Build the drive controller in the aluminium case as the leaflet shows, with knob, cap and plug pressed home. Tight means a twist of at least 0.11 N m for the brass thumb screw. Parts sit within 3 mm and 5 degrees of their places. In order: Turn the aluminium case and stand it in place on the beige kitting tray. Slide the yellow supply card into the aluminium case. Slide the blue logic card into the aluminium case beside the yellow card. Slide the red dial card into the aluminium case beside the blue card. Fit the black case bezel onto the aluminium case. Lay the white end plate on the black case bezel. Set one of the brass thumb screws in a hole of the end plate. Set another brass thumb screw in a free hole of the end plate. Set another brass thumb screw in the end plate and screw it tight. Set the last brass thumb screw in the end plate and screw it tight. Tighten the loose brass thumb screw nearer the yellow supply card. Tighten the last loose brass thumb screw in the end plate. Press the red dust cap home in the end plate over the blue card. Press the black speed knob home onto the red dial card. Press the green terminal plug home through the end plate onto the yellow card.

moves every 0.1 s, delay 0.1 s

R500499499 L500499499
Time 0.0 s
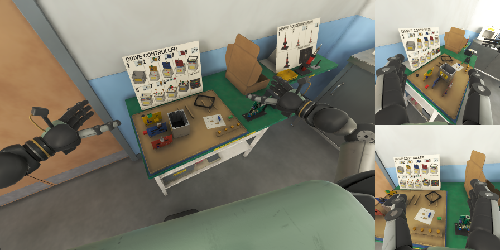C553 R576594370445518582583501555126t500425645i523574647m500574647r477574647e603620251 L429587330551520583586489450126t500576645i523426647m500426647r477426647e398621216 E486553

R500497499 L500497499
R500492499e500493500 L500492499e500493500
R500485499e499486500 L500486499e501486499
R499479498e500480500 L500480498e501481500
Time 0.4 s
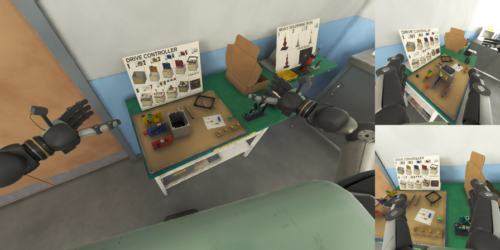C553 R576594370445518582583501555126t500425645i523574647m500574647r477574647e603621251 L429586330551520583586489450126t500576645i523426647m500426647r477426647e398622216 E486553

R499475498e502478501 L500475498e497478502
R500473499e502478502 L500473499e496477503
R500476499e501478502 L500476499e498478501
R500480499e500480500 L500480499e501480500
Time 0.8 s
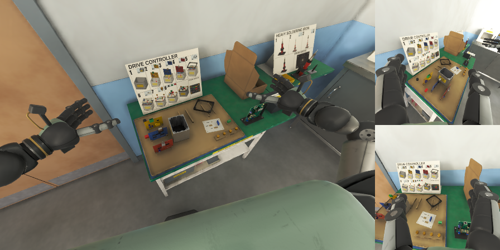C553 R576592370445518582583501555126t500425645i523574647m500574647r477574647e604620252 L429585330551520583586489450126t500576645i523426647m500426647r477426647e397621217 E486553

R500480499e499480500 L500480499e501480500
R500478499e500479500 L500478498e500479500
R500479498e500480500 L500479498e500480500
R500479498e500480500 L500479499e500480500
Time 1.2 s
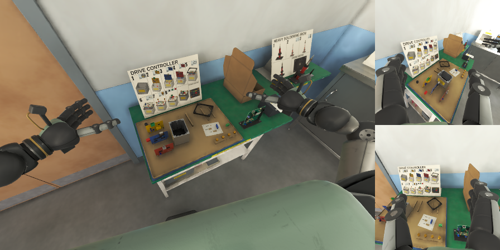C553 R576592370445518582583501555126t500425645i523574647m500574647r477574647e604621251 L429585329551520583586489450126t500576645i523426647m500426647r477426647e397622217 E486553

R500480499e500480500 L499480499e501480500
R500479499e500479500 L499479499e501479500
R500480499e499480499 L500481499e502480499
R500485499e497481498 L500485499e505482496
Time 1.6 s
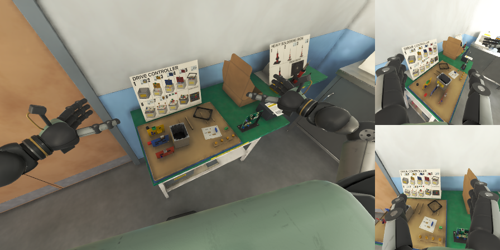C553 R576593370445518582583501555126t500425645i523574647m500574647r477574647e604621251 L429585330551520583586489450126t500576645i523426647m500426647r477426647e397622217 E486553

R500491498e497489498 L500491498e504489497
L500497498
hold
hold
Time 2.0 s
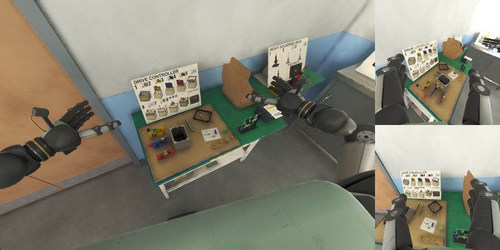C553 R576594370445518582583501555126t500425645i523574647m500574647r477574647e603621251 L429587329551520583586489450126t500576645i523426647m500426647r477426647e398621216 E486553

hold
R500499499
B500497501
B500488505
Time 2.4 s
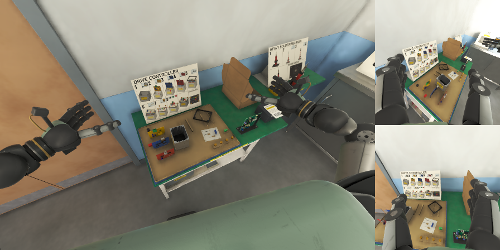C553 R576594370445518582583501555126t500425645i523574647m500574647r477574647e603620251 L429587329551520583586489450126t500576645i523426647m500426647r477426647e398621216 E486553

B501476511
B502463517
B503453521
B503445524
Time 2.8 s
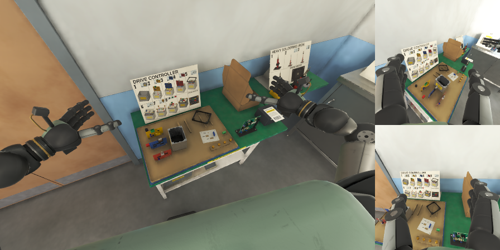C553 R577594370446518582583501555126t500425645i523574647m500574647r477574647e603621250 L430587330551520583586488450126t500576645i523426647m500426647r477426647e398621217 E486553

B503440526
B503439527
B504439528
B504444526
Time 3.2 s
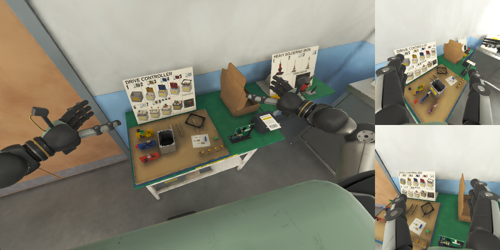C553 R576594370445518582583501555126t500425645i523574647m500574647r477574647e600620249 L429587330551520583586489450126t500576645i523426647m500426647r477426647e394621216 E486553

B503451522
B502461517
B501470513
B500483508
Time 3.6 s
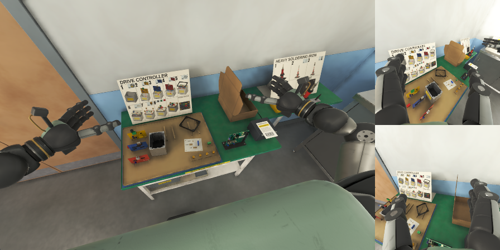C553 R575595370445518582583502555126t500425645i523574647m500574647r477574647e601620250 L428587329551521583586489450126t500576645i523426647m500426647r477426647e397621215 E486553

hold
hold
hold
hold
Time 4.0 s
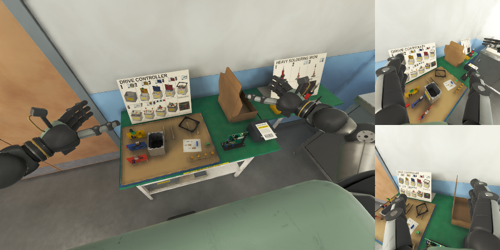C553 R576594370445518582583501555126t500425645i523574647m500574647r477574647e603621251 L428587329551520583586488450126t500576645i523426647m500426647r477426647e398621216 E486553

R503500500
hold
hold
hold
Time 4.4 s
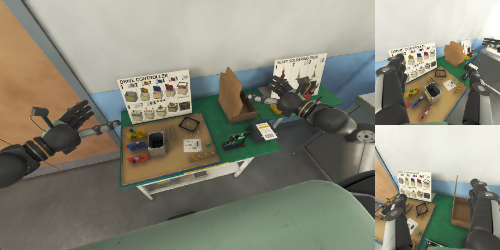C553 R576594370445518582583501555126t500425645i523574647m500574647r477574647e603620251 L429587329551520583586489450126t500576645i523426647m500426647r477426647e398621216 E486553

hold
hold
E505501
E523505
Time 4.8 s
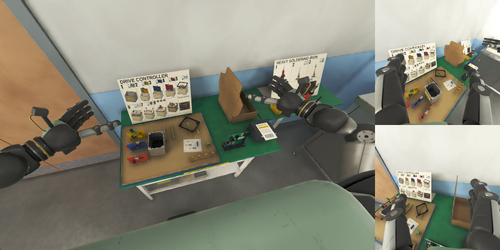C553 R576594370445518582583501555126t500425645i523574647m500574647r477574647e603621251 L429587330551520583586489450126t500576645i523426647m500426647r477426647e398621216 E486553

E545509
E556511
E546509
hold
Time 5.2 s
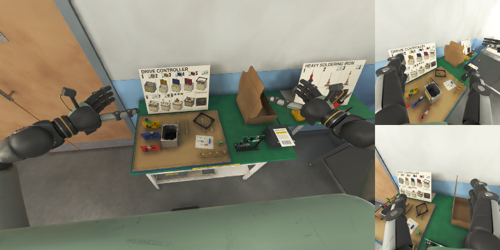C555 R598594355461518590592501540126t500425645i523574647m500574647r477574647e604620233 L446586341565520573576489436126t500576645i523426647m500426647r477426647e396621235 E496555

hold
hold
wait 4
Li500497499r500497499
Li500489495r500489495
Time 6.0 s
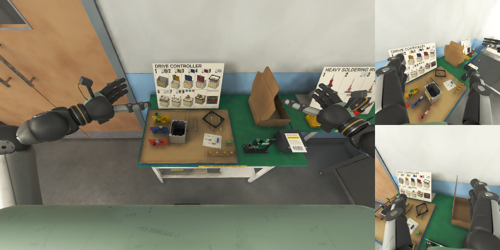C556 R606593349466518592594501534126t500425645i523574647m500574647r477574647e604620227 L453586345570520569572489431126t500576645i523426647m500426647r477426647e397621241 E500556

Li500480489r500480489
Li500481488r500481488
Li500484489r500484489
Li500489492r500489492
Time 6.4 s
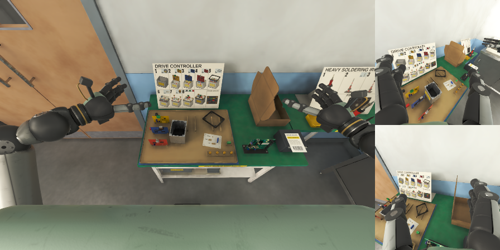C556 R606593349466518592594501534126t500425645i523574647m500574647r477574647e604620227 L453586345570520569572489431126t500576645i523407637m500426647r477407637e397621241 E500556

hold
Li500495496r500495496
Li500498498r500498498
Ri500503499r500503499
Ri500512495r500512495
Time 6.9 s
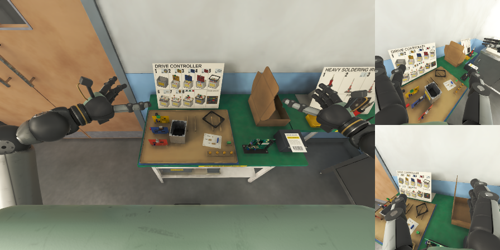C556 R606593349466518592594501534126t500425645i523574647m500574647r477574647e604620227 L453586345570520569572489431126t500576645i523398629m500426647r477398629e397621241 E500556

Ri500518491r500518491
Ri500518490r500518490
Ri500518487r500518487
Ri500513490r500513490
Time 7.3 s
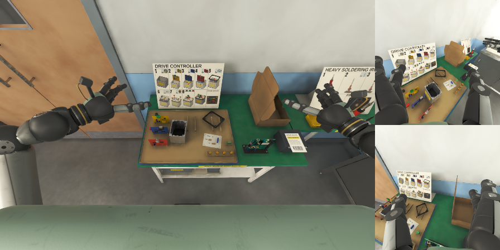C556 R606593349466518592594501534126t500425645i523592638m500574647r477592638e604620227 L453586345570520569572489431126t500576645i523398629m500426647r477398629e397621241 E500556

hold
hold
R487506501498499497500t500501500 L500511506500501504500t500499500m500501500
R474514503496498494500t500503501m500496501 L500524514499502509500t500496500m500504500
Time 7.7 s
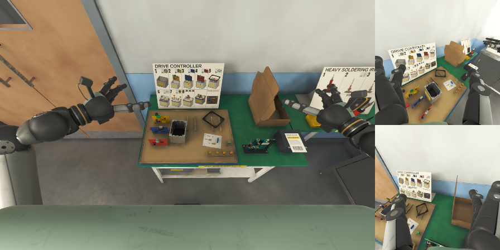C556 R605594349466519592594501534126t500424645i523603629m500574647r477603629e604620227 L453587345570521569571489431126t500576645i523398629m500426647r477398629e396621242 E500556

R464520506494498491500t500507503i500498502m500488504r500498502 L499533521498504514500t500493500m500508500
R457523508493497489500t500502501i500500499m500497501r500500499 L499540525498506518500t500490500m500510500e474480524
R454525508491495487500t500499499m500502499 L499543526497508521500t500489500m500510500e472475530
R453525507490494485500 L499544526496509523500t500491500m500510500e479475539
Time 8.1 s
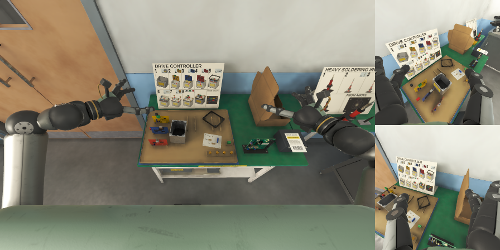C556 R589604352466532588592491539121t500428647i523601631m500567649r477601631e602621228 L453603355568539562567503426114t500567645i523398629m500436647r477398629e391616249 E500556

R454524507490493485500i500504496m500504498r500504496 L501542526496511523500t500492500m500511500e482470546
R453526507489492485500i500504496r500504496 L501544527495513524500t500494500m500511500e484465551
R453525508488491485500i500504496r500504496e523484545 L500543527495514524500t500494500m500511500e491463554
R453525508487489484500e534471554 L500543527495515522500t500494499m500511500e501464555
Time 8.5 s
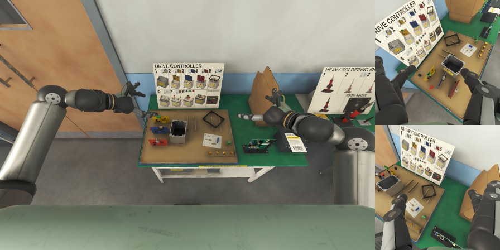C556 R568615355467553578583478551126t500426645i523599632m500572647r477599632e607619239 L454622367560565547549518414093t500558646i523398629m500448647r477398629e383603268 E500556

R455526507487488485500e528467562 L500544527494516520500t500493499m500511500e510466555
R456527507487488486500e513470568 L501543526494516519500t500492499m500511500e519468554
R456526507487487487500i500504496r500504496e498472571 L501541525494514516500t500491500m500512500e528474550
R454525507487486487500e486473572 L500541525494513514500t500491500m500512500e538482547
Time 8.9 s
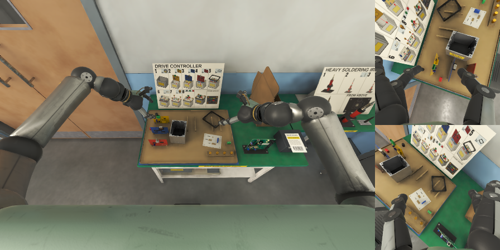C556 R548627359469574560567472569126t500426645i523599633m500572647r477599633e617607264 L453642378547584528521520404073t500551645i523398629m500461647r477398629e386589290 E500556

R452525507486485488500e475474570 L500538520495511511500t500491500m500512500
R452526507486484489500i500504496r500504496e467474565 L499531514497508508500t500491500m500512500
R453525507487484490500e462476556 L499517507499504504500t500491500m500506500
R451525506488485491500e457475551 Lt500490500m500506500
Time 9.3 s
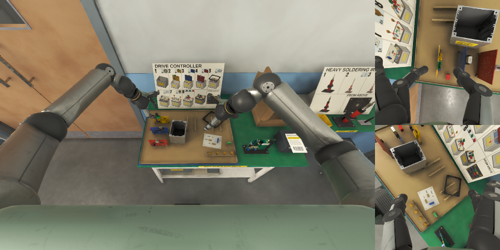C556 R531638361472587540548476584126t500426645i523598633m500572647r477598633e607596292 L453656386538591515505515401052t500543645i523398629m500473647r477398629e400583305 E500556

R451525506488485493500i500504496r500504496e454472546 Lt500489500m500504500
R452526507488486494500e450471541 Lt500488500
R454527508489487495500e446472535 Lt500488500
R456527509491489496500e442477527 Lt500492498i500502502m500513496r500502502
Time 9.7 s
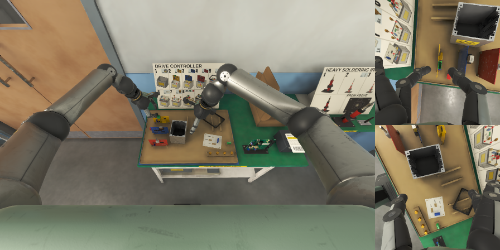C556 R508651365477596515523491597126t500426645i523598633m500572647r477598633e588584312 L453658386538591515503515401034t500530645i523398629m500479647r477398629e402583307 E500556

R465524508494491498500i500504496r500504496e446488516 Lt500499500i500499500m500501500r500499500
R474521505495494499500 Lt500498500m500498500
R487512501498497500500 Lt500498500
R497503499500499500500i500507494 Lt500497500
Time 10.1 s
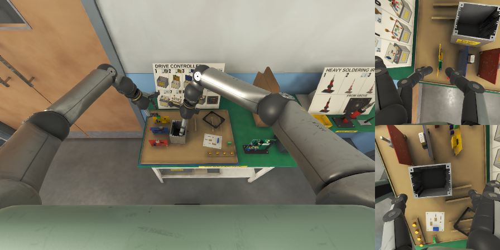C556 R494662368479598502511500599126t500426645i523598633m500572647r477598633e566578320 L453658386538591515504515401026t500525645i523397629m500482646r477397629e402583306 E500556

Rr500504496
Ri500504496
hold
hold
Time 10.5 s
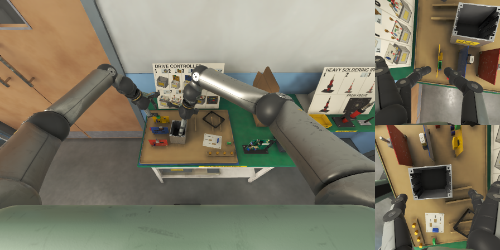C556 R493662368479598502510500599126t500426645i523602630m500572647r477598634e563578320 L453658386538591515503515401026t500523645i523398630m500479646r477398630e402583306 E500556

R501499498i500504497r500504496
R502499497i500504496 L501498497
hold
Ri500501499
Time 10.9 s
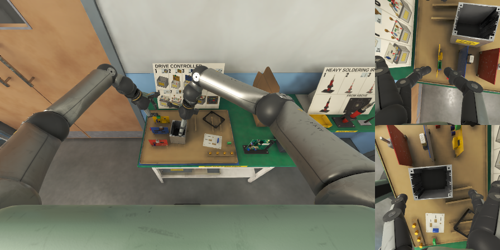C556 R493662367479598502511500599126t500426645i523602630m500572647r477597634e564578320 L453658386538591515504515401026t500523645i523398630m500479646r477398630e402583306 E500556

hold
Rr500504497 L501499499
R498503497
R493512494
R490520492r500504496
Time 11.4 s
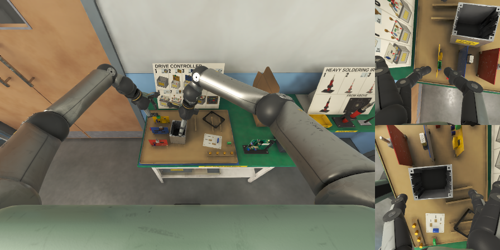C556 R493663367479598502511500599126t500426645i523603629m500572647r477598633e564579320 L453658386538591515504515401026t500523645i523398630m500479646r477398630e402583306 E500556

R490524494500499500500
R493521496r500504497
R495517497500500501500
R498511499
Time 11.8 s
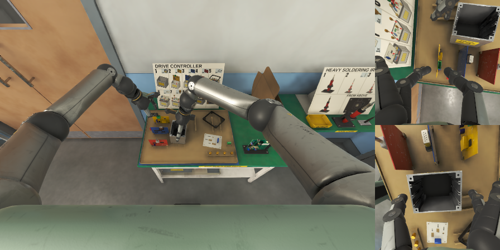C556 R489672365480598502510500600126t500426645i523603629m500572647r477599632e558583318 L453658386538591515504515401026t500523645i523398630m500479646r477398630e402583306 E500556

Rr500501499
hold
hold
hold
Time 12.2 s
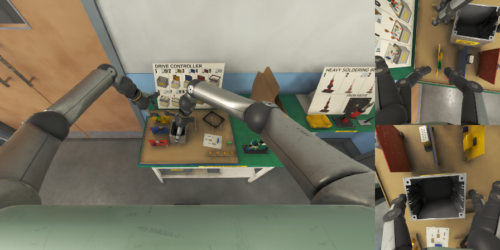C556 R488675365479598502510500600126t500426645i523603629m500572647r477603629e557584317 L453658386538591515504515401026t500523645i523398630m500479646r477398630e402583306 E500556

Rt500502500m500498500
Rt500505500m500495500
Rt500508500m500492500
Rt500510500m500490500
Rt500510500m500489500
Rt500509500m500496500
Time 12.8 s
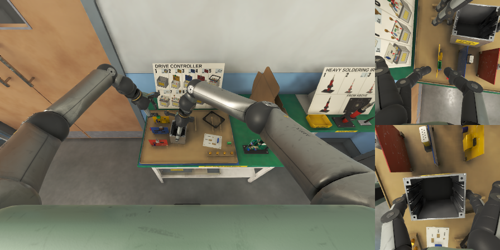C556 R488675365479598502510500600113t500433645i523603629m500564647r477602629e557584317 L453658386538591515504515401026t500523645i523398630m500479646r477398630e402583306 E500556

Rt500499500m500496500
Rt500499501m500493501
Rt500510503i500495504m500474501r500496504
Rt500524503i500494505m500459498r500494505
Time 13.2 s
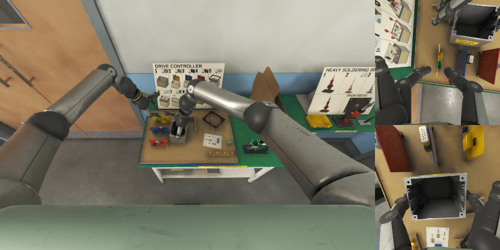C556 R488675365479598502510500599105t500435645i523603629m500558647r477602629e557584317 L453658386538591515504515401026t500523645i523398630m500479646r477398630e402583306 E500556

Rt500530502i500494505m500455495r500494505
Rt500530501i500494505m500454493r500494505
Rt500531500i500494505r500494505
Rt500530500i500493505m500453493r500493505
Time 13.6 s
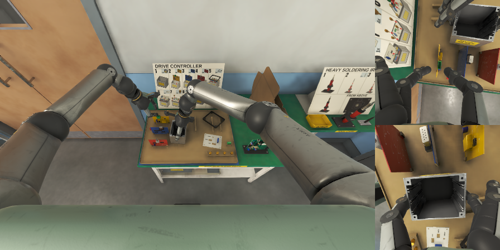C556 R488675365479598502510500600101t500438646i523596635m500557647r477596635e557584318 L453658386538591515504515401026t500523645i523398630m500479646r477398630e402583306 E500556

Ri500493504
Ri500494504
Rt500529501i500494504r500496502
Ri500493504r500495503
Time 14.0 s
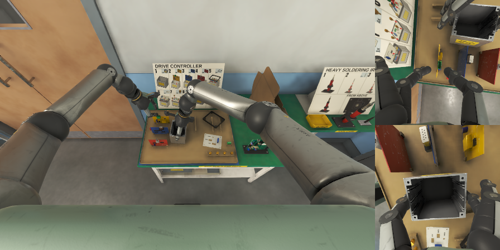C556 R488675365479598502510500600101t500439645i523588640m500557647r477589639e557584318 L453658386538591515504515401026t500523645i523398630m500479646r477398630e402583306 E500556

Ri500496502r500495503
Rr500495503
Ri500498501
hold
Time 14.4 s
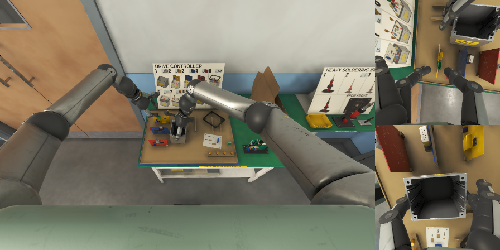C556 R488675365479598502510500600101t500438645i523583643m500557647r477583643e557584318 L453658386538591515504515401026t500523645i523398630m500479646r477398630e402583306 E500556

hold
R502495498
R502490498
R501486499
R501484498500498500500
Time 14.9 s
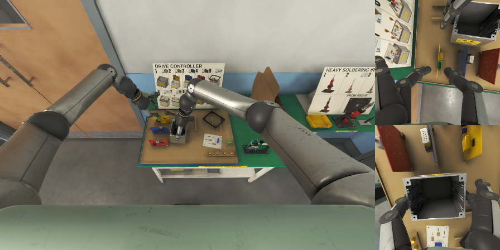C556 R488674365479598502510500600101t500438645i523581644m500556647r477582644e558584317 L453658386538591515504515401026t500523645i523398630m500479646r477398630e402583306 E500556

R503485496500492500500
R504489493500485500500
R505495491500479500500
R505497489500474500500
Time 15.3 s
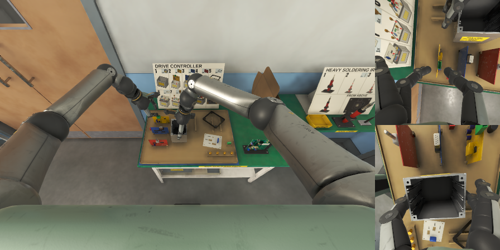C556 R489669364479598500498500600101t500438645i523581644m500556647r477582644e559581319 L453658386538591515504515401026t500523645i523398630m500479646r477398630e402583306 E500556

R506497489500471500500
R507498488500470500500
R507498487500468500500e489488506
R507498486500467499500e487487505
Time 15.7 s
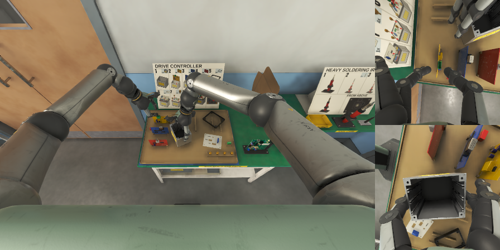C556 R491669359481598489452500588101t500438645i523581644m500556647r477582644e558578320 L453658386538591515504515401026t500523645i523398630m500479646r477398630e402583306 E500556

R506497487500466500500e486485505
R506498486500466500500e486480506
R507498487500467500500e486477506
R507498487500469500500e485477506
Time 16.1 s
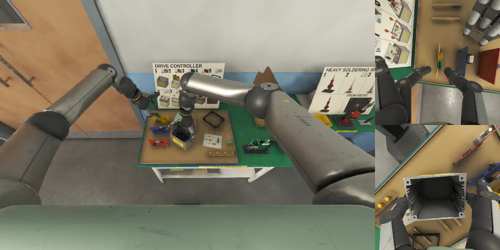C556 R494669353489598482415501552101t500438645i523581644m500556647r477582644e555572322 L453658386538591515504515401026t500523645i523398630m500479646r477398630e402583306 E500556

R506498488500471500500
R506498489500473499500
R505500490500477500500
R504503491500482500500
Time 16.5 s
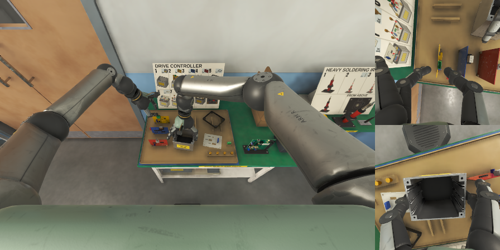C556 R496669349498598479401501512101t500438645i523581644m500556647r477582644e550564324 L453658386538591515504515401026t500523645i523398630m500479646r477398630e402583306 E500556

R503507494501490500500
R502510497
R502510499
R501507499
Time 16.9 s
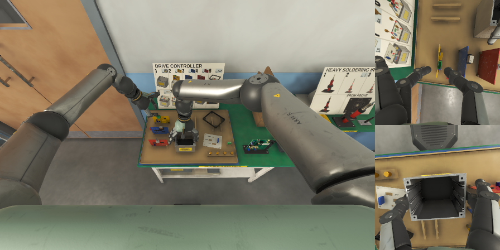C556 R497673347501598479400500499101t500438645i523581644m500556647r477582644e549565323 L454658386538591515504515401026t500523645i523398630m500479646r477398630e402583306 E500556

R501503499
R501501498
hold
hold
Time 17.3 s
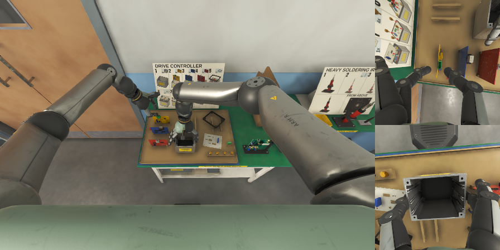C556 R497675347501598479400500499101t500438645i523581644m500556647r477582644e548567323 L454658386538591515504515401026t500523645i523398630m500479646r477398630e402583306 E500556

R501500498t500515502m500476500
Rt500499500m500500501
Rm500501500
hold
Rt500500501m500501500
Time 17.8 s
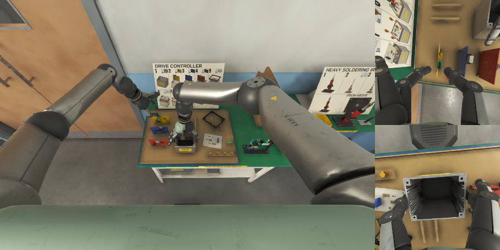C556 R497675347500598479400500499105t500435645i523581644m500558647r477582644e548567323 L453658386538591515504515401026t500523645i523398630m500479646r477398630e402583306 E500556

hold
Rt500496500i500501499m500505500r500501499
Rt500491500i500511493m500510500r500510493
Rt500490500i500514492m500511500r500515490
Rt500494500i500513491
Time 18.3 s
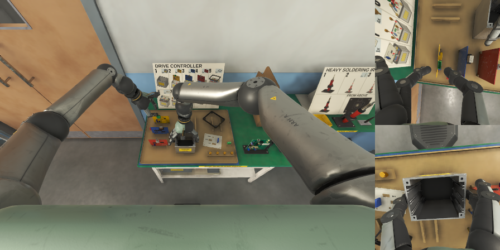C556 R497675347501598479400500499114t500432645i523583643m500563647r477584642e547567323 L453658386538591515504515401026t500523645i523398630m500479646r477398630e402583306 E500556

Rt500499500i500512491r500511492
Rt500502500i500509493r500507494
Rr500506495
Ri500503497
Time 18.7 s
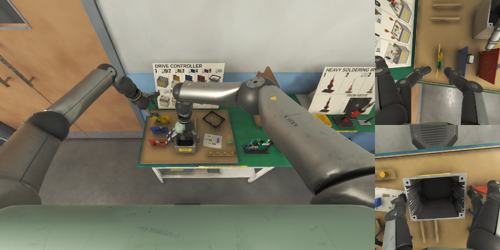C556 R497675347501598479400501499126t500426645i523599632m500571647r477599632e547567323 L453658386538591515504515401026t500523645i523398630m500479646r477398630e402583306 E500556

Ri500501499
hold
hold
Ri500503497 L501509498
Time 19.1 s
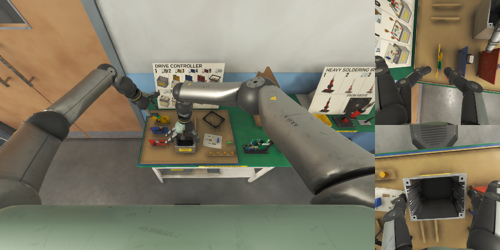C556 R497675347501598479400501499126t500427645i523600632m500571647r477603629e547567323 L454658386538591515504515401026t500523645i523398630m500479646r477398630e402583306 E500556

Ri500503497 L501518497500499500500
L503522497
Ri500504497 L505519500500499501500
L506516500
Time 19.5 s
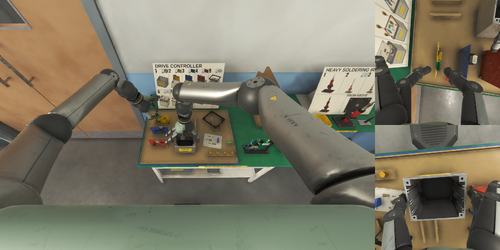C556 R497675347501598479400501499126t500427645i523600631m500571647r477603629e547567323 L454664386538591515504515401026t500523645i523398630m500479646r477398630e404586306 E500556

Ri500502498 L505511500
L504505499
hold
hold
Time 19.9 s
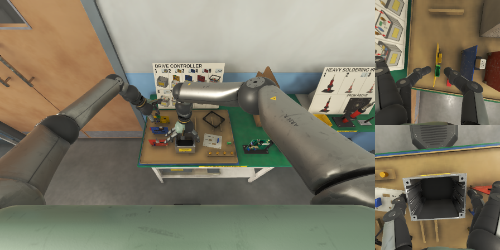C556 R497675347501598479400500499126t500427645i523603629m500571647r477603629e547567323 L455670386537592515505514401026t500523645i523398630m500479646r477398630e407588306 E500556

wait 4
L501498498
hold
hold
hold
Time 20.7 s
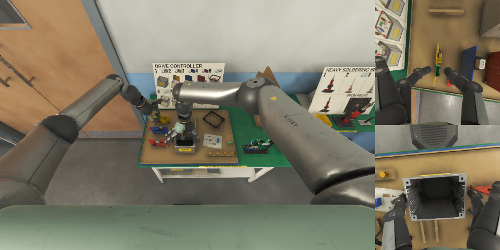C556 R497675347501598479400501499126t500427645i523603629m500571647r477603629e547567323 L455669386537592515505514401026t500523645i523398630m500479646r477398630e407588306 E500556

Lt500497500i500499499m500503500r500499499
Lt500496500m500505500
Lt500496500
Lt500496500m500505500
Lt500496500m500505500
Lt500496500m500505500
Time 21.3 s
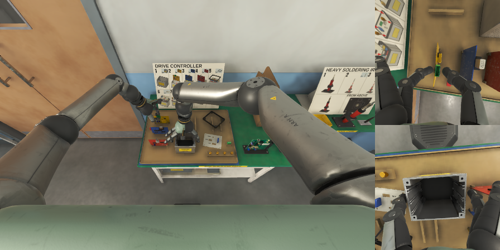C556 R497675347501598479400501499126t500427645i523603629m500571647r477603629e547567323 L455670386537592515505514401017t500519645i523399631m500484646r477399631e407588306 E500556

Lt500496500m500505500
Lt500496500m500505500
Lt500496500m500505500
Lt500496500m500500499
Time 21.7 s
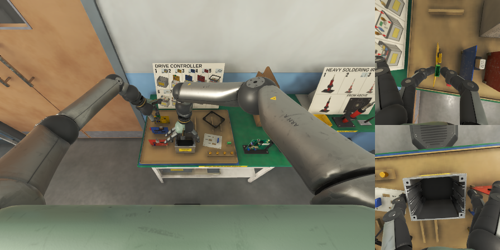C556 R497675347501598479400501499126t500427645i523603629m500571647r477603629e547567323 L455669386537592515505514401008t500514645i523399631m500489647r477399631e407588306 E500556

Lt500496498m500508496
Lt500485493i500501501m500525487r500501501
Lt500476486i500504503m500539474r500504503
Lt500473483i500507506m500542469r500507506
Li500507506m500541470r500507506
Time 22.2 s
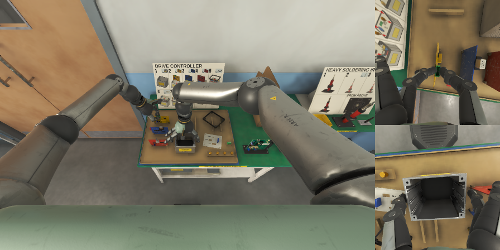C556 R497675347501598479400501499126t500427645i523603629m500571647r477603629e547567323 L455670386537592515505514401002t500512644i523402633m500492646r477402633e407588306 E500556

Li500506505r500506505
Li500506504r500506504
Lt500474485
hold
R502492499 L501495498i500504503r500504503
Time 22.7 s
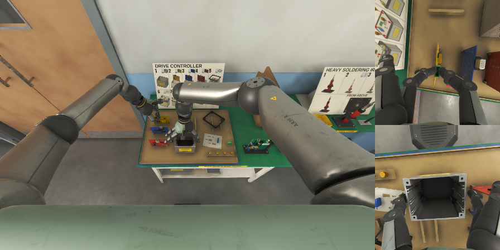C556 R497675347501598479400501499126t500427645i523603629m500571647r477603629e547567323 L455670386537592515505514401002t500511643i523410639m500491646r477410639e407588306 E500556

R503479498 L501490498i500505503r500505503
R512469496502497501500 L501486499
R525466494505493502500 L502483498i500501500r500501500
R538470493507490502500 L505479495i500501500r500501500
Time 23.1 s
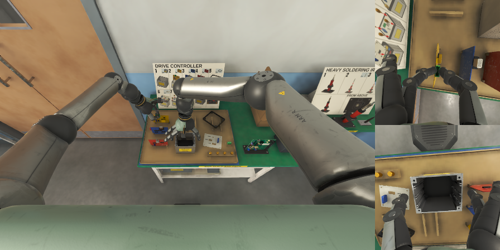C556 R499668347500598481400500497126t500427645i523603629m500571647r477603629e554562324 L456667386537592515505515401002t500511643i523415642m500491646r477415642e406587306 E500556

R546477491509487502500e555475499 L510473491i500502501r500502501
R550482490511485501500 L517470484499500500500i500504502r500504502
R549484490512484500500 L526473476498500499500e493491501
R550485490512483500500 L533477470e490485502
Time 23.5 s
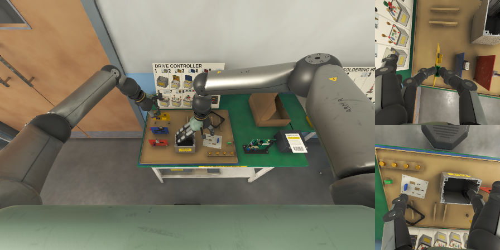C556 R517657344500600495402499479126t500427645i523603629m500571647r477603629e578552324 L459656383537592515505514401002t500511643i523417643m500491646r477417643e402585305 E500556

R550486490512482499500 L535483466498500500500i500503501r500503501e493484504
R551487490513482498500 L538486464497500500500e499487506
R550487491513482497500 L538487465e504491507
R550486491513483497500 L537487465498501499500i500502501r500502501e508495507
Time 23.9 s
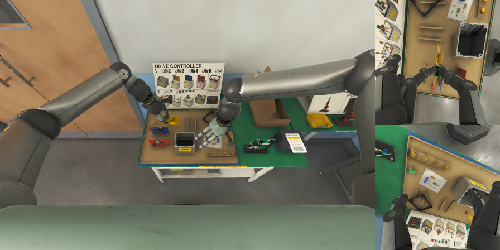C556 R538651342500599514411507454126t500427645i523603629m500571647r477603629e601544316 L474648370537592513505512401002t500511643i523421644m500491646r477421644e398579306 E500556

R549486491513484496500 L536488466498501499500e510493509
R549486491512485495500 L532491470498500500500e511495509
R548487491510487495500 L525496475e512501507
R542488492509489496500 L517499483e509503504
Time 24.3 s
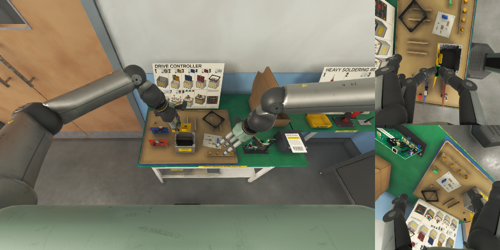C556 R560645339500594533426522436126t500427645i523603629m500571647r477603629e623541298 L489644356537592510505509401002t500511643i523422645m500491646r477422645e401577310 E500556

R536490494507492497500e535513447
R524493496504495497500e521513464
R510497497e507505486
R500498500
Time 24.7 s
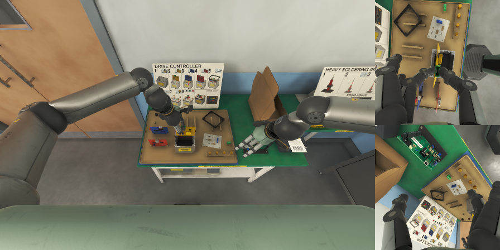C556 R575642337499591542435531431126t500427645i523603629m500571647r477603629e638544277 L494644352537592510505509401002t500511643i523423645m500491646r477423645e402577311 E500556

R498499500
hold
hold
hold
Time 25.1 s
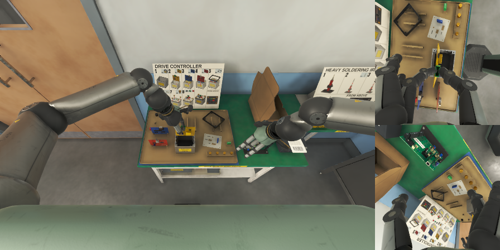C556 R576641337500591542436532430126t500427645i523603629m500571647r477603629e639545276 L494645352537592510505508400002t500511643i523423645m500491646r477423645e403578310 E500556

R499499498 L499499497
R498499499
hold
hold
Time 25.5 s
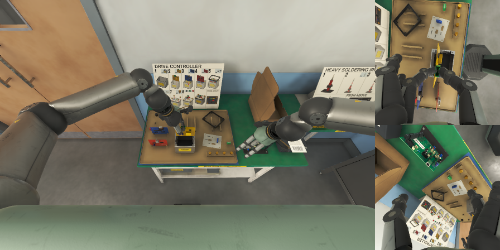C556 R576641337500591542436532430126t500427645i523603629m500571647r477603629e638545277 L494644352537592510505509400002t500511643i523423645m500491646r477423645e403578310 E500556

hold
L497503503501500498500
L496506506503499497500
L496505504
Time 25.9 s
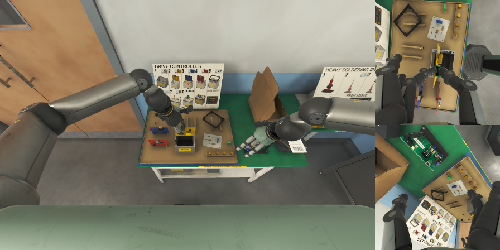C556 R576641337500591542436532430126t500427645i523603629m500571647r477603629e638545277 L494645352537592510505509401002t500511643i523423645m500491646r477423645e402578310 E500556

hold
hold
hold
hold
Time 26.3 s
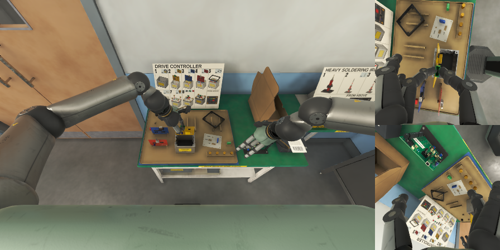C556 R576641337500591542436532430126t500427645i523603629m500571647r477603629e638545277 L493647354539591512506511401002t500511643i523423645m500491646r477423645e401579309 E500556

hold
L499499499
L498499500
hold
L499499499
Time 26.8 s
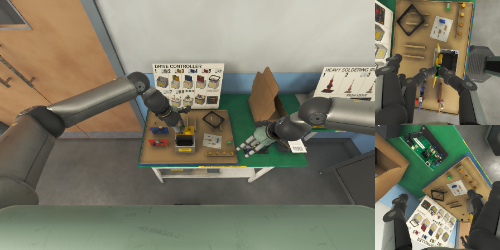C556 R576641337500591542436532430126t500427645i523603629m500571647r477603629e638545277 L493647354539591512506511401002t500511643i523423645m500491646r477423645e401579309 E500556

hold
hold
L500500498
L500502498
L500503498
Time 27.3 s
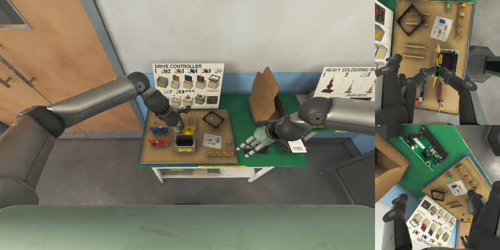C556 R576641337500591542436532430126t500427645i523603629m500571647r477603629e638545277 L493647354539591512506511401002t500511643i523423645m500491646r477423645e401579309 E500556

L499502498
L499502499501500500500
L499503499
L499504499
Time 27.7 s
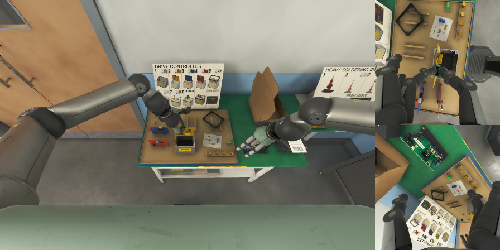C556 R576641337500591542436532430126t500427645i523603629m500571647r477603629e638545277 L493648354539591513506511401002t500511643i523423645m500491646r477423645e401580308 E500556

L499504499
L499503499
hold
hold
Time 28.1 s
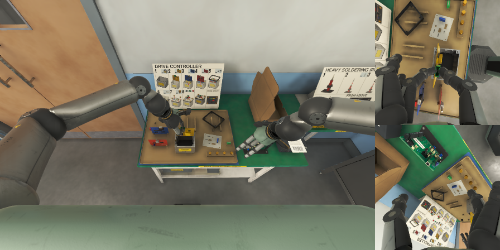C556 R576641337500591542436532430126t500427645i523603629m500571647r477603629e638545277 L493650354539591513506512401002t500511643i523423645m500491646r477423645e401581308 E500556

hold
L499503498
L499509498
L499515499
L500519499
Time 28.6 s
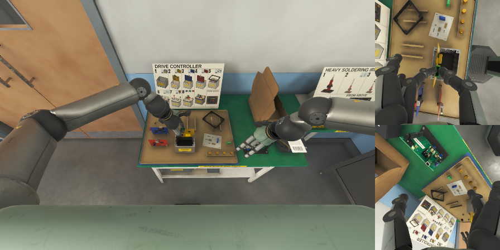C556 R576641337500591542436532430126t500427645i523603629m500571647r477603629e638545277 L493653353539591513506511401002t500511643i523423645m500491646r477423645e401582307 E500556

L499522499500499500500
L499522499
L499521499
L499518499
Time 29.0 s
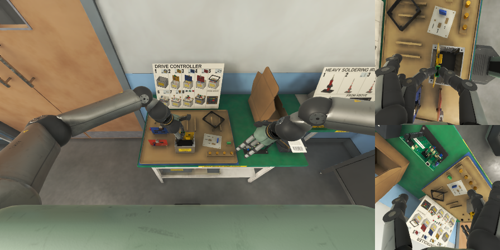C556 R576641337500591542436532430126t500427645i523603629m500571647r477603629e638545277 L493661354539591513507511401002t500511643i523423645m500491646r477423645e402587306 E500556

L499513499
L499508498
L499503499
L499501499
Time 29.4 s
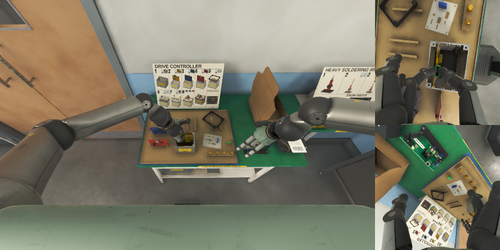C556 R576641337500591542436532430126t500427645i523603629m500571647r477603629e638545277 L493669354539591513507511401002t500511643i523423645m500491646r477423645e403589304 E500556

hold
hold
hold
L500500499t500486493m500523488
Lt500501500m500501500
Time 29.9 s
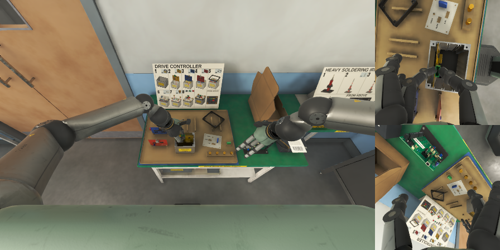C556 R576641337500591542436532430126t500427645i523603629m500571647r477603629e638545277 L493669354539591513507511401002t500511643i523423645m500491646r477423645e403590304 E500556

Lm500499500
hold
L499499499t500500499m500500499
Lt500501500
Lt500502500m500500499
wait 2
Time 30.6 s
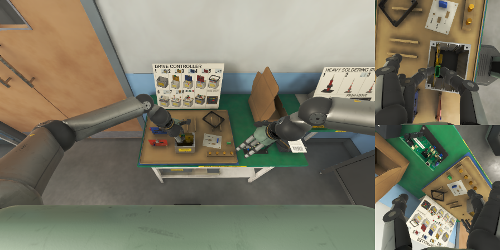C556 R576641337500591542436532430126t500427645i523603629m500571647r477603629e638545277 L493669354539591513507511401008t500514644i523423645m500489646r477423645e403590304 E500556

hold
L497487499t500501500m500498501
L493475501t500506501i500490495m500493501r500490495
L479474506501500500500t500507501i500486492m500491501r500486492
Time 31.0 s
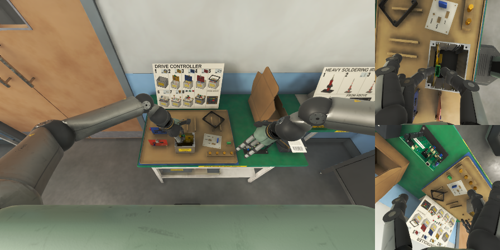C556 R576641337500591542436532430126t500427645i523603629m500571647r477603629e638545277 L492667354539591513507511401009t500515644i523423645m500488646r477423645e403589304 E500556

L465480510501500501500i500486492r500486492e478483497
L456488513502500501500i500487491r500487491e476484494
L453494515i500488491r500488491e476487490
L453498515502501501500i500490492r500490492
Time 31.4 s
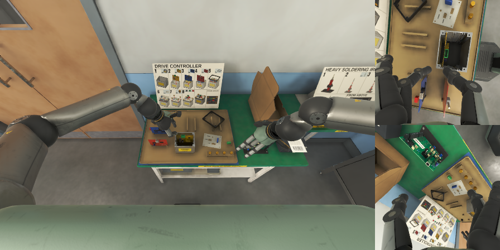C556 R576641337500591542436532430126t500427645i523603629m500571647r477603629e638545277 L480658358538591515507514401024t500521645i523408637m500480647r477408637e394582303 E500556

L456500514502500501500t500501500
L463504511
L472506508501500501500
L485504504
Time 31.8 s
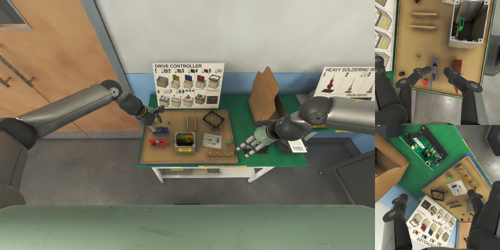C556 R576641337500591542436532430126t500427645i523603629m500571647r477603629e638545277 L461659364537591517507516401025t500522645i523398630m500479647r477398630e386579298 E500556

hold
hold
hold
hold
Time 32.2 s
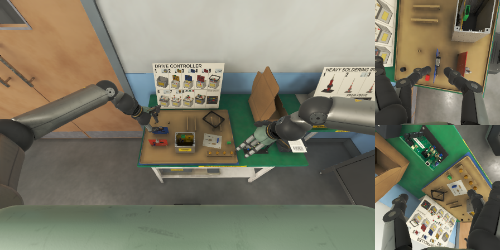C556 R576641337500591542436532430126t500427645i523603629m500571647r477603629e638545277 L457660365536591517506516402025t500522645i523398630m500479647r477398630e385578297 E500556

hold
L501499499
hold
hold
hold
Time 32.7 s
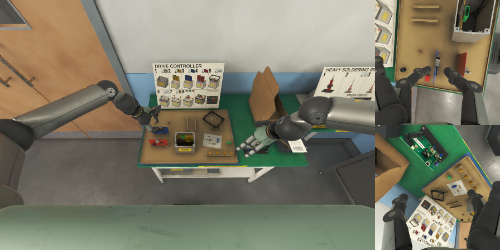C556 R576641337500591542436532430126t500427645i523603629m500571647r477603629e638545277 L457660365536592517506516402025t500522645i523398630m500479647r477398630e385579297 E500556

L504509501
L508519503
L508521503
L506515502
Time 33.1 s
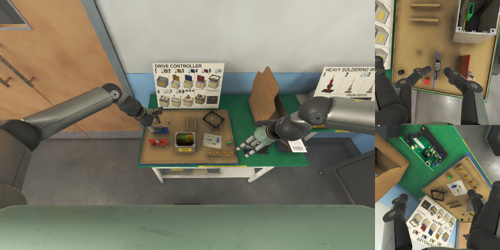C556 R576641337500591542436532430126t500427645i523603629m500571647r477603629e638545277 L460665367536592517506516402025t500522645i523398629m500479647r477398629e387581298 E500556

L503507500
hold
hold
hold
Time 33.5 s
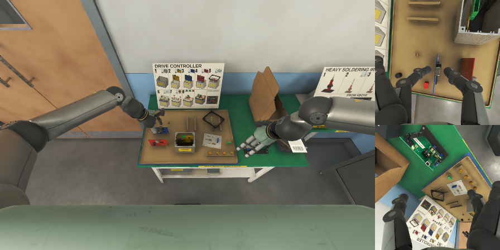C556 R576641337500591542436532430126t500427645i523603629m500571647r477603629e638545277 L461668367536592517506516402025t500522645i523398629m500479647r477398629e390583299 E500556

Lt500499500m500502500
Lt500495500m500505500
Lm500505500
Lt500495500m500506500
Lt500495500m500506500
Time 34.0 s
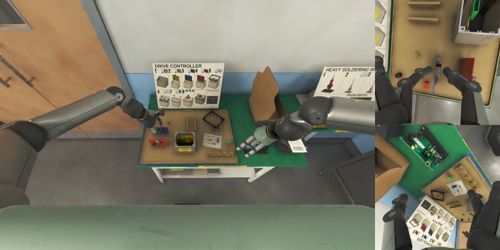C556 R576641337500591542436532430126t500427645i523603629m500571647r477603629e638545277 L461668367536592517506516402019t500519645i523398629m500483647r477398629e390583299 E500556

Lt500495500m500506500
Lt500495500m500506500
Lt500495500m500506500
Lt500499500m500502499
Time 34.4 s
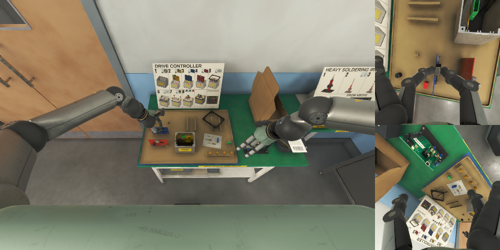C556 R576641337500591542436532430126t500427645i523603629m500571647r477603629e638545277 L461668367536592517506516402008t500514645i523398629m500489647r477398629e390583299 E500556

Lt500489495i500502502m500518491r500502502
L500500499500501499500t500479488i500505504m500533478r500505504
Lt500471482i500506505m500542468r500506505
Li500506505m500541470r500506505
Lt500473484i500506505r500506505
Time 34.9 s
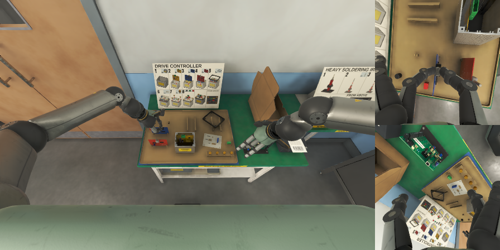C556 R576641337500591542436532430126t500427645i523603629m500571647r477603629e638545277 L461668367537591517505516401003t500512644i523402633m500491646r477402633e390583299 E500556

Li500507505r500507505
L499499499i500507504r500507504
Li500507504r500507504
Li500507504r500507504
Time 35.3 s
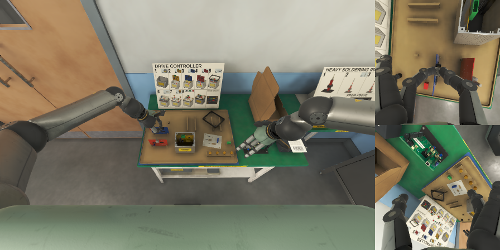C556 R576641337500591542436532430126t500427645i523603629m500571647r477603629e638545277 L461668367537591517505516401003t500511644i523410638m500491646r477410638e390583299 E500556

Li500507504r500507504
L499499499i500507504r500507504
Li500507503r500507503
hold
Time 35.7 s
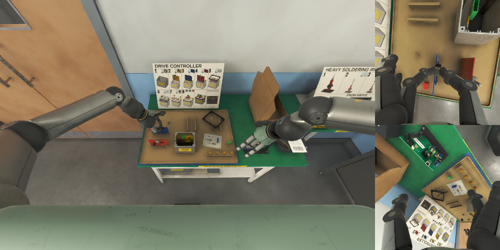C556 R576641337500591542436532430126t500427645i523603629m500571647r477603629e638545277 L461668367537591517505516401003t500511644i523417643m500491646r477417643e390583298 E500556

hold
L499493499
L499487499
L500483499
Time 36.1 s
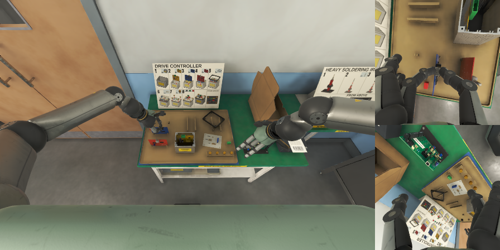C556 R576641337500591542436532430126t500427645i523603629m500571647r477603629e638545276 L461668367537591517505516401003t500511644i523422645m500491646r477422645e389582298 E500556

L501479498
L504472497e497487505
L510466493
L523466487499500500500
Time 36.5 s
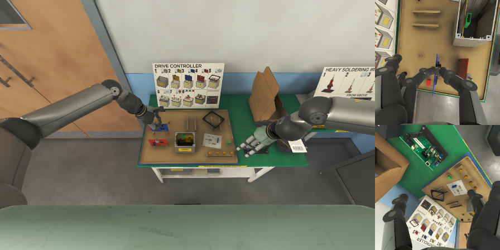C556 R576641337500591542436532430126t500427645i523603629m500571647r477603629e638545276 L461660367537591517506516402003t500511644i523422645m500491646r477422645e387579299 E500556

L535470481498500500500
L543479478497500500500
L546485477497500500500
L547489475497500500500
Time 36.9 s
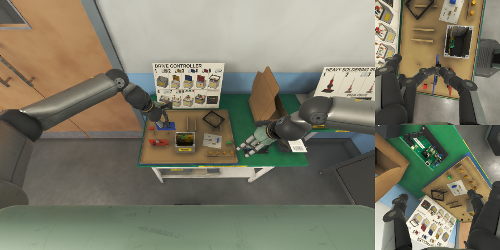C556 R576641337500591542436532430126t500427645i523603629m500571647r477603629e638545277 L476646360537592515506514401003t500511644i523422645m500491646r477422645e391576304 E500556

L544491476498500500500e528501517
L538496479498501500500
R499499498 L528499484
L515501490
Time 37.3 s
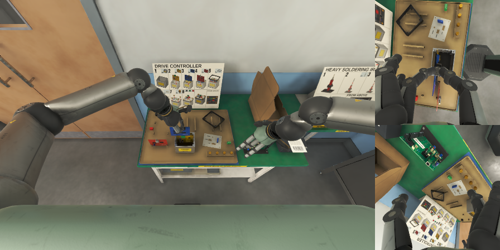C556 R576641337500591542436532430126t500427645i523603629m500571647r477603629e638545277 L495643351537592512505511401003t500511644i523422645m500491646r477422645e402577310 E500556

hold
hold
hold
hold
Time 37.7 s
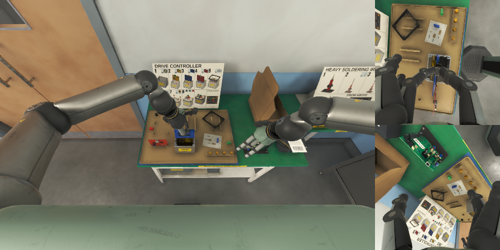C556 R576641337500591542436532430126t500427645i523603629m500571647r477603629e638545277 L499643348537592511505510401003t500511644i523422645m500491646r477422645e405578311 E500556

hold
L501502499501499501500
L501505499502498502500
L500505499
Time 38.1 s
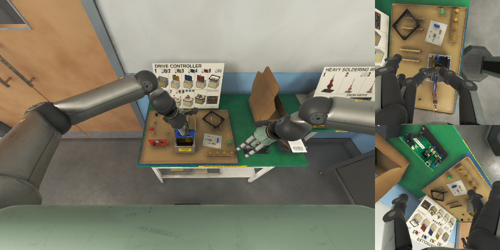C556 R576641337500591542436532430126t500427645i523603629m500571647r477603629e638545277 L499644348537592512506511401003t500511644i523422645m500491646r477422645e405579311 E500556

L499503499
L499503499
L499503499
L499503498
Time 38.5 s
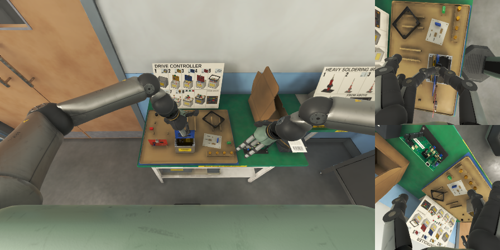C556 R576641337500591542436532430126t500427645i523603629m500571647r477603629e638545276 L499646349535593513507512401003t500511644i523422645m500491646r477422645e406580311 E500556

L499504498
L499504499
L499504499
L499502499
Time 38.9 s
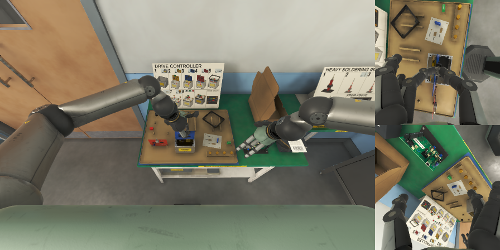C556 R576641337500591542436532430126t500427645i523603629m500571647r477603629e638545276 L499648348535593513507512401003t500511644i523422645m500491646r477422645e406581311 E500556

hold
L499499499
hold
L499500499
L499505498501500500500
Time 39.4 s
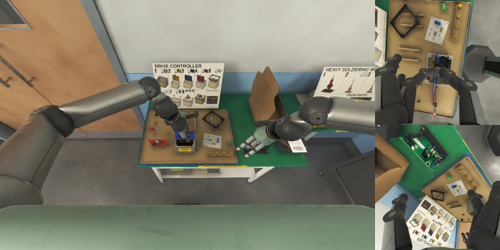C556 R576641337500591542436532430126t500427645i523603629m500571647r477603629e638545277 L499649349535593513507512401003t500511644i523422645m500491646r477422645e406581311 E500556

L499511498502500500500
L499516498
L499519499
L499521499
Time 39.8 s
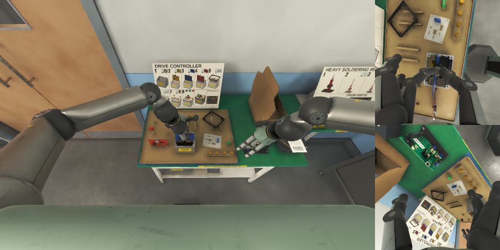C556 R576641337500591542436532430126t500427645i523603629m500571647r477603629e638545277 L499655348535592515506513401003t500511644i523422645m500491646r477422645e406583309 E500556

L499522499
L499521499
L499518498e502505498
L499513499
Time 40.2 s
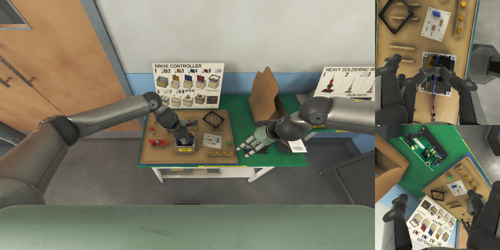C556 R576641337500591542436532430126t500427645i523603629m500571647r477603629e638545276 L499664348535593515507513401003t500511644i523422645m500491646r477422645e407588307 E500556

L499508499
L499504499
L499502499
hold
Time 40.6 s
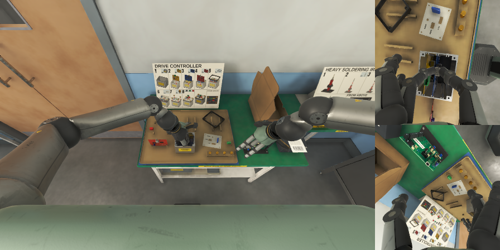C556 R576641337500591542436532430126t500427645i523603629m500571647r477603629e638545277 L499668348535592515507513401003t500511644i523422645m500491646r477422645e407589307 E500556

hold
Lt500480489m500533479
Lt500493497m500513495
Lt500501500m500500501
Lm500499500
hold
Lt500501500m500500499
L499500499t500502500i500498499m500499499r500498499
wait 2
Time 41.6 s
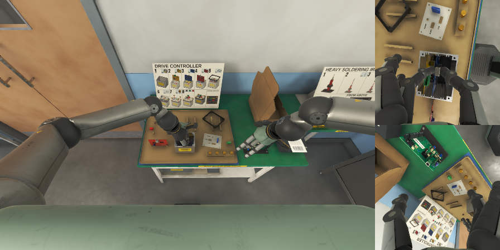C556 R576641337500591542436532430126t500427645i523603629m500571647r477603629e638545277 L499668348535592515507513401009t500514644i523422644m500488646r477422644e407589307 E500556

hold
Li500493497m500499500r500493497
Li500485492m500498500r500485492
Lt500501501i500486492r500486492
L499497499t500503501i500487491m500497501r500487491
L496486499i500490492r500490492
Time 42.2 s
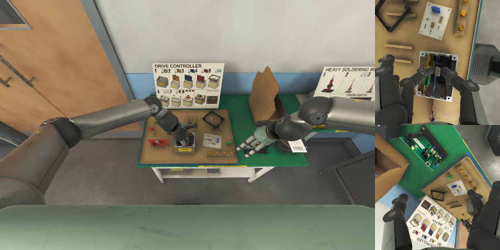C556 R576641337500591542436532430126t500427645i523603629m500571647r477603629e638545277 L499668348535592515507513401012t500515644i523409638m500486646r477409638e407589307 E500556

L491475499i500492494r500492494
L475474498i500494496r500494496
L459481498501500500500m500499500
L449489498501500499500
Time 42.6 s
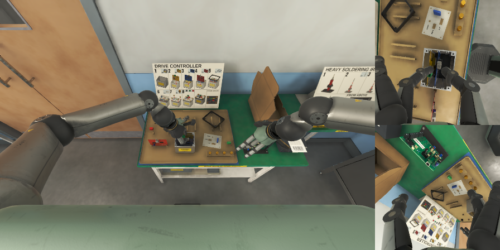C556 R576641337500591542436532430126t500427645i523603629m500571647r477603629e638545276 L496661348535592515506514401016t500517645i523399631m500484647r477399631e402586306 E500556

L446496497501500499500e459487476
L445499497501500499500i500498498r500498498
L446500498501501499500
L448501498501501499500
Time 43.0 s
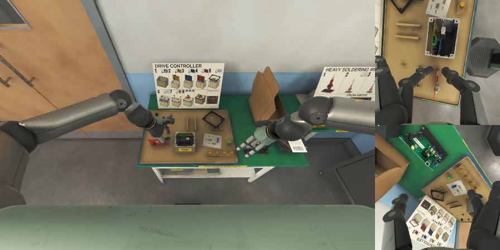C556 R576641337500591542436532430126t500427645i523603629m500571647r477603629e639545277 L472657348536592517507516401017t500518645i523399631m500483647r477399631e384580295 E500556

L451504498501500500500
L462511498
L476517499501500500500
L489512499
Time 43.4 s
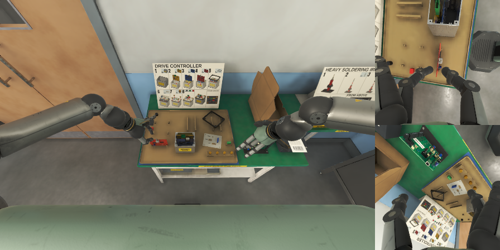C556 R576641337500591542436532430126t500427645i523603629m500571647r477603629e639545277 L451660347537591518506517402017t500518645i523399631m500483647r477399631e373576284 E500556

L496504499
hold
hold
hold
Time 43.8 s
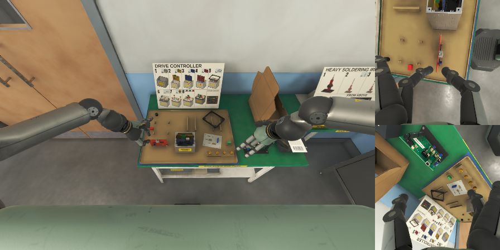C556 R576641337500591542436532430126t500427645i523603629m500571647r477603629e638545277 L448663347537591518506517402017t500518645i523399631m500483647r477399631e372577282 E500556

hold
L505509502
L509518504
L509519504e510509508
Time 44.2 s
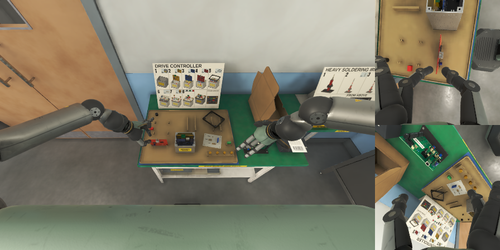C556 R576641337500591542436532430126t500427645i523603629m500571647r477603629e639545277 L450666348537591518506517402017t500518645i523399631m500483647r477399631e373578283 E500556

L507514503e508506507
L503508501
hold
hold
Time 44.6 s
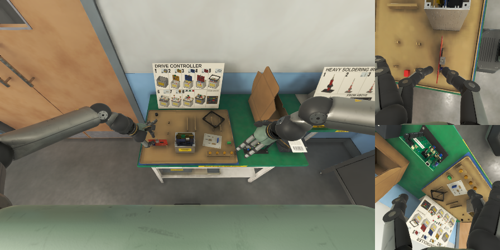C556 R576641337500591542436532430126t500427645i523603629m500571647r477603629e638545277 L452671349537591518506517402017t500518645i523399631m500483647r477399631e376581285 E500556

hold
Lt500498500i500498498m500502500r500498498
Lt500495500m500506500
hold
Lt500495500i500498498m500506500r500498498
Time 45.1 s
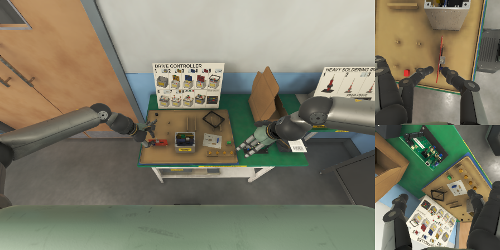C556 R576641337500591542436532430126t500427645i523603629m500571647r477603629e638545277 L452671349537591518506517402014t500516645i523399631m500485647r477399631e376581285 E500556

Lt500495500m500506500
Lt500495500m500506500
Lt500495500m500506500
Lt500495500
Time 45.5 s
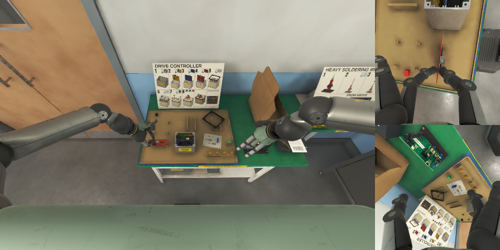C556 R576641337500591542436532430126t500427645i523603629m500571647r477603629e638545277 L452671349537591518506517402001t500511645i523400631m500492647r477400631e376581285 E500556

Lt500495497i500498498m500510495r500498498
Lt500484491i500501501m500526483r500501501
Lt500475484i500504503m500539470r500504503
Lt500473482i500506505m500540468r500506505
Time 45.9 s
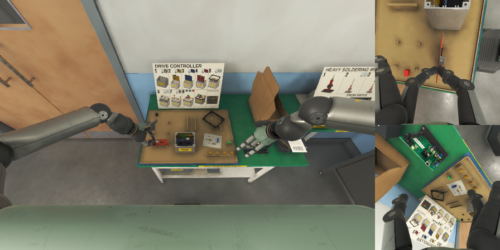C556 R576641337500591542436532430126t500427645i523603629m500571647r477603629e638545277 L452671349537591518506517402000t500509645i523400632m500495647r477400632e376581285 E500556

Lt500473482i500507505m500540468r500507505
Lt500473483i500506505r500506505
Li500506504r500506504
Li500506504r500506504
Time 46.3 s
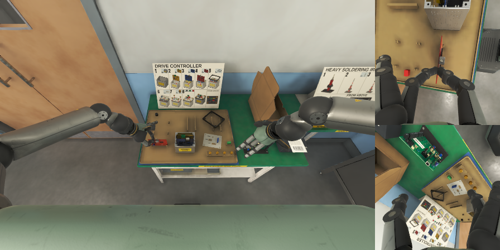C556 R576641337500591542436532430126t500427645i523603629m500571647r477603629e638545277 L452671349537591518506517402000t500507644i523407637m500495646r477407637e376581285 E500556

hold
L500498498i500504503r500504503
L500494498
L500489499
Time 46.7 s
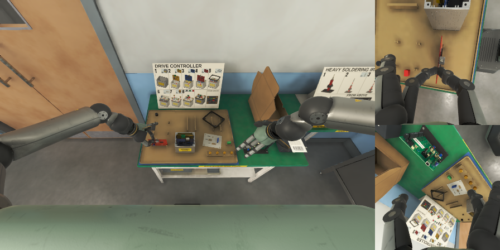C556 R576641337500591542436532430126t500427645i523603629m500571647r477603629e638545277 L452671349537591518506517402000t500507644i523413641m500495646r477413641e376581285 E500556

L500485500i500498499r500498499
L500483500
L500477499
L501470499
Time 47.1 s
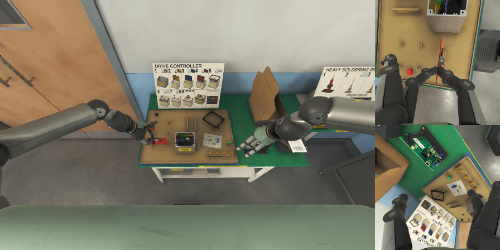C556 R576641337500591542436532430126t500427645i523603629m500571647r477603629e638545277 L452666349537591519506518402000t500507644i523413641m500495646r477413641e375579285 E500556

L506462498
L513458497499501500500
L525464496498501500500e510490519
L537472495497500500500e518495526
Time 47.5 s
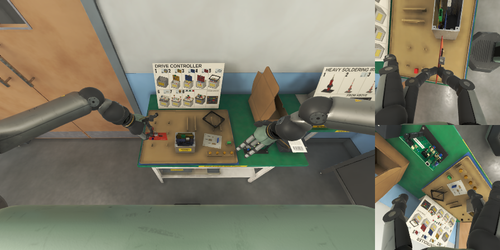C556 R576641337500591542436532430126t500427645i523603629m500571647r477603629e639545277 L455650348537591518506517402000t500507644i523413641m500495646r477413641e374574287 E500556

L545485493497500500500e526503529
L548494493498500500500e531508529
L548499493498500500500e532509527
L545502493498500500500
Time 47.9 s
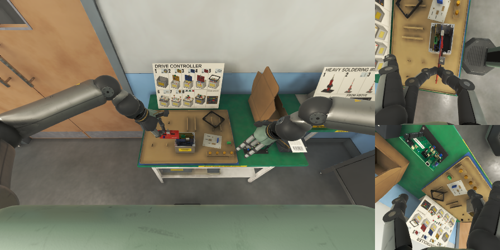C556 R576641337500591542436532430126t500427645i523603629m500571647r477603629e638545277 L473643346537592515506514401000t500507644i523413641m500495646r477413641e384574298 E500556

L535507493
L523511495499500499500
L511508497
hold
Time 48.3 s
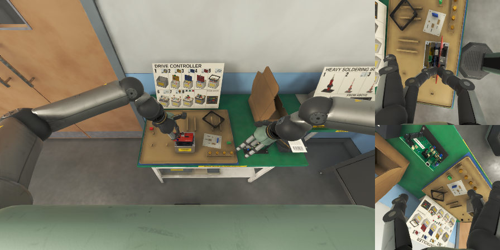C556 R576641337500591542436532430126t500427645i523603629m500571647r477603629e638545276 L489646344537592513506511401000t500507644i523413641m500495646r477413641e395578305 E500556

hold
hold
L499503498503499499500
L500505498504498499500
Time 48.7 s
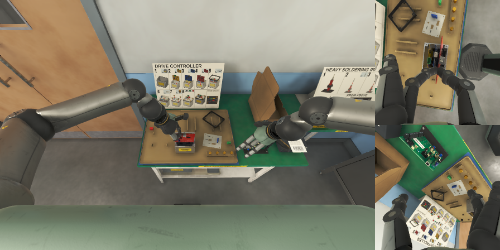C556 R576641337500591542436532430126t500427645i523603629m500571647r477603629e638545277 L490647344537592512506511401000t500507644i523413641m500495646r477413641e396579306 E500556

L499504497503499499500
L499500499
hold
hold
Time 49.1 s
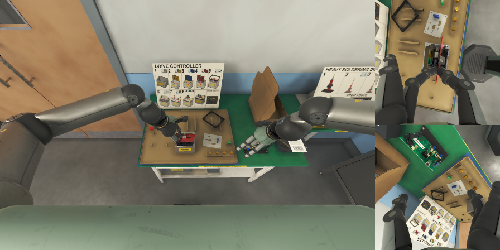C556 R576641337500591542436532430126t500427645i523603629m500571647r477603629e638545277 L490649344538591517508515401000t500507644i523413641m500495646r477413641e394581304 E500556

L500500499
L500501499500500499500
L499502499
L499502499
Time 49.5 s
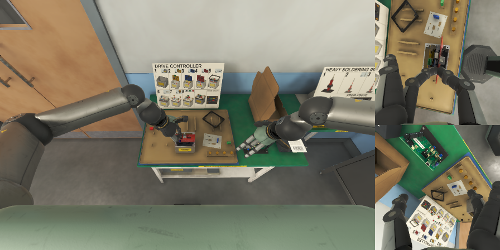C556 R576641337500591542436532430126t500427645i523603629m500571647r477603629e638545277 L490649344539591517508515401000t500507644i523413641m500495646r477413641e394581303 E500556

L499503499
L499504499
L499504499
L499504499
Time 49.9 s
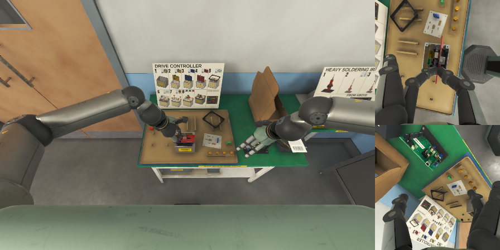C556 R576641337500591542436532430126t500427645i523603629m500571647r477603629e638545277 L490651344539591517508515401000t500507644i523413641m500495646r477413641e394582303 E500556

hold
L500500499
hold
hold
L499504498
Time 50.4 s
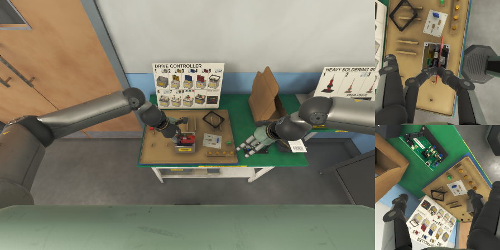C556 R576641337500591542436532430126t500427645i523603629m500571647r477603629e638545277 L490652344539591517508515401000t500507644i523413641m500495646r477413641e394582303 E500556

L499511498
L499517498
L499520498
L499521499501500500500
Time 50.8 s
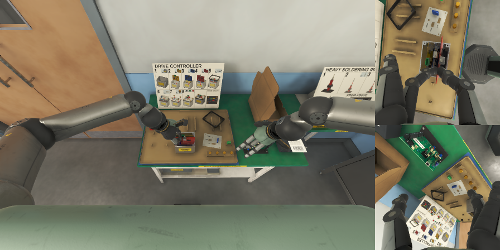C556 R576641337500591542436532430126t500427645i523603629m500571647r477603629e638545277 L490655344539591517508515401000t500507644i523413641m500495646r477413641e394585302 E500556

L499521499
L499516499e502505498
L499510499e501501500
L499506499
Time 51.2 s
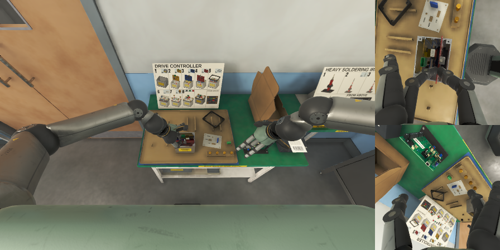C556 R576641337500591542436532430126t500427645i523603629m500571647r477603629e638545277 L490665344539591517508515401000t500507644i523413641m500495646r477413641e395588300 E500556

L499505498
L500504499
hold
L499500499
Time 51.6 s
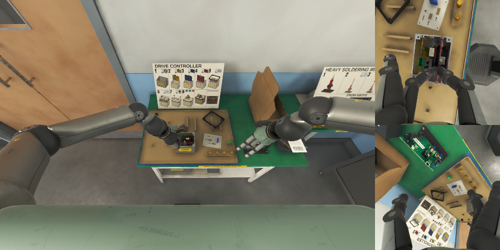C556 R576641337500591542436532430126t500427645i523603629m500571647r477603629e638545277 L490668344539591517508516402000t500507644i523413641m500495646r477413641e395589299 E500556

hold
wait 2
L499498500t500486493m500523487
L499496501t500499500i500499500m500501500r500499500
L500494502t500501500m500499500
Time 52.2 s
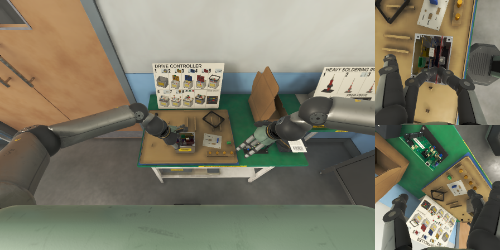C556 R576641337500591542436532430126t500427645i523603629m500571647r477603629e638545277 L490668344539591517508515402000t500508644i523413641m500495646r477413641e395589299 E500556

L500494502
L499494500t500500499m500500499
L499495499t500500499i500501501m500500499r500501501
Lt500504500i500499500m500495500r500499500
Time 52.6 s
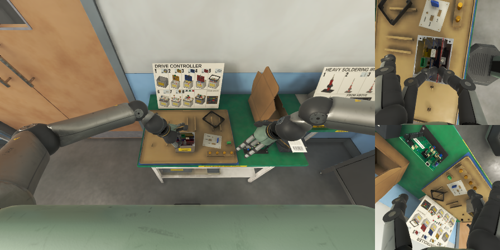C556 R576641337500591542436532430126t500427645i523603629m500571647r477603629e638545277 L490666345539590517508516402000t500510644i523413641m500494646r477413641e395588300 E500556

Lt500506500i500492494m500493500r500492494
Lt500505501i500489492r500489492
Li500491494r500491494
Lt500502501i500493495r500493495
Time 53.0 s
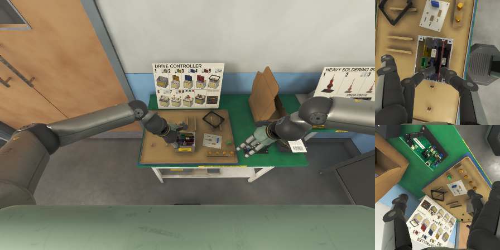C556 R576641337500591542436532430126t500427645i523603629m500571647r477603629e638545277 L490666345539591517508516402009t500514644i523407637m500487646r477407637e395588300 E500556

Li500495496r500495496
R496502504t500503500m500497500 L497493499501501500500t500504500i500494495m500496500r500494495
R491508513499500501500t500505500m500496500 L492482498502504501500t500508500m500493500
R486514522498500502500 L483476497506511504500t500509500i500497497m500491500r500497497
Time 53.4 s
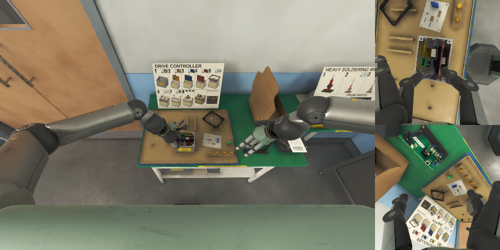C556 R575642338500591542436532430123t500429645i523603629m500569647r477603629e637545278 L489663345539590518506517402014t500516645i523400632m500485646r477400632e395587300 E500556

R482518529497501503500t500504499m500496499 L472478496511521508500i500498498r500498498
R479520533497501503500m500496499e474504537 L466484495514527511500
R478521534496501504500t500503500m500496500e474505537 L465488495514529512500i500497497r500497497
R478521535495501504500t500503500m500498500 L468490494514529512500
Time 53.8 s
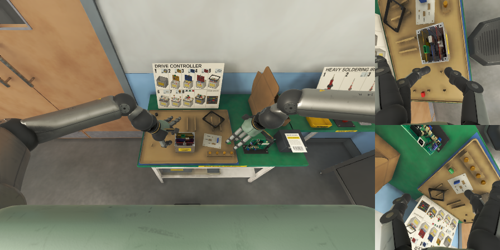C556 R567651351496593537434526429112t500434645i523603629m500563646r477603629e630546291 L477655343533592521472531409029t500524645i523400631m500477646r477400631e387580298 E500556

R479521536495501504500t500505502i500499501m500489502r500498501 L470491494513530513500
R479522535495501505500t500499500i500501500m500499500r500500501 L471492495512530514500
R480522535495501505500t500501500m500498500 L473493496512529514500e487485493
R479522536496501504500t500500499m500505499 L473493495512530514500e486484491
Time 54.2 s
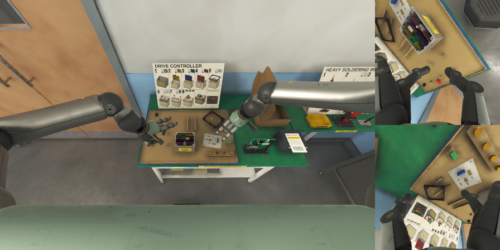C556 R559660365491595530432517429104t500436646i523603629m500557648r477601630e617551305 L466652341526593526435536433030t500524645i523400631m500477646r477400631e380573294 E500556

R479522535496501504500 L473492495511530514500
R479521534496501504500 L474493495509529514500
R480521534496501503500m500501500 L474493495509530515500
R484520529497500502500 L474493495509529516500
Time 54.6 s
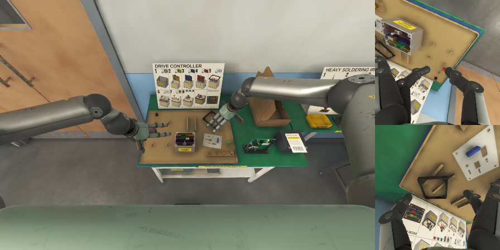C556 R548671383485596522430506429108t500436645i523602630m500562647r477602629e601559315 L452649339518593531405524481030t500524645i523400631m500477646r477400631e374567289 E500556

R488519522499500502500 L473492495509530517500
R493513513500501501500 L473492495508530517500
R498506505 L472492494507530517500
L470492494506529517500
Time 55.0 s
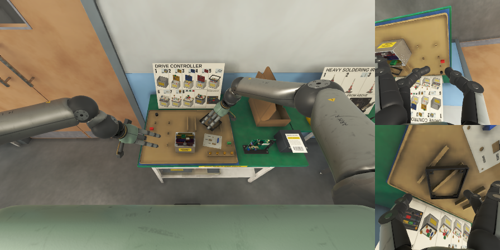C556 R543679391483597520429502429108t500437645i523602630m500562647r477602629e586567320 L440646338509592537404499527030t500524645i523400631m500477646r477400631e368563282 E500556

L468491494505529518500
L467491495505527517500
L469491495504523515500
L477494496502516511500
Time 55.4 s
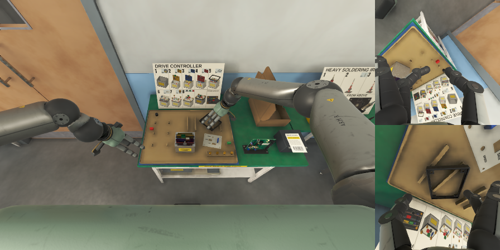C556 R544679391483597520429502430108t500437645i523602630m500562647r477602629e585567320 L425642336502591541426473562030t500524645i523400631m500477646r477400631e362558272 E500556

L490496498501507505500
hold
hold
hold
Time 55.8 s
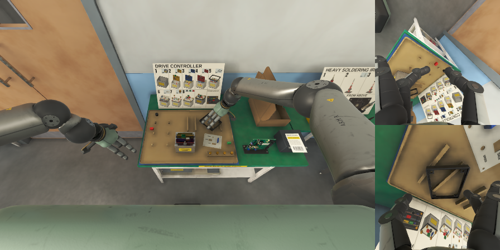C556 R544679391483597520429502430108t500437645i523602630m500562647r477602629e585567320 L421641335500591542435468569030t500524645i523400631m500477646r477400631e360556267 E500556

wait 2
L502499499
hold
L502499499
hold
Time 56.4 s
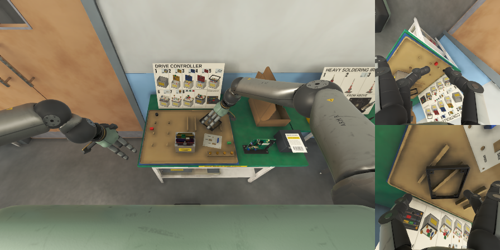C556 R544679391483597520429502430108t500437645i523602630m500562647r477602629e585567320 L421641335500591542435468569030t500524645i523400631m500477646r477400631e360556267 E500556

hold
R494506494
R487514490501502501500
R486519491
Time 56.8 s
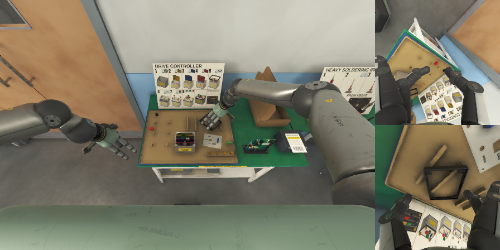C556 R542681390483596520429502430108t500437645i523602630m500562647r477602629e585568320 L422641335499591542435468569030t500524645i523400631m500477646r477400631e360556267 E500556

R489519495501502501500
R493516499501502501500
R497512500
R499506500
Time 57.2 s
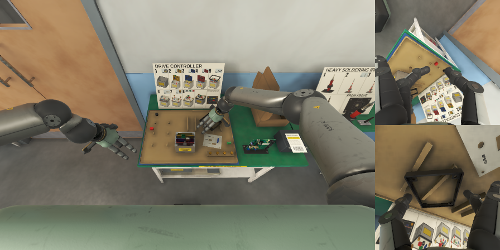C556 R537689389483596522427502432108t500437645i523602630m500562647r477602629e581574319 L422641335500591542435468569030t500524645i523400631m500477646r477400631e360556267 E500556

hold
R501499499
hold
Rt500502500m500499500
Rt500505500m500495500
Rt500509500m500492500
Rt500511500m500489500
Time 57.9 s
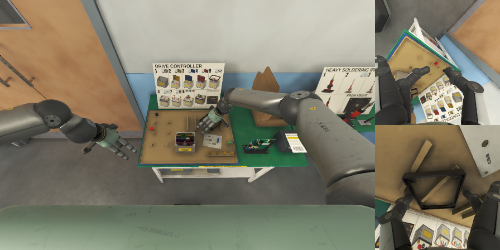C556 R537690389483596522427502432103t500439645i523602630m500560647r477602629e580575319 L422641335500591542435468569030t500524645i523400631m500477646r477400631e360556267 E500556

Rm500489500
Rt500498500m500495500
Rt500498501i500500499m500494501
Rt500508501i500498502m500481500r500496503
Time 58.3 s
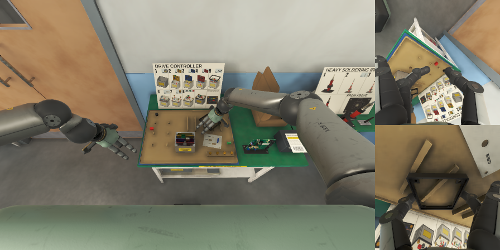C556 R537690389482596522427502432091t500444645i523602630m500552647r477602629e580575319 L422641335500591542435468569030t500524645i523400631m500477646r477400631e360556267 E500556

Rt500520501i500495504m500469497r500494505
Rt500523500i500493505m500469496r500494505
Rt500528498i500493506m500466494r500494505
Ri500493505m500465494r500494505
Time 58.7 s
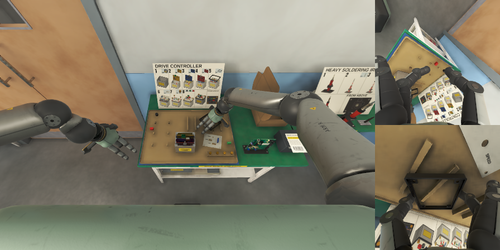C556 R537690389483596522427502432087t500444645i523595635m500548647r477597634e580575319 L422641335500591542435468569030t500524645i523400631m500477646r477400631e360556267 E500556

Ri500493504r500493505
Rt500524499i500493504r500493504
Ri500493504m500463494r500493504
Ri500493504r500493504
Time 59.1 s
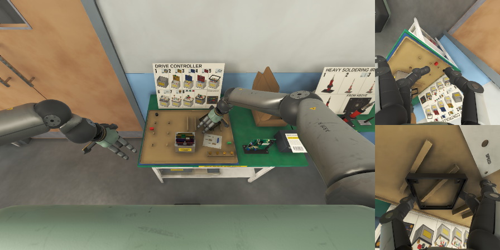C556 R537690389482596522427502432086t500445645i523587640m500549647r477589639e580575319 L422641335500591542435468569030t500524645i523400631m500477646r477400631e360556267 E500556

Ri500493504r500493504
R501499499r500493504
R502499500r500494503
hold
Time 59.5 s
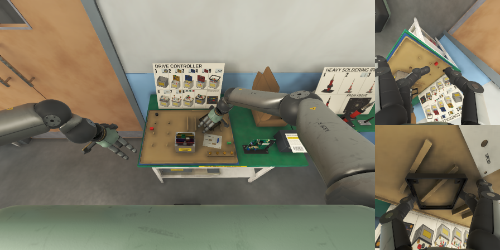C556 R537690389482596522427502432086t500445645i523582643m500549647r477581644e580575319 L422641335500591542435468569030t500524645i523400631m500477646r477400631e360556268 E500556

R501500499
hold
hold
R501493499501500500500t500525499m500464494r500499500
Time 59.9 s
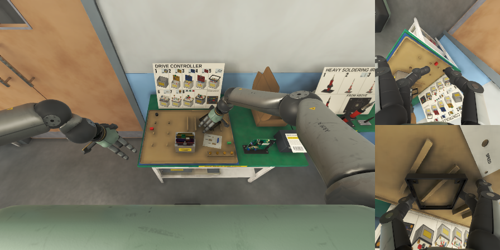C556 R537690389482596522427502432086t500445645i523582644m500549647r477579645e579575319 L422641335500591542435468569030t500524645i523400631m500477646r477400631e360556268 E500556

R501486499e506489502
R500478498e509484502
R498471496e511481502
R491465488500494500500e513477503
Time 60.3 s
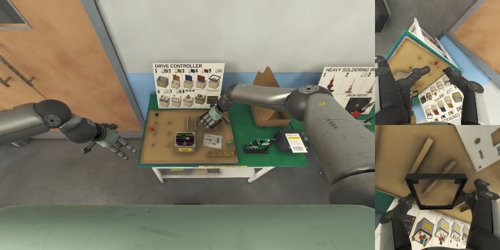C556 R537683389482596523427503432086t500445645i523580645m500549647r477577645e583571320 L422641335500591542435468569030t500524645i523400631m500477646r477400631e360556267 E500556

R483463479499488501500e514475502
R475470471498483501500
R470480466499479501500
R466486462499477502500
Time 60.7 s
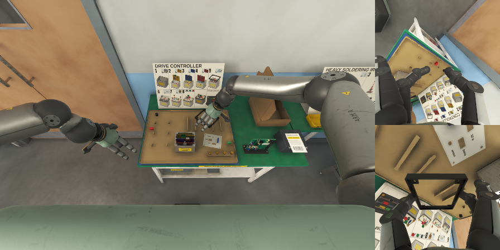C556 R528669379478596517441501419086t500445645i523580645m500549647r477577645e589561320 L422641335500591542435468569030t500524645i523400631m500477646r477400631e360556268 E500556

R465488461499476503500
R466490462500477503500
R466490462501477504500
R466490461501479504500e493494503
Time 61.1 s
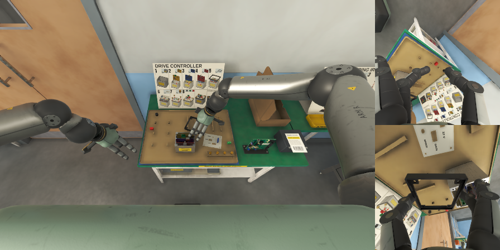C556 R513664363469595508473500404086t500445645i523580645m500549647r477577645e589557321 L422641335500591542435468569030t500524645i523400631m500477646r477400631e360556268 E500556

R468492464501482504500e490495504
R473498470501486504500
R480503478500491503500
R491503488500496501500
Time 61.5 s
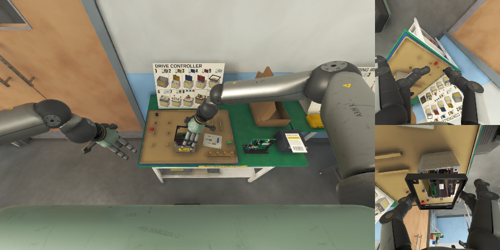C556 R500663349463593501498500400086t500445645i523580645m500549647r477577645e586555322 L422641335500591542435468569030t500524645i523400631m500477646r477400631e361556268 E500556

hold
R501499499
R501499499
R501500499500499501500
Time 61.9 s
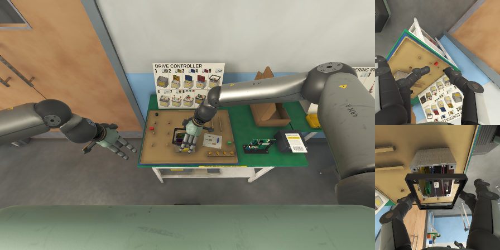C556 R498663347463593500500500400086t500445645i523580645m500549647r477577645e585556323 L422641335500591542435468569030t500524645i523400631m500477646r477400631e360556268 E500556

R504501500501495501500
R507502502501492501500
R506501502501495501500
hold
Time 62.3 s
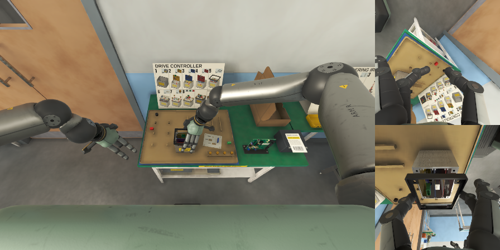C556 R499664348462592498508501400086t500445645i523580645m500549647r477577645e585556322 L422641335500591542435468569030t500524645i523400631m500477646r477400631e361556268 E500556

hold
hold
R500504498500499500500
R499508498
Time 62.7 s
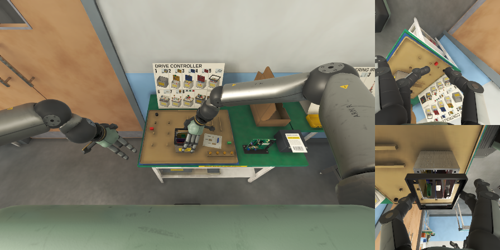C556 R499664348461592498508502400086t500445645i523580645m500549647r477577645e586556322 L422641335500591542435468569030t500524645i523400631m500477646r477400631e360556268 E500556

R500509498
R501508499
R501507500
R501505499500500500500
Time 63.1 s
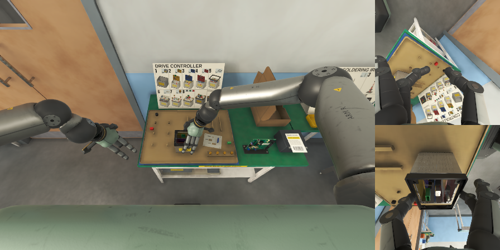C556 R499668347462592498509501400086t500445645i523580645m500549647r477577645e584559322 L422641335500591542435468569030t500524645i523400631m500477646r477400631e360556268 E500556

R501503499
R501502499
R501502499
R501502499
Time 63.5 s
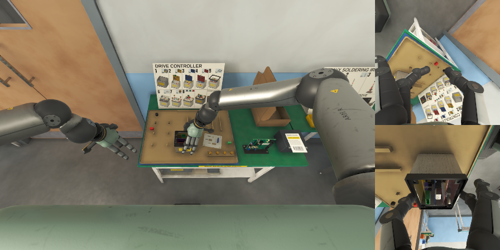C556 R499670347462592498509501400086t500445645i523580645m500549647r477577645e584560322 L422641335500591542435468569030t500524645i523400631m500477646r477400631e360556268 E500556

hold
hold
hold
hold
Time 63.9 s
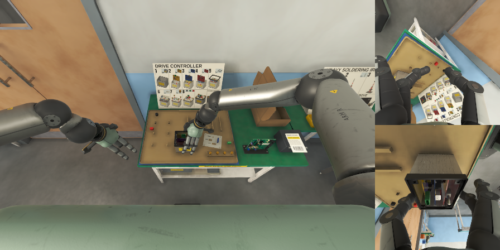C556 R499670348462592498509501400086t500445645i523580645m500549647r477577645e584561322 L422641335500591542435468569030t500524645i523400631m500477646r477400631e360556268 E500556

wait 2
Rt500516500m500476498
Rt500504500m500494500
Rt500499500m500501500
hold
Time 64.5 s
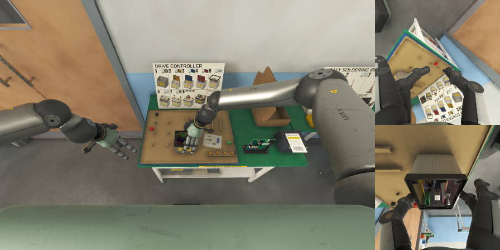C556 R499670348462592498509501400088t500443645i523580645m500549647r477577645e584560322 L422641335500591542435468569030t500524645i523400631m500477646r477400631e360556268 E500556

Rm500501500
Rt500500501m500501500
Rt500498501i500501499m500504500r500502499
Rm500503500
hold
Ri500501500
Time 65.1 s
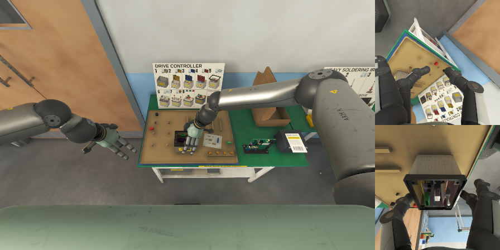C556 R499671347462592498509501400096t500440646i523580644m500553647r477579644e584561322 L422641335500591542435468569030t500524645i523400631m500477646r477400631e360556268 E500556

Rt500499500i500510494m500504500r500510495
Ri500514492m500505500r500513493
Ri500513492r500517490
R501495499t500496499i500515489m500497500r500516488
R502484499t500500499m500492500r500512491
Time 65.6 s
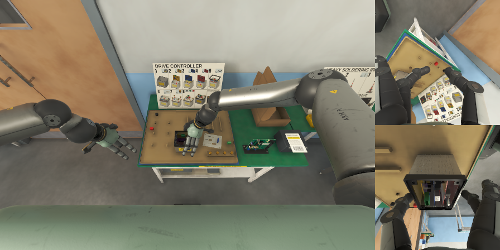C556 R499671347462592498509501400101t500439646i523592637m500557647r477591638e584561322 L422641335500591542435468569030t500524645i523400631m500477646r477400631e360556268 E500556

R507475500501497499500t500504500m500489500
R519473502504489496500t500509500m500488500
R531475504507481494500t500511500m500488500e508467500
R540484506509475493500t500511500m500488500 Le500496503
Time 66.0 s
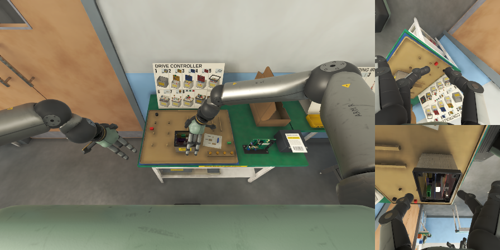C556 R503662348464593498516504401089t500441645i523602630m500547647r477603629e587554322 L422641335500591542435468569030t500524645i523400631m500477646r477400631e361556268 E500556

R543493506509471492500t500509500m500488500 L501499499
R542497506509470491500t500508500m500488500
R541499506508469490500t500509500m500488500e505491498
R539500506507470490500t500509500m500488500e508501497
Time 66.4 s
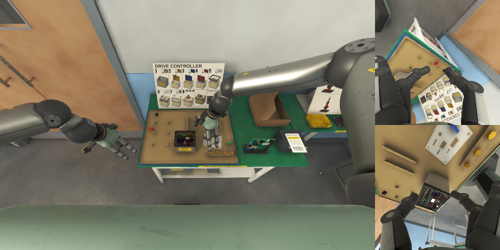C556 R520658351476597498555512417065t500451645i523602629m500533647r477603629e590542321 L422641335500591542435468569030t500524645i523400631m500477646r477400631e360555268 E500556

R539503505506470491500t500510500m500489500e507503497
R540510506505469491500t500510500m500495500e505506498
R536518506503470491500t500511500m500496500e501515501
R527530504502473491500t500512500e492523504
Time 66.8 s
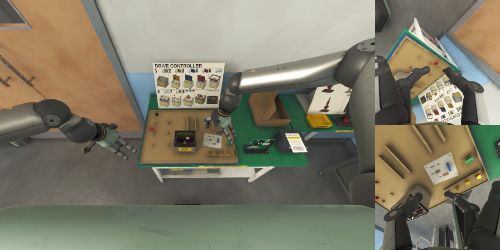C556 R537659354490600500587508452043t500461645i523602629m500521647r477603629e594541320 L422640335500591542435468569030t500524645i523400631m500477646r477400631e360555268 E500556

R516536502502480493500t500512500e489529504
R507536499501489496500t500512500e489530503
R502526500t500504499i500499501m500493498r500499501e492521501
R501514498i500501500m500499500r500499500
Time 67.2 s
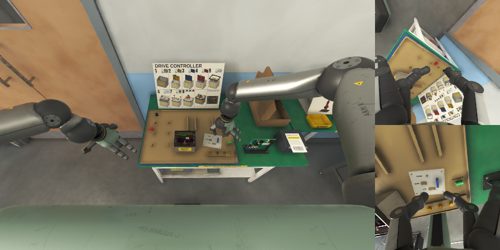C556 R546672356500600500598500480030t500472645i523602629m500520647r477603629e591553321 L422641335500591542435468569030t500524645i523400631m500477646r477400631e360555268 E500556

Rt500503500m500501500
Rt500504500r500501499
Rr500504496
R501502500r500504496
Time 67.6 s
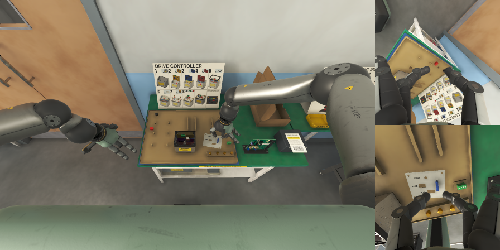C556 R546678356500600500598500480024t500477645i523602630m500518646r477599632e590556321 L422641335500591542435468569030t500524645i523400631m500477646r477400631e360555268 E500556

R501510501
R501517500r500504497
R501519500500499501500
R501518500r500503497
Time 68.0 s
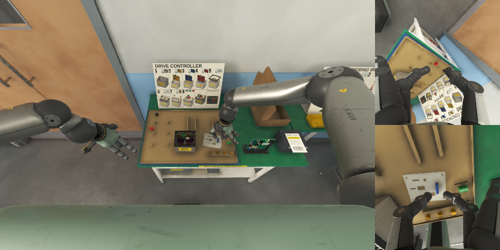C556 R546682356500600500598499480023t500479645i523602630m500519647r477600632e588559321 L422641335500591542435468569030t500524645i523400631m500477646r477400631e360555268 E500556

R501514500
R500509499
R500504499
hold
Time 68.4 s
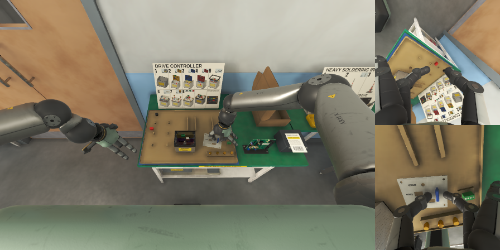C556 R546688356500600500598500481023t500479645i523602630m500519647r477603629e586563321 L422641335500591542435468569030t500524645i523400631m500477646r477400631e360555268 E500556

hold
Rm500499500
Rt500504500m500496500
Rt500505500m500495500
Rt500505500m500495500
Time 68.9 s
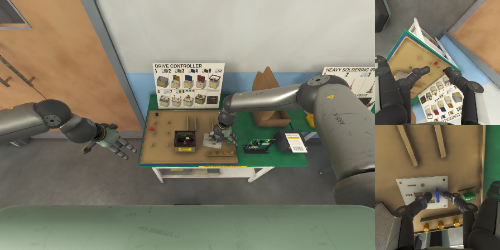C556 R546689356500600500598500481020t500480645i523602630m500518647r477603629e586564321 L422641335500591542435468569030t500524645i523400631m500477646r477400631e360555268 E500556

Rt500505500m500495500
Rt500505500m500495500
Rt500505500m500495500
Rt500505500m500495500
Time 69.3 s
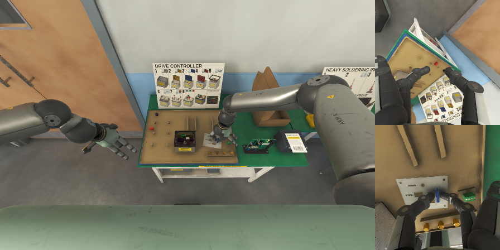C556 R546689356500600500598500481008t500486645i523602630m500512647r477603629e586564321 L422641335500591542435468569030t500524645i523400631m500477646r477400631e360555268 E500556

Rt500505500m500495500
Rt500502499m500496498
Rt500513494i500499501m500479489r500496504
Rt500523486i500496504m500465476r500494505
Rt500528482i500493506m500459469r500494505
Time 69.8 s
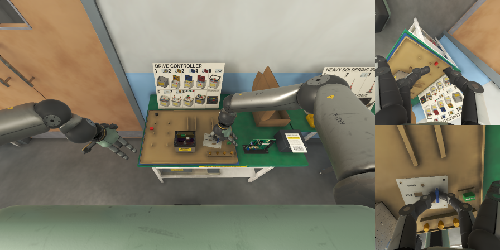C556 R546689356500600500598500481002t500489645i523601630m500508646r477602630e586563321 L422641335500591542435468569030t500524645i523400631m500477646r477400631e360555268 E500556

R501499499i500492506m500460470r500494505
Rt500527483i500493505r500494505
Ri500494504r500493505
Ri500493504r500493505
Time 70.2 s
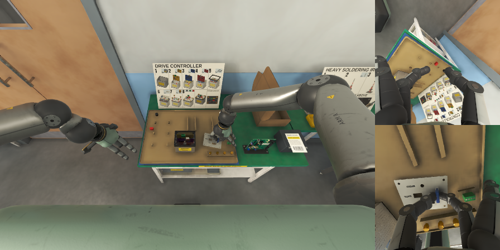C556 R546689356500600500598500481000t500491644i523592637m500508646r477595636e586564321 L422641335500591542435468569030t500524645i523400631m500477646r477400631e360555268 E500556

Ri500493504
R501495499i500493504r500495503
R501488499i500493504
R500480499i500493503
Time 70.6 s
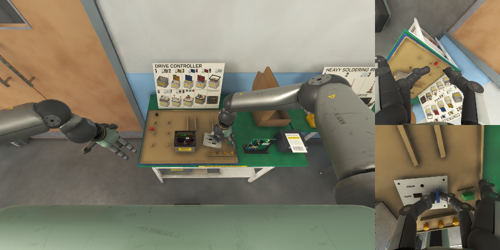C556 R546688356500600500598500481000t500491644i523585642m500508646r477588641e587563321 L422641335500591542435468569030t500524645i523400631m500477646r477400631e360555268 E500556

R500472498r500497502
R497468498500507500500
R492466497500516500500i500498501r500497501
R487470497500524500500r500499500
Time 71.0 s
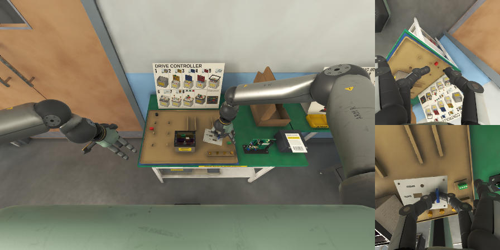C556 R545676356500600500596500474000t500491644i523579644m500508646r477585643e590556321 L422641335500591542435468569030t500524645i523400631m500477646r477400631e360555268 E500556

R485477496499529500500
R483482496499531500500r500497501
R482487496500531500500
R481490496500531501500
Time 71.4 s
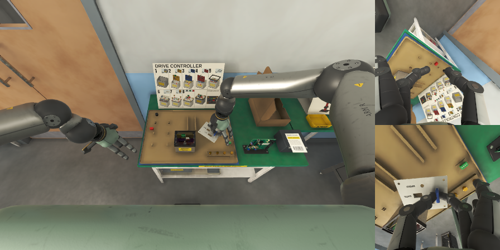C556 R538666355500600500577500436000t500491644i523578645m500508646r477582643e591554321 L422641335500591542435468569030t500524645i523400631m500477646r477400631e360555268 E500556

R480492495500531501500r500497502
R480494496500531500500
R481496496499531500500e485506504
R482497496499531500500e485505504
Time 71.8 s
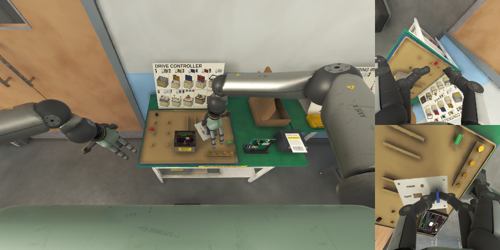C556 R529663354500600500539500408000t500491644i523577645m500508646r477579645e587557322 L422641335500591542435468569030t500524645i523400631m500477646r477400631e360555268 E500556

R482496496500531500500r500500499
R483496496500532500500
R483496496500532500500
R482497495500531500500r500499500
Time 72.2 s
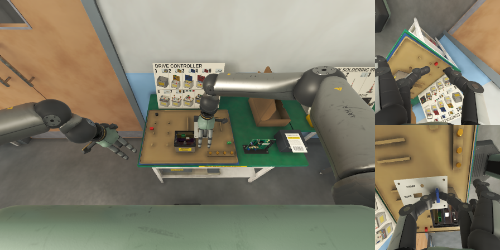C556 R521662352500600500492500400000t500491644i523577645m500508646r477578645e582559323 L422641335500591542435468569030t500524645i523400631m500477646r477400631e361555268 E500556

R482496496500531500500e485506502
R482497496500531500500e482498504
R482496496500531500500e482497504
R481496496500531500500e483496503
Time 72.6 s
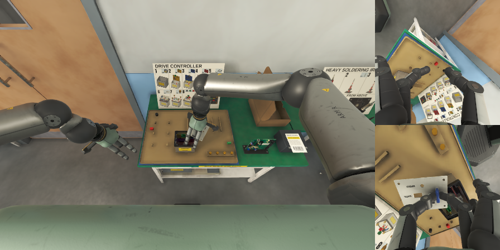C556 R513661351500600500453500412000t500491644i523577645m500508646r477577645e576561324 L422641335500591542435468569030t500524645i523400631m500477646r477400631e360555268 E500556

R481496496500531500500e481497503
R480496496500532500500e481499502
R479496495500532501500e481497502
R478496495500531500500e479499501
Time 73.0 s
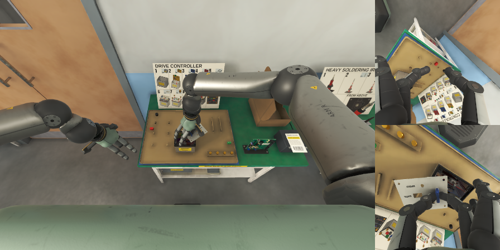C556 R504660350500600500418500443000t500491644i523577645m500508646r477577645e568560325 L422641335500591542435468569030t500524645i523400631m500477646r477400631e361555268 E500556

R477496495500531500500e474497502
R476500494500529500500e473499501
R478504496501525500500
R484505496500517501500
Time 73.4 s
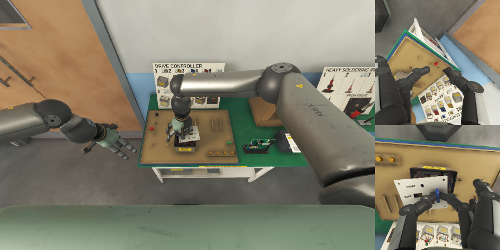C556 R493659348500600500401500490000t500491644i523577645m500508646r477577645e558559326 L422641335500591542435468569030t500524645i523400631m500477646r477400631e361555268 E500556

R495501498500507501500
hold
hold
hold
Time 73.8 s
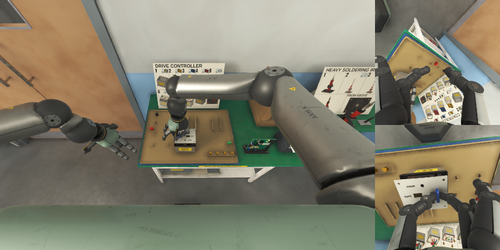C556 R490660347500600500400500501000t500491644i523577645m500508646r477577645e555561325 L422641335500591542435468569030t500524645i523400631m500477646r477400631e361555268 E500556

hold
R500501498501499502500
R501503497501499505500
R502503498
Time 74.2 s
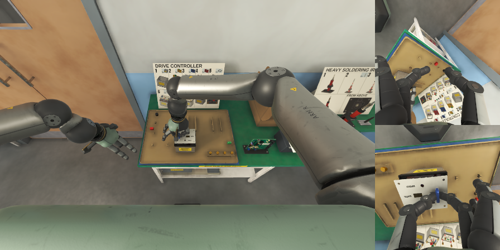C556 R490661347498600501400498500000t500491644i523577645m500508646r477577645e556561325 L422641335500591542435468569030t500524645i523400631m500477646r477400631e361555268 E500556

R502503499500500502500
R501503499
R501504499
hold
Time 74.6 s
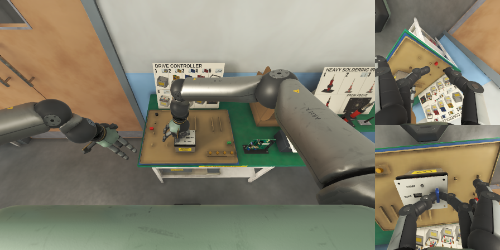C556 R490663347494600501400494500000t500491644i523577645m500508646r477577645e559563325 L422641335500591542435468569030t500524645i523400631m500477646r477400631e361555268 E500556

R501500499
hold
hold
R501501499
R501504499
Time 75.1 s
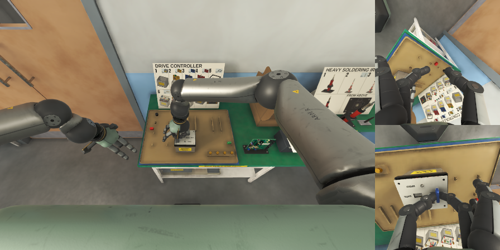C556 R490663347494600501400494500000t500491644i523577645m500508646r477577645e559563325 L422641335500591542435468569030t500524645i523400631m500477646r477400631e361555268 E500556

R501505499
R501504498
R501503498
R501503499
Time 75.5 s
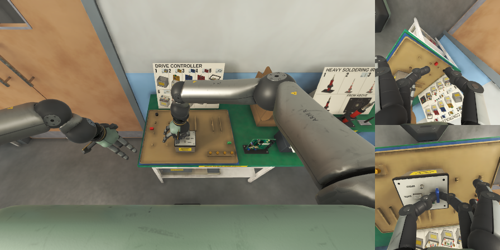C556 R490665347495600501400495500000t500491644i523577645m500508646r477577645e558565325 L422641335500591542435468569030t500524645i523400631m500477646r477400631e361555268 E500556

R501502499
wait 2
Rt500514493m500477487
Rt500499500m500499500
Rm500501500
hold
Rt500500499
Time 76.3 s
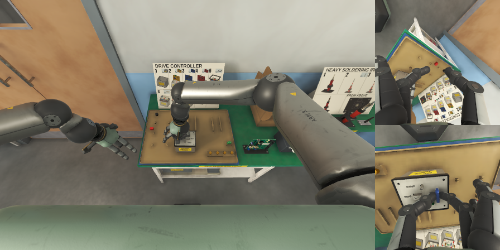C556 R490666347494600501400494500004t500489644i523577645m500510646r477577645e558565325 L422641335500591542435468569030t500524645i523400631m500477646r477400631e361555268 E500556

Rt500499500i500502499m500500499r500502499
Rt500494500i500505498m500505499r500505498
Rt500492501i500513493m500507500r500515492
Rt500490501i500514492r500515492
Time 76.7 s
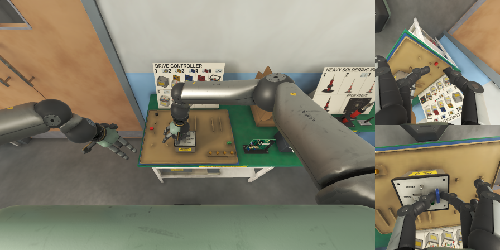C556 R490667347495600501400495500008t500487644i523580644m500513646r477580644e558565325 L422641335500591542435468569030t500524645i523400631m500477646r477400631e361555268 E500556

Rt500491501i500513492m500503501r500513492
Rt500492502i500512491r500511492
Ri500510492r500510493
Ri500508494
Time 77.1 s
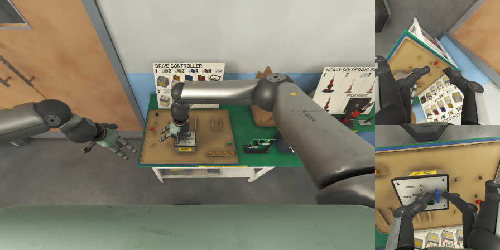C556 R490666347495600501400495500020t500480644i523596634m500517646r477596634e558565325 L422641335500591542435468569030t500524645i523400631m500477646r477400631e361555268 E500556

hold
Rr500502499
R504495499t500494501m500502500
R507484498501499500500
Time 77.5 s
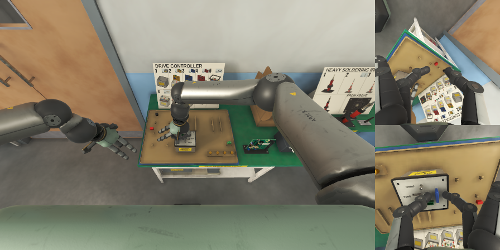C556 R490666347495600501400495500021t500478645i523603629m500517647r477603629e558565325 L422641335500591542435468569030t500524645i523400631m500477646r477400631e361555268 E500556

R516479495501497500500t500499500
R531483490500494499500t500503500
R541489487500491499500r500502498e536488499
R546495485500489499500e540490496
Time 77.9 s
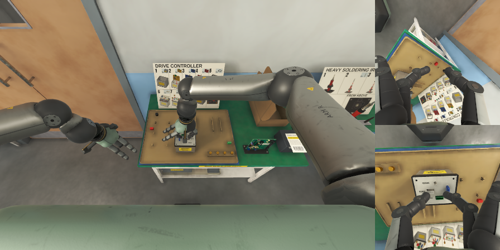C556 R497660345495600501400495495026t500475645i523602629m500519647r477601631e567561325 L422641335500591542435468569030t500524645i523400631m500477646r477400631e361555268 E500556

R547499485500487498500e538492494
R546501486500487498500
R545506486500487498500
R543513487500487498500t500501500
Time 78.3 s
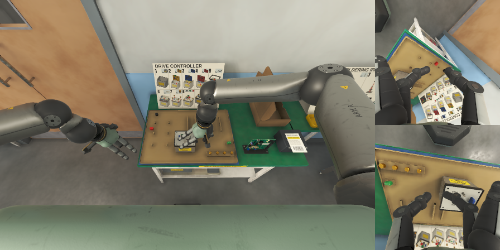C556 R519659339497600501403498474023t500478645i523602629m500519647r477601631e584557323 L422641335500591542435468569030t500524645i523400631m500477646r477400631e360555268 E500556

R535523490500489498500
R524534493499491499500
R513537496499494499500
R505534498e494516499
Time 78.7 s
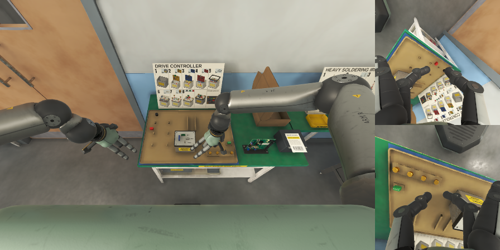C556 R532671335500600500409500460023t500479645i523602629m500519647r477601631e594561319 L421641335500591542435468569030t500524645i523400631m500477646r477400631e360555268 E500556

R501523499
R500509499501500500500
hold
hold
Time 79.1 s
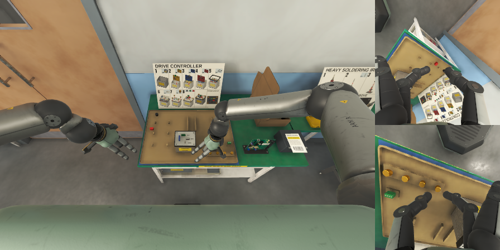C556 R532679335500600500409500458023t500479645i523602629m500519647r477601631e592566318 L422641335500591542435468569030t500524645i523400631m500477646r477400631e361555268 E500556

hold
R501508499
R500517499
R500517498
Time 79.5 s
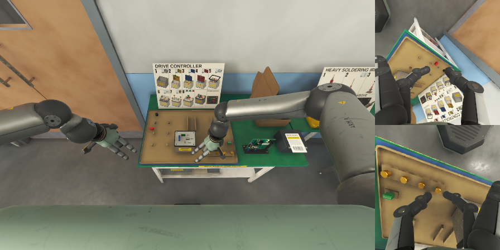C556 R532682335500600500409500458023t500479645i523602629m500519647r477601631e592567318 L422641335500591542435468569030t500524645i523400631m500477646r477400631e360555268 E500556

R501512499
R502506499
hold
hold
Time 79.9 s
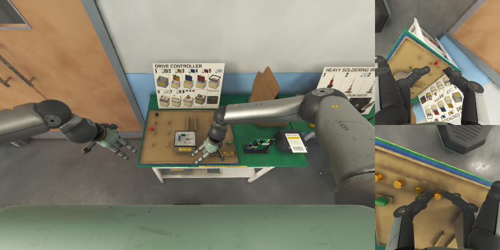C556 R532687335500600500409500458023t500479645i523602629m500519647r477601631e591571317 L422641335500591542435468569030t500524645i523400631m500477646r477400631e360555268 E500556

Rt500503500m500498500r500502498
Rt500506500m500495500
hold
Rt500502499m500498499
Rt500509497i500499501m500488496r500501499
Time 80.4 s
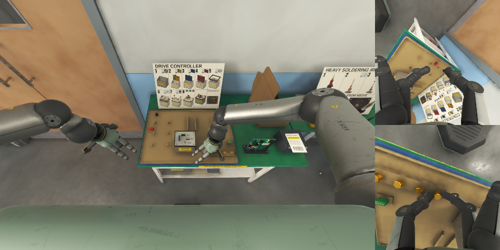C556 R532687335500600500409500458014t500483645i523602629m500515647r477600631e591571317 L422641335500591542435468569030t500524645i523400631m500477646r477400631e360555268 E500556

Rt500501500i500500499m500499500r500502498
Rt500504499m500495499
Rt500509496i500498502m500487494r500499500
Rt500514494i500496504m500479490r500496503
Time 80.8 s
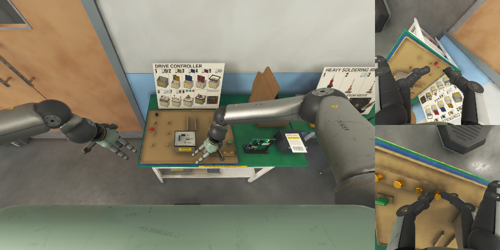C556 R532687335500600500409500458012t500485645i523600631m500514646r477600632e591571317 L422641335500591542435468569030t500524645i523400631m500477646r477400631e360555268 E500556

Rt500512495i500494505m500483492r500494505
Ri500493505m500484493r500495504
Rt500511496i500494505r500497502
Ri500495503m500485494r500497502
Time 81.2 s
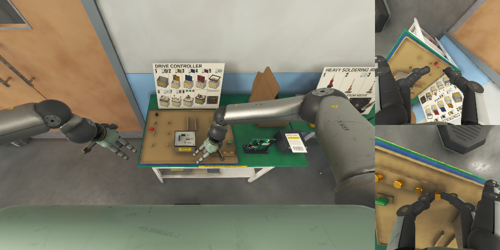C556 R532687335500600500409500458009t500486644i523593637m500512645r477592638e591571317 L422641335500591542435468569030t500524645i523400631m500477646r477400631e360555268 E500556

R500499499t500510496i500494504
R500494499r500497502
R501489499t500509496i500495503m500486494
R501484499t500508497m500487495
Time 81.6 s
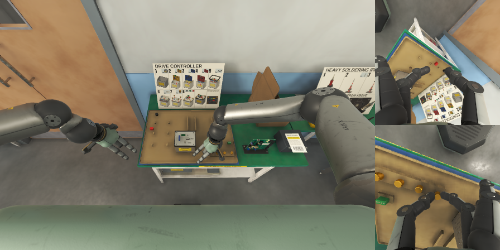C556 R532685335500600500409500458009t500486644i523587641m500513646r477589640e591571317 L422641335500591542435468569030t500524645i523400631m500477646r477400631e360555268 E500556

R501479499m500488495
R498471500t500507497i500498501
R494465502i500498501m500489495e498479506
R484464506m500489496
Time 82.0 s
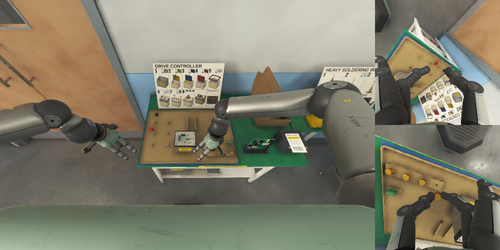C556 R532676335500600501409500459009t500486644i523584643m500513646r477587641e593566318 L422641335500591542435468569030t500524645i523400631m500477646r477400631e360555268 E500556

R473467512i500498501
R464477516
R458486520
R457492520
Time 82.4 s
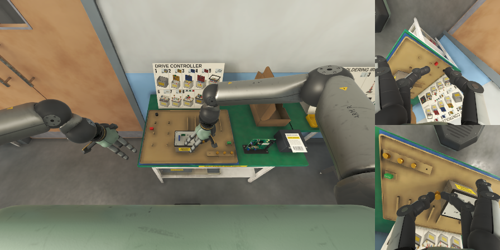C556 R519663341500600500409500458009t500486644i523582644m500513646r477587641e585558323 L422641335499591542435468569030t500524645i523400631m500477646r477400631e360555268 E500556

R456494521
R457497520
R457497519e450499502
R463498517e455499499
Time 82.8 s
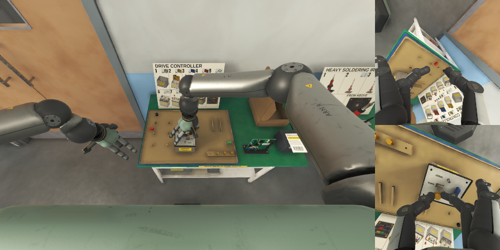C556 R499661350500600500409500459009t500486644i523582644m500513646r477587641e565559326 L422641335500591542435468569030t500524645i523400631m500477646r477400631e361555268 E500556

R470499514e459501498
R480504509
R489506505
R497504502
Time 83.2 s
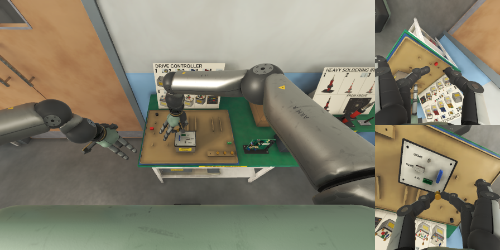C556 R488661356500600500409500459009t500486644i523582644m500513646r477587641e548559325 L422641335500591542435468569030t500524645i523400631m500477646r477400631e361555268 E500556

hold
hold
hold
R500501498499500504500
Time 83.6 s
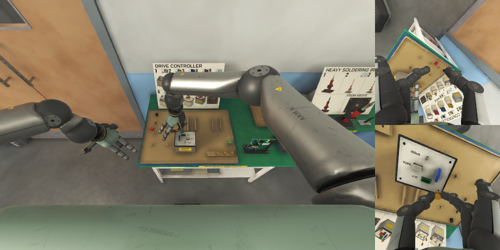C556 R487663356500600500409500459009t500486644i523582644m500513646r477587641e546560325 L422641335500591542435468569030t500524645i523400631m500477646r477400631e361555268 E500556

R500502498497500507500
R502502499
R502501500
R500501499
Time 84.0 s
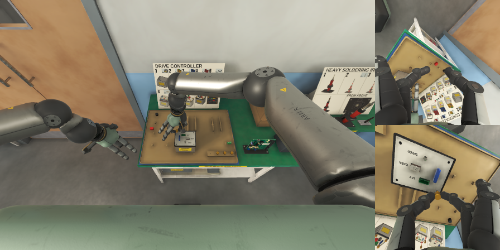C556 R486664356494600497409493459009t500486644i523582644m500513646r477587641e550561325 L422641335500591542435468569030t500524645i523400631m500477646r477400631e361555268 E500556

R500501499
hold
R501500500
hold
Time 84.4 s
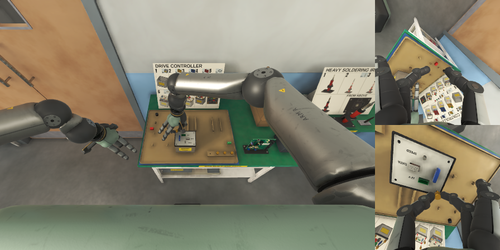C556 R486664357494600497409493459009t500486644i523582644m500513646r477587641e549561325 L422641335500591542435468569030t500524645i523400631m500477646r477400631e361555268 E500556

hold
hold
R501501498
R501502497
R501502498
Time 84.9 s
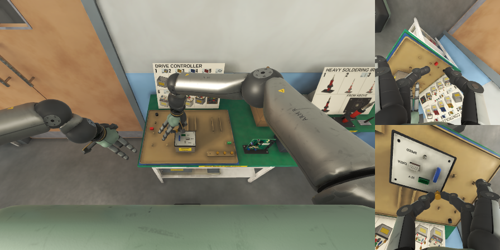C556 R486665357494600497409493459009t500486644i523582644m500513646r477587641e549562325 L422641335500591542435468569030t500524645i523400631m500477646r477400631e361555268 E500556

R502502499t500506498i500499500m500488495
hold
R501501499i500499500
Ri500497501
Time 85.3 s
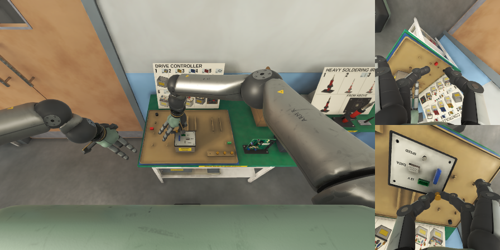C556 R486666356494600497409493459009t500486644i523581644m500513646r477587641e549562325 L422641335500591542435468569030t500524645i523400631m500477646r477400631e361555268 E500556

Rt500507498
Rt500507497m500488495
hold
Rt500506498m500491497
Rt500502500m500497499
Rt500499500m500501500
hold
Rt500499500
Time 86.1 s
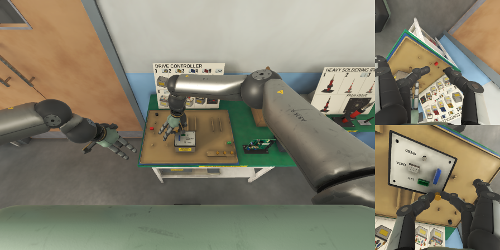C556 R486666357494600498409493459011t500485645i523578645m500514646r477587641e549563325 L422641335500591542435468569030t500524645i523400631m500477646r477400631e361555268 E500556

Rt500498500m500501500
Rt500496500m500502500
Rt500496500m500503500
Rt500496500m500502499
Rt500496501m500501500
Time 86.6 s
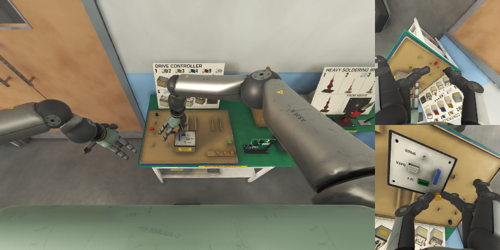C556 R486666357494600498409494459015t500483644i523578645m500516646r477587641e549563324 L422641335500591542435468569030t500524645i523400631m500477646r477400631e361555268 E500556

Rm500499500
hold
R502500499m500499500
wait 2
R506489497t500496501m500501500
R513479494
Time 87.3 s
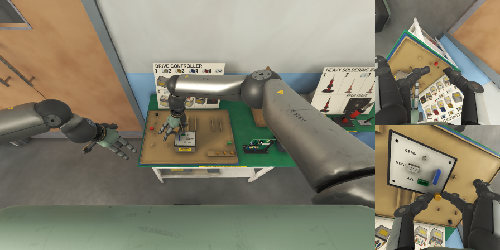C556 R486666357494600498409494459017t500482644i523578645m500516646r477587641e549563325 L422641335500591542435468569030t500524645i523400631m500477646r477400631e361555268 E500556

R526479489500499500500t500498500i500507497m500502500r500504497
R539487483500498499500i500515492m500502501r500508494
R546493481501498499500i500516490m500502501r500512491
R548497480501498499500i500513491e547493496
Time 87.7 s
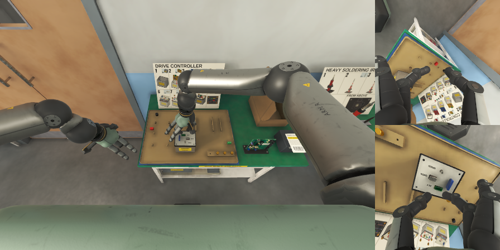C556 R499659352495600498410495457022t500478645i523587641m500518646r477592638e563558326 L422641335500591542435468569030t500524645i523400631m500477646r477400631e361555268 E500556

R549499480500497499500i500511491m500501500r500508493
R547500480500497498500i500508494r500505496
R547500480500498498500m500501500
R547501480500498498500i500503498
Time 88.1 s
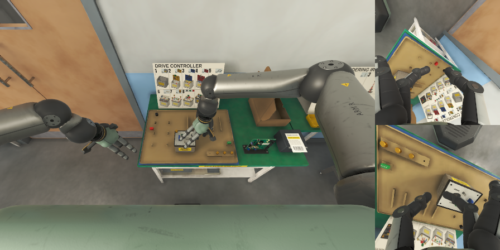C556 R517658344497600499411497454023t500478645i523599632m500519646r477600631e583556323 L422641335500591542435468569030t500524645i523400631m500477646r477400631e360555268 E500556

R547508481501497498500i500502499
R543516482e531503485
R532528486500498499500
R521538491
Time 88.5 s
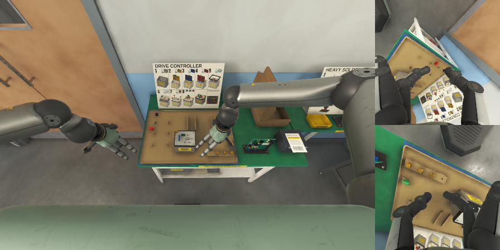C556 R538663336499600500413499451023t500478645i523602630m500519646r477602629e599556317 L421641335500591542435468569030t500524645i523400631m500477646r477400631e360555268 E500556

R510538496500499499500i500501499
R503530499
R500517500
R501505499
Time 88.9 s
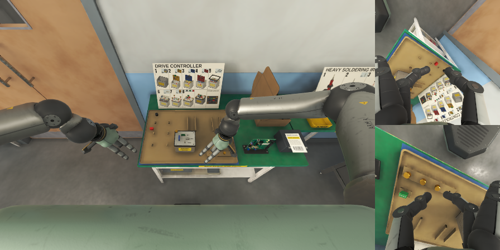C556 R542678335500600500414500449023t500478645i523601630m500519646r477602629e601564314 L422641335500591542435468569030t500524645i523400631m500477646r477400631e360555268 E500556

hold
R501499498
R500501499
R500509499
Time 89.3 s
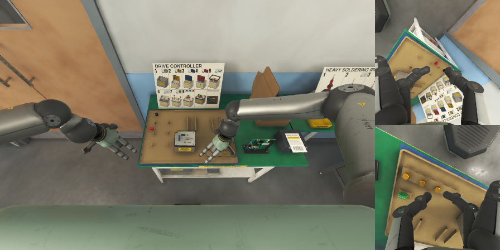C556 R542679335500600500414500449023t500478645i523601630m500519646r477602629e600565315 L422641335500591542435468569030t500524645i523400631m500477646r477400631e360555268 E500556

R500516499
R500517499
R501513499
R501506499
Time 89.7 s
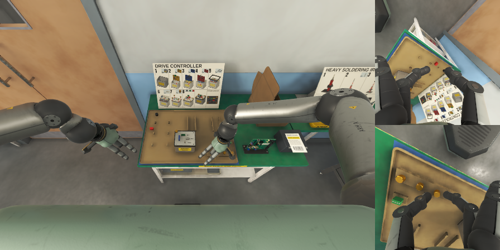C556 R542685335500600500414500449023t500478645i523601630m500519646r477602629e599569314 L422641335500591542435468569030t500524645i523400631m500477646r477400631e360555268 E500556

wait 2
Rt500501500m500499500
Rt500505500m500495500
R501500499
Rm500495500
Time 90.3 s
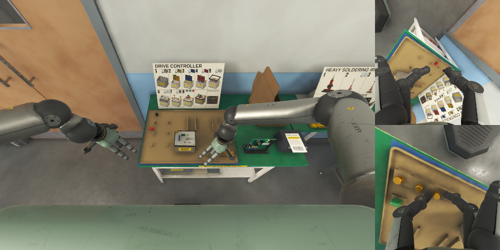C556 R542686335500600500414500449021t500479645i523601630m500518646r477602629e598570314 L422641335500591542435468569030t500524645i523400631m500477646r477400631e360555268 E500556

Rt500503499i500501499m500495498
Rt500512495i500499501m500481492r500498502
Rt500502500i500501499m500499500r500500499
Rt500507498i500500499m500491497r500499501
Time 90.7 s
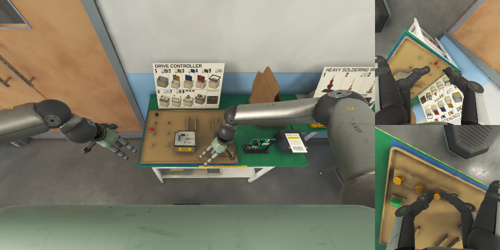C556 R542686335500600500414500449012t500483644i523601631m500513646r477602630e598570314 L422641335500591542435468569030t500524645i523400631m500477646r477400631e360555268 E500556

Rt500514495i500498502m500480491r500497503
Rt500518491i500495504m500473485r500495504
Rt500515493i500494505m500476488r500493506
Rt500514494i500493505m500479490r500494505
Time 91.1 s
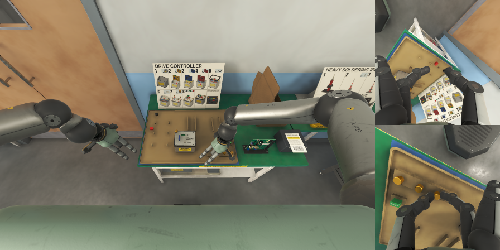C556 R542686335500600500414500449009t500485644i523598633m500512646r477599632e598570314 L422641335500591542435468569030t500524645i523400631m500477646r477400631e360555268 E500556

Rt500511496i500494505m500481492r500493505
Ri500495503m500483492
Rt500510497i500496502m500484493
R501498499t500508497i500498501m500486494r500497502
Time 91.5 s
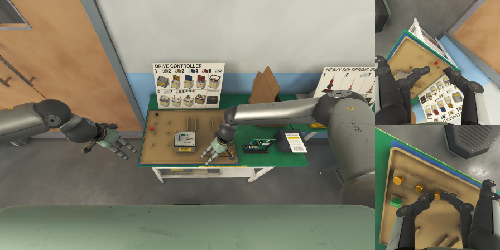C556 R542686335500600500414500449009t500485644i523590639m500512646r477590639e598570314 L422641335500591542435468569030t500524645i523400631m500477646r477400631e360555268 E500556

R501494499m500488495r500497502
R500488499t500506498m500490496e501491502
R500483499m500491497e503488502
R499479499t500505498i500505497m500492497e503488502
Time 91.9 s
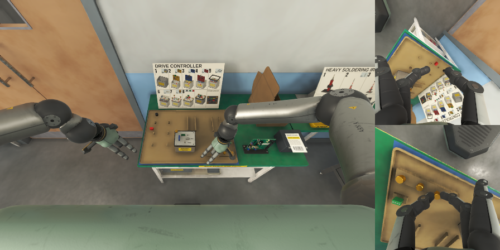C556 R542684335500600500414500449009t500485645i523584643m500512646r477587641e599568314 L422641335500591542435468569030t500524645i523400631m500477646r477400631e360555268 E500556

R493471499500501500500t500504498m500493497r500501499e502485503
R486466500500503500500t500503499i500506496m500494498r500502498e495484506
R473469501500505500500i500506496m500495498r500503498e483487511
R461475502500506500500i500505496m500494498r500501499
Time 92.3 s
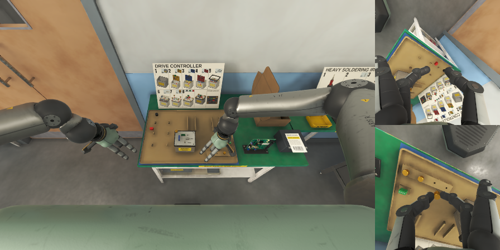C556 R539672335500600501413500451010t500484645i523588641m500512646r477587641e599562316 L421641335499591542435468569030t500524645i523400631m500477646r477400631e360555268 E500556

R453482503500508500500r500499500
R451489503499509500500r500499500
R450492503500509500500r500498501
R451492503500509500500
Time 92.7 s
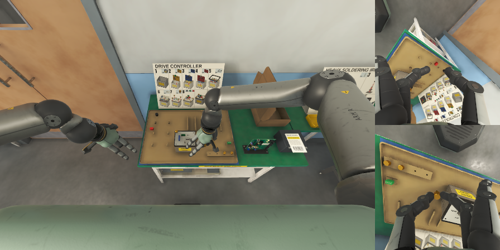C556 R520664336500600500408500461010t500484645i523589640m500512646r477587640e585561322 L422641335500591542435468569030t500524645i523400631m500477646r477400631e361555268 E500556

R451492502500508500500i500506496m500495498r500500501e452500508
R452493502500507500500r500501499e451498506
R457495502501506500500r500501499
R465497502501505500500r500503498e464499500
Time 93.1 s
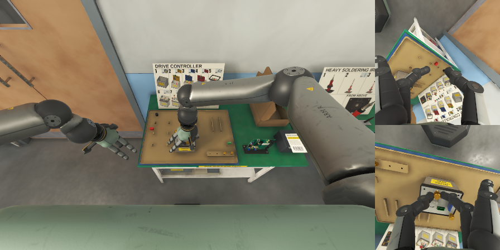C556 R498661338500600500404500473011t500484645i523591639m500512646r477587641e564561325 L422641335499591542435468569030t500524645i523400631m500477646r477400631e361555268 E500556

R477501501500503501500r500501499e472496500
R487505500500502501500e483497499
R496504500e492500499
hold
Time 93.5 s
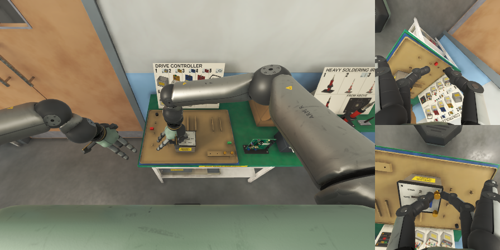C556 R486662339500600500402500479011t500484645i523594636m500512646r477588640e553560325 L422641335500591542435468569030t500524645i523400631m500477646r477400631e361555268 E500556

hold
hold
R500500499501500502500
R500502499
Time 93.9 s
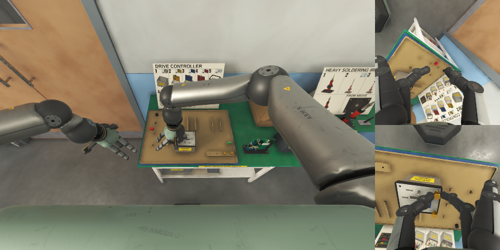C556 R486663339500600500402500479011t500484645i523594636m500512646r477588640e552560325 L422641335500591542435468569030t500524645i523400631m500477646r477400631e361555268 E500556

R501502499501500502500
R501501500
R501501501
R501501500
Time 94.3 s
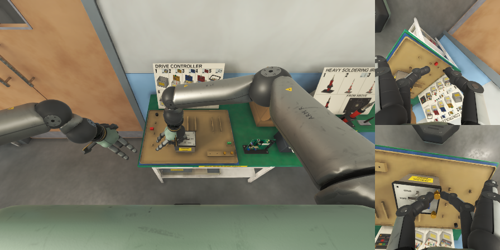C556 R486664339497600502402498479011t500484645i523594636m500512646r477588640e554561325 L422641335500591542435468569030t500524645i523400631m500477646r477400631e361555268 E500556

R501501500
hold
R501500499
hold
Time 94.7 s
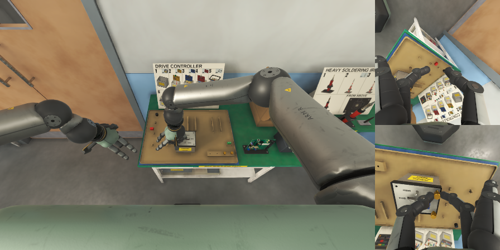C556 R486664339497600502402498479011t500484645i523594636m500512646r477588640e553562325 L422641335500591542435468569030t500524645i523400631m500477646r477400631e361555268 E500556

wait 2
R501500499
R501501498
R501502498
R501502499
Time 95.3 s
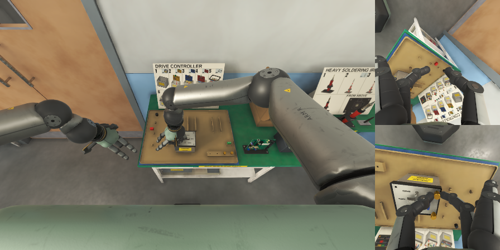C556 R486665339497600502402498479011t500484645i523594636m500512646r477588640e553562325 L422641335500591542435468569030t500524645i523400631m500477646r477400631e361555268 E500556

R501502499
R501501499
R501501499
Ri500499500m500493498r500499501
Rt500505498i500499501m500493497r500498502
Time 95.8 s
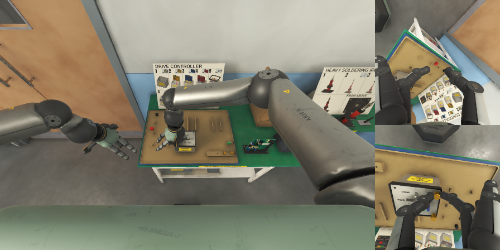C556 R485666340497600502402498479010t500484645i523594636m500512646r477588640e553563325 L422641335500591542435468569030t500524645i523400631m500477646r477400631e361555268 E500556

Ri500499501r500496502
Rt500504499i500497502m500495498r500497501
Rt500501500i500499501m500498500r500500499
Rt500499500i500501499m500500501r500503498
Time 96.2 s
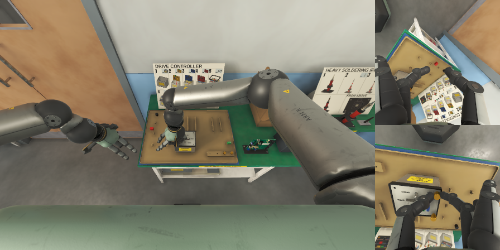C556 R485666339497600502402498479010t500484645i523591639m500512646r477584642e553563325 L422641335500591542435468569030t500524645i523400631m500477646r477400631e361555268 E500556

Rm500501500
Rt500499500
Rt500499500i500502498m500501499
Rt500496500m500503500
Rt500496500i500502498m500503500
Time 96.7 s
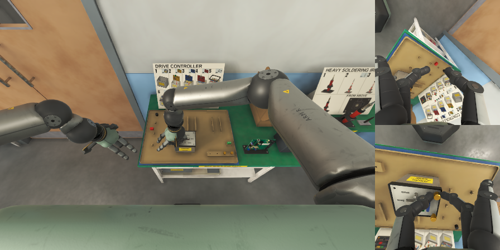C556 R486666339497600502402498479013t500483645i523590639m500514646r477587640e553563325 L422641335500591542435468569030t500524645i523400631m500477646r477400631e361555268 E500556

Rt500497500i500505496m500503500r500503499
Rt500499500i500507495m500503500r500508495
Rr500510494
Ri500513490r500511492
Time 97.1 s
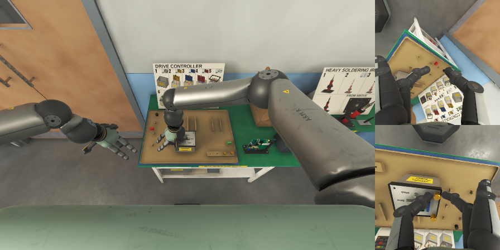C556 R485666339497600502402498479020t500479645i523589640m500517646r477590639e553563325 L422641335500591542435468569030t500524645i523400631m500477646r477400631e361555268 E500556

Rr500508494
Ri500507494r500505496
Ri500504496
R502497498500499500500t500499500m500501500 L503500499500501500500t500502500m500498500
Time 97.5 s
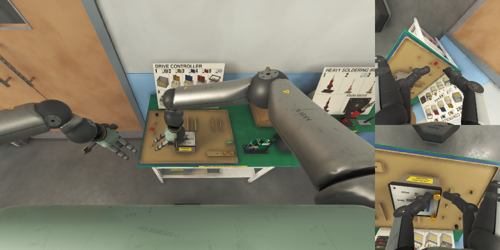C556 R485666339497600502402498479021t500479645i523600631m500518646r477600631e553563325 L422641335500591542435468569030t500524645i523400631m500477646r477400631e361555268 E500556

R506488498500496500500r500502498 L513506502498504497500t500506500m500494500
R513479498500492500500 L525512506496509494500t500509500m500491500
R527481498501482499500 L536518509494514491500t500511500m500489500
R539488497501472499500 L542521511493518488500t500512500m500489500
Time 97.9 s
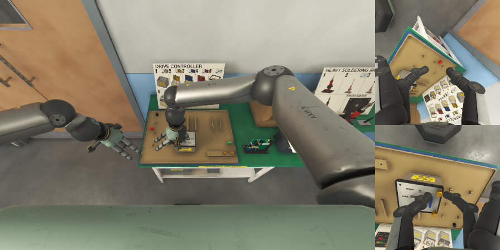C556 R488662339497600501404498473023t500479645i523602629m500519646r477601631e557560326 L427644337506592539438473574038t500528645i523400631m500472646r477400631e362557271 E500556

R541494496500467499500r500503497e531482501 L545523512494522484500t500513500m500488500
R538497496500466499500e528484499 L545523513495524481500t500513500m500488500
R535498496500465499500e526486497 L544524512496524479500t500513500m500488500
R534499497500465499500e524486497 L544525513498523479500t500513500m500488500e511511513
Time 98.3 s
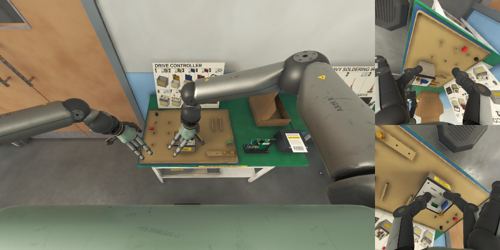C556 R504658338498600501427500432023t500479645i523602629m500519646r477601631e570551326 L446654342537590523461492592065t500542645i523400631m500459646r477400631e367563279 E500556

R534500497500465499500e523487496 L544526512500521479500t500513500m500488500e527527527
R533499497500465499500e522488496 L543524512501519481500t500513500m500488500
R533499497501465499500e520486495 L539521510501514485500t500513500m500488500
R532500496501465500500 L531516508502509489500m500492500
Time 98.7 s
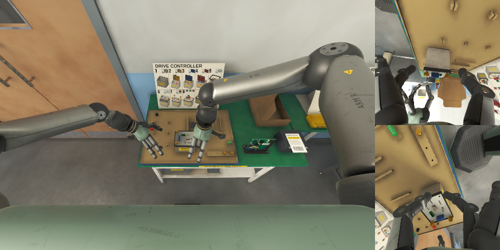C556 R519658337499600501471500404023t500479645i523602629m500519646r477601631e581546324 L466666348567574505491501600093t500556645i523400631m500445647r477400631e378575290 E500556

R531499496500465500500 L517508503502504494500
R532499496500465499500e525497491
R533500496500465499500e528504489
R533502497500465499500e528508488
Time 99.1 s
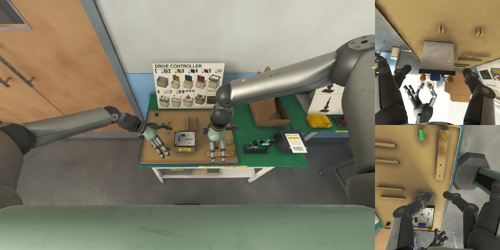C556 R532658336499600501524501403023t500479645i523602629m500519646r477601631e591541321 L474670350575567500500500600109t500564646i523400631m500437647r477400631e384580295 E500556

R535508498500464499500e528509487
R534516497500465500500e525515487
R528527498500466500500e519524489 Le502501501
R520535499501470500500e509529493
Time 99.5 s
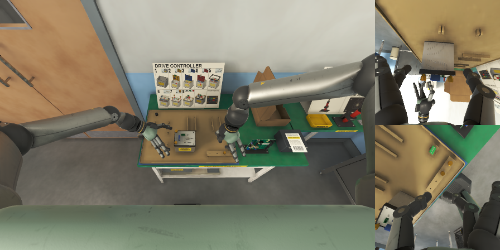C556 R547661335500600500569500428023t500479645i523602629m500519646r477601631e603545315 L474670350574567500500500600110t500565645i523400631m500437647r477400631e384580295 E500556

R510537498501482499500e498527499
R503532498
R500518499500499500500
hold
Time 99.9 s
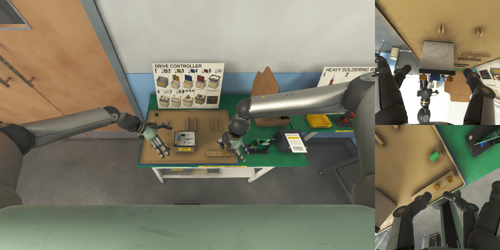C556 R552677335500600500587500451023t500479645i523602629m500519646r477601631e605556313 L474670350574567501500499600110t500565645i523400631m500437647r477400631e384580295 E500556

hold
hold
R500509498 L510507499t500498500i500498498m500501500r500498498
R500518498 L518514499t500496500m500504501
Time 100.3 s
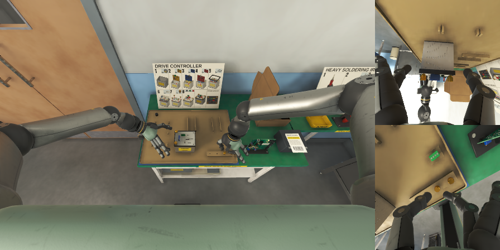C556 R552679335500600500587500451023t500479645i523602629m500519646r477601631e605557313 L474670350574567501500499600110t500565645i523400631m500437647r477400631e384580295 E500556

R500519498 L520517499t500486502i500500499m500520502r500500499
R500514499 L518515499t500498500i500497497m500502500r500497497
L514512499t500491501i500498498m500514501r500498498
R500501498 L510508499t500504498i500498498m500491498r500498498
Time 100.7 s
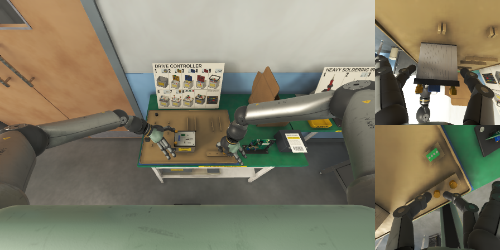C556 R552686335500600500587500451023t500479645i523602629m500519646r477601631e602562313 L482677350574567500500500600091t500557646i523402633m500449648r477402633e390585297 E500556

L505503498t500504499i500497498r500497498
L502500498
hold
Li500497497r500497497
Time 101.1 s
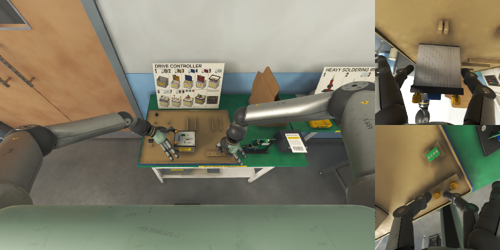C556 R552687335500600500587500451023t500479645i523602629m500519646r477601631e602563314 L485679350574567500500499600102t500561645i523401632m500441647r477401632e393587298 E500556

hold
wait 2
L499499500
hold
hold
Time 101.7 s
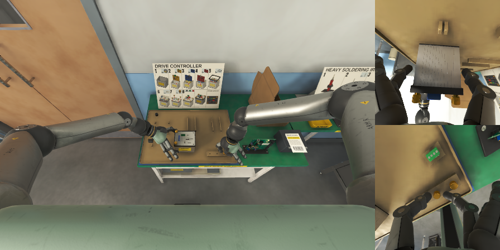C556 R552687335500600500587500451023t500479645i523602629m500519646r477601631e602563314 L484679350574567501500500600104t500561645i523398629m500440646r477398629e393587298 E500556

hold
Rt500504500m500497500r500502498 Lt500496499m500504500
Rt500505500m500496500 Lt500492499m500508500
Rt500505500 Lt500490500m500511500
Rt500502500m500499500 Lt500491500m500511500
Rt500509497i500498502m500487496r500501499 Lt500493500m500506500
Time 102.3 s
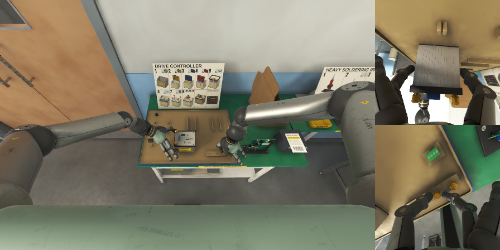C556 R552687335500600500587500451016t500482645i523602629m500516646r477600631e602563314 L484679350574567501500499600091t500555645i523398629m500447646r477398629e393587298 E500556

Rt500501500i500501500m500499500r500503498 Lt500494500m500501500
Rt500504499m500496499 Lt500499501m500512500
Rt500510496i500496504m500487494r500500499 Lt500483500i500505504m500537494r500505504
Rt500516492i500493506m500477488r500494505 Lt500467496i500506505m500557483r500506505
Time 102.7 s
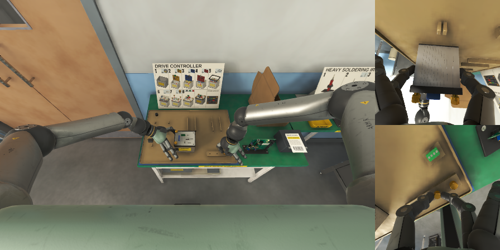C556 R552687335500600500587500451012t500484645i523603629m500514646r477601631e602563314 L484679350574567501500499600083t500551645i523398629m500450646r477398629e393587298 E500556

Rt500515493i500492506m500478489 L500499499t500461493i500506505m500559478r500506505
Rt500514494i500493505m500479490r500494505 Li500506505m500556480r500506505
Rt500515494i500495504m500477489r500494505 Lt500465494i500506505m500549484r500506505
Rt500515493m500476488r500493505 Lt500471497i500507505m500543489r500507505
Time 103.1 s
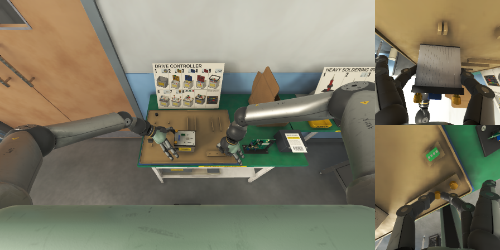C556 R552687335500600500587500451008t500486644i523593637m500512645r477597634e602563314 L484679350574567501500499600079t500552645i523403634m500455646r477403634e393587298 E500556

R500499499r500493504 Lt500476498i500507504m500537492r500507504
Lt500480499i500507504m500532495r500507504
R500496499t500514494i500499500m500478490r500495503 Lt500483499i500507504m500527496r500507504
R499491500r500493504 Lt500484500i500507504m500525497r500507504
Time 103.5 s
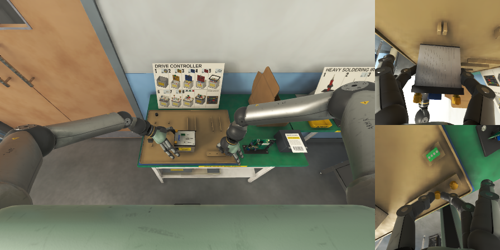C556 R552687335500600500587500451008t500486644i523590639m500512645r477588640e602563314 L484679350574567500500500600080t500552645i523412640m500455647r477412640e393587298 E500556

R496487501500498500500i500498501r500493504 Lt500484500i500507504m500524497r500507504
R492486503500494500500t500513494i500495503m500479490r500496502 Lt500484500
R485484507500487500500t500513495i500494503m500480491r500497501e492497505
R478483510500480500500t500512495m500481491e484498509
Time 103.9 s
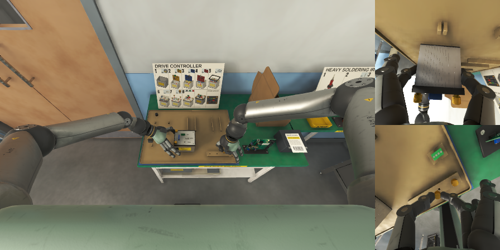C556 R550682336500600500589500454008t500486644i523587641m500512645r477581644e602560314 L484679350574567500500500600080t500553645i523420644m500455647r477420644e393587298 E500556

R473482512500475500500r500498501 Lt500481499m500527496
R469481515500470500500t500511495i500496502m500482492r500498501 Lt500472497m500538491
R469483515500468500500i500496502m500483493 Lt500459492i500499499m500555480r500499499
R470484514501467500500t500511496 Lt500456491i500500499m500559476r500500499
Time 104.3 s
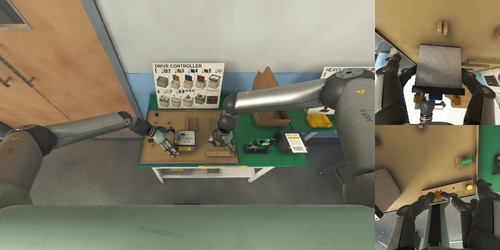C556 R539675341500600500599500489009t500486644i523582643m500512645r477579645e594556319 L484679350574567500500500600080t500552645i523421645m500455647r477421645e393587298 E500556

R471484513501467500500 Lt500455491
R472485514500467500500t500510496 Lt500455490i500501500r500501500
R471485514500468500500i500499500m500485493 Li500501501r500501501
R469484515501468500500t500509496m500486494
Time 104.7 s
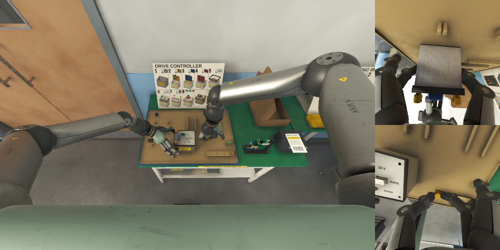C556 R527669347500600500594500533009t500486644i523579645m500512646r477578645e580550324 L484679350574567500500500600079t500552645i523421644m500456646r477421644e393587298 E500556

R469484515501470500500t500508497m500487495
R471486514500474500500
R476491511500481500500m500488495
R485499507500489500500t500507497
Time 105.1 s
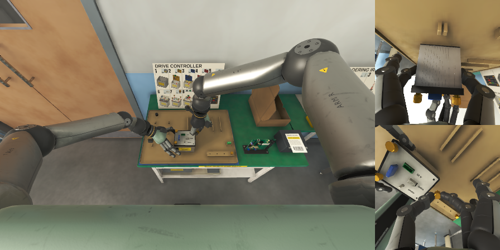C556 R513662355500600500566500575009t500486644i523577645m500513646r477578645e566545326 L484679350574567500500500600079t500552645i523422645m500455646r477422645e393587298 E500556

R493502503500495500500m500489495
R499501500
hold
Rm500488495
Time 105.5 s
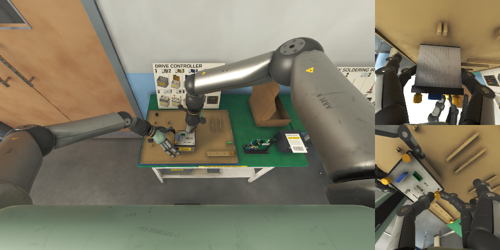C556 R508662357501600500558500582009t500486644i523578645m500513646r477578645e560545326 L484679350574567500500500600079t500552645i523422645m500455646r477422645e393587298 E500556

Rt500508497m500487495
R501501499502500500500m500486494
R501503500505500500500
R502504500505500500500
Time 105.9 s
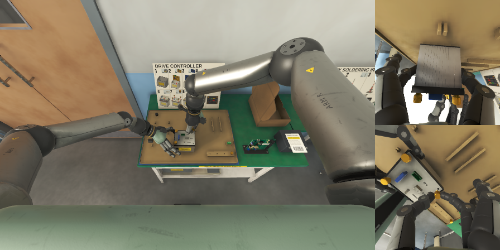C556 R508662357501600500558499581009t500486644i523578645m500513646r477578645e560545326 L484679350574567500500500600079t500552645i523422645m500455646r477422645e393587298 E500556

R502503499
hold
R501500498
R501501498
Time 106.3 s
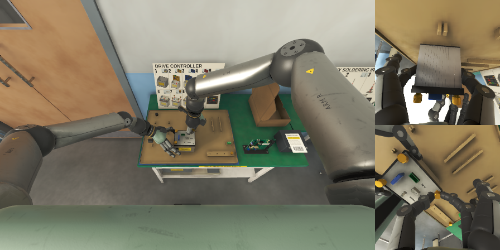C556 R508664357501600505558495581009t500486644i523578645m500513646r477578645e561546326 L484679350574567500500500600079t500552645i523422645m500455646r477422645e393587298 E500556

R502501498
hold
hold
hold
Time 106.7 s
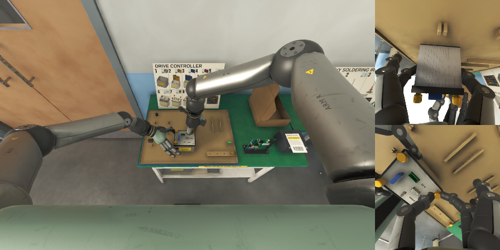C556 R508665357501600505558495581009t500486644i523578645m500513646r477578645e561546326 L484679350574567500500500600079t500552645i523422645m500455646r477422645e393587298 E500556

R501500499
R500502499
R500502499
R501502499
R501502499
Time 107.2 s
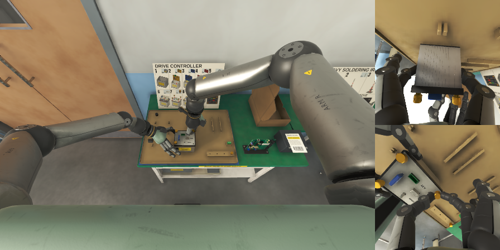C556 R508665357501600505558495581009t500486644i523578645m500513646r477578645e561547326 L484679350574567500500500600079t500552645i523422645m500455646r477422645e393587298 E500556

hold
R501501499
hold
hold
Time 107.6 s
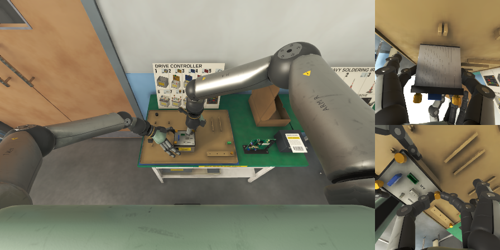C556 R508666357501600505558495581009t500486644i523578645m500512645r477578645e561547327 L484679350574567501500500600079t500551645i523422645m500455646r477422645e393587298 E500556

R502500500497524501500t500509496
R502500500495548502500
R502500500497557502500
R501500499499559501500t500510496m500485494
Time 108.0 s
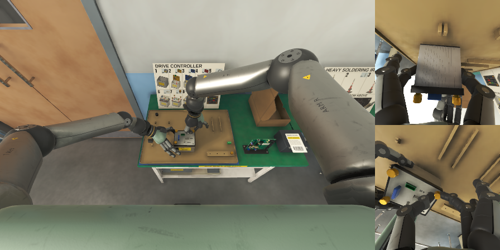C556 R508666357500600501588499548009t500486644i523578645m500512645r477578645e562551327 L484679350574567501499500600079t500551645i523422645m500455646r477422645e393587298 E500556

R501500499500559500500t500511496m500484493
R501500499500559500500
R501500499500559500500
R502500499500554501500
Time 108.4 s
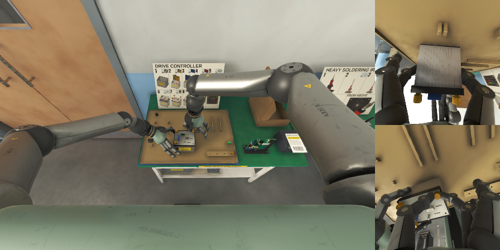C556 R508666357500600500593500463009t500486644i523578645m500512645r477578645e565559326 L484679350574567501499500600079t500552645i523422645m500455646r477422645e393587298 E500556

R502500499500534501500
R502500499500511500500t500510496m500485494
hold
hold
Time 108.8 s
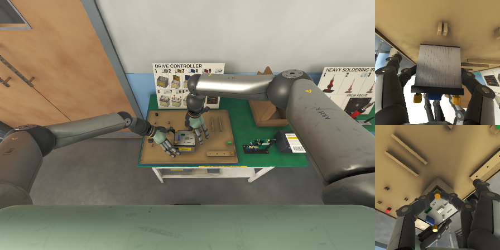C556 R508666357500600500570500429009t500486644i523578645m500512645r477578645e567563325 L484679350574567501500500600079t500552645i523422645m500455646r477422645e393587298 E500556

R501499499500498500500t500507497m500489496
R501498499500493500500t500502499m500496499
R502498499500474500500t500499500m500501500
R501499499500454500500
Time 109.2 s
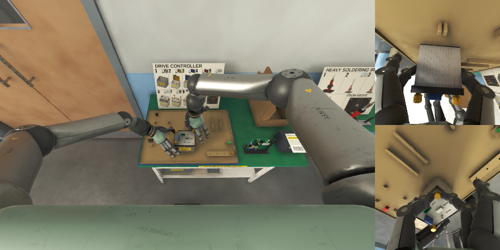C556 R508666357500600500577500436010t500485645i523578645m500513646r477578645e566562325 L484679350574567500500500600079t500552645i523422645m500455646r477422645e393587298 E500556

R501499499501445500500e493483503
R501498499500443500500t500499500m500501500
R501498499500442500500
R501499498500444500500t500499500
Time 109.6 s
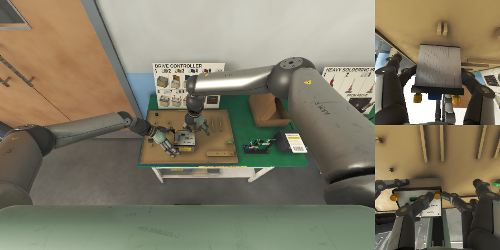C556 R508666358501600500599499512013t500483645i523578645m500514646r477578645e564555326 L484679350574567500500500600079t500552645i523422645m500455646r477422645e393587298 E500556

R501499498500443500500
R501499499500447500500
R501499499500468500500t500499500i500506497r500506497
R501499499500489501500i500507497m500501500r500507497
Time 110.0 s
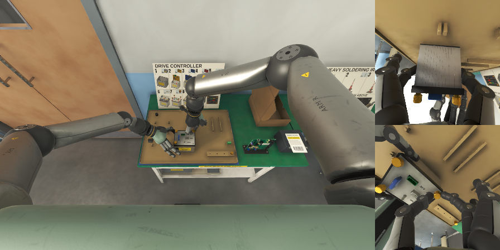C556 R508666357501600500561499579014t500483645i523578645m500515646r477578645e560548326 L484679350574567500500500600079t500552645i523422645m500455646r477422645e393587298 E500556

Rt500499500i500513493m500502500r500514492
R501499499500500500500t500499500i500513492r500514492
Rt500499500i500513491m500502501r500512492
Ri500511492r500511492
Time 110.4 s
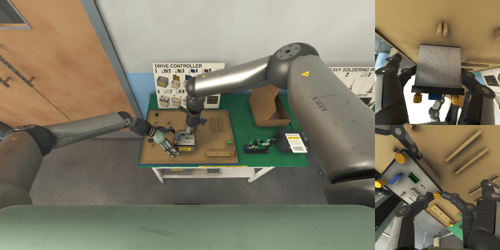C556 R508666358500600500557500582017t500482645i523591638m500516646r477592637e560548326 L484679350574567500500500600079t500552645i523422645m500455646r477422645e393587298 E500556

Rt500502500i500510492m500500501r500508493
Rt500501500m500499500r500506495
Rt500509497i500502499m500487495r500501499
Rt500501500i500502499m500498500r500502498
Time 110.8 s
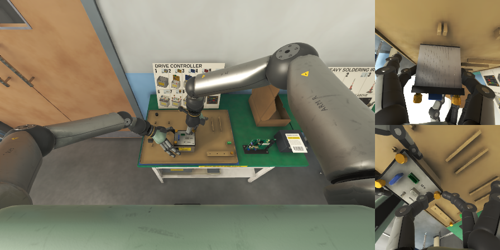C556 R508665358500600500558500582016t500483645i523602630m500517647r477602630e560548326 L484679350574567500500500600079t500552645i523422645m500455646r477422645e393587298 E500556

Rt500504499m500495498r500500499
Rt500511495i500497502m500484493r500497503
R502499498500504500500t500519491i500494505m500473485r500494505
R502499498500521500500i500492507r500494505
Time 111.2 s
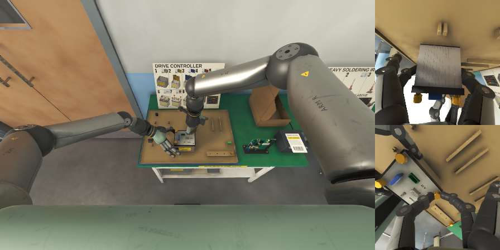C556 R508666358500600500558500581009t500485644i523600632m500512645r477601630e560548326 L484679350574567501500500600079t500552645i523422645m500455646r477422645e393587298 E500556

R501499498500540500500t500517492i500493505m500475487r500493506
R501499499500549500500t500516493i500495503m500476488r500494504
R501499498500549501500i500496502r500497502
R501499498501550501500i500494504r500497502
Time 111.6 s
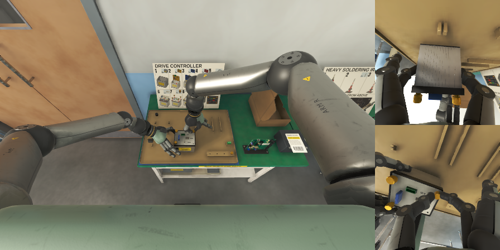C556 R508666357501600500590500544008t500486644i523591638m500512645r477592638e562552326 L484679350574567500500500600079t500552645i523422645m500455646r477422645e393587298 E500556

R501499499500551500500t500515493i500493504m500477488r500495503
R501499499500551500500
R501499498500550500500t500515494m500478490r500497502
R501499498500549500500t500514494i500496502r500497502
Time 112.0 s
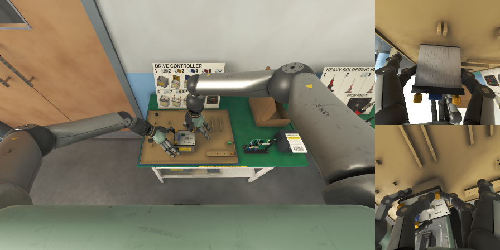C556 R508666357500600500592500462008t500486644i523584643m500512645r477586641e566559325 L484679350574567500500500600079t500552645i523422645m500455646r477422645e393587298 E500556

R500499498500551500500i500496502
R500499498500550500500m500479490r500499500
R500499499500550500500t500513495i500497501m500481491
R500499499500551501500t500512495m500482492e500510498
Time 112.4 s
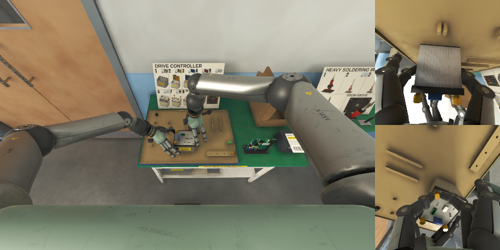C556 R508666357501600500541500409008t500486644i523580644m500512645r477584643e567565324 L484679350574567500500500600079t500552645i523422645m500455646r477422645e393587298 E500556

R500500499500547501500t500511495i500498501m500483492r500497501e499501500
R501499499500529500500t500511496m500484493r500496502
R501499499t500510496m500485493r500495502
Rr500496502
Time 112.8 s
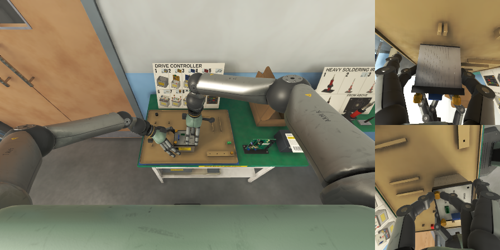C556 R508665357500600500489500401009t500486644i523578645m500512645r477582643e567566324 L484679350574567501500500600079t500552645i523422645m500455646r477422645e393587298 E500556

R501499499501500500500m500486494r500496501
Rt500509496r500498501
R501500499500500500500
hold
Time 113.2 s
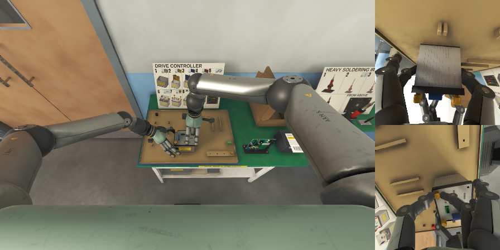C556 R508665357500600500487500401009t500485644i523578645m500512645r477578645e568566324 L484679350574567501500500600079t500552645i523422645m500455646r477422645e393587298 E500556

hold
R501499499500499500500t500507497m500489495
R501499499500493500500t500502499m500496499
R501500499500474500500t500499500m500501500
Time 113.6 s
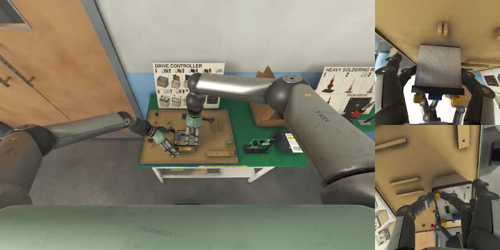C556 R508665357501600500489500401009t500485644i523578645m500512645r477578645e567566324 L484679350574567501500500600079t500552645i523422645m500455646r477422645e393587298 E500556

R501499499500453500500
R501499499500444500500t500499500
R501499498500443501500t500499500m500500499e494483504
R501499498500442501500m500501500
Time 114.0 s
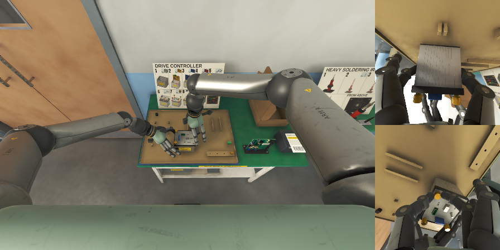C556 R508666357501600500555499417013t500484644i523578645m500514646r477578645e566562325 L484679350574567501500500600079t500552645i523422645m500455646r477422645e393587298 E500556

R501499499501442500500t500499500
R501499499501441500500
R501499499500442500500
R501499499500442500500i500505498r500505498
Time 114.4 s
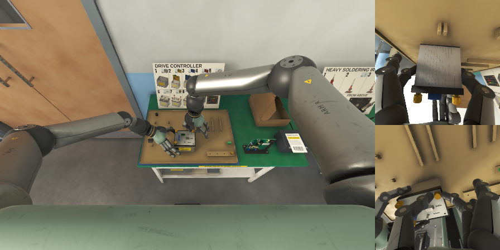C556 R508666357500600500599500489015t500483644i523578645m500515646r477578645e564555326 L484679350574567500500500600079t500552645i523422645m500455646r477422645e393587298 E500556

R501499499500442500500t500499500i500511494m500501500r500511494
R502498499500443500500i500513493r500513493
R501499498500446500500i500512492m500502500r500513492
R501499498500467500500t500499501i500512492m500502501r500513491
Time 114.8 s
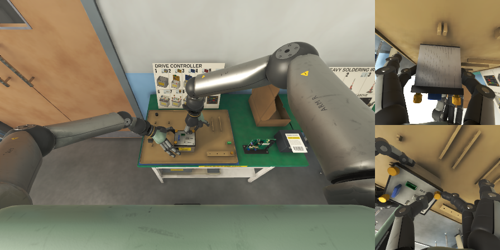C556 R508666357500600500573500568016t500482644i523588640m500516646r477589640e559547326 L484679350574567500500500600079t500552645i523422645m500455646r477422645e393587298 E500556

R501499499500488500500i500511492r500510492
Ri500509493r500508494
Rr500505496
hold
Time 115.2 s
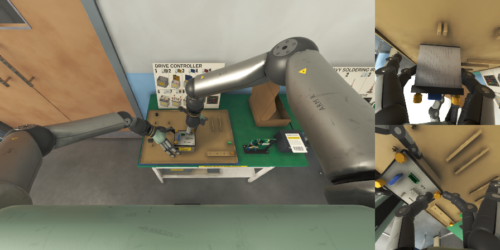C556 R508666357501600500557500582019t500481645i523600632m500518647r477599632e558545326 L484679350574567500500500600079t500552645i523422645m500455646r477422645e393587298 E500556

R501498499i500502498r500501499
hold
hold
R501499499i500502498r500502498
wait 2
Rt500503500i500502498m500498500r500502498
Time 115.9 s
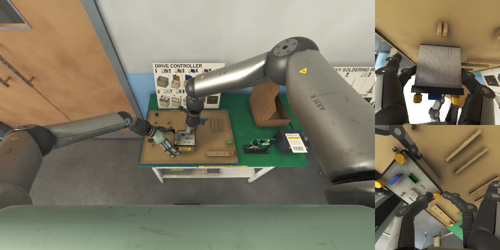C556 R508665358501600500558500582019t500481645i523601631m500518647r477601631e558545326 L484679350574567500500500600079t500552645i523422645m500455646r477422645e393587298 E500556

Rt500502499m500498499
Rt500509496i500501499m500487495r500501499
Rt500502500i500502498m500499500r500502498
Rt500503499m500497499
Rt500512495i500500499m500484493r500500499
R501499499t500521490i500497502m500471484r500497502
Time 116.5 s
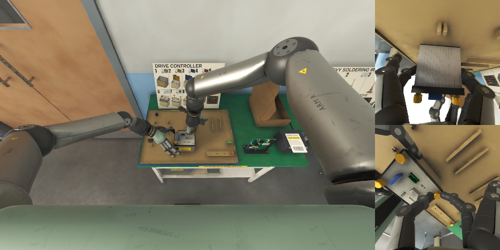C556 R508666358501600500558500582012t500484645i523600632m500514646r477600632e558545326 L484679350574567501500500600079t500552645i523422645m500455646r477422645e393587298 E500556

Rt500521490i500495504m500471484r500495504
R501498499500503500500i500495504m500473486r500495504
R501498499500521500500t500518492i500496503m500475487r500497502
R501499499501540501500t500516492m500476488r500497502
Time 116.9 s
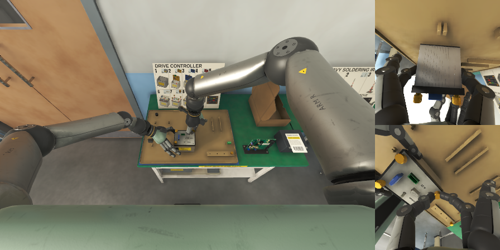C556 R508666357501600500559500581008t500486644i523592638m500512645r477592638e557545326 L484679350574567501500500600079t500552645i523422645m500455646r477422645e393587298 E500556

R501499498501549501500t500515493i500498501m500478489
R501498498500550500500t500514494i500498501m500479490r500497502
R501499499499550500500m500480491r500497502
R500499499500549500500t500513494i500497502m500481491
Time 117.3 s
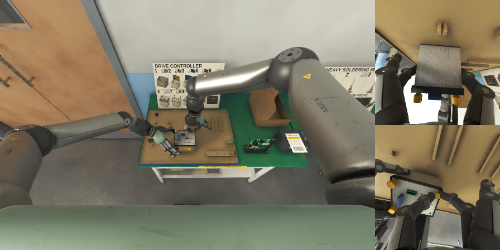C556 R508665357500600500594500535008t500486644i523589640m500512645r477590639e562551326 L484679350574567501499500600079t500552645i523422645m500455646r477422645e393587298 E500556

R500499498500550500500t500513495i500496502
R501499498500550500500t500512495m500482492
R501499499500550500500
R501499499500550500500i500496502m500483492
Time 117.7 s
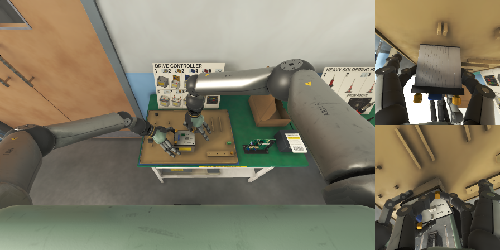C556 R508665357501600500588499453009t500486644i523585642m500512645r477587641e565557326 L484679350574567501500500600079t500552645i523422645m500455646r477422645e393587298 E500556

R500499499501550500500t500511495i500496502e502512497
R500499499501551500500i500496502m500484493
R500499498500550501500t500511496i500497501
R500499498500546501500i500497501
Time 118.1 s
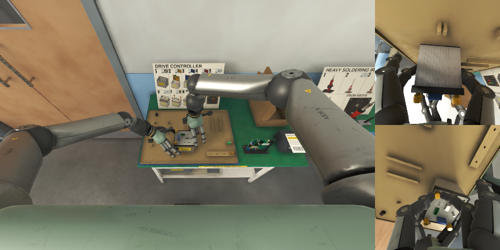C556 R508666357501600500540500408009t500486644i523582644m500512645r477587641e566564324 L484679350574567501499500600079t500552645i523422645m500455646r477422645e393587298 E500556

R500499499500529500500
R500499499500510500500t500510496i500498501m500485494
Rm500486494
Rt500509496
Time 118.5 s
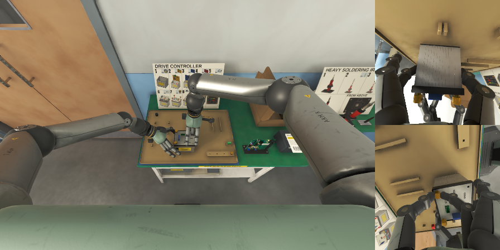C556 R508666357500600500487500401009t500486644i523578645m500512645r477587641e567567324 L484679350574567501499500600079t500552645i523422645m500455646r477422645e393587298 E500556

Rt500507497m500490496
R501499499500499500500t500502499m500496499
R501499499500494500500t500499500i500501500m500501500
R501499499500473500500
R501499499500453500500t500499500
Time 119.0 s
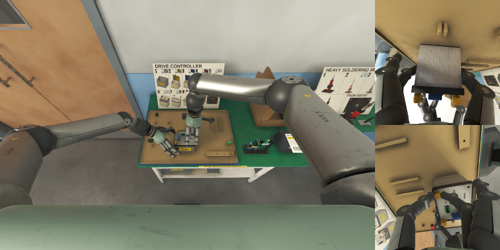C556 R508666357500600500491500400011t500485645i523578645m500514646r477587641e567567324 L484679350574567501499500600079t500552645i523422645m500455646r477422645e393587298 E500556

R501499498500444500500t500499500m500500499e494483504
R501499499501442500500t500498500m500501500
R502499499501442500500
R501499499500443500500
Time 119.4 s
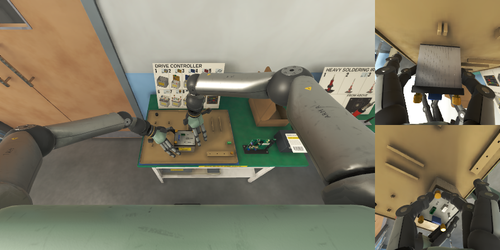C556 R508665358500600500564500423014t500484645i523579645m500515646r477587641e566560325 L484679350574567501500500600079t500552645i523422645m500455646r477422645e393587298 E500556

R501499499500442500500t500499500i500503498r500502499
R501499499500442500500t500499500i500511494r500507495
R501499498500442500500t500499500i500512493m500501500r500508494
R501499498500442500500t500499500i500514492r500508493
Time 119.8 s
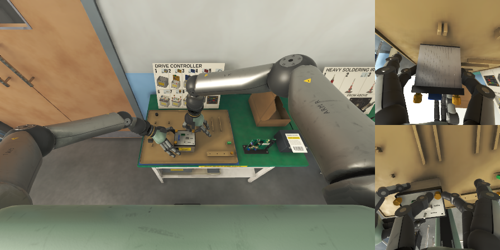C556 R508666358500600500600500500016t500482645i523582644m500516646r477590640e563553326 L484679350574567500500500600079t500552645i523422645m500455646r477422645e393587298 E500556

R501499499500442500500t500499500i500512491
R501499499500445500500i500511492
R502499499500467500500i500508493m500501501
R501499499500489500500r500505496
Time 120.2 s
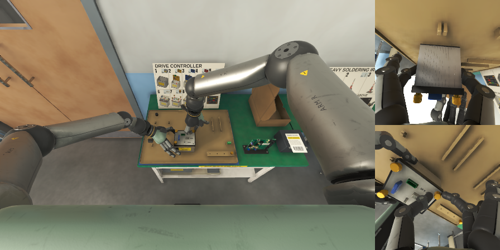C556 R508666358501600500566500575018t500482645i523597634m500517646r477593637e558546326 L484679350574567500500500600079t500552645i523422645m500455646r477422645e393587298 E500556

Ri500502498
hold
Rt500501500m500498500r500509492
Rt500501500r500508493
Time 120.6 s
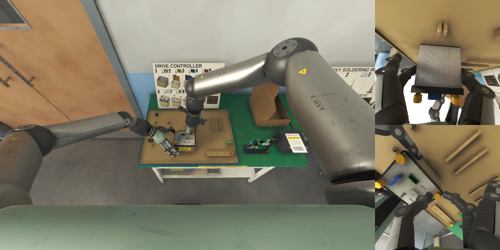C556 R508666358501600500558500582019t500481645i523600632m500518647r477594636e558545326 L484679350574567500500500600079t500552645i523422645m500455646r477422645e393587298 E500556

Rt500509497i500501499m500486495r500506495
Rt500501500i500503497m500498500r500506495
Rt500501500m500497499
Rt500508497i500501499m500486494r500501499
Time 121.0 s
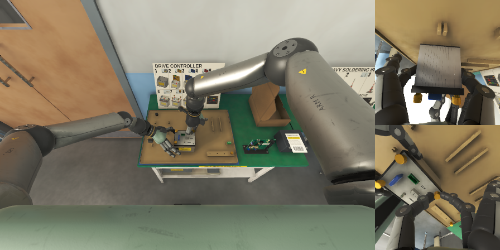C556 R508666358501600500558500581012t500484644i523599632m500513646r477600632e558545326 L484679350574567500500500600079t500552645i523422645m500455646r477422645e393587298 E500556

Rt500517493i500498502m500475487r500496503
Rt500518492i500495504m500473486r500493506
R501498498500503500500i500494505m500475487r500494505
R501498498500520501500t500515493i500494505m500478489r500494505
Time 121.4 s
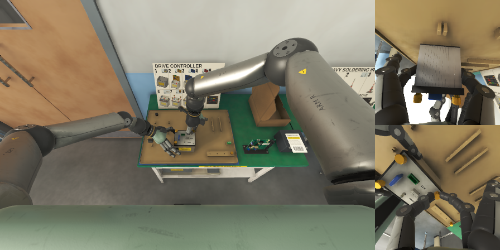C556 R508666358501600500559500581008t500485644i523596635m500511645r477597634e558545326 L484679350574567500500500600079t500552645i523422645m500455646r477422645e393587298 E500556

R501499498500540501500t500514494i500494504m500479490r500493505
R501499499500548500500t500512495m500481491
R501499498500550500500m500482492
R500499498500550500500t500511496m500483493r500497502
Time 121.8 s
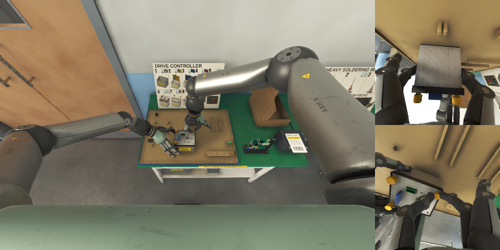C556 R508666358500600500593500536009t500485644i523586642m500511645r477590639e561550326 L484679350574567500500500600079t500552645i523422645m500455646r477422645e393587298 E500556

R500499498500550500500r500497502
R500499498500550500500t500510496m500484493r500497502
R500499498500550500500t500509497m500485494
R500499498500550500500t500507497m500487495e502512498
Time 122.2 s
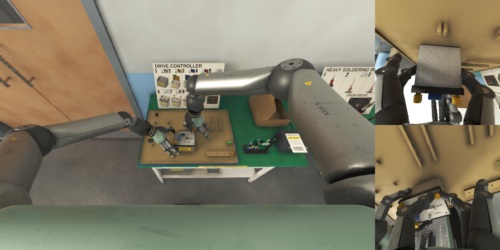C556 R508666357500600500592499462009t500485644i523585643m500512646r477587641e564556326 L484679350574567500500500600079t500552645i523422645m500455646r477422645e393587298 E500556

R500499499500550500500m500488495
R500499499500550500500t500506498m500490496
R500499498501551500500t500505498
R500499498501550500500m500491496
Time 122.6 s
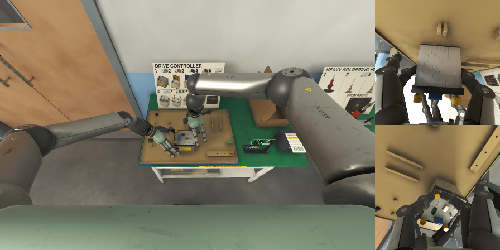C556 R508665357501600500540499408010t500485644i523585643m500512646r477586642e566562325 L484679350574567501500500600079t500552645i523422645m500455646r477422645e393587298 E500556

R500499499500546501500t500505498m500492497
R500500499500530501500
Rm500491497
R500499499t500506497m500490496 L501499499500501500500
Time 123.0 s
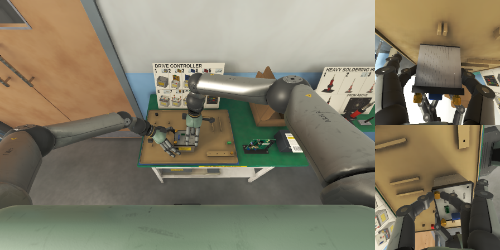C556 R508665357500600500488500401010t500485644i523585643m500512646r477586642e567567324 L484679350574567501499500600079t500552645i523422645m500455646r477422645e393587298 E500556

hold
Rt500506498
Rt500505498i500503498m500492497
R500499500500498500500t500502499i500501499m500497499
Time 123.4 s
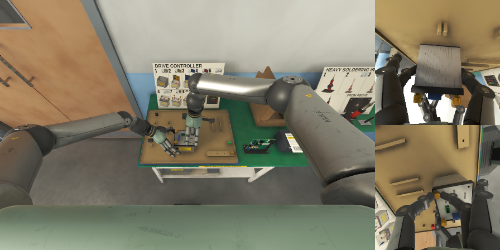C556 R508665357500600500487500401010t500485644i523585643m500512646r477586642e568567324 L484679350574567500500500600079t500551645i523422645m500455646r477422645e393587298 E500556

R500499500500493500500t500499500i500501500m500501500
R500499499501474500500
R500499499501453500500t500499500i500502499
R501499499500444500500t500498500m500500499
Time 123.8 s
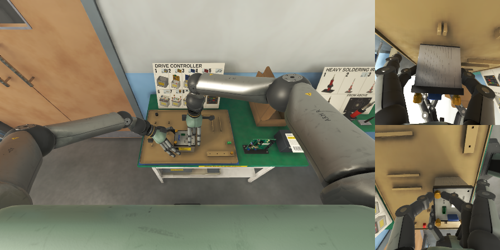C556 R508665357500600500514500401013t500484644i523584643m500514646r477586642e567565324 L484679350574567500500500600079t500551645i523422645m500455646r477422645e393587298 E500556

R502499499500442500500t500498500i500504498m500502500r500503498e493482504
R502499499500441500500t500499500m500502500
R501499499500442500500
R501499499500442500500
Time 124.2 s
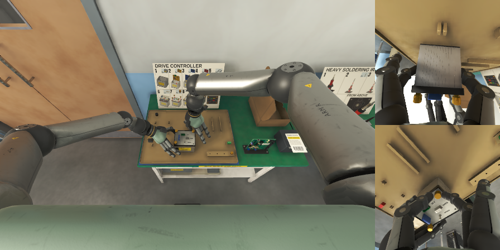C556 R508666357500600500585500448016t500482644i523586642m500516646r477588640e565558326 L484679350574567500500500600079t500552645i523422645m500455646r477422645e393587298 E500556

R502499499500442500500t500499500i500507495r500505496
R501499499500441500500i500509493r500508494
R501499499500441500500i500507495m500501500r500509493
R501499499500442500500i500512491r500509493
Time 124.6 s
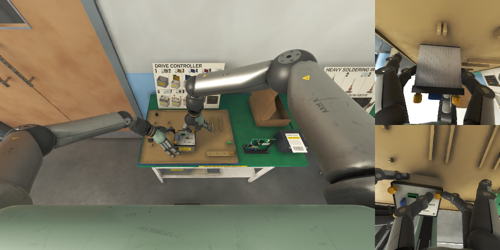C556 R508666357501600500595499532017t500482644i523589640m500517646r477594636e561551326 L484679350574567500500500600079t500552645i523422645m500455646r477422645e393587298 E500556

R501499499500446501500r500507495
R501499499500467501500i500508494
Ri500504496r500502498
Ri500504496
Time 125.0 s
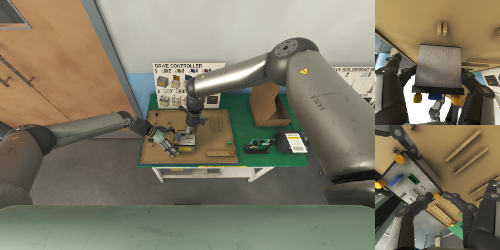C556 R508665358500600500559500581018t500482644i523599633m500517646r477602630e558545327 L484679350574567500500500600079t500552645i523422645m500455646r477422645e393587298 E500556

R501499499500500500500r500502498
Rr500503497
Rm500499500r500503497
Rt500501500
Rt500508497i500498502m500487495r500501499
Rt500500501i500501500m500499500r500503497
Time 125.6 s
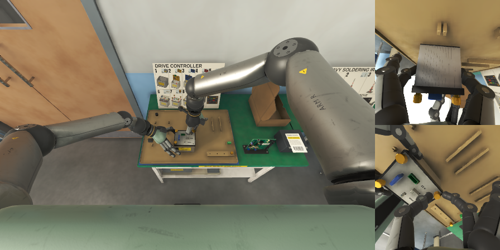C556 R508665358500600500558500582018t500482644i523602629m500517646r477600632e558545327 L484679350574567500500500600079t500552645i523422645m500455646r477422645e393587298 E500556

Rm500499501r500503497
Rt500510496i500497502m500485494r500502498
Rt500524488i500495504m500466480r500499501
Rt500529484i500493506m500461473r500496503
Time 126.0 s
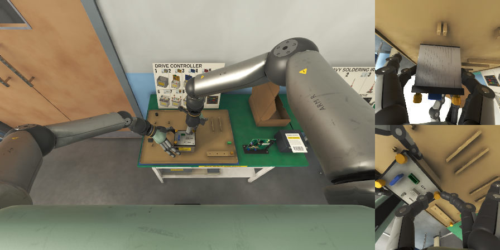C556 R508665358500600500558500582012t500483644i523601630m500512646r477599632e558545327 L484679350574567500500500600079t500552645i523422645m500455646r477422645e393587298 E500556

R501499498501504500500t500524488i500494504m500467479r500494505
R501499498501521500500t500521490i500496503m500470482r500493505
R502499497500540500500t500519492i500496503m500472485r500493505
R502499498500549500500t500517492i500494504m500474486
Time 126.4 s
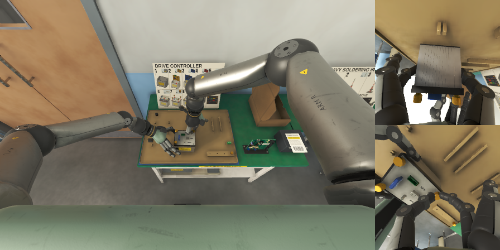C556 R508666358500600501568499573007t500486643i523592638m500511645r477593637e559546326 L484679350574567500500500600079t500552645i523422645m500455646r477422645e393587298 E500556

R501499498500550501500t500516493i500496503m500476487r500495503
R501499498500550501500t500515494i500498501m500478489
R501499498500550500500t500513494i500499500m500479490
R500499498500551500500t500513495i500500499m500481491r500497502
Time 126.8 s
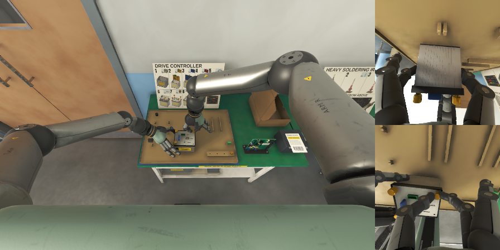C556 R508666357500600500598500518008t500486644i523588641m500511645r477588641e563553326 L484679350574567500501500600079t500551645i523422645m500455646r477422645e393587298 E500556

R500499498500550500500t500512495m500482491r500497502
R500499498500550501500t500511495m500483492
R500499498500550501500t500511496i500505497r500499500
R499499498500550500500t500510496m500484493e500513497
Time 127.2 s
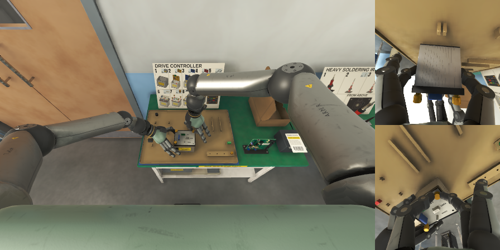C556 R508666357501600500583500445009t500485644i523584643m500511645r477584643e566559325 L484679350574567500500500600079t500551645i523422645m500455646r477422645e393587298 E500556

R499500498500550500500m500485493
R499500499500550500500r500498501
R500499499500546501500t500509496m500486494r500496502
R500499499500529501500
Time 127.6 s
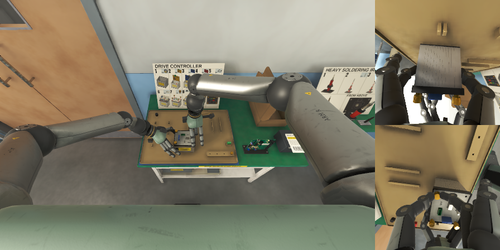C556 R508666357501600500513500401009t500485644i523588641m500512645r477583643e567566324 L484679350574567500500500600079t500551645i523422645m500455646r477422645e393587298 E500556

R500500499500511500500
hold
Rm500485493r500498500
Rt500507497m500488495r500499500
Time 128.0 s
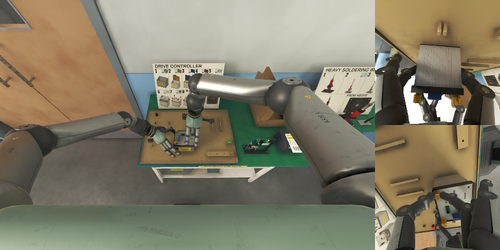C556 R508666357500600500487500401009t500485644i523589640m500512645r477580644e567568324 L484679350574567500500500600079t500551645i523422645m500455646r477422645e393587298 E500556

R500499499500498500500t500503499m500496498
R500499499500493500500t500499500m500501500r500502500
R500499499501473500500
R500499499501453500500t500499500m500501500e495486504
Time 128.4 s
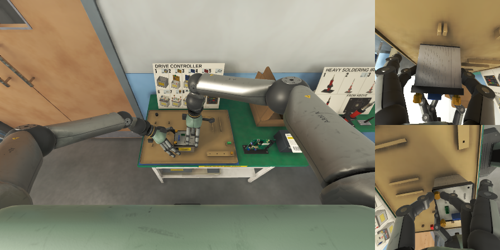C556 R508666357501600500491500400011t500484644i523589640m500513645r477579644e567567324 L484679350574567500500500600079t500551645i523422645m500455646r477422645e393587298 E500556

R501499499500444500500t500499500
R502499499500443500500t500499500m500501500
R502499499500442500500
R501499499500442500500
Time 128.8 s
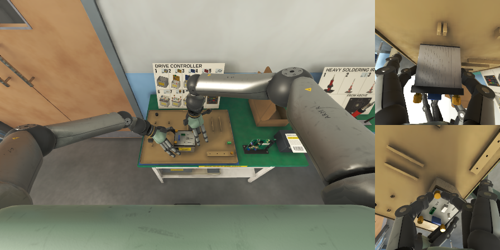C556 R508666357500600500564500423014t500483644i523589640m500514646r477580645e566561325 L484679350574567500500500600079t500551645i523422645m500455646r477422645e393587298 E500556

R501499499500441500500i500501499r500501499
R501499499500443500500
R501499499500442500500
R501499499500442500500t500499500i500509494m500501500r500511493
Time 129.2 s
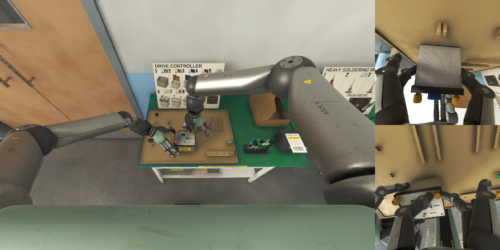C556 R508666357501600500599499489015t500483644i523588641m500515646r477580644e563554326 L484679350574567500500500600079t500551645i523422645m500455646r477422645e393587298 E500556

R501499499500442500500r500513492e486481501
R501499499500446500500i500508495m500502500r500513492
R501499499500466500500i500509493m500502501r500510493
Ri500508494r500508494
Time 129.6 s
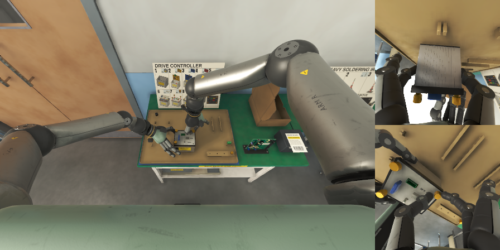C556 R508665357501600500566499575016t500482644i523593637m500516646r477592637e558545327 L484678350574567500500500600079t500551645i523422645m500455646r477422645e393587298 E500556

Rt500499501r500507495
Ri500504496r500505496
Rt500501501i500504496m500498500r500503497
Rt500501500m500499500
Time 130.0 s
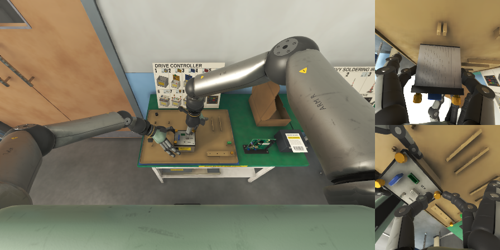C556 R508665357501600500558500582019t500481645i523599632m500518647r477601630e557544326 L484679350574567500500500600079t500551645i523422645m500455646r477422645e393587298 E500556

Rt500509497i500503498m500486495r500500499
Rt500502500i500504496m500498500r500502498
Rt500505498i500503497m500493498
Rt500511496i500499501m500484493r500501499
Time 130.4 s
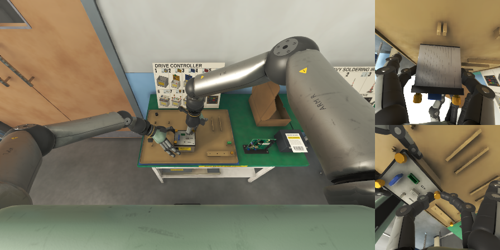C556 R508665357501600500558500581011t500484644i523600631m500513646r477598633e558544326 L484679350574567500500500600079t500551645i523422645m500455646r477422645e393587298 E500556

R501499499500503500500t500518492i500494505m500475487r500497502
R501499499500521501500t500515493m500478488r500495504
R501498499500540501500t500514494i500494505m500479490r500495504
R501498499500548500500t500512495i500494505m500482492r500497502
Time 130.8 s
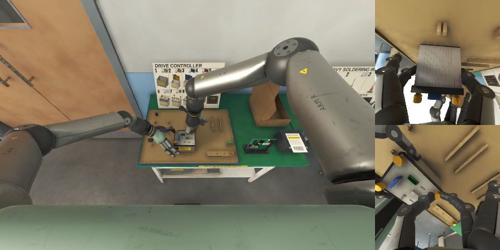C556 R508665357500600500568500573009t500486644i523597634m500512645r477593637e559546326 L484678350574567500500500600079t500551645i523422645m500455646r477422645e393587298 E500556

R501498499500550500500t500511496i500493505m500483493r500498502
R501498499500550500500m500484493r500498501
R501499498500550500500t500510496m500485493r500498501
R500499498500550500500t500509496i500496502m500486494
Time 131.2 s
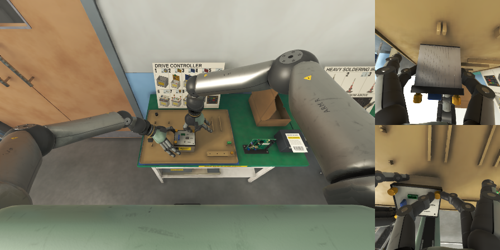C556 R508665357500600500600500508009t500486644i523590639m500512646r477590639e563552326 L484678350574567500500500600079t500552645i523422645m500455646r477422645e393587298 E500556

R500498499500550500500t500508497i500496502m500488495
R501499499500550500500t500507498i500496502m500489496
R501499499500550500500t500506498i500495503
R501499498500550500500i500495502m500490496
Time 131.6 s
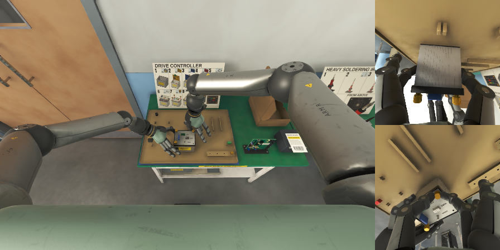C556 R508665357500600500578500437009t500486645i523585642m500513646r477584643e565559325 L484678350574567500500500600079t500552645i523422645m500455646r477422645e393587298 E500556

R500499498501551500500t500505498i500496502m500491497
R500499499500550500500t500504498m500493497r500505497
R501499499500546500500m500494498r500506496
R501499499500529500500t500503499i500501499r500507495
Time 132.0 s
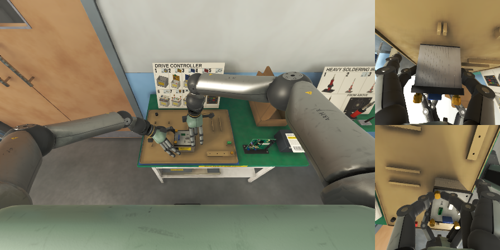C556 R508665357500600500513500401010t500485645i523581644m500513646r477584643e567565324 L484679350574567500500500600079t500552645i523422645m500455646r477422645e393587298 E500556

Ri500503498r500506496
Rt500504498i500502499m500492497
Rr500504497
Rt500503499i500499500m500494498r500501499
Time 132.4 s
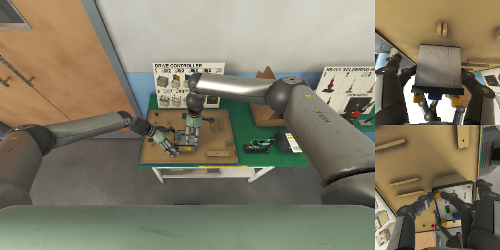C556 R508665357500600500487500401011t500485645i523582643m500513646r477589640e567567324 L484679350574567500500500600079t500552645i523422645m500455646r477422645e393587298 E500556

R500499499501499500500t500501500i500499500m500498500r500499501
R500499499501493500500t500499500m500501500r500499500
R501499499500473500500
R501499499500453500500t500499500m500501500r500501500e495485503
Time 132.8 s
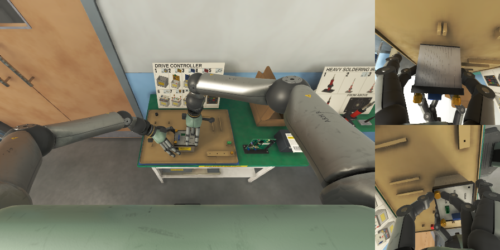C556 R508665357501600500492500400012t500484645i523582643m500514647r477588641e567567324 L484679350574567500500500600079t500551645i523422645m500455646r477422645e393587298 E500556

R501499499500444500500t500498500m500501500r500498501
R501499499500442500500t500497500m500502500r500498502
R501500498500441500500t500498500
R501499499500442500500r500499501
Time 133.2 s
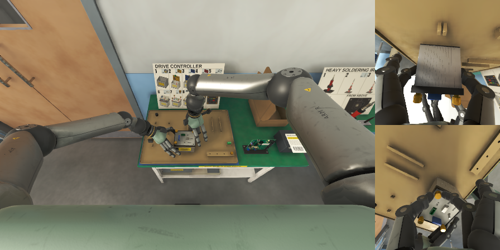C556 R508666357501600500564500423016t500483645i523582643m500516647r477587641e566561325 L484679350574567500500500600079t500551645i523422645m500455646r477422645e393587298 E500556

R501498499500441500500t500499500i500508496r500507495
R501499499500442500500i500511493
R501499499500443500500i500513492r500512491
R501499499500442500500i500511492m500501500r500509493
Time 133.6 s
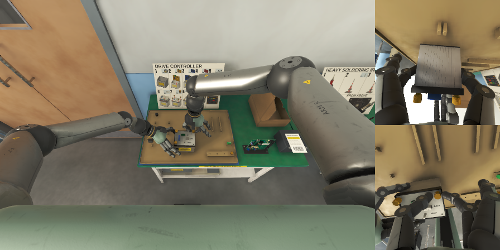C556 R508666358501600500600499499018t500481645i523587640m500517647r477589640e563554326 L484679350574567500500500600079t500551645i523422645m500455646r477422645e393587298 E500556

R501499499500443500500i500508494
R501499499500446500500i500507495
R501499499500465500500r500503498
R501499498i500504497r500504497
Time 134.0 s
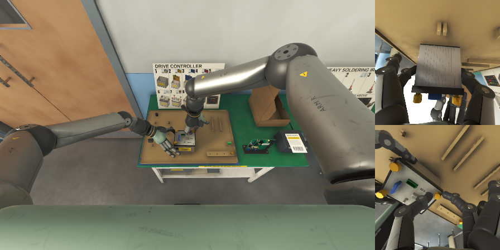C556 R508666358501600500566499575019t500481645i523599632m500517647r477594636e559547327 L484679350574567500500500600079t500551645i523422645m500455646r477422645e393587298 E500556

Rr500509492
Rr500507494
Rt500501500m500498500
Rm500499500
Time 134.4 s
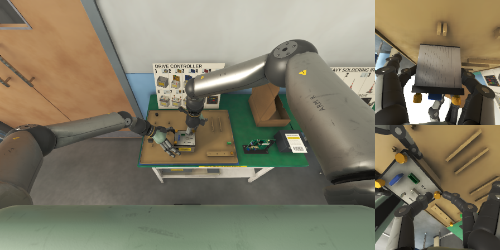C556 R508666357501600500558500582019t500481645i523603629m500518647r477598633e558546327 L484679350574567500500500600079t500551645i523422645m500455646r477422645e393587298 E500556

Rt500509497i500498502m500486495r500501499
Rt500501500i500499500m500499500r500501499
Rt500502500m500497500
Rt500510496i500498502m500485493r500498501
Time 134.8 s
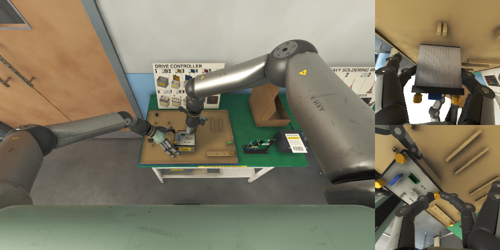C556 R508666357501600500558500581011t500484644i523602630m500513645r477602630e558546326 L484679350574567500500500600079t500551645i523422645m500455646r477422645e393587298 E500556

Rt500519491i500497502m500471484r500494505
Rt500520490i500495504m500471483r500494505
R501499499500503501500t500518492i500493505m500473486r500494505
R501499499500521501500t500517493i500494505m500475487r500494505
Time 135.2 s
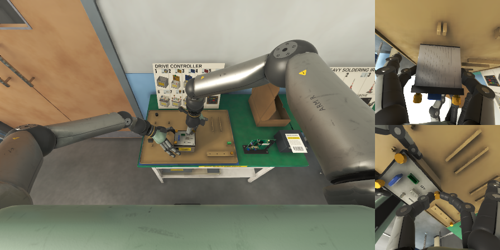C556 R508666357501600500558500581008t500486644i523597634m500511645r477598633e558546326 L484679350574567500500500600079t500551645i523422645m500455646r477422645e393587298 E500556

R501499499500540500500t500516493i500493505r500493505
R501499499500549500500i500493504m500476488r500493505
R501499499500550500500t500515494i500496503m500478489
R501499498500549500500t500514494i500497502m500479490r500495503
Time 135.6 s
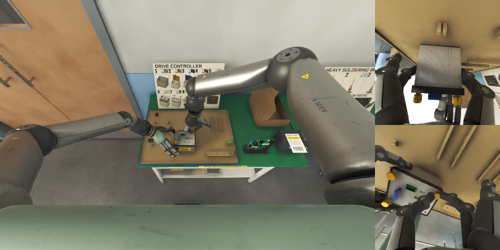C556 R508666358500600500585500552008t500486644i523590639m500511645r477592638e561551326 L484679350574567500500500600079t500552645i523422645m500455646r477422645e393587298 E500556

R501499499500551500500t500513494i500496502m500480490
R501499499500551500500t500512495i500499500m500481491r500497502
R501499498500550500500i500499500r500497502
R501499499500549500500t500511495i500498501m500482492e502511498
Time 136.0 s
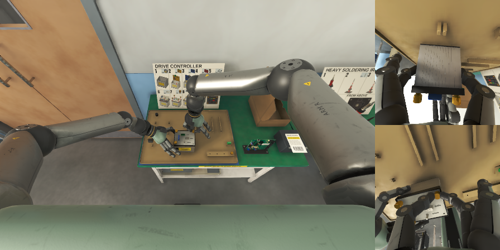C556 R508666357500600500595500470008t500486644i523584643m500512645r477586642e564557326 L484679350574567500500500600079t500552645i523422645m500455646r477422645e393587298 E500556

R501499499500550500500i500496502r500499500
R500499499501550500500t500511496i500496502m500483493r500501499
R501499499501551500500t500510496r500500499
R501499499500551501500i500497501m500484493r500498501
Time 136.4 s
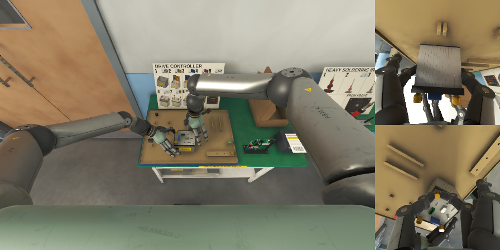C556 R508666357500600500557500418009t500486644i523583643m500512645r477584643e566562325 L484679350574567500500500600079t500552645i523422645m500455646r477422645e393587298 E500556

R501500499500547501500t500509496r500496502
R501500499500528500500i500497501m500485494r500495502
R501499499500510500500t500508497m500486494r500497501
Rr500497501
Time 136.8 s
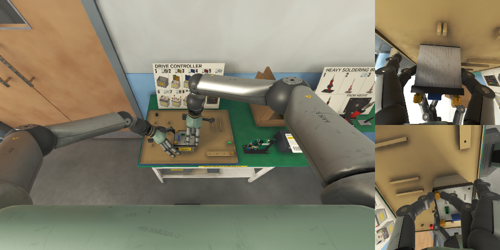C556 R508666357500600500489500401009t500486644i523579645m500512646r477581644e568568324 L484679350574567500500500600079t500552645i523422645m500455646r477422645e393587298 E500556

R501500499500500500500
Rm500487494
Rt500506498m500490496
R501499499500498500500t500502499m500496499
R501499499500493500500t500499500m500500501r500501500
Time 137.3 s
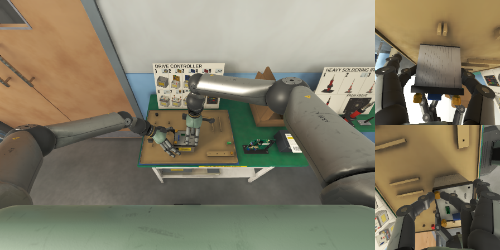C556 R508666357500600500487500401009t500486644i523578645m500513646r477578645e568568324 L484679350574567500500500600079t500551645i523422645m500455646r477422645e393587298 E500556

R501500499501474500500m500501500
R501500499501454500500t500499500
R501499499500444500500t500499500m500500499
R501499499500442500500t500498500m500501499r500499500
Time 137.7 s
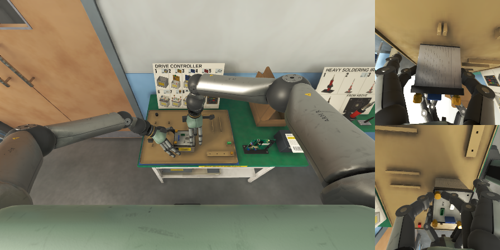C556 R508666357500600500515500401013t500484644i523578645m500515647r477579645e567565324 L484679350574567500500500600079t500551645i523422645m500455646r477422645e393587298 E500556

R501499499500442500500e492482504
R501498499500442500500t500499500
R501498499500441500500i500502499r500502499
R501499499500441500500t500499500i500511494m500501500r500511494
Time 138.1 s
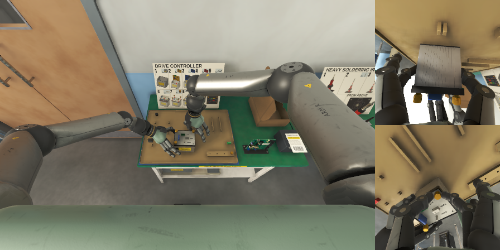C556 R508666357500600500590500457015t500483644i523578645m500515646r477578645e565557326 L484679350574567500500500600079t500551645i523422645m500455646r477422645e393587298 E500556

R501499499500442500500i500514492m500501501r500514492
R501499498500443500500i500514492m500502501r500514492
R501499499500443500500t500499501i500512492r500512492
R501499499500446500500i500510493r500510493
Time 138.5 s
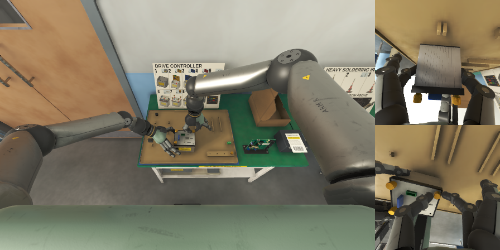C556 R508666357501600500591499542017t500482644i523590638m500517646r477591638e561550326 L484679350574567500500500600079t500551645i523422645m500455646r477422645e393587298 E500556

R501499499500466500500i500508493r500508494
Ri500506495
Rr500502498
Rr500501499
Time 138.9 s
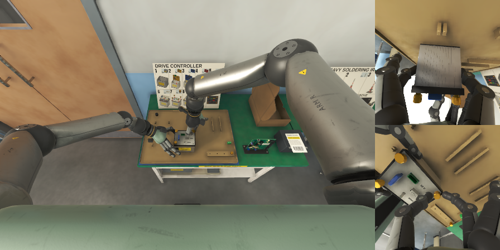C556 R508666358501600500558500582019t500481645i523600631m500517646r477601631e558546327 L484679350574567500500500600079t500551645i523422645m500455646r477422645e393587298 E500556

Rt500503500m500499500
Rt500501500
Rt500509497i500498502m500487496r500501499
Rt500519491i500495504m500472486r500498502
Rt500527485i500494505m500463477r500495504
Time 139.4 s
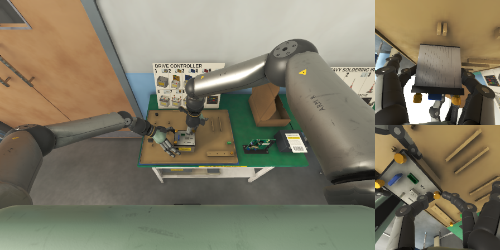C556 R508666358501600500558500581014t500483645i523602629m500515646r477601631e558546327 L484679350574567500500500600079t500551645i523422645m500455646r477422645e393587298 E500556

Rt500520490i500494505m500473485r500492506
R501498498500503501500t500516493i500494505m500479490r500492506
R501498498500521501500i500494505m500478489r500493505
R501498498500540500500i500493505r500493504
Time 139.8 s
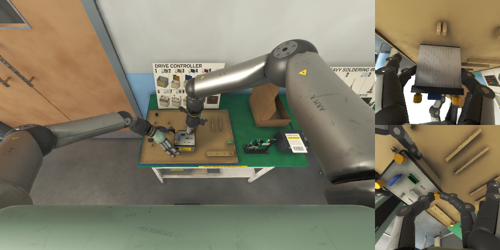C556 R508666357501600500558500581008t500486644i523597634m500511645r477594636e558546326 L484679350574567500500500600079t500552645i523422645m500455646r477422645e393587298 E500556

R501499499500549500500i500493504r500494504
R501499499500549500500i500494504m500478489r500495503
R501499498500550500500t500515493i500494504m500479489r500495503
R501499498500550500500i500493504m500479490r500497501
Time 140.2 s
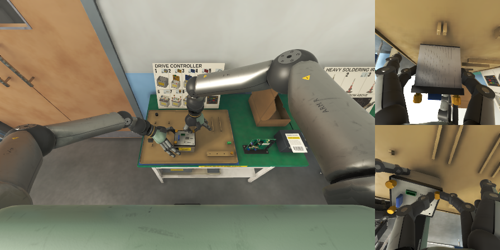C556 R508666357500600500596500526008t500485644i523588640m500511645r477586641e562552326 L484679350574567500500500600079t500552645i523422645m500455646r477422645e393587298 E500556

R500499498500551500500i500497502m500480490r500498501
R500499498500550500500r500498501
R500499498500549500500t500514494i500499500r500497501
R500499499501550500500i500500499
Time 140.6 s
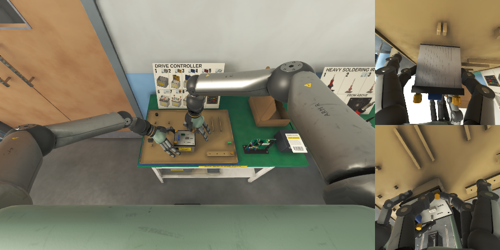C556 R508666357500600500592499461009t500485644i523583643m500512645r477583643e565559325 L484679350574567500500500600079t500551645i523422645m500455646r477422645e393587298 E500556

R500499499501550500500
R500499499500550501500i500498501r500497501
R501499499500550501500i500495502e501510498
R501499499500547500500
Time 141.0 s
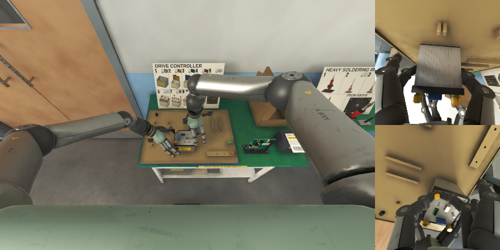C556 R508666357500600500532500405009t500485644i523583643m500512645r477579644e567565324 L484679350574567500500500600079t500552645i523422645m500455646r477422645e393587298 E500556

R500499499500529500500
R501499499500510500500
hold
hold
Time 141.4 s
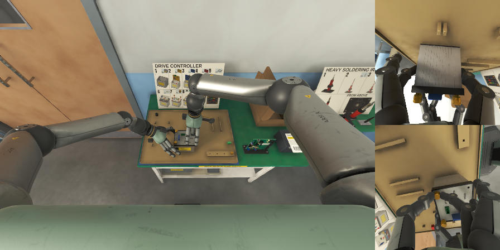C556 R508666357500600500487500401009t500485644i523578645m500512645r477578645e568567324 L484679350574567500500500600079t500552645i523422645m500455646r477422645e393587298 E500556

R501499499500498500500t500507497m500489496
R501499499500493500500t500499500m500499500
R501499499501474500500m500501500
R501499499501453500500t500499500
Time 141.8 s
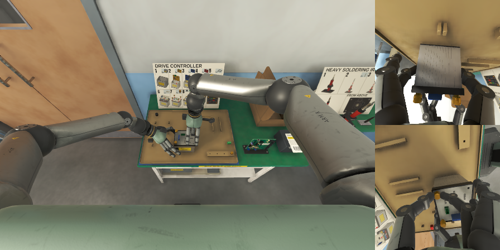C556 R508666357500600500492500400010t500485644i523578645m500512645r477578645e567567324 L484679350574567500500500600079t500551645i523422645m500455646r477422645e393587298 E500556

R501499499500444500500t500499500
R501499499500443500500m500500499
R501499499500442500500
R501499499500441500500
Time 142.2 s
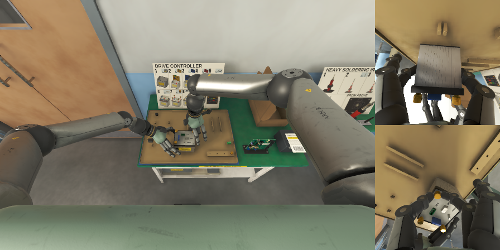C556 R508666357500600500563500423013t500483644i523578645m500514645r477578645e566562325 L484679350574567500500500600079t500551645i523422645m500455646r477422645e393587298 E500556

R501499499500441500500m500499500
R501499498500442500500
R501499498500441500500e489482502
R501499499500442500500
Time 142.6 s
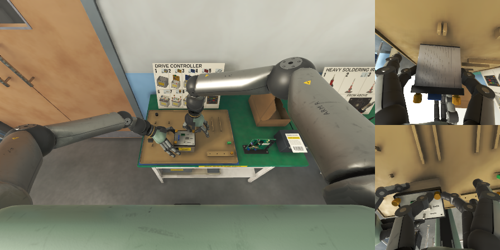C556 R508666357500600500600500500013t500483644i523578645m500514645r477578645e563555326 L484679350574567500500500600079t500551645i523422645m500455646r477422645e393587298 E500556

R501498500500443500500
R501499499500446500500
R501499498500466500500
hold
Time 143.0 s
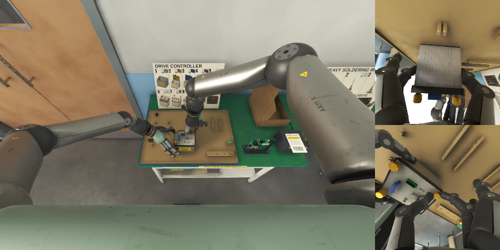C556 R508666358501600500566500575013t500483644i523578645m500514645r477578645e559547327 L484679350574567500500500600079t500551645i523422645m500455646r477422645e393587298 E500556

R501499499500499501500
hold
R501499499500500500500
Ri500525484m500501501r500525484
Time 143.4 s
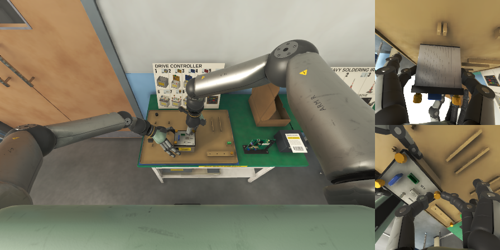C556 R508666357500600500558500582014t500483644i523578645m500514645r477578645e558546327 L484679350574567500500500600079t500551645i523422645m500455646r477422645e393587298 E500556

Rm500502501
Rt500511496i500518489m500484494r500518489
Rt500523489i500501500m500467481r500501500
Rt500529484i500494505m500459472r500494505
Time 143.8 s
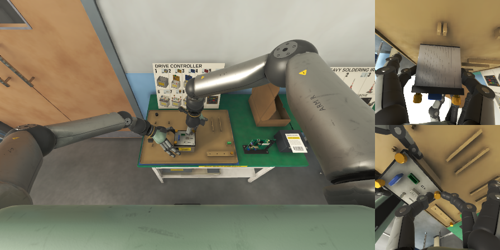C556 R508666357500600500558500582012t500484644i523600632m500513645r477600632e558546327 L484679350574567500500500600079t500551645i523422645m500455646r477422645e393587298 E500556

Rt500525486m500464476
R501499498500503500500t500523488i500493505m500467480r500494505
R501499498500521500500t500518492i500493505m500474486r500493505
R501498499500540500500t500512496i500493504m500482492
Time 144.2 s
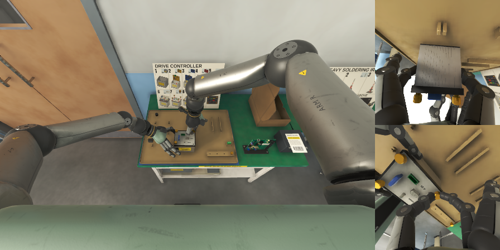C556 R508666357500600500559500581008t500486643i523594637m500512645r477594636e558546326 L484679350574567500500500600079t500551645i523422645m500455646r477422645e393587298 E500556

R501499499501549500500t500508497i500493504m500487495r500495504
R501499499501550501500t500510496i500495503m500485493r500499501
R501499499500550501500t500511495i500494503m500483492r500501499
R501499499500550500500t500512495m500482492
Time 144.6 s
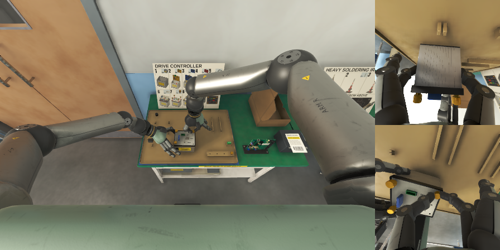C556 R508666357500600500596500527009t500486644i523586642m500512645r477587641e562552326 L484679350574567500500500600079t500551645i523422645m500455646r477422645e393587298 E500556

R501499499500549500500t500513495m500480491
R501499498500551500500t500514494i500497501m500479490
R501499498500550500500i500497501m500480491
R501499499500549500500t500512495i500497501m500482492
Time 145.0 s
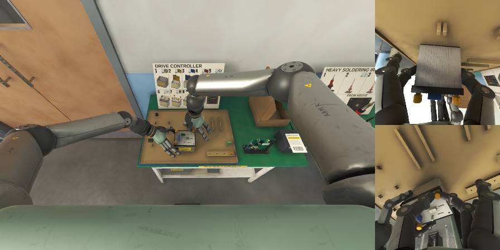C556 R508666357500600500588500452009t500486644i523580644m500512645r477584643e565559325 L484679350574567500500500600079t500551645i523422645m500455646r477422645e393587298 E500556

R500499499500549501500
R500500498500551501500t500511496m500483493r500505497
R500499499500551500500t500510496m500484493
R500499499500546500500m500485493e499507498
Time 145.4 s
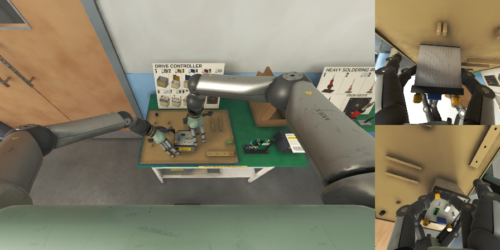C556 R508666357500600500531500405009t500486644i523578645m500512645r477584643e567565324 L484679350574567500500500600079t500551645i523422645m500455646r477422645e393587298 E500556

R500500499500529500500t500509496m500486494
R501499499500510500500
Rm500487495
Rt500508497
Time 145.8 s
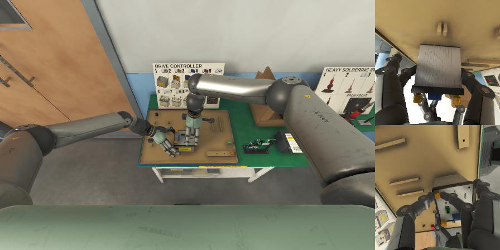C556 R508666357500600500487500401009t500486644i523578645m500512646r477589640e567567324 L484679350574567500500500600079t500552645i523422645m500455646r477422645e393587298 E500556

Rt500506498m500490496
R501500499500498500500t500502499m500496499
R500500499500493500500t500499500m500500499
R501499499501474500500m500501500
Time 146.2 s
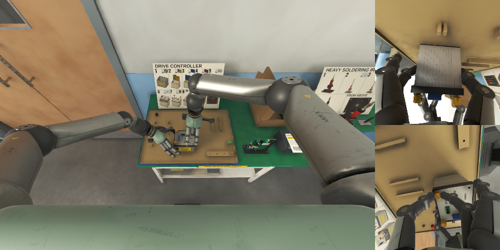C556 R508666357500600500489500401010t500485644i523578645m500513646r477589640e567567324 L484679350574567500500500600079t500551645i523422645m500455646r477422645e393587298 E500556

R501500499501453500500t500499500
R501500499500444500500t500499500m500501500
R501499499500443500500t500498500
R501499499500443500500
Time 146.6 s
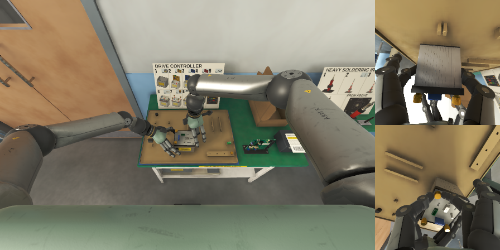C556 R508666357500600500555500416014t500484644i523578645m500515646r477589640e566563325 L484679350574567500500500600079t500551645i523422645m500455646r477422645e393587298 E500556

R501499499500441500500t500499500
R501498499500441500500
R501499499500442500500
R501499498500441500500t500499500i500510495m500501500r500506496
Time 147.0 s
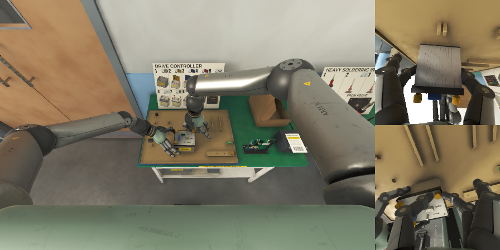C556 R508666357500600500599500489015t500483644i523578645m500515646r477589640e564556326 L484679350574567500500500600079t500551645i523422645m500455646r477422645e393587298 E500556

R501499498500442500500i500514492
R501498499500442500500i500514492r500511491
R501499499500446500500t500499500i500513491m500501500r500508493
R501499499500466500500i500510493m500501501r500507494
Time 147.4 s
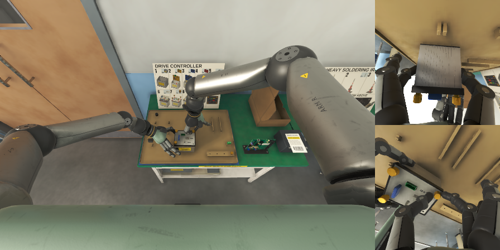C556 R508666357501600500573500568017t500482644i523591638m500516646r477594636e560549326 L484679350574567500500500600079t500551645i523422645m500455646r477422645e393587298 E500556

R501499499500488501500i500508494r500506495
Ri500505496r500506495
Ri500504497r500506495
Rt500501501i500503497m500498500r500505495
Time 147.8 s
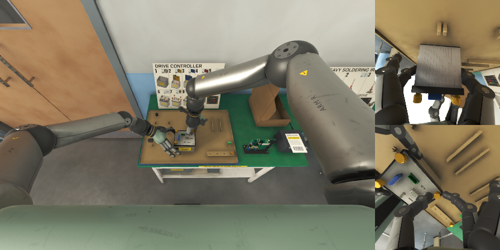C556 R508666358500600500558500582018t500481644i523600631m500517647r477598633e559547327 L484679350574567500500500600079t500551645i523422645m500455646r477422645e393587298 E500556

Rt500501500i500502498
Rt500508498i500499501m500486495r500501499
Rt500501500i500501500m500498500r500503497
Rt500504499m500494498r500503497
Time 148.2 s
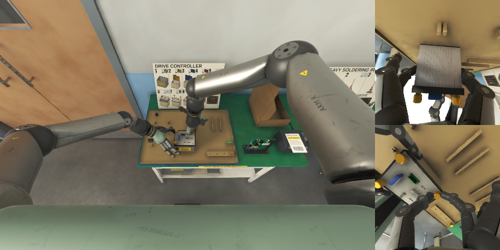C556 R508666358500600500558500582011t500484644i523602629m500513646r477599633e559547327 L484679350574567500500500600079t500551645i523422645m500455646r477422645e393587298 E500556

Rt500509496i500495504m500485494r500501499
R501499499500503500500t500515493i500494505m500477488r500497502
R501499499500521500500t500514494i500494505m500479490r500495504
R501499498500540500500t500513495i500494505m500481491r500495504
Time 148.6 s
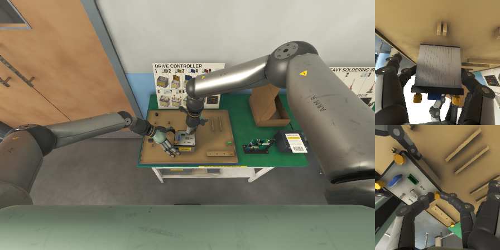C556 R508666358500600500559500580009t500485644i523599632m500511646r477597634e559547326 L484679350574567500500500600079t500551645i523422645m500455646r477422645e393587298 E500556

R501499498500549500500t500512496i500494505m500482492r500497502
R501499498500550500500t500511496i500493505r500498502
R501499498500550500500i500494504m500483493r500498501
R501499498500551500500t500509496m500485493r500498501
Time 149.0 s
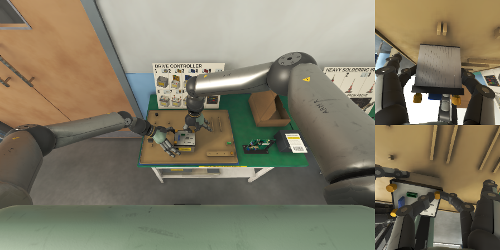C556 R508666357500600500599500517009t500485644i523591638m500512646r477591639e562553326 L484679350574567500500500600079t500551645i523422645m500455646r477422645e393587298 E500556

R501499498500549500500t500508497i500496503m500487494
R501499499500550500500t500507497i500496503m500489495
R500499499500551500500t500506498i500497502m500490496
R500499499500551500500i500501499e500512498
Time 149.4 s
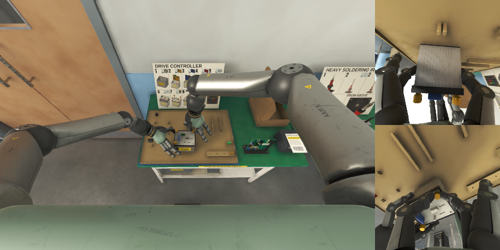C556 R508666357500600500589500454009t500485644i523588641m500512646r477584643e565559325 L484679350574567500500500600079t500551645i523422645m500455646r477422645e393587298 E500556

R500499498500549500500
R500499498501550500500
R500499499501550500500
R500499499500547501500
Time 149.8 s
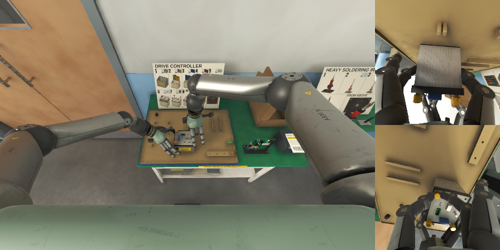C556 R508666357501600500523500403010t500485644i523584643m500512646r477584643e567565324 L484679350574567500500500600079t500551645i523422645m500455646r477422645e393587298 E500556

R500499499500530501500
Rt500505498m500491496
hold
hold
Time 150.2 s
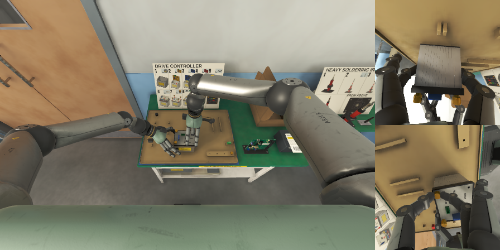C556 R508666357500600500487500401010t500485644i523584643m500512646r477584643e568568323 L484679350574567500500500600079t500552645i523422645m500455646r477422645e393587298 E500556

R500499499500498500500t500502499i500502499m500495498r500502499
R501499499500493500500t500500501i500501500m500500501r500501500
R501499499500474500500t500499500m500501500
R501499499500454500500
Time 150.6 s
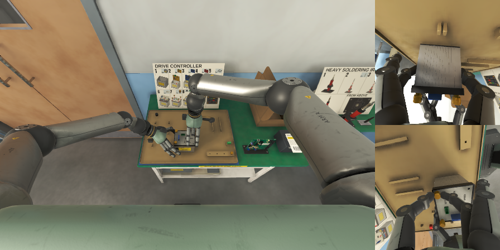C556 R508666357500600500497500400012t500484645i523584643m500514647r477584643e568568323 L484679350574567500500500600079t500551645i523422645m500455646r477422645e393587298 E500556

R501499499500444500500t500499499i500499500m500500499r500499500
R501499499500442500500t500498500i500501500m500501500r500501500
R502499499501442500500t500498500i500502499m500502500r500502499e492482505
R501499499501442500500i500504498m500502500r500504498
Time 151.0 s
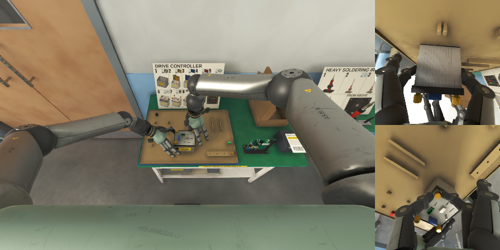C556 R508666357500600500572500430015t500483644i523584643m500515646r477584643e566562325 L484679350574567500500500600079t500551645i523422645m500455646r477422645e393587298 E500556

R501499499500442500500i500503498
R501499499500441500500t500499500i500509494r500509494
R501499498500442500500i500510493r500510493
R501499498500441500500i500508494m500501500r500507495
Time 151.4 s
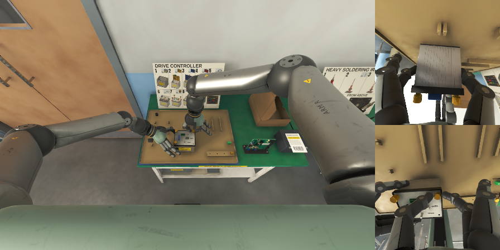C556 R508666357500600500599500510017t500482645i523589640m500517646r477590639e563554326 L484679350574567500500500600079t500551645i523422645m500455646r477422645e393587298 E500556

R501499499500442500500i500510492r500509493
R501499499500447500500t500499500i500506495r500507494
R501499499500466500500i500507494r500504496
Rr500504496
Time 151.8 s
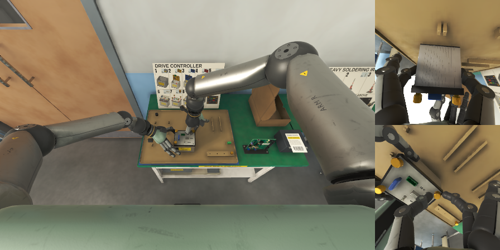C556 R508666357501600500561500579019t500481645i523599632m500517646r477599632e559547327 L484679350574567500500500600079t500551645i523422645m500455646r477422645e393587298 E500556

Rr500504496
Rr500504496
Rt500501500m500499500r500505496
Rt500504500m500495500
hold
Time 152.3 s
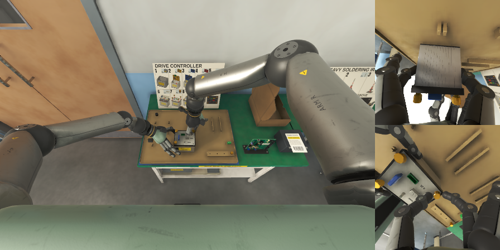C556 R508666358500600500558500581019t500481645i523603629m500517646r477599632e558546327 L484679350574567500500500600079t500551645i523422645m500455646r477422645e393587298 E500556

Rt500504500m500495500
Rt500499500m500495500
Rt500501500m500499500
R501499499t500514494i500498502m500480490r500499500
Rt500527486i500495504m500463475r500497503
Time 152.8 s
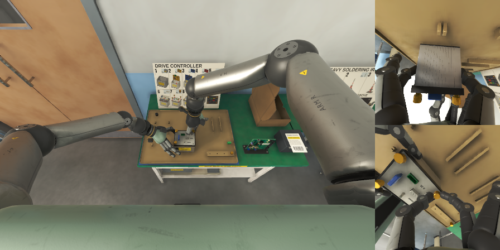C556 R508666358500600500558500581012t500483645i523603629m500513647r477602630e558546327 L484679350574567500500500600079t500551645i523422645m500455646r477422645e393587298 E500556

R501499499500503500500t500535477i500494505m500453461r500494505
R501499499500519500500t500533479i500494505m500454463r500493505
R501498498500538500500t500533479i500494505m500454463r500493505
R501498498501546501500i500494505r500493505
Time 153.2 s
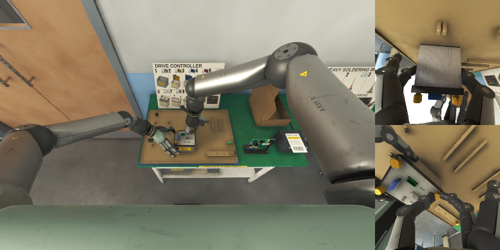C556 R508666357501600500573500568007t500486643i523597634m500511645r477594636e559547326 L484679350574567500500500600079t500552645i523422645m500455646r477422645e393587298 E500556

R501498498500547501500i500493505r500493504
R501498498500547500500r500493504
R500498499500548500500
R500498499500548500500i500497502r500494503
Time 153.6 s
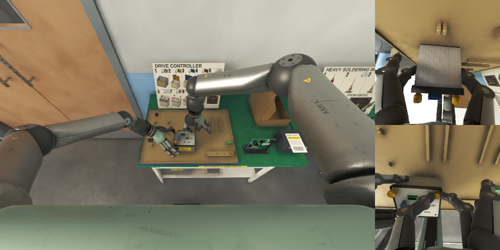C556 R508666357500600500599500513007t500486643i523590639m500511645r477586641e563553326 L484679350574567500500500600079t500551645i523422645m500455646r477422645e393587298 E500556

R500498498500548501500
R501498498500548501500
R501499499500545500500r500496502
R500499499500528500500
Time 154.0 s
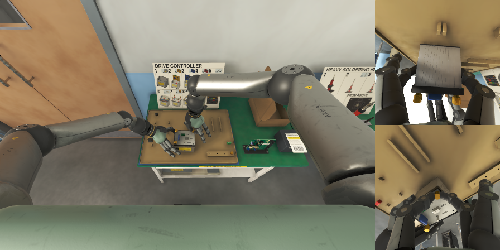C556 R508666357500600500578500437007t500486643i523587641m500511645r477581644e566560325 L484679350574567500500500600079t500552645i523422645m500455646r477422645e393587298 E500556

Lt500457491m500560476
hold
hold
hold
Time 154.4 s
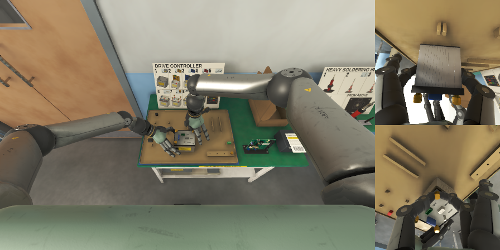C556 R508666357500600500566499425007t500486643i523587641m500511645r477579645e566562325 L484679350574567500500500600079t500552645i523422645m500455646r477422645e393587298 E500556

hold
R500497498
hold
Lt500456490
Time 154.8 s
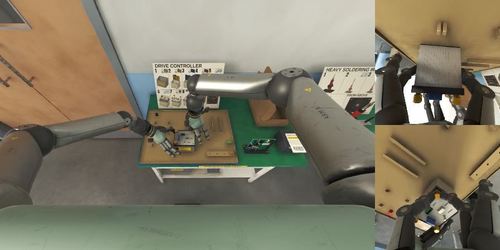C556 R508666357500600500567499426007t500486643i523587641m500511645r477579645e566562325 L484679350574567500500500600079t500552645i523422645m500455646r477422645e393587298 E500556

hold
hold
R500499499501512500500
R500499499501522500500
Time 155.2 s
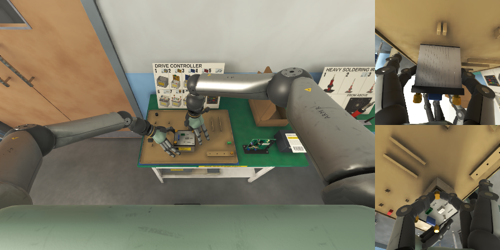C556 R508666357500600500565500424007t500486643i523587641m500511645r477579645e566562325 L484679350574567500500500600079t500552645i523422645m500455646r477422645e393587298 E500556

R501498498500516501500
R501498499500506501500
hold
R500498499
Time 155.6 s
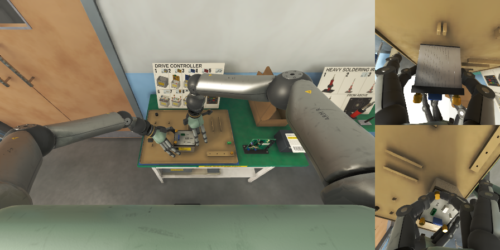C556 R508666357500600500550500413007t500486643i523587641m500511645r477579645e567563324 L484679350574567500500500600079t500552645i523422645m500455646r477422645e393587298 E500556

R500498498500502500500
R500498498500512500500
R500498499501520500500
R501499499501515500500
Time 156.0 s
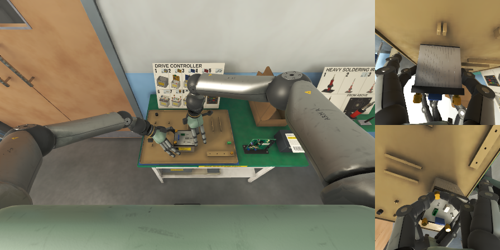C556 R508666357500600500543499410007t500486643i523587641m500511645r477579645e567564324 L484679350574567500500500600079t500552645i523422645m500455646r477422645e393587298 E500556

R501499499500506500500
hold
hold
R500498498501512501500
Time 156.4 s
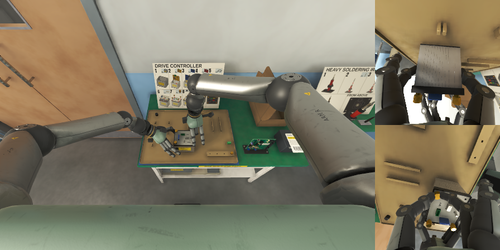C556 R508666357501600499531499405007t500486643i523587641m500511645r477579645e567565324 L484679350574567500500500600079t500552645i523422645m500455646r477422645e393587298 E500556

R500498498501522501500
R501498498500516500500
R500498499500506500500
R500499499
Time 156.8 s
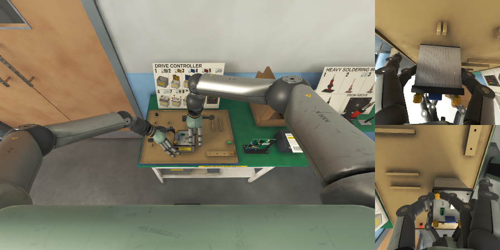C556 R508666357500600500510500401007t500486644i523587641m500511645r477579645e567567324 L484679350574567500500500600079t500552645i523422645m500455646r477422645e393587298 E500556

hold
Rt500525486m500462474
Rt500509497m500485494
Rt500499500m500500501
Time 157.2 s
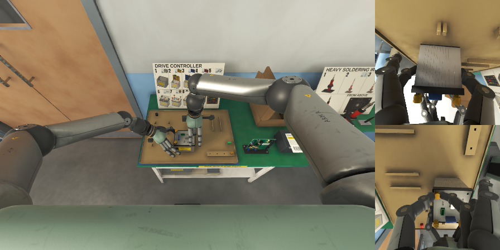C556 R508666357500600500510500401007t500486644i523587641m500511645r477579645e567567324 L484679350574567500500500600079t500552645i523422645m500455646r477422645e393587298 E500556

Rm500501500
Rt500500499
Rt500500499m500500499
Rt500498499m500501499
Rm500501499
Rt500498500m500501499
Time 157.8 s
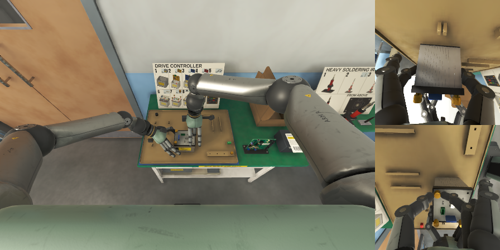C556 R508666357500600500510500401014t500483644i523587641m500514646r477579645e567567324 L484679350574567500500500600079t500552645i523422645m500455646r477422645e393587298 E500556

Rt500499500
Rt500501500
Rt500500501i500506496m500502501r500509495
Rt500499501i500508494m500503501r500514492
Rt500498501r500517490
Ri500507495r500513491
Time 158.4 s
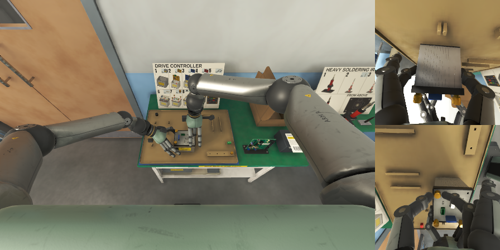C556 R508666357500600500510500401017t500482644i523591639m500516646r477585642e567567324 L484679350574567500500500600079t500552645i523422645m500455646r477422645e393587298 E500556

Ri500509493r500511492
Ri500508494r500507494
hold
R502499499r500503498
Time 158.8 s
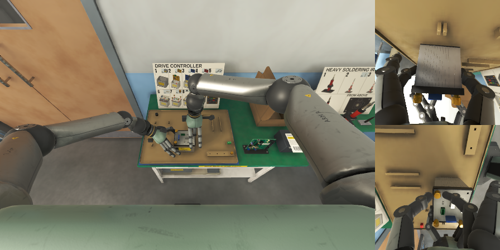C556 R508666357500600500510500401019t500481644i523600631m500518646r477600632e567567324 L484679350574567500500500600079t500552645i523422645m500455646r477422645e393587298 E500556

Ri500502498
hold
hold
R501499498500478500500i500503497
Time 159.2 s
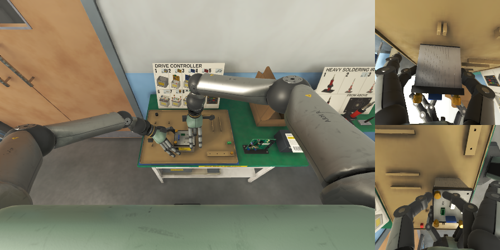C556 R508666357500600500510500401019t500481644i523601631m500518646r477601630e568567324 L484679350574567500500500600079t500552645i523422645m500455646r477422645e393587298 E500556

R501499498500455500500r500502498e493487504
R501499498500446500500
R501499499500446500500
R501499499500446500500
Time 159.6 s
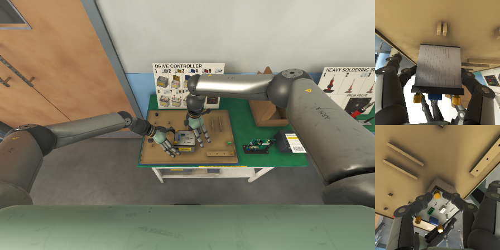C556 R508666357500600500567500426019t500481644i523601631m500518646r477601631e566562325 L484679350574567500500500600079t500552645i523422645m500455646r477422645e393587298 E500556

R501499499501449500500
R501499499501468500500
hold
hold
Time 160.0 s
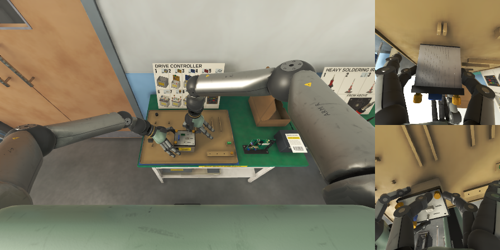C556 R508666357501600500597500475019t500481644i523601631m500518646r477601631e565557326 L484679350574567500500500600079t500552645i523422645m500455646r477422645e393587298 E500556

hold
Rt500502501i500502498m500498501r500502498
Rt500504501m500496501
hold
Rt500505500m500494500
Rt500506500m500494500
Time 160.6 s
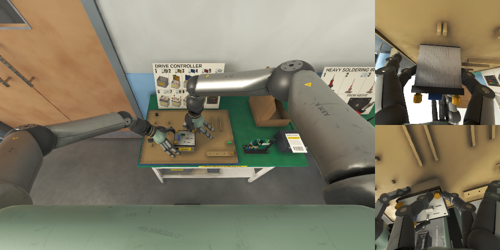C556 R508666357500600500597500475014t500483645i523600631m500515647r477600631e565557326 L484679350574567500500500600079t500552645i523422645m500455646r477422645e393587298 E500556

Rt500501499m500498499
Rt500514493i500501499m500478489r500501499
Rt500527484i500498501m500461473r500498502
Rt500536477i500495504m500452460r500495504
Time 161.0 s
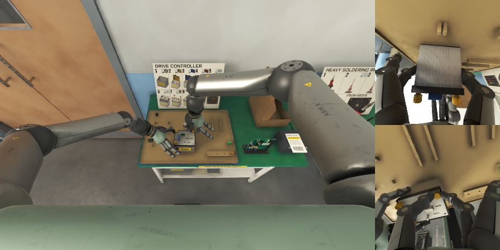C556 R508666357500600500597500475009t500485645i523599632m500512646r477600632e565557326 L484679350574567500500500600079t500552645i523422645m500455646r477422645e393587298 E500556

Ri500494505m500453461r500493505
R501498498500504500500t500534478i500495503m500453462r500493505
R501498498500512500500i500497502r500493505
R501498499500514501500i500498502r500493504
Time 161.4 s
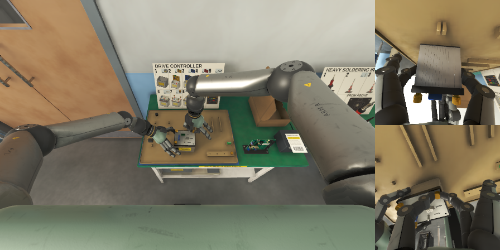C556 R508666357501600500595499470007t500487644i523591639m500511646r477592637e565557325 L484679350574567500500500600079t500552645i523422645m500455646r477422645e393587298 E500556

R501498499500508501500i500494503r500493504
Ri500496503r500495503
Ri500499501r500494503
R501498499
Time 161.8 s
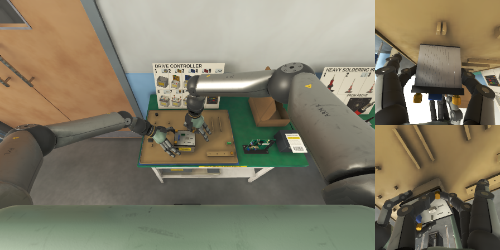C556 R508666357500600500592500461007t500487644i523585642m500511646r477585642e565559325 L484679350574567500501500600079t500552645i523422645m500455646r477422645e393587298 E500556

hold
Rr500496502
R501497499
hold
R501497499
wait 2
R501497499500512500500
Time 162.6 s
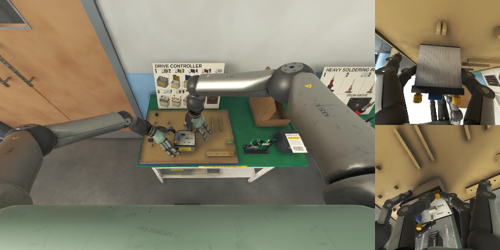C556 R508666357500600500592500461007t500487644i523587641m500511646r477578645e565558325 L484679350574567500501500600079t500552645i523422645m500455646r477422645e393587298 E500556

R501497499500522500500
R502498499500517500500
hold
hold
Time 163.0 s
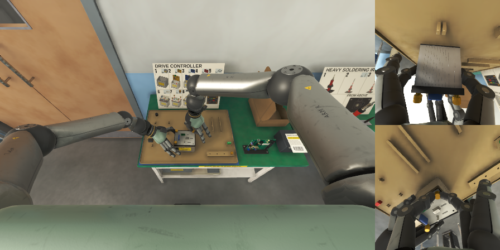C556 R508666357501600500582499442007t500487644i523587641m500511646r477578645e566560325 L484679350574567500501499600079t500552645i523422645m500455646r477422645e393587298 E500556

hold
R501498499501512500500
R501498499501522500500
R501497499500516501500
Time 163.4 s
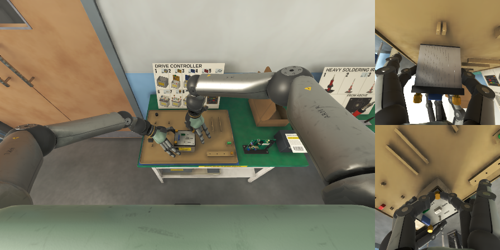C556 R509666357501600500578499437007t500487644i523587641m500511646r477578645e566561325 L485679350574567500501500600079t500552645i523422645m500455646r477422645e393587298 E500556

R501497498500506501500
R501498498
hold
R500498499500502500500
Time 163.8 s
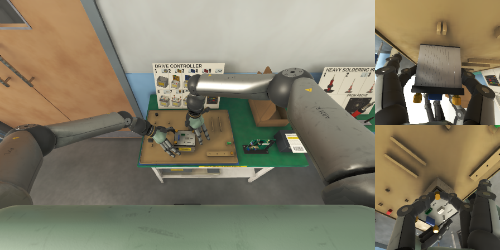C556 R509666357500600500568500427007t500487644i523587641m500511646r477578645e566562325 L484679350574567500501499600079t500552645i523422645m500455646r477422645e393587298 E500556

R501498499500512500500
R501498498500521500500
R500498498500515501500t500531481i500501499m500455465r500499500
R500498498500506501500m500455464
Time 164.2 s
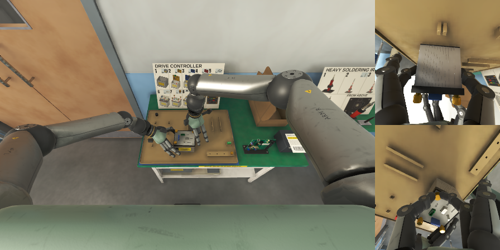C556 R509666357501600500553499415006t500487644i523587641m500511646r477578645e567563324 L484679350574567500501500600079t500552645i523422645m500455646r477422645e393587298 E500556

Rt500533479m500453462
Ri500503498
Rt500526486i500503498m500461474
Rt500509496i500502499m500485493
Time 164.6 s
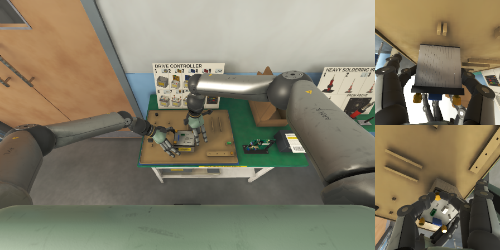C556 R509666357500600500551500414006t500487644i523584643m500511646r477577645e567564324 L484679350574567500501500600079t500552645i523422645m500455646r477422645e393587298 E500556

Rt500499500i500501500m500500501
Rm500501500
hold
Rt500500499i500499500m500500499
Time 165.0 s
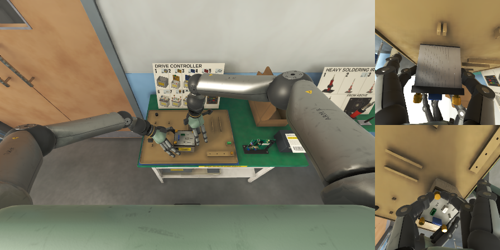C556 R509666357500600500551500414011t500484644i523585643m500514647r477577645e567564324 L484679350574567500501500600079t500552645i523422645m500455646r477422645e393587298 E500556

Rt500498499i500502499m500503499r500503499
Rt500497499i500501500m500504499
R501499499t500497500i500500501
Ri500501499m500502500
Ri500508494r500510494
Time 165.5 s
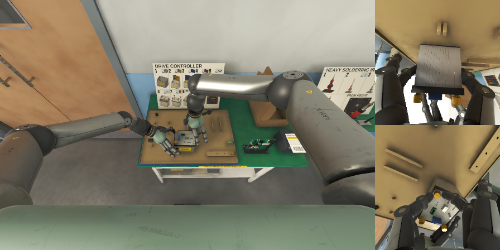C556 R508666357500600500551500414017t500482644i523586642m500517646r477580644e567564324 L484679350574567500500500600079t500552645i523422645m500455646r477422645e393587298 E500556

Rt500499501i500507495m500501501r500514492
Ri500514490r500515491
Ri500511492r500513491
Rr500509492
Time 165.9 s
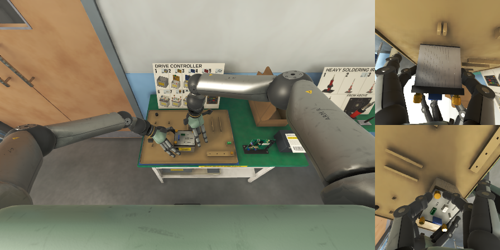C556 R508666357500600500551500414020t500481644i523589640m500518646r477592637e567564324 L484679350574567500500500600079t500552645i523422645m500455646r477422645e393587298 E500556

Rr500507494
Ri500504497
R501500499
Ri500504497
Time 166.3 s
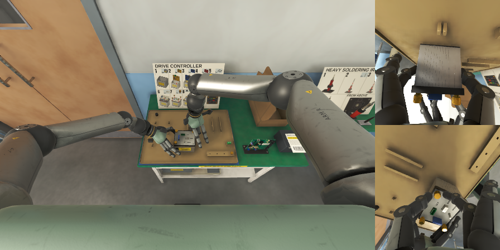C556 R508666357500600500551500414021t500480645i523595636m500518647r477601630e567564324 L484679350574567500500500600079t500552645i523422645m500455646r477422645e393587298 E500556

R501500498i500504496
Ri500504496
hold
Ri500502498
R503493498t500499500m500501500
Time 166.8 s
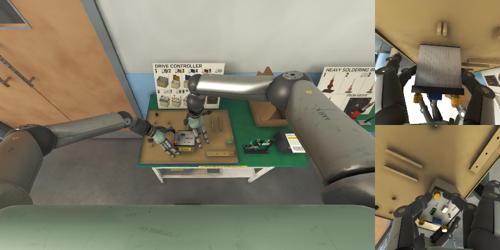C556 R508666357500600500551500414020t500480645i523598634m500518647r477603629e567564324 L484679350574567500500500600079t500552645i523422645m500455646r477422645e393587298 E500556

R507483496501502500500
R517479492500507500500
R532483486500514500500t500499500e533488497
R542490482500520500500e540485494
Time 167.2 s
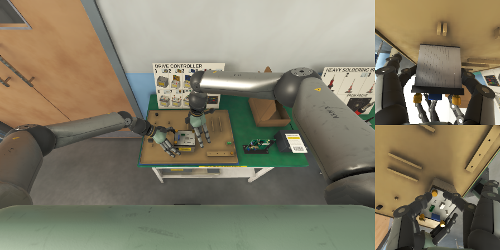C556 R512661356500600500547500412022t500480645i523596635m500519647r477603629e573561324 L484679350574567500500500600079t500552645i523422645m500455646r477422645e393587298 E500556

R547495480500524500500e545489489
R547498479499527500500
R546499479499529500500
R546500480500530500500
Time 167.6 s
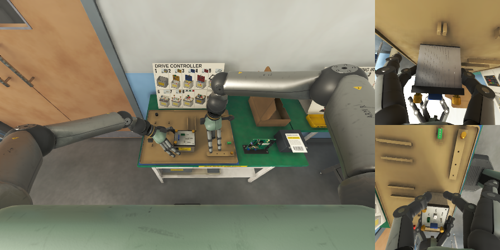C556 R528658349500600501519501402023t500479645i523596635m500519647r477603629e592557320 L484679350574567500500500600079t500552645i523422645m500455646r477422645e393587298 E500556

R546500480500529500500
R546505480499528500500
R543512481500527500500
R535523484500524500500
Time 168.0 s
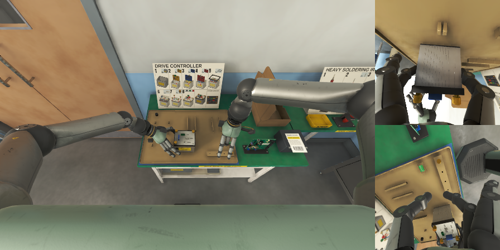C556 R551659340500600500470500405023t500479645i523596635m500519647r477603629e611559309 L484679350574567500500500600079t500552645i523422645m500455646r477422645e393587298 E500556

R524533489500520500500
R513537494500513500500
R504534498500505500500
R501524499
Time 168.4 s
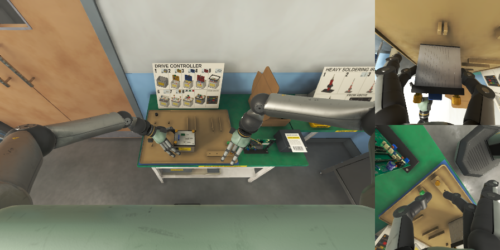C556 R562672335500600500443500418023t500479645i523596635m500519647r477603629e617565302 L484679350574567500500500600079t500552645i523422645m500455646r477422645e393587299 E500556

R500510499
hold
R500499499
hold
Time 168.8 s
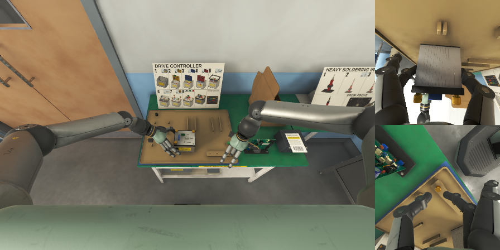C556 R562679335500600500442500418023t500479645i523596635m500519647r477603629e617569301 L484679350574567500500500600079t500552645i523422645m500455646r477422645e393587298 E500556

hold
hold
R498499500
hold
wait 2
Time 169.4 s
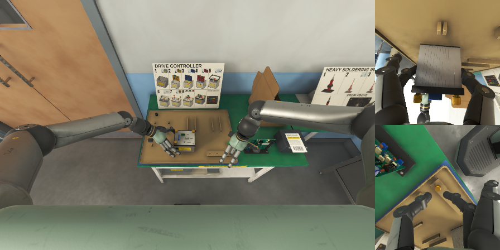C556 R562679335500600500442500418023t500479645i523596635m500519647r477603629e616569302 L484679350574567500500500600079t500552645i523422645m500455646r477422645e393587298 E500556

R500509497
R500518497
R500518497
R500513498
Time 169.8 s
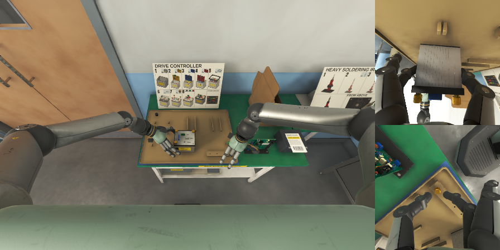C556 R562683335500600500442500418023t500479645i523596635m500519647r477603629e615571302 L484679350574567500500500600079t500552645i523422645m500455646r477422645e393587298 E500556

R500506499
hold
hold
Rt500502500i500507494m500498500
Rt500505500m500495500
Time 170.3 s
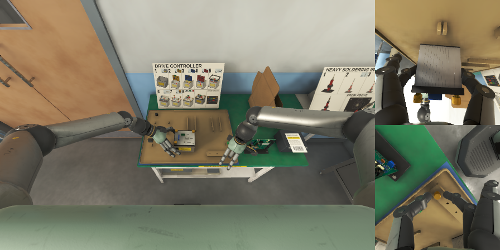C556 R562686335500600500442500418023t500479645i523596635m500519647r477603629e614573302 L484679350574567500500500600079t500552645i523422645m500455646r477422645e393587298 E500556

Rm500495500
Rt500502500m500498500
Rt500508497i500501499m500487495r500498502
Rt500501500i500502498m500498500r500500499
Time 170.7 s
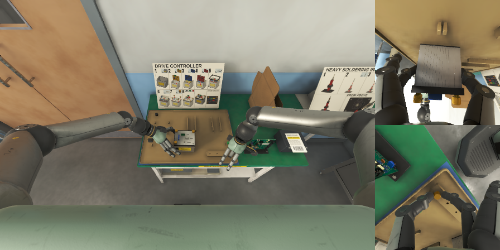C556 R562686335500600500442500418015t500483645i523601631m500515647r477603629e614573302 L484679350574567500500500600079t500552645i523422645m500455646r477422645e393587298 E500556

Rt500504499i500501499m500494498r500499501
Rt500510496i500499501m500486494r500497502
Rt500516493i500495504m500476488r500495504
Rt500514494i500493506m500479490r500493505
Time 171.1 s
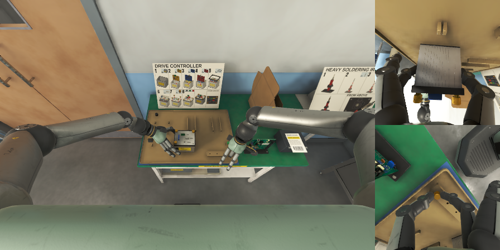C556 R562686335500600500442500418010t500485644i523600631m500512646r477600632e614573302 L484679350574567500500500600079t500552645i523422645m500455646r477422645e393587298 E500556

Rt500513495i500492506m500481491r500494504
Rt500511495i500494505m500483492r500497502
R499494499t500511496i500494504m500484493r500499500
R498489499500499500500t500510496
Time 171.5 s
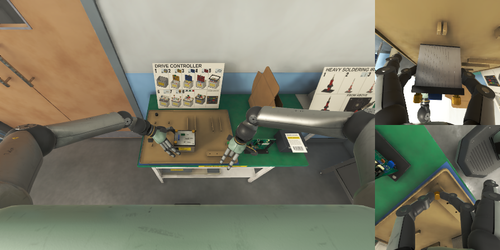C556 R562686335500600500442500418009t500485644i523592638m500512646r477588641e615573302 L484679350574567500500500600079t500552645i523422645m500455646r477422645e393587298 E500556

R492485500500491500500i500498501m500485493
R486485500500482500500m500485494r500503498
R481485501500474500500t500509497m500486494
R479487501500468500500
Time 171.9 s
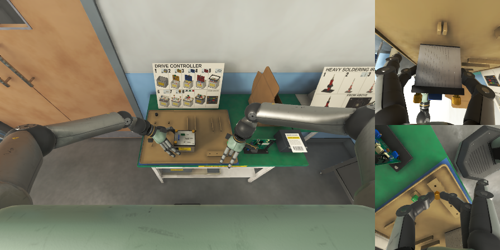C556 R558681335500600500454500411009t500485644i523585643m500512646r477585643e614570303 L484679350574567500500500600079t500552645i523422645m500455646r477422645e393587298 E500556

R478488502500466500500
R479490501500466499500t500508497m500487495
R480490501500466500500m500488495e482490515
R480491501500465500500t500507498m500489496
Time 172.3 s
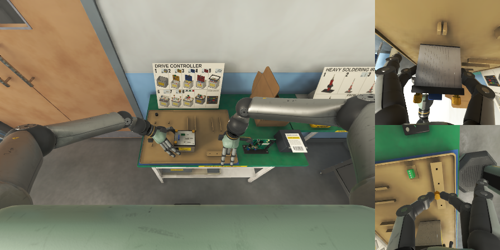C556 R550676336500600500502500400009t500485644i523584643m500512646r477585643e608567309 L484679350574567500500500600079t500552645i523422645m500455646r477422645e393587298 E500556

R481492502501466500500t500506498m500490496
R482492501500466500500m500491496
R483492500500465500500t500505498m500492497
R483492501500466500500
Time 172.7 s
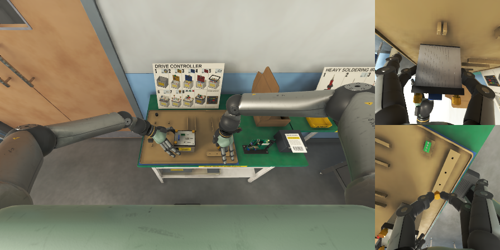C556 R541673337500600500552500415010t500485645i523584643m500512646r477585642e601564314 L484679350574567500500500600079t500552645i523422645m500455646r477422645e393587298 E500556

R482493501500466500500i500505497m500493497r500504497
R482492501500465500500t500504498r500505497
R483492501500465500500i500506496e482487510
R483492501500465500500
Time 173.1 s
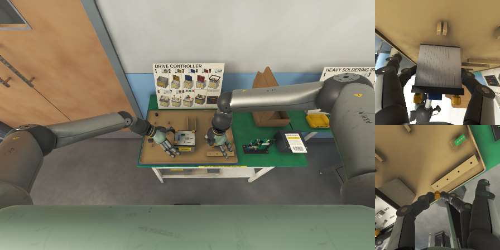C556 R533670338500600500588499452010t500485644i523587642m500512646r477585642e594560318 L484679350574567500500500600079t500552645i523422645m500455646r477422645e393587298 E500556

R482492501500465500500t500507498i500502499m500490496
R482492501500466501500t500509497i500501499m500487495
R481491501500466501500t500510496m500485494
R481491501500466500500r500499500
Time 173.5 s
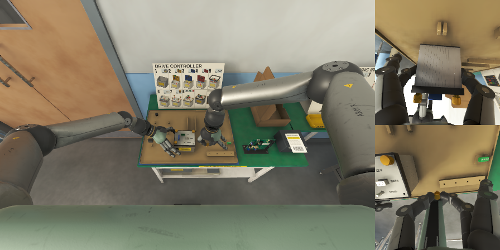C556 R525667339500600500600500503010t500485644i523589640m500512646r477590640e586555322 L484679350574567500500500600079t500552645i523422645m500455646r477422645e393587298 E500556

R480491501501465500500t500508497i500497502m500487495
R479491501501465500500i500495503m500488495
R477492501500466500500t500507498m500489496r500496502
R476492502500467500500t500506498i500498501m500490496r500494504
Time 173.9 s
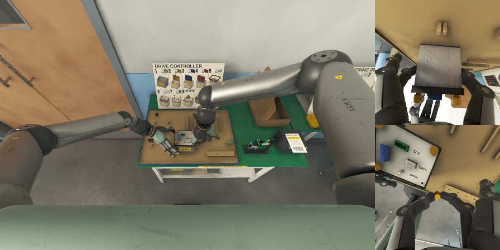C556 R517663339500600500585500553009t500485644i523587641m500512646r477588640e577550325 L484679350574567500500500600079t500552645i523422645m500455646r477422645e393587298 E500556

R481497501500476500500i500498501r500493504
R487502501500485500500t500505498m500492497
R494503500500493500500r500499500
Rt500504498m500493497
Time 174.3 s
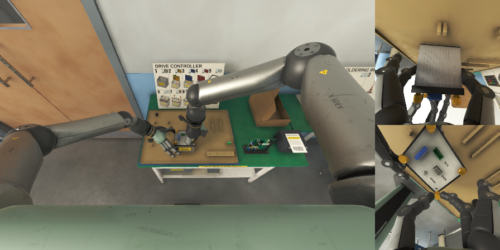C556 R508662340500600500559500581010t500485644i523584643m500512646r477582644e567547326 L484679350574567500500500600079t500552645i523422645m500455646r477422645e393587298 E500556

R501499498t500504499i500501499r500501499
Rm500494498
Rt500506498m500492497
Ri500498501m500491497r500498501
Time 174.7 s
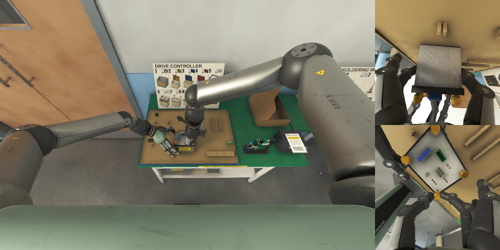C556 R507662340500600500558500581010t500485645i523584643m500512646r477582643e566548326 L484679350574567500500500600079t500552645i523422645m500455646r477422645e393587298 E500556

R502499499i500496502m500492497
Rt500505498i500497501
Ri500499500m500493498r500501500
Rt500504499i500502499m500494498r500503499
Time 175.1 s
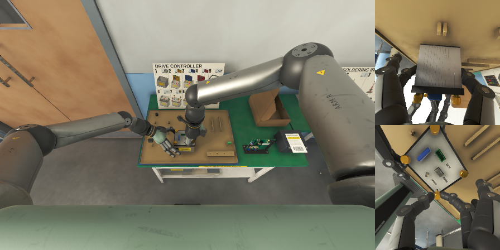C556 R508662340500600500558500581010t500485645i523581644m500512646r477581644e567547326 L484679350574567500500500600079t500552645i523422645m500455646r477422645e393587298 E500556

R501500498i500504498r500504498
Rt500503499i500505498m500495498r500504498
R501500499501499499500i500505497m500496498r500505497
R500501499503499498500t500502499i500506496m500497499r500506496
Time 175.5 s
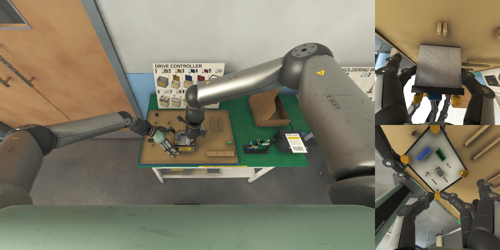C556 R508662340500600500558500581010t500485645i523584642m500513647r477584642e567548326 L484679350574567500500500600079t500552645i523422645m500455646r477422645e393587298 E500556

R499502499504500498500i500506496r500507495
R500502498i500506496m500495498
R501501498t500503499i500502499m500494498r500502498
R502501498t500504499i500499501m500493498r500499501
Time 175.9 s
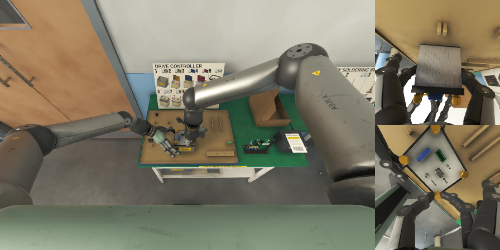C556 R507663340503600504558495582011t500485645i523591638m500513647r477591638e565548326 L484679350574567500500500600079t500552645i523422645m500455646r477422645e393587298 E500556

Rt500505498i500496503m500492497r500496503
R502500499i500494503r500495503
Rt500504499i500496502m500494498r500495503
R501500499m500495498r500498501
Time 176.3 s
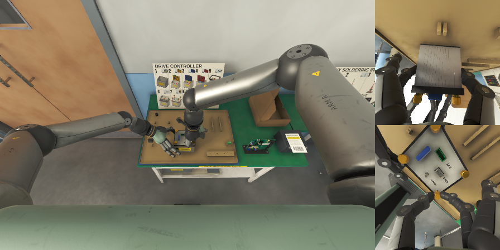C556 R508664340503600504558495582010t500485645i523589640m500513646r477589639e565548326 L484679350574567500500500600079t500552645i523422645m500455646r477422645e393587298 E500556

Rt500503499i500501499r500501500
Ri500503499r500502499
Rt500502499i500504498m500496499r500503498
Ri500505497m500497499r500504497
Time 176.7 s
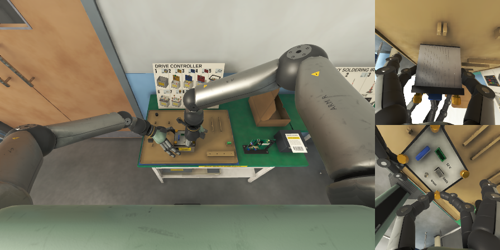C556 R508664340503600504558495582011t500485645i523589640m500513646r477588640e565548326 L484679350574567500500500600079t500552645i523422645m500455646r477422645e393587298 E500556

R501501499i500504497r500505497
R500502499i500504497r500505497
R500502499
R501502499t500503499m500495498r500501499
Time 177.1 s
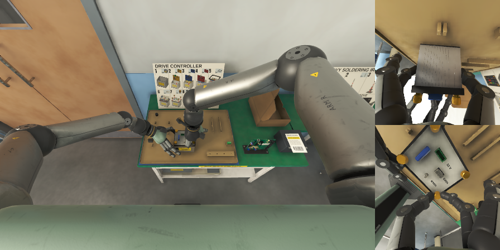C556 R507665340503600504558495582011t500485645i523593636m500513647r477594636e565549326 L484679350574567500500500600079t500552645i523422645m500455646r477422645e393587298 E500556

R501502498i500499501r500499500
R501501498r500498501
Ri500498502r500498501
Ri500498501r500498501
Ri500498501
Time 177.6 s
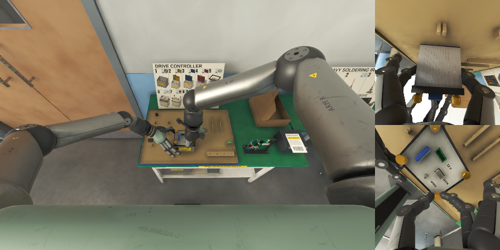C556 R507666340503600504558495582010t500485644i523593637m500513646r477593637e564549326 L484679350574567500500500600079t500552645i523422645m500455646r477422645e393587298 E500556

Rt500503499m500493498r500498501
R502501498499513501500t500504499i500497502m500492497r500497502
R504501498497536503500t500505499i500495503m500491497r500496503
R504501498497553504500i500493504m500492497
R504501498499558502500r500495503
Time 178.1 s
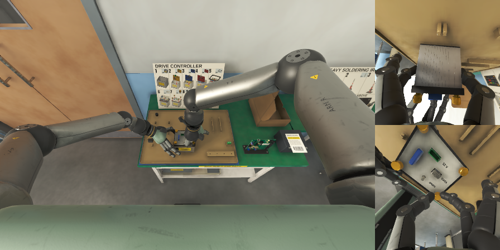C556 R508666340501600502576498565010t500485644i523589639m500513646r477589639e567552326 L484679350574567500500500600079t500552645i523422645m500455646r477422645e394587298 E500556

R503501498500559500500t500504499m500494498e507516497
R502501498500559500500t500503499i500501499m500496499r500499500
R501501497500559500500t500502499i500504498m500497499r500503498
R501501497500559500500i500507496r500506497
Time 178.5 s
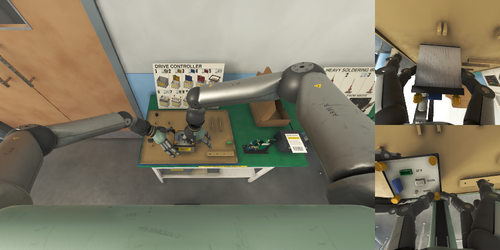C556 R508666340500600500600500496010t500485645i523584642m500512646r477585642e571559325 L484679350574567500501500600079t500552645i523422645m500455646r477422645e393587298 E500556

R501500498500545500500t500501499i500507496m500498499r500507496
R501500499500523500500t500502499i500506496m500496499r500506496
Rt500505499i500502498m500493498r500502498
Rt500507498i500497502m500489496r500497502
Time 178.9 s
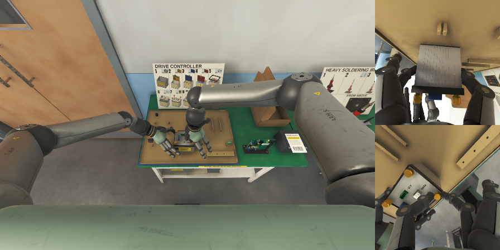C556 R508666340500600500571500429011t500484645i523591638m500513646r477591638e573564324 L484679350574567500501500600079t500552645i523422645m500455646r477422645e393587298 E500556

Ri500493504m500489496r500494504
Rt500503499i500498502m500494498r500498502
R501498499500498500500t500499500i500503498m500501500r500503498
R501498499500485500500r500504497
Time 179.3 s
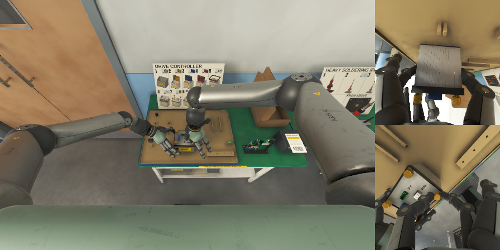C556 R508666340501600500571500429010t500485645i523588640m500512646r477588640e573564324 L484679350574567500501500600079t500552645i523422645m500455646r477422645e393587298 E500556

R501498499500463500500t500499500m500501500
R501499499500448500500t500499500m500501500
R500499499500444501500t500498500m500502500e494482504
R500499499500443500500t500497500m500502500
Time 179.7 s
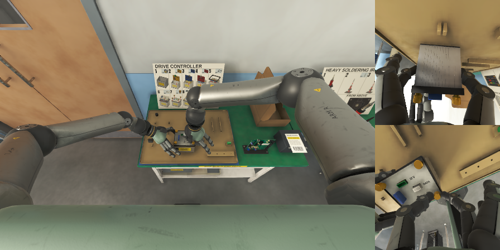C556 R508666340501600500595499470013t500483645i523592637m500514647r477592637e572561324 L484679350574567500501500600079t500552645i523422645m500455646r477422645e393587298 E500556

R501499499500444500500
R501499499500442500500t500499500i500505497m500502500r500505497
R501499499500443500500i500507495r500507495
R500499499500456500500i500507494r500507495
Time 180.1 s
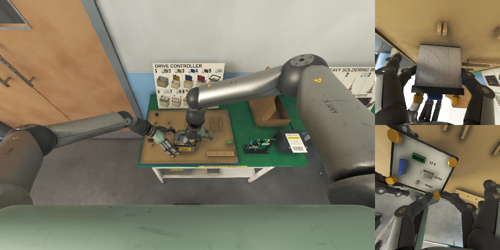C556 R508666340501600500585499552018t500481645i523594636m500516647r477593636e568553326 L484679350574567500501500600079t500552645i523422645m500455646r477422645e393587298 E500556

R501499499500479501500i500505496r500506495
R501499499i500504497
R501499499500500500500i500503498
hold
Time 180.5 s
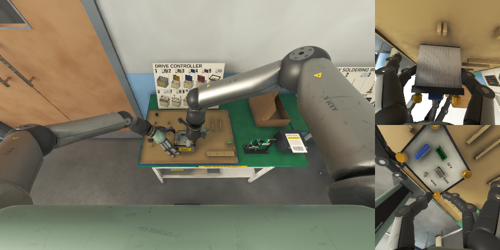C556 R508666340500600500557500582019t500481645i523601631m500517647r477600631e567549326 L484679350574567500501500600079t500552645i523422645m500455646r477422645e393587298 E500556

Rr500501499
Rt500504500m500496500
Rt500508497i500499500m500488496r500499501
Rt500502500i500501499m500499500r500501500
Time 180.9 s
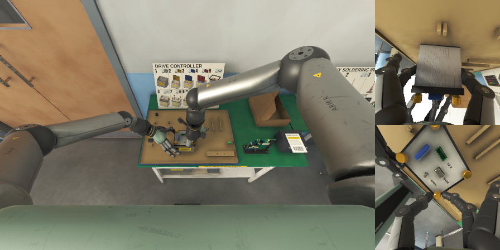C556 R508665340500600500558500582016t500482645i523602630m500516647r477602629e567549326 L484679350574567500501500600079t500552645i523422645m500455646r477422645e393587298 E500556

Rt500503499i500501499m500496499
R501499499500511500500t500508497i500499500m500488495r500495504
R501500499500531500500t500514494i500496503m500479490r500493506
R501500499500546500500i500494505r500492506
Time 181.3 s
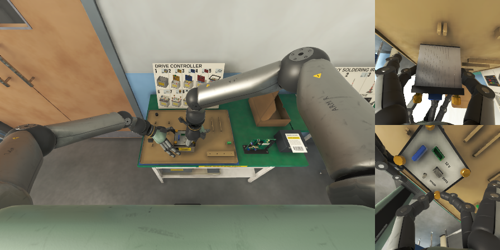C556 R508665340500600500563500578011t500484645i523599632m500513646r477601631e567550326 L484679350574567500501500600079t500552645i523422645m500455646r477422645e393587298 E500556

R501499499500550500500t500512495i500495504m500482492r500495504
R501499499500550500500i500497502r500496503
R501499499500551500500t500511496i500497502m500483493
R500499499501551500500m500484493r500499501
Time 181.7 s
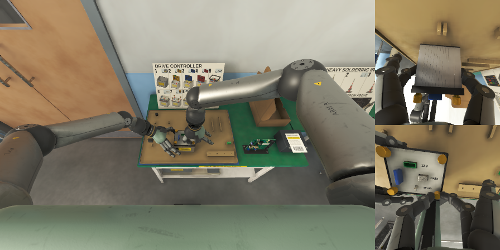C556 R508666340500600500598500518009t500485644i523592638m500512645r477590639e570556325 L484679350574567500500500600079t500552645i523422645m500455646r477422645e393587298 E500556

R500499499501550500500t500510496i500497502
R500500498500550500500i500497502m500485493
R501500499500550500500t500509497m500486495
R501499499500551500500t500508497m500487495e501509498
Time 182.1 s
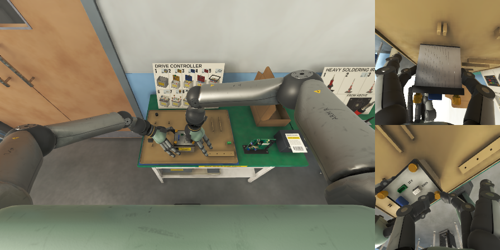C556 R508666340501600500578500437009t500486644i523588641m500512646r477589640e572563324 L484679350574567500500500600079t500552645i523422645m500455646r477422645e393587298 E500556

R501499498500550500500m500488495e500500500
R501500498500549500500t500507497m500489495
R500500499500549500500t500506498m500490496e499500500
R501499499500540500500m500491497e498496501
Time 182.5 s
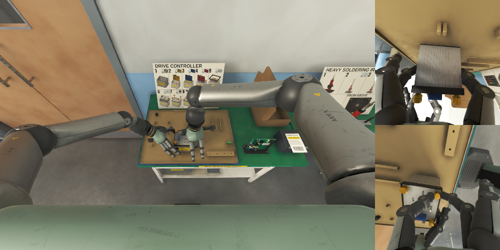C556 R508666340500600500514500401009t500485644i523587641m500512646r477589640e573565323 L484679350574567500500500600079t500552645i523422645m500455646r477422645e393587298 E500556

R501499499500520500500
Rm500490496
Rm500491496
hold
R501500498501499500500t500503499m500496498
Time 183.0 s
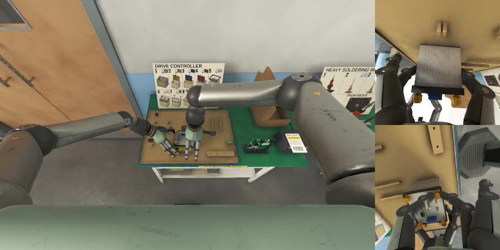C556 R508666340501600500487500401010t500485645i523587641m500512646r477589640e573564324 L484679350574567500500500600079t500552645i523422645m500455646r477422645e393587298 E500556

R501500499501497500500t500499500m500500501
R501499499500484500500m500501500
R501499499500463500500t500499500
R501500498500448500500t500499500m500501500
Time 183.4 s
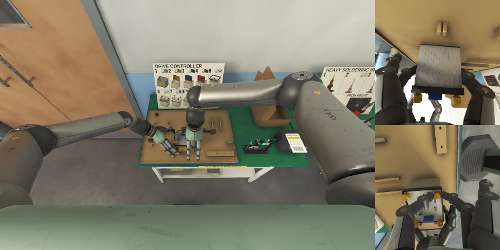C556 R508666340500600500505500400013t500484645i523587641m500514646r477589640e573564324 L484679350574567500500500600079t500552645i523422645m500455646r477422645e393587298 E500556

R501499499500443500500t500499500m500501500
R501499499500441500500t500498500m500502500e491483504
R501499499500442500500
R501499499500441500500i500503498r500502498
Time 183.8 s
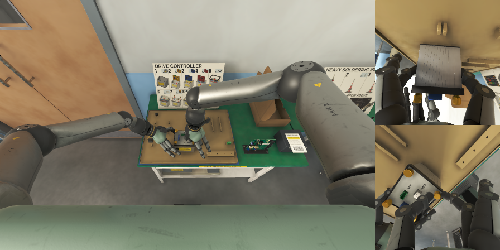C556 R508666340501600500579500438015t500482645i523587641m500515646r477589640e570557325 L484679350574567500500500600079t500552645i523422645m500455646r477422645e393587298 E500556

R501499499500441500500i500508494m500501500r500507495
R501499499500441500500i500512491m500501500r500508494e489482502
R501499499500442500500i500511491m500501500r500510493
R501499499500442500500i500508493
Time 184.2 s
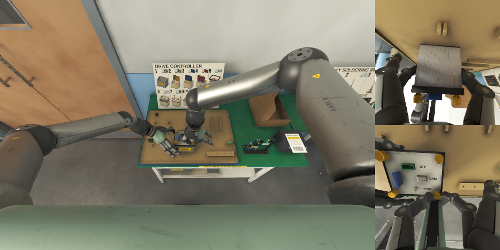C556 R508666340501600500599499511017t500481645i523593637m500516646r477595636e566550326 L484679350574567500500500600079t500552645i523422645m500455646r477422645e393587298 E500556

R501499499500442500500i500505496m500501500r500504496
R501499499500455500500r500504496
R501499499500478500500
hold
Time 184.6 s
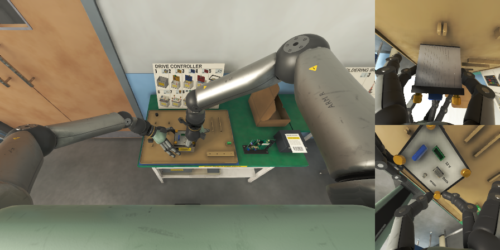C556 R508666340501600500559499581018t500481645i523603629m500517646r477601630e562543327 L484680350574567500500500600079t500552645i523422645m500455646r477422645e394587298 E500556

Rt500499500
hold
Rt500503500m500497500
Rt500504499m500495499
Rt500515494i500498502m500478490r500498502
Rt500502500i500500499m500499500r500501500
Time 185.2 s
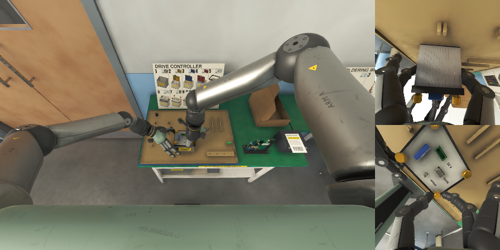C556 R508666340501600500558499582015t500483645i523602630m500515646r477602629e562543327 L484680350574567500500500600079t500552645i523422645m500455646r477422645e393587298 E500556

Rt500504499i500499500m500494498r500499501
Rt500512495i500498502m500482492r500495504
Rt500521490i500496503m500470483r500494505
Rt500519491i500495504m500472485r500494505
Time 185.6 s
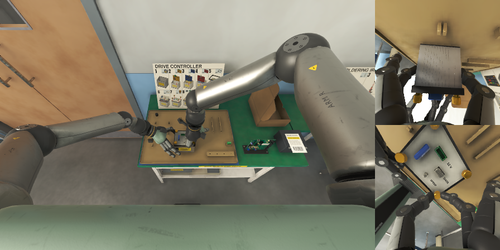C556 R508666340501600500558499582011t500485644i523599633m500513645r477602630e562543327 L484680350574567500500500600079t500552645i523422645m500455646r477422645e393587298 E500556

R500499499500511501500i500494505m500474487r500494505
R500499499500531501500t500516493i500493505m500477489r500493505
R501499500500545500500t500515494i500495503m500478490r500493505
R501499500500550500500t500513494i500497502m500480490r500493504
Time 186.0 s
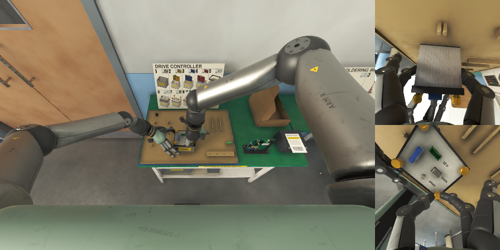C556 R508666340500600500574500567008t500486644i523592638m500512645r477593637e563545327 L484680350574567500500500600079t500552645i523422645m500455646r477422645e393587298 E500556

R501499499500551500500t500512495m500482492r500493504e508514499
R501499499500550500500t500511495m500483492r500493504
R500499499500551500500t500510496m500485493r500493504
R500499499500551500500m500485494r500494503
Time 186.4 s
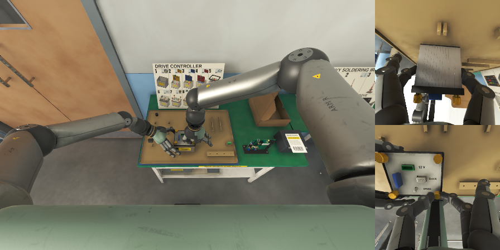C556 R508666340501600500600499499009t500486644i523586642m500512645r477585642e567551326 L484679350574567500500500600079t500552645i523422645m500455646r477422645e393587298 E500556

R500499499500549500500t500509496m500486494
R500500499500550500500
R501499499501550500500r500498501
R501499499501550500500t500509497e503512498
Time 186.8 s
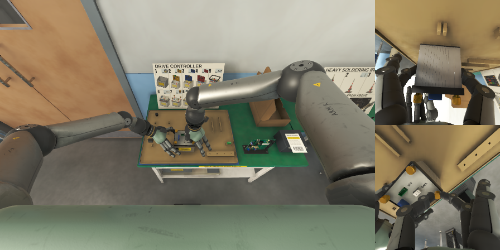C556 R508666340501600499572499430009t500486644i523587642m500512646r477579645e570558325 L484679350574567500500500600079t500552645i523422645m500455646r477422645e393587298 E500556

R500500499500550500500
R500499499500550501500
R501499499500539501500
R501500499500520500500t500508497m500487495
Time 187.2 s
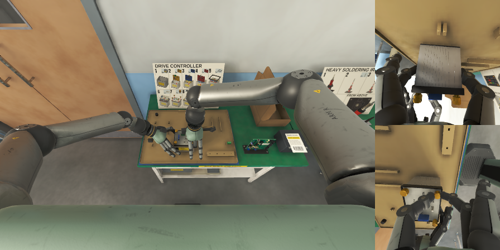C556 R508666340500600500505500400009t500485644i523587642m500512646r477578645e573563324 L484679350574567500500500600079t500552645i523422645m500455646r477422645e393587298 E500556

Rm500488495
Rt500507497m500489496
Rt500506497m500490496
R501499498500499500500t500503499i500501499m500495498
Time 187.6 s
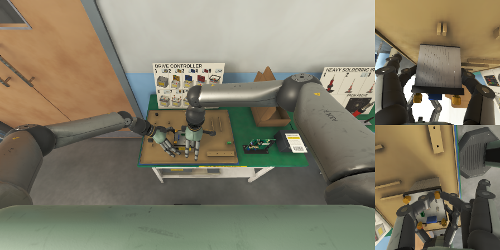C556 R508666340500600500487500401009t500485644i523587642m500512646r477578645e573565323 L484679350574567500500500600079t500552645i523422645m500455646r477422645e393587298 E500556

R501499498500497500500t500501500i500501500m500499500
R501500499500484500500t500499500m500501500
R501500499500462500500i500501499
R501499499501447500500t500499500m500501500e494484504
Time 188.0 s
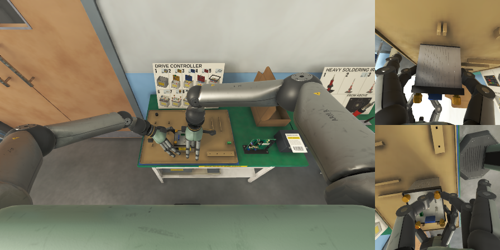C556 R508666340500600500497500400011t500484645i523586642m500513646r477578645e573564324 L484679350574567500500500600079t500552645i523422645m500455646r477422645e393587298 E500556

R501499499501443500500t500499500m500501500r500502499
R501499499500441500500t500498500i500499501m500502500
R501499499500442500500
R501499499500443500500t500499500i500499501
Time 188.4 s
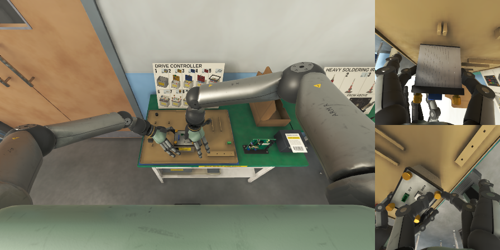C556 R508666340501600500572500431015t500483645i523586641m500515646r477579645e570557325 L484679350574567500500500600079t500552645i523422645m500455646r477422645e393587298 E500556

R501499499500443500500i500505497r500506497
R501499499500441500500t500499500i500507495r500513492e489481502
R501499499500442500500i500512491m500501500r500515491
R501499499500443500500i500509494r500515490
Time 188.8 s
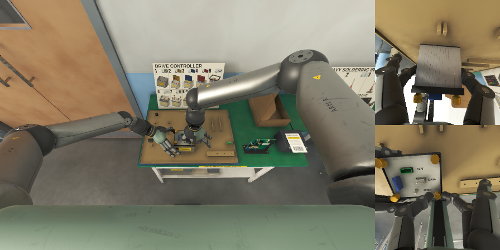C556 R508666340500600500599500511017t500482645i523588640m500516646r477584642e567550326 L484679350574567500500500600079t500552645i523422645m500455646r477422645e393587298 E500556

R501499499500443500500r500511492
R501499499500454500500r500508494
R501499499500478500500i500507494
hold
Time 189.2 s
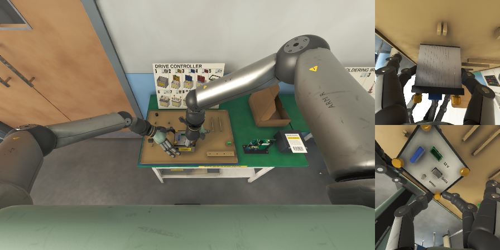C556 R508666340501600500561499579018t500481645i523596635m500517646r477600632e562543327 L484679350574567500500500600079t500552645i523422645m500455646r477422645e393587298 E500556

Rr500501499
hold
Rt500503500i500501499m500497500
Rt500504499m500495499
Rt500515494i500497503m500478490r500496503
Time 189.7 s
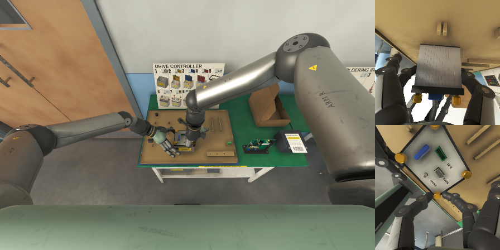C556 R508666340501600500558499582018t500481645i523602630m500517646r477602630e561543327 L484679350574567500500500600079t500552645i523422645m500455646r477422645e393587298 E500556

Rt500502500i500501500m500499500r500500499
Rt500506498i500499501m500493497r500499501
Rt500513495i500497502m500481492r500496503
Rt500520490i500494505m500471484
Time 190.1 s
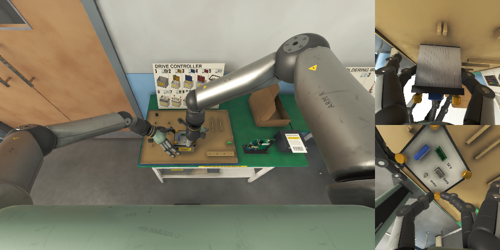C556 R508666340501600500558499582011t500484644i523602630m500513645r477601630e561543327 L484679350574567500500500600079t500552645i523422645m500455646r477422645e393587298 E500556

Rt500519491i500493506m500473485r500494505
R501499499500511500500t500517493i500494504m500477489r500494505
R501499499500532500500t500510496i500494504m500486494r500493505
R501499499500545501500t500506498m500492497r500493504
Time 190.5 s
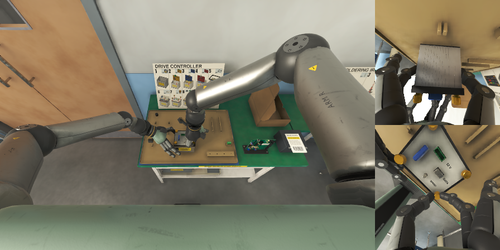C556 R508666340501600500559499580008t500485644i523594637m500511645r477596634e562544327 L484679350574567500500500600079t500552645i523422645m500455646r477422645e393587298 E500556

R501499499500549501500i500494504m500491497r500493504
R501499499500550500500t500508497m500489496r500493504
R501500498500551500500t500509497m500487495r500493504
R501500498500550500500t500510496i500499500m500485494r500493504e505513499
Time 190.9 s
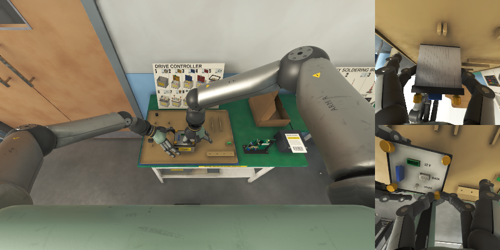C556 R508666340500600500598500517010t500485644i523586642m500512646r477587640e567550326 L484679350574567500500500600079t500552645i523422645m500455646r477422645e393587298 E500556

R501499498500551500500t500511496m500484494r500493503
R500499498500550500500m500484493
R500500498500550500500i500497501m500485494
R500500499500551500500t500509497i500495502m500487495
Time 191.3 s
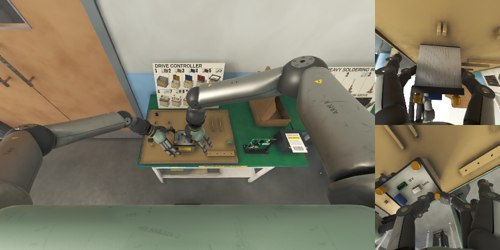C556 R508665340500600500588500453009t500485644i523585642m500512646r477579644e570555325 L484679350574567500500500600079t500552645i523422645m500455646r477422645e393587298 E500556

R500500498500550500500t500508497m500489496
R500500498500550500500t500507497i500495502m500490496
R501500499500550500500t500506498m500492497
R501500499500539500500t500505498i500498501m500493497r500501500
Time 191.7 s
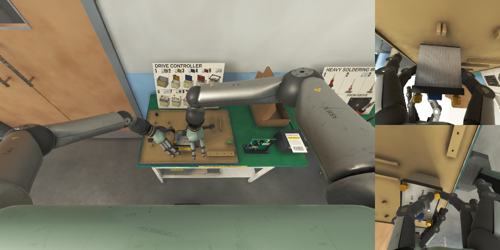C556 R508665340501600500523500403009t500485645i523580644m500512646r477577645e572562324 L484679350574567500500500600079t500552645i523422645m500455646r477422645e393587298 E500556

R501500499501520500500i500501500m500494498r500502500
Ri500502499r500503499
Rm500492497r500501499
Rt500506498i500499500m500491497r500499500
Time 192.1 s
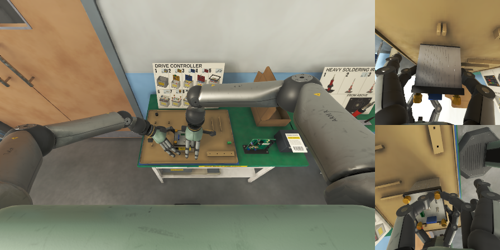C556 R508665340500600500487500401010t500485645i523579644m500513646r477580644e573565323 L484679350574567500500500600079t500552645i523422645m500455646r477422645e393587298 E500556

R501499498500499500500t500503499i500499500m500496499r500499500
R501499498500498500500t500499500m500500501r500500501
R501500499500484500500i500501500m500501500r500501500e496493502
R501500499500462500500i500501500
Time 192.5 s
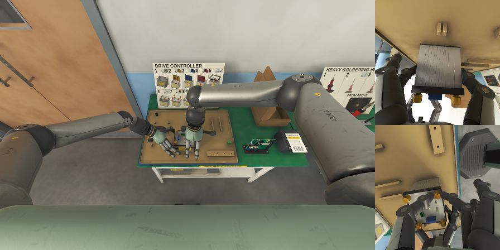C556 R508665340501600500492500400012t500484645i523578644m500513647r477580644e573565323 L484679350574567500500500600079t500552645i523422645m500455646r477422645e393587298 E500556

R500499499500448500500t500499500m500501499
R501499499500443501500m500501500
R501499499500441501500t500498500m500502500
R501499499500441500500
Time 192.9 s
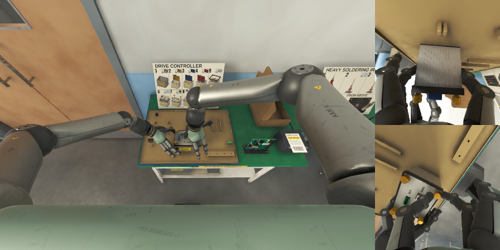C556 R508666340500600500564500423014t500483645i523580644m500515646r477580644e571559325 L484679350574567500500500600079t500552645i523422645m500455646r477422645e393587298 E500556

R501499499500442500500m500501500e490482503
R501499499500442500500i500511494m500501500r500511494
R501499499500442500500i500514492m500501500r500515491
R501499499500441500500i500514492r500518488
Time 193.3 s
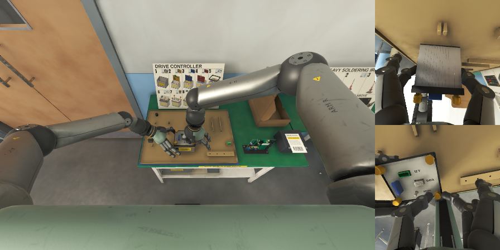C556 R508666340501600500600499499017t500482645i523584642m500516646r477585642e568552326 L484679350574567500500500600079t500552645i523422645m500455646r477422645e393587298 E500556

R501499500500441500500i500512491m500501500
R501499499500442500500i500510492r500509493
R501499499500455501500i500508494
R501499499500479501500t500499500r500503497
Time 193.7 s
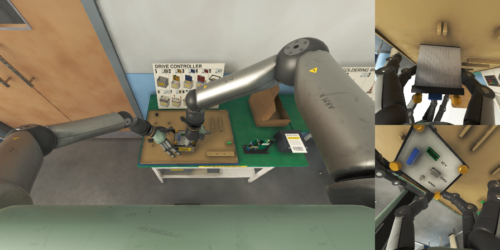C556 R508666340501600500566500575018t500481645i523599632m500517646r477600631e563545327 L484679350574567500500500600079t500552645i523422645m500455646r477422645e393587298 E500556

hold
Rr500501499
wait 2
R501498499
hold
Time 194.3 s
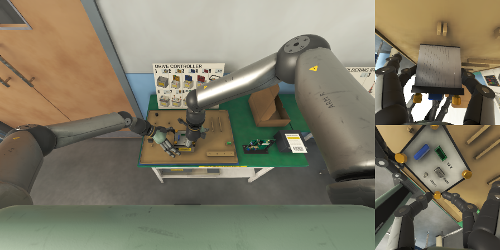C556 R508666340500600500558500581019t500481645i523602629m500517646r477603629e562544327 L484679350574567500500500600079t500552645i523422645m500455646r477422645e393587298 E500556

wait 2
Rt500504500m500497500
Rt500504499m500495499
Rt500515494i500498502m500478490r500496504
Rt500502500i500500499m500499500r500501500
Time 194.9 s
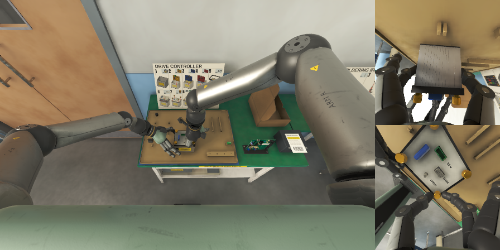C556 R508666340500600500558500581015t500483645i523602629m500515646r477603629e562543327 L484679350574567500500500600079t500552645i523422645m500455646r477422645e393587298 E500556

Rt500506498i500499500m500493497r500499501
Rt500513495i500497503m500482492r500497502
Rt500520491i500495504m500472485r500494505
Rt500518491i500494504m500474486r500493506
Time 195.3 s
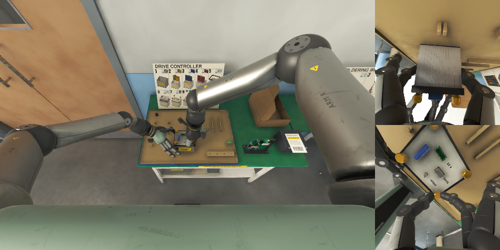C556 R508666340500600500558500581011t500485644i523599632m500513645r477601631e562543327 L484679350574567500500500600079t500552645i523422645m500455646r477422645e393587298 E500556

R501499499500511500500t500517492i500494505m500476488r500495504
R500499499500531500500t500515493i500493505m500479490r500496503
R501499499500545500500t500514494i500493504m500480491r500496502e507512500
R501499499500550500500t500513495i500494504m500481492r500497502
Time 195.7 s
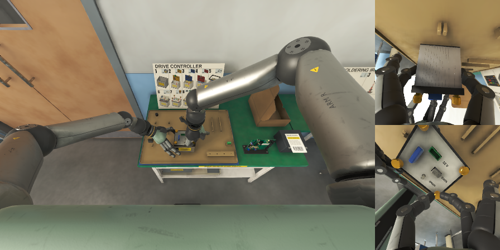C556 R508666340500600500568500573008t500486644i523593637m500512645r477593637e564545327 L484679350574567500500500600079t500552645i523422645m500455646r477422645e393587298 E500556

R501499499500550500500t500512495i500495503m500482492
R501499499500550500500i500495503m500483492r500496503
R501499499500551500500t500511496i500497502m500484493r500497502
R501499499500550500500t500510496i500498501m500485494r500499501
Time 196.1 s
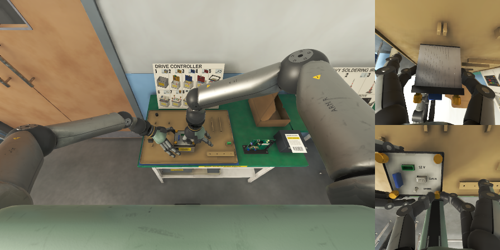C556 R508666340500600500600500508009t500486644i523586642m500512645r477589640e568552326 L484680350574567500500500600079t500552645i523422645m500455646r477422645e393587298 E500556

R500499499500550500500t500509496m500486494r500501499
R500499499500550500500m500487495
R500499499500550500500t500508497i500499500m500488495
R500499499501550500500t500507497r500498501e503512498
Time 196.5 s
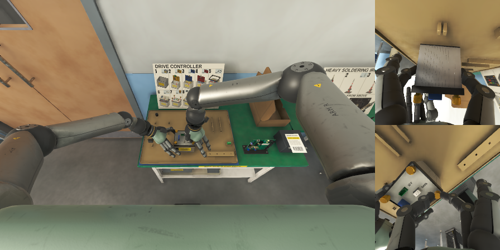C556 R508666340500600500572500430009t500486644i523583643m500512646r477587641e571559325 L484680350574567500500500600079t500552645i523422645m500455646r477422645e393587298 E500556

R500499499500551500500i500498501m500489495r500497502
R500500499500551500500i500497501m500489496r500496502
R501500499500540500500m500490496
R501499499500519500500m500488495
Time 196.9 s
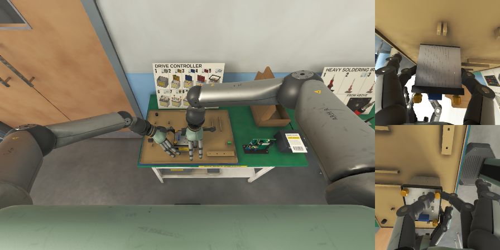C556 R508666340500600500513500401009t500486644i523581644m500513646r477586642e573564324 L484679350574567500500500600079t500552645i523422645m500455646r477422645e393587298 E500556

Ri500498501r500497501
hold
Rt500508497r500496502
R501499499500499500500t500504499i500500499m500494498r500499500
R501499499500498500500t500501500i500501499m500499500r500502499
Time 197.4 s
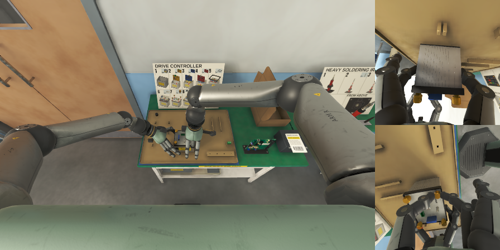C556 R508666340500600500487500401009t500485644i523578645m500512646r477581644e573565323 L484679350574567500500500600079t500552645i523422645m500455646r477422645e393587298 E500556

R501499499501484500500t500499500m500501500
R501500498501462500500i500501500
R500500498500448500500t500499500m500501500e493484504
R501499499500443500500t500499500
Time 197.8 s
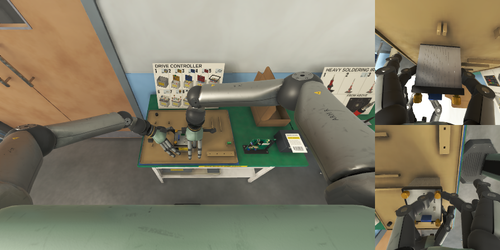C556 R508666340500600500515500401013t500484645i523578644m500514646r477582643e573563324 L484679350574567500500500600079t500552645i523422645m500455646r477422645e393587298 E500556

R501499499500442500500t500499500m500501500
R501499499500441500500
R501499499500442500500
R501499499500442500500
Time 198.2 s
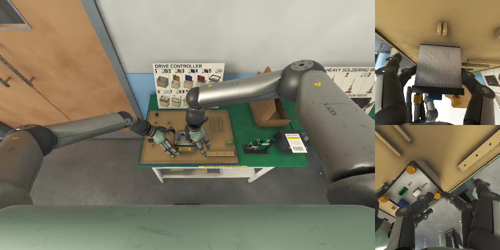C556 R508666340500600500585500447015t500483645i523579645m500515646r477583643e570556325 L484679350574567500500500600079t500552645i523422645m500455646r477422645e393587298 E500556

R501499499500443500500t500499500i500507497m500501500r500506497
R501499499500443500500i500513493r500511493e488480501
R501499499500441500500t500499500i500514492r500512492
R500499499500442500500t500499500i500512492m500501500r500512492
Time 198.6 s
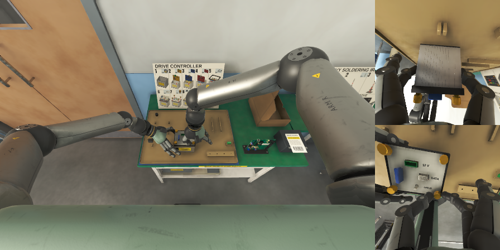C556 R508666340501600500598499522015t500482645i523582643m500516646r477585642e565548326 L484679350574567500500500600079t500552645i523422645m500455646r477422645e393587298 E500556

R501499499500455501500t500499500i500511492m500501500r500510493
R501499499500478501500i500509493r500507495
R501499499500495500500i500507494r500504497
hold
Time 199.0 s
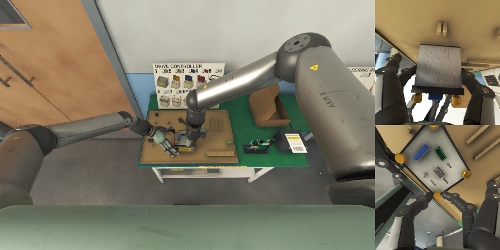C556 R508666340500600500559500581017t500481645i523597634m500517646r477600632e562543327 L484679350574567500500500600079t500552645i523422645m500455646r477422645e394587298 E500556

hold
Rt500504500m500498501
Rt500504499m500495499
Rt500515494i500496503m500479491r500499500
Rt500502500i500501500m500498500r500502498
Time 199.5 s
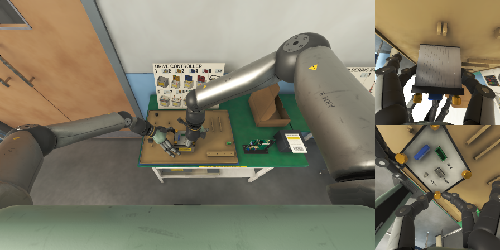C556 R508666340500600500558500582016t500482645i523602629m500516647r477601631e562543327 L484679350574567500500500600079t500552645i523422645m500455646r477422645e393587298 E500556

R501499499500511500500t500506498i500499501m500492497r500501499
R501499499500531500500t500511496i500496503m500484493r500499500
R502500499500545500500t500514494i500494505m500479490r500496503
R502500499500550500500t500512495i500494505m500482492r500494505
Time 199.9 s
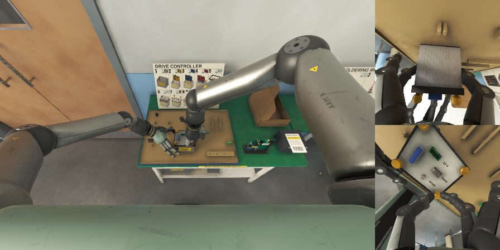C556 R508666340500600500568500573010t500485645i523601630m500513646r477599633e563545327 L484679350574567500500500600079t500552645i523422645m500455646r477422645e393587298 E500556

R501500499501551500500i500494505m500484493r500496503
R501500499501550500500t500510496i500493505m500486494r500497502
R501500499500550500500t500509497i500493504m500487495
R501500498500550501500i500493504m500488495r500498501
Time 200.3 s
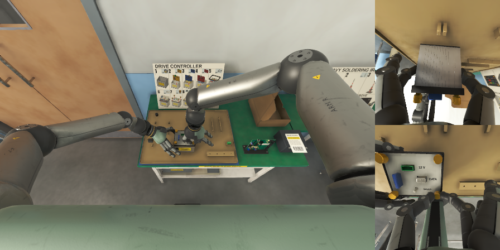C556 R508666340500600500600499508009t500486644i523594636m500512645r477591638e568552326 L484679350574567500500500600079t500552645i523422645m500455646r477422645e393587298 E500556

R501500498500551500500t500508497i500493504r500497502
R501500498500550500500i500493504m500489496r500497502e504513498
R501500498500551500500t500507497i500493504m500490496r500496502
R501500498500550500500i500493503m500491497r500498501
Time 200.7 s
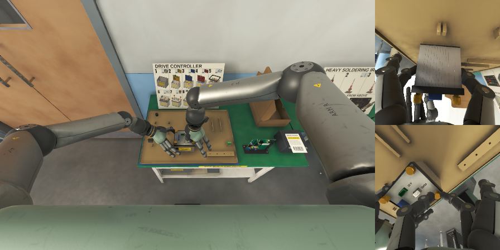C556 R508666340500600500571500430009t500485645i523585642m500512646r477588641e571558325 L484679350574567500500500600079t500552645i523422645m500455646r477422645e393587298 E500556

R501500498500550500500r500499501
R501500499500550500500t500507498r500497501
R501500499500539500500r500498501
R501500499500518500500r500500499
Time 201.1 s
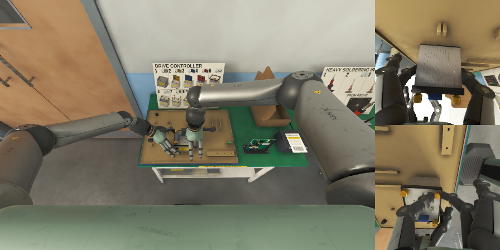C556 R508666340500600500503500400010t500485644i523578645m500512646r477586642e573564324 L484679350574567500500500600079t500552645i523422645m500455646r477422645e393587298 E500556

Rr500498501
Rt500506498m500492497
Rt500505498i500501500m500493498r500496502
Rt500502499m500497499r500499500
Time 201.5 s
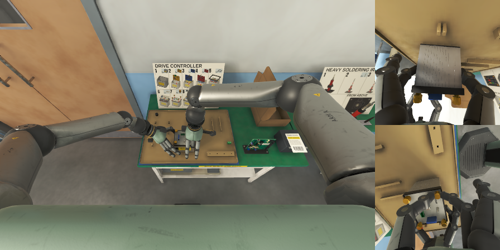C556 R508666340500600500487500401010t500485645i523578645m500512646r477583643e573565323 L484679350574567500500500600079t500552645i523422645m500455646r477422645e393587298 E500556

R501500498500497500500t500501500i500499500m500499500r500502499
R501500498500484500500t500499500i500499500m500501500
R501500499500462500500e496488503
R501500499500446501500t500499500m500501500
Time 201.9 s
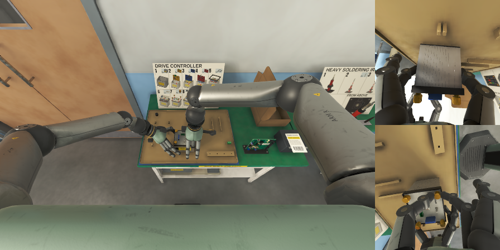C556 R508666340501600500491500400011t500485645i523578645m500513646r477582643e573565323 L484679350574567500500500600079t500552645i523422645m500455646r477422645e393587298 E500556

R501499499501442501500t500499500i500502499m500501500r500501499
R501499499501442500500t500498500m500502500
R501498499500442500500t500498500
R500499499500442500500i500506497r500505497e491481503
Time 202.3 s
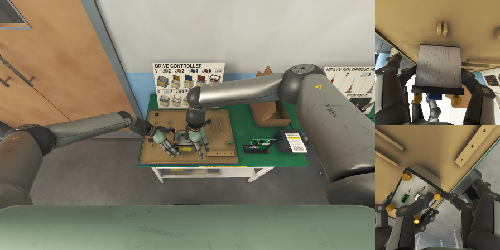C556 R508666340500600500572500430014t500483645i523578644m500515646r477584642e571558325 L484679350574567500500500600079t500552645i523422645m500455646r477422645e393587298 E500556

R501499499500441500500i500511494m500501500r500511493
R501499499500442500500t500499500i500517490m500501500r500514491
R501499499500441500500r500512492
R501499499500442500500i500509494m500501500r500508493
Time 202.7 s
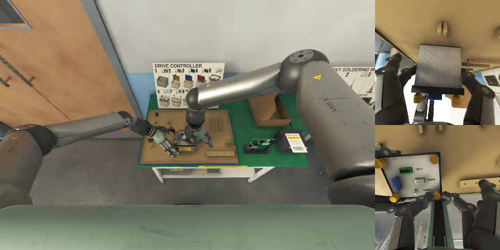C556 R508666340500600500599500510017t500481645i523588639m500517646r477593637e567550326 L484679350574567500500500600079t500552645i523422645m500455646r477422645e393587298 E500556

R501499499500443500500i500507495r500504496
R501499499500456500500i500506496r500503497
R501499499500478500500i500505496r500502498
R501499499
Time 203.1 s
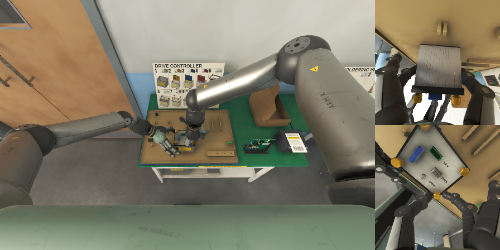C556 R508666340501600500562500579019t500481645i523600631m500517646r477598633e562543327 L484679350574567500500500600079t500552645i523422645m500455646r477422645e393587298 E500556

Ri500501499
Rr500505496
Rt500504500m500497500
Rt500505498m500494498
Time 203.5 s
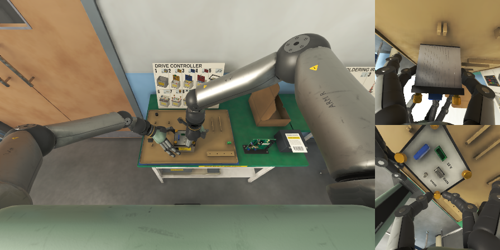C556 R508666340501600500558500582019t500481645i523602629m500517646r477598633e562543327 L484679350574567500500500600079t500552645i523422645m500455646r477422645e393587298 E500556

Rt500515494i500496504m500478491r500501499
Rt500501500i500501500m500499500r500502498
Rt500507498i500498501m500491497r500501499
Rt500514494i500497502m500480491r500499501
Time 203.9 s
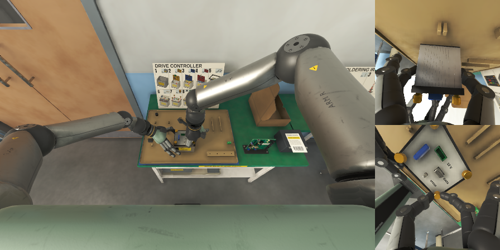C556 R508666340501600500558500582011t500484644i523602630m500513646r477600632e562543327 L484679350574567500500500600079t500552645i523422645m500455646r477422645e393587298 E500556

Rt500520491i500494505m500473485r500495504
Rt500517492i500494505m500476488r500493506
R501499499500511501500t500516493i500495503m500479489r500492506
R501499499500531501500t500514494i500496502m500481491
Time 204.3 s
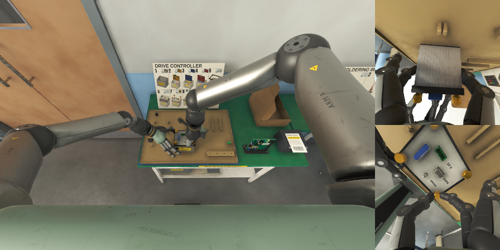C556 R508666340501600500560500580008t500485644i523593637m500512645r477595636e562543327 L484679350574567500500500600079t500552645i523422645m500455646r477422645e393587298 E500556

R501499499500545500500t500513495i500497502m500483492r500496503
R500499499500550500500t500512495i500494504m500484493e505513500
R500499499500550500500t500511496i500493504m500485494
R500499499500551500500i500496502
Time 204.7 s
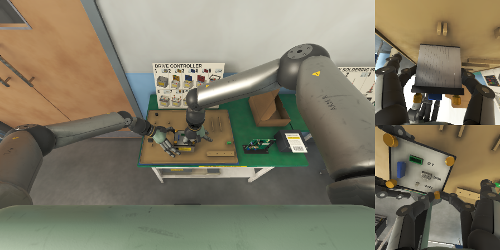C556 R508666340500600500596500527009t500485644i523588641m500512645r477589640e565548326 L484679350574567500500500600079t500552645i523422645m500455646r477422645e393587298 E500556

R501499499500550500500t500510496i500498501m500486494
R501499499500550500500t500509496i500497501m500487494r500499500
R501499499501550500500t500508497m500488495
R500499499501550500500t500507498m500489496
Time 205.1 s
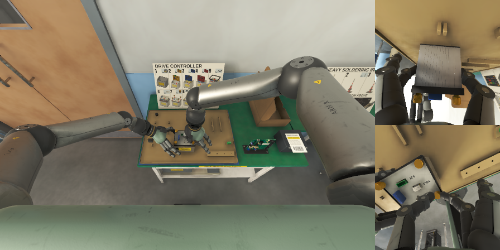C556 R508666340500600500588500453009t500486644i523583643m500513646r477588640e569555326 L484679350574567500500500600079t500552645i523422645m500455646r477422645e393587298 E500556

R500499499500551500500i500496502m500490496r500496502
R500499499500551500500r500494503
R500500499500550500500t500506498m500491497r500494503
R500500499500550500500t500504498i500499500m500493497r500495502e503511497
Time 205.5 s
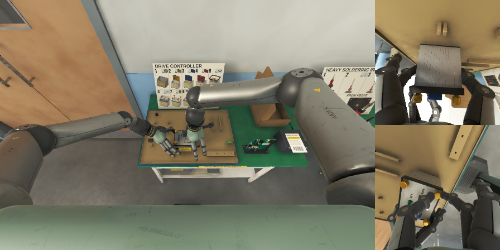C556 R508666340501600500531500405010t500486645i523578645m500513646r477584642e572562324 L484679350574567500500500600079t500552645i523422645m500455646r477422645e393587298 E500556

R501499499500538500500i500502499m500494498
R501500498500519500500t500503499i500505497m500495498r500501499
Ri500507497m500494498r500504498
Rt500505498i500504498m500492497
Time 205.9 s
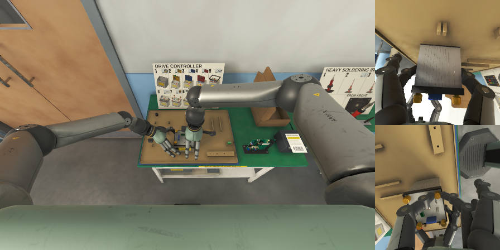C556 R508666340501600500488500401010t500485645i523579644m500513646r477580644e573565323 L484679350574567500500500600079t500552645i523422645m500455646r477422645e393587298 E500556

R501499499500500500500i500501500r500500501
Ri500497501r500497502
Ri500496502
Rt500503499i500499500m500496499r500499500
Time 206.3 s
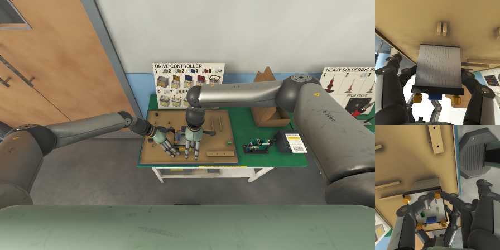C556 R508666340501600500487500401010t500485645i523582643m500513646r477582643e573565323 L484679350574567500500500600079t500552645i523422645m500455646r477422645e393587298 E500556

R501499499501498500500t500499500i500502499m500499500r500502498
R501499499501484500500m500501500r500503498
R501500499500462500500t500499500
R500500499500447500500t500499500m500501500
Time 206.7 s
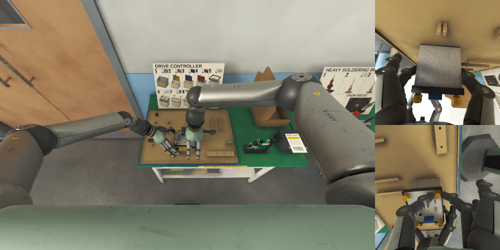C556 R508666340501600500505500400013t500484645i523583643m500514646r477583642e573565324 L484679350574567500500500600079t500552645i523422645m500455646r477422645e393587298 E500556

R501499499500443500500t500498500m500501500
R501498499500441500500t500498500m500502500
R501499499500441500500e491480504
R501500499500442500500
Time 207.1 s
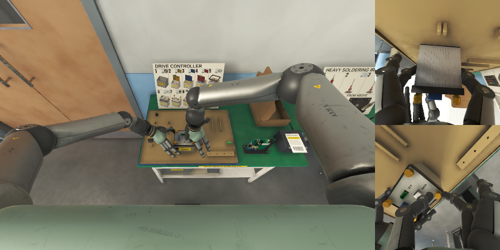C556 R508666340500600500579500439016t500482645i523583643m500516646r477584642e571559325 L484679350574567500500500600079t500552645i523422645m500455646r477422645e393587298 E500556

R501499499500442500500t500499500i500509495r500509495
R501499498500441500500i500514491r500514492
R501499499500441500500i500515490m500501500r500515490
R501499499500443500500i500511491r500510492
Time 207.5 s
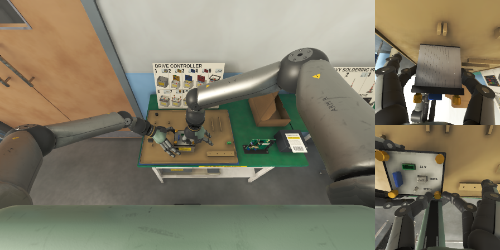C556 R508666340501600500598499522018t500481645i523592637m500517646r477593637e567550326 L484679350574567500500500600079t500552645i523422645m500455646r477422645e393587298 E500556

R501499499500443500500i500507494r500506495
R501499499500455500500i500504496r500504497
R501499499500478500500i500503498
Rr500501499
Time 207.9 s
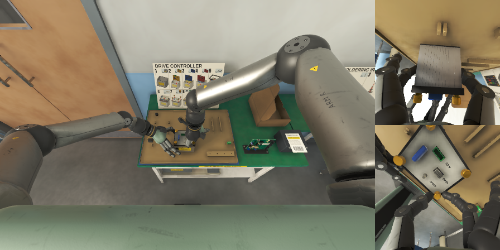C556 R508666340500600500559499581019t500481645i523601630m500517646r477602630e562544327 L484679350574567500500500600079t500552645i523422645m500455646r477422645e393587298 E500556

R501499499
hold
Rt500504500m500497500
Rt500504499m500495499
Rt500515494i500498502m500478491r500500499
Rt500502500i500500499m500499500r500503498
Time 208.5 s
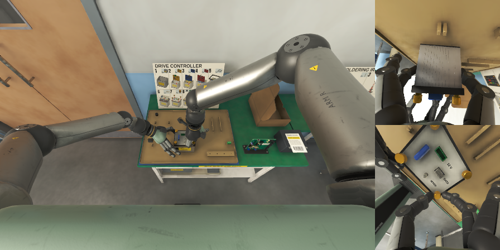C556 R508666340500600500558500582015t500483645i523602629m500515646r477600632e562543327 L484679350574567500500500600079t500552645i523422645m500455646r477422645e393587298 E500556

Rt500505498i500499500m500494498r500502498
Rt500511495i500497502m500485493r500500499
Rt500516493i500495504m500478489r500496503
Rt500515494i500495504m500480490r500494505
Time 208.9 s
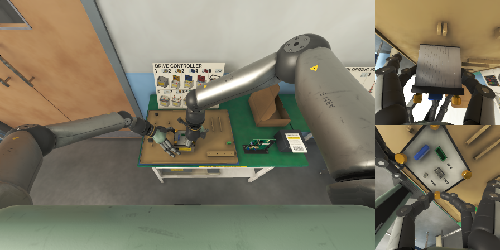C556 R508666340500600500558500582010t500485644i523598633m500513645r477598633e562543327 L484679350574567500500500600079t500552645i523422645m500455646r477422645e393587298 E500556

R501499499500511500500i500496503m500480491r500495503
R501499499500531500500t500514494i500497502r500497502
R501499499500545500500t500513494m500481491
R501499499500550501500t500512495i500499500m500482492r500494503
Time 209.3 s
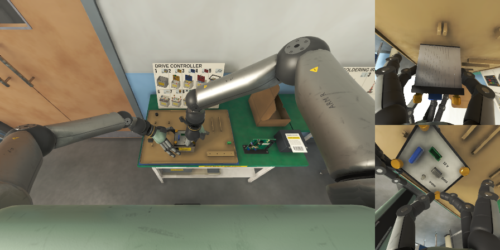C556 R508666340501600500574499568009t500486644i523590639m500512645r477590639e563545327 L484679350574567500500500600079t500552645i523422645m500455646r477422645e393587298 E500556

R501499499500550501500t500511495m500483492r500495503
R501499499500551500500i500502499m500484493r500495503
R501499499500551500500t500510496r500495503e504513499
R500499499500551500500r500496502
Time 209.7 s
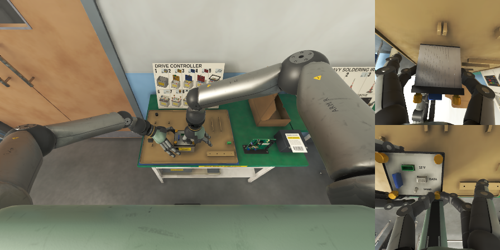C556 R508666340500600500600500499009t500486644i523585643m500512645r477586642e568552326 L484679350574567500500500600079t500552645i523422645m500455646r477422645e393587298 E500556

R500499499500551500500
R501499499500550500500m500485494r500498501
R501499499500550500500r500498501
R500499499500551500500r500498501
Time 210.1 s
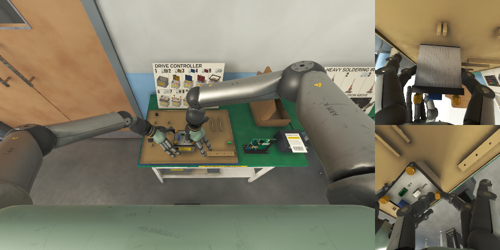C556 R508666340500600500578500437009t500486644i523588641m500512645r477582644e571558325 L484679350574567500500500600079t500552645i523422645m500455646r477422645e393587298 E500556

R500499499500550500500t500509496m500486494
R500499499501549500500
R500499499501539500500t500508497m500487495r500499500
R500499498500519500500
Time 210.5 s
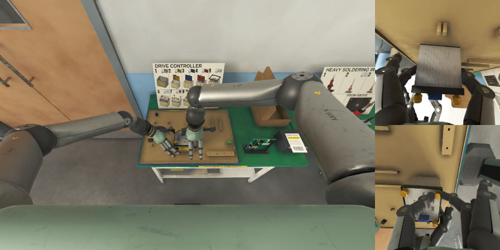C556 R508666340500600500504500400009t500486644i523588641m500513646r477580645e573565324 L484679350574567500500500600079t500552645i523422645m500455646r477422645e393587298 E500556

R500499499500505500500r500499500
hold
Rt500508497m500488495r500499500
R500499499500499500500t500504499m500494498
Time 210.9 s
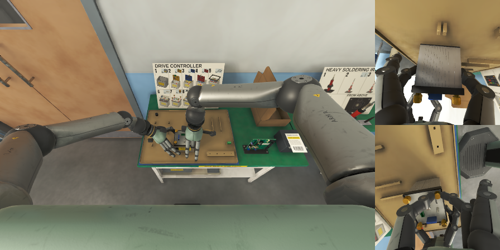C556 R508666340500600500487500401009t500486644i523588641m500513646r477579645e573566323 L484679350574567500500500600079t500552645i523422645m500455646r477422645e393587298 E500556

R500499499500498500500t500501500i500501500m500499500r500501500
R500499499500484500500t500499500m500501500r500501500e497493502
R500500499500462500500
R501500499500447500500t500499500m500501500
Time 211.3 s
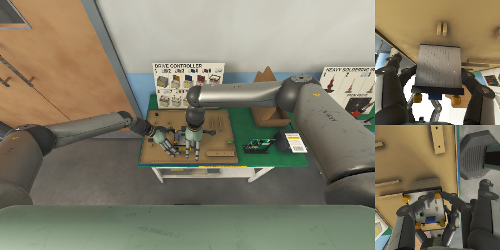C556 R508666340501600500497500400012t500485645i523588641m500514646r477579645e573565324 L484679350574567500500500600079t500552645i523422645m500455646r477422645e393587298 E500556

R502499499500443500500t500498500i500499501
R502499499500442500500i500498502m500501500
R501499499500442500500i500499501e493482503
R501499498500443501500
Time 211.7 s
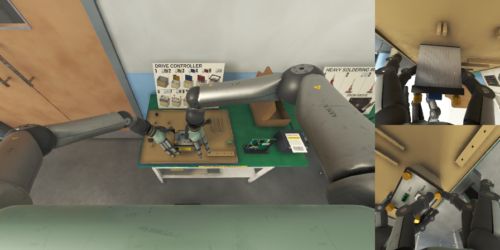C556 R508666340501600500572500431014t500483645i523588641m500515646r477579645e571558325 L484679350574567500500500600079t500552645i523422645m500455646r477422645e393587298 E500556

R501499499500443500500t500499500i500507495m500501500r500511494
R501499499500442500500t500499500i500507495r500514492
R500499499500442500500i500511491m500501500r500514492
R501499499500443500500t500499500i500509493m500501500r500513491e487482502
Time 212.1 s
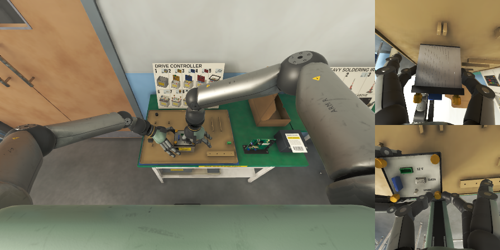C556 R508666340501600500599499511016t500482645i523590639m500516646r477587641e567551326 L484679350574567500500500600079t500552645i523422645m500455646r477422645e393587298 E500556

R501499499500442500500t500499500i500507495r500510492
R501499499500455500500i500505496r500508494
R501499499500478501500i500504496
R501499499500495501500i500505496
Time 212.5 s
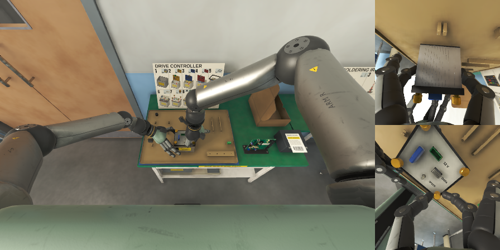C556 R508666340501600500561499579018t500481645i523598633m500517646r477600632e562544327 L484679350574567500500500600079t500552645i523422645m500455646r477422645e393587298 E500556

Rr500501499
Rr500501499
Rt500503500m500497500
Rt500504499m500494499r500500501
Rt500515494i500497503m500478490r500496504
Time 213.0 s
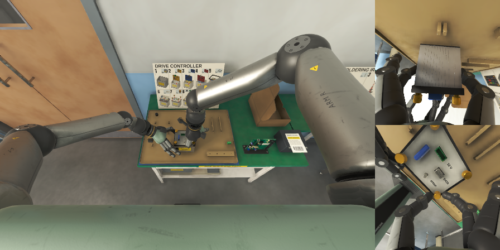C556 R508666340500600500558500582018t500481645i523602629m500517646r477602629e562543327 L484679350574567500500500600079t500552645i523422645m500455646r477422645e393587298 E500556

Rt500502500i500500499m500499500r500499500
Rt500505498i500499501m500493497r500499500
Rt500512495i500497503m500482492r500498501
Rt500518492i500494505m500473486r500494505
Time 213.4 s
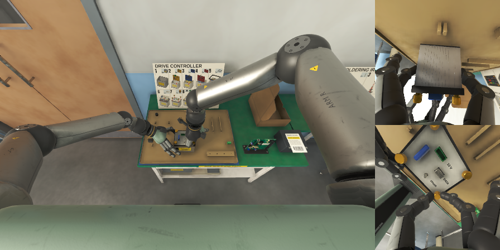C556 R508666340500600500558500582011t500484644i523601630m500513646r477600631e562543327 L484679350574567500500500600079t500552645i523422645m500455646r477422645e393587298 E500556

Rm500475487
R501499499500511500500i500494505m500477488r500494505
R501499499500531500500t500515494i500493505m500479490r500493505
R501499499500545500500t500514494m500481491r500493504
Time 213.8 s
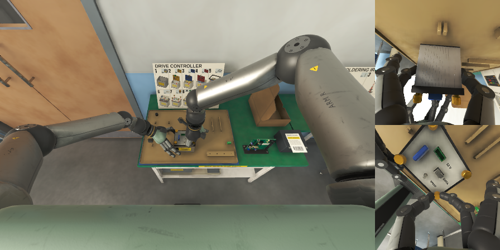C556 R508666340500600500559500580008t500485644i523596635m500511645r477595635e563544327 L484679350574567500500500600079t500552645i523422645m500455646r477422645e393587298 E500556

R501500498500549500500t500513495i500494504m500482492r500493504
R501500498500550500500t500512495i500494504m500483492r500493504
R501499499500551500500t500511496i500494503m500484493r500493504
R501500498500550500500t500510496i500496502m500485494r500493504
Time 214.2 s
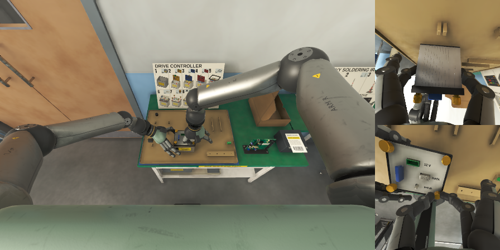C556 R508666340500600500598500517009t500485644i523588640m500512645r477587640e567551326 L484679350574567500500500600079t500552645i523422645m500455646r477422645e393587298 E500556

R501500498500551500500m500486494r500493503
R500499498500551500500t500509496i500496502r500495502e504513498
R500500498500550500500m500487495
R500500498500550500500t500509497i500496502
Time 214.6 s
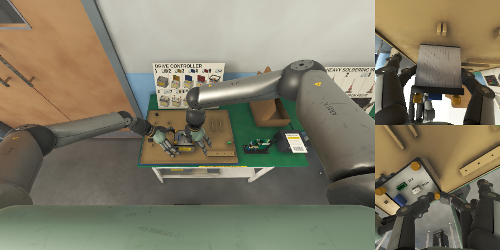C556 R508666340500600500588500453009t500485644i523584642m500512645r477579644e570557325 L484679350574567500500500600079t500552645i523422645m500455646r477422645e393587298 E500556

R500499499500550500500t500508497i500497501m500488495
R500500499500550500500m500487495
R500500499501551500500i500498501
R501499499501539500500
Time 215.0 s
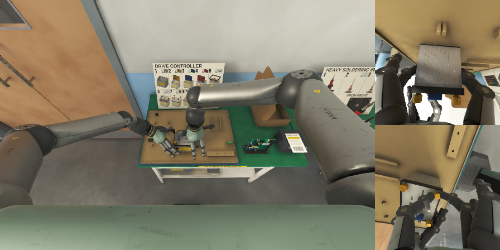C556 R508666340501600500532499405009t500485644i523580644m500512646r477578645e572563324 L484679350574567500500500600079t500552645i523422645m500455646r477422645e393587298 E500556

R501500499500519501500m500488495
Ri500499500
Rt500507497m500489495
Lt500457490
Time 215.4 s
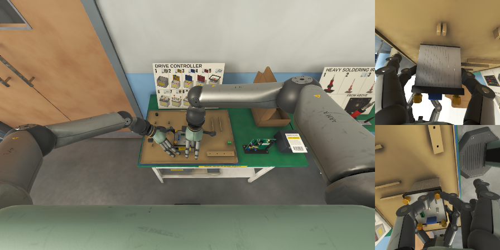C556 R508666340500600500487500401009t500485644i523578645m500512646r477578645e574566323 L484679350574567500500500600079t500552645i523422645m500455646r477422645e393587298 E500556

R500499498500499500500t500504499m500494498
R500499498500498500500t500501500m500500501
R501500499500484500500t500499500m500501500e496493502
R501500499500462500500
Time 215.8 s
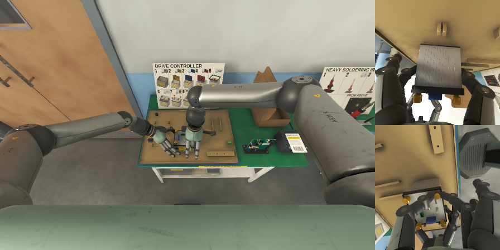C556 R508666340500600500488500401010t500484645i523578645m500512646r477578645e574566323 L484679350574567500500500600079t500552645i523422645m500455646r477422645e393587298 E500556

R501499499501447500500t500499500m500501500
R501499499501443500500t500499500i500502499m500501500r500502499
R501499499500442500500t500498500m500502500
R501499499500441500500t500499500
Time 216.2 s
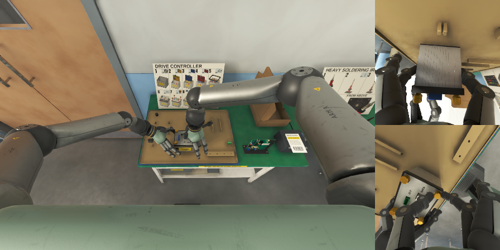C556 R508667340500600500564500423014t500483645i523578645m500515646r477578644e572561325 L484679350574567500500500600079t500552645i523422645m500455646r477422645e393587298 E500556

R501499499500443500500i500503499r500502499e492482503
R501499500500443500500i500507497r500507497
R501499499500442500500t500499500i500514492m500501500r500512494
R501499499500441500500i500516490r500514492
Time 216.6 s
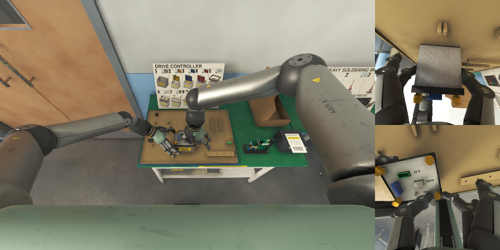C556 R508667340500600500600500499016t500482645i523583643m500516646r477583642e568553326 L484679350574567500500500600079t500552645i523422645m500455646r477422645e393587298 E500556

R501499499500441500500i500513491r500513491
R500499499500442500500t500499500i500510492r500511491
R501499499500455500500i500506495m500501500r500508494
R501499499500479501500r500505496
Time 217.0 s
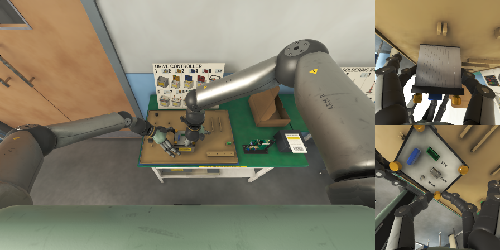C556 R508666340501600500572499570017t500482645i523598633m500517646r477597634e563546327 L484679350574567500500500600079t500552645i523422645m500455646r477422645e393587298 E500556

Ri500503498r500503498
hold
Rr500502498
Rt500503500m500498500
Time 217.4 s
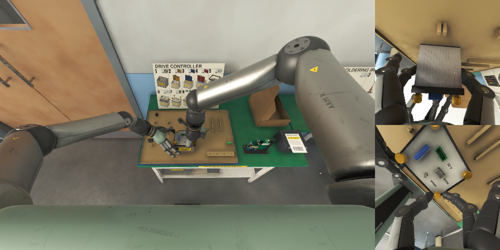C556 R508666340500600500558500582019t500481645i523603629m500517646r477602630e563544327 L484679350574567500500500600079t500552645i523422645m500455646r477422645e393587298 E500556

Rt500503499m500496499r500501499
Rt500515494i500497502m500479491r500499501
Rt500502500i500500499m500499500r500502498
Rt500504499i500500499m500495499r500501499
Rt500514494i500497503m500480491r500499501
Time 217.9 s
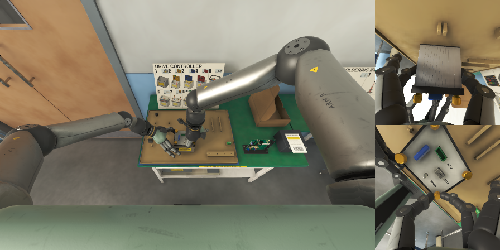C556 R508667340500600500558500582010t500485644i523600631m500512645r477600631e563544326 L484679350574567500500500600079t500552645i523422645m500455646r477422645e393587298 E500556

Rt500524488i500496503m500465479r500496503
Ri500494505m500467480r500493505
R501499499500511500500t500522489i500494505m500470482r500493506
R501499499500532500500t500519491i500493505m500473485r500493505
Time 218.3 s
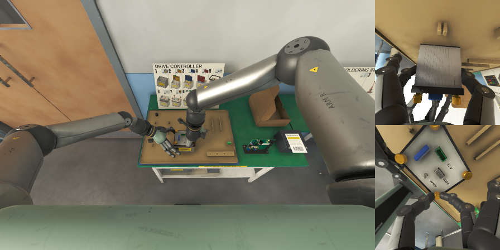C556 R508666340500600500559500580008t500486644i523597634m500511645r477595635e563544327 L484679350574567500500500600079t500552645i523422645m500455646r477422645e393587298 E500556

R502499499500546500500t500517492m500476487r500493504e507512500
R502499499500550500500t500516493i500493504m500478489r500493504
R501499498500549500500t500515494i500493504m500479490r500493504
R501499499500550500500t500514494i500493504m500480490r500493504
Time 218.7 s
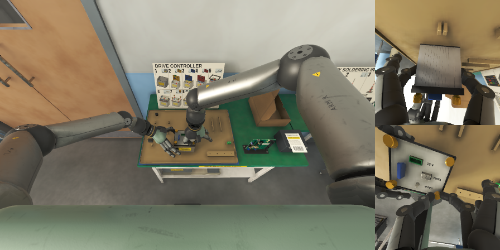C556 R508666340500600500594500535008t500486644i523590638m500511645r477588640e566549326 L484679350574567500500500600079t500552645i523422645m500455646r477422645e393587298 E500556

R501500498500551500500i500493504m500481491r500493504
R501500498500550500500t500513495i500493503m500482492
R500499498500550500500t500512495i500494503m500483492
R500500498500549500500t500511495m500484493
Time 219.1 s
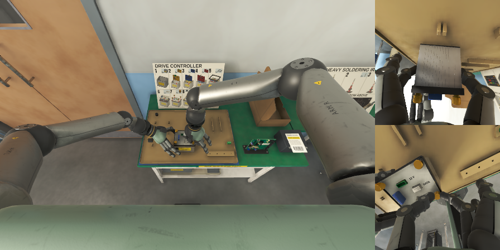C556 R508666340500600500588500452009t500486644i523581643m500512645r477580644e570556325 L484679350574567500500500600079t500552645i523422645m500455646r477422645e393587298 E500556

R500500498500550500500t500511496m500485494r500499500
R500499498500551500500t500510496m500486494
R501500499500550500500r500499500e504511497
R501500499500550500500m500487494r500499500
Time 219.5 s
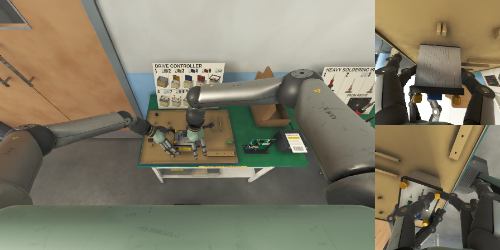C556 R508666340500600500541500409009t500485644i523578645m500512646r477579645e572562324 L484679350574567500501500600079t500552645i523422645m500455646r477422645e393587298 E500556

R500500499501538500500t500509497
R500500499501519500500m500487495
R501500499500505500500
hold
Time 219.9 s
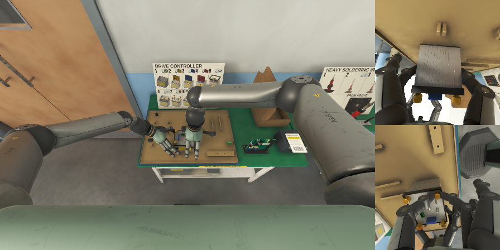C556 R508666340500600500488500401009t500485644i523578645m500512645r477577645e573566323 L484679350574567500500500600079t500552645i523422645m500455646r477422645e393587298 E500556

hold
R501500498500498500500t500505498m500493497
R501500498500492500500t500500499m500499500
R501500498500473500500t500499500m500501500
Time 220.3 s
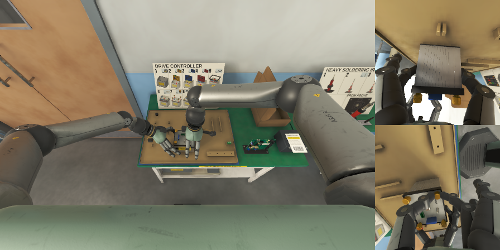C556 R508666340501600500489500401010t500485644i523578645m500512646r477577645e573566323 L484679350574567500500500600079t500552645i523422645m500455646r477422645e393587298 E500556

R501500498500453500500
R500499499500443501500t500499500m500501500
R501499499500442500500t500499500m500501500e493483504
R501499499500442500500m500502500
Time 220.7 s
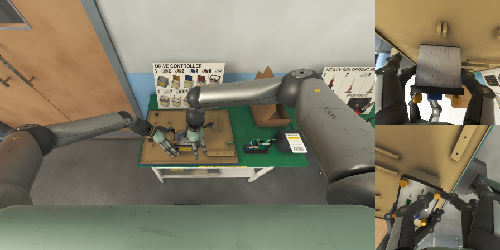C556 R508666340500600500555500416013t500483645i523578645m500514646r477577645e572562324 L484679350574567500500500600079t500552645i523422645m500455646r477422645e393587298 E500556

R501499499500442500500t500499500
R501499500500443500500m500501500
R501499499500442500500t500499500i500507497r500507497
R501499499500442501500t500499500i500514493m500501500r500516491e491481502
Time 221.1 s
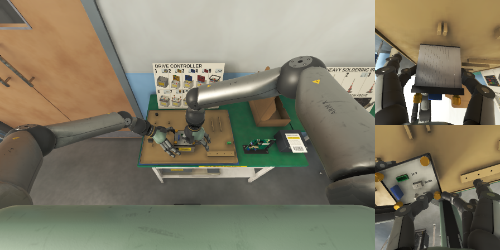C556 R508666340501600500599499488016t500482645i523578645m500516646r477578645e569555326 L484679350574567500500500600079t500552645i523422645m500455646r477422645e393587298 E500556

R501499499500442501500t500499500i500514492r500517491
R501499499500442500500i500515490r500515490
R501499499500445500500i500509493r500509493
R501499499500466500500t500499500i500507495r500505496
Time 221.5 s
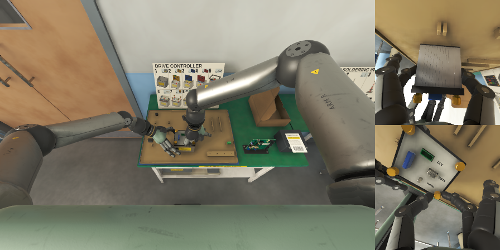C556 R508666340500600500573500568017t500482645i523595635m500516646r477596635e564546326 L484679350574567500500500600079t500552645i523422645m500455646r477422645e393587298 E500556

R501499498500488500500i500503497
R501499499i500503497m500501500r500503498
Ri500503497r500502498
Rt500501500i500503497m500500501r500503498
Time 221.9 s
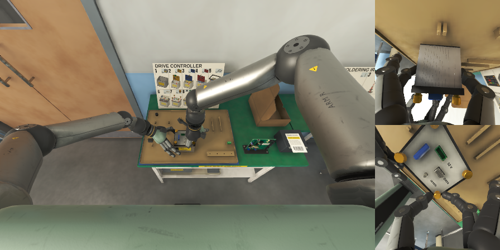C556 R508666340501600500558500582018t500481645i523600631m500517646r477601631e562544327 L484679350574567500500500600079t500552645i523422645m500455646r477422645e393587298 E500556

Rt500504500m500496500
Rm500496500
Rt500504500m500495500
Rt500502500i500501500m500496500
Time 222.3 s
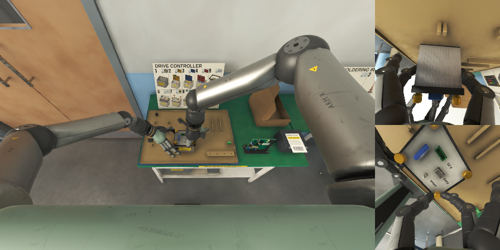C556 R508666340501600500558500581013t500484645i523602629m500514646r477602629e562544327 L484679350574567500500500600079t500552645i523422645m500455646r477422645e393587298 E500556

Rt500501500m500499500
Rt500514494i500498502m500480490r500497502
Rt500526486i500494505m500462475r500494505
R501499499500503500500t500534478i500494505m500453462r500494505
R501499499500519500500i500494505r500494505
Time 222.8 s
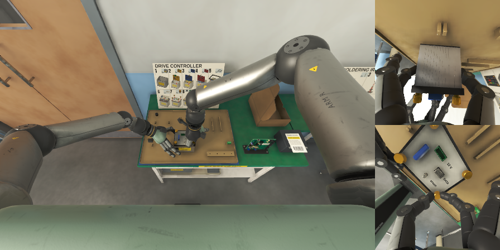C556 R508666340501600500558500581008t500486644i523601631m500512646r477600631e562544327 L484679350574567500500500600079t500552645i523422645m500455646r477422645e393587298 E500556

R501498500501538501500t500533478i500494505r500494505
R501498500501547501500t500533479i500494505r500493505
R501498500500547500500i500493505r500493504
R501498499500548500500i500494504r500493504
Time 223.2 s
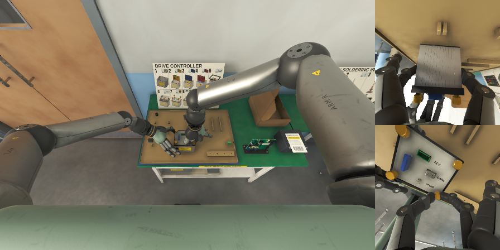C556 R508666340500600500588500547007t500487644i523594636m500511645r477593637e566548326 L484679350574567500500500600079t500552645i523422645m500455646r477422645e393587298 E500556

R500499499500547500500r500493504
R500498499500548500500i500496502r500493504
R500498499500547501500i500496502r500493504e506512498
R501499499500548501500
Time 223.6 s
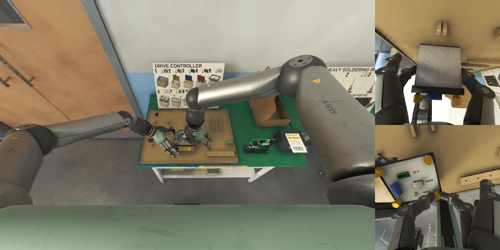C556 R508666340501600500597499477007t500487644i523588641m500511645r477585642e569555326 L484679350574567500500500600079t500552645i523422645m500455646r477422645e393587298 E500556

R501498499500545500500i500495502r500496502
R501498499500527500500
R500498499501509500500i500495502
Ri500496502m500454463r500498500
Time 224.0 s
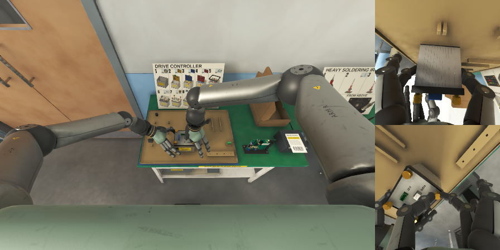C556 R508667340500600500568499426007t500487644i523582643m500511645r477579645e571560325 L484679350574567500500500600079t500552645i523422645m500455646r477422645e393587298 E500556

hold
R500498499500502500500
R500498499500512501500
R501498499500520501500
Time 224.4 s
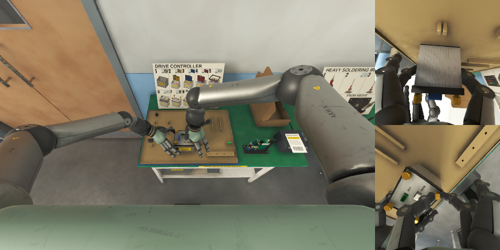C556 R508667340501600500566499425007t500487644i523578645m500511645r477577645e571560325 L484679350574567500500500600079t500552645i523422645m500455646r477422645e393587298 E500556

R501499499500515500500
hold
R500498499
hold
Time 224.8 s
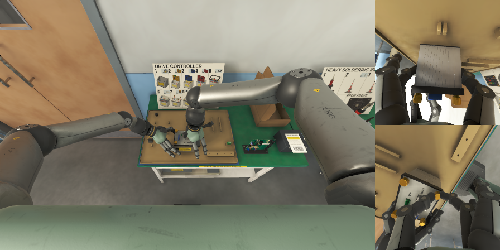C556 R508667340501600499550499413007t500487643i523578645m500511645r477577645e571562324 L484679350574567500500500600079t500552645i523422645m500455646r477422645e393587298 E500556

R500498499501502500500
R501498499501512500500
R501498499500520501500
R501498499500515501500
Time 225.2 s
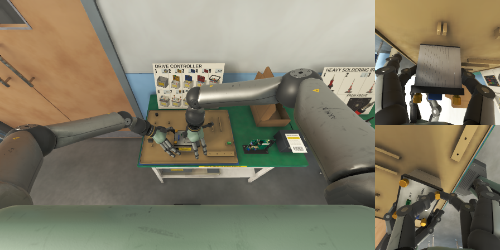C556 R508667340501600500543500410007t500487644i523578645m500511645r477577645e572562324 L484679350574567500500500600079t500552645i523422645m500455646r477422645e393587298 E500556

hold
hold
hold
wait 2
R500497500
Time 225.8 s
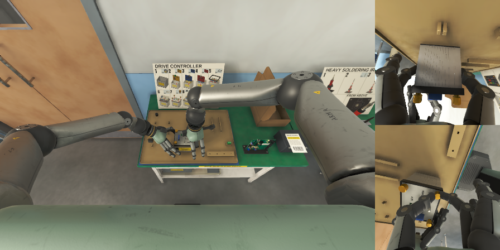C556 R508667340500600500531500405007t500487644i523578645m500511645r477577645e573563324 L484679350574567500500500600079t500552645i523422645m500455646r477422645e393587298 E500556

R500497500500501500500
hold
hold
R501498499501512500500
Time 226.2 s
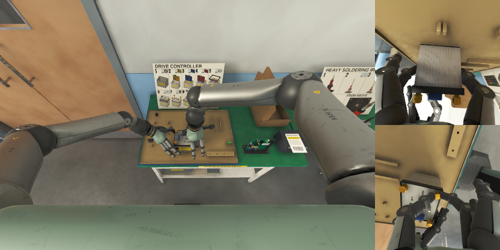C556 R508666340500600499530499405007t500487644i523578645m500511645r477577645e572563324 L484679350574567500500500600079t500552645i523422645m500455646r477422645e393587298 E500556

R501498499501521500500
R501499499500516500500
hold
hold
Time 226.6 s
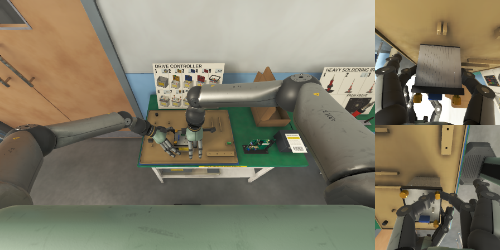C556 R508666340500600499510499401007t500487644i523578645m500511645r477577645e573565323 L484679350574567500500500600079t500552645i523422645m500455646r477422645e393587298 E500556

hold
R500498499501512500500
R500498499501522500500
R501498499500516500500
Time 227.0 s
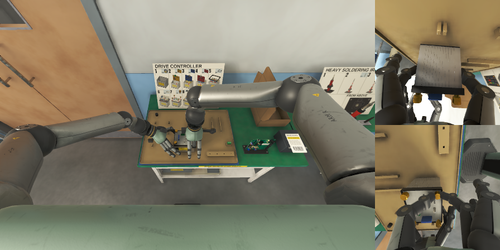C556 R508666340500600500504500400007t500487643i523578645m500511645r477577645e573566323 L484679350574567500500500600079t500552645i523422645m500455646r477422645e393587298 E500556

R501498500500506500500
hold
hold
R500498499501511500500e499496501
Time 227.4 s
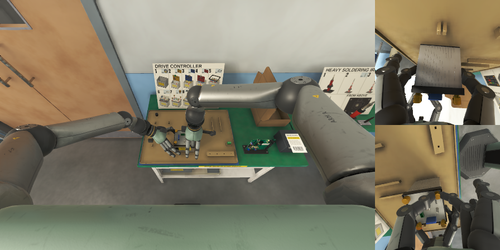C556 R508666340501600499489499401007t500487643i523578645m500511645r477577645e573567323 L484679350574567500500500600079t500552645i523422645m500455646r477422645e393587298 E500556

R500498499501521500500e499492502
R500498499500516500500
hold
hold
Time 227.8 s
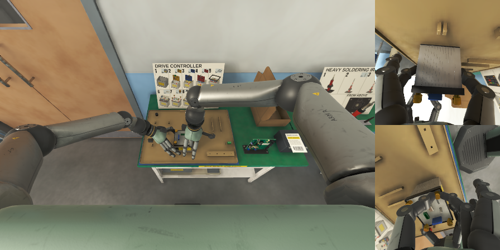C556 R508666340501600500470500405007t500487643i523578645m500511645r477577645e572565324 L484679350574567500500500600079t500552645i523422645m500455646r477422645e393587298 E500556

hold
R501499499501512501500
R501498499501522501500e502503499
R501498500500517500500
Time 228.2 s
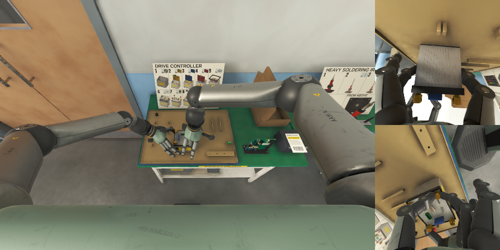C556 R508666340500600500463500407007t500487643i523578645m500511645r477577645e573565323 L484679350574567500500500600079t500552645i523422645m500455646r477422645e393587298 E500556

hold
hold
hold
Rt500517492m500472485
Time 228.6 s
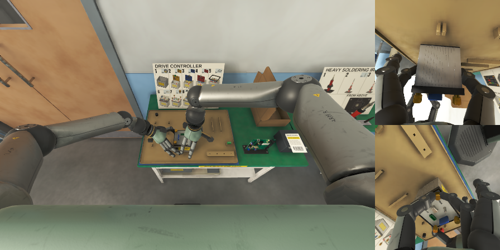C556 R508666340500600499450500413007t500487643i523578645m500511645r477577645e573566323 L484679350574567500500500600079t500552645i523422645m500455646r477422645e393587298 E500556

Rt500499500m500499500
Rm500500501
Rm500500499
Rt500500499m500499499
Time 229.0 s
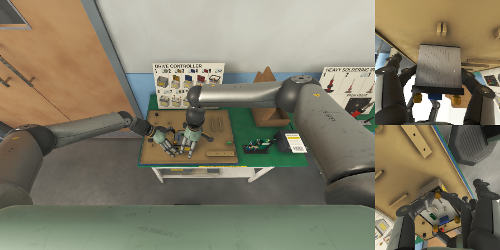C556 R508666340500600500450500414011t500485644i523578645m500514647r477577645e573566323 L484679350574567500500500600079t500552645i523422645m500455646r477422645e393587298 E500556

Rt500499500i500502499m500500499r500502499
Rt500498500i500503499m500501499r500503499
Rt500498500
R501500498500487500500i500502499
R501500498500464500500t500500499
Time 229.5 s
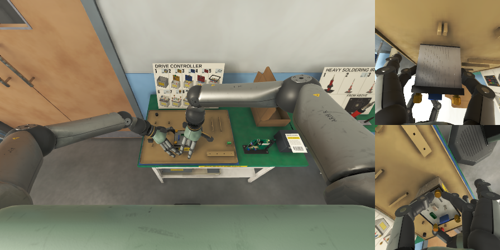C556 R508666340500600500450500414014t500484644i523581644m500516646r477580644e573566323 L484679350574567500500500600079t500552645i523422645m500455646r477422645e393587298 E500556

R501499499500448500500t500501500
R501498499500442500500
R501499499500441500500e493481504
R501499499500442500500m500499500
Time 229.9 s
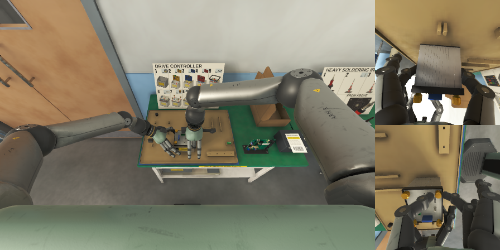C556 R508666340501600500515500401015t500484643i523581644m500516646r477580644e571561325 L484679350574567500500500600079t500552645i523422645m500455646r477422645e393587298 E500556

R501499499500442500500
R501499499500442501500
R501499499500455501500
R501499498500478500500
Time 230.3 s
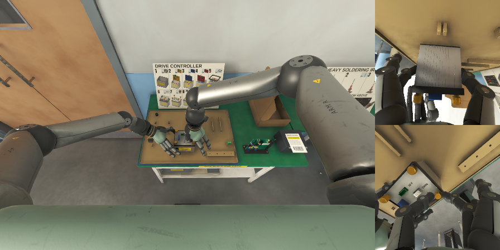C556 R508666340500600500585500448014t500484644i523581644m500516646r477580644e568553326 L484679350574567500500500600079t500552645i523422645m500455646r477422645e393587298 E500556

hold
hold
hold
hold
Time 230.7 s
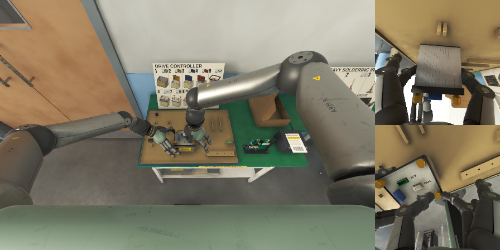C556 R508666340500600500594499466014t500484644i523581644m500516646r477580644e568552326 L484679350574567500500500600079t500552645i523422645m500455646r477422645e393587298 E500556

hold
R502500499
R502501499
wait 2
R501499498
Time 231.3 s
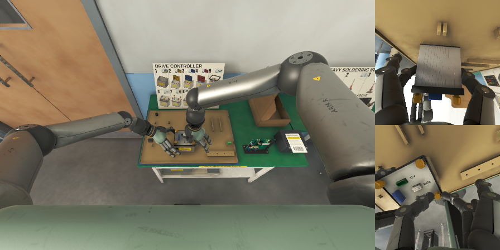C556 R508666340500600500594499465014t500484644i523581644m500515646r477580644e568552326 L484679350574567500500500600079t500552645i523422645m500455646r477422645e393587298 E500556

hold
hold
hold
R501498498
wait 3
Rt500498501i500521485m500499501r500522485
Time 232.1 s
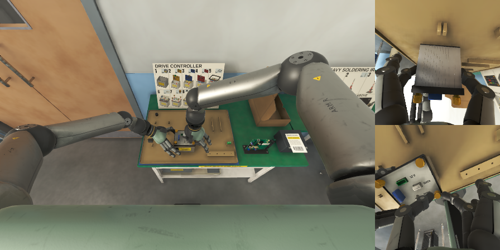C556 R508666340500600500594499465014t500484644i523581644m500515646r477580644e568552326 L484679350574567500500500600079t500552645i523422645m500455646r477422645e393587298 E500556

Rm500497501
Ri500518487r500519487
Rm500495500
R501500499m500495500
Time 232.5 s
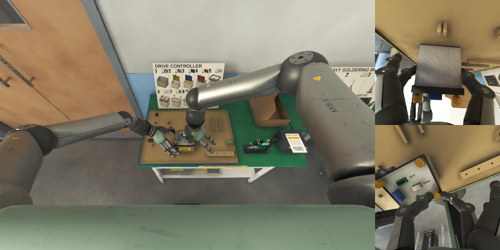C556 R508666340501600500594499465014t500482645i523601630m500514647r477601630e568552326 L484679350574567500500500600079t500552645i523422645m500455646r477422645e393587298 E500556

Rt500507498i500500501m500489496r500499501
Rt500520491i500498502m500470483r500495504
Rt500532482i500494505m500456466r500494505
R500499499500505500500t500534479i500494505m500454461r500494505
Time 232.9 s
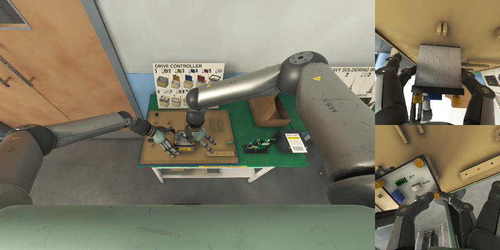C556 R508666340501600500594499465008t500485644i523601630m500510646r477600631e568552326 L484679350574567500500500600079t500552645i523422645m500455646r477422645e393587298 E500556

R500498499501513500500i500494505m500453461r500494505
R501498499501514501500i500494505r500494505
R501498499500508501500i500493505r500493505
Ri500493505r500493504
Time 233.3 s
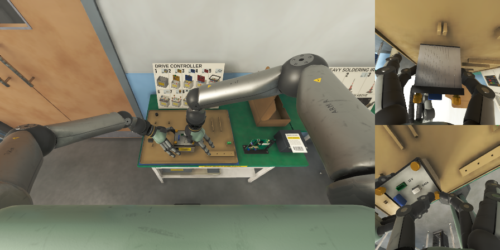C556 R508666340500600500588500452007t500486644i523594636m500510646r477594637e569553326 L484679350574567500501500600079t500552645i523422645m500455646r477422645e393587298 E500556

Ri500493504r500493504
Ri500493504r500493504
Rr500493504
R500498499i500494503r500493504
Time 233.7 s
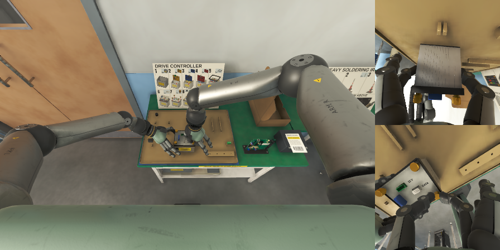C556 R508666340500600500587500451007t500486644i523586641m500510646r477586641e569554326 L484679350574567500501500600079t500552645i523422645m500455646r477422645e393587298 E500556

R499497499
Ri500495502
hold
Ri500497501
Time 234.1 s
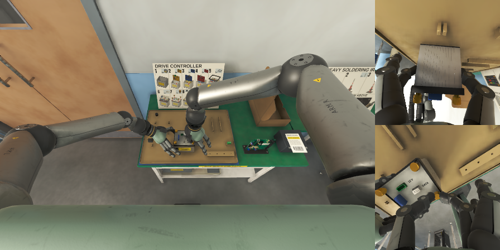C556 R508666340500600500587500451007t500486644i523579644m500510646r477579645e569553326 L484679350574567500501500600079t500552645i523422645m500455646r477422645e393587298 E500556

hold
R501498499500502500500
R501498499500512500500
R500498499501520500500
R500499499501515501500
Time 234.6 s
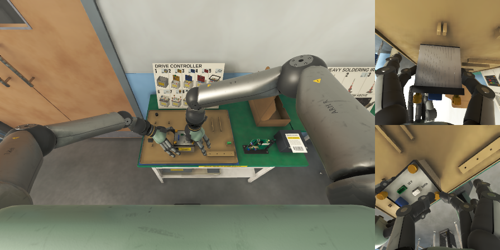C556 R508666340501600500581499441007t500486644i523578645m500510646r477579645e569554326 L484679350574567500501500600079t500552645i523422645m500455646r477422645e393587298 E500556

R501499499500506501500
R501498499
hold
Rt500525486m500461473
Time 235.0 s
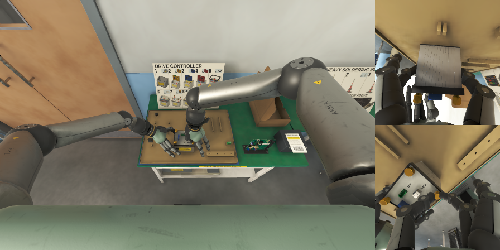C556 R508666340500600500575500434007t500486644i523578645m500510646r477579645e569555325 L484679350574567500501500600079t500552645i523422645m500455646r477422645e393587298 E500556

Rt500509496m500485493
Rt500499500m500500501
Rm500501500
Rt500499500
Rt500499500m500499499
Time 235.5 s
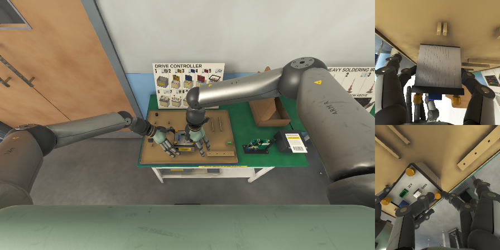C556 R508666340500600500575500434011t500485644i523578645m500514647r477579645e570555325 L484679350574567500501500600079t500552645i523422645m500455646r477422645e393587298 E500556

Rt500497500m500500499
Rt500496500m500501499
Rt500497500
Rt500499500m500501499
Rt500502500
Rt500501500i500505498m500501500r500504498
Rt500500501i500514492m500503501r500513492
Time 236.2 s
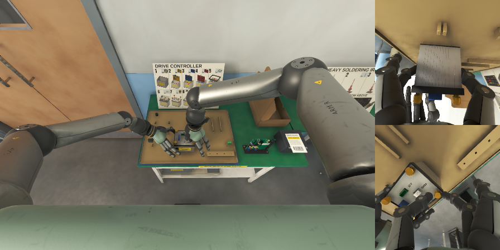C556 R508666340500600500575500434016t500481644i523578645m500515646r477579645e570555326 L484679350574567500500500600079t500552645i523422645m500455646r477422645e393587298 E500556

Rt500498501i500517491r500517489
Ri500516490r500516489
Ri500511492m500501500r500512492
Ri500506495r500508494
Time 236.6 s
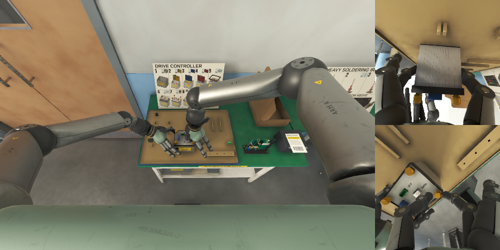C556 R508666340500600500575500434019t500481645i523595636m500518647r477594636e570555326 L484679350574567500500500600079t500552645i523422645m500455646r477422645e393587298 E500556

R501500499i500506494
Ri500507494r500502498
Ri500504496
Ri500504496
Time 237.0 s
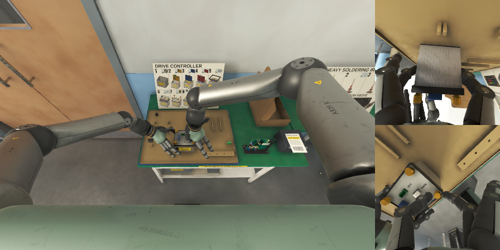C556 R508666340500600500575500434020t500481645i523599632m500518647r477602630e570555325 L484679350574567500500500600079t500552645i523422645m500455646r477422645e393587298 E500556

Ri500501499r500501499
Ri500501499
R503495500500503502500t500496500m500503500 Lt500477498m500534494
R505488502500507506500t500492500m500507500 Lt500501500m500500501
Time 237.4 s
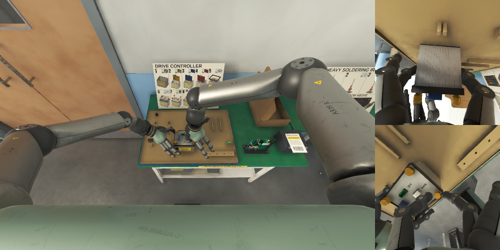C556 R508666340500600500575500434020t500481645i523603629m500518647r477602629e570555326 L484679350574567500500500600079t500552645i523422645m500455646r477422645e393587298 E500556

R509487504500512512500t500490500m500510500
R513494506498517518500t500488500m500512500 Lm500499500
R515500507496520521500t500488500m500512500e556515480 Lt500500501
R513503507495521522500t500487500m500512500e552517476 Lm500500499
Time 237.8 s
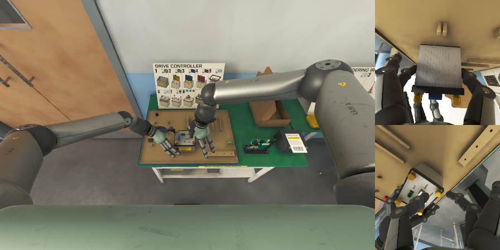C556 R511662342484599500562510422038t500472645i523602629m500527647r477602629e586556322 L485679350574567500500500600083t500554645i523422645m500453647r477422645e394587298 E500556

R511504507493521522500t500487500m500512500 L499498499t500504501i500498499m500496500r500498499
R511505506491520522500t500487500m500512500 L497496499t500510500i500487493m500488500r500487493
R511506506490519522500t500487500m500512500 L493493499t500513499i500482489m500486500r500482489
R511508506489519522500t500487500m500512500 L488489499t500508499i500482488m500491499r500482488
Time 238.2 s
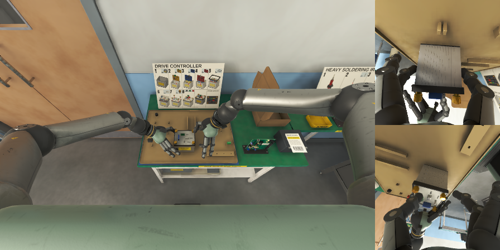C556 R514664345457590500534516407062t500460645i523602629m500539647r477602629e606564311 L484679350574567500500500600088t500556646i523421645m500451647r477421645e392586298 E500556

R509510505489516520500t500487500m500512500 L484484499t500503499i500487491r500487491
R507514504489513518500t500487500m500512500 L480481499t500499500i500491493r500491493
R504513502492508513500t500488500m500511500 L480482499t500498500
L482484499t500497500
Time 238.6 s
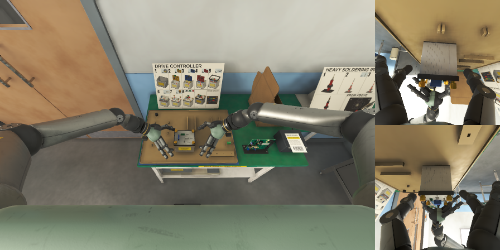C556 R518668348429571501502503400094t500444645i523602629m500555647r477602629e614575301 L477672350574567500500500600107t500565645i523400631m500440646r477400631e386582296 E500556

R500500499500501501500 L488488499m500500501
Li500499499r500499499
L500498499t500499500
hold
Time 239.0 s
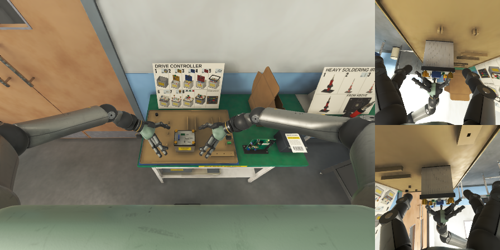C556 R519670349426567501499500400108t500437645i523602629m500562647r477602629e615577300 L472668350574567500500500600105t500562645i523398630m500439647r477398630e383579294 E500556

hold
hold
R499499499
R498499499
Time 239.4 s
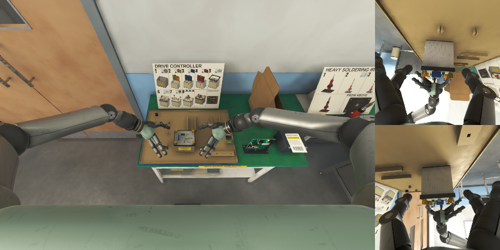C556 R519670348426567501499500400109t500436645i523602629m500562647r477602629e614577300 L472668350574567500500500600104t500562645i523397629m500440647r477397629e383579294 E500556

hold
hold
hold
R491508499t500502500m500498500 L510492505506507516500t500497500m500502500
R483516500t500507501i500499501m500492501r500499501 L519485511512515531500t500494500m500506500
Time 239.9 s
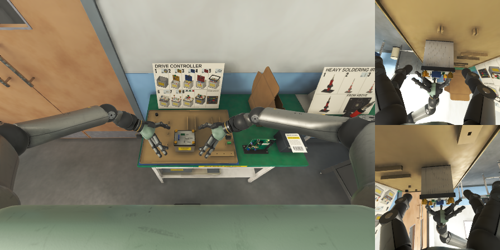C556 R518670349426567501499500400109t500436645i523602629m500562647r477602629e614577300 L472668350574567500500500600104t500562645i523397629m500440647r477397629e383579294 E500556

R482519500499499500500t500502500i500501500m500500499r500501500 L524482515514521539500t500491500m500509500e554459558
R485517501t500502500m500498500 L522485514511523542500t500490500m500511500e576459560
R487512500t500510501i500496503m500485501r500496503 L521488516508523540500t500492500m500511500
R492508499t500499499i500499501m500501499r500499500 L519493513505519533500t500494500m500511500
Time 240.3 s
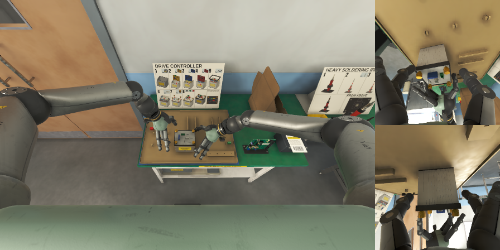C556 R512677349426567500500499400102t500439646i523603629m500559647r477603629e607583303 L479663355538592499526490596092t500556645i523397629m500446647r477397629e404564315 E500556

R495503498i500502498r500502498 L512495507503511519500t500495500m500511500
Rt500495499i500504496m500509499r500504496 L503497500501504507500t500494500m500511500
Lt500492500m500512500
R497499499i500503497r500504496 Lt500491500m500512500
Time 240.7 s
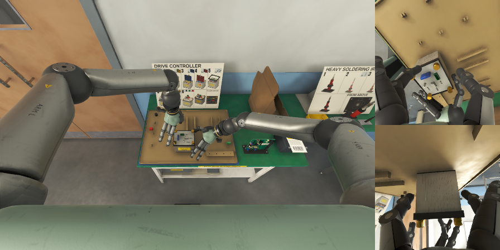C556 R508680349426567500500499400102t500439645i523601631m500559647r477599632e603584303 L483660359501600500549499587070t500548645i523397629m500461647r477397629e425558324 E500556

R499499500500499500500i500502498r500504496 Lt500491500m500512500
Rr500504496 Lt500491500m500512500
L502500499t500490500m500511500
Lt500489500m500506500
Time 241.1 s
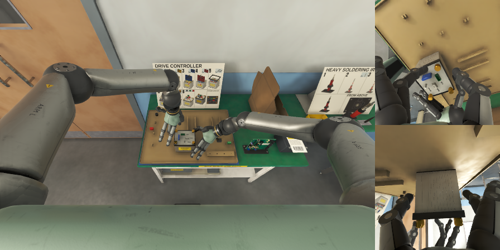C556 R508680349426567499501499400104t500439645i523599632m500560647r477598633e604584304 L484661359501600500549499587047t500539645i523397629m500474647r477397629e427558324 E500556

R499499498i500503498 Lt500488500m500504500
Rr500504496 Lt500488500
Ri500504496 Lt500496499m500507498
Lt500486495i500504504m500523490r500504504
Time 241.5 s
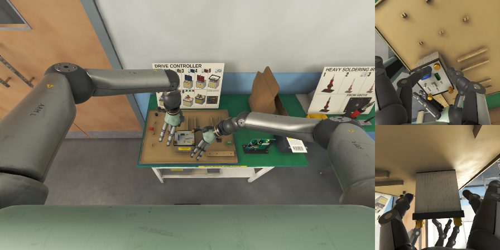C556 R508680349426567499501499400104t500439645i523600632m500560647r477598633e604584304 L484661359500600500549499587029t500527645i523397629m500481647r477397629e427558324 E500556

Rt500503500m500497500r500505496 Lt500497500i500500501m500500499r500500501
Rt500507500m500494500 Lt500498500m500498501
Rt500510500m500490500 Lt500500502m500488505
Rt500510500m500489500 Li500499499r500499499
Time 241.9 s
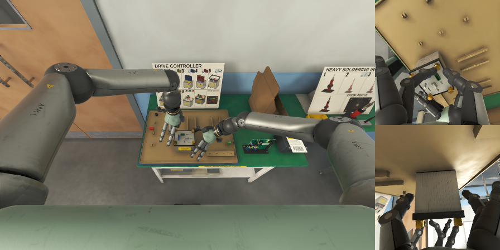C556 R508680349426567499501499400100t500441645i523602629m500558647r477600632e604584304 L484661359500600500549499587014t500521644i523399630m500489644r477399630e427558324 E500556

Rt500508500m500490500 Lm500496501
Rt500506500m500495500 Li500498498r500498498
Rt500500501i500500501m500490500
Rt500517500i500497503m500466495r500498501
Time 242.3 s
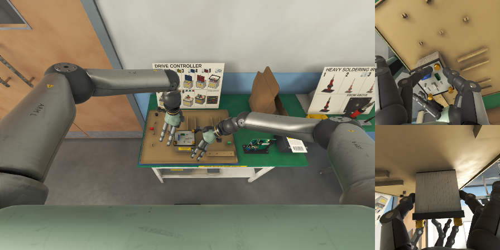C556 R508680349426567499501499400083t500448645i523602629m500549647r477602630e604584304 L484661359500600500549499587020t500520645i523399631m500483647r477399631e427558324 E500556

Rt500533496i500494505m500446484r500495504
Rt500540493i500494505m500442479r500493506
Rt500541492i500494505m500443478r500494505
Rt500536494i500494505m500449483r500496503
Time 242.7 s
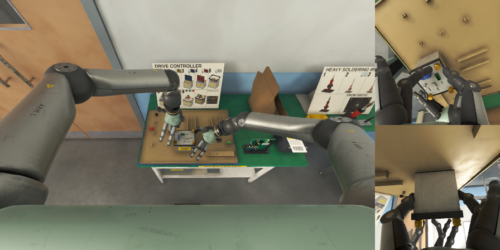C556 R508680349426567499501499400079t500448645i523598633m500545647r477595636e604584304 L484661360500600500549499587020t500520645i523399631m500482647r477399631e427558324 E500556

Rt500531496i500493505m500455487r500496503
Rt500526498i500493505m500460491
Rt500522498i500493504m500465493
Rt500519499i500493504m500469495r500498501 L500501499
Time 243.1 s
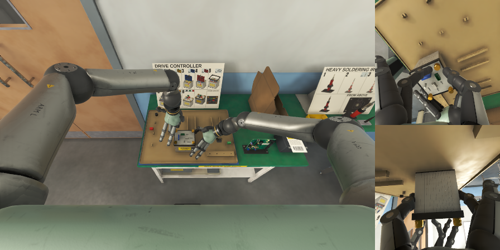C556 R508680349426567499501499400079t500449645i523591638m500546647r477590639e604584304 L484661359500600500549499587020t500520645i523399631m500482647r477399631e427558324 E500556

Rt500518499m500470495 L500505499
Ri500494503m500471495 L499507498
Rt500518499r500498501 L499508498
Ri500495502r500496502 L499506498
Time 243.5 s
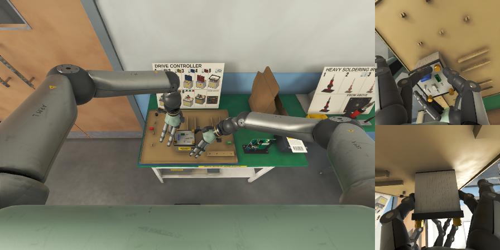C556 R508680349426567499501499400080t500449645i523584642m500546647r477588640e604584304 L484663359500600500549500587020t500520645i523399631m500482647r477399631e428559324 E500556

hold
Ri500497501m500472496r500496502
Ri500498501r500496502
hold
Rt500522499m500467494r500497502
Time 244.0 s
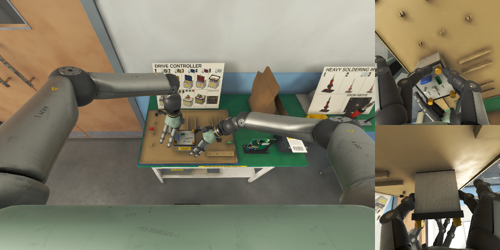C556 R508680349426567499501499400080t500448645i523578645m500546647r477583643e604584304 L484665359500600500549500587020t500520645i523399631m500482647r477399631e428560324 E500556

Rt500531496i500501500m500455488
Rt500542492m500442478 L498498499
Rt500543491m500440476r500500499
Rt500544490i500499500m500440475r500501499
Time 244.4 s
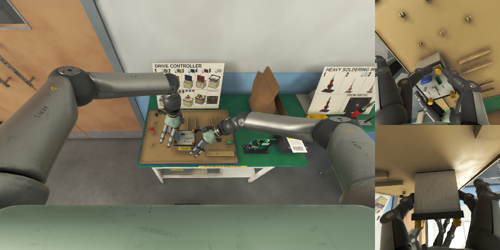C556 R508680349426567499501499400079t500449645i523579645m500545647r477581645e604584304 L484664359500600500549499587020t500520645i523399631m500482647r477399631e428560324 E500556

Rr500501499
Rr500497501
Lt500498500i500498498m500502500r500498498
hold
Lt500490497i500500499m500514495r500500499
Lt500498500i500498498m500501500r500498498
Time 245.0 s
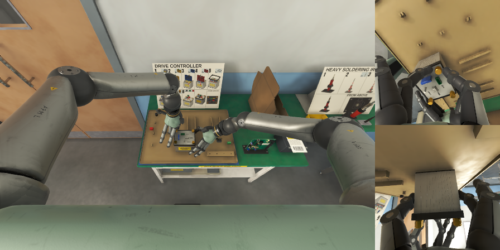C556 R508680349426567499501499400079t500449645i523578645m500545646r477578645e604584304 L484664359500600500549499587018t500519645i523399631m500483647r477399631e427560324 E500556

Lt500497499m500502499
Lt500490496i500499499m500513495r500499499
Lt500482492i500502502m500525487r500502502
Lt500480490i500505504m500527485r500505504
L499499498500504500500t500480491i500506505m500525487r500506505
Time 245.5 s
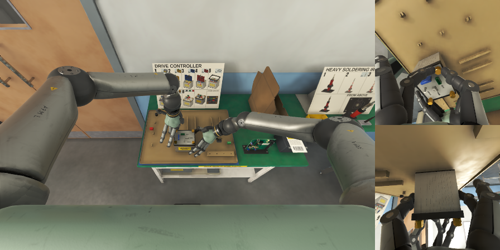C556 R508680349426567499501499400079t500449645i523578645m500545646r477578645e604584304 L484664359500600500549499587010t500516644i523401633m500489645r477401633e428560323 E500556

L499500498500522500500t500482492i500506504m500523488r500506504
L499501498500542500500t500483493i500505504m500522489r500505504
L499501498500552500500t500484493m500521490
L499500498500554500500i500501500m500520490r500501500
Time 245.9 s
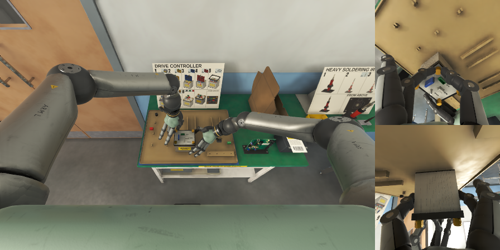C556 R508680349426567499501499400079t500449645i523578645m500545646r477578645e604584304 L484665359500600500575500567008t500515644i523410640m500489645r477410640e429558324 E500556

L499501498500554500500t500485494m500520491
L498501498500554500500i500501501m500519491r500501501
L498500497500554500500i500505503r500505503e511484502
L498501497500554500500
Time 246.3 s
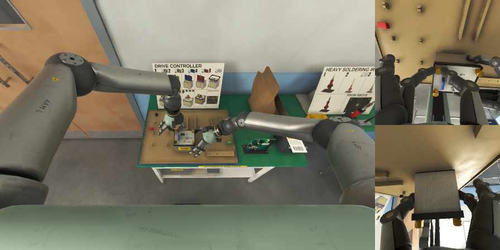C556 R508680349426567499501499400079t500449645i523578645m500545646r477578645e604584304 L484665360500600500600500493008t500515644i523412640m500489645r477412640e432552325 E500556

L498501498500553500500t500486494i500502501m500518492r500502501
L498501498499551500500i500501500r500501500
L497501497499532500500i500501500r500501500
L497501497500510500500i500502501m500517492r500502501
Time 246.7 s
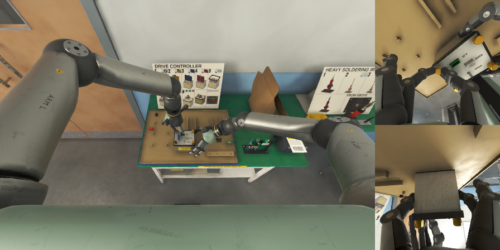C556 R508680349426567499501499400079t500449645i523578645m500545646r477578645e603585304 L484665360500600500564500423008t500515644i523415642m500489645r477415642e437545326 E500556

L497501498500501500500t500487495i500504502r500504502
hold
Lt500490496i500502501m500513495r500502501
L497500497500498500500t500497499i500499499m500504499r500499499
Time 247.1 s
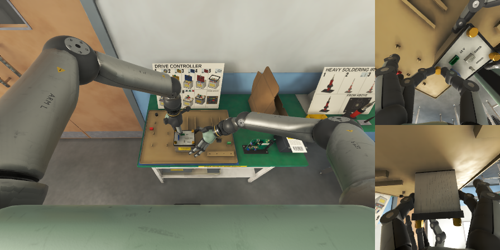C556 R508680349426567499501499400079t500449645i523578645m500545646r477578645e603584304 L484665360500600500556500417009t500515644i523419644m500489645r477419644e437544326 E500556

L497499497500493500500t500501500i500498499m500499500r500498499
L497499498500475500500
L498500498500456500500t500501500
L499499498500447500500i500499500m500499500r500499500
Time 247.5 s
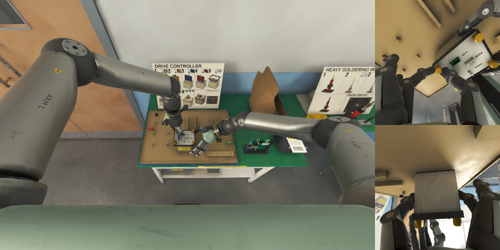C556 R508680349426567499501499400079t500449645i523578645m500545646r477578645e603584304 L484665359500600501575500434012t500517645i523417643m500487645r477417643e435545326 E500556

L499499499500446500500t500501500m500499500
L500499500500446500500t500500499
L500500499500446501500t500500499
L500500499500446501500
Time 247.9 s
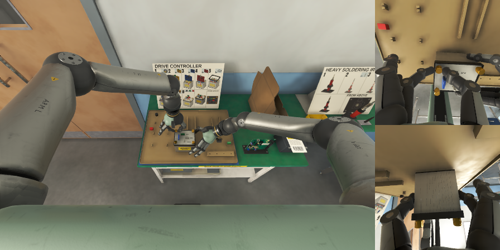C556 R508680349426567499501499400079t500449645i523578645m500545646r477578645e604584304 L484665359500600500600500510014t500519645i523416643m500487645r477416643e431552325 E500556

L499499499500446500500
L499499498500447500500
L500499498500450500500t500499500
L500499499500469500500e501507499
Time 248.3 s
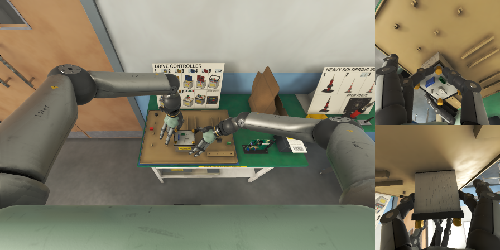C556 R508680349426567499501499400079t500449645i523578645m500545646r477578645e604585304 L484665359500600500561500579014t500519644i523417643m500486645r477417643e428559324 E500556

L500499499500489500500
hold
hold
L500500499
hold
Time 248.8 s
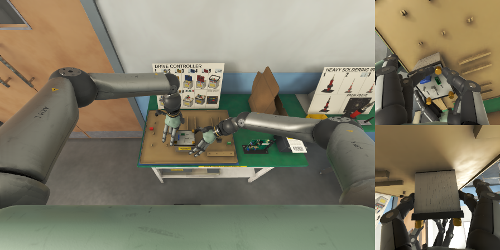C556 R508680349426567499501499400079t500449645i523578645m500545646r477578645e604585304 L484665359500600500545500589014t500518644i523417643m500486645r477417643e428561323 E500556

L500500499
hold
hold
Lt500500501i500481486m500499501r500481486
Lm500498501
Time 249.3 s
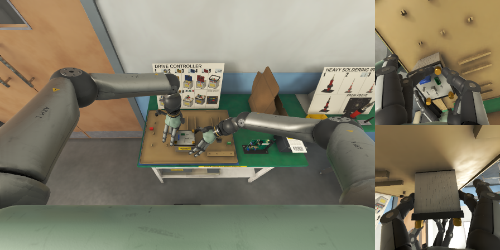C556 R508680349426567499501499400079t500449645i523578645m500545646r477578645e604585304 L484665359500600500546500589014t500518644i523416643m500486645r477416643e428561323 E500556

Lt500489496i500486490m500517493r500486490
Lt500476488i500501500m500535479r500501500
Lt500470483i500506505m500541471r500506505
Lt500475486m500535477
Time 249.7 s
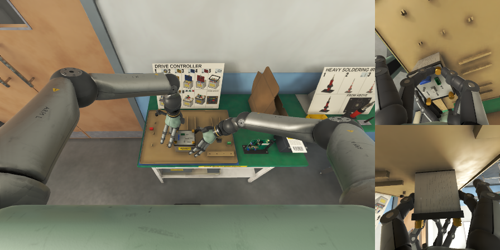C556 R508680349426567499501499400079t500449645i523578645m500545646r477578645e604585304 L484665359500600500546500589008t500515644i523402633m500489645r477402633e428561323 E500556

L500498499500504500500t500477489i500507505m500532481r500507505
L500498499500523500500t500480490i500507505m500530483r500507505
L500498499501544500500t500481491i500507504m500528484r500507504
L499498498501553499500t500482492i500507504m500527486r500507504
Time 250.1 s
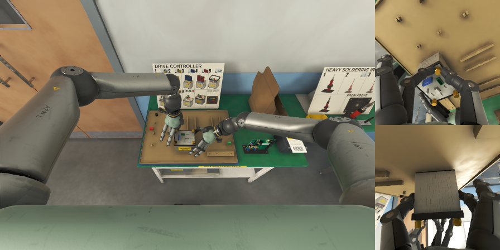C556 R508680349426567499501499400079t500449645i523578645m500545646r477578645e604584304 L484665359500600500566500575008t500515643i523410639m500489645r477410639e429560324 E500556

L499499498500554499500t500483492m500526486
L499499499500554500500i500506503m500525487r500506503
L499499499500555500500t500484493i500506503m500524488r500505503e512484503
L499499498500555500500m500523488r500505502
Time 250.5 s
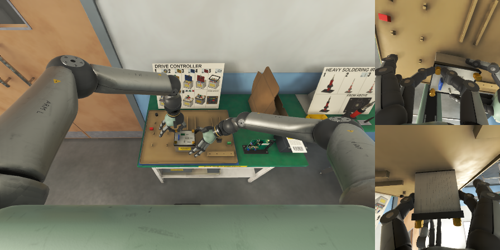C556 R508680349426567499501499400079t500449645i523578645m500545646r477578645e604584304 L484665359500600500600500504008t500515644i523417643m500489645r477417643e431554325 E500556

L499499498500554499500i500504502r500504502
L499499498500554499500t500485494i500503501m500522489
L499499498500550499500r500502501
L498499498500531500500
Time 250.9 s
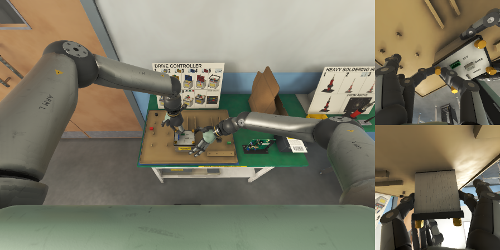C556 R508680348426567499501499400079t500449645i523578645m500545646r477578645e604584304 L484665359500600500577500437008t500515644i523421645m500489645r477421645e435546326 E500556

L499499498500511500500m500521490
Lt500486494
Lt500487494m500520490
Lt500490496m500515493
L498499499500498500500t500497499m500505498
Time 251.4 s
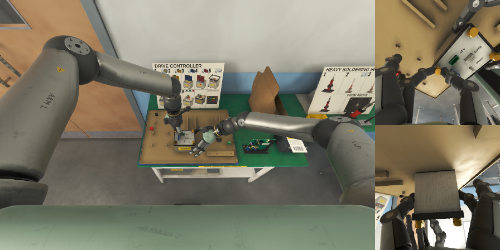C556 R508680348426567499501499400079t500449645i523578645m500545646r477578645e604584304 L485665359500600500557500418008t500515644i523422645m500489645r477422645e437544326 E500556

L498499499500493500500t500501500m500500501
L499499498500475500500m500499500
L499499498500457500500
L499499499500448500500t500501499m500500499
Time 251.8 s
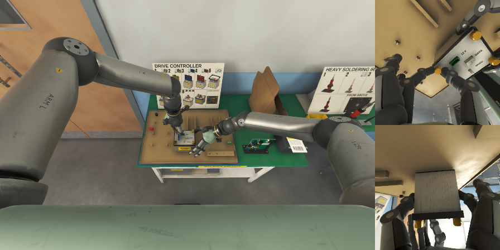C556 R508680349426567499501499400079t500449645i523578645m500545646r477578645e603584304 L484665359500600500570500428012t500517644i523422645m500487646r477422645e436545326 E500556

L499499500500446500500m500500499
L500499499500446501500
L500500499500446501500
L500500499501447500500
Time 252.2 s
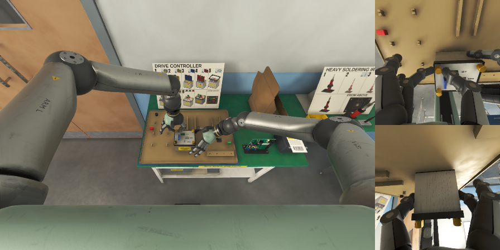C556 R508680349426567499501499400079t500449645i523578645m500545646r477578645e604584304 L484665359500600500600500500014t500518644i523422645m500487645r477422645e432552325 E500556

L500499498500446500500
L500499498500446500500e500512499
L500499499500450500500
L500499499500468500500
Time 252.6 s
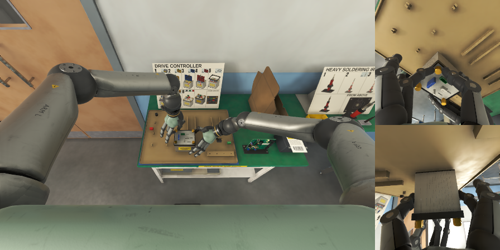C556 R508680349426567499501499400079t500449645i523578645m500545646r477578645e604584304 L484665359500600500569500572014t500518644i523422645m500486645r477422645e429559324 E500556

Lt500499500
hold
hold
Lt500500501i500475484m500500501r500475484
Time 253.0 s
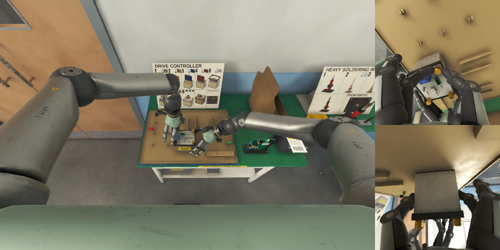C556 R508680349426567499501499400079t500449645i523578645m500545646r477578645e604584304 L484665359500600500546500589014t500517644i523422645m500486645r477422645e428561324 E500556

Lm500498501
L499499499t500489496i500482488m500517493r500482488
Lt500475488i500499500m500536478r500498498
Lt500468481i500506505m500544467r500505504
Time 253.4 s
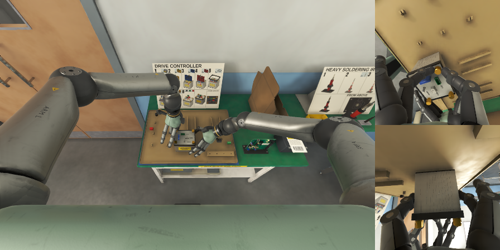C556 R508680349426567499501499400079t500449645i523578645m500545646r477578645e604584304 L484665359500600500546500589010t500516644i523400631m500488645r477400632e428561324 E500556

Lt500472484m500539472r500507505
L499498499500512500500t500474486i500506505m500537476r500505503
L499498499500534500500t500477488i500507505m500534479r500503502
L500498499501549500500t500479489i500507504m500532481
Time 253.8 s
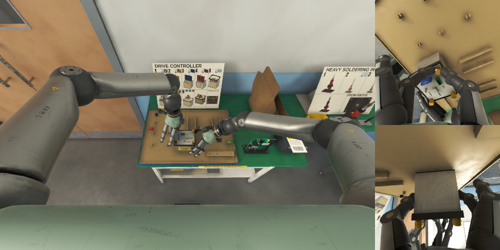C556 R508680349426567499501499400079t500449645i523578645m500545646r477578645e604584304 L484665359500600500558500582008t500514643i523407637m500489644r477412640e428560324 E500556

L500498499501555500500t500480490i500505503m500530482r500498499
L499498499500555500500t500481491i500504502m500529484
L499498499500554499500i500506503
L499498499500554499500m500528484r500499499
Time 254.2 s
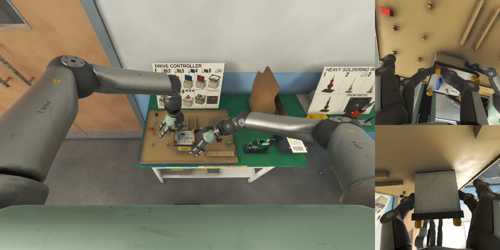C556 R508680349426567499500499400079t500449645i523578645m500545646r477578645e604584304 L484665360500600500599500514008t500514643i523414641m500489645r477412640e431554325 E500556

L499498499500554500500t500482492i500505503m500528485
L499498499500554500500i500505502m500527486
L499499498500555499500m500526486r500502501
L499499498500542499500t500483492i500502501m500525487r500504502
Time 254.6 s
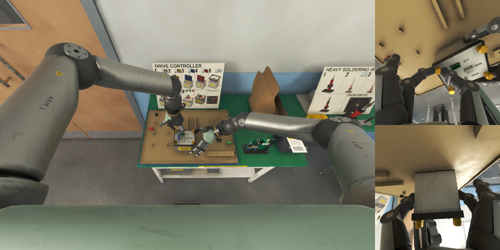C556 R508680349426567499500499400079t500449645i523578645m500545646r477578645e604584304 L484665360500600500577500437008t500515644i523420644m500489645r477412640e435548326 E500556

L499498498500520500500t500484493i500501500m500524488
Lt500485493m500523488r500504502
Lm500522489r500504502
L499499499t500486494m500521490r500504502
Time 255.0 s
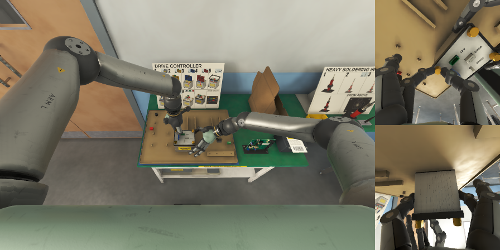C556 R508680348426567499501499400079t500449645i523578645m500545646r477578645e604584304 L484665360500600500557500418008t500515644i523423645m500489645r477417643e437544326 E500556

L499499499500499500500t500493497m500511495r500501501
L499499499500498500500t500499500m500501500r500498499
L499499498500485500500t500501500m500499500
L499499498500465500500
L499499499500451500500t500501500m500500499
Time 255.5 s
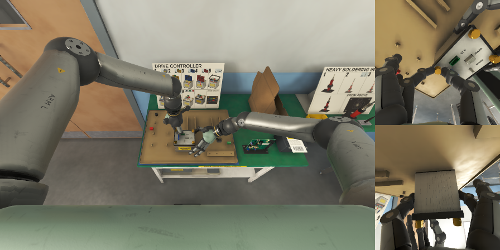C556 R508680349426567499501499400079t500449645i523578645m500545646r477578645e604584304 L484665360500600500564500423011t500516644i523422645m500487646r477417643e437545326 E500556

L500499499500447500500
L499499498500447500500
L500499498501447500500t500500499
L500499499501446501500
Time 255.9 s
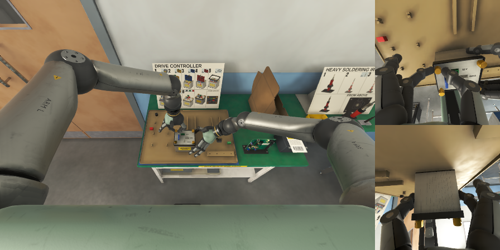C556 R508680349426567499501499400079t500449645i523578645m500545646r477578645e604584304 L484665359500600500598500479013t500517644i523422645m500486645r477416642e432552325 E500556

L500499499500446501500
L500500499500446500500e498513498
L500500499500446500500
L500499499500458500500t500499500m500501500
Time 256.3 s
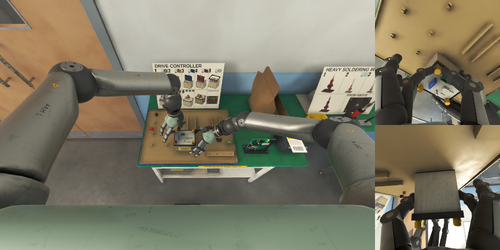C556 R508680349426567499501499400079t500449645i523578645m500545646r477578645e604584304 L484665359500600500576500565013t500517644i523422645m500486645r477416642e429558324 E500556

L500499498500479500500
hold
hold
Lt500501501i500475484m500497501r500481487
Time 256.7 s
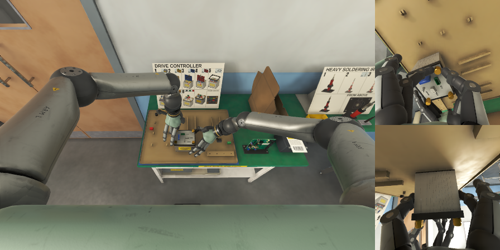C556 R508680349426567499500499400079t500449645i523578645m500545646r477578645e604584304 L484665359500600500546500589013t500517643i523422645m500486645r477416642e429561324 E500556

Lt500498501
Lt500490496i500482489m500517493r500487491
L499499499t500476488i500499500m500537478r500501501
Lt500469481i500506505m500545467r500506505
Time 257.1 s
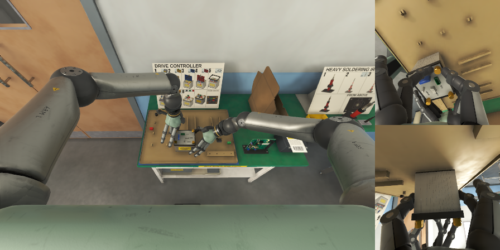C556 R508680349426567499501499400079t500449645i523578645m500545646r477578645e604584304 L484665359500600500546500589012t500515644i523400631m500486645r477400631e429561324 E500556

Lt500473485m500539473r500506505
L499498499500504500500t500475487i500507505m500536477r500506505
L499498499500523500500t500477488i500507505m500534479r500506504
L500498499501543499500t500479489i500507504m500532481
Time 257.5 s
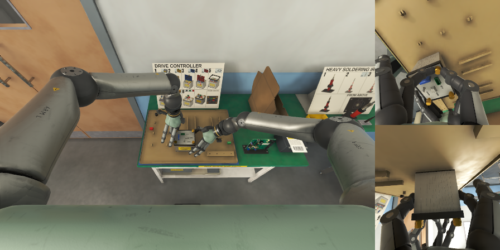C556 R508680349426567499500499400079t500449645i523578645m500545646r477578645e604584304 L484665359500600500548500588008t500514643i523406636m500489645r477406636e429561324 E500556

L500498498501552499500t500480490i500506504m500530482r500504503
L499499499500555500500t500481491i500504503m500529484r500505503
L499499499500555500500i500505503
L499498499500555499500t500482492i500502501m500528485r500502501
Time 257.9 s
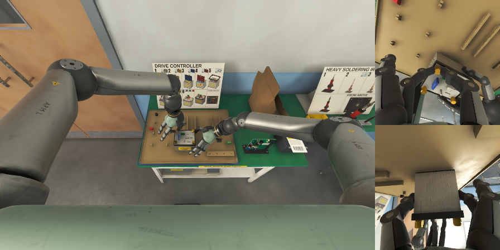C556 R508680349426567499500499400079t500449645i523578645m500545646r477578645e604584304 L485665359500600500594500534008t500514643i523413641m500489645r477411640e431555325 E500556

L499499498500555499500i500499499r500502501
L499499499500554500500i500500499m500527486r500502501
L499499499500555500500t500483492i500501501m500526486e515483503
L499499498500550499500t500484492i500503502m500525487r500502501
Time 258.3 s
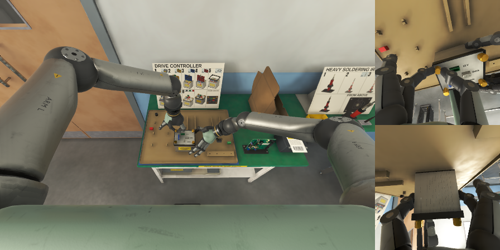C556 R508680349426567499500499400079t500449645i523578645m500545646r477578645e604584304 L484665359500600500593500463008t500514644i523415642m500489645r477415642e434549325 E500556

L499499498500531499500t500484493i500504502m500524488r500502501
L499499499500511500500i500499499r500502501
Li500499499m500523488r500502501
Lt500485493i500501500r500502501
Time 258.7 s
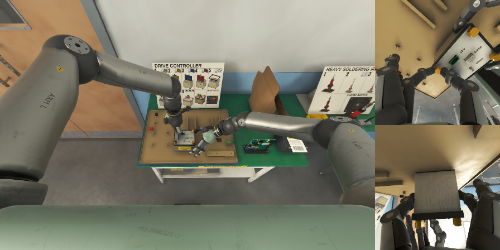C556 R508680349426567499500499400079t500449645i523578645m500545646r477578645e604584304 L485664360500600500556500417008t500514644i523419644m500488645r477417643e437544326 E500556

Lt500488495i500502501m500518492
L499499499500498500500t500496499i500501500m500506498r500499500
L499499498500493500500t500501500i500499500m500500501
L499499498500475500500m500499500
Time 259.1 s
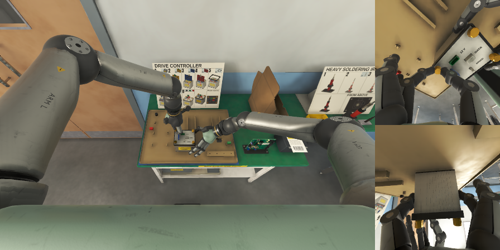C556 R508680349426567499501499400079t500449645i523578645m500545646r477578645e604584304 L485664360500600500558500419010t500515644i523419644m500488645r477418644e437544326 E500556

L499500499500457500500
L499500499500449500500t500501500m500500499
L500499499500446500500
L500499498500445500500t500500499
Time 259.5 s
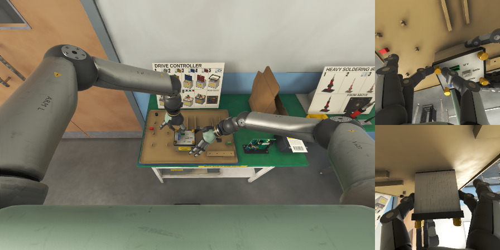C556 R508680349426567499501499400079t500449645i523578645m500545646r477578645e604584304 L484664360500600500595500469013t500517644i523417644m500486646r477417644e434548325 E500556

L500499498500446500500
L499499499500446501500
L500499499500446501500t500499500
L500499499501446500500
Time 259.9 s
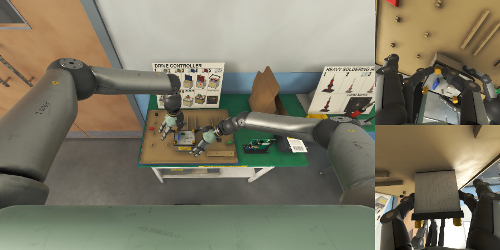C556 R508680349426567499501499400079t500449645i523578645m500545646r477578645e604584304 L484664359500600500587500549013t500517643i523417644m500486645r477417644e430556325 E500556

L500499499501450500500
L500499498500469500500
hold
hold
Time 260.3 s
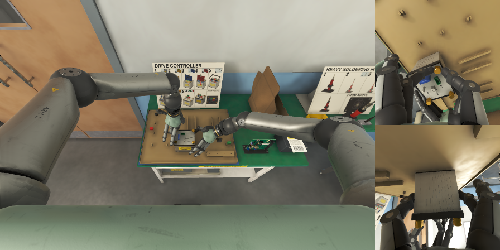C556 R508680349426567499501499400079t500449645i523578645m500545646r477578645e604584304 L485664359500600500546500589013t500516644i523417644m500486646r477417644e428561323 E500556

L499499499500500500500m500502499
Lt500497499i500481486m500506498r500481486
Lt500485494i500485490m500524489r500485489
Lt500474486i500493495m500538475r500492494
Lt500472484i500505504m500541471r500504503
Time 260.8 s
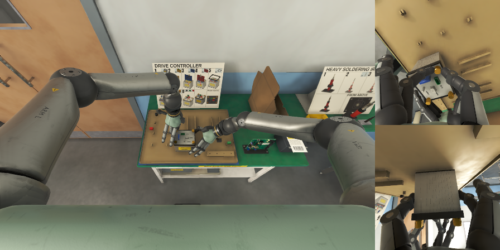C556 R508680349426567499500499400079t500449645i523578645m500545646r477578645e604584304 L484664359500600500546500589010t500515643i523406636m500488645r477406636e428561323 E500556

L500499499500504500500t500473485i500507505m500538474r500507505
L500499499500523500500t500476488i500507504m500535478r500507504
L499499499500543500500t500478489i500504502m500533480r500507504e508486503
L499499498500552500500t500479490i500505503m500532481r500507504
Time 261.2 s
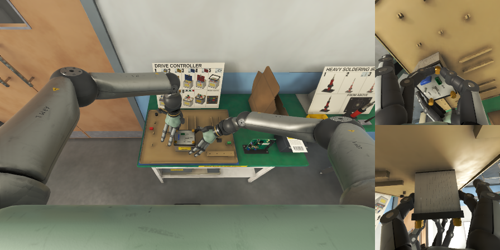C556 R508680349426567499500499400079t500449645i523578645m500545646r477578645e604584304 L485664359500600500559500581007t500514643i523411640m500489645r477410639e429560324 E500556

L499500498501555499500t500480490i500507504m500531482r500507504
L499500499500556499500t500480491m500530483r500507504
L499499499500554500500t500481491i500504502m500529484
L499500499500554500500i500502501r500504502
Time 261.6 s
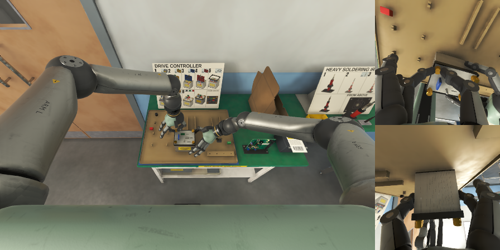C556 R508680349426567499500499400079t500449645i523578645m500545646r477578645e604584304 L484665360500600500599500513008t500514643i523418643m500489645r477418643e431553325 E500556

L499500499500554499500t500482491i500502501m500528485
L499500499500554499500t500482492m500527486
L499500498500551499500
L498500498500531500500m500526486
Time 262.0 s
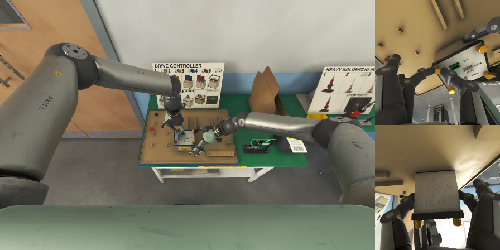C556 R508680349426567499500499400079t500449645i523578645m500545646r477578645e604584304 L485665360500600500577500437008t500514643i523420644m500489645r477422645e435547326 E500556

L498500499500512500500t500483492
Li500501500m500526487
Lt500484493m500525487
Lt500488495m500519491
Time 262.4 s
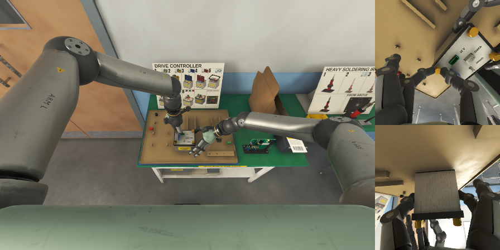C556 R508680349426567499500499400079t500449645i523578645m500545646r477578645e604584304 L484665360500600500556500417008t500514643i523421645m500489645r477422645e437544326 E500556

L499500498500498500500t500496499i500499500m500507498
L499500498500493500500t500501500m500500501
L499500498500475500500m500499500
L499500499500456500500
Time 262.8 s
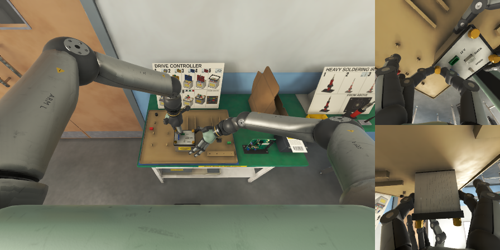C556 R508680349426567499500499400079t500449645i523578645m500545646r477578645e604584304 L484665360500600500563500422011t500516644i523420645m500487646r477422645e437545326 E500556

L499500499500446500500t500501500m500500499
L499499499500446500500
L500499499500447500500t500500499
L500499499500447501500
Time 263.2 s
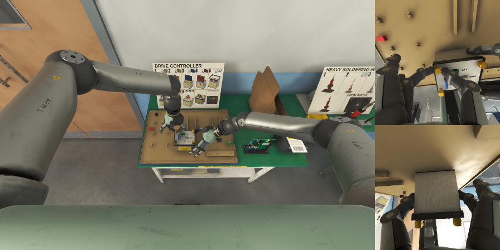C556 R508680349426567499500499400079t500449645i523578645m500545646r477578645e604584304 L484665359501600500600499490013t500517644i523420645m500486645r477422645e432551325 E500556

L500499498500447501500t500499499
L500499498500447500500
L499499499500446500500
L499499499500450500500e499512498
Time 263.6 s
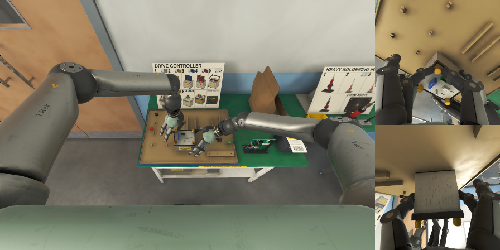C556 R508680349426567499500499400079t500449645i523578645m500545646r477578645e604584304 L484665359500600500576500565013t500517643i523420645m500486645r477422645e429558324 E500556

L500499499500469501500
Rt500543490m500439476 L500499499500489500500
hold
Lm500502499
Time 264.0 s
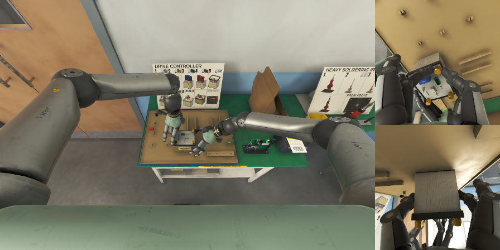C556 R508680349426567499500499400079t500449645i523578645m500545646r477578645e604585304 L484665359500600500546500589013t500516643i523420645m500486645r477422645e428562323 E500556

Lt500502502i500477484m500498501r500476484
Lt500499502m500497501
Lt500503501m500498501
Lt500488495i500495496m500520492r500494496
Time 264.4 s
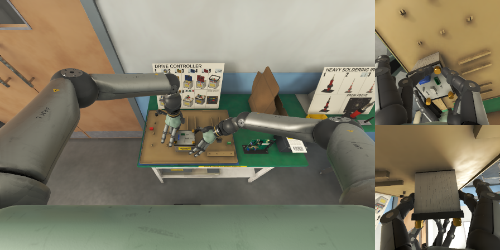C556 R508680349426567499501499400079t500449645i523578645m500545647r477578645e604584304 L484665359501600500546500589015t500517644i523405635m500485646r477406636e428562323 E500556

Lt500475487i500505504m500538478r500504503
Lt500500501i500499499m500499500r500499499
Lt500490496i500501501m500515493r500501501
Lt500480490i500505504m500529483r500504503
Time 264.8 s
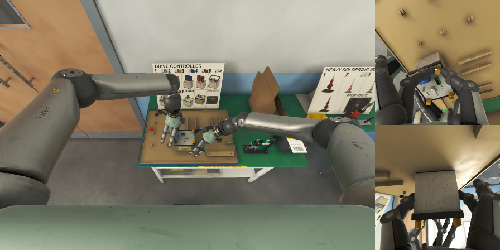C556 R508680349426567499500499400079t500449645i523578645m500545647r477578645e604584304 L484665359501600500546500589010t500515644i523401632m500488645r477401632e428562323 E500556

L499499498501504500500t500477488m500534479
L499499498501523500500t500478489i500506505m500532481r500506505
L499499499500543500500t500480490i500507505m500530483r500507505
L499499499500552500500t500481491i500507504m500528485r500507504
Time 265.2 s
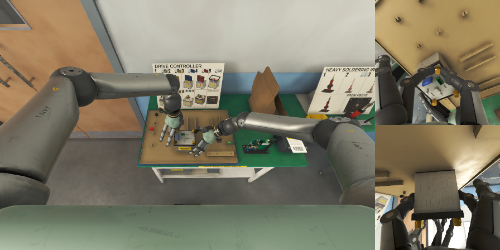C556 R508680349426567499500499400079t500449645i523578645m500545647r477578645e604585304 L484665359500600500565500576008t500514643i523406636m500489645r477405636e428561324 E500556

L499499499500555500500t500483492i500506504m500526486r500506504
L499499498500554500500i500506504m500525487r500507504
L499499498500554499500t500484493i500507504r500507504
L499499499500554499500i500504502m500524488
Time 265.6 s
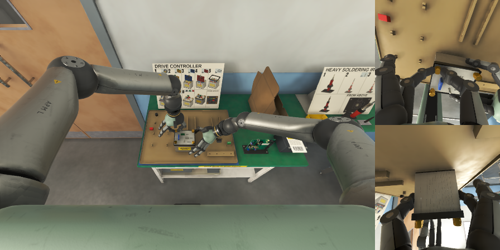C556 R508680349426567499500499400079t500449645i523578645m500545647r477578645e604585304 L484665359500600500600500504008t500514644i523413641m500489645r477414641e431554325 E500556

L499499499500554500500t500485493r500505502e514483502
L499499498500554500500i500502501m500523488r500504502
L499499498500550499500i500503501m500523489r500504502
L499499498500532499500
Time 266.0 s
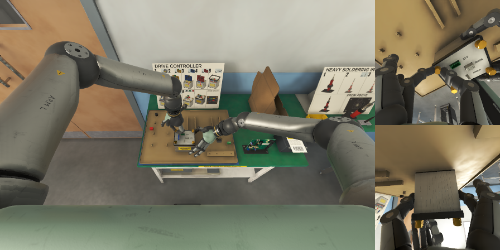C556 R508680349426567499501499400079t500449645i523578645m500545647r477578645e604584304 L484665360500600500572500430008t500514644i523418643m500488645r477420644e436547326 E500556

hold
Lt500486494i500503501m500522489
L499499499500500500500i500502501
hold
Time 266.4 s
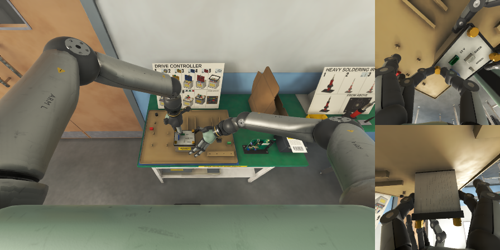C556 R508680349426567499501499400079t500449645i523578645m500545646r477578645e604584304 L485665359500600500557500418008t500514644i523421645m500488645r477422645e437544326 E500556

Lt500490496m500516493
L499499499500498500500t500496499m500506498
L499499499500494500500t500501500i500499500m500499500
L499500498500476500500
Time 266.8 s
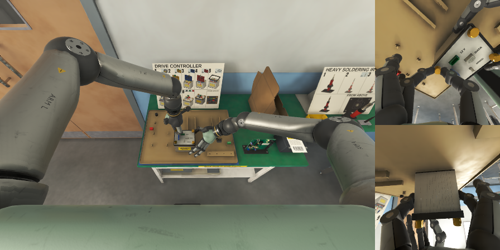C556 R508680349426567499501499400079t500449645i523578645m500545647r477578645e604584304 L485665360500600500559500419010t500515644i523422645m500488645r477422645e437545326 E500556

L499500498500456500500
L499499499500448500500t500501500m500500499
L500499499500447500500
L500499499501446500500
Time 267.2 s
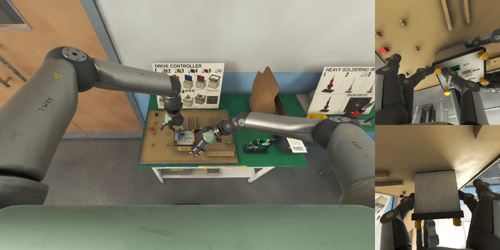C556 R508680349426567499501499400079t500449645i523578645m500545647r477578645e604584304 L484665359500600500595500470013t500517644i523421645m500486645r477422645e434549325 E500556

L500499499501446501500t500500499
L500499498500446501500
L500499499500447500500
L499499499500446500500
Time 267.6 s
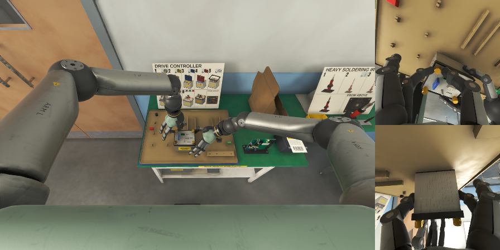C556 R508680349426567499501499400079t500449645i523578645m500545647r477578645e604584304 L485665359500600500587500549013t500517644i523421645m500486645r477422645e430557324 E500556

L499499499500450500500t500499500m500501500
L500500498500470500500
L500500498500488500500
L500499499
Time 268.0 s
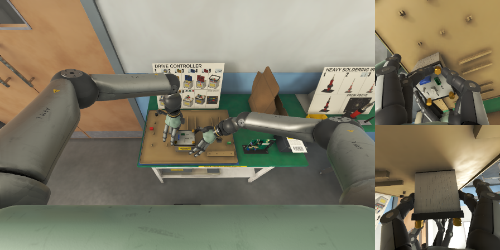C556 R508680349426567499501499400079t500449645i523578645m500545646r477578645e604584304 L485665359500600500546500589013t500517643i523421645m500486645r477422645e428562323 E500556

hold
Lt500497500i500477485m500506499r500476484
Lt500484493i500481488m500526487r500480488
Lt500472484i500491494m500541472r500489494
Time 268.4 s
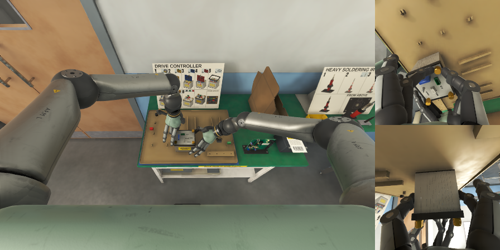C556 R508680349426567499501499400079t500449645i523578645m500545647r477578645e604584304 L484665359500600500546500589012t500516644i523417643m500486645r477418643e428562323 E500556

Lt500471482i500501501m500542469r500506504
L499498499500504500500t500472485i500504503m500539473r500507505
L499498499500523500500t500475487i500501501m500536476r500506504
L499498499501543500500t500477488i500502501m500535478r500506503
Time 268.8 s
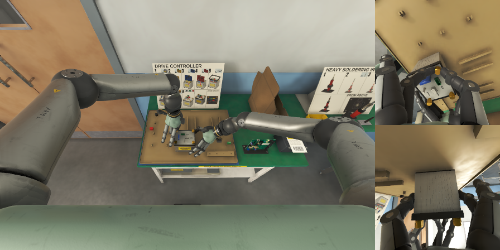C556 R508680349426567499500499400079t500449645i523578645m500545647r477578645e604584304 L484665359500600500552500585007t500514643i523409638m500489645r477410639e428562323 E500556

L499498499501552499500t500478489m500534480r500505503e507483504
L499498499500555499500t500479490m500532481r500505503
L499498499500555500500i500499499m500531482r500505503
L499498499500554500500t500480491m500530483r500504502
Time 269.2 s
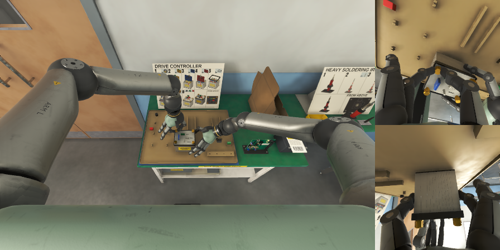C556 R508680349426567499500499400079t500449645i523578645m500545647r477578645e604585304 L484665359500600500597500524008t500514643i523414642m500489645r477416642e431556325 E500556

L499499498500554499500t500481491m500528484r500502501
L499499498500554499500t500482492m500527485r500501500
L499498499500555499500t500483492m500525486r500501500
L499499499500550500500t500484493m500524488r500502501
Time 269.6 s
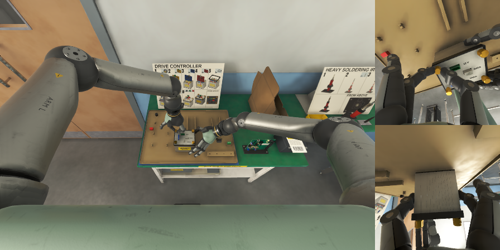C556 R508680349426567499500499400079t500449645i523578645m500545647r477578645e604585304 L485665360500600500584500445008t500514643i523416643m500489645r477419644e434549325 E500556

L499499499500532500500r500503501
Lt500485493m500523488
hold
L499499498500500499500m500522489
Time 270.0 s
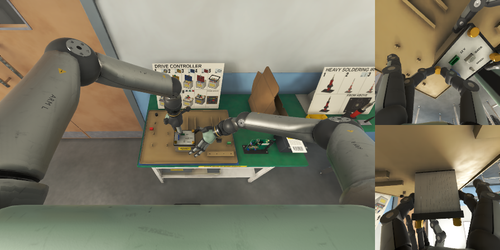C556 R508680349426567499500499400079t500449645i523578645m500545647r477578645e603585304 L484665360500600500557500418008t500514644i523416643m500489645r477422645e437545326 E500556

Lt500486494m500521490
L499499499500500500500
hold
Lt500489496i500496498m500516493
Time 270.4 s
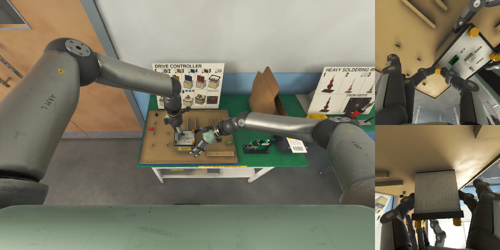C556 R508680349426567499501499400079t500449645i523578645m500545647r477578645e604585304 L485665360500600500557500418008t500515644i523416643m500489645r477423645e437545326 E500556

L499499498500498500500t500496499i500499499m500506498
L499499498500493500500t500501500i500501500m500499500
L499499498500476500500i500501501
L499499499500457500500i500503502
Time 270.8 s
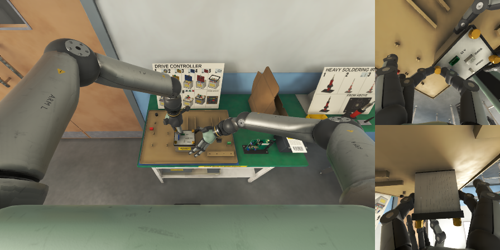C556 R508680349426567499501499400079t500449645i523578645m500545647r477578645e603585304 L484665360500600500564500423011t500516644i523416643m500487646r477423645e437545326 E500556

L500499499501448500500t500501500m500500499
L500499499500446500500t500501500i500497499m500498500r500495498
L500499499500447500500i500495497
L499499499500446501500r500496498
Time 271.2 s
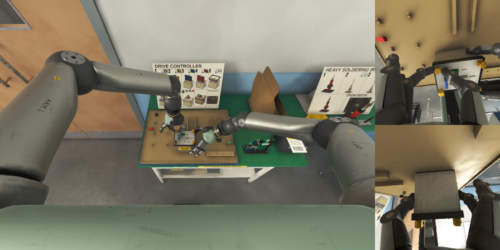C556 R508680349426567499501499400079t500449645i523578645m500545647r477578645e604585304 L485665360501600500598500480014t500517644i523417644m500486645r477422645e432552325 E500556

L499499498500446501500i500495497r500495497
L500500498500447500500i500493495r500490494
L500500499500447500500t500501500i500490493m500499500r500488492
L500499499500449500500m500498501r500488492
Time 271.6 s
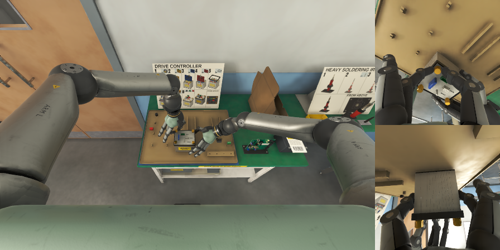C556 R508680349426567499501499400079t500449645i523578645m500545647r477578645e604585304 L484665359500600500576500565015t500517644i523411640m500485646r477413640e429559324 E500556

L500499499500468500500i500494496r500490493
L499499498t500501501i500496497r500493495
Li500496496r500494495
L499499499i500495495
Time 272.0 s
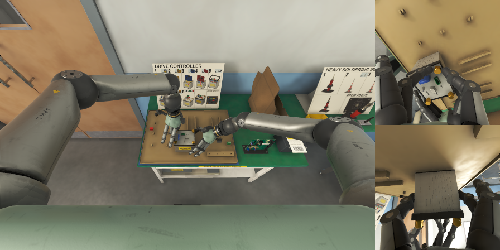C556 R508680349426567499501499400079t500449645i523578645m500545647r477578645e604585304 L484665359501600500546500589018t500518645i523403635m500483646r477401632e428563323 E500556

Lt500499500i500495495m500501500r500497497
Lr500498499
Lt500491496i500496496m500513495r500501502
Lt500498500i500495495m500501500r500499500
Lt500497499m500503499
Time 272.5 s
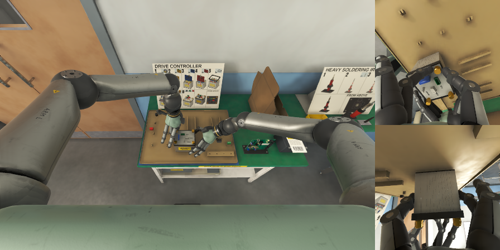C556 R508680349426567499501499400079t500449645i523578645m500545647r477578645e604585304 L484665359500600500546500589014t500517645i523403634m500486646r477397629e428563323 E500556

Lt500489496i500497497m500516493r500502502
Lt500480491i500501500m500530484r500505504
Lt500479489i500503503m500532481r500506505
L499499499500503500500t500480490i500504503m500530483r500506505
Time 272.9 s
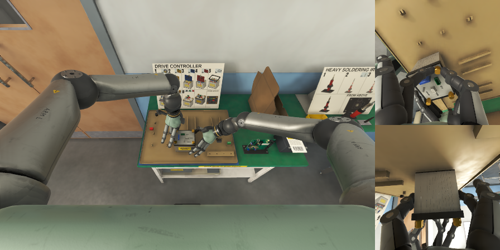C556 R508680349426567499500499400079t500449645i523578645m500545647r477578645e604584304 L484665359500600500546500589008t500514644i523405636m500488645r477401632e428563323 E500556

L499499499500522500500t500482492i500503502m500526486r500506505e505491502
L499499499501543500500t500484493i500503502m500525488r500506505
L499499499501553500500t500485493i500504503m500523488r500507505
L499499499500554500500t500486494i500505503m500522489
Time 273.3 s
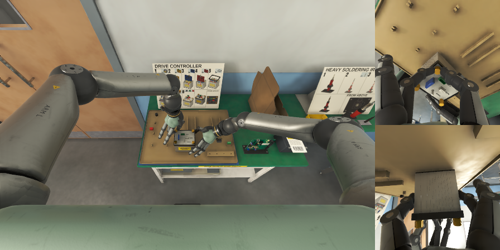C556 R508680349426567499500499400079t500449645i523578645m500545647r477578645e604584304 L484665360500600500579500561008t500514644i523409639m500488645r477407637e429559324 E500556

L499499499500554500500i500504502m500521490
L499499499500554499500t500487494i500501501r500502501
L498499499500555499500t500487495i500503501m500520491r500502501
L498499499500554500500i500504502r500502501
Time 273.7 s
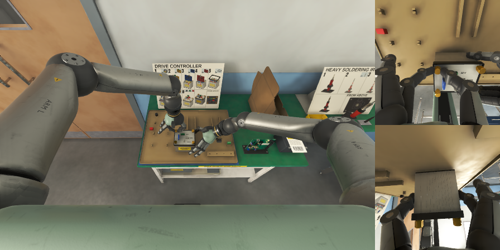C556 R508680349426567499500499400079t500449645i523578645m500545647r477578645e604584304 L484665360500600500599500483008t500514644i523413641m500488645r477412640e432553325 E500556

L499499499500554500500t500488495i500502501m500519491r500503502
L499499499500551500500i500503502m500518492r500504502
L499499499500532499500t500489495i500503502m500516493
Lt500489496i500503501m500515494r500502501
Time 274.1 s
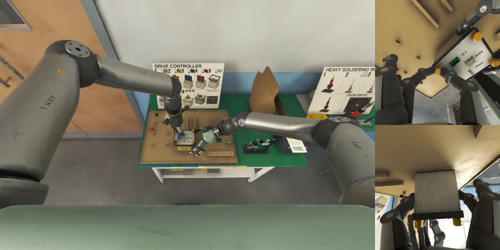C556 R508680349426567499500499400079t500449645i523578645m500545647r477578645e603585304 L484665360500600500560500420009t500515644i523416643m500488645r477416642e436546326 E500556

L498499498500501500500t500490496i500501500m500514494r500502501
Lr500503501
Lt500493497i500501500m500510496r500502501
L499500499500498500500t500498499i500501500m500504499r500499500
L499500499500493500500t500501500m500499500r500497499
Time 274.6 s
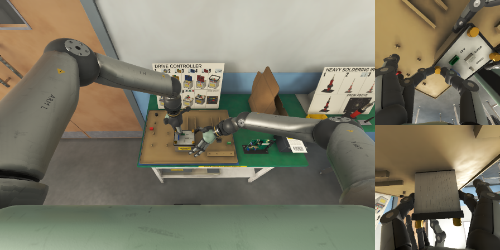C556 R508680349426567499501499400079t500449645i523578645m500545647r477578645e603584304 L484665360500600500557500418009t500515644i523419644m500488645r477419644e437545326 E500556

L499499498500476500500i500499500
L499500498500457500500t500501500m500499500
L500500499501448500500m500499500
L500499499501447500500t500501500m500499500
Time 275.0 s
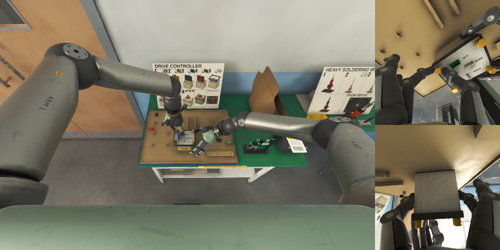C556 R508680349426567499501499400079t500449645i523578645m500545647r477578645e604584304 L484665360500600500582500443013t500517645i523419644m500486646r477416643e434549326 E500556

L500499499500446500500t500501500
L499499499500446500500
L500499499500446500500
L500499498500447500500i500493496m500499500r500494496
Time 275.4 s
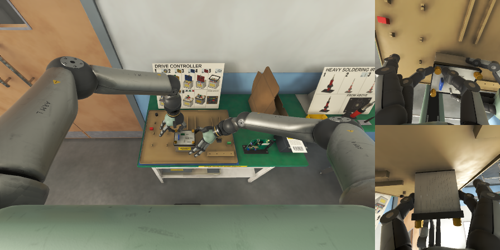C556 R508680349426567499501499400079t500449645i523578645m500545647r477578645e604584304 L484665360500600500598499520015t500518645i523419644m500485646r477416643e430556325 E500556

L500499498500446501500i500489493m500498500r500491494e500512498
L500499499500450501500t500501500i500487492r500490493
L500499499500469500500i500487491r500489492
Li500490492r500490492
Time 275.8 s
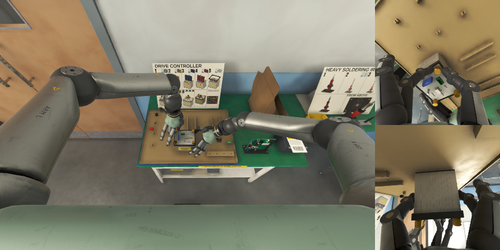C556 R508680349426567499500499400079t500449645i523578645m500545647r477578645e604584304 L484665360500600500554500584016t500518645i523410639m500484646r477409638e429561324 E500556

Li500493494r500492494
L500499499500500500500i500495496m500499500r500495496
hold
Lt500499500i500498498m500500501r500499499
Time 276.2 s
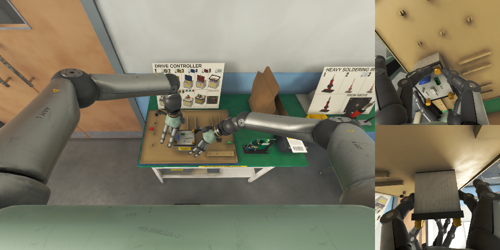C556 R508680349426567499500499400079t500449645i523578645m500545647r477578645e604584304 L484665359500600500546500589018t500519645i523400631m500483646r477399631e428562323 E500556

L499499498
Lt500491497i500501501m500513495r500500499
Lt500499500i500498498m500501500r500498498
Lt500499500m500503499r500498498
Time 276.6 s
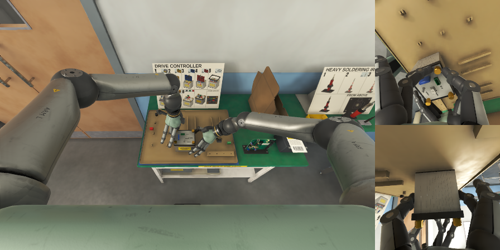C556 R508680349426567499501499400079t500449645i523578645m500545647r477578645e604584304 L484665359500600500546500589014t500517644i523400632m500485646r477399631e428562323 E500556

Lt500490496i500500499m500516493r500499499
Lt500480491i500503502m500530484r500502502
Lt500477488i500506504m500533480r500505504
L500499499500504500500t500479489i500505504m500531482r500506505
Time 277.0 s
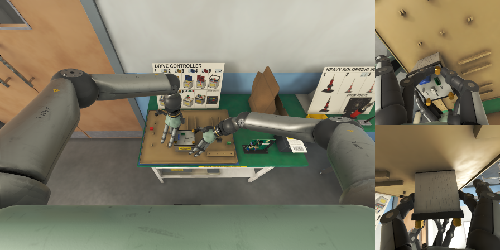C556 R508680349426567499500499400079t500449645i523578645m500545647r477578645e604584304 L484665359500600500546500589008t500514644i523404635m500488645r477402634e428562323 E500556

L500498499500523500500t500481491i500503502m500528485r500506505
L499498498500543499500t500483492i500502501m500527486r500506504
L499498499500552499500m500526487
L499498499500555500500t500484493i500504502m500525487
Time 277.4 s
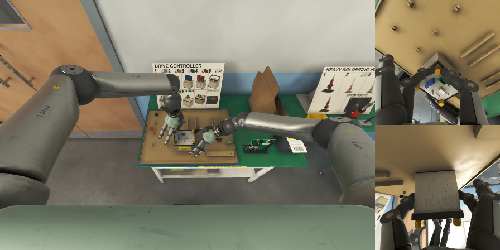C556 R508680349426567499501499400079t500449645i523578645m500545647r477578645e604584304 L484665359500600500572500569008t500514643i523410639m500488645r477409639e429559324 E500556

L499498499501555500500i500505503m500524488
L499499499501554499500t500485494i500506503m500523489
L499499499500554499500t500486494i500505503m500522489
L499498498500555500500i500504502m500521490
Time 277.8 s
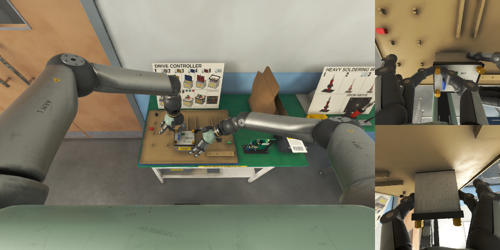C556 R508680349426567499501499400079t500449645i523578645m500545647r477578645e604584304 L484665360500600500599500483008t500514644i523416642m500488645r477415643e432553325 E500556

L499499498500554500500t500487495i500504502m500520491
L499499499500550500500t500488495m500519492e514484502
L499499499500531500500m500518492
L499499498500511500500t500489495i500502501m500517492
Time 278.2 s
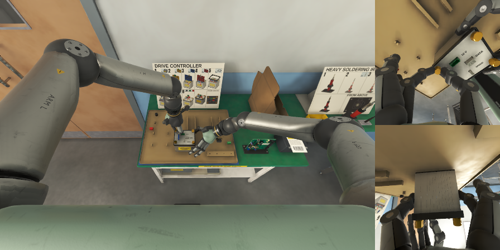C556 R508680349426567499501499400079t500449645i523578645m500545647r477578645e604584304 L485665360500600500564500424009t500515644i523419644m500489645r477415643e436546326 E500556

Lt500490496m500516493
L498499499m500515493
Lt500493497m500511495r500497498
L499499499500498499500t500497499m500504499r500499499
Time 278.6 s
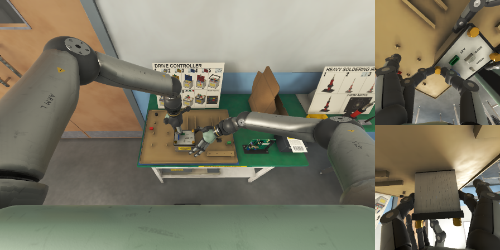C556 R508680349426567499501499400079t500449645i523578645m500545647r477578645e604584304 L485665360500600500557500418009t500515644i523421645m500488646r477415643e437544326 E500556

L499499499500493500500t500500499i500499500m500499500r500499500
L499499498500476500500t500501500
L499499498500457500500m500499500r500498499
L499499499500448500500t500501500
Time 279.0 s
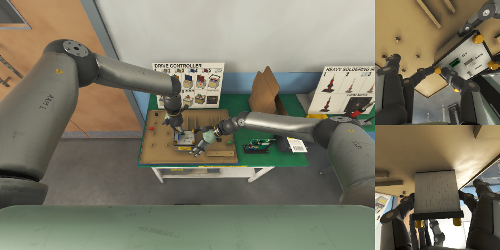C556 R508680349426567499501499400079t500449645i523578645m500545647r477578645e604584304 L484664360500600500570500428012t500516644i523420645m500486646r477416643e436546326 E500556

L500499499500446500500t500502500i500496498m500498500r500496498
L500499499500445500500
L499500499500447501500t500501500i500497498
L500500499500447501500i500493495m500499500r500493495
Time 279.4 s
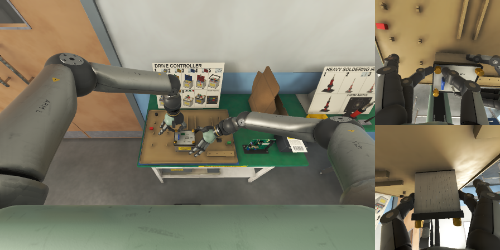C556 R508680349426567499501499400079t500449645i523578645m500545647r477578645e604584304 L484664360500600500599500510016t500518644i523417643m500485646r477414642e431553325 E500556

L500499498500446500500i500491494m500498500r500494496
L499499498500446500500i500488492r500489492
L499499499500449500500i500487491r500492494
L500499499500469500500i500489492r500489491
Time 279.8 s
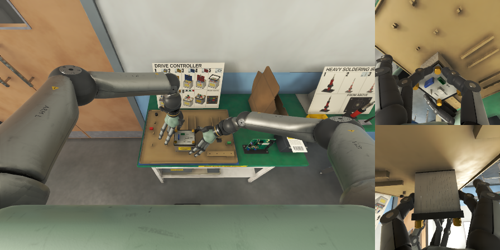C556 R508680349426567499501499400079t500449645i523578645m500545646r477578645e604584304 L484665359500600500569500573017t500518644i523409638m500483646r477409639e428560324 E500556

L500499499500489501500t500501500i500493494
hold
Li500498498
Lt500499500m500501500r500496496
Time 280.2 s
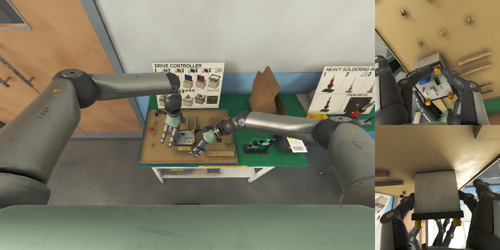C556 R508680349426567499501499400079t500449645i523578645m500545647r477578645e604584304 L484665359500600500546500589018t500519644i523401632m500483646r477401632e428562323 E500556

Lt500496500m500504500
Lt500492498i500498498m500512496r500498498
Lt500500501i500497497m500500501r500497497
Lt500501501m500498501
Lt500493498i500498498m500511496r500498498
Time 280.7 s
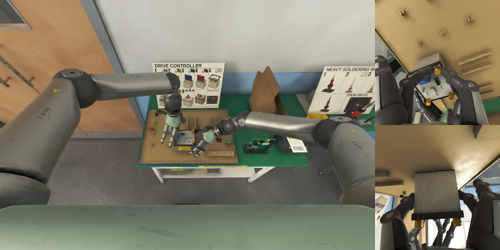C556 R508680349426567499501499400079t500449645i523578645m500545647r477578645e604584304 L484665360500600500546500589014t500517645i523401632m500485646r477401633e428562323 E500556

Lt500483493i500501501m500525488r500501501
Lt500480490i500505504m500529484r500504503
L499499498501504499500t500484493i500506505m500524488r500505504
L500499498501523499500t500487494i500507505m500520490r500506504
L499499498500543500500t500489495i500506504m500518492r500506504
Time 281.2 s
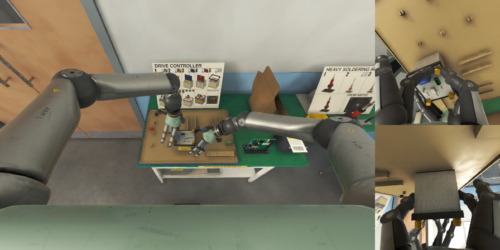C556 R508680349426567499500499400079t500449645i523578645m500545647r477578645e604584304 L484665359500600500547500588008t500514644i523404635m500488645r477404635e428562323 E500556

L499499498500552500500t500490496m500516493
L499499498500554500500i500505503m500515494r500506504e509483503
L499499498500555500500t500490496i500505503r500506503
L499499499500555500500i500505503r500505503
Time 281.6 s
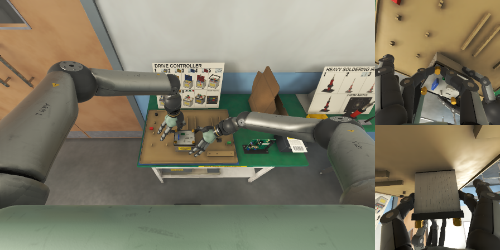C556 R508680349426567499501499400079t500449645i523578645m500545647r477578645e604584304 L484665359500600500590500544009t500514644i523411639m500488645r477411639e430556324 E500556

L499499499500555499500t500491497i500504502m500514495
L499499498500554499500i500503502m500513495r500504502
L499499498500554500500t500492497i500503501r500503501
L499500498500551500500i500503501m500512495
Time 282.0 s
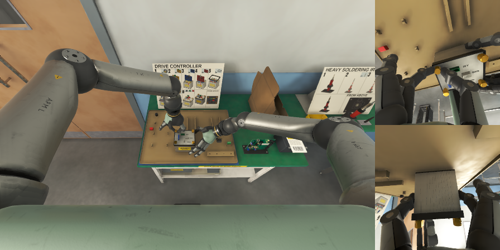C556 R508680349426567499501499400079t500449645i523578645m500545646r477578645e604585304 L484665360500600500589500454009t500515644i523416643m500488646r477416643e434550325 E500556

L499499499500532500500t500493497i500501500m500510496r500502501
L499499499500511500500t500494498i500503501m500509497r500503501
Lt500495498i500503501m500508497
hold
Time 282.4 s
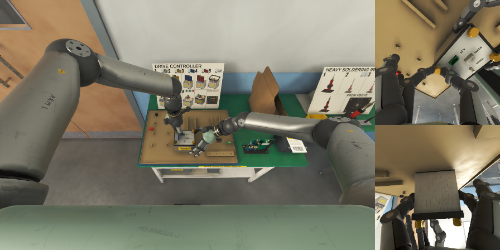C556 R508680349426567499501499400079t500449645i523578645m500545647r477578645e603584304 L485665360500600500557500418010t500515644i523419644m500488646r477420644e437545326 E500556

Lt500496499i500501500m500506498r500499500
L499500498500498500500t500499499i500499500m500502499r500499500
L499500498500494500500t500500499i500498499m500499500
L499499498500476500500t500501500
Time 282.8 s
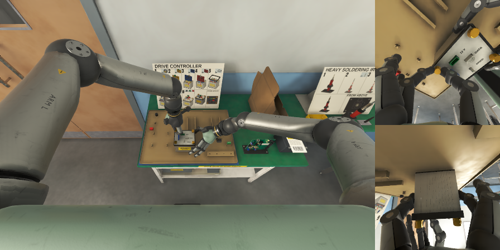C556 R508680349426567499501499400079t500449645i523578645m500545647r477578645e603585304 L485665360500600500559500419011t500515645i523421644m500487646r477421645e437546326 E500556

L499499499500456500500t500501500m500499500
L499499499500447500500t500501500
L499499499501447500500t500502500m500498500
L500499499501446500500t500503500
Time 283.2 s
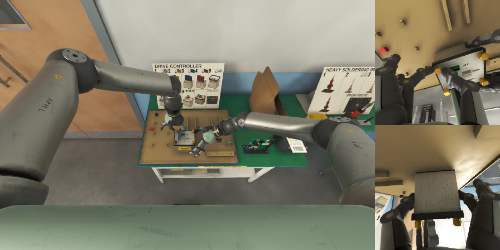C556 R508680349426567499501499400079t500449645i523578645m500545646r477578645e604584304 L484665359500600500596500470014t500517645i523420644m500485646r477421645e433550325 E500556

L500499499500446500500t500502500
L500500499500446500500t500501500i500492496m500499500r500491495
L500500498500446500500i500485491m500499500r500486492
L499499498500446500500i500484490r500486492
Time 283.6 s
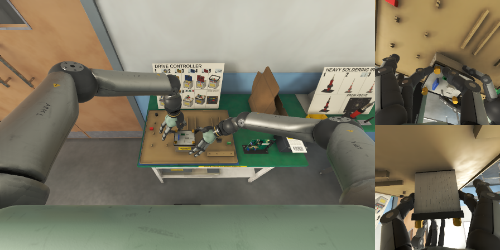C556 R508680349426567499501499400079t500449645i523578645m500545647r477578645e604584304 L485665359500600500587500548017t500519645i523416642m500484646r477417643e430558324 E500556

L499499499500450500500i500487491r500487491
L500499499500469501500i500492494m500499500r500490492
L500499499500489501500i500494495r500492493
L500499499i500496497
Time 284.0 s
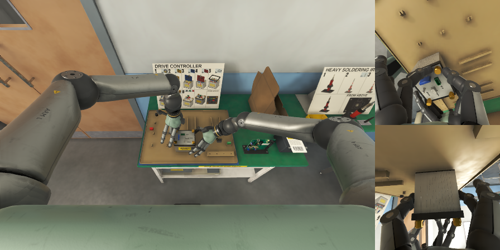C556 R508680349426567499501499400079t500449645i523578645m500545646r477578645e604584304 L485665359500600500546500589018t500519645i523401632m500483646r477402633e428563323 E500556

Lr500497497
Lt500499500i500498499m500501500
Lr500499499
Lt500492497i500502502m500513495r500501501
Lt500500501i500501500m500501500r500499500
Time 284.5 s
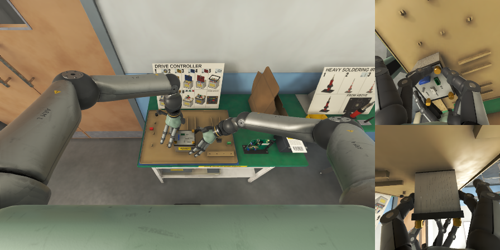C556 R508680349426567499501499400079t500449645i523578645m500545647r477578645e604584304 L484665359500600500546500589017t500518644i523397629m500483646r477398629e428563323 E500556

Lt500499500m500501500
Lt500489496i500501500m500517493r500503503
Lt500478489i500502502m500533481r500506505
Lt500474486i500504503m500537476r500507506
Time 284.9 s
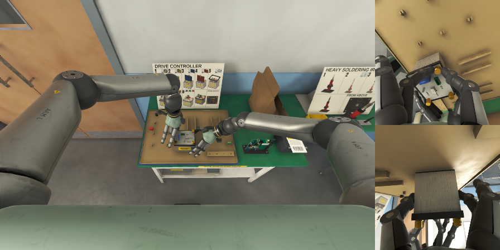C556 R508680349426567499501499400079t500449645i523578645m500545647r477578645e604584304 L484665359500600500546500589010t500515644i523403634m500488645r477399630e428563323 E500556

L499499499500503499500t500478488i500505504m500533480r500506505
L499499499500523499500t500480491i500506504m500529484r500506505e503491502
L498499498500543500500t500486494i500507505m500521490r500506505
L498499498500552500500t500492497i500507504m500513495r500507505
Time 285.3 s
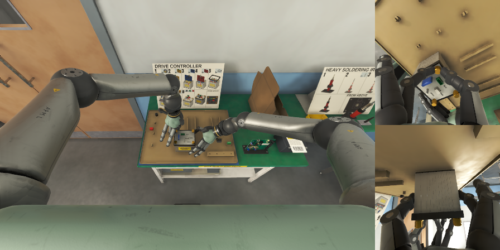C556 R508680349426567499500499400079t500449645i523578645m500545647r477578645e604584304 L485666359500600500559500581008t500514643i523407637m500489645r477405636e428561323 E500556

L499499498500555500500t500490497i500506504m500515494
L499499499500554499500t500488495i500503502m500517492
L499499499500555499500t500487495i500503502m500519491
L499499499501555500500t500486494i500501500m500520490
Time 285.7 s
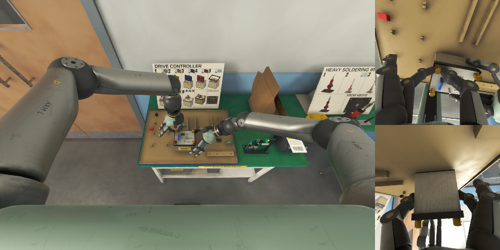C556 R508680349426567499500499400079t500449645i523578645m500545647r477578645e604585304 L484665359500600500600500504009t500515644i523414642m500488645r477411640e431555325 E500556

L499499498500554500500t500485494i500499499m500521490
L499499498500555499500t500486494i500499499m500520490
L499499499500551499500t500487494i500502501m500519491
L499499499500532500500t500488495m500518492
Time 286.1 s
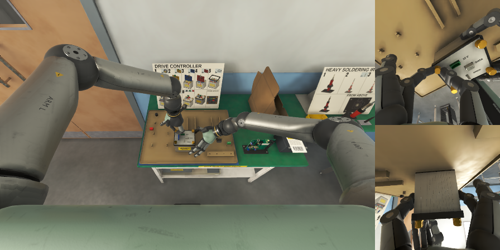C556 R508680349426567499501499400079t500449645i523578645m500545647r477578645e603585304 L484665359500600500571500430009t500514644i523415642m500488645r477412641e434548325 E500556

L499499498500511500500t500489495i500504502m500517492
Lt500491496m500514494
Lt500495498i500503501m500508497
Lt500497499i500501500m500505498
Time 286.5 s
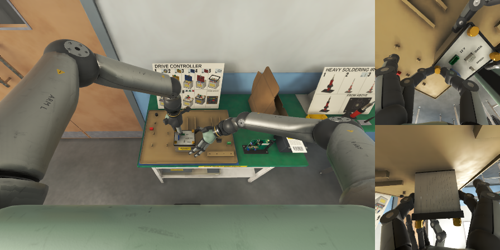C556 R508680349426567499501499400079t500449645i523578645m500545647r477578645e604585304 L484665359500600500556500417009t500514644i523418644m500488645r477412641e436546326 E500556

L499499499500498500500t500499500i500499500m500502500
L499500499500493500500t500500499m500501500
L499500498500475500500t500501500m500500499
L499500498500457500500m500500499
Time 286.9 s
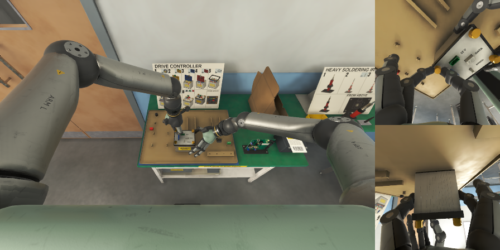C556 R508680349426567499501499400079t500449645i523578645m500545647r477578645e603585304 L484665359500600500560500420011t500515644i523418644m500487646r477412641e436546326 E500556

L499499499500448500500t500501500m500499500
L500499499500446501500m500499500
L500499499500447501500
L500499499501447500500
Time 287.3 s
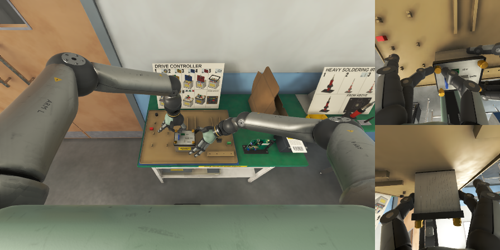C556 R508680349426567499501499400079t500449645i523578645m500545647r477578645e604585304 L485665359500600500600500490014t500517644i523418644m500486646r477412641e432553325 E500556

L500499499501447500500
L499499499500446500500
L499499498500446500500i500497498r500498499
L500500498500449500500e499511498
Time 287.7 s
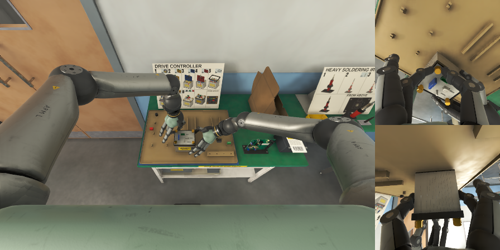C556 R508680349426567499501499400079t500449645i523578645m500545647r477578645e604585304 L484665359500600500575500566014t500517644i523418644m500485646r477412640e429559324 E500556

L500500499500469500500
Li500499499
hold
hold
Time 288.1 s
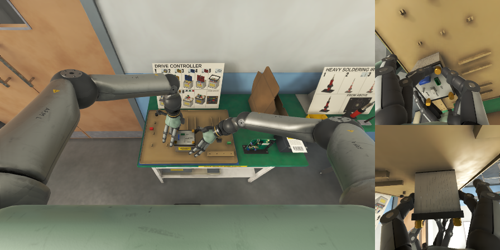C556 R508680349426567499501499400079t500449645i523578645m500545647r477578645e604584304 L484665359500600500546500589014t500517644i523415642m500485646r477411640e428562323 E500556

Lt500498500i500482487m500501501r500486489
Lt500497499i500483488m500504499r500487489
Lt500487495i500490493m500519492r500491493
Lt500478489i500504503m500531482r500501500
L499498499500512500500m500530482r500506505
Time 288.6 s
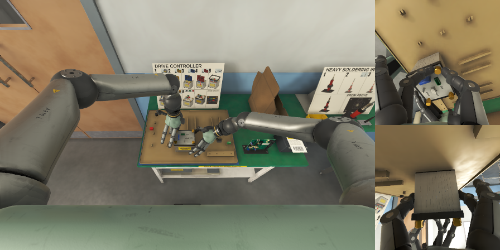C556 R508680349426567499501499400079t500449645i523578645m500545647r477578645e604584304 L484665359500600500546500589010t500516644i523401632m500488645r477400632e428562323 E500556

L499498499500534500500t500479490i500506505m500529484
L499498499500549500500t500481491i500507504m500527485r500506505
L499498499500554500500t500482492i500507504m500527486r500507505
L499498499500555500500i500506504m500526486
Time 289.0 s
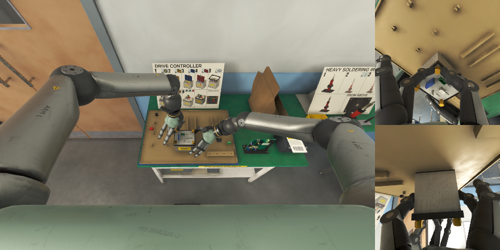C556 R508680349426567499501499400079t500449645i523578645m500545647r477578645e604584304 L484665359500600500579500561008t500514643i523408638m500488645r477406636e429559324 E500556

L499498499500555499500i500507504m500525487r500503502
L499498499500554499500t500483492i500507504m500524487r500503502
L499498498500555499500t500484493i500504502m500523488r500503502
L499498498500555500500t500485493i500504502m500522489
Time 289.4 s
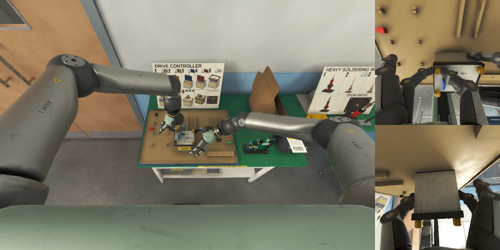C556 R508680349426567499501499400079t500449645i523578645m500545647r477578645e604584304 L484665359500600500599500484008t500514644i523417643m500488645r477411640e432553325 E500556

L499498499500554500500t500486494m500521490
L499498499500542499500i500503501m500520490
L499498499500520499500
Lt500486494i500502501m500519491
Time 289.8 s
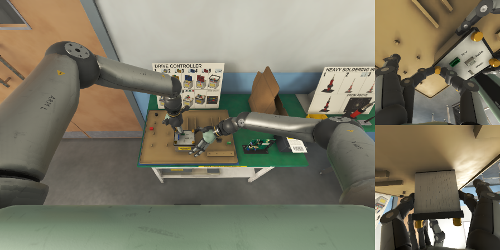C556 R508680349426567499501499400079t500449645i523578645m500545647r477578645e603584304 L484665360500600500561500421009t500515644i523420644m500488645r477414642e436546326 E500556

Lt500487494
Lm500518491
Lm500518492
Lt500490496m500514494
L499498498501499500500t500497499m500505498
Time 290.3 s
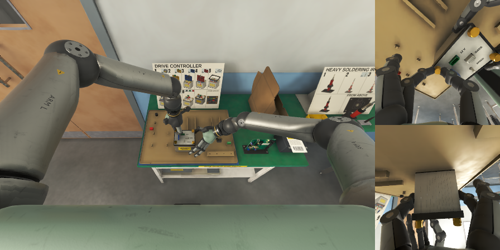C556 R508680349426567499501499400079t500449645i523578645m500545647r477578645e604584304 L484665360500600500557500418009t500515644i523422645m500488645r477414642e436546326 E500556

L499499498500494500500t500501500m500500499
L499499498500475500500m500499500
L499499499500456500500t500501500
L499499499500449500500t500501500m500499500
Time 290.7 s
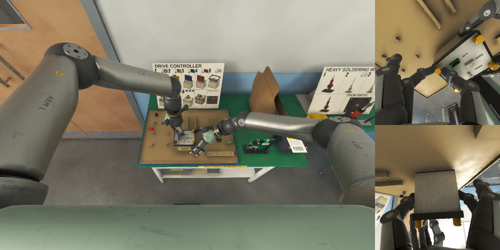C556 R508680349426567499501499400079t500449645i523578645m500545647r477578645e604584304 L484665359500600500576500435012t500516644i523422645m500486646r477414642e435547326 E500556

L499499498500447500500
L500499498500446501500
L500499499500446501500t500500499
L500499499500446500500
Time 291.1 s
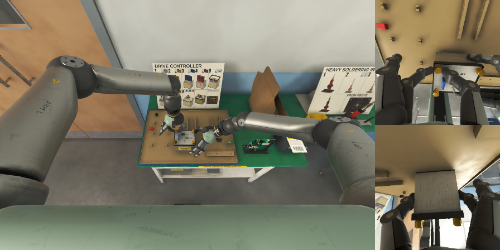C556 R508680349426567499501499400079t500449645i523578645m500545647r477578645e604584304 L484665359500600500600500510014t500517644i523422645m500486645r477414642e431554325 E500556

L500500499500446500500
L500500499500446500500e499513498
L500499498500450500500
L500499498500469500500
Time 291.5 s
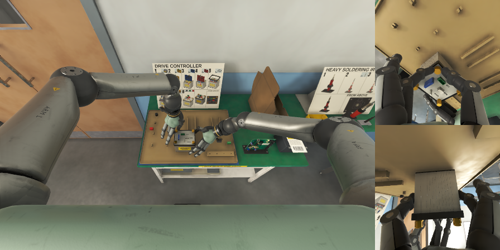C556 R508680349426567499501499400079t500449645i523578645m500545647r477578645e604584304 L484665359500600500561500579014t500517644i523422645m500485646r477414642e429561324 E500556

L499499499500490500500
Li500498499r500499499
L499499499t500500501i500492496m500499500r500495496
Lt500501501i500475484m500499501r500484487
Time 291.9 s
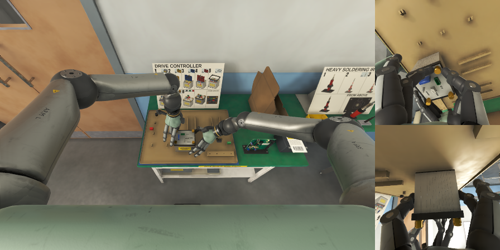C556 R508680349426567499501499400079t500449645i523578645m500545647r477578645e604584304 L484665359501600500546500589014t500517644i523421645m500485646r477414642e428562323 E500556

Lt500498501m500501501
Lt500493498i500486490m500512496r500490493
Lt500500501i500494495m500500501r500495496
Lt500499500m500502500
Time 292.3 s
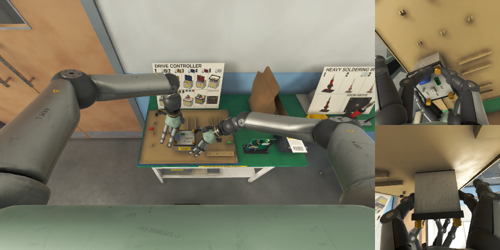C556 R508680349426567499501499400079t500449645i523578645m500545647r477578645e604584304 L484665359500600500546500589011t500516644i523400631m500487646r477399630e428562323 E500556

Lt500491497i500502501m500514495r500503503
L500499498500503500500t500484493i500505504m500524488r500506505
L500500499501520500500i500506505m500522489
L500500499501538500500t500488495i500506505m500518492r500506505
L499499498500546500500t500491497i500506505m500514494r500506505
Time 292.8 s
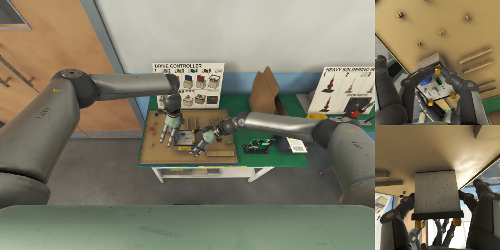C556 R508680349426567499500499400079t500449645i523578645m500545647r477578645e604584304 L484665359500600500557500582008t500515644i523402633m500489646r477403634e428562323 E500556

L499499499500548500500t500492497i500507505m500512495r500507505
L499500499500548500500t500493498i500507504m500511496
L499500498500548500500i500505503m500510496
L499500498500547499500t500494498i500506503m500509497r500505503
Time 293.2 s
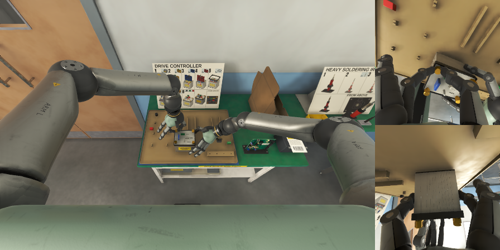C556 R508680349426567499501499400079t500449645i523578645m500545647r477578645e604584304 L484665360500600500597500525009t500515644i523410639m500488646r477410639e430556325 E500556

L499500499500544499500t500495498i500507504m500508497r500505503
L499500498500528500500i500506503m500506498
L499500498t500496499r500501501
L499500498500501500500i500499499m500505498r500499499
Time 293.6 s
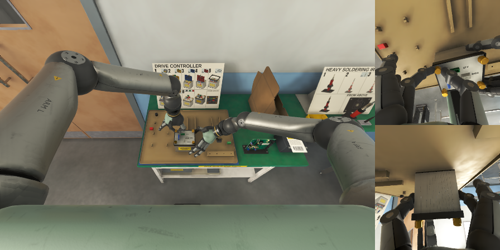C556 R508680349426567499501499400079t500449645i523578645m500545647r477578645e604584304 L484665360500600500594500466010t500515645i523417643m500488646r477415642e433551325 E500556

Li500496498r500498498
Lt500497499i500497498m500504499r500497498
L499500499500498500500t500499500i500501500m500502500r500499500
L499500499500494500500t500501500i500503502m500500501r500501501
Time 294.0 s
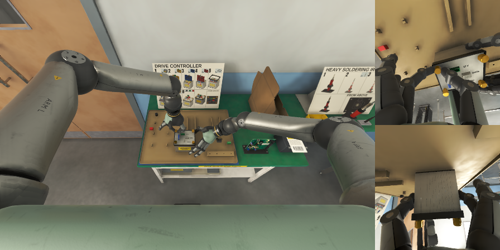C556 R508680349426567499501499400079t500449645i523578645m500545647r477578645e604584304 L484665359500600500594500465010t500515645i523416642m500487646r477413641e433551325 E500556

L499500499500478500500m500499500
L499500499500462500500t500501500
L499500499500454500500t500501500m500499500
L500499499500452500500t500503500m500498500
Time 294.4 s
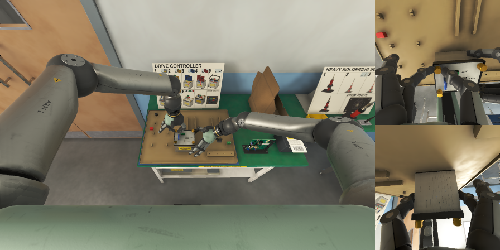C556 R508680349426567499501499400079t500449645i523578645m500545646r477578645e604584304 L484665359500600500600500495013t500517645i523418643m500486647r477414642e431554325 E500556

L500499498500453500500
Rt500542490m500438477 L499499500501453500500e499510499
L499499501501452501500t500502500m500500499
L499500501500455501500t500503500
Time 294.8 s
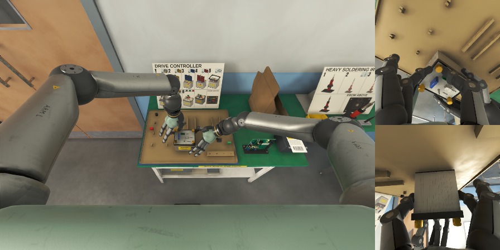C556 R508680349426567499500499400079t500449645i523578645m500545647r477578645e604584304 L485665359500600500579500561019t500518644i523418644m500482648r477414642e429559324 E500556

L500500499500472500500m500504498
R498499499501500500500 L502499498500490499500t500501500m500505498
Lt500499500m500506498
Lt500498500m500506498
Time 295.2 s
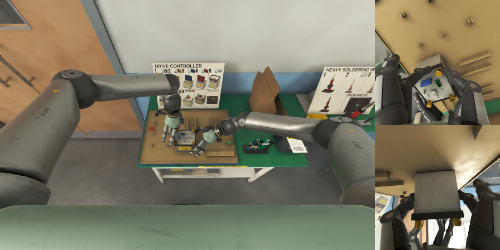C556 R509680349426567499500499400079t500449645i523578645m500545647r477578645e604584303 L484666359499600500546500589022t500520645i523418644m500480647r477414642e428562323 E500556

Lm500507498
L507498499m500507498
L509498499m500508498
hold
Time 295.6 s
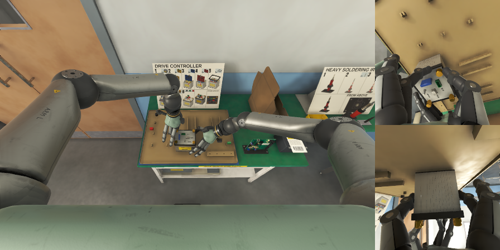C556 R509680349426567499500499400079t500449645i523578645m500545647r477578645e604584304 L484665360499600500546500589021t500519645i523418644m500481647r477414642e429562323 E500556

L508498498m500509498
Lt500499500m500510497
Lm500511497
Lt500500501i500479485m500507498r500483487
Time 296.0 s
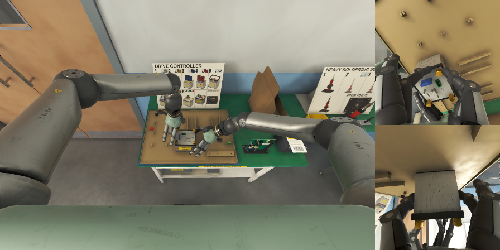C556 R509680349426567500500499400079t500449645i523578645m500545647r477578645e604584304 L484665360499600500546501589021t500519645i523418644m500481647r477414642e429562324 E500556

Lt500501500m500507499
Lm500506500
hold
R496499499 Lm500508499
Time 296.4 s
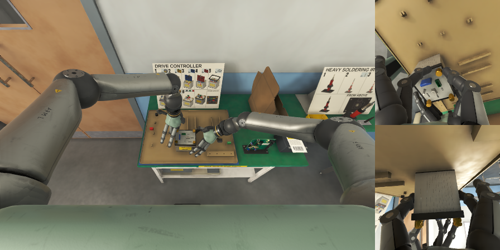C556 R509680349426567499500499400079t500449645i523578645m500545647r477578645e604584304 L484665360499600500546501589022t500520645i523399630m500480648r477399630e429562324 E500556

Lm500509498
Lm500510498
hold
Lm500510498
Lm500511498
hold
Lm500511498
Lm500512497
Lm500513497
Lm500513497
Lm500514497
Lt500496499i500500501m500515494
Lt500484494i500503503m500532484r500503503
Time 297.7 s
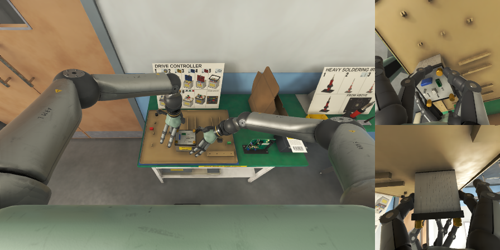C556 R509680349426567500500499400079t500449645i523578645m500545647r477578645e605584304 L484665360499600500546501589020t500520645i523398629m500483650r477398629e429562324 E500556

Lt500472486i500505505m500548467r500505504
Lt500465479i500506505m500556452r500506505
Li500506505m500551455r500506505
Rt500542491m500439474 Lt500472482i500506505m500541463r500506505
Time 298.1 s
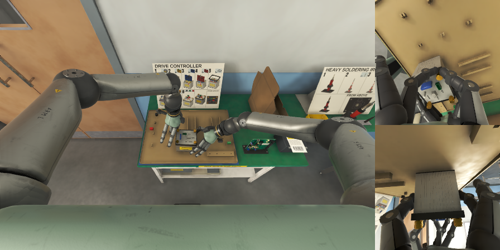C556 R510680349426568500500499400079t500449645i523578645m500546647r477578645e605584303 L484665360498600500545501589000t500513643i523400632m500495645r477401632e429562324 E500556

L509500495500504498500t500473484i500506505m500540465r500507505
L509500495499521498500i500507505m500539465r500507505
L509500495499539498500i500505503r500507504
L509500495499548498500t500503502i500490491m500502500r500489491
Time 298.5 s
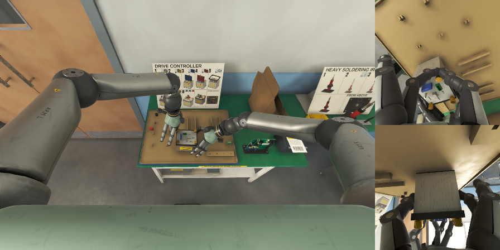C556 R510680349426567499500499400079t500450645i523578645m500546647r477578645e605584303 L483665361498600501555500584000t500510641i523408638m500499643r477409638e429561324 E500556

L509500494499550498500t500490496i500492494m500521488r500491494
L508500493499550498500t500503502i500488491m500501500r500487491
L507500493499550498500t500489495i500498499m500523486r500498499
L507500492498550498500t500477487i500505503m500539469r500503502
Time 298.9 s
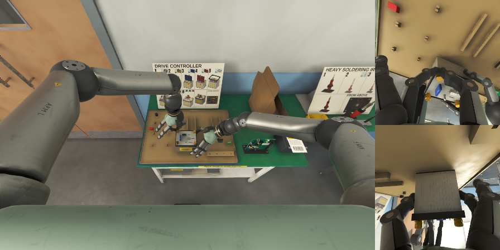C556 R509680348426567499501499400079t500450645i523578645m500546646r477578645e605584303 L484665361499600502596501529000t500511642i523401633m500496645r477401632e431556325 E500556

L506499493498546499500t500473483i500506505m500545459r500506505
L501499496499529499500t500473482i500506505m500543460r500506505
L500499496499512499500i500507505m500543461r500506505
Lt500504502i500493494m500503499r500493494
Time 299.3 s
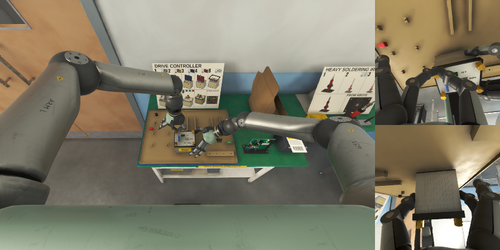C556 R508680348426567498502499400079t500451645i523578645m500547646r477578645e604584304 L485665360500600501596501473000t500508641i523405635m500498644r477404635e434552325 E500556

L500500496500502500500t500491497i500494495m500522487r500494495
L500500496t500479488i500498498m500538470r500497497
Lt500471481i500506504m500544459r500504503
L500499496r500506505
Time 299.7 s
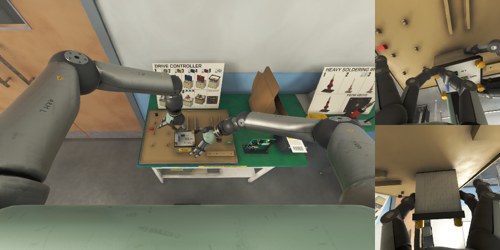C556 R508680348426567498503499400079t500451645i523578645m500547646r477578645e604584304 L486665360500600501595500468000t500509642i523402633m500498645r477401633e434552325 E500556

L499496496t500502502i500493495m500506498r500495496
L499492496t500489495i500495497m500525484r500498498
L499489496t500477486i500502501m500540466r500499499
L500489496t500471480i500505504m500546457r500505504
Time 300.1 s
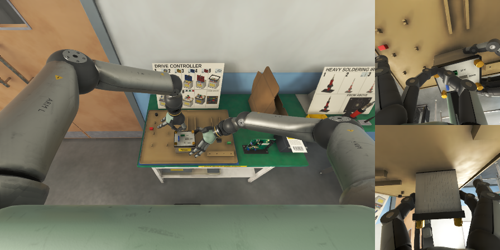C556 R508680348426567498503499400079t500451645i523578645m500547646r477578645e603584304 L486664360500600501595500468000t500509642i523401633m500497646r477402633e433551325 E500556

Lt500472481i500506504m500545458r500504503
Li500502502r500504503
L499499499t500473482i500502501r500503502
Lr500502501
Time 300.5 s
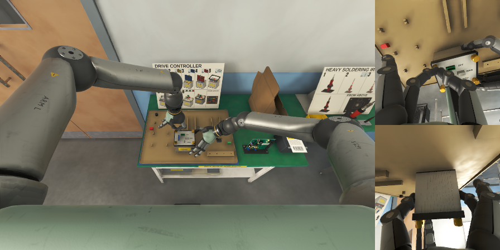C556 R508680349426567499501499400079t500450645i523578645m500547646r477578645e604584304 L486661360500600500595500468000t500507641i523410639m500498645r477408638e433549326 E500556

L499499499500500500500t500474483m500544460
Lt500482489i500496498m500533473r500497498
Lt500499499i500491493m500507493r500491493
Lt500512503i500489492m500486501r500490493
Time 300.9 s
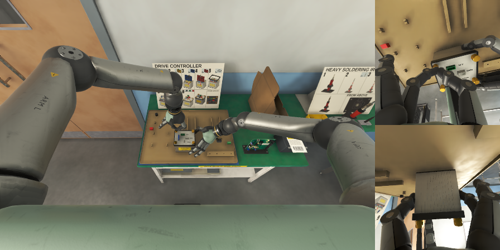C556 R508680349426567499501499400079t500450645i523578645m500547646r477578645e604584304 L486661360500600500595500468000t500507641i523411639m500498645r477411640e433549325 E500556

Lt500514503i500490492m500483502
Lr500493494
Li500497497
Lt500503501m500497501
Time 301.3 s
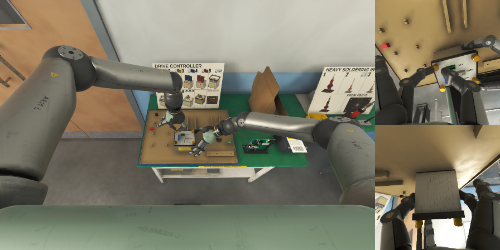C556 R508680349426567499501499400079t500450645i523578645m500547646r477578645e604584304 L486661360500600500595500468017t500518644i523399631m500484647r477401632e433549325 E500556

L499499499500497500500
L499499499500481500500t500499501m500501500
L499499499500463500500t500499500
L499499498500455500500
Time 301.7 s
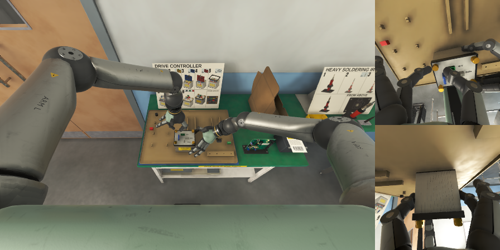C556 R508680349426567499501499400079t500450645i523578645m500547646r477578645e604584304 L486661360500600500596500473023t500521645i523398629m500480647r477398629e432550325 E500556

L499499499500454500500t500499500
L500500499500454500500t500499500m500501499
L500500499500457500500
L500499499500474500500
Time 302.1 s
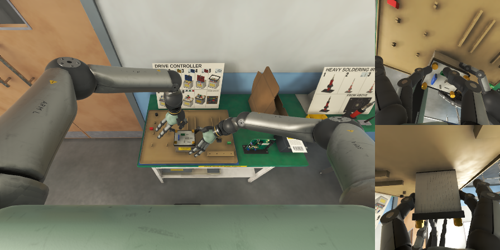C556 R508680349426567499501499400079t500450645i523578645m500547646r477578645e604584304 L486661360500600500589500546021t500520645i523398629m500482647r477397629e430556325 E500556

L499499498500491500500
hold
L500499499500500500500
hold
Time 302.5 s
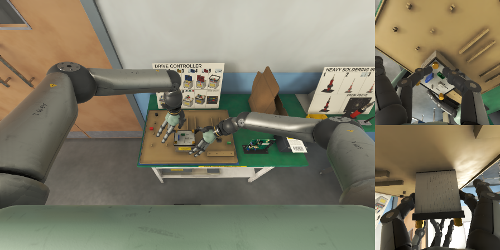C556 R508680349426567499501499400079t500450645i523578645m500547646r477578645e604584304 L486661360501600500575500566020t500520645i523398629m500482646r477397629e429558324 E500556

hold
L498502498
L497504498
L497505498
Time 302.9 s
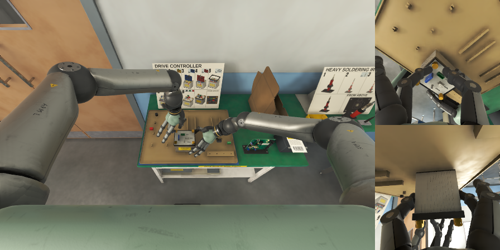C556 R508680349426567499501499400079t500450645i523578645m500547646r477578645e604584304 L486661360500600500575500566020t500519645i523398629m500482646r477397629e429558324 E500556

L497506498
L497506498
L497505498
L498503498
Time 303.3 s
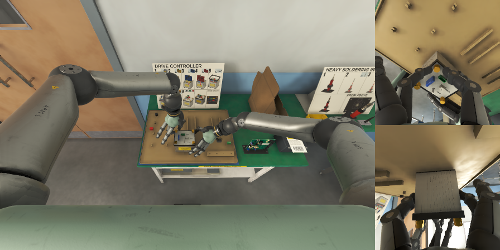C556 R508680349426567499501499400079t500450645i523578645m500547646r477578645e604584304 L485664359500600500575500566020t500519645i523398629m500482646r477397629e429560324 E500556

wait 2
Lt500499500m500501500
Lt500496500m500504500
hold
Lt500496500m500504500
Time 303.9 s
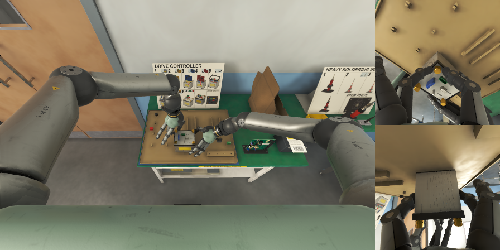C556 R508680349426567499501499400079t500450645i523578645m500547646r477578645e604584304 L484665359500600500575500566016t500518645i523398629m500484646r477397629e428560324 E500556

Lt500496500m500504500
Lt500496500m500505500
Lt500494498i500501501m500511496r500501501
Lt500480490i500504504m500530483r500505504
Lt500469480i500506505m500544466r500506505
Lt500466478i500506505m500546462r500506505
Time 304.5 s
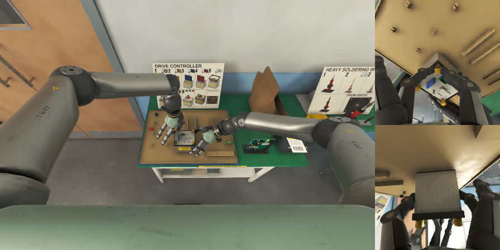C556 R508680349426567499501499400079t500450645i523578645m500547646r477578645e604584304 L484665359500600500575500566008t500514644i523399631m500488646r477400631e428560324 E500556

L499499499500502500500t500466478i500506505m500547462r500506505
L499498499500510500500t500467479i500506505r500506505
L499498499501518500500i500507505r500507505
L499498499501514500500r500507504
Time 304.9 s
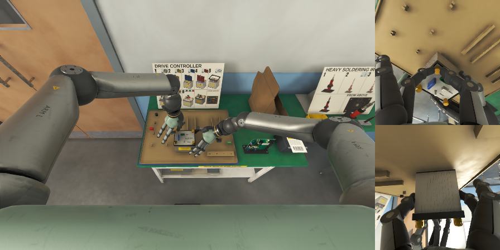C556 R508680349426567499501499400079t500450645i523578645m500547646r477578645e604584304 L484665359500600500582500558007t500513644i523406637m500489646r477406637e429560324 E500556

hold
L499499499500501500500i500504502r500505503
Li500505503r500507504
L499498498500502500500
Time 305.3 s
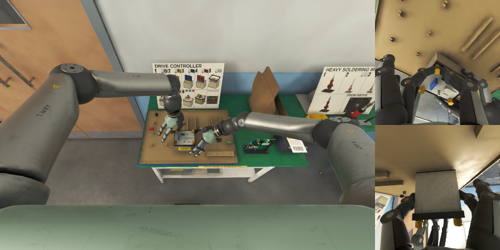C556 R508680349426567499500499400079t500450645i523578645m500546646r477578645e604584304 L484665359500600500586500550007t500513644i523412640m500489646r477413640e429559324 E500556

L499498498500512500500i500505503e504493501
L499499499500520500500
L499499499500515500500i500502501r500502501
L499498498500506499500
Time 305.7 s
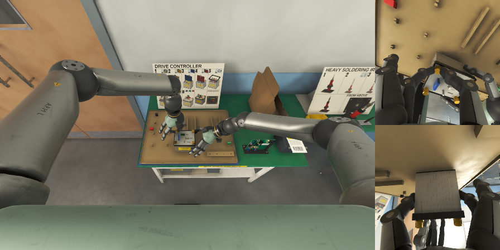C556 R508680349426567499500499400079t500450645i523578645m500546646r477578645e604585304 L484666359500600500594500534007t500513644i523417643m500489646r477419644e430557324 E500556

hold
hold
L499499499500512500500i500501500r500501500
L499499499500521500500
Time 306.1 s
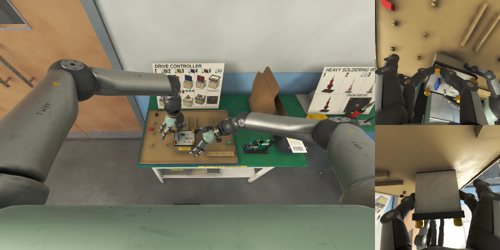C556 R508680349426567499500500400079t500450645i523578645m500546646r477578645e604585304 L484666359500600500596500529007t500513644i523418644m500489646r477420645e430556324 E500556

L499498499501516500500
Li500503501r500501500
hold
hold
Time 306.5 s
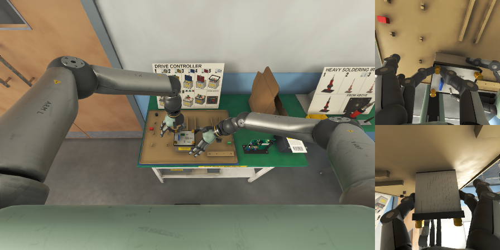C556 R508680349426567499500499400079t500450645i523578645m500546646r477578645e603585304 L484666359500600500599500510007t500513644i523419644m500489646r477421645e431555325 E500556

L499498499500511500500
L499498499500521500500
L499498499500516499500
L499498498
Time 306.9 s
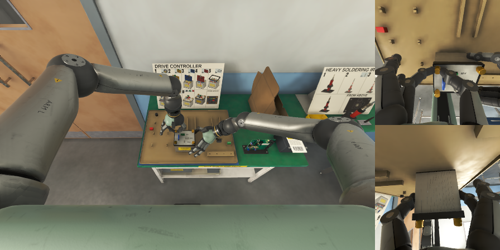C556 R508680349426567499500499400079t500450645i523578645m500546646r477578645e604585304 L484666359500600500600500492007t500513644i523421645m500489646r477422645e432553325 E500556

L499498498500501500500
hold
L499499499500502500500
L499499499500512500500
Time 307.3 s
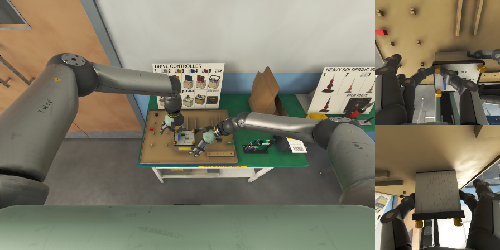C556 R508680349426567499500500400079t500450645i523578645m500546646r477578645e604585304 L484666359500600500599500489007t500513644i523421645m500489646r477422645e432553325 E500556

L499498499500520500500
L499498499500515499500
hold
hold
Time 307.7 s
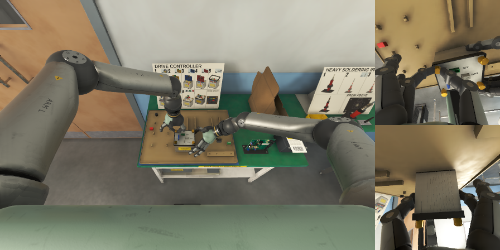C556 R508680349426567499500499400079t500450645i523578645m500546646r477578645e603585304 L484666359500600500595500469007t500513644i523421645m500489646r477422645e433551325 E500556

hold
hold
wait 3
L499498498500512500500
L499498498500522500500
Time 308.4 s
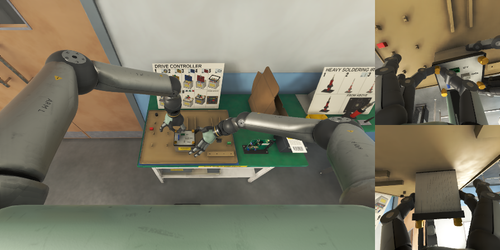C556 R508680349426567499500499400079t500450645i523578645m500546646r477578645e604585304 L484666359500600500595500467007t500513644i523421645m500489646r477422645e433551325 E500556

L499498498500516500500
hold
hold
L499498499500512499500
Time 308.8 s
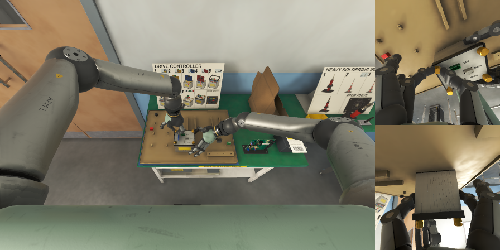C556 R508680349426567499500500400079t500450645i523578645m500546646r477578645e604585304 L484665359500600500587500450007t500513644i523421645m500489646r477422645e434549325 E500556

L499498499500522499500
L499498499500516500500
hold
hold
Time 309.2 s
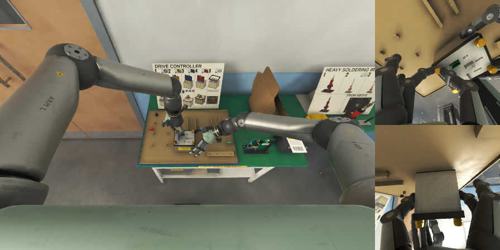C556 R508680349426567499500499400079t500450645i523578645m500546646r477578645e604585304 L484666359500600500575500433007t500513644i523421645m500489646r477422645e435548326 E500556

L499498498500512499500
L499498498500522499500
L499498498500516500500
hold
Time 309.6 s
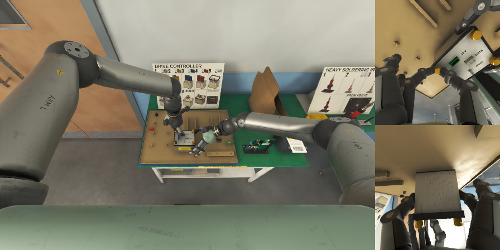C556 R508680349426567499500499400079t500450645i523578645m500546646r477578645e604585303 L485666359500600500561500421007t500513644i523421645m500489646r477422645e436546326 E500556

hold
Lt500474485m500538474
Lt500491496m500515494
Lt500501500m500500501
Lm500499500
hold
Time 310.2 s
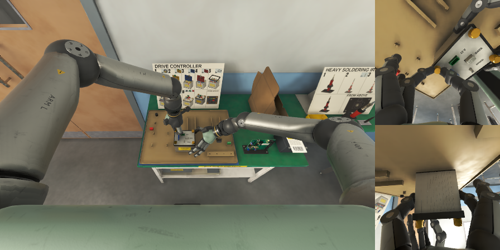C556 R508680349426567499500499400079t500450645i523578645m500546646r477578645e604585304 L485665359500600500559500420009t500514644i523421645m500487646r477422645e436546326 E500556

Lt500501500m500500499
L499499499t500502500m500499499
hold
Lt500503499
hold
L499499498500497500500
L499499498500476500500
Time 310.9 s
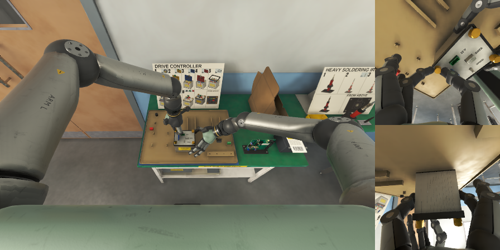C556 R508680349426567499500499400079t500450645i523578645m500546646r477578645e604585304 L484665359500600500559500419014t500516643i523421645m500485646r477422645e436546326 E500556

L500499498500454500500
L500499498501444500500t500501501i500497499m500499500r500497499
L499499499501442500500i500488494r500489494
L500499499500443500500i500484491m500498501r500483491
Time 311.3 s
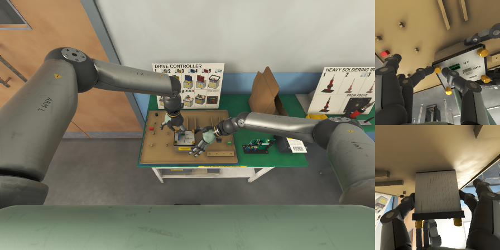C556 R508680349426567499500499400079t500450645i523578645m500546646r477578645e604585304 L484665359500600500593500464015t500518643i523421644m500485646r477422645e433551325 E500556

L500499499500443500500t500500501i500484490r500484490
L500499499500442501500t500501501i500489492r500486490
L500499499500445500500i500492493r500494495
L500500498500467500500r500496497
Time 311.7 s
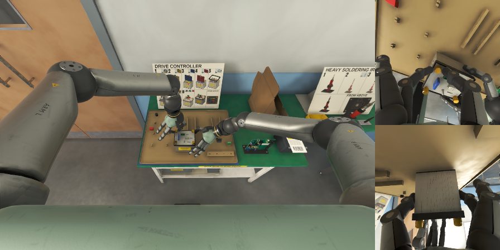C556 R508680349426567499500499400079t500450645i523578645m500546646r477578645e604585304 L484665359500600500587500548018t500519644i523403634m500483646r477405635e429558324 E500556

L499500498500488500500
Lr500496497
L500499499500500500500r500496496
Lr500496496
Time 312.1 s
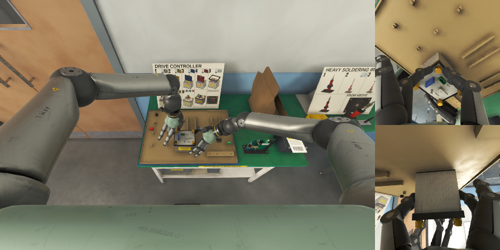C556 R508680349426567499500499400079t500450645i523578645m500546646r477578645e604585304 L484665359500600500569500572019t500519645i523403634m500483647r477401633e428561324 E500556

Lt500499500i500494495m500502500
Lt500495500m500505500
hold
Lt500495500m500505500
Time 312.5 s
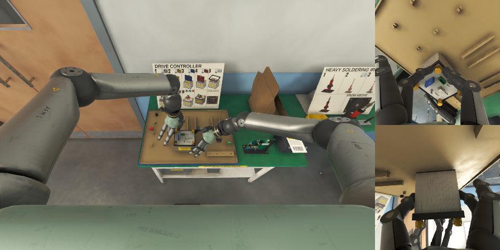C556 R508680349426567499500499400079t500450645i523578645m500546646r477578645e604585304 L484665359500600500569500572018t500519645i523401633m500484647r477401633e428561324 E500556

Lt500501500m500505500
Lt500487495i500501501m500520491r500498498
L499499499t500474486i500504504m500537475r500501500
Lt500464477i500507506m500547460r500503503
L499499499500501500500i500508506m500546461r500505504
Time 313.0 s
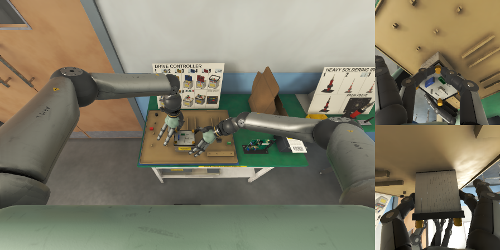C556 R508680349426567499500499400079t500450645i523578645m500546646r477578645e604585304 L484665359500600500569500572008t500515645i523400631m500490646r477404635e428561324 E500556

L499498500500509500500i500507505m500546462r500504503
L499498500501515500500i500506505r500505503
L499498500501512500500i500507504
Li500507504r500503502
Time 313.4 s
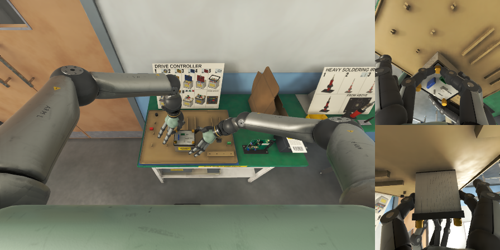C556 R508680349426567500500499400079t500450645i523578645m500546646r477578645e604585304 L484666359500600500577500563007t500514644i523407637m500489646r477408638e429560324 E500556

Li500506504r500506503
Li500507504r500506504
L499498499500502500500
L499498499500512500500i500503502r500504502
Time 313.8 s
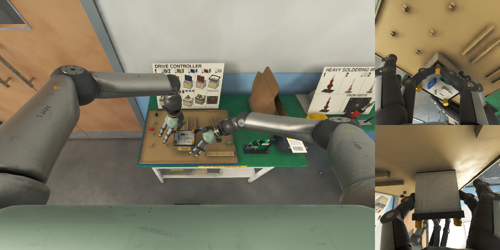C556 R508680349426567500500499400079t500450645i523578645m500546646r477578645e604585303 L484666359500600500580500560007t500514644i523416643m500489646r477415642e429560324 E500556

L499499499500520499500i500503501r500501500
L499499499500516499500
Li500501500r500501500
Li500502501r500503501
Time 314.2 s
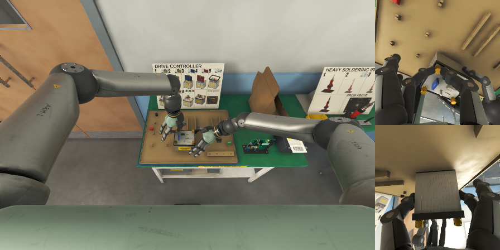C556 R508680349426567500500499400079t500450645i523578645m500546646r477578645e604585303 L484666359500600500590500543007t500514644i523420644m500489646r477417643e430558324 E500556

hold
L499498499501502500500r500504502
L499498499501512500500
L499498499500520500500e506493502
L499498499500516500500
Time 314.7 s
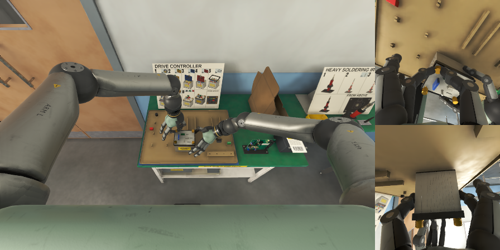C556 R508680349426567500500499400079t500450645i523578645m500546646r477578645e604585303 L484666359500600500593500536007t500514644i523422645m500489646r477421645e430558324 E500556

hold
hold
L499499499500512499500
L499499499500522499500
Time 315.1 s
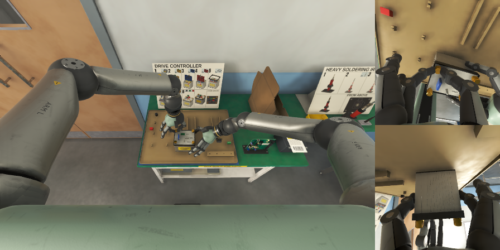C556 R508680349426567500500499400079t500450645i523578645m500546646r477578645e604585303 L484665359499600500597500523007t500514644i523422645m500489646r477422645e431556325 E500556

L499498499500516500500
hold
hold
L499499498501512499500
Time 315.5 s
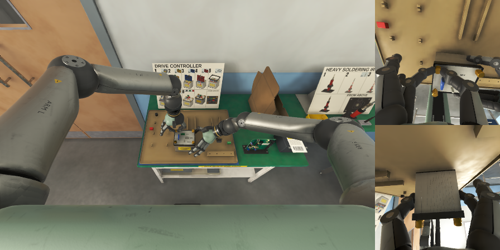C556 R508680349426567500500499400079t500450645i523578645m500546646r477578645e604585303 L484665360499600500600501503007t500514644i523422645m500489646r477422645e432554325 E500556

L499499498501522499500
L499498498500517500500
hold
hold
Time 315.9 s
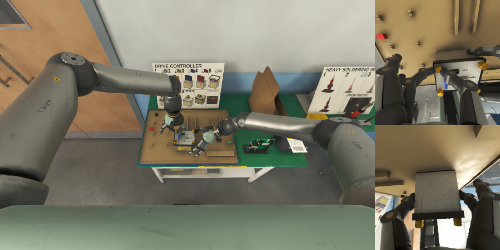C556 R508680349426567500499499400079t500450645i523578645m500546646r477578645e604585303 L484665359500600500598500482006t500514644i523422645m500490646r477422645e432552325 E500556

Lt500474486m500538474
Lt500491496m500515493
Lt500501500m500501500
Lm500499500
hold
Lt500500499m500500499
Lt500502499m500498499
hold
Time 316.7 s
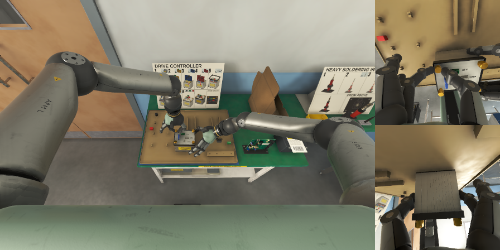C556 R508680349426567500500499400079t500450645i523578645m500546646r477578645e604585303 L484665359500600500598500481012t500516644i523422645m500487647r477422645e432552325 E500556

hold
hold
L499500499500496500500t500500501i500494497m500498501r500494497
L500500499500476500500i500486492m500498501r500486492
L500499498500455500500t500500501i500486492m500498501r500481488
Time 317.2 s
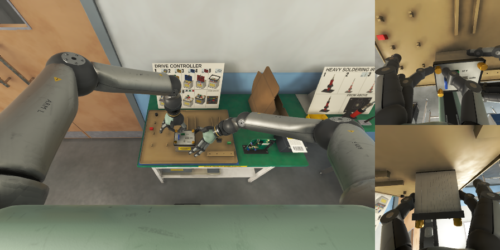C556 R508680349426567500500499400079t500450645i523578645m500546646r477578645e604584303 L484665360500600500599500488016t500518644i523419644m500485646r477420644e432552325 E500556

L499499498500446500500i500487491
L499499498500443500500t500501500i500488491m500499500r500489492
L500499498500444500500i500490492m500499500r500493495
L500499499500447500500r500495496
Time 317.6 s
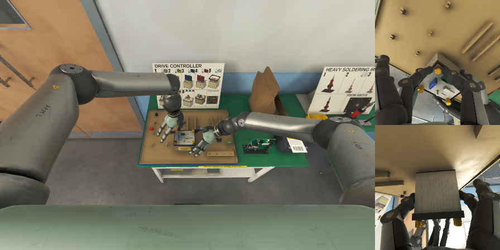C556 R508680349426567500500499400079t500450645i523578645m500546646r477578645e604584303 L484665359500600500577500564017t500518644i523403634m500483647r477402633e429559324 E500556

L500499499500467500500i500496497r500496497
L499499498500488500500t500500501
hold
hold
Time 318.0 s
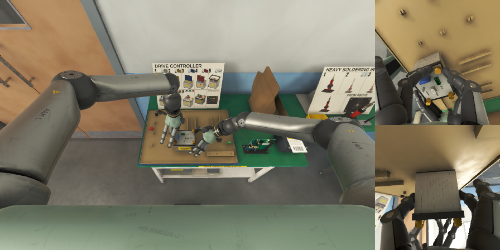C556 R508680349426567500500499400079t500450645i523578645m500546646r477578645e604584303 L484665359500600500546500589019t500519645i523397629m500483647r477397629e428563323 E500556

L500499499
hold
Lt500496500m500503500
Lt500494500m500505500
hold
Lm500505500
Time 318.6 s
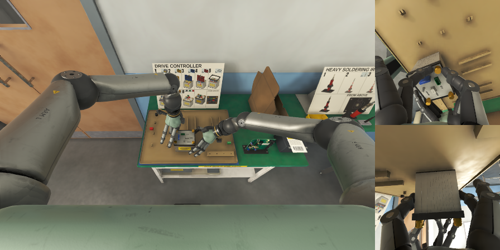C556 R508680349426567500500499400079t500450645i523578645m500546646r477578645e604584303 L484665359500600500546500589014t500517645i523397629m500485647r477397629e428563323 E500556

Lt500493497m500509496
Lt500479490i500503502m500529484r500503503
Lt500468480i500506505m500544467r500506505
Lt500465476i500506505m500547461r500508506
L499499499500504500500t500465477i500506505m500547462r500507505
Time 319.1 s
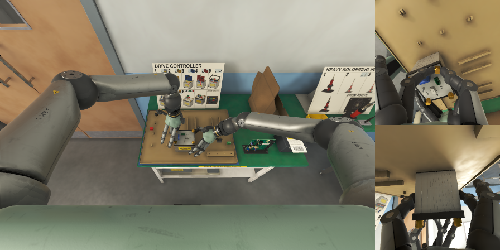C556 R508680349426567499500499400079t500450645i523578645m500546646r477578645e604584303 L485665359501600500546500589007t500513644i523401632m500488646r477401632e428563323 E500556

L499499499500513500500t500466478i500506505r500506505e505493502
L499498499501515500500i500507505r500507504
L499498499i500507505r500507504
Lr500507504
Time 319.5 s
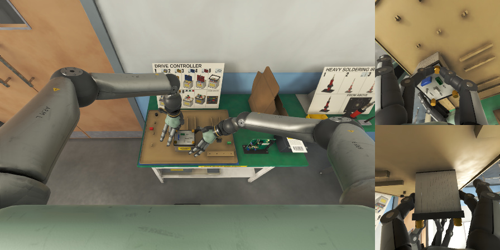C556 R508680349426567500500499400079t500450645i523578645m500546646r477578645e604584304 L485665359500600500559500581007t500512644i523408638m500488646r477410639e428561324 E500556

Li500504503r500507504
Lr500507504
L499498499500507500500i500501500r500507504
L499498499500518500500
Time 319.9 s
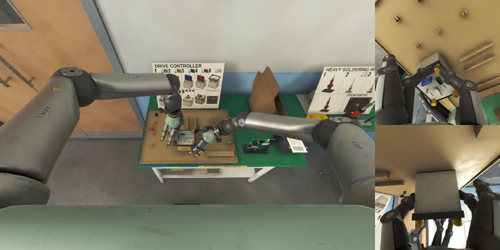C556 R508680349426567500500499400079t500450645i523578645m500546646r477578645e604584304 L485665359500600500560500580007t500512644i523413641m500488646r477418643e429561324 E500556

L499498499500519500500
hold
L499498499501503500500
hold
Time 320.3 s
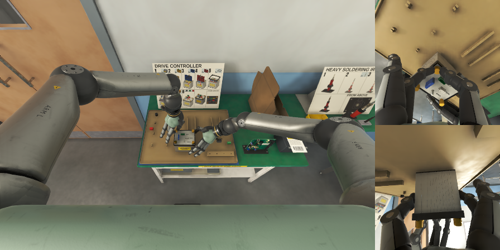C556 R508680349426567500500499400079t500450645i523578645m500546646r477578645e604584303 L485665360500600500574500567007t500512644i523417644m500488646r477421645e429559324 E500556

hold
L499499499500512500500
L499499499500522500500
L499499498500516500500
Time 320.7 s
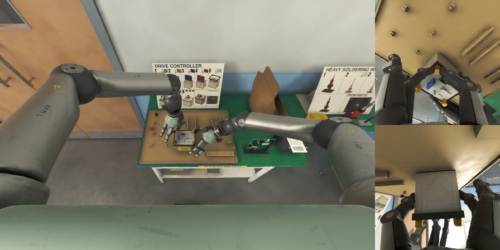C556 R508680349426567500500499400079t500450645i523578645m500546646r477578645e604584303 L484665360500600500582500558007t500512644i523417644m500488646r477421645e430559324 E500556

L500498497500506499500
hold
L500499498
Lt500474485i500495497m500539474r500501500
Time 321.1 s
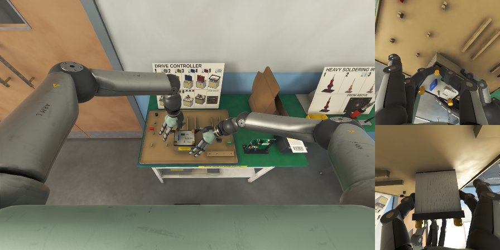C556 R508680349426567500500500400079t500450645i523578645m500546646r477578645e604584303 L484665360500600500587500550006t500512644i523417644m500488646r477421645e430558324 E500556

Lt500491496i500498499m500515494r500501500
Lt500501500i500499500m500500501r500499500
Li500501500m500499500r500499500
hold
Lt500500499i500501501m500500499
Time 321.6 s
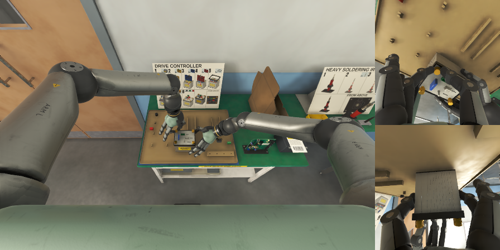C556 R508680349426567499500499400079t500450645i523578645m500546646r477578645e604584304 L484665360500600500587500550011t500515645i523418644m500486647r477421645e430558324 E500556

Lt500503500i500495497m500498500r500495497
Lt500504500m500497500
Lt500505500i500497498m500497500
Lt500503500i500495497r500493496
Li500489493r500488493
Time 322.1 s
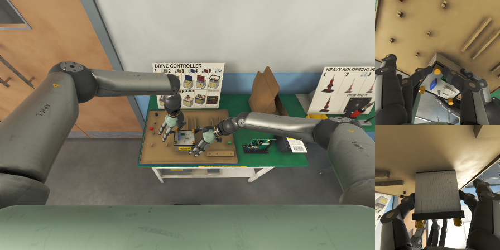C556 R508680349426567499500499400079t500450645i523578645m500546646r477578645e604584304 L485665360500600500587499550018t500518644i523414642m500483646r477416642e430558324 E500556

Li500488492r500487491
Li500489491r500489492
hold
Lr500492493
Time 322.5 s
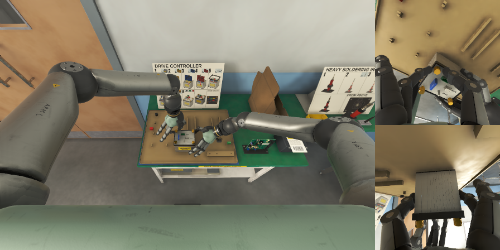C556 R508680349426567499500499400079t500450645i523578645m500546646r477578645e604584304 L484665360500600500587499550020t500519644i523403634m500482646r477404635e430558324 E500556

Lt500501500i500497498
Lr500496496
Li500496497r500496496
Li500496496
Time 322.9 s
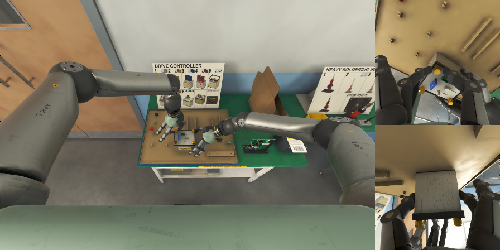C556 R508680349426567499500499400079t500450645i523578645m500546646r477578645e604584304 L484665360500600500587499550020t500520645i523401633m500482646r477400632e430558324 E500556

L500500499r500498498
Li500497497r500498498
hold
L499499498t500500501
L499494495i500497498r500497498
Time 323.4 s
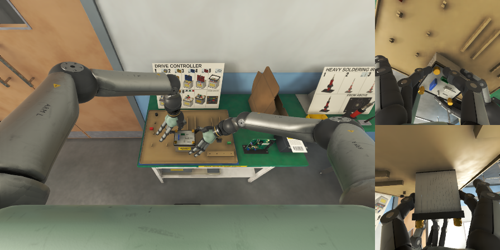C556 R508680349426567499500499400079t500450645i523578645m500546646r477578645e604584304 L485665360500600500587499550020t500520644i523401632m500482646r477402633e430558324 E500556

L499485489500501500500
L499482479500502501500i500497497r500496496
L499486467500503501500i500498498r500497497
L499493463500504500500
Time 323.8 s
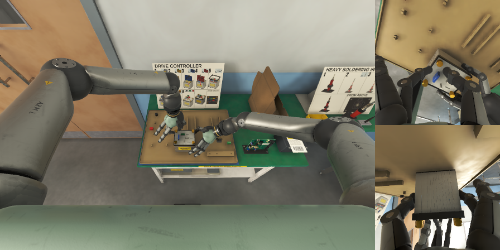C556 R508680349426567499500499400079t500450645i523578645m500546646r477578645e604584303 L485661357500600500587499549020t500520645i523399631m500482646r477400632e427555324 E500556

L498502468499503500500
L499506479
L500503491
L500500497
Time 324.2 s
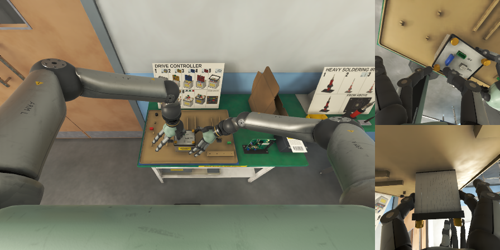C556 R508680349426567499500499400079t500450645i523578645m500546646r477578645e604584304 L485660343500600500589500545020t500520645i523397629m500482646r477398629e422555323 E500556

hold
hold
L499503499
L499507499
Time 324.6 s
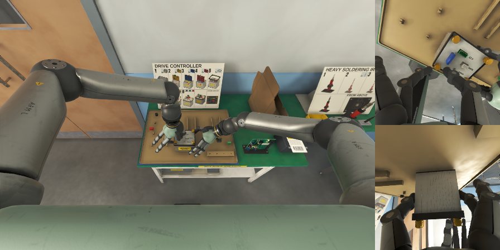C556 R508680349426567499500499400079t500450645i523578645m500546646r477578645e604584304 L485661342500600500589500545020t500520645i523397629m500482646r477398629e422556323 E500556

L500508499
L500508498
hold
hold
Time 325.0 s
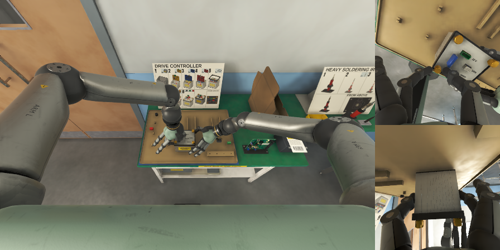C556 R508680349426567499500499400079t500450645i523578645m500546646r477578645e604584304 L484664342500600499589501545020t500519645i523397629m500482646r477398629e423558323 E500556

Lt500501500
hold
Lt500498500m500501500
Lt500496500m500505500
Lt500491497i500502502m500513495r500502502
Lt500479490i500506505m500531484r500505504
L499500499t500470483m500541472r500506505
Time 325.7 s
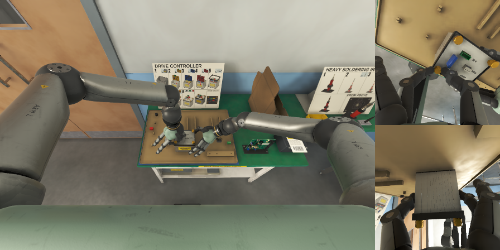C556 R508680349426567499500499400079t500450645i523578645m500546646r477578645e604584304 L485664342500600500589500545011t500515644i523398630m500487645r477398630e423558323 E500556

Lt500476488i500506505m500532481r500506505
L499499499500504500500t500483493i500506505m500524488r500506505
L499500499500520500500t500489496i500506505m500516493r500507505
L499500499500538500500i500507505m500517493r500507505
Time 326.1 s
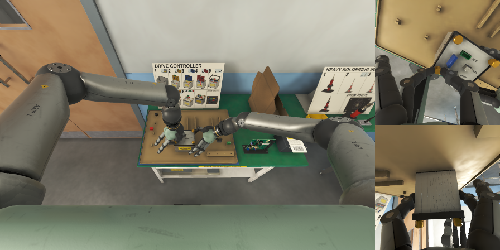C556 R508680349426567499500499400079t500450645i523578645m500546646r477578645e604584304 L485665342500600499590501543008t500514644i523404635m500488645r477405635e423558323 E500556

L499501499500546499500t500487495i500506504m500518492r500507504
L499501499500547499500t500486494m500520491r500507504
L499501499500547499500t500485493i500503502m500521490r500507504
L499501498500548500500t500486494i500503502m500520491r500507504e512484503
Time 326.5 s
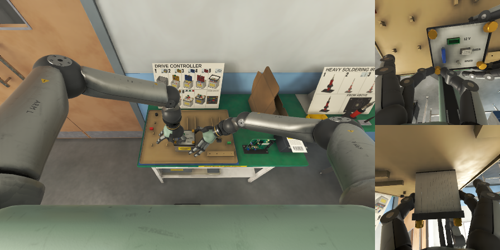C556 R508680349426567500500499400079t500450645i523578645m500546646r477578645e604585304 L485665342500600500596500473009t500514644i523412640m500488645r477414641e425553324 E500556

L499501499500548500500m500519491r500506503
L499501499500544500500
L499500499500527499500
L499501499500509499500r500502501
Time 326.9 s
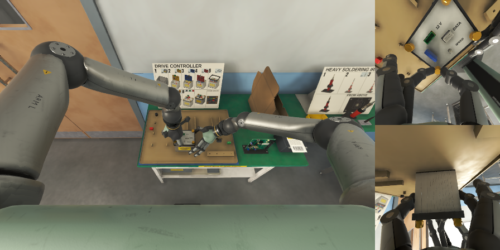C556 R508680349426567500500499400079t500450645i523578645m500546646r477578645e604585304 L485665342499600500559501420009t500514644i523414642m500488645r477420645e429547325 E500556

hold
hold
L499500499500498500500t500490496i500499500m500514494
L499499499500494500500t500497499m500505499
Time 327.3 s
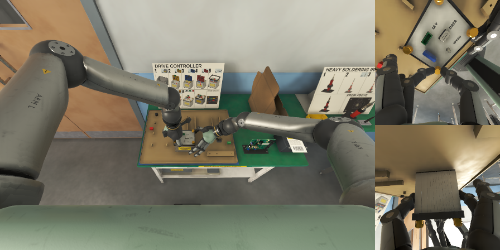C556 R508680349426567500500499400079t500450645i523578645m500546646r477578645e604584304 L485665343500600500556500417009t500514644i523414642m500488645r477422645e429546325 E500556

L499499499500478500500t500501500m500499500r500499500
L499499498500462501500
L499499498500454501500
L499499499500454500500t500501500m500499500
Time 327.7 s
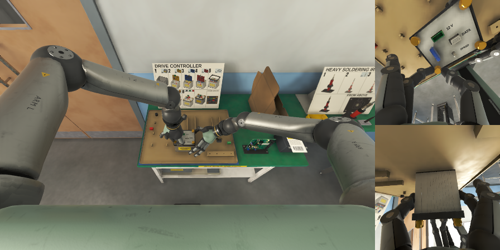C556 R508680349426567499500499400079t500450645i523578645m500546646r477578645e604584304 L485664342499600500584501446012t500516644i523415643m500486646r477421645e428548325 E500556

L500500499500454500500
L500500499501453500500
L500499498501453501500t500500499
L499499498500458501500
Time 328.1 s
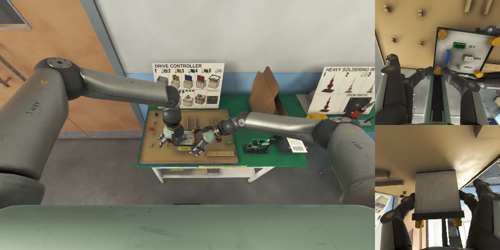C556 R508680349426567499500499400079t500450645i523578645m500546646r477578645e604584304 L485665342500600500600500505014t500517645i523416643m500486646r477421645e424555324 E500556

L500499499500473500500
hold
hold
L499499499500500500500
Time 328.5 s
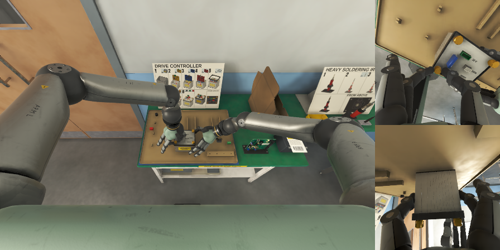C556 R508680349426567499500499400079t500450645i523578645m500546646r477578645e604584304 L485665342500600500590500544014t500517644i523416643m500486646r477421645e423558323 E500556

Lt500501501i500482486m500499501r500476484
Lt500500501
Lt500489496i500486489m500518492r500483488
Lt500476488i500495496m500537478r500499499
Lt500469482i500501501m500544468r500506505
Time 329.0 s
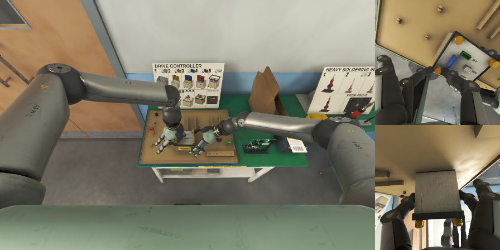C556 R508680349426567499500499400079t500450645i523578645m500546646r477578645e604584304 L484664342500600500590501544012t500516644i523404635m500487645r477400632e423558323 E500556

L500499499t500475487i500505504m500536477r500506505
L500499499500503500500t500480491i500506504m500529484r500506505
L500499499500520500500t500484493m500524488r500507505
L499499499500538499500t500485493i500503502m500523488
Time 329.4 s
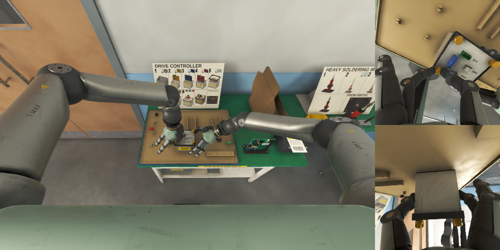C556 R508680349426567499500499400079t500450645i523578645m500546646r477578645e604584304 L484665342499600500590501543008t500514643i523408638m500489645r477406636e423558323 E500556

L499499499500545499500i500504503
L499499499500548499500t500484493i500505503m500525487r500502501e508484503
L499499499500548500500t500483492i500502501m500526486r500502501
L499499499500547500500m500525487r500502501
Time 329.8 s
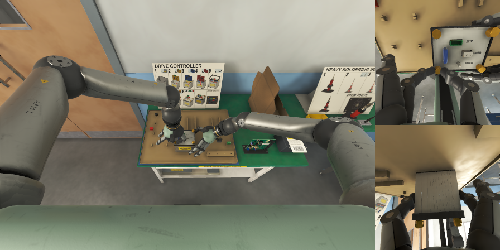C556 R508680349426567499500499400079t500450645i523578645m500546646r477578645e604584304 L485665342500600500598500481008t500515643i523413641m500489645r477411640e425553324 E500556

L499499499500547499500t500484493i500501500m500523488r500504502
L499499498500543499500
L499499498500527500500t500485494i500504502m500522489r500504502
L499499498500510500500i500504502r500504502
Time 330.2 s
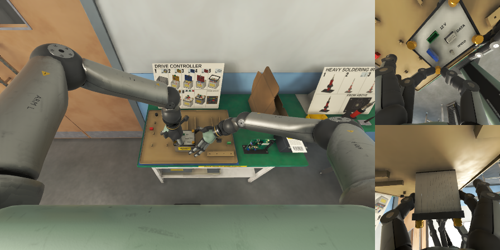C556 R508680349426567499500499400079t500450645i523578645m500546646r477578645e604585304 L485665342500600500564500423008t500515644i523415642m500489645r477415642e429547325 E500556

Li500504502m500521490r500504502
Lt500486494
Lt500489496m500516493
L499500499500499500500t500496499i500499500m500506498r500499500
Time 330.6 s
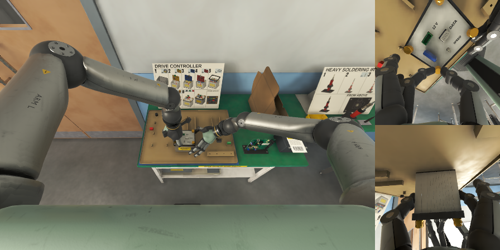C556 R508680349426567499500499400079t500450645i523578645m500546646r477578645e604585304 L485665342500600500557501418008t500515644i523419644m500489645r477419644e429546325 E500556

L499500499500494500500t500501500m500500499r500498499
L499500499500478500500i500499499m500499500
L499500499500463500500t500501500
L499499499500455500500m500499500
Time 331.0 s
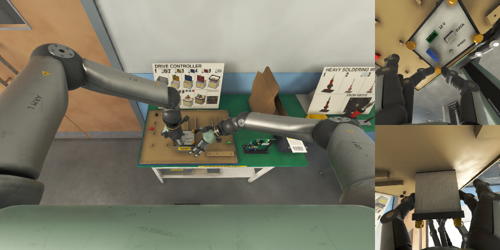C556 R508680349426567499500499400079t500450645i523578645m500546646r477578645e604585304 L484665342500600500574500433012t500517644i523419644m500487645r477418643e428548325 E500556

L500499499500454500500t500501500
L500499499500454501500
L500499499501454501500t500500499
L500499499501453500500
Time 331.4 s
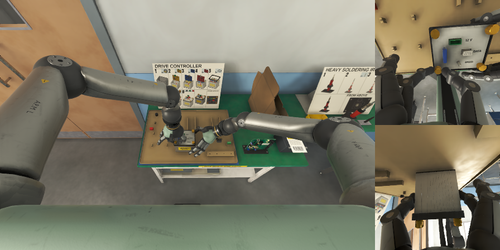C556 R508680349426567499500499400079t500450645i523578645m500546646r477578645e604585304 L485665342499600500600501495014t500518645i523418643m500486645r477418643e425554324 E500556

L499500498500456500500
L500499499500473500500
L500499499500491500500
hold
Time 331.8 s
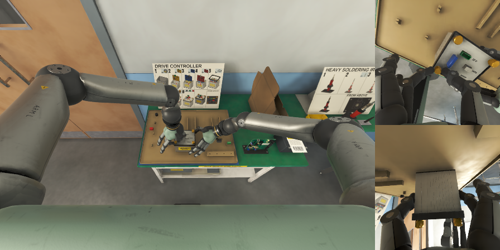C556 R508680349426567499500499400079t500450645i523578645m500546646r477578645e604585304 L485665342500600500590500544014t500517644i523418643m500486645r477418643e423559323 E500556

Lm500501500
Lt500501501i500479486m500499501r500480486
Lt500498501m500501501
Lt500493498i500486490m500513495r500486490
Lt500484493i500501500m500526487r500501501
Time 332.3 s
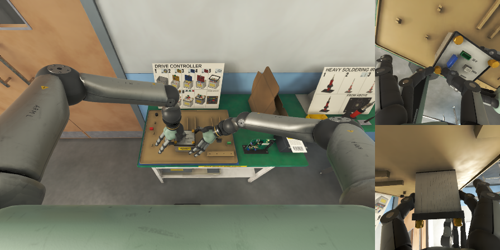C556 R508680349426567499500499400079t500450645i523578645m500546646r477578645e604585304 L484665342500600500590500544014t500517644i523403634m500485646r477404635e423559323 E500556

L499499499501503500500t500487495i500506505m500521490r500506505
L500499499501519500500t500489496i500506505m500517493r500506505
L500499499500537500500i500507505m500516493r500506505e507487503
L500499499500546500500i500507505r500506504
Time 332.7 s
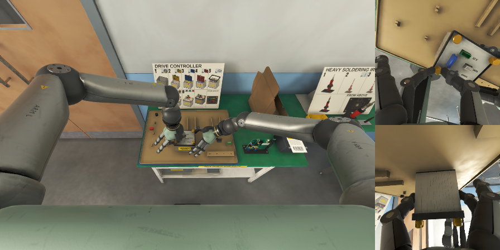C556 R508680349426567499500499400079t500450645i523578645m500546646r477578645e604585304 L484665342500600500594500534009t500515644i523404635m500489645r477405636e423558323 E500556

L500499499500547500500t500488495i500507504m500518491
L499499499499548499500i500507504m500520491
L499499499499547499500t500486494m500521490
L499499499500547499500i500506503m500522489r500497498
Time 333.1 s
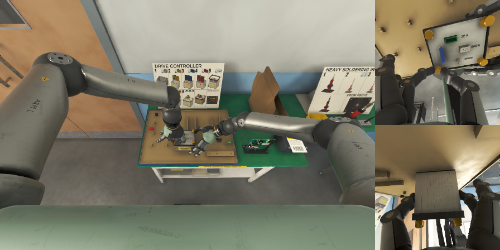C556 R508680349426567499500499400079t500450645i523578645m500546646r477578645e604584304 L484665342500600500593500464009t500515644i523413641m500488645r477414642e426551324 E500556

L499499499500544500500t500485494i500505503
L499499499500527500500t500486494i500505502m500521490
hold
Lt500487495i500502501m500520491
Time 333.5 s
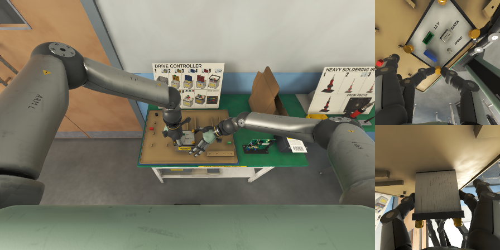C556 R508680349426567499500499400079t500450645i523578645m500546646r477578645e604584304 L485665342499600500557500418009t500515644i523419644m500489645r477415642e429547325 E500556

Li500502501m500519491
Lt500490496m500515494r500497498
L499499499500499500500t500497499i500501500m500505498r500499499
L499499499500494500500t500500499i500499499m500499500r500499500
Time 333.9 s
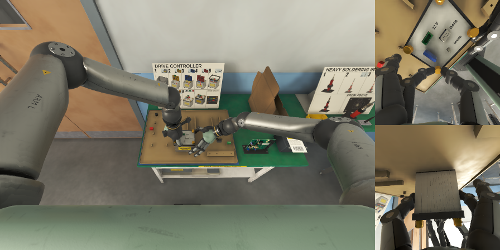C556 R508680349426567499500499400079t500450645i523578645m500546646r477578645e604584304 L485665342499600500557500418009t500515644i523422645m500489646r477415642e429547325 E500556

L499500499500478500500t500501500
L499500499501463500500m500499500r500498499
L499499499501456500500t500501500
L500499499500454500500t500501500i500497499m500498500r500498499
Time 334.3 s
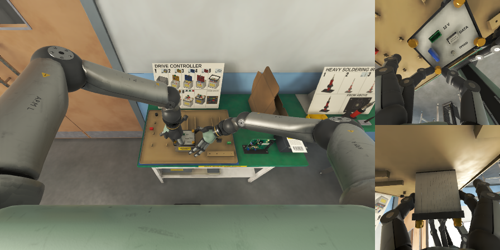C556 R508680349426567499500499400079t500450645i523578645m500546646r477578645e604584304 L484665342500600500579500439013t500517644i523421644m500487646r477415642e427549325 E500556

L500499499500453501500
L500500498500454501500
L500499498501453500500i500495498m500499500r500496498e496511498
L499499499501456500500i500488493m500498500r500493495
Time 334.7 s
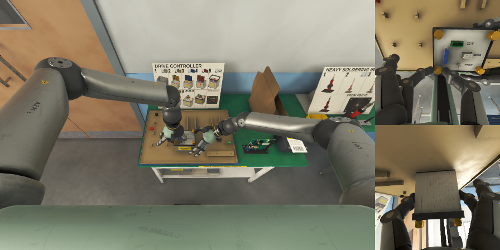C556 R508680349426567499500499400079t500450645i523578645m500546646r477578645e604584304 L485665342499600500600501504015t500518644i523418643m500485646r477413641e424555324 E500556

L500499499500473500500t500501500i500487491r500488491
Li500488492r500490492
L500499499500499500500t500501501i500491493
hold
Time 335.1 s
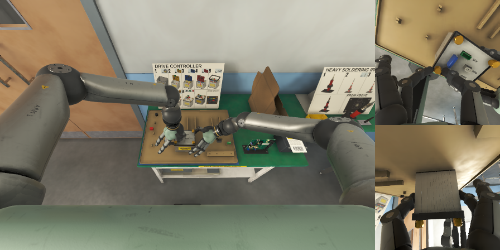C556 R508680349426567500500499400079t500450645i523578645m500546646r477578645e604585304 L485665342500600500590500544017t500518644i523406636m500484646r477405636e423558323 E500556

Li500496496m500500501r500492493
Lt500499500
Lt500492497i500495496m500513495r500494495
Lt500480491i500498499m500530484r500499499
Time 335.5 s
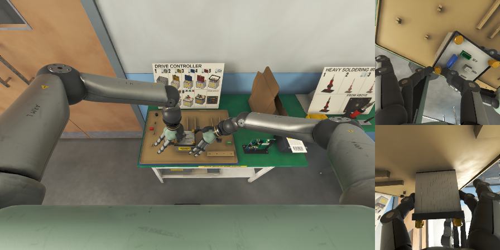C556 R508680349426567499500499400079t500450645i523578645m500546646r477578645e604585304 L485665342500600500590500544017t500518645i523403634m500483647r477402634e423558323 E500556

Lt500471484i500503502m500541472r500503503
Lt500477488i500508506m500532481r500508506
L499499499500503500500t500484493m500523489r500508506
L499498499500519500500t500486494i500507505m500521490
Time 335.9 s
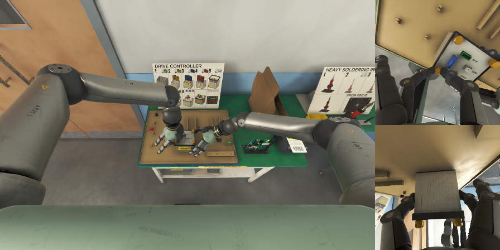C556 R508680349426567499500499400079t500450645i523578645m500546646r477578645e604585304 L485665342500600500590500544008t500514643i523404635m500489644r477405636e423558323 E500556

L499498500500537500500i500507504r500505503
L499498500500546499500t500484493i500507504m500523488r500502501
L499499499500547499500t500483492i500506504m500525487
L499499499500547499500t500481491i500507504m500527485r500502501
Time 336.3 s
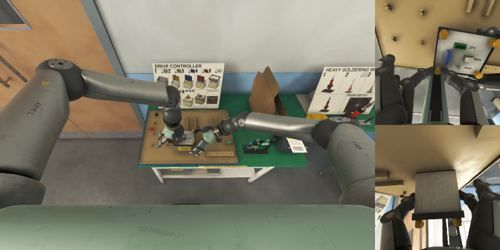C556 R508680349426567500500499400079t500450645i523578645m500546646r477578645e604585304 L485665342500600499600500499008t500514644i523413641m500488645r477413641e425555324 E500556

L499498499500548500500t500482491i500505503m500526486r500504502
L499499499500548500500t500482492i500502501m500525487e512485503
L499499499500545499500t500483492i500501500m500524488r500504502
L499498499500528499500r500504502
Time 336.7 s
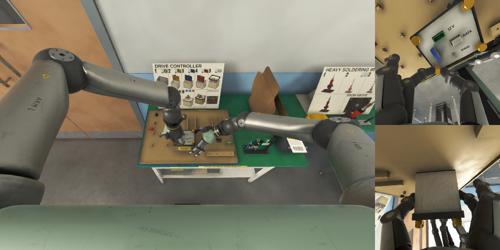C556 R508680349426567500500499400079t500450645i523578645m500546646r477578645e604585304 L485665342499600500575501434008t500514644i523419644m500488645r477415642e428549325 E500556

Lm500523488r500504502
Lt500484493i500502501
Li500503501m500522489r500503501
Lt500488495i500502501m500517492r500502501
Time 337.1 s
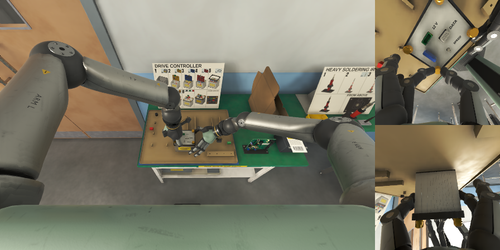C556 R508680349426567500500499400079t500450645i523578645m500546646r477578645e604584304 L485665342500600500557500417008t500514644i523421645m500488645r477420644e429546325 E500556

L499499499500499500500t500496498i500499500m500506498r500499500
L499499499500494500500t500500499i500498499m500499500r500498499
L499499499500478500500t500501500
L499499499500462500500m500499500
L500499499500455501500
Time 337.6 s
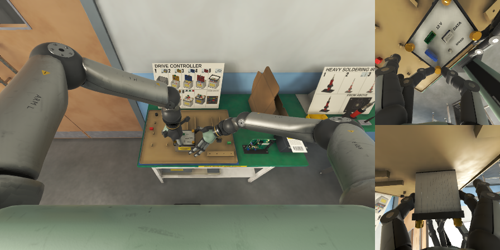C556 R508680349426567500500499400079t500450645i523578645m500546646r477578645e604584304 L484665343500600500568500427012t500517644i523420644m500487645r477419644e428548325 E500556

L500499499501454501500
L500499498501453500500
L500500498500454500500t500499499
L500500499500453500500
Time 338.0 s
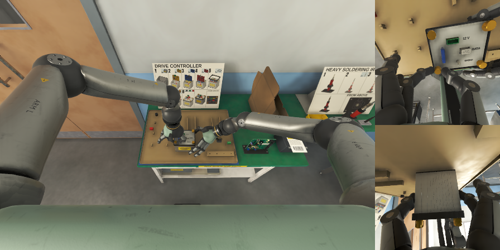C556 R508680349426567500500499400079t500450645i523578645m500546646r477578645e604584304 L484664342500600500599500487013t500517644i523420644m500486645r477419644e425554324 E500556

L500499499500457501500
L500499499500474501500
L500499499501490500500
Lm500501499
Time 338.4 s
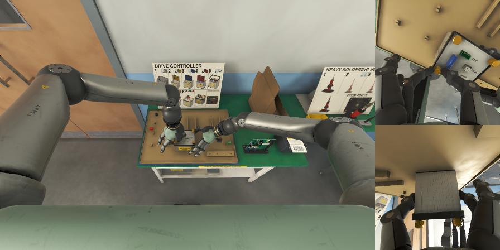C556 R508680349426567500500499400079t500450645i523578645m500546646r477578645e604584304 L485665342499600499590501543013t500516644i523420644m500486646r477419644e423558323 E500556

hold
Lt500499500i500478485m500505499r500479486
Lt500490497i500483489m500518493r500484490
L499499499500504500500t500486494i500493496m500523489r500494497
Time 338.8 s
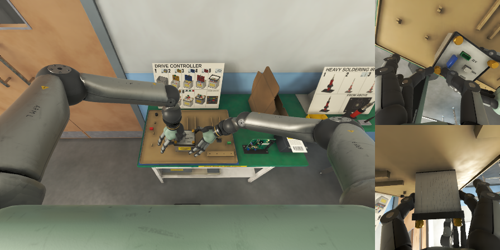C556 R508680349426567500500499400079t500450645i523578645m500546646r477578645e604584304 L485664342500600500589500545013t500516643i523416642m500486645r477415642e423559323 E500556

L499499499500520500500i500506504m500521490r500506504
L499499499500538500500t500487495i500507504m500519491r500507505e507487503
L499499499500546499500i500507504m500520491
L499499499500547499500t500485494i500507504m500523489r500505503
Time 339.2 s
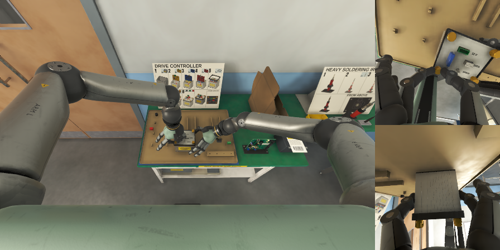C556 R508680349426567500500499400079t500450645i523578645m500546646r477578645e604584304 L484665342499600500599501517009t500515643i523410639m500488645r477410639e424556323 E500556

L499499499500548500500t500483492i500505503m500525487
L499499499500548500500t500482492i500505503m500526486r500504502
L499499499499547500500t500481491i500505503m500527485r500504502
L499499499499544500500i500505503r500504502
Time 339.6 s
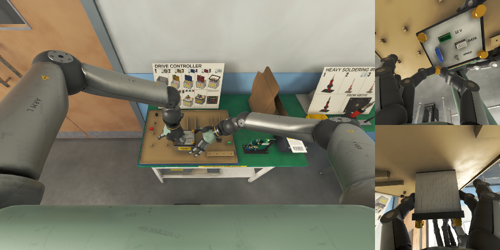C556 R508680349426567500500499400079t500450645i523578645m500546646r477578645e604585304 L484665343499600500585501448008t500515644i523417642m500489645r477414642e427550325 E500556

L499499499500528499500t500482491i500504502m500526486r500504502
Lt500483492m500524487r500504502
L498499499500501500500t500484493m500523488
Lr500502501
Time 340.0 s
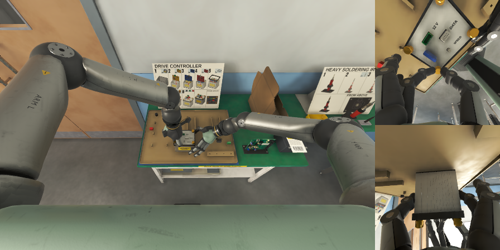C556 R508680349426567500500499400079t500450645i523578645m500546646r477578645e604585304 L484665343500600500557500418008t500515644i523421645m500489645r477418644e428547325 E500556

Lt500488495m500517492
L499499499500498500500t500496499m500506498r500500499
L499499499500494500500t500501500m500499500r500499500
L499500498500478500500
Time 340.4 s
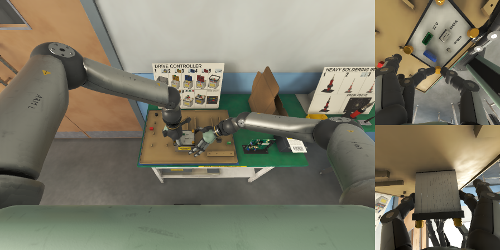C556 R508680349426567500500499400079t500450645i523578645m500546646r477578645e604585304 L484665343499600500557500418009t500515644i523422645m500489645r477420645e429547325 E500556

L499500498500462500500r500499500
L499500499501456500500t500500499m500500499
L499499499501454501500
L500499499500454501500
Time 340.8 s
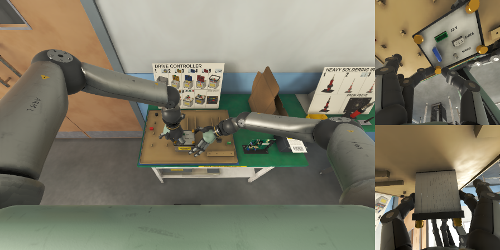C556 R508680349426567500500499400079t500450645i523578645m500546646r477578645e604585304 L484665342500600500584500446012t500517644i523422645m500487645r477419644e426551324 E500556

L500499499500454500500e498511499
L500499499501453500500
L500499499501456500500m500501500
L500499498500474500500
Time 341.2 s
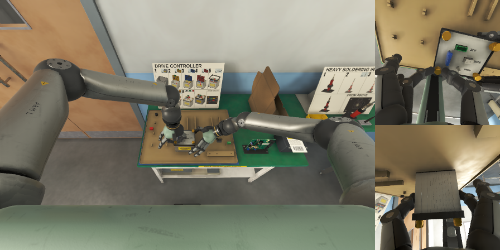C556 R508680349426567500500499400079t500450645i523578645m500546646r477578645e604584304 L484664343500600500597500522013t500517643i523422645m500486645r477420644e424556323 E500556

L499499498500490500500
L500499499m500501500
hold
hold
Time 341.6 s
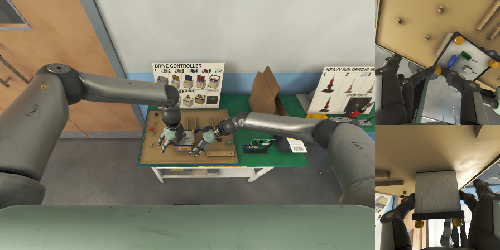C556 R508680349426567500500499400079t500450645i523578645m500546646r477578645e604584304 L484664342500600500589500545013t500517643i523422645m500486645r477420644e423558323 E500556

Lt500500501
Lt500494498i500478486m500512495r500480487
Lt500486495i500485491m500523490r500487492
L499500499500511500500i500494497m500522489r500497498
L500500499500530500500i500506503m500521491r500503502
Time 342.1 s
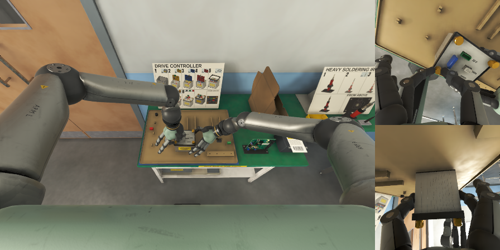C556 R508680349426567500500499400079t500450645i523578645m500546646r477578645e604584304 L484665342500600500590500543009t500515643i523408637m500489645r477407637e423558323 E500556

L500500499500543500500i500506504m500519492r500507504
L500500499500547500500t500487495i500507504m500520491r500506504
L499500499500547499500t500485494m500523489r500506503
L499500499499548499500t500484493i500506503m500525487r500505503
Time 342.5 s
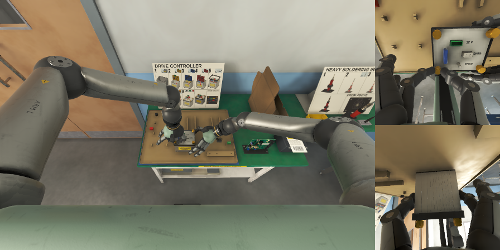C556 R508680349426567500500499400079t500450645i523578645m500546646r477578645e604584304 L485665343499600500598501481009t500515643i523415641m500489645r477414641e425554324 E500556

L499500499499547500500t500482492i500506503m500527486
L499500499500548500500t500480491m500528484r500504502e511486502
L499500498500538499500t500479490m500530483r500502501
L499500498500518500500t500480491i500502501m500528485
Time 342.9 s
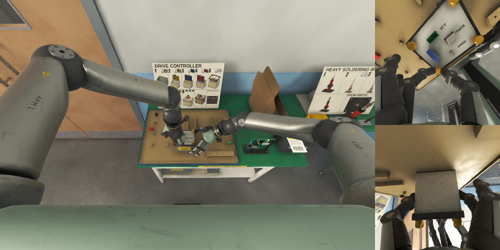C556 R508680349426567499500499400079t500450645i523578645m500546646r477578645e604584304 L485664343499600500563500423008t500515644i523421644m500489645r477419644e428548325 E500556

L498500499500504500500t500482491m500527485r500502500
Lt500483492m500526486
Lm500525487r500502501
L498500499500498500500t500491497m500513495r500499500
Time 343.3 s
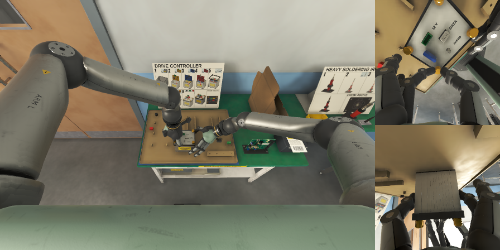C556 R508680349426567500500499400079t500450645i523578645m500546646r477578645e604584304 L485664343500600500556500417008t500515643i523422645m500489645r477421644e429546325 E500556

L499500499500497500500t500499500m500501500
L499500499500487500500t500501500m500499500
L499500499500469500500
L498500499500457500500t500501499m500500499
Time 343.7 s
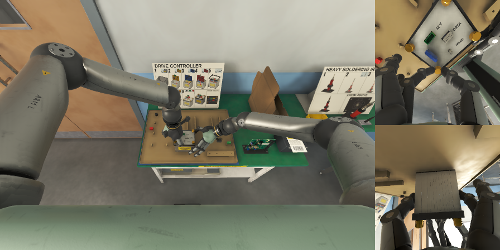C556 R508680349426567500500499400079t500450645i523578645m500546646r477578645e604584304 L485664343500600500568500426012t500516644i523422645m500487646r477420644e429547325 E500556

L499500499501454500500
L499500498501453501500
L500499499500453501500
L500499499500454500500
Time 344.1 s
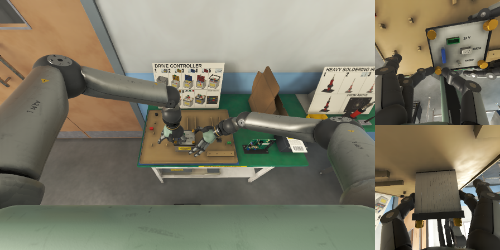C556 R508680349426567500500499400079t500450645i523578645m500546646r477578645e604584304 L484665342499600500599501487013t500518643i523422645m500487645r477420644e425553324 E500556

L500499499501453500500
L500499498501464500500m500501500e500508499
L500499498500482500500t500499500
L500499499
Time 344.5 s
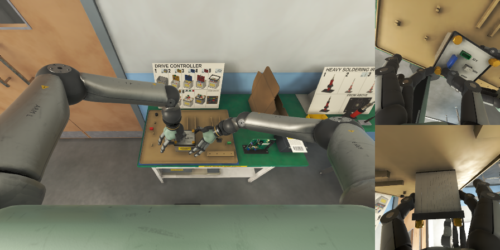C556 R508680349426567500500499400079t500450645i523578645m500546646r477578645e604585304 L485665342500600500590500544013t500517643i523422645m500486645r477420644e423558323 E500556

hold
hold
Lt500500502i500475484m500497502r500477485
Lt500499502
Lt500497499i500480487m500508497r500482487
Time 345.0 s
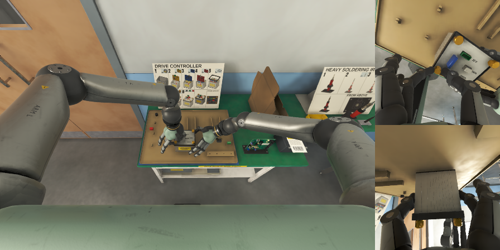C556 R508680349426567500500499400079t500450645i523578645m500546646r477578645e604585304 L485665342500600500589500545013t500516643i523418643m500486646r477416643e423558323 E500556

Lt500484492i500498498m500529485r500498498
Lt500474485i500506504m500541472r500506505
Lt500480489i500509507m500532481
L500498499500511500500t500484493i500509506m500525488r500506505
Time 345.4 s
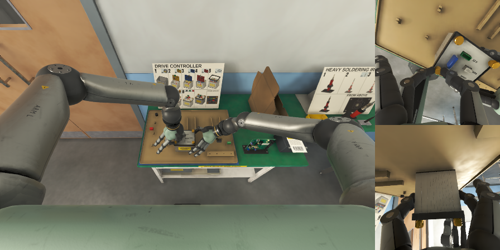C556 R508680349426567500500499400079t500450645i523578645m500546646r477578645e604585304 L484665342500600500590500545008t500514643i523404634m500489645r477402633e423558323 E500556

L500498499500530500500t500491497i500506504m500516494r500507505
L500498500500542500500t500493498i500502501m500512496r500507505
L499499500500546499500m500514494r500507504
L499499499500548499500t500491496i500496497m500515493r500505503
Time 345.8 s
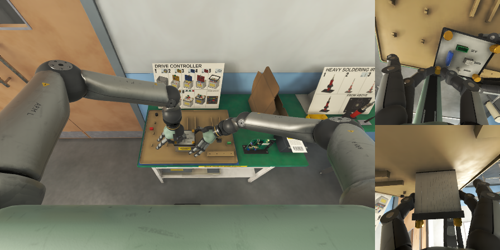C556 R508680349426567500500499400079t500450645i523578645m500546646r477578645e604584304 L485665342499600500600501509009t500515644i523416643m500488646r477409639e425556324 E500556

L499499499500548499500t500489496m500517493
L499499499500548500500m500517493r500504502
L499499499500548500500t500488495i500494496m500518492
L499499499500536499500
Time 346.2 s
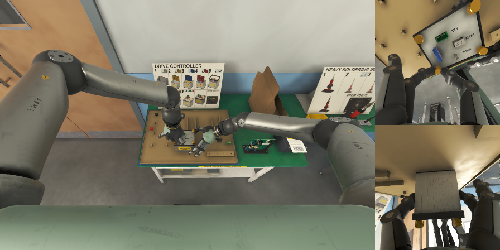C556 R508680349426567500500499400079t500450645i523578645m500546646r477578645e604585304 L485665343499600500580501440009t500515644i523417644m500489646r477415642e427550325 E500556

L499499499500518499500t500489496m500515493r500503502
L499499499500504500500t500492497m500511495r500504502
Lt500496499m500505498r500503501
Lt500497499i500493496m500503499r500499499
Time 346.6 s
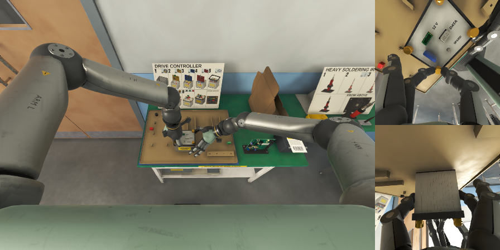C556 R508680349426567500500499400079t500450645i523578645m500546646r477578645e604585304 L485665343500600500556500417009t500515644i523416643m500489646r477419644e429547325 E500556

L499499499500499500500t500498499i500496498m500502499r500498499
L499500499500497500500t500499500i500501500m500501500
L499500499500487500500t500500499i500502501m500501500
L499499499500470500500t500501500m500500499e498507500
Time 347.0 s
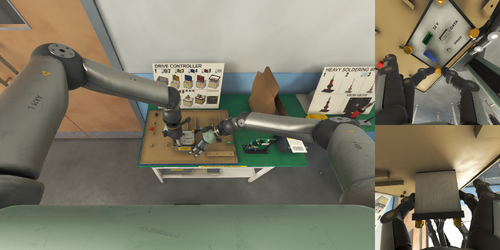C556 R508680349426567500500499400079t500450645i523578645m500546646r477578645e604585304 L485665343500600500558500418011t500516645i523414642m500488646r477418644e429548325 E500556

L499499499500458500500m500499500
L500499499501453500500t500501500i500499500m500498500r500499500
L499500498500454501500t500502500i500497498m500497500r500497498
L500500498500454501500
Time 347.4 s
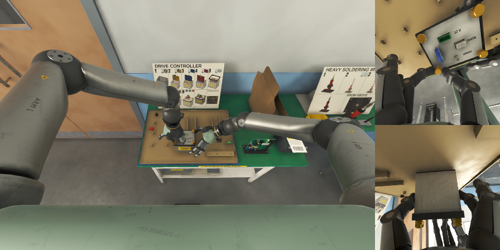C556 R508680349426567500500499400079t500450645i523578645m500546646r477578645e604585304 L485665343500600500592500462014t500518645i523415643m500486646r477418643e426551324 E500556

L500499498500454500500t500501500i500495497r500495497
L500499499501453500500i500490493m500498500r500488493
L499499499501463501500i500489492r500487491
L499500499500483501500i500494495r500489492
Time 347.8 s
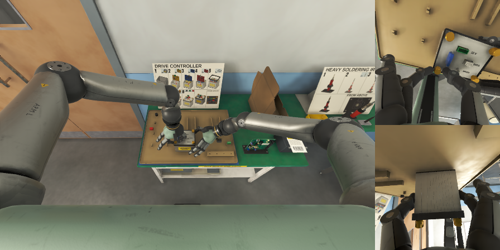C556 R508680349426567500500499400079t500450645i523578645m500546646r477578645e604585304 L484665342500600500598500522017t500519645i523411640m500484646r477414641e423558323 E500556

Lr500496497
L499499500i500496497r500498498
Lr500496497
Lt500497500i500491492m500502500r500494495
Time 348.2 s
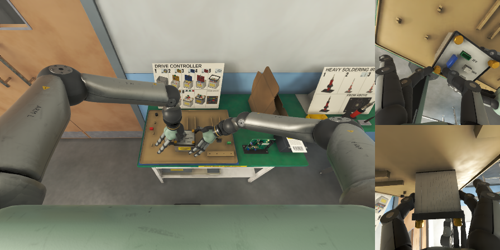C556 R508680349426567500500499400079t500450645i523578645m500546646r477578645e604585304 L485665342499600500589501545018t500519645i523407637m500483646r477403634e423559323 E500556

Lt500497499i500493494m500504499r500495496
Lt500486495i500497497m500521491r500500499
Lt500475487i500501501m500537478r500504503
Lt500472485i500506504m500540473r500506505
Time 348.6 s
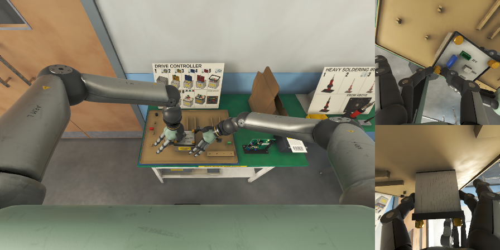C556 R508680349426567500500499400079t500450645i523578645m500546646r477578645e604585304 L485665342499600500589501545011t500515644i523401632m500487645r477399631e423559323 E500556

Lt500479489i500508506m500532481r500506505
L499499499500511499500t500484493i500507505m500525488r500506505
L499499499500530499500t500490496i500507504m500516493r500507505
L498499499500543500500t500492497i500507504m500513495r500507504
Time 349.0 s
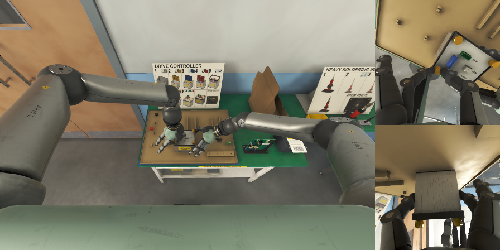C556 R508680349426567500500499400079t500450645i523578645m500546646r477578645e604585304 L484665342500600500592501539008t500514643i523408638m500488645r477406636e423558323 E500556

L498499500500546500500t500490496i500507504m500516493r500507504
L499499499500547499500t500487495i500507504m500519492r500507504e508484503
L499499499500547499500t500485494i500506503m500521490r500507504
L498499499500548499500t500484493m500523489r500507504
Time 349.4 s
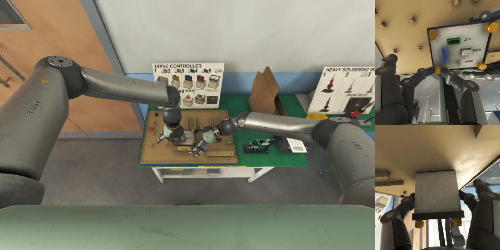C556 R508680349426567500500499400079t500450645i523578645m500546646r477578645e604585304 L484665343500600500596500473009t500515644i523416643m500488645r477414641e425553324 E500556

L499499499500548500500t500483492m500524488
L499499499500536500500i500502501m500523488
L499499499500518500500t500485493i500502501m500521489
Rt500541490m500437474 Lt500486494m500520491
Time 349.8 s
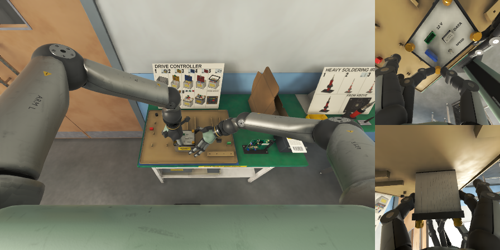C556 R508681349426567500500499400079t500450645i523578645m500546646r477578645e604585304 L484665343499600500560500420008t500515644i523420645m500489645r477420645e429547325 E500556

Lm500519491
Lt500491496i500501500m500511495r500501500
L498499499500499500500t500496499m500506498
L498499499500497500500t500499500i500499500m500501500r500499500
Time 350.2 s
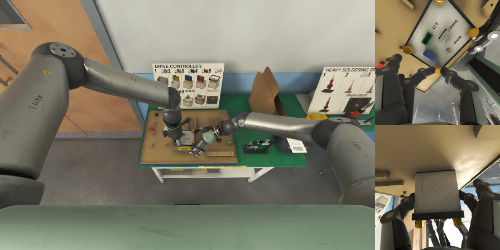C556 R508681349426567500500499400079t500450645i523578645m500546647r477578645e604585304 L485665343499600500556500417009t500515644i523423645m500488645r477421645e429547325 E500556

L499499499500487500500t500500499i500499500m500499500r500499500
L499500499500470500500t500500499
L499500499500457500500t500500499
L500499499501454500500t500501500m500499500
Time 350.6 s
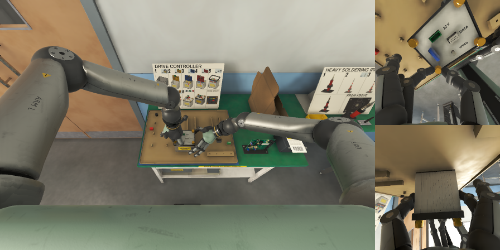C556 R508681349426567500500499400079t500450645i523578645m500546646r477578645e604585304 L484665343499600500579500439013t500517644i523422645m500487646r477420645e428549325 E500556

L500499499501454500500
L500499499500454501500
L499499499500454501500
L500500499500454500500
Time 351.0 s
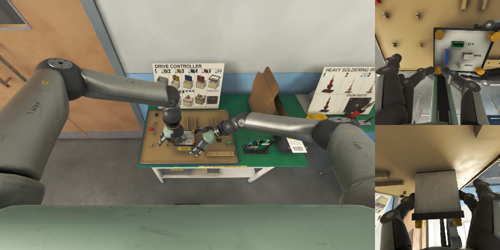C556 R508681349426567500500499400079t500450645i523578645m500546646r477578645e604585304 L484665343499600500600501504014t500518644i523422645m500486646r477420645e425555324 E500556

L500500498500463500500
L499499498501483500500t500499500
hold
L499499500500500500500
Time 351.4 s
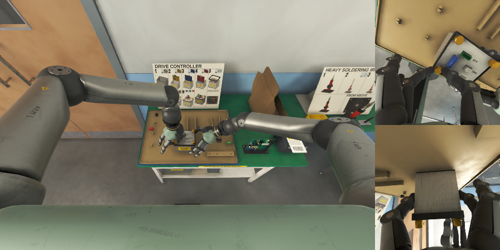C556 R508681349426567500500499400079t500450645i523578645m500546647r477578645e604585304 L484665342500600500589500545014t500517644i523422645m500486646r477420645e422559323 E500556

hold
hold
Lt500501501i500476484m500498501r500477484
Lt500491497i500479486m500514495r500480487
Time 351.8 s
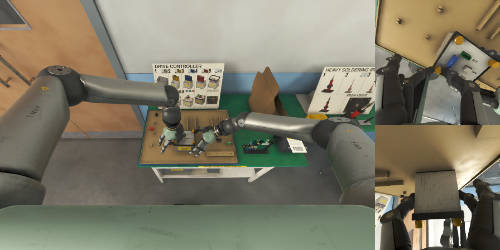C556 R508681349426567500500499400079t500450645i523578645m500546647r477578645e603585304 L484665342500600500589500545013t500517644i523421645m500486646r477420645e422559323 E500556

Lt500480491i500487492m500530484r500489492
Lt500474486i500504503m500538476r500502502
L500499500500511500500t500480490i500507505m500529483r500506505
L500499500500530500500t500485493i500507505m500522489r500507504
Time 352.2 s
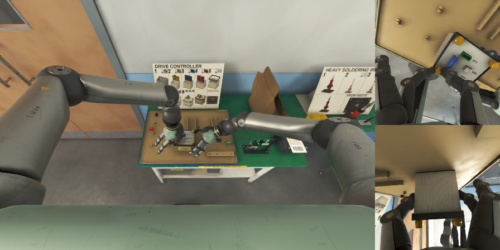C556 R508681349426567500500499400079t500450645i523578645m500546647r477578645e604585304 L484665343500600500590500543008t500515644i523406636m500489645r477405636e422559323 E500556

L500499499500543500500t500491497i500507504m500513495r500507505e509486504
L500499499500547499500i500507504m500512495r500506504
L500499499500548499500i500507504m500514494r500501500
L499500499500547499500t500489496i500507504m500516493r500498499
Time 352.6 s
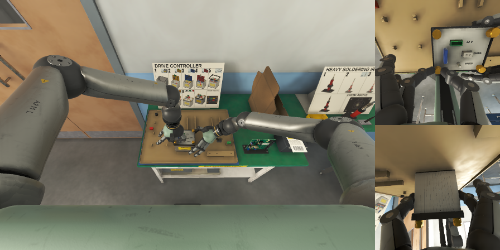C556 R508680349426567500500499400079t500449645i523578645m500545647r477578645e604584304 L484664343500600500598500481009t500515644i523414641m500489645r477414642e425554324 E500556

L499500499500547499500t500488495i500506503m500517492
L499500499500547500500t500487495
L499500499500537500500
L499499499500518500500t500488495i500502501m500516493
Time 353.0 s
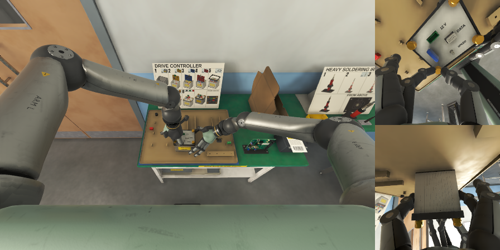C556 R508680349426567500500499400079t500449645i523578645m500545647r477578645e604584304 L485664343500600500563500423009t500515644i523421645m500489645r477413642e428548325 E500556

Lt500490497m500513495
L499500499t500492497m500511496
Lt500495498i500501500m500505498
L499500499500499500500t500497499m500503499
L499500499500498500500t500499500i500499500m500501500r500499500
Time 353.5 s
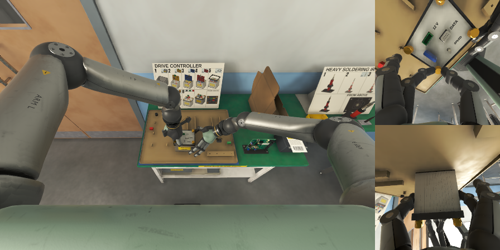C556 R508680349426567500500499400079t500449645i523578645m500545647r477578645e604584304 L485664343499600500556500417009t500516644i523422645m500489646r477413641e429547325 E500556

L499500499500487500500t500501500i500499500m500500499
L499500499500469500500m500499500
L499500499500457500500
L500499499501454500500t500501500m500499500r500501501
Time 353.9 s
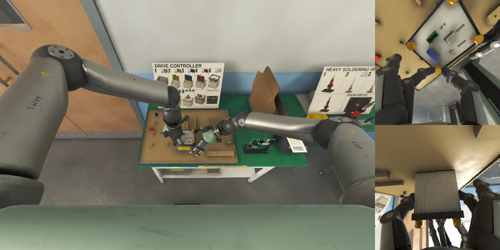C556 R508680349426567500500499400079t500449645i523578645m500546647r477578645e604584304 L484664343499600500568500427012t500517645i523422645m500487646r477413641e427549325 E500556

L500499498501454501500r500500501
L500499498500454501500t500501499r500501501
L500499499500453500500t500500499
L499499499501453500500e497512498
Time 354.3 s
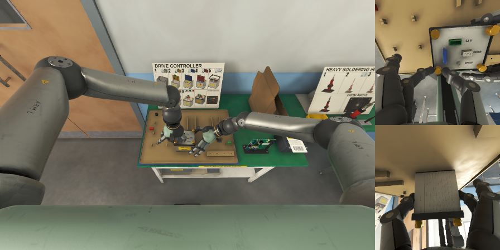C556 R508680349426567500500499400079t500449645i523578645m500546647r477578645e604584304 L485665343499600500600501495014t500518645i523422645m500486646r477413641e425555324 E500556

L500499499501463500500t500499500
L500499499500483500500
L499500499500496500500
L499500500
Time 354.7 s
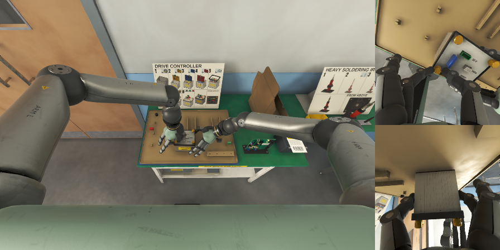C556 R508680349426567500500499400079t500449645i523578645m500545647r477578645e604585304 L485665343500600500590500544014t500517644i523422645m500486646r477413642e423559323 E500556

L499500500500500500500
Lt500499501i500476484m500501501r500484488
Lt500496499i500477485m500507498
Lt500485494i500485490m500524488r500489492
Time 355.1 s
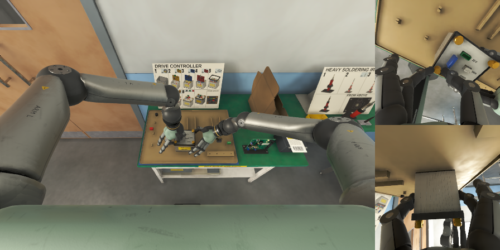C556 R508680349426567500500499400079t500449645i523578645m500545647r477578645e604585304 L485665343500600500589500545013t500516644i523411640m500486646r477407638e423559323 E500556

Lt500476487i500502501m500537476r500499499
L499499499500511500500t500479489i500506505m500533480r500506504
L499499499500530500500t500480490i500507505m500530483r500506505
L499499500500543500500t500486494i500507504m500522489r500507505
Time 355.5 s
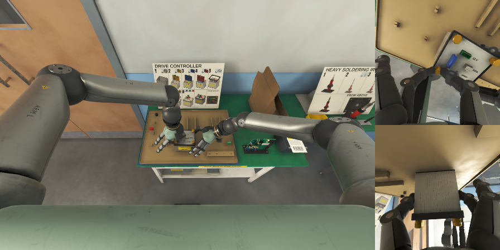C556 R508680349426567500500499400079t500449645i523578645m500545647r477578645e604585304 L484665343500600500594501533008t500514643i523406636m500489645r477405635e423559323 E500556

L499499500500547499500t500491497i500507504m500515494r500507504
L499499499500548499500t500489496i500507504m500517493r500505504
L499499499500547499500t500487495i500507504m500519491e509485503
L499500499500547500500t500486494i500507504m500521490
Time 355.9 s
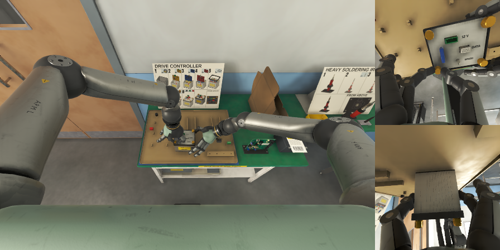C556 R508680349426567500500499400079t500449645i523578645m500545647r477578645e604585304 L484665343500600500593500464009t500515644i523414641m500488645r477414642e425554324 E500556

L499500499500546500500t500485494i500506503
L499499499500537500500t500487494m500520491
L499499499500518500500t500487495i500503501m500518492
Lt500490496i500502501m500514494
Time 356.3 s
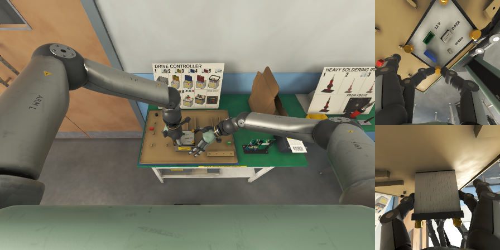C556 R508680349426567500500499400079t500449645i523578645m500545647r477578645e603585304 L484665343499600500557501418009t500515644i523421645m500489645r477413642e429548325 E500556

Lt500492497m500511495
Lt500496499i500501500m500505499
L499500499500499499500t500498499m500503499r500499499
L499500499500498499500t500499500i500499500m500501500r500499500
L499500499500487500500t500500499i500499500m500500499
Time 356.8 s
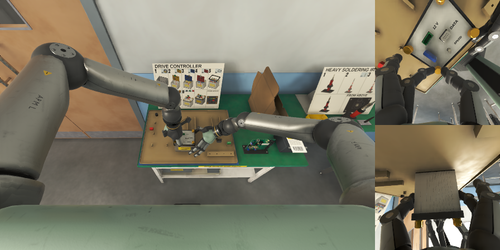C556 R508680349426567500500499400079t500449645i523578645m500545647r477578645e604585304 L484665343500600500557500418010t500516644i523423645m500488646r477414642e429547325 E500556

L499500499500469501500r500499499
L499500499500457501500t500501500m500499500
L500499499501454500500t500501500i500499499m500498500
L500499499501454500500t500501500r500498499
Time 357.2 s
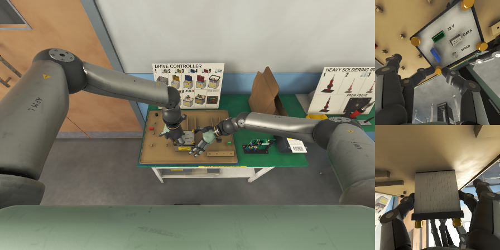C556 R508680349426567500500499400079t500449645i523578645m500545647r477578645e604585304 L484665343499600500584500446013t500517644i523422645m500487646r477414642e427551325 E500556

L500499498500453500500
L500499499500454500500i500497499m500499500r500498499
L499499499500454501500i500489494m500498500r500493495
L500499498500464501500i500486492m500498501r500492494
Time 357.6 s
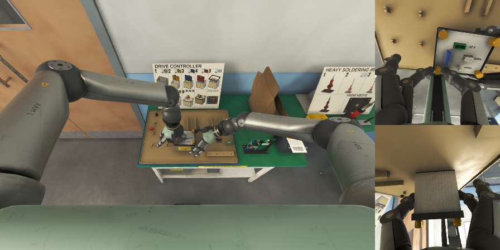C556 R508680349426567500500499400079t500449645i523578645m500545647r477578645e604585304 L484665343500600500599500513015t500518644i523420644m500485646r477412640e424557323 E500556

L500499499501483500500t500501501i500487492m500498501r500490492
L499500500501496500500i500488492r500492494
L499499500i500492494
Rm500439475
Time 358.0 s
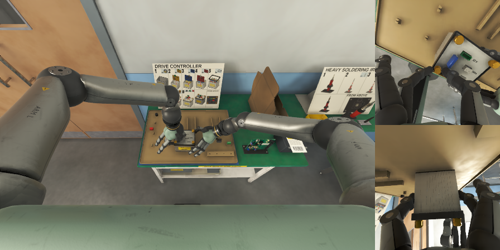C556 R508680349426567500500499400079t500449645i523578645m500545647r477578645e604585304 L484665343500600500589500545017t500518645i523405636m500483647r477402633e423560323 E500556

Lt500497500i500495496m500503500r500497497
Lt500496499i500497497m500506498r500498498
Lt500487495i500502501m500520491r500502501
Lt500478490i500506505m500532482r500506505
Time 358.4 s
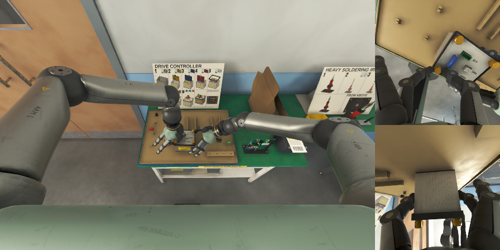C556 R508680349426567500500499400079t500449645i523578645m500545647r477578645e604585304 L484665343500600500589500545014t500516645i523399630m500485646r477399630e423560323 E500556

L499499500500511500500t500484493i500506505m500524489
L499499500500530500500i500506505m500521490r500506505
L499499500500542500500t500488495i500507505m500518492r500506505e506486503
L499499500500547499500i500507504r500507505
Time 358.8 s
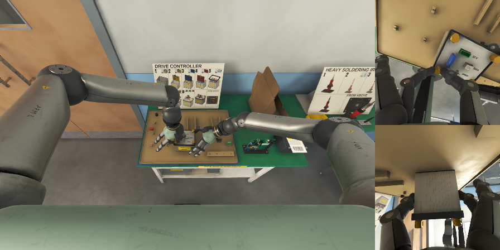C556 R508680349426567500500499400079t500449645i523578645m500545647r477578645e604585304 L484665343499600500597501526008t500514644i523405635m500488645r477404635e423558323 E500556

L499499500500548499500i500507504r500507504
L499499500500548500500t500488495i500507504m500517492
L499499500500548500500t500489495i500507504m500516493r500505503
L499499499500548499500i500507504m500515493r500507504
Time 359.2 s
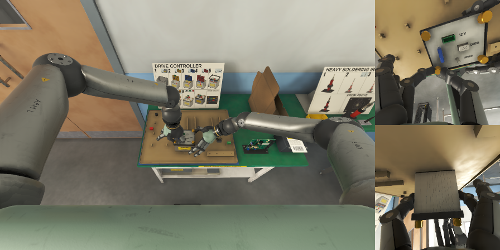C556 R508680349426567500499499400079t500449645i523578645m500545647r477578645e604585304 L484665343499600500590500456009t500515644i523413640m500488645r477413640e426552324 E500556

L498499499500537499500t500490496i500507504m500515494r500507504
L498499499500518500500m500514494r500505502
L499499500500505500500t500489495r500503501
Lr500502501
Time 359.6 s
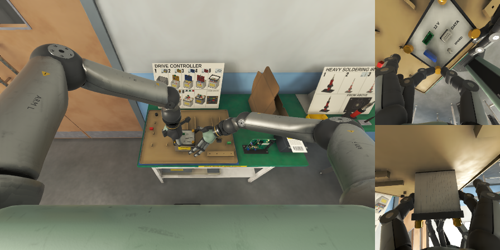C556 R508680349426567500500499400079t500449645i523578645m500545647r477578645e604585304 L484665343500600500557500418009t500515644i523421645m500488645r477419644e428548325 E500556

hold
L499499499500499500500t500495498m500507497
L499499499500498500500t500500501m500501500r500499500
L499499499500487500500t500501500m500499500
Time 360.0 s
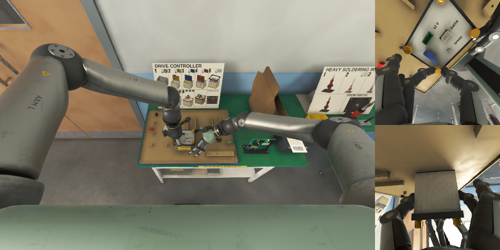C556 R508680349426567500499499400079t500449645i523578645m500545647r477578645e604585304 L484665343500600500557500418010t500516644i523422645m500488645r477421645e428548325 E500556

L499499499500469500500
L499500499500457501500t500500499m500499499
L499500499500454501500t500501500m500499500r500501500
L500499499501454500500t500501499e497511499
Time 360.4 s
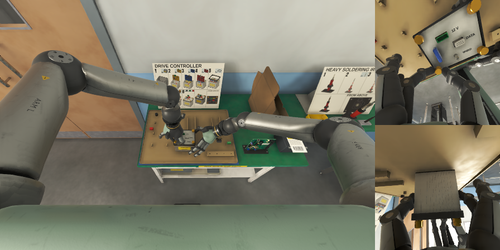C556 R508680349426567500500499400079t500449645i523578645m500545647r477578645e604584304 L484665343500600500584500446013t500518645i523422645m500487645r477420645e426551324 E500556

L500499498501454500500m500499500
L500499498500453500500
L499500498500454501500i500494497m500498500r500494497
L499499499500464501500
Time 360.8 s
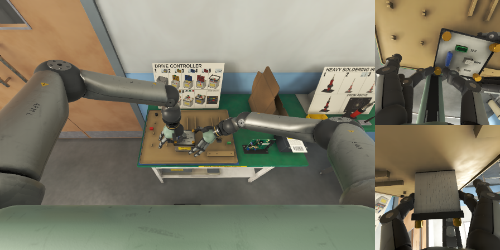C556 R508680349426567500500499400079t500449645i523578645m500545647r477578645e604584304 L484665343500600500598500522015t500518644i523422645m500486645r477421645e424556323 E500556

L500499499500483500500t500500501i500489494m500498501r500489494
L500499500501495500500
hold
hold
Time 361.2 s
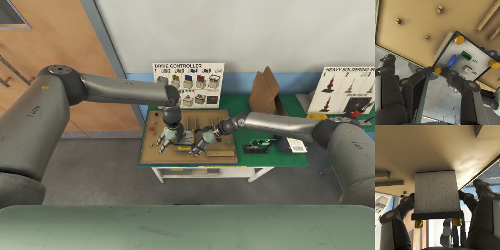C556 R508680349426567500500499400079t500449645i523578645m500545647r477578645e604584304 L484665343500600500589500545016t500518644i523412640m500484646r477410639e423559323 E500556

Lt500498501i500486489m500502501r500488490
Lt500497499i500487490m500505498r500489491
Lt500487495i500493495m500520491r500494496
Lt500477489i500505503m500534481r500505504
L499499500500511500500t500483492i500506505m500525487r500506505
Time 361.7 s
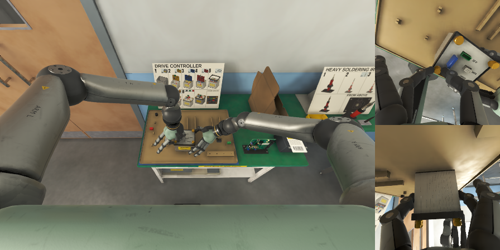C556 R508680349426567500500499400079t500449645i523578645m500545647r477578645e604585304 L484665343500600500589500545010t500515644i523399631m500487645r477400631e423559323 E500556

L498499500500530500500t500483492i500506505r500506505
L498499500500544499500t500484493i500507504m500523489r500507505
L499498501500548499500t500485493i500507505m500522489
L499499501500548500500i500506504m500521490
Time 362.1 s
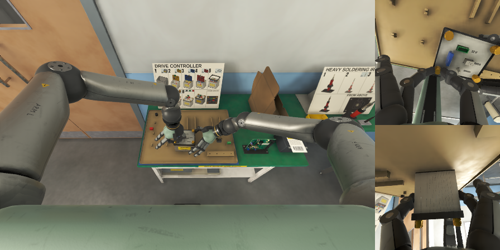C556 R508680349426567500500499400079t500449645i523578645m500545647r477578645e604585304 L484665343500600500600500509008t500514644i523407637m500488645r477407637e424556323 E500556

L498499501500549500500t500486494i500507504r500505503
L498498500500549499500i500505503m500520491r500505503
L499499500500548499500i500504502r500505503e510483502
L499499500500538500500t500486494i500504502m500519492r500504502
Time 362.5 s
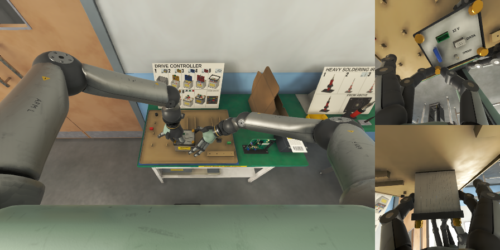C556 R508680349426567500499499400079t500449645i523578645m500545647r477578645e604585304 L484665343500600500581500441008t500514644i523415642m500489645r477413641e426551325 E500556

L498499500500519500500t500487494m500518492
Lt500488495i500503501m500516493r500502501
Lt500489495i500503501m500515493r500503501
L498499500501501500500t500489496m500514494
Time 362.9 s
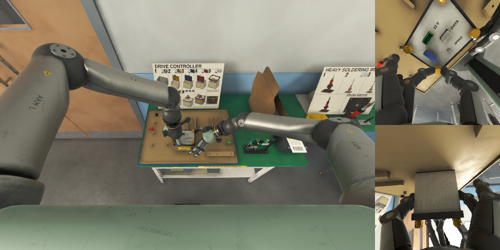C556 R508681349426567500499499400079t500449645i523578645m500545647r477578645e603585304 L484665343499600499557500418009t500515644i523419644m500489645r477417643e429547325 E500556

Lt500490496i500503501m500513495
Li500502501r500503501
L499499500500500500500t500494498i500501500m500506498r500501500
L499499500500498500500t500499500i500499500m500500499r500499500
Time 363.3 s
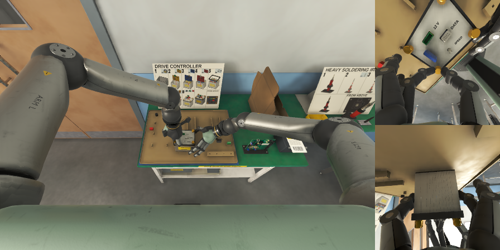C556 R508681349426567500499499400079t500449645i523578645m500545647r477578645e604585304 L484665343499600500557500418009t500515644i523422645m500489645r477421645e429547325 E500556

L499499499500488500500t500501500m500499500
L499499499500470500500
L499500500500458500500t500501499m500499500
L499500499501454500500m500499500
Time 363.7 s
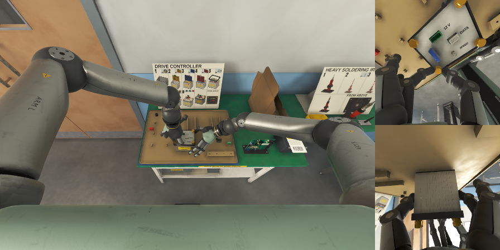C556 R508681349426567500500499400079t500449645i523578645m500545647r477578645e604585304 L484665343500600500579500439013t500517645i523421645m500487646r477419644e428549325 E500556

L499499499501453501500
L500499499500454501500
L500499499500454500500
L499499498501453500500
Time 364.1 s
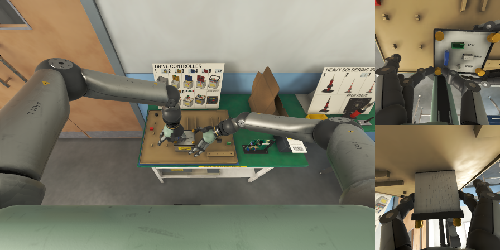C556 R508681349426567500500499400079t500449645i523578645m500545647r477578645e604585304 L484665343500600500600500504014t500518644i523421645m500486646r477419644e425555324 E500556

L499499498500464500500i500490494m500498500r500491495
L500499499500483500500t500501500i500488493r500489493
Lt500501501r500490494
hold
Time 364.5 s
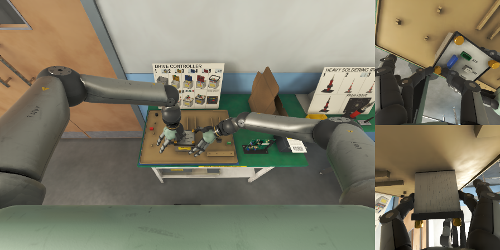C556 R508681349426567500500499400079t500449645i523578645m500545647r477578645e604585304 L484665343500600500590500545015t500517644i523412640m500485646r477412640e422560323 E500556

Lt500502501
Lt500499501i500488491m500501501r500489491
Lt500498500m500504499r500490492
Lt500487495i500494496m500520491r500495496
Lt500476488i500505504m500536479r500505504
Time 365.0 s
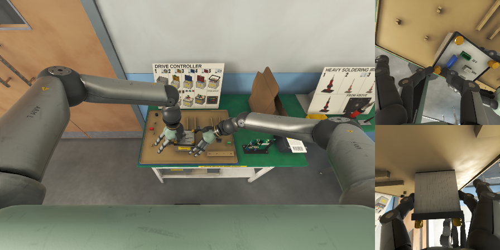C556 R508681349426567500500499400079t500449645i523578645m500545647r477578645e604585304 L484665343500600500590500545013t500516644i523402633m500485646r477402633e422560323 E500556

Lt500480490i500506505m500530484r500506505
L499499500i500506505m500528485r500506505
L499499500500511500500t500482492i500507505m500527486r500507505
L499499500500530500500t500483492m500526487r500507504
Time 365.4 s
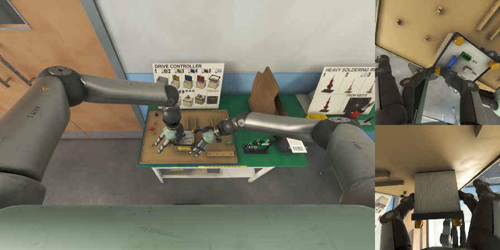C556 R508681349426567500500499400079t500449645i523578645m500545647r477578645e604585304 L484665343500600500589500545008t500514644i523405636m500488645r477405636e422560323 E500556

L499499500500543500500m500525487r500507504
L499499500500547500500i500504503m500524488r500507504
L498499500500548499500t500484493i500505503m500523488r500507504e507483503
L498499500500549499500i500503502m500523489r500507504
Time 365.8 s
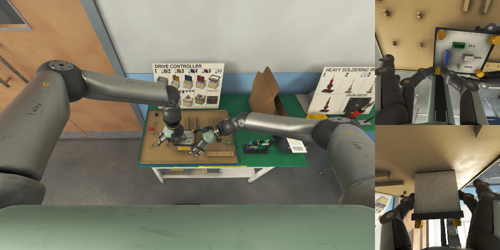C556 R508681349426567500500499400079t500449645i523578645m500545647r477578645e604585304 L484665343499600500600501492008t500514644i523411640m500488645r477414641e425556324 E500556

L498499500500548500500t500485493i500501500m500522489r500506503
L498499500500549500500i500501500
L498499500500538499500t500485493m500520490r500503501
L498499500500519499500t500485494i500504502m500520491
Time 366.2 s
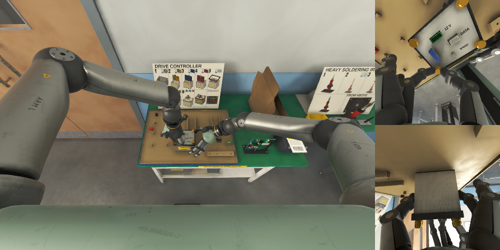C556 R508680349426567500500499400079t500449645i523578645m500545647r477578645e604585304 L484665343499600500569500428008t500515644i523414642m500489645r477421645e428549325 E500556

Li500504502m500519491
Li500504502
Lt500486494i500503501
L498500500501499500500t500493497i500501500m500510496
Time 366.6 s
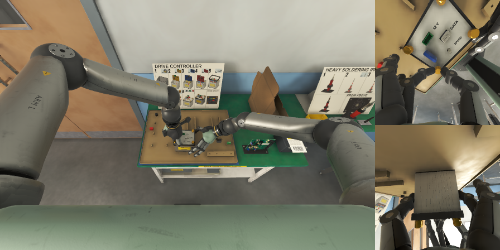C556 R508680349426567500499499400079t500449645i523578645m500545647r477578645e604585304 L484665343500600500557500418009t500515644i523418644m500489645r477423645e429547325 E500556

L498500500501498500500t500499500i500498499m500501500
L498499500500488501500t500501500m500499500
L499500500500470501500
L499500499500458500500t500500499m500499500
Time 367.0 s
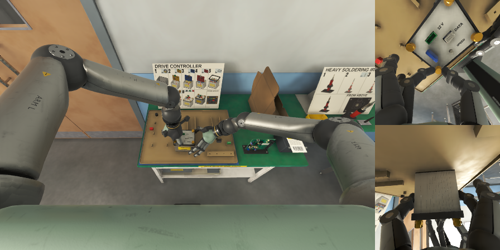C556 R508680349426567500499499400079t500449645i523578645m500545647r477578645e604585304 L484665343499600500568500427012t500517645i523418643m500488645r477423645e428548325 E500556

L499499499501454500500t500500499m500499500
L499499499501454501500m500499500
L500500499500454501500
L500499499500453500500
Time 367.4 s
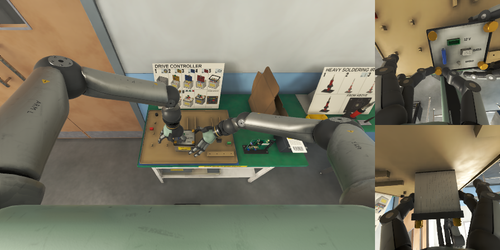C556 R508680349426567500500499400079t500449645i523578645m500545647r477578645e604585303 L484665343499600500598501478014t500518644i523417643m500487645r477423645e425554324 E500556

L500499498501454500500
L500499498500464500500i500492495m500498500r500490495
L500499499500483500500t500501501i500490494r500488494
Lt500501501m500498501
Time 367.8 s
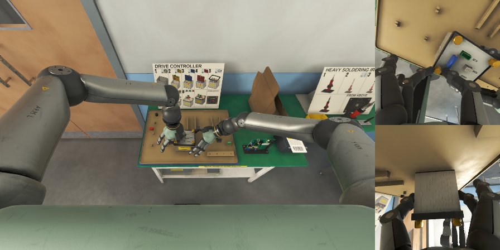C556 R508680349426567500500499400079t500449645i523578645m500545647r477578645e604585304 L484665343500600499590500544014t500517644i523414641m500486645r477418643e423559323 E500556

hold
Lm500499500
Lt500499501i500489492m500502501r500486489
Lt500498500i500490492m500505499r500487490
Lt500488495i500496497m500520491r500493495
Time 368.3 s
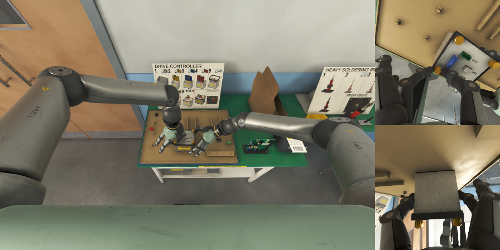C556 R508680349426567500500499400079t500449645i523578645m500545647r477578645e604585304 L484665343500600500590500544015t500517644i523406636m500484646r477409638e423560323 E500556

Lt500477488i500505504m500535479r500505504
L499500501500510500500t500482492m500527486r500506505
L499499501500529500500t500485494i500506505m500523489r500506505
L499499501500544500500t500485493i500507505m500523488r500507505
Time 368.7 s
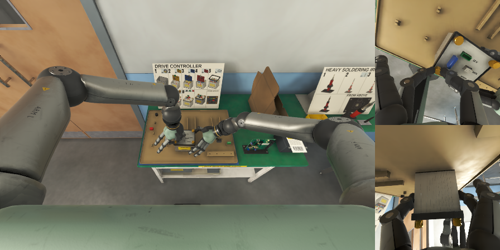C556 R508680349426567500500499400079t500449645i523578645m500545647r477578645e604585304 L484665343500600499592500540008t500514643i523404635m500488645r477404635e423559323 E500556

L499499501500549499500i500507505e509484504
L498499501500548499500i500506504m500523489r500506504
L498499501501549499500t500485493i500505503m500522489r500506503
L498499500501549499500
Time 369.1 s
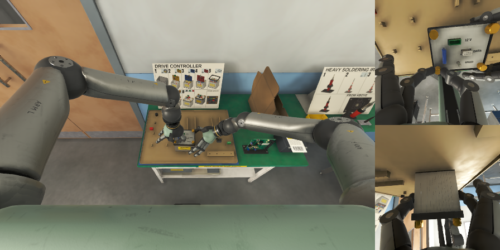C556 R508680349426567500499499400079t500449645i523578645m500545647r477578645e604585304 L484665343500600499597500474008t500514644i523411640m500489645r477411640e425553324 E500556

L498499500500548500500t500485494i500503502m500521490r500504502
L498499501500538500500i500503502r500505503
L498499501500519500500r500506503
L498499500i500501500m500520491r500504502
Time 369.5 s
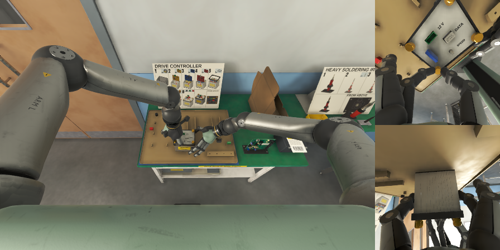C556 R508680349426567500499499400079t500449645i523578645m500545647r477578645e604585304 L484665343500600500561500421008t500515644i523415642m500489645r477416643e428548325 E500556

Lt500486494m500518492
Lt500487494m500517492r500502501
L498499500500500500500t500493497i500499500m500509496r500501500
L498499500500498500500t500499500i500500501m500501500r500499500
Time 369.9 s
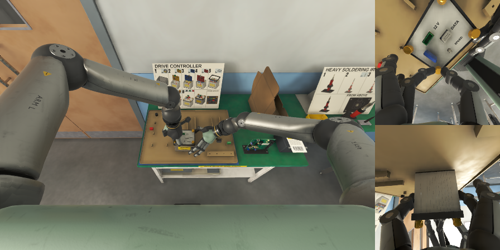C556 R508680349426567500499499400079t500449645i523578645m500545647r477578645e604585304 L484665343500600500557500418009t500515644i523416642m500489645r477421645e429548325 E500556

L499500500501488500500t500501500m500499500r500499500
L499500500501471500500
L499499499500458500500i500501500m500499500
L499499499500454501500t500500499i500499499m500499500
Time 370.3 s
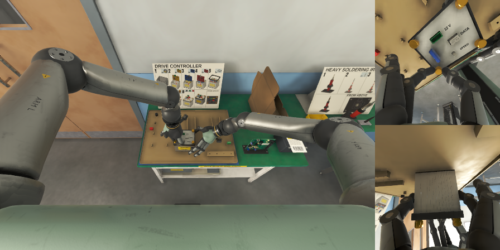C556 R508680349426567500499499400079t500449645i523578645m500545647r477578645e604585304 L484665344500600500579500439012t500518645i523416643m500488646r477420645e427550325 E500556

L499499499500454501500i500497498
L500500499501454500500i500497498
L500499499501453500500i500497498
L499499498500454501500i500497498
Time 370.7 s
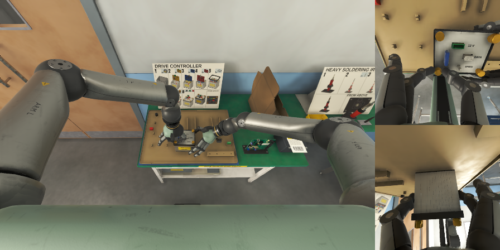C556 R508680349426567500500499400079t500449645i523578645m500545647r477578645e604585303 L484665344500600500600500505013t500518644i523418644m500487646r477420645e424556323 E500556

L500499498500465500500i500493496m500498500r500495497
L500499499501483500500t500500501i500492495
L499499501i500493496
hold
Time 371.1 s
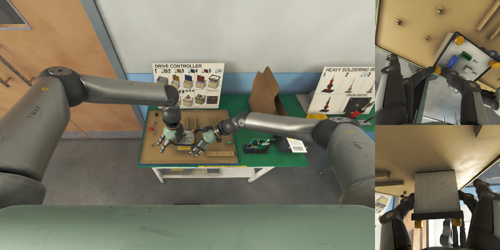C556 R508680349426567500500499400079t500449645i523578645m500545647r477578645e604585304 L484665343500600500590500544014t500517644i523415643m500485646r477417643e422560323 E500556

L499500502500500500500i500496497
Li500496497
L498500501
Lt500499501i500484487m500502501r500482487
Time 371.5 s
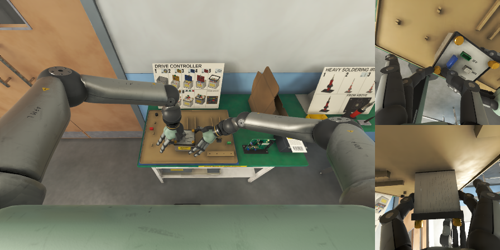C556 R508680349426567500500499400079t500449645i523578645m500545647r477578645e604585304 L484665343500600500590500544014t500516644i523414642m500485646r477415642e423560323 E500556

Lt500491497i500485488m500514495r500484489
Lt500480491i500489492m500530484r500492495
Lt500475487i500498499m500536477r500506504
L498499501500511500500t500480490i500503502m500529483r500506505
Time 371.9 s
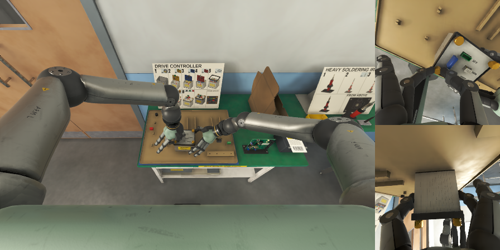C556 R508680349426567500500499400079t500449645i523578645m500545647r477578645e604585304 L484665343500600500590500545008t500514644i523404635m500488645r477402633e422560323 E500556

L498499501500530500500t500482492i500506504m500527486r500507505e506489503
L498499500500543500500t500484493i500506504m500524488r500507504
L498499500500547500500t500485494i500507504m500522490r500505503
L498499500500549499500t500486494i500507504m500520491r500505503
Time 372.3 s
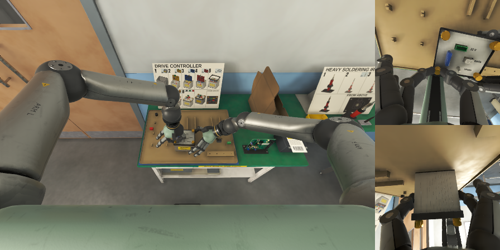C556 R508680349426567500499499400079t500449645i523578645m500545647r477578645e604585304 L484665343500600500600501510008t500514644i523409638m500488645r477410639e424556324 E500556

L498499500500550499500t500487495i500507504m500518492r500506503
L498500500500550500500t500488495i500506503m500516493
L498500501500548500500t500490496i500505503m500514494
L498499500500538500500t500491496i500504502m500512495r500504502
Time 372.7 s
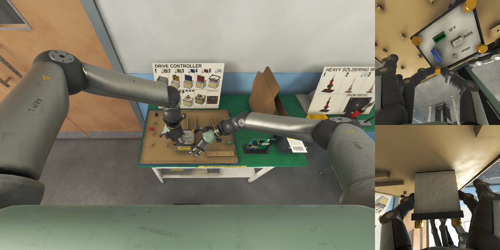C556 R508680349426567500499499400079t500449645i523578645m500545647r477578645e604585304 L484665343499600500576500435009t500515644i523417643m500488645r477418643e427551325 E500556

L497500500500519500500t500491497i500504502m500511496r500504502
L497500500500506500500i500502501m500510496
Li500502500
Li500501500
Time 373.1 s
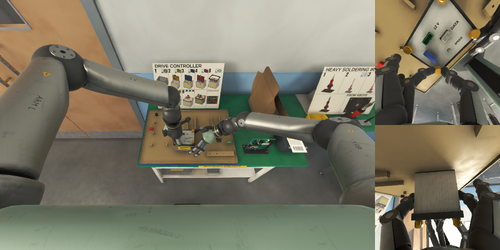C556 R508680349426567500499499400079t500449645i523578645m500545647r477578645e604585304 L484665343499600499557500418010t500515645i523421645m500488646r477421645e428548325 E500556

L498500500501500500500t500495498m500505498
L498500500501498500500t500500499i500499500m500501500r500499500
L498500500500488500500t500501500m500499500
L498500500500471500500
L498500500501458500500t500501500m500498500
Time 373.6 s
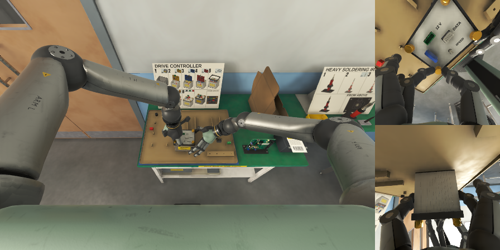C556 R508680349426567500499499400079t500449645i523578645m500545647r477578645e604585304 L484665344500600500564500423012t500517645i523421645m500488646r477421645e428549325 E500556

L499499499501454501500r500501500
L500499499500453501500t500501500m500498500e496511498
L500500499500454500500
L500500499500453500500
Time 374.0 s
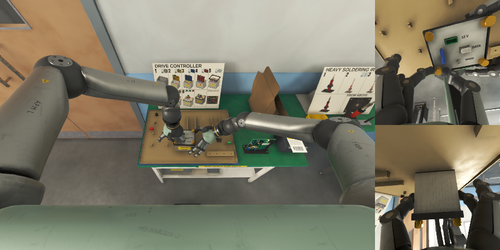C556 R508680349426567500500499400079t500449645i523578645m500545647r477578645e604585304 L484665344500600500598500478015t500519645i523421645m500486646r477421645e425554324 E500556

L500499498500454501500i500491495m500498500r500491495
L500499498500464501500i500486492r500486492
L499499499501483500500i500486492m500498501r500486492
L498499501i500490494r500490493
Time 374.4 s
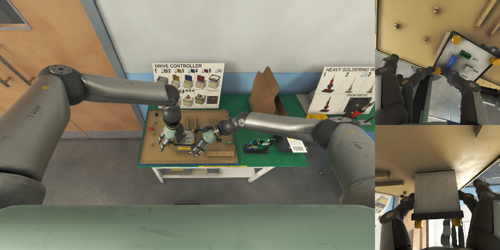C556 R508680349426567500500499400079t500449645i523578645m500545647r477578645e604584304 L484665343500600499593501537017t500519645i523417643m500485646r477418643e423559323 E500556

hold
Lr500497498
Li500499499
L498498501i500500499
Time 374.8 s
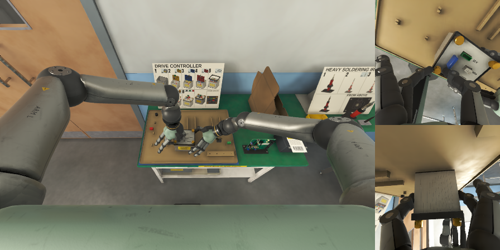C556 R508680349426567500500499400079t500449645i523578645m500545647r477578645e604585304 L484665343500600500590500544019t500519645i523405635m500483647r477406635e422560323 E500556

hold
Lt500499499i500500499
Li500500499
Li500500499
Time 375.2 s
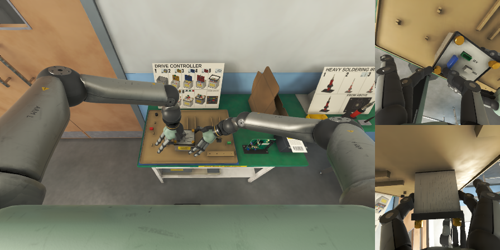C556 R508680349426567500499499400079t500449645i523578645m500545647r477578645e604585304 L484665343500600500590500544018t500519645i523409639m500483647r477404635e422560323 E500556

Li500500499
Lt500498501i500486489m500504500r500493494
Lt500498500m500506498
Lt500487495i500489491m500523490r500498498
Lt500476488i500499499m500536478r500506505
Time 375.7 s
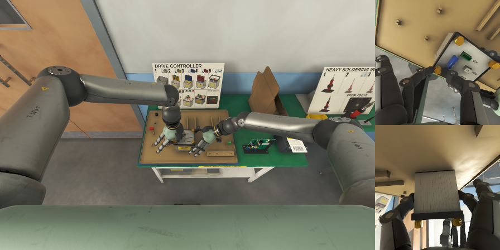C556 R508680349426567500499499400079t500449645i523578645m500545647r477578645e604585304 L484665343500600500590500544012t500516644i523401633m500487646r477399631e422559323 E500556

Lt500481491i500507505m500528484r500506505
Lt500484493i500506505m500524488r500506505
L499498501500511500500t500485494i500505503m500523489r500507505
L499498501500530500500i500502501m500522489r500507504
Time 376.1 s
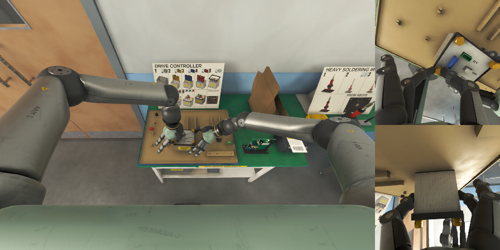C556 R508680349426567500499499400079t500449645i523578645m500545647r477578645e604585304 L484665343500600500590500543008t500515644i523409639m500489645r477406636e422560323 E500556

L499499501500544500500t500486494m500521489r500507504
L499499500500548499500t500487495i500505503m500520491r500507504
L498499500500548499500t500488495i500506503m500518492r500507504e507484503
L498499500500548499500m500517492r500507504
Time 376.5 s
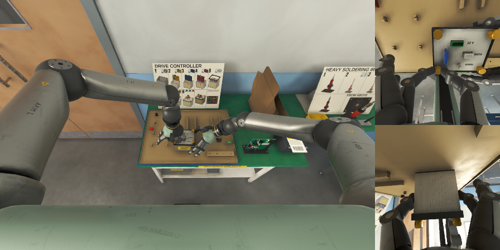C556 R508680349426567500499499400079t500449645i523578645m500545647r477578645e604585304 L484665343500600499598500483008t500515644i523413641m500489645r477414641e424556324 E500556

L498499500500549500500t500489496i500504502m500516493r500507503
L498499500501549500500i500505502m500514494r500505502
L498499500500538499500t500490496i500505502
L498499500500518500500m500512495
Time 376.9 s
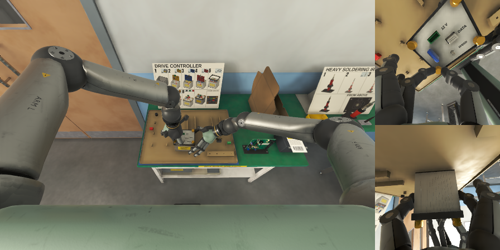C556 R508680349426567500499499400079t500449645i523578645m500545647r477578645e604585304 L484665343500600500564500423009t500516644i523419644m500489645r477422645e428549325 E500556

L498499500500506500500t500491496i500502501m500511495
Lm500510496
Lt500491497
L498499500501500500500t500495498m500505498
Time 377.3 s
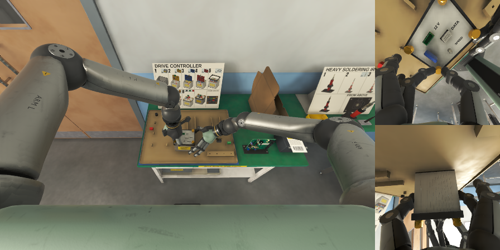C556 R508680349426567500499499400079t500449645i523578645m500545647r477578645e604585304 L484665344500600500557500418009t500516644i523422645m500489645r477422645e428548325 E500556

L498499499501499500500t500499500m500501500
L498499499500488500500t500501500m500499500
L498500499500470501500
L498500500500458501500t500501500m500499500
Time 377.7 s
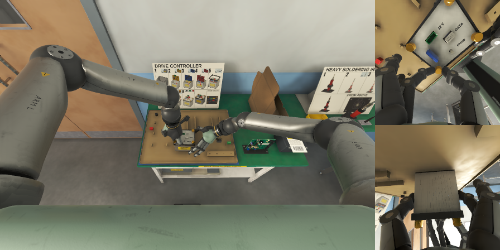C556 R508680349426567500499499400079t500449645i523578645m500545647r477578645e604585304 L484665344500600500568500427012t500518645i523422645m500488646r477422645e428548325 E500556

L499499500501454500500m500498500
L500499499501454500500t500500499
L500499498500454500500t500500499
L500499499500454501500
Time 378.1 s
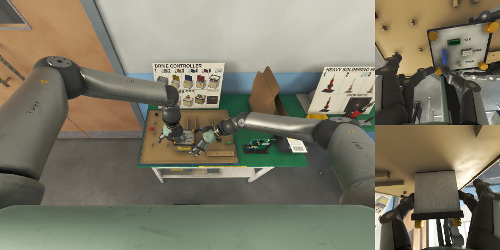C556 R508680349426567500500499400079t500449645i523578645m500545647r477578645e604584303 L484665344500600500599500487015t500519645i523422645m500487646r477422645e425554324 E500556

L500499499500454501500
L500499498500464500500i500494497m500498500r500494497
L499499499501482500500
hold
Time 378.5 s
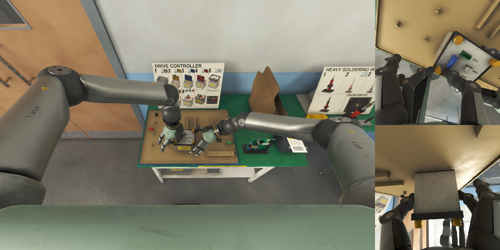C556 R508680349426567500500499400079t500449645i523578645m500545647r477578645e604584304 L484665343500600499591500541016t500519644i523421645m500486646r477421644e422559323 E500556

Lt500500501
hold
Lt500499501i500481487m500502501r500481487
Lt500501500m500499500
Lt500492497i500487491m500513495r500487491
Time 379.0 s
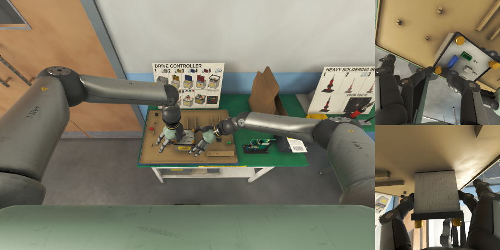C556 R508680349426567500499499400079t500449645i523578645m500545647r477578645e604585304 L484665343500600500590500545015t500518644i523408637m500485646r477408637e422560323 E500556

Lt500482492i500501501m500528485r500501501
Lt500473486i500506505m500539475r500506505
L499499501t500474486i500506505r500506505
L500499501500511500500i500506505m500535477r500507505
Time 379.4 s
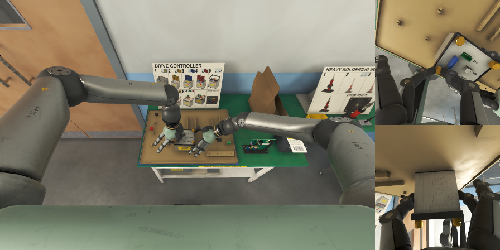C556 R508680349426567500499499400079t500449645i523578645m500545647r477578645e604584304 L484665343500600500589500545008t500515643i523404635m500490644r477404634e422560323 E500556

L500499502500530500500t500476488i500507505m500533480r500507504e507489503
L500499501500543499500t500478489i500505503m500531481r500507504
L500499501500548499500t500479490i500503502m500531482r500507504
L500499501500549499500m500530483r500507504
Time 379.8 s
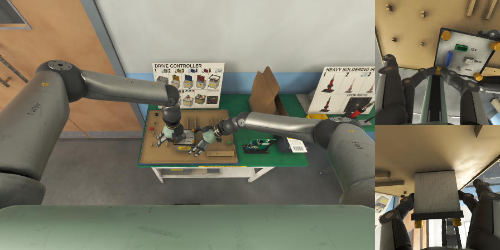C556 R508680349426567500499499400079t500449645i523578645m500545647r477578645e604584304 L484665344500600499600500500008t500515643i523413641m500489644r477412639e424556324 E500556

L499499501500549499500t500480490m500529483r500507504
L499499500500549499500m500529484r500507503
L499499500501548500500t500480491m500528485r500505503
L499500500501538500500
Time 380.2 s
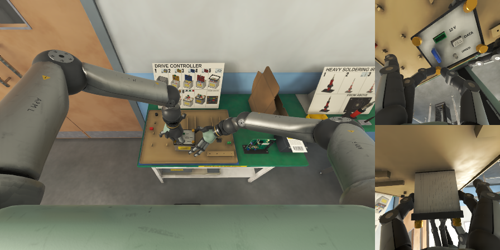C556 R508680349426567500499499400079t500449645i523578645m500545647r477578645e604584304 L484665344500600499576500435008t500515643i523413642m500490644r477420644e427551325 E500556

L498500500500519500500
Lt500481491m500526486
Lt500482492m500525487r500501500
Lt500483492m500523488
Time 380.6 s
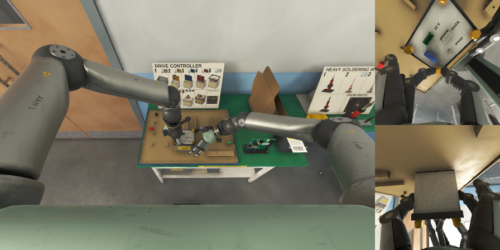C556 R508680349426567500499499400079t500449645i523578645m500545647r477578645e604584304 L484665344499600500557500418008t500515644i523413641m500490645r477423645e429548325 E500556

Lt500491497i500499499m500512495
L498500500500499500500t500499500i500499500m500501500r500499500
L498500500500488500500t500501500m500499500
L499500500501470500500i500499499
L499500500501458500500t500500499m500499500
L499500499500454500500m500499500r500499499
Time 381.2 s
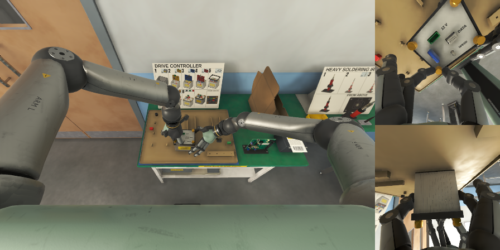C556 R508680349426567500499499400079t500449645i523578645m500545647r477578645e604584304 L484665344500600500574500433012t500518644i523414642m500488645r477421645e427550325 E500556

L499499499500454501500i500501501
L500499498500454501500e497510498
L500499498501454500500i500501501
L500499499501454500500i500499499
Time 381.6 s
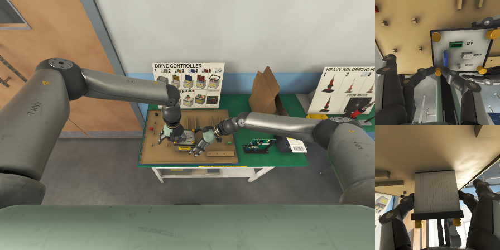C556 R508680349426567500500499400079t500449645i523578645m500545647r477578645e604584303 L484665344500600499600500496013t500518644i523413642m500488645r477421644e425556324 E500556

L500499498500464500500t500499500i500498499
L499499500500482501500
hold
hold
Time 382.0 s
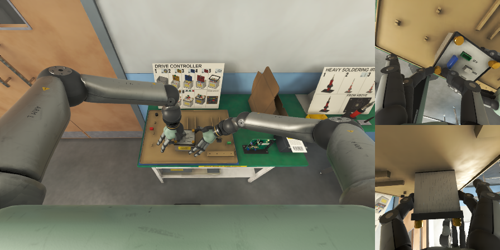C556 R508680349426567500500499400079t500448645i523578645m500545647r477578645e604585304 L484665343500600500590501544013t500517643i523415642m500486645r477420644e423560323 E500556

Lm500502499
Lt500491497i500485489m500516493r500480487
Lt500479490i500488491m500533481r500484491
Lt500470482i500494495m500544467r500493496
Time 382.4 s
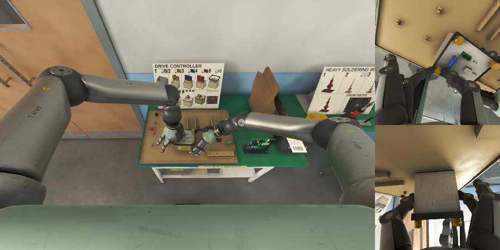C556 R508680349426567500499499400079t500448645i523578645m500545647r477578645e604585304 L484665343499600500589501545011t500516643i523411640m500487645r477417643e423560323 E500556

Lt500472484i500503502m500541470r500507504
L499499501501511500500t500473485i500507505m500540473r500507504
L499499501500530499500t500475487i500507504m500538475r500507504
L499499501500543499500t500476487i500507504m500537476r500507504
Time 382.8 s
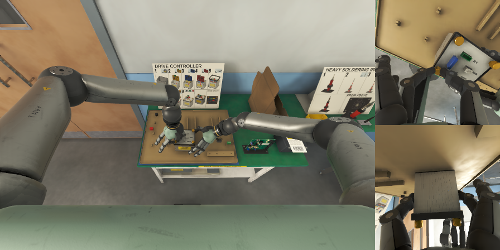C556 R508680349426567500499499400079t500449645i523578645m500545647r477578645e604585304 L484665343499600500592501539007t500514643i523407637m500489644r477412640e423559323 E500556

L499499501500547499500t500477488i500507504m500536477
L499499501500549500500i500507504m500535478r500507503
L499499501500549500500t500478489i500507504m500534479r500505502
L499499501500549499500i500507503e510483503
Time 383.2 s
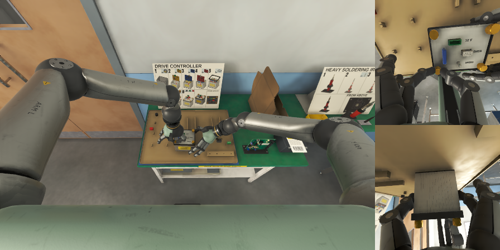C556 R508680349426567500499499400079t500449645i523578645m500545647r477578645e604585304 L484665344500600499598500483007t500514643i523414641m500489644r477418643e426554324 E500556

L498499501500549499500i500505502m500533480
L498499501500537499500
L498499501500519500500t500478489m500531481
L498499501501506500500t500479489m500530482
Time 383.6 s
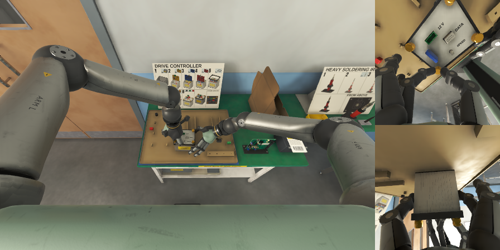C556 R508680349426567500499499400079t500448645i523578645m500545647r477578645e604585304 L484665344500600499561500421008t500515643i523422645m500489644r477422644e429548325 E500556

Lt500479490m500530483
hold
L498499501500500500500t500489496m500516493
L498499501500499500500t500499500m500501500
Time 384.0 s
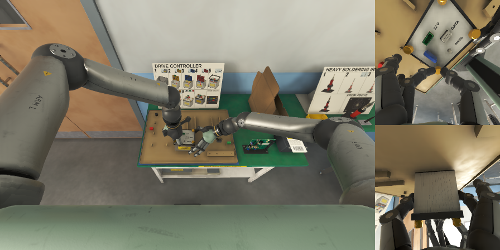C556 R508680349426567500499499400079t500448645i523578645m500545647r477578645e604585304 L484665344500600500557500418008t500515643i523422645m500490644r477422644e429548325 E500556

L499500500500488500500t500500499m500499500
L499500500501470500500t500500499
L498500500501458500500
L499499499500454500500i500498499m500500499r500498499
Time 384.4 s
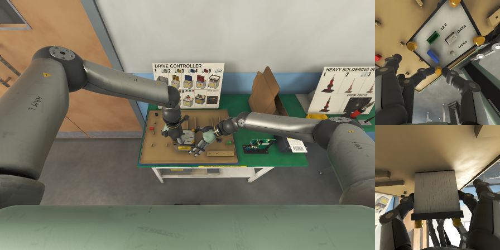C556 R508680349426567500499499400079t500449645i523578645m500545647r477578645e604585304 L484665344500600500574500433012t500517644i523422645m500488645r477422644e428550325 E500556

L499499499500453501500
L500499499500454501500
L500499499500454500500
L500499498501454500500
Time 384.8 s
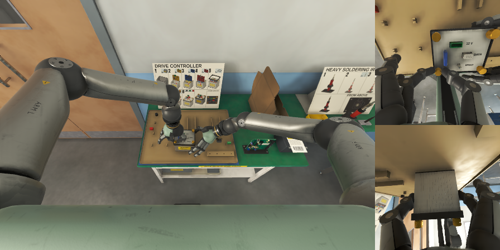C556 R508680349426567500500499400079t500449645i523578645m500545647r477578645e604584303 L484665344500600500600500496012t500517643i523421644m500488644r477420644e425556324 E500556

L500499498501465501500t500499500
L499499500500482500500m500501500
L499500501500495500500
L499500502
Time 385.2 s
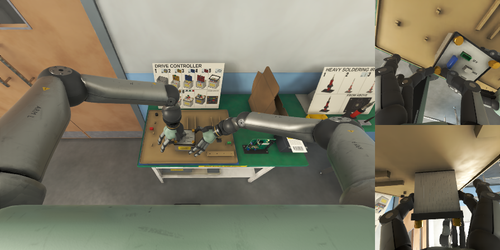C556 R508680349426567500500499400079t500448645i523578645m500545647r477578645e604585304 L484665343500600500590500543012t500516643i523420644m500486645r477420644e423560323 E500556

Lm500502500
Lt500491497i500480487m500516494r500480488
Lt500479490i500484491m500534480r500485491
Lt500469482i500494497m500545466r500494497
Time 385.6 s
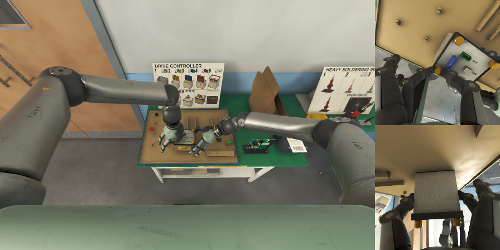C556 R508680349426567500499499400079t500448645i523578645m500545647r477578645e604585304 L484665344500600500590500544011t500515643i523417642m500487645r477417642e423560323 E500556

Li500505503r500507504
L499499501500511500500t500470481m500544466r500507504
L499499501500530500500i500507504r500507504
L499499500500543500500i500506503r500506504
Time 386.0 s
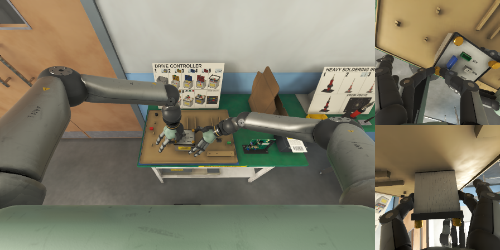C556 R508680349426567500499499400079t500448645i523578645m500545647r477578645e604585304 L484665344500600500592501539007t500513643i523411639m500489644r477412640e423559323 E500556

L499499500500547499500
L498499500500548499500i500505503r500506503e507484503
L498499500500548499500
L498499500500549499500
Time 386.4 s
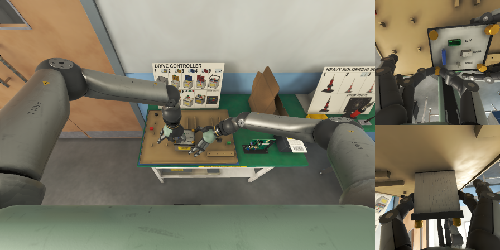C556 R508680349426567500499499400079t500448645i523578645m500545647r477578645e604585304 L484665344500600499597500474007t500513643i523417642m500489644r477418643e425554324 E500556

L498499501500550499500i500504502r500502501
L497499501500539500500
L497499501501518500500
hold
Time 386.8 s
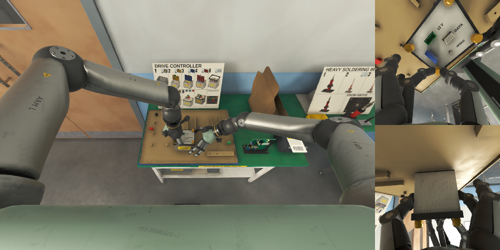C556 R508680349426567500499499400079t500448645i523578645m500545647r477578645e604585304 L485665344500600499564500423007t500513643i523420644m500489644r477421645e429548325 E500556

hold
L498499501500501500500t500476487m500535477
Lt500491496m500514494
L498499500500498500500t500501500m500500501
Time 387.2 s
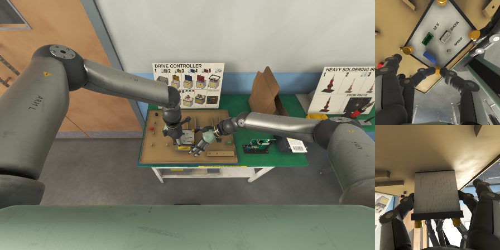C556 R508680349426567500499499400079t500448645i523578645m500545647r477578645e604585304 L485665344500600500557500418007t500514643i523422645m500489644r477422645e429548325 E500556

L498499500500481500500m500499500
L498500500500463500500
L499500500501454501500
L499499499501453501500
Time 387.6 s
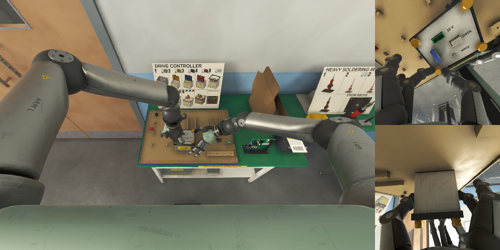C556 R508680349426567500499499400079t500448645i523578645m500545647r477578645e604585304 L484665344500600500583500444012t500517643i523422645m500487645r477422645e427551325 E500556

L499499499500453500500t500497499m500501500
L499499499500453500500
L499500498500453501500t500497499
Rt500544491 L500499498500457501500t500497499
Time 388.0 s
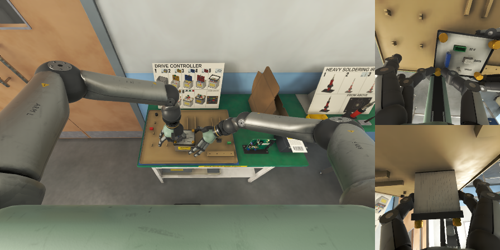C556 R508680349426567500500499400079t500449645i523578645m500545647r477578645e604584303 L484665344500600500599500513011t500516643i523422645m500488645r477422645e424557323 E500556

L500499498501472500500t500497499
L499499500501490500500m500502499
hold
Lm500503498
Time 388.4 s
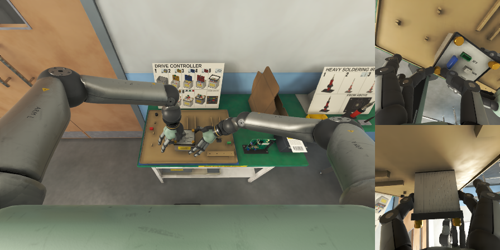C556 R508680349426567500500499400079t500448645i523578645m500545647r477578645e604585304 L484665343500600500590500545011t500515643i523422645m500486645r477422645e422560323 E500556

Lt500498500i500476485m500507498r500476485
Lt500485494i500480488m500526487r500480488
Rt500543491m500441475 Lt500473485i500490494m500541472r500490494
Lt500470481i500504502m500545465r500503502
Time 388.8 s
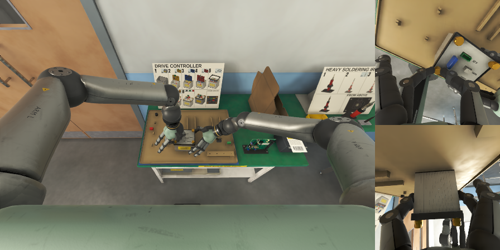C556 R508680349426567500500499400079t500448645i523578645m500545647r477578645e604585304 L484665343500600500590500544008t500514643i523404635m500488645r477404635e422560323 E500556

L499499501500503500500t500469481i500507505r500507505
L499499501500517500500i500507504m500544466r500507504
L499499500500533500500i500507504r500507504e506487503
L499499500500541499500i500507504r500506504
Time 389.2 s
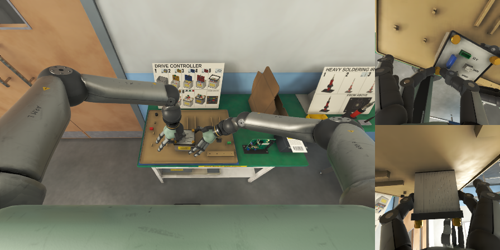C556 R508680349426567500500499400079t500448645i523578645m500545647r477578645e604584304 L484665343499600499596501529007t500513642i523412640m500489644r477412640e423559323 E500556

L499499500500540499500i500507504r500507504
L499499500500525500500
L498499500501510500500i500505503r500502501
Li500504502r500502501
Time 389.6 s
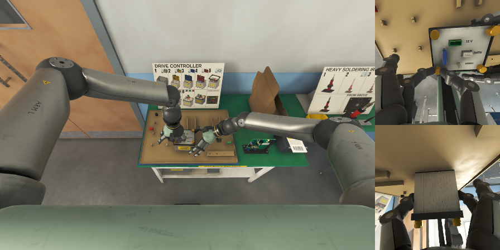C556 R508680349426567500500499400079t500448645i523578645m500545647r477578645e604585304 L484665343499600499599501485007t500513643i523418643m500489644r477418644e425555324 E500556

hold
L499499500500502500500
L499499500500512500500
L498499500500521500500
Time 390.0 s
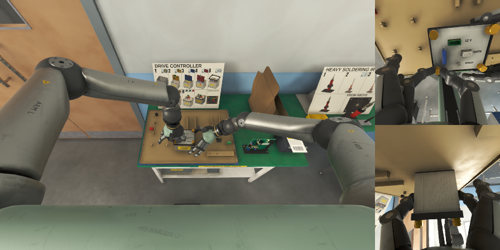C556 R508680349426567500499499400079t500448645i523578645m500545647r477578645e604585304 L484665343499600500598501481007t500513643i523422645m500489644r477420645e425554324 E500556

L498499500500517499500
hold
hold
L498499500500512500500
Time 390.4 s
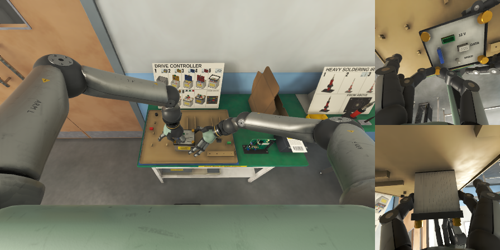C556 R508680349426567500499499400079t500448645i523578645m500545647r477578645e604585304 L484665343500600500593500464007t500513643i523422645m500489644r477420645e425553324 E500556

L498499500500522500500
L498499500500517500500
L498499500
hold
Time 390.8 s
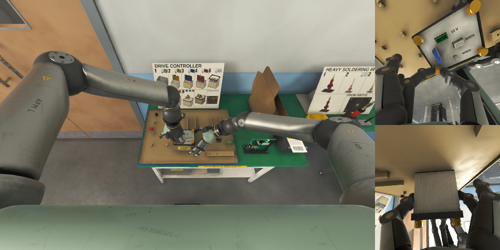C556 R508680349426567500499499400079t500448645i523578645m500545647r477578645e604585304 L484665344500600500584500446007t500513643i523422645m500489644r477420645e426551324 E500556

hold
L498499500500513500500
L498499500500523500500
L498499500500517500500
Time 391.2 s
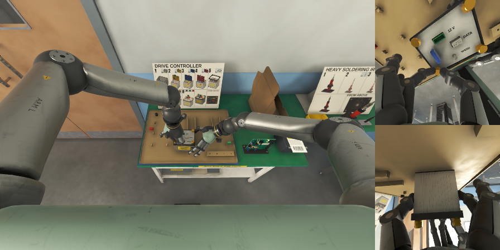C556 R508680349426567500499499400079t500448645i523578645m500545647r477578645e604585304 L485665344499600499577500436006t500513643i523422645m500489644r477420645e427551325 E500556

L497499500501507500500t500469481m500543468
hold
hold
Lt500476487m500535478
Lt500491496m500513494
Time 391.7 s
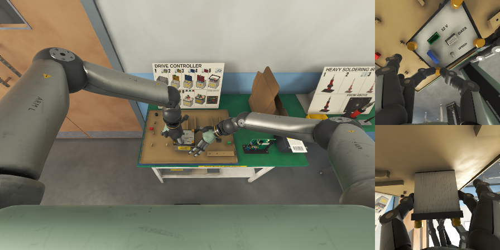C556 R508680349426567500499499400079t500448645i523578645m500545647r477578645e604585304 L485665344500600500571501429006t500513643i523422645m500489644r477420645e428550325 E500556

L498499499500497500500t500501500m500501500
L498499499500478500500m500499500
L498499499500457500500
L498499499500447500500
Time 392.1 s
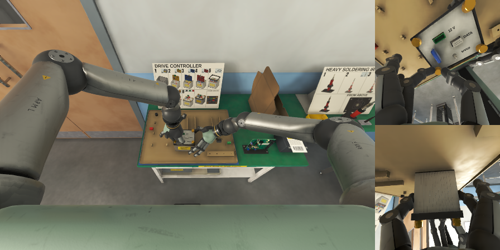C556 R508680349426567500499499400079t500448645i523578645m500545647r477578645e604585304 L484665344499600500580500440011t500516643i523422645m500488645r477420645e427551325 E500556

L499500499500445501500
L500500499500444501500
L500499499501449501500m500501499
L500499498501469500500t500498499m500502499
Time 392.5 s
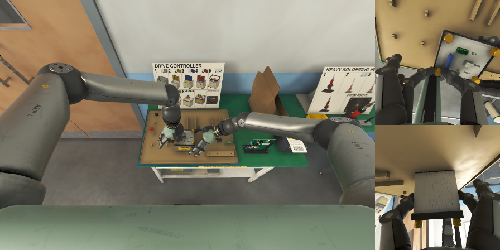C556 R508680349426567500500499400079t500448645i523578645m500545647r477578645e604584303 L484665344500600499598501518011t500516643i523422645m500487645r477420645e424558323 E500556

L499499500501488500500t500498499
L499499501t500498499
L499499501500500500500m500503499
Lt500498499m500504499
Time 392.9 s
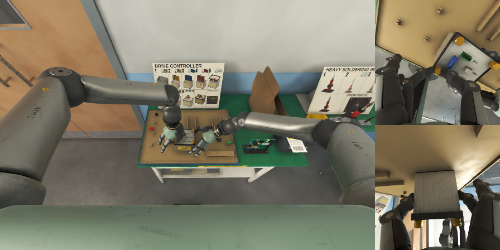C556 R508680349426567500500499400079t500448645i523578645m500544647r477578645e604584304 L484665343500600500589500545011t500515643i523422645m500487645r477420645e423560323 E500556

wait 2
L499498501t500497499m500504499
Lm500505499
hold
Lm500505498
hold
Lt500497500i500476484m500508498r500478485
Lt500485494i500480488m500526487r500482489
Lt500473485i500489494m500541471r500491494
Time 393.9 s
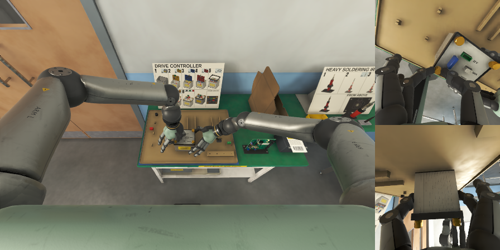C556 R508680349426567500500499400079t500448645i523578645m500544647r477578645e604584304 L484665343500600499589501545011t500516643i523418643m500487645r477417643e422560323 E500556

Lt500469481i500506504m500545464r500504503
L500499501500502500500t500468480i500507505
L500498501500509500500t500469481i500507504r500507504
L500498500501515500500i500507504m500545465r500506504
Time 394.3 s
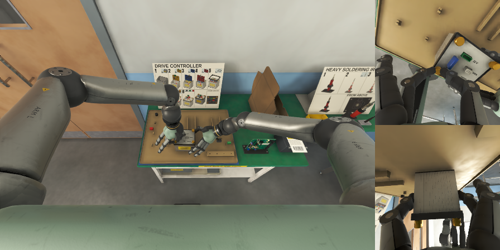C556 R508680349426567500500499400079t500448645i523578645m500544647r477578645e604584304 L484665343499600499590501544007t500514643i523410639m500489645r477408638e423560323 E500556

L500498500501512499500i500507504r500505503
Li500507504r500506503
hold
L499498499500501500500
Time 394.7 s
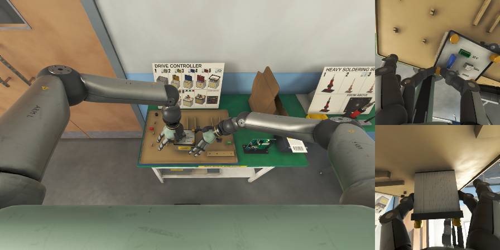C556 R508680349426567500499499400079t500448645i523578645m500545647r477578645e604584303 L484665344500600500595500531007t500514643i523417643m500490645r477415642e423559323 E500556

L499498499500503500500i500502501r500504502
L499498499500512500500
L500498499500520500500e505491502
L500498499500516500500
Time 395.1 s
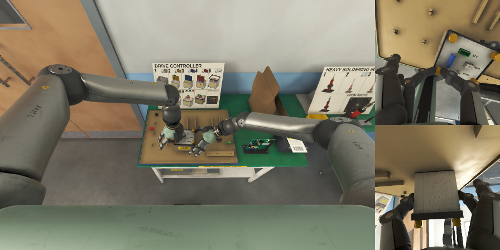C556 R508680349426567500499499400079t500448645i523578645m500545647r477578645e604584303 L484665343499600500597501523007t500514643i523420645m500490645r477420644e423558323 E500556

hold
hold
L499498499500512499500
L499498500500521499500
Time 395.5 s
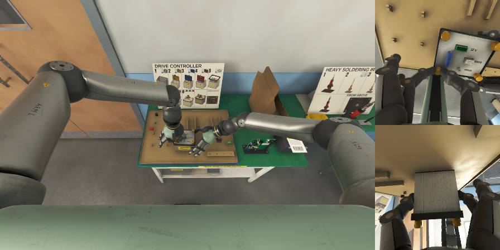C556 R508680349426567500499499400079t500448645i523578645m500545647r477578645e604585303 L484665343499600500600501510007t500514643i523420645m500490645r477421645e424557323 E500556

L499498499500516499500
L499498499
hold
hold
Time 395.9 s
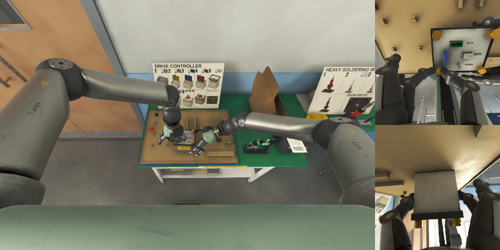C556 R508680349426567500499499400079t500448645i523578645m500545647r477578645e604585303 L484665344500600500599500489007t500514643i523420645m500490645r477421645e425555324 E500556

L499498499501512500500
L499498499500522500500
L499498499500516500500
Li500501500m500542466r500501500
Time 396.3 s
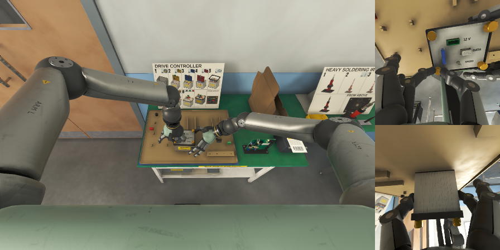C556 R508680349426567500500499400079t500448645i523578645m500545647r477578645e604585303 L484665344499600500596501473005t500514643i523420645m500491644r477421645e426554324 E500556

Lt500473483m500536470
Rt500544490m500440474 Li500501500
L498501496499502500500t500505504i500476484m500493505r500475484
L498501496499512500500t500503504m500496505
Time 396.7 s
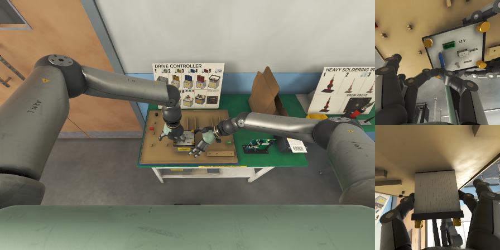C556 R508680348426567499501499400079t500449645i523578645m500545647r477578645e604585304 L485665344500600501595501468000t500510641i523422645m500499641r477422645e426553324 E500556

L498501496499520500500t500505504
L498502496499515500500t500500501m500502500r500493494
Lt500485493i500502502m500525485r500501500
Lt500472483i500506505m500540468r500505504
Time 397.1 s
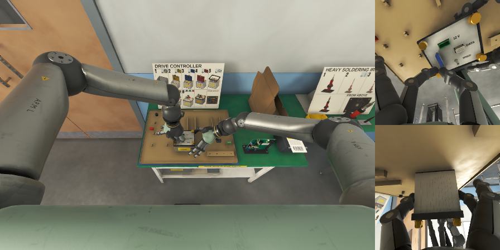C556 R508680348426567499501499400079t500449645i523578645m500545647r477578645e604585304 L485664345500600500587500451000t500512644i523399630m500495646r477399630e426552325 E500556

L497502495t500468479m500542461r500506505
Li500506505m500541462r500506505
Lt500504502i500501501m500495503r500500501
R499499499500500500500 L499499499500500500500t500501502i500493494m500497503r500494495
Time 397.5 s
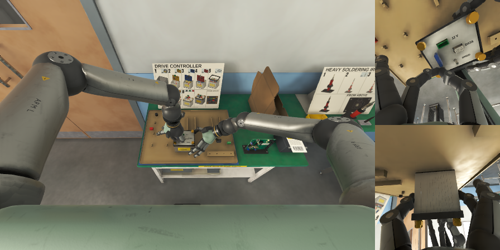C556 R507680348426567499501499400079t500449645i523578645m500545647r477578645e603585304 L485664345500600500586500449000t500510643i523404635m500499644r477404635e426552324 E500556

Lt500500502
Lt500497501i500494495
Lt500496500
Lt500495500
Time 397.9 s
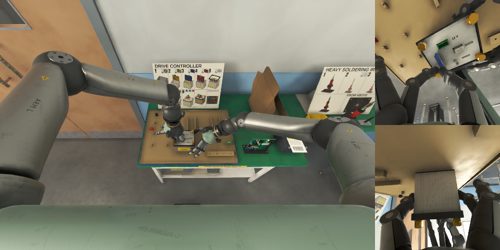C556 R507680348426567498501499400079t500449645i523578645m500545647r477578645e603585304 L485664345500600500586500449000t500512645i523399630m500495647r477399631e426551324 E500556

L499499498t500494497m500510495
L498496498t500480489i500503503m500529481r500504503
L498492498t500469479i500506505m500543463r500506505
L498490499t500466476i500508506m500545458r500506505
L500491500t500469478i500507505m500544461r500506505
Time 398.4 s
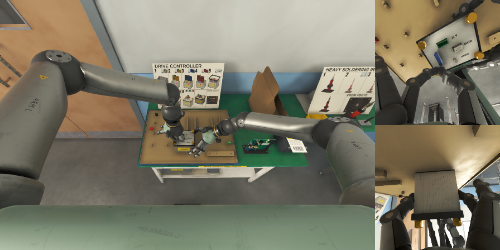C556 R507680348426567498501499400079t500449645i523578645m500545647r477578645e603585304 L485663345500600500586500449000t500509644i523398630m500497646r477400631e426550324 E500556

L500495499t500468477i500506505m500545458r500506505
Li500507504r500507505
Li500507504m500546458r500507504
Lt500469478i500504503r500504503
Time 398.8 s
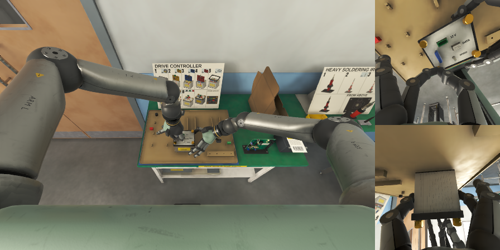C556 R507680348426567498501499400079t500449645i523578645m500545647r477578645e603585304 L485660345500600500586500449000t500507643i523407637m500497646r477408638e425549324 E500556

Lt500471479m500544460
Lt500482488i500496497m500530477r500495497
Lt500502498i500491494m500502496r500490492
Lt500514501i500486489m500484501r500491493
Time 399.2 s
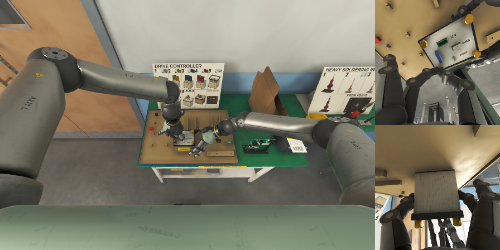C556 R507680348426567498501499400079t500449645i523578645m500545647r477578645e603585304 L485661345500600500586500449000t500507643i523412641m500497646r477410640e425549324 E500556

Lt500514501i500485488m500483502
Lr500494495
Lt500506501i500493494
Lt500502501i500496496m500498501
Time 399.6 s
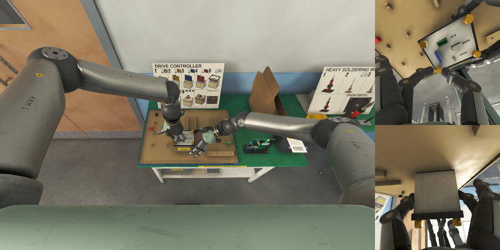C556 R507680348426567498501499400079t500449645i523578645m500545647r477578645e603585304 L485661345500600500586500449019t500519644i523401633m500483647r477404635e425549324 E500556

L499499498500495500500t500500501i500496496r500496497
L498501497500478500500i500499499m500501500
L497503496500463500500t500499500r500496496
L498502497500457501500t500499500r500496497
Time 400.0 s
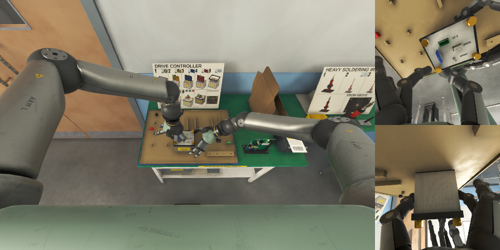C556 R507680348426567498501499400079t500449645i523578645m500545647r477578645e603585304 L485661344500600500592500462023t500521645i523397629m500480647r477401632e425550324 E500556

L499500498500457501500t500499500
L500499499500456500500m500501500
L500499499500462500500t500499500
L499499499500478500500t500499500
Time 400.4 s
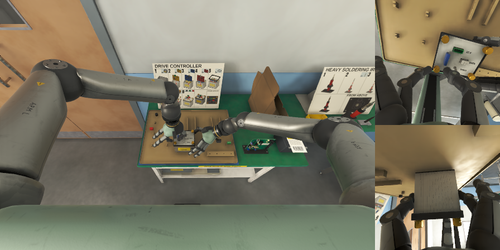C556 R507680348426567498501499400079t500449645i523578645m500545647r477578645e603585304 L484662344500600500598500518022t500521645i523398629m500481647r477398630e422556323 E500556

hold
hold
L499502497t500499500
L499504496
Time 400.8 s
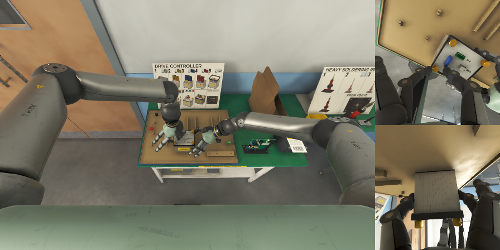C556 R507680348426567498501499400079t500449645i523578645m500545647r477578645e603585304 L484661344500600500589500545021t500520645i523398629m500482647r477398629e421558323 E500556

L499505495
L498507494500500501500t500499500
L498509494
L497509495t500500501
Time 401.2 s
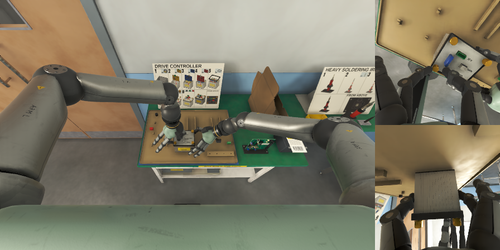C556 R507680348426567499501499400079t500449645i523578645m500545647r477578645e603585304 L484663343500600500589499545019t500519644i523398629m500482647r477398629e421559323 E500556

L499504498
hold
Lt500501501
hold
Lt500498500m500503499
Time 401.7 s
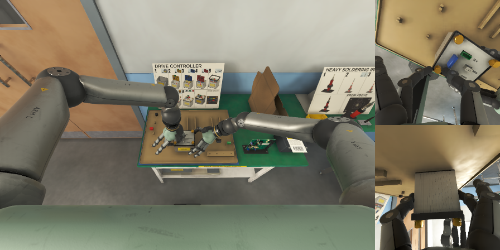C556 R507680348426567499501499400079t500449645i523578645m500545647r477578645e603585304 L484665341500600500590500545019t500518645i523398629m500482647r477398629e422560323 E500556

Lt500495500m500506500
Lt500494500
L499500499t500494500m500505500
Lt500499499m500502499
Lt500486493i500503502m500522489r500502502
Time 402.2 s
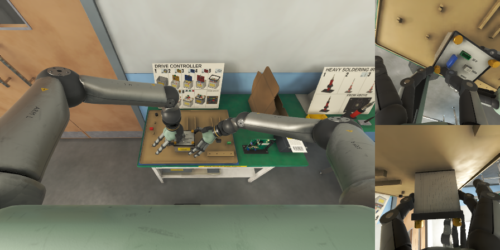C556 R507680348426567498501499400079t500449645i523578645m500545647r477578645e603585304 L484665341500600500590500545011t500515646i523398629m500486647r477398629e422560323 E500556

Lt500473485i500505505m500539474r500506505
Lt500464476i500506505m500548460
L499499499500501500500t500465477i500506505m500547462r500506505
L499498499500509500500i500506505r500506505
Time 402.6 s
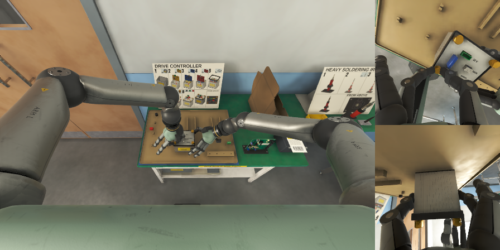C556 R507680348426567498501499400079t500449645i523578645m500545647r477578645e603585304 L484665341500600500590501544007t500513644i523403634m500488646r477403634e422560322 E500556

L499498499500515499500i500507505r500507505
L499498499500512499500t500467478i500507505r500507505
Lt500470481m500544467
Lt500467478i500505503m500547462r500505503
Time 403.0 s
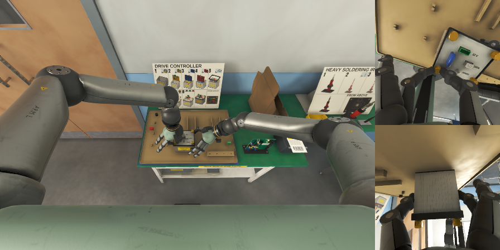C556 R507680348426567499501499400079t500449645i523578645m500545647r477578645e603585304 L484665341500600499595500530007t500513644i523410639m500488646r477410639e422559323 E500556

hold
Li500503502
Li500503502r500503502
hold
Li500501500r500503501
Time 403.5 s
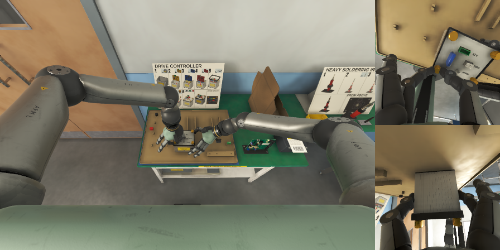C556 R507680348426567499501499400079t500449645i523578645m500545647r477578645e603585304 L484665341500600499595500530007t500513644i523415642m500488646r477415642e422559323 E500556

Lr500501500
L499497499
Li500502501r500503501
Li500504502r500504502
L499498499501506500500
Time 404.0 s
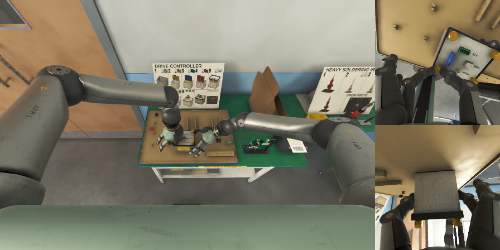C556 R507680348426567499501499400079t500449645i523578645m500545647r477578645e603585304 L484665341500600499595500530007t500513644i523416642m500488646r477417643e422559323 E500556

L499498499501518500500r500504501
L499497499500519500500
L500497499500511500500i500502501
hold
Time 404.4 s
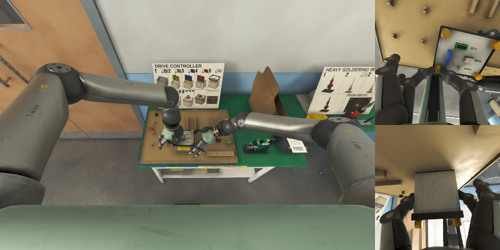C556 R507680348426567499501499400079t500449645i523578645m500545647r477578645e604585304 L484665342499600500599501511007t500513644i523419644m500488646r477423645e423558323 E500556

L499498498
hold
Lt500482491m500528485
Lt500499500i500499500m500501500
Lt500501500m500500501
Lm500499500
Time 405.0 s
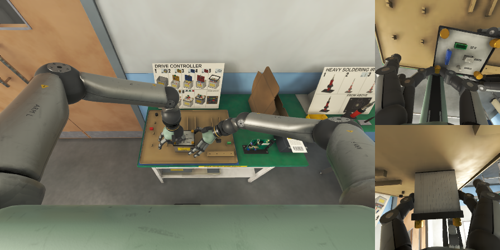C556 R507680348426567499501499400079t500449645i523578645m500545647r477578645e604585304 L484665341499600500600501510008t500514644i523421645m500488646r477423645e423558323 E500556

Lt500500499i500501500
Lt500500499i500499499m500499499r500498499
Lt500503499i500496498m500497499r500495498
Lm500496499
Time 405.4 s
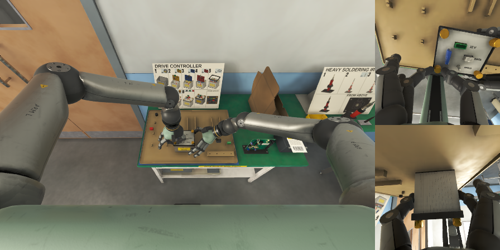C556 R507680348426567499501499400079t500449645i523578645m500545647r477578645e603585304 L484665341500600500600500510013t500516645i523421645m500486647r477423645e423557323 E500556

Lt500503500m500497500
Li500495497r500494497
Li500491494r500487493
Lt500501501i500486490r500484490
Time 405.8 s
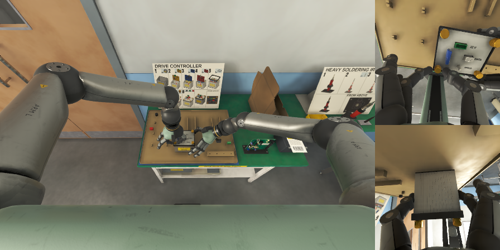C556 R507680348426567499501499400079t500449645i523578645m500545647r477578645e603585304 L484665341500600500600500509019t500519644i523414642m500482646r477416642e423557323 E500556

Li500487490r500486490
Li500490492m500499501r500491493
Li500494495r500494495
Li500496497
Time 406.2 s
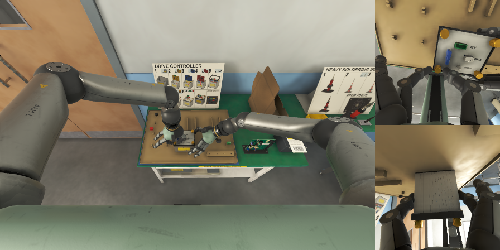C556 R507680348426567499501499400079t500449645i523578645m500545647r477578645e603585304 L484665341500600500600500509020t500520645i523400632m500482647r477400631e423557323 E500556

hold
L500500499r500499499
hold
hold
hold
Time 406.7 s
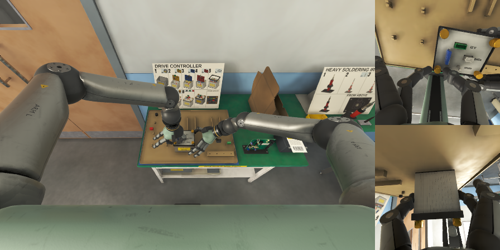C556 R507680348426567499501499400079t500449645i523578645m500545647r477578645e603585304 L484665341500600500600500510021t500520645i523397629m500481647r477398629e423557323 E500556

Rt500523498m500466493 L499497499
Rt500501500m500500501 L499494499
Rt500499500 L499491499
Rm500501500 L500489499
Rt500499500 L500487499
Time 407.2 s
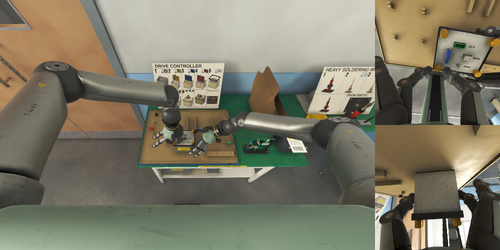C556 R507680348426567499501499400083t500447645i523578645m500547647r477578645e603585304 L484663341499600500600501509021t500520645i523397629m500481647r477398629e422556323 E500556

R500499499 L500487499
R502497499t500496501i500502499m500504500r500502499 L499489499
R505494499t500490501i500512494m500512500r500512494 L499492499
R509490499t500488500i500517491m500514500r500514492
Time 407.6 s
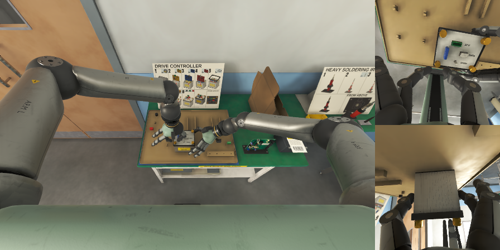C556 R508680348426567498501499400086t500445645i523578645m500548647r477578645e604584304 L484658342500600500600500510021t500520645i523397629m500481647r477398629e421553323 E500556

R513487499t500493500i500516490m500509500r500514492 L500498499
R518483499t500498499i500512491r500513491
R520481499t500501500i500508493r500510492
R518482499t500502500i500509492r500508493
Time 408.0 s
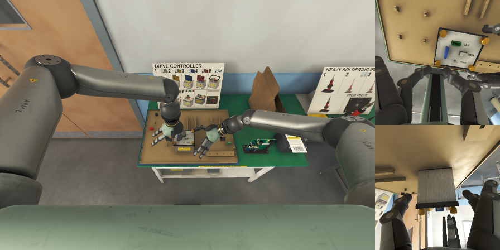C556 R514675348426567499501499400107t500436645i523594636m500560647r477594636e609581302 L484657342500600500600500510021t500520645i523397629m500481647r477398629e421553323 E500556

R515485499t500503500r500505496
R509491499i500507494
Ri500504496r500502499
Ri500504496
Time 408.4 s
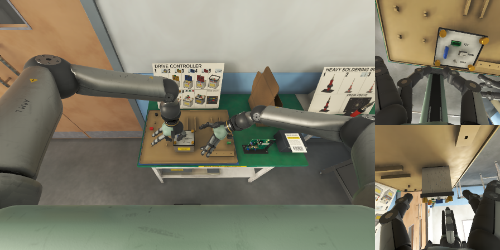C556 R520669348426567499501499400105t500438645i523600632m500560647r477602629e614576300 L484657342500600500600500509021t500520645i523397629m500481647r477398629e421553323 E500556

Ri500501499
R500498499 L498500500500499499500t500502500m500499500e499499500
R503488498500501499500t500504500m500496500 L490504507500493499500t500503500m500498500e493501498
R508477497500502497500t500507500m500493500 L480509515499485498500e487507496
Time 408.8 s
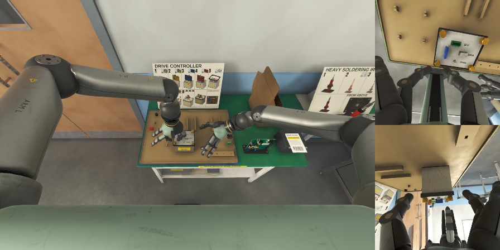C556 R520669348426567499501499400104t500439645i523603629m500560647r477603629e615576299 L484657342500600500600500510021t500520645i523397629m500481647r477398629e421553323 E500556

R520473494499506492500t500510500m500490500 L472513522498477497500e480511493
R531475491499511487500t500509500m500489500 L468516526498471496500
R538478489499515484500t500507500m500489500 L468515526498467496500
R542479488500517482500t500505500m500489500 L469515525497465496500
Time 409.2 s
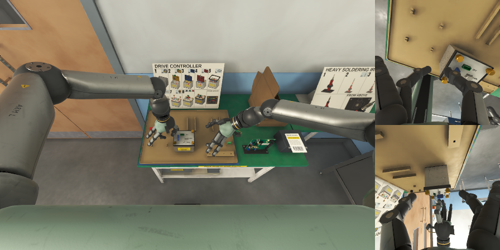C556 R529659347434575505492499400086t500447645i523602629m500551647r477603629e623568294 L473663351504600498591497541025t500522645i523397629m500479647r477398629e413557320 E500556

R542482487501519481500t500506500m500489500 L471514524496466496500
R543482488502521481500t500507500m500489500 L469515525496466497500
R543483489504522482500t500508500m500488500e511482486 L470515526495466497500
R542483489505521483500t500508500m500488500 L469515526494466497500
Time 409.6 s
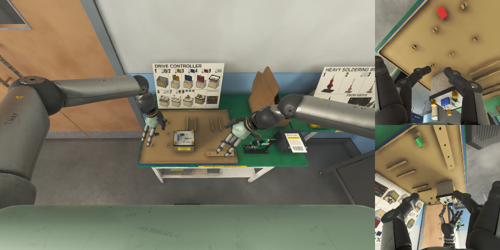C556 R548651342460589522464507407068t500453645i523602629m500538647r477603629e633559284 L460670362512599496558496581026t500523645i523397629m500479647r477398629e407563317 E500556

R541484489506519485500t500508499m500488499 L469516526494468497500
R539485489506517487500t500509499m500494499 L469517526494470498500
R535487490506514490500t500510500m500495500 L473517523495476499500
R528490493504510493500t500512500 L480515517497483499500
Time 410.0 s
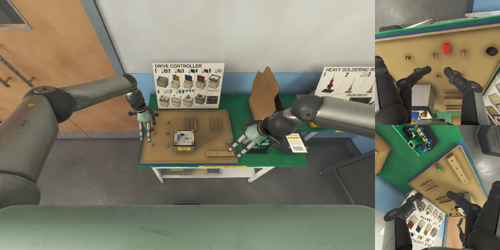C556 R568644338490592538442525422047t500461645i523602629m500525647r477603629e638554277 L447677374519598494513504599026t500523645i523397629m500479647r477398629e411571317 E500556

R515495495502505496500t500511500m500498500 L489509509
R504498498t500509498i500498502m500485495r500499501 L495503502500498500500
R499499499500500500500t500501500i500500499m500499500r500500499
Rt500502500
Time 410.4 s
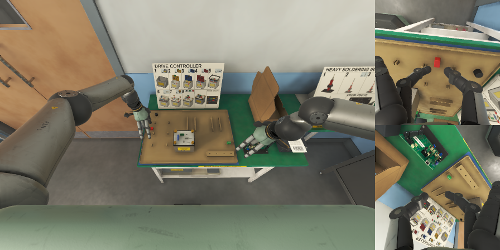C556 R575641337499591542437532429031t500473645i523602629m500521646r477603629e639553273 L441682379521597493497507600026t500523645i523397629m500479647r477398629e419575318 E500556

Rt500501501m500507502r500501499
Ri500504497r500504497
Ri500504496r500504496 L500498498
Rt500501500r500502498
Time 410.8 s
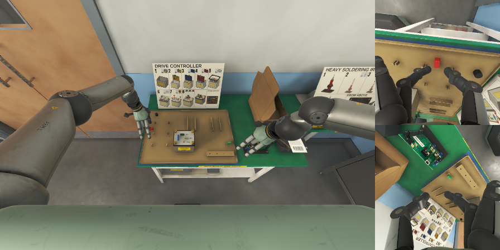C556 R575641337499591542437532429030t500474645i523599632m500522647r477601631e639553273 L441682379521598493497507600026t500523645i523397629m500479647r477398629e419575318 E500556

Ri500501499
hold
hold
L501507496501501500500
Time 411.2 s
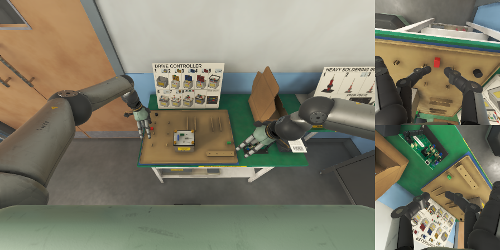C556 R575641337499591542437532429031t500475645i523603629m500523647r477603629e639553273 L441682379521598493497507600026t500523645i523397629m500479647r477398629e419575318 E500556

L502516495501502500500
L502518495500502500500
L502513497
L502506498500501500500
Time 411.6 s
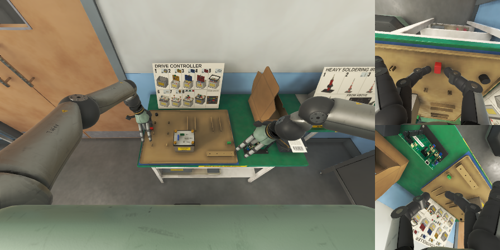C556 R575641337499591542437532429031t500475645i523603629m500523647r477603629e639553274 L442688378521598493500507600026t500523645i523397629m500479647r477398629e423578318 E500556

hold
hold
hold
Lt500500501m500503500
Lt500497501m500506500
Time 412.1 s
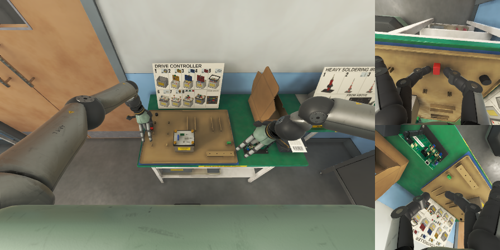C556 R575641337499591542437532429031t500475645i523603629m500523647r477603629e639553274 L442689379521598494500506600024t500521644i523397629m500479647r477398629e426579318 E500556

Lt500497501
L500501495t500496500m500506499
Lt500495500m500506499
Lt500495500m500506500
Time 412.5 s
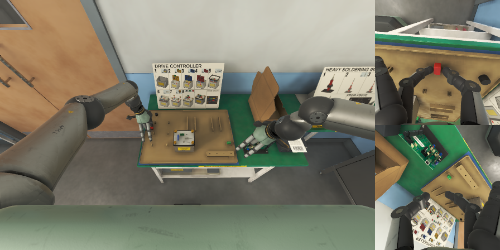C556 R575641337499591542437532429031t500475645i523603629m500523647r477603629e639553274 L442688379521598494500506600016t500519645i523397629m500485647r477398629e426579318 E500556

Lm500505500
Lt500496498m500507497r500501501
Lt500488495i500503503m500520490r500505504
Lt500480490i500506505m500530482r500506505
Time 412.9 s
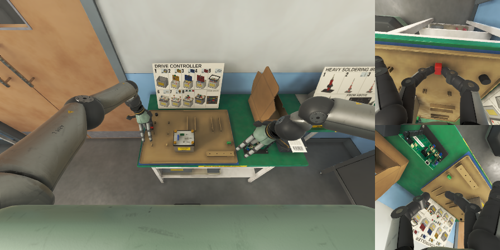C556 R575641337499591542437532429031t500475645i523603629m500523647r477603629e639553274 L442688379521598494500506600012t500517645i523397629m500488647r477398629e426579318 E500556

Lt500478489i500508506m500531481r500506505
Lt500478489i500507505m500531481r500506505
Li500506505r500507505
Lt500479490i500507504r500507505
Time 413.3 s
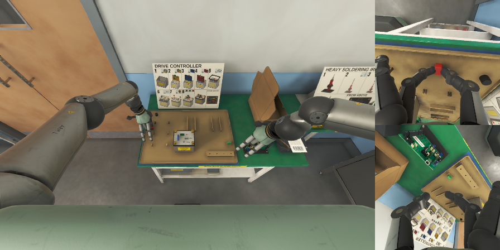C556 R575641337499591542437532429031t500475645i523603629m500523647r477603629e639553274 L442689379521598494500506600008t500515644i523404635m500489646r477403634e426579318 E500556

Li500507504r500507504
L499499496i500504503r500507504
L499494496r500507504
L500486496t500481492i500497498m500529484r500507504
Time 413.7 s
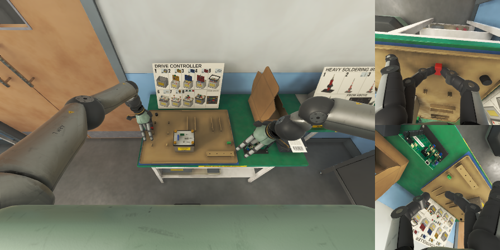C556 R575641337499591542437532429031t500475645i523603629m500523647r477603629e639553274 L442689379521598493500507600008t500515644i523415642m500489646r477413640e426579318 E500556

L500476497t500487495m500520490r500507504
R499499498 L501468496t500491497m500515493r500506503
L507461493i500501500
L516457489i500502501
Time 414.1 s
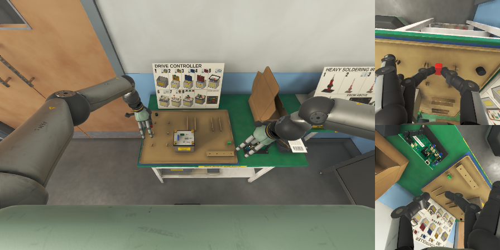C556 R575641337499591542437532429031t500475645i523603629m500523647r477603629e639553273 L443682378521598493500507600009t500516644i523412641m500489646r477419644e416573318 E500556

L529463483i500503501
L539473478t500488495i500504502m500518491
L545482476t500489496i500504502m500516493r500501500
L547489475t500490496i500505502m500515493
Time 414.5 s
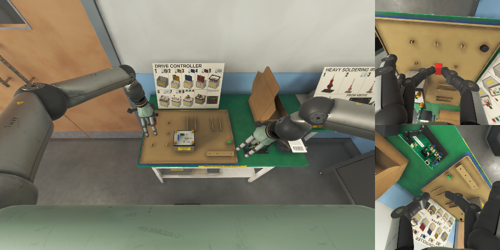C556 R575641337499591542437532429031t500475645i523603629m500523647r477603629e640553273 L455665372521598494500506600009t500516644i523415642m500489646r477422645e407566316 E500556

L547493474i500504502
L547493474i500504502e516501506
L548493474
L547493475
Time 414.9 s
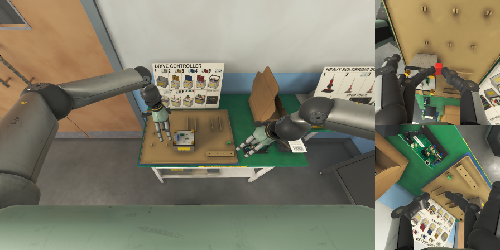C556 R575641337499591542437532429031t500475645i523603629m500523647r477603629e639553273 L472661363520598493500507600009t500516644i523420644m500489646r477423645e410567318 E500556

L542495477
L536497480
L525502485
L515505490
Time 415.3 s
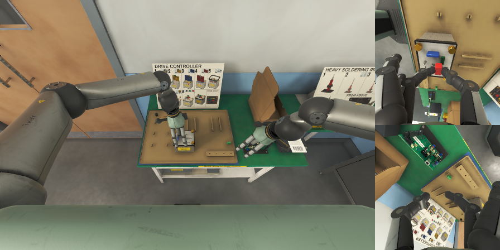C556 R575642337499591542437532429031t500475645i523603629m500523647r477603629e639553274 L494659352521598494500507600009t500516644i523422645m500489646r477423645e419569320 E500556

L505504495
hold
L499499499
hold
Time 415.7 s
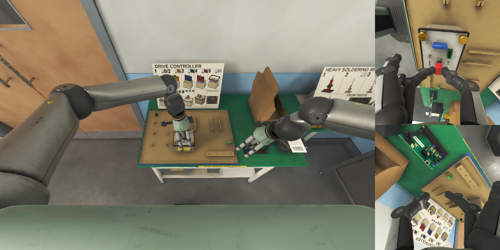C556 R575641337499591542437532429031t500475645i523603629m500523647r477603629e639553274 L498661350521598493500507600009t500516644i523422645m500489646r477423645e422571320 E500556

hold
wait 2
L498500500
hold
hold
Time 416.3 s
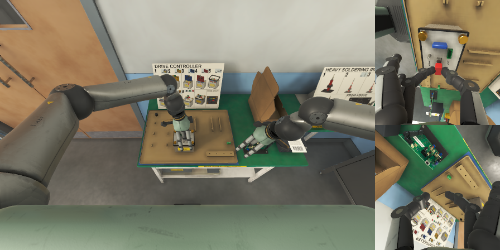C556 R575641337499591542437532429031t500475645i523603629m500523647r477603629e639553274 L498661350521598493500507600009t500516644i523422645m500489646r477423645e422571320 E500556

hold
L499501498
L499502498501500500500
L498503498
L498503498501500500500
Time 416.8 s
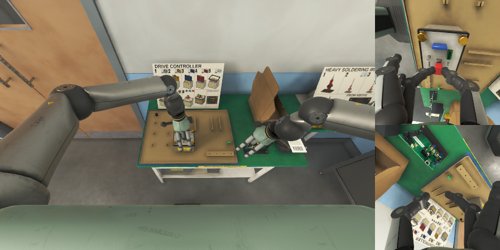C556 R575641337499591542437532429031t500475645i523603629m500523647r477603629e639553274 L498662350521598494500506600009t500516644i523422645m500489646r477423645e422571320 E500556

L499502498
hold
hold
hold
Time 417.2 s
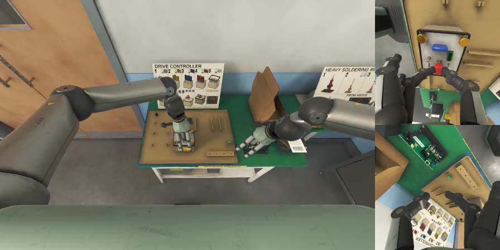C556 R575641337499591542437532429031t500475645i523603629m500523647r477603629e639553274 L498663350521598494500506600009t500516644i523422645m500489646r477423645e421572320 E500556

L499500498500500501500
L498501498501500502500
L499501499
L499501499500500501500
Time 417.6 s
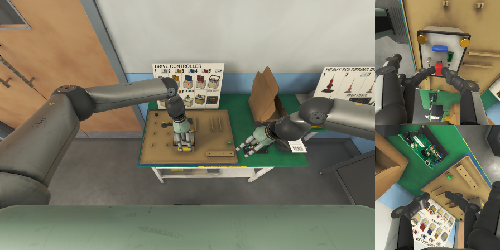C556 R575641337499591542437532429031t500475645i523603629m500523647r477603629e639553274 L498663349519598495500505600009t500516644i523422645m500489646r477423645e422572320 E500556

L499502499
L499503499
L499503499
L499502499
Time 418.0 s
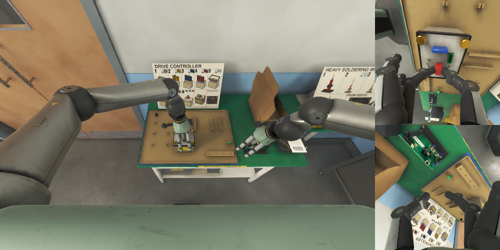C556 R575641337499591542437532429031t500475645i523603629m500523647r477603629e639553274 L498664350518598495500505600009t500516644i523422645m500489646r477423645e423572320 E500556

hold
L499500498
L499500498
L499501499
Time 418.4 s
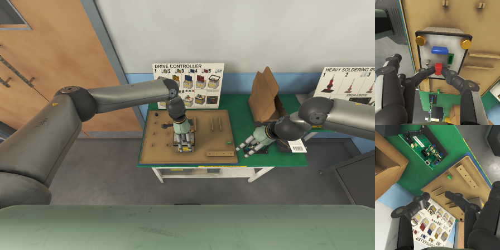C556 R575641337499591542437532429031t500475645i523603629m500523647r477603629e639553274 L498665349518598495500505600009t500516644i523422645m500489646r477423645e423573320 E500556

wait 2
Lt500491497m500512495
Lt500497499m500504498
Lt500501500m500499500
hold
Lt500501500
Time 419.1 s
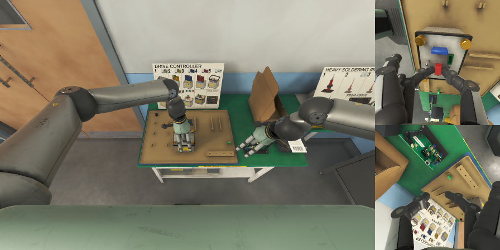C556 R575641337499591542437532429031t500475645i523603629m500523647r477603629e639553274 L498666350518598495500505600012t500517644i523422645m500487646r477423645e423573320 E500556

Lt500501500m500500499
Lt500504500m500498500
Lt500506500i500492496m500493500r500491496
Lt500507500i500486492m500492500r500486493
Lt500507500i500483489m500495500r500484490
Li500484489r500487491
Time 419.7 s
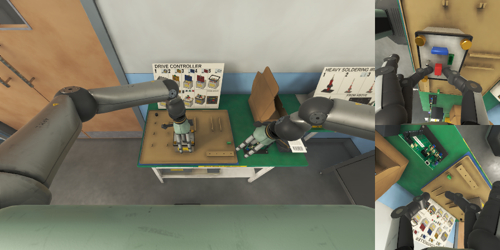C556 R575641337499591542437532429031t500475645i523603629m500523647r477603629e639553274 L498666350518598495500505600022t500521644i523416642m500482646r477416642e423573320 E500556

Lt500505501i500488491r500487491
L499499499t500503501r500492494
L499496499r500494495
L499494499t500501501i500498498
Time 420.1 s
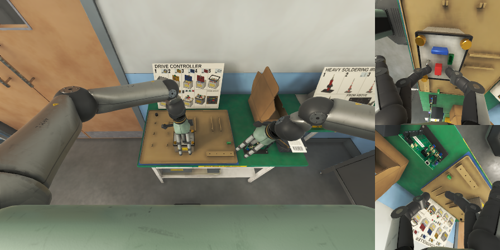C556 R575641337499591542437532429031t500475645i523603629m500523647r477603629e639553274 L498666350518598495500505600028t500526645i523399631m500480646r477401632e423573320 E500556

L499492499t500498500
L499490498t500496500
L500490494501500505500t500495500
L500492489503499510500r500499500e519486508
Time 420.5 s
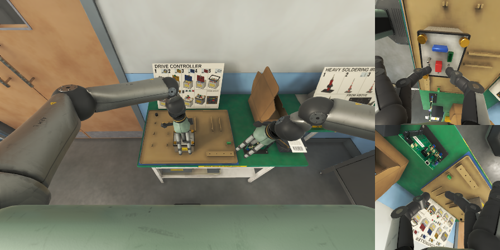C556 R575641337499591542437532429031t500475645i523603629m500523647r477603629e639553274 L498663349518598495500505600028t500526645i523398629m500480646r477398629e423571320 E500556

L502496487504499512500e527481510
L501499488503499512500e528482508
L500499493502500507500
L498499497
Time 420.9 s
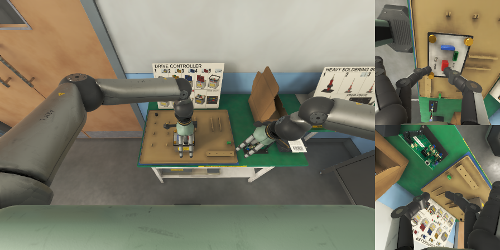C556 R575641337499591542437532429031t500475645i523603629m500523647r477603629e639553274 L499661345502600499498501600024t500522645i523398629m500480646r477397629e432564324 E500556

hold
hold
hold
hold
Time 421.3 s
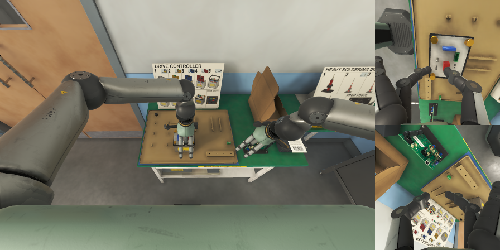C556 R575641337499591542437532429031t500475645i523603629m500523647r477603629e639553274 L498661344500600500499500600024t500522645i523398629m500480646r477397629e433564324 E500556

hold
L500499498
hold
hold
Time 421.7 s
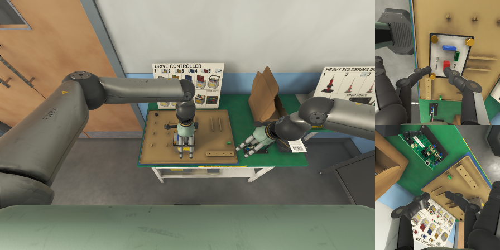C556 R575641337499591542437532429031t500475645i523603629m500523647r477603629e639553274 L498661344500600500499500600024t500522645i523398629m500480646r477397629e433564324 E500556

hold
hold
L499501499
L498503499e505495502
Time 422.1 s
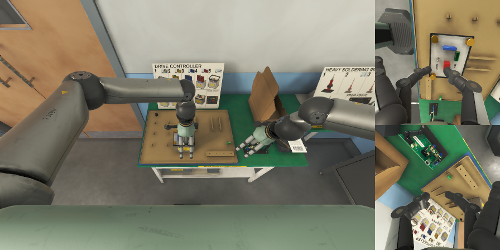C556 R575641337499591542437532429031t500475645i523603629m500523647r477603629e639553274 L498661344500600500499500600024t500522645i523398629m500480646r477397629e433564324 E500556

L498503498e504493502
L499502499500500500500e504496501
L499502499e505498501
L499503499
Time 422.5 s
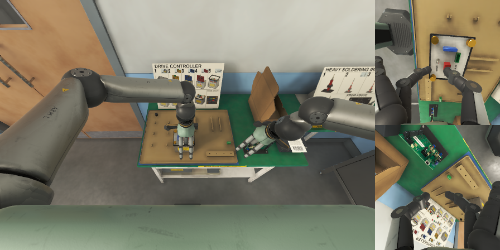C556 R575641337499591542437532429031t500475645i523603629m500523647r477603629e639553274 L498662344500600500499500600024t500521645i523398629m500480646r477397629e434562324 E500556

L499505498t500501500
L498506497
L498508496
L497510496t500502501
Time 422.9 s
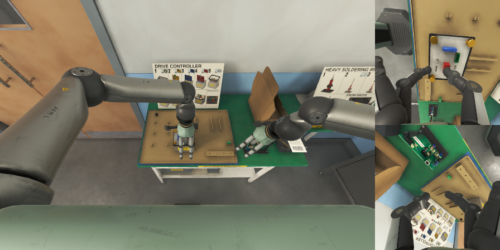C556 R575641337499591542437532429031t500475645i523603629m500523647r477603629e639553274 L498662345500600501499499600023t500520644i523398629m500480646r477397629e434561325 E500556

L497511495t500502501
L497512495
L497514494t500503502
L497515494
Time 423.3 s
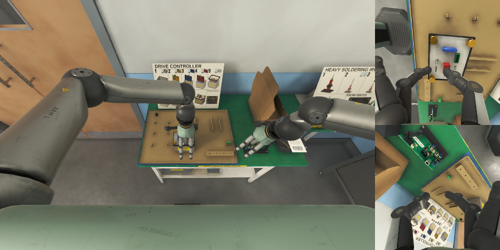C556 R575641337499591542437532429031t500475645i523603629m500523647r477603629e639553275 L498663345500600503499497600023t500520643i523398629m500480646r477397629e434562325 E500556

Lt500504503
Lt500504504
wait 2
Lt500505504
L497514494t500505505
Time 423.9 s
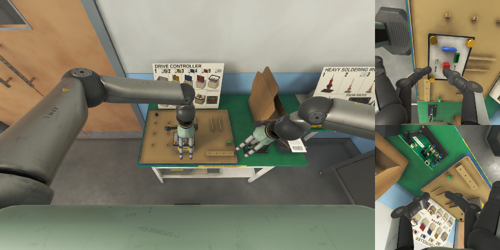C556 R575641338499591542437532429031t500475645i523603629m500523647r477603629e639553275 L498663346500600504498496600022t500520643i523398629m500480646r477397629e434562325 E500556

L497510495t500506505
L498506496
L498503497t500506504
L499501498t500506503
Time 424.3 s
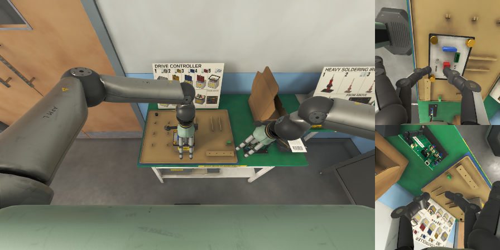C556 R575641338499591542437532429031t500475645i523603629m500523647r477603629e639553275 L498662345500600503499497600023t500521646i523398629m500480646r477397629e434562325 E500556

L499498499
L499497500498500500500t500505501
L499498506496500500500
L499499510494500500500t500498498
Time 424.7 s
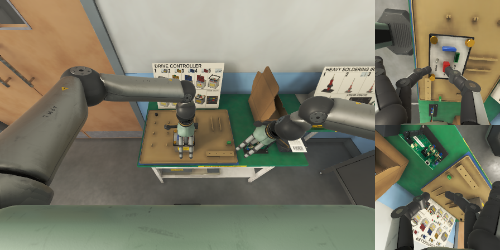C556 R575641337499591542437532429031t500475645i523603629m500523647r477603629e639553274 L498661345500600499499501600028t500525648i523398629m500480646r477397629e434561325 E500556

L500499512494500500500t500496497
L499499511495500500500e514495501
L499499506e510495501
Le504498500
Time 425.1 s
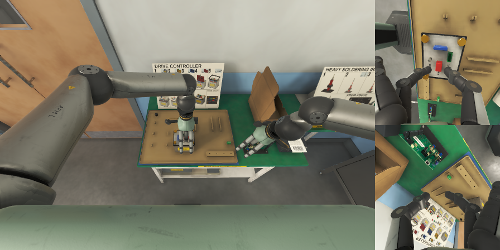C556 R575641337499591542437532429031t500475645i523603629m500523647r477603629e639553274 L498661349500600491499509600025t500523646i523398629m500480646r477397629e439560325 E500556

hold
hold
hold
L499500499
hold
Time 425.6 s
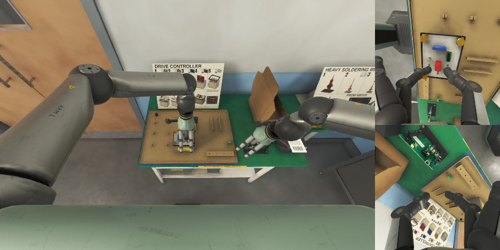C556 R575641337499591542437532429031t500475645i523603629m500523647r477603629e639553274 L498661350500600491499509600024t500522645i523398629m500480646r477397629e439560325 E500556

L498500499
hold
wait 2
L500503499
L501507498
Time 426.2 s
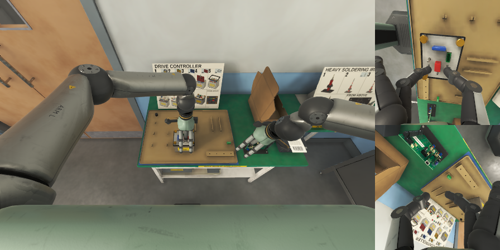C556 R575641337499591542437532429031t500475645i523603629m500523647r477603629e639553274 L498662350500600491499509600024t500522645i523398629m500480646r477397629e439560325 E500556

L500508498
L499507498
L499505498
L499503498
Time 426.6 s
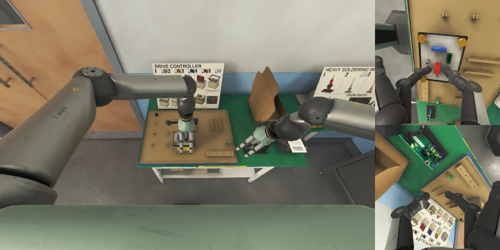C556 R575641337499591542437532429031t500475645i523603629m500523647r477603629e639553274 L498665350500600491499509600024t500522645i523398629m500480646r477397629e440562325 E500556

L499501499
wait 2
Lt500499500m500501500
Lt500496500m500504500
hold
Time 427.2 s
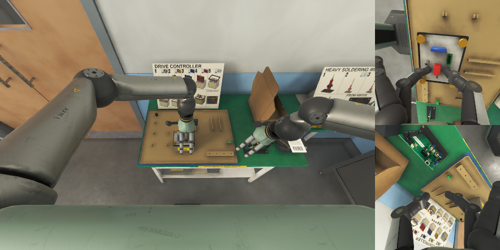C556 R575641337499591542437532429031t500475645i523603629m500523647r477603629e639553274 L498666350500600492499508600023t500521645i523398629m500480646r477397629e440562325 E500556

Lt500496500m500504500
Lt500496500m500504500
Lt500496500m500504500
Lt500496500m500504500
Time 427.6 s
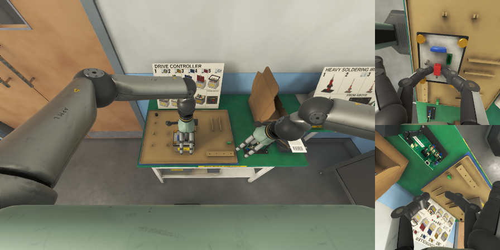C556 R575641337499591542437532429031t500475645i523603629m500523647r477603629e639553274 L498666350500600491499508600014t500516644i523398629m500485646r477397629e440562325 E500556

Lt500501500m500499500
Lt500493497i500502502m500512495r500502502
Lt500485493i500506505m500525488r500505504
Lt500479489m500532481r500506505
Li500506505m500530483r500506505
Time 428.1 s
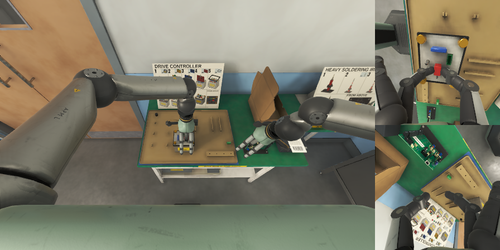C556 R575641337499591542437532429031t500475645i523603629m500523647r477603629e639553274 L498666350500600491499509600010t500515644i523399631m500488646r477399631e440562325 E500556

Lt500479490i500506505m500530483r500506505
Li500507505r500506505
Li500507505r500507505
Li500507504
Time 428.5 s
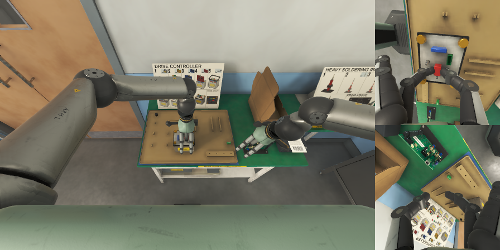C556 R575641337499591542437532429031t500475645i523603629m500523647r477603629e639553274 L498666350500600491499509600008t500514643i523407637m500488645r477406636e440562325 E500556

L499497499i500507504
L499494499i500506504r500503502
L499493499i500507504r500503502
L499494499
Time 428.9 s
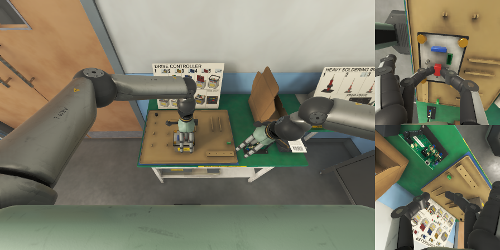C556 R575641337499591542437532429031t500475645i523603629m500523647r477603629e639553274 L498665350500600491499509600008t500514644i523415642m500488645r477411640e440562325 E500556

Li500502501r500501500
Lt500480490i500501500
L499497498i500501500r500501500
Lr500504502
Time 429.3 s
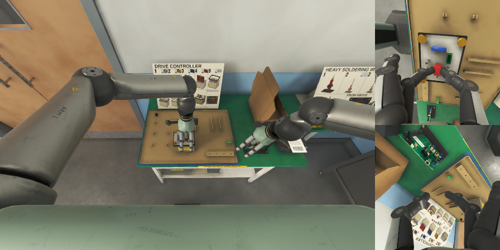C556 R575641337499591542437532429031t500475645i523603629m500523647r477603629e639553273 L498664350500600491499509600008t500514644i523419644m500488646r477414642e440561325 E500556

Li500502501r500505503
hold
L499496499
L499495499
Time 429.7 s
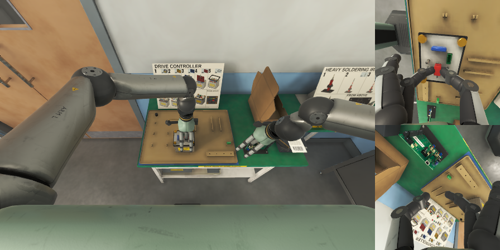C556 R575641337499591542437532429031t500475645i523603629m500523647r477603629e639553273 L498664350500600491499509600008t500514644i523421645m500488646r477418644e440561325 E500556

hold
L499496498
hold
hold
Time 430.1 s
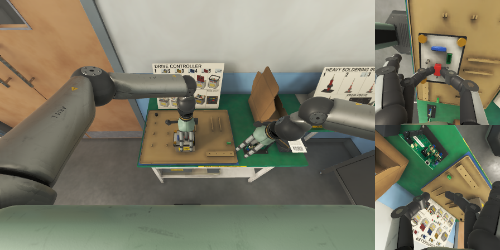C556 R575641337499591542437532429031t500475645i523603629m500523647r477603629e639553273 L498663350500600491499509600008t500514644i523421645m500488646r477419644e440561325 E500556

hold
L499500499
L499502499
L499503499
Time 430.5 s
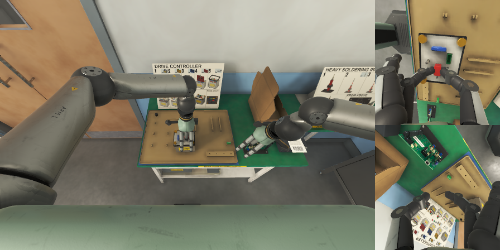C556 R575641337499591542437532429031t500475645i523603629m500523647r477603629e639553273 L499664350500600491499509600008t500514644i523421645m500488646r477419644e440561325 E500556

L499502499
L499502499
L499503498
L498503498
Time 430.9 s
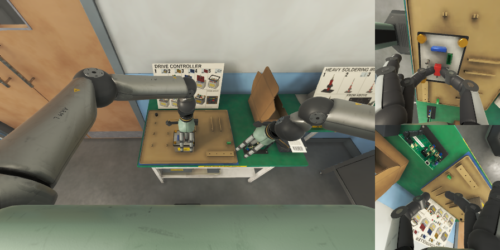C556 R575641337499591542437532429031t500475645i523603629m500523647r477603629e639553274 L499665350500600491499509600008t500514644i523422645m500488646r477419644e440562325 E500556

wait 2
L499500499t500490496m500517493
Lt500500501m500501500
Lt500501500m500499500
Lt500501500
Lt500501499m500500499
Lt500502500
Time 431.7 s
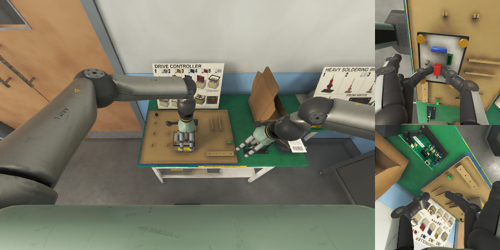C556 R575642337499591542437532429031t500475645i523603629m500523647r477603629e639553274 L499666350500600491499509600012t500515644i523422645m500485646r477419644e440562325 E500556

Lt500504500m500498499
Lm500498500
Lt500504501
Lt500504500
Lt500504501
Lt500504501
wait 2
L496488502500498500500t500509502i500491495m500495500r500492495
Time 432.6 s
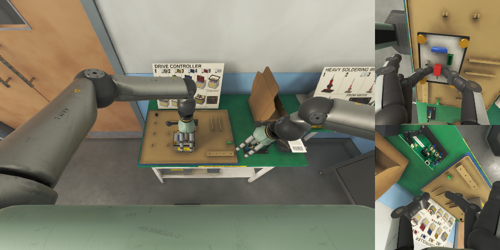C556 R575641337499591542437532429031t500475645i523603629m500523647r477603629e639553274 L499666350500600491499509600017t500518643i523422645m500483646r477419644e440563325 E500556

L491478507501495500500t500511502i500486492r500488493e493481503
L482479517503489501500t500506501i500486492r500487492e488479502
L472485526505481501500t500501501i500487491m500497501r500489492e483486501
L466492532507475501500i500489491
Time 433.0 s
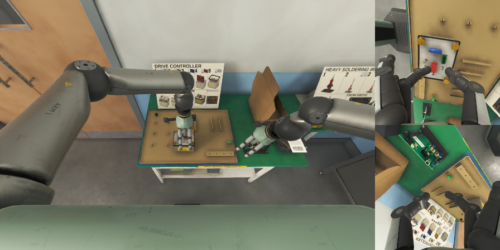C556 R575641337499591542437532429031t500475645i523603629m500523647r477603629e639553274 L495659354500600493490507599029t500526645i523410639m500479646r477408638e437556325 E500556

L465497534508471500500i500491493r500496496
L465499534509469499500t500499500i500494495
L466499533509468498500r500495496
L468500532509468497500
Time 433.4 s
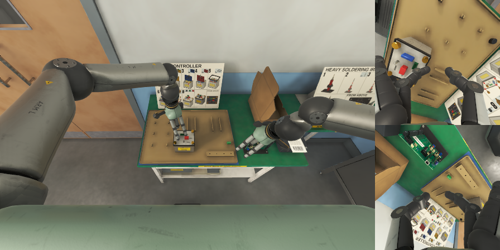C556 R575641337499591542437532429031t500475645i523603629m500523647r477603629e639553274 L480657369500600505450496587030t500525645i523398630m500477647r477406636e427556324 E500556

L468500531509468497500i500497497
L468499531509468496500i500496496r500496497
L468500531510468494500i500496496r500496497
L467501532510469493500i500496496r500496497
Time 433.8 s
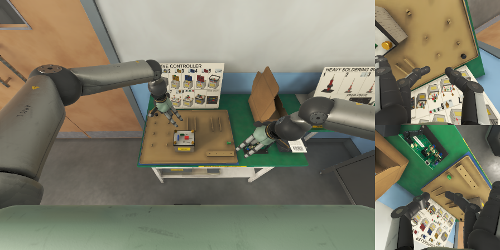C556 R575641337499591542437532429031t500475645i523603629m500523647r477603629e639553273 L468657382500599516419490557030t500525645i523401632m500477647r477403634e418559322 E500556

L467505532509470492500r500496496
L469515529509471491500i500496496
L474526525508474491500
L482536517507479493500
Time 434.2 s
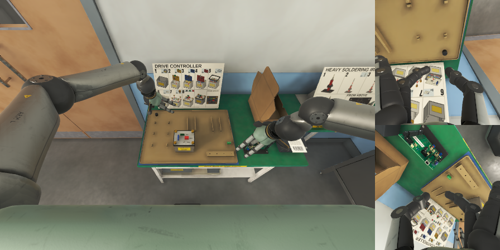C556 R575641337499591542437532429031t500475645i523603629m500523647r477603629e639553273 L454659396500596529401496513030t500525645i523400632m500477647r477399631e412565319 E500556

L491541508505485495500
L497538501503492497500
L500531498
L501517498
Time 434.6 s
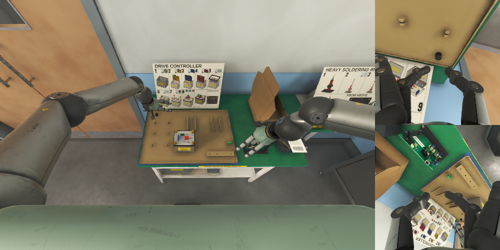C556 R575641337499591542437532429031t500475645i523603629m500523647r477603629e639553273 L447676403499593537401506484030t500525645i523401632m500477647r477398629e416576316 E500556

hold
hold
hold
hold
hold
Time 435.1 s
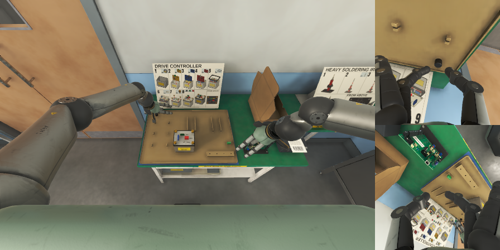C556 R575641337499591542437532429031t500475645i523603629m500523647r477603629e639553273 L447682403499593538402506483030t500525645i523401632m500477647r477398629e418579316 E500556

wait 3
L499507502
L498514505
L499516504
L500511504
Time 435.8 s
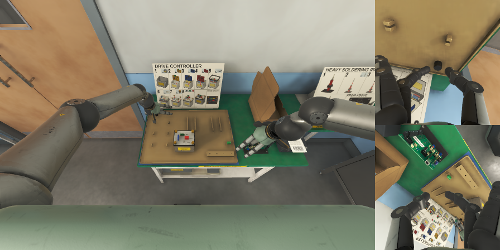C556 R575641337499591542437532429031t500475645i523603629m500523647r477603629e639553273 L447686405499593537402506483030t500525645i523401632m500477647r477397629e422581316 E500556

L500505501
L499501499
hold
hold
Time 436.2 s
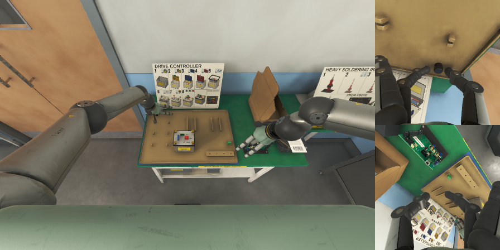C556 R575641337499591542437532429031t500475645i523603629m500523647r477603629e639553274 L447688406499593538402506483029t500524645i523401632m500477647r477397629e427583317 E500556

L499500496
L499501494
Lt500501500
hold
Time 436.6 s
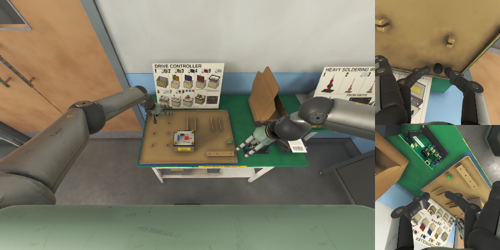C556 R575641337499591542437532429031t500475645i523603629m500523647r477603629e639553273 L447688405499593538402506483029t500524645i523401632m500477647r477397629e426583316 E500556

hold
L499500497
hold
hold
Lt500500501i500497497m500502500
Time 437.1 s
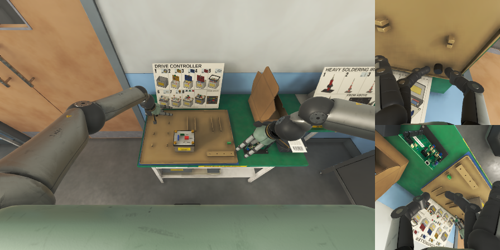C556 R575641337499591542437532429031t500475645i523603629m500523647r477603629e639553273 L447688405499593538402506484029t500524645i523401632m500477647r477397629e425583316 E500556

Lt500496500m500506500
Lt500492500m500509500
Lt500489500m500505500
Lt500495500m500506500
Lt500501500m500501499
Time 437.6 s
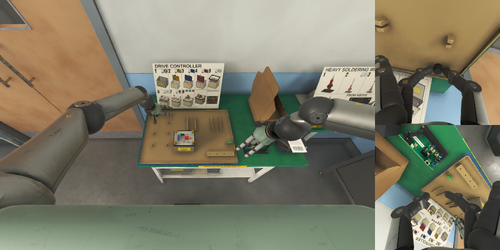C556 R575641337499591542437532429031t500475645i523603629m500523647r477603629e639553274 L447688405499593538402506483017t500519645i523401633m500484647r477397629e425583316 E500556

Lt500489495i500498498m500523490r500503503
Lt500475487i500501500m500540475r500505504
Lt500465478i500503503m500548462r500506505
Li500505503m500546464r500506505
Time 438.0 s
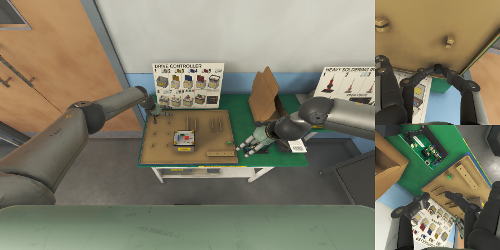C556 R575641337499591542437532429031t500475645i523603629m500523647r477603629e639553273 L447689405499593538402506483012t500517644i523403634m500487646r477399631e425583316 E500556

Lt500467481i500504503m500544467r500506505
Lt500473486i500506504m500539475r500507505
Lt500479490i500507504m500532482r500507505
Lt500485494i500507504m500524488r500507504
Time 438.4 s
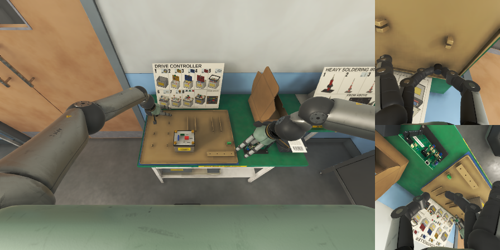C556 R575641337499591542437532429031t500475645i523603629m500523647r477603629e639553273 L447689405499593538402506483011t500516644i523408638m500487646r477407637e425583316 E500556

L499493498i500506503r500507504
L499486498i500506503m500525488r500507504
L501478497t500484493r500507504
L504473492i500505502r500507503
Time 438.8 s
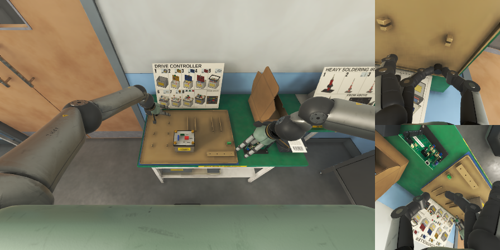C556 R575641337499591542437532429031t500475645i523603629m500523647r477603629e639553273 L447686404499593538402506483012t500517644i523417643m500487646r477415641e423581316 E500556

L511469483e477483500
L519470472t500482492i500503501m500527486r500503501e476484498
L526475464r500501501e482490497
L530481460t500478490m500532482e489496497
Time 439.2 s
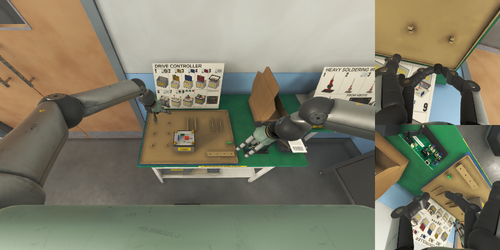C556 R575641337499591542437532429031t500475645i523603629m500523647r477603629e639553273 L452674398499593538402506483012t500517644i523422645m500487646r477422645e412575316 E500556

L532486459t500475487m500536477e495499498
L531488459t500472485m500540473e499502499
L532488457t500469482m500544468e503502501
L531488458t500466479m500547463e507501503
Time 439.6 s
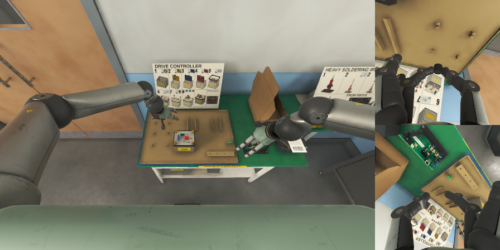C556 R575641337499591542437532429031t500475645i523603629m500523647r477603629e639553274 L464668383499592538402506484012t500516644i523422645m500487646r477422645e408574314 E500556

L531487459
L531487458
L531487458t500472484i500502501m500543470r500501500
L530488460t500473486i500501501m500541473e525491512
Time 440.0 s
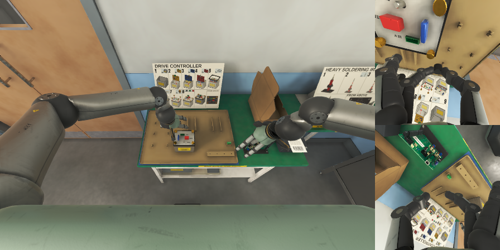C556 R575641337499591542437532429031t500475645i523603629m500523647r477603629e639553274 L478662365500592538402506484011t500515643i523422645m500487646r477422645e412575316 E500556

L528490463t500470483m500544468e529479516
L523493468t500467480m500548463e528477515
L516499476499500500500t500471484i500501500m500543470r500501500e523484510
L509504484t500477489i500504501m500536478r500505502e517489506
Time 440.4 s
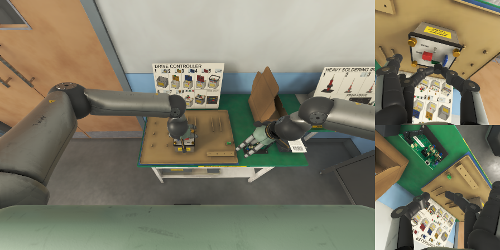C556 R575641337499591542437532429031t500475645i523603629m500523647r477603629e639553274 L493658347500592539402507484011t500516643i523423646m500487646r477423646e423569321 E500556

L503504493t500482492m500529485e509494503
L500501497t500485494i500502501m500525488r500502501
Li500499500r500498499
Li500497499
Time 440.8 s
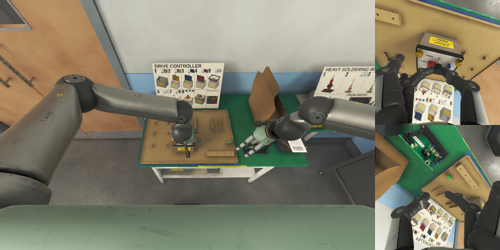C556 R575641337499591542437532429031t500475645i523603629m500523647r477603629e639553274 L495659343500593538402506484012t500516644i523427647m500487646r477427647e428566323 E500556

hold
L499501499r500497499e502496501
L499503499501501501500e506494502
L499503499e507494502
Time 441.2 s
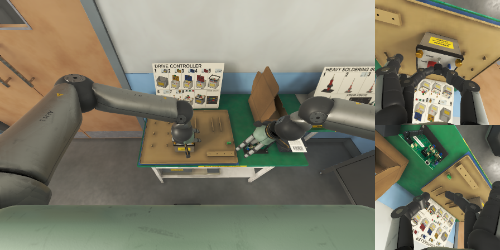C556 R575641337499591542437532429031t500475645i523603629m500523647r477603629e639553274 L495659343500593538402507484012t500517644i523424646m500487646r477424646e428565323 E500556

L499503498501500501500e508495502
L499502498500500501500e505498501
L499500499
hold
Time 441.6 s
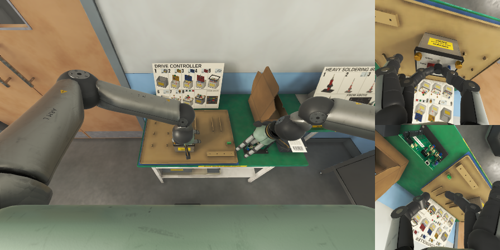C556 R575641337499591542437532429031t500475645i523603629m500523647r477603629e639553274 L495661343499592539401505485012t500517644i523424646m500487646r477422645e431563324 E500556

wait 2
L500500499
L500501499501500501500
L500501498
L500501498
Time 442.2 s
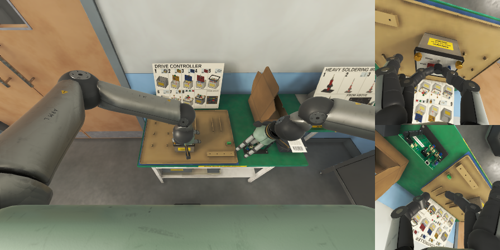C556 R575641337499591542437532429031t500475645i523603629m500523647r477603629e639553274 L496661343498592539401504485012t500517644i523424646m500487646r477422645e432563324 E500556

L499502499
L499503499
L498503499
L499504499
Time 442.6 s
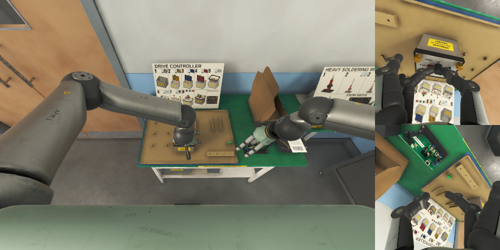C556 R575641337499591542437532429031t500475645i523603629m500523647r477603629e639553274 L496663343498592539401504485012t500517644i523424646m500487646r477422645e432564324 E500556

L499503499
L499502498
L498502499
L498502499
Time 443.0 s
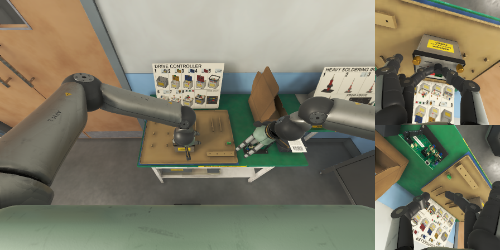C556 R575641337499591542437532429031t500475645i523603629m500523647r477603629e639553274 L496664343498592539401504485012t500517644i523424646m500487646r477422645e432565324 E500556

Lt500480491i500498499m500530484
Lt500477488m500534479
Lt500473486m500539475
Lt500471483m500542470
Lt500467479m500547463
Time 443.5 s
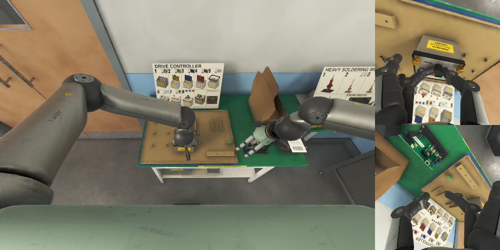C556 R575641337499591542437532429031t500475645i523603629m500523647r477603629e639553274 L496664343498592539401504485012t500516644i523422645m500487646r477422645e432565324 E500556

L499502499
L499504499t500467480
L498505499m500548463
L498505499
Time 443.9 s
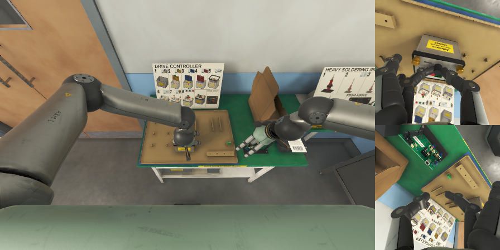C556 R575641337499591542437532429031t500475645i523603629m500523647r477603629e639553274 L496665344498592539401504485011t500515643i523422645m500487646r477422645e432565324 E500556

hold
hold
L498507499
L498508499
L498510498
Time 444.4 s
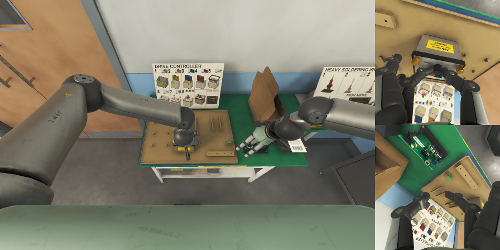C556 R575641337499591542437532429031t500475645i523603629m500523647r477603629e639553274 L496665344498592540401504485011t500515643i523422645m500486646r477422645e432566324 E500556

L497511498
hold
hold
L498511499
L498512499
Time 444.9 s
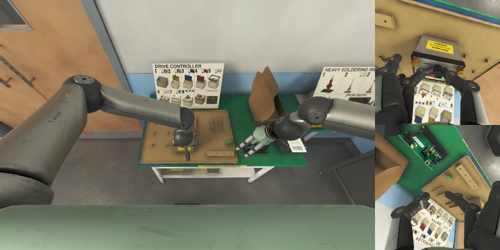C556 R575641338499591542437532429031t500475645i523603629m500523647r477603629e639553275 L495665344498592540401504485011t500515643i523422645m500486646r477422645e431566324 E500556

L498512498
hold
hold
hold
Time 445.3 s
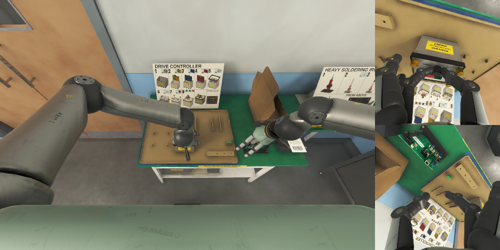C556 R575641338499591542437532429031t500475645i523603629m500523647r477603629e639553275 L495666344498592540401504485011t500514642i523422645m500486646r477422645e432567324 E500556

L498511499
hold
L498512498
L498513498
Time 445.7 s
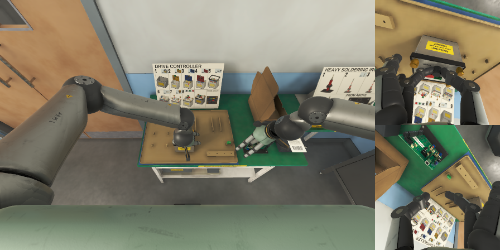C556 R575641338499591542437532429031t500475645i523603629m500523647r477603629e639553275 L495666344498592540401504485010t500514642i523422645m500486646r477422645e432567324 E500556

hold
L498513498
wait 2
L499509498
L499506499
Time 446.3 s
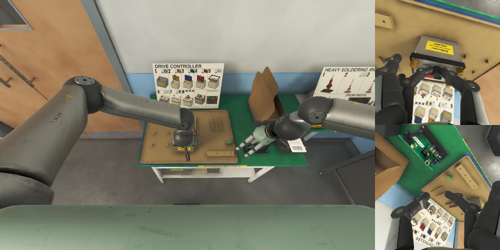C556 R575641338499591542437532429031t500475645i523603629m500523647r477603629e639553275 L495666345498592540401504485010t500514642i523422645m500486646r477422645e432567324 E500556

L500502499
L500499499
L500497499
L501495499
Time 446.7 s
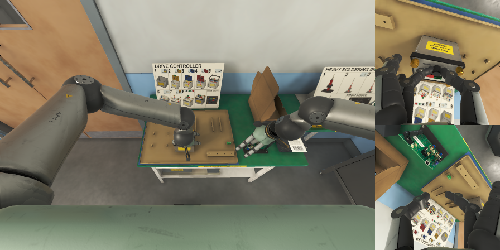C556 R575641337499591542437532429031t500475645i523603629m500523647r477603629e639553274 L495666343498592539401504485011t500514642i523422645m500486646r477422645e432566323 E500556

L501494499t500471484i500501500m500547464
L500494499m500548463
Lt500475487i500502501m500543471r500502501
Lt500477488m500540473
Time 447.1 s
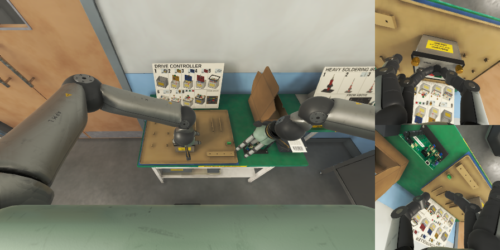C556 R575641337499591542437532429031t500475645i523603629m500523647r477603629e639553274 L496664343497592539401504485011t500514643i523423645m500486647r477422645e432566323 E500556

Lt500473486i500500501m500544469r500501500
Lt500470483i500499500m500548463r500499500
Lt500469481m500549460r500499499
L499496498m500549461
L499495498
hold
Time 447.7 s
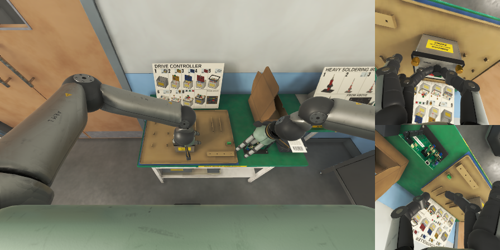C556 R575641337499591542437532429031t500475645i523603629m500523647r477603629e639553273 L496664343497592539401504485011t500514643i523423646m500486647r477423646e432565323 E500556

hold
hold
L499500498
L499502498
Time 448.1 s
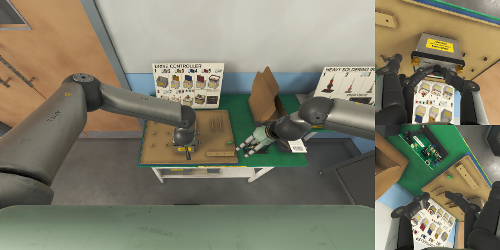C556 R575641337499591542437532429031t500475645i523603629m500523647r477603629e639553273 L496663343497592539401504485011t500514643i523423646m500486647r477423645e432565323 E500556

L499503499
L499503499
L499503499
L499504499t500471483m500547464
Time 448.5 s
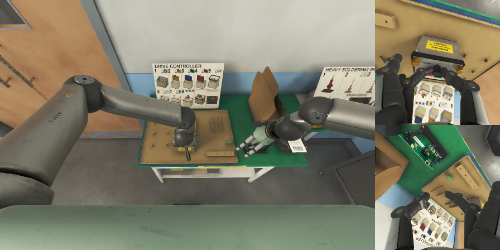C556 R575641337499591542437532429031t500475645i523603629m500523647r477603629e639553274 L496665343497592539401504485011t500514642i523423646m500486646r477423645e432566323 E500556

Lt500476488i500503501m500541472r500503501
Lt500482492i500504502m500535480r500505502
Lt500484493i500503501m500532482r500503502
Lt500485494i500501500m500529484r500500501
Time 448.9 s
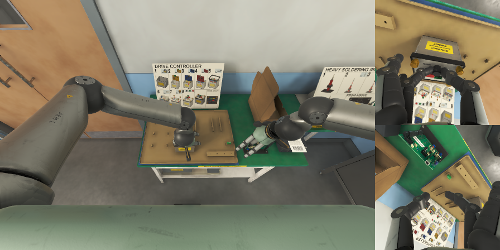C556 R575641337499591542437532429031t500475645i523603629m500523647r477603629e639553274 L496666343498592539401504485011t500514643i523425647m500485647r477426646e432567323 E500556

Lt500487495i500499499m500525488r500499500
Lt500495498i500499500m500509497
Lt500500499m500500501r500501500
Lm500499500
Lt500501500
Lt500501500m500500499
Lt500504501i500495498m500497499r500494497
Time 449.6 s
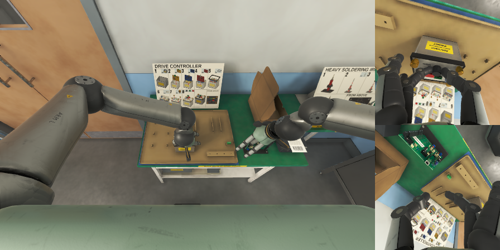C556 R575641337499591542437532429031t500475645i523603629m500523647r477603629e639553274 L496666343498592539401504485016t500516643i523425647m500483647r477426647e432567323 E500556

Lt500505500m500496499
Lt500505501m500496500r500495498
Lm500498500
hold
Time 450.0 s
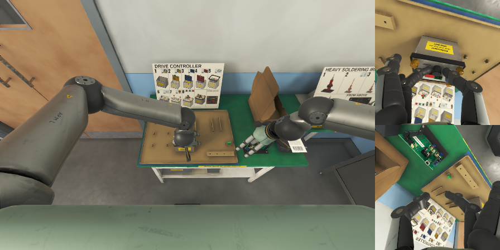C556 R575641337499591542437532429031t500475645i523603629m500523647r477603629e639553274 L496666343498592539401504485022t500520643i523421645m500480646r477421644e432567323 E500556

hold
R495509503498512505500t500504500m500497500 L497486499t500507501i500489494m500498500r500489494e498488503
R491518507496523510500t500505499i500499501m500493498r500499501 L492472499500501500500t500509502i500487492r500484491e496472505
R490520508495529512500t500516495i500495504m500477491r500495504 L478468498500506502500t500505501i500488492r500484490e484463504
R492518506495530512500t500502500i500500499m500499500r500499500 L463472496500512505500t500500501i500490493r500487491e468466500
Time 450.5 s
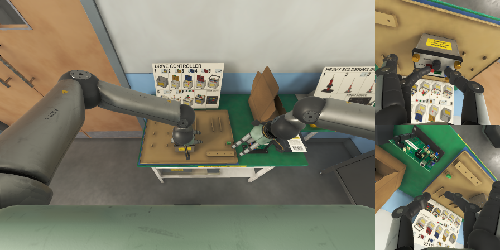C556 R574644338499592540427527437028t500476645i523603629m500522647r477603629e637554278 L495662343498592539401504485027t500523644i523415642m500478647r477416642e431561325 E500556

R492517505495530511500t500508498i500499501m500491498r500499501 L452479494500516507500t500498500i500489491r500491493e456475494
R492515505495531511500t500495502i500503498m500510504r500503498 L447485493500518507500i500491493e449480487
R492515505495531511500 L446489493500520508500i500494495e444489481
R493514506495531510500m500508503r500501499 L447490494501521509500
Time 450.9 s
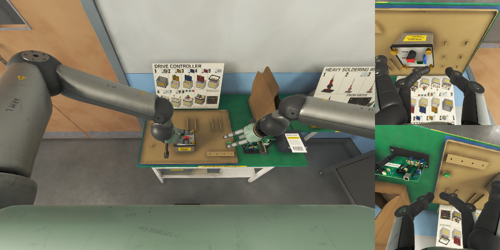C556 R570654341500595532402506480010t500484643i523602630m500511644r477602630e632558285 L476651341498592540400495508030t500525645i523401632m500477647r477399631e413549321 E500556

R494514505495532509500 L448491494501522509500r500499499
R494514505495532509500 L447491494500522509500
R493515505495532508500r500502498e487508515 L446491493500522509500
R493514505495532508500 L447490493501521509500
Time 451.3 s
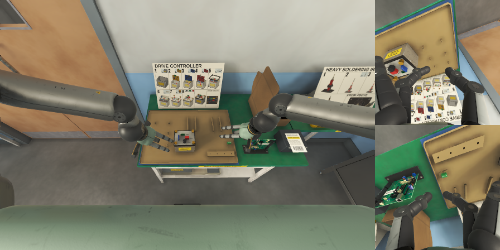C556 R568660344500597525404492528022t500480645i523602629m500519647r477600631e628563290 L453646339499591541410482539030t500525645i523398630m500477647r477398630e388545308 E500556

R493514505495533507500 L448490494501520509500r500498498
R494515505494532506500 L451491494501517508500
R494515506495532506500 L457493495501514506500
R494516506495532505500r500503497 L467494496500510504500
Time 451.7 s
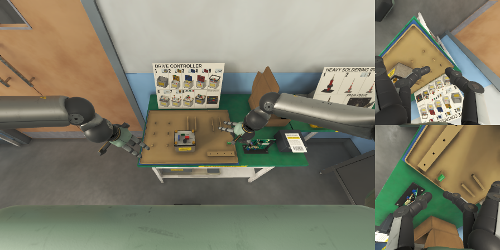C556 R565667347500599517430488570022t500480645i523602629m500519647r477600631e622568296 L430643336499591542428470563030t500525645i523398630m500477647r477399631e367543284 E500556

R494518506495532504500 L482496498500505502500
R494520507495533504500e481513512 L494498499
R495521507496530503500
R495521506497525502500
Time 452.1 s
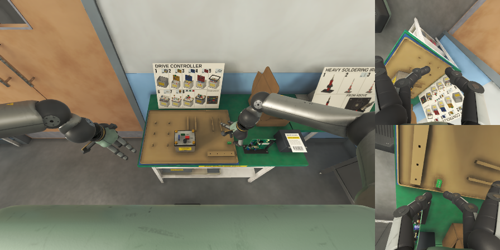C556 R563675350500600509473491596022t500480645i523602629m500519647r477600631e616574301 L421641336500591542435468569030t500525645i523398630m500477647r477399631e361544272 E500556

R497513502498515501500
R498503500
hold
L501499499
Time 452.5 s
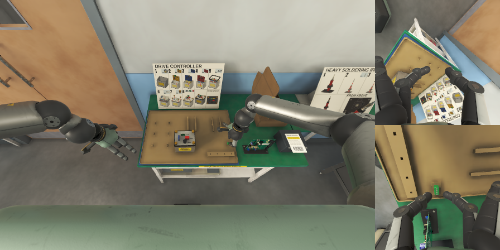C556 R561682351500600506497494600022t500480645i523602629m500519647r477600631e611578302 L421642335500591542435468569030t500525645i523398630m500477647r477399631e361544271 E500556

hold
hold
R502500500
L501500500
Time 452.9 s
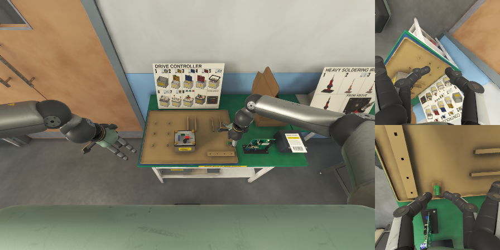C556 R561682351500600506497494600022t500480645i523602629m500519647r477600631e611578302 L421642335500591542435468569030t500525645i523398630m500477647r477399631e361544272 E500556

hold
L501499499
hold
hold
R502507499500501500500
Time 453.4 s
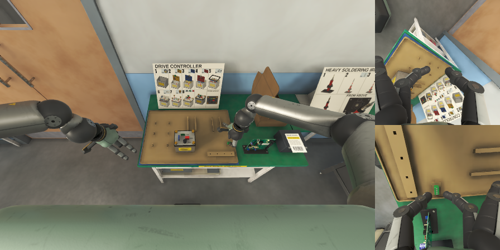C556 R561682351500600506497494600022t500480645i523602629m500519647r477600631e611578302 L421642336500591542435468569030t500525645i523398630m500477647r477399631e361544272 E500556

R503515499500502500500
R502517499
R501512499
R501506499
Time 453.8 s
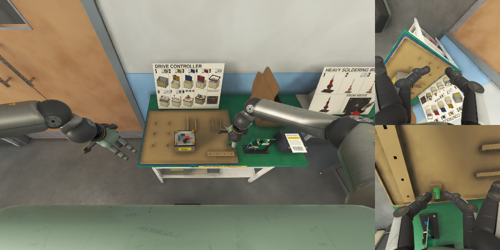C556 R562688351500600505498495600022t500480645i523602629m500519647r477600631e610581302 L421642336500591542435468569030t500525645i523398630m500477647r477399631e361544272 E500556

R500501499501501500500
hold
R501499499500500500500
hold
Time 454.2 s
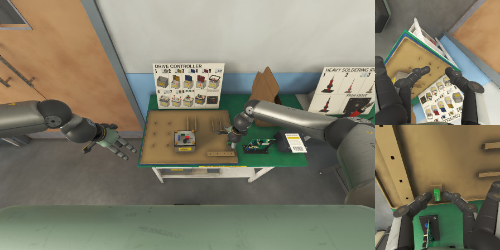C556 R562689351500600506499494600022t500480645i523602629m500519647r477600631e609582302 L421642336500591542435468569030t500525645i523398630m500477647r477399631e361544272 E500556

Rt500501500m500498500r500502498
Rt500505500m500494500
hold
Rm500494500
Rt500505500m500494500
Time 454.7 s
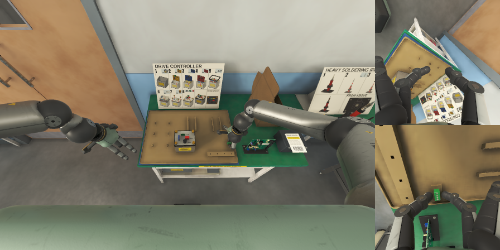C556 R562689351500600506499494600017t500482645i523602629m500516647r477600632e609582302 L421642336500591542435468569030t500525645i523398630m500477647r477399631e361544272 E500556

Rt500504500m500494500
Rt500502500m500499499
Rt500512494i500499501m500479489r500502499
Rt500525486i500496503m500462474r500499501
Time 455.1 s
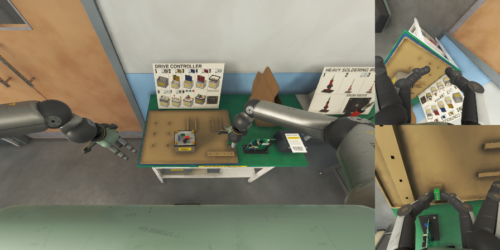C556 R562688351500600506499494600009t500485645i523602629m500512648r477600632e609582302 L421642336500591542435468569030t500525645i523398630m500477647r477399631e361544272 E500556

Rt500534477i500493506m500452459r500495504
Ri500493505m500453461r500494505
Rt500532479i500494505r500493505
Rt500531480i500494505r500494505
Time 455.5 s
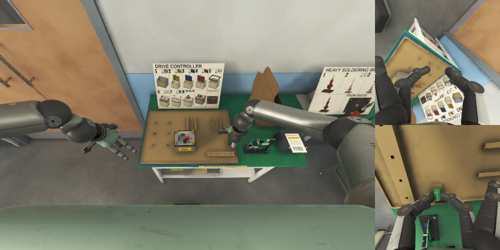C556 R562689351500600506499494600005t500488643i523597634m500510646r477596635e609582302 L421642336500591542435468569030t500525645i523398630m500477647r477399631e361544272 E500556

Ri500493504r500494504
Rr500494504
R500498499i500495503
R500493499i500493504r500496503
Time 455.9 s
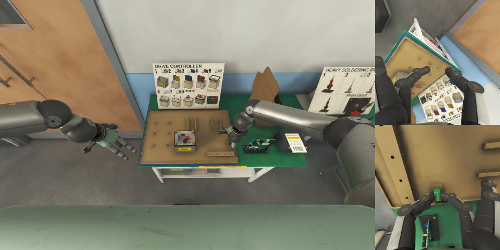C556 R562689351500600506499494600005t500488643i523589639m500510646r477590639e609582302 L421642336500591542435468569030t500525645i523398630m500477647r477399631e361544272 E500556

R499487499
R494481499
R487476499i500496502r500502499
R474475500
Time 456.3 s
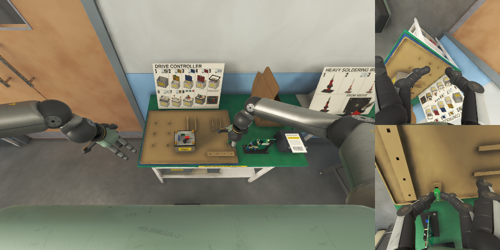C556 R561684351500600506499494600005t500488643i523582643m500510646r477586642e610580302 L421642336500591542435468569030t500525645i523398630m500477647r477399631e361544272 E500556

R461476501e479494519
R454481500e471496522
R450483500i500498501m500452460e465494524
R450484500500499500500e463490524
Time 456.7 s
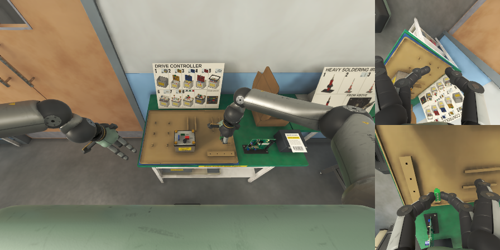C556 R545674352500600506499494600005t500488643i523580644m500510646r477587641e603577309 L421641336500591542435468569030t500525645i523398630m500477647r477399631e361544272 E500556

R449484500e460486524
R451485500e458485522
R451484501e455483520
R451484501e453484517
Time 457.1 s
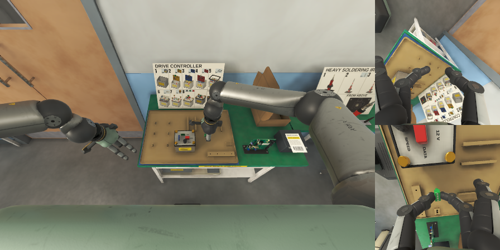C556 R526668352500600506498494600005t500488643i523579645m500510646r477587641e586572319 L421642336500591542435468569030t500525645i523398630m500477647r477399631e362544272 E500556

R451485500500499500500e454489512
R456488500e458494507
R462491500
R473497500500500501500
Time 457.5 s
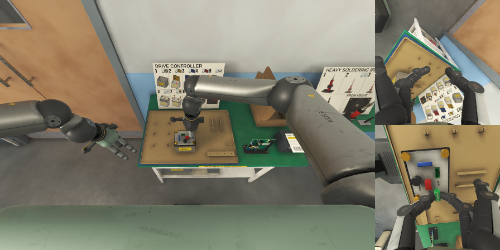C556 R505662353500600506497494600005t500488643i523578645m500510646r477587641e567566324 L421641336500591542435468569030t500525645i523398630m500477647r477399631e362544272 E500556

R485502499
R495502499
R499501499
hold
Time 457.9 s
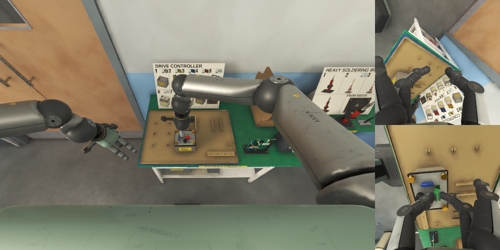C556 R494661353500600506497494600005t500488643i523578645m500510646r477587641e559567324 L422642336500591542435468569030t500525645i523398630m500477647r477399631e362544272 E500556

R501499499
hold
hold
hold
R502499499
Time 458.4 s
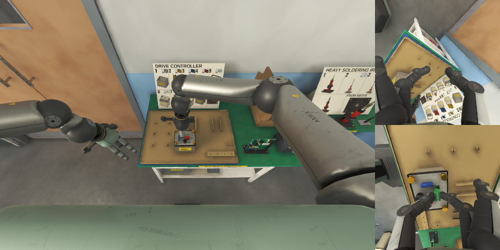C556 R494662353500600506497494600005t500488643i523578645m500510646r477587641e559567324 L422642336500591542435468569030t500525645i523398630m500477647r477399631e362544272 E500556

hold
hold
hold
R502501498501500500500
R502503498503500500500
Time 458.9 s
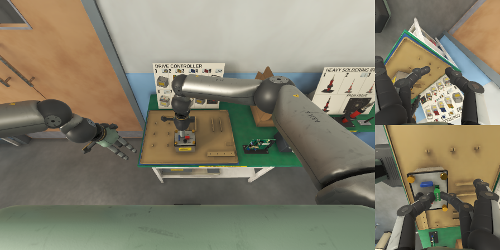C556 R494661353500600506497494600005t500488643i523578645m500510646r477587641e559567324 L422641336500591542435468569030t500525645i523398630m500477647r477399631e362544272 E500556

R502504499504500500500
R502503499503500500500
hold
hold
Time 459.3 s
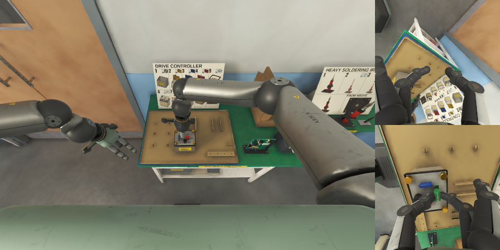C556 R494663353500599510497490599005t500488643i523578645m500510646r477587641e560568324 L422641336500591542435468569030t500525645i523398630m500477647r477399631e362544272 E500556

hold
R501501499501500501500
R501502499
R502502499
R501501499
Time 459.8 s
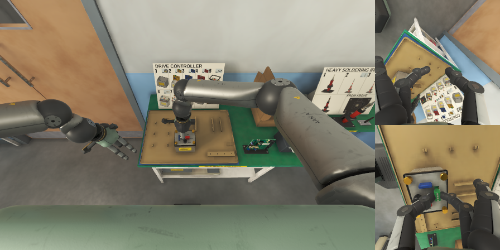C556 R494664353499599511497489599005t500488643i523578645m500510646r477587641e561569324 L422641336500591542435468569030t500525645i523398630m500477647r477399631e362544272 E500556

R501502499
R501502499
R502503499
R502503498
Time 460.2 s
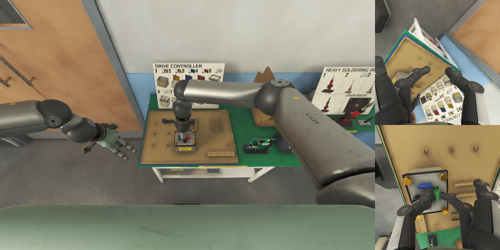C556 R494665353499599511497489599005t500488643i523578645m500510646r477587641e561569324 L422641336500591542435468569030t500525645i523398630m500477647r477399631e362544273 E500556

hold
hold
R502504498
R502506498
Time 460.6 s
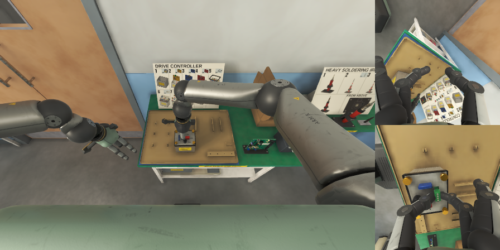C556 R494665353499599511497488599004t500488643i523578645m500510646r477587641e561569324 L422642336500591542435468569030t500525645i523398630m500477647r477399631e362544273 E500556

R502507498
R502508498
hold
R502505498t500530482m500452460
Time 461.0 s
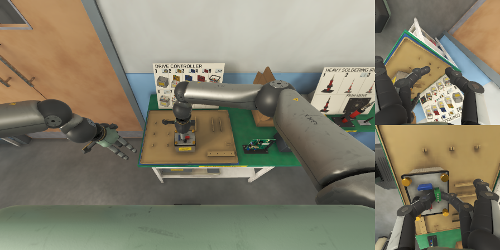C556 R494666354499599512497488599004t500489643i523578645m500511646r477587641e561570324 L422642336500591542435468569030t500525645i523398630m500477647r477399631e362544273 E500556

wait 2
R503506498
R503508497
R503510497
R503511497t500530480m500452461
R503513497
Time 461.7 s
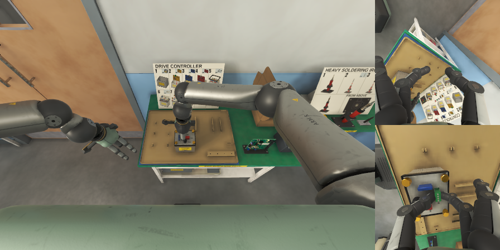C556 R494667354499599512497488599004t500489643i523578645m500511646r477587641e561571324 L422641336500591542435468569030t500525645i523398630m500477647r477399631e362544273 E500556

R504514497
R504514497
hold
hold
R503509498
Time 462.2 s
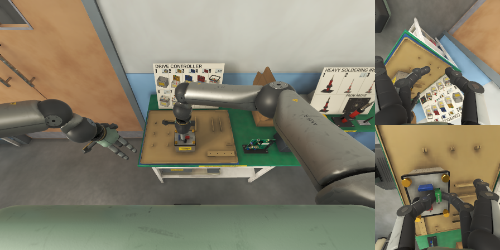C556 R494667354499599512497488599004t500490641i523578645m500512645r477587641e561571324 L422642336500591542435468569030t500525645i523398630m500477647r477399631e362544274 E500556

R502506499
R502503500
R501499499
R501497499
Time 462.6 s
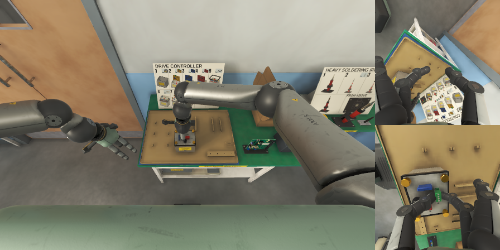C556 R494666354499599512497488599004t500489641i523578645m500511646r477587641e561571324 L422642336500591542435468569030t500525645i523398630m500477647r477399631e362544273 E500556

R501495499
R501493499
R501492499
R501494499
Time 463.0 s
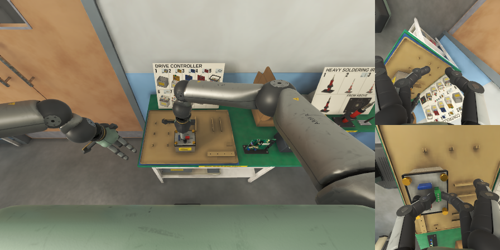C556 R494665353499599511497489599004t500489642i523578645m500511646r477587641e561570323 L422641336500591542435468569030t500525645i523398630m500477647r477399631e362544272 E500556

R501496499
hold
hold
R501496499
R501494499e498493502
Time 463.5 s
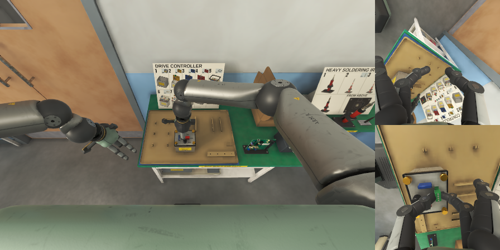C556 R495664353499599511497489599004t500489642i523578645m500511646r477587641e561569323 L422641335500591542435468569030t500525645i523398630m500477647r477399631e362544272 E500556

Re497493502
hold
R501496498
hold
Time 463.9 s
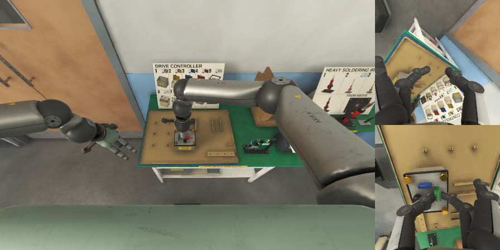C556 R494663353499599511497489599004t500489642i523578645m500511646r477587641e561568324 L422641335500591542435468569030t500525645i523398630m500477647r477399631e362544272 E500556

hold
hold
R501500498
R501503498
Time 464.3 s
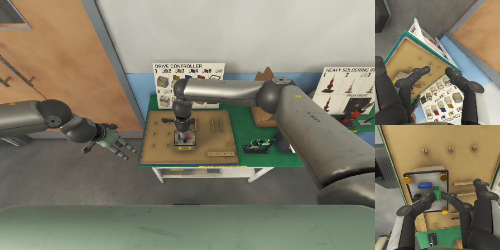C556 R494663353499599511497489599004t500489642i523578645m500511646r477587641e561568324 L422642335500591542435468569030t500525645i523398630m500477647r477399631e362544272 E500556

R502504498
R502504499
R501504499
R501504498
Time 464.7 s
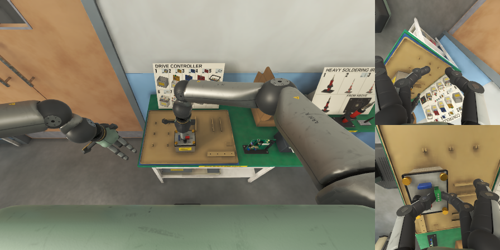C556 R495665353499599511497489599004t500489642i523578645m500511646r477587641e561569324 L422642336500591542435468569030t500525645i523398630m500477647r477399631e362544272 E500556

R501503498
hold
hold
R501500498502500500500
R501500497505500500500
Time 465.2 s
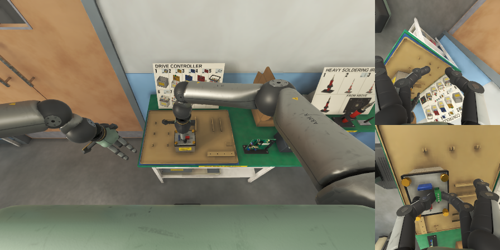C556 R494666353499599511497489599004t500489642i523578645m500511646r477587641e561569324 L422642336500591542435468569030t500525645i523398630m500477647r477399631e362544272 E500556

R501500497506500501500
R501500497506500501500
R501500497504500500500
hold
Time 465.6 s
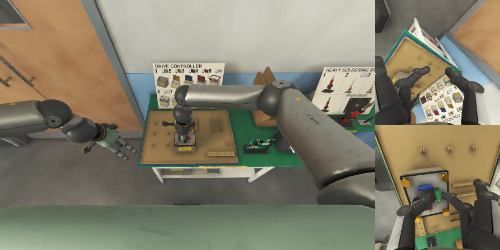C556 R494666353498598519497481598004t500489642i523578645m500511646r477587641e563570323 L422642336500591542435468569030t500525645i523398630m500477647r477399631e362544272 E500556

R501500498
hold
R501502498t500523487m500460473
Rt500508497m500484494r500501500
Rt500499500m500499500
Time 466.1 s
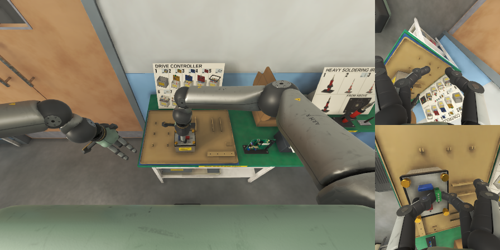C556 R494666353499598521497479598004t500489642i523578645m500511646r477587641e563570323 L422642336500591542435468569030t500525645i523398630m500477647r477399631e362544272 E500556

Rm500500499
Rt500499500m500500499
Rt500499500m500499499r500499501
Rt500497500m500500499
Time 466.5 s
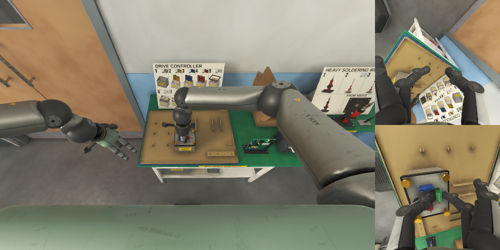C556 R494667353499598521497479598009t500489642i523578645m500515647r477587641e563570323 L422642336500591542435468569030t500525645i523398630m500477647r477399631e362544273 E500556

Rr500499501
Rt500496501
Rt500496501m500499500
Rt500496501
Rt500495501
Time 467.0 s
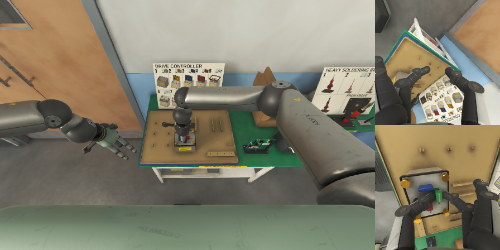C556 R494667353499598520497480598010t500488641i523578645m500515646r477587642e563570323 L422642336500591542435468569030t500525645i523398630m500477647r477399631e362544272 E500556

Rm500498500
R501499498t500495502m500499500
R501494498
R502487498
R505479498501498500500t500499501
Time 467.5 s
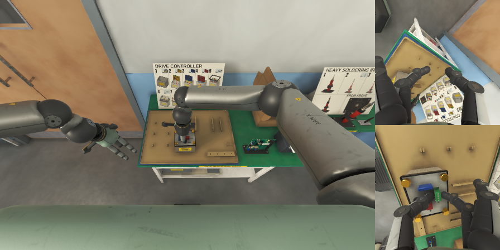C556 R494665352499598520497480598013t500484642i523578645m500514646r477587642e563570323 L422642336500591542435468569030t500525645i523398630m500477647r477399631e362544272 E500556

R510473497501494499500t500503499
R523473495502484496500t500501500i500512493m500503500r500507495
R535476493503475494500t500500501i500514492r500506496e531470502
R541483491503470493500t500498502i500514492r500511492e534465500
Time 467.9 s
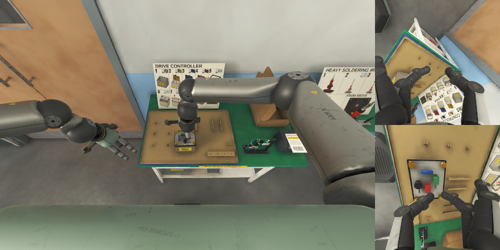C556 R501655351499597523480478595014t500484643i523583643m500515646r477588640e570564324 L422642336500591542435468569030t500525645i523398630m500477647r477399631e362544272 E500556

R542488491503468492500t500497502i500513491r500508494
R540492490503468491500i500511492r500505496
R538493491503468491500i500508493r500504496
R536494492503468491500r500505495
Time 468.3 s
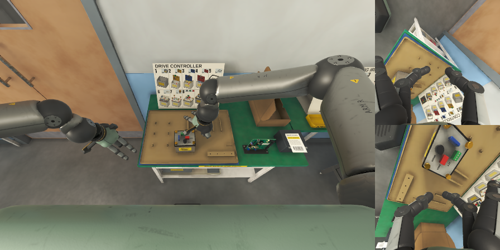C556 R518650348499596527436478573018t500482644i523599632m500517646r477596635e585552323 L421641336500591542435468569030t500525645i523398630m500477647r477399631e362544272 E500556

R535495492503468490500i500503498r500506495e529486489
R534495492504467489500e528488488
R534494492504468489500e531494485
R534494492503468489500
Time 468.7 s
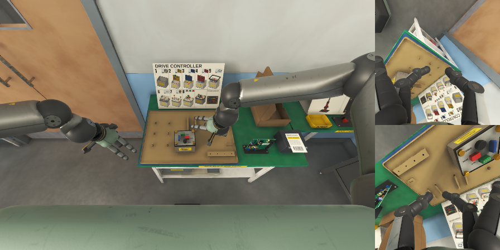C556 R533647345499595532406488533018t500482645i523603629m500517646r477603629e599547318 L421641336500591542435468569030t500525645i523398630m500477647r477399631e362544272 E500556

R535495492503468489500
R535495493503469488500
R536494492504469488500
R537494492504468488500e534492470
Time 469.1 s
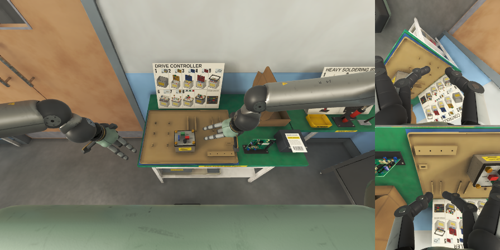C556 R548645342499593536401505486018t500482645i523603629m500517646r477603629e613544309 L421641336500591542435468569030t500525645i523398630m500477647r477399631e361544272 E500556

R539494491503469487500
R540493491503470487500
R541493490503471487500
R537494492503476489500
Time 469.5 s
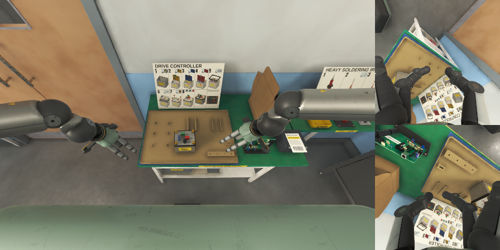C556 R563643340499592539417521448018t500482645i523603629m500517646r477603629e628542293 L421641336500591542435468569030t500525645i523398630m500477647r477399631e361544272 E500556

R530496493502482492500
R518497496502490495500
hold
hold
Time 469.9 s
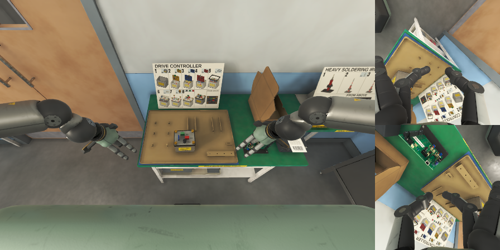C556 R576641338499591542437533429018t500481645i523603629m500517646r477603629e638543278 L421641336500591542435468569030t500525645i523398630m500477647r477399631e361544273 E500556

hold
R500499499
hold
hold
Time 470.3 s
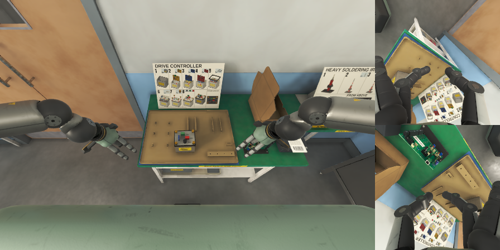C556 R576641337499591542437533429018t500481645i523603629m500517646r477603629e638543277 L421641336500591542435468569030t500525645i523398630m500477647r477399631e361544272 E500556

R500499498
hold
hold
hold
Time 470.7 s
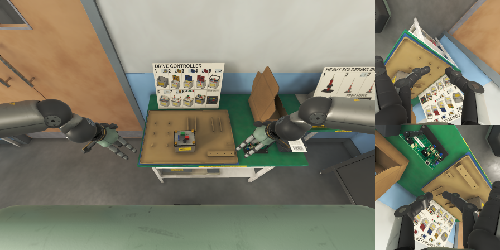C556 R576641337499591542437533429018t500481645i523603629m500517646r477603629e638543278 L421641336500591542435468569030t500525645i523398630m500477647r477399631e361544273 E500556

hold
hold
hold
hold
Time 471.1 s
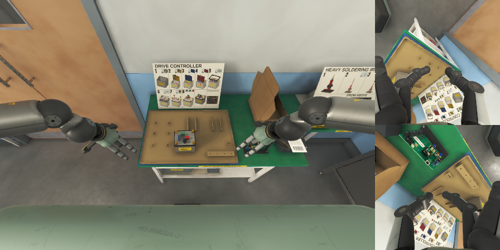C556 R576641337499591542437533429018t500481645i523603629m500517646r477603629e638543278 L421641336500591542435468569030t500525645i523398630m500477647r477399631e361544273 E500556

hold
hold
hold
hold
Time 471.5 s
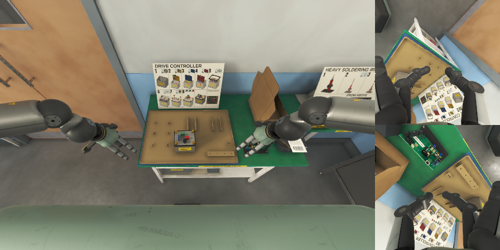C556 R576641337499591542437533429018t500481645i523603629m500517646r477603629e638543278 L421641336500591542435468569030t500525645i523398630m500477647r477399631e361544273 E500556

done
